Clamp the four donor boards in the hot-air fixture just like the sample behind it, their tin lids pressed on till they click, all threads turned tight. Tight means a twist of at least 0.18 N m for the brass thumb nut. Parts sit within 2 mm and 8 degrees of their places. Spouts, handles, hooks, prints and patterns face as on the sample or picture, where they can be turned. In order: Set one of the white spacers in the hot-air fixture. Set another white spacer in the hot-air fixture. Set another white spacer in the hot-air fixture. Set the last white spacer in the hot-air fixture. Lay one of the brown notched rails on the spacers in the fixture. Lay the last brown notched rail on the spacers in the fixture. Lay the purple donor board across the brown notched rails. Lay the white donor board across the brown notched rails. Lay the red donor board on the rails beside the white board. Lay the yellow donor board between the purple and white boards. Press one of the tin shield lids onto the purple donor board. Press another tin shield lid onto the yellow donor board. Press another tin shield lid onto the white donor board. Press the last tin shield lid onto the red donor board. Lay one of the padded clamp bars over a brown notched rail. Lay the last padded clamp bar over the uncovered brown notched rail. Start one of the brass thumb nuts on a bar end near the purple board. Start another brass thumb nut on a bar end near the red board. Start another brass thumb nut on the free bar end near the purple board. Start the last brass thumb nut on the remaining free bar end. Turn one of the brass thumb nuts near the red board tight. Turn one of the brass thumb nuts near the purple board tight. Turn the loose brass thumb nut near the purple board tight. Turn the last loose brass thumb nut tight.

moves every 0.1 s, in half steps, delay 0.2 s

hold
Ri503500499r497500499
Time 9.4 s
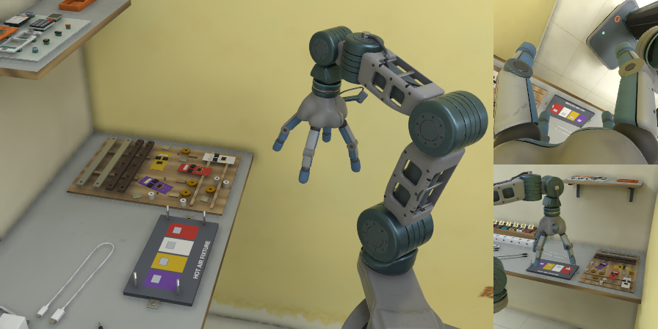C534 R549659491500600500460500408160t500407658i593500658m500593658r407500658e590603432

Ri511500495r489500495
Ri518500490r482500490
Ri521500487r479500487
hold
Ri513500491r487500491
Ri508500494r492500494
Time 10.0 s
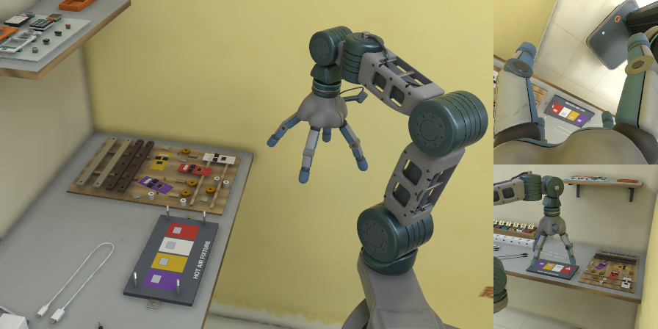C534 R549659491500600500460500408160t500407658i615500645m500593658r385500645e590603432

Ri507500494r493500494
Ri504500496r496500496
Ri503500497r497500497 B502500496
B508500486
B515500471
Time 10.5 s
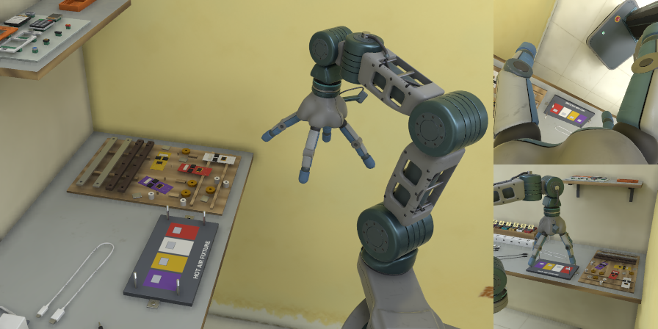C534 R549659491500600500460500408160t500407658i623500638m500593658r377500638e589603432

B522499456
R502500501 B528499445
B532498437
B535498432
B538497428
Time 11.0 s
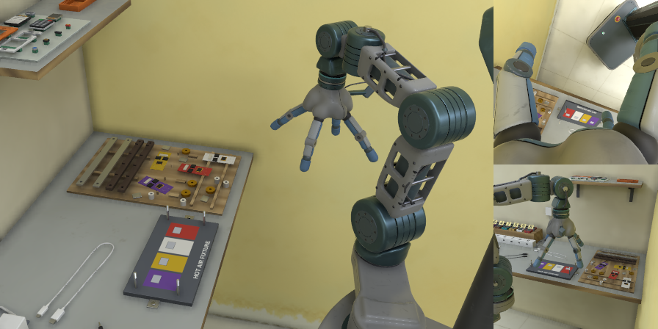C534 R555659504500600500445500416160t500407658i624500638m500593658r376500638e585603439

B538497428
B536497431
R502500501 B533498439
B529498447
B524499456
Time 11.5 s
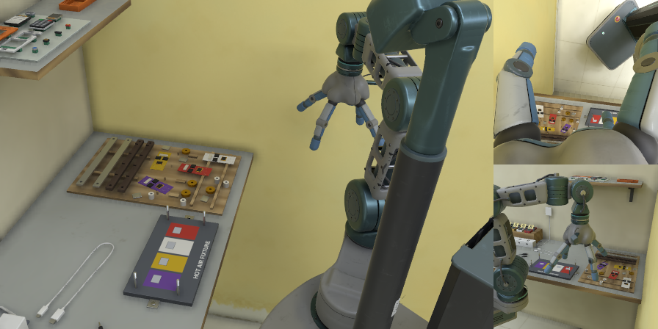C534 R569659522500600500425500434160t500407658i624500638m500593658r376500638e580603451

B517499468
R499498497 B510499482
hold
R498500499 B500500499
B500500498
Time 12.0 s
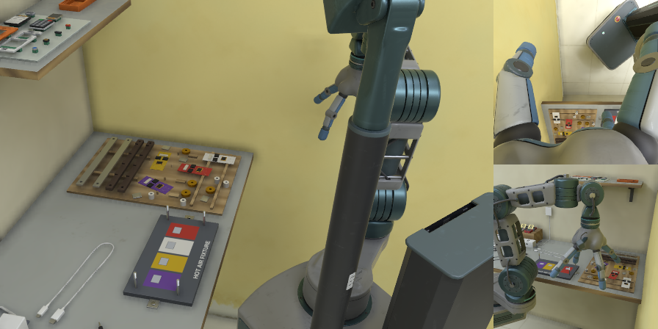C534 R575659528500600500418500442160t500407658i624500638m500593658r376500638e579603457

B502500495
B503500493
B504499492
B505499491
B505499490
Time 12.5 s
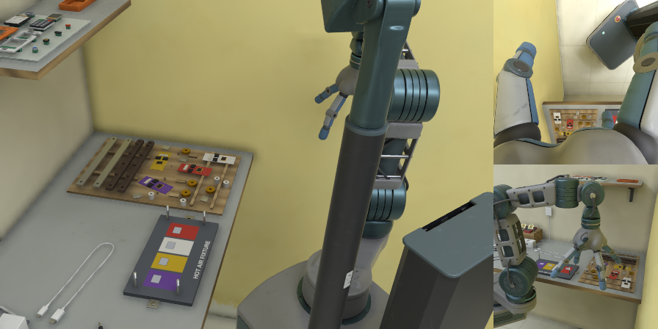C534 R576659529500600500417500444160t500407658i624500638m500593658r376500638e579603457

B505499489
B506499488
B507499487
B508499487
B508499486
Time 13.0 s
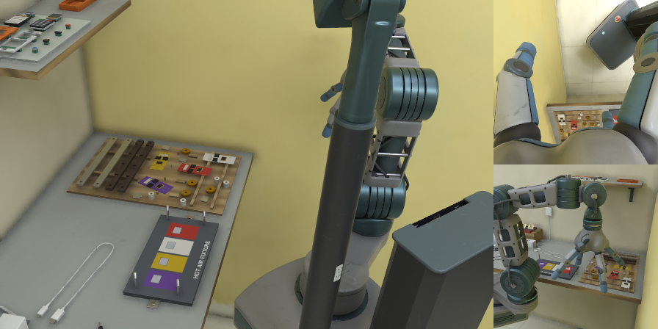C534 R580659531500600500414500448160t500407658i624500638m500593658r376500638e579603459

B508499486
B508499485
B509499484
B509499483
B509499484
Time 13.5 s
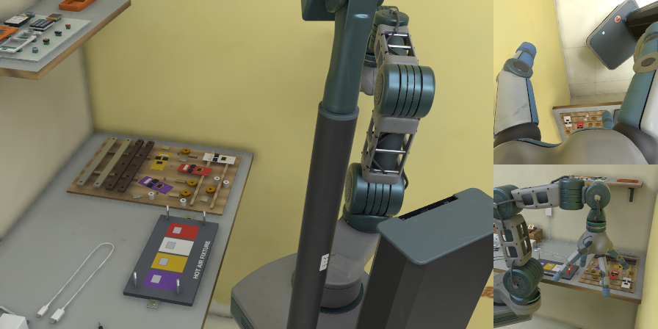C534 R584659534500600500411500454160t500407658i624500638m500593658r376500638e579603462

B509499484
B509499484
B509499483
B508499484
B508499484
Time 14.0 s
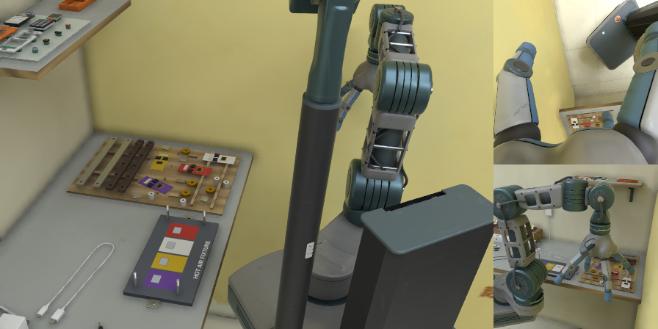C534 R589659537500600500409500459160t500407658i624500638m500593658r376500638e579603466

B508499485
B508499485
B507499487
B507499487
B506499488
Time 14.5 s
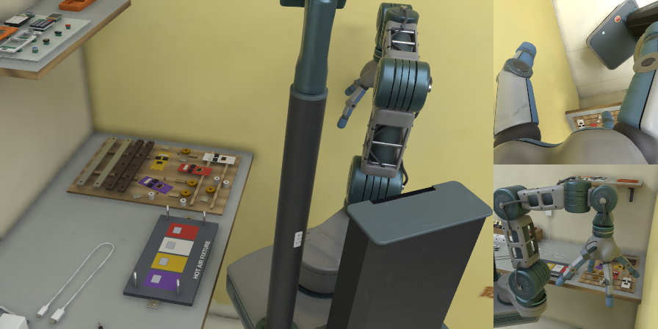C534 R593659539500600500406500465160t500407658i624500638m500593658r376500638e579603469

B506499489
B505499490
B504499491
B504499492
B503499493
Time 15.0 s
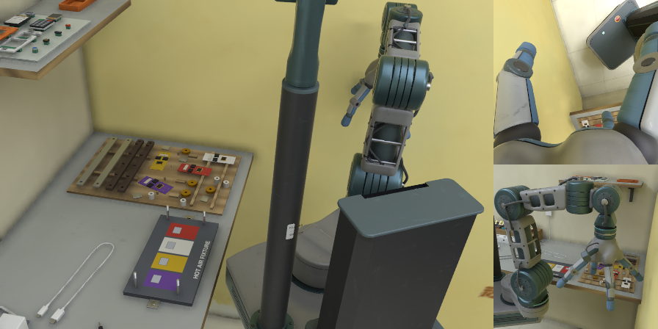C534 R596659540500600500405500468160t500407658i624500638m500593658r376500638e580603471

B502499495
hold
B501499497
hold
hold
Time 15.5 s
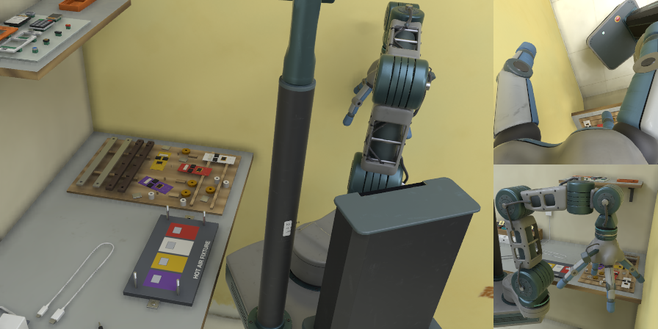C534 R597659541500600500405500469160t500407658i624500638m500593658r376500638e580603471

hold
B500500500
hold
hold
hold
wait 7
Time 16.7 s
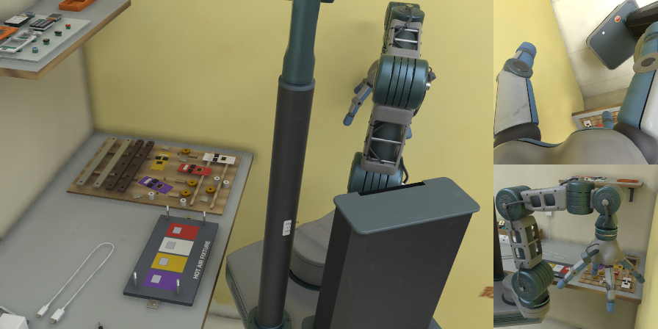C534 R597659541500600500405500470160t500407658i624500638m500593658r376500638e580603472

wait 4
R494500499500498500500t500502500m500498500
R485500498500494500500t500512500m500488500e513500489
R460504493500484500500e527500481
R438512487500474500500t500511500m500489500e522502474
R409528482500464500500t500511499m500490499
R388546481500456500500t500511500m500489500
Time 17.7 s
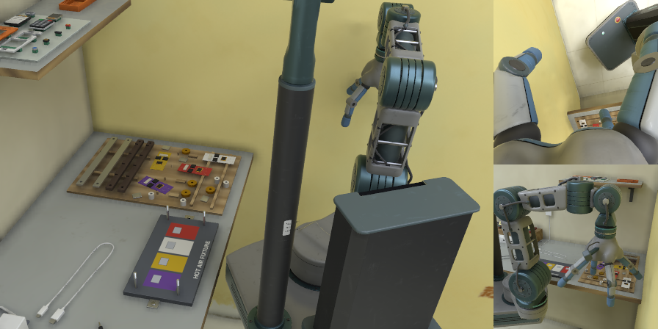C534 R587660539500600500410500457142t500420658i624500638m500581658r376500638e583603468

R380560479500454500500t500511500m500489500
R385568479500454500500t500512500m500489500
R402562482499460502500t500512500m500489500
R423550485499470502500t500511500m500489500
R452532491501482503500t500512500m500489500
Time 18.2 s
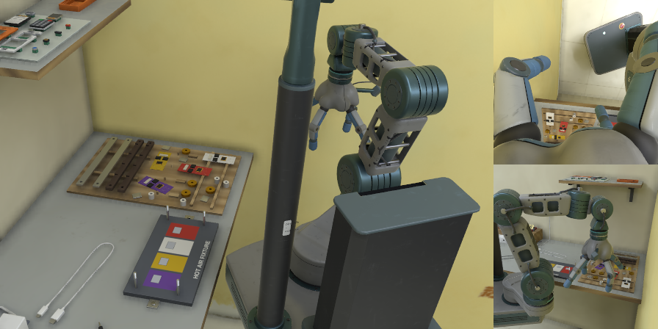C534 R561675534501600500431501427110t500437658i624500638m500566658r376500638e586605467

R477516496501490503500t500512500m500489500
R494506499t500512500m500488500
Rt500512500m500488500
R500500500t500512500m500488500
Rt500513500m500487500
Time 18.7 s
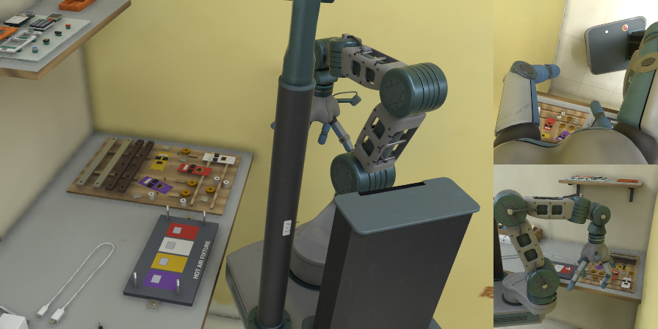C534 R554679533500600500438500421076t500455658i624500638m500550658r376500638e586605468

Rt500513500m500487500
Rt500513500m500487500
Rt500511500m500487500
Rt500506500m500487500
Rt500505498i500500501m500493497r500500501
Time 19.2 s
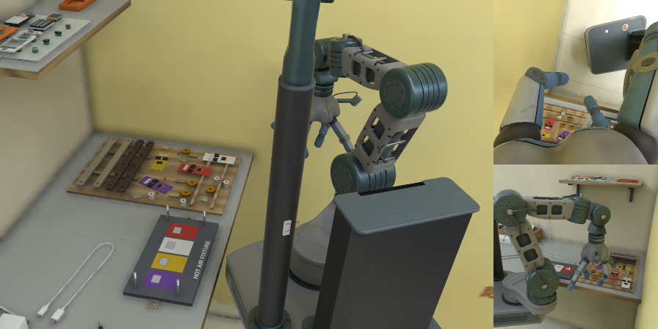C534 R554679533500600500438500421039t500474658i624500638m500532658r376500638e586605468

Rt500516493i497500503m500477489r503500503
Rt500506498i499500501m500492497r501500501
Rt500510495i495500504m500482492r505500504
Rt500491504i502500498m500508505r498500498
Rm500509505
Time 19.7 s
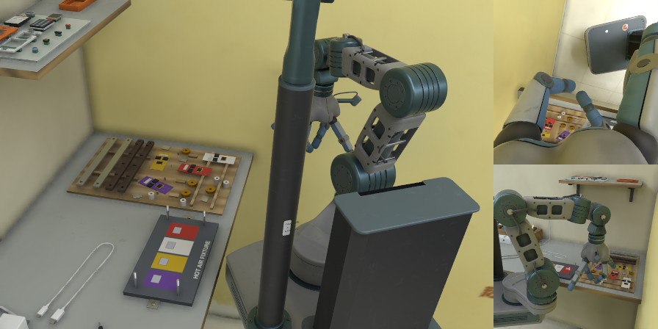C534 R554679533500600500438500421005t500487653i621500641m500511651r379500641e586605468

hold
hold
hold
hold
hold
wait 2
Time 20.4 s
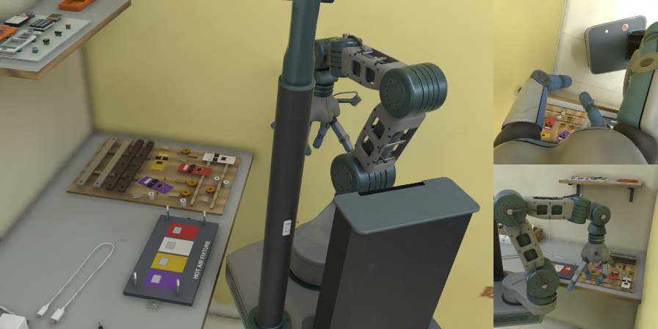C534 R554679533500600500438500421025t500478657i624500638m500522657r376500638e586605468

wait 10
B499500494
B498500483
B497500468
B496500456
R503500499 B495500447
B494500439
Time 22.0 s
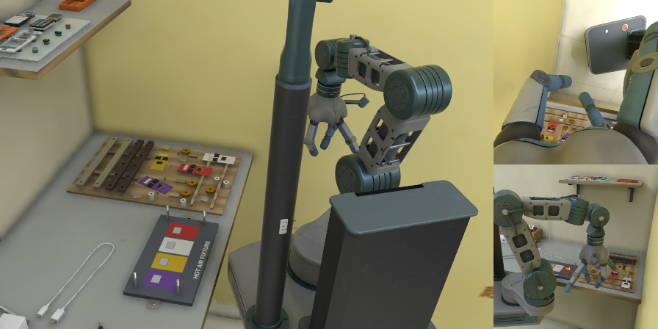C534 R564679531500600500430500428025t500478657i624500638m500522657r376500638e588605465

B493500432
B493501427
B493501424
B493501423
B492501425
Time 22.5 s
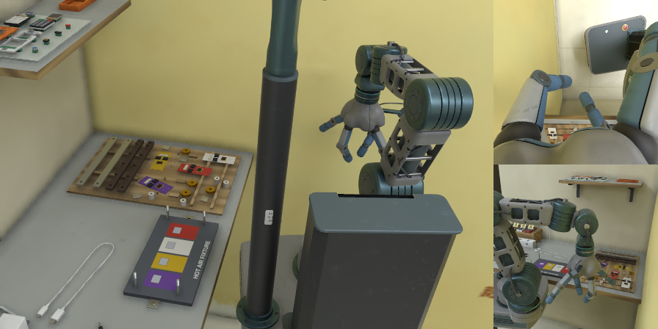C534 R589679522500600500414500449025t500478657i624500638m500522657r376500638e594605452

B492501428
B493500434
B494500441
B495500451
B496500461
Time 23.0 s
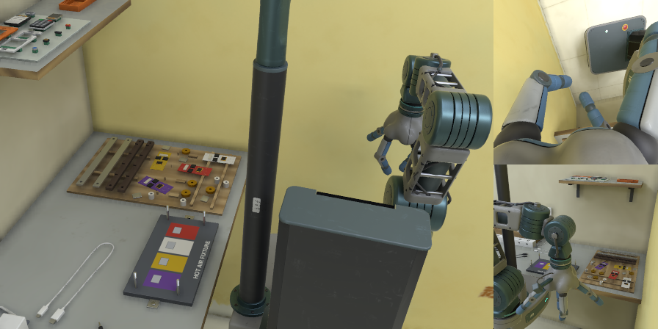C534 R608679509500600500404500471025t500478657i624500638m500522657r376500638e597605438

R499500502 B497500473
B498500485
B503500496
R499500502 B516500501
B530500503
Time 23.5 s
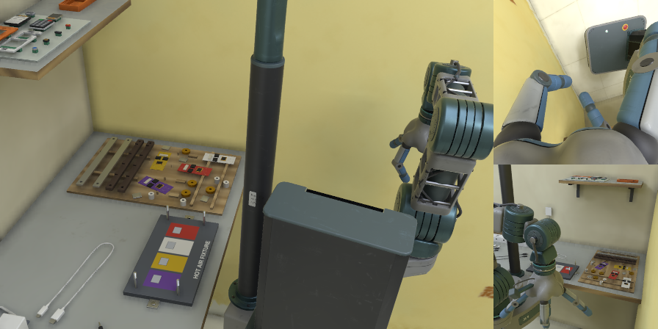C534 R615679503500600500402500480025t500478657i624500638m500522657r376500638e597605433

B537500503
B533500503
B519500503
B506500506
B501500514
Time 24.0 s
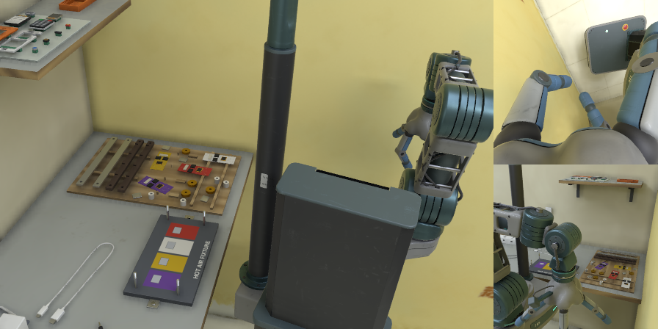C534 R620679518500600500402500479025t500478657i624500638m500522657r376500638e603605448

B501500525
B502501539
R497500501 B504501551
B505501560
B505501567
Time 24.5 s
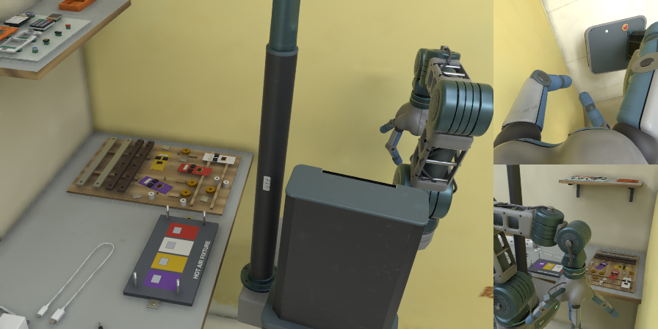C534 R611679525500600500405500468025t500478657i624500638m500522657r376500638e603605454

B505501572
B505501574
B505501574
B505501571
B505501565
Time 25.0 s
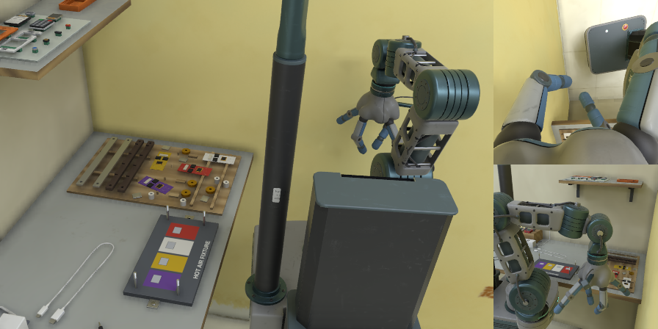C534 R588679538500600500418500443025t500478657i624500638m500522657r376500638e599605467

B505501557
B504501548
B502501536
B501501523
B501501511
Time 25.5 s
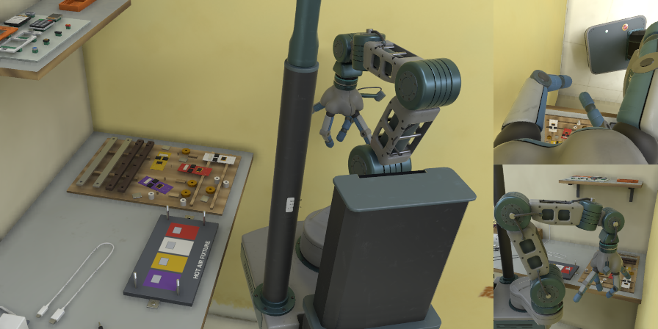C534 R568679544500600500432500427025t500478657i624500638m500522657r376500638e595605477

R502500501
B500501501
B500501502
B500501505
R500500500 B500501507
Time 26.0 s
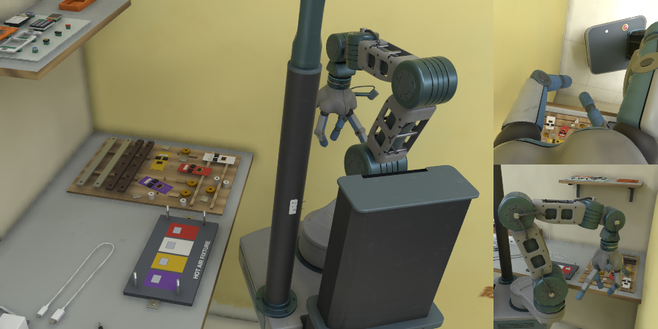C534 R567679544500600500433500426025t500478657i624500638m500522657r376500638e594605478

B501501509
B501501510
B501501511
B501501511
B501501512
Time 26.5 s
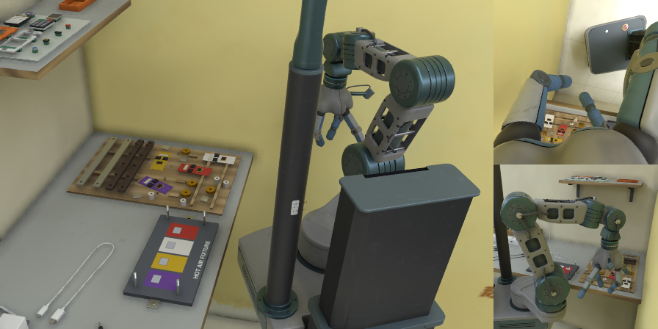C534 R564679545500600500435500424025t500478657i624500638m500522657r376500638e593605479

B501501513
B501501515
B501501516
B501501516
B501501516
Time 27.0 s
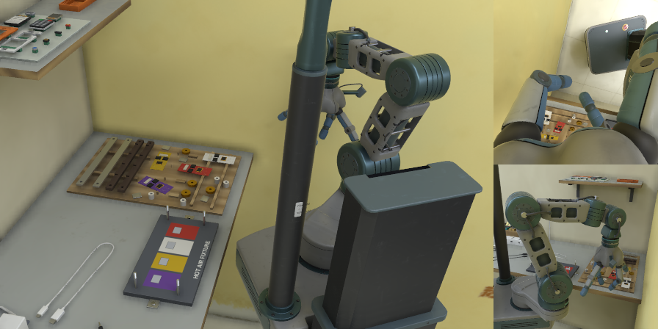C534 R559679545500600500439500421025t500478657i624500638m500522657r376500638e591605481

B501501517
B501501517
B501501517
B501501517
B501501517
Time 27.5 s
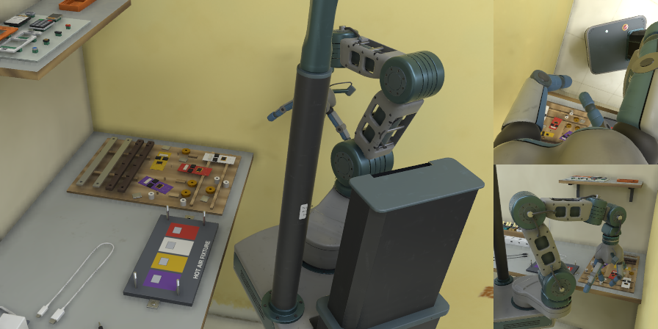C534 R552679545500600500445500416025t500478657i624500638m500522657r376500638e589605484

B501501517
B501501517
B501501516
B501501515
B501501514
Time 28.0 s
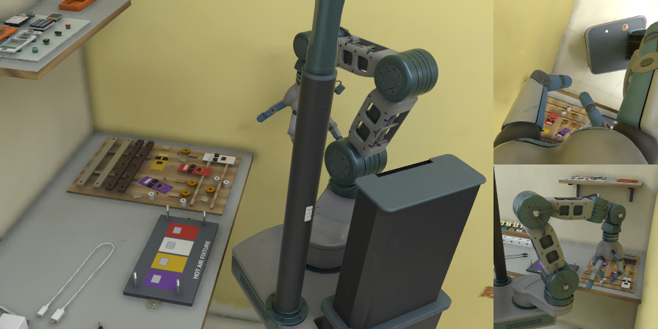C534 R546679545500600500451500413025t500478657i624500638m500522657r376500638e587605486

B500501514
B500501513
B501501512
B501501511
B500501509
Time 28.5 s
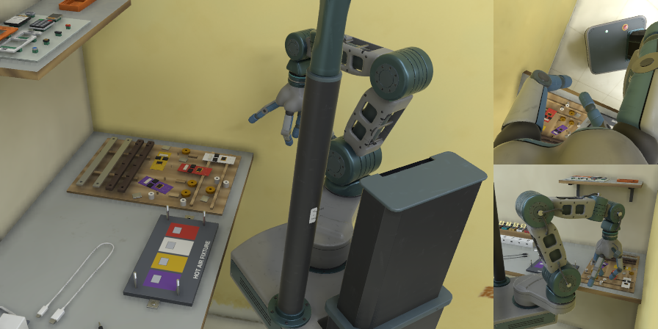C534 R541679545500600500455500411025t500478657i624500638m500522657r376500638e585605488

B500501508
B500501507
B500501505
B500501504
hold
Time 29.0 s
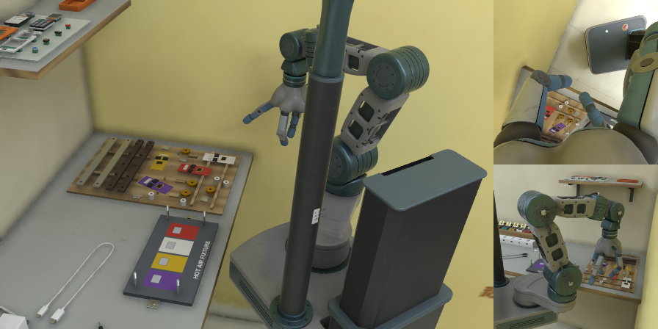C534 R539679544500600500457500410025t500478657i624500638m500522657r376500638e584605489

hold
hold
B500500500
hold
hold
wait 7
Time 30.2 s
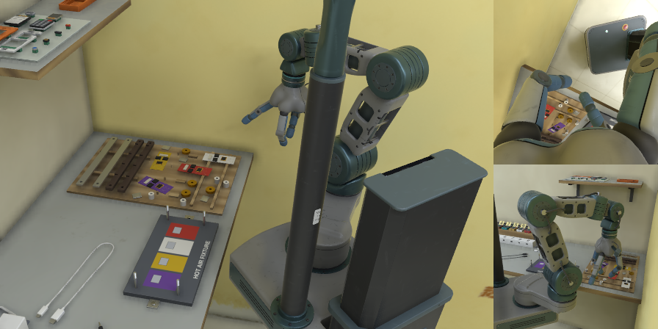C534 R538679544500600500458500409025t500478657i624500638m500522657r376500638e584605489

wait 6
B500500506
B499500518
B498500535
R498500499 B497500550
B496500561
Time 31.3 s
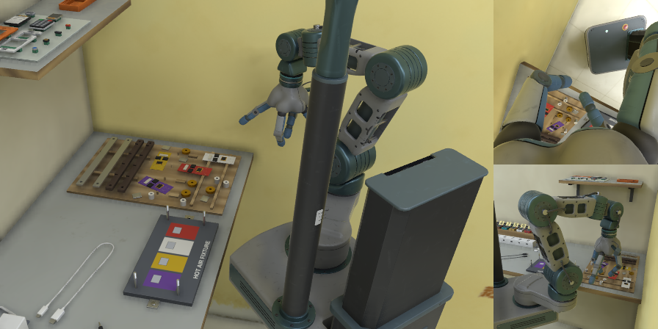C534 R534679543500600500462500407025t500478657i624500638m500522657r376500638e582605489

R498500499 B496500567
B495500570
B495500569
B496500563
B496500554
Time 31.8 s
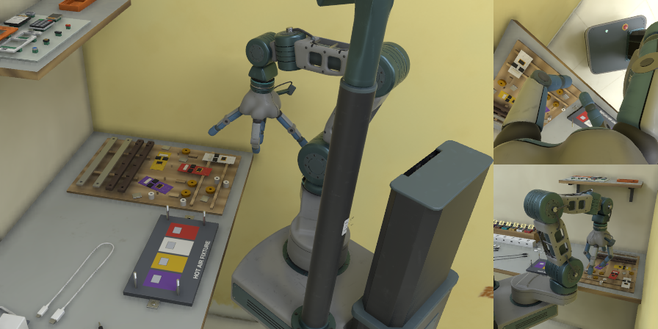C534 R513679530500600500488500401025t500478657i624500638m500522657r376500638e574605492

B497500540
B498500526
B499500511
R501500503 B501500510
B505500522
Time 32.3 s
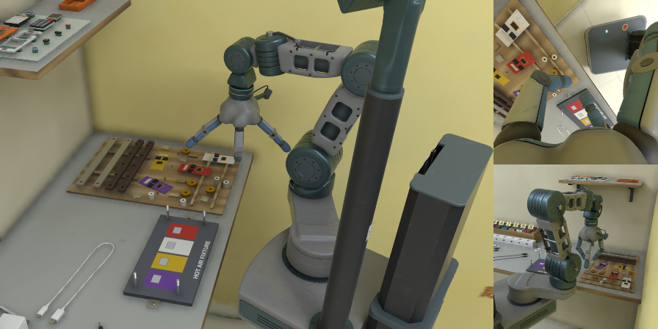C534 R505679524500600500499500400025t500478657i624500638m500522657r376500638e569605492

B508500540
R497500498 B511501552
B513501560
B514501563
B514501563
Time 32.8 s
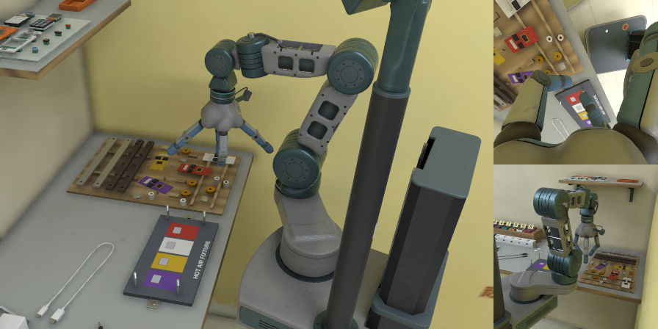C534 R487679514500600500518500402025t500478657i624500638m500522657r376500638e558605495

B513501560
B511501552
B509501541
R502500501 B505500527
hold
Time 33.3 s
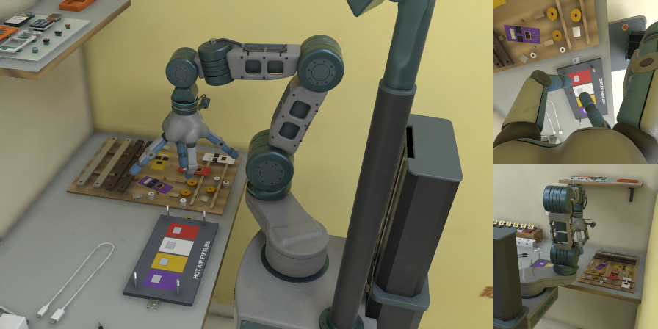C534 R470679500500600500538500407025t500478657i624500638m500522657r376500638e543605496

R503500502
hold
hold
hold
hold
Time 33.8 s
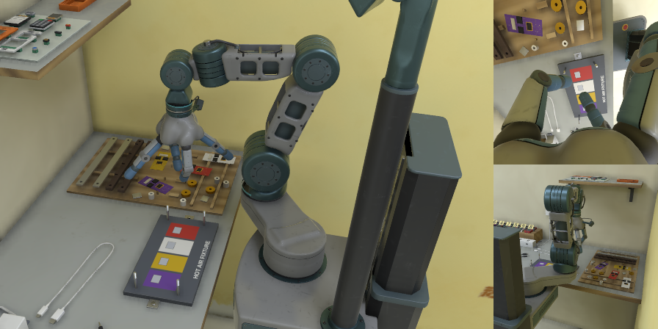C534 R470679500500600500538500408025t500478657i624500638m500522657r376500638e542605496

hold
hold
hold
R500506504
R499516509500498500500
R500538523500494500500
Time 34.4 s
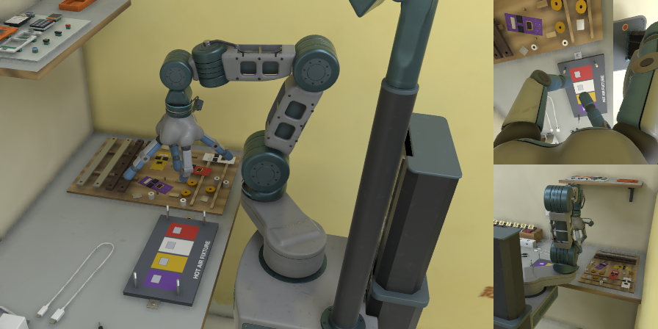C534 R470679500500600500538500408025t500478657i624500638m500522657r376500638e542605496

R499560538500490500500
R497584554500486500500
R497596561500484500500
R497588556502486501500
R499572546502488501500e455494525
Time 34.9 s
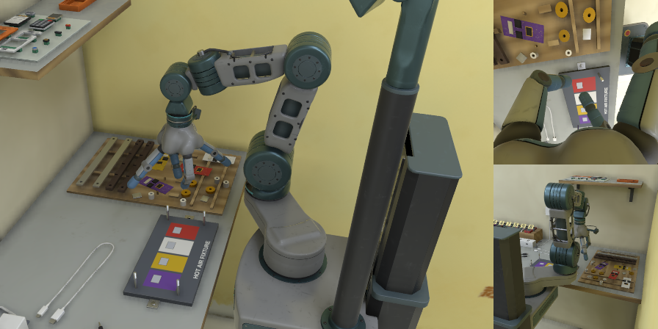C534 R470694509501600499546499411025t500478657i624500638m500522657r376500638e533602496

R499546530
R500522516
R500506504501498503500
R500502500
R500500500502500501500
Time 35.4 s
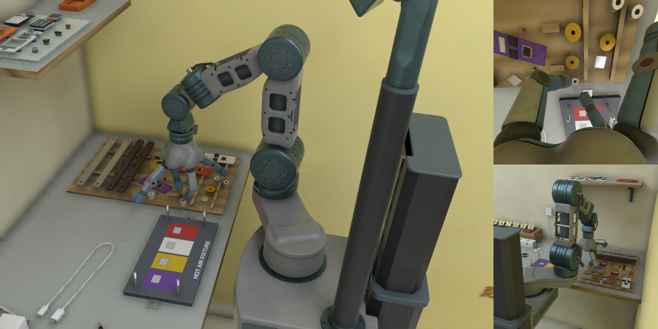C534 R470708518501600499552499415025t500478657i624500638m500522657r376500638e526602500

hold
hold
R500502500
R500506500
R500510500
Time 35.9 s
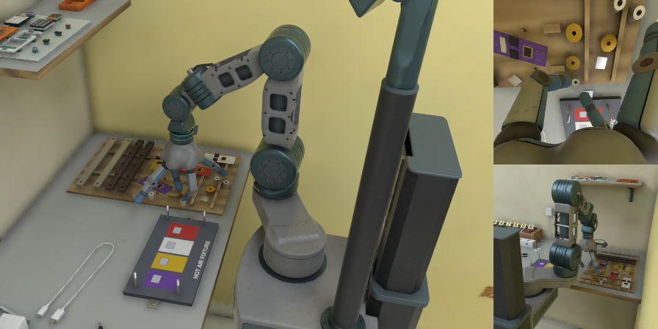C534 R470708518500600500552500415025t500478657i624500638m500522657r376500638e526602500

R500510500
R497510501
R498510499e494502510
R500512500
R502510501
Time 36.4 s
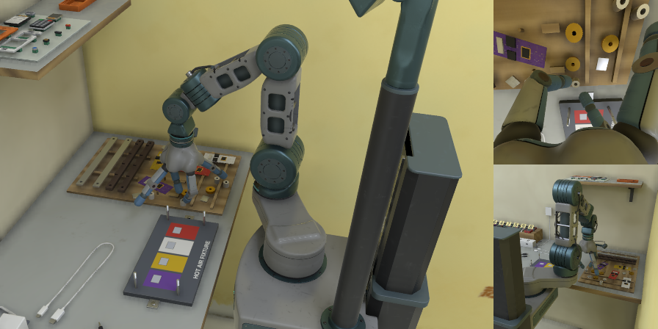C534 R469710518500600500552500415025t500478657i624500638m500522657r376500638e524602501

R500510500
R500510500
R500510500
R500510500
R500508500
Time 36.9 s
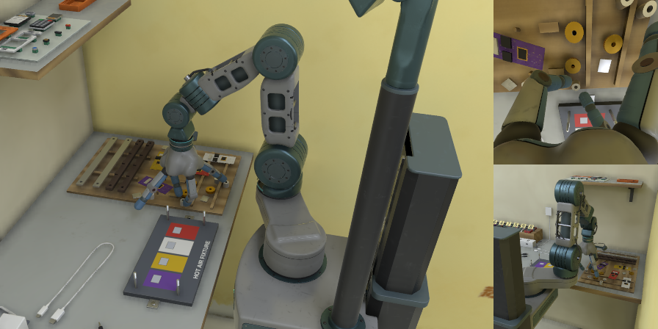C534 R469713518500600500552500415025t500478657i624500638m500522657r376500638e523602502

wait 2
R500500500
hold
Rt500505500m500496500
hold
Rt500505500m500496500
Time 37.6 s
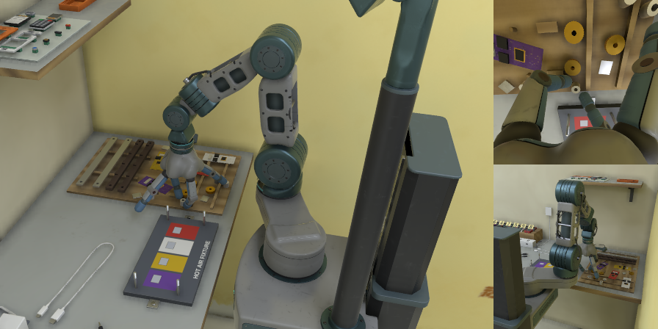C534 R469715518500600500552500415024t500478658i624500638m500522657r376500638e522602503

Rt500505500m500496500
Rt500505500m500496500
Rt500505500m500496500
Rt500501499m500499499
Rt500507496i497500503m500489494r503500503
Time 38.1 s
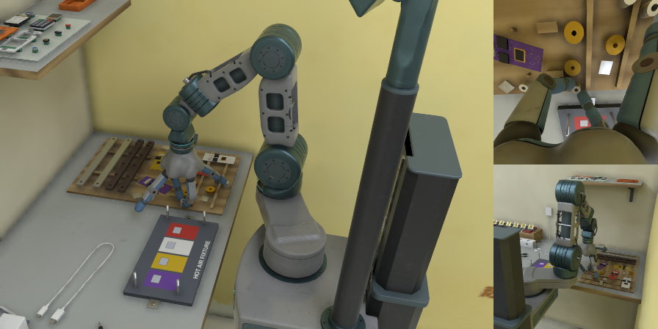C534 R469715518500600500552500415012t500486658i624500638m500517658r376500638e522602503

Rt500513492i494500505m500479488r506500505
Rt500517490i493500506m500474484r507500506
Ri493500505r507500505
R499492497i493500505r507500505
R497480494i493500505r507500505
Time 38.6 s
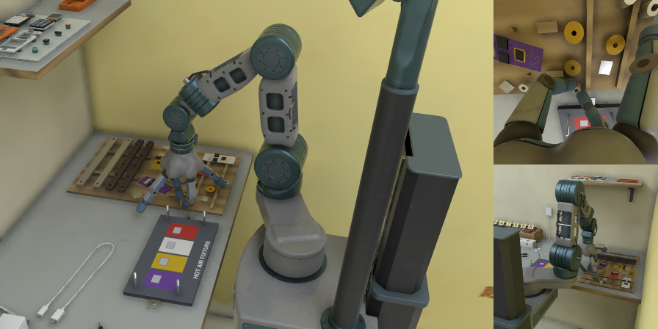C534 R469715518500600500552500415009t500487656i618500643m500515657r382500643e522602503

R493458484i493500505r507500505
R487442474t500515491i493500505r507500505
R483438462i493500505r507500505
R478446455500498500500i493500504m500475484r507500504
R477468452i492500504r508500504
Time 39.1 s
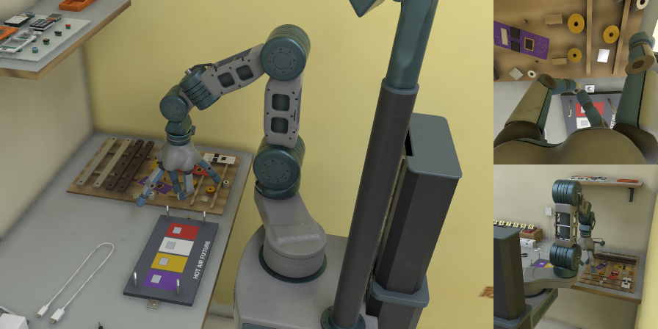C534 R467703513499600500552501415009t500488656i608500650m500515657r392500650e528602500

R479488453498498499500
R482502459i494500503r506500503
R486508469
R492508482
R496504491
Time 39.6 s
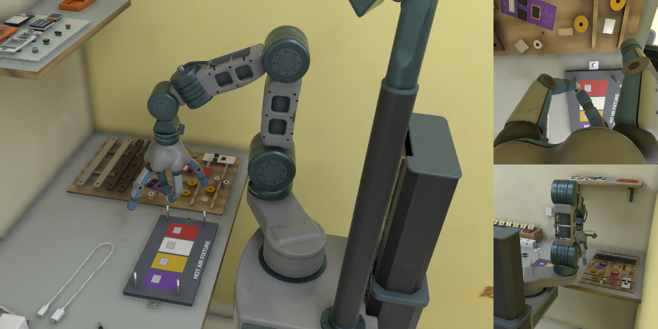C534 R462700502500600500553500415009t500488656i599500655m500515657r401500655e526602498

R499502497
hold
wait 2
R499502502
R499506502
R499510502
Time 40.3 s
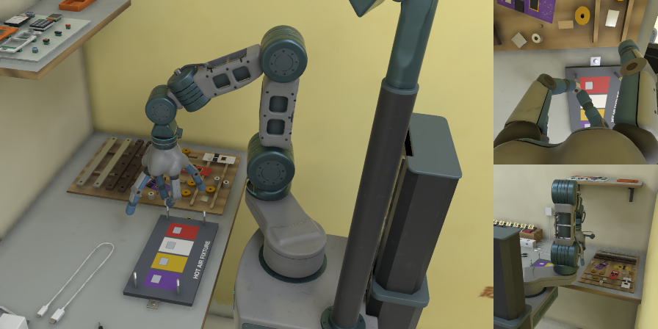C534 R461701500500600500554500416009t500488656i598500656m500515657r403500656e525602498

R499512502
R500512500
R500512500
R500510500
R500510500
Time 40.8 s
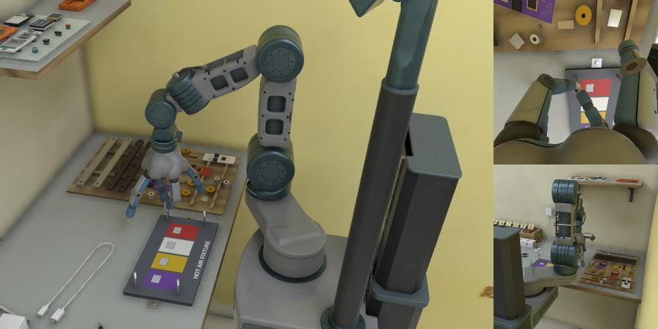C534 R461704501500600500554500416009t500488656i598500656m500515657r403500656e523602498

R500512500
R500512500
R500512500
R500512500
R500512500
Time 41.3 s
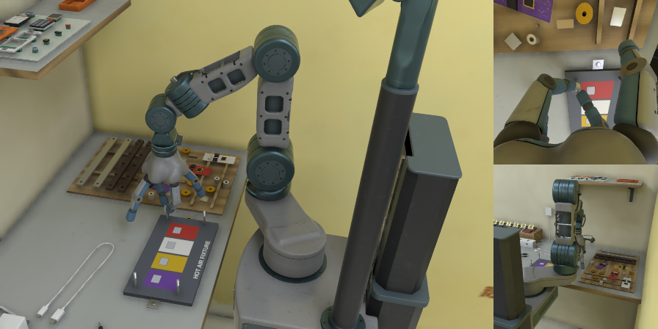C534 R461707501500600500554500416009t500488656i598500656m500515657r403500656e521602498

R500510500
R500510500t500514492m500474483
R500512500
R500512500
R500512500
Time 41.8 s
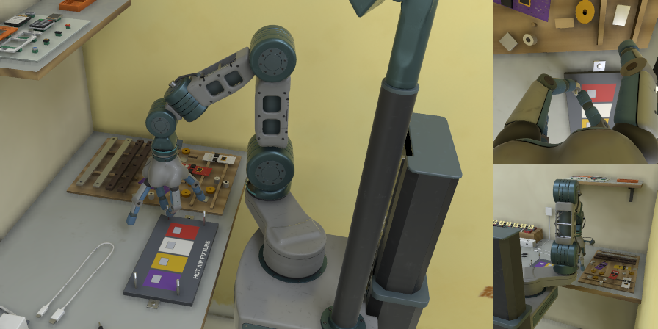C534 R461710501500600500554500416008t500487656i598500656m500515656r403500656e519602498

R500510500
R500512500
R500512500
R500512500
R500508500
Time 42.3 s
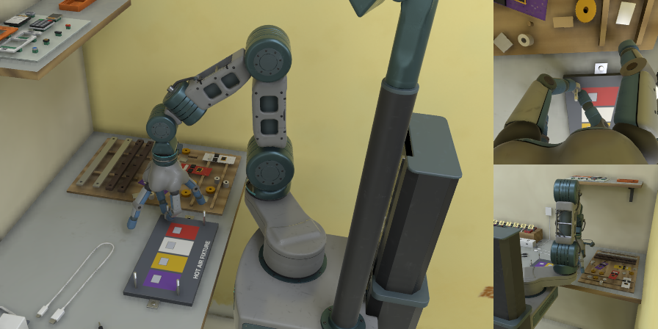C534 R461713501500600500554500416008t500487656i598500656m500515656r403500656e517602498

hold
hold
Rt500512494m500479488
Rt500505498m500492496
Rt500499500m500501500
Rt500497500m500503500
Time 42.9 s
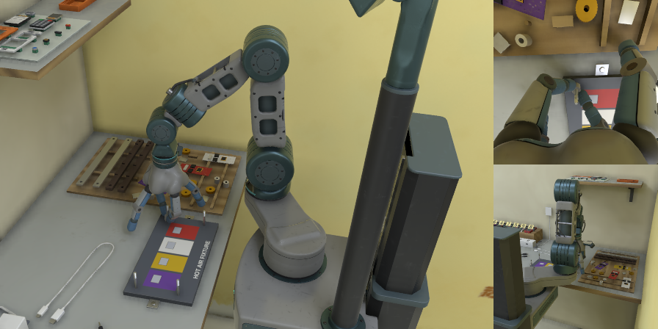C534 R461714501500600500554500416009t500487657i598500656m500515656r403500656e516602498

R500502500t500495500m500505500
Rt500493500i512500494m500506500r488500493
Rt500494500i518500490r482500490
Ri521500487m500503501r480500488
Rt500498501i516500488r484500489
R500494500i510500491
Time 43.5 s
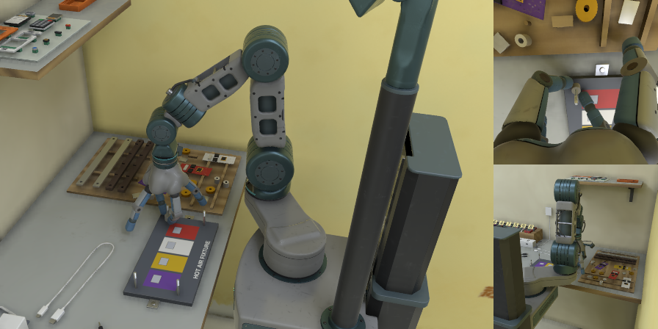C534 R461714501500600500554500416024t500479657i610500650m500522657r390500649e516602498

R500484500r494500494
R500466500i503500497r496500496
R499450502i502500498
R494446510500496500500
R487450522501494498500
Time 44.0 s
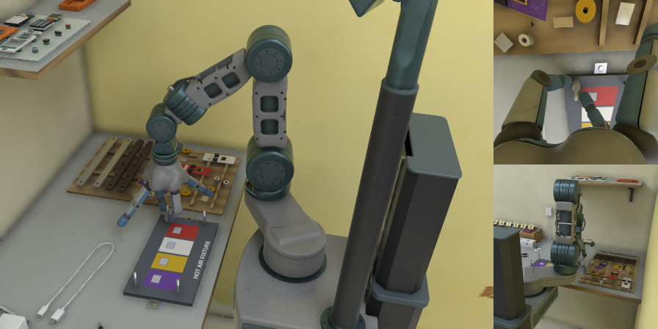C534 R461709501500600500554500416026t500477658i623500639m500523658r377500639e521602498

R475466539501490498500
R465484556500486500500
R458506568500484500500
R458524573500484500500
R461534563500486500500e445516531
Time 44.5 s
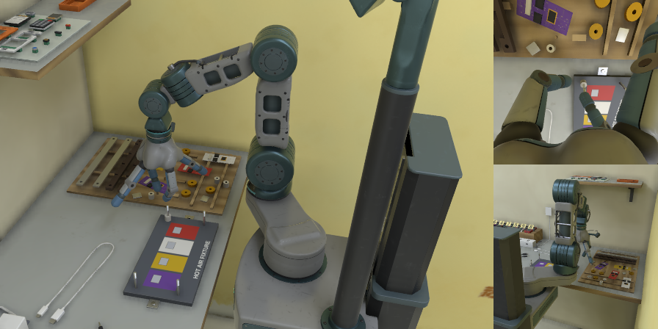C534 R454701512500600500562500421026t500477658i624500638m500523658r376500639e517602500

R470534552502488501500
R482526531502492501500
R489514515
R495506504
hold
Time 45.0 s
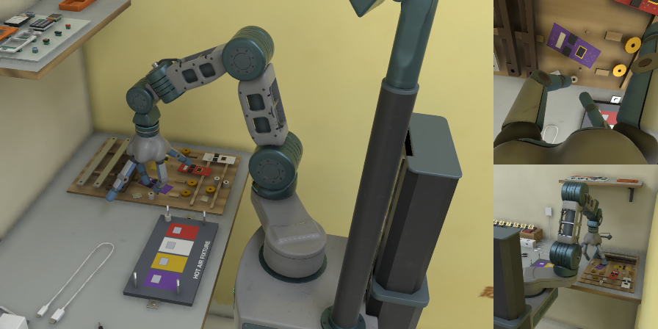C534 R447708524501600500569499427026t500477658i624500638m500523658r376500639e506606506

hold
hold
hold
R500502500
R500506500500498500500
R500510500
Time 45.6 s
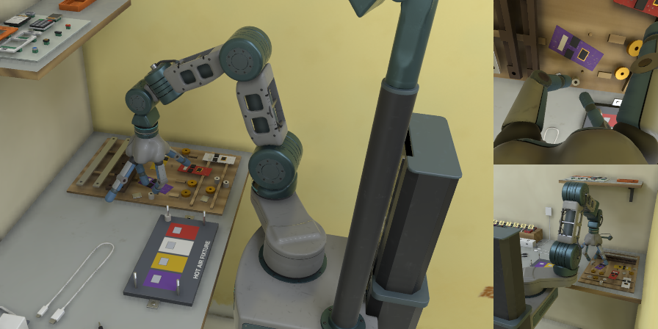C534 R447708524500600500569500427026t500477658i624500638m500523658r376500639e506606506

R500510500
R500510500
R500510500
R500510500
R500510500
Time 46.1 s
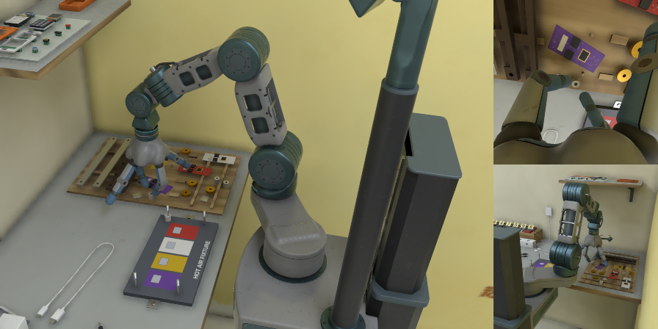C534 R447711524500600500569500428026t500477658i624500638m500523658r376500639e505606506

R500510500
R500510500
R500510500
R500510500
R500508500
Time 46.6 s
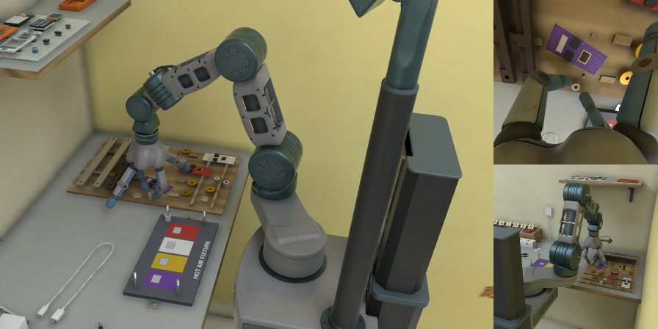C534 R447713524500600500569500428026t500477658i624500638m500523658r376500639e503607507

hold
R500502500
hold
hold
Rt500506500m500495500
hold
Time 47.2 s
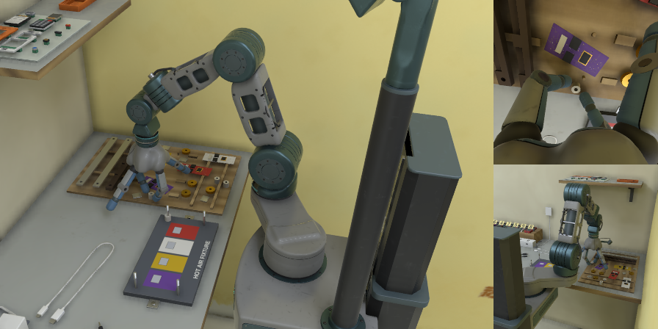C534 R447715524500600500569500428026t500477658i624500638m500523658r376500639e503607507

Rt500506500m500495500
Rt500506500m500495500
Rt500506500m500495500
Rt500504500m500497500
Rt500506496i498500501m500490494r501500501
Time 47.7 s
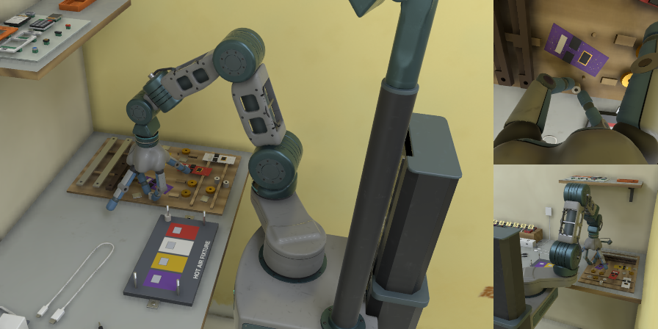C534 R447715524500600500569500428013t500485658i624500638m500517658r376500639e503607507

Rt500512492i493500506m500480488r504500503
R501500498t500517488m500472481r507500506
R501494494500498500500i493500505m500474484
R500486484500494500500t500516491i493500505m500474484r507500505
R502468457500484500500i493500505r507500505
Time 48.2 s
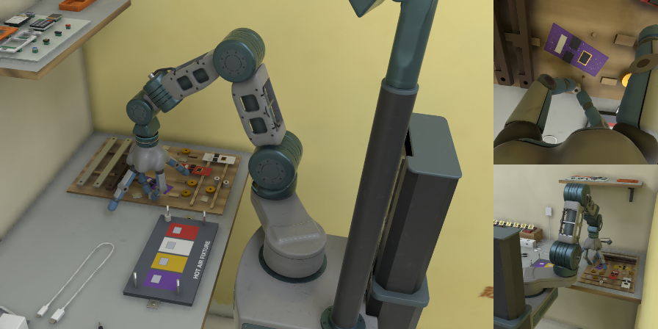C534 R447714523500600500570500429009t500487656i616500644m500515657r382500644e503607506

R503450428500474500500i493500505r507500505
R504440394500462500500i493500505r507500505
R505440371500452500500i493500504r507500505
R506448358498448499500i493500504r507500504
R506460353498446499500i492500504r506500504
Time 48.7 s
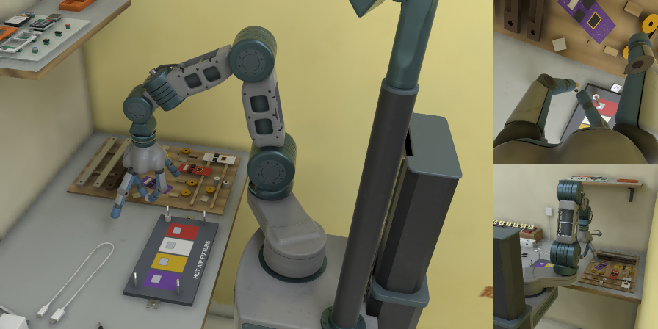C534 R448702502499600501586501450009t500487656i607500651m500515657r392500650e512603499

R506474351498446499500
R506488351499446497500i494500503r504500502
R505502355499446497500r501500500
R504512361498448499500
R505520383498458499500r501500500
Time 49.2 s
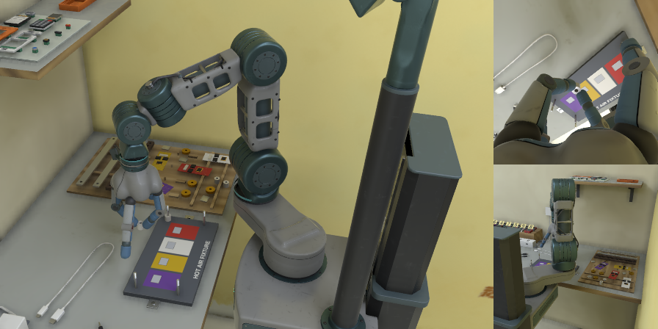C534 R450696464500600501600500497009t500487656i599500655m500515657r399500654e510602491

R505522408498468499500r503500501
R501516443497480501500r504500502
R500510472497490501500
R501504491
R501502498500498500500
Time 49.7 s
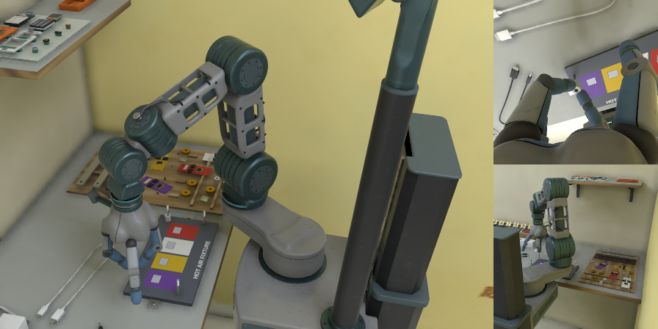C534 R451701442500600500597500523009t500487656i598500655m500515657r402500655e501603483

hold
hold
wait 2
R498506499
R498510499
R500512500
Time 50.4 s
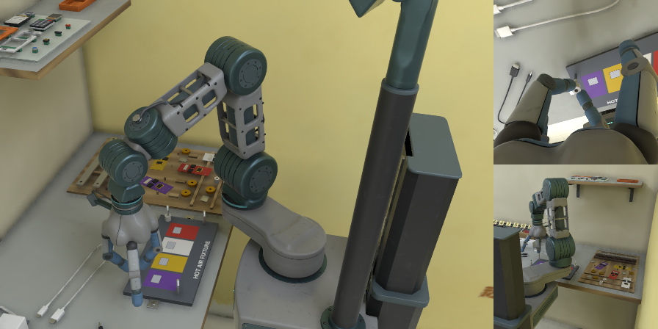C534 R451701442500600500597500523009t500487656i598500655m500515657r402500656e501603482

R499512502
R499512502
R500512500
R500510500
R500510500
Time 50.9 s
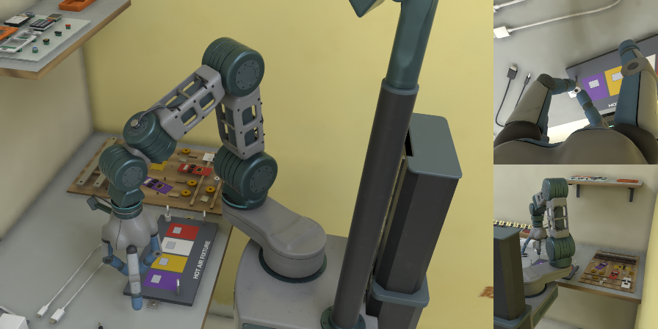C534 R450704442500600500597500523009t500487656i598500655m500515657r402500656e499603481

R500512500
R500512500t500515492m500474483r501500500
R500512500
R500512500
R500510500
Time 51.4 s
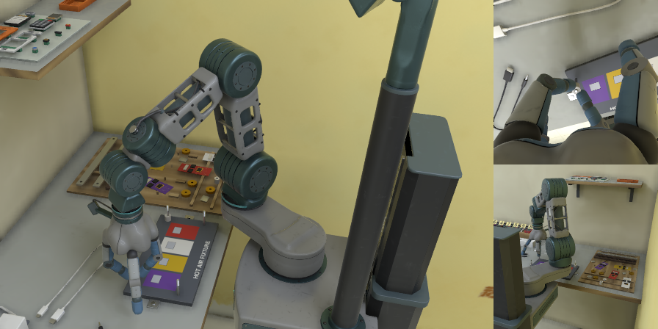C534 R450707442500600500597500523009t500487657i598500655m500515657r403500656e498603480

R500510500
R500512500
R500512500
R500512500
R500512500
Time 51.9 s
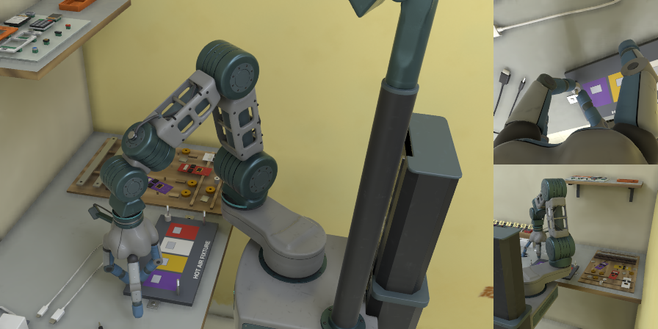C534 R450710442500600500597500523009t500487657i598500655m500515656r403500656e496604479

R500512500
R500510500
R500510500
R500508500
hold
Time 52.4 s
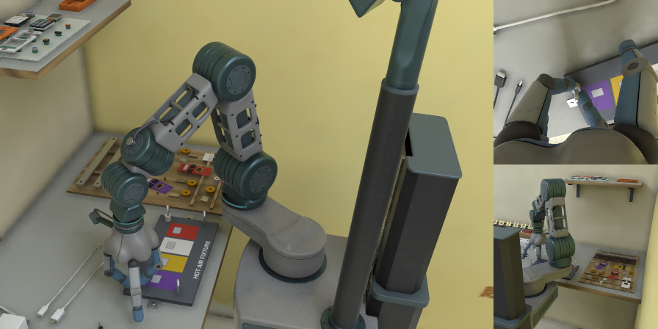C534 R450714442500600500597500523009t500487657i598500655m500515656r403500656e495604478

R500502500
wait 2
Rt500513493m500479487
Rt500505498m500492496
Rt500499500m500501500
Rt500497500m500503500
Rt500495500m500504500
Rt500493500i512500494m500506500r488500494
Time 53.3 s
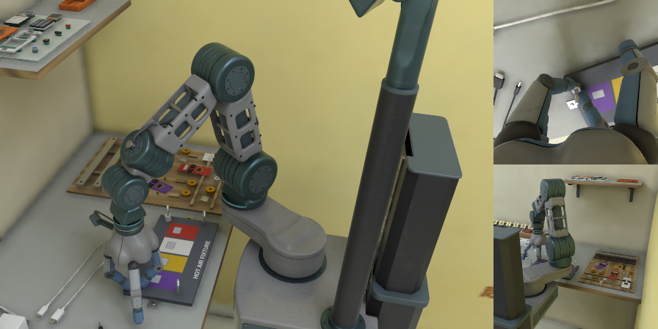C534 R450714442500600500597500523013t500485657i598500655m500517657r403500656e495604478

Rt500494500i518500489r485500492
Ri518500489r481500489
Ri514500490r484500489
R500496500i510500492r488500490
R501490503i508500494r492500493
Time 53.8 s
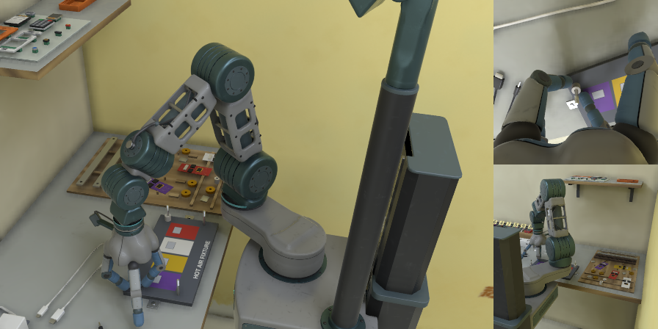C534 R450714442500600500597500523025t500478657i614500646m500522657r387500647e495604478

R506478513500506500500
R513468526499514502500r497500497
R528468555500532500500i501500499
R544472588500548500500
R556476615500562500500
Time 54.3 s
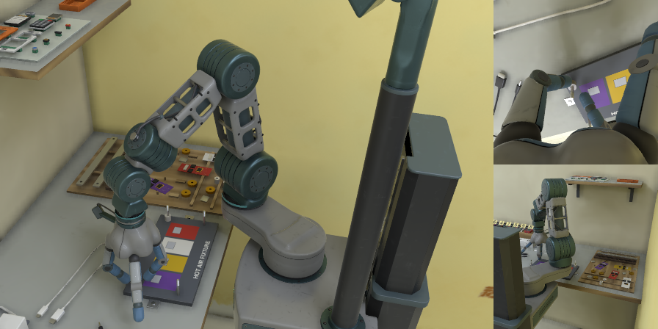C534 R453708448500600500599500512026t500478657i624500639m500523657r377500638e502603484

R564478632500572500500
R568482641501578498500
R570482642501580498500e612502542
R570482642501580498500e605500522
R572482643501578498500e595498504
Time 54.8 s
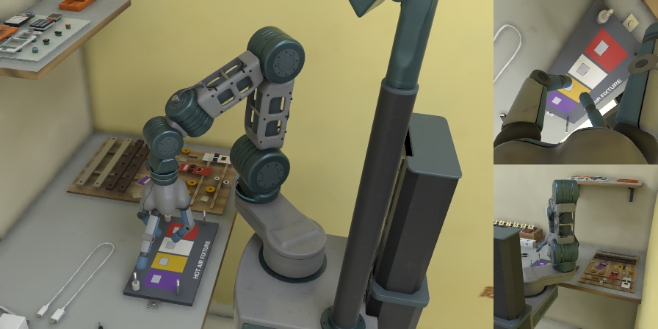C534 R470703482499600500586501449026t500478657i624500638m500523657r376500638e531602500

R568488641501578498500e578498492
R570494642501578498500
R568508641501578498500
R563524634501574498500
R555534613503562499500
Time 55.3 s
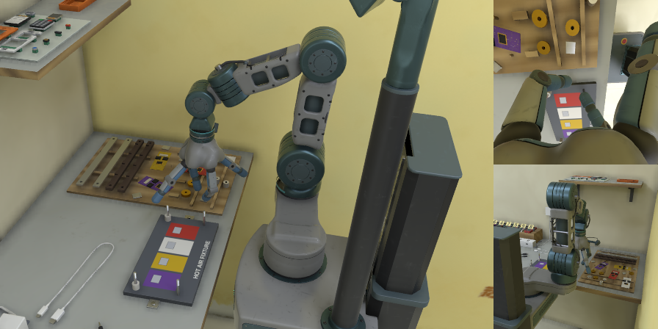C534 R486700516500600499538500407026t500478657i624500638m500523657r376500638e548602499

R545534591503548499500
R525524556502530501500
R512514528502516501500
R504506509
hold
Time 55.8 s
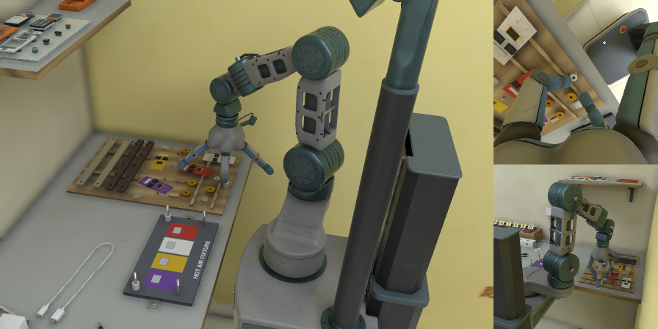C534 R498708540500600499493499400026t500478657i624500638m500523657r376500638e545602503

hold
hold
hold
R498504499
R498508499
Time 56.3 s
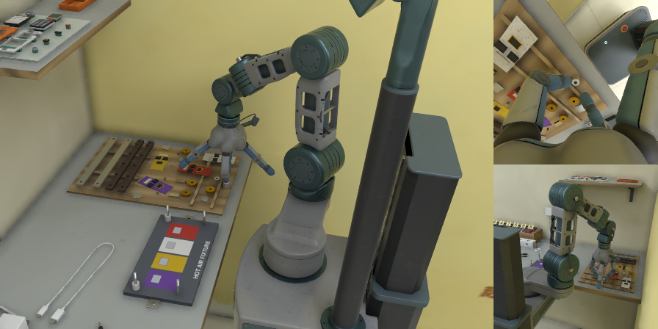C534 R498708540500600500492500400026t500478657i624500638m500523657r376500638e545602503

R500510500
R500510500
R500510500
R500510500501500498500
R500512500
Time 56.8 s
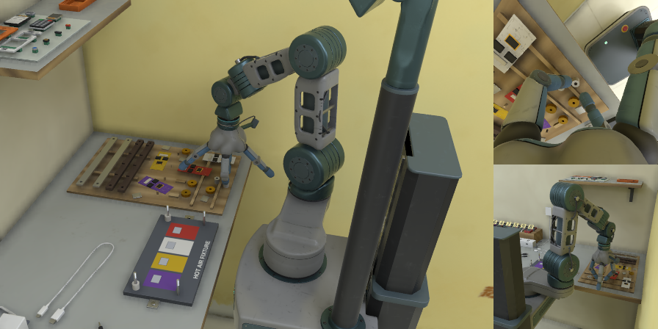C534 R498710540500600500493500400026t500478657i624500638m500523657r376500638e544602504

R500512500
R500510500
R500510500
R500510500
R500510500
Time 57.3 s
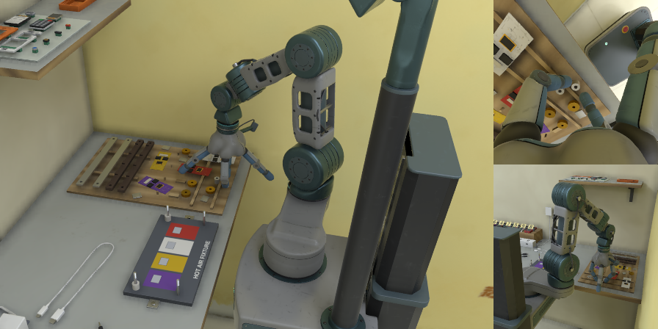C534 R498713540500600500493500400026t500478657i624500638m500523657r376500638e542603505

hold
hold
R500500500
hold
hold
Rt500504500m500496500
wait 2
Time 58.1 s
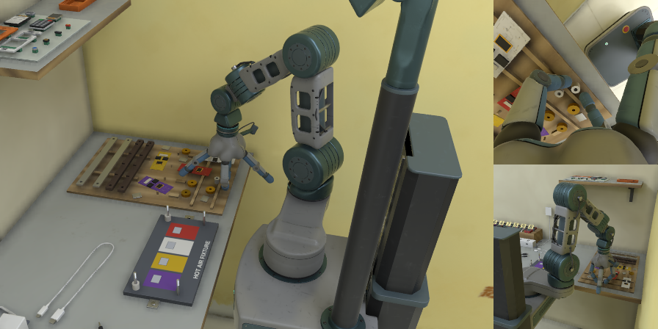C534 R498715540500600500493500400026t500478657i624500638m500523657r376500638e541603506

Rt500504500m500496500
Rt500504500m500496500
Rm500496500
Rt500504500m500496500
Rt500504498m500492496r501500501
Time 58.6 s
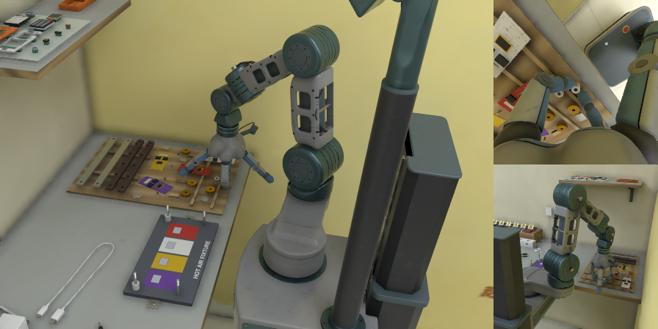C534 R498715540500600500493500400014t500484657i624500638m500517658r376500638e541603506

Rt500511494i496500503m500483490r503500503
Rt500516489i493500506m500474483r505500505
R500496496500502500500t500516490m500476484r507500505
R497488489500508500500i493500505m500476485r507500505
R492470470500520500500t500515492i493500505r507500505
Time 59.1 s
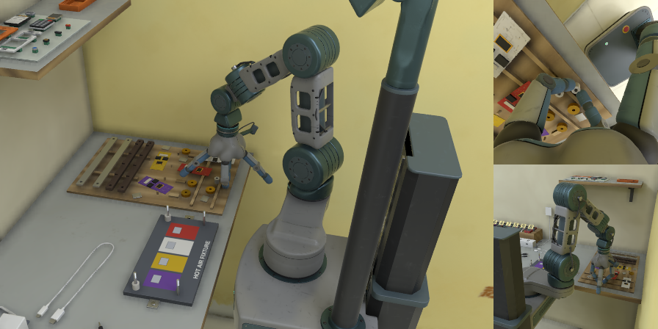C534 R498714540500600500492500400009t500486655i619500643m500515656r380500642e541603506

R485446438500538500500i493500505r507500505
R478432406500558500500i493500505r507500505
R471432379500576500500i493500505m500476485r507500505e562502476
R468444364497586501500i493500504r507500504e548504500
R469462357497590501500i493500504r507500504e520504517
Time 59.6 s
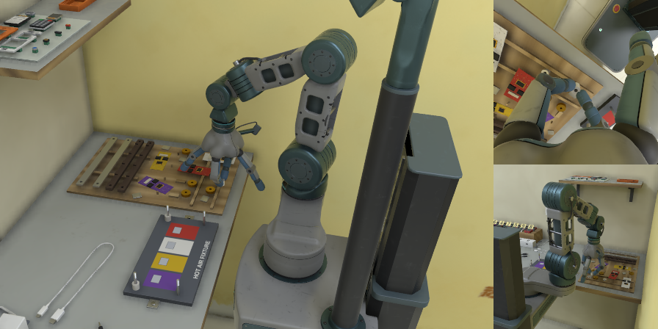C534 R492699518500600502446501416009t500486656i608500651m500514656r392500650e553602497

R465480357496590500500i494500503r508500504
R465492357496590500500i494500503
R468498356497590501500i495500502r505500503
R466502351498594499500
R464502347496598500500i497500501r503500502
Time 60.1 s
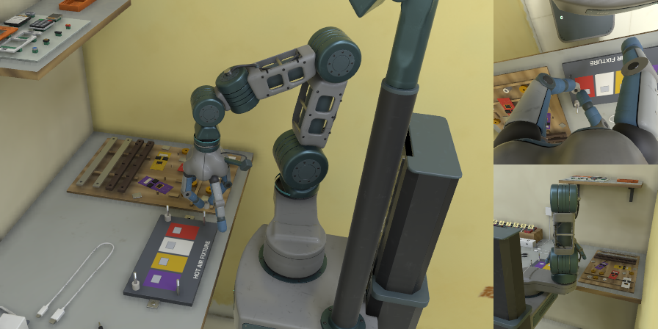C534 R484695481500600502401500483009t500486656i599500655m500514656r400500654e548603504

R464508347496596500500
R466514351497592501500e387500451
R470520372497578501500e396502451
R475524400497562501500e422504450
R487518439497540501500
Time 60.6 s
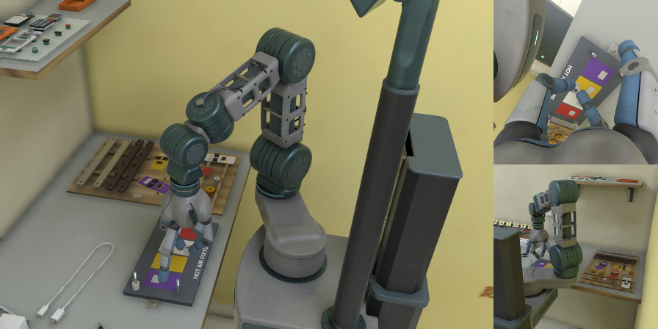C534 R476699444501600501419500559009t500486656i597500656m500514656r403500656e521602494

R493510468497520501500
R495504488
hold
R501502498499500502500
hold
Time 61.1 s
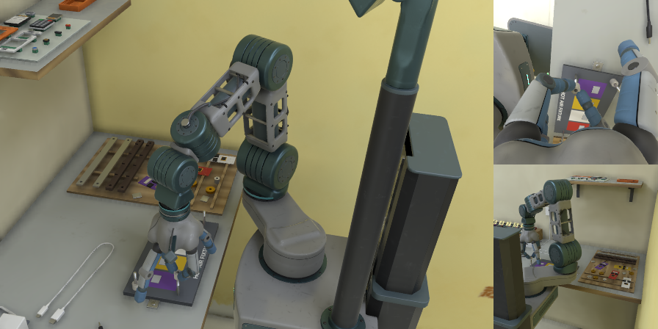C534 R474700438501600500428500569009t500486656i597500656m500514656r403500656e514603488

R500500500
R499502502
R499506502
R500510500
R500512500
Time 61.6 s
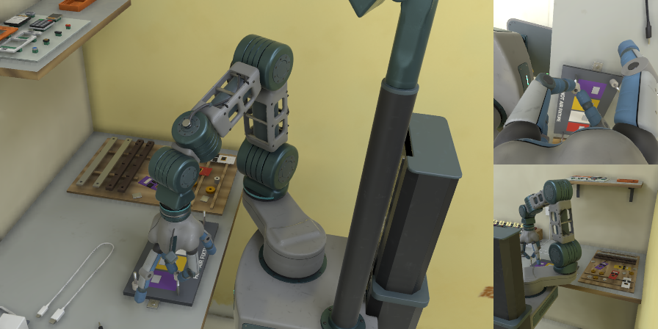C534 R474701438500600500428500569009t500486656i597500656m500514656r403500656e515603488

R500512500
R500510500
R500510500
R502512501
R500512500
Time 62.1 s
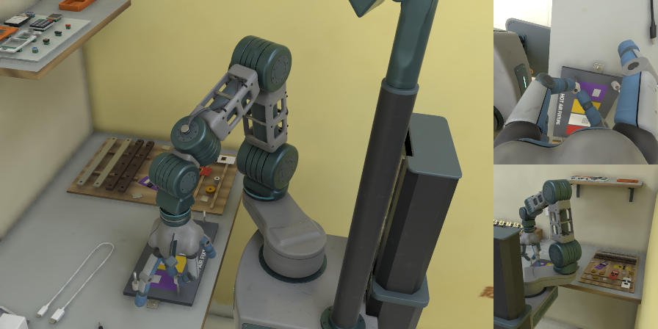C534 R474704438500600500428500569009t500486656i597500656m500514656r403500656e514603487

R500512500
R500512500
R500512500
R500510500
R500510500
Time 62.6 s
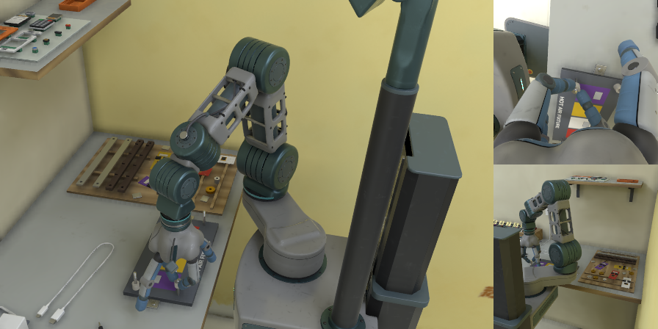C534 R474707438500600500428500569009t500486656i597500656m500514656r403500656e513604486

R500512500
R500512500
R500512500t500514492m500475484
R500512500
R500512500
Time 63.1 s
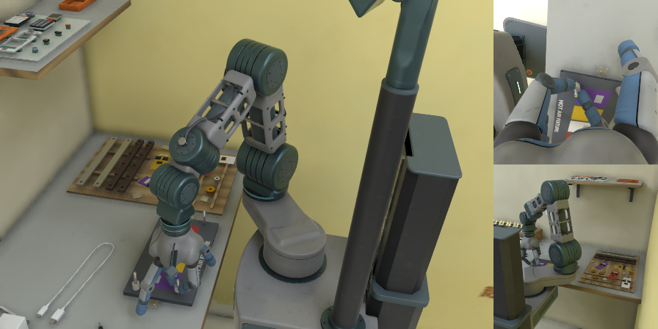C534 R474711438500600500428500569009t500486656i597500656m500514656r403500656e511604484

R500510500
R500510500
R500512500
R500510500
hold
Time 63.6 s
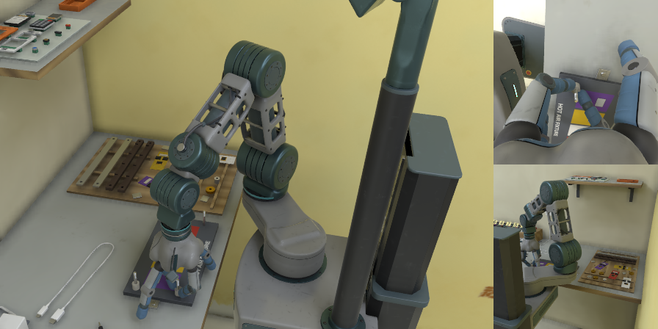C534 R474714438500600500428500569009t500486656i597500656m500514656r403500656e510605483

hold
Rt500512494m500480488
Rt500504498m500492496
Rt500499500m500501500
Rt500497500m500503500
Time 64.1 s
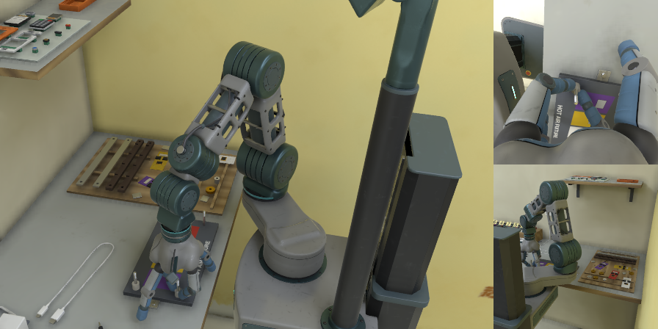C534 R474714438500600500428500569010t500486656i597500656m500514656r403500656e510605483

Rt500496500m500504500
hold
Ri505500498m500503500r495500498
Rt500497501i516500491m500503501r485500492
Rt500497501i516500491m500503501r480500487
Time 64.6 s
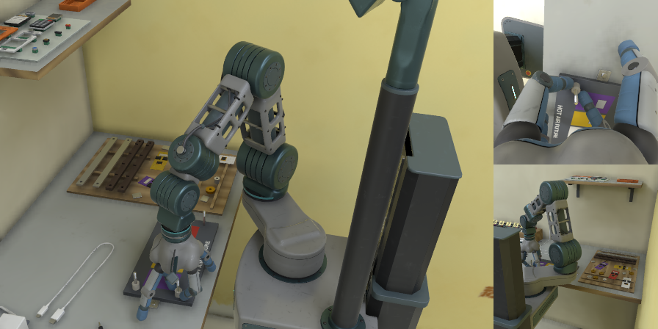C534 R474714438500600500428500569019t500481656i599500655m500519656r400500655e510605483

R500494500i515500491r483500488
R500482500i512500492r488500491
R500460500t500499500i511500492m500501500
R500442504i508500493m500501500r494500495
R502440520500506500500
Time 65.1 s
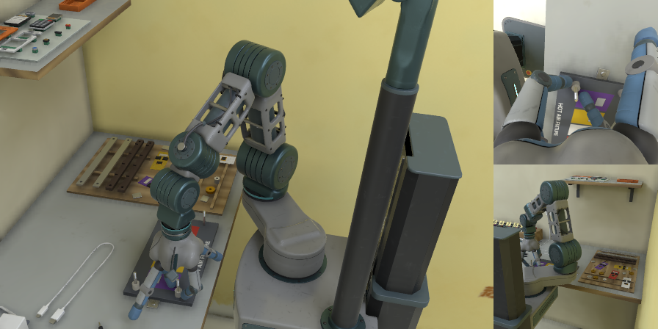C534 R474708438500600500428500569024t500478657i620500642m500522657r380500642e512604485

R508450542500512500500
R513468577500520500500
R516486609501528498500r499500499
R520496632501536498500
R523500643501538498500
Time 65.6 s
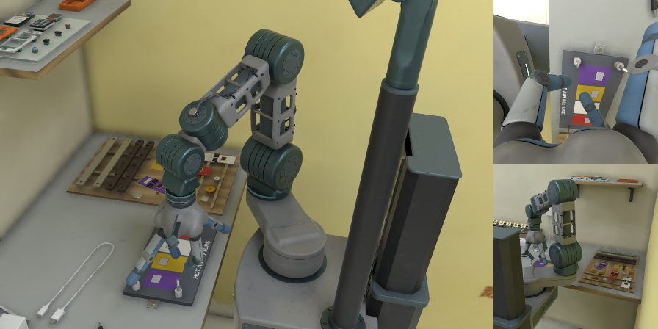C534 R477699453500600499438500579025t500478657i624500639m500522657r377500639e525602497

R526500647502540501500
R523500648503540499500
R523500648503540499500
R522502649503540499500
R524502650502540501500
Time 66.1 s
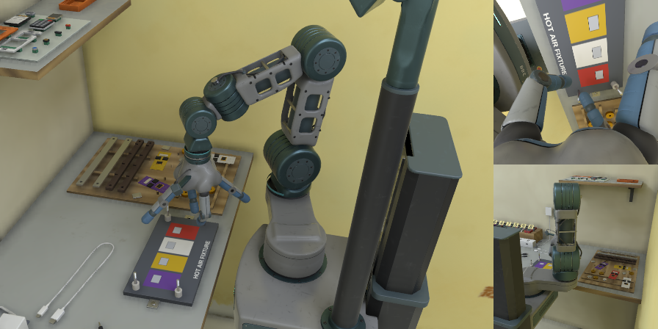C534 R483699492500600499470501595025t500478657i624500639m500522657r376500638e547602502

R522506649503540499500
R521516647503538499500
R520528641503536499500
R518534621503532499500
R513534593502526501500e467510541
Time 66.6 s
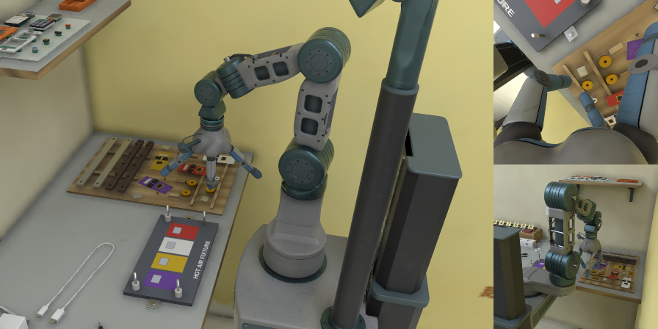C534 R490703533500600499508501600025t500478657i624500639m500522657r376500638e545602501

R507526560502516501500
R504514530
R497506510503502499500
hold
R498500499502500501500
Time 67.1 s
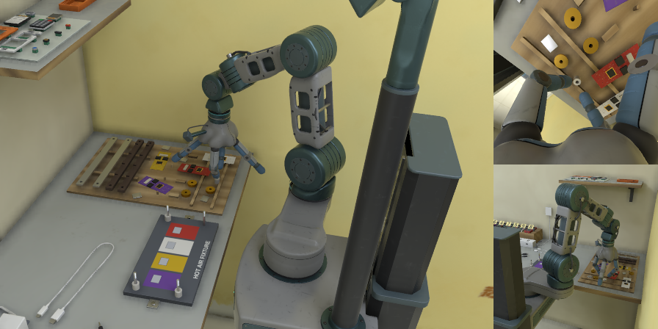C534 R492708544500600499518501598025t500478657i624500639m500522657r376500638e539604507

hold
R500500500
R500502500
R499506502
R497510501
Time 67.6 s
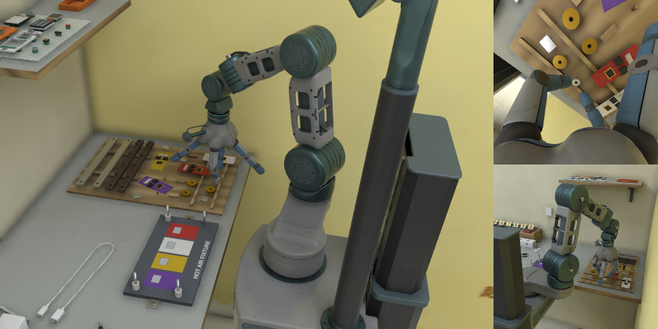C534 R491708544500600500518500598025t500478657i624500639m500522657r376500638e539603507

R499512502
R500510500
R500510500
R500510500
R500510500
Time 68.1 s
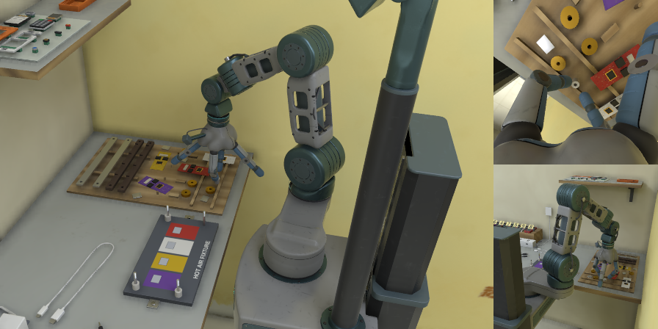C534 R491711544500600500518500598025t500478657i624500639m500522657r376500638e538604508

R500510500
R500510500
R498510499
R498510499
R500510500
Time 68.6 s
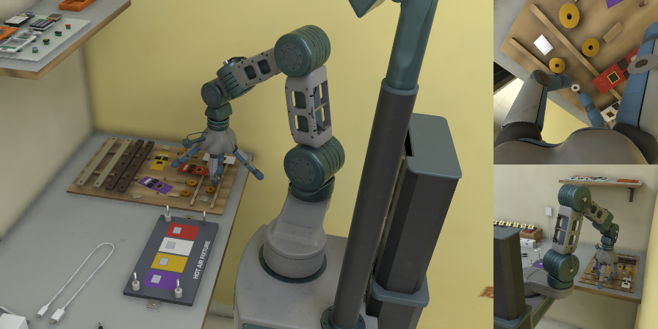C534 R491714544500600500518500598025t500478657i624500639m500522657r376500638e536604509

hold
hold
hold
Rt500504500m500495500
hold
Rt500504500
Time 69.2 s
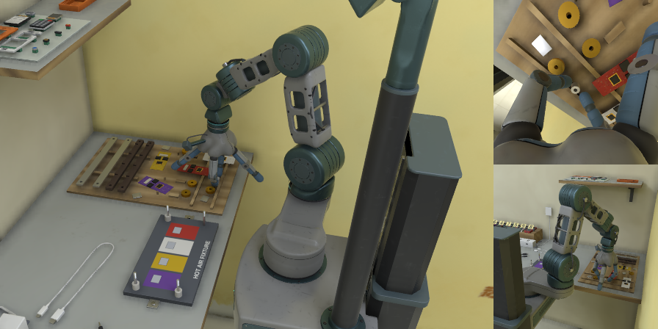C534 R491715544500600500518500598024t500478657i624500639m500522657r376500638e536605510

Rt500504500m500495500
Rt500504500m500495500
Rt500504500m500495500
Rt500501500m500499500
Rt500506497i499500501m500490495r501500501
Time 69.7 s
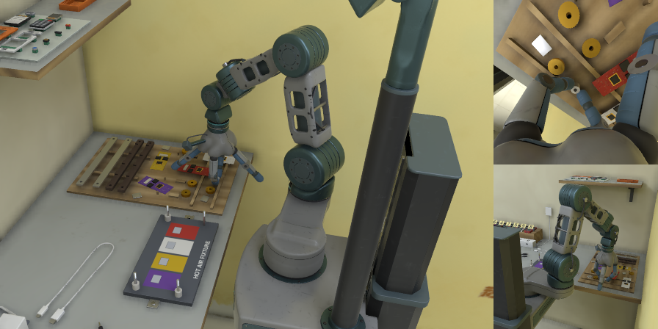C534 R491715544500600500518500598012t500484658i624500639m500515658r376500638e536604510

Rt500512493i496500504m500480488r504500504
Rt500517490i493500506m500474483r507500506
R500496500i493500506r507500506
R500490500i493500506m500474484r507500506
R499476495500502500500i493500505r507500505
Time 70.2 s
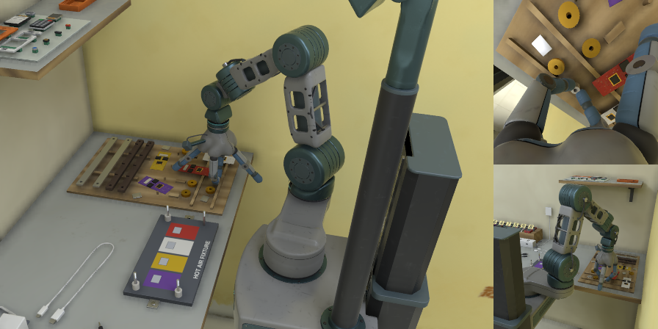C534 R491714544500600500518500598009t500486656i618500643m500514657r382500643e536604510

R497458485500508500500i493500505r507500505
R494444462500516500500
R491438435500530500500i494500504r507500504
R489444408500542500500
R486456385498552499500i495500503r506500504
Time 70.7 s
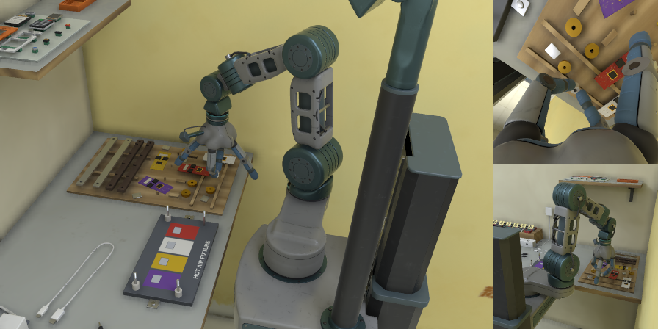C534 R490703537499600500530500595008t500486656i610500650m500514657r390500650e543602503

R483472374498558499500m500474483r506500503
R483492374498560499500
R484508384498554499500i497500501r502500501
R489520403498544499500i497500501r503500502
R492520430497532501500i497500502r504500502e478488506
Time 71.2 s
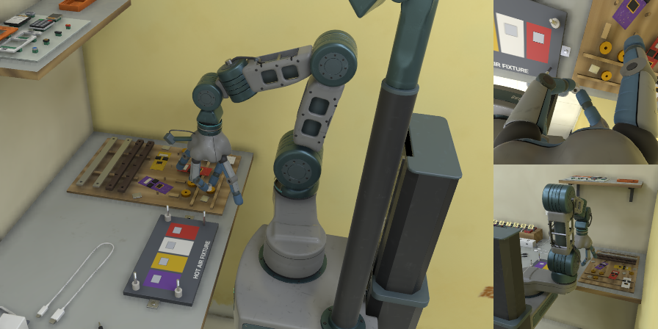C534 R486697506500600501572499569008t500486656i604500653m500514657r399500654e552603500

R495514460497518501500i495500502r503500501e480486495
R500508479e488496493
Ri498500501r501500500
R498502499498500499500i498500501
R502500501
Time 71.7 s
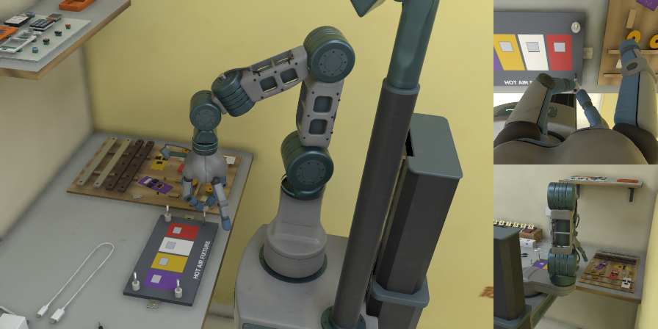C534 R485701496500600501582500557008t500486656i598500655m500514657r402500655e549602500

hold
hold
hold
R500502500
R502508501
R502510501
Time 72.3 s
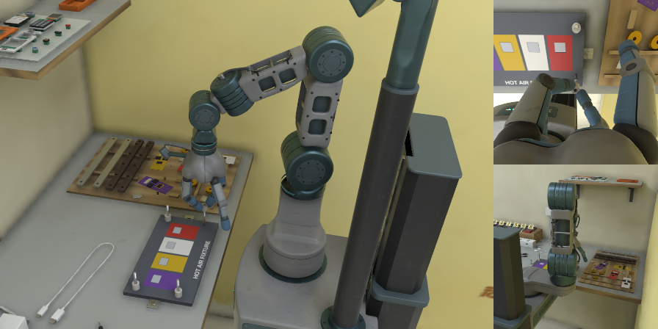C534 R485701496500600500582500557008t500486656i598500656m500514657r402500656e548602500

R499512502
R499512502
R500512500
R500510500
R500510500
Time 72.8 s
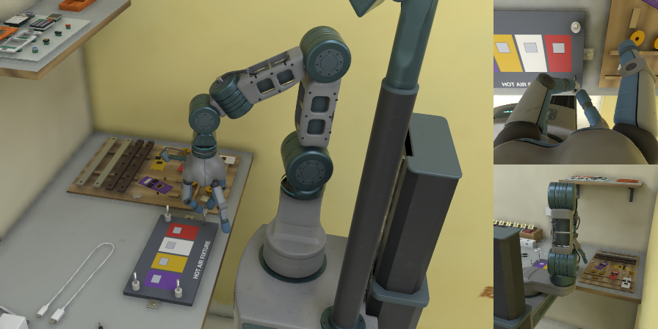C534 R485704496500600500582500557008t500486656i598500656m500514657r402500656e547602500

R500512500
R500512500
R500512500
R500512500499500502500
R500512500
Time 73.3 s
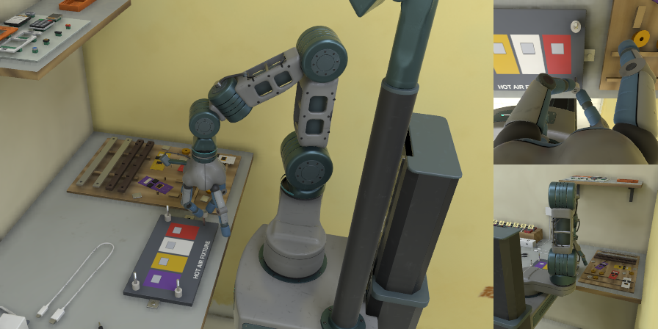C534 R485707496500600500582500557008t500486656i598500656m500514657r402500656e545602500

R500510500
R500510500
R500512500e493502492
R500512500e494502490
R501512498e495502493
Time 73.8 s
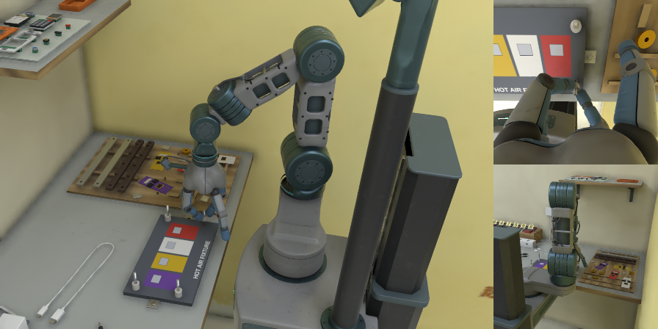C534 R485710496500600500582500557008t500486656i598500656m500514657r402500656e543602499

R500512500
R500512500
R500510500
R500512500
R500510500
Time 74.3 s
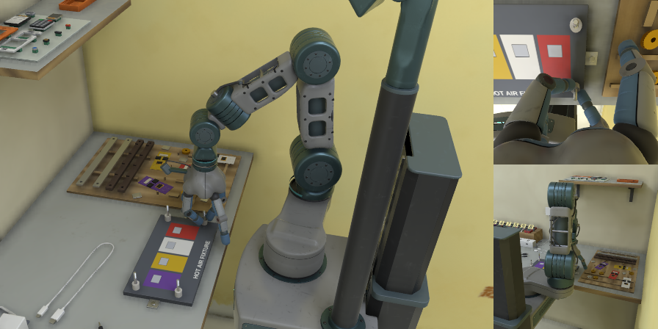C534 R485713496500600500582500557008t500486656i598500656m500514657r402500656e541602499

hold
hold
R500500500
hold
hold
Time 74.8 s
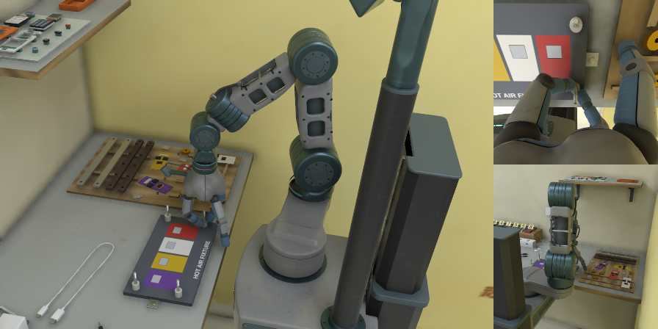C534 R485714496500600500582501557008t500486656i597500656m500513657r402500656e541603499

hold
Rt500510495m500482490
Rt500502499m500496498
Rt500498500m500502500
Rt500497500m500504500
Rt500494500i503500498m500507500r497500498
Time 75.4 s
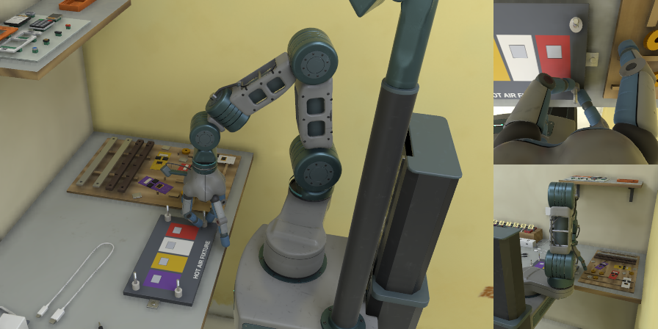C534 R485714496500600500582501557012t500484657i597500656m500515657r402500656e541603499

Rt500493500i514500492m500507500r486500492
Rt500496500i515500491r482500489
Ri515500491r484500490
R500498500t500500501i513500491r489500492
R500492500i511500492r492500494
R498478503i509500493r493500495
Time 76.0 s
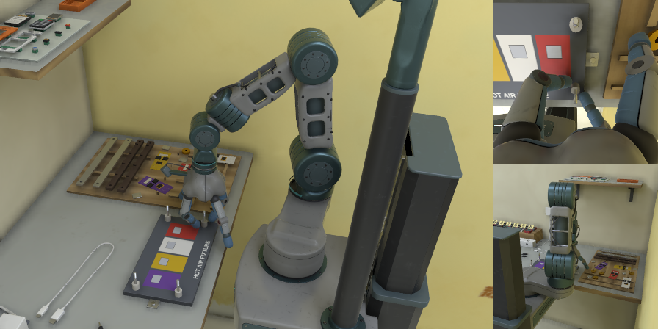C534 R485714496500600500582501557025t500478657i615500646m500522657r385500645e541603499

R491452511i506500495
R481436521r496500497
R465436537
R452448551
R450468554r499500499
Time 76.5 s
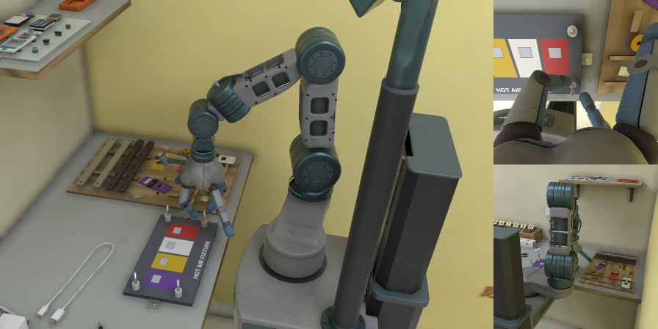C534 R482704500499600499582501557026t500478658i623500639m500523657r377500639e545602499

R459486548
R473496531
R485500514
hold
hold
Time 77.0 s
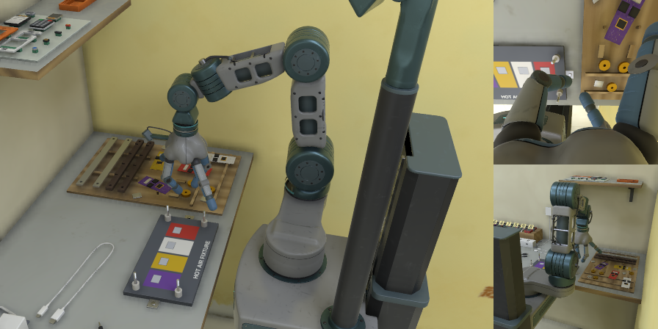C534 R472698511500600499582500557026t500478658i624500638m500523657r376500638e537603501

R500500500
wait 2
Rt500494502i498500502m500505503r502500502
Rt500475506i490500508m500525507r510500508
Rt500450505i479500515m500550506r521500515
Rt500442499i473500516m500562498r527500516
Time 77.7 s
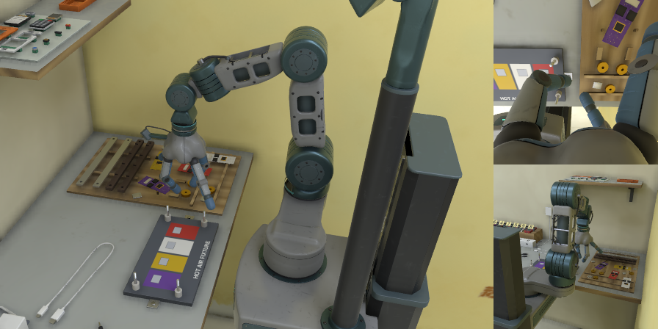C534 R472698511500600500582501557052t500463662i619500643m500535662r381500642e537603501

Rt500452494i478500512m500551494r522500512
Rm500530493
Rr506500503
hold
Rt500502500i496500501m500499500r504500501
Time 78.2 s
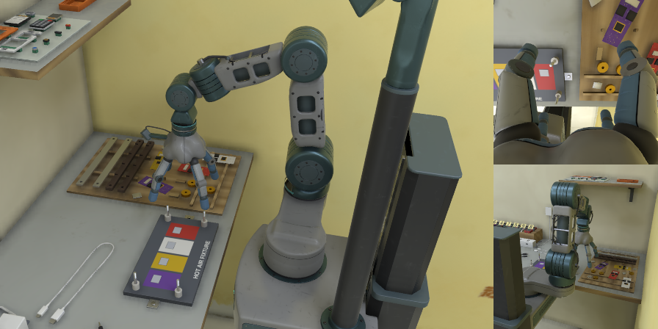C534 R472698511500600500582501557160t500406658i594500657m500593658r406500657e537603501

R497498501t500512500i487500501m500489500r513500501
R495496504i487500500r512500500
R487492515t500510499i489500499m500490499r511500499
R477490528t500510499i490500499m500491499r510500499
R464492539t500511500i489500500m500490500r511500500
R456496548t500512500i488500500m500489500r512500500
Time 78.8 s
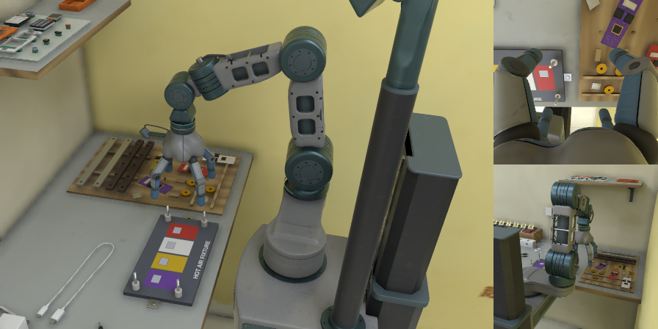C534 R469696514500600500582501557140t500421658i579500657m500580658r421500658e535603502

R450502554t500512500i488500500m500489500r512500500
R449506556t500511500i488500500m500489500r511500500
R447512555t500512500i488500500m500489500r512500500
R447518555502502501500t500512500i488500500m500489500r512500500
R448522558t500512500i488500500m500489500r512500500
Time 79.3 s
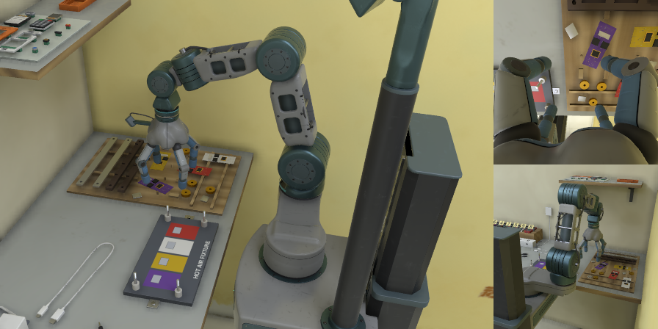C534 R456697528500600499582501557106t500439658i562500657m500564658r437500658e520606508

R448524558t500512500i488500500m500489500r512500500
R448526558t500512500i488500500m500488500r512500500e444534532
R449526556t500512500i488500500m500488500r512500500e446538533
R450524554t500513500i488500500m500487500r512500500
R448524553t500513500i488500500m500487500r513500500
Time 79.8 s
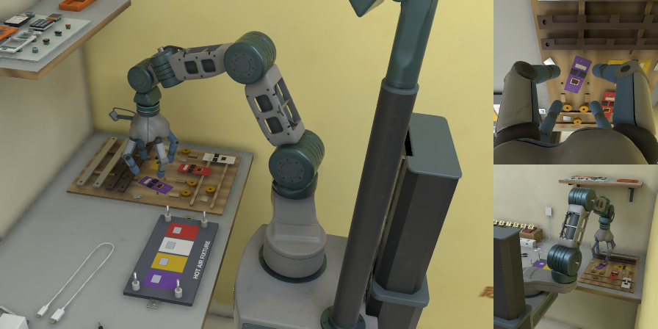C534 R444703542500600499582500557075t500456658i547500658m500550658r453500658e505614516

R457522547t500506500i488500500m500487500r513500500
R467516537t500505500i495500500m500488500r506500500
R478510522t500503500i495500500m500494500r506500500
R487506511t500502499i498500499m500498499r502500499
R495502504t500507497i489500496m500491496r511500496
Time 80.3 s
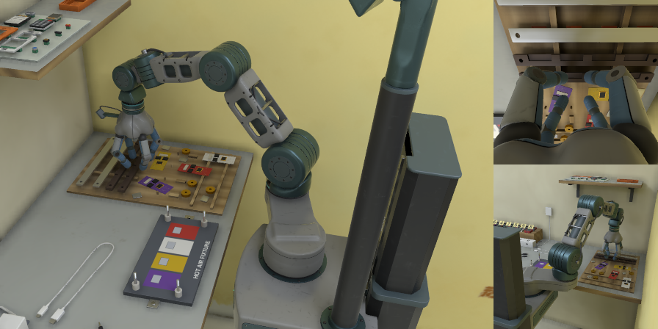C534 R433708554500600499583500556043t500470658i532500658m500532658r468500658e493621522

Rt500501500i498500500m500498500r502500500
Rt500499501
R500500500
Rr498500501
R502500501
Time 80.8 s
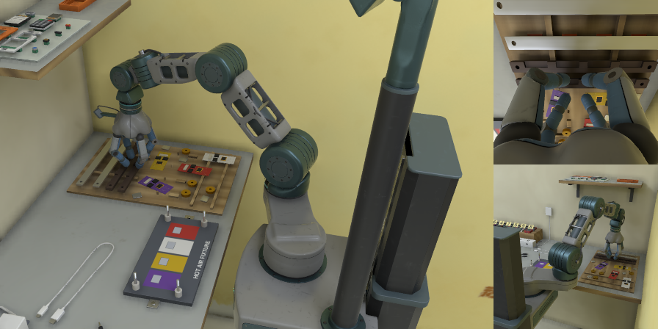C534 R432708554500600500582500557038t500472658i528500657m500529658r473500657e493622523

R504504500
R505506499
R505508499
R503508499
R500510500
R498510499
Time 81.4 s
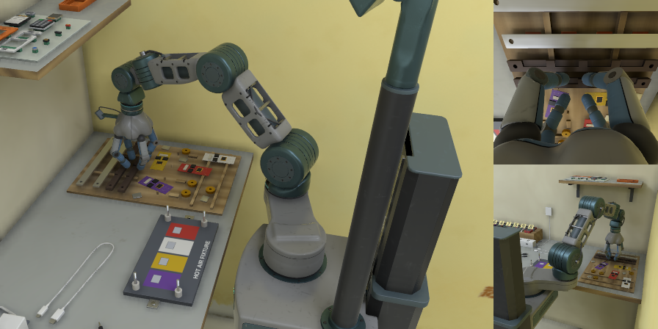C534 R433710554500600500583500556038t500471658i528500657m500529658r472500658e494622523

R501510498
R503508499
R505508499
R505510499
R505510499
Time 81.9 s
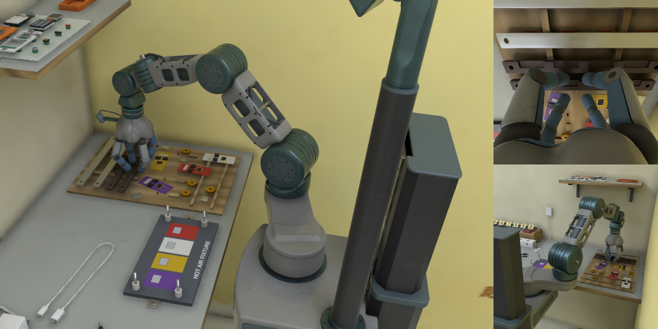C534 R433712554499600500582501557038t500471658i528500657m500529658r472500658e493622523

R504508500
R503508499
R501508498
R500506500
hold
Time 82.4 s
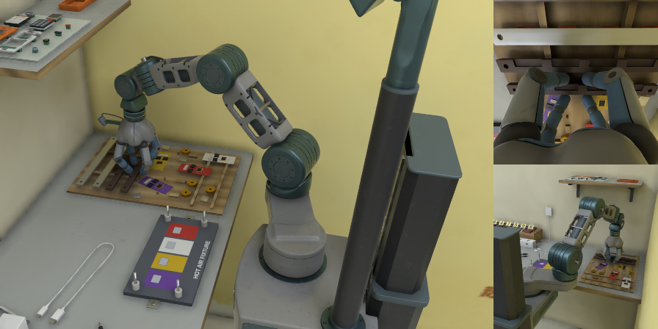C534 R434715554500600500582500557038t500471658i529500657m500529658r472500658e494623523

hold
hold
Rt500505500i495500500m500494500r505500500
hold
Rt500506500i495500500m500494500r506500500
Rt500504498i495500498m500494497r506500497
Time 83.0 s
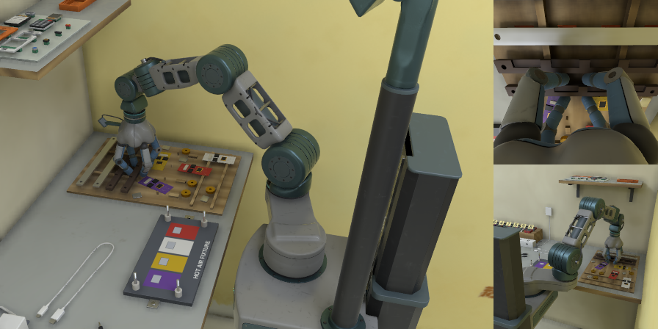C534 R434715554500600500582500557033t500474658i526500658m500526658r474500658e493623523

Rt500512494i482500492m500482491r518500491
Rt500519490i471500484m500471483r529500483
R501498498t500521489i468500481m500468481r532500481
R501490494501496498500i470500482
R503480488501486498500m500470482
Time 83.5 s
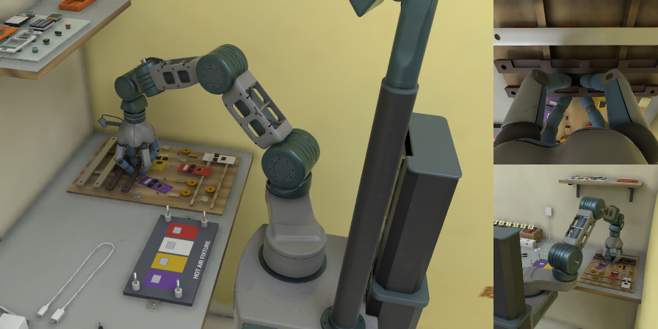C534 R434715554500600500582500557027t500477656i523500657m500523657r477500657e494623523

R508460470500466500500t500519490
R514444452500446500500
R520442433500424500500e542468464
R522456418500408500500e544472461
R526474411498400499500e541474461
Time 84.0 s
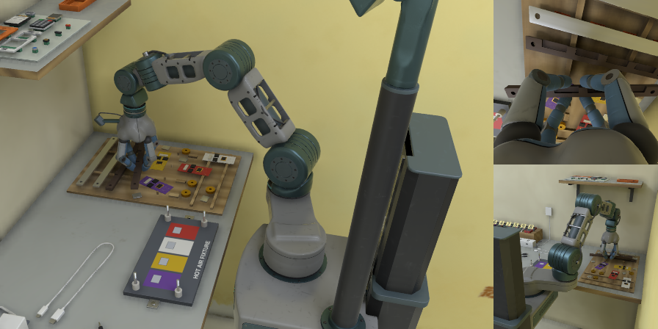C534 R437705544500600500555500583026t500477656i523500657m500523657r477500657e500616517

R525488408499398497500e536476461
R525498408499396497500e533480463
R525500408498396499500
R525500408498396499500
R525500408500396500500
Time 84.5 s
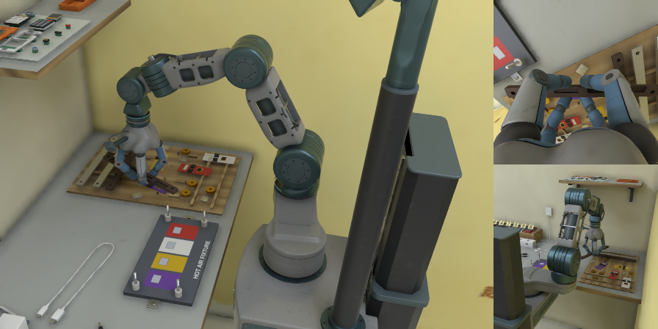C534 R444701520500600500466500594026t500477656i523500657m500523657r477500657e510610507

R525500408500396500500
R525500408498396499500
R525500408499396497500
R524500410499396497500
R523500412500400500500
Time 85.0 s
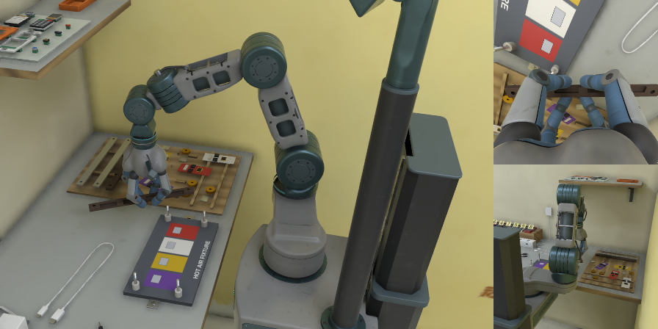C534 R451701494500600500401500517026t500477656i523500657m500523657r477500657e516606499

R523504416500404500500e509498480
R521508429498420499500e506502482
R515508446498440499500
R509506468498462499500
R505504484500482500500
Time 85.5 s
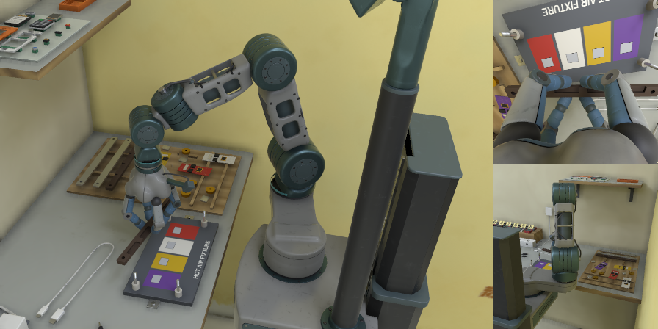C534 R456703476500600500415500447026t500477656i523500657m500523657r477500657e518605495

R501502494500494500500
R500500500
hold
hold
hold
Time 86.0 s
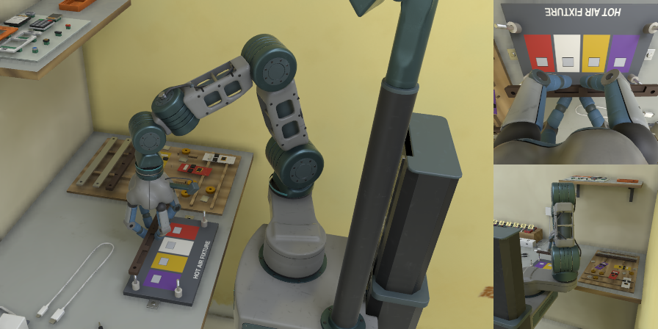C534 R457703474500600500418500443026t500477656i523500657m500523657r477500657e518605494

R500502500
R500506500498502499500
R499510502
R499510502
R500510500
R501510498
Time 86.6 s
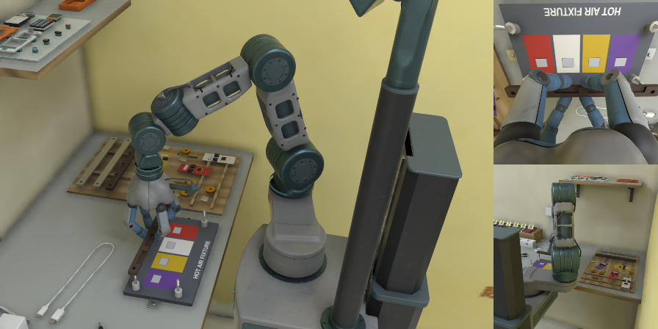C534 R456705475501600499417500444026t500477656i523500657m500523657r477500657e517606494

R500510500
R500510500
R500510500
R500510500
R500510500
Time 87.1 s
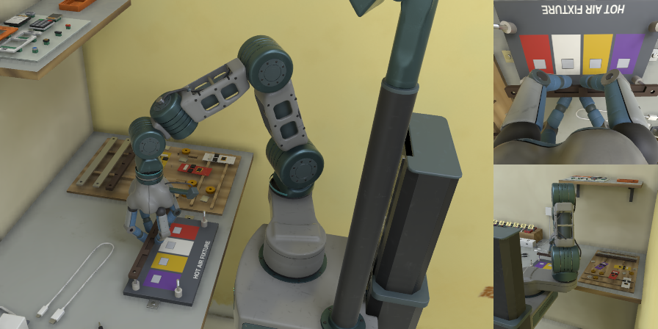C534 R456708475501600499417500444026t500477656i523500657m500523657r477500657e515606494

R500510500
R500510500
R500510500
R500510500
R500510500
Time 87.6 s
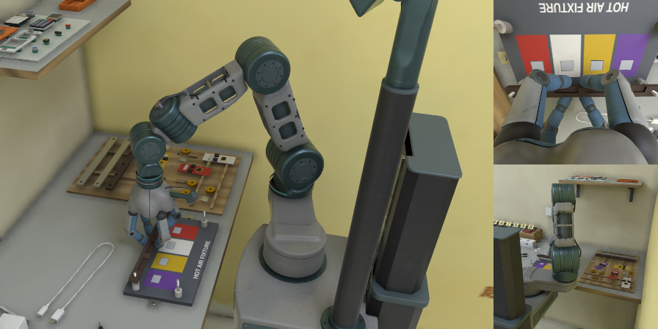C534 R456711475500600499417500444026t500477656i523500657m500523657r477500657e514607493

R499510502
R499510502
R500508500
hold
Rt500518491i470500482m499470482
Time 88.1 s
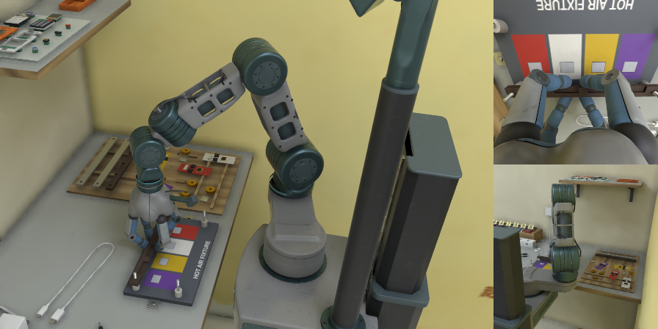C534 R456713475500600499417500444026t500477656i523500657m500523657r477500657e513607493

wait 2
Rt500509496i484500492m499484492r516500492
Rt500501500i501500500m500500499r499500500
Rt500498500i502500500m500502500r498500500
Rt500496500i504500500m500504500r496500500
Rt500492500i507500500m500508500r492500500
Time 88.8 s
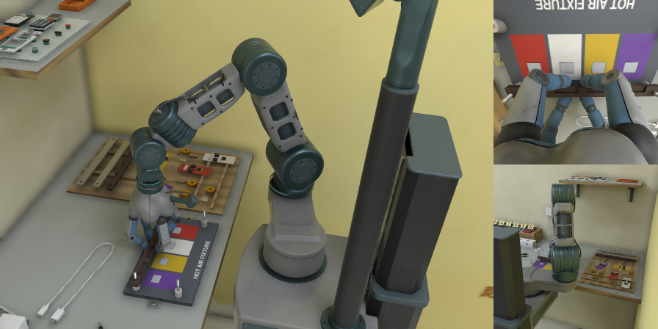C534 R456713475500600499417500444030t500475657i525500657m500525657r475500657e513607493

Rt500491500i509500500m500509500r491500500
hold
Rt500497500i503500500m500503500r497500500
R500496500
R500488500
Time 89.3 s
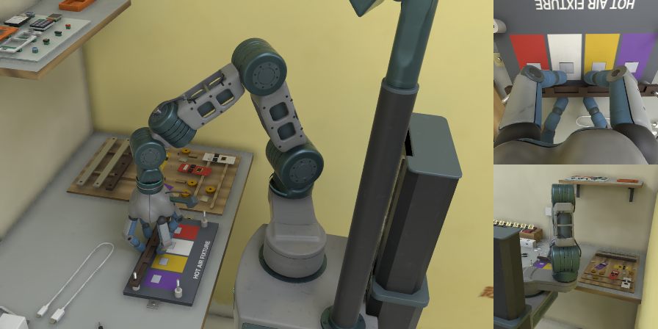C534 R456713475500600499417500444049t500466657i534500657m500534657r466500657e513607493

R496468507
R492444518
R483434546
R469436577
R458452608
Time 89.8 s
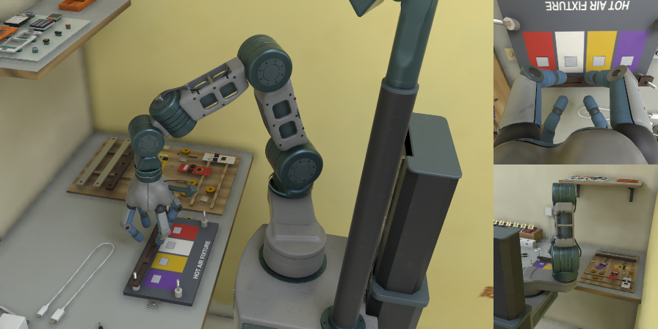C534 R454703479500600499417500444049t500466657i534500657m500534657r466500657e517605496

R451472629
R447488640
R444498645502500501500e453530542
R442506647
R444512648
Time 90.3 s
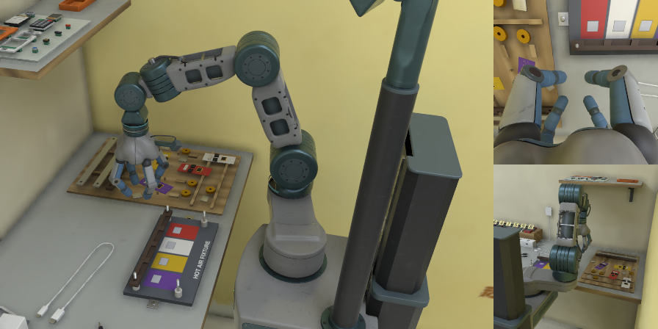C534 R440696516501600499417500444049t500466657i534500657m500534657r466500657e510609505

R444524645
R444540641
R450548626503500502500
R460550601
R472538569
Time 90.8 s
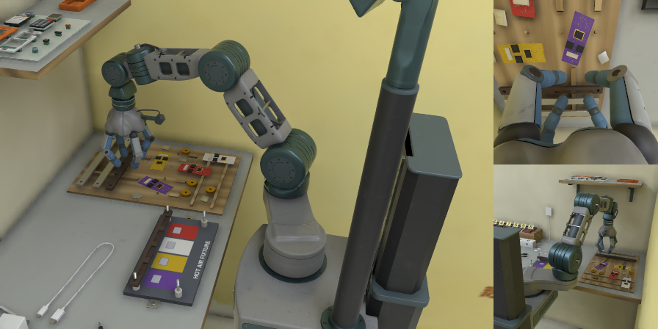C534 R427704552501600499417500444049t500466657i534500657m500534657r466500657e491621520

R483524537
R491512516
hold
hold
R499500497
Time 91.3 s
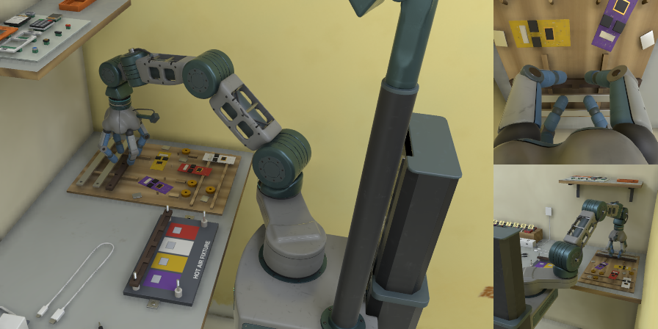C534 R424708560500600500417500444049t500466657i534500657m500534657r466500657e485627526

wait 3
Rt500503500i496500500m500496500r504500500
hold
R502504501t500503500r504500500
R503506499t500503500i497500500m500497500r503500500
R503508499t500502500i496500499m500496499r504500499
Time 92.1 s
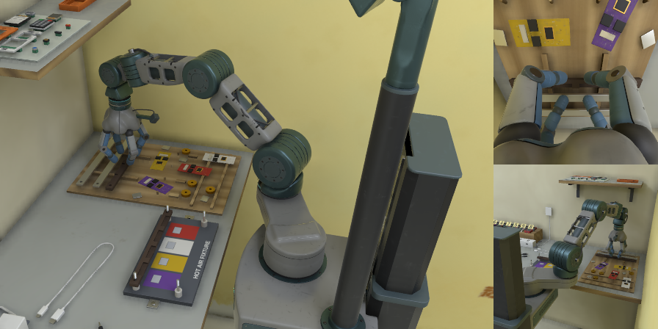C534 R424708559500600500417500444043t500468657i531500657m500531657r469500657e485627525

R500508500t500508497i486500495m500486495r514500495
R500508500t500502499i495500498m500495498r505500498
R500508500t500510497i485500494m500485494r515500494
R500508500t500499501i501500501m500501501r499500501
R502510501t500505498i492500497m500492497r508500497
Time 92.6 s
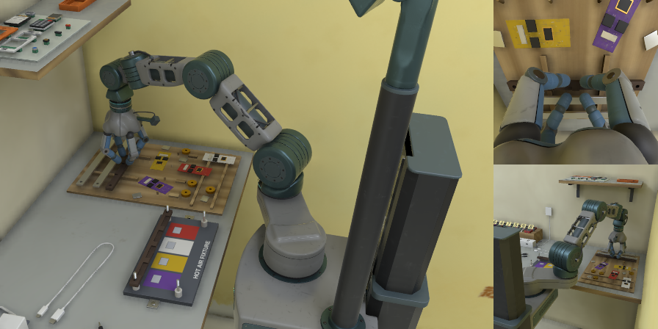C534 R424711559500600500417500444028t500474655i521500654m500522654r478500654e485628525

R503510499t500494503i511500505m500511505r489500505
R503510499i512500505
R502512501i516500506
R500500500i511500504m500506502
Ri503500501m500507502r492500502
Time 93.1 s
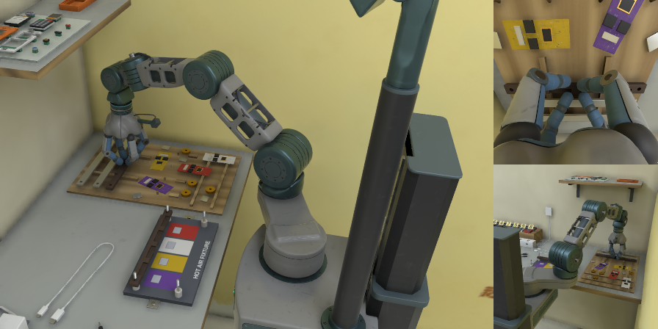C534 R425712559499600500417500444031t500472657i526500657m500523655r478500655e486628526

R497502501i499500500m500507502r493500502
Rm500503501r493500502
Rm500501500
Rm500499500r499500501
Rr502500500
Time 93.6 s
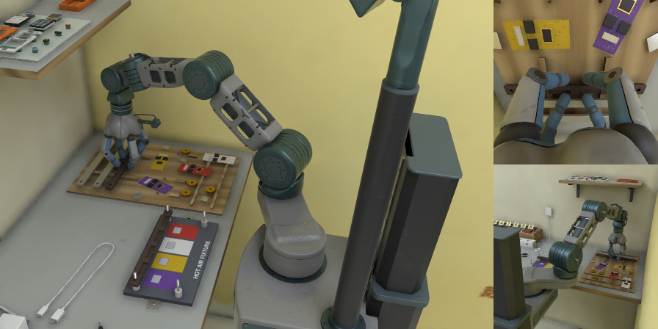C534 R424712559500600500417500444039t500472657i529500658m500530658r470500658e485628526

R498494499
R498488499r502500499
R497482501
R497482501
R497486501
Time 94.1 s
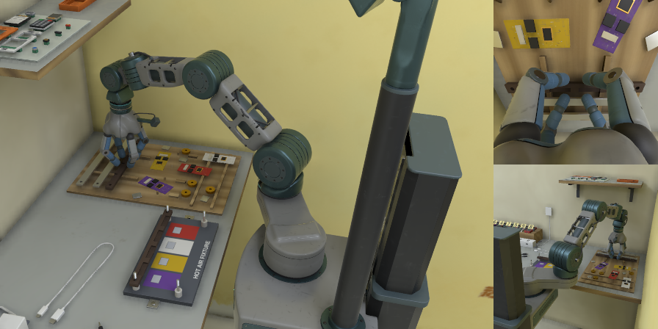C534 R424710559500600500417500444038t500472657i529500658m500529658r472500657e485627525

hold
hold
hold
R503502499
R504506500
R503508499
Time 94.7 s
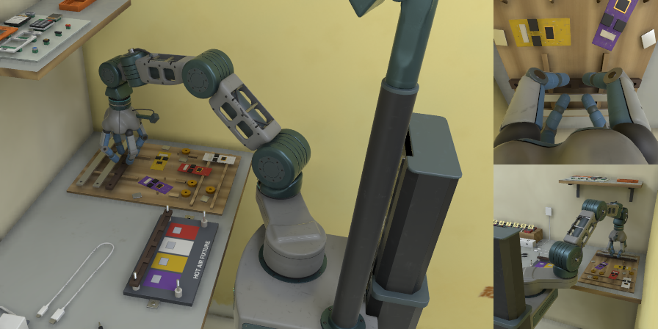C534 R424709559500600500417500444038t500472657i529500658m500529658r472500657e485627525

R500510500
R499510502500498500500
R499510502
R499508502
R500508500
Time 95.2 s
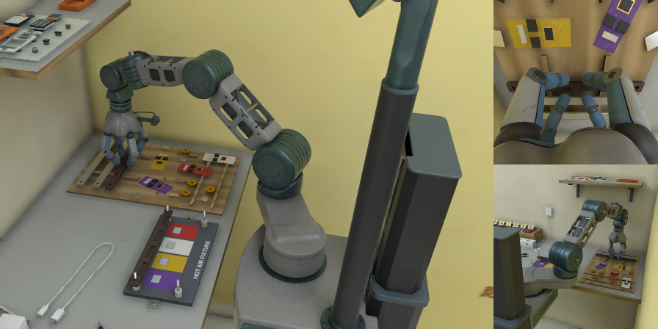C534 R424711560500600500418500443038t500472657i529500658m500529658r472500657e485628526

R503508499
R504510500
R503508499
R503508499
R503510499
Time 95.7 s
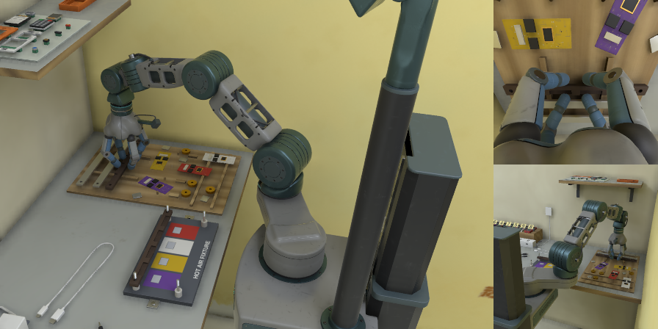C534 R425713560500600500418500443038t500472657i529500658m500529658r472500657e485628526

R503510499
hold
R500502500
hold
hold
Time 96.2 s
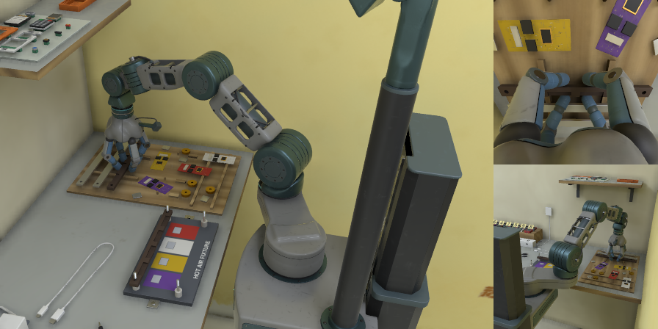C534 R425715560500600500418500443038t500472657i529500658m500529658r472500657e485628526

Rt500501500i498500500m500498500r501500500
Rt500505500i494500500m500495500r504500500
Rm500495500
Rt500505500i494500500m500494500r504500500
Rt500504498i492500497m500492497r507500498
Rt500512494i480500490m500480490r519500491
Rt500519489i470500482m500469482r530500483
R502496497t500520489i468500480m500468480r531500481
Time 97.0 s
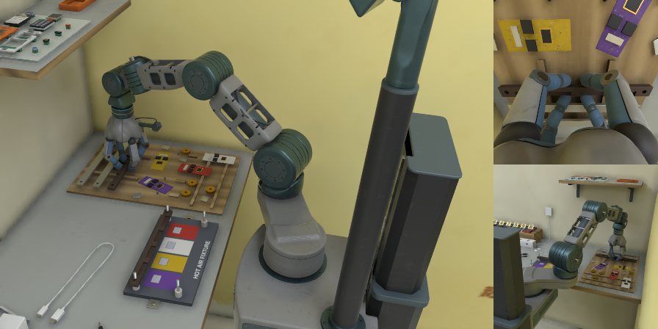C534 R425715560500600500418500443028t500477657i523500658m500524657r476500657e485628526

R506486490i470500481m500469481r530500482
R517466471
R531442446m500470482
R546430420
R561434399
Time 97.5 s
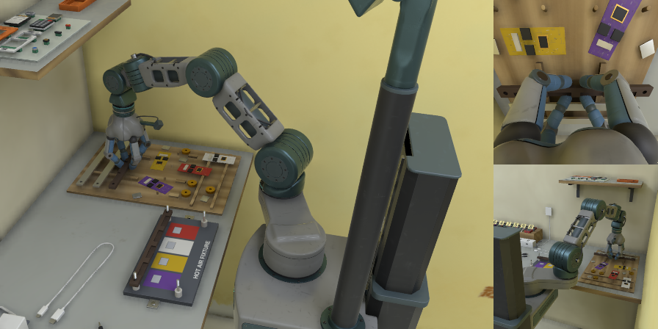C534 R430707551499600500418500443026t500478656i522500657m500523657r477500656e490622522

R569454385
R572474380
R573488378
R571496377
R571500377
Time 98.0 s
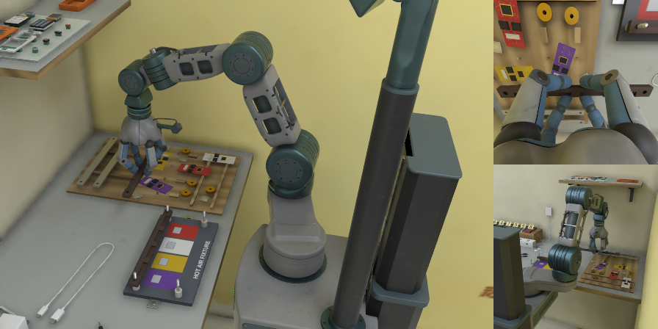C534 R446698525499600501418500443026t500478656i522500657m500523657r477500656e512608507

R572500375
R574500376
R573500378
R570506379e547496486
R569512381498500496500e535498488
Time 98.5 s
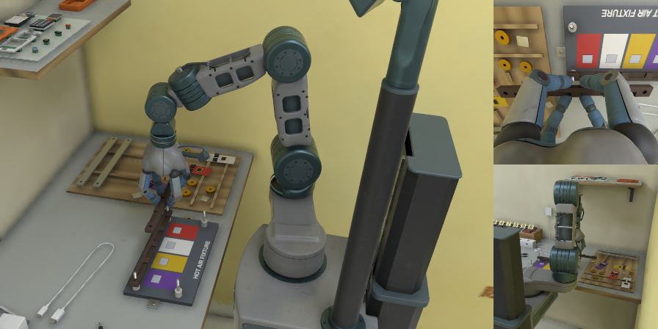C534 R465698493499600501418500443026t500478656i522500657m500523657r477500656e530602500

R563516395
R548520417
R532520445
R518512469e491500504
R507506488
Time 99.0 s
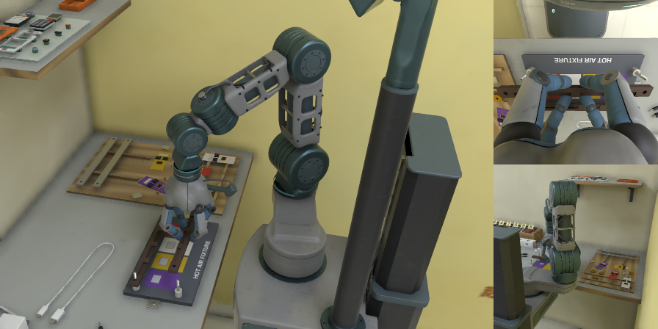C534 R479703468500600501418500443026t500478656i522500657m500523657r477500656e535602498

hold
hold
Rt500517491
hold
hold
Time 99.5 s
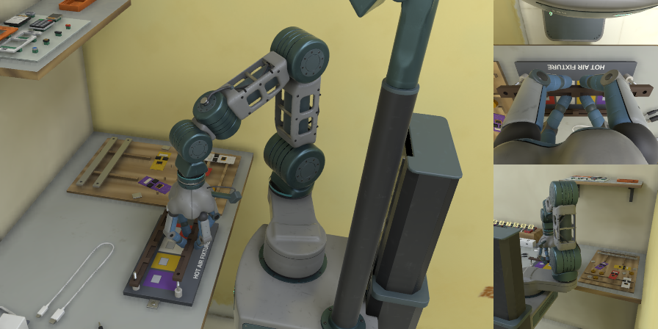C534 R480703467501600500418500443027t500478656i522500657m500523657r477500656e534602498

R501504498499500502500
R499508497
R498510499
R500512500500502500500
R500512500
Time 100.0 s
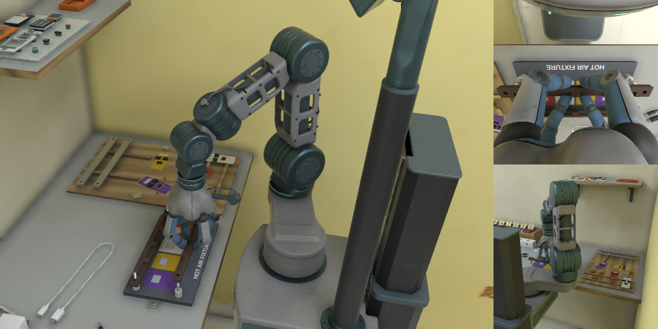C534 R479705467500600499418500443027t500478656i522500657m500523657r477500656e533602498

R500510500
R500510500
R500510500m499469481
R500510500
R500510500
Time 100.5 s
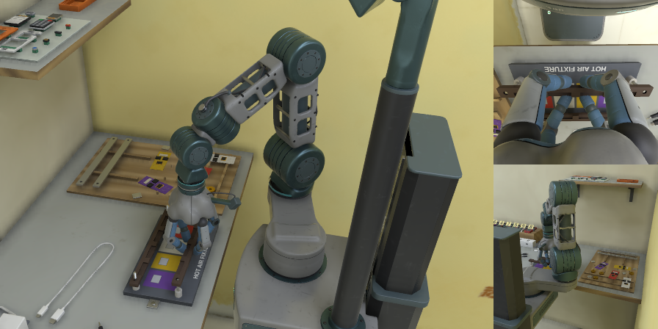C534 R480708467500600499417499444027t500478656i522500657m500523657r477500656e532602497

R500510500
R500510500
R500510500
R502510501
R502512501
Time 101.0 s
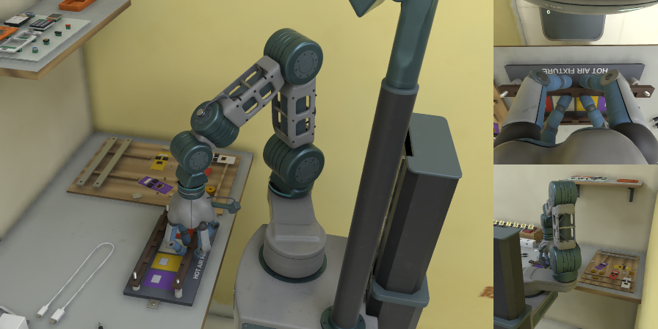C534 R480710467500600499417499444026t500478656i522500657m500523657r477500656e530602496

R500512500
R500510500
R500508500
hold
hold
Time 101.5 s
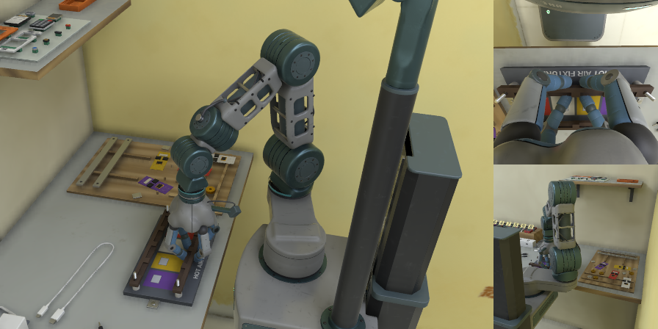C534 R480713467500600499417500444026t500478656i522500657m500523657r477500656e528603496

hold
R500502500t500512495i478500489m499478488r522500489
Rt500504498i493500497m500493497r507500497
Rt500499500i501500500m500501500r499500500
Rt500497500i503500500m500503500r497500500
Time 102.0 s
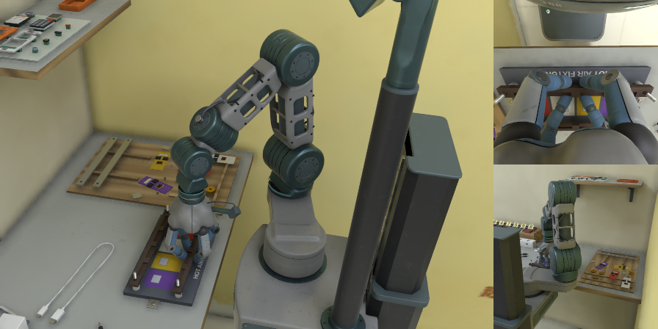C534 R480713467500600500417499444028t500477656i523500657m500524657r476500656e528603496

Rt500495500i506500500m500506500r495500500
Rt500491500i509500500m500509500r492500500
Rt500490501i510500500m500509500r491500500
Rt500494501i506500500m500505500r495500501
R500498500t500499501i502500500m500501500
R500490500
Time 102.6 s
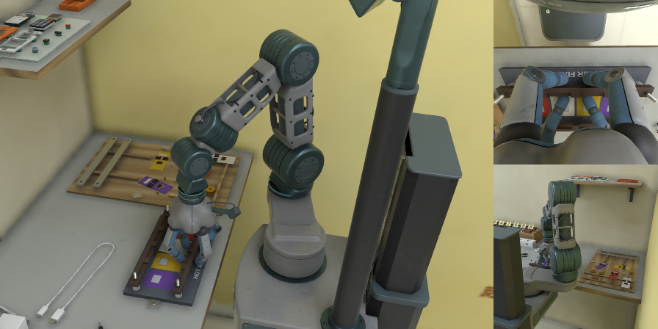C534 R480714467500600499417499444048t500466657i533500657m500534657r467500657e528603495

R499478502
R496456511
R488438525
R478438545
R471450562
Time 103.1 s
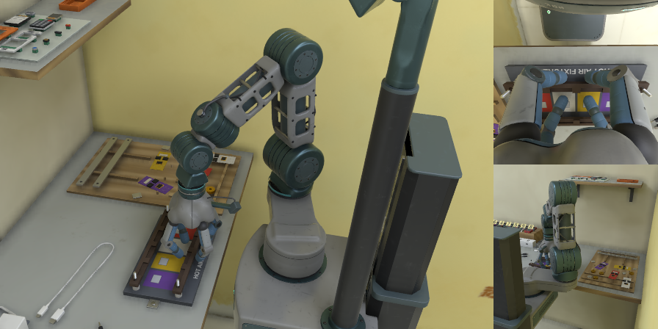C534 R479707469499600499417499444048t500467657i534500657m500534657r466500658e533602499

R470470568
R474488561
R481498540503500499500
R489500519
R496500507
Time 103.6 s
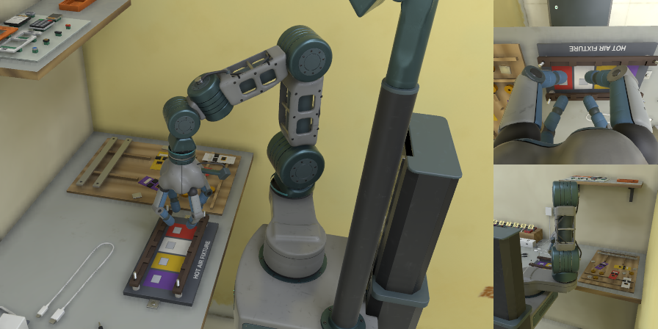C534 R472698484500600499417500444048t500467657i534500657m500534657r466500658e535602500

hold
hold
hold
Rt500499500i501500501m500501500r499500500
Rt500490503i512500503m500510503r484500504
Rt500470506i538500505m500530506r461500505
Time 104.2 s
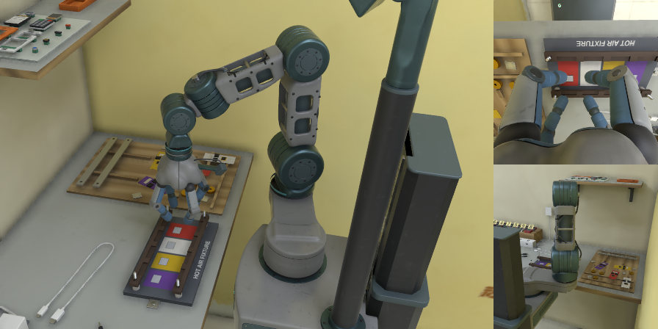C534 R471698485500600500417500444048t500467657i534500657m500534657r466500658e535602500

Rt500452502i568500494m500548503r432500494
Rt500452497i571500484m500550498r431500483
Rt500467494m500536494r452500482
Ri526500486m500519495
Ri514500490r486500490
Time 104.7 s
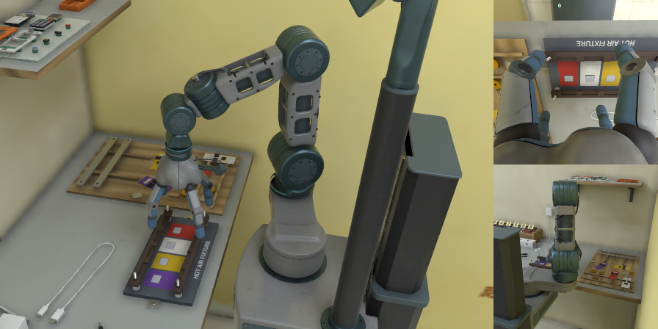C534 R471698485500600500417500444156t500412659i608500650m500586660r392500650e535602500

Ri510500492r489500491
R499498502t500507500m500493500
R498496503500498500500t500512500m500488500
R495494509t500512500i502500498
R489492523500494500500t500511500m500489500
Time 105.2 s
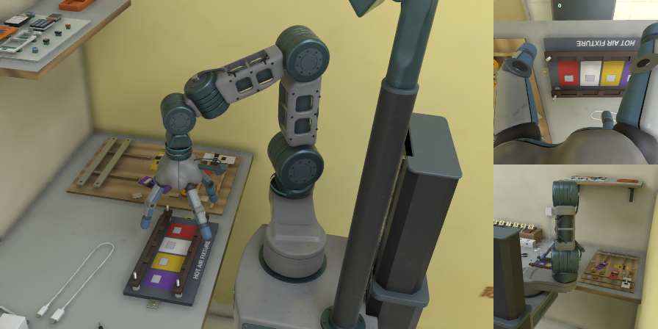C534 R471697486500600500418500443155t500413658i623500639m500587658r377500639e535602500

R481490540500490500500t500512500m500489500
R475494555500488500500t500512500m500489500
R470498564500486500500t500511500m500489500
R467504569500484500500t500511500m500490500
R468508571502484501500t500511500m500489500
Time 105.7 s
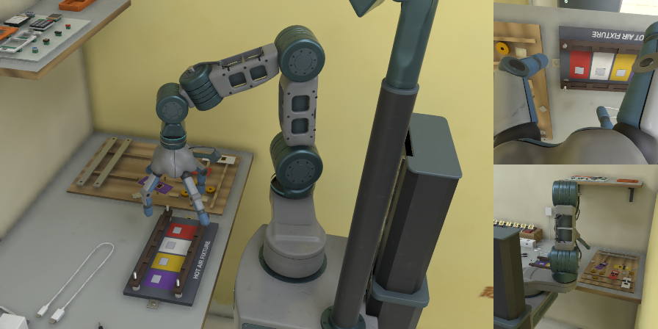C534 R466696497500600499423500436121t500431658i624500638m500571658r376500638e532602500

R468514571502484501500t500511500m500489500
R468518571502484501500t500512500m500489500
R466522570502484501500t500512500m500489500
R466524570502484501500t500512500m500489500
R466526570502484501500t500512500m500488500
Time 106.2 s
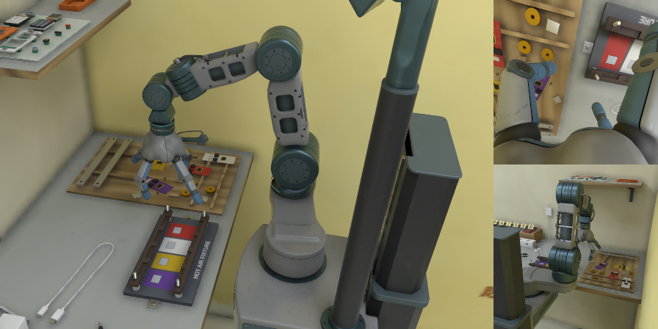C534 R457700516500600499434500425088t500449658i624500638m500556658r376500638e522604504

R466526570502484501500t500513500m500487500
R467524569502484501500t500513500m500487500e460526530
R470522564502486501500t500513500m500487500
R478518554502488501500t500512500m500486500
R481514540502492501500t500506499m500486499
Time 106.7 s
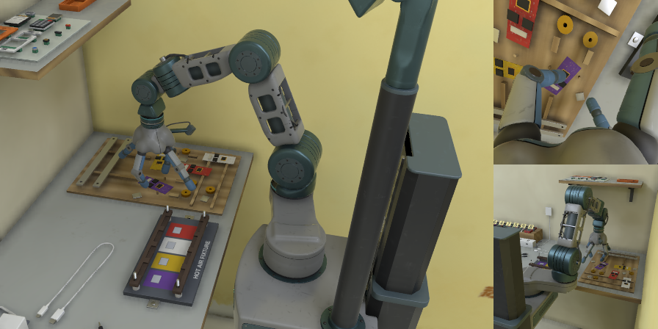C534 R448707535501600499446500416047t500470658i624500638m500536658r376500638e510610512

R489508523502496501500m500497499
R494504510t500508497i498500502m500489496r502500502
R498500503t500501500i501500500m500498499r499500500
Rt500507497i497500503m500486495r503500503
Rt500512494i493500506m500478490r507500506
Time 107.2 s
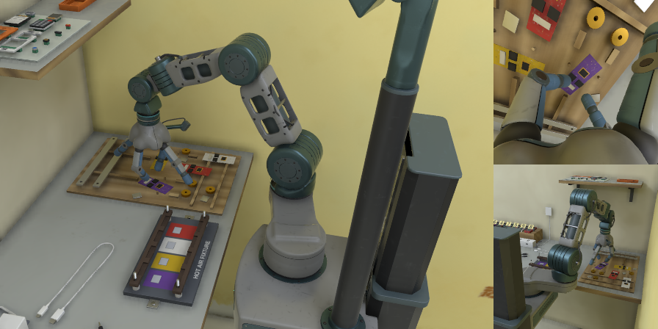C534 R446708540500600500449500414027t500478656i624500639m500524656r376500639e506612515

Rt500518490i493500506m500471484r507500506
Rt500493503i503500498m500508504r497500497
R498504499t500487507m500517509
R498508499r494500495
R500510500
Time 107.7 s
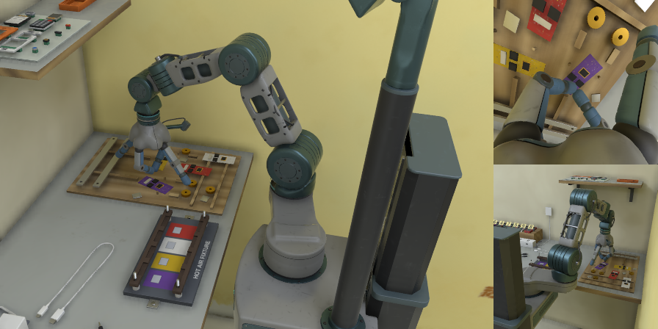C534 R446708540500600500449500414015t500481655i621500641m500515653r378500640e506612514

R500510500
R500510500
R500510500500498500500
R500510500
R500510500
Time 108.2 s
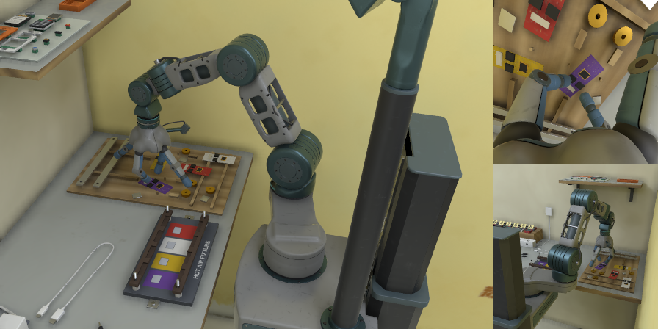C534 R446711540500600500450500414028t500476658i624500638m500523657r376500638e505613515

R500510500
R500510500
R500510500
R500510500
R501508498
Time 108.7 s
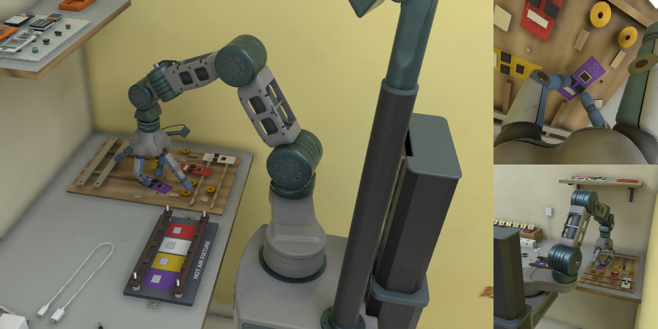C534 R446714540500600500450500414028t500476658i624500638m500523657r376500638e504614515

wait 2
Rt500501500m500499500
Rt500505500m500496500
hold
Rt500505500m500496500
Rt500506500m500496500
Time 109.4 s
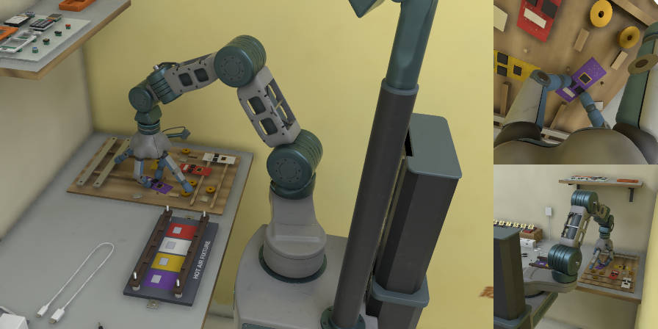C534 R446715540500600500450500414024t500479658i624500638m500522657r376500638e504614515

Rt500505500m500496500
Rt500502499m500497499
Rt500504497i498500501m500492496r502500502
Rt500507495i495500505m500488493r506500505
R500502500t500509495i493500506m500487493r507500506
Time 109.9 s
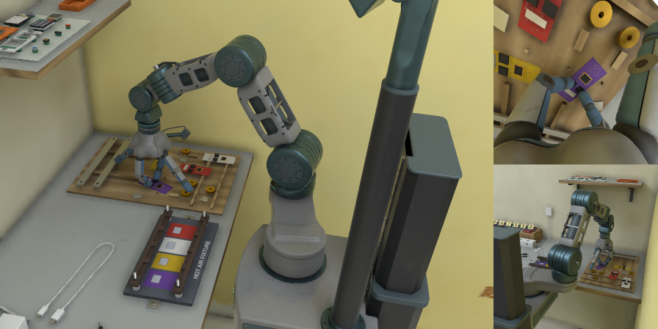C534 R446715540500600500450500414019t500481658i623500639m500519658r377500639e504614515

Ri493500505r507500506
Ri493500505r507500505
Ri493500505r507500505
Ri493500505r507500505
R500498500i493500505r507500505
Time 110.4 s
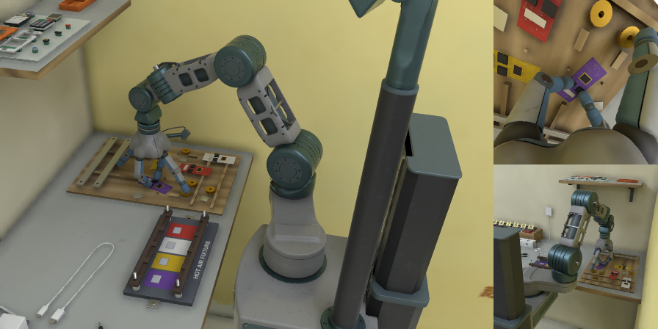C534 R446715540500600500450500414019t500482658i613500647m500520657r387500647e504614515

R500492500i493500505r507500505
R499478497500504500500i493500504r507500504
R503456488500512500500i493500504r504500502
R505438471500526500500
R514436441500550500500i496500502r503500502
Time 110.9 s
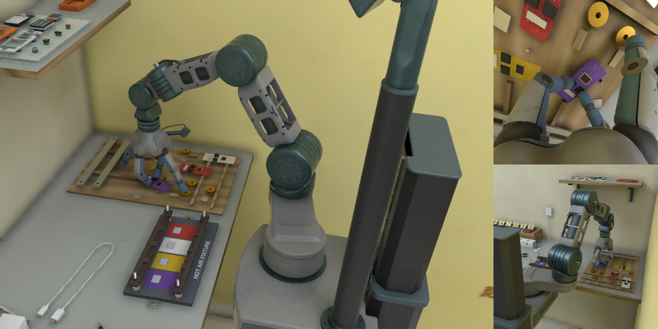C534 R446708538500600500444500417019t500482657i603500653m500520657r396500653e506612514

R519448412500576500500i497500501r504500502
R526470388498598499500
R528486373498610499500i497500501r501500500
R529496366498616499500r502500501
R530500365497616501500
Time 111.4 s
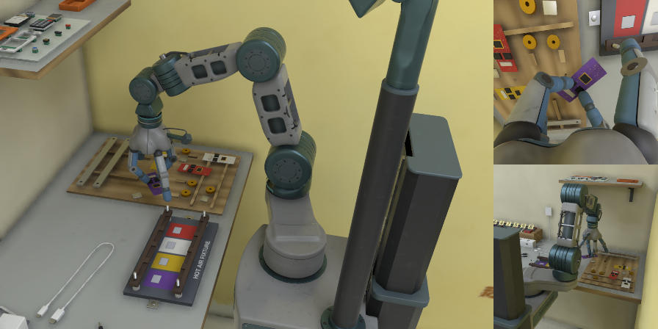C534 R452699512500600501402500482019t500482657i598500655m500520657r400500655e517605504

R531502367497616501500r503500501
R530502369498614499500
R529502371497612498500
R529502371496612500500e498502480
R529506371497612501500e487506474
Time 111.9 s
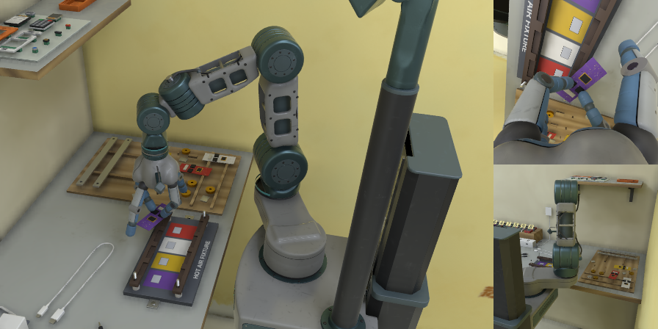C534 R459699481500600501428499569019t500482657i598500656m500520657r403500656e522602498

R530514372498608499500e477506468
R522522390498592499500
R517522415497574501500
R514516448497546501500
R506510473498522499500
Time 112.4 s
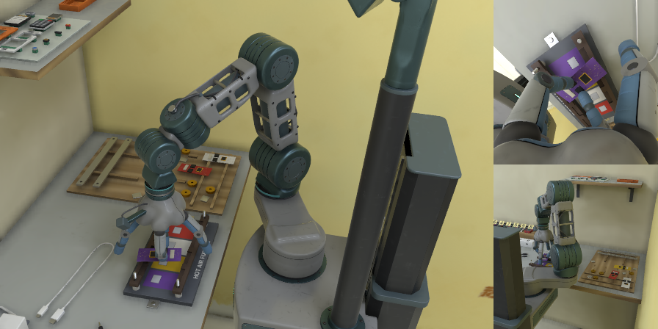C534 R466703452500600501508499600019t500482657i598500656m500520657r403500656e516604490

R502504489498508499500
R500502496497502501500
hold
hold
hold
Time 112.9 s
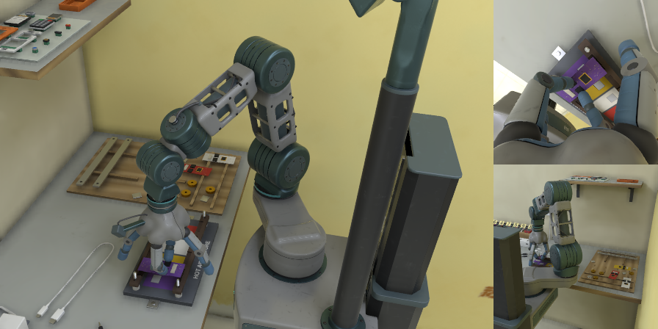C534 R467704448500600500518500598019t500482657i598500656m500520657r403500656e515604489

R499502502
R499506502
R497508501
R498508499
R500508500
R500510500
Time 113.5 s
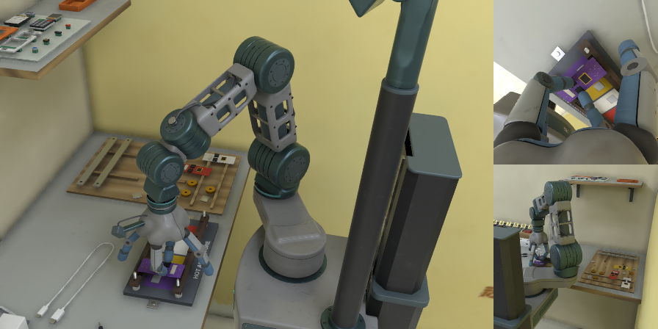C534 R466705448500600500518500598019t500482657i598500656m500520657r403500656e515604488

R500508500
R500508500
R500508500
R500508500
R500508500
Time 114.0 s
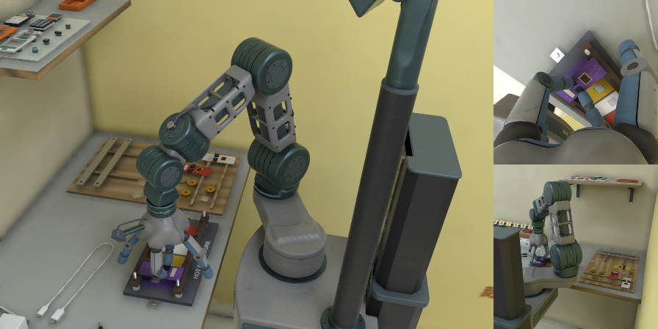C534 R466708448500600500518500598019t500482657i598500656m500520657r403500656e514605487

R500508500
R500500500
hold
hold
hold
hold
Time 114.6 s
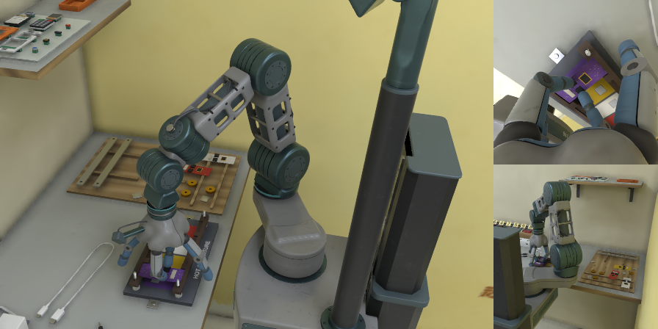C534 R466709448500600500518500598019t500482657i598500656m500520657r403500656e513605487

hold
Rm500487494
Rt500507497i503500499m500489495r497500499
Rt500501498i512500493m500496497r487500493
Rt500495500i520500488m500503500r480500488
Rt500494500m500505500
Rt500494501i514500490m500506501r486500490
Ri510500491r490500491
Rt500499500i507500494m500501500
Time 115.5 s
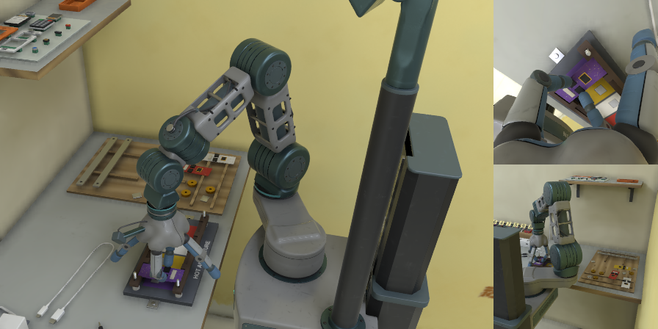C534 R466709448500600500518500598028t500476657i617500644m500523657r383500644e513605487

hold
R500498500
R500494500r500500501
R502488508
R504480521r500500501
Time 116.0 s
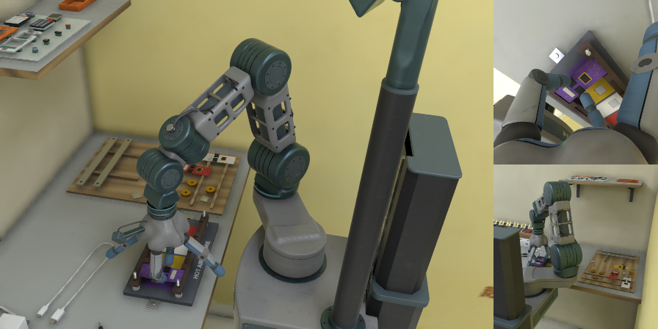C534 R466708448500600500518500598030t500475657i624500638m500525657r376500638e514605487

R510480547
R515486578501500498500r499500499
R519492606
R523496624
R526500635
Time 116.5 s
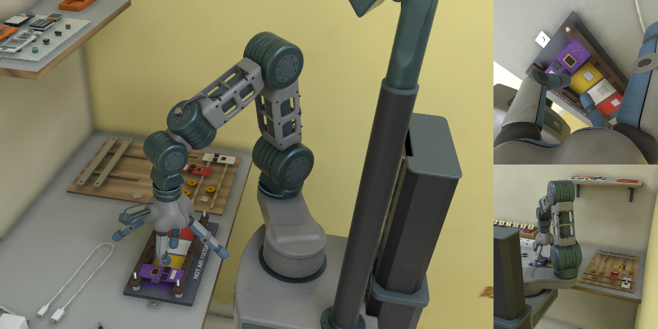C534 R469704464500600500518500598030t500475657i624500638m500525657r376500638e523603495

R526502638
R526500638
R526500638
R526500638
R525500640
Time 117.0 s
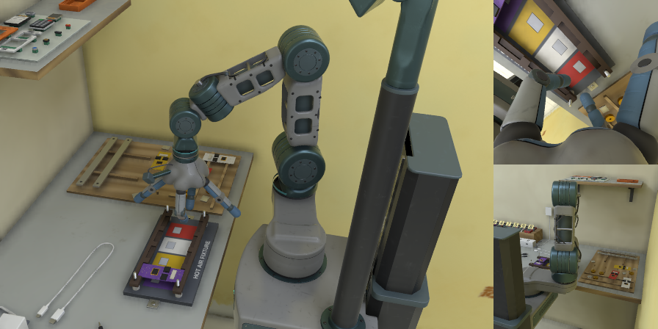C534 R477704503500600499518501598030t500475657i624500638m500525657r376500638e538602501

R525500640
R525500640
R524500639
R524500639e484516544
R525502637
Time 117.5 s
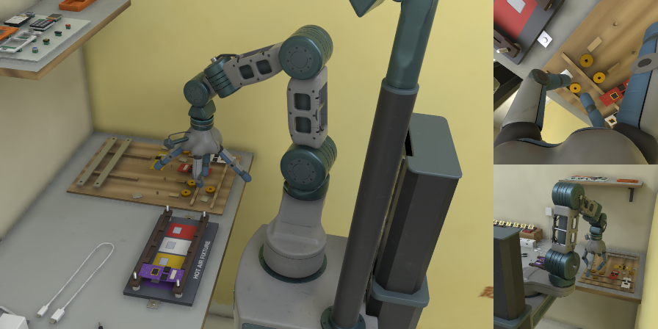C534 R483704536500600499518501598030t500475657i624500638m500525657r376500638e537603506

R524504634
R517506618
R512510595
R510508563
R503506532
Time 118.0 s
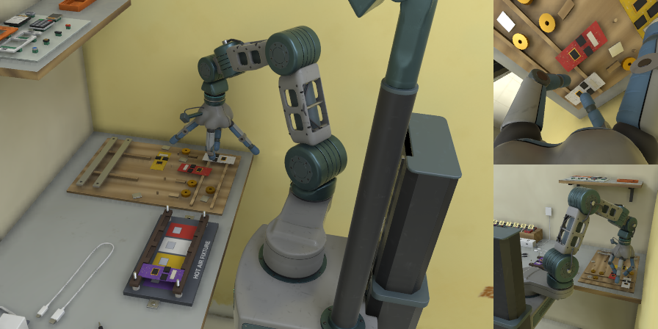C534 R490706570500600499518501598030t500475657i624500638m500525657r376500638e532609520

R498502511
R498500503502500501500
hold
hold
hold
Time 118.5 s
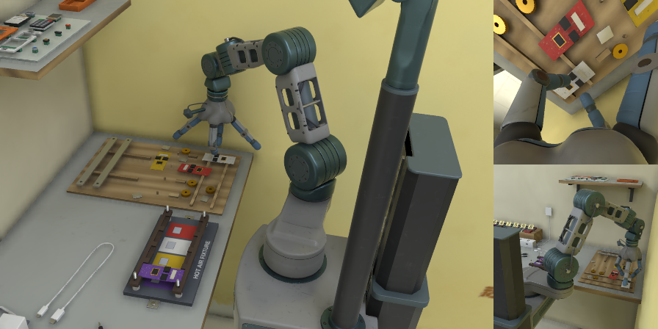C534 R490706573500600500518500598030t500475657i624500638m500525657r376500638e531610523

R499502497t500501500m500498500
R498504499t500504498i497500502m500493497r502500501
R500506500t500501500i500500499m500499500r500500499
R500508500i501500499r500500499
R500508500r499500499
R500508500i500500501r500500501
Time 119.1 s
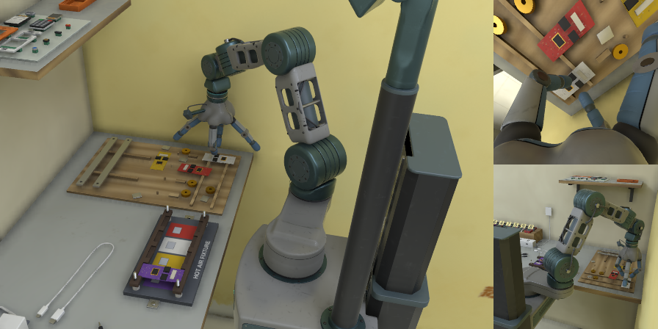C534 R490708573500600500518500598027t500477657i624500638m500522657r377500638e531610523

R500508500i500500501r499500500
R500508500
R500508500
R500508500
R500506500
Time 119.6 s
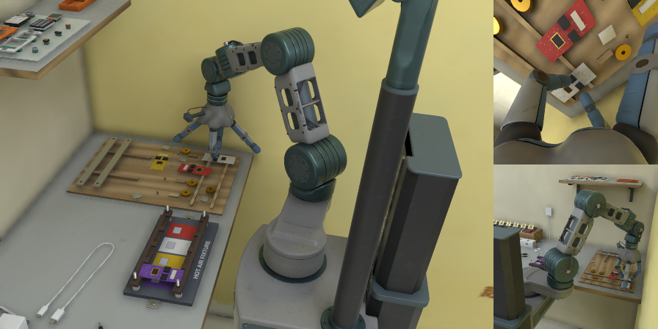C534 R490710573500600500518500598028t500476657i624500638m500523657r375500638e530610524

R500506500
R500508500
R500508500
R500508500
R500508500
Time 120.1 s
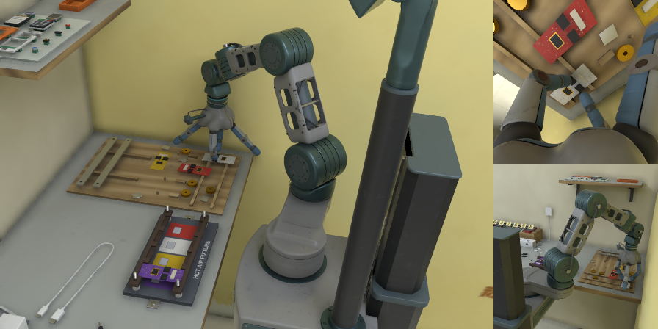C534 R490712573500600500518500598028t500476657i624500638m500523657r375500638e530611524

R500508500
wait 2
Rt500501500m500499500
Rt500505500m500496500
hold
Rt500505500m500495500
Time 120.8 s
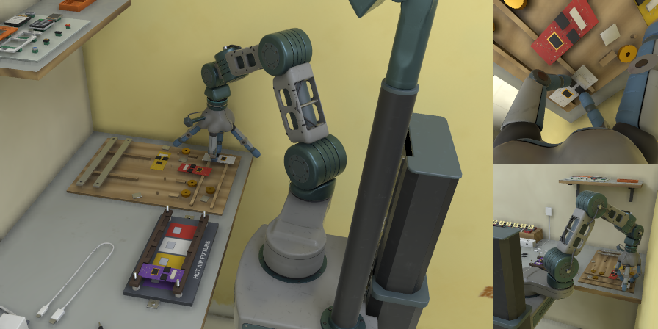C534 R490713573500600500518500598025t500478657i624500638m500522657r375500638e529611525

Rt500505500m500495500
Rt500503500m500498500
Rt500503498m500496497r501500501
Rt500506496i497500503m500491495r504500503
Rt500508495i493500506m500487493r507500506
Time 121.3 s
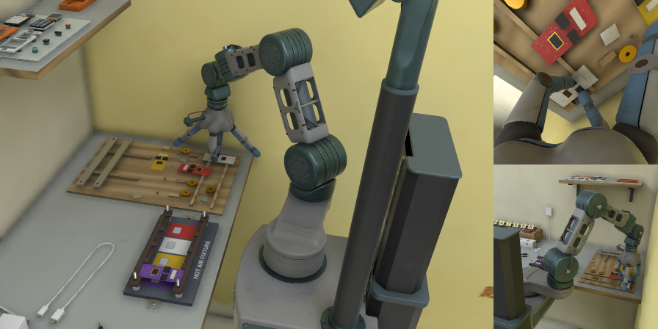C534 R490713573500600500518500598019t500482658i624500638m500520658r376500638e529611525

Ri493500506
Ri493500506r507500505
Ri493500505r507500505
Ri493500505r507500505
Ri493500505r507500505
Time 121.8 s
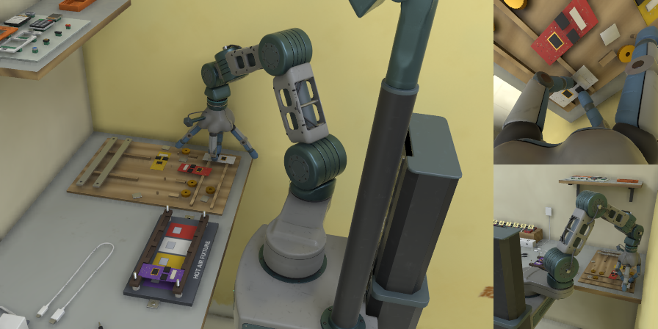C534 R490713573500600500518500598019t500481657i615500646m500520657r385500645e529611525

R499498497i493500505r507500505
R498492492500494500500i493500505r507500504
R496480484500484500500i496500502r507500504
R493458464500464500500i500500499r508500504
R488442440500444500500i503500498r507500504
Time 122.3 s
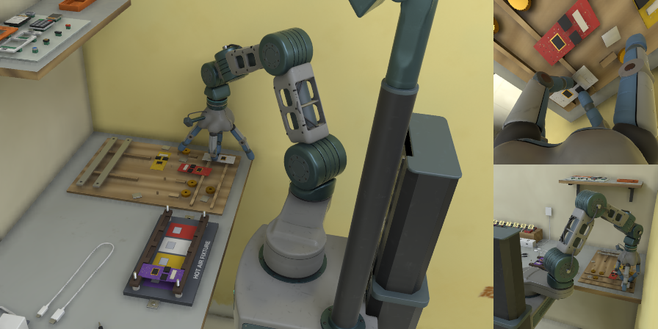C534 R489711571500600500513500599019t500481657i606500652m500520657r395500652e530610523

R485444415500422500500
R480458398500408500500i500500499r504500502
R480476391498400499500
R479490388498396499500i498500501
R479498388498396499500i493500504
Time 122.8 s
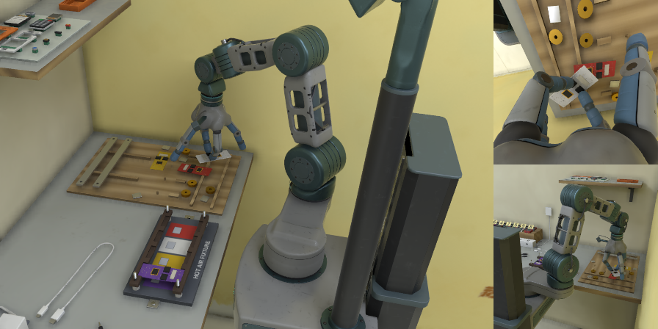C534 R485699546500600500437499578019t500481657i607500651m500520657r403500656e537604509

R477500387498396499500
R479502388498396499500
R479502388498396499500
R479500388500398500500
R479500388500398500500
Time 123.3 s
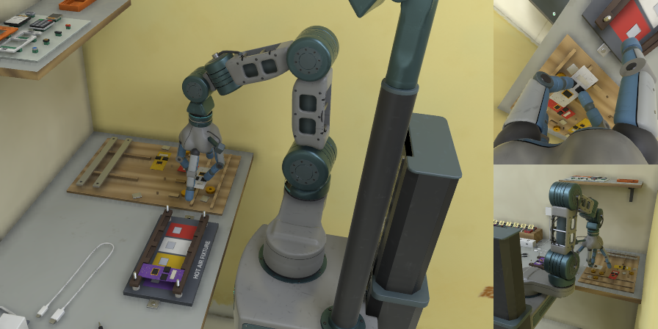C534 R480699519500600500400500503019t500482657i601500655m500520657r403500656e542602501

R479500388498396499500
R478502390498396499500e476500493
R479508393498400499500
R483514398498408499500
R482520416498422499500
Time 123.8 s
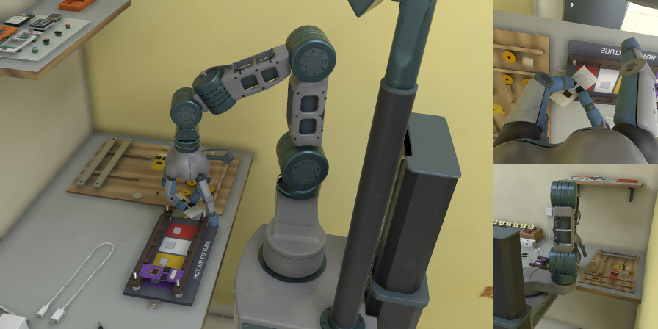C534 R474700488500600501446500416019t500482657i600500655m500520657r403500656e538602500

R488522437498442499500
R496514463499466502500
R497508485499484502500
R498504496
hold
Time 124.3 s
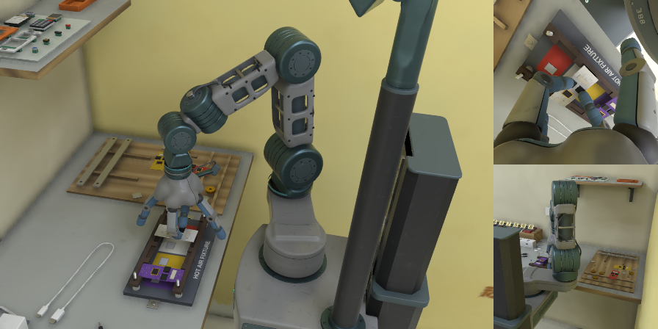C534 R472704476500600500482500402019t500482657i600500655m500520657r403500656e530602498

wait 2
R500500500
R500504500
R500508500
R499508502
R499508502
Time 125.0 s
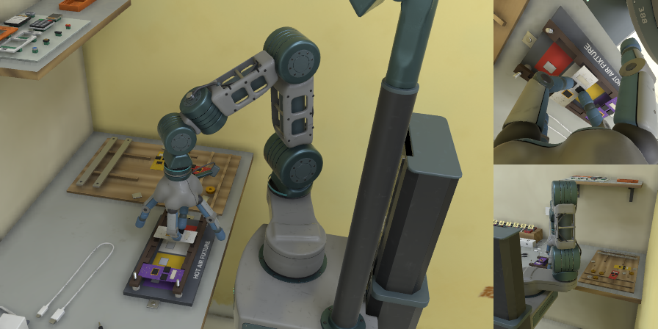C534 R472705476500600500482500402019t500482657i600500655m500520657r403500656e529602498

R500508500
R500508500
R500508500
R500508500
R500508500
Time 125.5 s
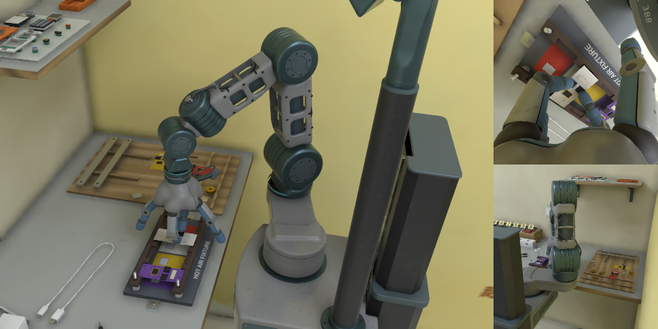C534 R471707476500600500482500402019t500482657i600500655m500520657r403500656e528602497

R500508500
R500508500
R500506500
R500500500
hold
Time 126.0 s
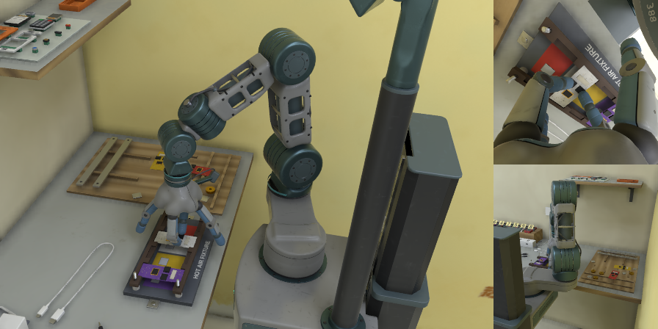C534 R471709476500600500482500402019t500481657i600500655m500520657r403500656e527603497

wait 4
Rt500507497i500500499m500489495r498500499
Rt500502498i509500494m500495497r488500494
Rt500496500i515500491m500502499r481500489
Rt500494500i516500490m500505500r484500490
Rt500494501i514500490m500507501r486500490
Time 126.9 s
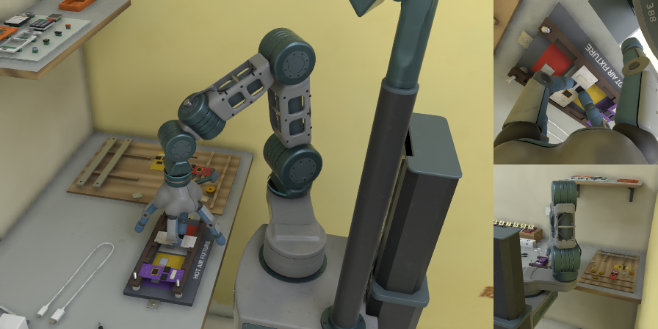C534 R471709476500600500482500402021t500480657i610500649m500519656r390500650e527603497

Ri511500491m500505501r488500491
R502498501i508500493
R502494501
R500490507
R499482518r499500499
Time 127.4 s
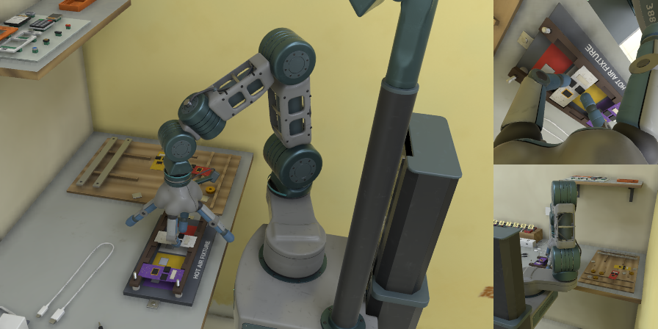C534 R472708476500600500482500402031t500475658i623500639m500525657r377500639e528603497

R499482538500502500500r499500499
R501486570
R500492599499504497500
R500496623499504497500
R501500634501506498500
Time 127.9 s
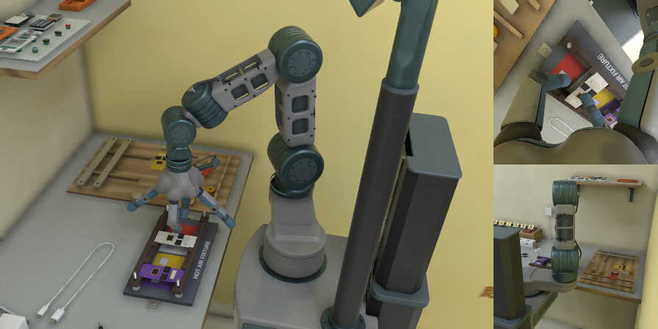C534 R471705490500600499480499402031t500475658i624500638m500525657r376500638e532602500

R502500640501506498500
R501500642501506498500
R499500641
R500502639503504499500
R500504636503506499500
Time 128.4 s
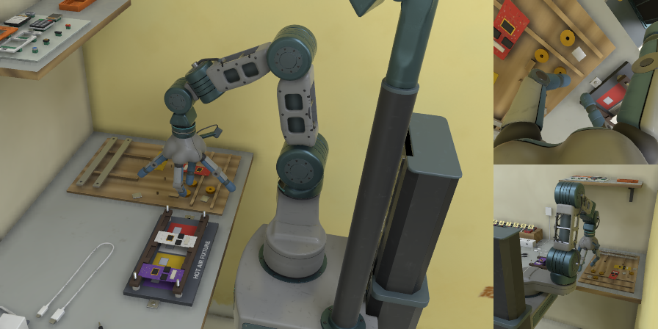C534 R472704530502600498476499403032t500475658i624500638m500525657r376500638e529604506

R499506625e470526552
R499508601503504499500
R500508572
R496506539503502499500
R496504514
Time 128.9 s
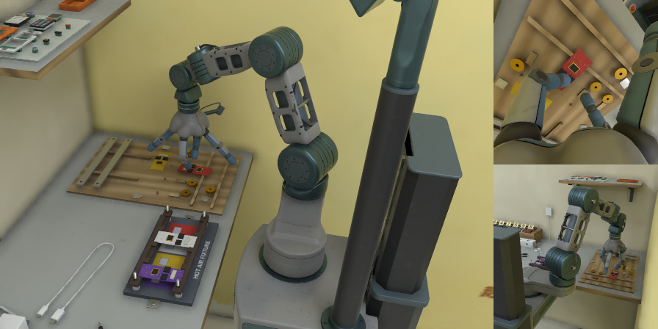C534 R472706556503600498472499404032t500475658i624500638m500525657r376500638e522609518

R498502503
hold
hold
hold
hold
R500502500t500504499i499500501m500495498r501500501
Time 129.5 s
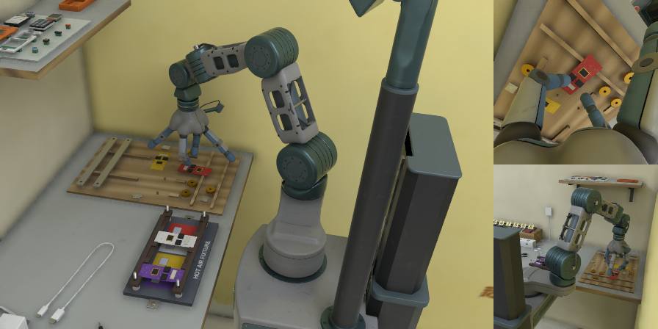C534 R472707558503600499472500404032t500475658i624500638m500525657r376500638e521610519

R500506500t500502500i501500500m500498500r500500499
R500508500t500503499i499500501m500496499r501500500
R500508500t500499501i501500500m500501501r499500499
R500506500t500499500
R500506500r499500500
R500508500
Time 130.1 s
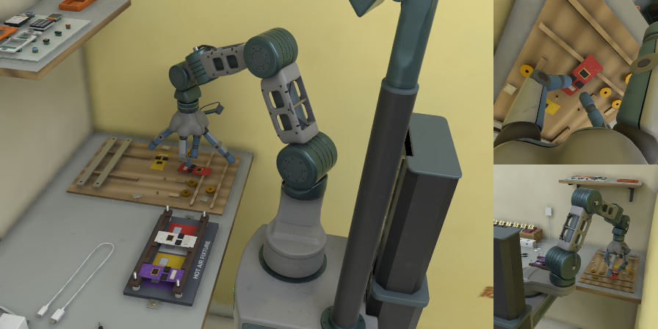C534 R472708558503600499472500404027t500477657i624500638m500522657r376500638e520610519

R500508500
R500508500
R500508500
R501508498
R501508498
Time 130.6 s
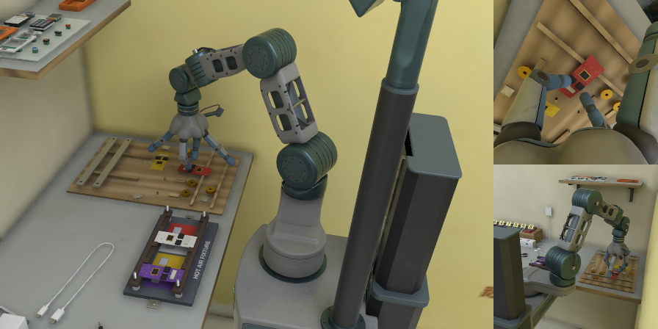C534 R472710558503600499472500404028t500476657i624500638m500523657r376500638e520610520

R500508500
R500508500
R500508500
R500506500
R500504500
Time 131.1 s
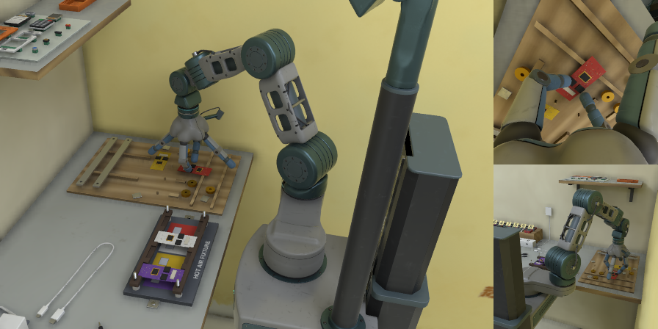C534 R472712557503600499472500404028t500476657i624500638m500523657r376500638e519611520

hold
hold
hold
Rt500504500m500495500
hold
Rt500504500m500495500
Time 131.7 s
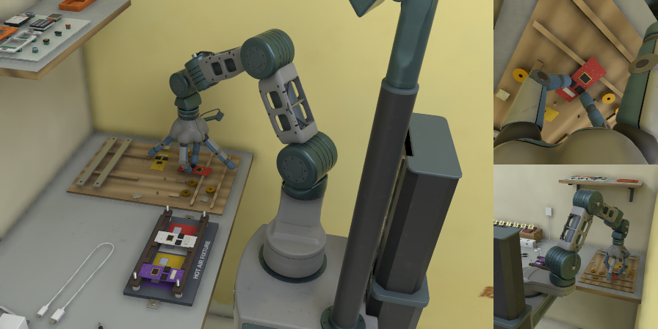C534 R472713557503600499472500404025t500478657i624500638m500522658r376500638e519611520

Rt500504500m500495500
Rt500502500m500495500
Rt500501500m500499500
Rt500503498i499500501m500495497r501500501
Rt500506497i496500504m500490495r504500503
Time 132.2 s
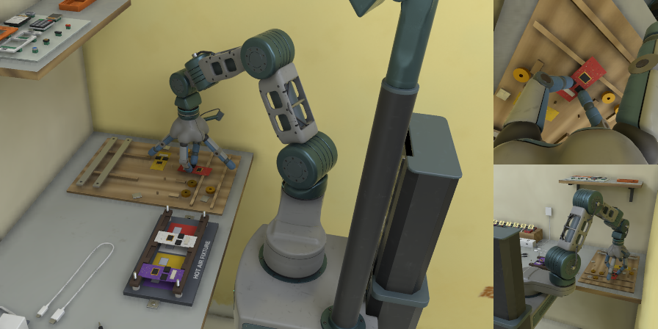C534 R472713557503600499472500404019t500480658i624500638m500518658r376500638e519611520

Rt500508496i493500506m500487493r507500506
Ri493500506
Ri493500506r507500505
Ri493500505r507500505
Ri493500505r507500505
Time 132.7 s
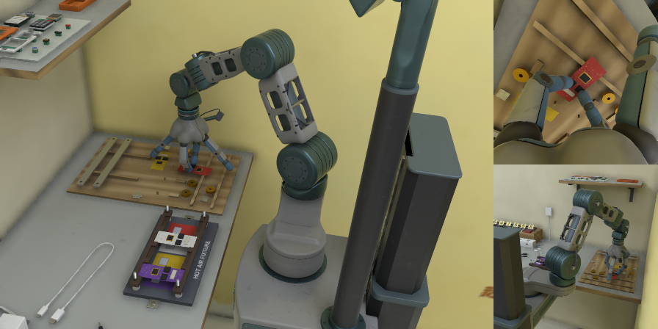C534 R472713557503600499472500404019t500480657i616500645m500518658r384500645e519611520

Ri493500505r507500505
Ri493500505r507500505
Ri493500504r507500504
R500494496500506500500i496500502r507500504
R502482489502514501500i499500501r507500504
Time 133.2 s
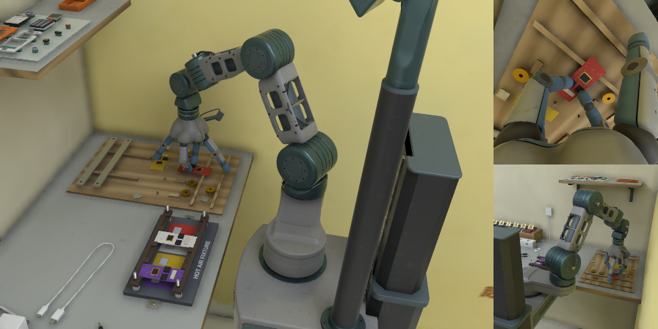C534 R472713557503600499471500404019t500480657i606500652m500518658r394500652e519611520

R502458473502534501500i497500502r507500503
R500436456503556499500
R500430436503580499500i500500499r504500502
R502438420502600501500
R504458414502610501500i500500499
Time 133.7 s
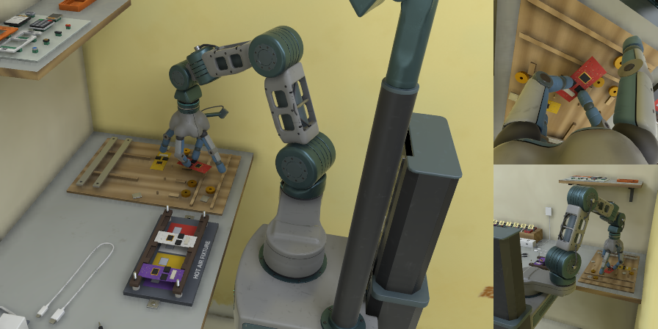C534 R472700546502600500430502429019t500480657i604500653m500518658r402500655e525606512

R503478411500614500500i495500502
R501492410500614500500i493500504
R502498409500614500500
R502500409500614500500e527496486
R501500410499616502500
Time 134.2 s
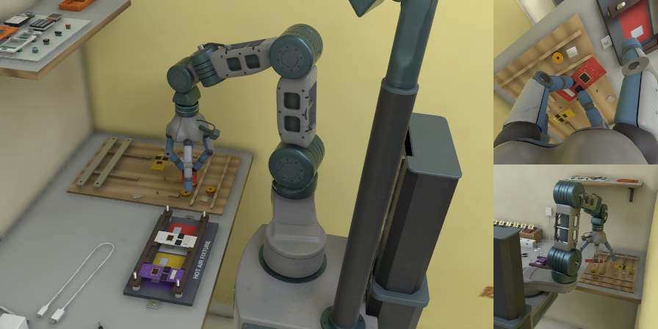C534 R473695523502600501403501524019t500480657i598500656m500518658r403500656e534602502

R506500411499616502500
R501500410499614502500
R500502412499612502500
R503506416499608502500
R503518428497590501500
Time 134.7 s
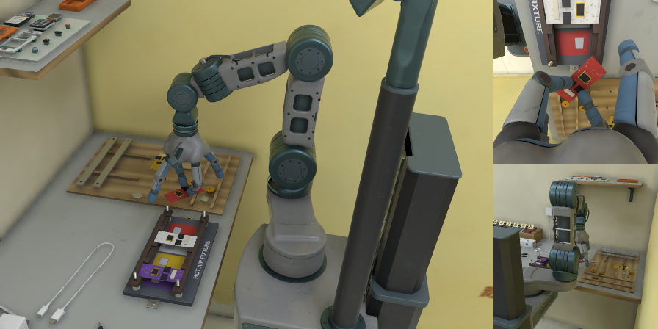C534 R474695500500600501472499596019t500480657i598500656m500518658r403500656e540602501

R501528443497570501500
R501532466497544501500
R501534482500522500500
R501526494500508500500
R499514497
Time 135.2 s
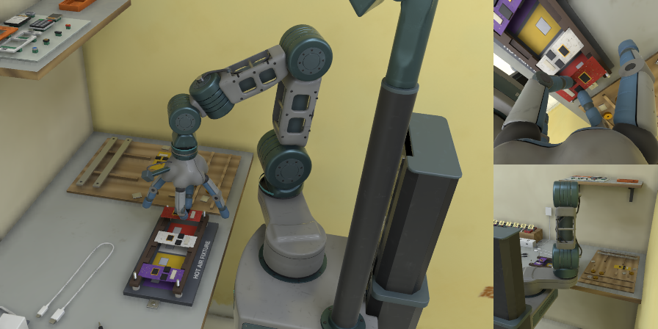C534 R474703490500600501518499598019t500480657i598500656m500518658r403500656e536602501

R500504500
hold
hold
R501502503
R501504503
R502506501
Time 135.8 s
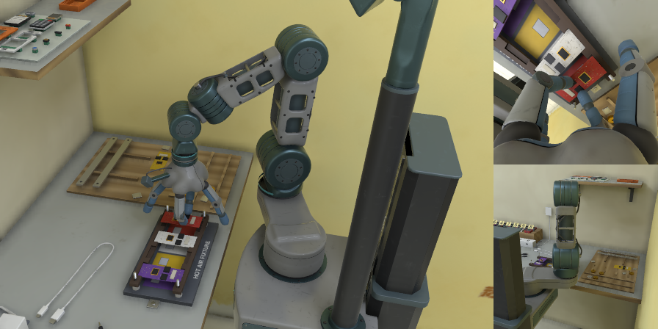C534 R474704490500600500518500598019t500480657i598500656m500518658r403500656e535602501

R500508500
R500508500
R499508502
R500508500
R500508500
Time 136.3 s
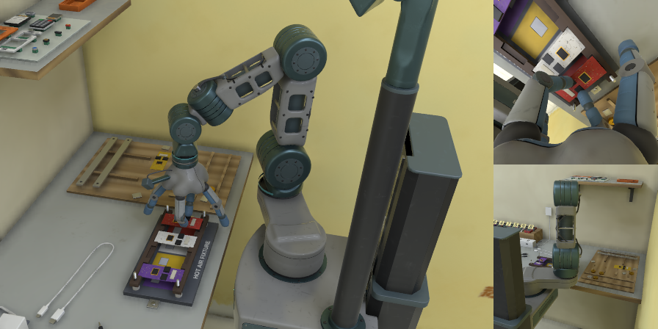C534 R474706490500600500518500598019t500480657i598500656m500518658r403500656e534602501

R500508500
R500508500
R500508500
R500508500
R500506500
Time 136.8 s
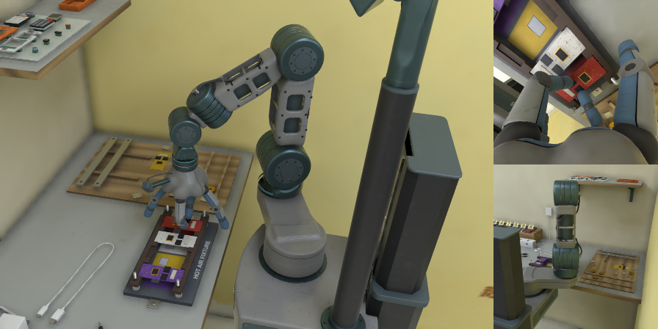C534 R474708490500600500518500598019t500480657i598500656m500518658r403500656e532602500

R500500500
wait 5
Ri501500499m500488494r499500499
Rt500504498i509500495m500493496r491500495
Rt500498499i519500489m500502498r485500491
Rt500495500i520500487m500507500r480500487
Rt500494500i518500487m500508500r482500488
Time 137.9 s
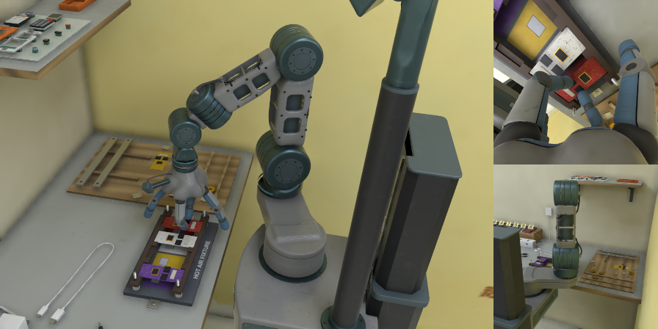C534 R474709490500600500518500598019t500480657i602500654m500518657r399500654e532602500

Ri509500492m500506501r486500490
R500498500t500498500i507500494
R500496500r496500496
R499490502500498500500
R497482510500488500500
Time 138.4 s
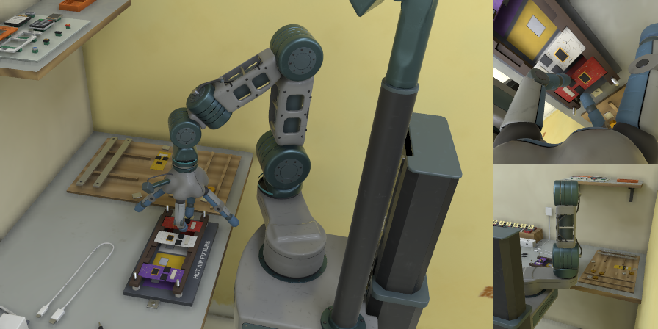C534 R474708490500600500518500598032t500474657i622500639m500525657r377500639e532602500

R492478526500472500500
R485482547500448500500
R480490567501424498500
R472496583501402498500
R471498594501390498500
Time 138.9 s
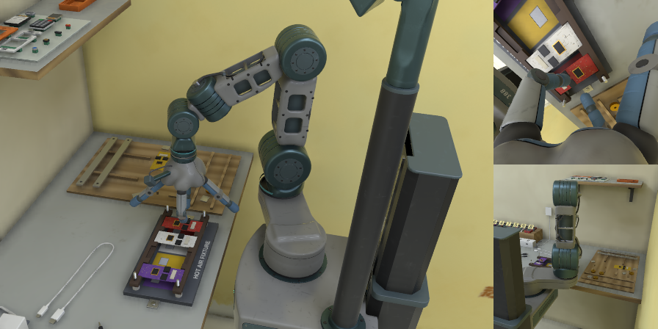C534 R471704499500600500482500598032t500474657i624500638m500525657r376500638e533602500

R469500598503386499500
R468500599502386501500
R468500599503384499500
R470498600503384499500
R468498599503384499500
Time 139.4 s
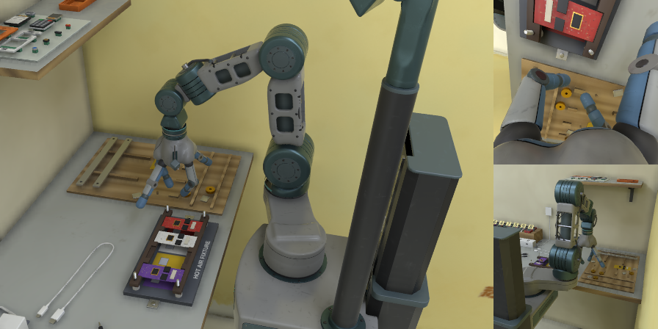C534 R463704525501600500407500535032t500474657i624500638m500525657r376500638e523603505

R468500599503384499500e462524542
R468502599503384499500e462530545
R467502597503386499500
R466508594503388499500
R470514587503396499500
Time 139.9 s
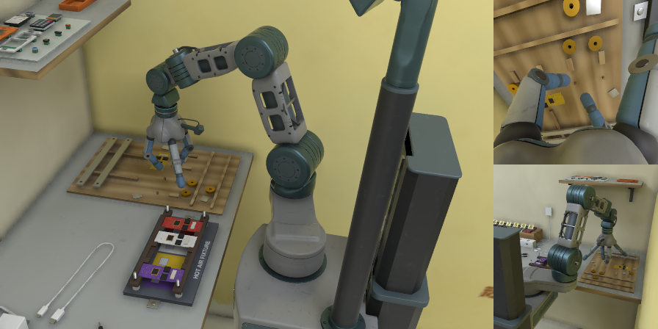C534 R456704548501600501417501445032t500474657i624500638m500525657r376500638e512610516

R477520572503414499500
R481520553503436499500
R486516529503462499500
R493508512503482499500
R496502502
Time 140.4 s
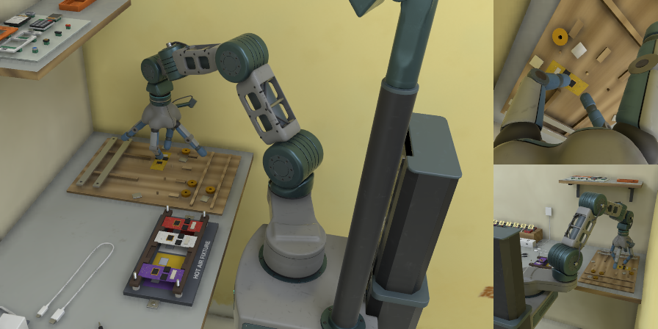C534 R450708568501600502481502402032t500474657i624500638m500525657r376500638e503617526

hold
hold
hold
Rt500502500m500498500
R500502500m500497499
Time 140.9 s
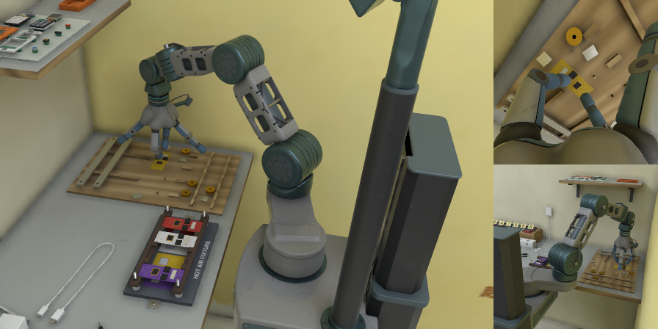C534 R449708568501600503484503401032t500474657i624500638m500525657r376500638e503617526

R500506500t500500501m500499500
R500508500t500501500m500498500
R500508500m500500501
R502508501499500502500t500503499m500498499
R502508501t500501500m500499500
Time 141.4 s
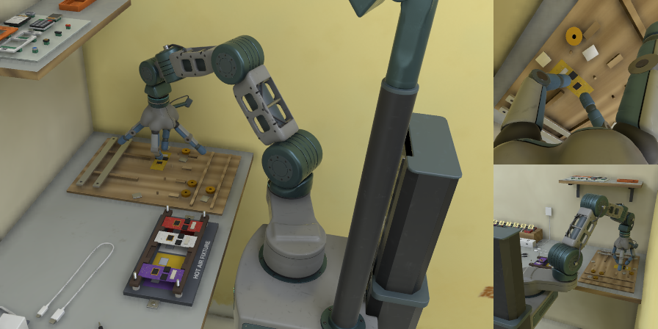C534 R449710568501600503483503401028t500476657i624500638m500523657r376500638e502618526

R500508500t500502500m500497499
R498508499t500504498i497500502m500493497r502500502
R500508500t500501500m500500501
R500506500i500500499r500500499
R500506500i502500498
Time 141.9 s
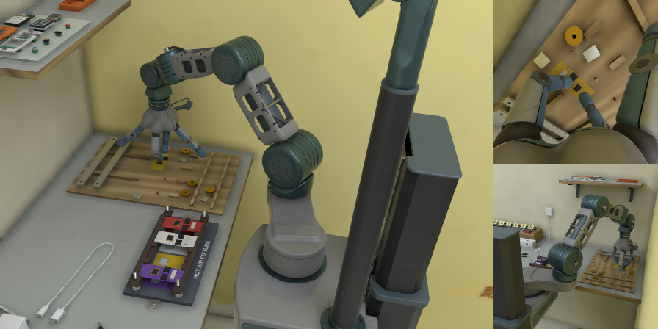C534 R449712568500600502483502401020t500480656i622500640m500519656r377500639e502618527

R500508500t500499501i502500499
R500508500i500500501m500501500
R500508500i501500500
R500506500
R500508500
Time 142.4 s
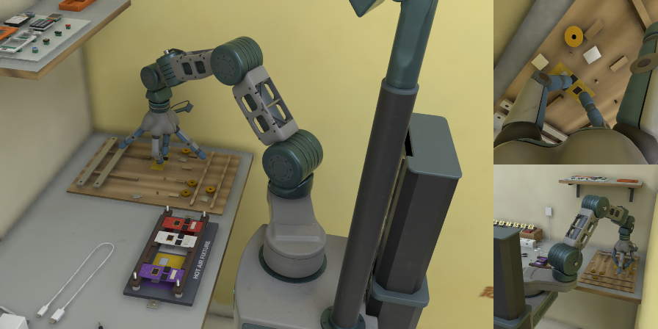C534 R449714568500600502483502401025t500478658i624500639m500522657r376500638e502619527

R500508500
R500508500
hold
R500500500
hold
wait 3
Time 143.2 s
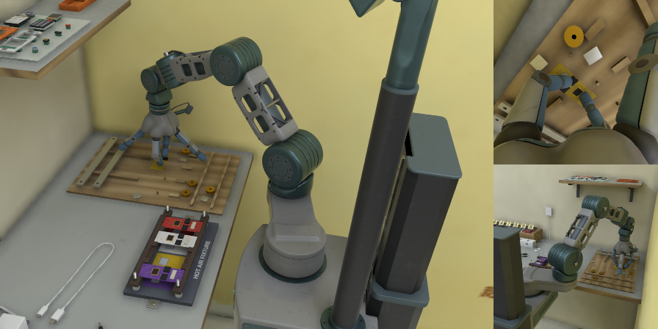C534 R449715568500600502483502401025t500478658i624500638m500522657r376500638e501619527

hold
Rt500503499m500498500
Rt500505500m500495500
Rt500505500
Rt500504500m500495500
Rt500501499m500498499
Rt500504498i498500501m500493497r501500501
Rt500507496i495500505m500489494r505500504
Rt500509496i493500506m500487494r507500506
Ri493500505r507500506
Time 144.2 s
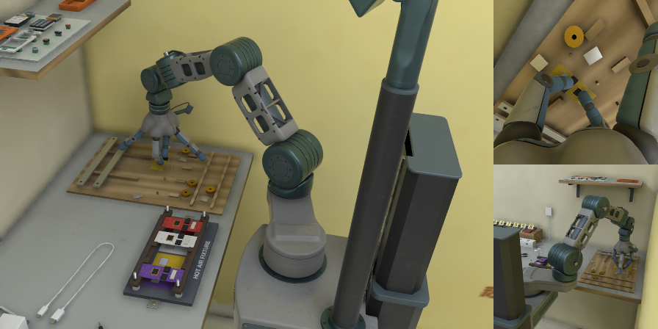C534 R449715568500600502483502401019t500481658i622500640m500519658r378500640e501619527

Ri493500505r507500505
Ri493500505r507500505
Ri493500505r507500505
Ri493500505r507500505
Ri493500505r507500505
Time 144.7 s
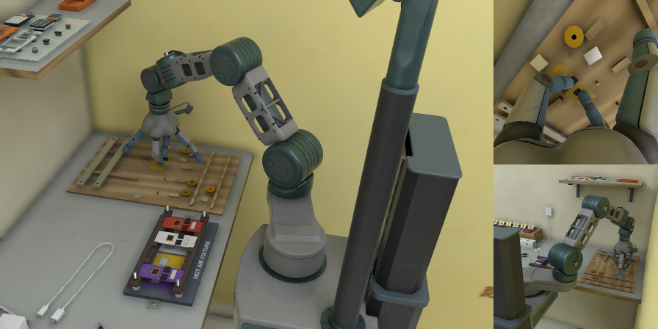C534 R449715568500600502483502401019t500481658i612500647m500519658r388500647e501619527

R501500498i493500504r507500504
R501492491500504500500i493500504r506500503
R504476477500510500500
R509452449500520500500i494500503m500487493r505500502
R512436419500534500500i495500502r506500503
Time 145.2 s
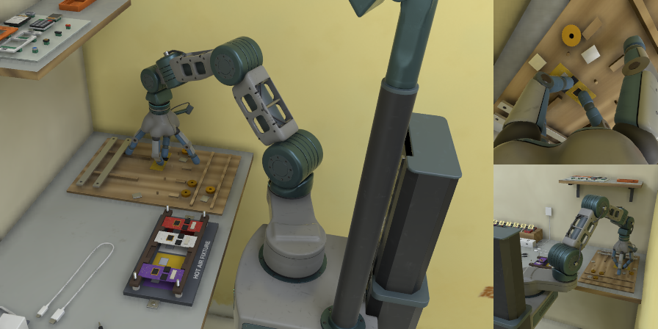C534 R450713566500600502480502402019t500481657i603500653m500519658r397500653e502618526

R515436391500546500500
R517450371498554499500
R520472361498558499500
R521488360498560499500
R522496358497560501500
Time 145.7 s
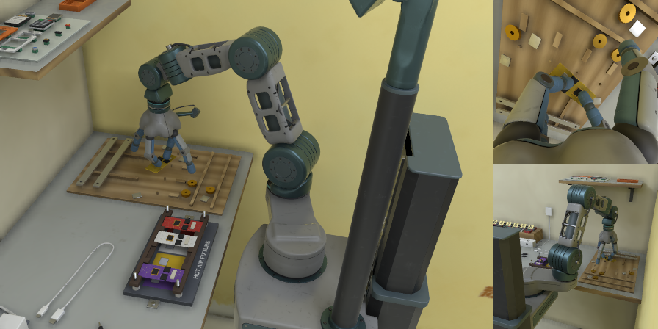C534 R454700538501600503442503418019t500481657i598500655m500519658r403500656e514606510

R520498359496560500500
R520500359497560498500
R521500357497560498500
R521502357498560499500
R521504360498560499500
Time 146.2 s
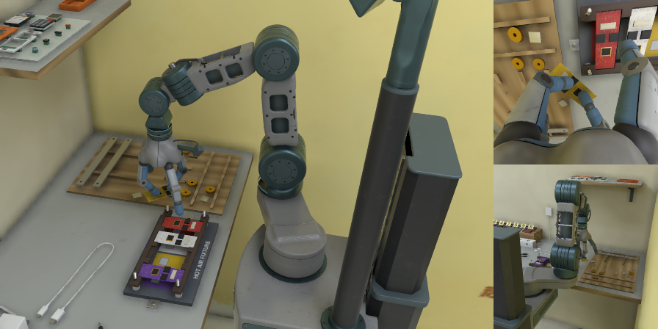C534 R459699501501600502408502461019t500481657i598500655m500519658r403500656e523602500

R520508361497558498500
R520514370497554498500
R516520393497544498500
R509522420498534499500
R507516453498520499500
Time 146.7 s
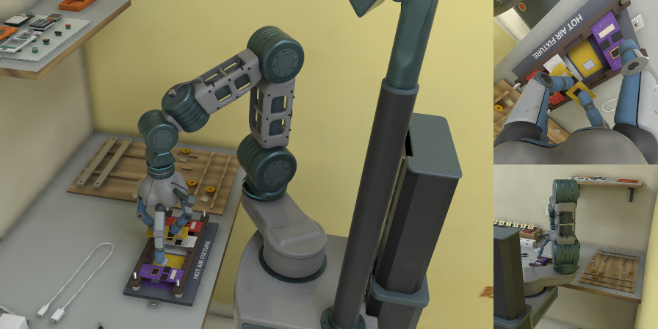C534 R465703466502600501401502512019t500481657i598500655m500519658r403500656e519602496

R504508477498508499500
hold
hold
hold
hold
R500504500499500502500
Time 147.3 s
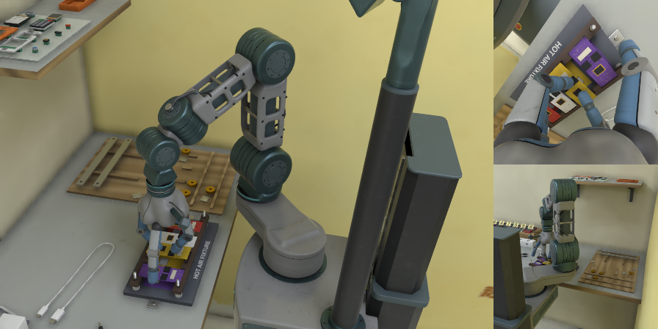C534 R466704461503600500402503518019t500481657i598500655m500519658r403500656e516602494

R500508500
R500508500
R500508500
R500508500
R500508500
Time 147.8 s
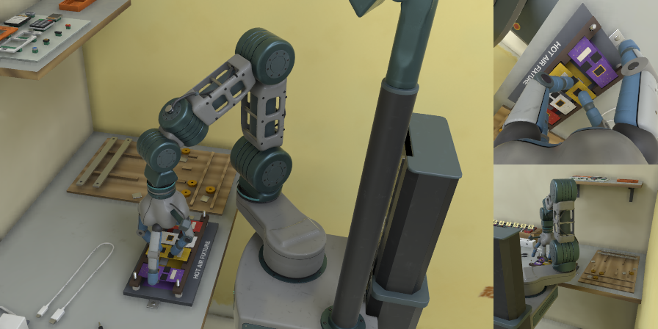C534 R465706461502600499402502518019t500481657i598500655m500519658r403500656e515602494

R500508500
R502508501
R502508501
R500508500
R498508499
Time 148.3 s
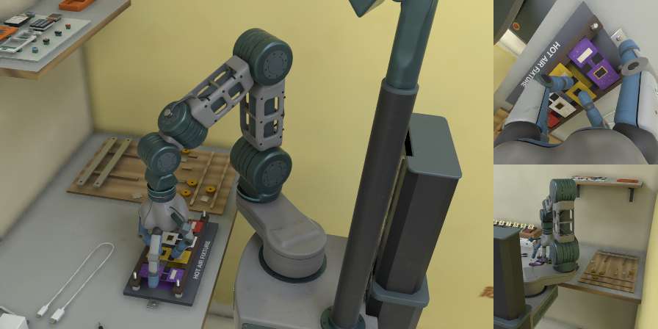C534 R466708461502600499402502518019t500481657i598500655m500519658r403500656e514602493

R500506500
R500500500
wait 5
Rt500508496m500487494r499500499
Rt500504498i508500496m500492496r492500496
Rt500498499i518500490m500500498r482500490
Rt500494500i521500487m500505500r481500488
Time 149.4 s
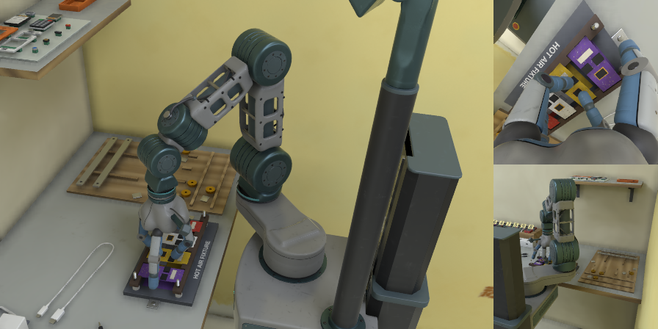C534 R466709461502600499402502518019t500482657i598500655m500520658r403500656e514602493

Rt500494500i517500488
Rt500495501i512500490m500505501r490500492
R500498500t500498500r493500494
R500494500r494500495
R498488503r495500496
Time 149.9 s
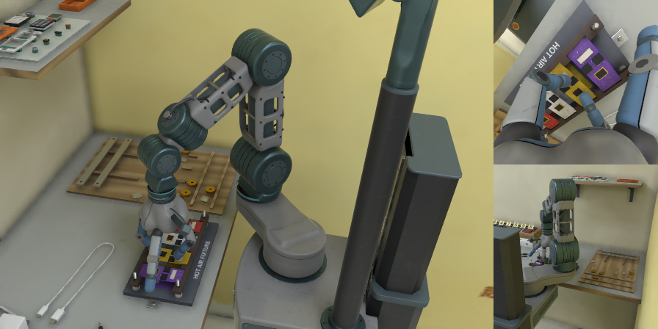C534 R466709461502600499402502518030t500475657i622500640m500524658r380500642e514602493

R495480513499496502500
R487474530499492502500
R475480559502486501500
R461490586502480501500
R449498612500474500500
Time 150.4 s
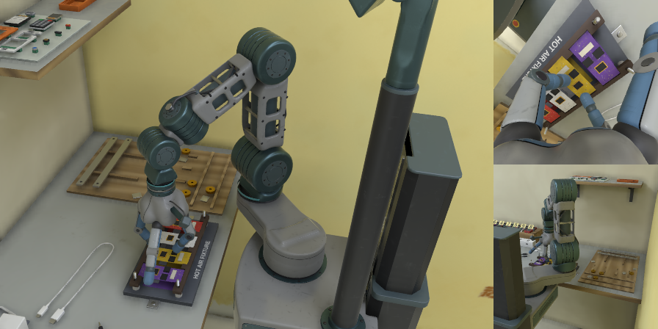C534 R463704468501600499401501512031t500475657i624500638m500525658r376500638e517602495

R445500627500470500500
R441500634502468501500
R441502634501468503500
R442508633501468503500
R446516626502470504500
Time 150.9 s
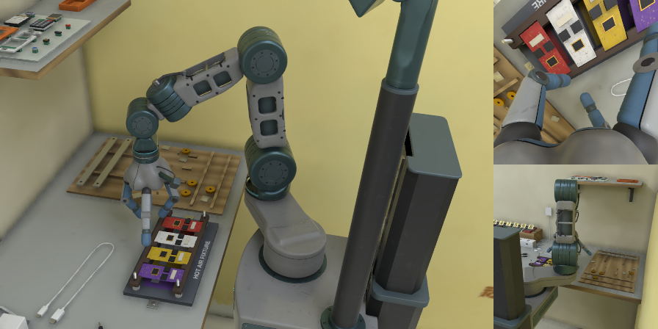C534 R448704500501600499401501485031t500475657i624500638m500525658r376500638e510603499

R453520605503476502500
R465522577503482502500
R478516545503488502500
R488508521
hold
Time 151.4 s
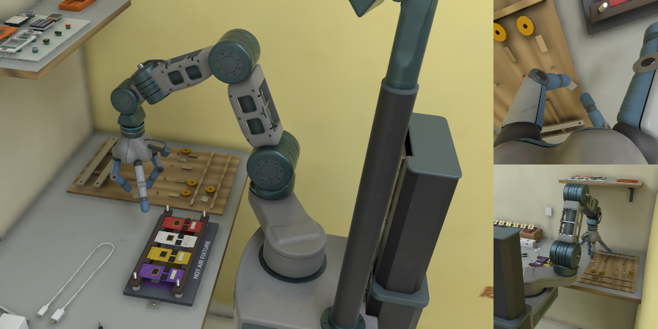C534 R438708524501600499406500466031t500475657i624500638m500525658r376500638e498608507

R497502501
R500502500500500500500
R501500498
Rm500499500
R500502500t500504500m500495500
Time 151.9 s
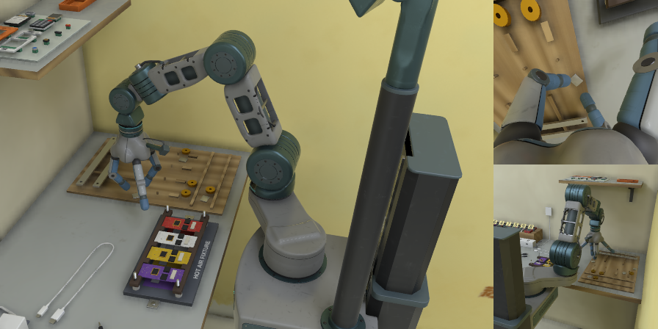C534 R437708525500600500406500465031t500475657i624500638m500525658r376500638e498609507

R500506500
R500508500t500504500m500495500
R500508500t500504500m500495500
R500506500t500504500
R500506500t500500501m500499499
R501508498t500503499i499500502m500494497r501500501
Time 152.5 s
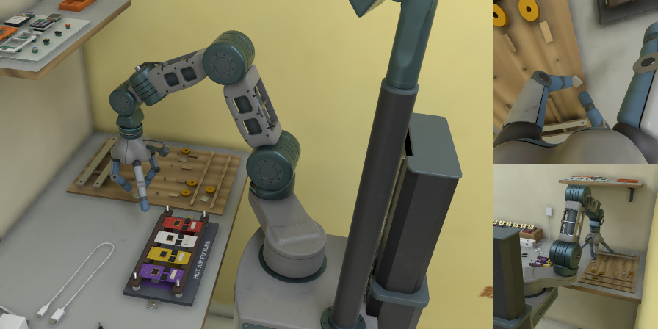C534 R437710525500600500406500465018t500481657i624500638m500518658r376500638e497609507

R500508500t500501500i501500500m500499500r500500499
R500508500t500504498i499500501m500495498r501500501
R500508500t500505498i495500504m500492497r504500504
R500508500t500507497i493500506m500489495r507500506
R500508500i493500505
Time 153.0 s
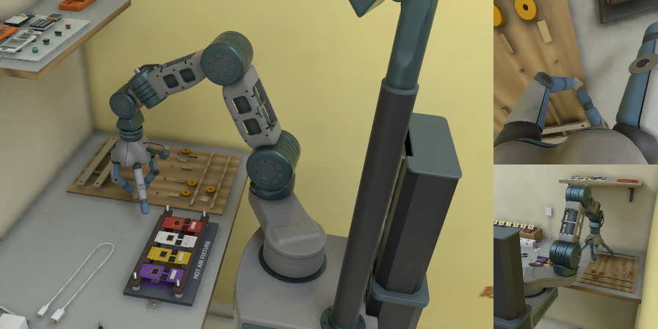C534 R437712525500600500406500465009t500485656i622500640m500513655r377500639e496610508

R500508500t500497502i504500496m500508503r497500497
R500508500t500495503i506500495m500510505
R500506500i506500495
R500506500i503500498r497500497
R500506500
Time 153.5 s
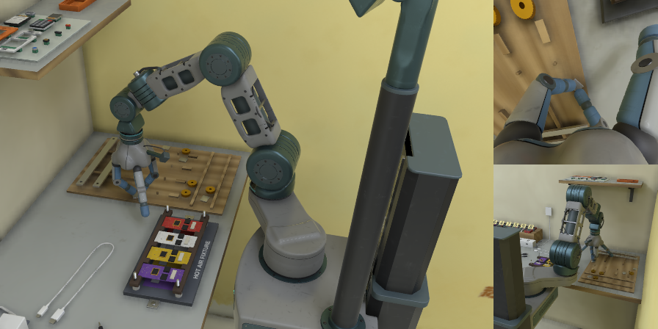C534 R437714525500600500406500465011t500484657i623500639m500515657r377500639e495610508

hold
hold
Rt500501500m500499500
Rt500505500m500495500
hold
Rt500505500m500495500
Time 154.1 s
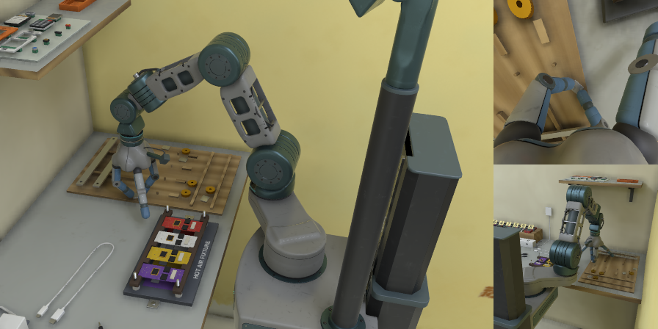C534 R437715525500600500406500465011t500485657i624500638m500515658r376500638e495610508

Rt500505500m500494500
Rt500501499m500498499
Rt500504497i499500501m500494496r501500501
Rt500507495i496500504m500489493r503500503
Rt500509495i493500506m500487492r506500505
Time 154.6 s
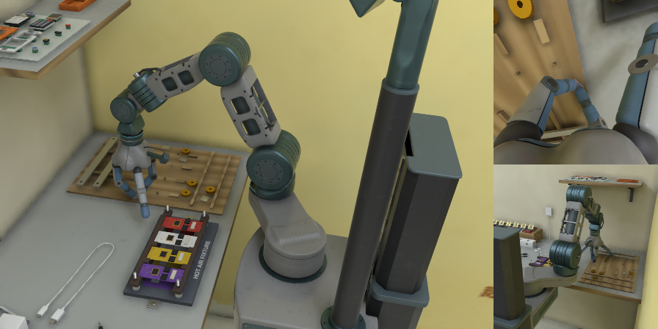C534 R437715525500600500406500465004t500488658i624500638m500511658r376500638e495610508

Ri493500506m500487493r507500505
Ri493500506r507500505
Ri493500505r507500505
Ri493500505r506500505
Ri494500504r506500504
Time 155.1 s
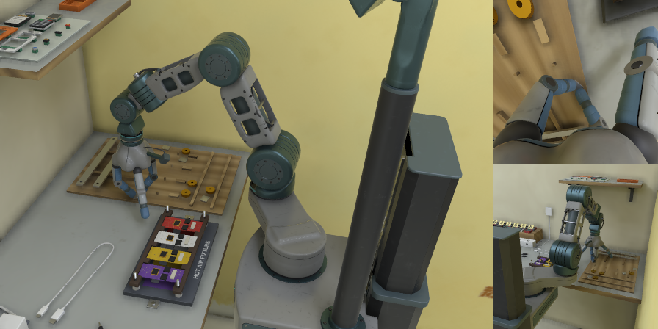C534 R437715525500600500406500465004t500488657i615500646m500512658r385500644e495610508

R500500500i493500505r507500504
R500496500i493500504r507500504
R502488497500498500500
R504476486500494500500i499500500r504500503
R508470470500488500500i497500501r504500502
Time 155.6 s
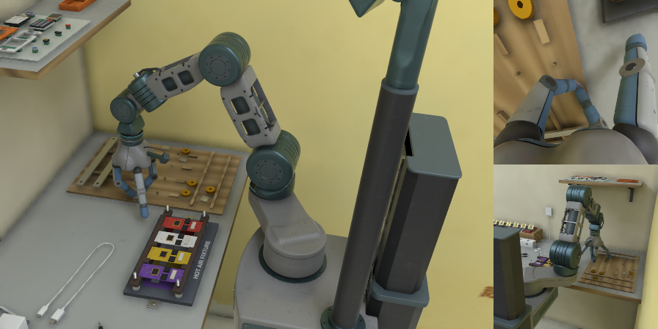C534 R437714525500600500406500465004t500488657i605500653m500512658r394500651e496610508

R517470443500478500500i495500502r504500503
R527472414500468500500i494500503r505500503
R534476390500458500500i495500503
R537480376500452500500r505500502
R539482372498450499500
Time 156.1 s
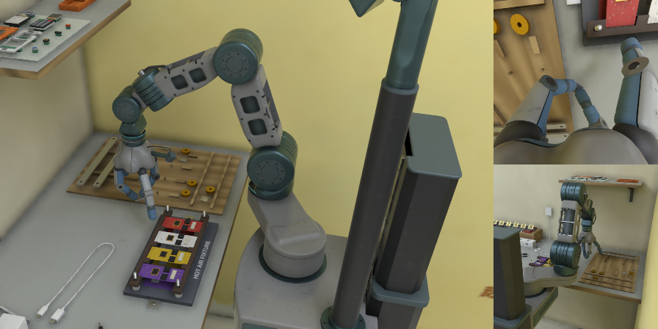C534 R443707507499600500417500444004t500488657i599500655m500512658r400500654e505605501

R540484371499448497500
R540486368499448497500
R540490368498450499500
R539496372498450499500
R537502380498454499500
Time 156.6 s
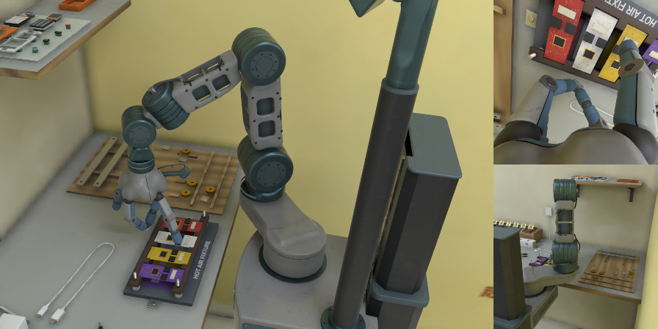C534 R453703473499600501451500413004t500488657i598500656m500512658r403500656e513602494

R529508399499462497500
R522508422498470499500
R513506454498482499500
R507504481498492499500
R501502494
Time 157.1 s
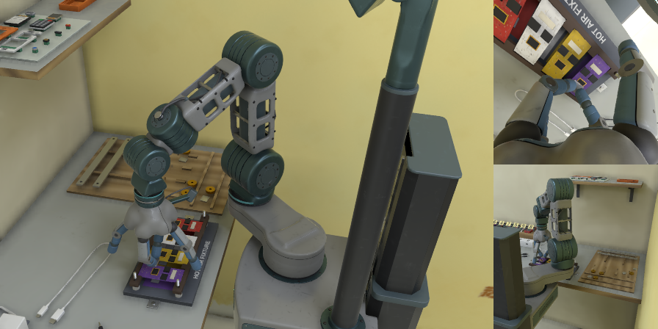C534 R460704450500600500481500402004t500488657i598500656m500512658r403500656e509602489

hold
hold
hold
R500504500
R502508501
R501510503
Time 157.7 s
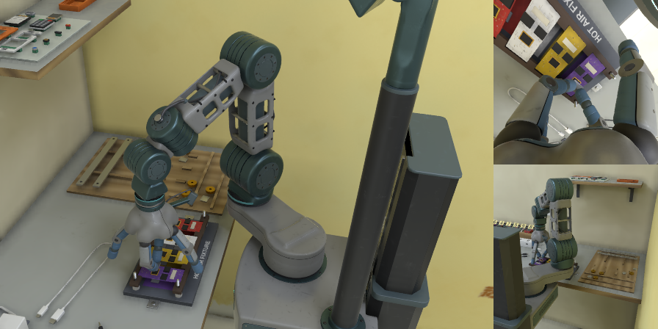C534 R461705449500600500481500402004t500488657i598500656m500512658r403500656e508602488

R499512502
R500512500
R500512500
R500510500
R500512500
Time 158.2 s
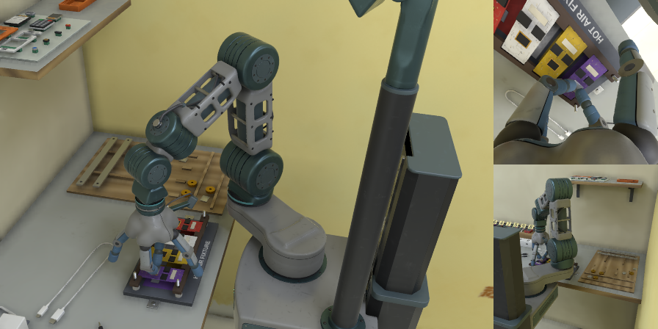C534 R461708449500600500481500402004t500488657i598500656m500512658r403500656e507602487

R500512500
R500516500
R500522500
R500524500e493508492
R500500500e502500501
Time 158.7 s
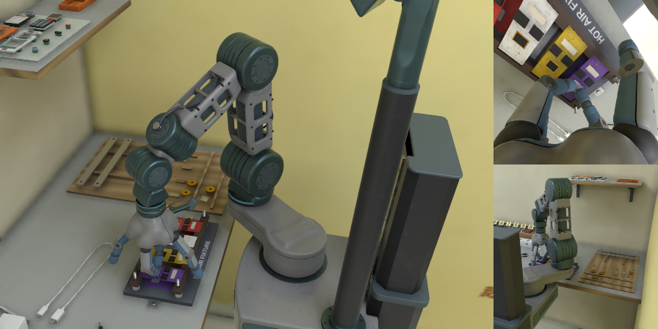C534 R461709449500600500481500402004t500488657i598500656m500511657r403500656e506602487

hold
hold
hold
hold
hold
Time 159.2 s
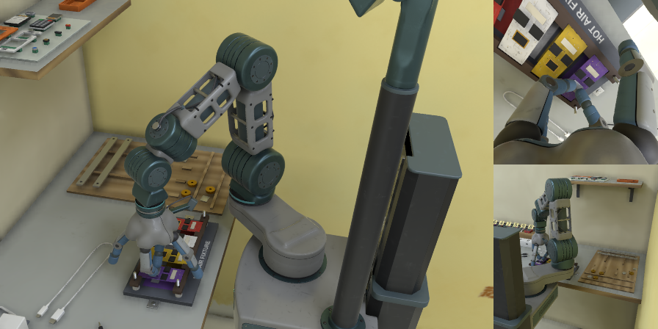C534 R461708449500600500481500402004t500488657i598500656m500512657r403500656e506602487

Rt500508496i502500498m500488494r497500499
Rt500503498i512500493m500494497r490500495
Rt500498499i520500488m500502499r480500488
Rt500496500i519500488m500505500r475500484
Rt500495500i515500489m500506500
Rt500497501i509500492
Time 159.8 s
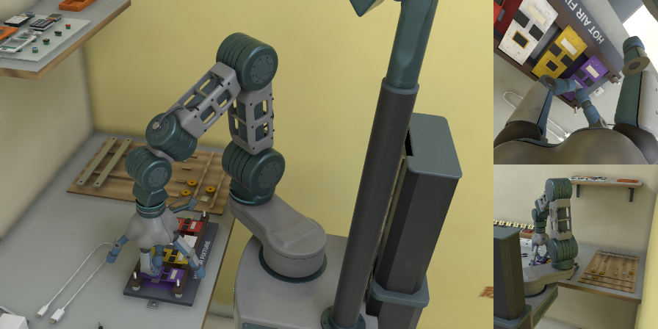C534 R461709449500600500481500402005t500487657i611500649m500512657r391500649e506602487

R500498500i506500494m500502500
R500494500
R500486507i502500498
R501476519
R500472544500502500500
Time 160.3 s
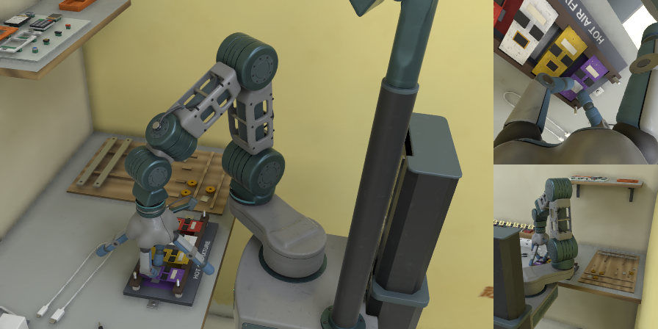C534 R461707450500600500482500402014t500483658i623500638m500517657r376500638e507602488

R503476578500504500500
R505480611500506500500
R504484636500506500500
R504488648500506500500
R507492652502506501500
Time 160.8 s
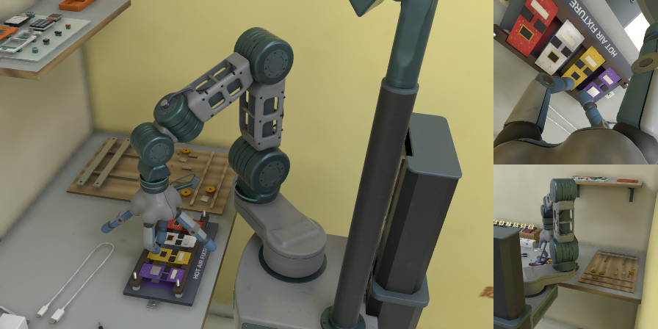C534 R461701473500600499478499402014t500484658i624500638m500517657r376500638e520602497

R506494654503506499500
R506496654503506499500
R503498654502506501500
R505500655502506501500
R505502655503506499500
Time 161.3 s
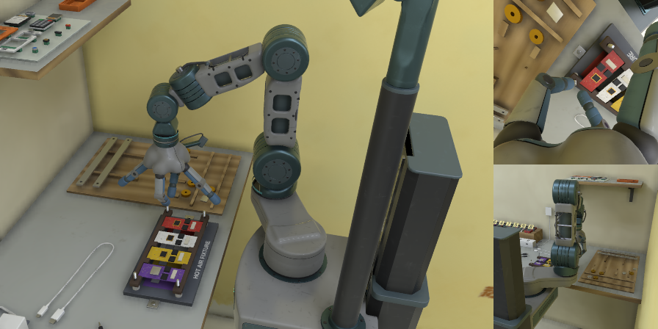C534 R463699513500600499473499404014t500483658i624500638m500517657r376500638e526602501

R503504654503506499500
R504512653502506501500
R503524650502506501500
R502532635503506502500
R501536609504504500500
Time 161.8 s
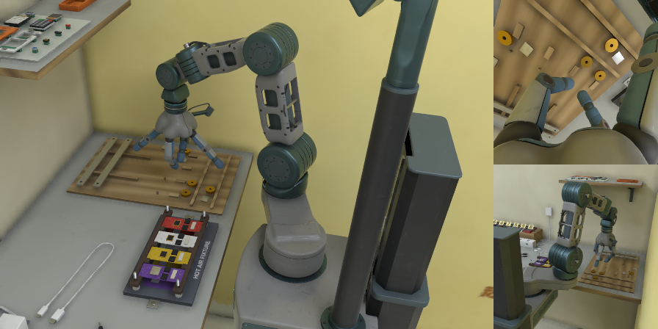C534 R464701549500600498469499405014t500483658i624500638m500517657r376500638e516606515

R500530576
R498520543502502501500
R496510519
R497504505
Re503504502
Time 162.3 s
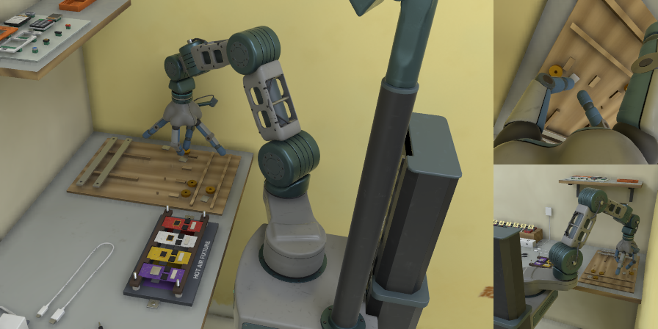C534 R465708571500600499466499406014t500483658i624500638m500517657r376500638e511611525

hold
hold
Rt500502500m500498500
R498502499t500503498i499500501m500496498
R500506500t500502500i500500501m500498500
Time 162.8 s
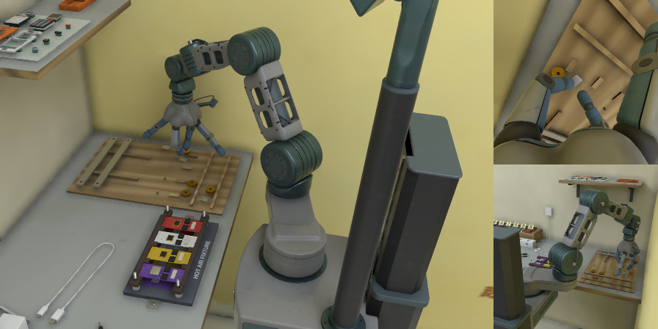C534 R465708571500600500466500406014t500484658i624500638m500517657r376500638e511612526

R500508500t500502499i499500501m500497499
R500508500500502500500t500504498i495500504m500494497r503500502
R500508500t500501500i500500499m500499500r500500499
R500508500t500502499i499500501m500497498r501500501
R500508500t500504498i495500504m500494497r505500504
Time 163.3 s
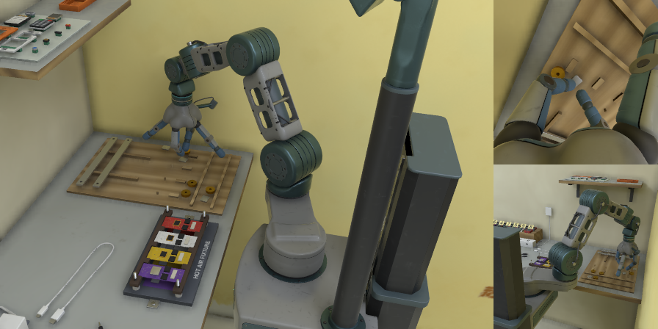C534 R465710571500600499465499406004t500488656i621500641m500511655r378500640e511612526

R500508500t500498501i502500498m500503502r499500499
R500508500
R500508500i505500496
R500508500
R500508500502500501500
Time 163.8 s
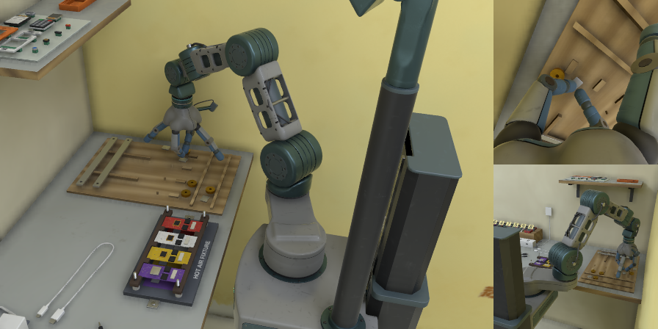C534 R465712571500600499465499406007t500487657i623500639m500513656r377500639e510613527

R500508500
R500506500
R500506500
R500508500
hold
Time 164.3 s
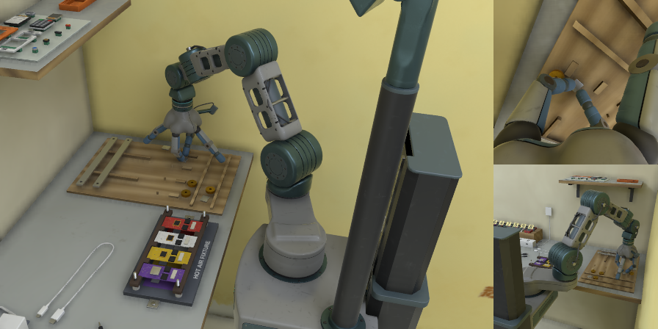C534 R465714571500600500465500406009t500486657i624500638m500514657r376500638e510613527

hold
hold
Rt500504500m500496500
hold
Rt500504500m500496500
Rt500504500m500495500
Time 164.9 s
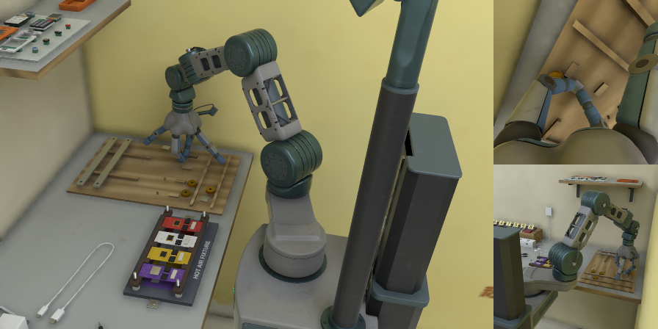C534 R465715571500600500465500406006t500488657i624500638m500513657r376500638e509614527

Rt500504500m500495500
Rt500501500m500499500
Rt500503498i499500501m500495497r500500501
Rt500506496i496500504m500491494r503500503
Rt500508495i493500506m500488492r507500506
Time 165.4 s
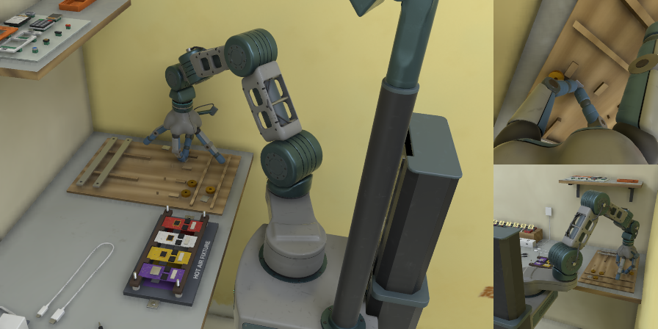C534 R465715571499600500465500406000t500490658i624500638m500510658r376500638e510614527

Ri493500506
Ri493500506m500488493r507500505
Ri493500505r507500505
Ri493500505r507500505
Ri493500505r507500505
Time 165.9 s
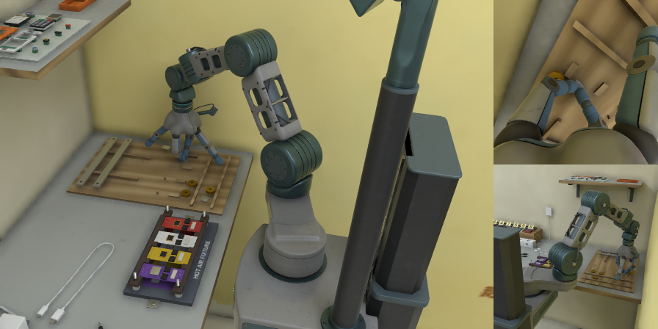C534 R465715571499600500465500406001t500491657i616500645m500510657r384500644e509614527

Ri493500505r507500505
Ri493500504r507500504
R500496500i497500502r507500504
R499490497r508500504
R499474486500506500500i498500501r507500504
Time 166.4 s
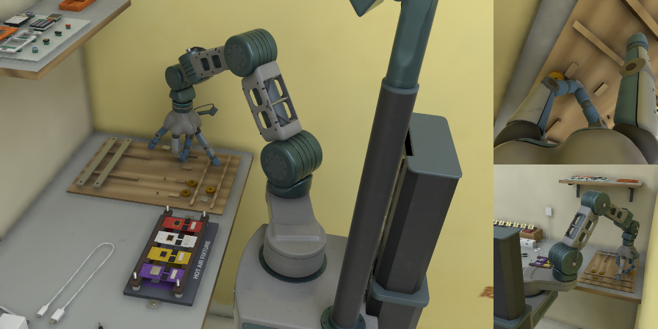C534 R465715571500600500465500406001t500491657i606500652m500510657r394500651e510613527

R499462469500512500500i499500501r506500503
R499456437500522500500
R498458404498534499500
R497462373498546499500i503500498
R497468353498554499500i504500497
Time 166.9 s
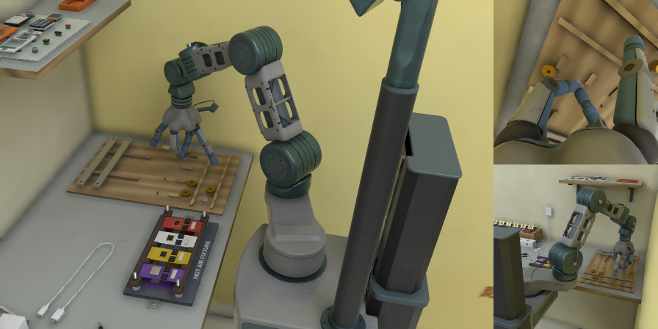C534 R465706559499600500450500413001t500491657i605500653m500510657r402500655e514607518

R496474343498558499500
R497480341498560499500
R497488341498558499500e541494457
R498494339497558498500
R498498339497558498500
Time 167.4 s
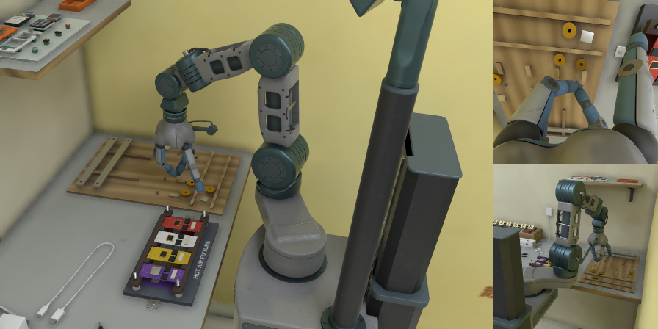C534 R464699519499600501414500449001t500491657i609500650m500510657r402500655e526602500

R496502340497558498500
R496508343497558501500e477500503
R498514348497556501500e457496503
R500518373496546500500
R498522400496536500500
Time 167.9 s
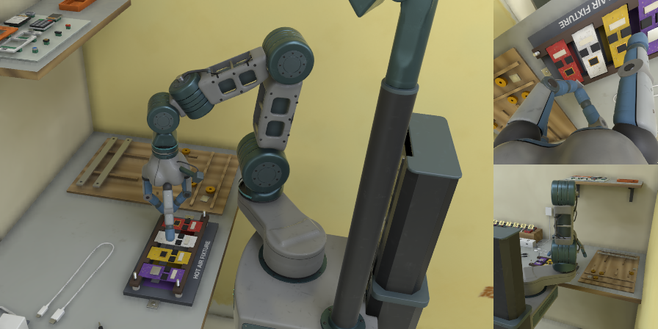C534 R463701478500600501400500500001t500491657i609500650m500510657r402500655e524602498

R499518437498522499500
R500510468498510499500
R498504487497504501500
hold
hold
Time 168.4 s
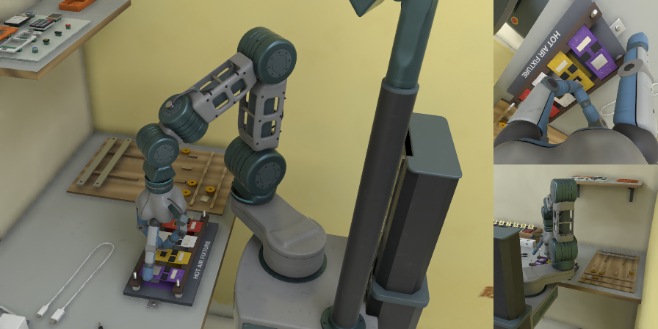C534 R463704463500600501402500518001t500491657i609500650m500510657r402500655e516602495

R500500500
R500504500
R503510499
R501512498
R500512500
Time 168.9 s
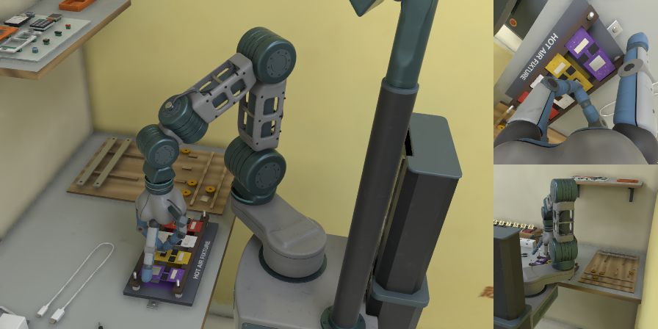C534 R463705463500600500402500518001t500491657i609500650m500510657r402500655e516602494

R500512500
R500512500
R500512500
R500510500
R500512500
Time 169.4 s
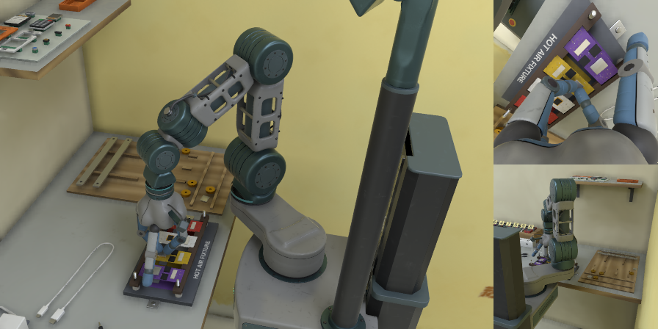C534 R463708463500600500402500518001t500491657i609500650m500510657r402500655e514602493

R500518500
R500520500
R500526500
R500500500
hold
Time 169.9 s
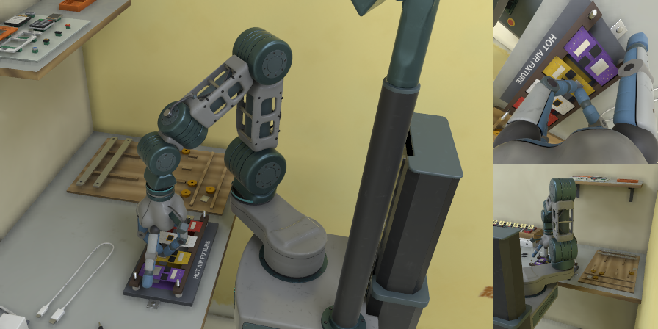C534 R463709463499600500402499519001t500490657i609500650m500510657r402500655e514601493

hold
hold
hold
hold
Rt500507496i501500499m500489494r498500499
Rt500502498i506500496m500494497r489500494
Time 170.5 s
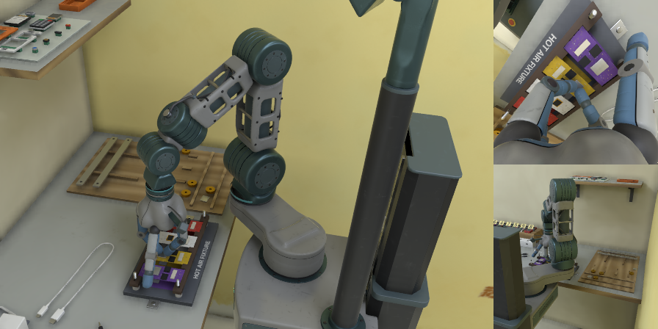C534 R463709463500600500402500518001t500491657i609500650m500510657r402500655e514602493

Rt500497500i513500490m500501499r483500490
Rt500495500m500504500r479500487
Rt500495501m500506501r482500487
Rt500495501i505500495m500505501
R500498500t500498501m500502501
R500494500
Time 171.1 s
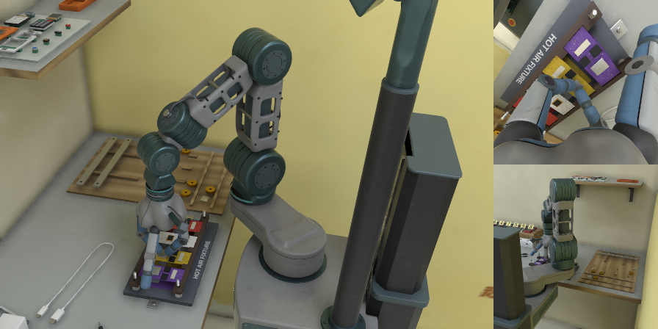C534 R463709463500600500402500518009t500486657i621500641m500514657r380500642e514602493

R504488505498504499500
R513478514499512497500t500501500i501500499
R529472533500526493500
R552474558500546488500
R574482584502568485500e579498532
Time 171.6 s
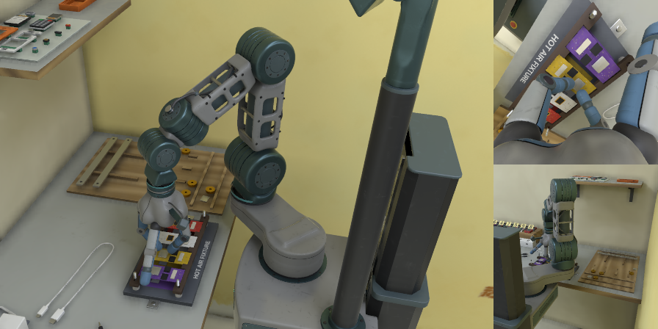C534 R466704466502600499404502528011t500485658i624500639m500515658r376500639e519602496

R590486603504584481500e587498525
R601490612508592479500e590498513
R605494614510592478500e585498501
R498500499500500500500
R456502452
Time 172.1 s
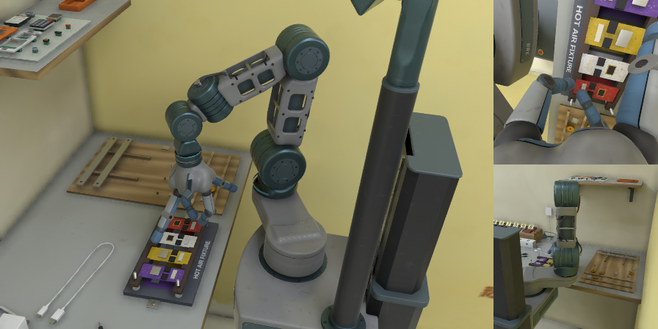C534 R487701489515599497442511581010t500485658i624500638m500515658r376500639e542602501

hold
hold
hold
hold
R500498504500498500500
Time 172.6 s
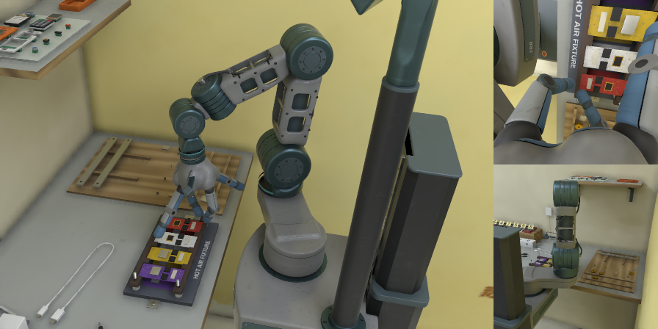C534 R485701487513599497435511575010t500485658i624500638m500515658r376500638e538601501

R501494514499496502500
R499492534500492504500
R499490557499486506500
R501496582497480510500
R501504598497476512500
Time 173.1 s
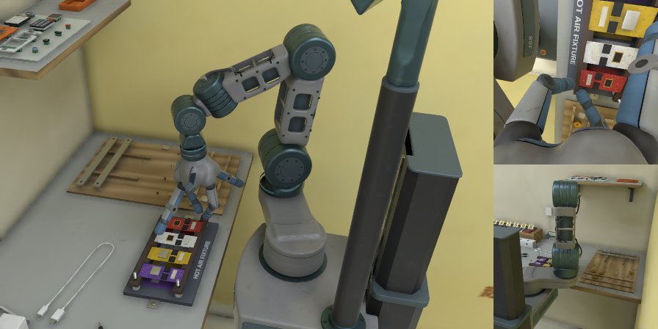C534 R484699493511599497430509571010t500485658i624500638m500515658r376500638e541601501

R499518606500476512500
R500530604502476513500
R500536588503478511500
R500536567502482508500
R499526541501490505500e486504517
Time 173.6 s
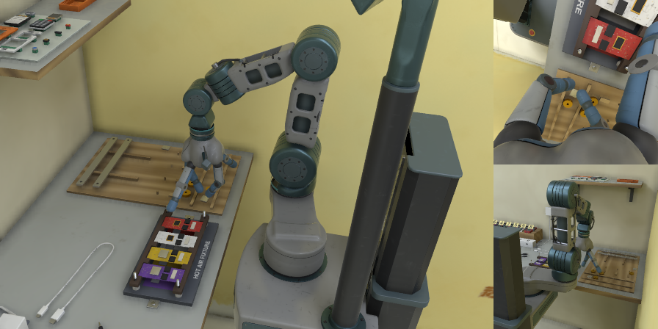C534 R484704517502600496417503556010t500485658i624500638m500515658r376500638e541601501

R498514520
R500504507
hold
hold
hold
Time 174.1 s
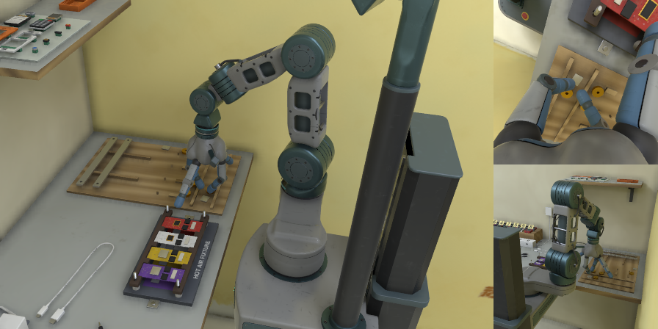C534 R484708525499600497414500551010t500485658i624500638m500515658r376500638e539602503

hold
R498502499500498500500
R498506499
R498510499
R501512498
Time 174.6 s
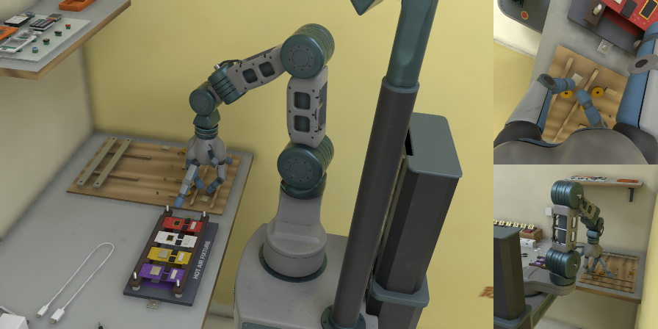C534 R484709525499600497413500550010t500485658i624500638m500515658r376500638e538602503

R501510498499500502500
R500510500
R500510500
R500510500
R500510500
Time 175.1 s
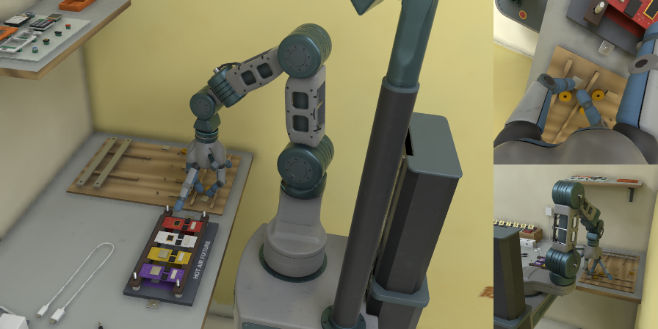C534 R484712524498600497413500550010t500485658i624500638m500515658r376500638e537602504

R500512500
R500512500
R498510499
R498506499
hold
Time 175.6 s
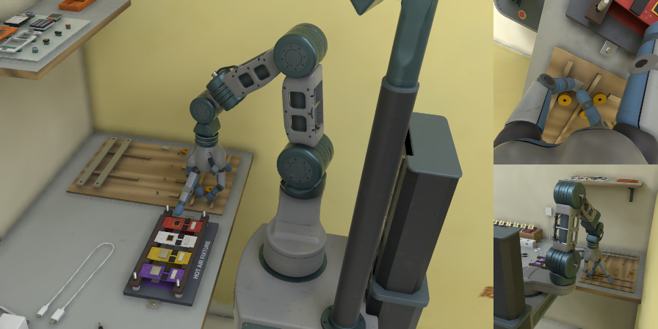C534 R484715524498600497413500550010t500485658i624500638m500515658r376500638e535602505

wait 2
Rt500505500m500494500
hold
Rt500506500m500494500
Rt500506499m500494499
R500502500t500503498m500495497
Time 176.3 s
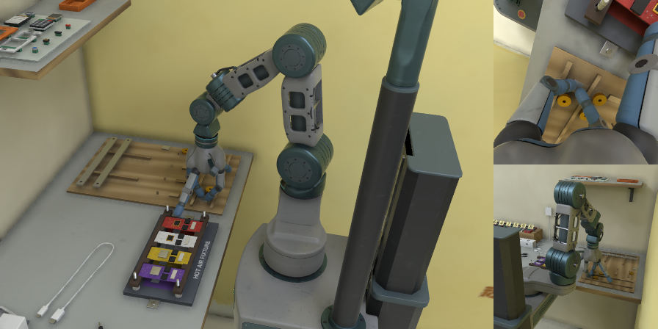C534 R484715524498600497413500550002t500490658i624500638m500511658r376500638e535602505

Rt500506496i497500502m500491494r502500502
Rt500508494i493500506m500487491r507500506
Rm500487492
Ri493500505r507500506
Ri493500505r507500505
Ri493500505r507500505
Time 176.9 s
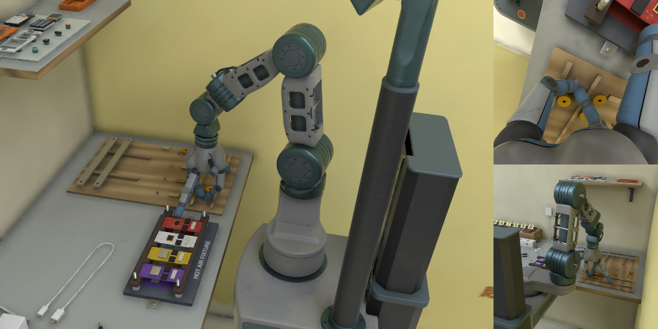C534 R484715524498600497413500550001t500490657i618500643m500510657r382500643e535602505

Ri493500505r507500505
Ri493500505r507500505
Ri493500504r507500505
R500496500i493500504r505500503
R499488497i493500504r501500500
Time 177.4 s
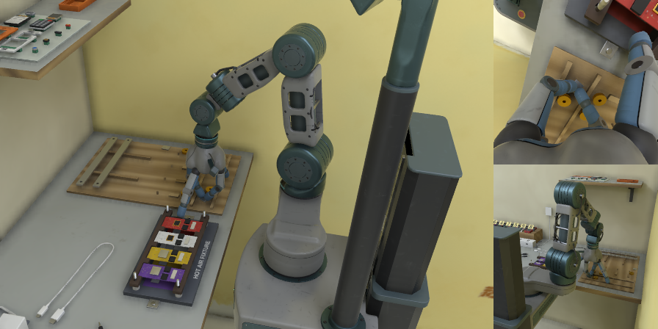C534 R484715524498600497413500550001t500490657i607500651m500510657r392500651e535602505

R495472488500498500500i493500504r499500499
R491460476500494500500r501500500
R479458449500490500500r505500502
R468462419500484500500
R459470395500478500500r506500503
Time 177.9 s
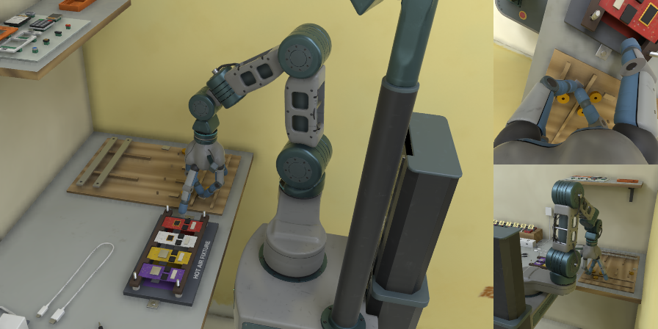C534 R482709521498600497412500548001t500490657i599500655m500510657r394500652e539601502

R455478382500474500500r505500503
R453488378500474500500
R454498381500474500500
R461506399498478499500
R471508423497484501500
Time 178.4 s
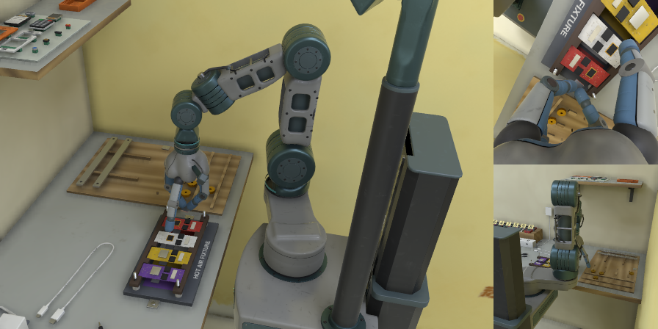C534 R470703489498600498403499526001t500490657i598500656m500510657r402500656e533601500

R482508455497490501500
R492504477
R498502492
hold
hold
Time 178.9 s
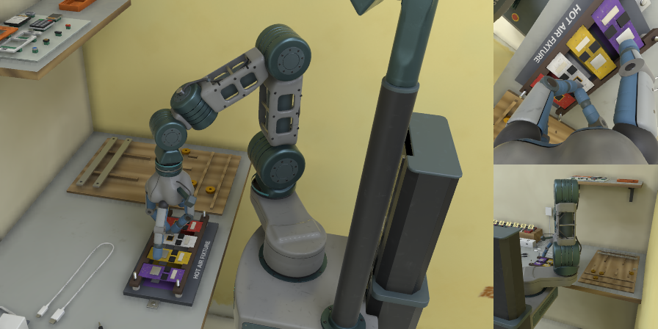C534 R466704477499600497402499518001t500490657i598500656m500510657r402500656e525601499

hold
R500502500
R500506500
R500510500502500501500
R500512500
R500512500
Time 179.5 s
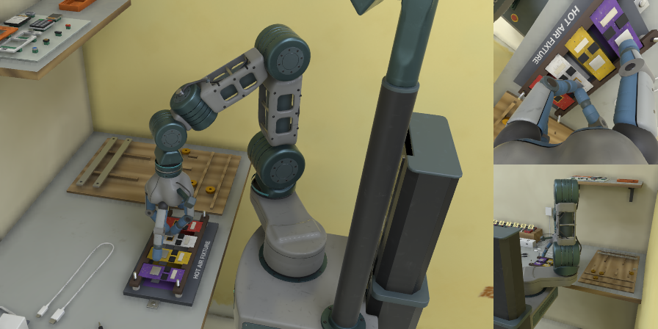C534 R466705477499600497402499518001t500490657i598500656m500510657r402500656e524601498

R500512500
R500512500
R500512500
R499512502
R499516502
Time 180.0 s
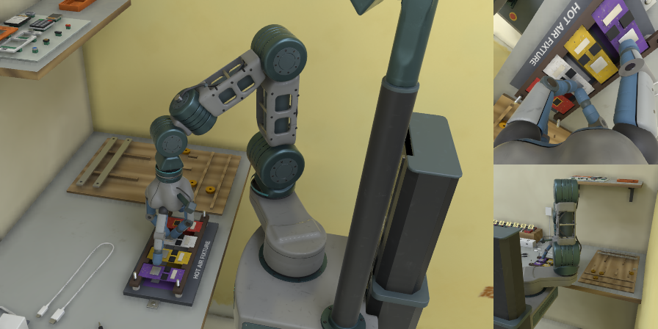C534 R466708477498600497402499518001t500490657i598500656m500510657r402500656e522601498

R500520500
R500524500
R497500501
R499500502
hold
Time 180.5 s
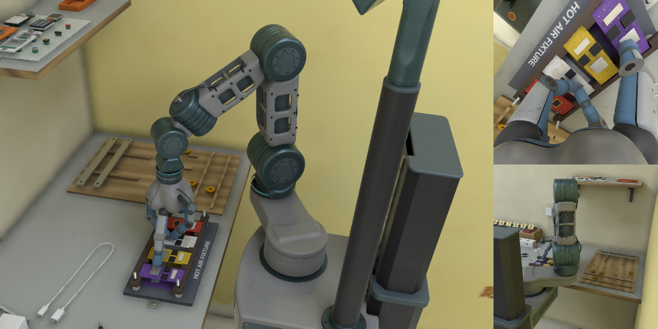C534 R466709477498600497402499518001t500490657i598500656m500510657r402500656e522601498

hold
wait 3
Rt500506497i503500498m500490495r497500498
Rt500501499i513500493m500496498r487500493
Rt500496500i519500488m500503500r477500484
Rt500495501i516500490m500506501r479500486
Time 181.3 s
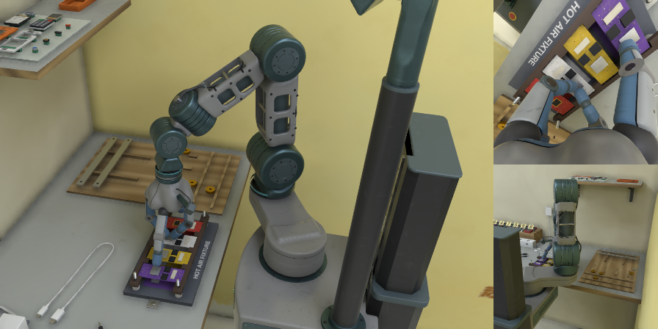C534 R465709477498600497402499518001t500490657i599500655m500510657r401500655e522601498

Rt500494501i511500492m500507501r484500488
Rt500495501i507500494m500507501
R500498500t500498501i506500495
R500494500i506500495m500501500
R500484507500496500500m500499500r499500499
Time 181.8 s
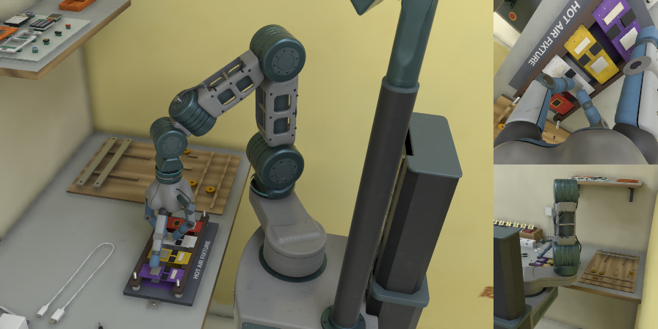C534 R466709477498600497402499518013t500484657i619500643m500516657r377500639e522601498

R498474520500494500500t500501500
R493472547500486500500
R488476576500476500500m500499500
R484482604503468499500
R480484622504462500500
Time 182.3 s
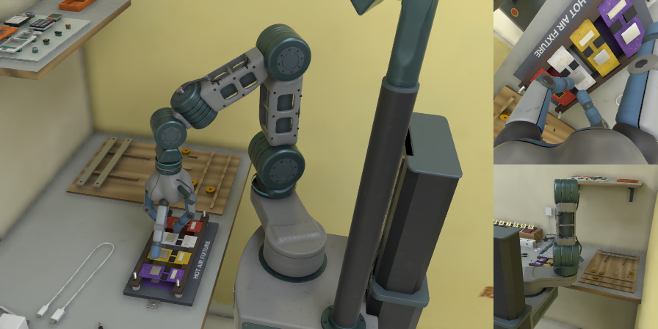C534 R465703484498600497401499510012t500484658i624500638m500516657r376500638e527601499

R478488633504460500500
R480492639503458499500
R479494640504458498500
R480498639505458499500
R478500638504458500500
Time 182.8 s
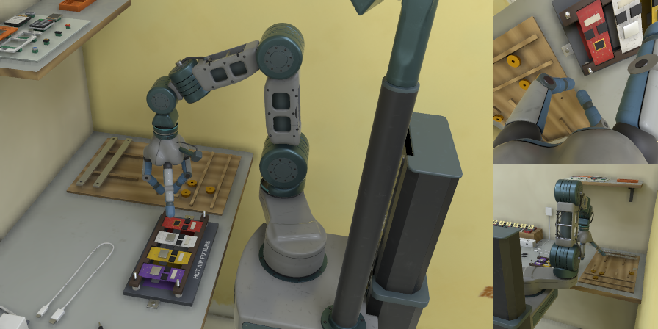C534 R459700521500600498404500471012t500485658i624500638m500515657r376500638e521603504

R478500638504458500500
R477502639504458500500
R477506639505458499500e453540565
R478514638505460499500
R478526633503460499500
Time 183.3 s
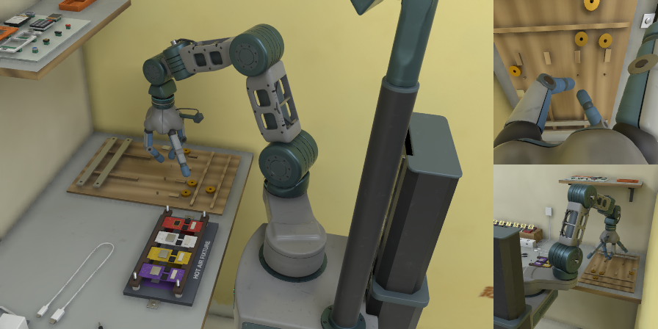C534 R454700558501600500422501437012t500485658i624500638m500515657r376500638e508610519

R479534615503464499500
R482536591504472500500
R488528560504482500500
R491518532504490500500
R493510512
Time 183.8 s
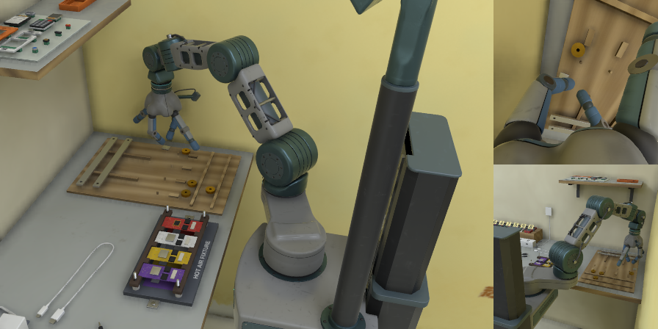C534 R450707584502600501442502419012t500485658i624500638m500515657r376500638e498623535

hold
hold
R498500499500500500500
hold
Rt500499500m500501500
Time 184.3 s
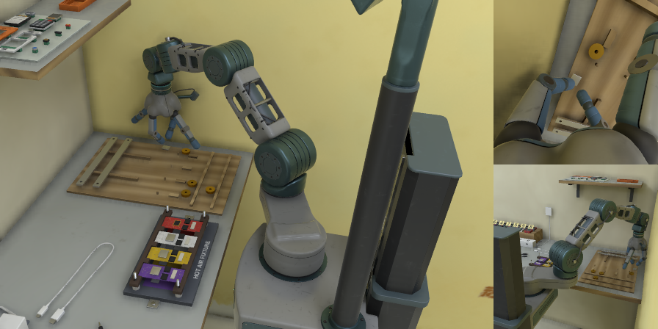C534 R449709587502600503444503417012t500485658i624500638m500515657r376500638e497624535

R500504500
R500508500
R500510500
R500510500
R500512500
R500512500
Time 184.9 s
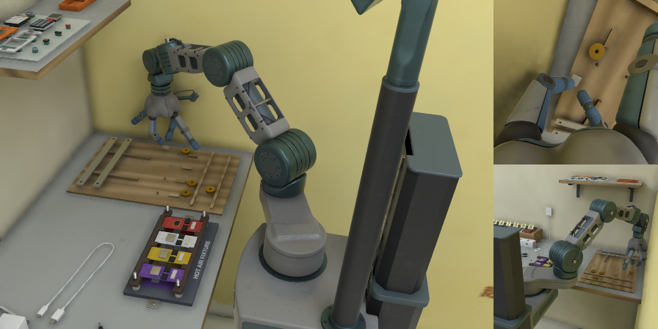C534 R449710587502600503444503417014t500484658i624500638m500516657r376500638e496625536

R500510500
R501510498
R501510498
R500510500
R499510502
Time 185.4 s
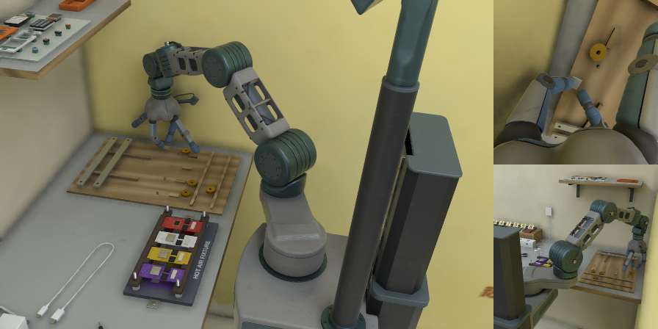C534 R449713586502600503444503417014t500484658i624500638m500516657r376500638e496625536

R500510500
hold
hold
Rt500502500m500499500
Rt500506500m500495500
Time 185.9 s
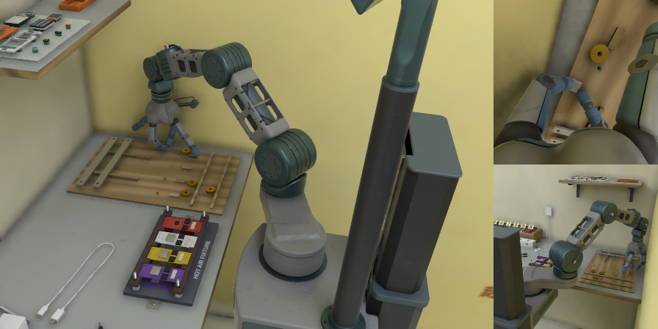C534 R449715587502600503444503417013t500484658i624500638m500516657r376500638e496626536

hold
Rt500506500m500495500
Rt500506500m500495500
Rm500495500
Rt500502499m500499500
Rt500504497i499500501m500495497r501500501
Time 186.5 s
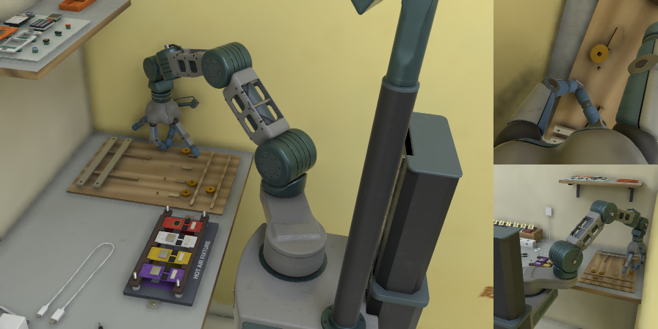C534 R449715587502600503444503417000t500491658i624500638m500511658r376500638e496626536

Rt500507495i496500503m500490494r504500503
Rt500509494i493500506m500488492r507500506
hold
Ri493500505r507500505
Ri493500505r507500505
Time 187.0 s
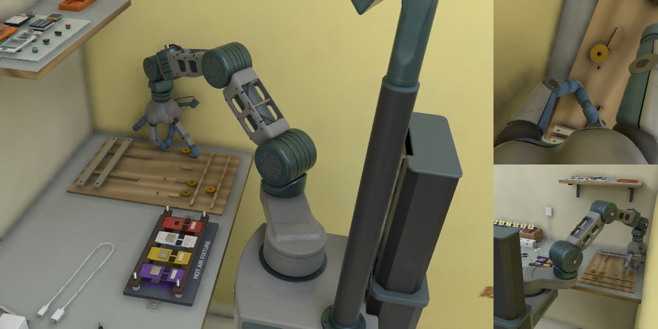C534 R449715586502600503444503417000t500491658i619500642m500511658r380500642e496626536

Ri493500505m500487493r507500505
Ri493500505r507500505
Ri493500505r507500505
R500500500i493500504r507500504
R501492494500502500500i493500504r507500504
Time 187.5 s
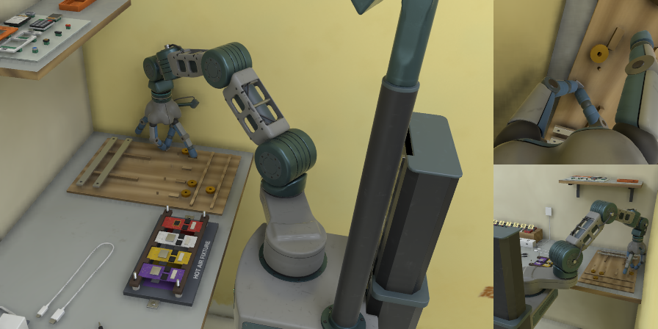C534 R449715587502600503444503417001t500491657i610500649m500511657r390500649e496626536

R503478479500508500500
R510450450500518500500i495500503r506500503
R516430421500526500500
R520426389500538500500e555438430
R525434369497546501500r503500501
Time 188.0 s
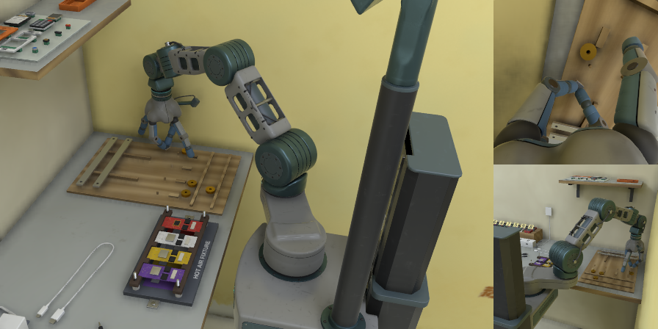C534 R451708580502600503437503422001t500492657i601500654m500511658r399500654e501618529

R529454358497550501500
R530474353497550501500
R528490352497550498500
R528496352497552498500
R528502352497552498500
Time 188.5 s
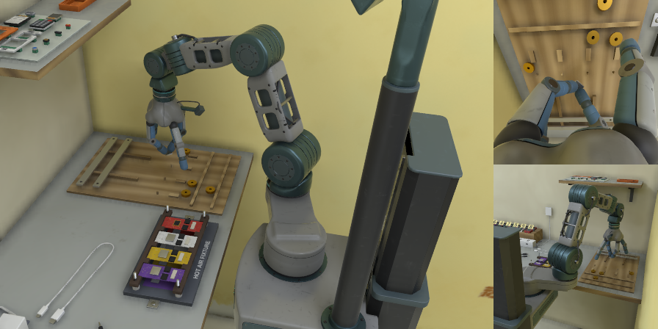C534 R458696541502600502409502459001t500492657i600500655m500511658r403500656e517604510

R528508352497550498500
R529518355496550500500
R525528364496546500500
R524534387497538498500
R517534415497530498500
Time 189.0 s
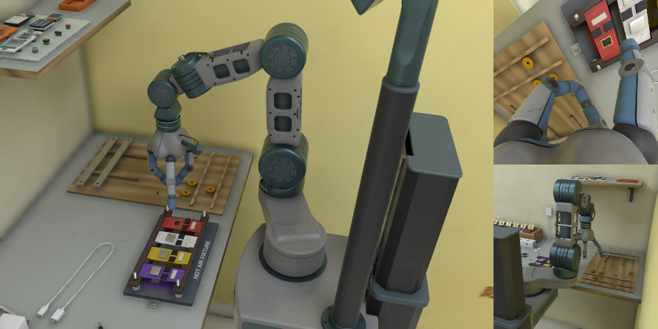C534 R465699503502600500400502503001t500492657i600500655m500511658r403500656e528601500

R510524448497518498500
R505512475498508499500
R501504491
hold
hold
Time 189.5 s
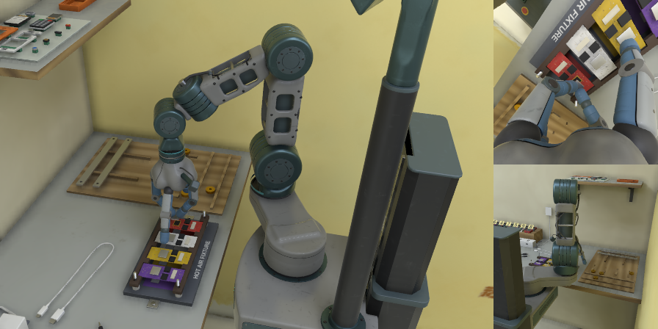C534 R468704491503600499402503518001t500492657i600500655m500511658r403500656e527601499

hold
R502502501
R503506499498500499500
R504508498
R501510498
R500512500
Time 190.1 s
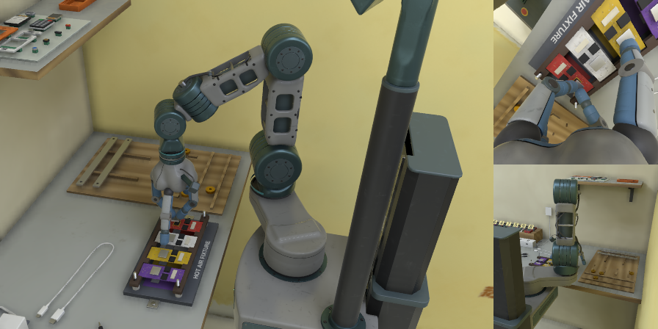C534 R468705490503600498402504518001t500492657i600500655m500511658r403500656e526601499

R500512500
R500510500
R500510500
R500512500
R500514500
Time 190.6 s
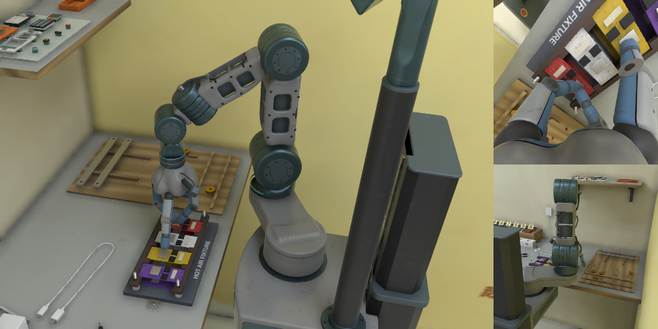C534 R468708490503600498402504518001t500492657i600500655m500511658r403500656e524601499

R502518501500500500500
R502522501
R497500501
R500498500
hold
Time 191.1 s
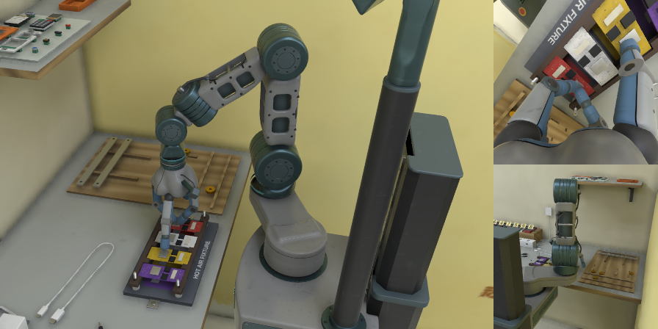C534 R468709490503600498402503518001t500491657i600500655m500510657r403500656e524601499

hold
hold
hold
hold
R502500501t500507497i505500497m500490495r495500498
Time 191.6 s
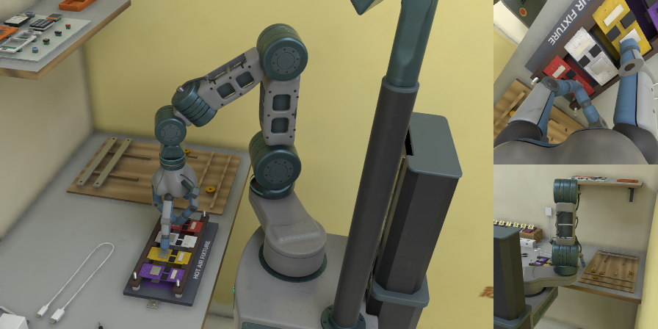C534 R468708490503600498402503518001t500491657i600500655m500510657r403500656e525601499

Rt500501499i512500492m500497498r486500493
Rt500496500i521500486m500503500r480500488
Rt500494500i519500487m500504500r481500487
Ri514500489r484500488
hold
R498494499
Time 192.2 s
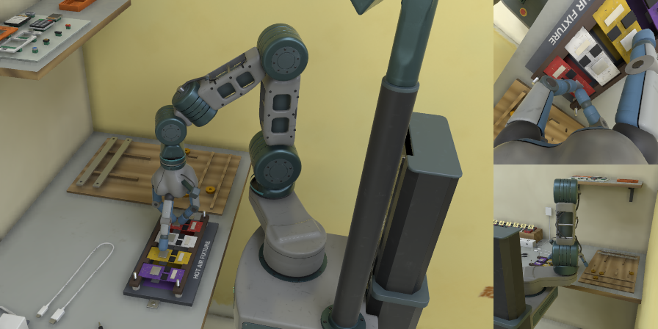C534 R469708491503600498402503518008t500486657i621500641m500514657r381500643e525601499

R500486500
R493470508i501500499
R484454519
R468454539501500503500
R455466557502500504500
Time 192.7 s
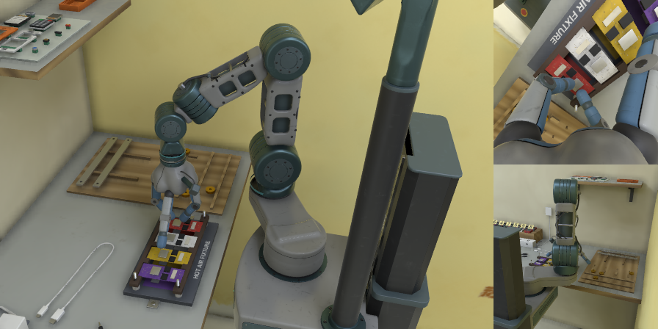C534 R468704492503600498402503518010t500485658i624500639m500514657r376500638e527601499

R450482566
R452494562502500504500
R465500544
R481500524
R492500509
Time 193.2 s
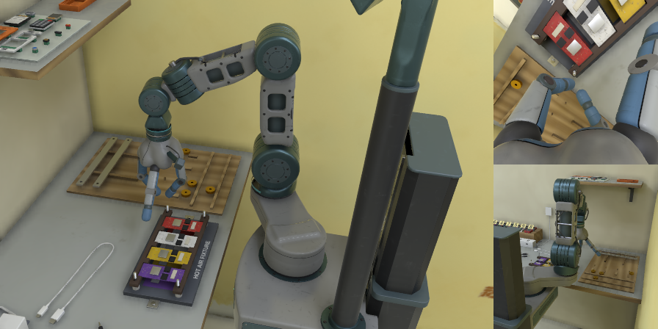C534 R456698507500600499402500518010t500485658i624500638m500515657r376500638e520601500

hold
hold
hold
Rt500498501i499500500m500502501r501500501
Rt500483506i494500506m500518506r507500506
Rt500455508i483500513m500546508r517500513
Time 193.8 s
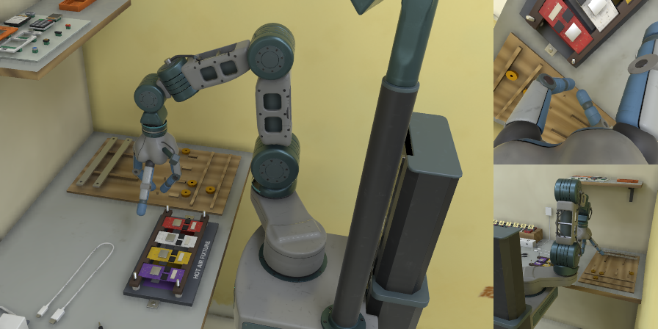C534 R455698508500600499402500518010t500485658i624500638m500515657r376500638e520602500

Rt500437502i475500516m500567502r525500516
Rt500440494i475500514m500563495r525500514
Rt500461492m500542492
hold
Rt500494498
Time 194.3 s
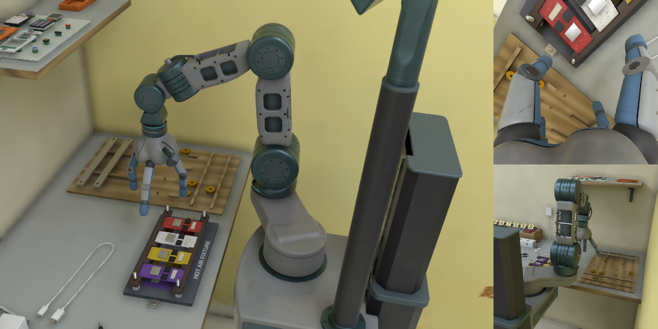C534 R455698508500600500402500518144t500417661i599500655m500580662r401500655e520602500

hold
R499500502500502500500t500509500i489500501m500492500r511500501
R495496504500506500500t500512500i486500501m500489500r513500501
R490494513500516500500m500489499r512500500
R480490526500534500500t500510499i489500499m500490499r510500499
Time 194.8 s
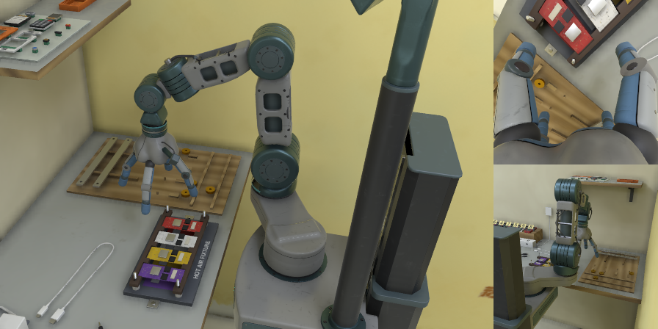C534 R455698508500600500402500519159t500411658i589500658m500589658r411500658e519602500

R470492540500552500500t500510499i490500499m500490499r510500499e472506516
R458494557500568500500t500511500i489500500m500488500r511500500
R453500565500580500500t500512500i488500500m500488500r512500500
R446504568500586500500t500512500i488500500m500488500r512500500
R446508568502588501500t500512500i488500500m500488500r512500500
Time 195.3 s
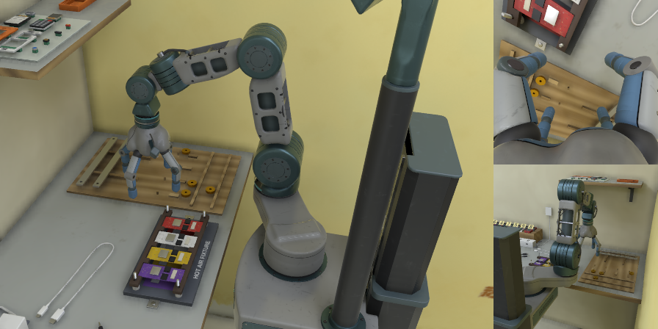C534 R447696519500600499419500559125t500428657i572500657m500572657r428500657e510603504

R449512572502590501500t500512500i488500500m500488500r512500500
R447516571502588501500t500512500i488500500m500488500r512500500
R445518570502588501500t500512500i488500500m500488500r512500500
R448518569502588501500t500512500i488500500m500488500r512500500
R448520569502588501500t500512500i488500500m500488500r512500500
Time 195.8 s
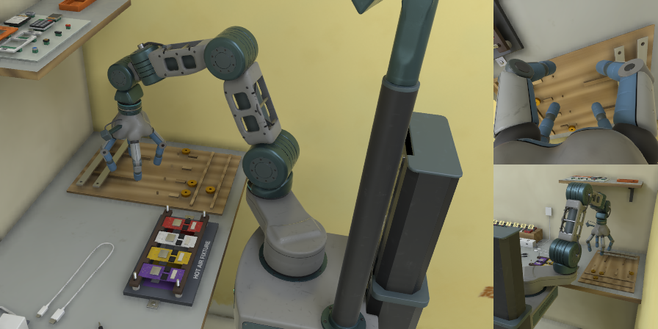C534 R432699539500600499495501600085t500449658i553500658m500553658r447500658e493609511

R448520569502588501500t500512500i488500500m500488500r512500500e442542536
R447520567502586501500t500512500i488500500m500488500r512500500e445548535
R452518562502578501500t500512500i488500500m500488500r512500500
R461514551502564501500t500511500i488500500m500488500r512500500
R472510537502546501500t500506500i489500500m500489500r511500500
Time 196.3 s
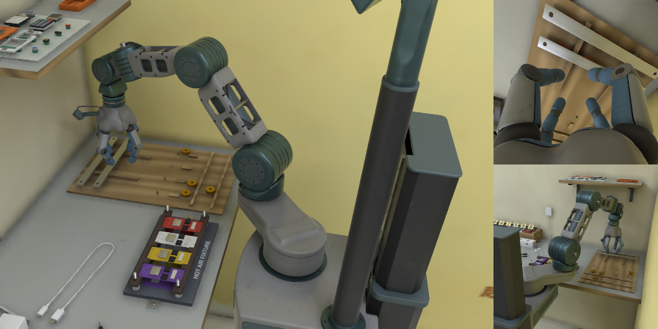C534 R418704557501600499567500574050t500467658i536500658m500536658r464500658e477621520

R485506521503526502500t500504500i494500500m500494500r506500500
R492502509502512501500i499500499m500499499r501500499
Rt500505499i495500498m500495498r505500498
Rt500501500i498500500m500498500r502500500
hold
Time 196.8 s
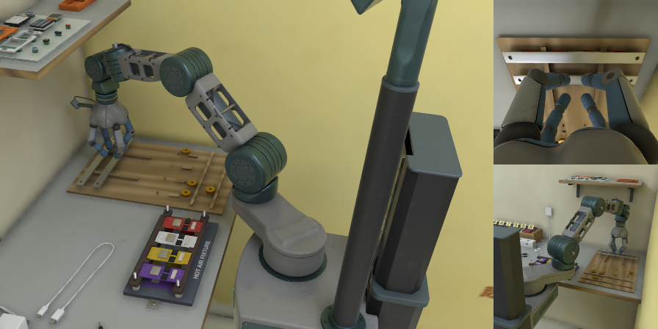C534 R414706562500600500583500556033t500475658i526500657m500527657r473500657e472625523

hold
hold
R500504500
R500508500
R500510500
R501510498
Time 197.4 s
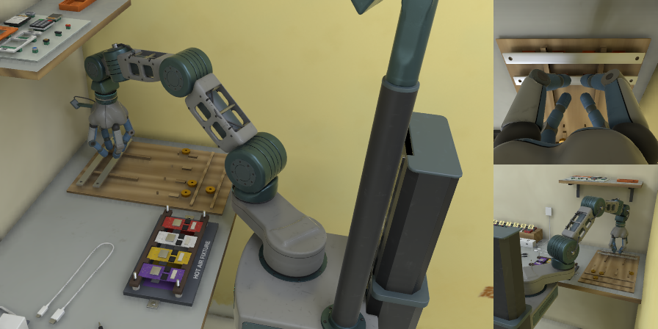C534 R414707562500600500582500557031t500476658i525500658m500525658r475500657e472625523

R501510498501500503500
R500512500
R500510500
R500510500
R500510500
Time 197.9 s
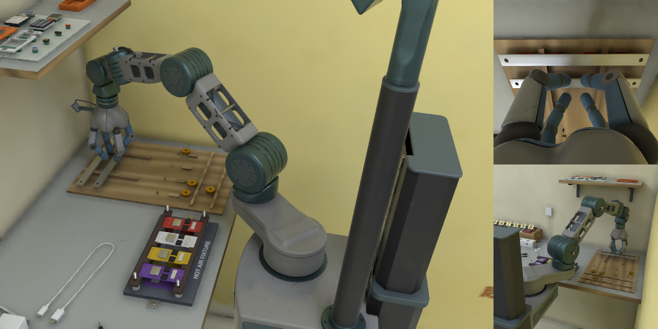C534 R414709562499600500582501557031t500475658i525500658m500525658r475500657e473625523

R500510500
R500512500
R500510500
R500506500
R500502500
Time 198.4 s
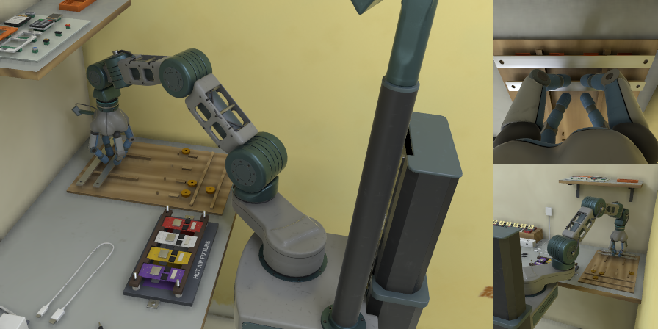C534 R414712562499600500582501557031t500475658i525500658m500525658r475500658e472626523

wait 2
Rt500505500i495500500m500495500r505500500
hold
Rt500505500i495500500m500495500r505500500
Rt500506500i495500500m500495500r505500500
Rt500506500i495500500m500495500r505500500
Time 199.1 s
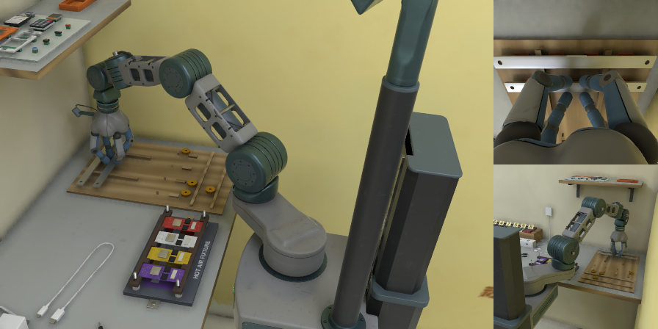C534 R414712562499600500582501557021t500480658i520500658m500521658r479500658e472626523

Rt500506500i494500500m500495500r506500500
Rt500504498i496500498m500496498r505500498
Rt500509494i488500493m500488493r513500493
Rt500514491i480500488m500480488r520500488
Rt500516491i478500487m500477487r523500487
hold
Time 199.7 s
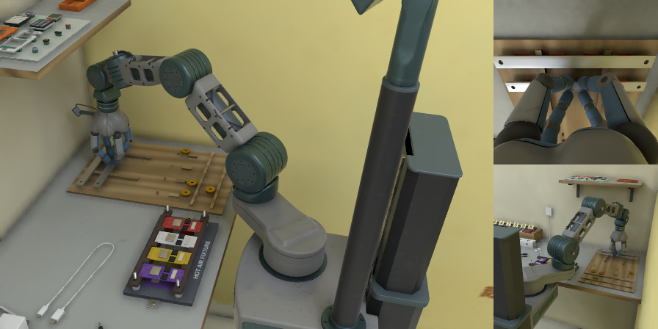C534 R414712562499600500582501557019t500482658i518500658m500520658r480500658e472626523

hold
R503494495500494500500
R506482485500486500500
R515458467500468500500
R525438445500446500500
R536438422501424498500
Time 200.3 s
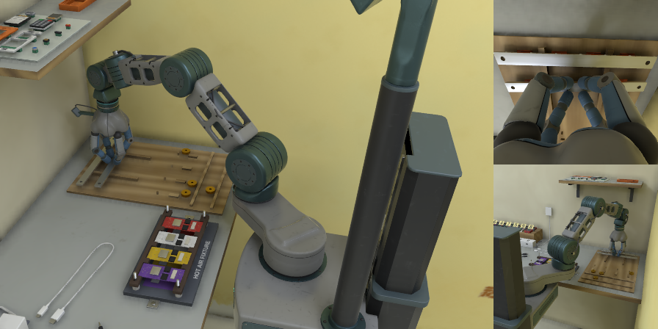C534 R416708559499600500575500566019t500482658i518500658m500520658r480500658e475623521

R543450407501408498500e565448457
R548470398499398497500e566456458
R550486397498396499500
R548498394498396499500
R548500394499396497500
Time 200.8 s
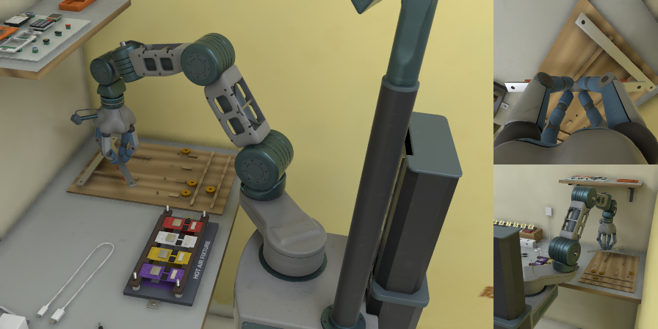C534 R427698535499600501503499600019t500482658i518500658m500520658r480500658e491609509

R549500396499396497500
R547500395499396497500
R547500395498396499500
R548498394498396499500
R548498394499396497500
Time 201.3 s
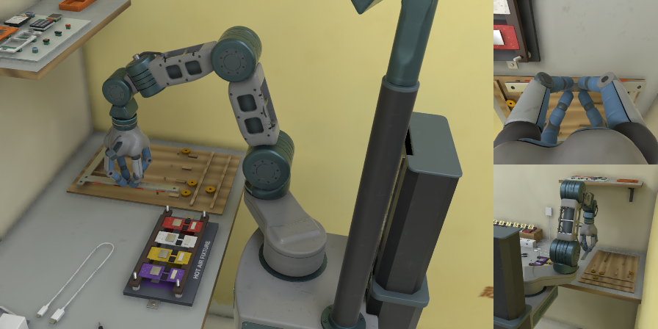C534 R439698508499600501420499560019t500482658i518500658m500520658r480500658e505603500

R547500395499396497500
R547502400499398497500
R545504403498404499500
R535506419498420499500
R527508437498440499500
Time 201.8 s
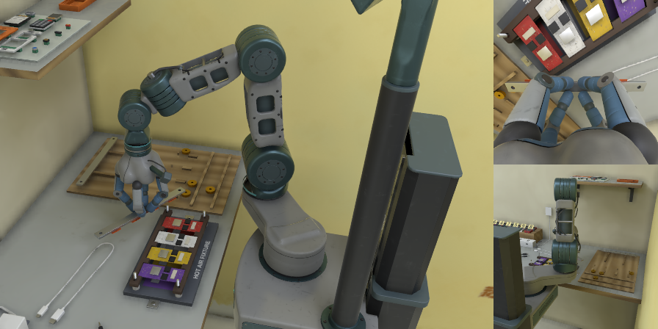C534 R452698481500600500404500472019t500482658i518500658m500520658r480500658e515601496

R517506463499464497500
R510504483499482497500
R503502495
hold
hold
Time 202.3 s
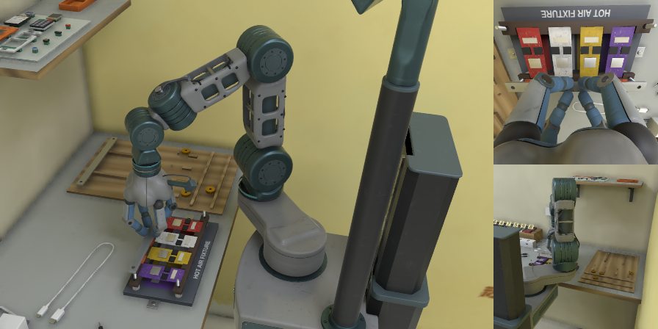C534 R456700471501600500418500443019t500482658i518500658m500520658r480500658e515601495

hold
R499504502
R499508502
R499512502
R500510500
R502510501
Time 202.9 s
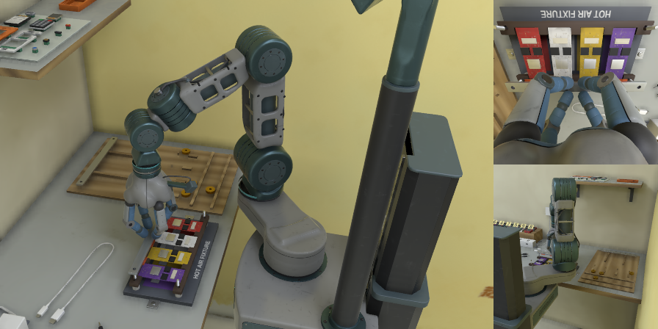C534 R456701472501600500418501443019t500482658i518500658m500520658r480500658e514601494

R502512501
R500512500
R498510499
R500510500
R500510500499500502500
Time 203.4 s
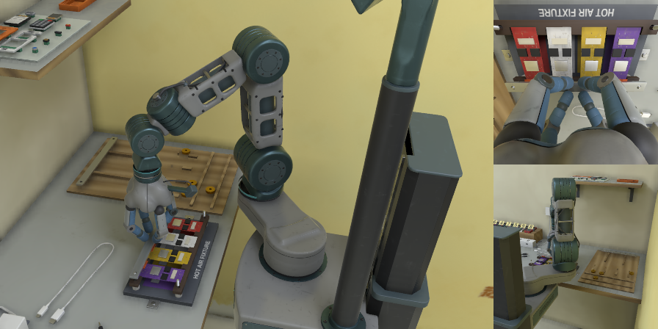C534 R456704472501600500418501443019t500482658i518500658m500520658r480500658e513601494

R500506500
R500504500
R500502500
R502502501
hold
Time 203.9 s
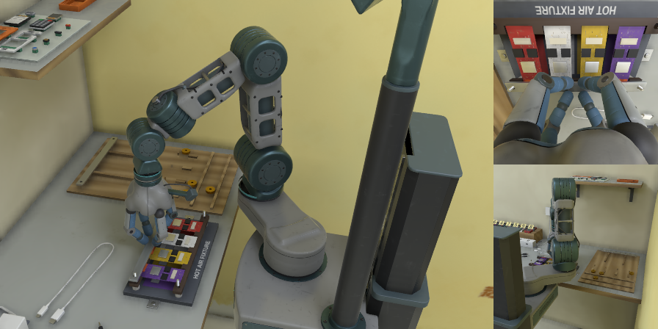C534 R456706472500600499418500443019t500482658i518500658m500520658r480500658e512601494

R500502500
R498504499
R498508499
hold
hold
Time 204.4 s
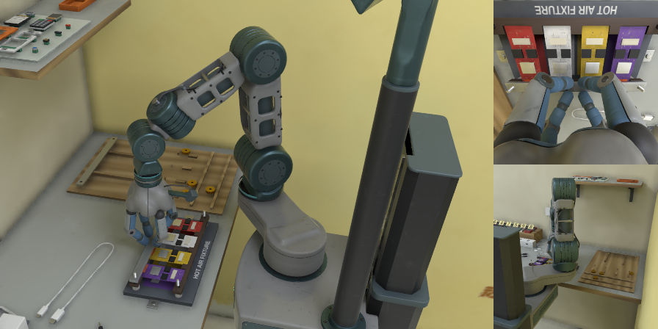C534 R456707472500600499418500443019t500482658i518500658m500520658r480500658e511601493

R500500500
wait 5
Rt500515492i479500488m500479488r521500488
Rt500507495i488500493m500487493r513500493
Rt500498499i501500498m500500498r500500498
Rt500493499i507500499m500506499r494500499
Rt500492500i508500500
Rm500506501r494500501
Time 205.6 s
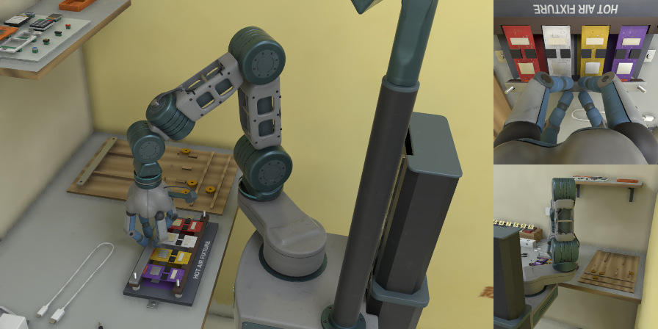C534 R456708472500600499418500443021t500480657i520500657m500520657r480500657e511601493

Rt500498501i503500501
Rr499500500
R500498500
R500494500
R497490505
R491484516
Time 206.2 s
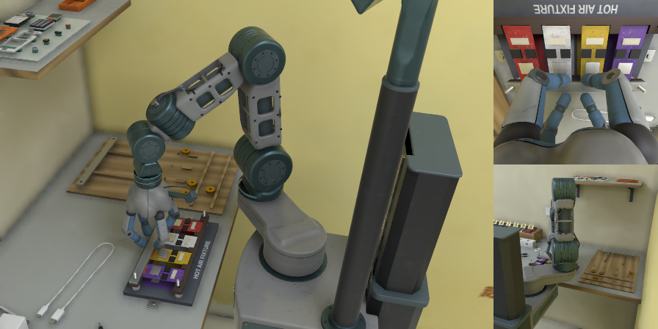C534 R456707472500600499418500443033t500474658i526500658m500526658r474500657e512601493

R480482535
R465488565
R446496593
R433498616
R426500628
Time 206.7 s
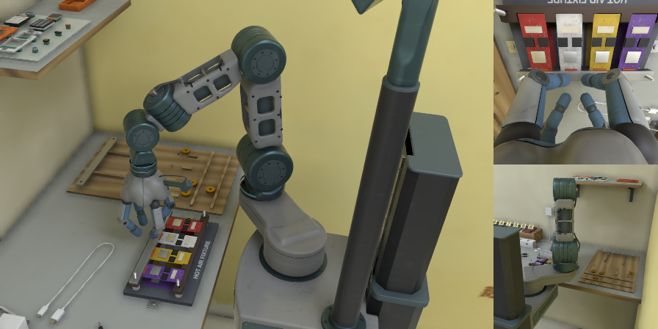C534 R450704482500600499418500443033t500474658i526500658m500526658r474500657e509602495

R423500633
R422500635
R422500635
R420502634
R420502634503500502500
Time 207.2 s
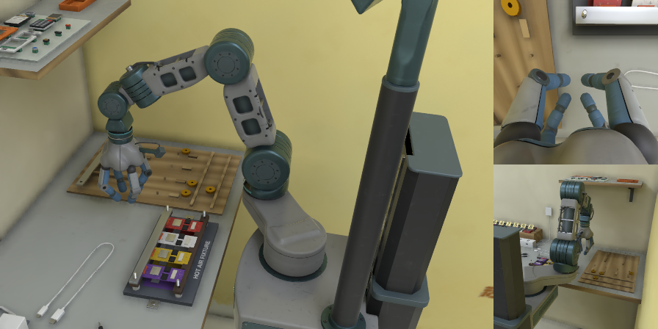C534 R429704519501600498418500443033t500474658i526500658m500526658r474500657e492608505

R421502632
R423502629
R427506617
R439510597
R455510569
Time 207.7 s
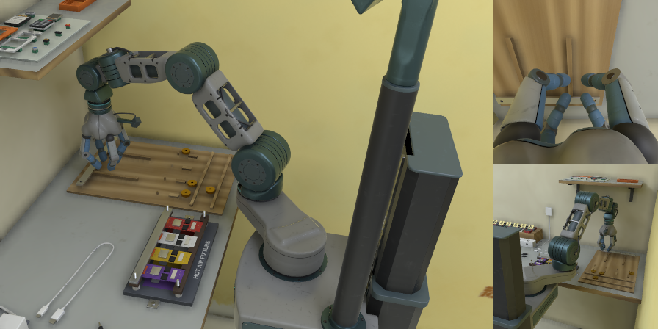C534 R411704550501600499418500443033t500474658i526500658m500526658r474500657e471626520

R473506538
R487502515
hold
hold
hold
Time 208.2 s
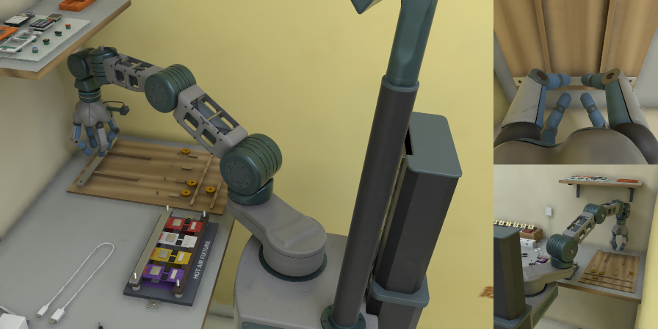C534 R403706564500600499418500443033t500474658i526500658m500526658r474500657e463637524

hold
hold
R500502500
R500506500
R500510500
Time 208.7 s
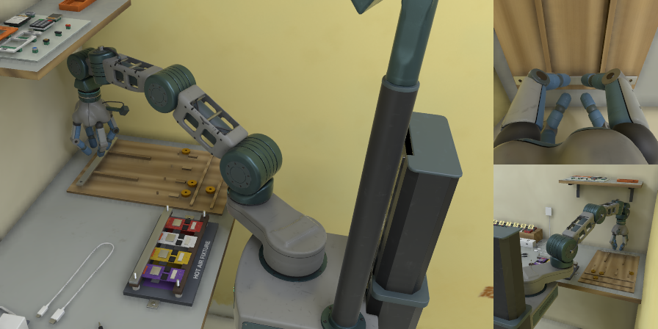C534 R403706563500600500418500443033t500474658i526500658m500526658r474500657e463637524

R500510500
R500510500
R500510500
R500512500
R500510500
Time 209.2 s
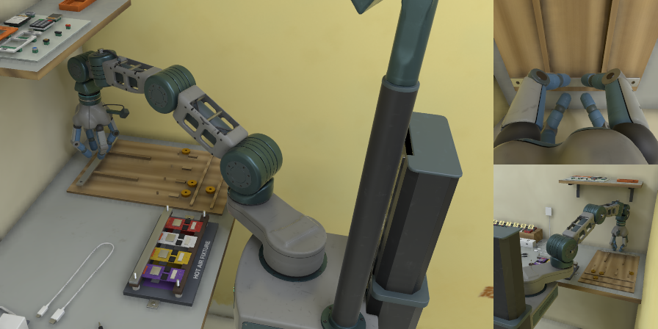C534 R403708563500600500418500443033t500474658i526500658m500526658r474500657e463638524

R500510500
R500510500
R500512500
R500510500
R500508500
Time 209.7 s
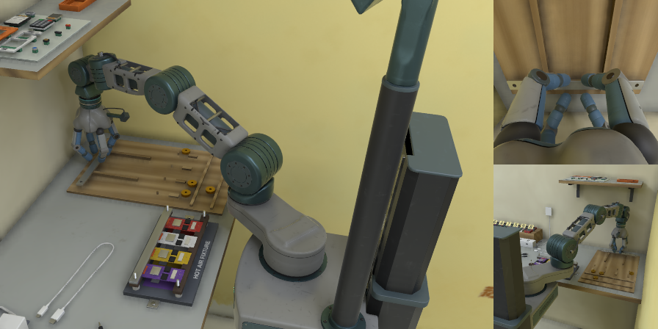C534 R403712564500600500418500443033t500474658i526500658m500526658r474500657e463638525

hold
R500502500
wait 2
Rt500504500i496500500m500496500r503500500
Rt500506500i495500500m500495500r504500500
Ri494500500m500495500r504500500
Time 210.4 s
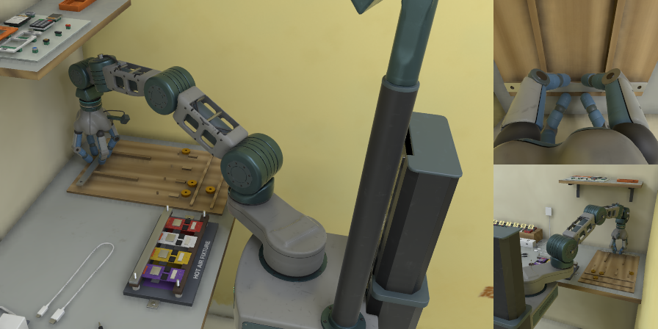C534 R403713564500600500418500443032t500475658i526500658m500526658r475500657e463638525

Rt500506500i494500500m500495500r504500500
Rt500506500i494500500m500494500r504500501
Rt500506500i494500500r505500501
Ri494500500r505500500
Rt500506497i493500496m500492496r507500496
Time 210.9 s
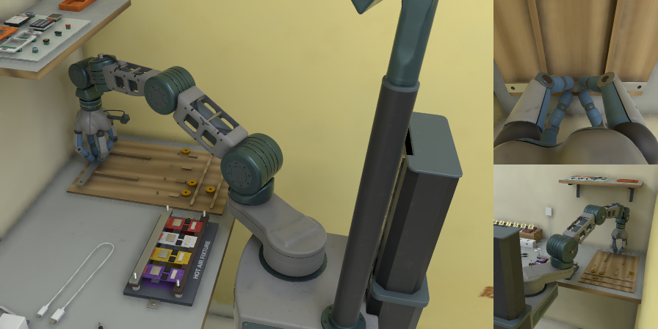C534 R403712564500600500418500443019t500482659i518500658m500520659r479500658e463638525

Rt500511494i485500492m500484492r514500492
Rt500516491i478500487m500477487r522500487
Rt500516491i477500487m500476487
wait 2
R504494493
R512482484e519478495
R528458463
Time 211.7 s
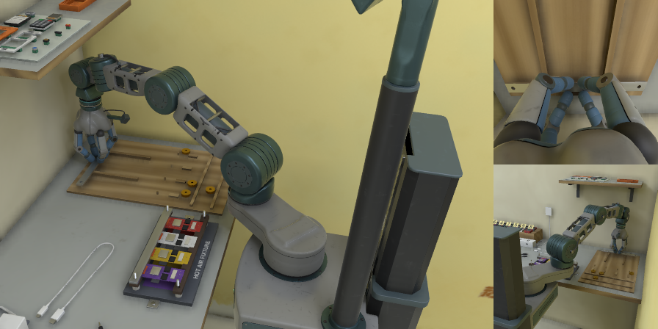C534 R403712563500600499418500443018t500482658i518500658m500520659r480500658e463638525

R548438445
R566436418
R579450400
R588470392
R590486388
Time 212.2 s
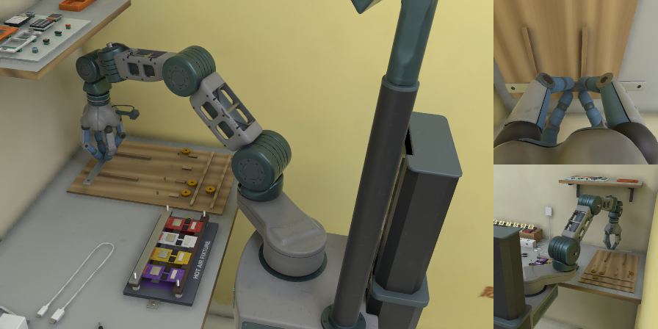C534 R416699546499600500418500443018t500483658i518500658m500520659r480500658e480618516

R589496387
R589498387
R590498388
R590498388
R590500388
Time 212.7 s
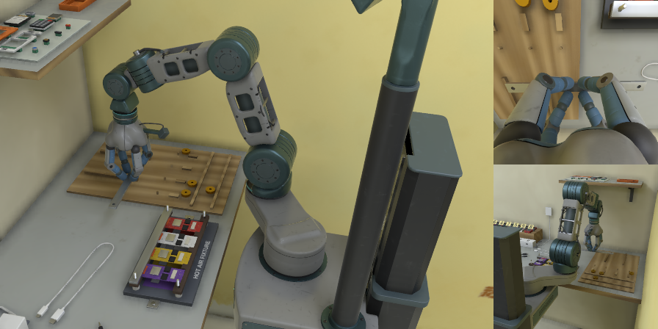C534 R439698517499600501418500443018t500483658i518500658m500520659r480500658e505604503

R589500387
R589500387
R589500387
R587502391
R581504397
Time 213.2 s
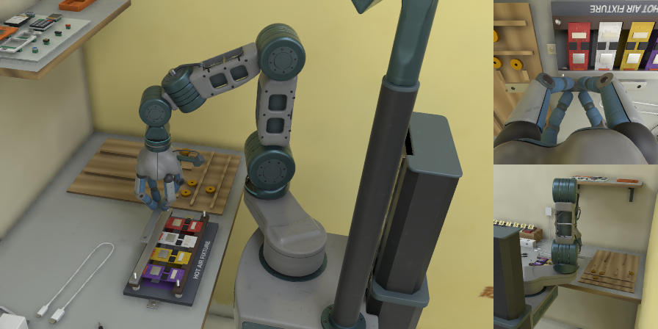C534 R463698488499600501417500443018t500483658i518500658m500520659r480500658e527601499

R569506413
R554508432e504490505
R532506456
R522506474
R505502487
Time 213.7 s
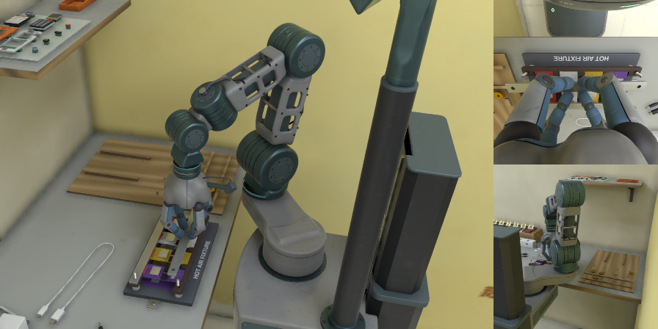C534 R480700468499600501418500443018t500483658i518500658m500520659r480500658e533601503

hold
hold
hold
hold
R500502500
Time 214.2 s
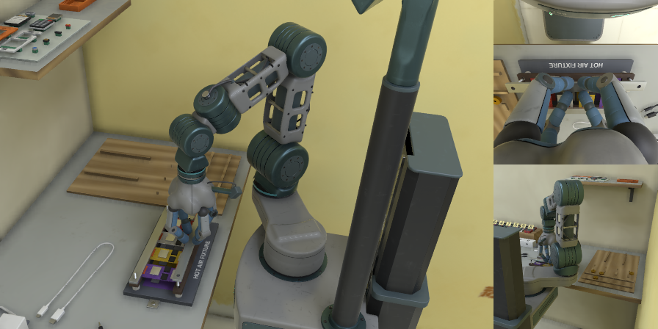C534 R480700467500600500418500443018t500483658i518500658m500520659r480500658e533601503

R500506500499502502500
R502510501
R502510501
R500510500
R498512499
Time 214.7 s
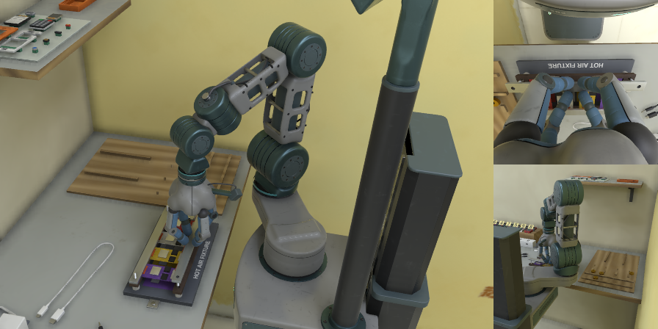C534 R480702467499600499417499444018t500483658i518500658m500520659r480500658e533601503

R500512500e497498489
R502510501
R502510501
R498510499
R498510499
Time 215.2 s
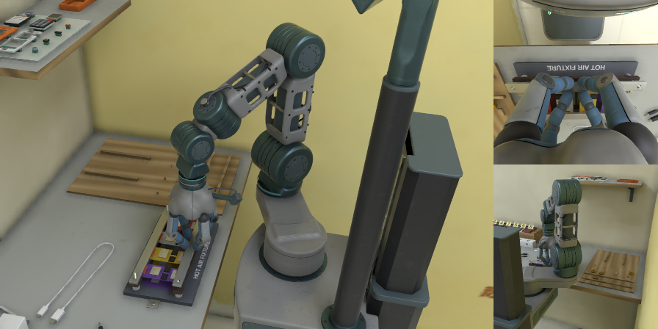C534 R480705467499600499417499444018t500483658i518500658m500520659r480500658e531601501

R500506500
hold
R500502500
hold
R500502500
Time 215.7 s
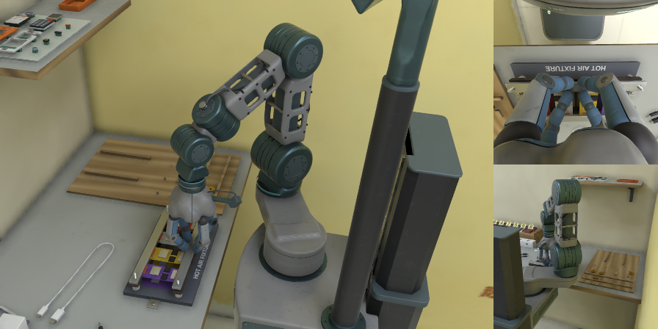C534 R480706467499600499417499444018t500483658i518500658m500520659r480500658e530601500

R502504501
R502506501
R500506500
hold
R500500500
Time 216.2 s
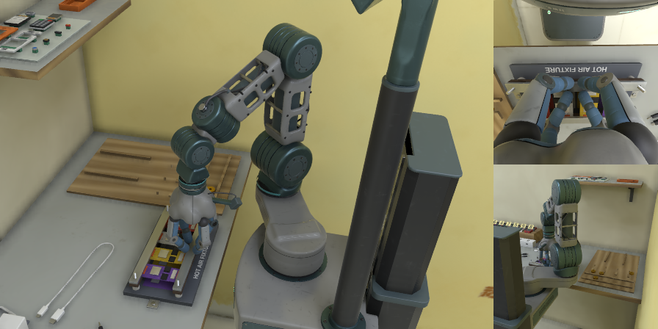C534 R480707467499600499417499444018t500483658i518500658m500520659r480500658e530601500

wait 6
Rt500513493i482500489m500480489r519500490
R498500499t500503497i494500495m500492495r508500495
Rt500494498i505500498m500503498r497500498
Rt500492499i508500499m500506499r494500499
Rt500491500i509500500m500507499r493500500
Rt500495501i506500501m500505500r495500501
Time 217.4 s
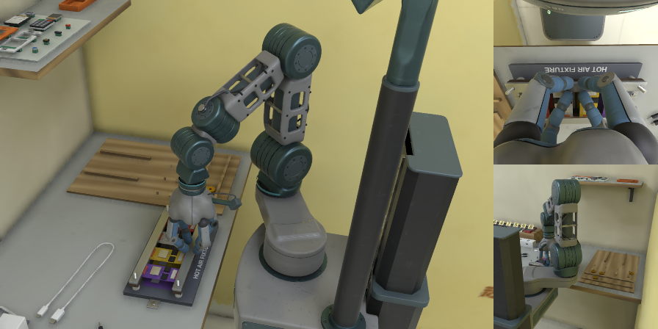C534 R480708467499600499417499444024t500478656i521500656m500521657r478500656e530601500

Ri502500501r499500501
hold
R500494500t500501500
R502488501
R502472508
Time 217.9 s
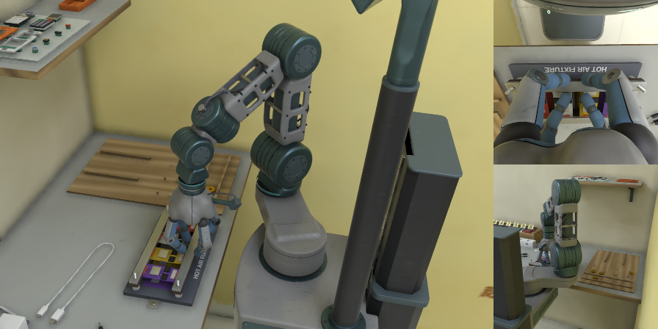C534 R480707467499600499417499444033t500473657i526500658m500526657r474500658e530601500

R502458517
R503458534
R506470550
R507484560
R508494558501500498500
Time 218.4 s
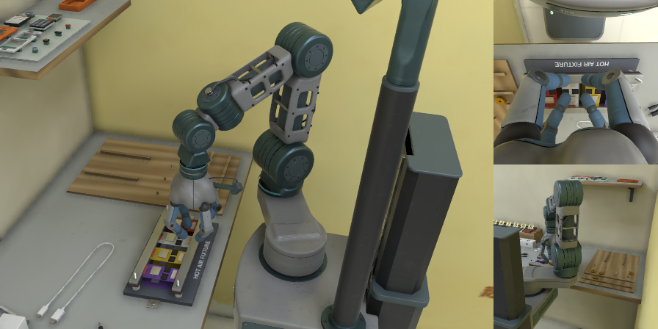C534 R480698474499600499417499444033t500474657i526500658m500526657r474500658e539601504

R505500542
R502500524
R501500510e502496492
Re500496493
hold
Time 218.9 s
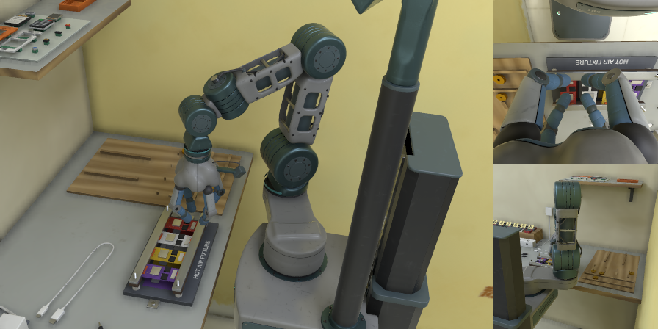C534 R482698484500600499417499444033t500474657i526500658m500526657r474500658e544601503

hold
hold
Rt500498501i502500501m500501501r498500500
Rt500486505i516500504m500513505r482500505
Rt500463507i547500505m500536507r451500505
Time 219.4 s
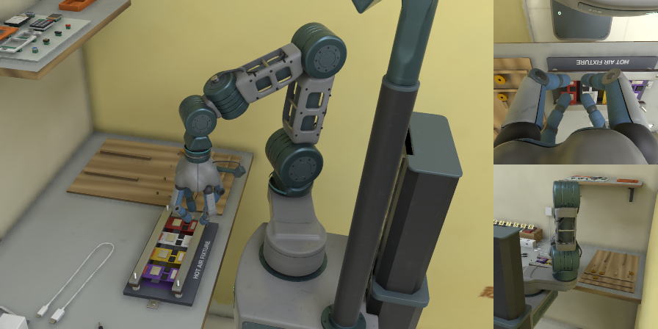C534 R482698483500600499417500444033t500474657i527500658m500526657r474500658e544601503

Rt500449502i575500493m500556502r426500494
Rt500450496i576500482m500556496r420500478
Rt500465493i550500482
Ri525500486
Ri513500491r489500491
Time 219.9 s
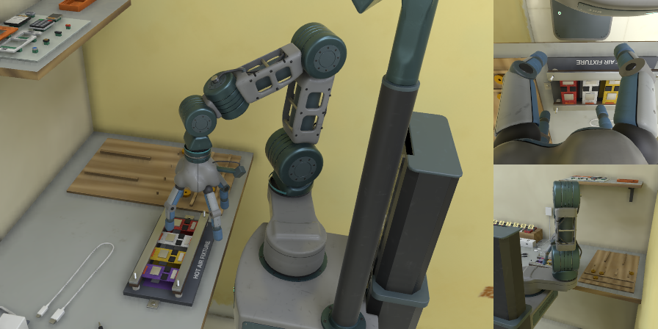C534 R482698483500600499417500444160t500410659i611500648m500589659r384500645e544601503

Ri510500492r494500495
R499500502t500508500i509500493m500493500
R500496504t500512500m500489500
R501494510500498500500t500512500m500489500
R503490523500494500500t500511499m500490499
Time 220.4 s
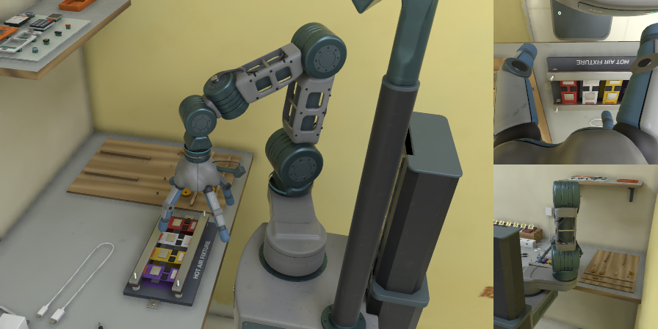C534 R482697484500600499417500444154t500414658i623500639m500587658r376500638e544601503

R504490537500490500500t500512500m500490500
R506494550500486500500t500512500m500489500
R506498557502484501500t500513500m500489500
R508504562503482499500t500512500m500489500
R508508562501482498500t500512500m500489500
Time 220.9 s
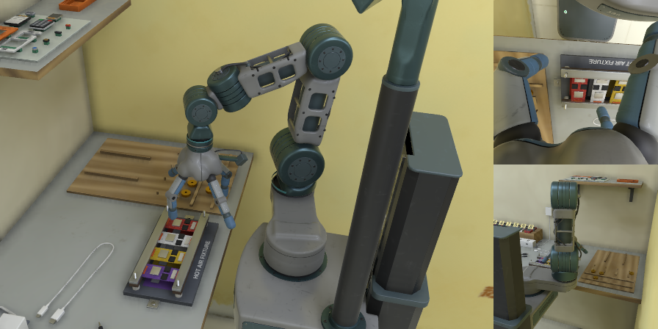C534 R483696496500600499424499435117t500434657i624500638m500570658r376500638e549601502

R507512564500482500500t500512500m500489500
R507516564502482501500t500512500m500489500
R508520562502482501500t500512500m500489500
R506520561502482501500t500512500m500489500
R507520564503484499500t500512500m500488500
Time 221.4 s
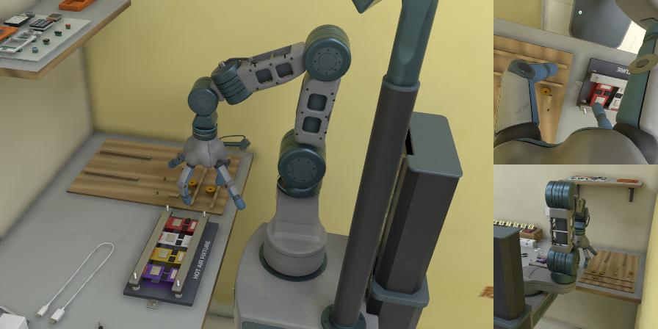C534 R485699511500600499435499424086t500451658i624500638m500556658r376500638e548601500

R507522564503484499500t500512500m500488500
R508522562502482501500t500512500m500487500
R506518557502484501500t500512500m500487500
R505514547502488501500t500512500m500487500
R503512534500490500500t500512500m500487500
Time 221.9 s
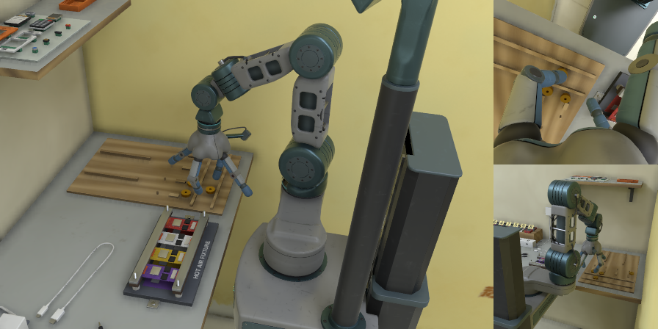C534 R487705527500600499448499415050t500469658i624500638m500539658r376500638e542601502

R502508520t500506500m500487500
R502504508t500505500m500487500
Rt500504498i499500501m500494497r501500501
Rt500502500i499500500m500498499r500500499
Rt500503499m500494498r501500500
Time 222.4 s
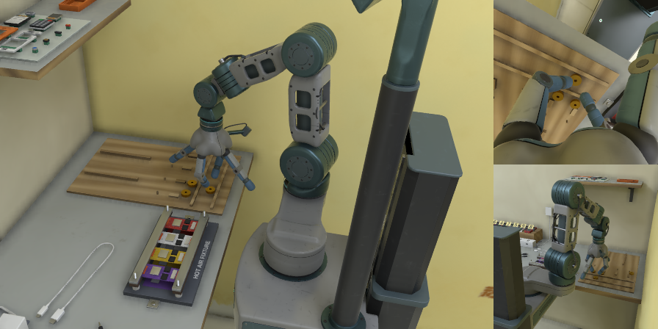C534 R487707532500600499452499412020t500482657i624500638m500521657r376500638e540601504

Rt500507497i497500503m500487495r503500503
Rt500512494i494500505m500480491r505500505
R500502500t500499501i501500499m500502501r499500499
R500506500t500493503m500508504
R500510500503498499500
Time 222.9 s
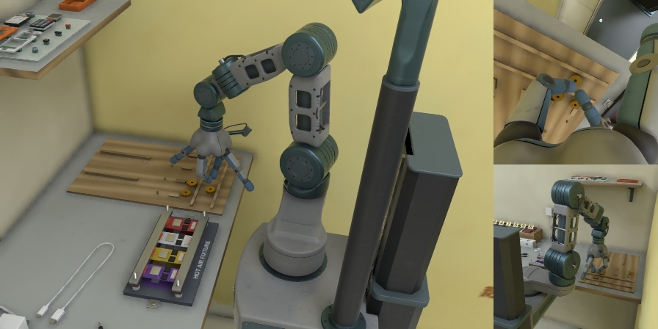C534 R487707532500600499452499412003t500488655i621500641m500510653r379500640e540601504

R500510500m500505503
R498510499
R498510499
R500510500
R500510500
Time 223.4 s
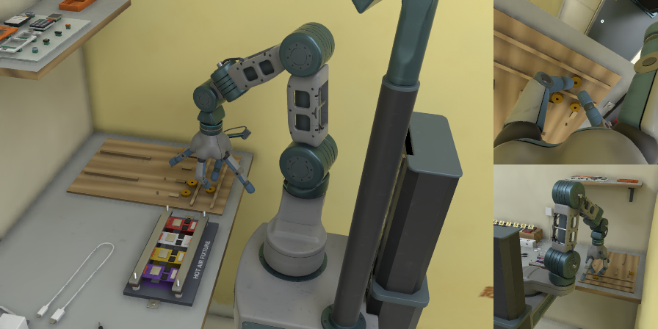C534 R487709532500600501453501412018t500482657i624500638m500518657r376500638e538601504

R500512500
R500512500
R500510500
R500510500
hold
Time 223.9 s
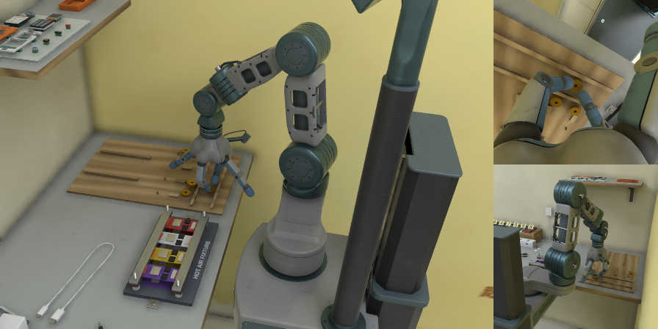C534 R487712532500600501453501412018t500482657i624500638m500518657r376500638e536602505

hold
R500500500
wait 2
Rt500504500m500495500
hold
Rt500504500m500495500
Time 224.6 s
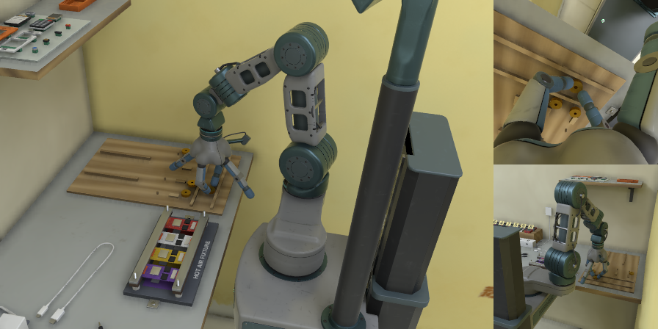C534 R487713532500600501453501412014t500483657i624500638m500517658r376500638e536602506

Rt500505500m500494500
Rm500494499
Rt500505500m500493499
Rt500500499m500493499
Rt500503498m500494497
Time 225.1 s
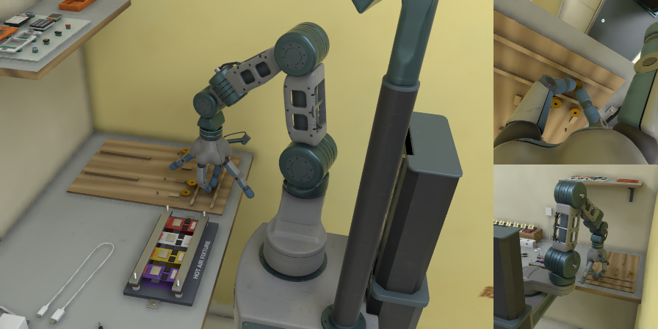C534 R487713532500600501453501412006t500487658i624500638m500512658r376500638e536602506

Rt500507496i498500502m500490494r503500502
Rt500511495i495500504m500485491r507500506
Ri493500506m500485491
Ri493500505r507500505
Ri493500505r507500505
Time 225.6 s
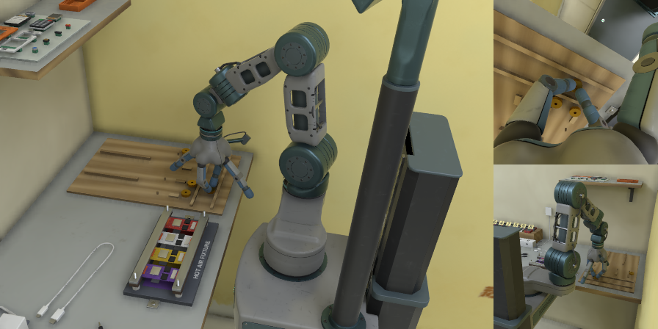C534 R487713532500600501453500412006t500487658i619500642m500512658r382500643e536602506

Ri493500505r507500505
Ri494500504r507500505
Ri494500504r507500505
R500496500i494500504r507500504
R500488500r507500504
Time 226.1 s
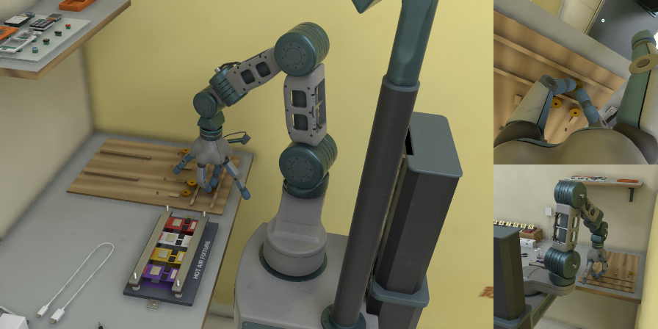C534 R487713532500600501453501412006t500487658i611500648m500512658r391500650e536602506

R496464491500494500500i495500503r507500504
R491438479500484500500i495500503r507500504
R480426454500466500500
R469430426498446499500i496500503
R457448399498426499500i496500503
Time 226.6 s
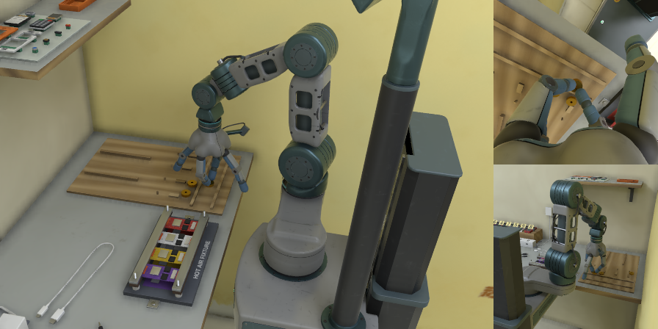C534 R485702528500600501464501407006t500487658i604500652m500512658r401500655e542601501

R452468380498412499500i495500503
R448486370500404500500
R447496368500404500500
R447500368498404499500
R446500369498404499500
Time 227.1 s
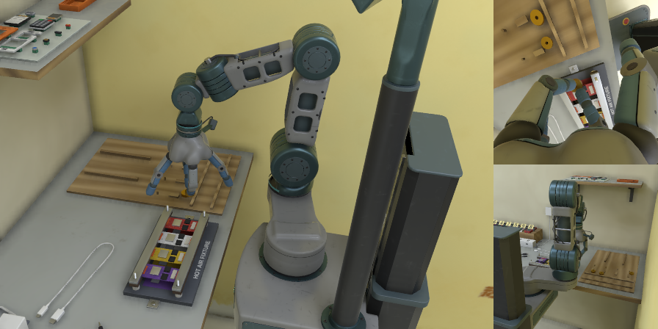C534 R473694497500600501540501408006t500487658i599500655m500512658r402500656e539601501

R445500368498404499500
R446502369498404499500
R448506370497406501500
R449512376497408501500e417512445
R457518392499422502500
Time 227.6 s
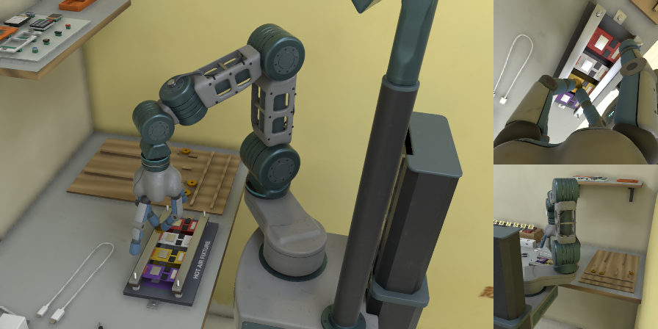C534 R459694462501600501596500473006t500487658i598500655m500512658r402500656e516601495

R466522415499438502500
R477518445497460501500
R488510472497480501500
R495504493499492502500
hold
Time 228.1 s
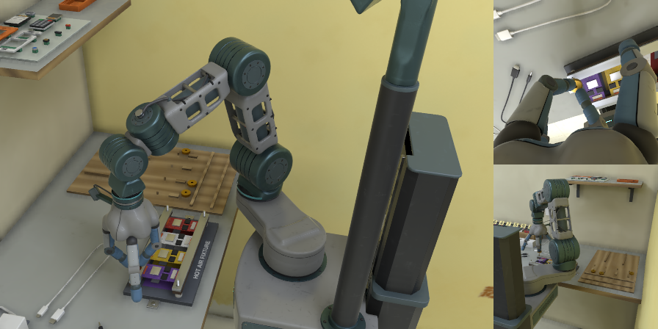C534 R451699442500600500597500523006t500487658i598500655m500512658r402500656e502604483

hold
hold
R502498501
R500500500t500509495i499500500m500487492
R500504500t500508496m500488494
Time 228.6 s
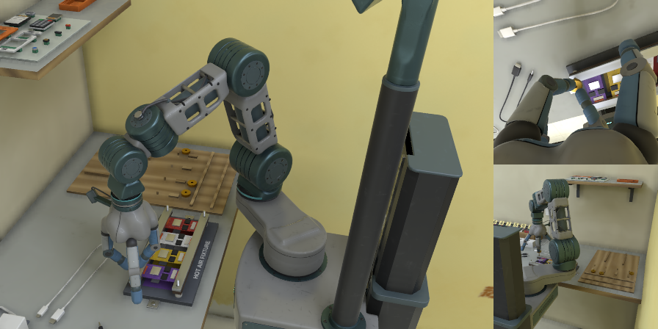C534 R451699442500600500597500523006t500487658i598500656m500512658r402500656e502604483

R502508501t500507496m500489494
R502508501t500506497m500490495
R500508500i502500499r499500499
R500508500i503500499m500491495r498500499
R500508500i504500498r496500498
R500506500t500505498i505500498m500491496r496500498
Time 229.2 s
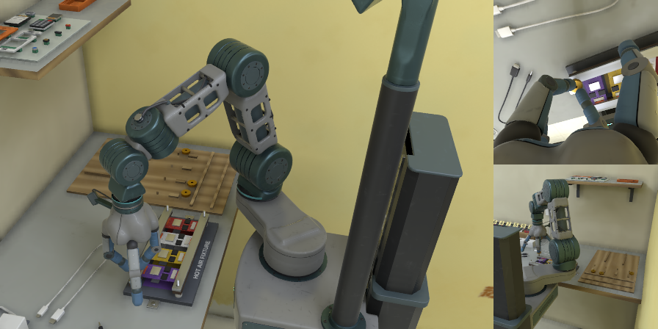C534 R451701443500600500597500523006t500487658i598500655m500513658r401500655e502604483

R500506500i504500498r496500498
R500508500i504500498m500492496r497500498
R500508500r497500498
R499508502i502500499
R500508500i502500499r498500499
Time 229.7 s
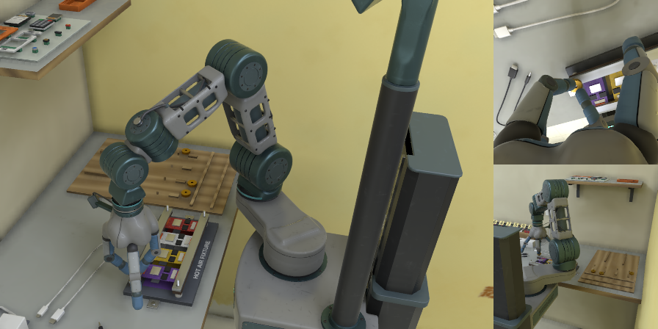C534 R451703442500600500597500523006t500487658i604500653m500512658r397500653e501604482

R500500500
hold
hold
hold
hold
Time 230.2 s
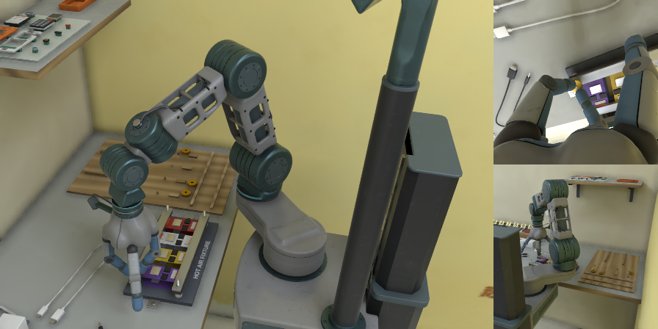C534 R451703443500600500597500523006t500487658i606500652m500512658r394500652e501604482

hold
R502500501500544500500
R502500501500590500500
R502500501500610500500
R500500500500610500500
R502500501500610500500
R502500501500612500500
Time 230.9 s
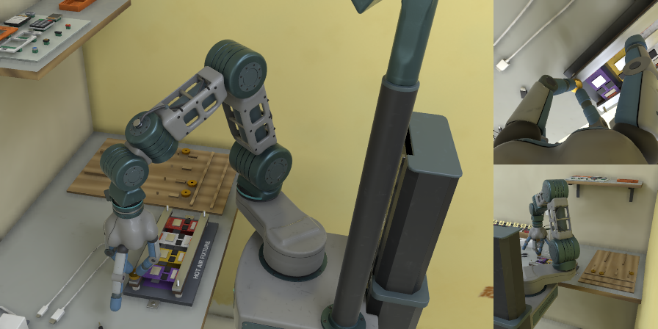C534 R451703442500600500593500463006t500487658i606500652m500512658r394500652e501604482

R502500501500612500500
R500500500498610499500
R500500500498610499500e503508499
R500500500500610500500
R500500500500610500500
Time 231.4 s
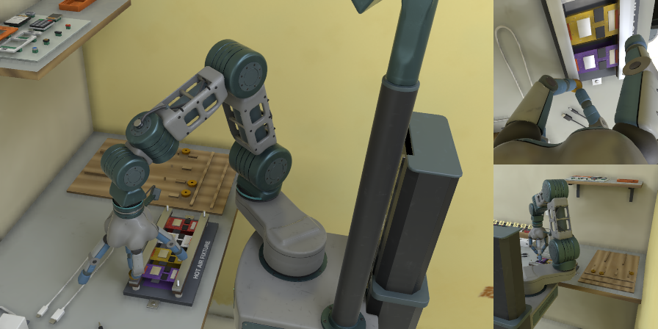C534 R451703443500600500518500402006t500487658i606500652m500512658r394500652e501605482

R500500500498612499500
R499500502498612499500
R499500502500610500500
R499500502500610500500
R499500502500612500500
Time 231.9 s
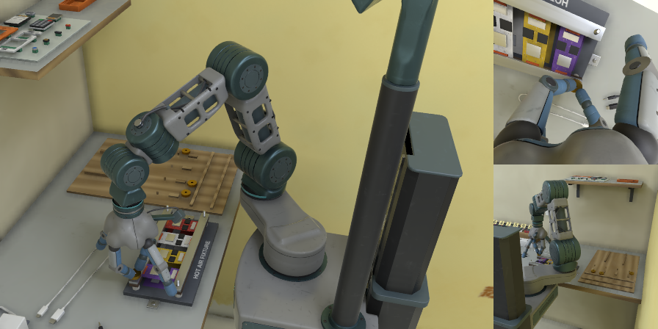C534 R451703442500600500420500441006t500488658i606500652m500513658r394500652e502605482

R499500502500612500500e501506498
R499500502500610500500
R502500501498610499500
R500500500498610499500
R500500500500610500500i501500499r499500499
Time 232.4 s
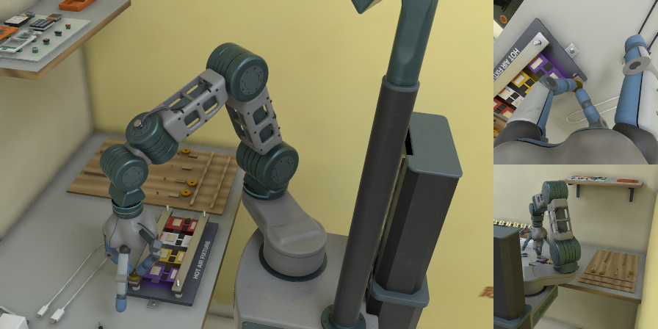C534 R451703443500600500407500537004t500489657i606500652m500512658r394500652e502606482

R500500500500610500500e505508499
R500500500500610500500
R500500500500612500500
R500500500500612500500
R500500500499610502500
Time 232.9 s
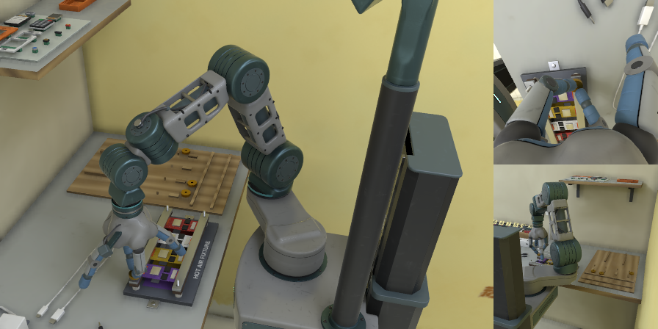C534 R451703443500600500472500596004t500488658i607500651m500512658r393500651e502607482

R500500500499610502500
R500500500500604500500
R500500500500566500500
R500500500500524500500
hold
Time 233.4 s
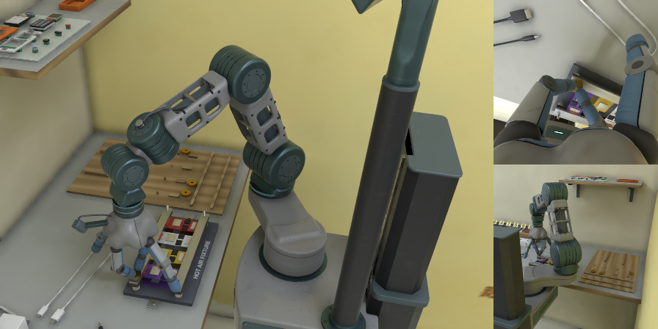C534 R451703443500600500564500576004t500488658i607500651m500512658r393500651e503607482

hold
R500502500500500500500
Rt500501498i505500497m500496497r496500497
Rt500497499i510500493m500502499r488500492
Rt500494500i513500491m500506500r484500489
R500500500t500494501i511500492m500507501r487500490
Ri508500494r492500493
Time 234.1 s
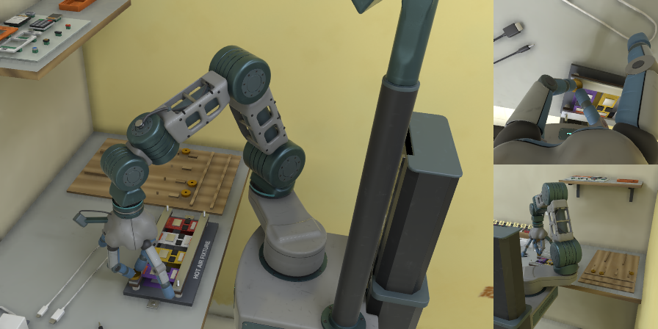C534 R451704443500600500566500575008t500486657i614500646m500513657r384500645e503607482

Ri506500495
Rm500501500
R500498500
R500494500
R501488503500498500500
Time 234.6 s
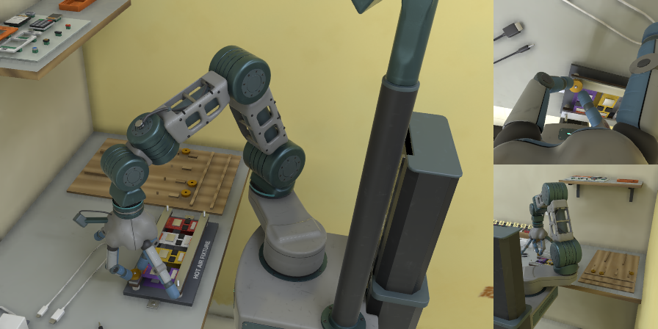C534 R451703443500600500566500575018t500482658i624500639m500518658r376500638e503607482

R501480514500490500500
R504476533500478500500
R508482567500456500500
R510490598500434500500
R514496628500416500500
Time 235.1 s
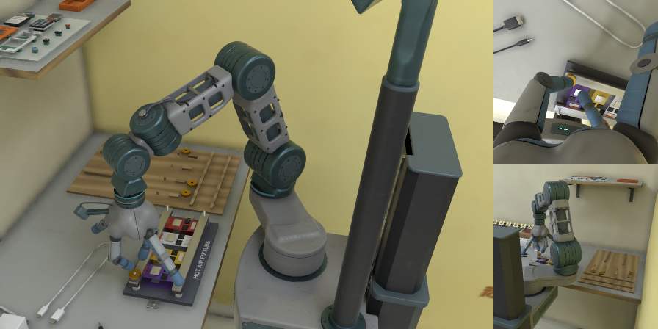C534 R452699450500600500552501586018t500482658i624500638m500518658r376500638e507605486

R515498645501404498500
R517500653503396499500
R517500653502394501500
R517500653502394501500
R516502655503396499500
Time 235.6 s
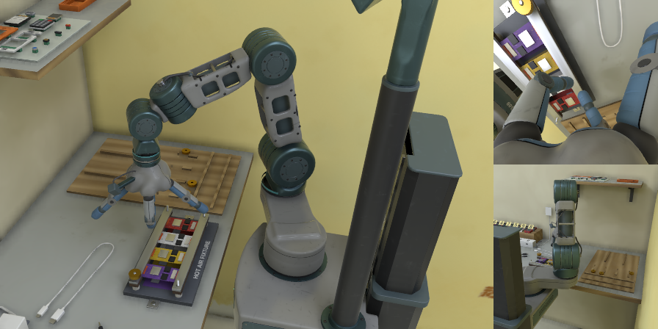C534 R456698487500600499468501595018t500482658i624500638m500518658r376500638e520602498

R516504655503396499500
R517506653503394499500e501514535
R516512655503394499500e495518541
R516516655502396501500e484524551
R514520656502396501500
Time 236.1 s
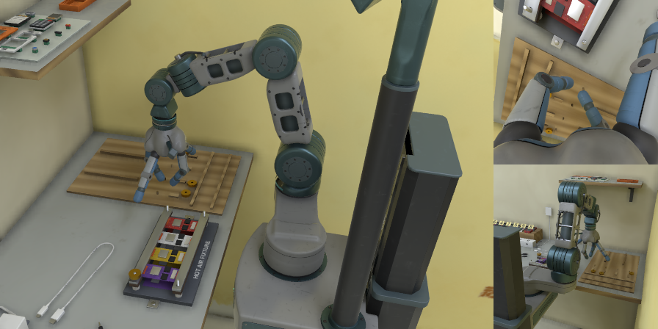C534 R460700528500600499404500528018t500482658i624500638m500518658r376500638e523605507

R515520654502396501500
R516520652503398499500
R513518644504402500500
R511516620503418502500
R507512592502438501500
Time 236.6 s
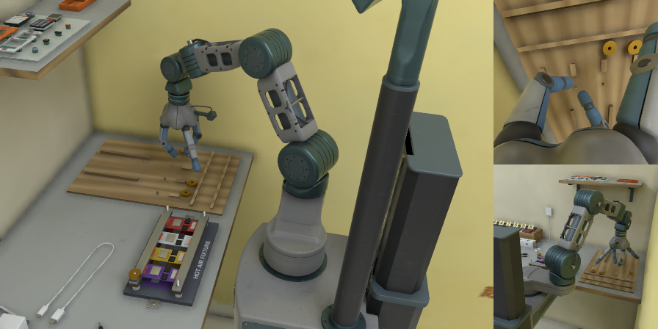C534 R465705571500600499425500434018t500482658i624500638m500518658r376500638e516613525

R503508555503462499500
R497506526503480499500
R496500507
R497500501
hold
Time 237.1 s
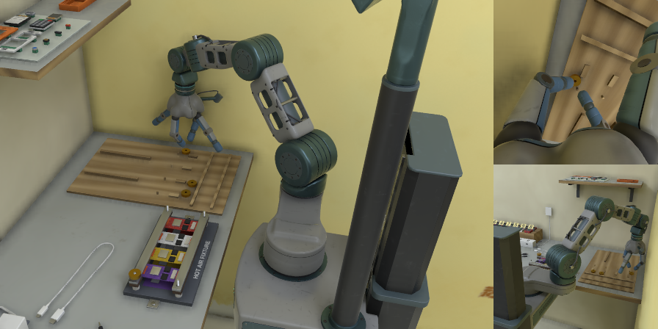C534 R466707581500600499444500417018t500482658i624500638m500518658r376500638e514618532

hold
hold
R500502500
R500506500
R500510500502500501500
R500512500e503508502
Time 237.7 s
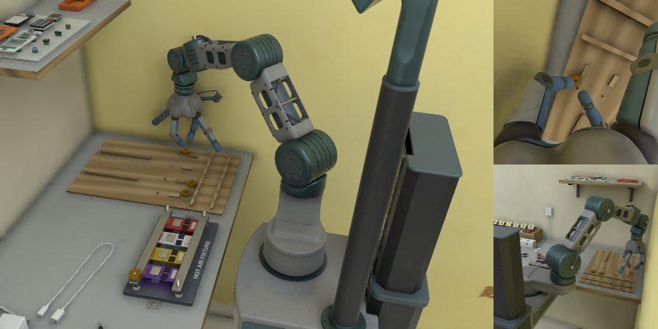C534 R466707581500600500443500418018t500482658i624500638m500518658r376500638e513618532

R500510500
R500510500
R498510499
R498510499
R500510500
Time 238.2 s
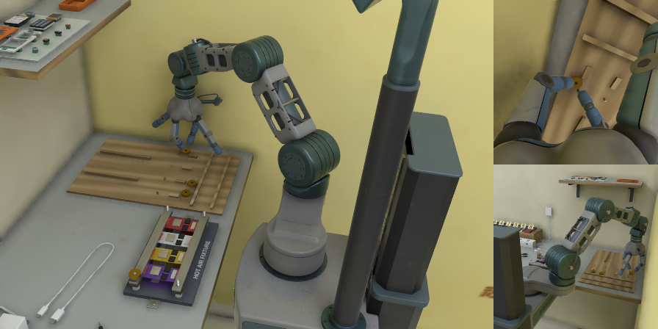C534 R466710581500600501443501418018t500482658i624500638m500518658r376500638e514620533

R500510500
R500510500
R500510500
R500508500
hold
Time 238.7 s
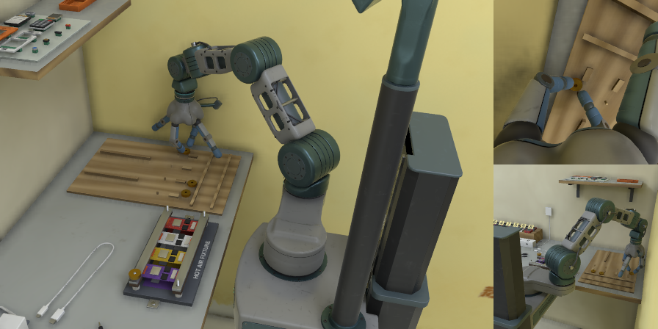C534 R466712581500600501443501418018t500482658i624500638m500518658r376500638e513621533

hold
hold
Rt500506500m500494500
hold
Rt500506500m500494500
Rt500506499m500494499
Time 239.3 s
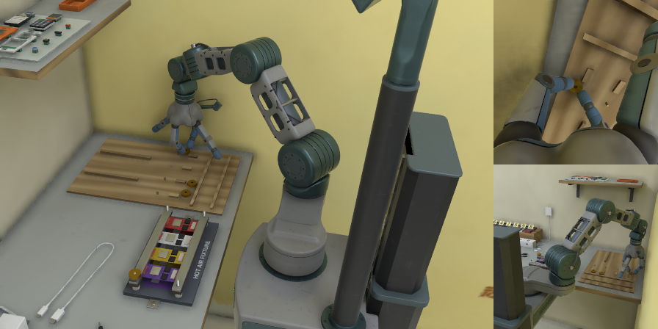C534 R466713581500600501443501418009t500486658i624500638m500515658r376500638e513621533

R500502500m500493499
Rt500501499m500496499
Rt500505497i499500501m500493496r501500501
Rt500508495i495500505m500489493r504500503
Rt500511494i493500506m500485491r507500506
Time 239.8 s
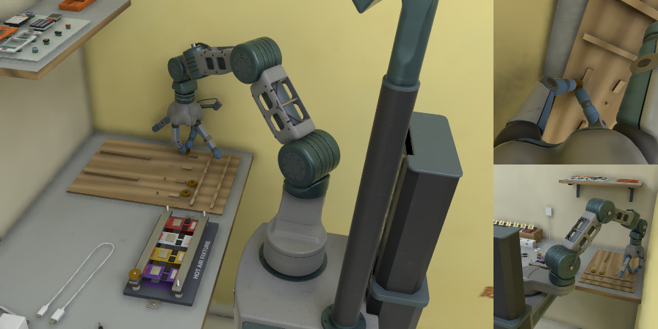C534 R466713581500600501443500418006t500487658i624500638m500512659r376500638e513621533

hold
Ri493500505r507500505
Ri493500505r507500505
Ri493500505r507500505
Ri493500505r507500505
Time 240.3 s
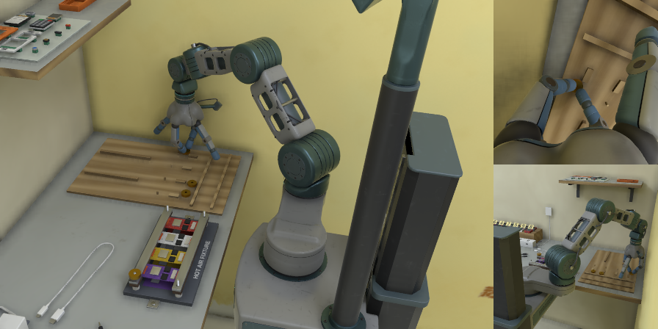C534 R466713581500600501443500418006t500488658i613500647m500513658r386500646e513621533

Ri493500505r507500505
Ri493500504r507500504
R500498500i494500503r507500504
R501490498500498500500r506500504
R500474488500492500500i495500502r507500503
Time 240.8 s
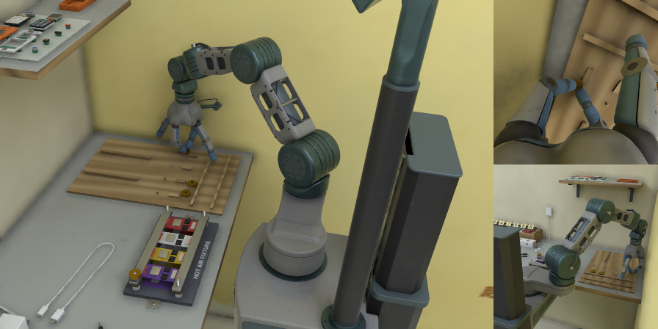C534 R466713581500600501443500418006t500488658i604500653m500513658r395500652e513621533

R498460471500484500500i494500503r505500502
R497456441500466500500r501500500
R495458414500446500500r502500501
R493462385498430499500
R490464369498420499500
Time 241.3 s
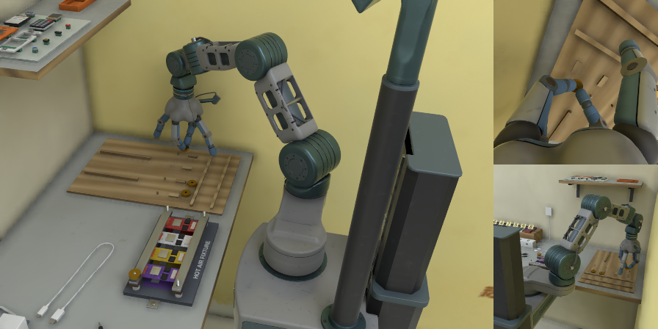C534 R465704570499600501465501406006t500488658i598500656m500513658r401500655e517614525

R491466363498416499500
R492468362498414499500
R492474362498414499500
R492482362498414499500
R491496363498416499500e517492463
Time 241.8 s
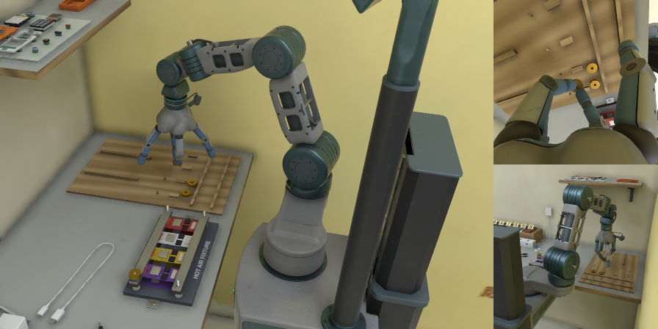C534 R463695534500600501539501408006t500488658i597500656m500513658r403500656e526605508

R490508369498420499500e509500468
R492516391498434499500
R495520416498450499500
R497518450498468499500
R498510476499484502500
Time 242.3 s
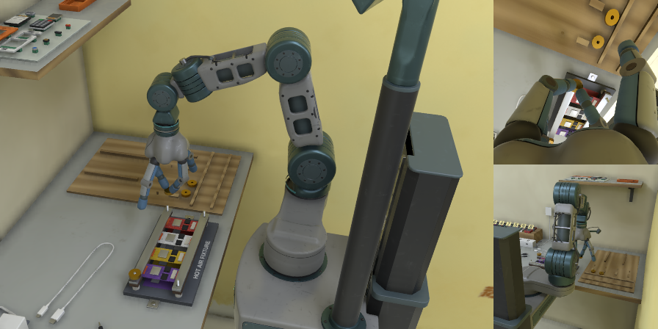C534 R461698502500600500588500453006t500488658i597500656m500513658r403500656e528604501

R501502491
hold
R497500501498500499500
hold
hold
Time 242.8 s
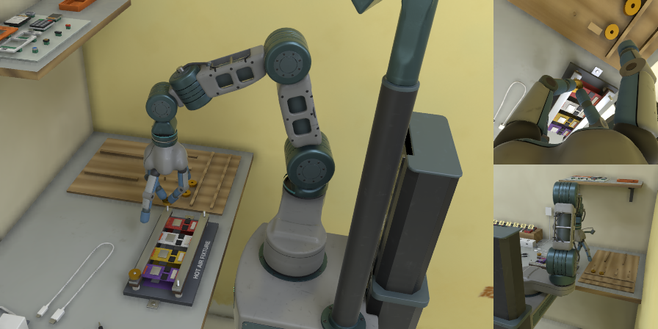C534 R461699501500600500590500457006t500488658i597500656m500513658r403500656e527604500

R500502500t500509496m500486493
R500506500t500508496m500488494
R500508500m500489494
R500508500t500507497i501500499m500490495r499500499
R500508500t500506497i503500499r498500499
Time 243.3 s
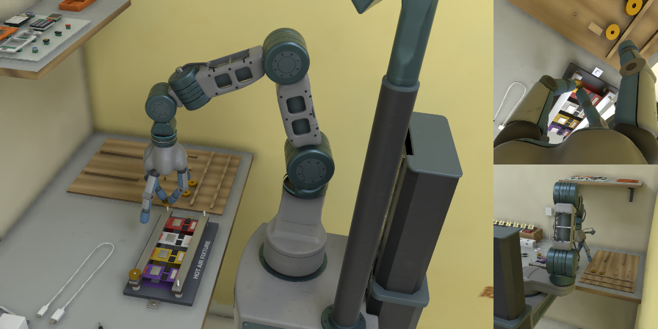C534 R461700501500600500590500457006t500488658i597500656m500513658r403500656e527604500

R500508500i504500498r496500498
R500508500i504500498m500491495r496500498
R500506500i504500498r495500498
R500506500t500505497i504500498r496500498
R500508500m500491496r497500498
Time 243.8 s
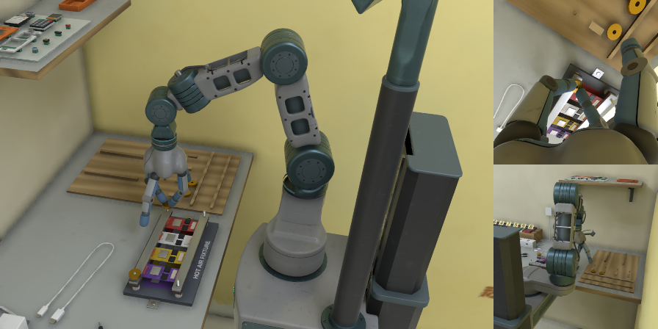C534 R461702501500600500590500457006t500488658i602500654m500513658r398500654e526604500

R500510500i503500498r498500499
R501508498t500505498r498500499
R500500500r498500499
Ri501500499m500492496
hold
hold
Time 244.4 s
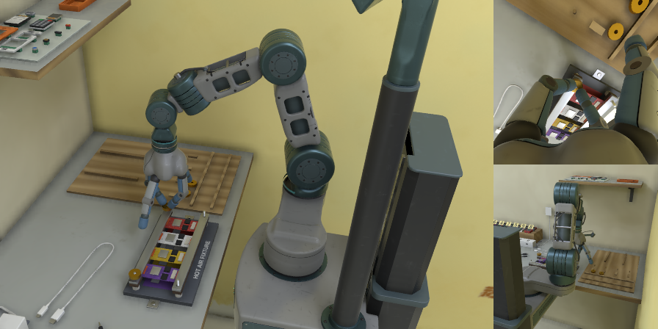C534 R461703501500600500590500457006t500488658i606500651m500513658r394500652e525604500

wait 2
R500500500500508500500
R500500500500546500500
R500500500500586500500
R500500500500606500500
R501500498500610500500
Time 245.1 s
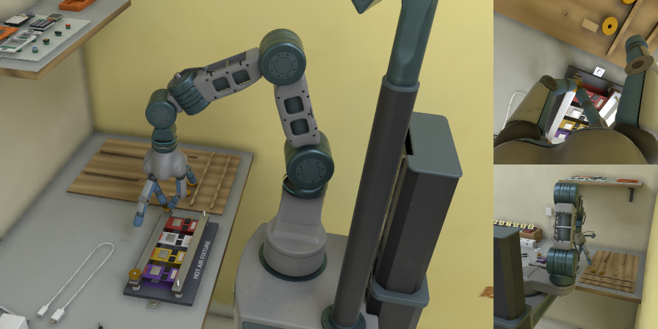C534 R461703501500600500565500424006t500488658i606500651m500513658r394500652e525604500

R501500498501610498500
R500500500501610498500
R500500500500610500500e502506497
R500500500499610502500
R500500500500612500500
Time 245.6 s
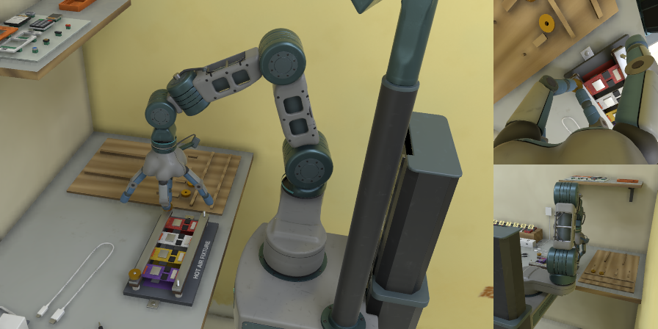C534 R461703501500600501471500404006t500488658i606500651m500513658r394500652e525604500

R498500499498612499500
R498500499500610500500
R500500500499610502500e504506498
R500500500500610500500
R500500500499610502500
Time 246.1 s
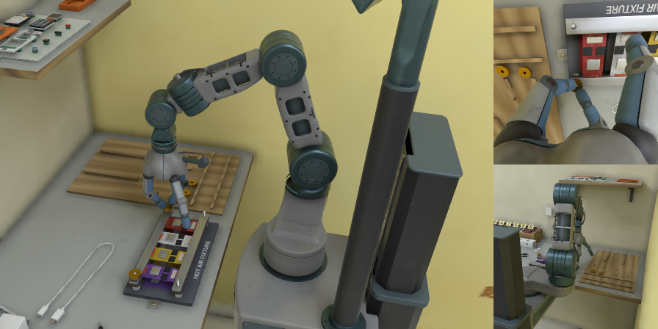C534 R461703501500600501403500474006t500488658i606500651m500513658r394500652e525605499

R498500499499610502500
R498500499499610502500
R498500499500610500500e500508496
R498500499500610500500
R498500499499612502500
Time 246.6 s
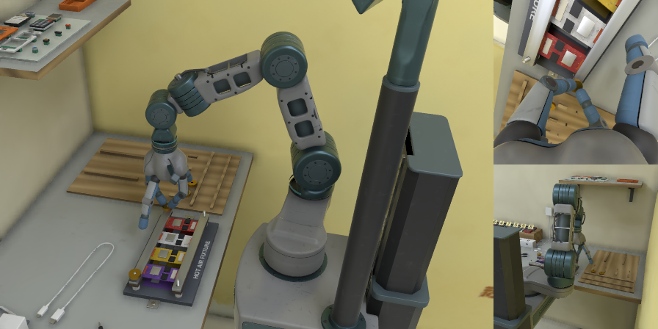C534 R461703501501600501427500568006t500488658i606500651m500513658r394500652e526606499

R498500499499612502500
R498500499500610500500
R498500499500610500500
R499500502500610500500e506508494
R500500500499610502500
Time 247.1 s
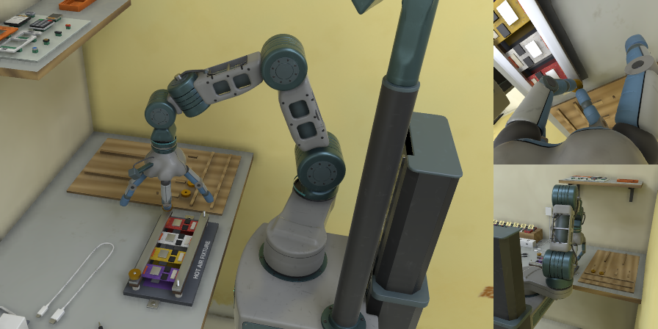C534 R461703500501600500509500600006t500488658i606500651m500513658r394500652e526607499

R500500500499612502500
R500500500500612500500
R500500500500610500500
R500500500500602500500
R500500500500566500500
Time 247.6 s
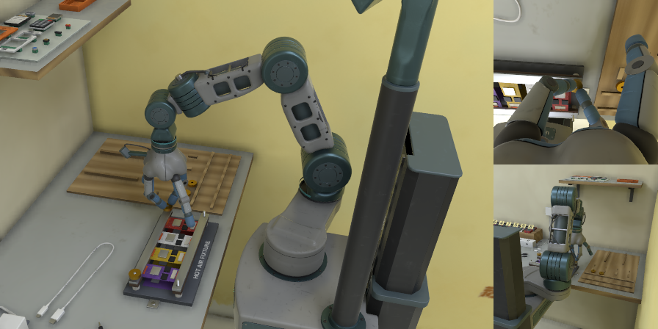C534 R461703501500600500593500537006t500488658i606500651m500513658r394500652e527608498

hold
hold
hold
R500500500500502500500t500504497i503500499m500493496r497500498
Rt500500499i508500495m500498498r491500494
R500500500500500500500t500496499i512500492m500503499r486500490
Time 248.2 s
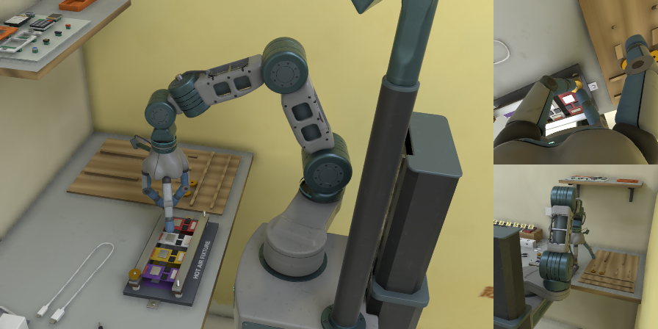C534 R461703501500600500598500517006t500488658i606500651m500513658r394500651e527608498

Rt500494500i514500490m500505500r484500488
Ri511500492m500506500r489500491
Ri508500494m500504500
hold
hold
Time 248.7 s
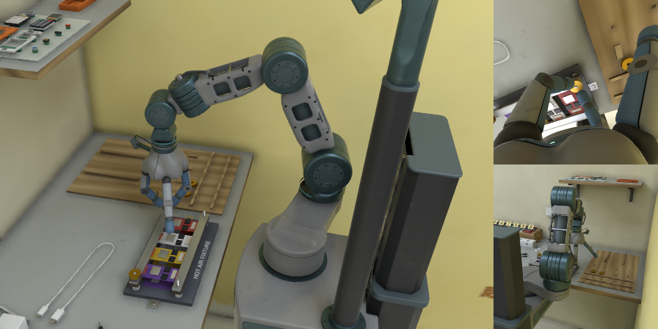C534 R461703501500600500598500517016t500482657i622500640m500518658r377500639e527608498

R500498500
R500494500
R503484506500494500500
R508476518500484500500
R516478544500464500500e519498507
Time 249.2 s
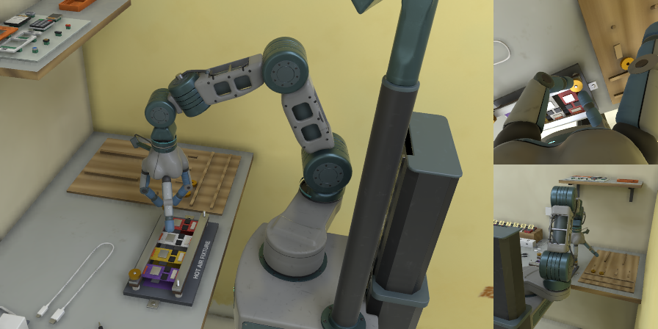C534 R462701502500600500598500520018t500482658i624500638m500519657r376500638e527608498

R525488577500438500500e521500515
R534504605500416500500e517502526
R539520624500400500500e512506535
R541528621500400500500
R536532602502414501500
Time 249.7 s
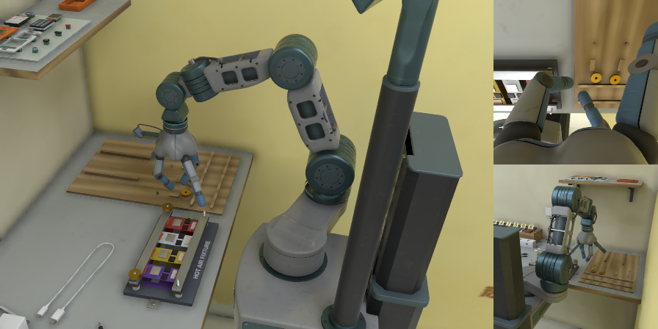C534 R469702526500600499563501578018t500482658i624500638m500519657r376500638e532608503

R523528571502440501500
R512518539503466499500
R504508516503484499500
hold
hold
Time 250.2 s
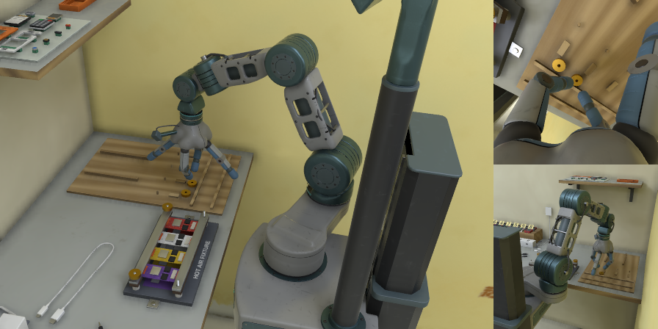C534 R474706539500600500529500596018t500482658i624500638m500519657r376500638e531610509

hold
R500502500
R500506500
R500510500
R498510499
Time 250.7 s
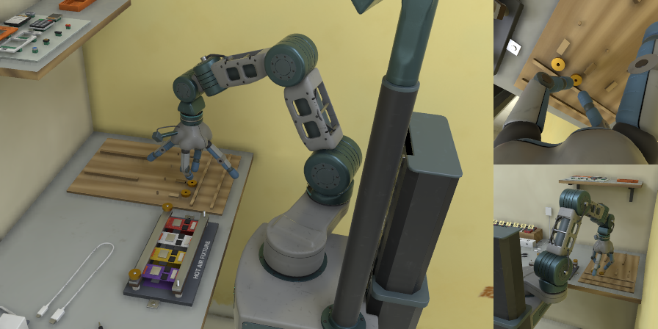C534 R474707539500600500528500596018t500482658i624500638m500519657r376500638e531610509

R498510499
R500510500
R500510500
R499510502
R500510500
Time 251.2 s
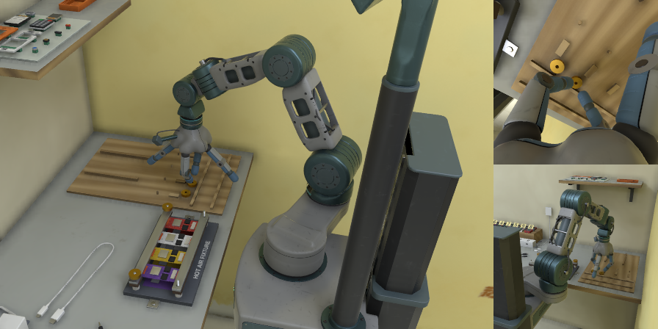C534 R474710539500600500529500596018t500482658i624500638m500519657r376500638e530610510

R500510500
R500510500
R500512500
hold
R500504500
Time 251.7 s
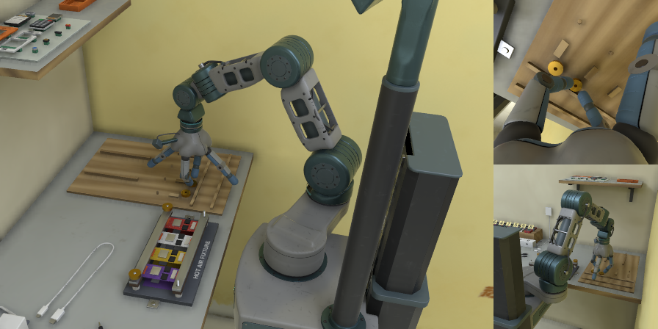C534 R474713539500600500529500596018t500482658i624500638m500519657r376500638e529611510

hold
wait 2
Rt500505500m500495500
hold
Rt500505500
Rt500506500m500495500
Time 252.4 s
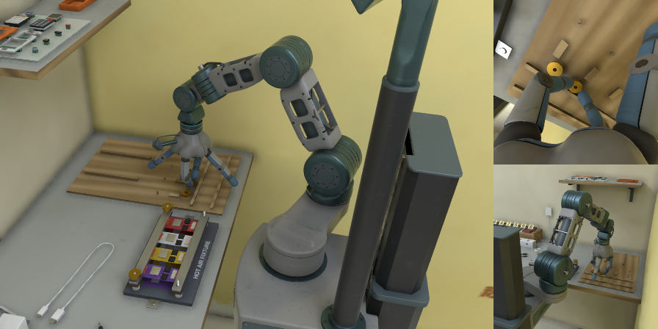C534 R474713539500600500528500596014t500484658i624500638m500517657r376500638e529611511

Rt500506500m500495500
Rt500506500m500495500
Rt500502499m500498499
Rt500505497i499500501m500493496r502500502
Rt500509495i496500504m500488493r505500505
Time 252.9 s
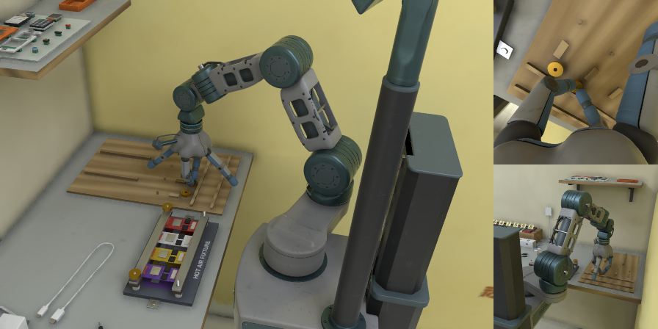C534 R474713539500600500528500596005t500489659i624500638m500513659r376500638e529611510

Rt500511493i493500506m500485491r507500506
Rt500511494i493500506r507500506
Ri493500506r507500505
Ri493500505r507500505
Ri493500505r507500505
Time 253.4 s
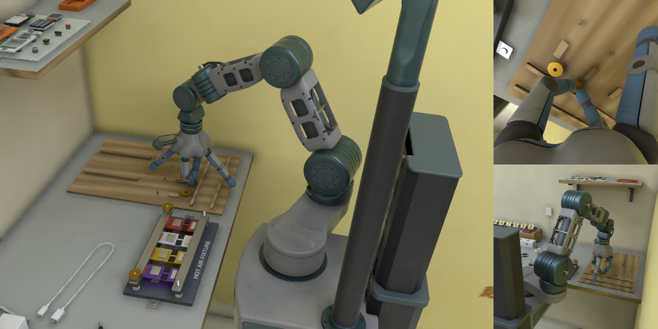C534 R474713539500600500528500596006t500489658i616500645m500513658r385500646e529611511

Ri494500504r507500505
R502500501i493500505r507500505
R502494501i493500504r507500504
R501482498500498500500
R500458493500490500500i499500500
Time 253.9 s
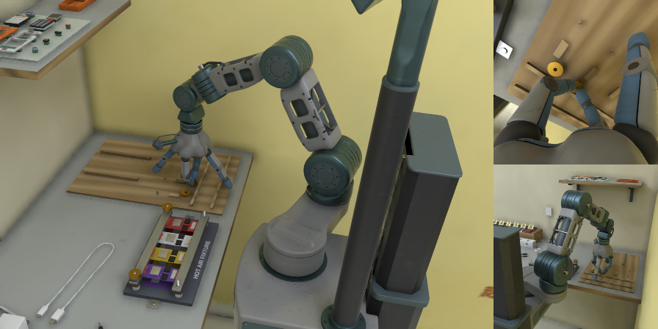C534 R474713539500600500529500596006t500489658i607500652m500514658r394500652e529611510

R498438483500476500500i497500501r504500502
R499434469500452500500i496500502r505500502
R499444453500430500500i494500503r505500502
R500466440500410500500
R500484433498398499500e518494473
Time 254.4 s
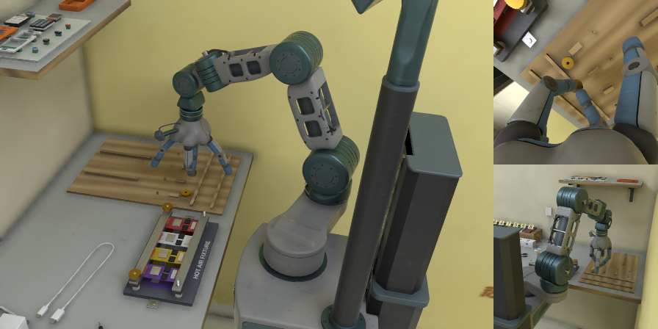C534 R474699533500600500496500600006t500489658i601500654m500514658r401500655e535606506

R499494430499392497500
R500498428501390498500i498500501r501500501
R499500430500390500500
R501500431498390499500
R500500428498390499500
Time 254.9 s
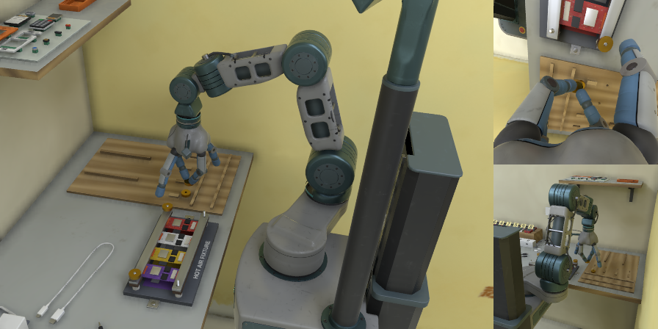C534 R474697513500600501410500544006t500489658i598500656m500514658r403500656e539604500

R498500427500390500500
R500500428500392500500
R501500431500392500500e501500491
R499500430498392499500e496500491
R500500428499392497500e492500493
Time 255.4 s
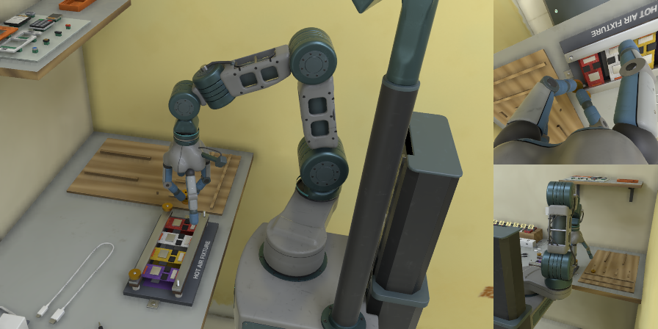C534 R474697494500600500415500448006t500489658i598500656m500514658r403500656e540602497

R500500428500390500500
R501500431500390500500
R501498431500392500500
R499500430498392499500
R498500427498392499500
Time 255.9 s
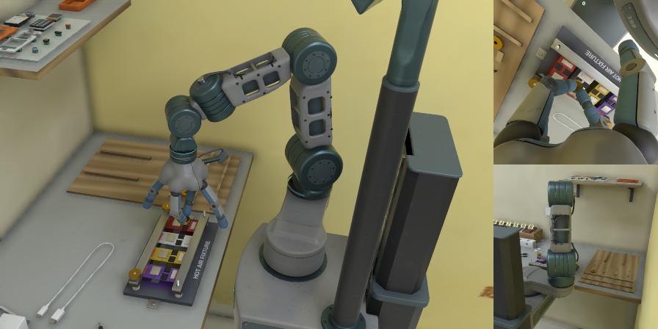C534 R474697476500600500498500400006t500489658i598500656m500514658r403500656e537602497

R500500428500392500500e462496506
R502500429500390500500
R499500430500390500500
R502500429500392500500
R500500428497392501500
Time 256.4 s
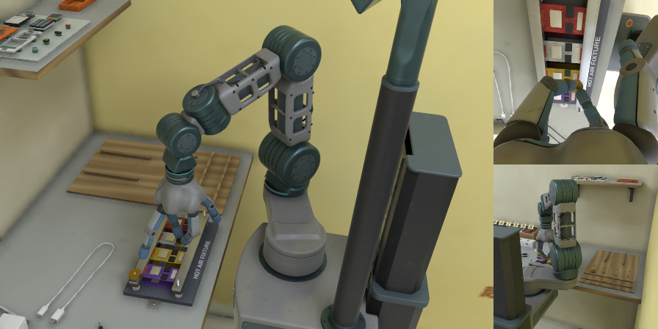C534 R474697457500600500583500445006t500489658i598500656m500514658r403500656e527601497

R498502432497394501500
R499504437500400500500
R501506447500416500500
R501508459500438500500
R501506475499462502500
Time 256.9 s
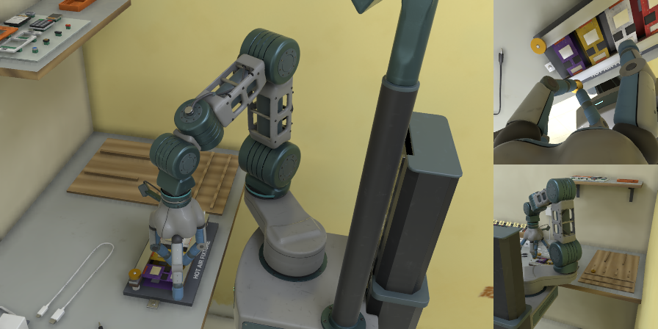C534 R474698442500600500597500523006t500489658i598500656m500514658r403500656e516601491

R500504488499482502500
hold
hold
hold
R500502500t500509495m500486493
R500506500t500508496m500488494
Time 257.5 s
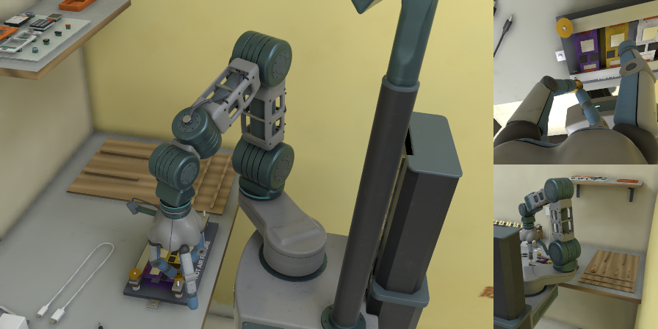C534 R474699438500600500592500540006t500489658i598500656m500514658r403500656e514601489

R497508501t500507496m500489494
R497508501i501500499m500490495r499500499
R499508502501500498500t500506497i502500499r497500499
R500508500i504500498r496500498
R500508500i504500498m500491495r496500498
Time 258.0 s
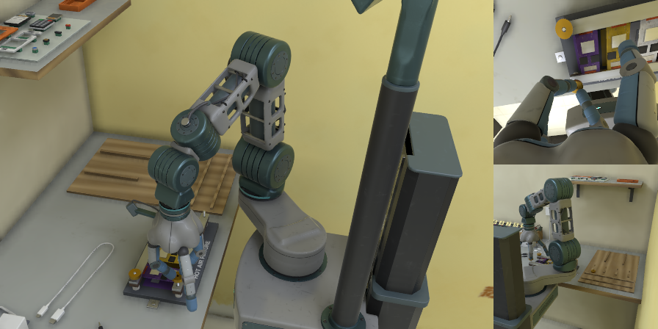C534 R474701438500600500592500540006t500489658i598500655m500514658r402500656e513602488

R500508500i504500498m500491496r496500498
R500508500i504500498r496500498
R500508500t500505498
R500508500i503500498r497500498
R500508500
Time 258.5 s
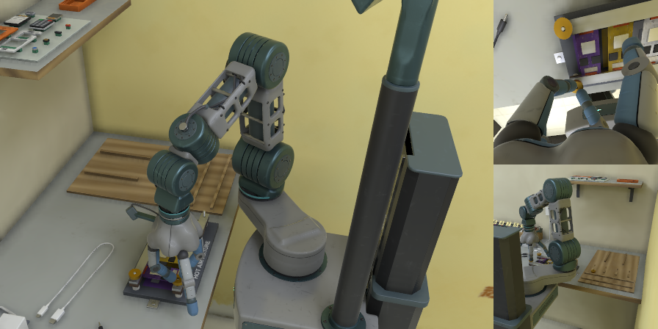C534 R474703438500600500592500540006t500489658i604500653m500514658r396500653e512602487

R500500500i502500499m500492496
Rr499500499
hold
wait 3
R500500500500544500500
R500500500500588500500
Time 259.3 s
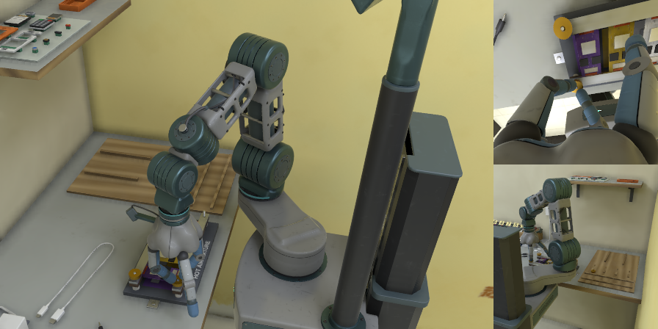C534 R474703438500600500593500537006t500489658i606500651m500514658r394500651e512602487

R500500500500608500500
R500500500500608500500
R501500498500610500500
R501500498500610500500
R500500500500608500500
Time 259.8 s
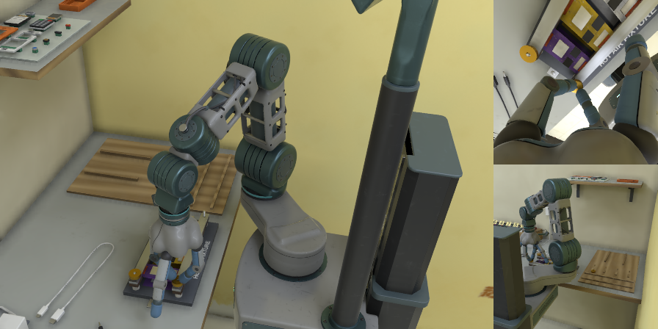C534 R474703438500600500588500452005t500489658i606500651m500513658r394500651e513602487

R502500501500608500500
R502500501500610500500
R500500500500610500500
R500500500500608500500e492498502
R501500498498608499500
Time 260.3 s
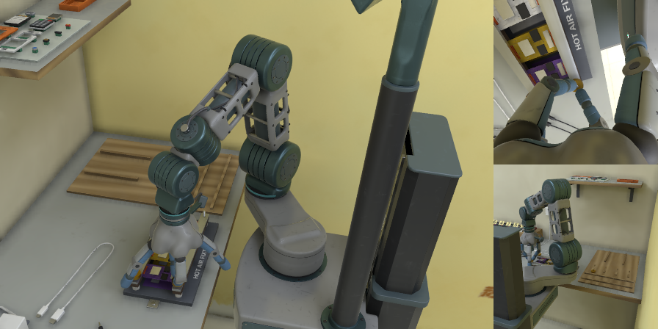C534 R474703438500600500508500400004t500489658i606500651m500512658r394500651e514603487

R501500498498610499500
R501500498500610500500
R499500497500610500500
R499500497498610499500
R499500497498610499500e495498501
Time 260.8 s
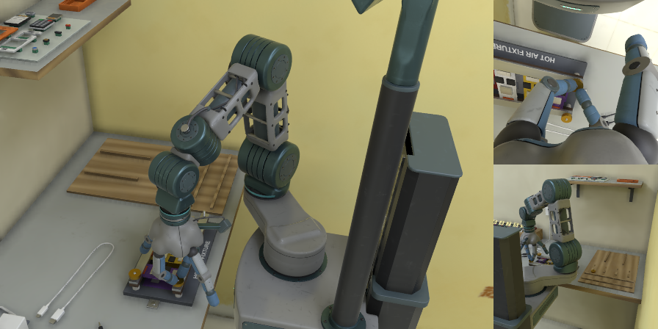C534 R474703439500600501420500440004t500489658i606500651m500512657r394500651e514603487

R499500497500608500500
R498500496500608500500
R499500497499610502500e499500502
R497500498499610502500
R497500498499610502500
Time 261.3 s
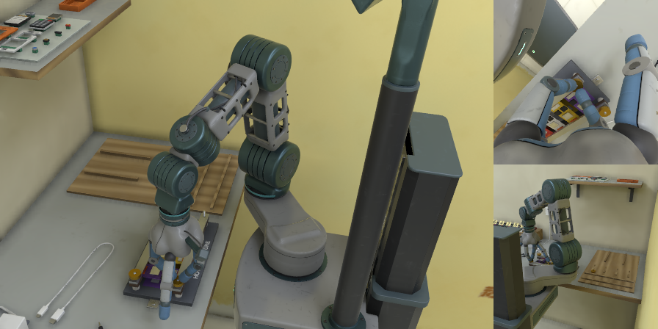C534 R474703438501600501406500534004t500489658i606500651m500512658r394500651e513602487

R497500498499610502500
R497500498500610500500e497498501
R497500498500610500500
R496500500499610502500
R497500501499610502500
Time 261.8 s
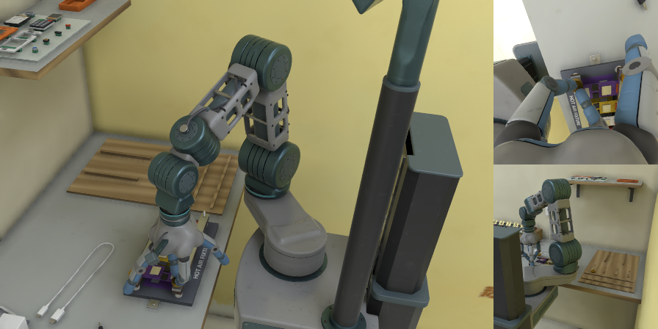C534 R474703438501600501478500598004t500489658i606500651m500512658r394500651e513602486

R497500501500602500500
R497500501500566500500
hold
hold
hold
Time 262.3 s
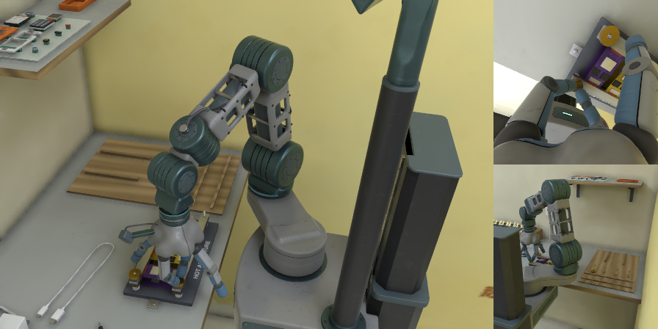C534 R474703438501600500545500589004t500489658i606500651m500512658r394500651e514603486

R497500501502502501500t500504497i502500498m500495497r497500499
Rt500500498i509500494m500499498r491500495
Rt500495499i514500490m500504499r485500489
Rt500493500i516500488m500506500
Rt500493501r490500491
hold
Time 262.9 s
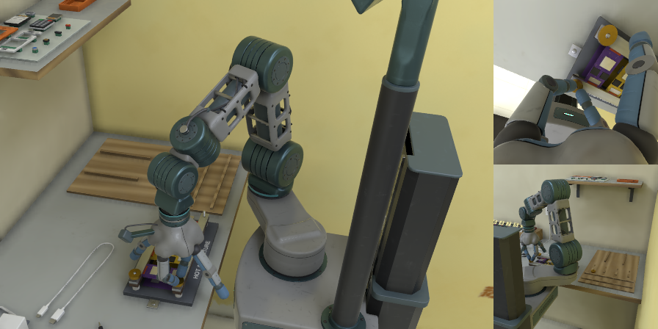C534 R474703438500600500546499589011t500485657i618500643m500515657r382500643e514603486

R500498500t500499500
R500494500
R500484507500494500500
R500476516500484500500
R498478536500466500500
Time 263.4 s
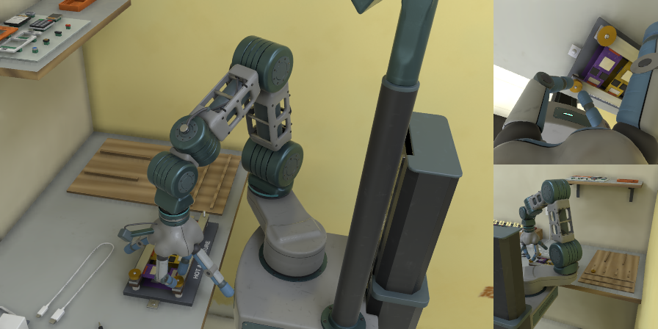C534 R474702438500600500546499589018t500482657i624500638m500518657r376500639e515603487

R498486559500444500500
R497494584500424500500
R497498600500408500500
R495500608500398500500
R495500613500394500500
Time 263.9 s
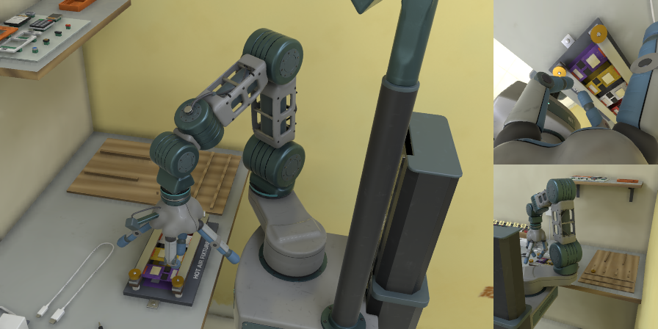C534 R473698453500600500500500600018t500482657i624500638m500519657r376500638e523601497

R497500614502394501500
R497500614503394499500
R495500613503392499500
R495500613502392501500
R497500614502394501500
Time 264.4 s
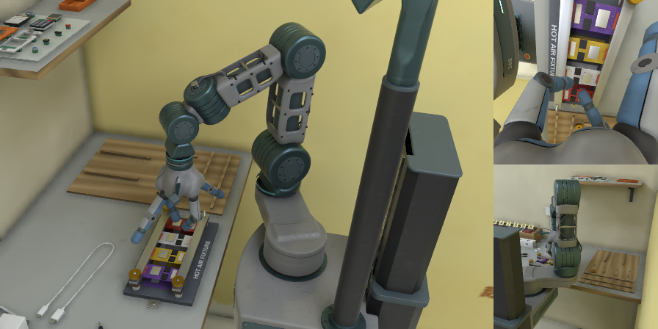C534 R472698486500600499413501549018t500482657i624500638m500519657r376500638e535601501

R495502613502394501500
R493510612503396499500
R494522610504398500500
R497530597503408502500
R496532579502426501500
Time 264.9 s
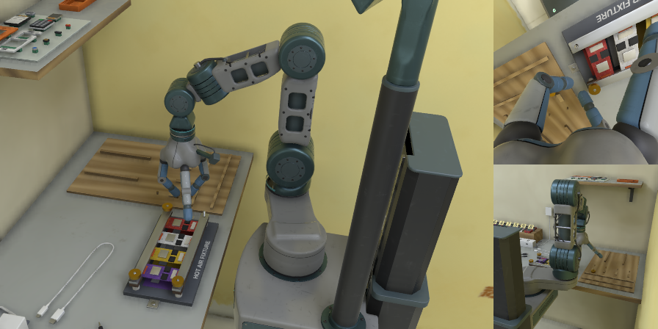C534 R471701515500600499410500457018t500482657i624500638m500519657r376500638e533601502

R497528554502450501500
R496518530502472501500
R497508512502488501500
hold
hold
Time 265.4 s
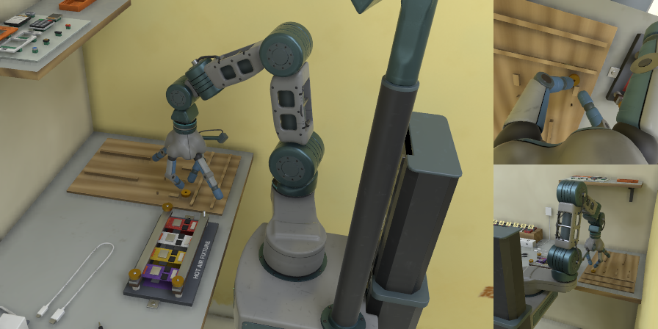C534 R471706528500600499435499424018t500482657i624500638m500519657r376500638e527602506

hold
hold
R500504500
R500510500501500498500
R500512500
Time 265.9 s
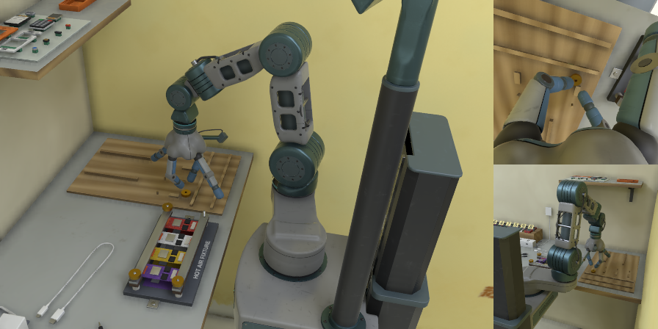C534 R471707528500600500435500424018t500482657i624500638m500519657r376500638e527602506

R498510499
R498510499
R500510500
R500510500
R500510500
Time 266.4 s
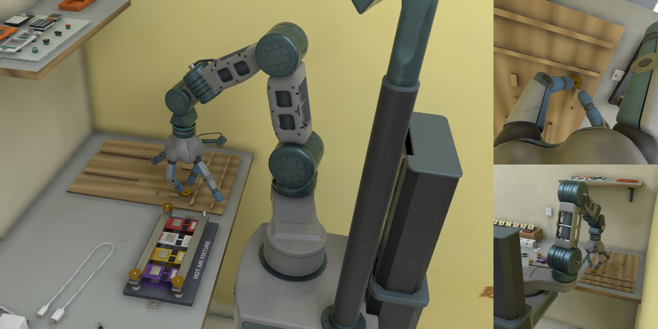C534 R470710528500600500435500424018t500482657i624500638m500519657r376500638e525603506

R500510500
R500510500
R500510500
R500510500
hold
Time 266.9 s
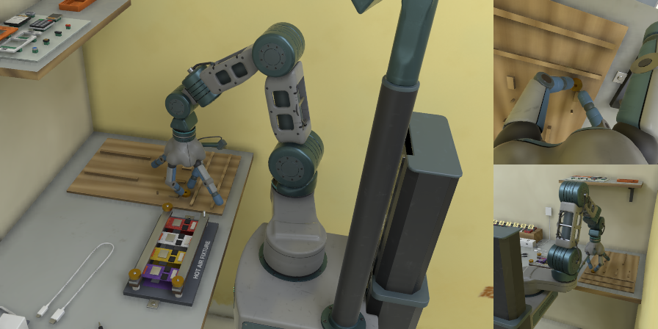C534 R470712528500600500435500424018t500482657i624500638m500519657r376500638e523603507

hold
hold
Rt500505500m500495500
hold
Rt500505500
Rt500505500m500495500
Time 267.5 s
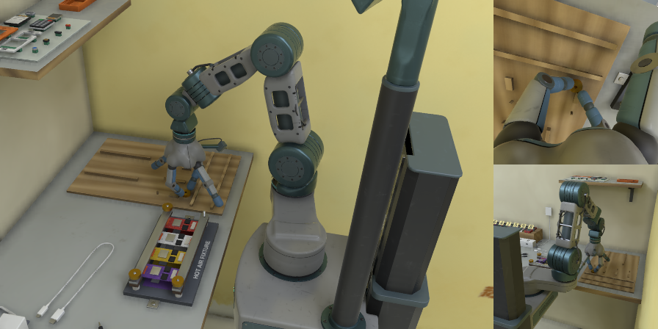C534 R470713528500600500435500424011t500485657i624500638m500516657r376500638e523603507

Rt500505500m500495500
R500502500t500505500m500495500
Rt500503498i499500500m500496497
Rt500506496i496500504m500491494r502500502
Rt500509494i493500506m500486491r506500505
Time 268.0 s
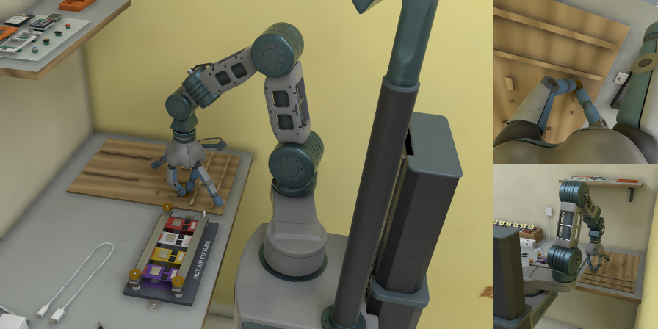C534 R470713528500600500435500424006t500489659i624500638m500513659r376500638e523603507

Rr507500506
Ri493500505r507500506
Ri493500505r507500505
Ri493500505r507500505
Ri493500505r507500505
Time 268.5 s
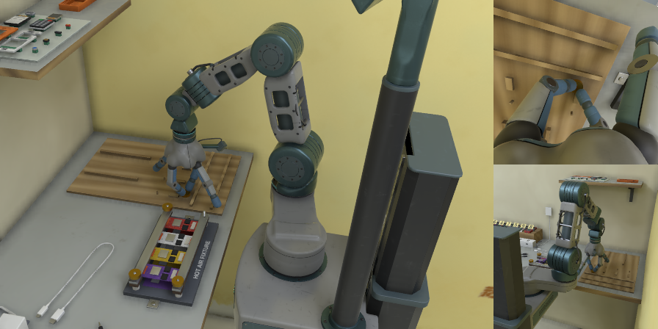C534 R470713528500600500435500424006t500488658i615500645m500514658r384500645e523603507

Ri493500505r507500505
R500500500i493500504r507500505
R500496500i493500504
R501490498502498501500i494500504r502500501
R504474493502490501500i493500503r497500498
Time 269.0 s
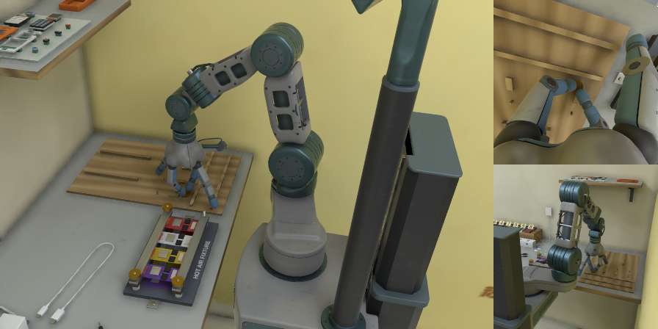C534 R470713528500600500435500424006t500488658i605500652m500514658r394500652e523603507

R505460487500478500500
R512456472498456499500i499500500r500500499
R518458457500434500500i498500501
R525462445500414500500
R529466438500400500500r506500503
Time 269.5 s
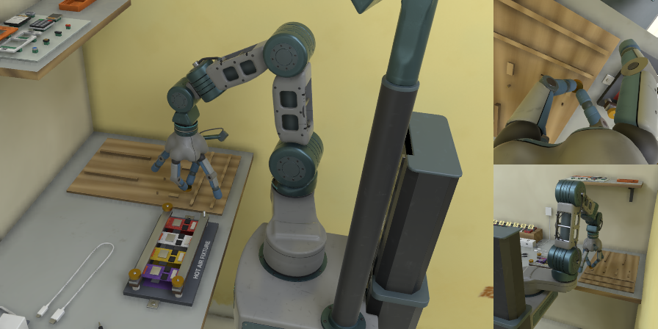C534 R473704522500600501461500408006t500488658i599500655m500514658r394500651e532601503

R530472436499394497500r508500504
R531480435499394497500
R528490435498396499500
R527498437498400499500
R523504449498416499500
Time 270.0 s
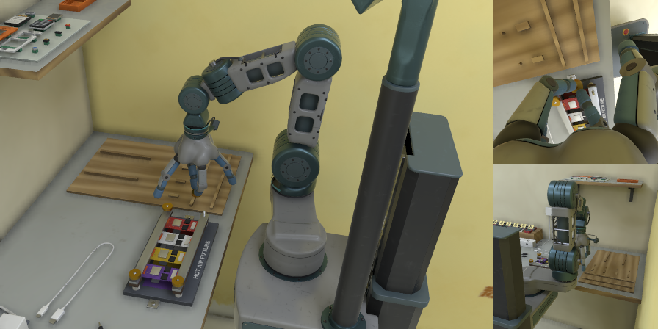C534 R481697505500600501551501414006t500488658i597500656m500514658r401500655e546601500

R518508462500436500500e512498503
R511508477500462500500e504494498
R508504486498482499500
R500502496498494499500
hold
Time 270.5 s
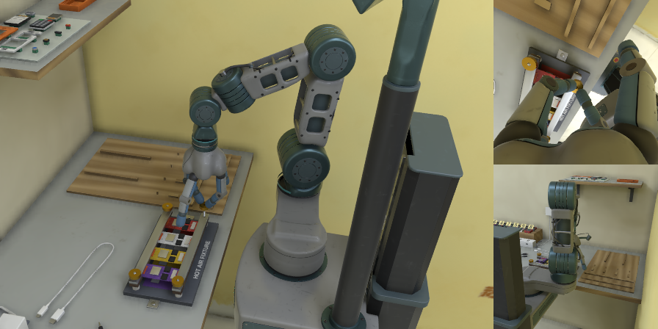C534 R485699496500600500587500450006t500488658i597500656m500514658r402500655e549601501

hold
hold
hold
R500502500t500508496m500487494
R499504502t500507496m500489494
R497508501t500506497m500490495
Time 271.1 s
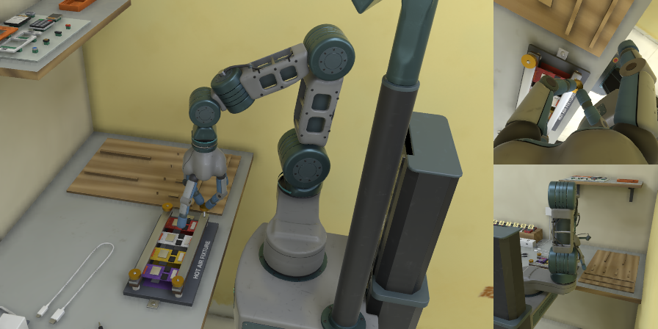C534 R485699496500600500587500451006t500488658i597500656m500514658r402500655e549601501

R497508501t500505497i501500499m500491495
R500508500i503500499r498500499
R500508500i504500498m500492496r497500499
R500508500t500505498i504500498r496500498
R500508500i504500498r496500498
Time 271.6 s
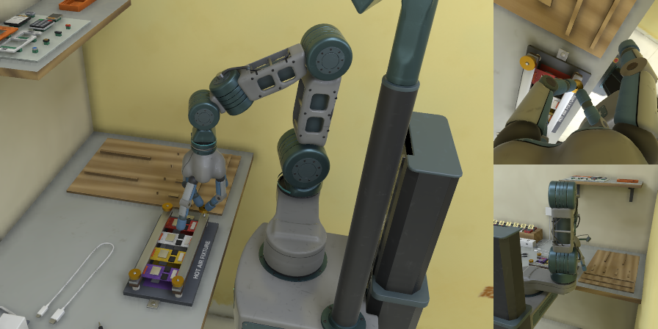C534 R485701496500600500587500451006t500488657i600500655m500514658r400500655e547601501

R500508500t500504498i504500498r496500498
R500508500
R500508500i503500498m500493497r497500499
R500508500r498500499
R500506500
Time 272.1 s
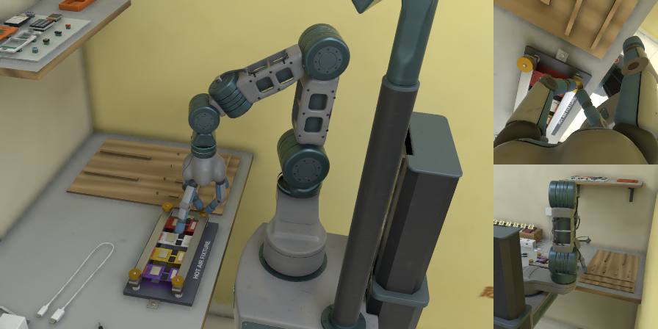C534 R485703496500600500587500451006t500488657i605500652m500514658r395500652e546601501

R500500500i501500499r499500499
hold
hold
hold
hold
hold
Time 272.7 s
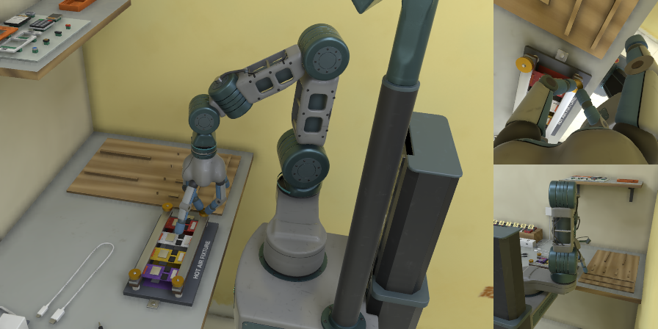C534 R485703496500600500587500451006t500488657i606500651m500514658r394500651e546601501

R500500500499542502500
R500500500499586502500
R500500500500606500500
R498500499500608500500e498500492
R498500499500608500500
R498500499500608500500
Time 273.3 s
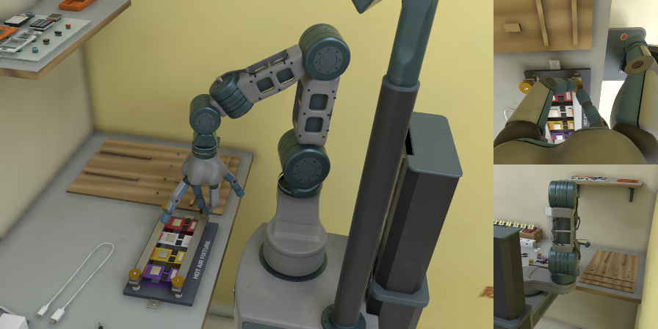C534 R485703496500600500535500406006t500488657i606500651m500513658r394500651e547601500

R497500501500608500500
R500500500500608500500
R503500499500608500500
R500500500498606499500
R501500498498606499500
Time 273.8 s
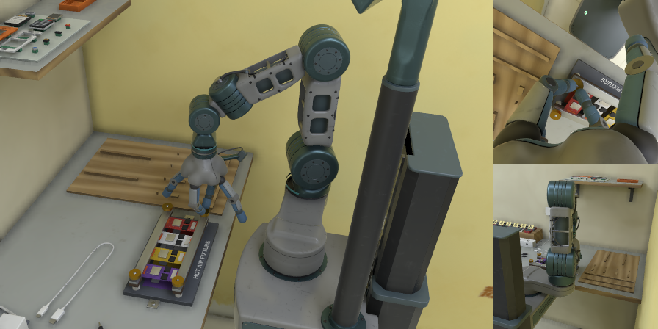C534 R485703497500600501434500425005t500488657i606500651m500512657r394500651e546601499

R501500498500608500500
R499500497500608500500e502502489
R499500497500608500500
R499500497499608502500
R498500499499606502500i501500500
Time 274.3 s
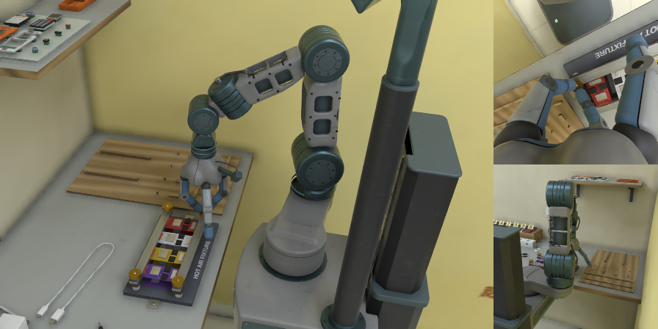C534 R485703497501600501400501504005t500488657i606500651m500512657r394500651e546601498

R498500499499606502500
R498500499500608500500
R497500501500608500500
R497500501499608502500e503504488
R497500501499608502500
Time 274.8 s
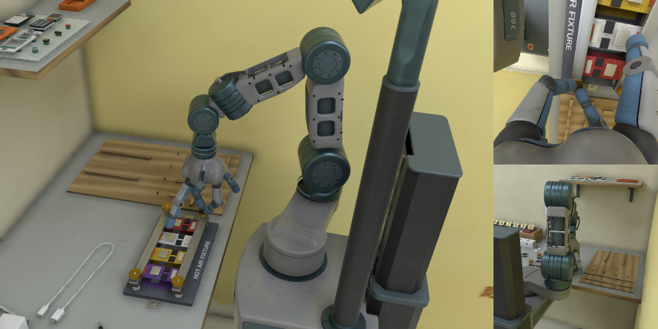C534 R485703496501600500448500585005t500488657i607500651m500512657r394500651e546601497

R497500501501608503500
R497500501500608500500
R497500501499608502500e500498504
R497500501500608500500
R497500501500608500500
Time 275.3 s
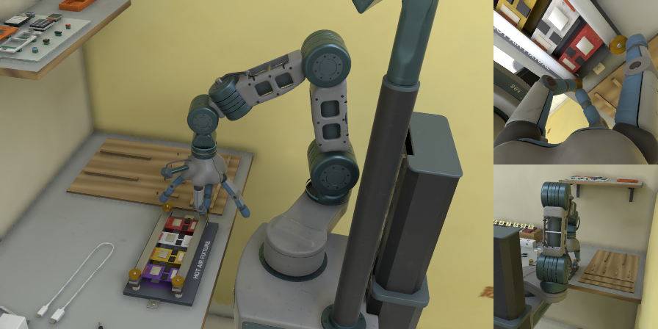C534 R485703496500600499551500586005t500488657i607500651m500512657r394500651e547602495

R499500502502608501500
R499500502502600501500
R499500502500564500500
R499500502500526500500
hold
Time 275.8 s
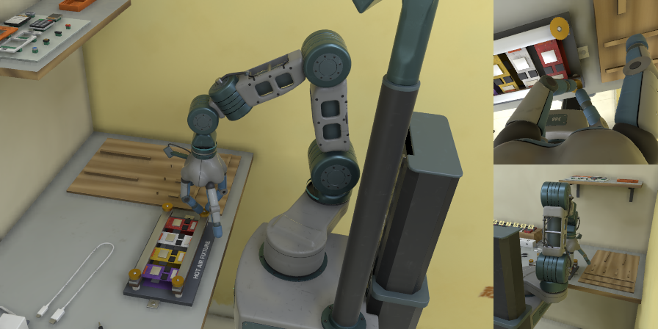C534 R485704496500600500596500528005t500489657i607500651m500512657r394500651e547602495

hold
Rr499500500
Rt500501499i504500497m500497498r495500497
Rt500496500i512500492m500503499r488500492
Rt500492500i514500490m500507500r487500490
R500500500i513500490r488500490
Ri508500493r492500493
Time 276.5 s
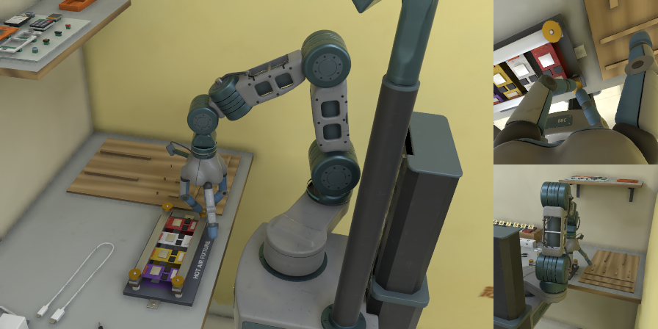C534 R485704497500600500597500525010t500485657i616500645m500514657r384500645e547602495

hold
Rr497500498
hold
R500496500
R500488500
R500478500
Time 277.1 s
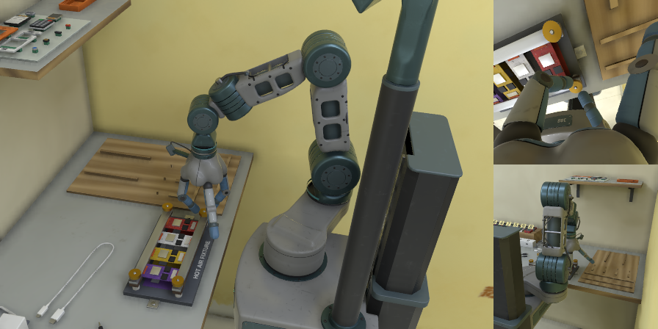C534 R485703496500600500597500525020t500481657i624500638m500519658r376500638e547602494

R500470500
R500476500
R501488498
R500496500
R500498500
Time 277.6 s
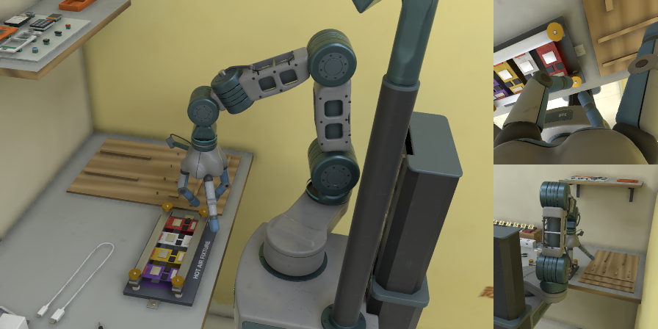C534 R485698496500600500597500525020t500481657i624500638m500519658r376500638e550601495

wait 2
Rt500496502i499500501m500504501r502500501
Rt500479506i492500507m500522506r508500507
Rt500452507i481500514m500548507r519500514
Rt500438501i474500517m500564501r526500517
Rt500446494i476500514m500556495r524500514
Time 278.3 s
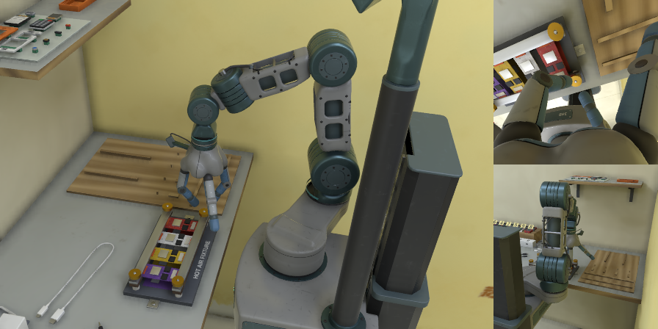C534 R485698496500600500597500525042t500469661i620500641m500530661r380500641e550601495

Rm500535492
hold
Ri497500501r503500501
hold
R500498500500496500500t500512500i488500500m500489500r512500500
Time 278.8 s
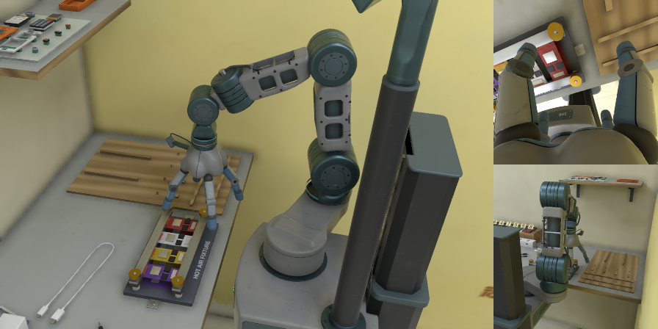C534 R485698496500600500597500525160t500407658i594500658m500593658r406500658e550601495

R500496500500490500500m500488500r512500500
R500492500500474500500t500511500i490500500m500489500r511500500
R500490500500452500500t500510499i491500499m500490499r510500499e505502499
R500492500500428500500t500511499i490500499m500489499r510500499e504502500
R500496500500406500500t500511500i490500500m500489500r510500500e502500504
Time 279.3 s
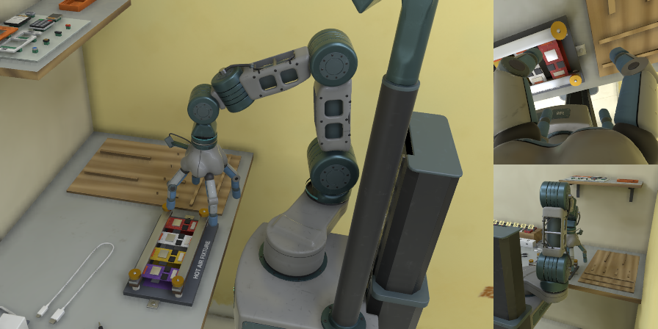C534 R485696496500600500590500544140t500421658i581500658m500580658r420500658e550601495

R500500500500394500500t500512500i489500500m500488500r511500500
R500500500500388500500t500513500i488500500m500487500r512500500
R500502500500386500500t500512500i489500500m500488500r511500500
R498504499500386500500t500512500i489500500m500488500r511500500
R498504499500386500500t500512500i489500500m500488500r512500500
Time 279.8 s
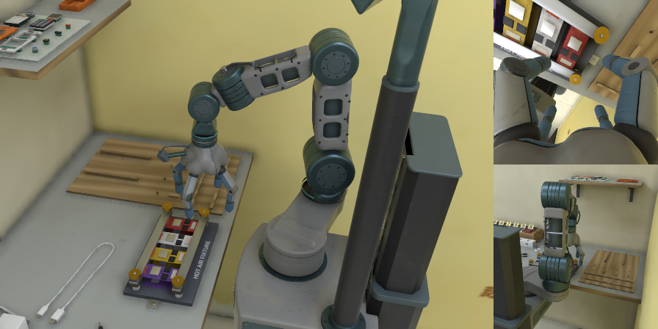C534 R485696496500600500517500599103t500440657i565500658m500562657r436500658e551601497

R500504500500386500500t500512500i489500500m500488500r512500500
R500504500500388500500t500512500i488500500m500488500r512500500
R500504500500388500500t500512500i488500500m500488500r512500500
R500506500501386498500t500512500i488500500m500488500r512500500
R500506500503386499500t500512500i487500500m500488500r513500500e496498500
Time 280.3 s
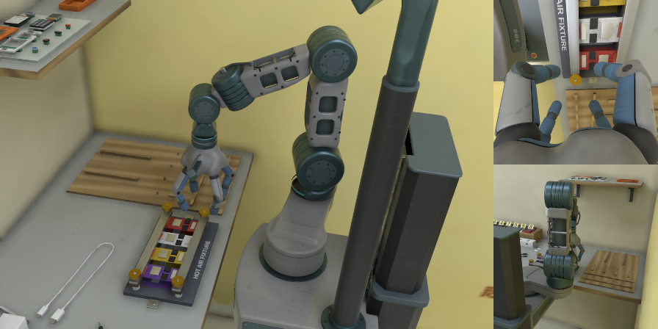C534 R485697496500600499431500572072t500456658i551500658m500547658r451500658e550601499

R500504500502386501500t500512500i487500500m500488500r513500500
R501504498500386500500t500508500i487500500m500488500r513500500
R500506500500386500500t500506500i487500500m500489500r512500500
R500506500500386500500t500504500i494500500m500494500r506500500
R501504498500386500500i494500500m500496500r505500500
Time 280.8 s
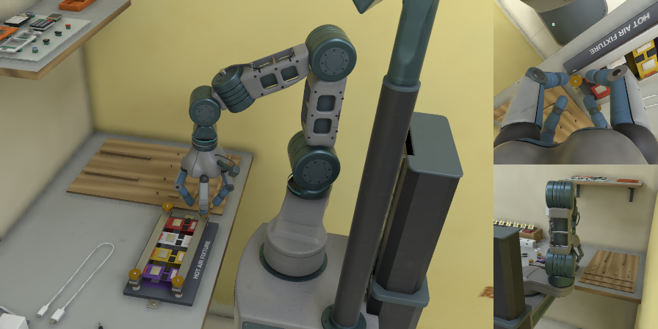C534 R485698496500600500403500476038t500473658i532500658m500530658r469500658e549601500

R500504500501386498500t500504499i495500498m500495498r505500498
R500506500503386499500t500500499i497500500m500499500r502500500
R500504500502386501500t500499500r501500500
R500504500500386500500
R500504500500386500500
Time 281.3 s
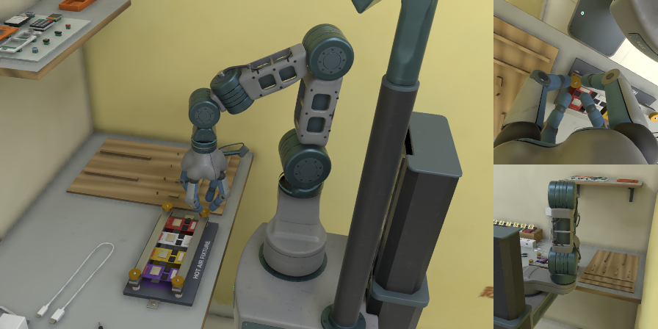C534 R485700496500600500481500402029t500476657i524500658m500524657r476500657e549601501

R500506500500388500500e497498494
R500506500500390500500
R501504498500404500500
R498502499500422500500
R500502500500448500500
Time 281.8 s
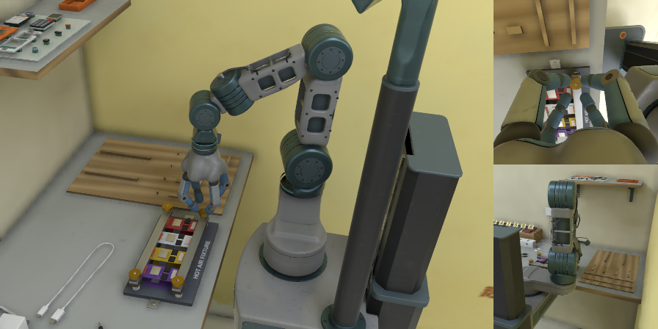C534 R485701496500600500571500430030t500475657i525500658m500524658r476500658e548601501

R502500501502472501500
R500500500502488501500
R500500500500496500500
hold
hold
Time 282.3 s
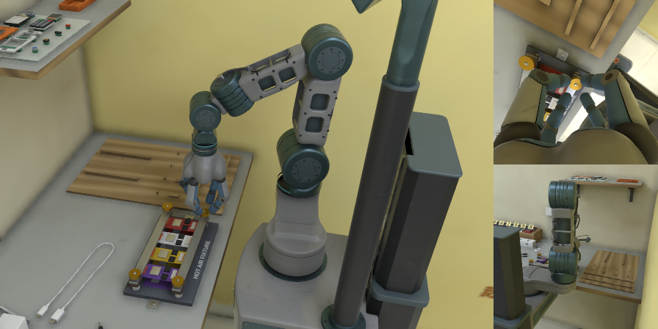C534 R485701496500600500587500451030t500475658i525500658m500524658r476500658e548601501

hold
R500502500
R500508500
R500512500
R500512500
R500510500
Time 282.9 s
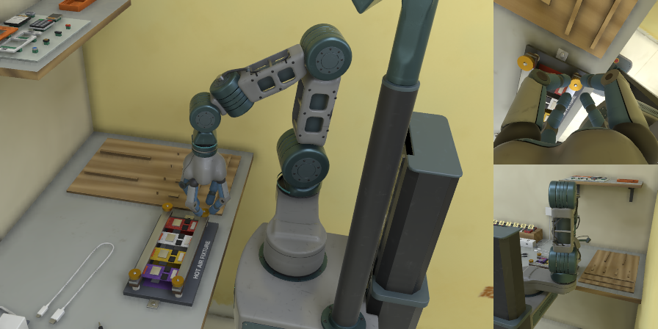C534 R485703496500600500587500451030t500475658i525500658m500524658r476500658e547601501

R500510500
R500512500e493500492
R500512500
R501508498
R498504499
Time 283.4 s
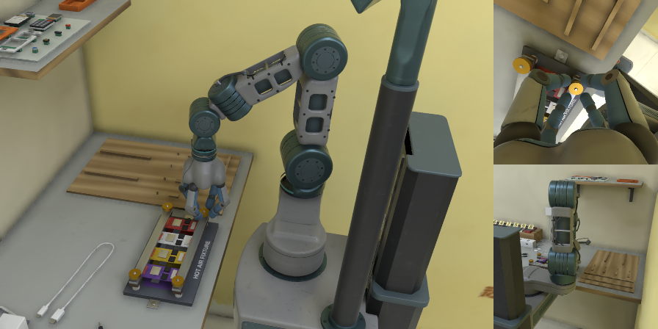C534 R485706496500600500587500451030t500475658i525500658m500524658r476500658e545601500

hold
R502500501
hold
Rt500505500i495500500m500495500r505500500
R500500500500504500500t500503499i494500498m500496498r505500498
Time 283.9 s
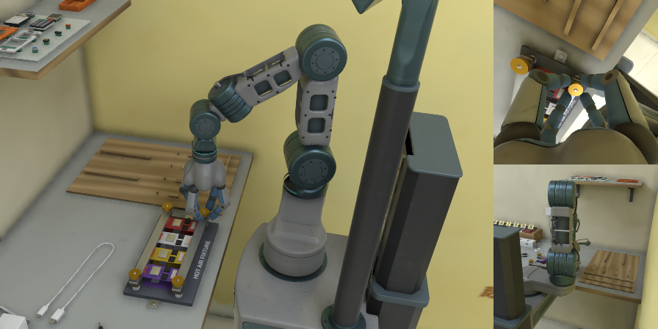C534 R485706496500600500587500451030t500475658i524500658m500524658r476500658e545601500

R500500500500510500500t500504500i496500500m500496500r504500500
R500500500500524500500t500503499i495500498m500495498r505500498
R500500500500542500500t500506498i490500496m500491497r509500496
R500500500500572500500t500508496i486500493m500487494r514500493
R500500500500598500500
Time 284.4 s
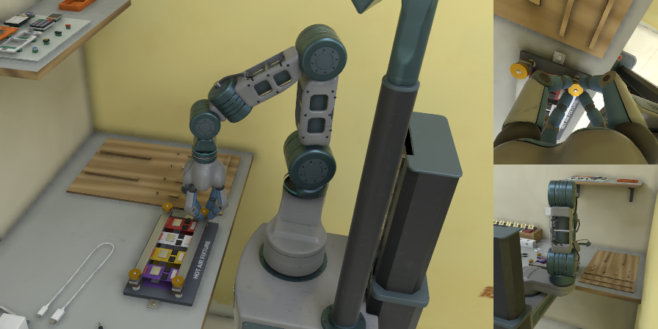C534 R485706496500600500577500437021t500480657i520500657m500520657r480500657e545601500

R500498500500610500500
R500498500500612500500
R500498500500612500500
R500498500500612500500e502502489
R500498500500614500500
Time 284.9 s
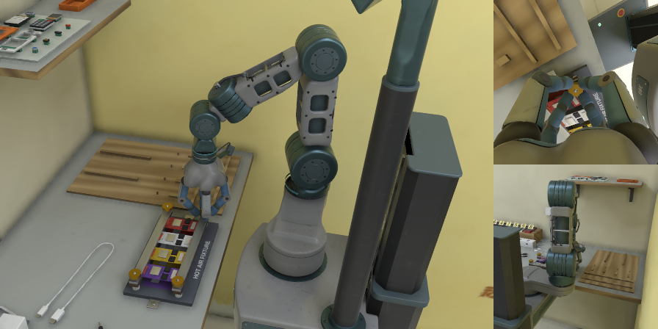C534 R485707496500600500493500400019t500481656i519500657m500519657r481500657e545601499

R500498500500614500500
R500498500500612500500
R500498500500612500500
R500498500499612502500
R500498500499612502500e504504489
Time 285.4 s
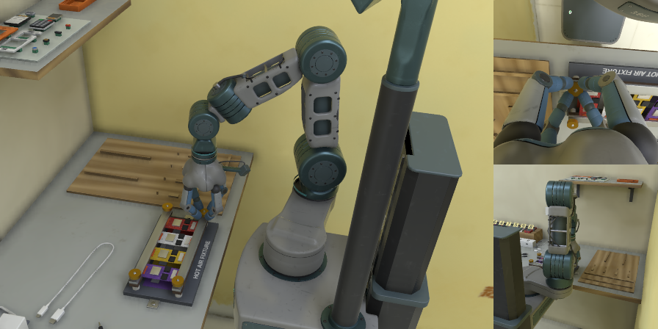C534 R485707496500600501411501455019t500481656i519500657m500519657r481500657e545601498

R500498500500612500500
R500498500500612500500
R500498500500612500500
R500498500499614502500
R500498500499614502500
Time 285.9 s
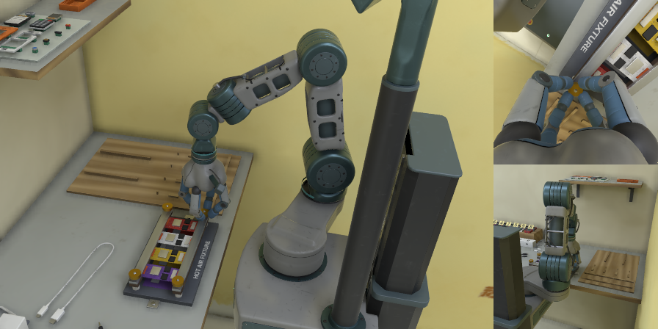C534 R485707496500600501421500561019t500481656i519500657m500519657r481500657e545602496

R500498500500612500500
R500498500500612500500e501500503
R500498500500612500500
R500498500499612502500
R500498500500612500500
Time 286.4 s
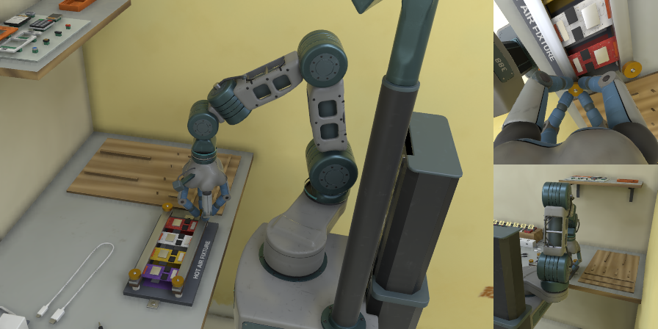C534 R485707496500600500501500600019t500481656i519500657m500519657r481500657e545602495

R500498500500612500500e500496504
R500498500500612500500
R500498500500612500500
R501496498500606500500
R500498500500568500500
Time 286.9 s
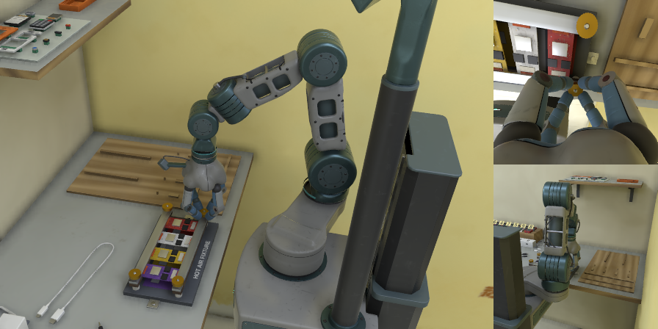C534 R485707496500600500590500543019t500481656i519500657m500519657r481500657e545602495

hold
hold
R500498500500500500500
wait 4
R500496500
hold
hold
R500496500500492500500t500505498i491500496m500491496r509500496
R500496500500478500500t500502500i497500499m500497499r503500499
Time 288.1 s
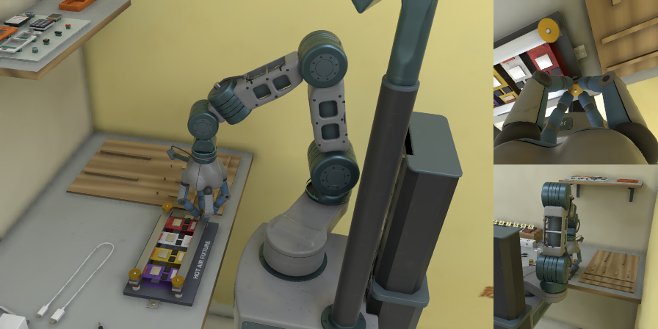C534 R485707496500600500597500524019t500481656i519500657m500519657r481500657e545602495

R500496500499444502500t500499500i501500500m500501500r499500500
R500496500499410502500t500498500i503500500m500503500r497500500
R500498500500392500500t500498499
R500500500501388498500
R501500498500386500500
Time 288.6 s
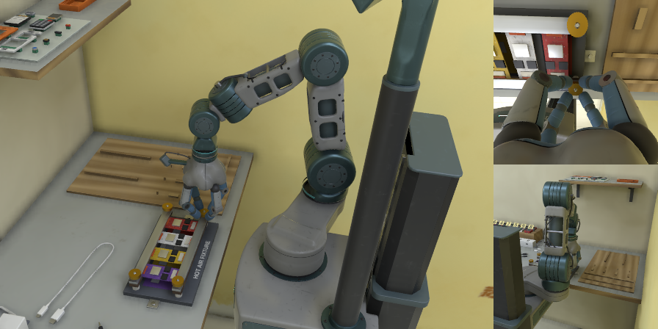C534 R485706496500600499567501574025t500478657i522500657m500522657r478500657e545602496

R500500500500386500500
R500500500500388500500t500499501i501500500m500501500
R498500499500388500500r499500500
R500500500500386500500i501500500
R500500500500386500500t500499500i501500500
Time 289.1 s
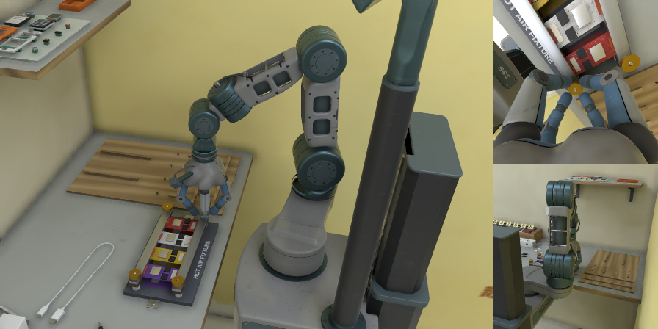C534 R485706496500600500462500592027t500477657i523500657m500523657r477500657e545601498

R500500500500388500500m500501500
R500500500500388500500t500499500i501500500
R500500500502388501500
R500500500502388501500
R500500500501386498500
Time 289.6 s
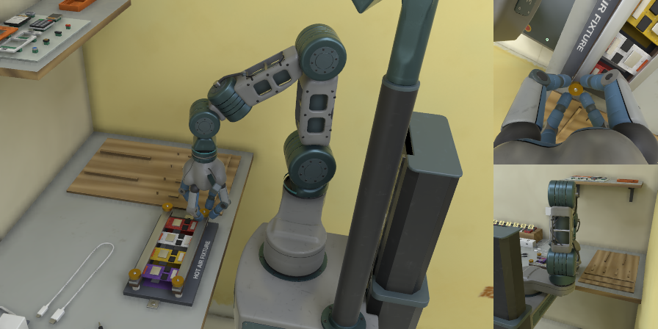C534 R485706496500600500401500515029t500476657i524500657m500524657r477500657e545601500

R500500500501386498500
R500500500500388500500e501502494
R500500500500388500500
R503500499500388500500
R498500499502388501500
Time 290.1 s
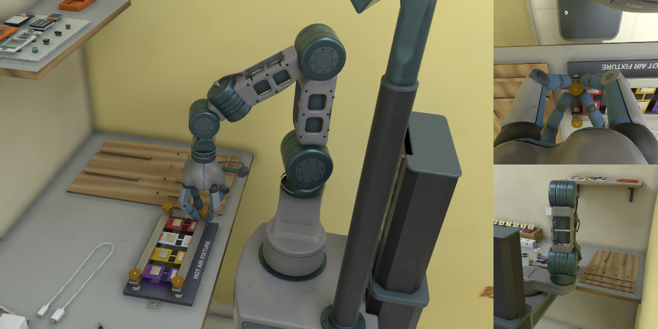C534 R485706496500600500429500430029t500476657i524500657m500524657r477500657e545601500

R498500499502386501500e502500497
R500498500500386500500
R502500501500388500500
R499500502500388500500
R500500500500388500500e500500496
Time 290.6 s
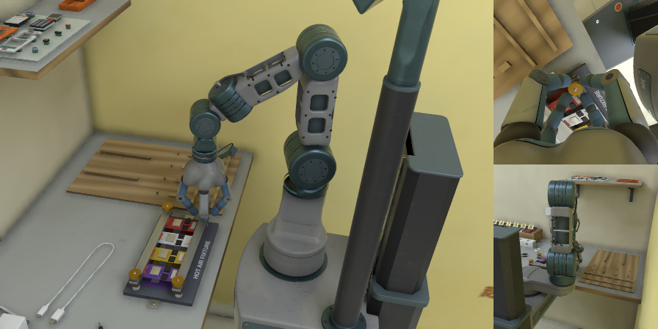C534 R485706496500600500523500403029t500476657i524500657m500524657r477500657e545601500

R501500498500386500500
R501500498502386501500
R497500501502394501500
R500500500500434500500
R500500500500476500500
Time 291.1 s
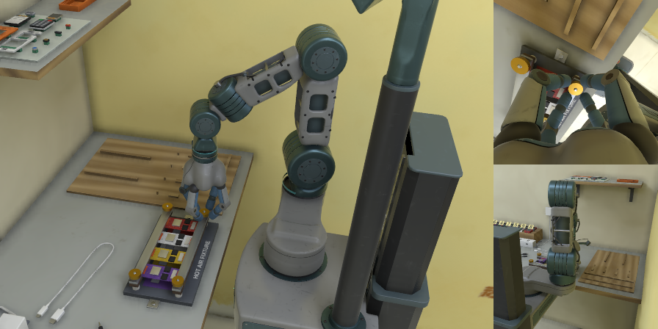C534 R485706496500600500595500468029t500476657i524500657m500524657r477500657e545601500

R500500500500496500500
hold
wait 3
R500502500
hold
hold
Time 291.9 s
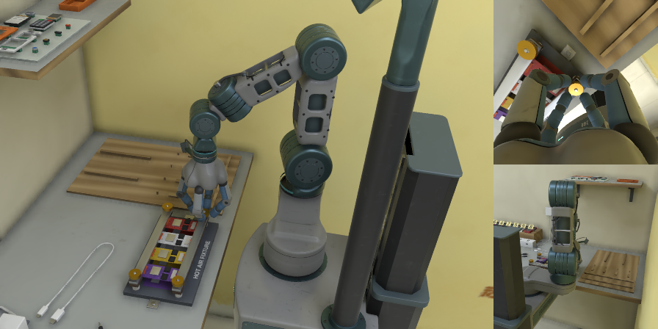C534 R485706496500600500598500479029t500476657i524500657m500524657r477500657e545601500

hold
R500500500500504500500t500504500i495500500m500496500r504500500
R500500500500510500500
R500500500500524500500t500504500i496500500
R500500500500542500500t500502499i497500498m500497499r503500499
R500500500500570500500t500504498i492500496m500493497r507500497
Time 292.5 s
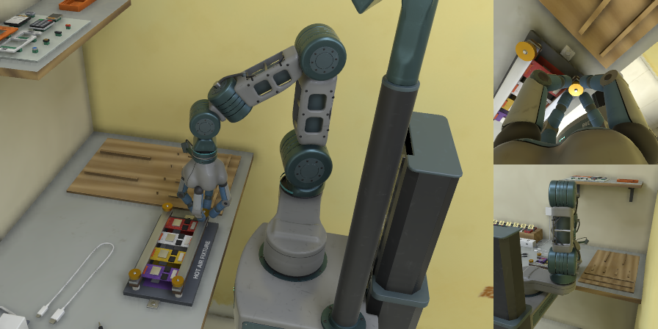C534 R485706496500600500597500474023t500479657i521500658m500521657r479500657e545601500

R500500500500594500500t500507496i488500494m500489494r511500494
R500498500500608500500i488500494m500488494r512500494e503502490
R500498500500610500500
R500498500500610500500
R500498500500610500500m500490495
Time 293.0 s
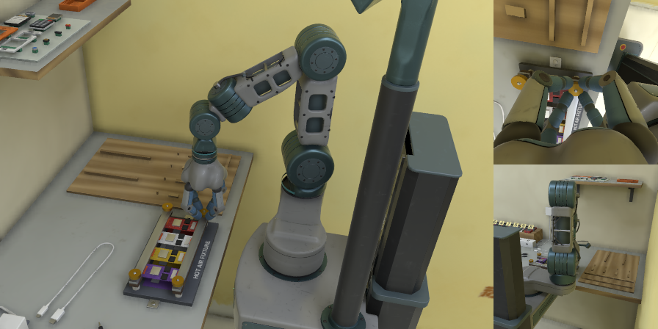C534 R485707496500600500552500415019t500481656i519500656m500519656r481500656e545601499

R500498500500610500500
R500498500500610500500
R500498500500610500500
R500498500500612500500e504502489
R500498500499612502500
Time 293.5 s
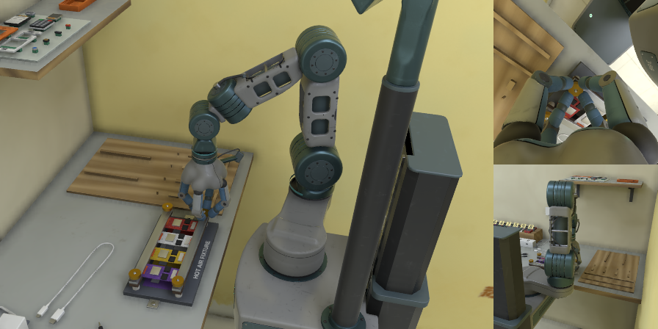C534 R485707496500600501456501410019t500481656i519500656m500519656r481500656e545601498

R500496500499610502500
R500498500500608500500
R500498500500610500500
R500496500500610500500
R500496500499610502500
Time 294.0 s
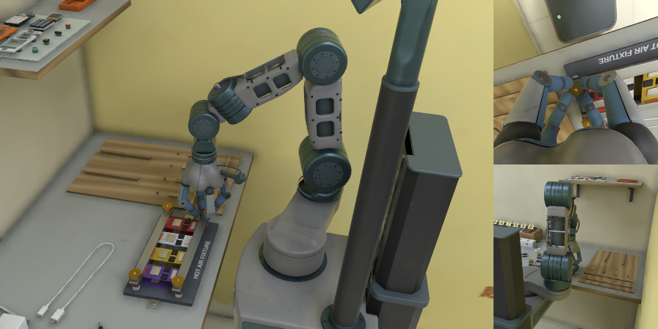C534 R485707496500600501400500499019t500481656i519500656m500519656r481500656e545602496

R500498500499610502500
R500496500500610500500
R500496500500610500500
R500498500500610500500
R500496500499610502500
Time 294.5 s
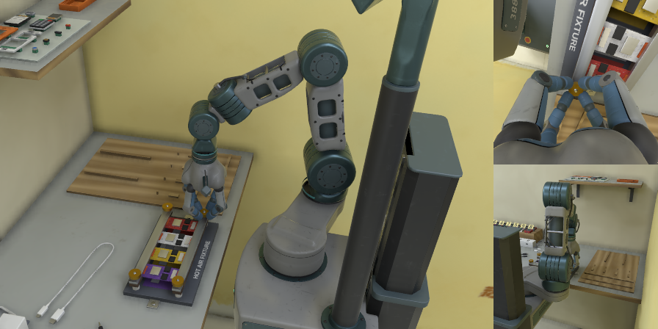C534 R485707496501600500437500578019t500481656i519500656m500519656r481500656e545602495

R500496500499610502500e502498504
R500496500500610500500
R500498500500612500500
R500496500500612500500
R500496500500610500500
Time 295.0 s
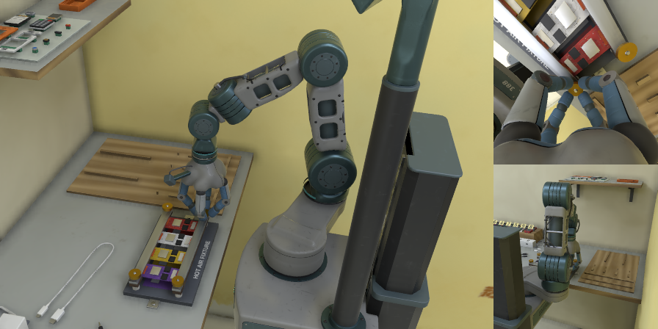C534 R485707496501600500532500595019t500481656i519500656m500519656r481500656e545602495

R500496500500610500500
R500496500500602500500
R500496500500566500500
hold
Rt500504498i491500496m500491496r509500496
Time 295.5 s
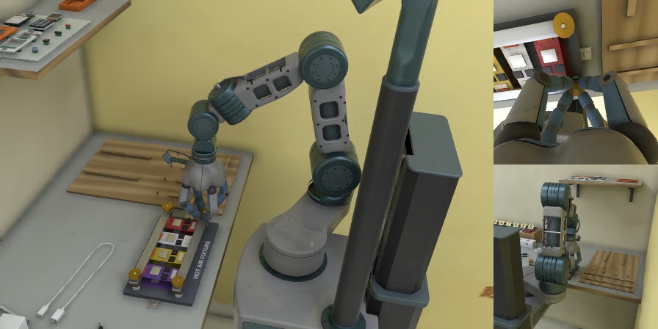C534 R485707496500600500596500529019t500481656i519500656m500519656r481500656e545603494

Rt500503499i493500497m500493497r507500497
hold
hold
Rm500493497
R500494500
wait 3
R500496500500494500500t500502499i496500498m500496498r504500498
R500496500500480500500t500499500i501500500m500501500r500500501
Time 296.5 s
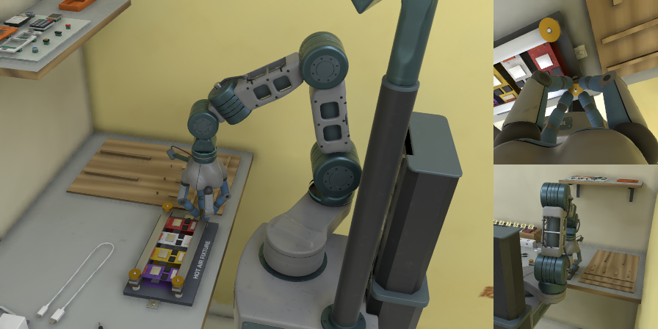C534 R485706496500600500597500525020t500480656i520500657m500520656r481500657e546603494

R500496500500444500500t500498500i502500500m500502500r498500500
R500498500500408500500t500497500i502500500m500502500r498500500
R500500500500392500500t500498500
R500500500500388500500i501500500m500501500
R500500500500388500500
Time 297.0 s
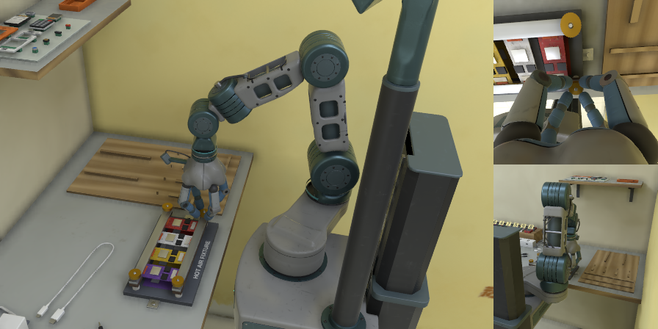C534 R485706496500600500574500567025t500478657i522500657m500522657r478500657e546602496

R500500500500388500500i502500500m500501500r498500500
R500500500500388500500t500499500m500502500
R500500500500388500500
R500500500500386500500t500499501m500501501
R500500500501386498500t500499501m500501501
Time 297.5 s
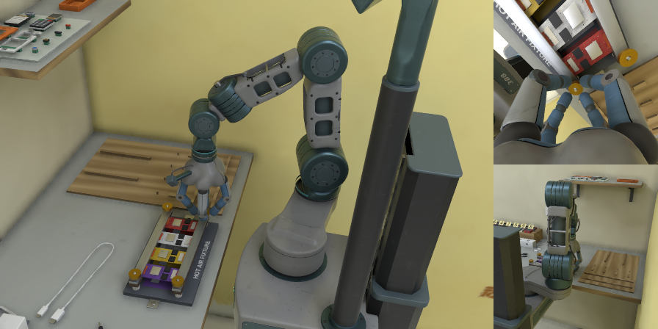C534 R485706496500600500481500598027t500477657i524500657m500523657r477500657e545601498

R500500500501388498500r499500501
R500500500500388500500
R500500500500388500500r499500500
R500500500500388500500
R500500500500388500500
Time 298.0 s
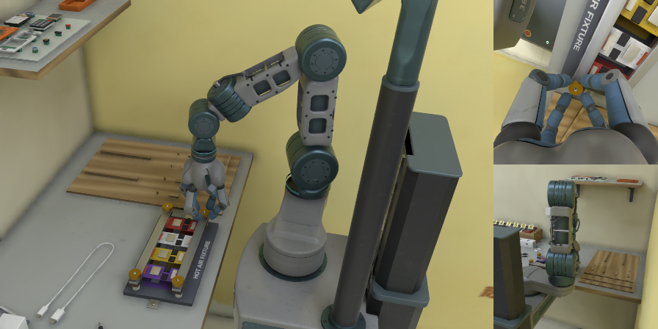C534 R485706496500600500403500525030t500476658i524500657m500525658r475500658e545601500

R500500500500388500500
R500500500502388501500
R500500500503388499500e500500496
R500500500501388498500
R501500498500388500500
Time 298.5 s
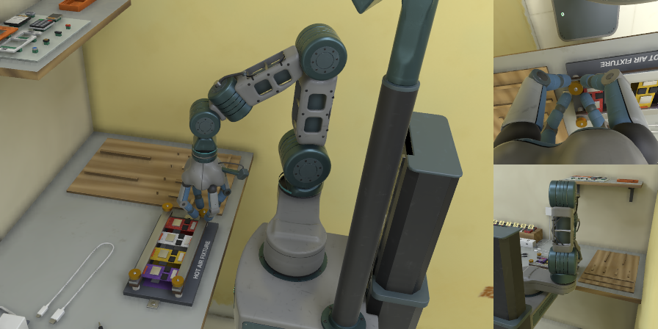C534 R485706496500600500422500438030t500476658i524500657m500525658r475500657e545601500

R498500499500388500500
R500498500500388500500
R502500501500388500500e502500492
R500500500500388500500
R501500498500388500500
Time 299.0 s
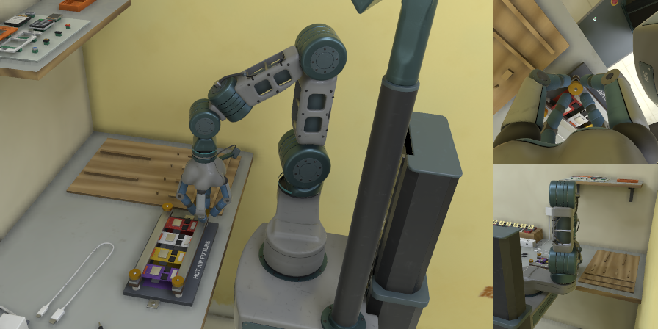C534 R485706496500600500512500401030t500476658i524500657m500525658r475500657e545601500

R497500501500386500500
R499500502500386500500
R501498498502396501500
R501500498502434501500
R500500500500474500500
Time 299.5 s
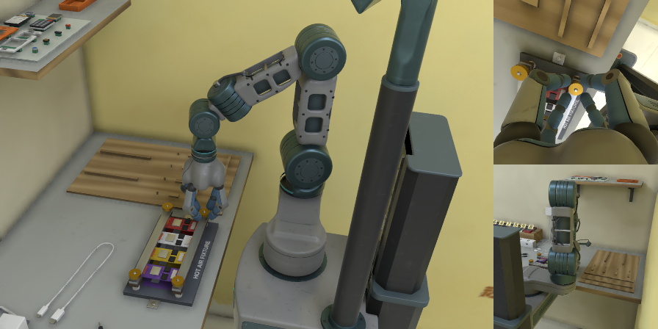C534 R485706496500600500591500459030t500476658i524500657m500525658r475500657e545601501

hold
hold
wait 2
R500502500
R500504500
hold
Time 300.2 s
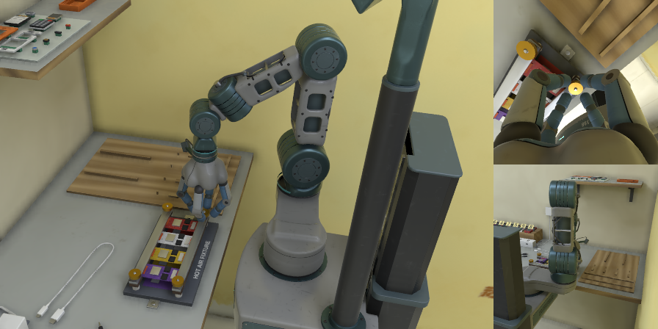C534 R485706496500600500597500478030t500476658i524500657m500525658r475500657e545601501

hold
hold
R500500500500504500500t500505500i496500501m500495500r504500501
R500500500500510500500
R500500500500524500500i496500500r505500500e502500492
R500500500500542500500t500502499i497500498m500496498r503500498
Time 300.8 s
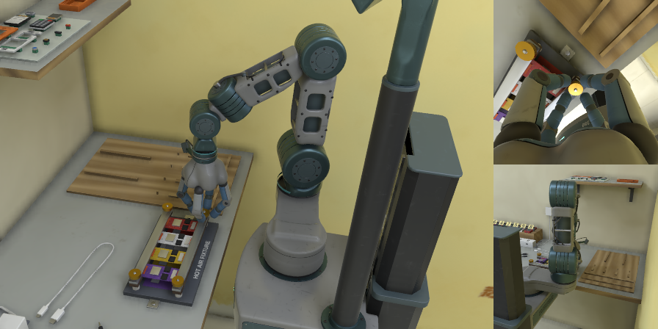C534 R485706496500600500597500474024t500479658i522500658m500522658r477500658e545601501

R500500500500570500500t500504497i493500496m500492496r507500496
R500500500500594500500t500505497m500492496
R500498500500606500500t500506497i492500496m500491496r508500496
R500498500500610500500t500507497i490500496m500489495r509500496
R500498500500610500500i489500495m500489494r510500495
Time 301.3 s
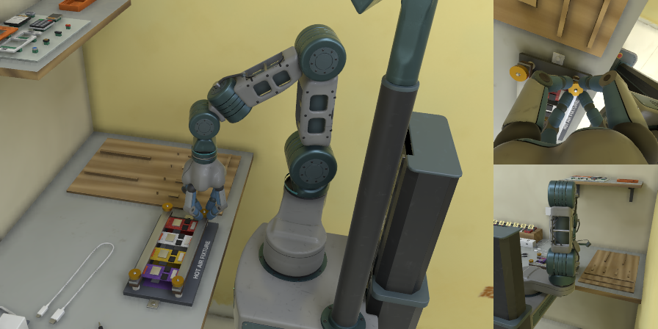C534 R485706496500600500560500420020t500480657i520500656m500519657r480500656e545601499

R500498500500610500500
R500498500500610500500e503502490
R500498500500610500500i490500495
R500498500500610500500
R500498500500610500500
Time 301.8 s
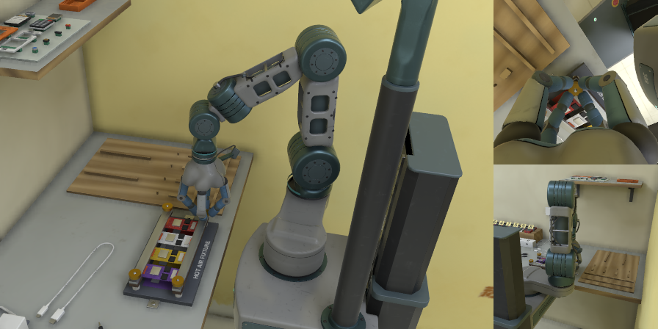C534 R485707496500600500474500403019t500480657i519500656m500519656r481500656e545601498

R500498500500610500500
R500498500500610500500
R500498500500610500500e504502489
R500498500500610500500
R500498500499610502500
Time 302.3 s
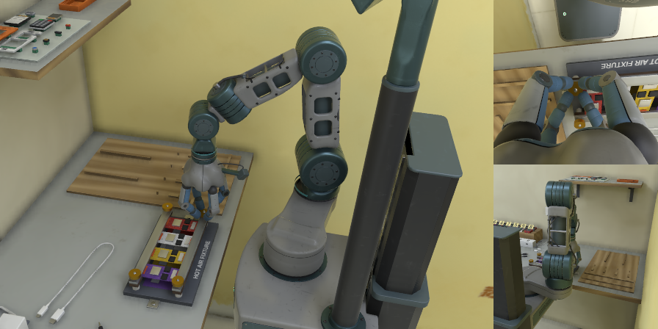C534 R485707496501600500405501470019t500480657i519500656m500519656r481500656e545602497

R500498500499608502500
R500496500500610500500
R500498500500610500500
R500498500500610500500
R500498500500610500500e502498504
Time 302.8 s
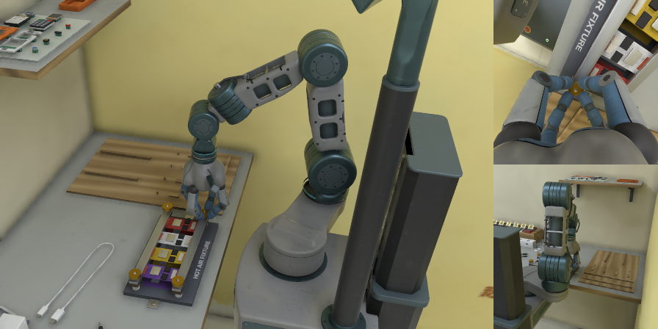C534 R485707496501600500423500564019t500481657i519500656m500519656r481500656e545602495

R500498500500610500500
R500498500500608500500
R501496498500610500500
R500498500500610500500e502498504
R500498500500610500500
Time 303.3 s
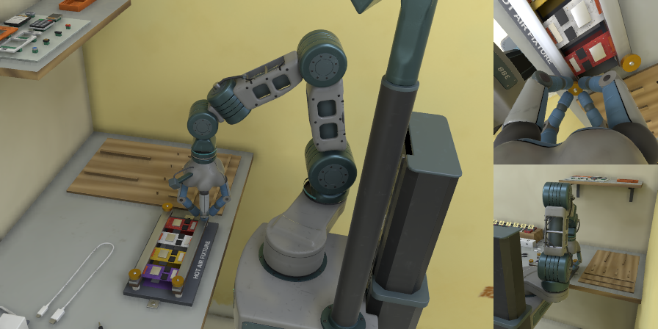C534 R485707496501600500522500598019t500481657i519500656m500519656r481500656e545602495

R500498500502610501500
R501496498502610501500
R500498500499602502500
R500498500499566502500t500508496i490499495r509499496
hold
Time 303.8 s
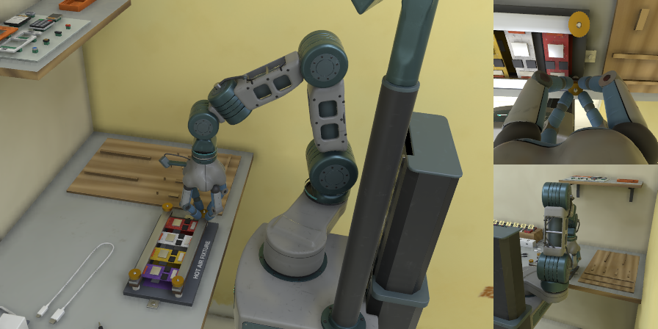C534 R485707496500600500593500536019t500481657i519500656m500519656r481500656e546602495

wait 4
R500496500
hold
hold
R500496500500494500500t500506497i492499496m500491496r507499497
R500496500500480500500t500502499i497500499m500497499r502500499
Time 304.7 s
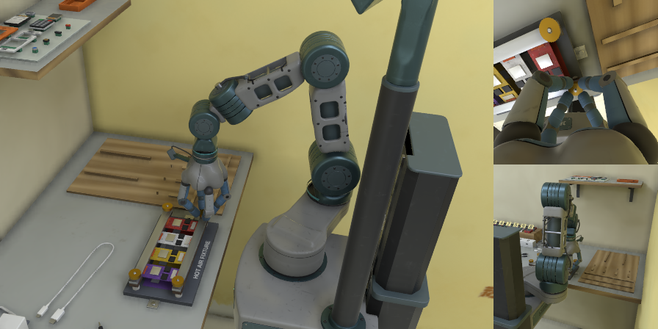C534 R485707496499600500597501526019t500481656i519500656m500519656r481500656e546602494

R500496500500444500500t500499500i501500500m500501500r499500500
R500496500500408500500t500497500i503500500m500503500r497500500
R500496500501390498500t500498500e498498503
R501498498501388498500
R501500498500388500500
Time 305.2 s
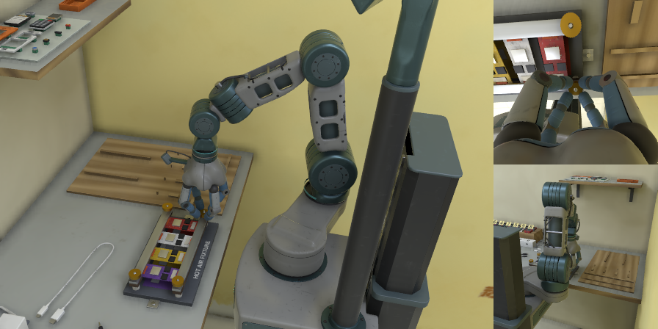C534 R485706496500600500574501568024t500479656i521500657m500521657r478500657e546602496

R500500500500388500500t500498500i501500500m500501500r499500500
R499500502500388500500t500498501i502500501m500502501r499500501
R500500500500388500500t500498501i502500501r498500501
R500500500500386500500i502500501m500502501
R500500500501386498500t500499500
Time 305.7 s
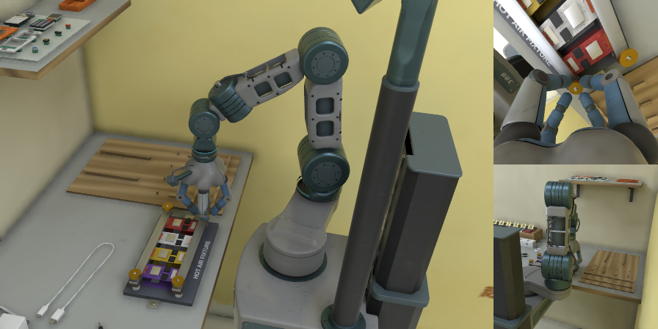C534 R485706496500600500471500596028t500476657i523500657m500523657r476500657e545601498

R500498500501388498500
R500500500500388500500
R500500500500388500500
R500500500500388500500e499500497
R498498499500388500500
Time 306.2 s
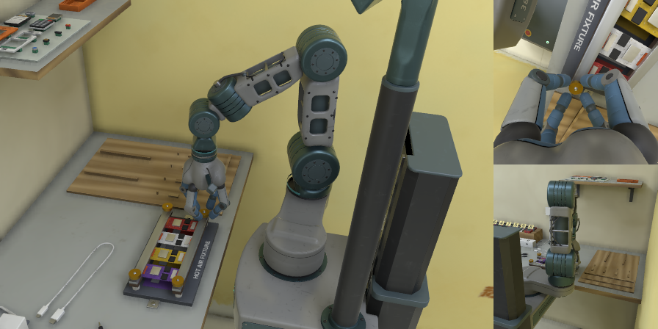C534 R485706496500600500403500524030t500475657i524500657m500524657r476500657e545601500

R501498498500388500500
R500500500502388501500
R499500502502388501500
R500498500500388500500
R500498500501388498500e499500497
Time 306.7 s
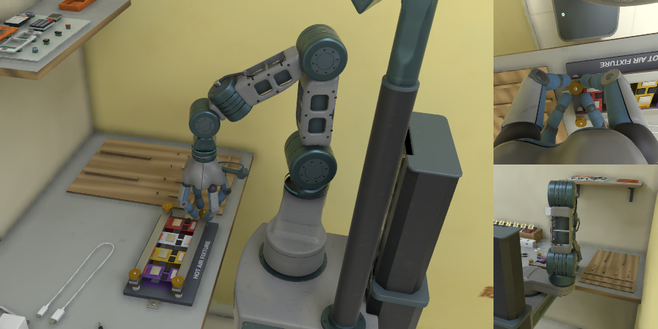C534 R485706496500600500422500437030t500475657i524500657m500524657r476500657e545601500

R500500500501388498500
R501498498500388500500
R498500499500386500500
R500500500500386500500e503500495
R502498501500388500500
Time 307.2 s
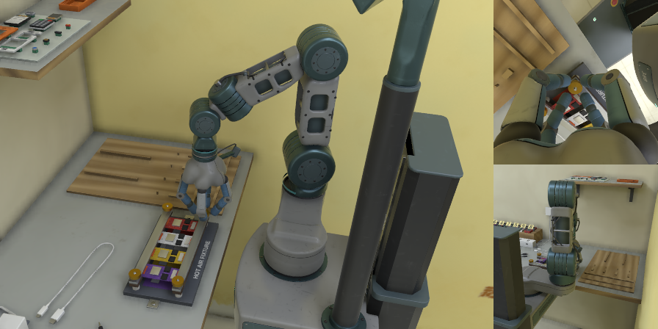C534 R485705496500600500513500401030t500475657i524500657m500524657r476500657e545601500

R502498501500388500500
R497500501500388500500
R498500499500396500500
R501498498499434502500
R500500500500474500500
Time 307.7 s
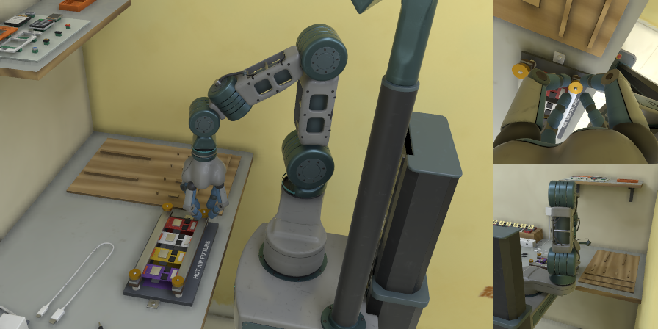C534 R485705496500600500591500459030t500475657i524500657m500524657r476500657e545601500

hold
R500500500
hold
hold
hold
R500502500
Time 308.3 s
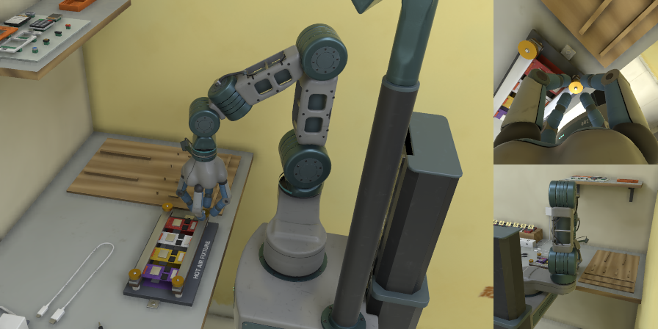C534 R485705496500600500598500478030t500475657i524500657m500524657r476500657e545601500

hold
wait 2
R500500500499504502500t500504500i495500500m500495500r505500500
R500500500500510500500
R500500500500524500500t500504500i495500500m500495500
R500500500500542500500t500505500i495500500m500495500r505500500
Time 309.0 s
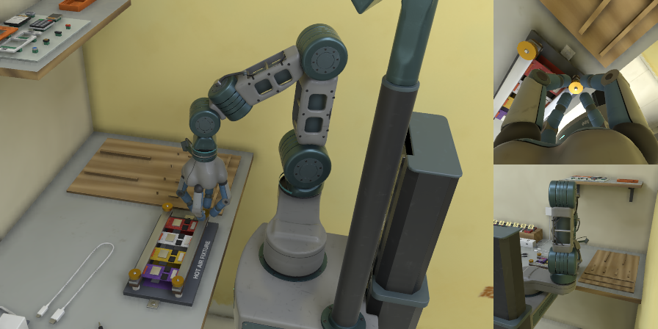C534 R485705496500600500596500473023t500478657i521500657m500521657r479500657e545601500

R500500500500572500500i495500500m500495500r505500500
R500500500500596500500t500505500i500500499m500499500r502500500
R500500500500608500500t500504498i492500496m500492496r508500496
R500502500500612500500t500504497e501500491
R500502500500614500500t500505497i490500496m500490495r509500496
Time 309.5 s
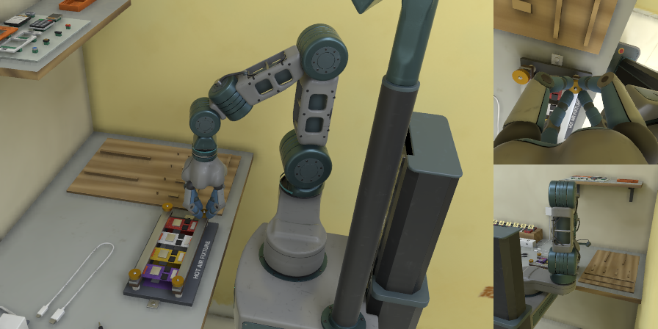C534 R485705496500600500551500414016t500482657i517500657m500517657r483500657e546601500

R500502500500614500500i493500498m500491497
R499504502500612500500t500503499i494500498r506500498
R499504502500612500500t500503499i494500497m500494497r506500497
R499504502500612500500t500503499i492500497m500493497r507500497
R499504502500612500500t500504499i491500496m500492496r509500496e497502489
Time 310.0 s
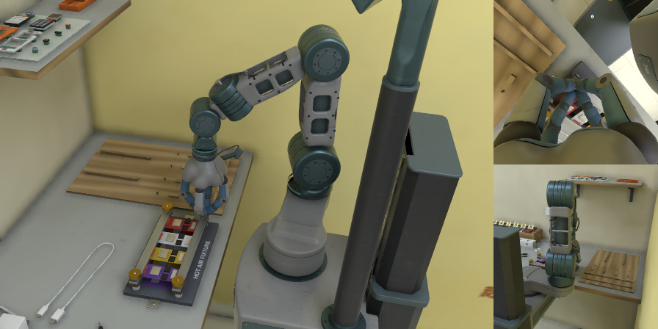C534 R485705496499600500462500407007t500486655i513500656m500512656r487500656e546601499

R500504500500612500500t500505498i490500495m500490495r510500495
R502504501500614500500t500506497i489500494m500489494r511500494
R502504501498612499500i488500493m500488493r512500493
R502504501498612499500t500507496i487500493m500487493r513500493
R502504501500612500500t500508496i486500492m500486492r514500492
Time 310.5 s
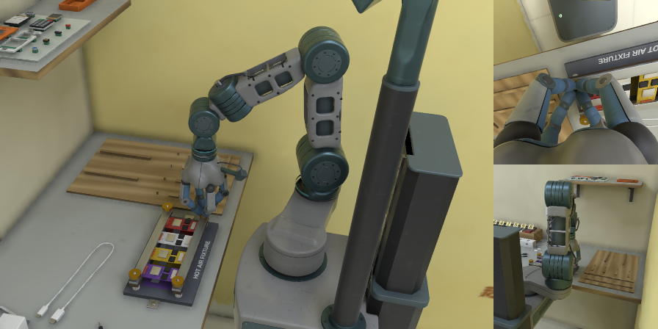C534 R485705496500600500400500494007t500486656i513500656m500512656r487500656e546601497

R502504501500612500500t500509495i484500491m500485491r516500491e501506487
R502504501500612500500i483500490m500484490r517500490
R502504501500614500500t500510494i482500489m500482489r518500489
R500504500500612500500
R501504498500612500500t500512494i480500488m500480488r520500488e500498504
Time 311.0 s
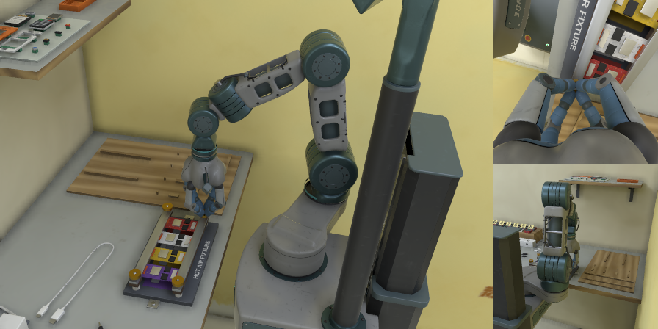C534 R485705496500600500435500576007t500486656i513500656m500512656r487500656e546602495

R501504498500612500500t500512493i479500487m500479487r521500487
R501504498498612499500t500513492i478500486m500478486r522500486
R501504498499612502500t500514492i477500485m500477485r523500485e499500502
R501504498499608502500i476500484m500476484r524500484
R501504498500590500500t500515491i475500483m500475483r525500483
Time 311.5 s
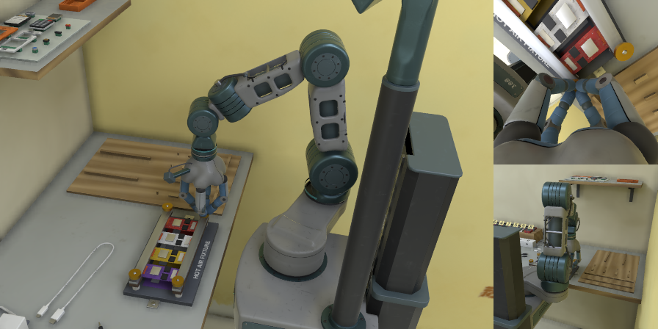C534 R485705496500600500531500595007t500486655i513500656m500512656r487500656e546602495

R501504498500570500500
R500504500500558500500t500517490i473500482m500473482r527500482
R500504500500556500500i472500481m500472481r528500481
R498504499500556500500t500518489i471500480m500471480r529500480
R498504499500554500500i470500479m500470479r530500479
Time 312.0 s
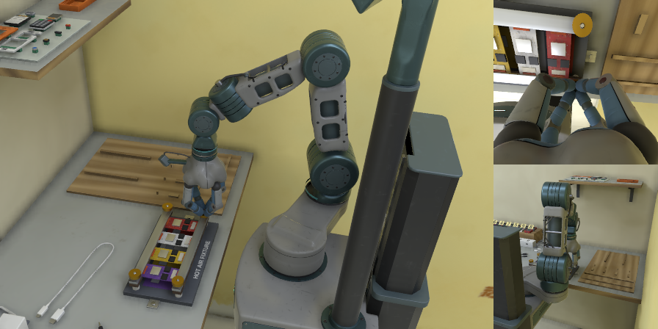C534 R485705496500600500585500552007t500486655i513500656m500512656r487500656e546602495

R498504499499534502500t500519488i469500478m500470478r531500478
R498504499499514502500
R500500500500498500500
hold
hold
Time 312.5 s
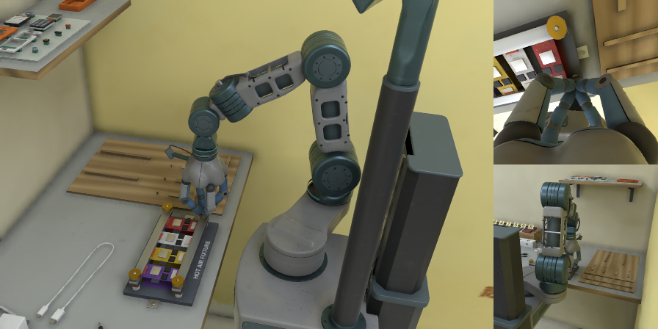C534 R485705496500600500594500535007t500486655i513500656m500512656r487500656e546602494

hold
hold
R500500500500508500500
R500500500500516500500
R500500500500520500500
R500500500500520500500
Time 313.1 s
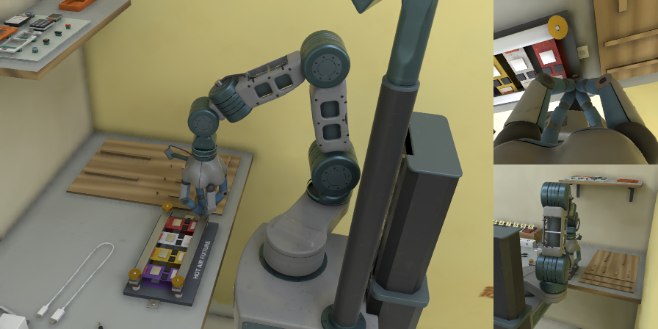C534 R485705496500600500595500533007t500486655i513500656m500512656r487500656e546602494

hold
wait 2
Rt500517489i472500480m500472480r528500480
Rt500507495i487500491m500487491r514500491
Rt500494500i505500499m500505499r496500499
Rt500489502i511500502m500512502r489500502
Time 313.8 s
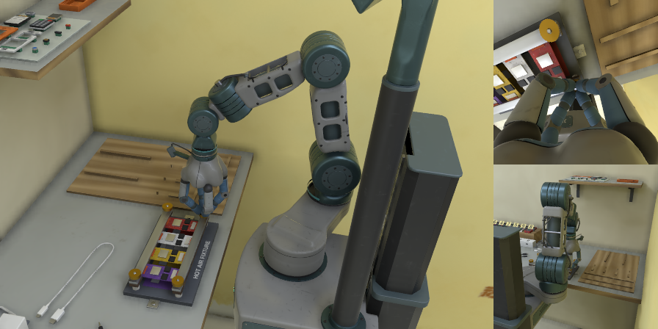C534 R485705496501600500597500524007t500486655i513500656m500512656r487500656e546602494

Rt500488503i513500502m500514502r487500502
Rt500493503i510500503m500510503r490500503
Rt500498501i504500501m500504501r496500501
hold
R498496499500498500500
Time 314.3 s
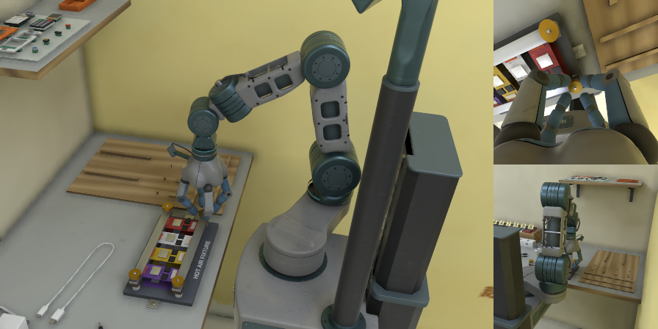C534 R485705496500600500597500523031t500475658i525500657m500525657r475500658e546602494

R498490496500492500500
R495478493500474500500
R490466485500450500500
R485462478500426500500
R482472471500406500500
R479484469500394500500
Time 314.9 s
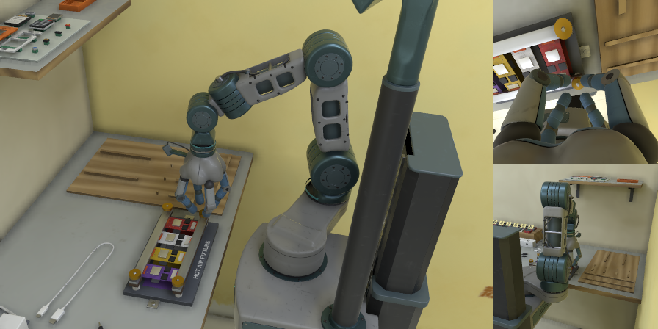C534 R483699494500600500588500547030t500475658i525500657m500525657r475500658e548601495

R479494469500390500500
R478500466500388500500
R479502465500388500500
R478500466500388500500
R480500467500388500500
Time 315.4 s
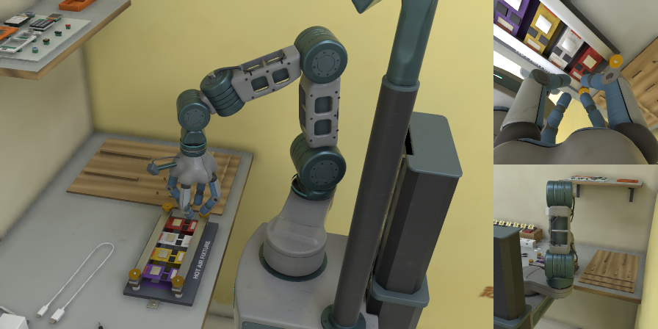C534 R478696486500600500510500599030t500475658i525500657m500525657r475500658e542601498

R480500467500386500500
R478500466500386500500
R478500466498388499500
R480500467498388499500
R480500467500388500500
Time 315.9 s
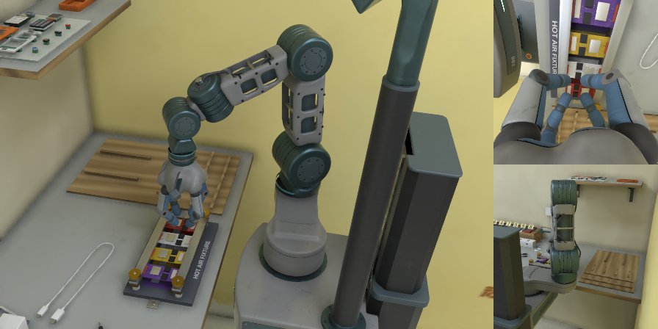C534 R472696477500600500420500560030t500475658i525500657m500525657r475500658e533601499

R478500466499388502500
R478500466500388500500
R480500467500386500500
R478500466500386500500
R478500466499388502500
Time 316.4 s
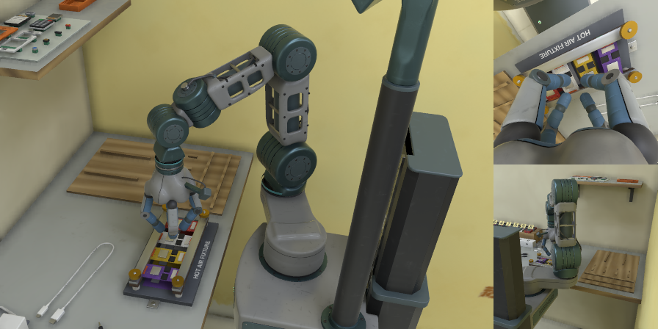C534 R466696467501600500412500453030t500475658i525500657m500525657r475500658e525601497

R478500466499388502500e475504483
R480500467500388500500
R481500468502388501500
R478500466500386500500
R478500466500386500500
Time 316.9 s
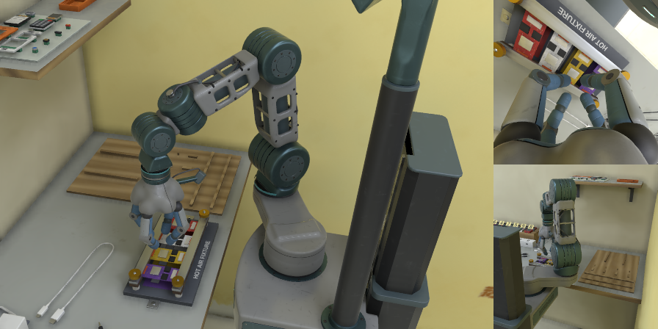C534 R461696458500600500495500400030t500475658i525500657m500525657r475500658e516602493

R480500467499388502500
R480500467499388502500
R480500467500388500500
R480504467500388500500
R480510467499392502500
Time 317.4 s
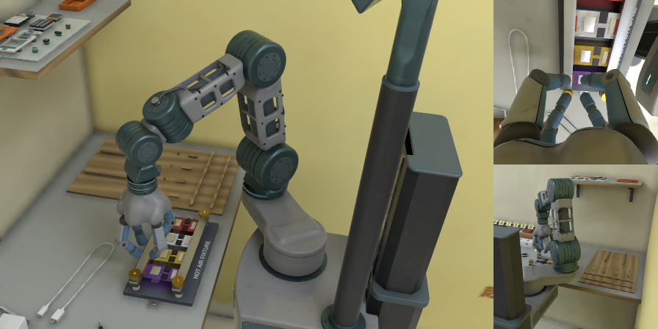C534 R455696450501600500583499444030t500475658i525500657m500525657r475500658e508602488

R482516471499404502500
R485522478500424500500
R490520485500448500500
R495512493499472502500
R498504499499490502500
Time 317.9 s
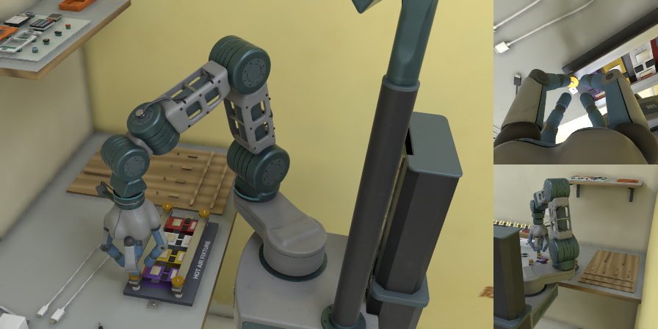C534 R451700443501600500599499515030t500475658i525500657m500525657r475500658e501603483

R500502500
hold
hold
hold
R500502500
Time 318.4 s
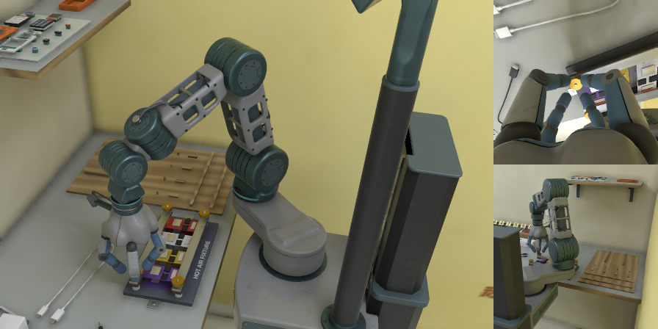C534 R451701443500600500597500523030t500475658i525500657m500525657r475500658e501603483

R500506500
R500510500
R500512500e499506497
R500512500e499506497
R502512501e499506497
R500512500
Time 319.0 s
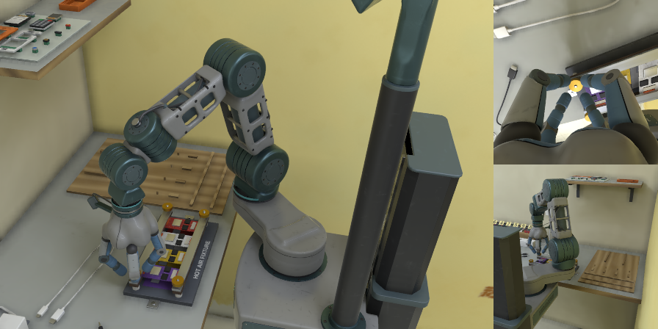C534 R451704443500600500597500522030t500475658i525500657m500525657r475500658e500604482

R500512500
R500508500
R500504500
hold
hold
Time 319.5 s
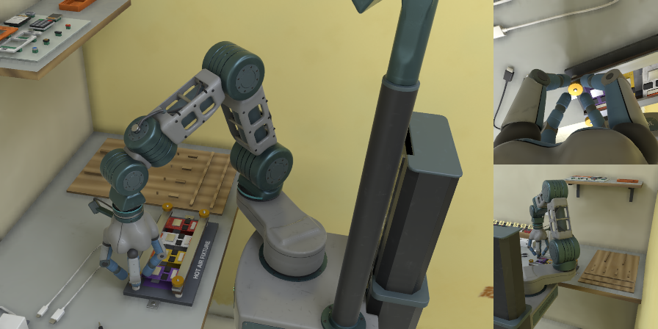C534 R451706443500600500597500523030t500475658i525500657m500525657r475500658e500605481

R500500500500504500500t500505500i495500500m500495500r505500500
R500500500500510500500
R500500500500522500500t500502500i498500500m500498500r502500500
R500500500500540500500t500504498i495500498m500495498r505500498
R500500500500568500500t500507496i491500495m500491495r510500495
R500500500500592500500t500509495i487500493m500487493r514500493
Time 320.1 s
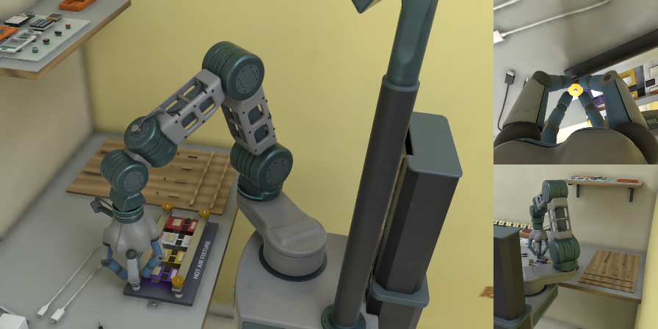C534 R451706443500600500600500506023t500479658i521500657m500521657r479500657e500605481

R500498500500604500500t500508496i488500494m500488494
R500498500500608500500m500489495
R500498500500608500500i489500495
R500498500500608500500
R500498500500606500500t500507497e504506500
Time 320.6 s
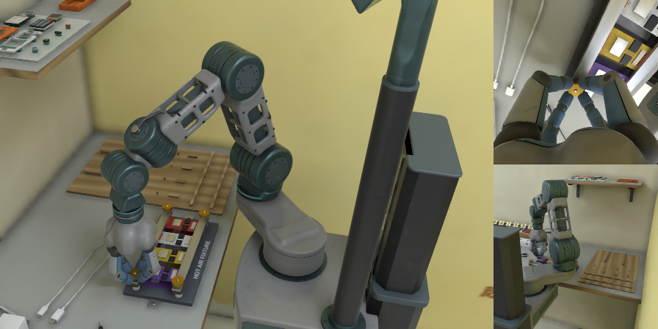C534 R451707443500600500573500431019t500481656i519500656m500519656r481500656e500605481

R500498500500606500500
R500498500500608500500
R500498500498608499500
R500498500498606499500
R500498500500606500500
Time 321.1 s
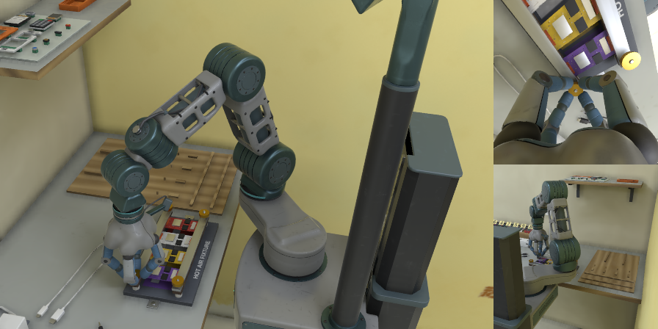C534 R451707443500600500474500403019t500481656i519500656m500519656r481500656e500606481

R500498500500608500500
R502498501500608500500e507508500
R502498501500606500500
R502498501500606500500
R500498500498608499500
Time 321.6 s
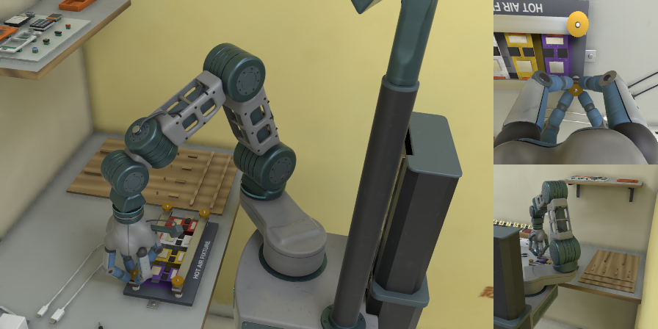C534 R451707443500600500409500458019t500481656i519500656m500519656r481500656e501607481

R500498500498608499500
R500498500500608500500
R500498500500606500500
R500498500500606500500
R500496500500608500500
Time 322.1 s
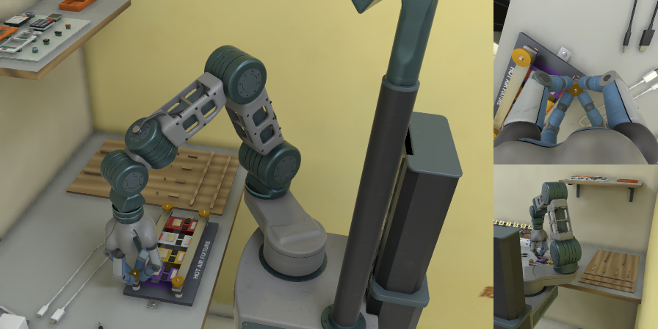C534 R451707443500600500420500559019t500481656i519500656m500519656r481500656e501607481

R500496500500608500500e507506500
R500498500499606502500
R500498500499606502500
R500498500500608500500
R500496500500608500500
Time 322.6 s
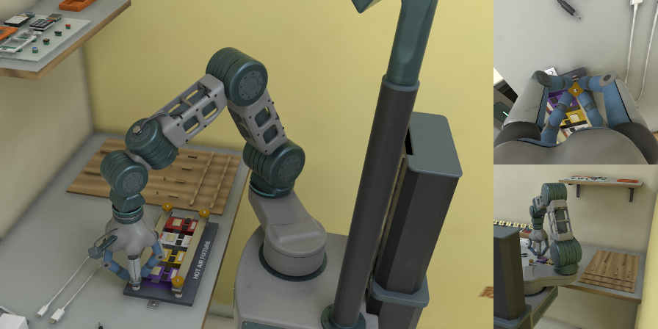C534 R451707443500600500494500600019t500481656i519500656m500519656r481500656e502608481

R500496500500600500500
R500498500500564500500
hold
R500496500500504500500
hold
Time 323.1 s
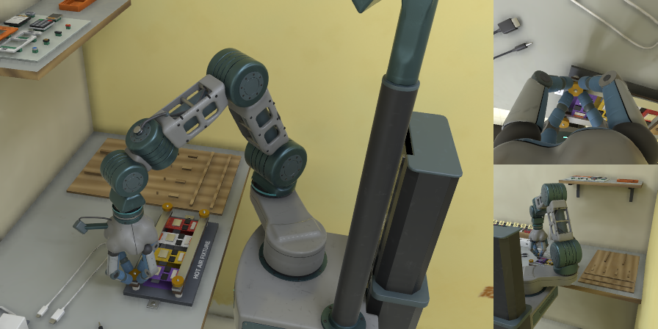C534 R451707443500600500566500576019t500481656i519500656m500519656r481500656e502608481

hold
R500498500500492500500t500503499i494500498m500494498r506500498
R500498500500478500500t500499500i501500500m500499500r501500500
R500496500500442500500t500498500i502500500m500502500r498500500
R500498500500408500500t500498500i502500500m500502500r498500500e503502502
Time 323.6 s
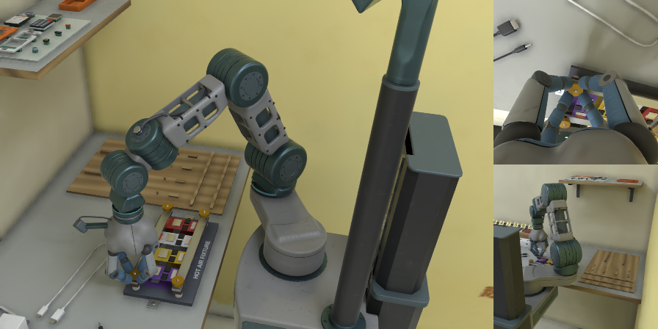C534 R451707443500600500560500580021t500480657i520500657m500520657r480500657e502608481

R500500500500390500500r498500499
R502500501500386500500
R500500500500386500500m500500499
R500500500500386500500t500499500r499500500
R500500500500386500500i501500500m500501500r499500501
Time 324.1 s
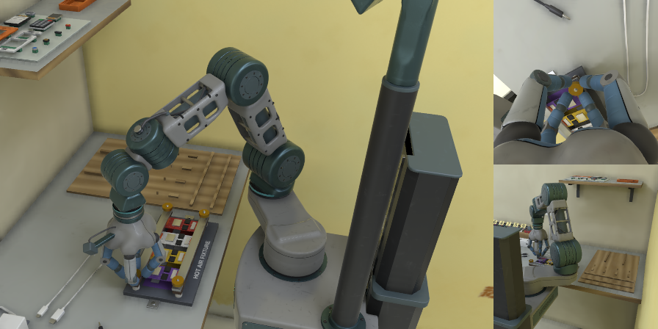C534 R451706443500600500471500596025t500478657i522500657m500522657r478500656e502608481

R500500500500386500500t500499500
R500500500500386500500
R500500500500386500500t500499500i501500500m500501500r499500500
R500500500500386500500m500502500r499500500
R500500500500386500500i501500500e501504498
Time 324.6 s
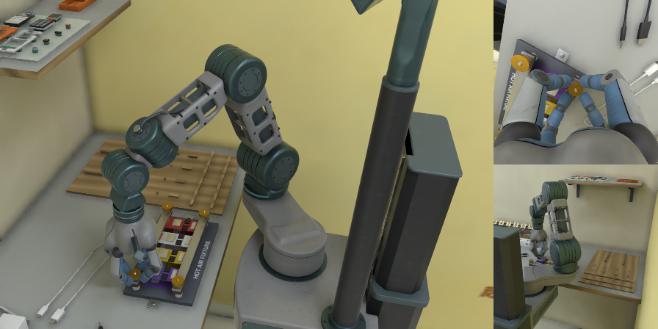C534 R451706443500600500403500523027t500477657i523500657m500523657r477500657e501606481

R500500500502386501500t500499501m500501501
R502500501502386501500
R500500500500386500500
R500500500501386498500
R500498500500386500500
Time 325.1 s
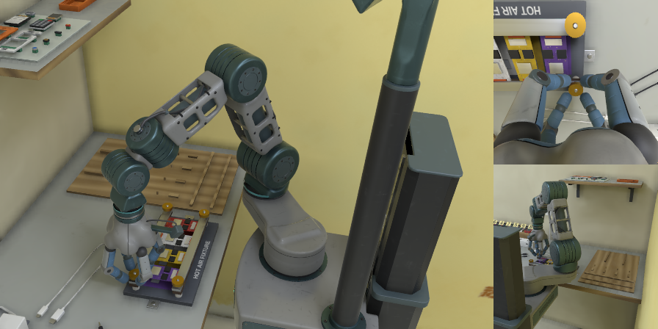C534 R451706443500600500438500421030t500475658i524500657m500524658r476500657e501606481

R498500499500386500500
R500500500500386500500
R500500500502386501500
R500500500502386501500
R500500500500386500500
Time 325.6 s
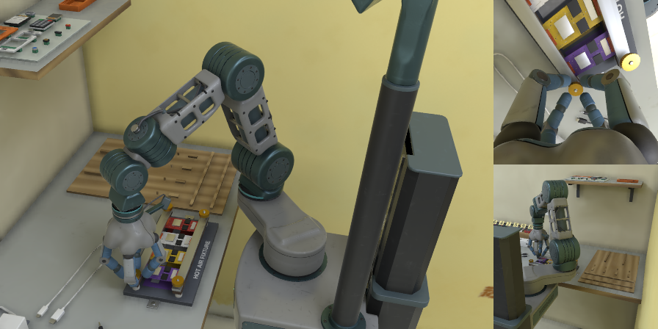C534 R451706443500600500527500404030t500475658i524500657m500524658r476500657e500605481

R500500500500386500500e503506499
R500500500500386500500
R502500501500386500500
R498500499500386500500
R500500500500386500500
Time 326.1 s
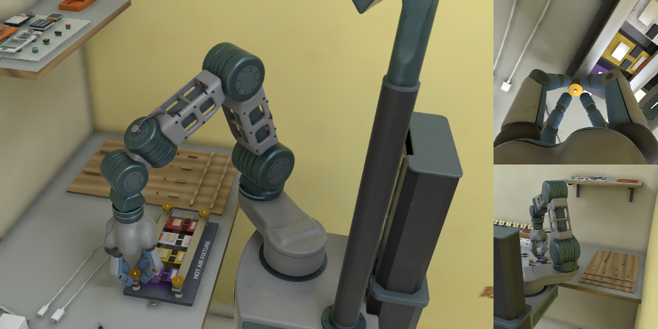C534 R451706443500600500599500485030t500475658i524500657m500524658r476500657e500605481

R502498501500394500500
R500498500500432500500
hold
hold
hold
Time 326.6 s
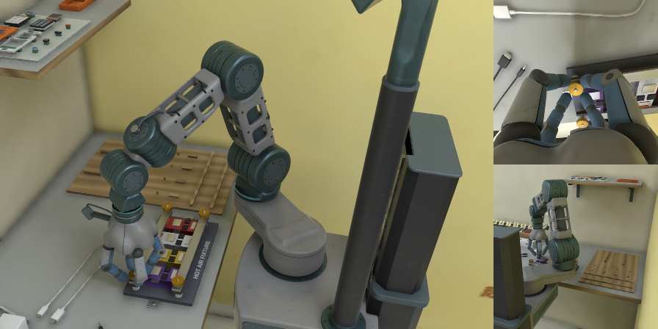C534 R451706443500600501590499544030t500475658i524500657m500524658r476500657e499605481

R500500500500504500500t500505500i496500501m500495500r504500501
R500500500500510500500
R500500500500524500500i496500500r504500500
R500500500500542500500t500504498i496500498m500495498r505500498
R500500500500572500500t500502499i498500499m500498499r502500499
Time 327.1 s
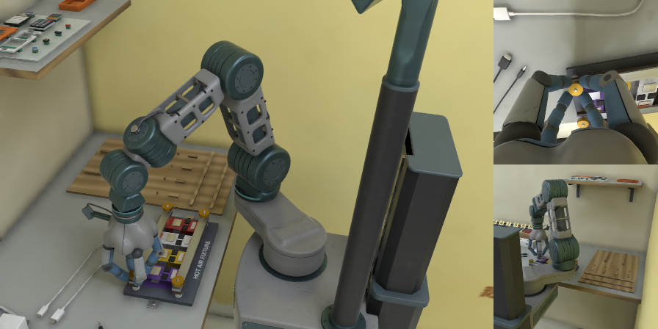C534 R451706443500600500595499533022t500479658i521500658m500521658r479500658e499605481

R500500500500598500500
R500500500500608500500
R500500500500610500500i498500500e506506501
R500500500500612500500r502500500
R502500501500612500500
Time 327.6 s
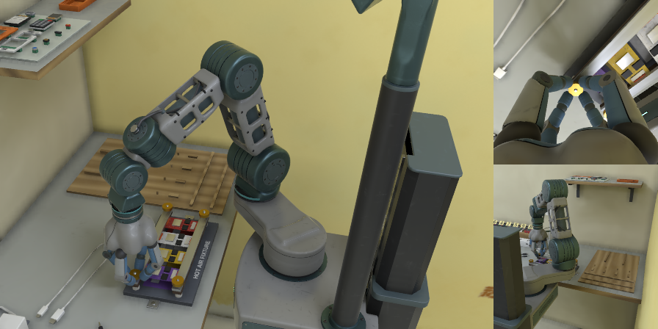C534 R450706443501600500590500456022t500480658i521500658m500521658r480500658e499605481

R500500500500612500500m500498499r503500499
R500500500500612500500m500497500
R500500500500612500500t500502499i497500499
R500500500500612500500
R500500500500612500500m500497499
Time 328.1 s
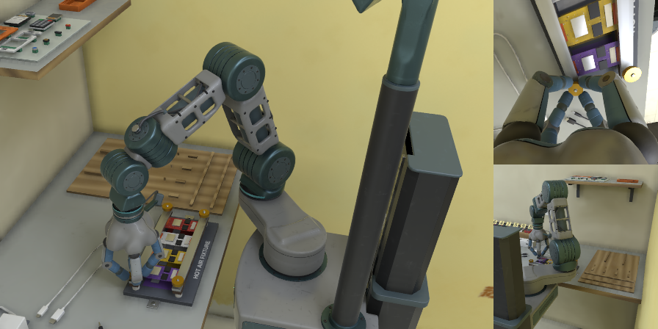C534 R451706443500600500509500400021t500480658i520500658m500520658r480500658e500605481

R500500500500612500500t500502499r503500498
R500500500500612500500m500497498e505510499
R500500500500610500500t500503499r504500498
R502500501500610500500
R500500500498612499500
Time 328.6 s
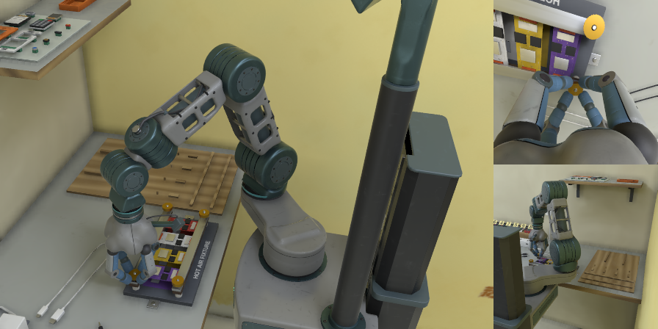C534 R451706443500600500415500448021t500480657i520500658m500520658r480500657e501607481

R500500500500612500500
R500500500500612500500i497500498m500496498
R500500500500612500500
R500498500499612502500
R500498500499612502500i496500499r504500499
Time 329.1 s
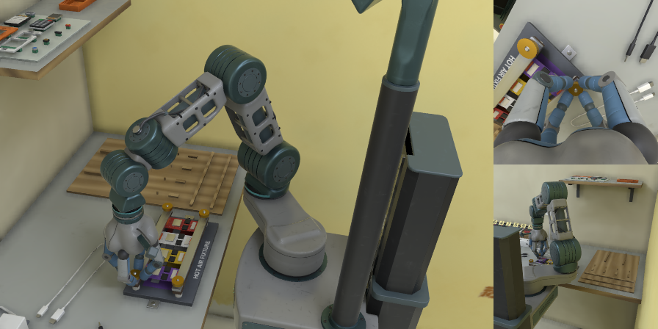C534 R451706443500600500411500546021t500480657i520500657m500520658r480500657e501607481

R500500500500612500500
R500500500500610500500r505500499e505508499
R500498500500610500500m500495498
R502498501499612502500i496500498r505500498
R500500500500612500500
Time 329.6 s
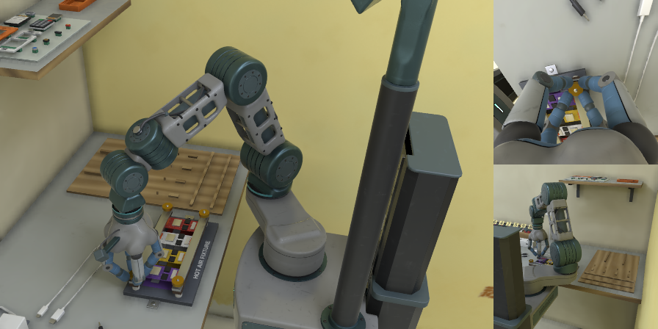C534 R451706443500600501492499600021t500480658i520500658m500520657r480500658e502608481

R500500500500612500500
R500500500500604500500
R500498500500566500500
R500498500500526500500
hold
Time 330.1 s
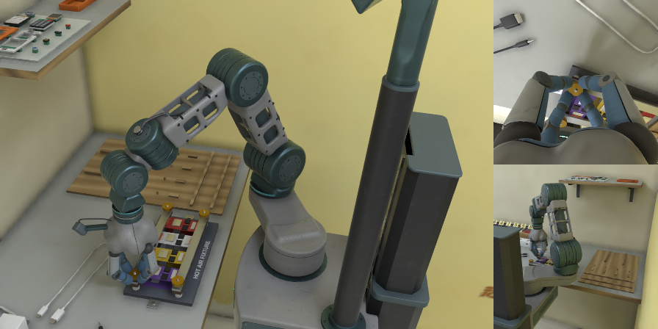C534 R451706443500600501566499575021t500480658i520500658m500520657r480500658e502608481

Rm500495498r505500497
Rt500503499
R500500500500496500500t500498500i500500498m500499499r500500498
R500500500500488500500i501500498m500500499r499500498
R500498500500462500500t500497500i501500498m500501499r498500498
R500498500500424500500i501500499m500501499e504502500
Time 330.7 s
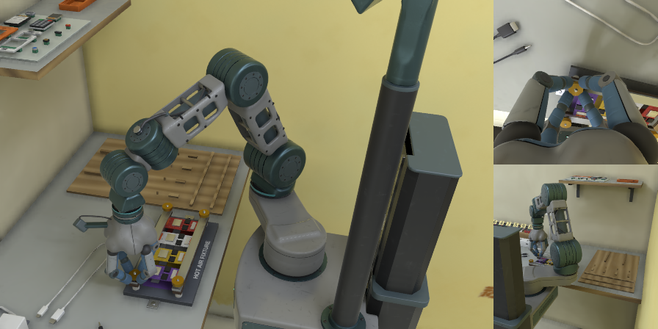C534 R451707443500600501565499576022t500479658i521500657m500520657r480500657e502608481

R500500500500396500500t500498500i502500500m500501499r498500500
R502500501500386500500i502500502m500501500r498500502
R500500500500386500500m500502501
R500500500500386500500i501500501
R500500500500386500500
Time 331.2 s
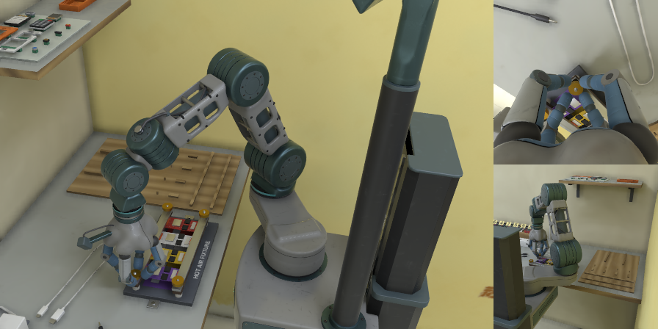C534 R451706443500600500482499598027t500476658i523500657m500522657r477500657e502608481

R500500500500386500500
R500500500500386500500
R500500500501386498500
R500500500501386498500e500502500
R500500500500386500500
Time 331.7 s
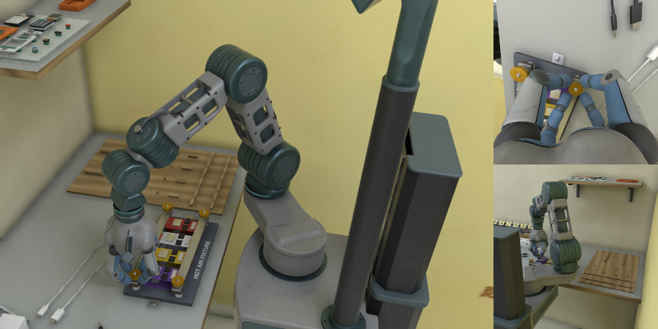C534 R451706443499600500410500543028t500476658i524500657m500523657r476500658e501606481

R502500501500386500500
R498500499500386500500
R498500499500386500500
R500500500500386500500
R502500501500386500500
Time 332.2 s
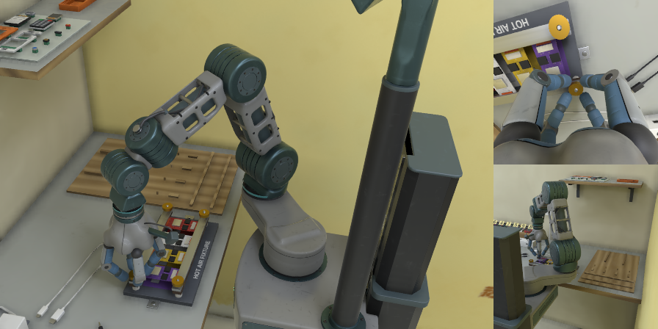C534 R451706442500600500417500444028t500476658i524500657m500523657r476500658e500606481

R500500500502386501500
R500500500502386501500
R500500500500386500500
R500500500500386500500
R500500500500386500500e503504499
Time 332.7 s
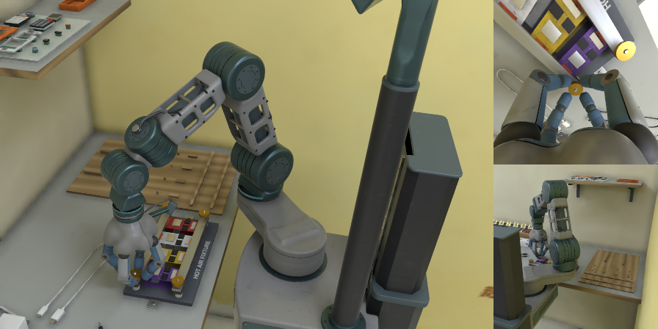C534 R451706443500600500516500401028t500476658i524500657m500523657r476500658e500605481

R500500500500386500500
R500500500500386500500
R498500499500384500500
R500500500500386500500
R502498501500386500500
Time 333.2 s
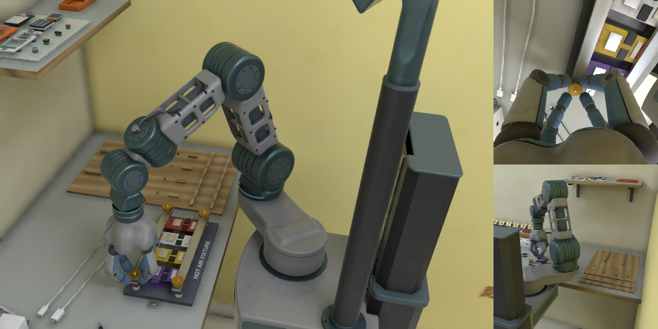C534 R450706442501600500594499465028t500476658i524500657m500523657r476500658e499605481

R500500500499386502500
R500500500499410502500
R500500500500454500500
hold
hold
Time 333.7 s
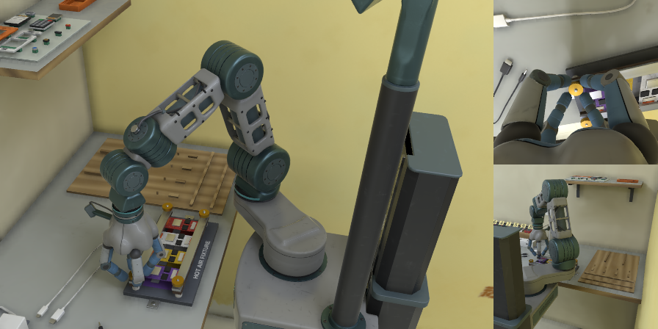C534 R451706443500600500589500545028t500476658i524500657m500523657r476500658e499604481

hold
R500500500500506500500t500504500i496500500m500496500r504500500
R500500500500512500500t500503498i495500498m500495498r505500498
R500500500500524500500t500504500i496500500m500497500r504500500
R500500500500542500500t500503499i496500498m500496498r504500498
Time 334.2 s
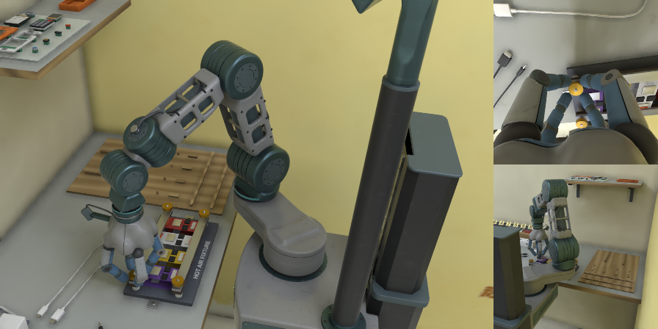C534 R451706443500600500590500543025t500478658i522500657m500522657r478500658e499604481

R500498500500572500500t500506498i492500496m500491496r509500496
R500500500500596500500t500508496i487500494m500487494r513500494e506506501
R500500500500608500500
R502498501500612500500r511500495
R500498500500612500500i489500495
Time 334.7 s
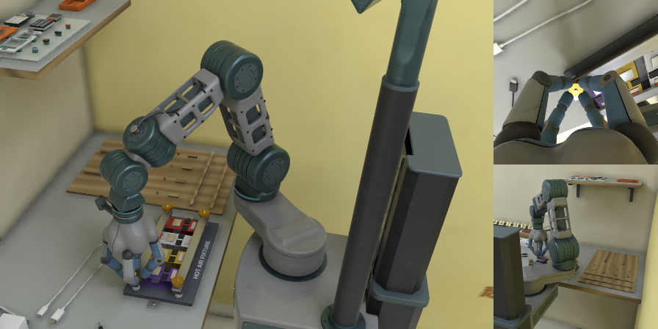C534 R451706443500600500597500475019t500481657i519500656m500519656r481500657e500605481

R500498500500612500500
R500498500500612500500
R500498500500612500500
R500498500500612500500
R500498500500612500500
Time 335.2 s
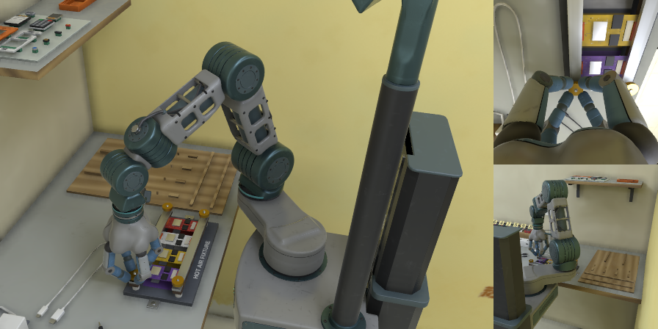C534 R451707443500600500529500404019t500481657i519500656m500519656r481500657e500605481

R500498500500610500500e504506500
R500498500500610500500
R500498500498612499500
R500498500498612499500
R500498500500612500500
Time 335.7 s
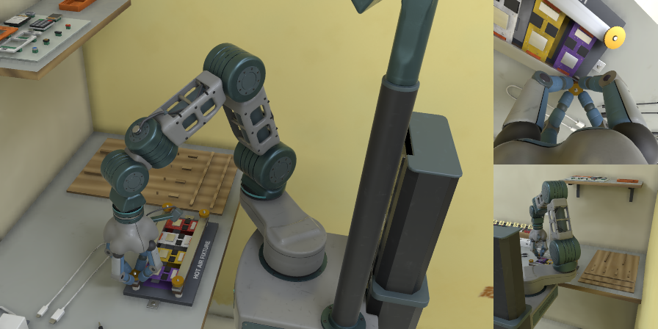C534 R451707443500600500434500425019t500481657i519500656m500519656r481500657e500606481

R500498500500612500500
R500498500500612500500e507506500
R500498500500612500500
R500498500500612500500
R500498500500612500500
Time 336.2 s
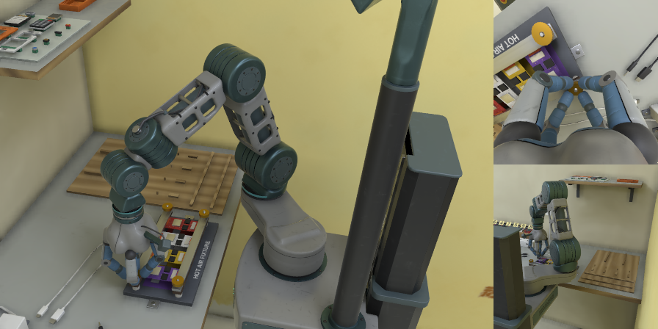C534 R451707443500600500400500507019t500481657i519500657m500519657r481500657e501607481

R500498500499612502500
R500498500499612502500
R500498500500612500500
R500498500500610500500
R500498500500610500500e507508500
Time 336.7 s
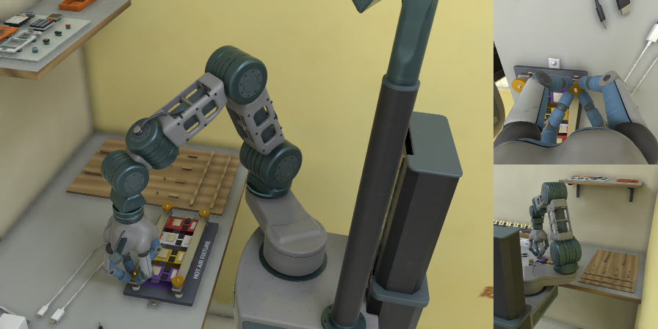C534 R451707443500600501462499593019t500481656i519500657m500519657r481500657e501607481

R500498500499612502500
R500498500499612502500
R500498500500604500500
R500498500500566500500
R500498500500526500500
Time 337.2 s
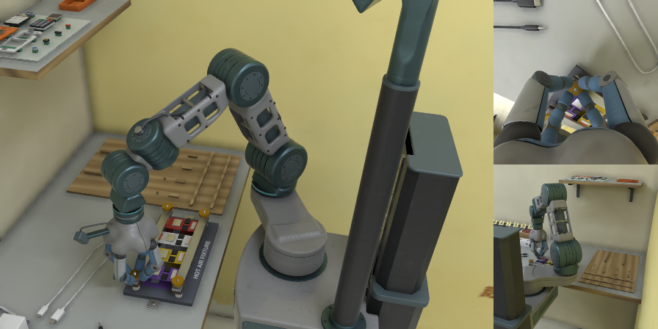C534 R451707443500600500550500587019t500481656i519500656m500519657r481500657e502608481

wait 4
R500496500
hold
hold
R500496500500492500500t500505498i492500496m500491496r508500496
R500496500500478500500t500502500i497500499m500497499r503500499
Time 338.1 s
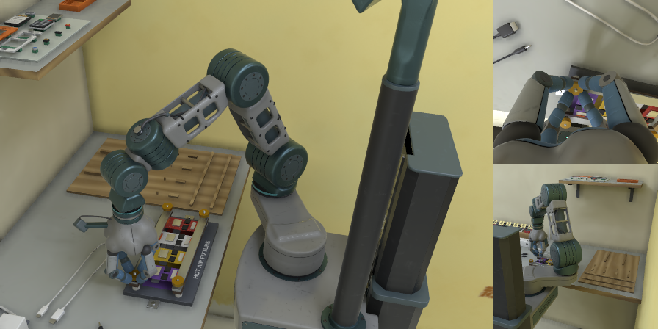C534 R451707443500600500566500575019t500481656i519500657m500519657r481500657e502608481

R500496500500444500500t500499500i501500500m500501500r499500500
R500496500500408500500t500497500i503500500m500503500r497500500
R500498500500390500500
R502500501500386500500
R502500501500386500500e502502501
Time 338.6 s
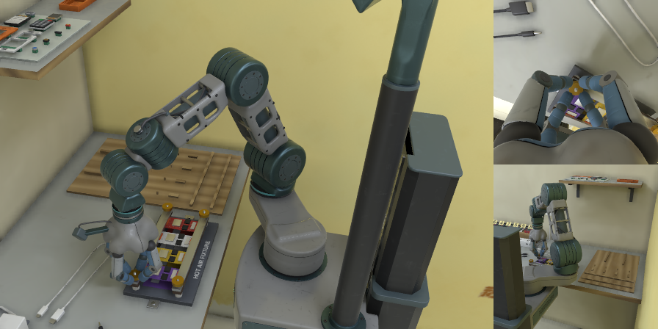C534 R451706443500600500523500597024t500479657i522500657m500522657r479500657e502607481

R500498500500386500500m500501500r499500500
R500498500500386500500t500499500i501500500
R499500502500386500500i501500501r498500501
R500500500500386500500m500501501
R500500500500386500500t500499501i501500501
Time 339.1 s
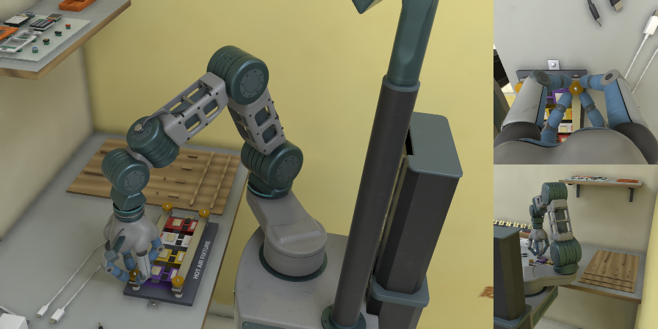C534 R451706443499600500421500561027t500477657i523500657m500523657r477500657e502607481

R500498500500386500500i501500500
R500498500503386499500
R500500500503386499500
R500500500500386500500
R500500500500386500500e504504500
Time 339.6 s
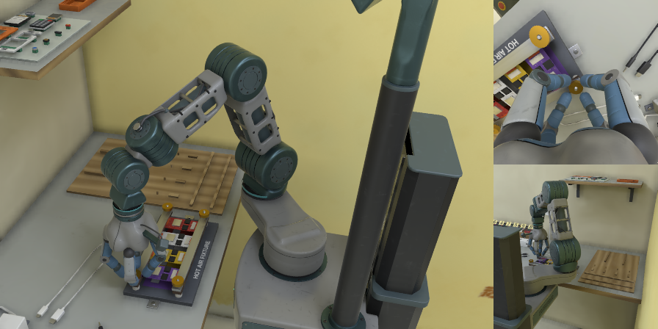C534 R451706443500600500404500472029t500476658i524500657m500524658r476500658e500606481

R500498500500386500500
R500498500500386500500
R500500500500386500500
R500500500500386500500
R500498500500386500500
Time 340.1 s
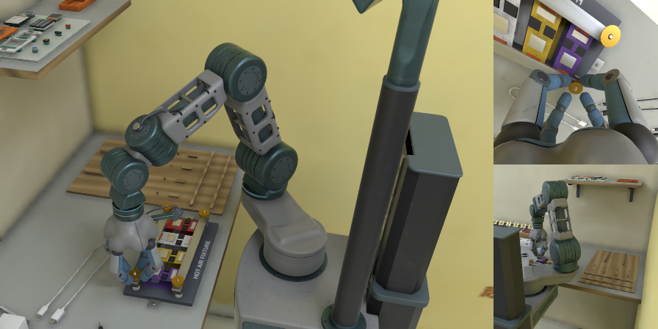C534 R450705443500600500475500403029t500476658i524500657m500524658r476500658e501605482

R500500500502386501500
R500500500502386501500
R500500500500386500500
R500498500500388500500
R500498500500386500500
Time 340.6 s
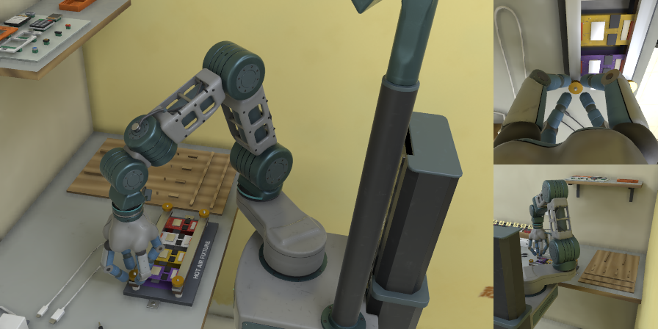C534 R451705443500600500571500429029t500476658i524500657m500524658r476500658e500605481

R500498500500386500500
R500500500500386500500
R500500500500394500500
R500500500500432500500
hold
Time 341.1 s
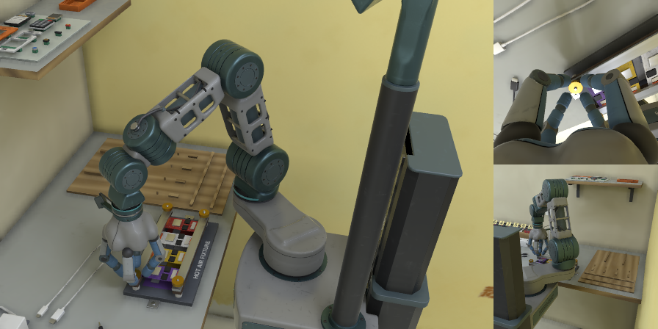C534 R451705443501600500597499525029t500476658i524500657m500524658r476500658e499604481

hold
hold
R500500500500500500500
Rt500506500i495500500m500494500r505500500e506506501
R500500500500504500500
R502498501500510500500t500506500m500494500r506500500
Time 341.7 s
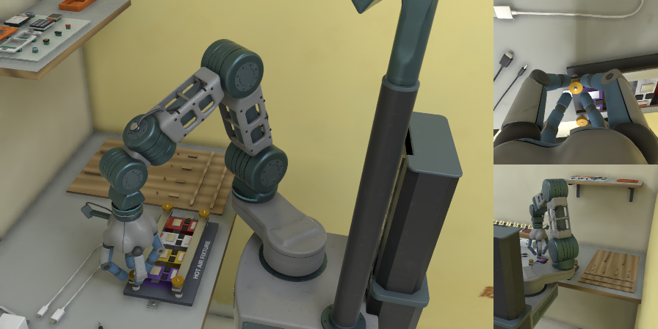C534 R451705443501600500590499544029t500476658i524500657m500524658r476500658e500604481

R500500500500524500500t500504500i495500500m500494500r506500500
R500500500500544500500t500501499i495500500m500496499r505500500
R500500500500574500500i495500500m500499499r501500500
R500502500500598500500t500503499i499500500m500496499r503500499
R500502500500610500500t500508497i493500496m500490495r509500495
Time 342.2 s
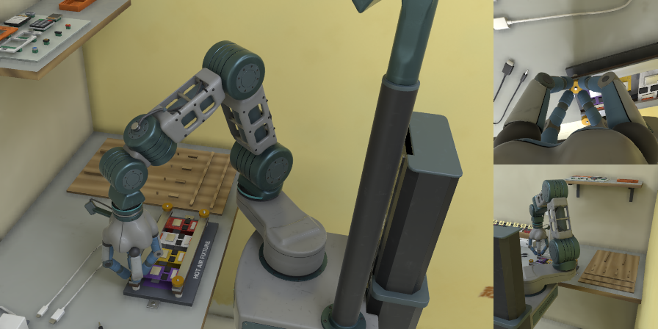C534 R451705443500600500599499512016t500482658i517500658m500517658r483500658e500605481

R500502500500614500500m500490496
R500502500500614500500r508500496
R500504500500614500500i496500497m500493497r506500497
R500504500500614500500t500504498i494500497m500492496r507500497
R500504500501612498500t500505498i493500497m500491496r508500496e503508499
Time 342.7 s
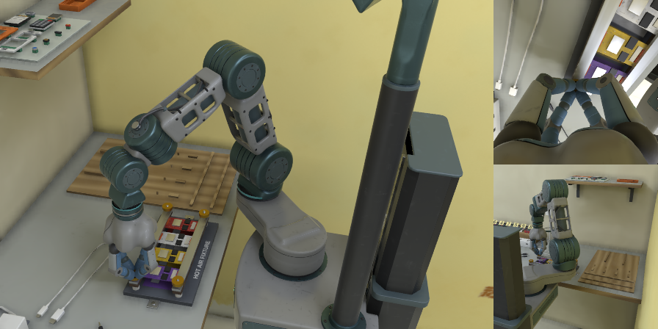C534 R451705442500600500570500428007t500487656i513500656m500513656r487500656e500604482

R500504500501612498500t500506497i492500496m500490495r509500495
R502504501500614500500t500507497i491500495m500489494r511500494
R502504501500614500500t500507496i490500494m500488493
R502504501500614500500t500508496i489500494m500486493r513500493
R502504501500614500500t500509495i487500493m500485492r514500492
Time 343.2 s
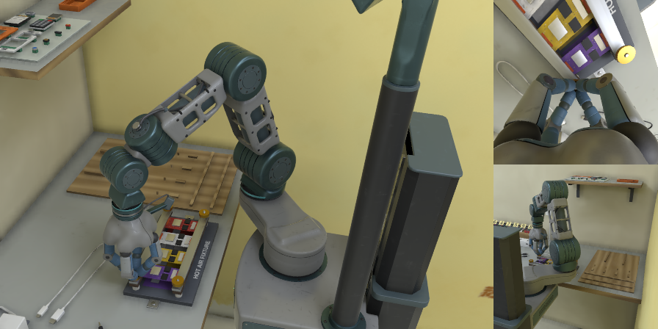C534 R451705443500600500465500407007t500487656i513500655m500512656r487500656e501605482

R502502501498614499500t500510495i486500492m500484491r515500491
R502502501498612499500i485500491m500483490r516500490
R500502500501612498500t500511494i484500491m500482489r517500490e502508497
R500502500501614498500t500512494i483500490m500481489r518500489
R502502501500614500500t500513493i482500489m500480488r520500488
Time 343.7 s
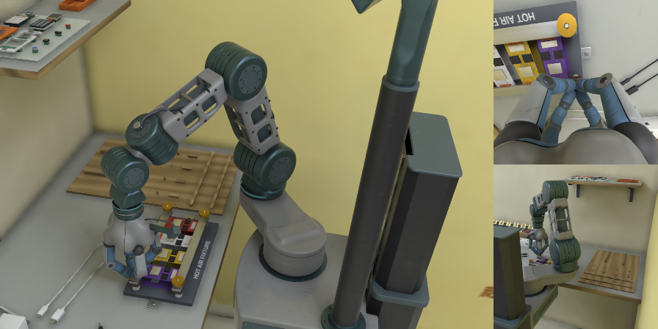C534 R450705443500600500404499472007t500487656i513500655m500512656r487500656e501606482

R500502500500614500500i481500488m500479486r521500487
R500502500500610500500t500514492i480500487m500478486r522500486
R500502500499590502500t500515491i479500486m500477485r523500485
R500502500499570502500i478500486m500476484r524500485
R500502500500560500500t500516490i477500485m500475483r525500484
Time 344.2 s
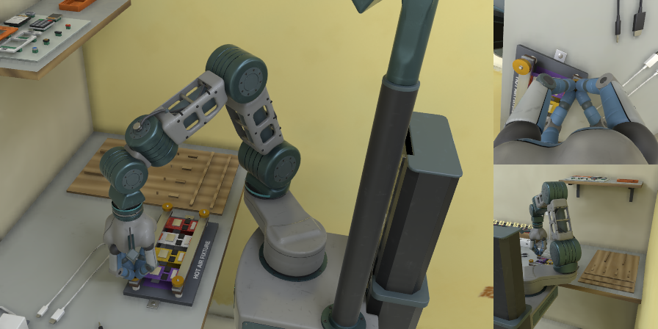C534 R451705443500600501425500566007t500487656i513500655m500512656r487500656e502606481

R500502500500556500500t500517490i476500484m500474482r526500483
R500502500500556500500t500518489i475500483m500473481r527500482
R500502500500556500500i474500482m500472480r528500481
R500502500500556500500t500519488i473500481m500471479r529500480e505508499
R500502500499558502500t500520488i472500480m500470478r530500479
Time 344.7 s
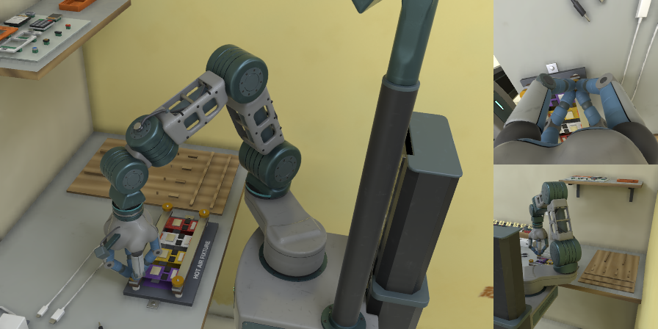C534 R451705443500600501475499597007t500487656i513500655m500512656r487500656e501607481

R500502500499558502500t500520487i471500479m500469477r530500478
R500502500500556500500t500521486i470500478m500468476r531500477
R500502500500556500500
R500502500500556500500
R500502500500544500500
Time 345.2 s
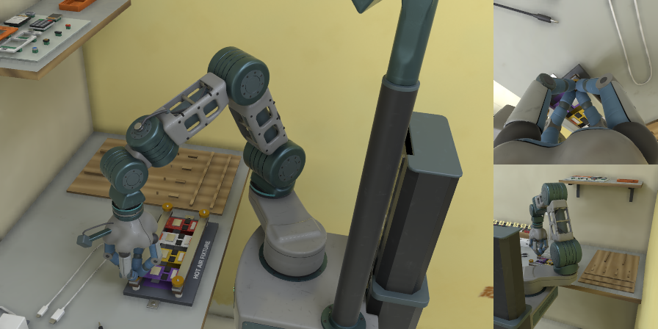C534 R451705443500600500526499597007t500487656i513500655m500512656r487500656e502608481

R500502500499528502500
R500502500499520502500
R500500500500496500500
hold
hold
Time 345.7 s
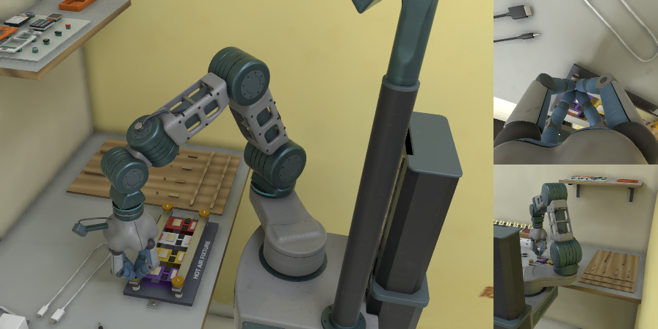C534 R451705443500600500546500589007t500487656i513500655m500512656r487500656e502608481

hold
hold
R500500500500506500500
R500500500500514500500
R500500500500518500500
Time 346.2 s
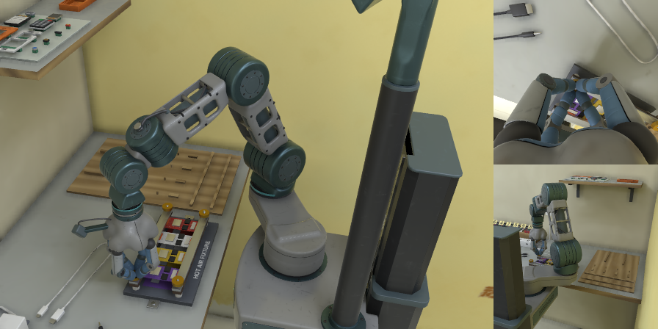C534 R451705443500600500546499589007t500487656i513500655m500512656r487500656e502608481

R500500500500518500500
R500500500500512500500
R500500500500506500500
hold
hold
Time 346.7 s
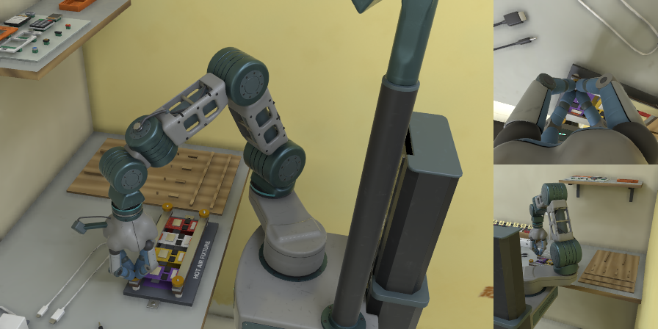C534 R451705443501600501555499584007t500487656i513500655m500512656r487500656e502608481

hold
hold
R500502500
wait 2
Rt500518488i473500481m500471479r528500480
Rt500507495i487500492m500486491r514500491
Rt500494500i504500500m500505499r495500499
Rt500489502i511500502m500512502r488500502
Rt500488503i513500503m500514502r487500502
Rt500492502i510500502m500510502
Rt500498501i504500501r496500501
hold
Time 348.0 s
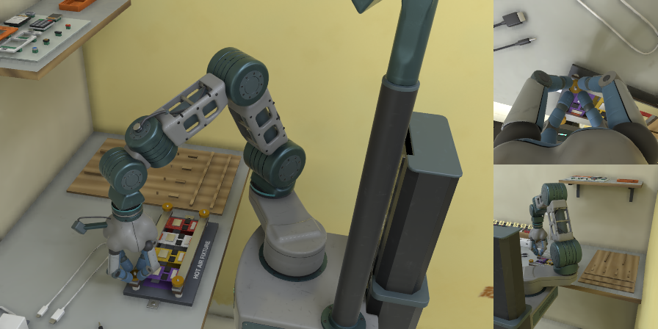C534 R451705443501600501555499583030t500475658i524500657m500524657r476500657e502608481

R500498500500498500500t500501500r501500500
R502494501500492500500m500499500
R503488499500474500500
R507480500500452500500
R511480497500428500500
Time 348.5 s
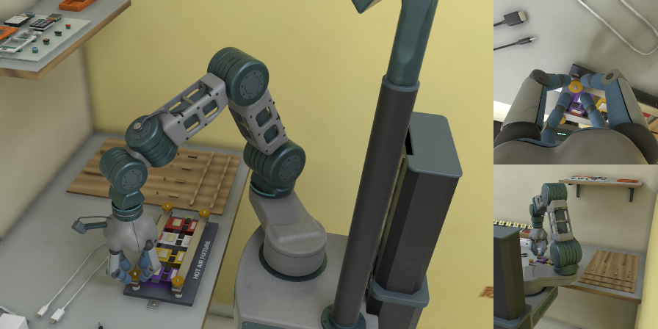C534 R451704443501600500552499586030t500476658i525500658m500525657r476500657e503607481

R514484496500410500500
R514492496500398500500
R515496497500392500500
R515498497498390499500
R515498497499390497500
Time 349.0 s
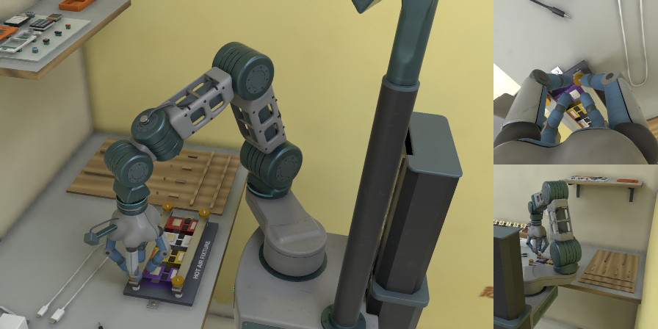C534 R454700442500600501469499595029t500476658i525500658m500524657r476500657e505605483

R515500497501390498500
R515500497500390500500e511500502
R515498497500390500500
R517498498500390500500
R516500496500390500500
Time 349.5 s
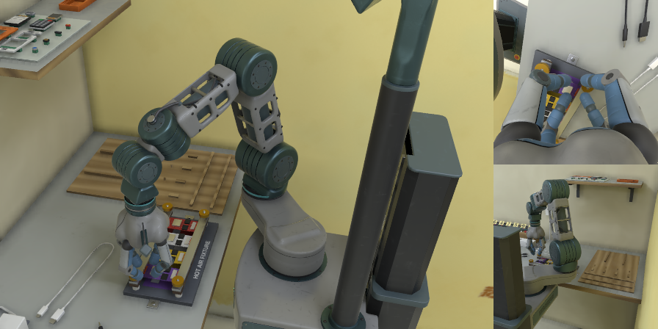C534 R459700441500600500403500525029t500476658i525500658m500524657r476500657e507604484

R515500497500390500500
R515498497500390500500
R514498496501390498500
R514500496501390498500
R515500497500390500500
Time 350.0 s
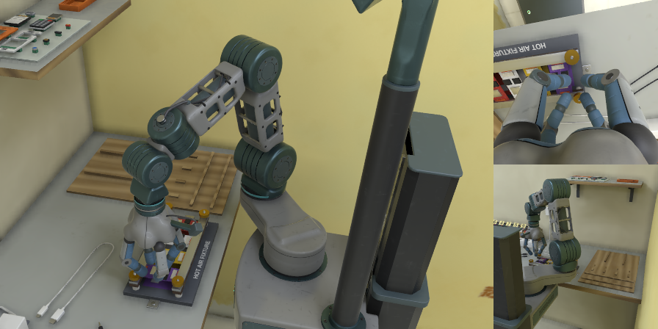C534 R462700441500600500420500439029t500476658i525500658m500524657r476500657e509602486

R517498498500390500500
R515498497500390500500
R516500496500390500500
R515500497500390500500
R515498497500390500500
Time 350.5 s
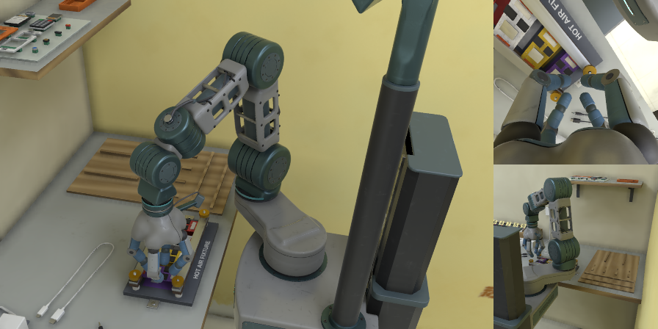C534 R466700440500600500509500400029t500476658i525500658m500524657r476500657e510601488

R515498497500390500500
R515500497502390501500
R515500497502390501500
R515500497500392500500e506500501
R515502497500394500500e506502501
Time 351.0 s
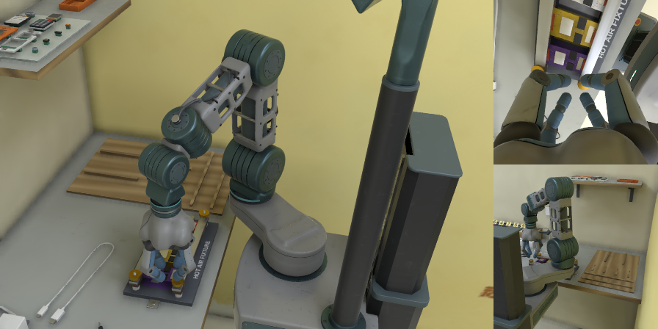C534 R470699439500600500589500454029t500476658i525500658m500524657r476500657e510601489

R515506497500406500500e502500501
R509508496500426500500e498500499
R505508499500450500500
R504506500500474500500
R503502499500490500500
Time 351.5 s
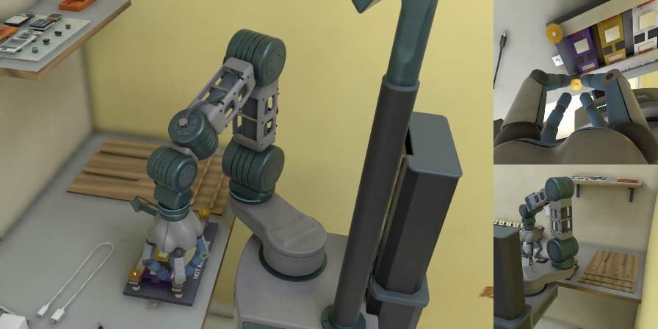C534 R474701438500600500594500533029t500476658i525500658m500524657r476500657e511601489

R500500500
hold
R500500500500500500500
hold
R500502500
R500506500
R500508500
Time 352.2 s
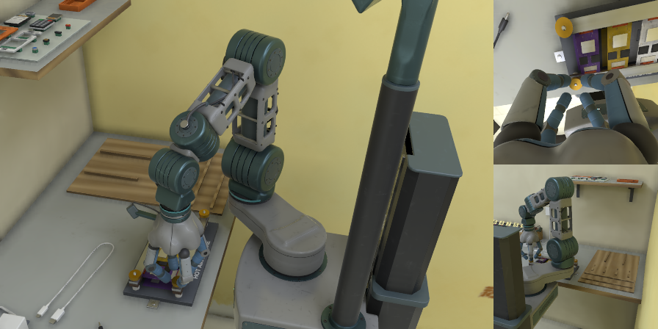C534 R474701438500600500591500541029t500476658i525500658m500524657r476500657e511601489

R500510500
R500512500
R500512500
R500512500
R500512500
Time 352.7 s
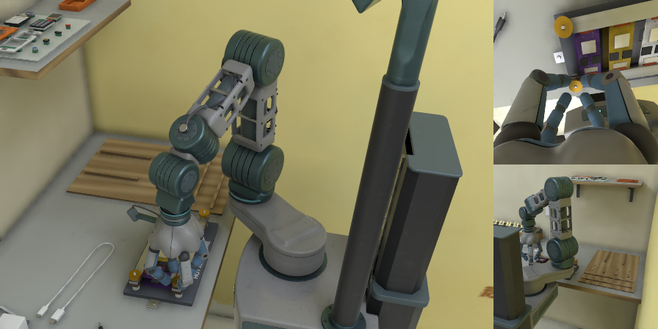C534 R474704438500600500591500541029t500476658i525500658m500524657r476500657e510601488

R500510500
R500506500
hold
hold
hold
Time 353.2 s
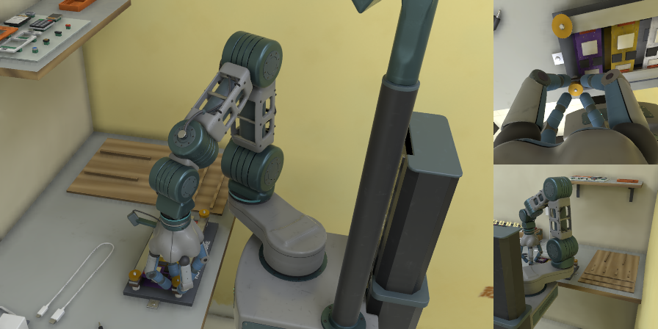C534 R474706438500600500591500541029t500476658i525500658m500524657r476500657e509601487

R500500500500504500500t500502499i498500499m500498499r502500499
R500500500500510500500t500505498i493500498m500494498r506500498
R500500500500524500500t500502500i498500500m500499500r501500500
R500500500500544500500t500503499i495500498m500495498r505500498
R500500500500572500500t500506497i491500496m500491496r509500496
R500500500500598500500t500509496i488500494m500488494r512500494
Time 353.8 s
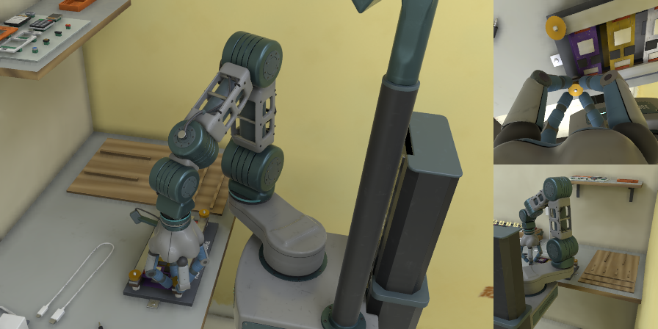C534 R474706438500600500598500517022t500479657i521500656m500521656r479500656e509601487

R500500500500610500500i489500495m500489495r511500495
R500498500500614500500
R500498500500614500500t500506498
R500498500500612500500e513504498
R500498500500612500500t500506497
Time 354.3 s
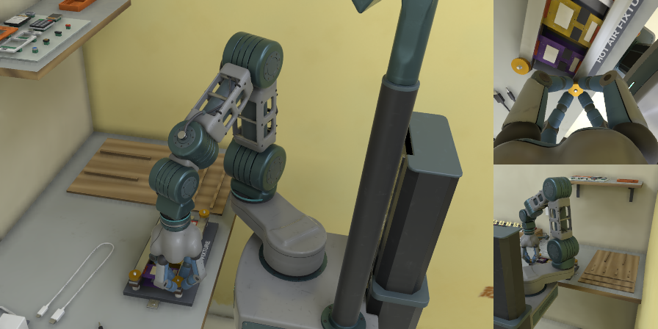C534 R474707438500600500575500434019t500481656i519500656m500519656r481500656e510601486

R500498500500614500500
R500498500500614500500
R500498500499614502500
R500498500499614502500
R500498500498612499500
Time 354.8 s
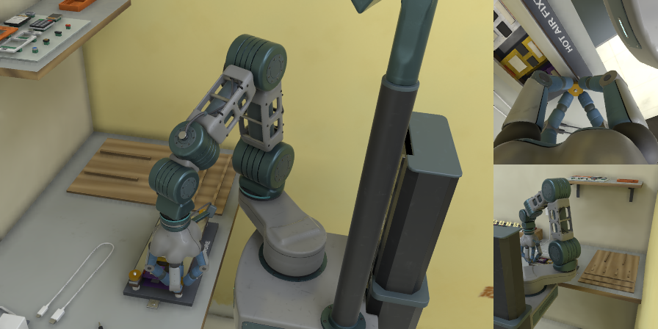C534 R474707438499600500472500404019t500481656i519500656m500519656r481500656e512602486

R500498500498612499500
R500498500500614500500
R500498500500614500500
R500498500500614500500e498498503
R500498500500612500500
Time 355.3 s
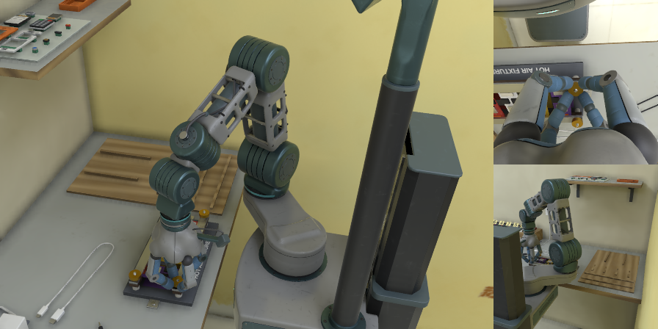C534 R474707438500600501406500465020t500480656i519500656m500519656r481500656e513603485

R500498500500612500500
R502498501499614502500
R500498500499614502500
R500498500498614499500e495496504
R500498500498612499500
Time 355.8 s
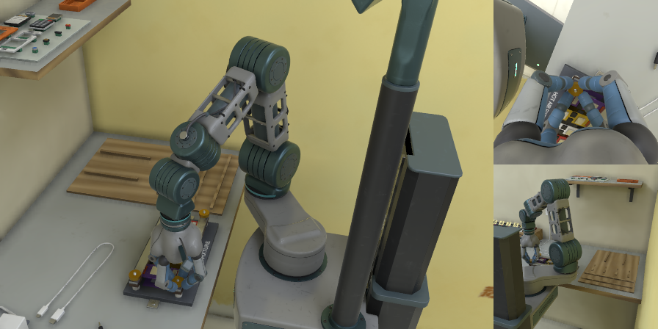C534 R474707438500600501429499570020t500481656i519500656m500519656r481500656e513603485

R500498500500612500500
R500498500502614501500
R500498500500614500500
R500498500500606500500
R500498500499568502500
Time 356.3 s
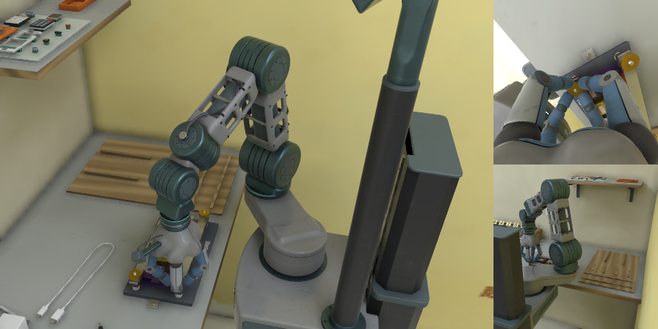C534 R474707438500600500523500597020t500480656i519500656m500519656r481500656e513603485

R500498500500526500500
hold
hold
hold
hold
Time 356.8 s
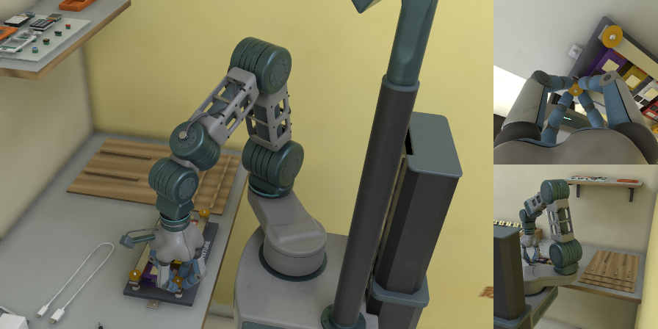C534 R474707438500600500542500591020t500480656i519500656m500519656r481500656e513603485

R500496500
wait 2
R500496500500492500500t500505499i493500497m500492497r508500497
R500496500500480500500t500502499i497500499m500497499r503500499
R500496500500444500500t500499500i501500500m500501500r499500500
R500496500500408500500t500497500i503500500m500503500r497500500
R500498500500390500500
R500500500500388500500
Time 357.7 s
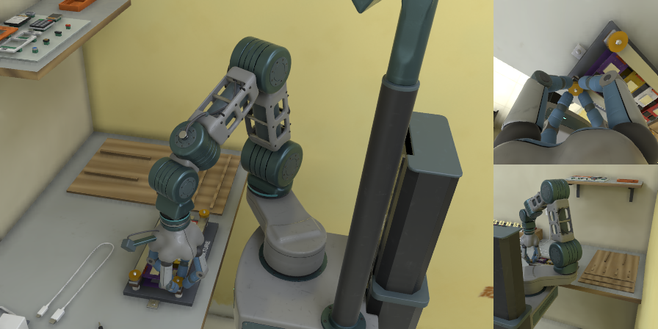C534 R474706438500600500505500600023t500479657i521500656m500521656r479500656e513603485

R500500500500388500500
R500500500500386500500
R502500501500386500500t500498500i502500500m500502500r498500500
R500500500500388500500i502500501m500502501r498500501
R500500500500388500500t500498501i503500501m500503501r498500501
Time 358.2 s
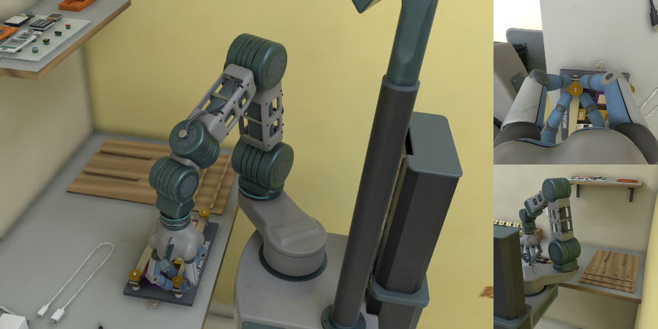C534 R474706438500600500417500556027t500477657i523500656m500523656r477500656e511601487

R500500500500386500500r498500501
R500500500502386501500t500499501
R500500500502388501500t500499500
R500500500501388498500
R500500500501388498500
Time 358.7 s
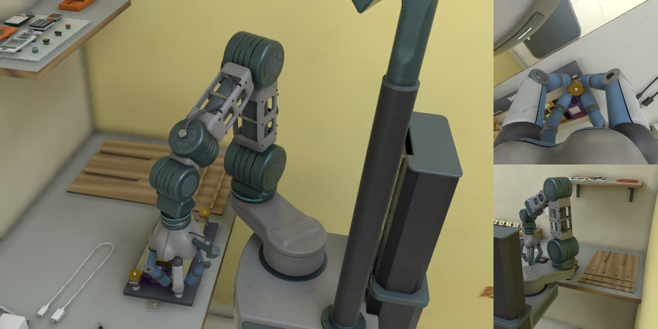C534 R474706438499600500410500457032t500475658i525500657m500525657r475500657e509601487

R500500500500388500500
R500500500500386500500
R500500500500386500500
R500500500500388500500
R500500500500388500500
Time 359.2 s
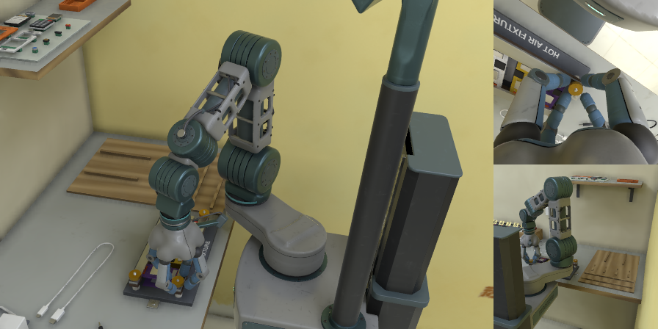C534 R474706438500600500490500400032t500474657i525500657m500525657r475500657e508601487

R500500500500386500500
R500500500499386502500
R500500500499388502500
R500500500502388501500
R500500500502388501500
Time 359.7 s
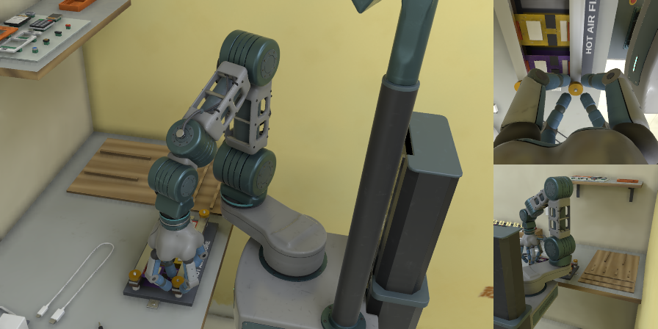C534 R474706438500600499580499440032t500474657i525500657m500525657r475500657e508601488

R500500500500388500500
R500498500500386500500e508502498
R500500500500386500500
R502500501500394500500
R498500499500434500500
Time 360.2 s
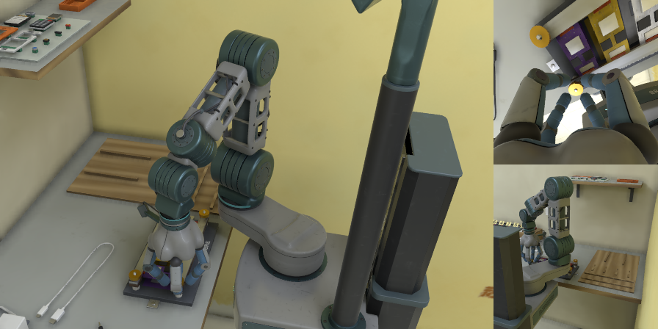C534 R474706438500600500596500528032t500474657i525500657m500525657r475500657e508601487

R500500500500476500500
R502498501499496502500
R500500500
hold
hold
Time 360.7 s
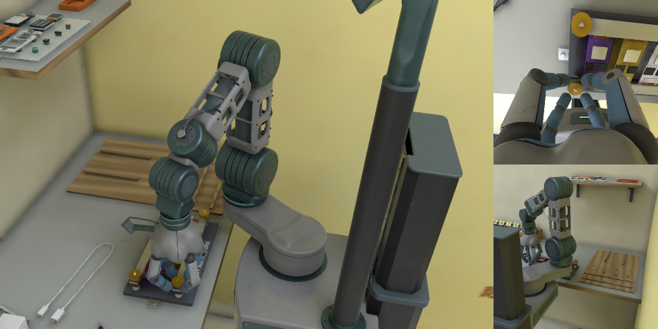C534 R474706438500600500577500564032t500474657i525500657m500525657r475500657e508601488

hold
hold
hold
R500502500
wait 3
R500498500500504500500t500505500i496500500m500496500r504500500
R500498500500510500500
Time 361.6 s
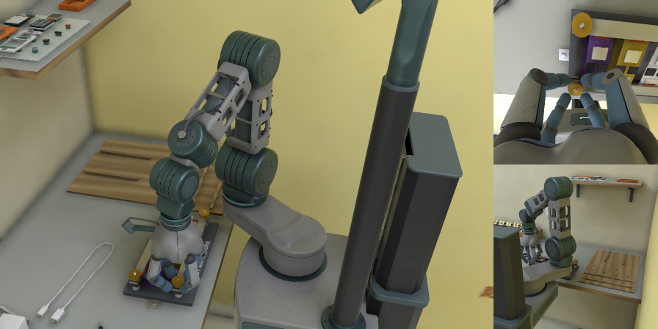C534 R474706438500600500578500563032t500474657i525500657m500525657r475500657e508601487

R500500500500524500500t500505500i496500500m500496500r505500500
R500500500500542500500t500501500i499500500m500499500r501500500
R500500500500570500500t500504498i494500498m500494498r506500498
R500500500500594500500t500507497i489500496m500490496r510500496
R500500500500608500500t500510496i486500494m500486494r514500494
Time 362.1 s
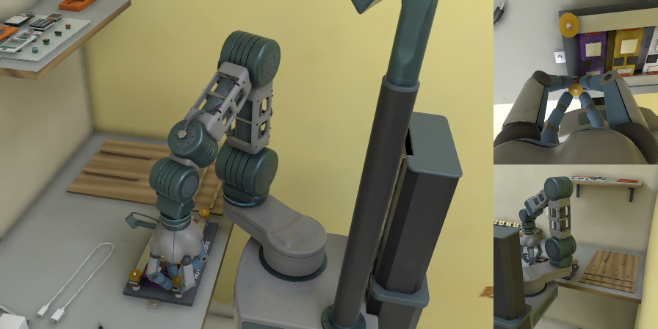C534 R474706438500600500593500536023t500479657i521500657m500521657r479500657e508601488

R500500500500610500500t500509496i488500494m500488494
R500500500500610500500r512500494
R500500500500610500500
R500498500498610499500
R500498500498610499500
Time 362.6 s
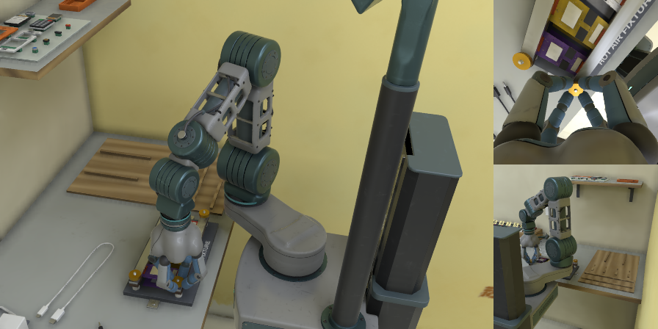C534 R474706438500600500581500441020t500481657i519500656m500519656r481500657e508601487

R500498500500610500500
R500498500500610500500e509502496
R500498500500610500500
R502498501500610500500
R500500500500610500500
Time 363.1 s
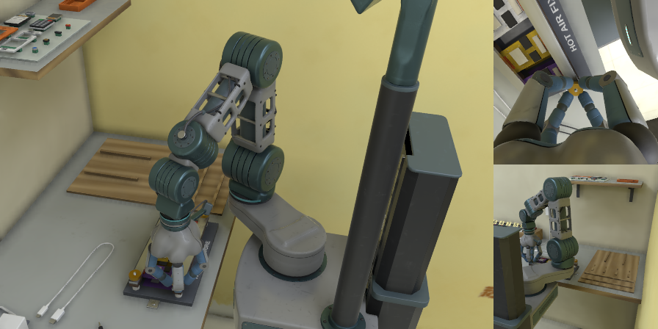C534 R474706438500600500494500400020t500481657i519500656m500520656r481500657e510601487

R500498500500610500500
R500498500498610499500
R500498500498610499500
R500498500500610500500
R500498500500610500500e512506495
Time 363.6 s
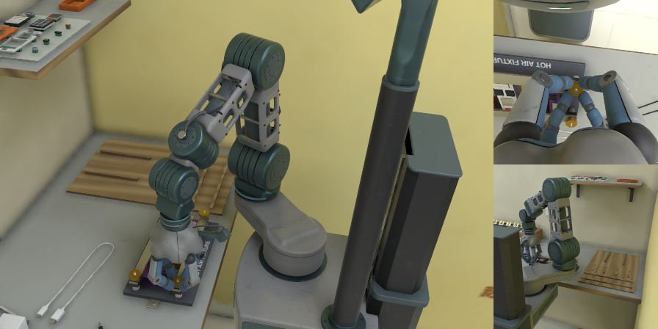C534 R474706438500600500408500460020t500481657i520500656m500519656r481500657e511602486

R500498500500610500500
R502498501499610502500
R500498500500610500500
R500498500500610500500
R500498500500610500500e499498502
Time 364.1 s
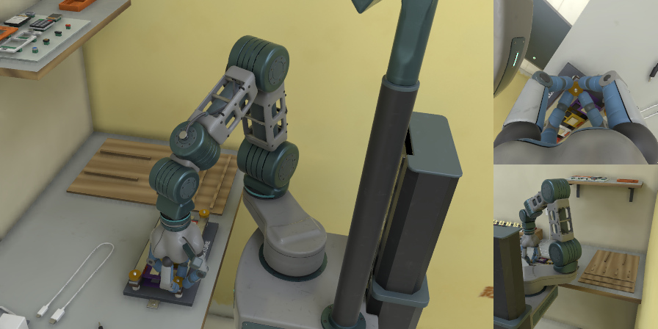C534 R474707438500600500417500556020t500481657i520500656m500520656r481500657e513603485

R500498500499610502500
R500498500500610500500
R500498500500612500500
R500498500500610500500
R500498500499602502500
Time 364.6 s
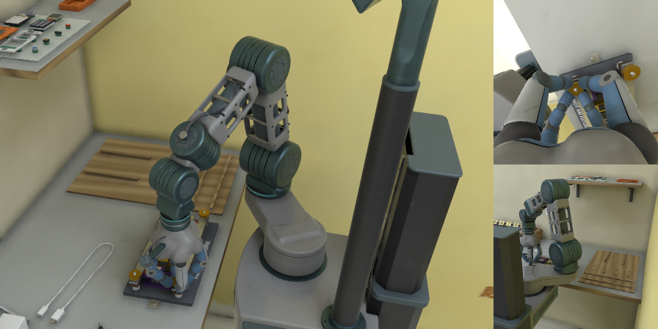C534 R474707438500600500503500600020t500481657i520500656m500520656r481500657e513603485

R500498500499566502500
R500498500500526500500
hold
hold
hold
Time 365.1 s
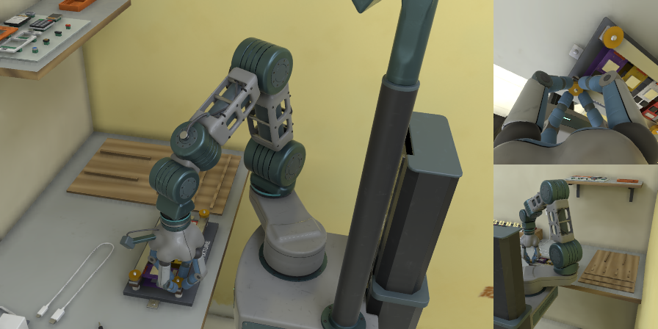C534 R474707438500600500541500591020t500481657i520500656m500519656r481500657e514603485

hold
R500496500
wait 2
R500496500500492500500t500505498i491500496m500491496r509500496
R500496500500478500500t500502499i497500499m500497499r503500499
R500496500500444500500t500499500i501500500m500501500r499500500
R500498500500410500500t500497500i503500500m500503500r497500500
R500498500500392500500
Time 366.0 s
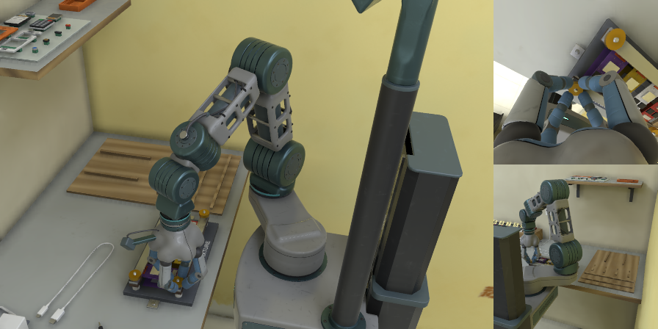C534 R474706438500600500529500596021t500480657i520500657m500520657r480500657e514603485

R500500500500388500500
R502500501500386500500i500500499
R502500501500386500500i499500500
R500500500500388500500t500499500i501500500r499500500
R500500500500388500500i502500501m500501500
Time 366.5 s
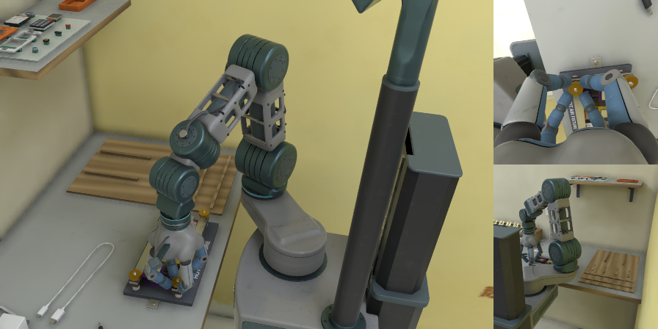C534 R474706438500600500429500570026t500477657i522500656m500523657r478500657e512602486

R500500500502388501500m500501501
R500500500502388501500
R500500500500388500500t500499501m500501501r499500501
R500500500501388498500
R500500500500388500500
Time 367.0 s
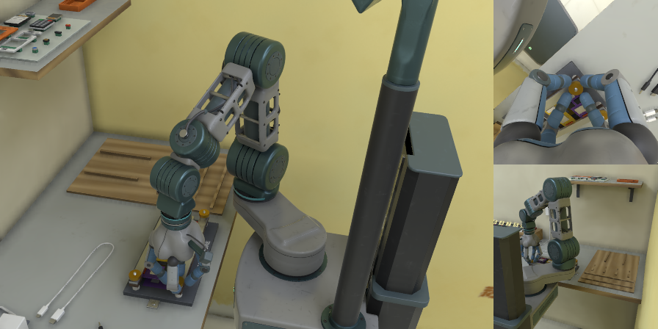C534 R474706438500600500401500486028t500477657i524500657m500524657r477500657e510601487

R500502500500388500500
R500500500502388501500
R500500500502388501500
R500500500500386500500
R499500502500388500500
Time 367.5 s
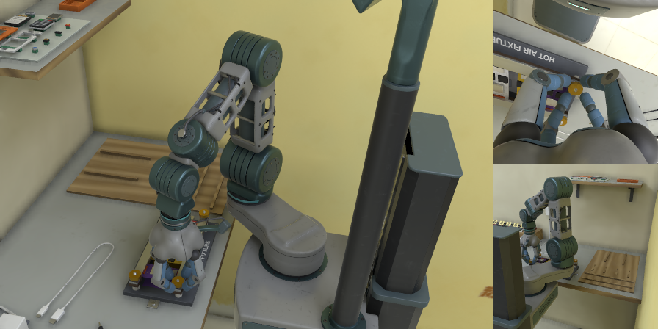C534 R474706438500600500470500405029t500476658i524500657m500524658r476500658e509601487

R500500500500388500500
R500500500500388500500
R500500500502388501500
R500498500502388501500
R500498500500388500500
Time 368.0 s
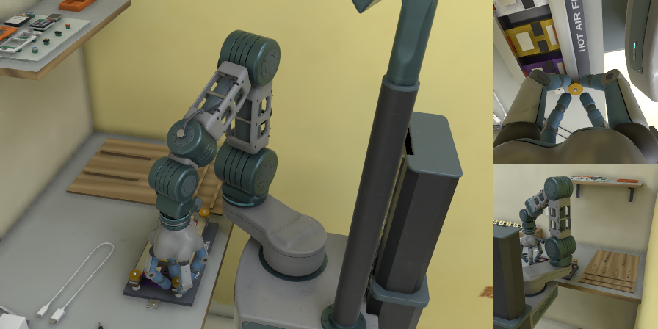C534 R474706438500600500566500425029t500476658i524500657m500524658r476500658e508601488

R500500500500386500500
R500500500500386500500e506502497
R500500500500388500500
R502500501500388500500
R498500499499396502500
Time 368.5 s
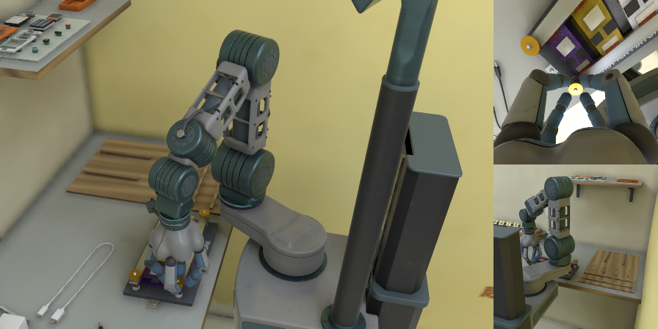C534 R474706438501600500600499507029t500476658i524500657m500524658r476500658e508601487

R498500499500434500500
R502500501500474500500
hold
R500500500
hold
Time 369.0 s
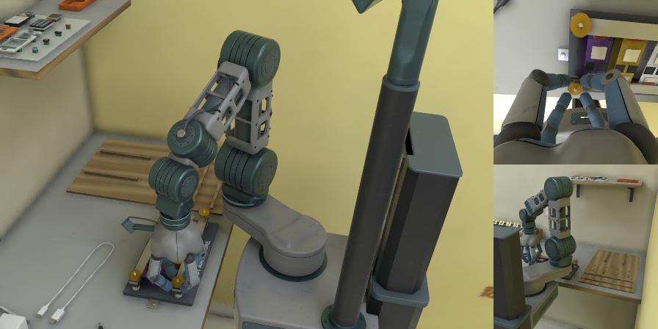C534 R474706438500600500578500563029t500476658i524500657m500524658r476500658e508601487

R500500500500502500500t500505500i496500501m500495500r505500500
R500500500500506500500
R500500500500516500500t500502499i499500500m500498499r503500499
R500500500500532500500t500505498i494500497m500493497r507500497
R500500500500556500500t500502499i498500499m500499499r502500499
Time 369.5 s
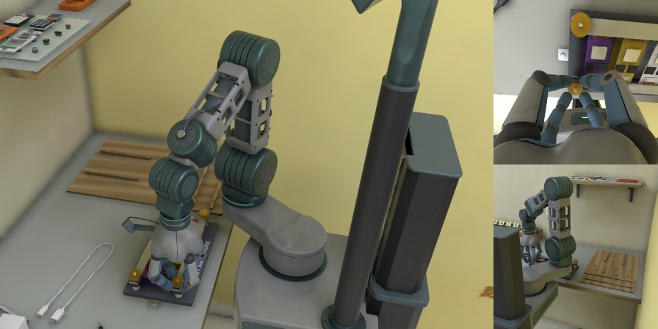C534 R474706438500600500580500560022t500479658i521500658m500521658r479500658e508601488

R500500500500584500500t500501500
R500498500500604500500t500504498i494500498m500494498r506500497
R500498500500610500500t500507496i488500495m500489495r512500494
R500500500500610500500t500509496i486500494m500487494r514500493
R500500500500610500500
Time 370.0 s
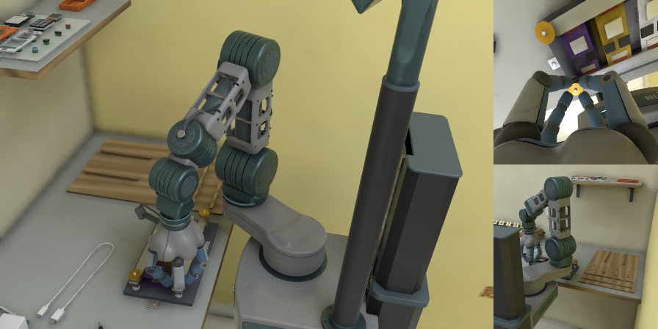C534 R474706438500600500600500497021t500480657i520500657m500520657r480500657e508601487

R500498500500610500500i488500494
R500498500500610500500
R500500500500610500500
R500500500500610500500e509502496
R500498500500610500500
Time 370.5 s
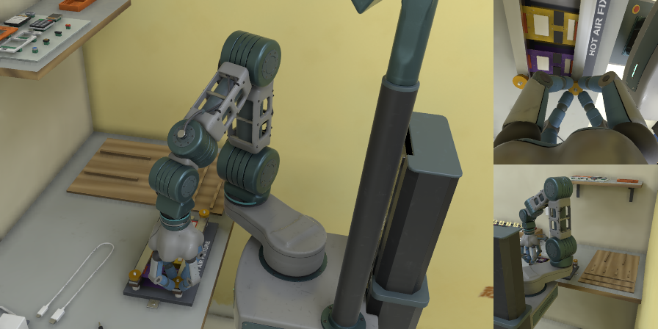C534 R474706438500600500551500414019t500481657i519500657m500519657r481500657e508601487

R500498500500610500500
R500500500500610500500
R500498500500610500500
R500498500500610500500
R500500500500610500500
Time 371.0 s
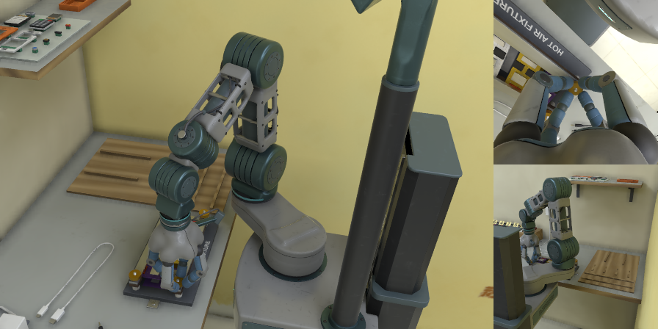C534 R474706438500600500455500411019t500481657i519500657m500519657r481500657e510601486

R500498500499610502500
R500498500497610501500
R500498500498610499500e513504498
R500498500500610500500
R500498500500610500500
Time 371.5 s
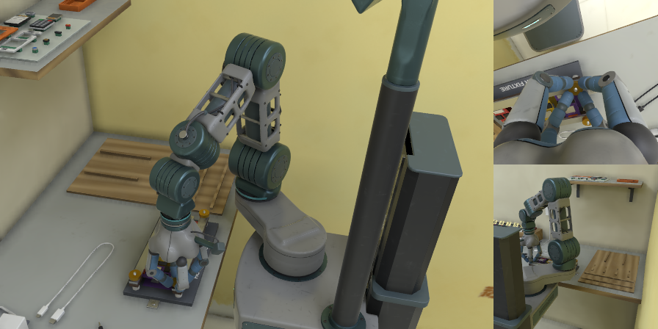C534 R474706438500600500400500500019t500481657i519500657m500519657r481500657e511602486

R500500500500610500500
R500498500500610500500
R500498500500610500500
R500498500499610502500e497498505
R500498500499610502500
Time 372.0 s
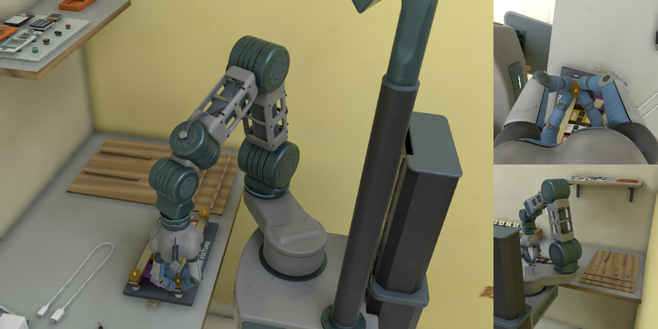C534 R474706438500600501438500578019t500481657i519500657m500519657r481500657e513603485

R500500500500610500500
R500498500500610500500
R500498500500586500500
R500498500500544500500
hold
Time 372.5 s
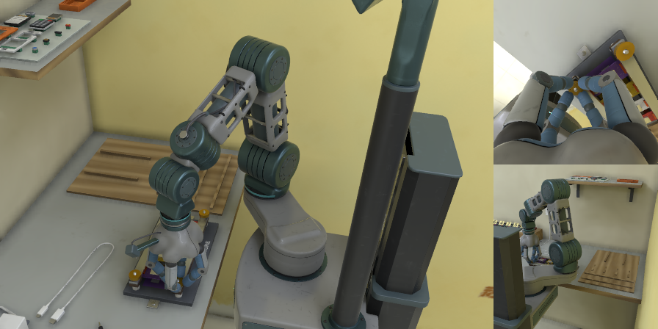C534 R474706438500600501531499595019t500481657i519500657m500519657r481500657e513603485

hold
R500498500500492500500t500506497i491500496m499491496r509500496
R500498500500478500500t500502499i497500499m500497499r503500499
R500498500500442500500t500499500i501500500m500501500r499500500
R500498500500408500500t500497500i503500500m500503500r497500500
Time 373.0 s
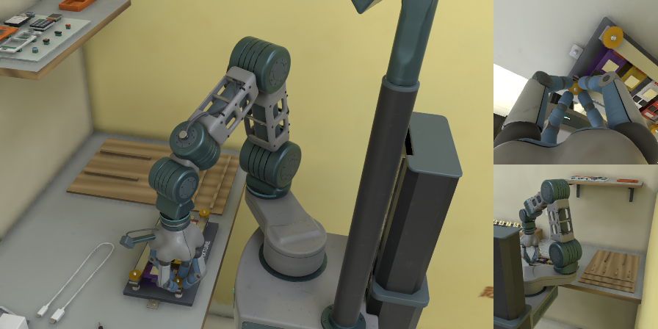C534 R474706438500600501537499593019t500481657i519500657m500519657r481500657e513603485

R500498500500390500500
R500500500500388500500
R500500500500388500500
R500500500500386500500t500499500i501500500
R502500501500386500500m500501500r499500500
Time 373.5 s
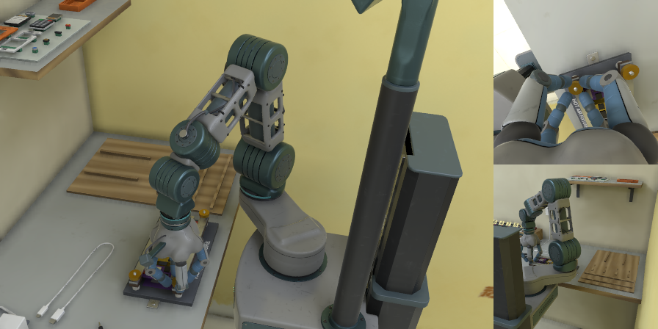C534 R474706438500600500445500584025t500478657i522500657m500522657r478500657e511602486

R502500501501388498500i501500500
R500498500501388498500i501500500
R500498500500386500500m500501500r499500500
R500498500500386500500
R500500500500388500500
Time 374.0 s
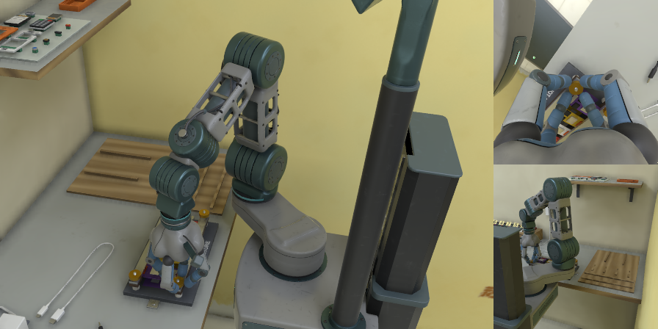C534 R474706438500600500400500506027t500477657i523500657m500523657r477500657e510601487

R498500499500388500500
R500500500500388500500
R500500500502388501500t500499500
R500498500502388501500
R500500500500386500500
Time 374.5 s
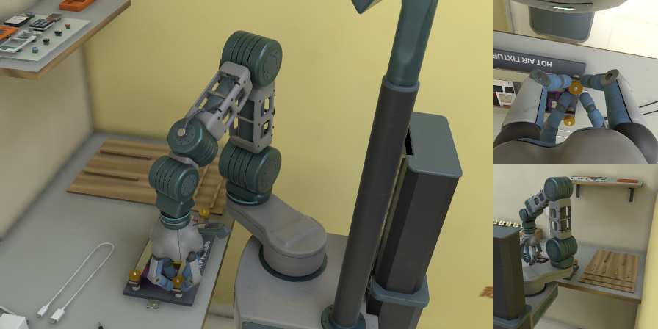C534 R474706438500600500443500418027t500477657i523500657m500523657r476500657e509601488

R500500500500386500500
R500498500500386500500
R500498500500388500500
R500500500500388500500
R500500500500388500500
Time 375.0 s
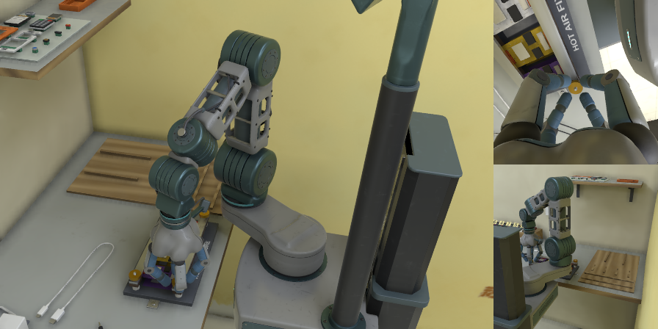C534 R474705438500600500542500409028t500476657i523500657m500523657r476500657e508601488

R500500500500386500500
R500498500500386500500
R500498500499388502500e506500497
R500498500499388502500
R503500502500388500500
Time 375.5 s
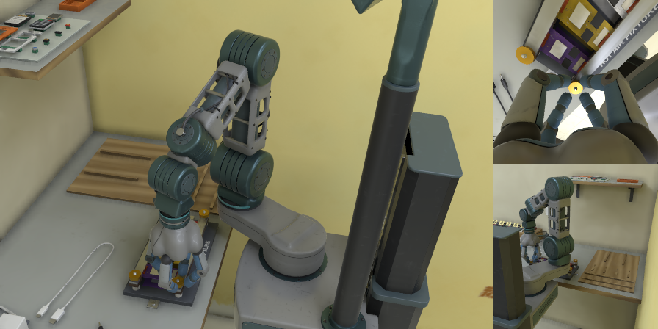C534 R474705438501600500599499489028t500476657i523500657m500523657r476500657e508601488

R498500499500394500500
R498500499500432500500
hold
R502500501500496500500
R500500500
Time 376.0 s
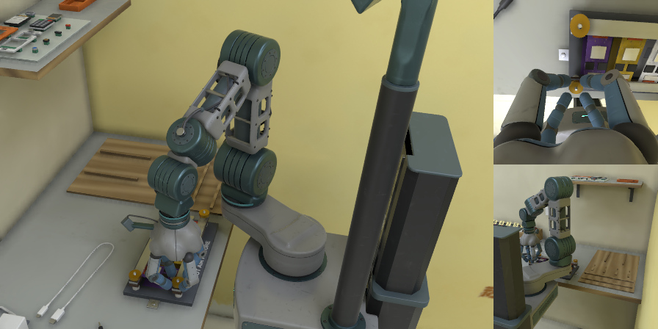C534 R474705438500600500576500565028t500476657i523500657m500523657r476500657e508601488

hold
R500500500500502500500t500504500i496500500m500496500r504500500
R500500500500506500500
R500500500500518500500t500504500i496500500r504500500
R500500500500532500500t500504500i495500500m500496500r504500500
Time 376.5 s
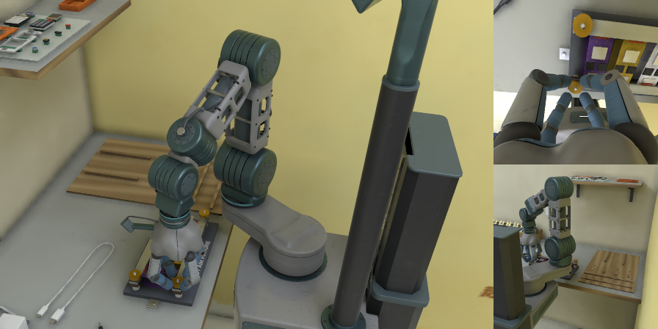C534 R474705438500600500578500562022t500479657i521500657m500521657r479500657e508601488

R500500500500556500500t500504500m500496500r504500500
R500500500500586500500t500504500i495500500r504500500
R500500500500606500500t500499500i499500500m500499500r501500500
R500500500500612500500t500504498i492500496m500493497r507500497
R500502500500612500500m500493496r507500496
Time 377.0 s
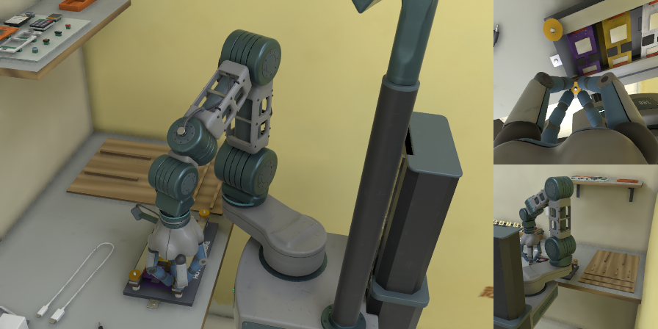C534 R474705438500600500600500498017t500482657i518500658m500518657r482500658e509601488

R500502500500612500500t500506498i491500496m500492497r508500497
R500502500500614500500i493500497m500494497r506500497
R500502500500614500500t500504498i494500497m500494497r506500497
R500502500501612498500i492500496m500493496r507500496e507502492
R500502500501612498500t500504498i491500496m500492496r508500496
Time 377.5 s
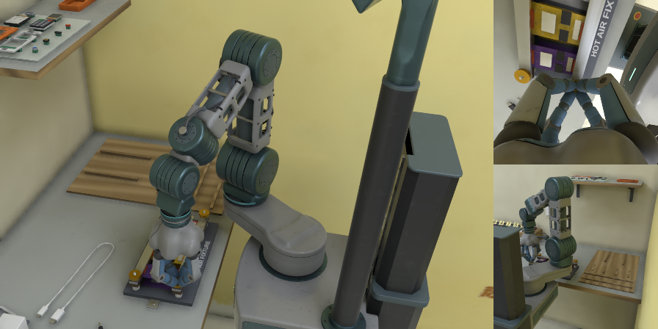C534 R474705438499600500558500419007t500487656i513500656m500513655r487500656e509601488

R500502500500614500500t500505498i490500495m500491495r509500495
R500502500500612500500t500505497i489500494m500490494r511500494
R500502500500612500500t500506497i488500494m500489494r512500494
R500502500500612500500t500507496i487500493m500487493r513500493
R500502500500614500500t500508496i486500492r514500492
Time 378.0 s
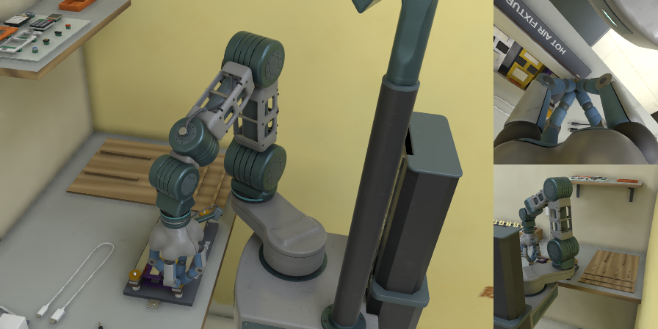C534 R474705438500600500452500412007t500487655i513500656m500513655r487500656e510601487

R500502500500614500500i484500491m500485491r515500491
R499502502500612500500t500509495m500484491r516500491
R499502502500612500500t500510495i482500490m500483490r518500490
R500502500499614502500t500511494i481500489m500482489r519500489e511506497
R500502500499614502500i480500488m500481488r520500488
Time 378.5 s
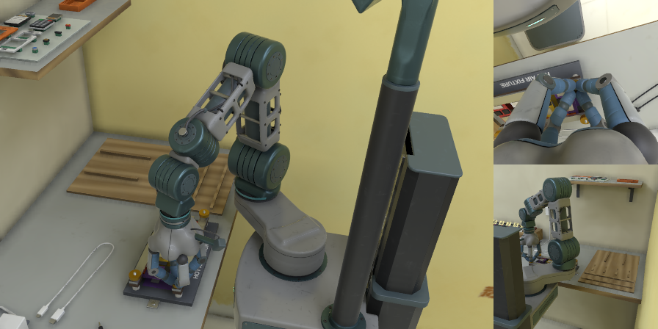C534 R474705438500600500400500496007t500487655i513500656m500513655r487500656e511601487

R500502500500612500500t500512493i479500487m500480488r521500487
R500502500500612500500t500513493i478500486m500479487
R500502500500600500500t500514492i477500485m500478486r523500485
R502502501500578500500i476500485m500477485r524500485
R500502500500562500500t500515491i475500484m500476484r525500484
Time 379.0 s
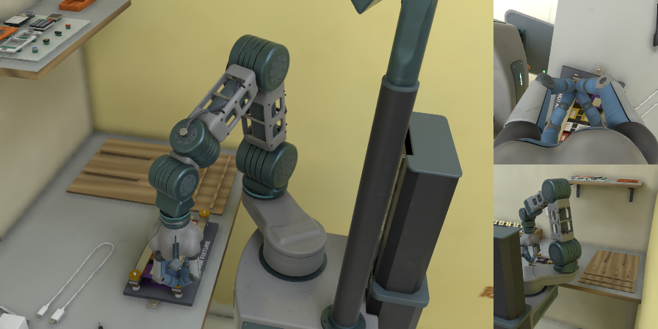C534 R474705438500600500439500580007t500487655i513500656m500513655r487500656e513602486

R502502501500558500500t500516490i474500482m500475483r526500483
R502502501500556500500i473500481m500474482r527500482
R500502500500556500500t500517490i472500481m500473482r528500481e496496502
R500502500500556500500t500518489i471500480m500472481r529500480
R500502500500556500500t500518488i470500478m500471479r530500479
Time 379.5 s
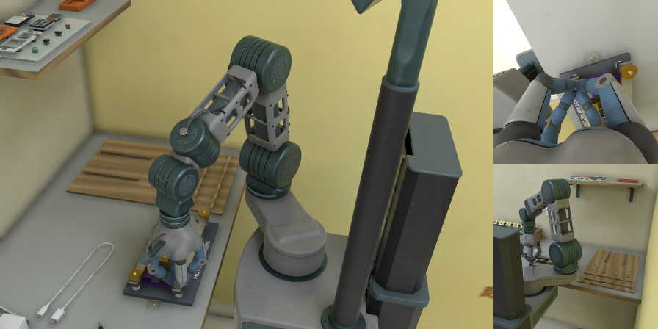C534 R474705438500600500487500599007t500487655i513500656m500513655r487500656e513603486

R502502501500558500500
R500502500500558500500t500519487i469500477m500470478r531500477
R500502500500544500500
R500502500500522500500
hold
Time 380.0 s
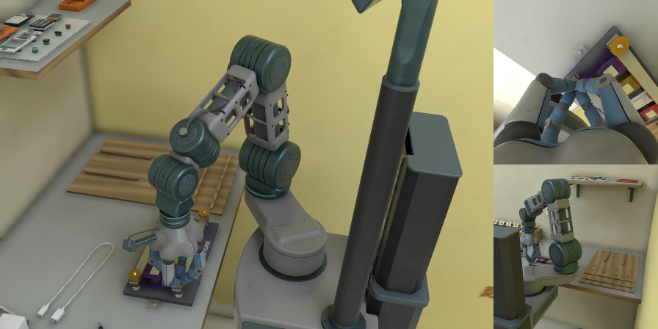C534 R474705438500600500529500596007t500487655i513500656m500513655r487500656e513603486

R500500500500500500500
hold
hold
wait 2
R500500500500508500500
R500500500500516500500
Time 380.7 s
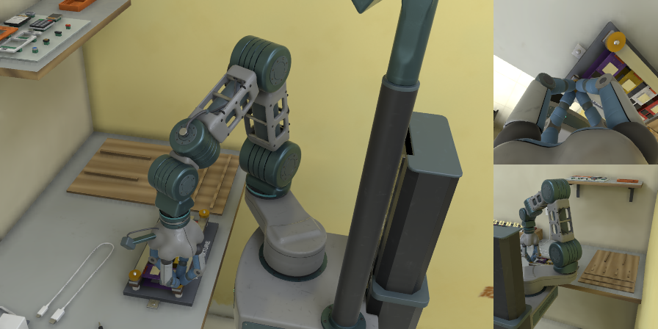C534 R474705438500600500531499595007t500487655i513500656m500513655r487500656e513603486

R500500500500520500500
R500500500500520500500
hold
hold
hold
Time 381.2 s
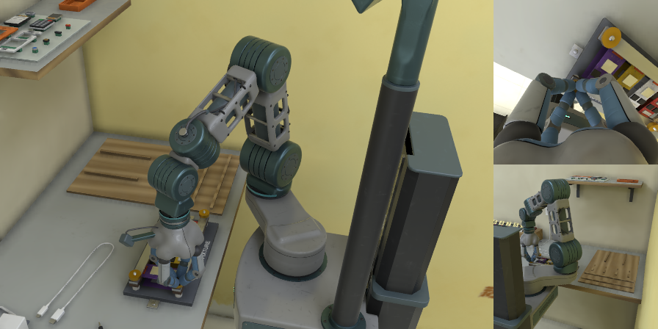C534 R474705438501600501543499590007t500487655i513500656m500513655r487500656e513603485

hold
hold
R500502500
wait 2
Rt500517490i472500481m500473481r528500481
Rt500506495i487500491m500487491r513500491
Rt500494501i505500500m500504500r496500500
Rt500489502i511500502m500511502r489500502
Rt500487504i513500503m500513503r487500503
Rt500492502i512500503m500510503r487500503
Rt500498501i505500501m500504501r495500501
Ri501500500r499500500
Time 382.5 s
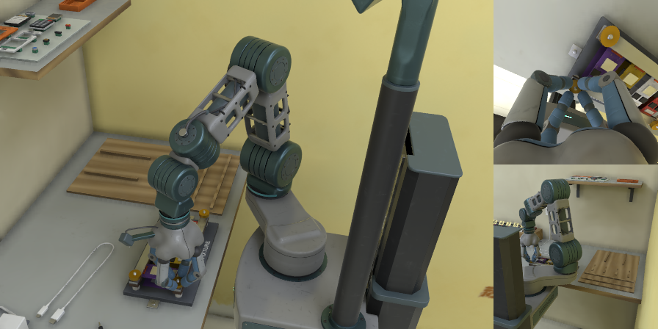C534 R474705438501600501544499590030t500475658i524500657m500524657r476500657e513603485

R499496502500498500500t500501500r502500500
R500488504500492500500i499500500
R497472512500474500500
R496452523500452500500
R493446533500428500500
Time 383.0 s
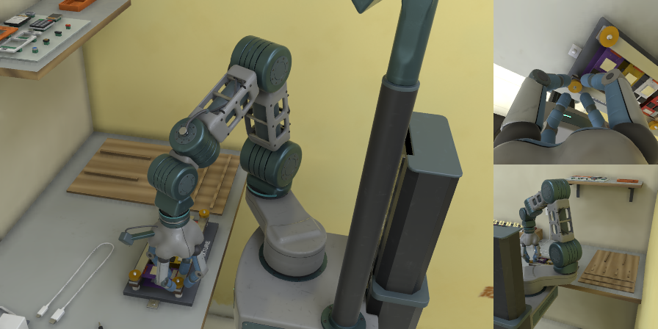C534 R474702439500600501536499593030t500476658i525500658m500524657r475500658e514602487

R491456543500406500500
R490472550500392500500
R489486551500386500500
R489496551501384498500
R490500552501384498500
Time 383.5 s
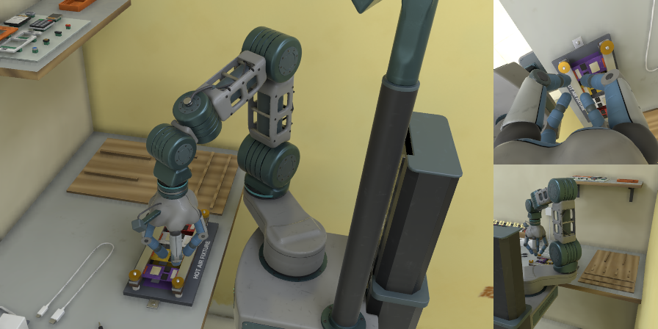C534 R471693451500600500454500589030t500476658i525500658m500525657r475500658e521601496

R490500552500384500500
R490500552500384500500
R489500551502384501500
R489500551502386501500
R489500554502386501500
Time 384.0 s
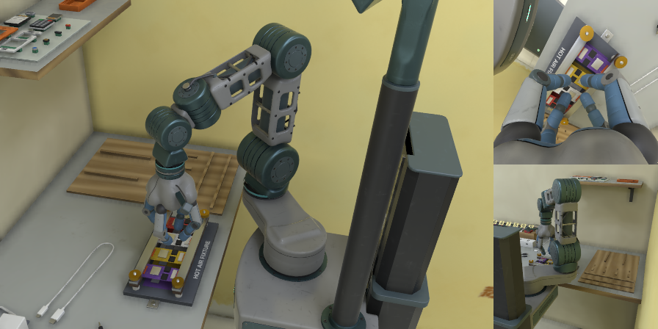C534 R469693464500600500400500504030t500476658i525500658m500525657r475500658e526601500

R488500553502384501500
R489500551502384501500
R490500552503384499500
R490500552503384499500
R489500551500384500500
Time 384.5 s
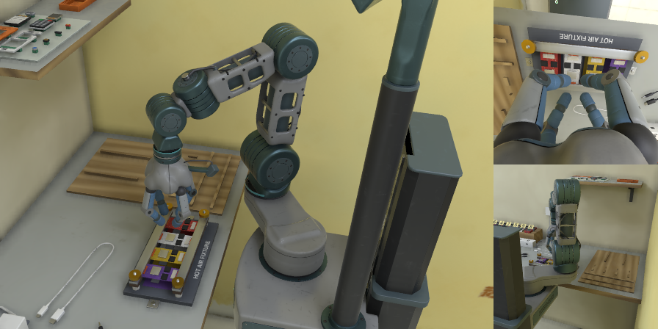C534 R466692478500600500447500415030t500476658i525500658m500525657r475500658e529601500

R489502551500384500500
R489504551502384501500
R489512551502386501500
R490522550502390501500
R492530546502402501500
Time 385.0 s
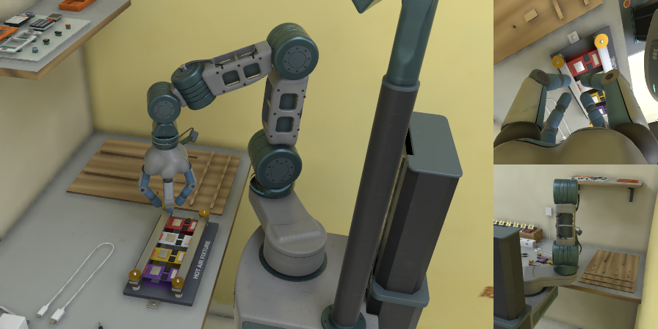C534 R463694492500600500546500411030t500476658i525500658m500525657r475500658e529601500

R493534535500420500500
R496530523500444500500
R497518512502470501500
R499508506501488503500
hold
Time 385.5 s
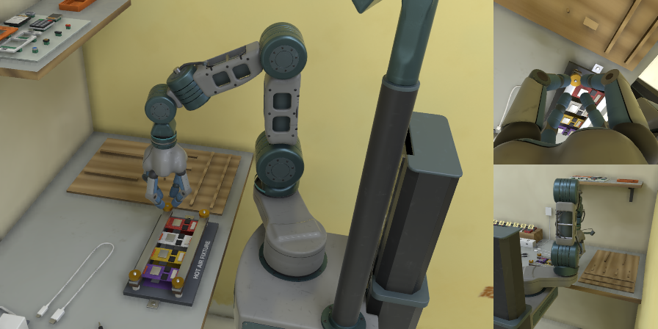C534 R461701500500600500590500456030t500476658i525500658m500525657r475500658e524601500

R500500500500500500500
hold
hold
hold
R500504500
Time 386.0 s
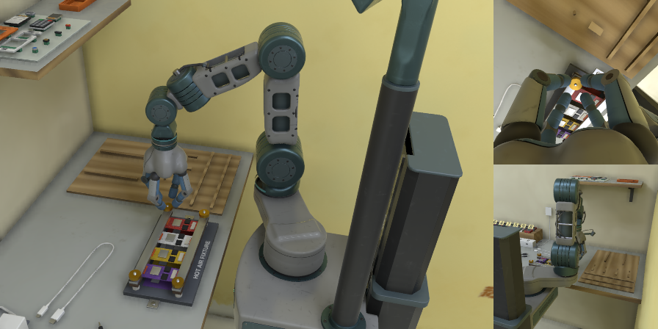C534 R461701501500600500590500457030t500476658i525500658m500525657r475500658e524601500

R500510500
R500512500
R500512500
R500512500
R500512500
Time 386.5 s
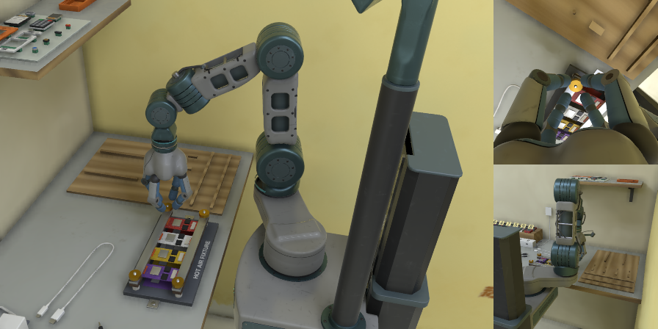C534 R461704501500600500590500457030t500476658i525500658m500525657r475500658e523601500

R500512500
R500510500
R500506500
hold
hold
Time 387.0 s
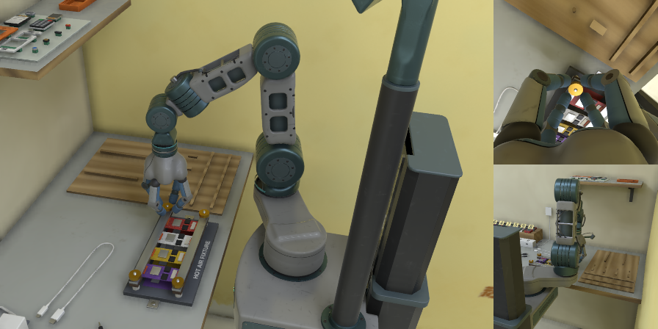C534 R461706501500600500590500457030t500476658i525500658m500525657r475500658e521601500

R500500500500504500500t500505500i495500500m500495500r505500500
R500500500500510500500t500504498i495500498m500495498r505500498
R500500500500522500500t500504500i495500500m500496500r504500500
R500500500500540500500t500503499i495500498m500496498r505500498
R500500500500568500500t500506497i491500496m500491496r509500496
R500500500500594500500t500509495i487500493m500487493r514500493
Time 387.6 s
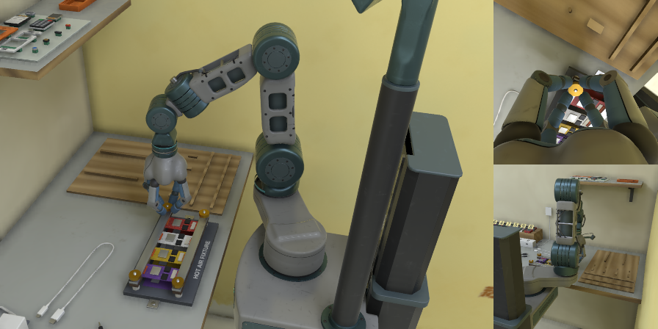C534 R461706501500600500585500447023t500479657i521500657m500521657r479500657e521601500

R500498500500606500500m500488494e502502504
R500498500500608500500t500508497
R500498500500606500500t500507497
R500498500500606500500i489500495
R500498500500608500500
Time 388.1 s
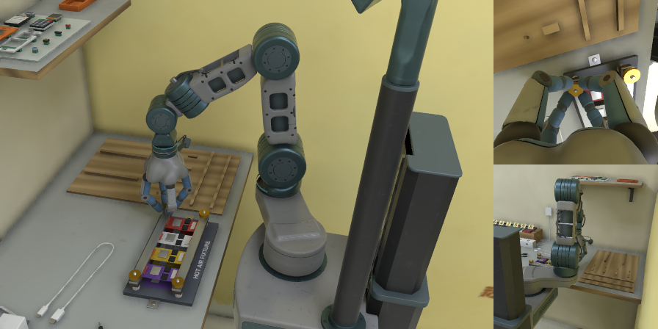C534 R461707501500600500514500401020t500481656i519500656m500520656r480500657e521601500

R500498500500608500500
R500498500500608500500
R500498500500606500500
R500498500500606500500
R500498500500608500500
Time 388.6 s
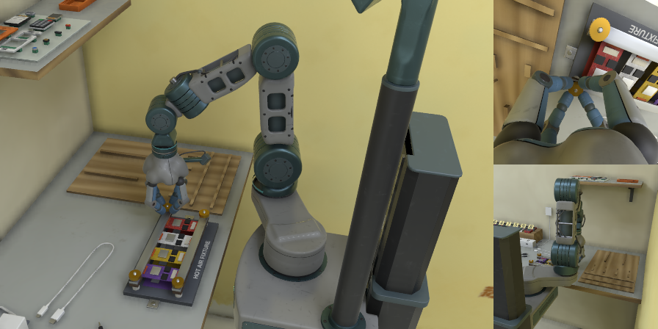C534 R461707501500600500426500433020t500481656i519500657m500520656r481500657e521601499

R500498500500608500500
R500498500500608500500e502502504
R500498500500608500500
R500498500499606502500
R500498500499606502500
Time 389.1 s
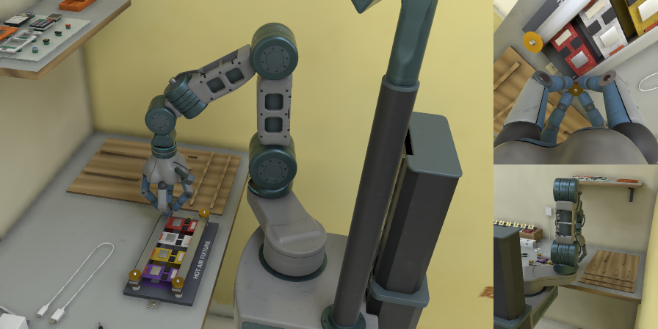C534 R461707501500600500406500534020t500481656i520500657m500520656r481500657e521601499

R500496500500608500500
R500498500500608500500
R500498500500608500500
R500496500500606500500
R500498500500606500500
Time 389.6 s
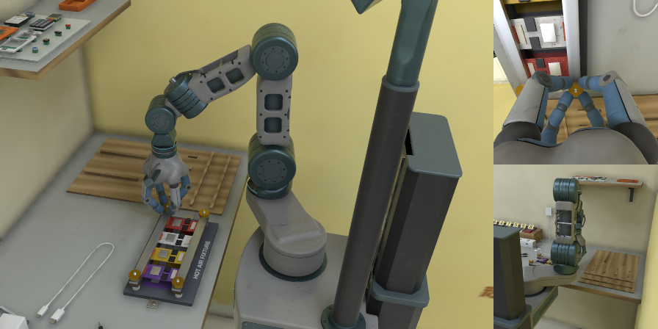C534 R461707501500600500466500594020t500481657i520500657m500520656r481500657e521601498

R500498500500608500500e502498501
R500496500500608500500
R500498500500608500500e504500505
R500498500502608501500
R502496501502606501500
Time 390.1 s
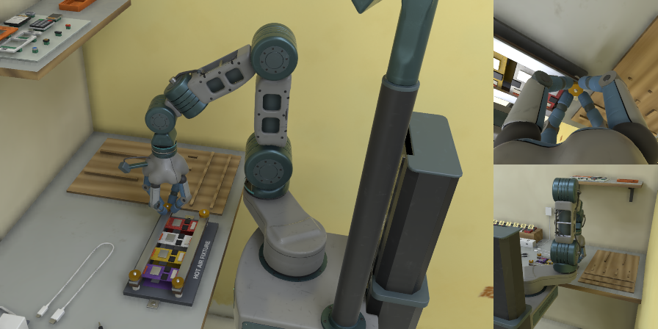C534 R461707501500600500566500575020t500481656i519500657m500520656r481500657e521601498

R500498500500600500500
R500498500500564500500
R500496500500524500500
R500496500500504500500
hold
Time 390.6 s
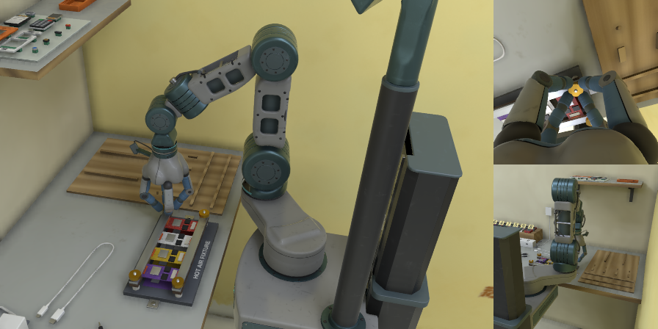C534 R461707501500600500599500517020t500481656i520500657m500520656r481500657e521601497

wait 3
R500494500
hold
hold
R500494500500492500500t500505498i491500496m500492497r509500496
R500494500500478500500t500502499i497500499m500497499r503500499
R500494500500444500500t500499500i501500500m500501500r499500500
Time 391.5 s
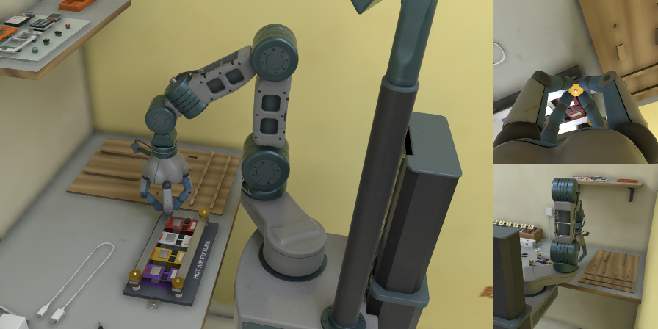C534 R461707501500600500598500519020t500481657i520500657m500520656r481500657e521601497

R502496501500408500500t500497500i503500500m500502500r498500500
R502498501500390500500
R500500500500386500500
R500500500500386500500
R500500500500386500500r499500500
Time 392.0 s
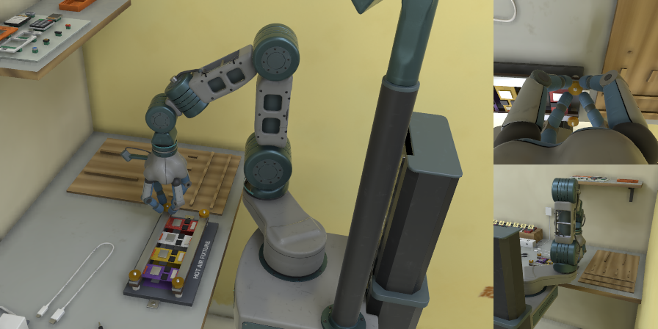C534 R461706501500600500565500576025t500478657i522500657m500522657r478500657e521601498

R500500500500386500500t500499500i501500500m500501500r498500500
R500500500500386500500m500502500
R500500500500386500500t500498501i502500501
R500500500500386500500m500502501
R500500500501386498500
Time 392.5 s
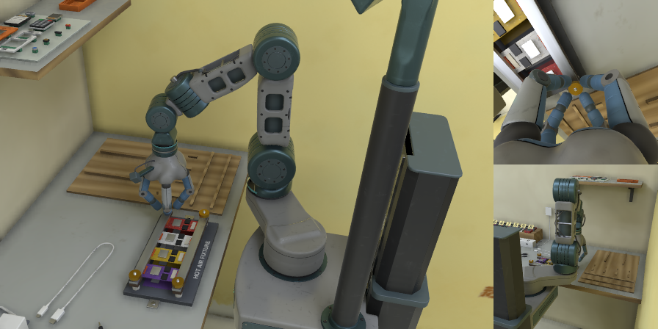C534 R461706501500600500467500594027t500477657i523500657m500523657r477500657e522601499

R500500500501388498500r499500500
R500500500500388500500
R500500500500386500500
R500500500500386500500
R500500500500386500500
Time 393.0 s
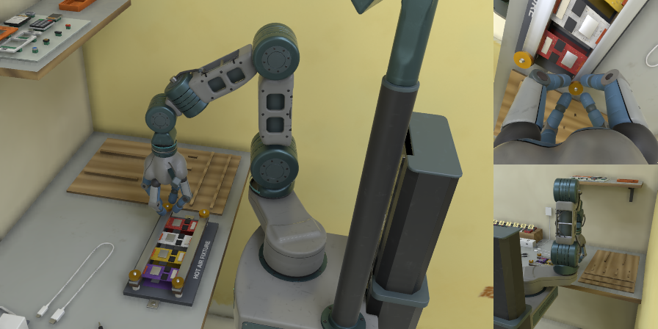C534 R461706501500600500400500509030t500475658i525500658m500525658r476500657e522601499

R500500500500386500500
R500500500500386500500
R500500500501386498500
R500500500500386500500
R500500500500388500500
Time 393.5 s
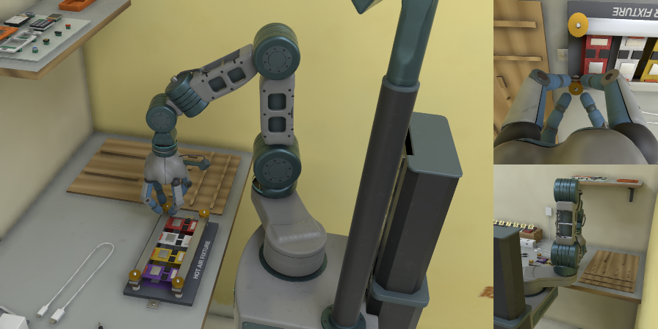C534 R461706501500600500441500419030t500475658i525500658m500525658r475500657e521601500

R500498500502388501500
R500498500502386501500
R501500498500386500500
R500500500500386500500
R500500500500386500500
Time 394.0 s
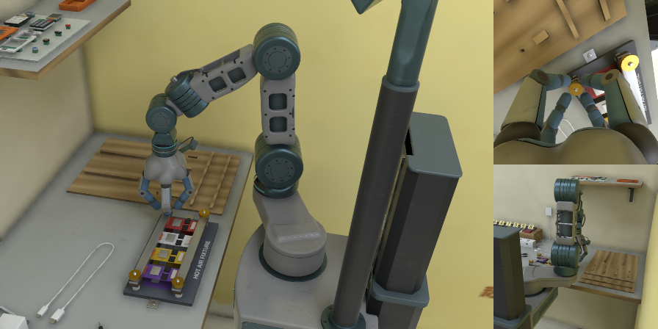C534 R461706501500600500540500408030t500475658i525500658m500525658r475500657e522601500

R500500500500386500500
R500500500500394500500
R500500500500432500500
hold
hold
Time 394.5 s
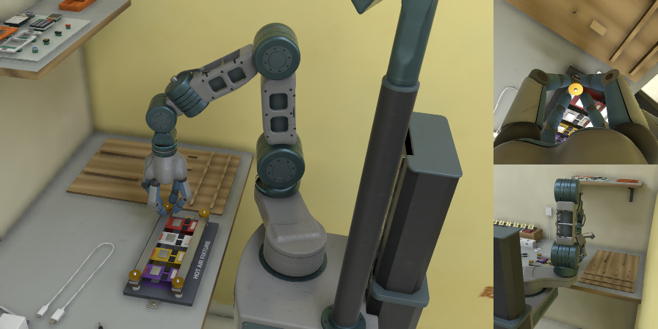C534 R461706501500600500597500475030t500475658i525500658m500525658r475500657e522601500

hold
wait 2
R500502500
R500504500
hold
hold
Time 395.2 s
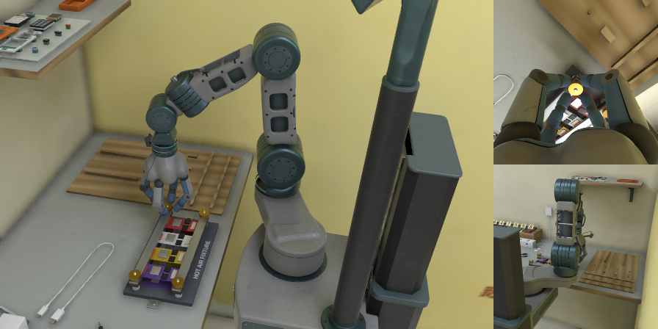C534 R461706501500600500597500476030t500475658i525500658m500525658r475500657e522601500

hold
R500498500500502500500t500505500i495500500m500495500r504500501
R500500500500510500500
R500500500500524500500r505500500
R500500500500542500500t500503499i495500498m500495498r505500498
R500500500500570500500t500506497i491500496m500491496r509500496
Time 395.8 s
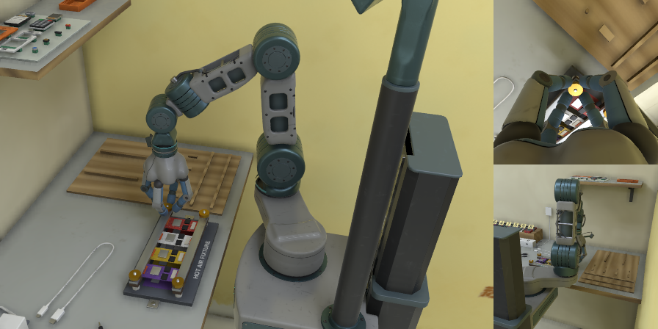C534 R461706501500600500593500464022t500480658i521500658m500521658r479500658e521601500

R500500500500596500500t500507497i489500495m500489495r510500495
R500500500500608500500t500505497i491500496m500491496r507500496e502502504
R500498500500612500500t500506498i491500496m500491496r508500496
R500498500500612500500t500506497
R500500500500612500500t500507497i489500495m500488495r511500495
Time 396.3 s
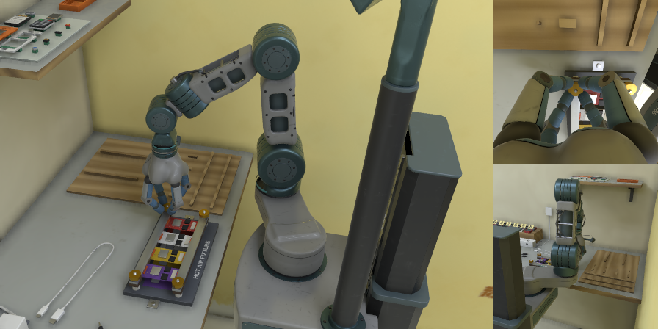C534 R461706501500600500540500408020t500481657i519500657m500519657r480500657e522601500

R500498500500610500500i489500494m500488494
R500498500500610500500
R500498500500612500500
R500498500500612500500
R500498500500612500500
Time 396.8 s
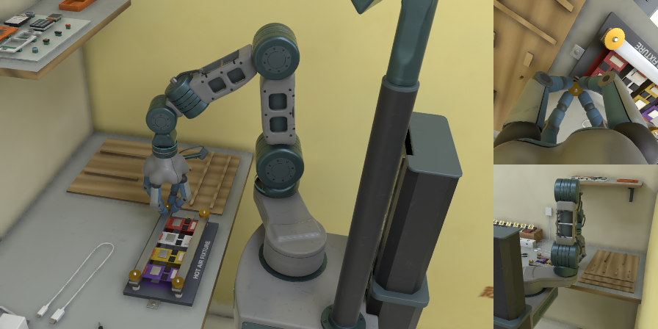C534 R461707501500600500444500417019t500481657i519500657m500519657r480500657e521601500

R500498500500610500500
R500498500500610500500t500508496i488500494m500488494r511500495
R500498500500612500500e501500505
R500498500500612500500
R502498501499610502500
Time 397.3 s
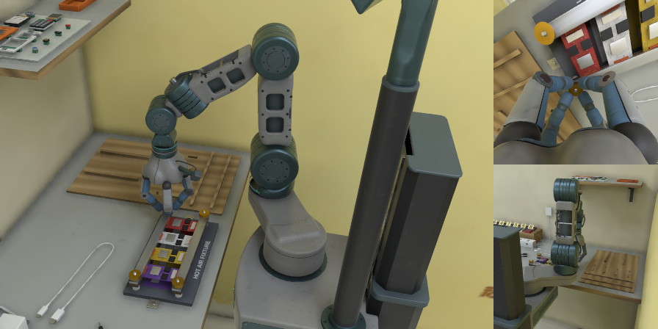C534 R461707500500600501400500504019t500481657i519500657m500519657r480500657e521601500

R500498500500610500500
R500498500500612500500
R500498500500612500500
R502498501499612502500
R502498501499610502500
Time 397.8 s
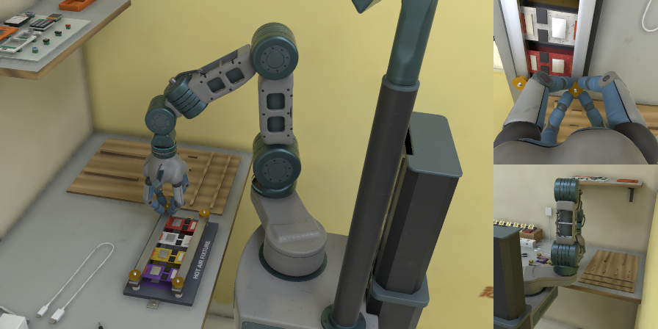C534 R461707500500600500459500591019t500481657i519500657m500519657r481500657e521601499

R500496500500610500500
R500498500500612500500
R500498500500612500500
R502496501500610500500
R500496500500610500500e503500502
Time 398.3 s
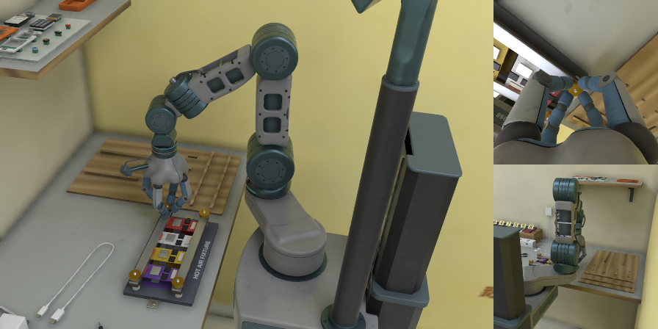C534 R461707501500600500547500588019t500481657i519500657m500519657r481500657e521601498

R500498500500612500500
R502496501500604500500
R500496500500566500500
R500498500500526500500
hold
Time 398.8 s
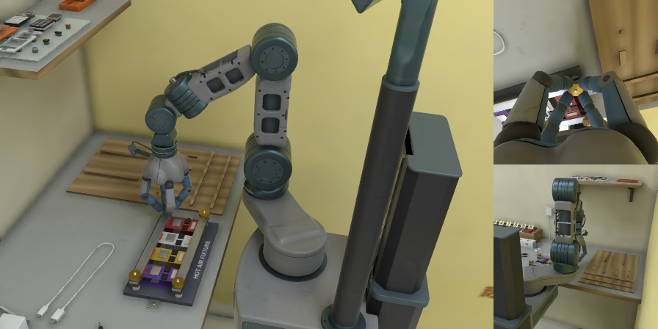C534 R461707501500600500598500518019t500481657i519500657m500519657r480500657e521601498

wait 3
R500496500
R500494500
hold
hold
R500500500
hold
hold
Rm500487494
R500498500500498500500t500505498i493500497m500492496r507500497
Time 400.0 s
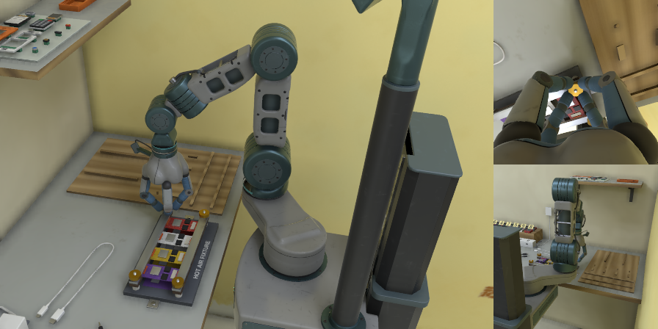C534 R461707501500600500598500517019t500481657i519500657m500519657r480500657e520601498

R500496500500490500500t500501500i499500500m500499500r501500500
R500494500500470500500t500498500i502500500m500502500r498500500
R500496500500432500500t500497500i503500500m500503500r497500500
R500498500500400500500
R501500498500388500500
R500500500500386500500
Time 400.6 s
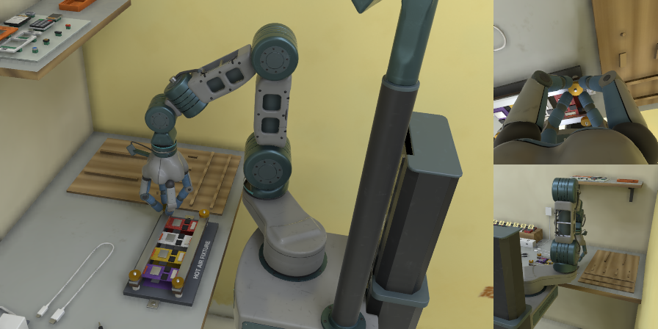C534 R461706501500600500581500559025t500478657i522500657m500522657r477500657e521601498

R500500500500386500500
R500500500500386500500t500499500i501500500m500501500
R500500500500386500500r499500500
R500500500500386500500i501500500
R500500500500386500500
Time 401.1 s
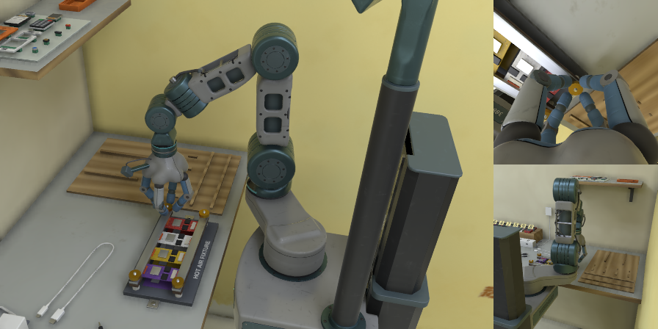C534 R461706501500600500491500600027t500477657i523500657m500523657r477500657e521601499

R500500500500386500500i501500500
R500500500500388500500
R500500500500388500500
R500498500500386500500
R500498500501386498500
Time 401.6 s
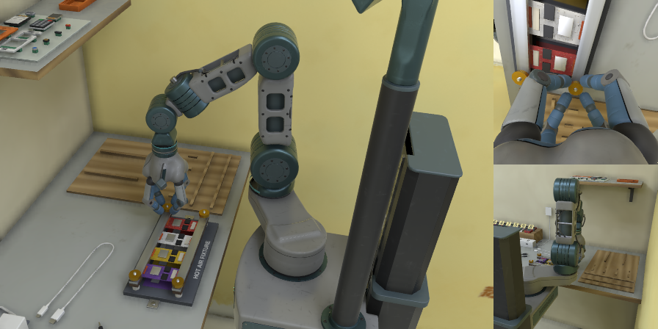C534 R461706501500600500410500543027t500477657i524500657m500523657r476500657e521601499

R500500500501386498500
R500500500500386500500
R500500500500386500500
R500500500500386500500
R500500500500386500500
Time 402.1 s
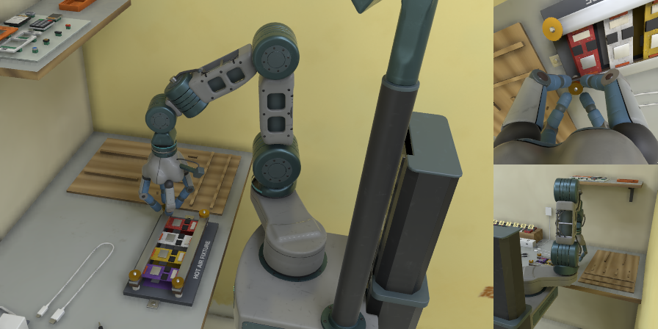C534 R461706501500600500412500453028t500477657i524500657m500523657r476500657e521601500

R500500500500388500500
R500500500500388500500
R500500500502386501500
R500500500502386501500
R500500500500386500500
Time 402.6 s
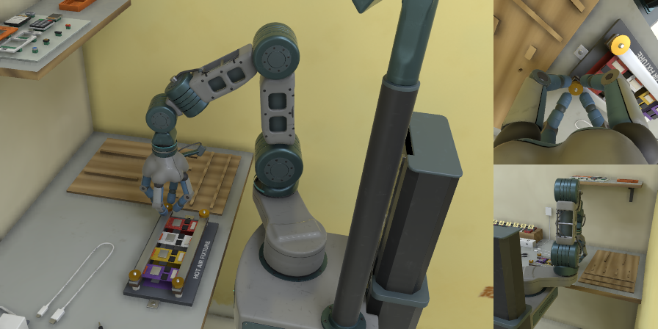C534 R461706501500600500506500400028t500477657i524500657m500523657r476500657e522601500

R500500500500386500500
R500500500500386500500
R501500498500386500500
R500500500500404500500
R500500500502446501500
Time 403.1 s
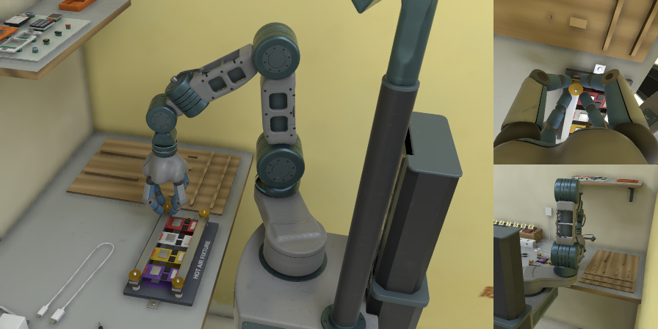C534 R461706501500600500584500445028t500477657i524500657m500523657r476500657e521601500

hold
hold
hold
hold
hold
hold
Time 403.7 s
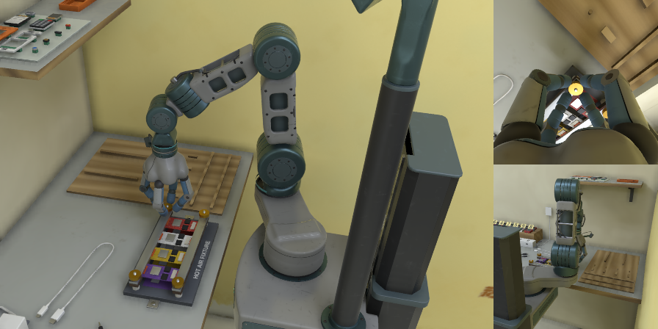C534 R461706501500600500597500477028t500477657i524500657m500523657r476500657e522601500

R500502500
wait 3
R502498501500504500500i499500500m500499500r501500500
R500500500500510500500t500503499i495500498m500494498r506500498
R500500500500524500500t500504500i496500500m500496500r504500500
R500500500500542500500t500502500i497500499m500497499r503500499
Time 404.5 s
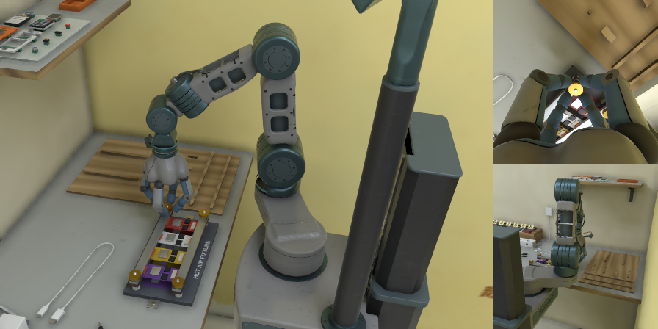C534 R461706501500600500596501473026t500477657i523500657m500522657r477500657e522601500

R500500500500570500500t500504498i493500497m500493497r507500497
R500500500500596500500t500506496i489500494m500488494r512500494
R500500500500608500500i490500495e501504505
R500498500500612500500m500490495r510500495
R500498500499612502500t500505498
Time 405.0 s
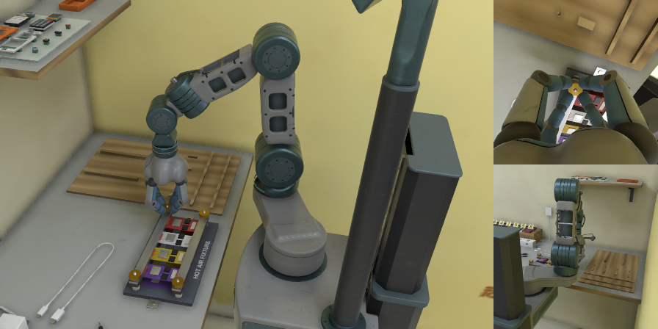C534 R461706501500600501558500419019t500480656i519500656m500519656r481500656e522601500

R499500502498610499500
R500500500500610500500
R500500500500612500500
R500500500500612500500
R499500502500612500500
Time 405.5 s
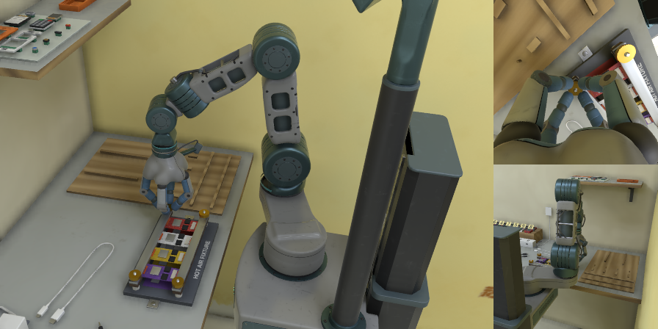C534 R461706500500600500462501408019t500481655i519500655m500519656r481500656e521601500

R500500500500612500500
R502500501500610500500
R502500501500610500500
R502500501500612500500
R502500501500612500500
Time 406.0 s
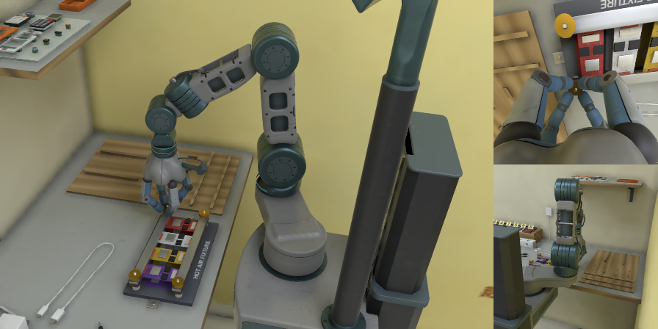C534 R461706500500600500401500483019t500481655i519500655m500519656r481500656e521601500

R502500501500612500500
R502500501500610500500
R502500501500610500500
R502500501500612500500
R502500501500612500500
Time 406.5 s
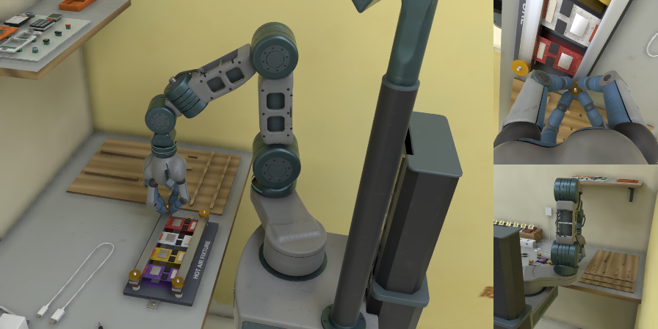C534 R461706501500600500434500575019t500481655i519500655m500519656r481500656e521601499

R502498501500610500500
R500498500500610500500e503502502
R501500498500612500500
R501500498500612500500i493500497m499491495r510500495
R500500500500612500500
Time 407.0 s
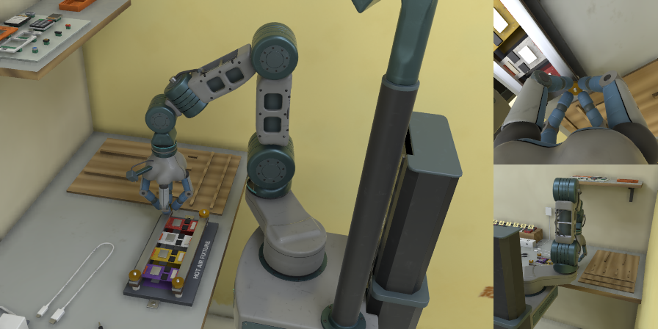C534 R461706501500600500528500596019t500481656i519500655m500519656r481500656e521601499

R500498500500610500500
R500498500500610500500
R500500500500604500500
R500500500500566500500
R500500500500526500500
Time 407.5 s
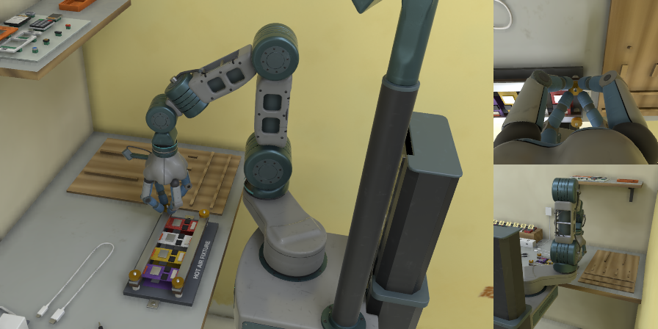C534 R461706501500600500593500537018t500481656i519500656m500518655r481500656e521601497

Rt500503498i494500497m499494497r508500496
Rt500502499i496500498m499496498r506500497
Rm499496498
R500500500500496500500t500501500i498500499m500498499r503500499
R500500500500488500500t500501500i499500500m500499500r501500500
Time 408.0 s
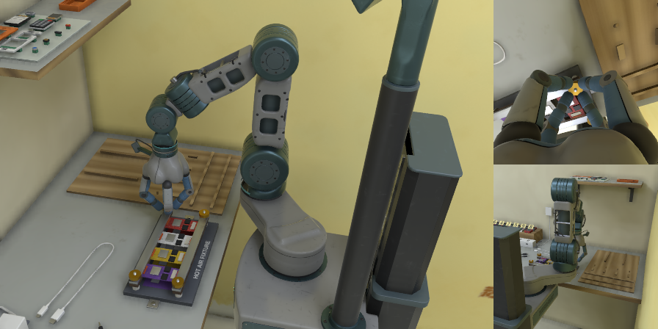C534 R461706501500600500598500518020t500480656i519500656m500519655r481500656e521601497

R500500500500462500500t500498500i502500500m500502500r498500500
R500498500500424500500t500498500i502500500m500502500r498500500
R500500500500396500500
R500500500500388500500
R500500500500386500500
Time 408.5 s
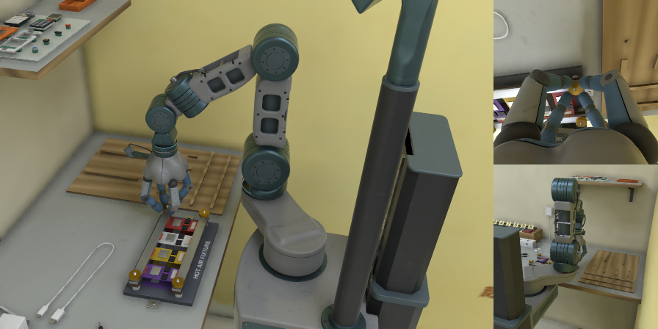C534 R461706501500600500572500570024t500478656i522500656m500521656r478500656e521601497

R500498500500386500500
R500498500500386500500t500498501i503500501m500503501r497500501
R500500500500386500500t500497501m500504501
R500500500500386500500
R500498500500388500500i502500501r498500501
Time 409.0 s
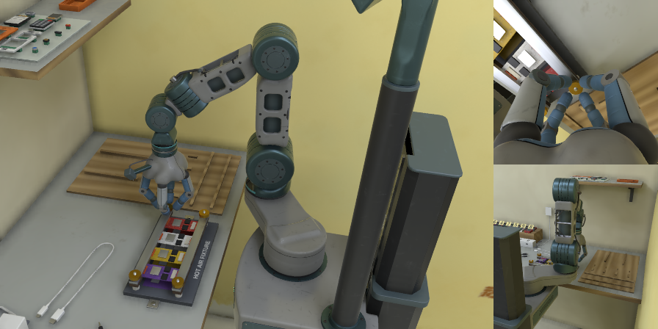C534 R461706501500600500476500597029t500476657i524500657m500523656r476500657e521601498

R500498500500388500500t500499501i502500501m500502501
R500500500500386500500r498500501
R500500500500386500500t500499500r498500500
R500500500500386500500i501500500
R500500500500386500500
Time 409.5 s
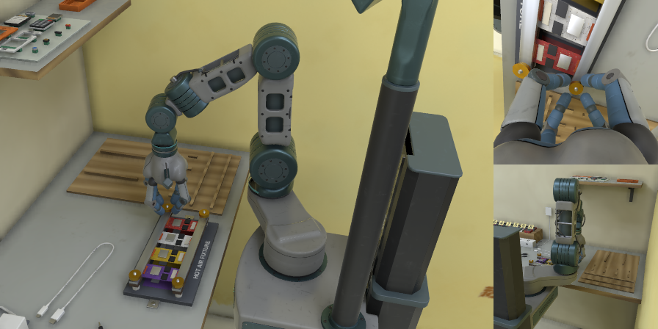C534 R461706501500600500408500539032t500474658i525500657m500526657r474500658e521601499

R498500499500386500500
R500498500500388500500
R500498500500388500500
R500498500500386500500
R500500500500386500500
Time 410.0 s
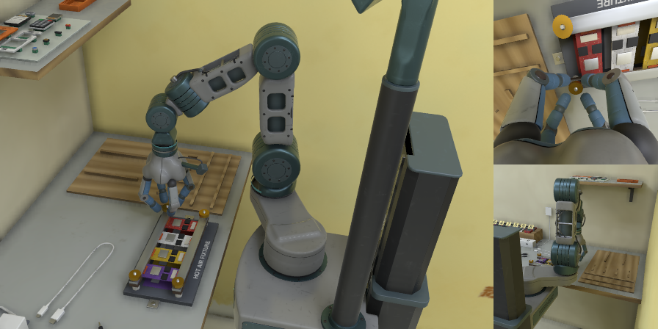C534 R461706501500600500419500441033t500474657i526500657m500526657r473500657e522601499

R500500500500386500500
R500500500502388501500
R500498500502388501500
R500498500500386500500
R500500500500386500500
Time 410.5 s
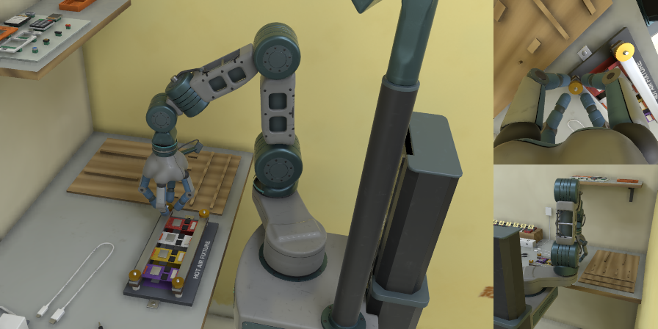C534 R461706501500600500509500400033t500474657i526500657m500526657r473500657e522601500

R500500500500386500500
R500498500502386501500
R500498500502386501500
R500500500500412500500
R500500500500456500500
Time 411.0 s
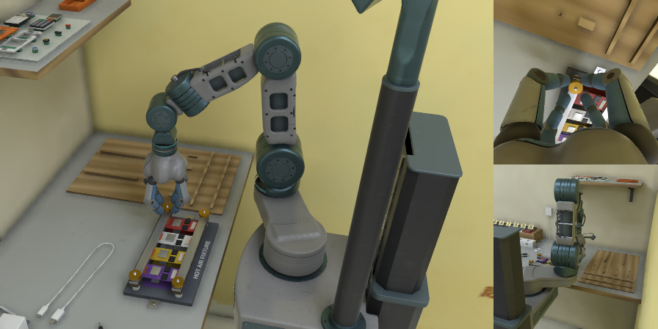C534 R461705501500600500594500465033t500474657i526500657m500526657r473500657e522601500

R500500500500488500500
hold
hold
R500500500500504500500t500504500i495500500m500496500r505500500
R500500500500510500500
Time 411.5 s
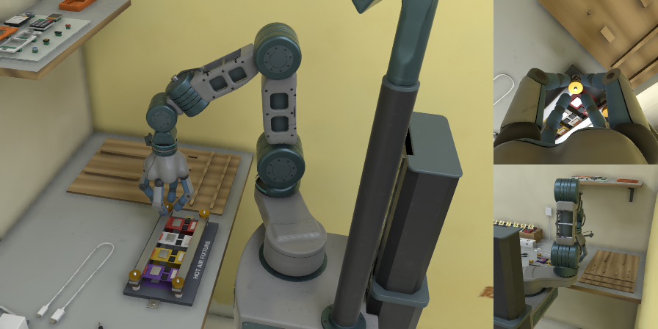C534 R461705501500600500597500476033t500474657i526500657m500526657r473500657e522601500

R500500500500526500500t500504500i495500500m500495500r505500500
R500500500500544500500t500504500i495500500m500495500r505500500
R500500500500572500500t500504500i495500500m500495500r505500500
R500500500500598500500t500504500i495500500m500495500r505500500e501504505
R500500500500610500500t500504500i498500500m500495500r505500500
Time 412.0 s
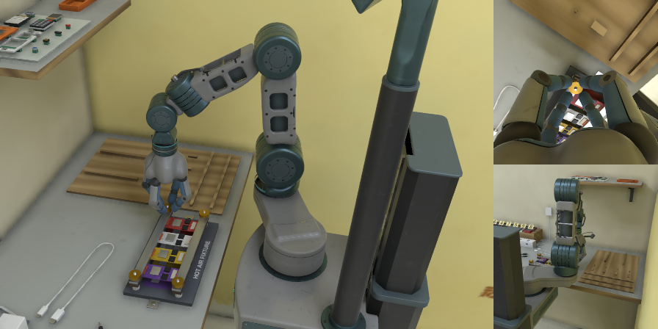C534 R461705501500600500584500446020t500480657i519500658m500519657r480500657e522601500

R502500501500614500500t500504501i500500499m500500499r499500500
R498502499500614500500t500504498i492500496m500493496r509500495
R500502500500614500500i491500496m500492496r510500495
R500502500500614500500t500504497i490500496m500490496r511500495
R500504500498614499500t500504498i492500497
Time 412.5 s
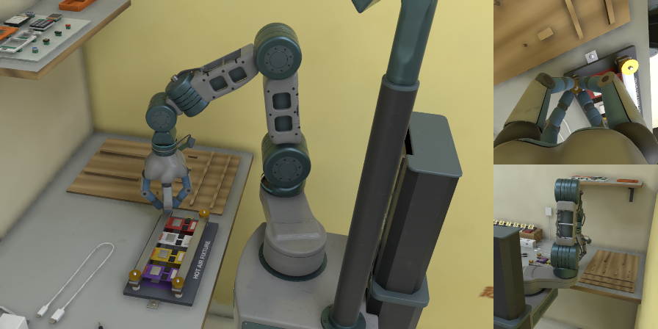C534 R461705501500600501498501400012t500484657i515500656m500516656r485500656e522601500

R500504500498612499500i493500498m500493498r507500498
R500504500500612500500t500503499i492500497m500492497r508500497
R500504500500614500500i491500496m500491496r509500496
R500504500500614500500t500504498i490500495m500490495r510500495
R500506500500614500500t500505497i489500494m500489494r512500494
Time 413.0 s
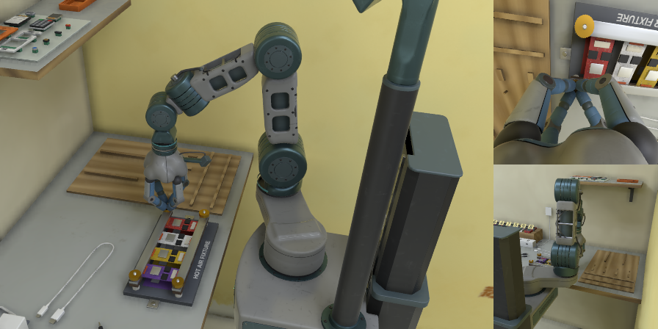C534 R461705501500600500408500460007t500487655i513500656m500513656r487500656e522601500

R500504500500614500500t500506497i487500493m500488493r513500493
R500504500500614500500i486500492m500487492r514500492
R500504500498614499500t500507497i485500492m500485492r515500492
R502504501498612499500t500508496i484500491m500484491r516500491
R502504501500612500500t500509495i483500490m500483490r517500490
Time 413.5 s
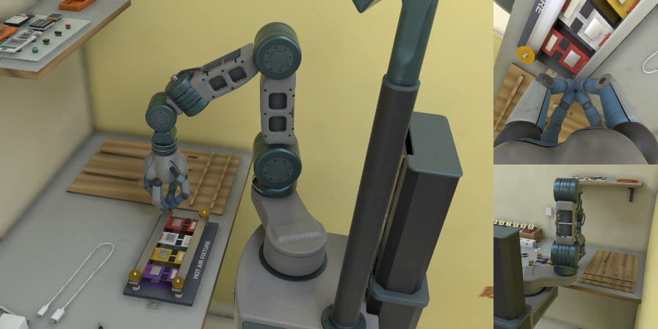C534 R461705500500600500419500558007t500487655i513500656m500513656r487500656e522601499

R502504501500614500500i482500489m500482489r518500489
R502504501500610500500t500510494i481500488m500481488r519500488e501502503
R502504501500592500500t500511494i480500488m500480488r521500488
R502504501500570500500i479500487m500479487r522500487
R502504501500560500500t500512493i478500486m500478486r523500486
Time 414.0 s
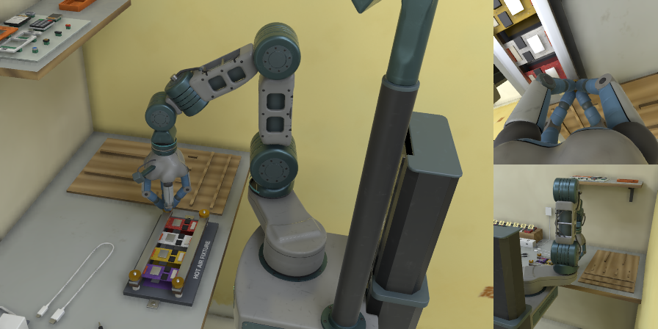C534 R461705501500600500491500600007t500487655i513500656m500513656r487500656e522601499

R502504501500556500500t500513492i476500485m500477485r524500485
R502504501500556500500t500514492i475500484m500476484r525500484
R500504500500558500500t500514491i474500483m500475483r526500483
R502504501500558500500t500515491i473500482m500474482r527500482
R502504501500554500500t500516490i473500481m500473481r528500481
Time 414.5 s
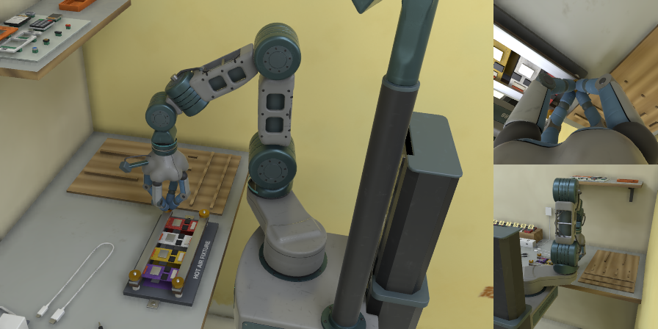C534 R461705501500600500547500588007t500487655i513500656m500513656r487500656e522601499

R502504501500542500500i472500480m500472480r529500480
R500504500500530500500t500517489i471500479m500471479r530500479
R500504500500522500500t500518488i470500478m500470478r530500478
R500500500500498500500i469500477m500469477r531500477
hold
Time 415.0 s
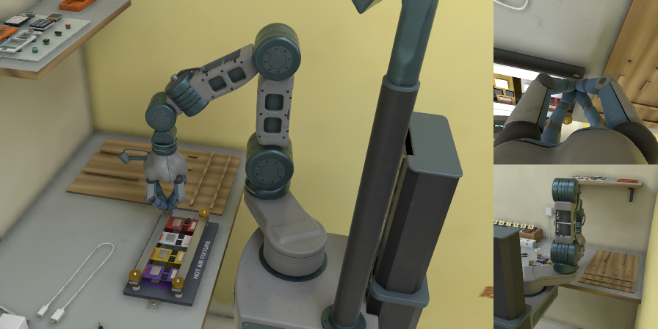C534 R461705501500600500570500571007t500487655i513500656m500513656r487500656e522601498

R500500500500496500500
hold
hold
R500500500500508500500
R500500500500514500500
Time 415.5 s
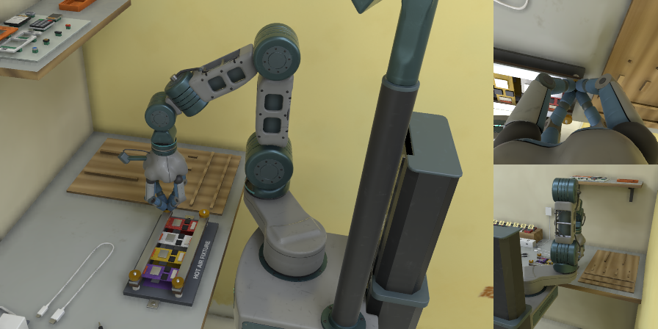C534 R461705501500600500568500574007t500487655i513500656m500513656r487500656e522601498

R500500500500518500500t500517490i471500480m500471480r529500480
R500500500499518502500t500518488i470500478m500470478r530500478
R500500500499514502500t500519488i468500477m500469477r532500477
hold
hold
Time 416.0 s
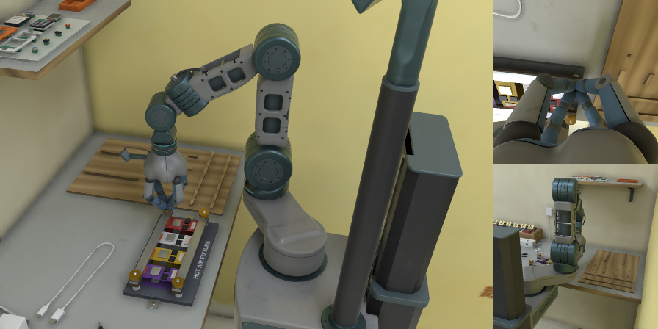C534 R461705501500600500577500564007t500487655i513500656m500513656r487500656e522601498

Rt500518488i469500477r531500477
Rt500508493i481500486m500481486r519500486
Rt500489500i506500498m500506498r494500498
Rt500475502i525500501m500525501r476500501
Rt500472504i529500502m500529502r472500502
Rt500481503r476500503
Rt500493501i511500501m500511501r489500501
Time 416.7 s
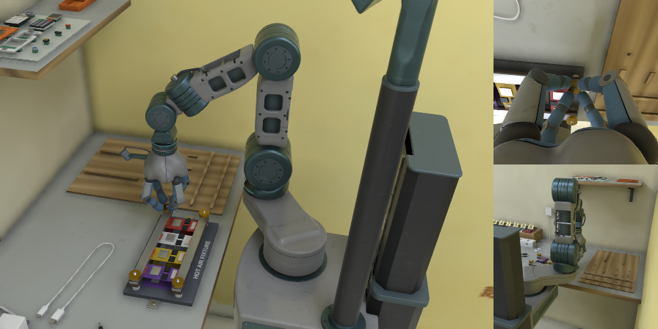C534 R461705501500600500577500564044t500467657i529500656m500530656r471500656e522601498

Rt500499500
R500498500
R501488503m500499500
R502472508
R504440516
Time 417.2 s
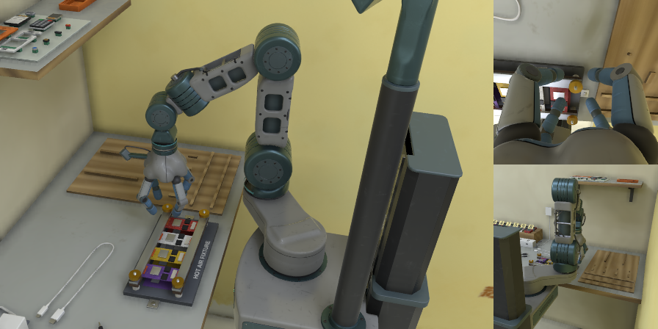C534 R461703501500600500577501564061t500460657i540500657m500540657r460500657e523601498

R505410524
R505400528
R505410528
R502440520
R501468510
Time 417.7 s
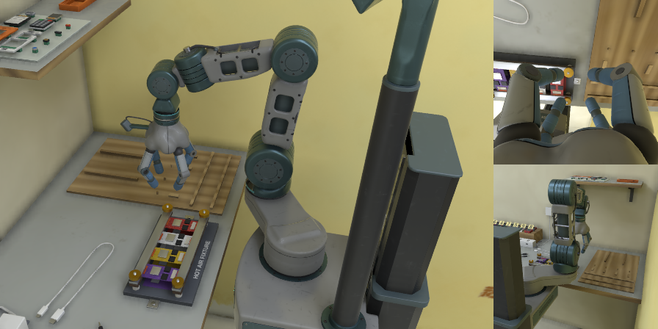C534 R462683507499600500577501564061t500460657i540500657m500540657r460500657e533601497

hold
hold
R500500500
hold
hold
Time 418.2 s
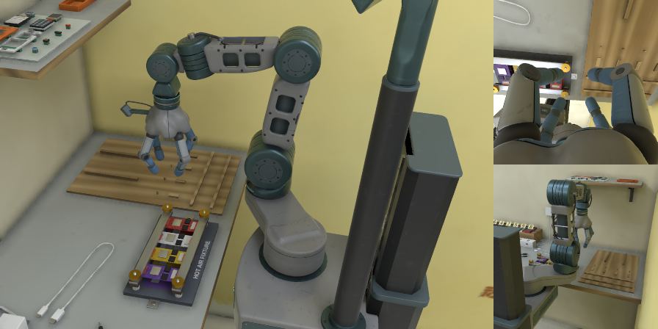C534 R463679508500600500577501564061t500460657i540500657m500540657r460500657e533601497

hold
hold
hold
hold
hold
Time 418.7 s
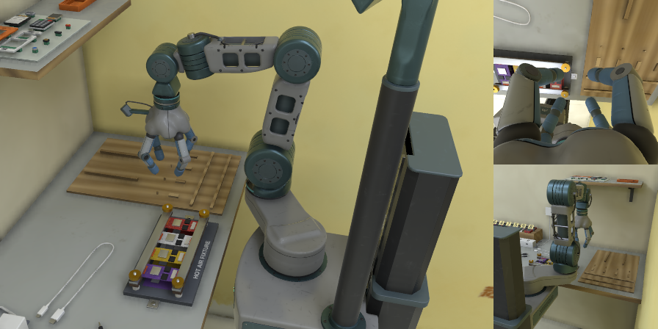C534 R463679508500600500577501564061t500460657i540500657m500540657r460500657e533601497

done
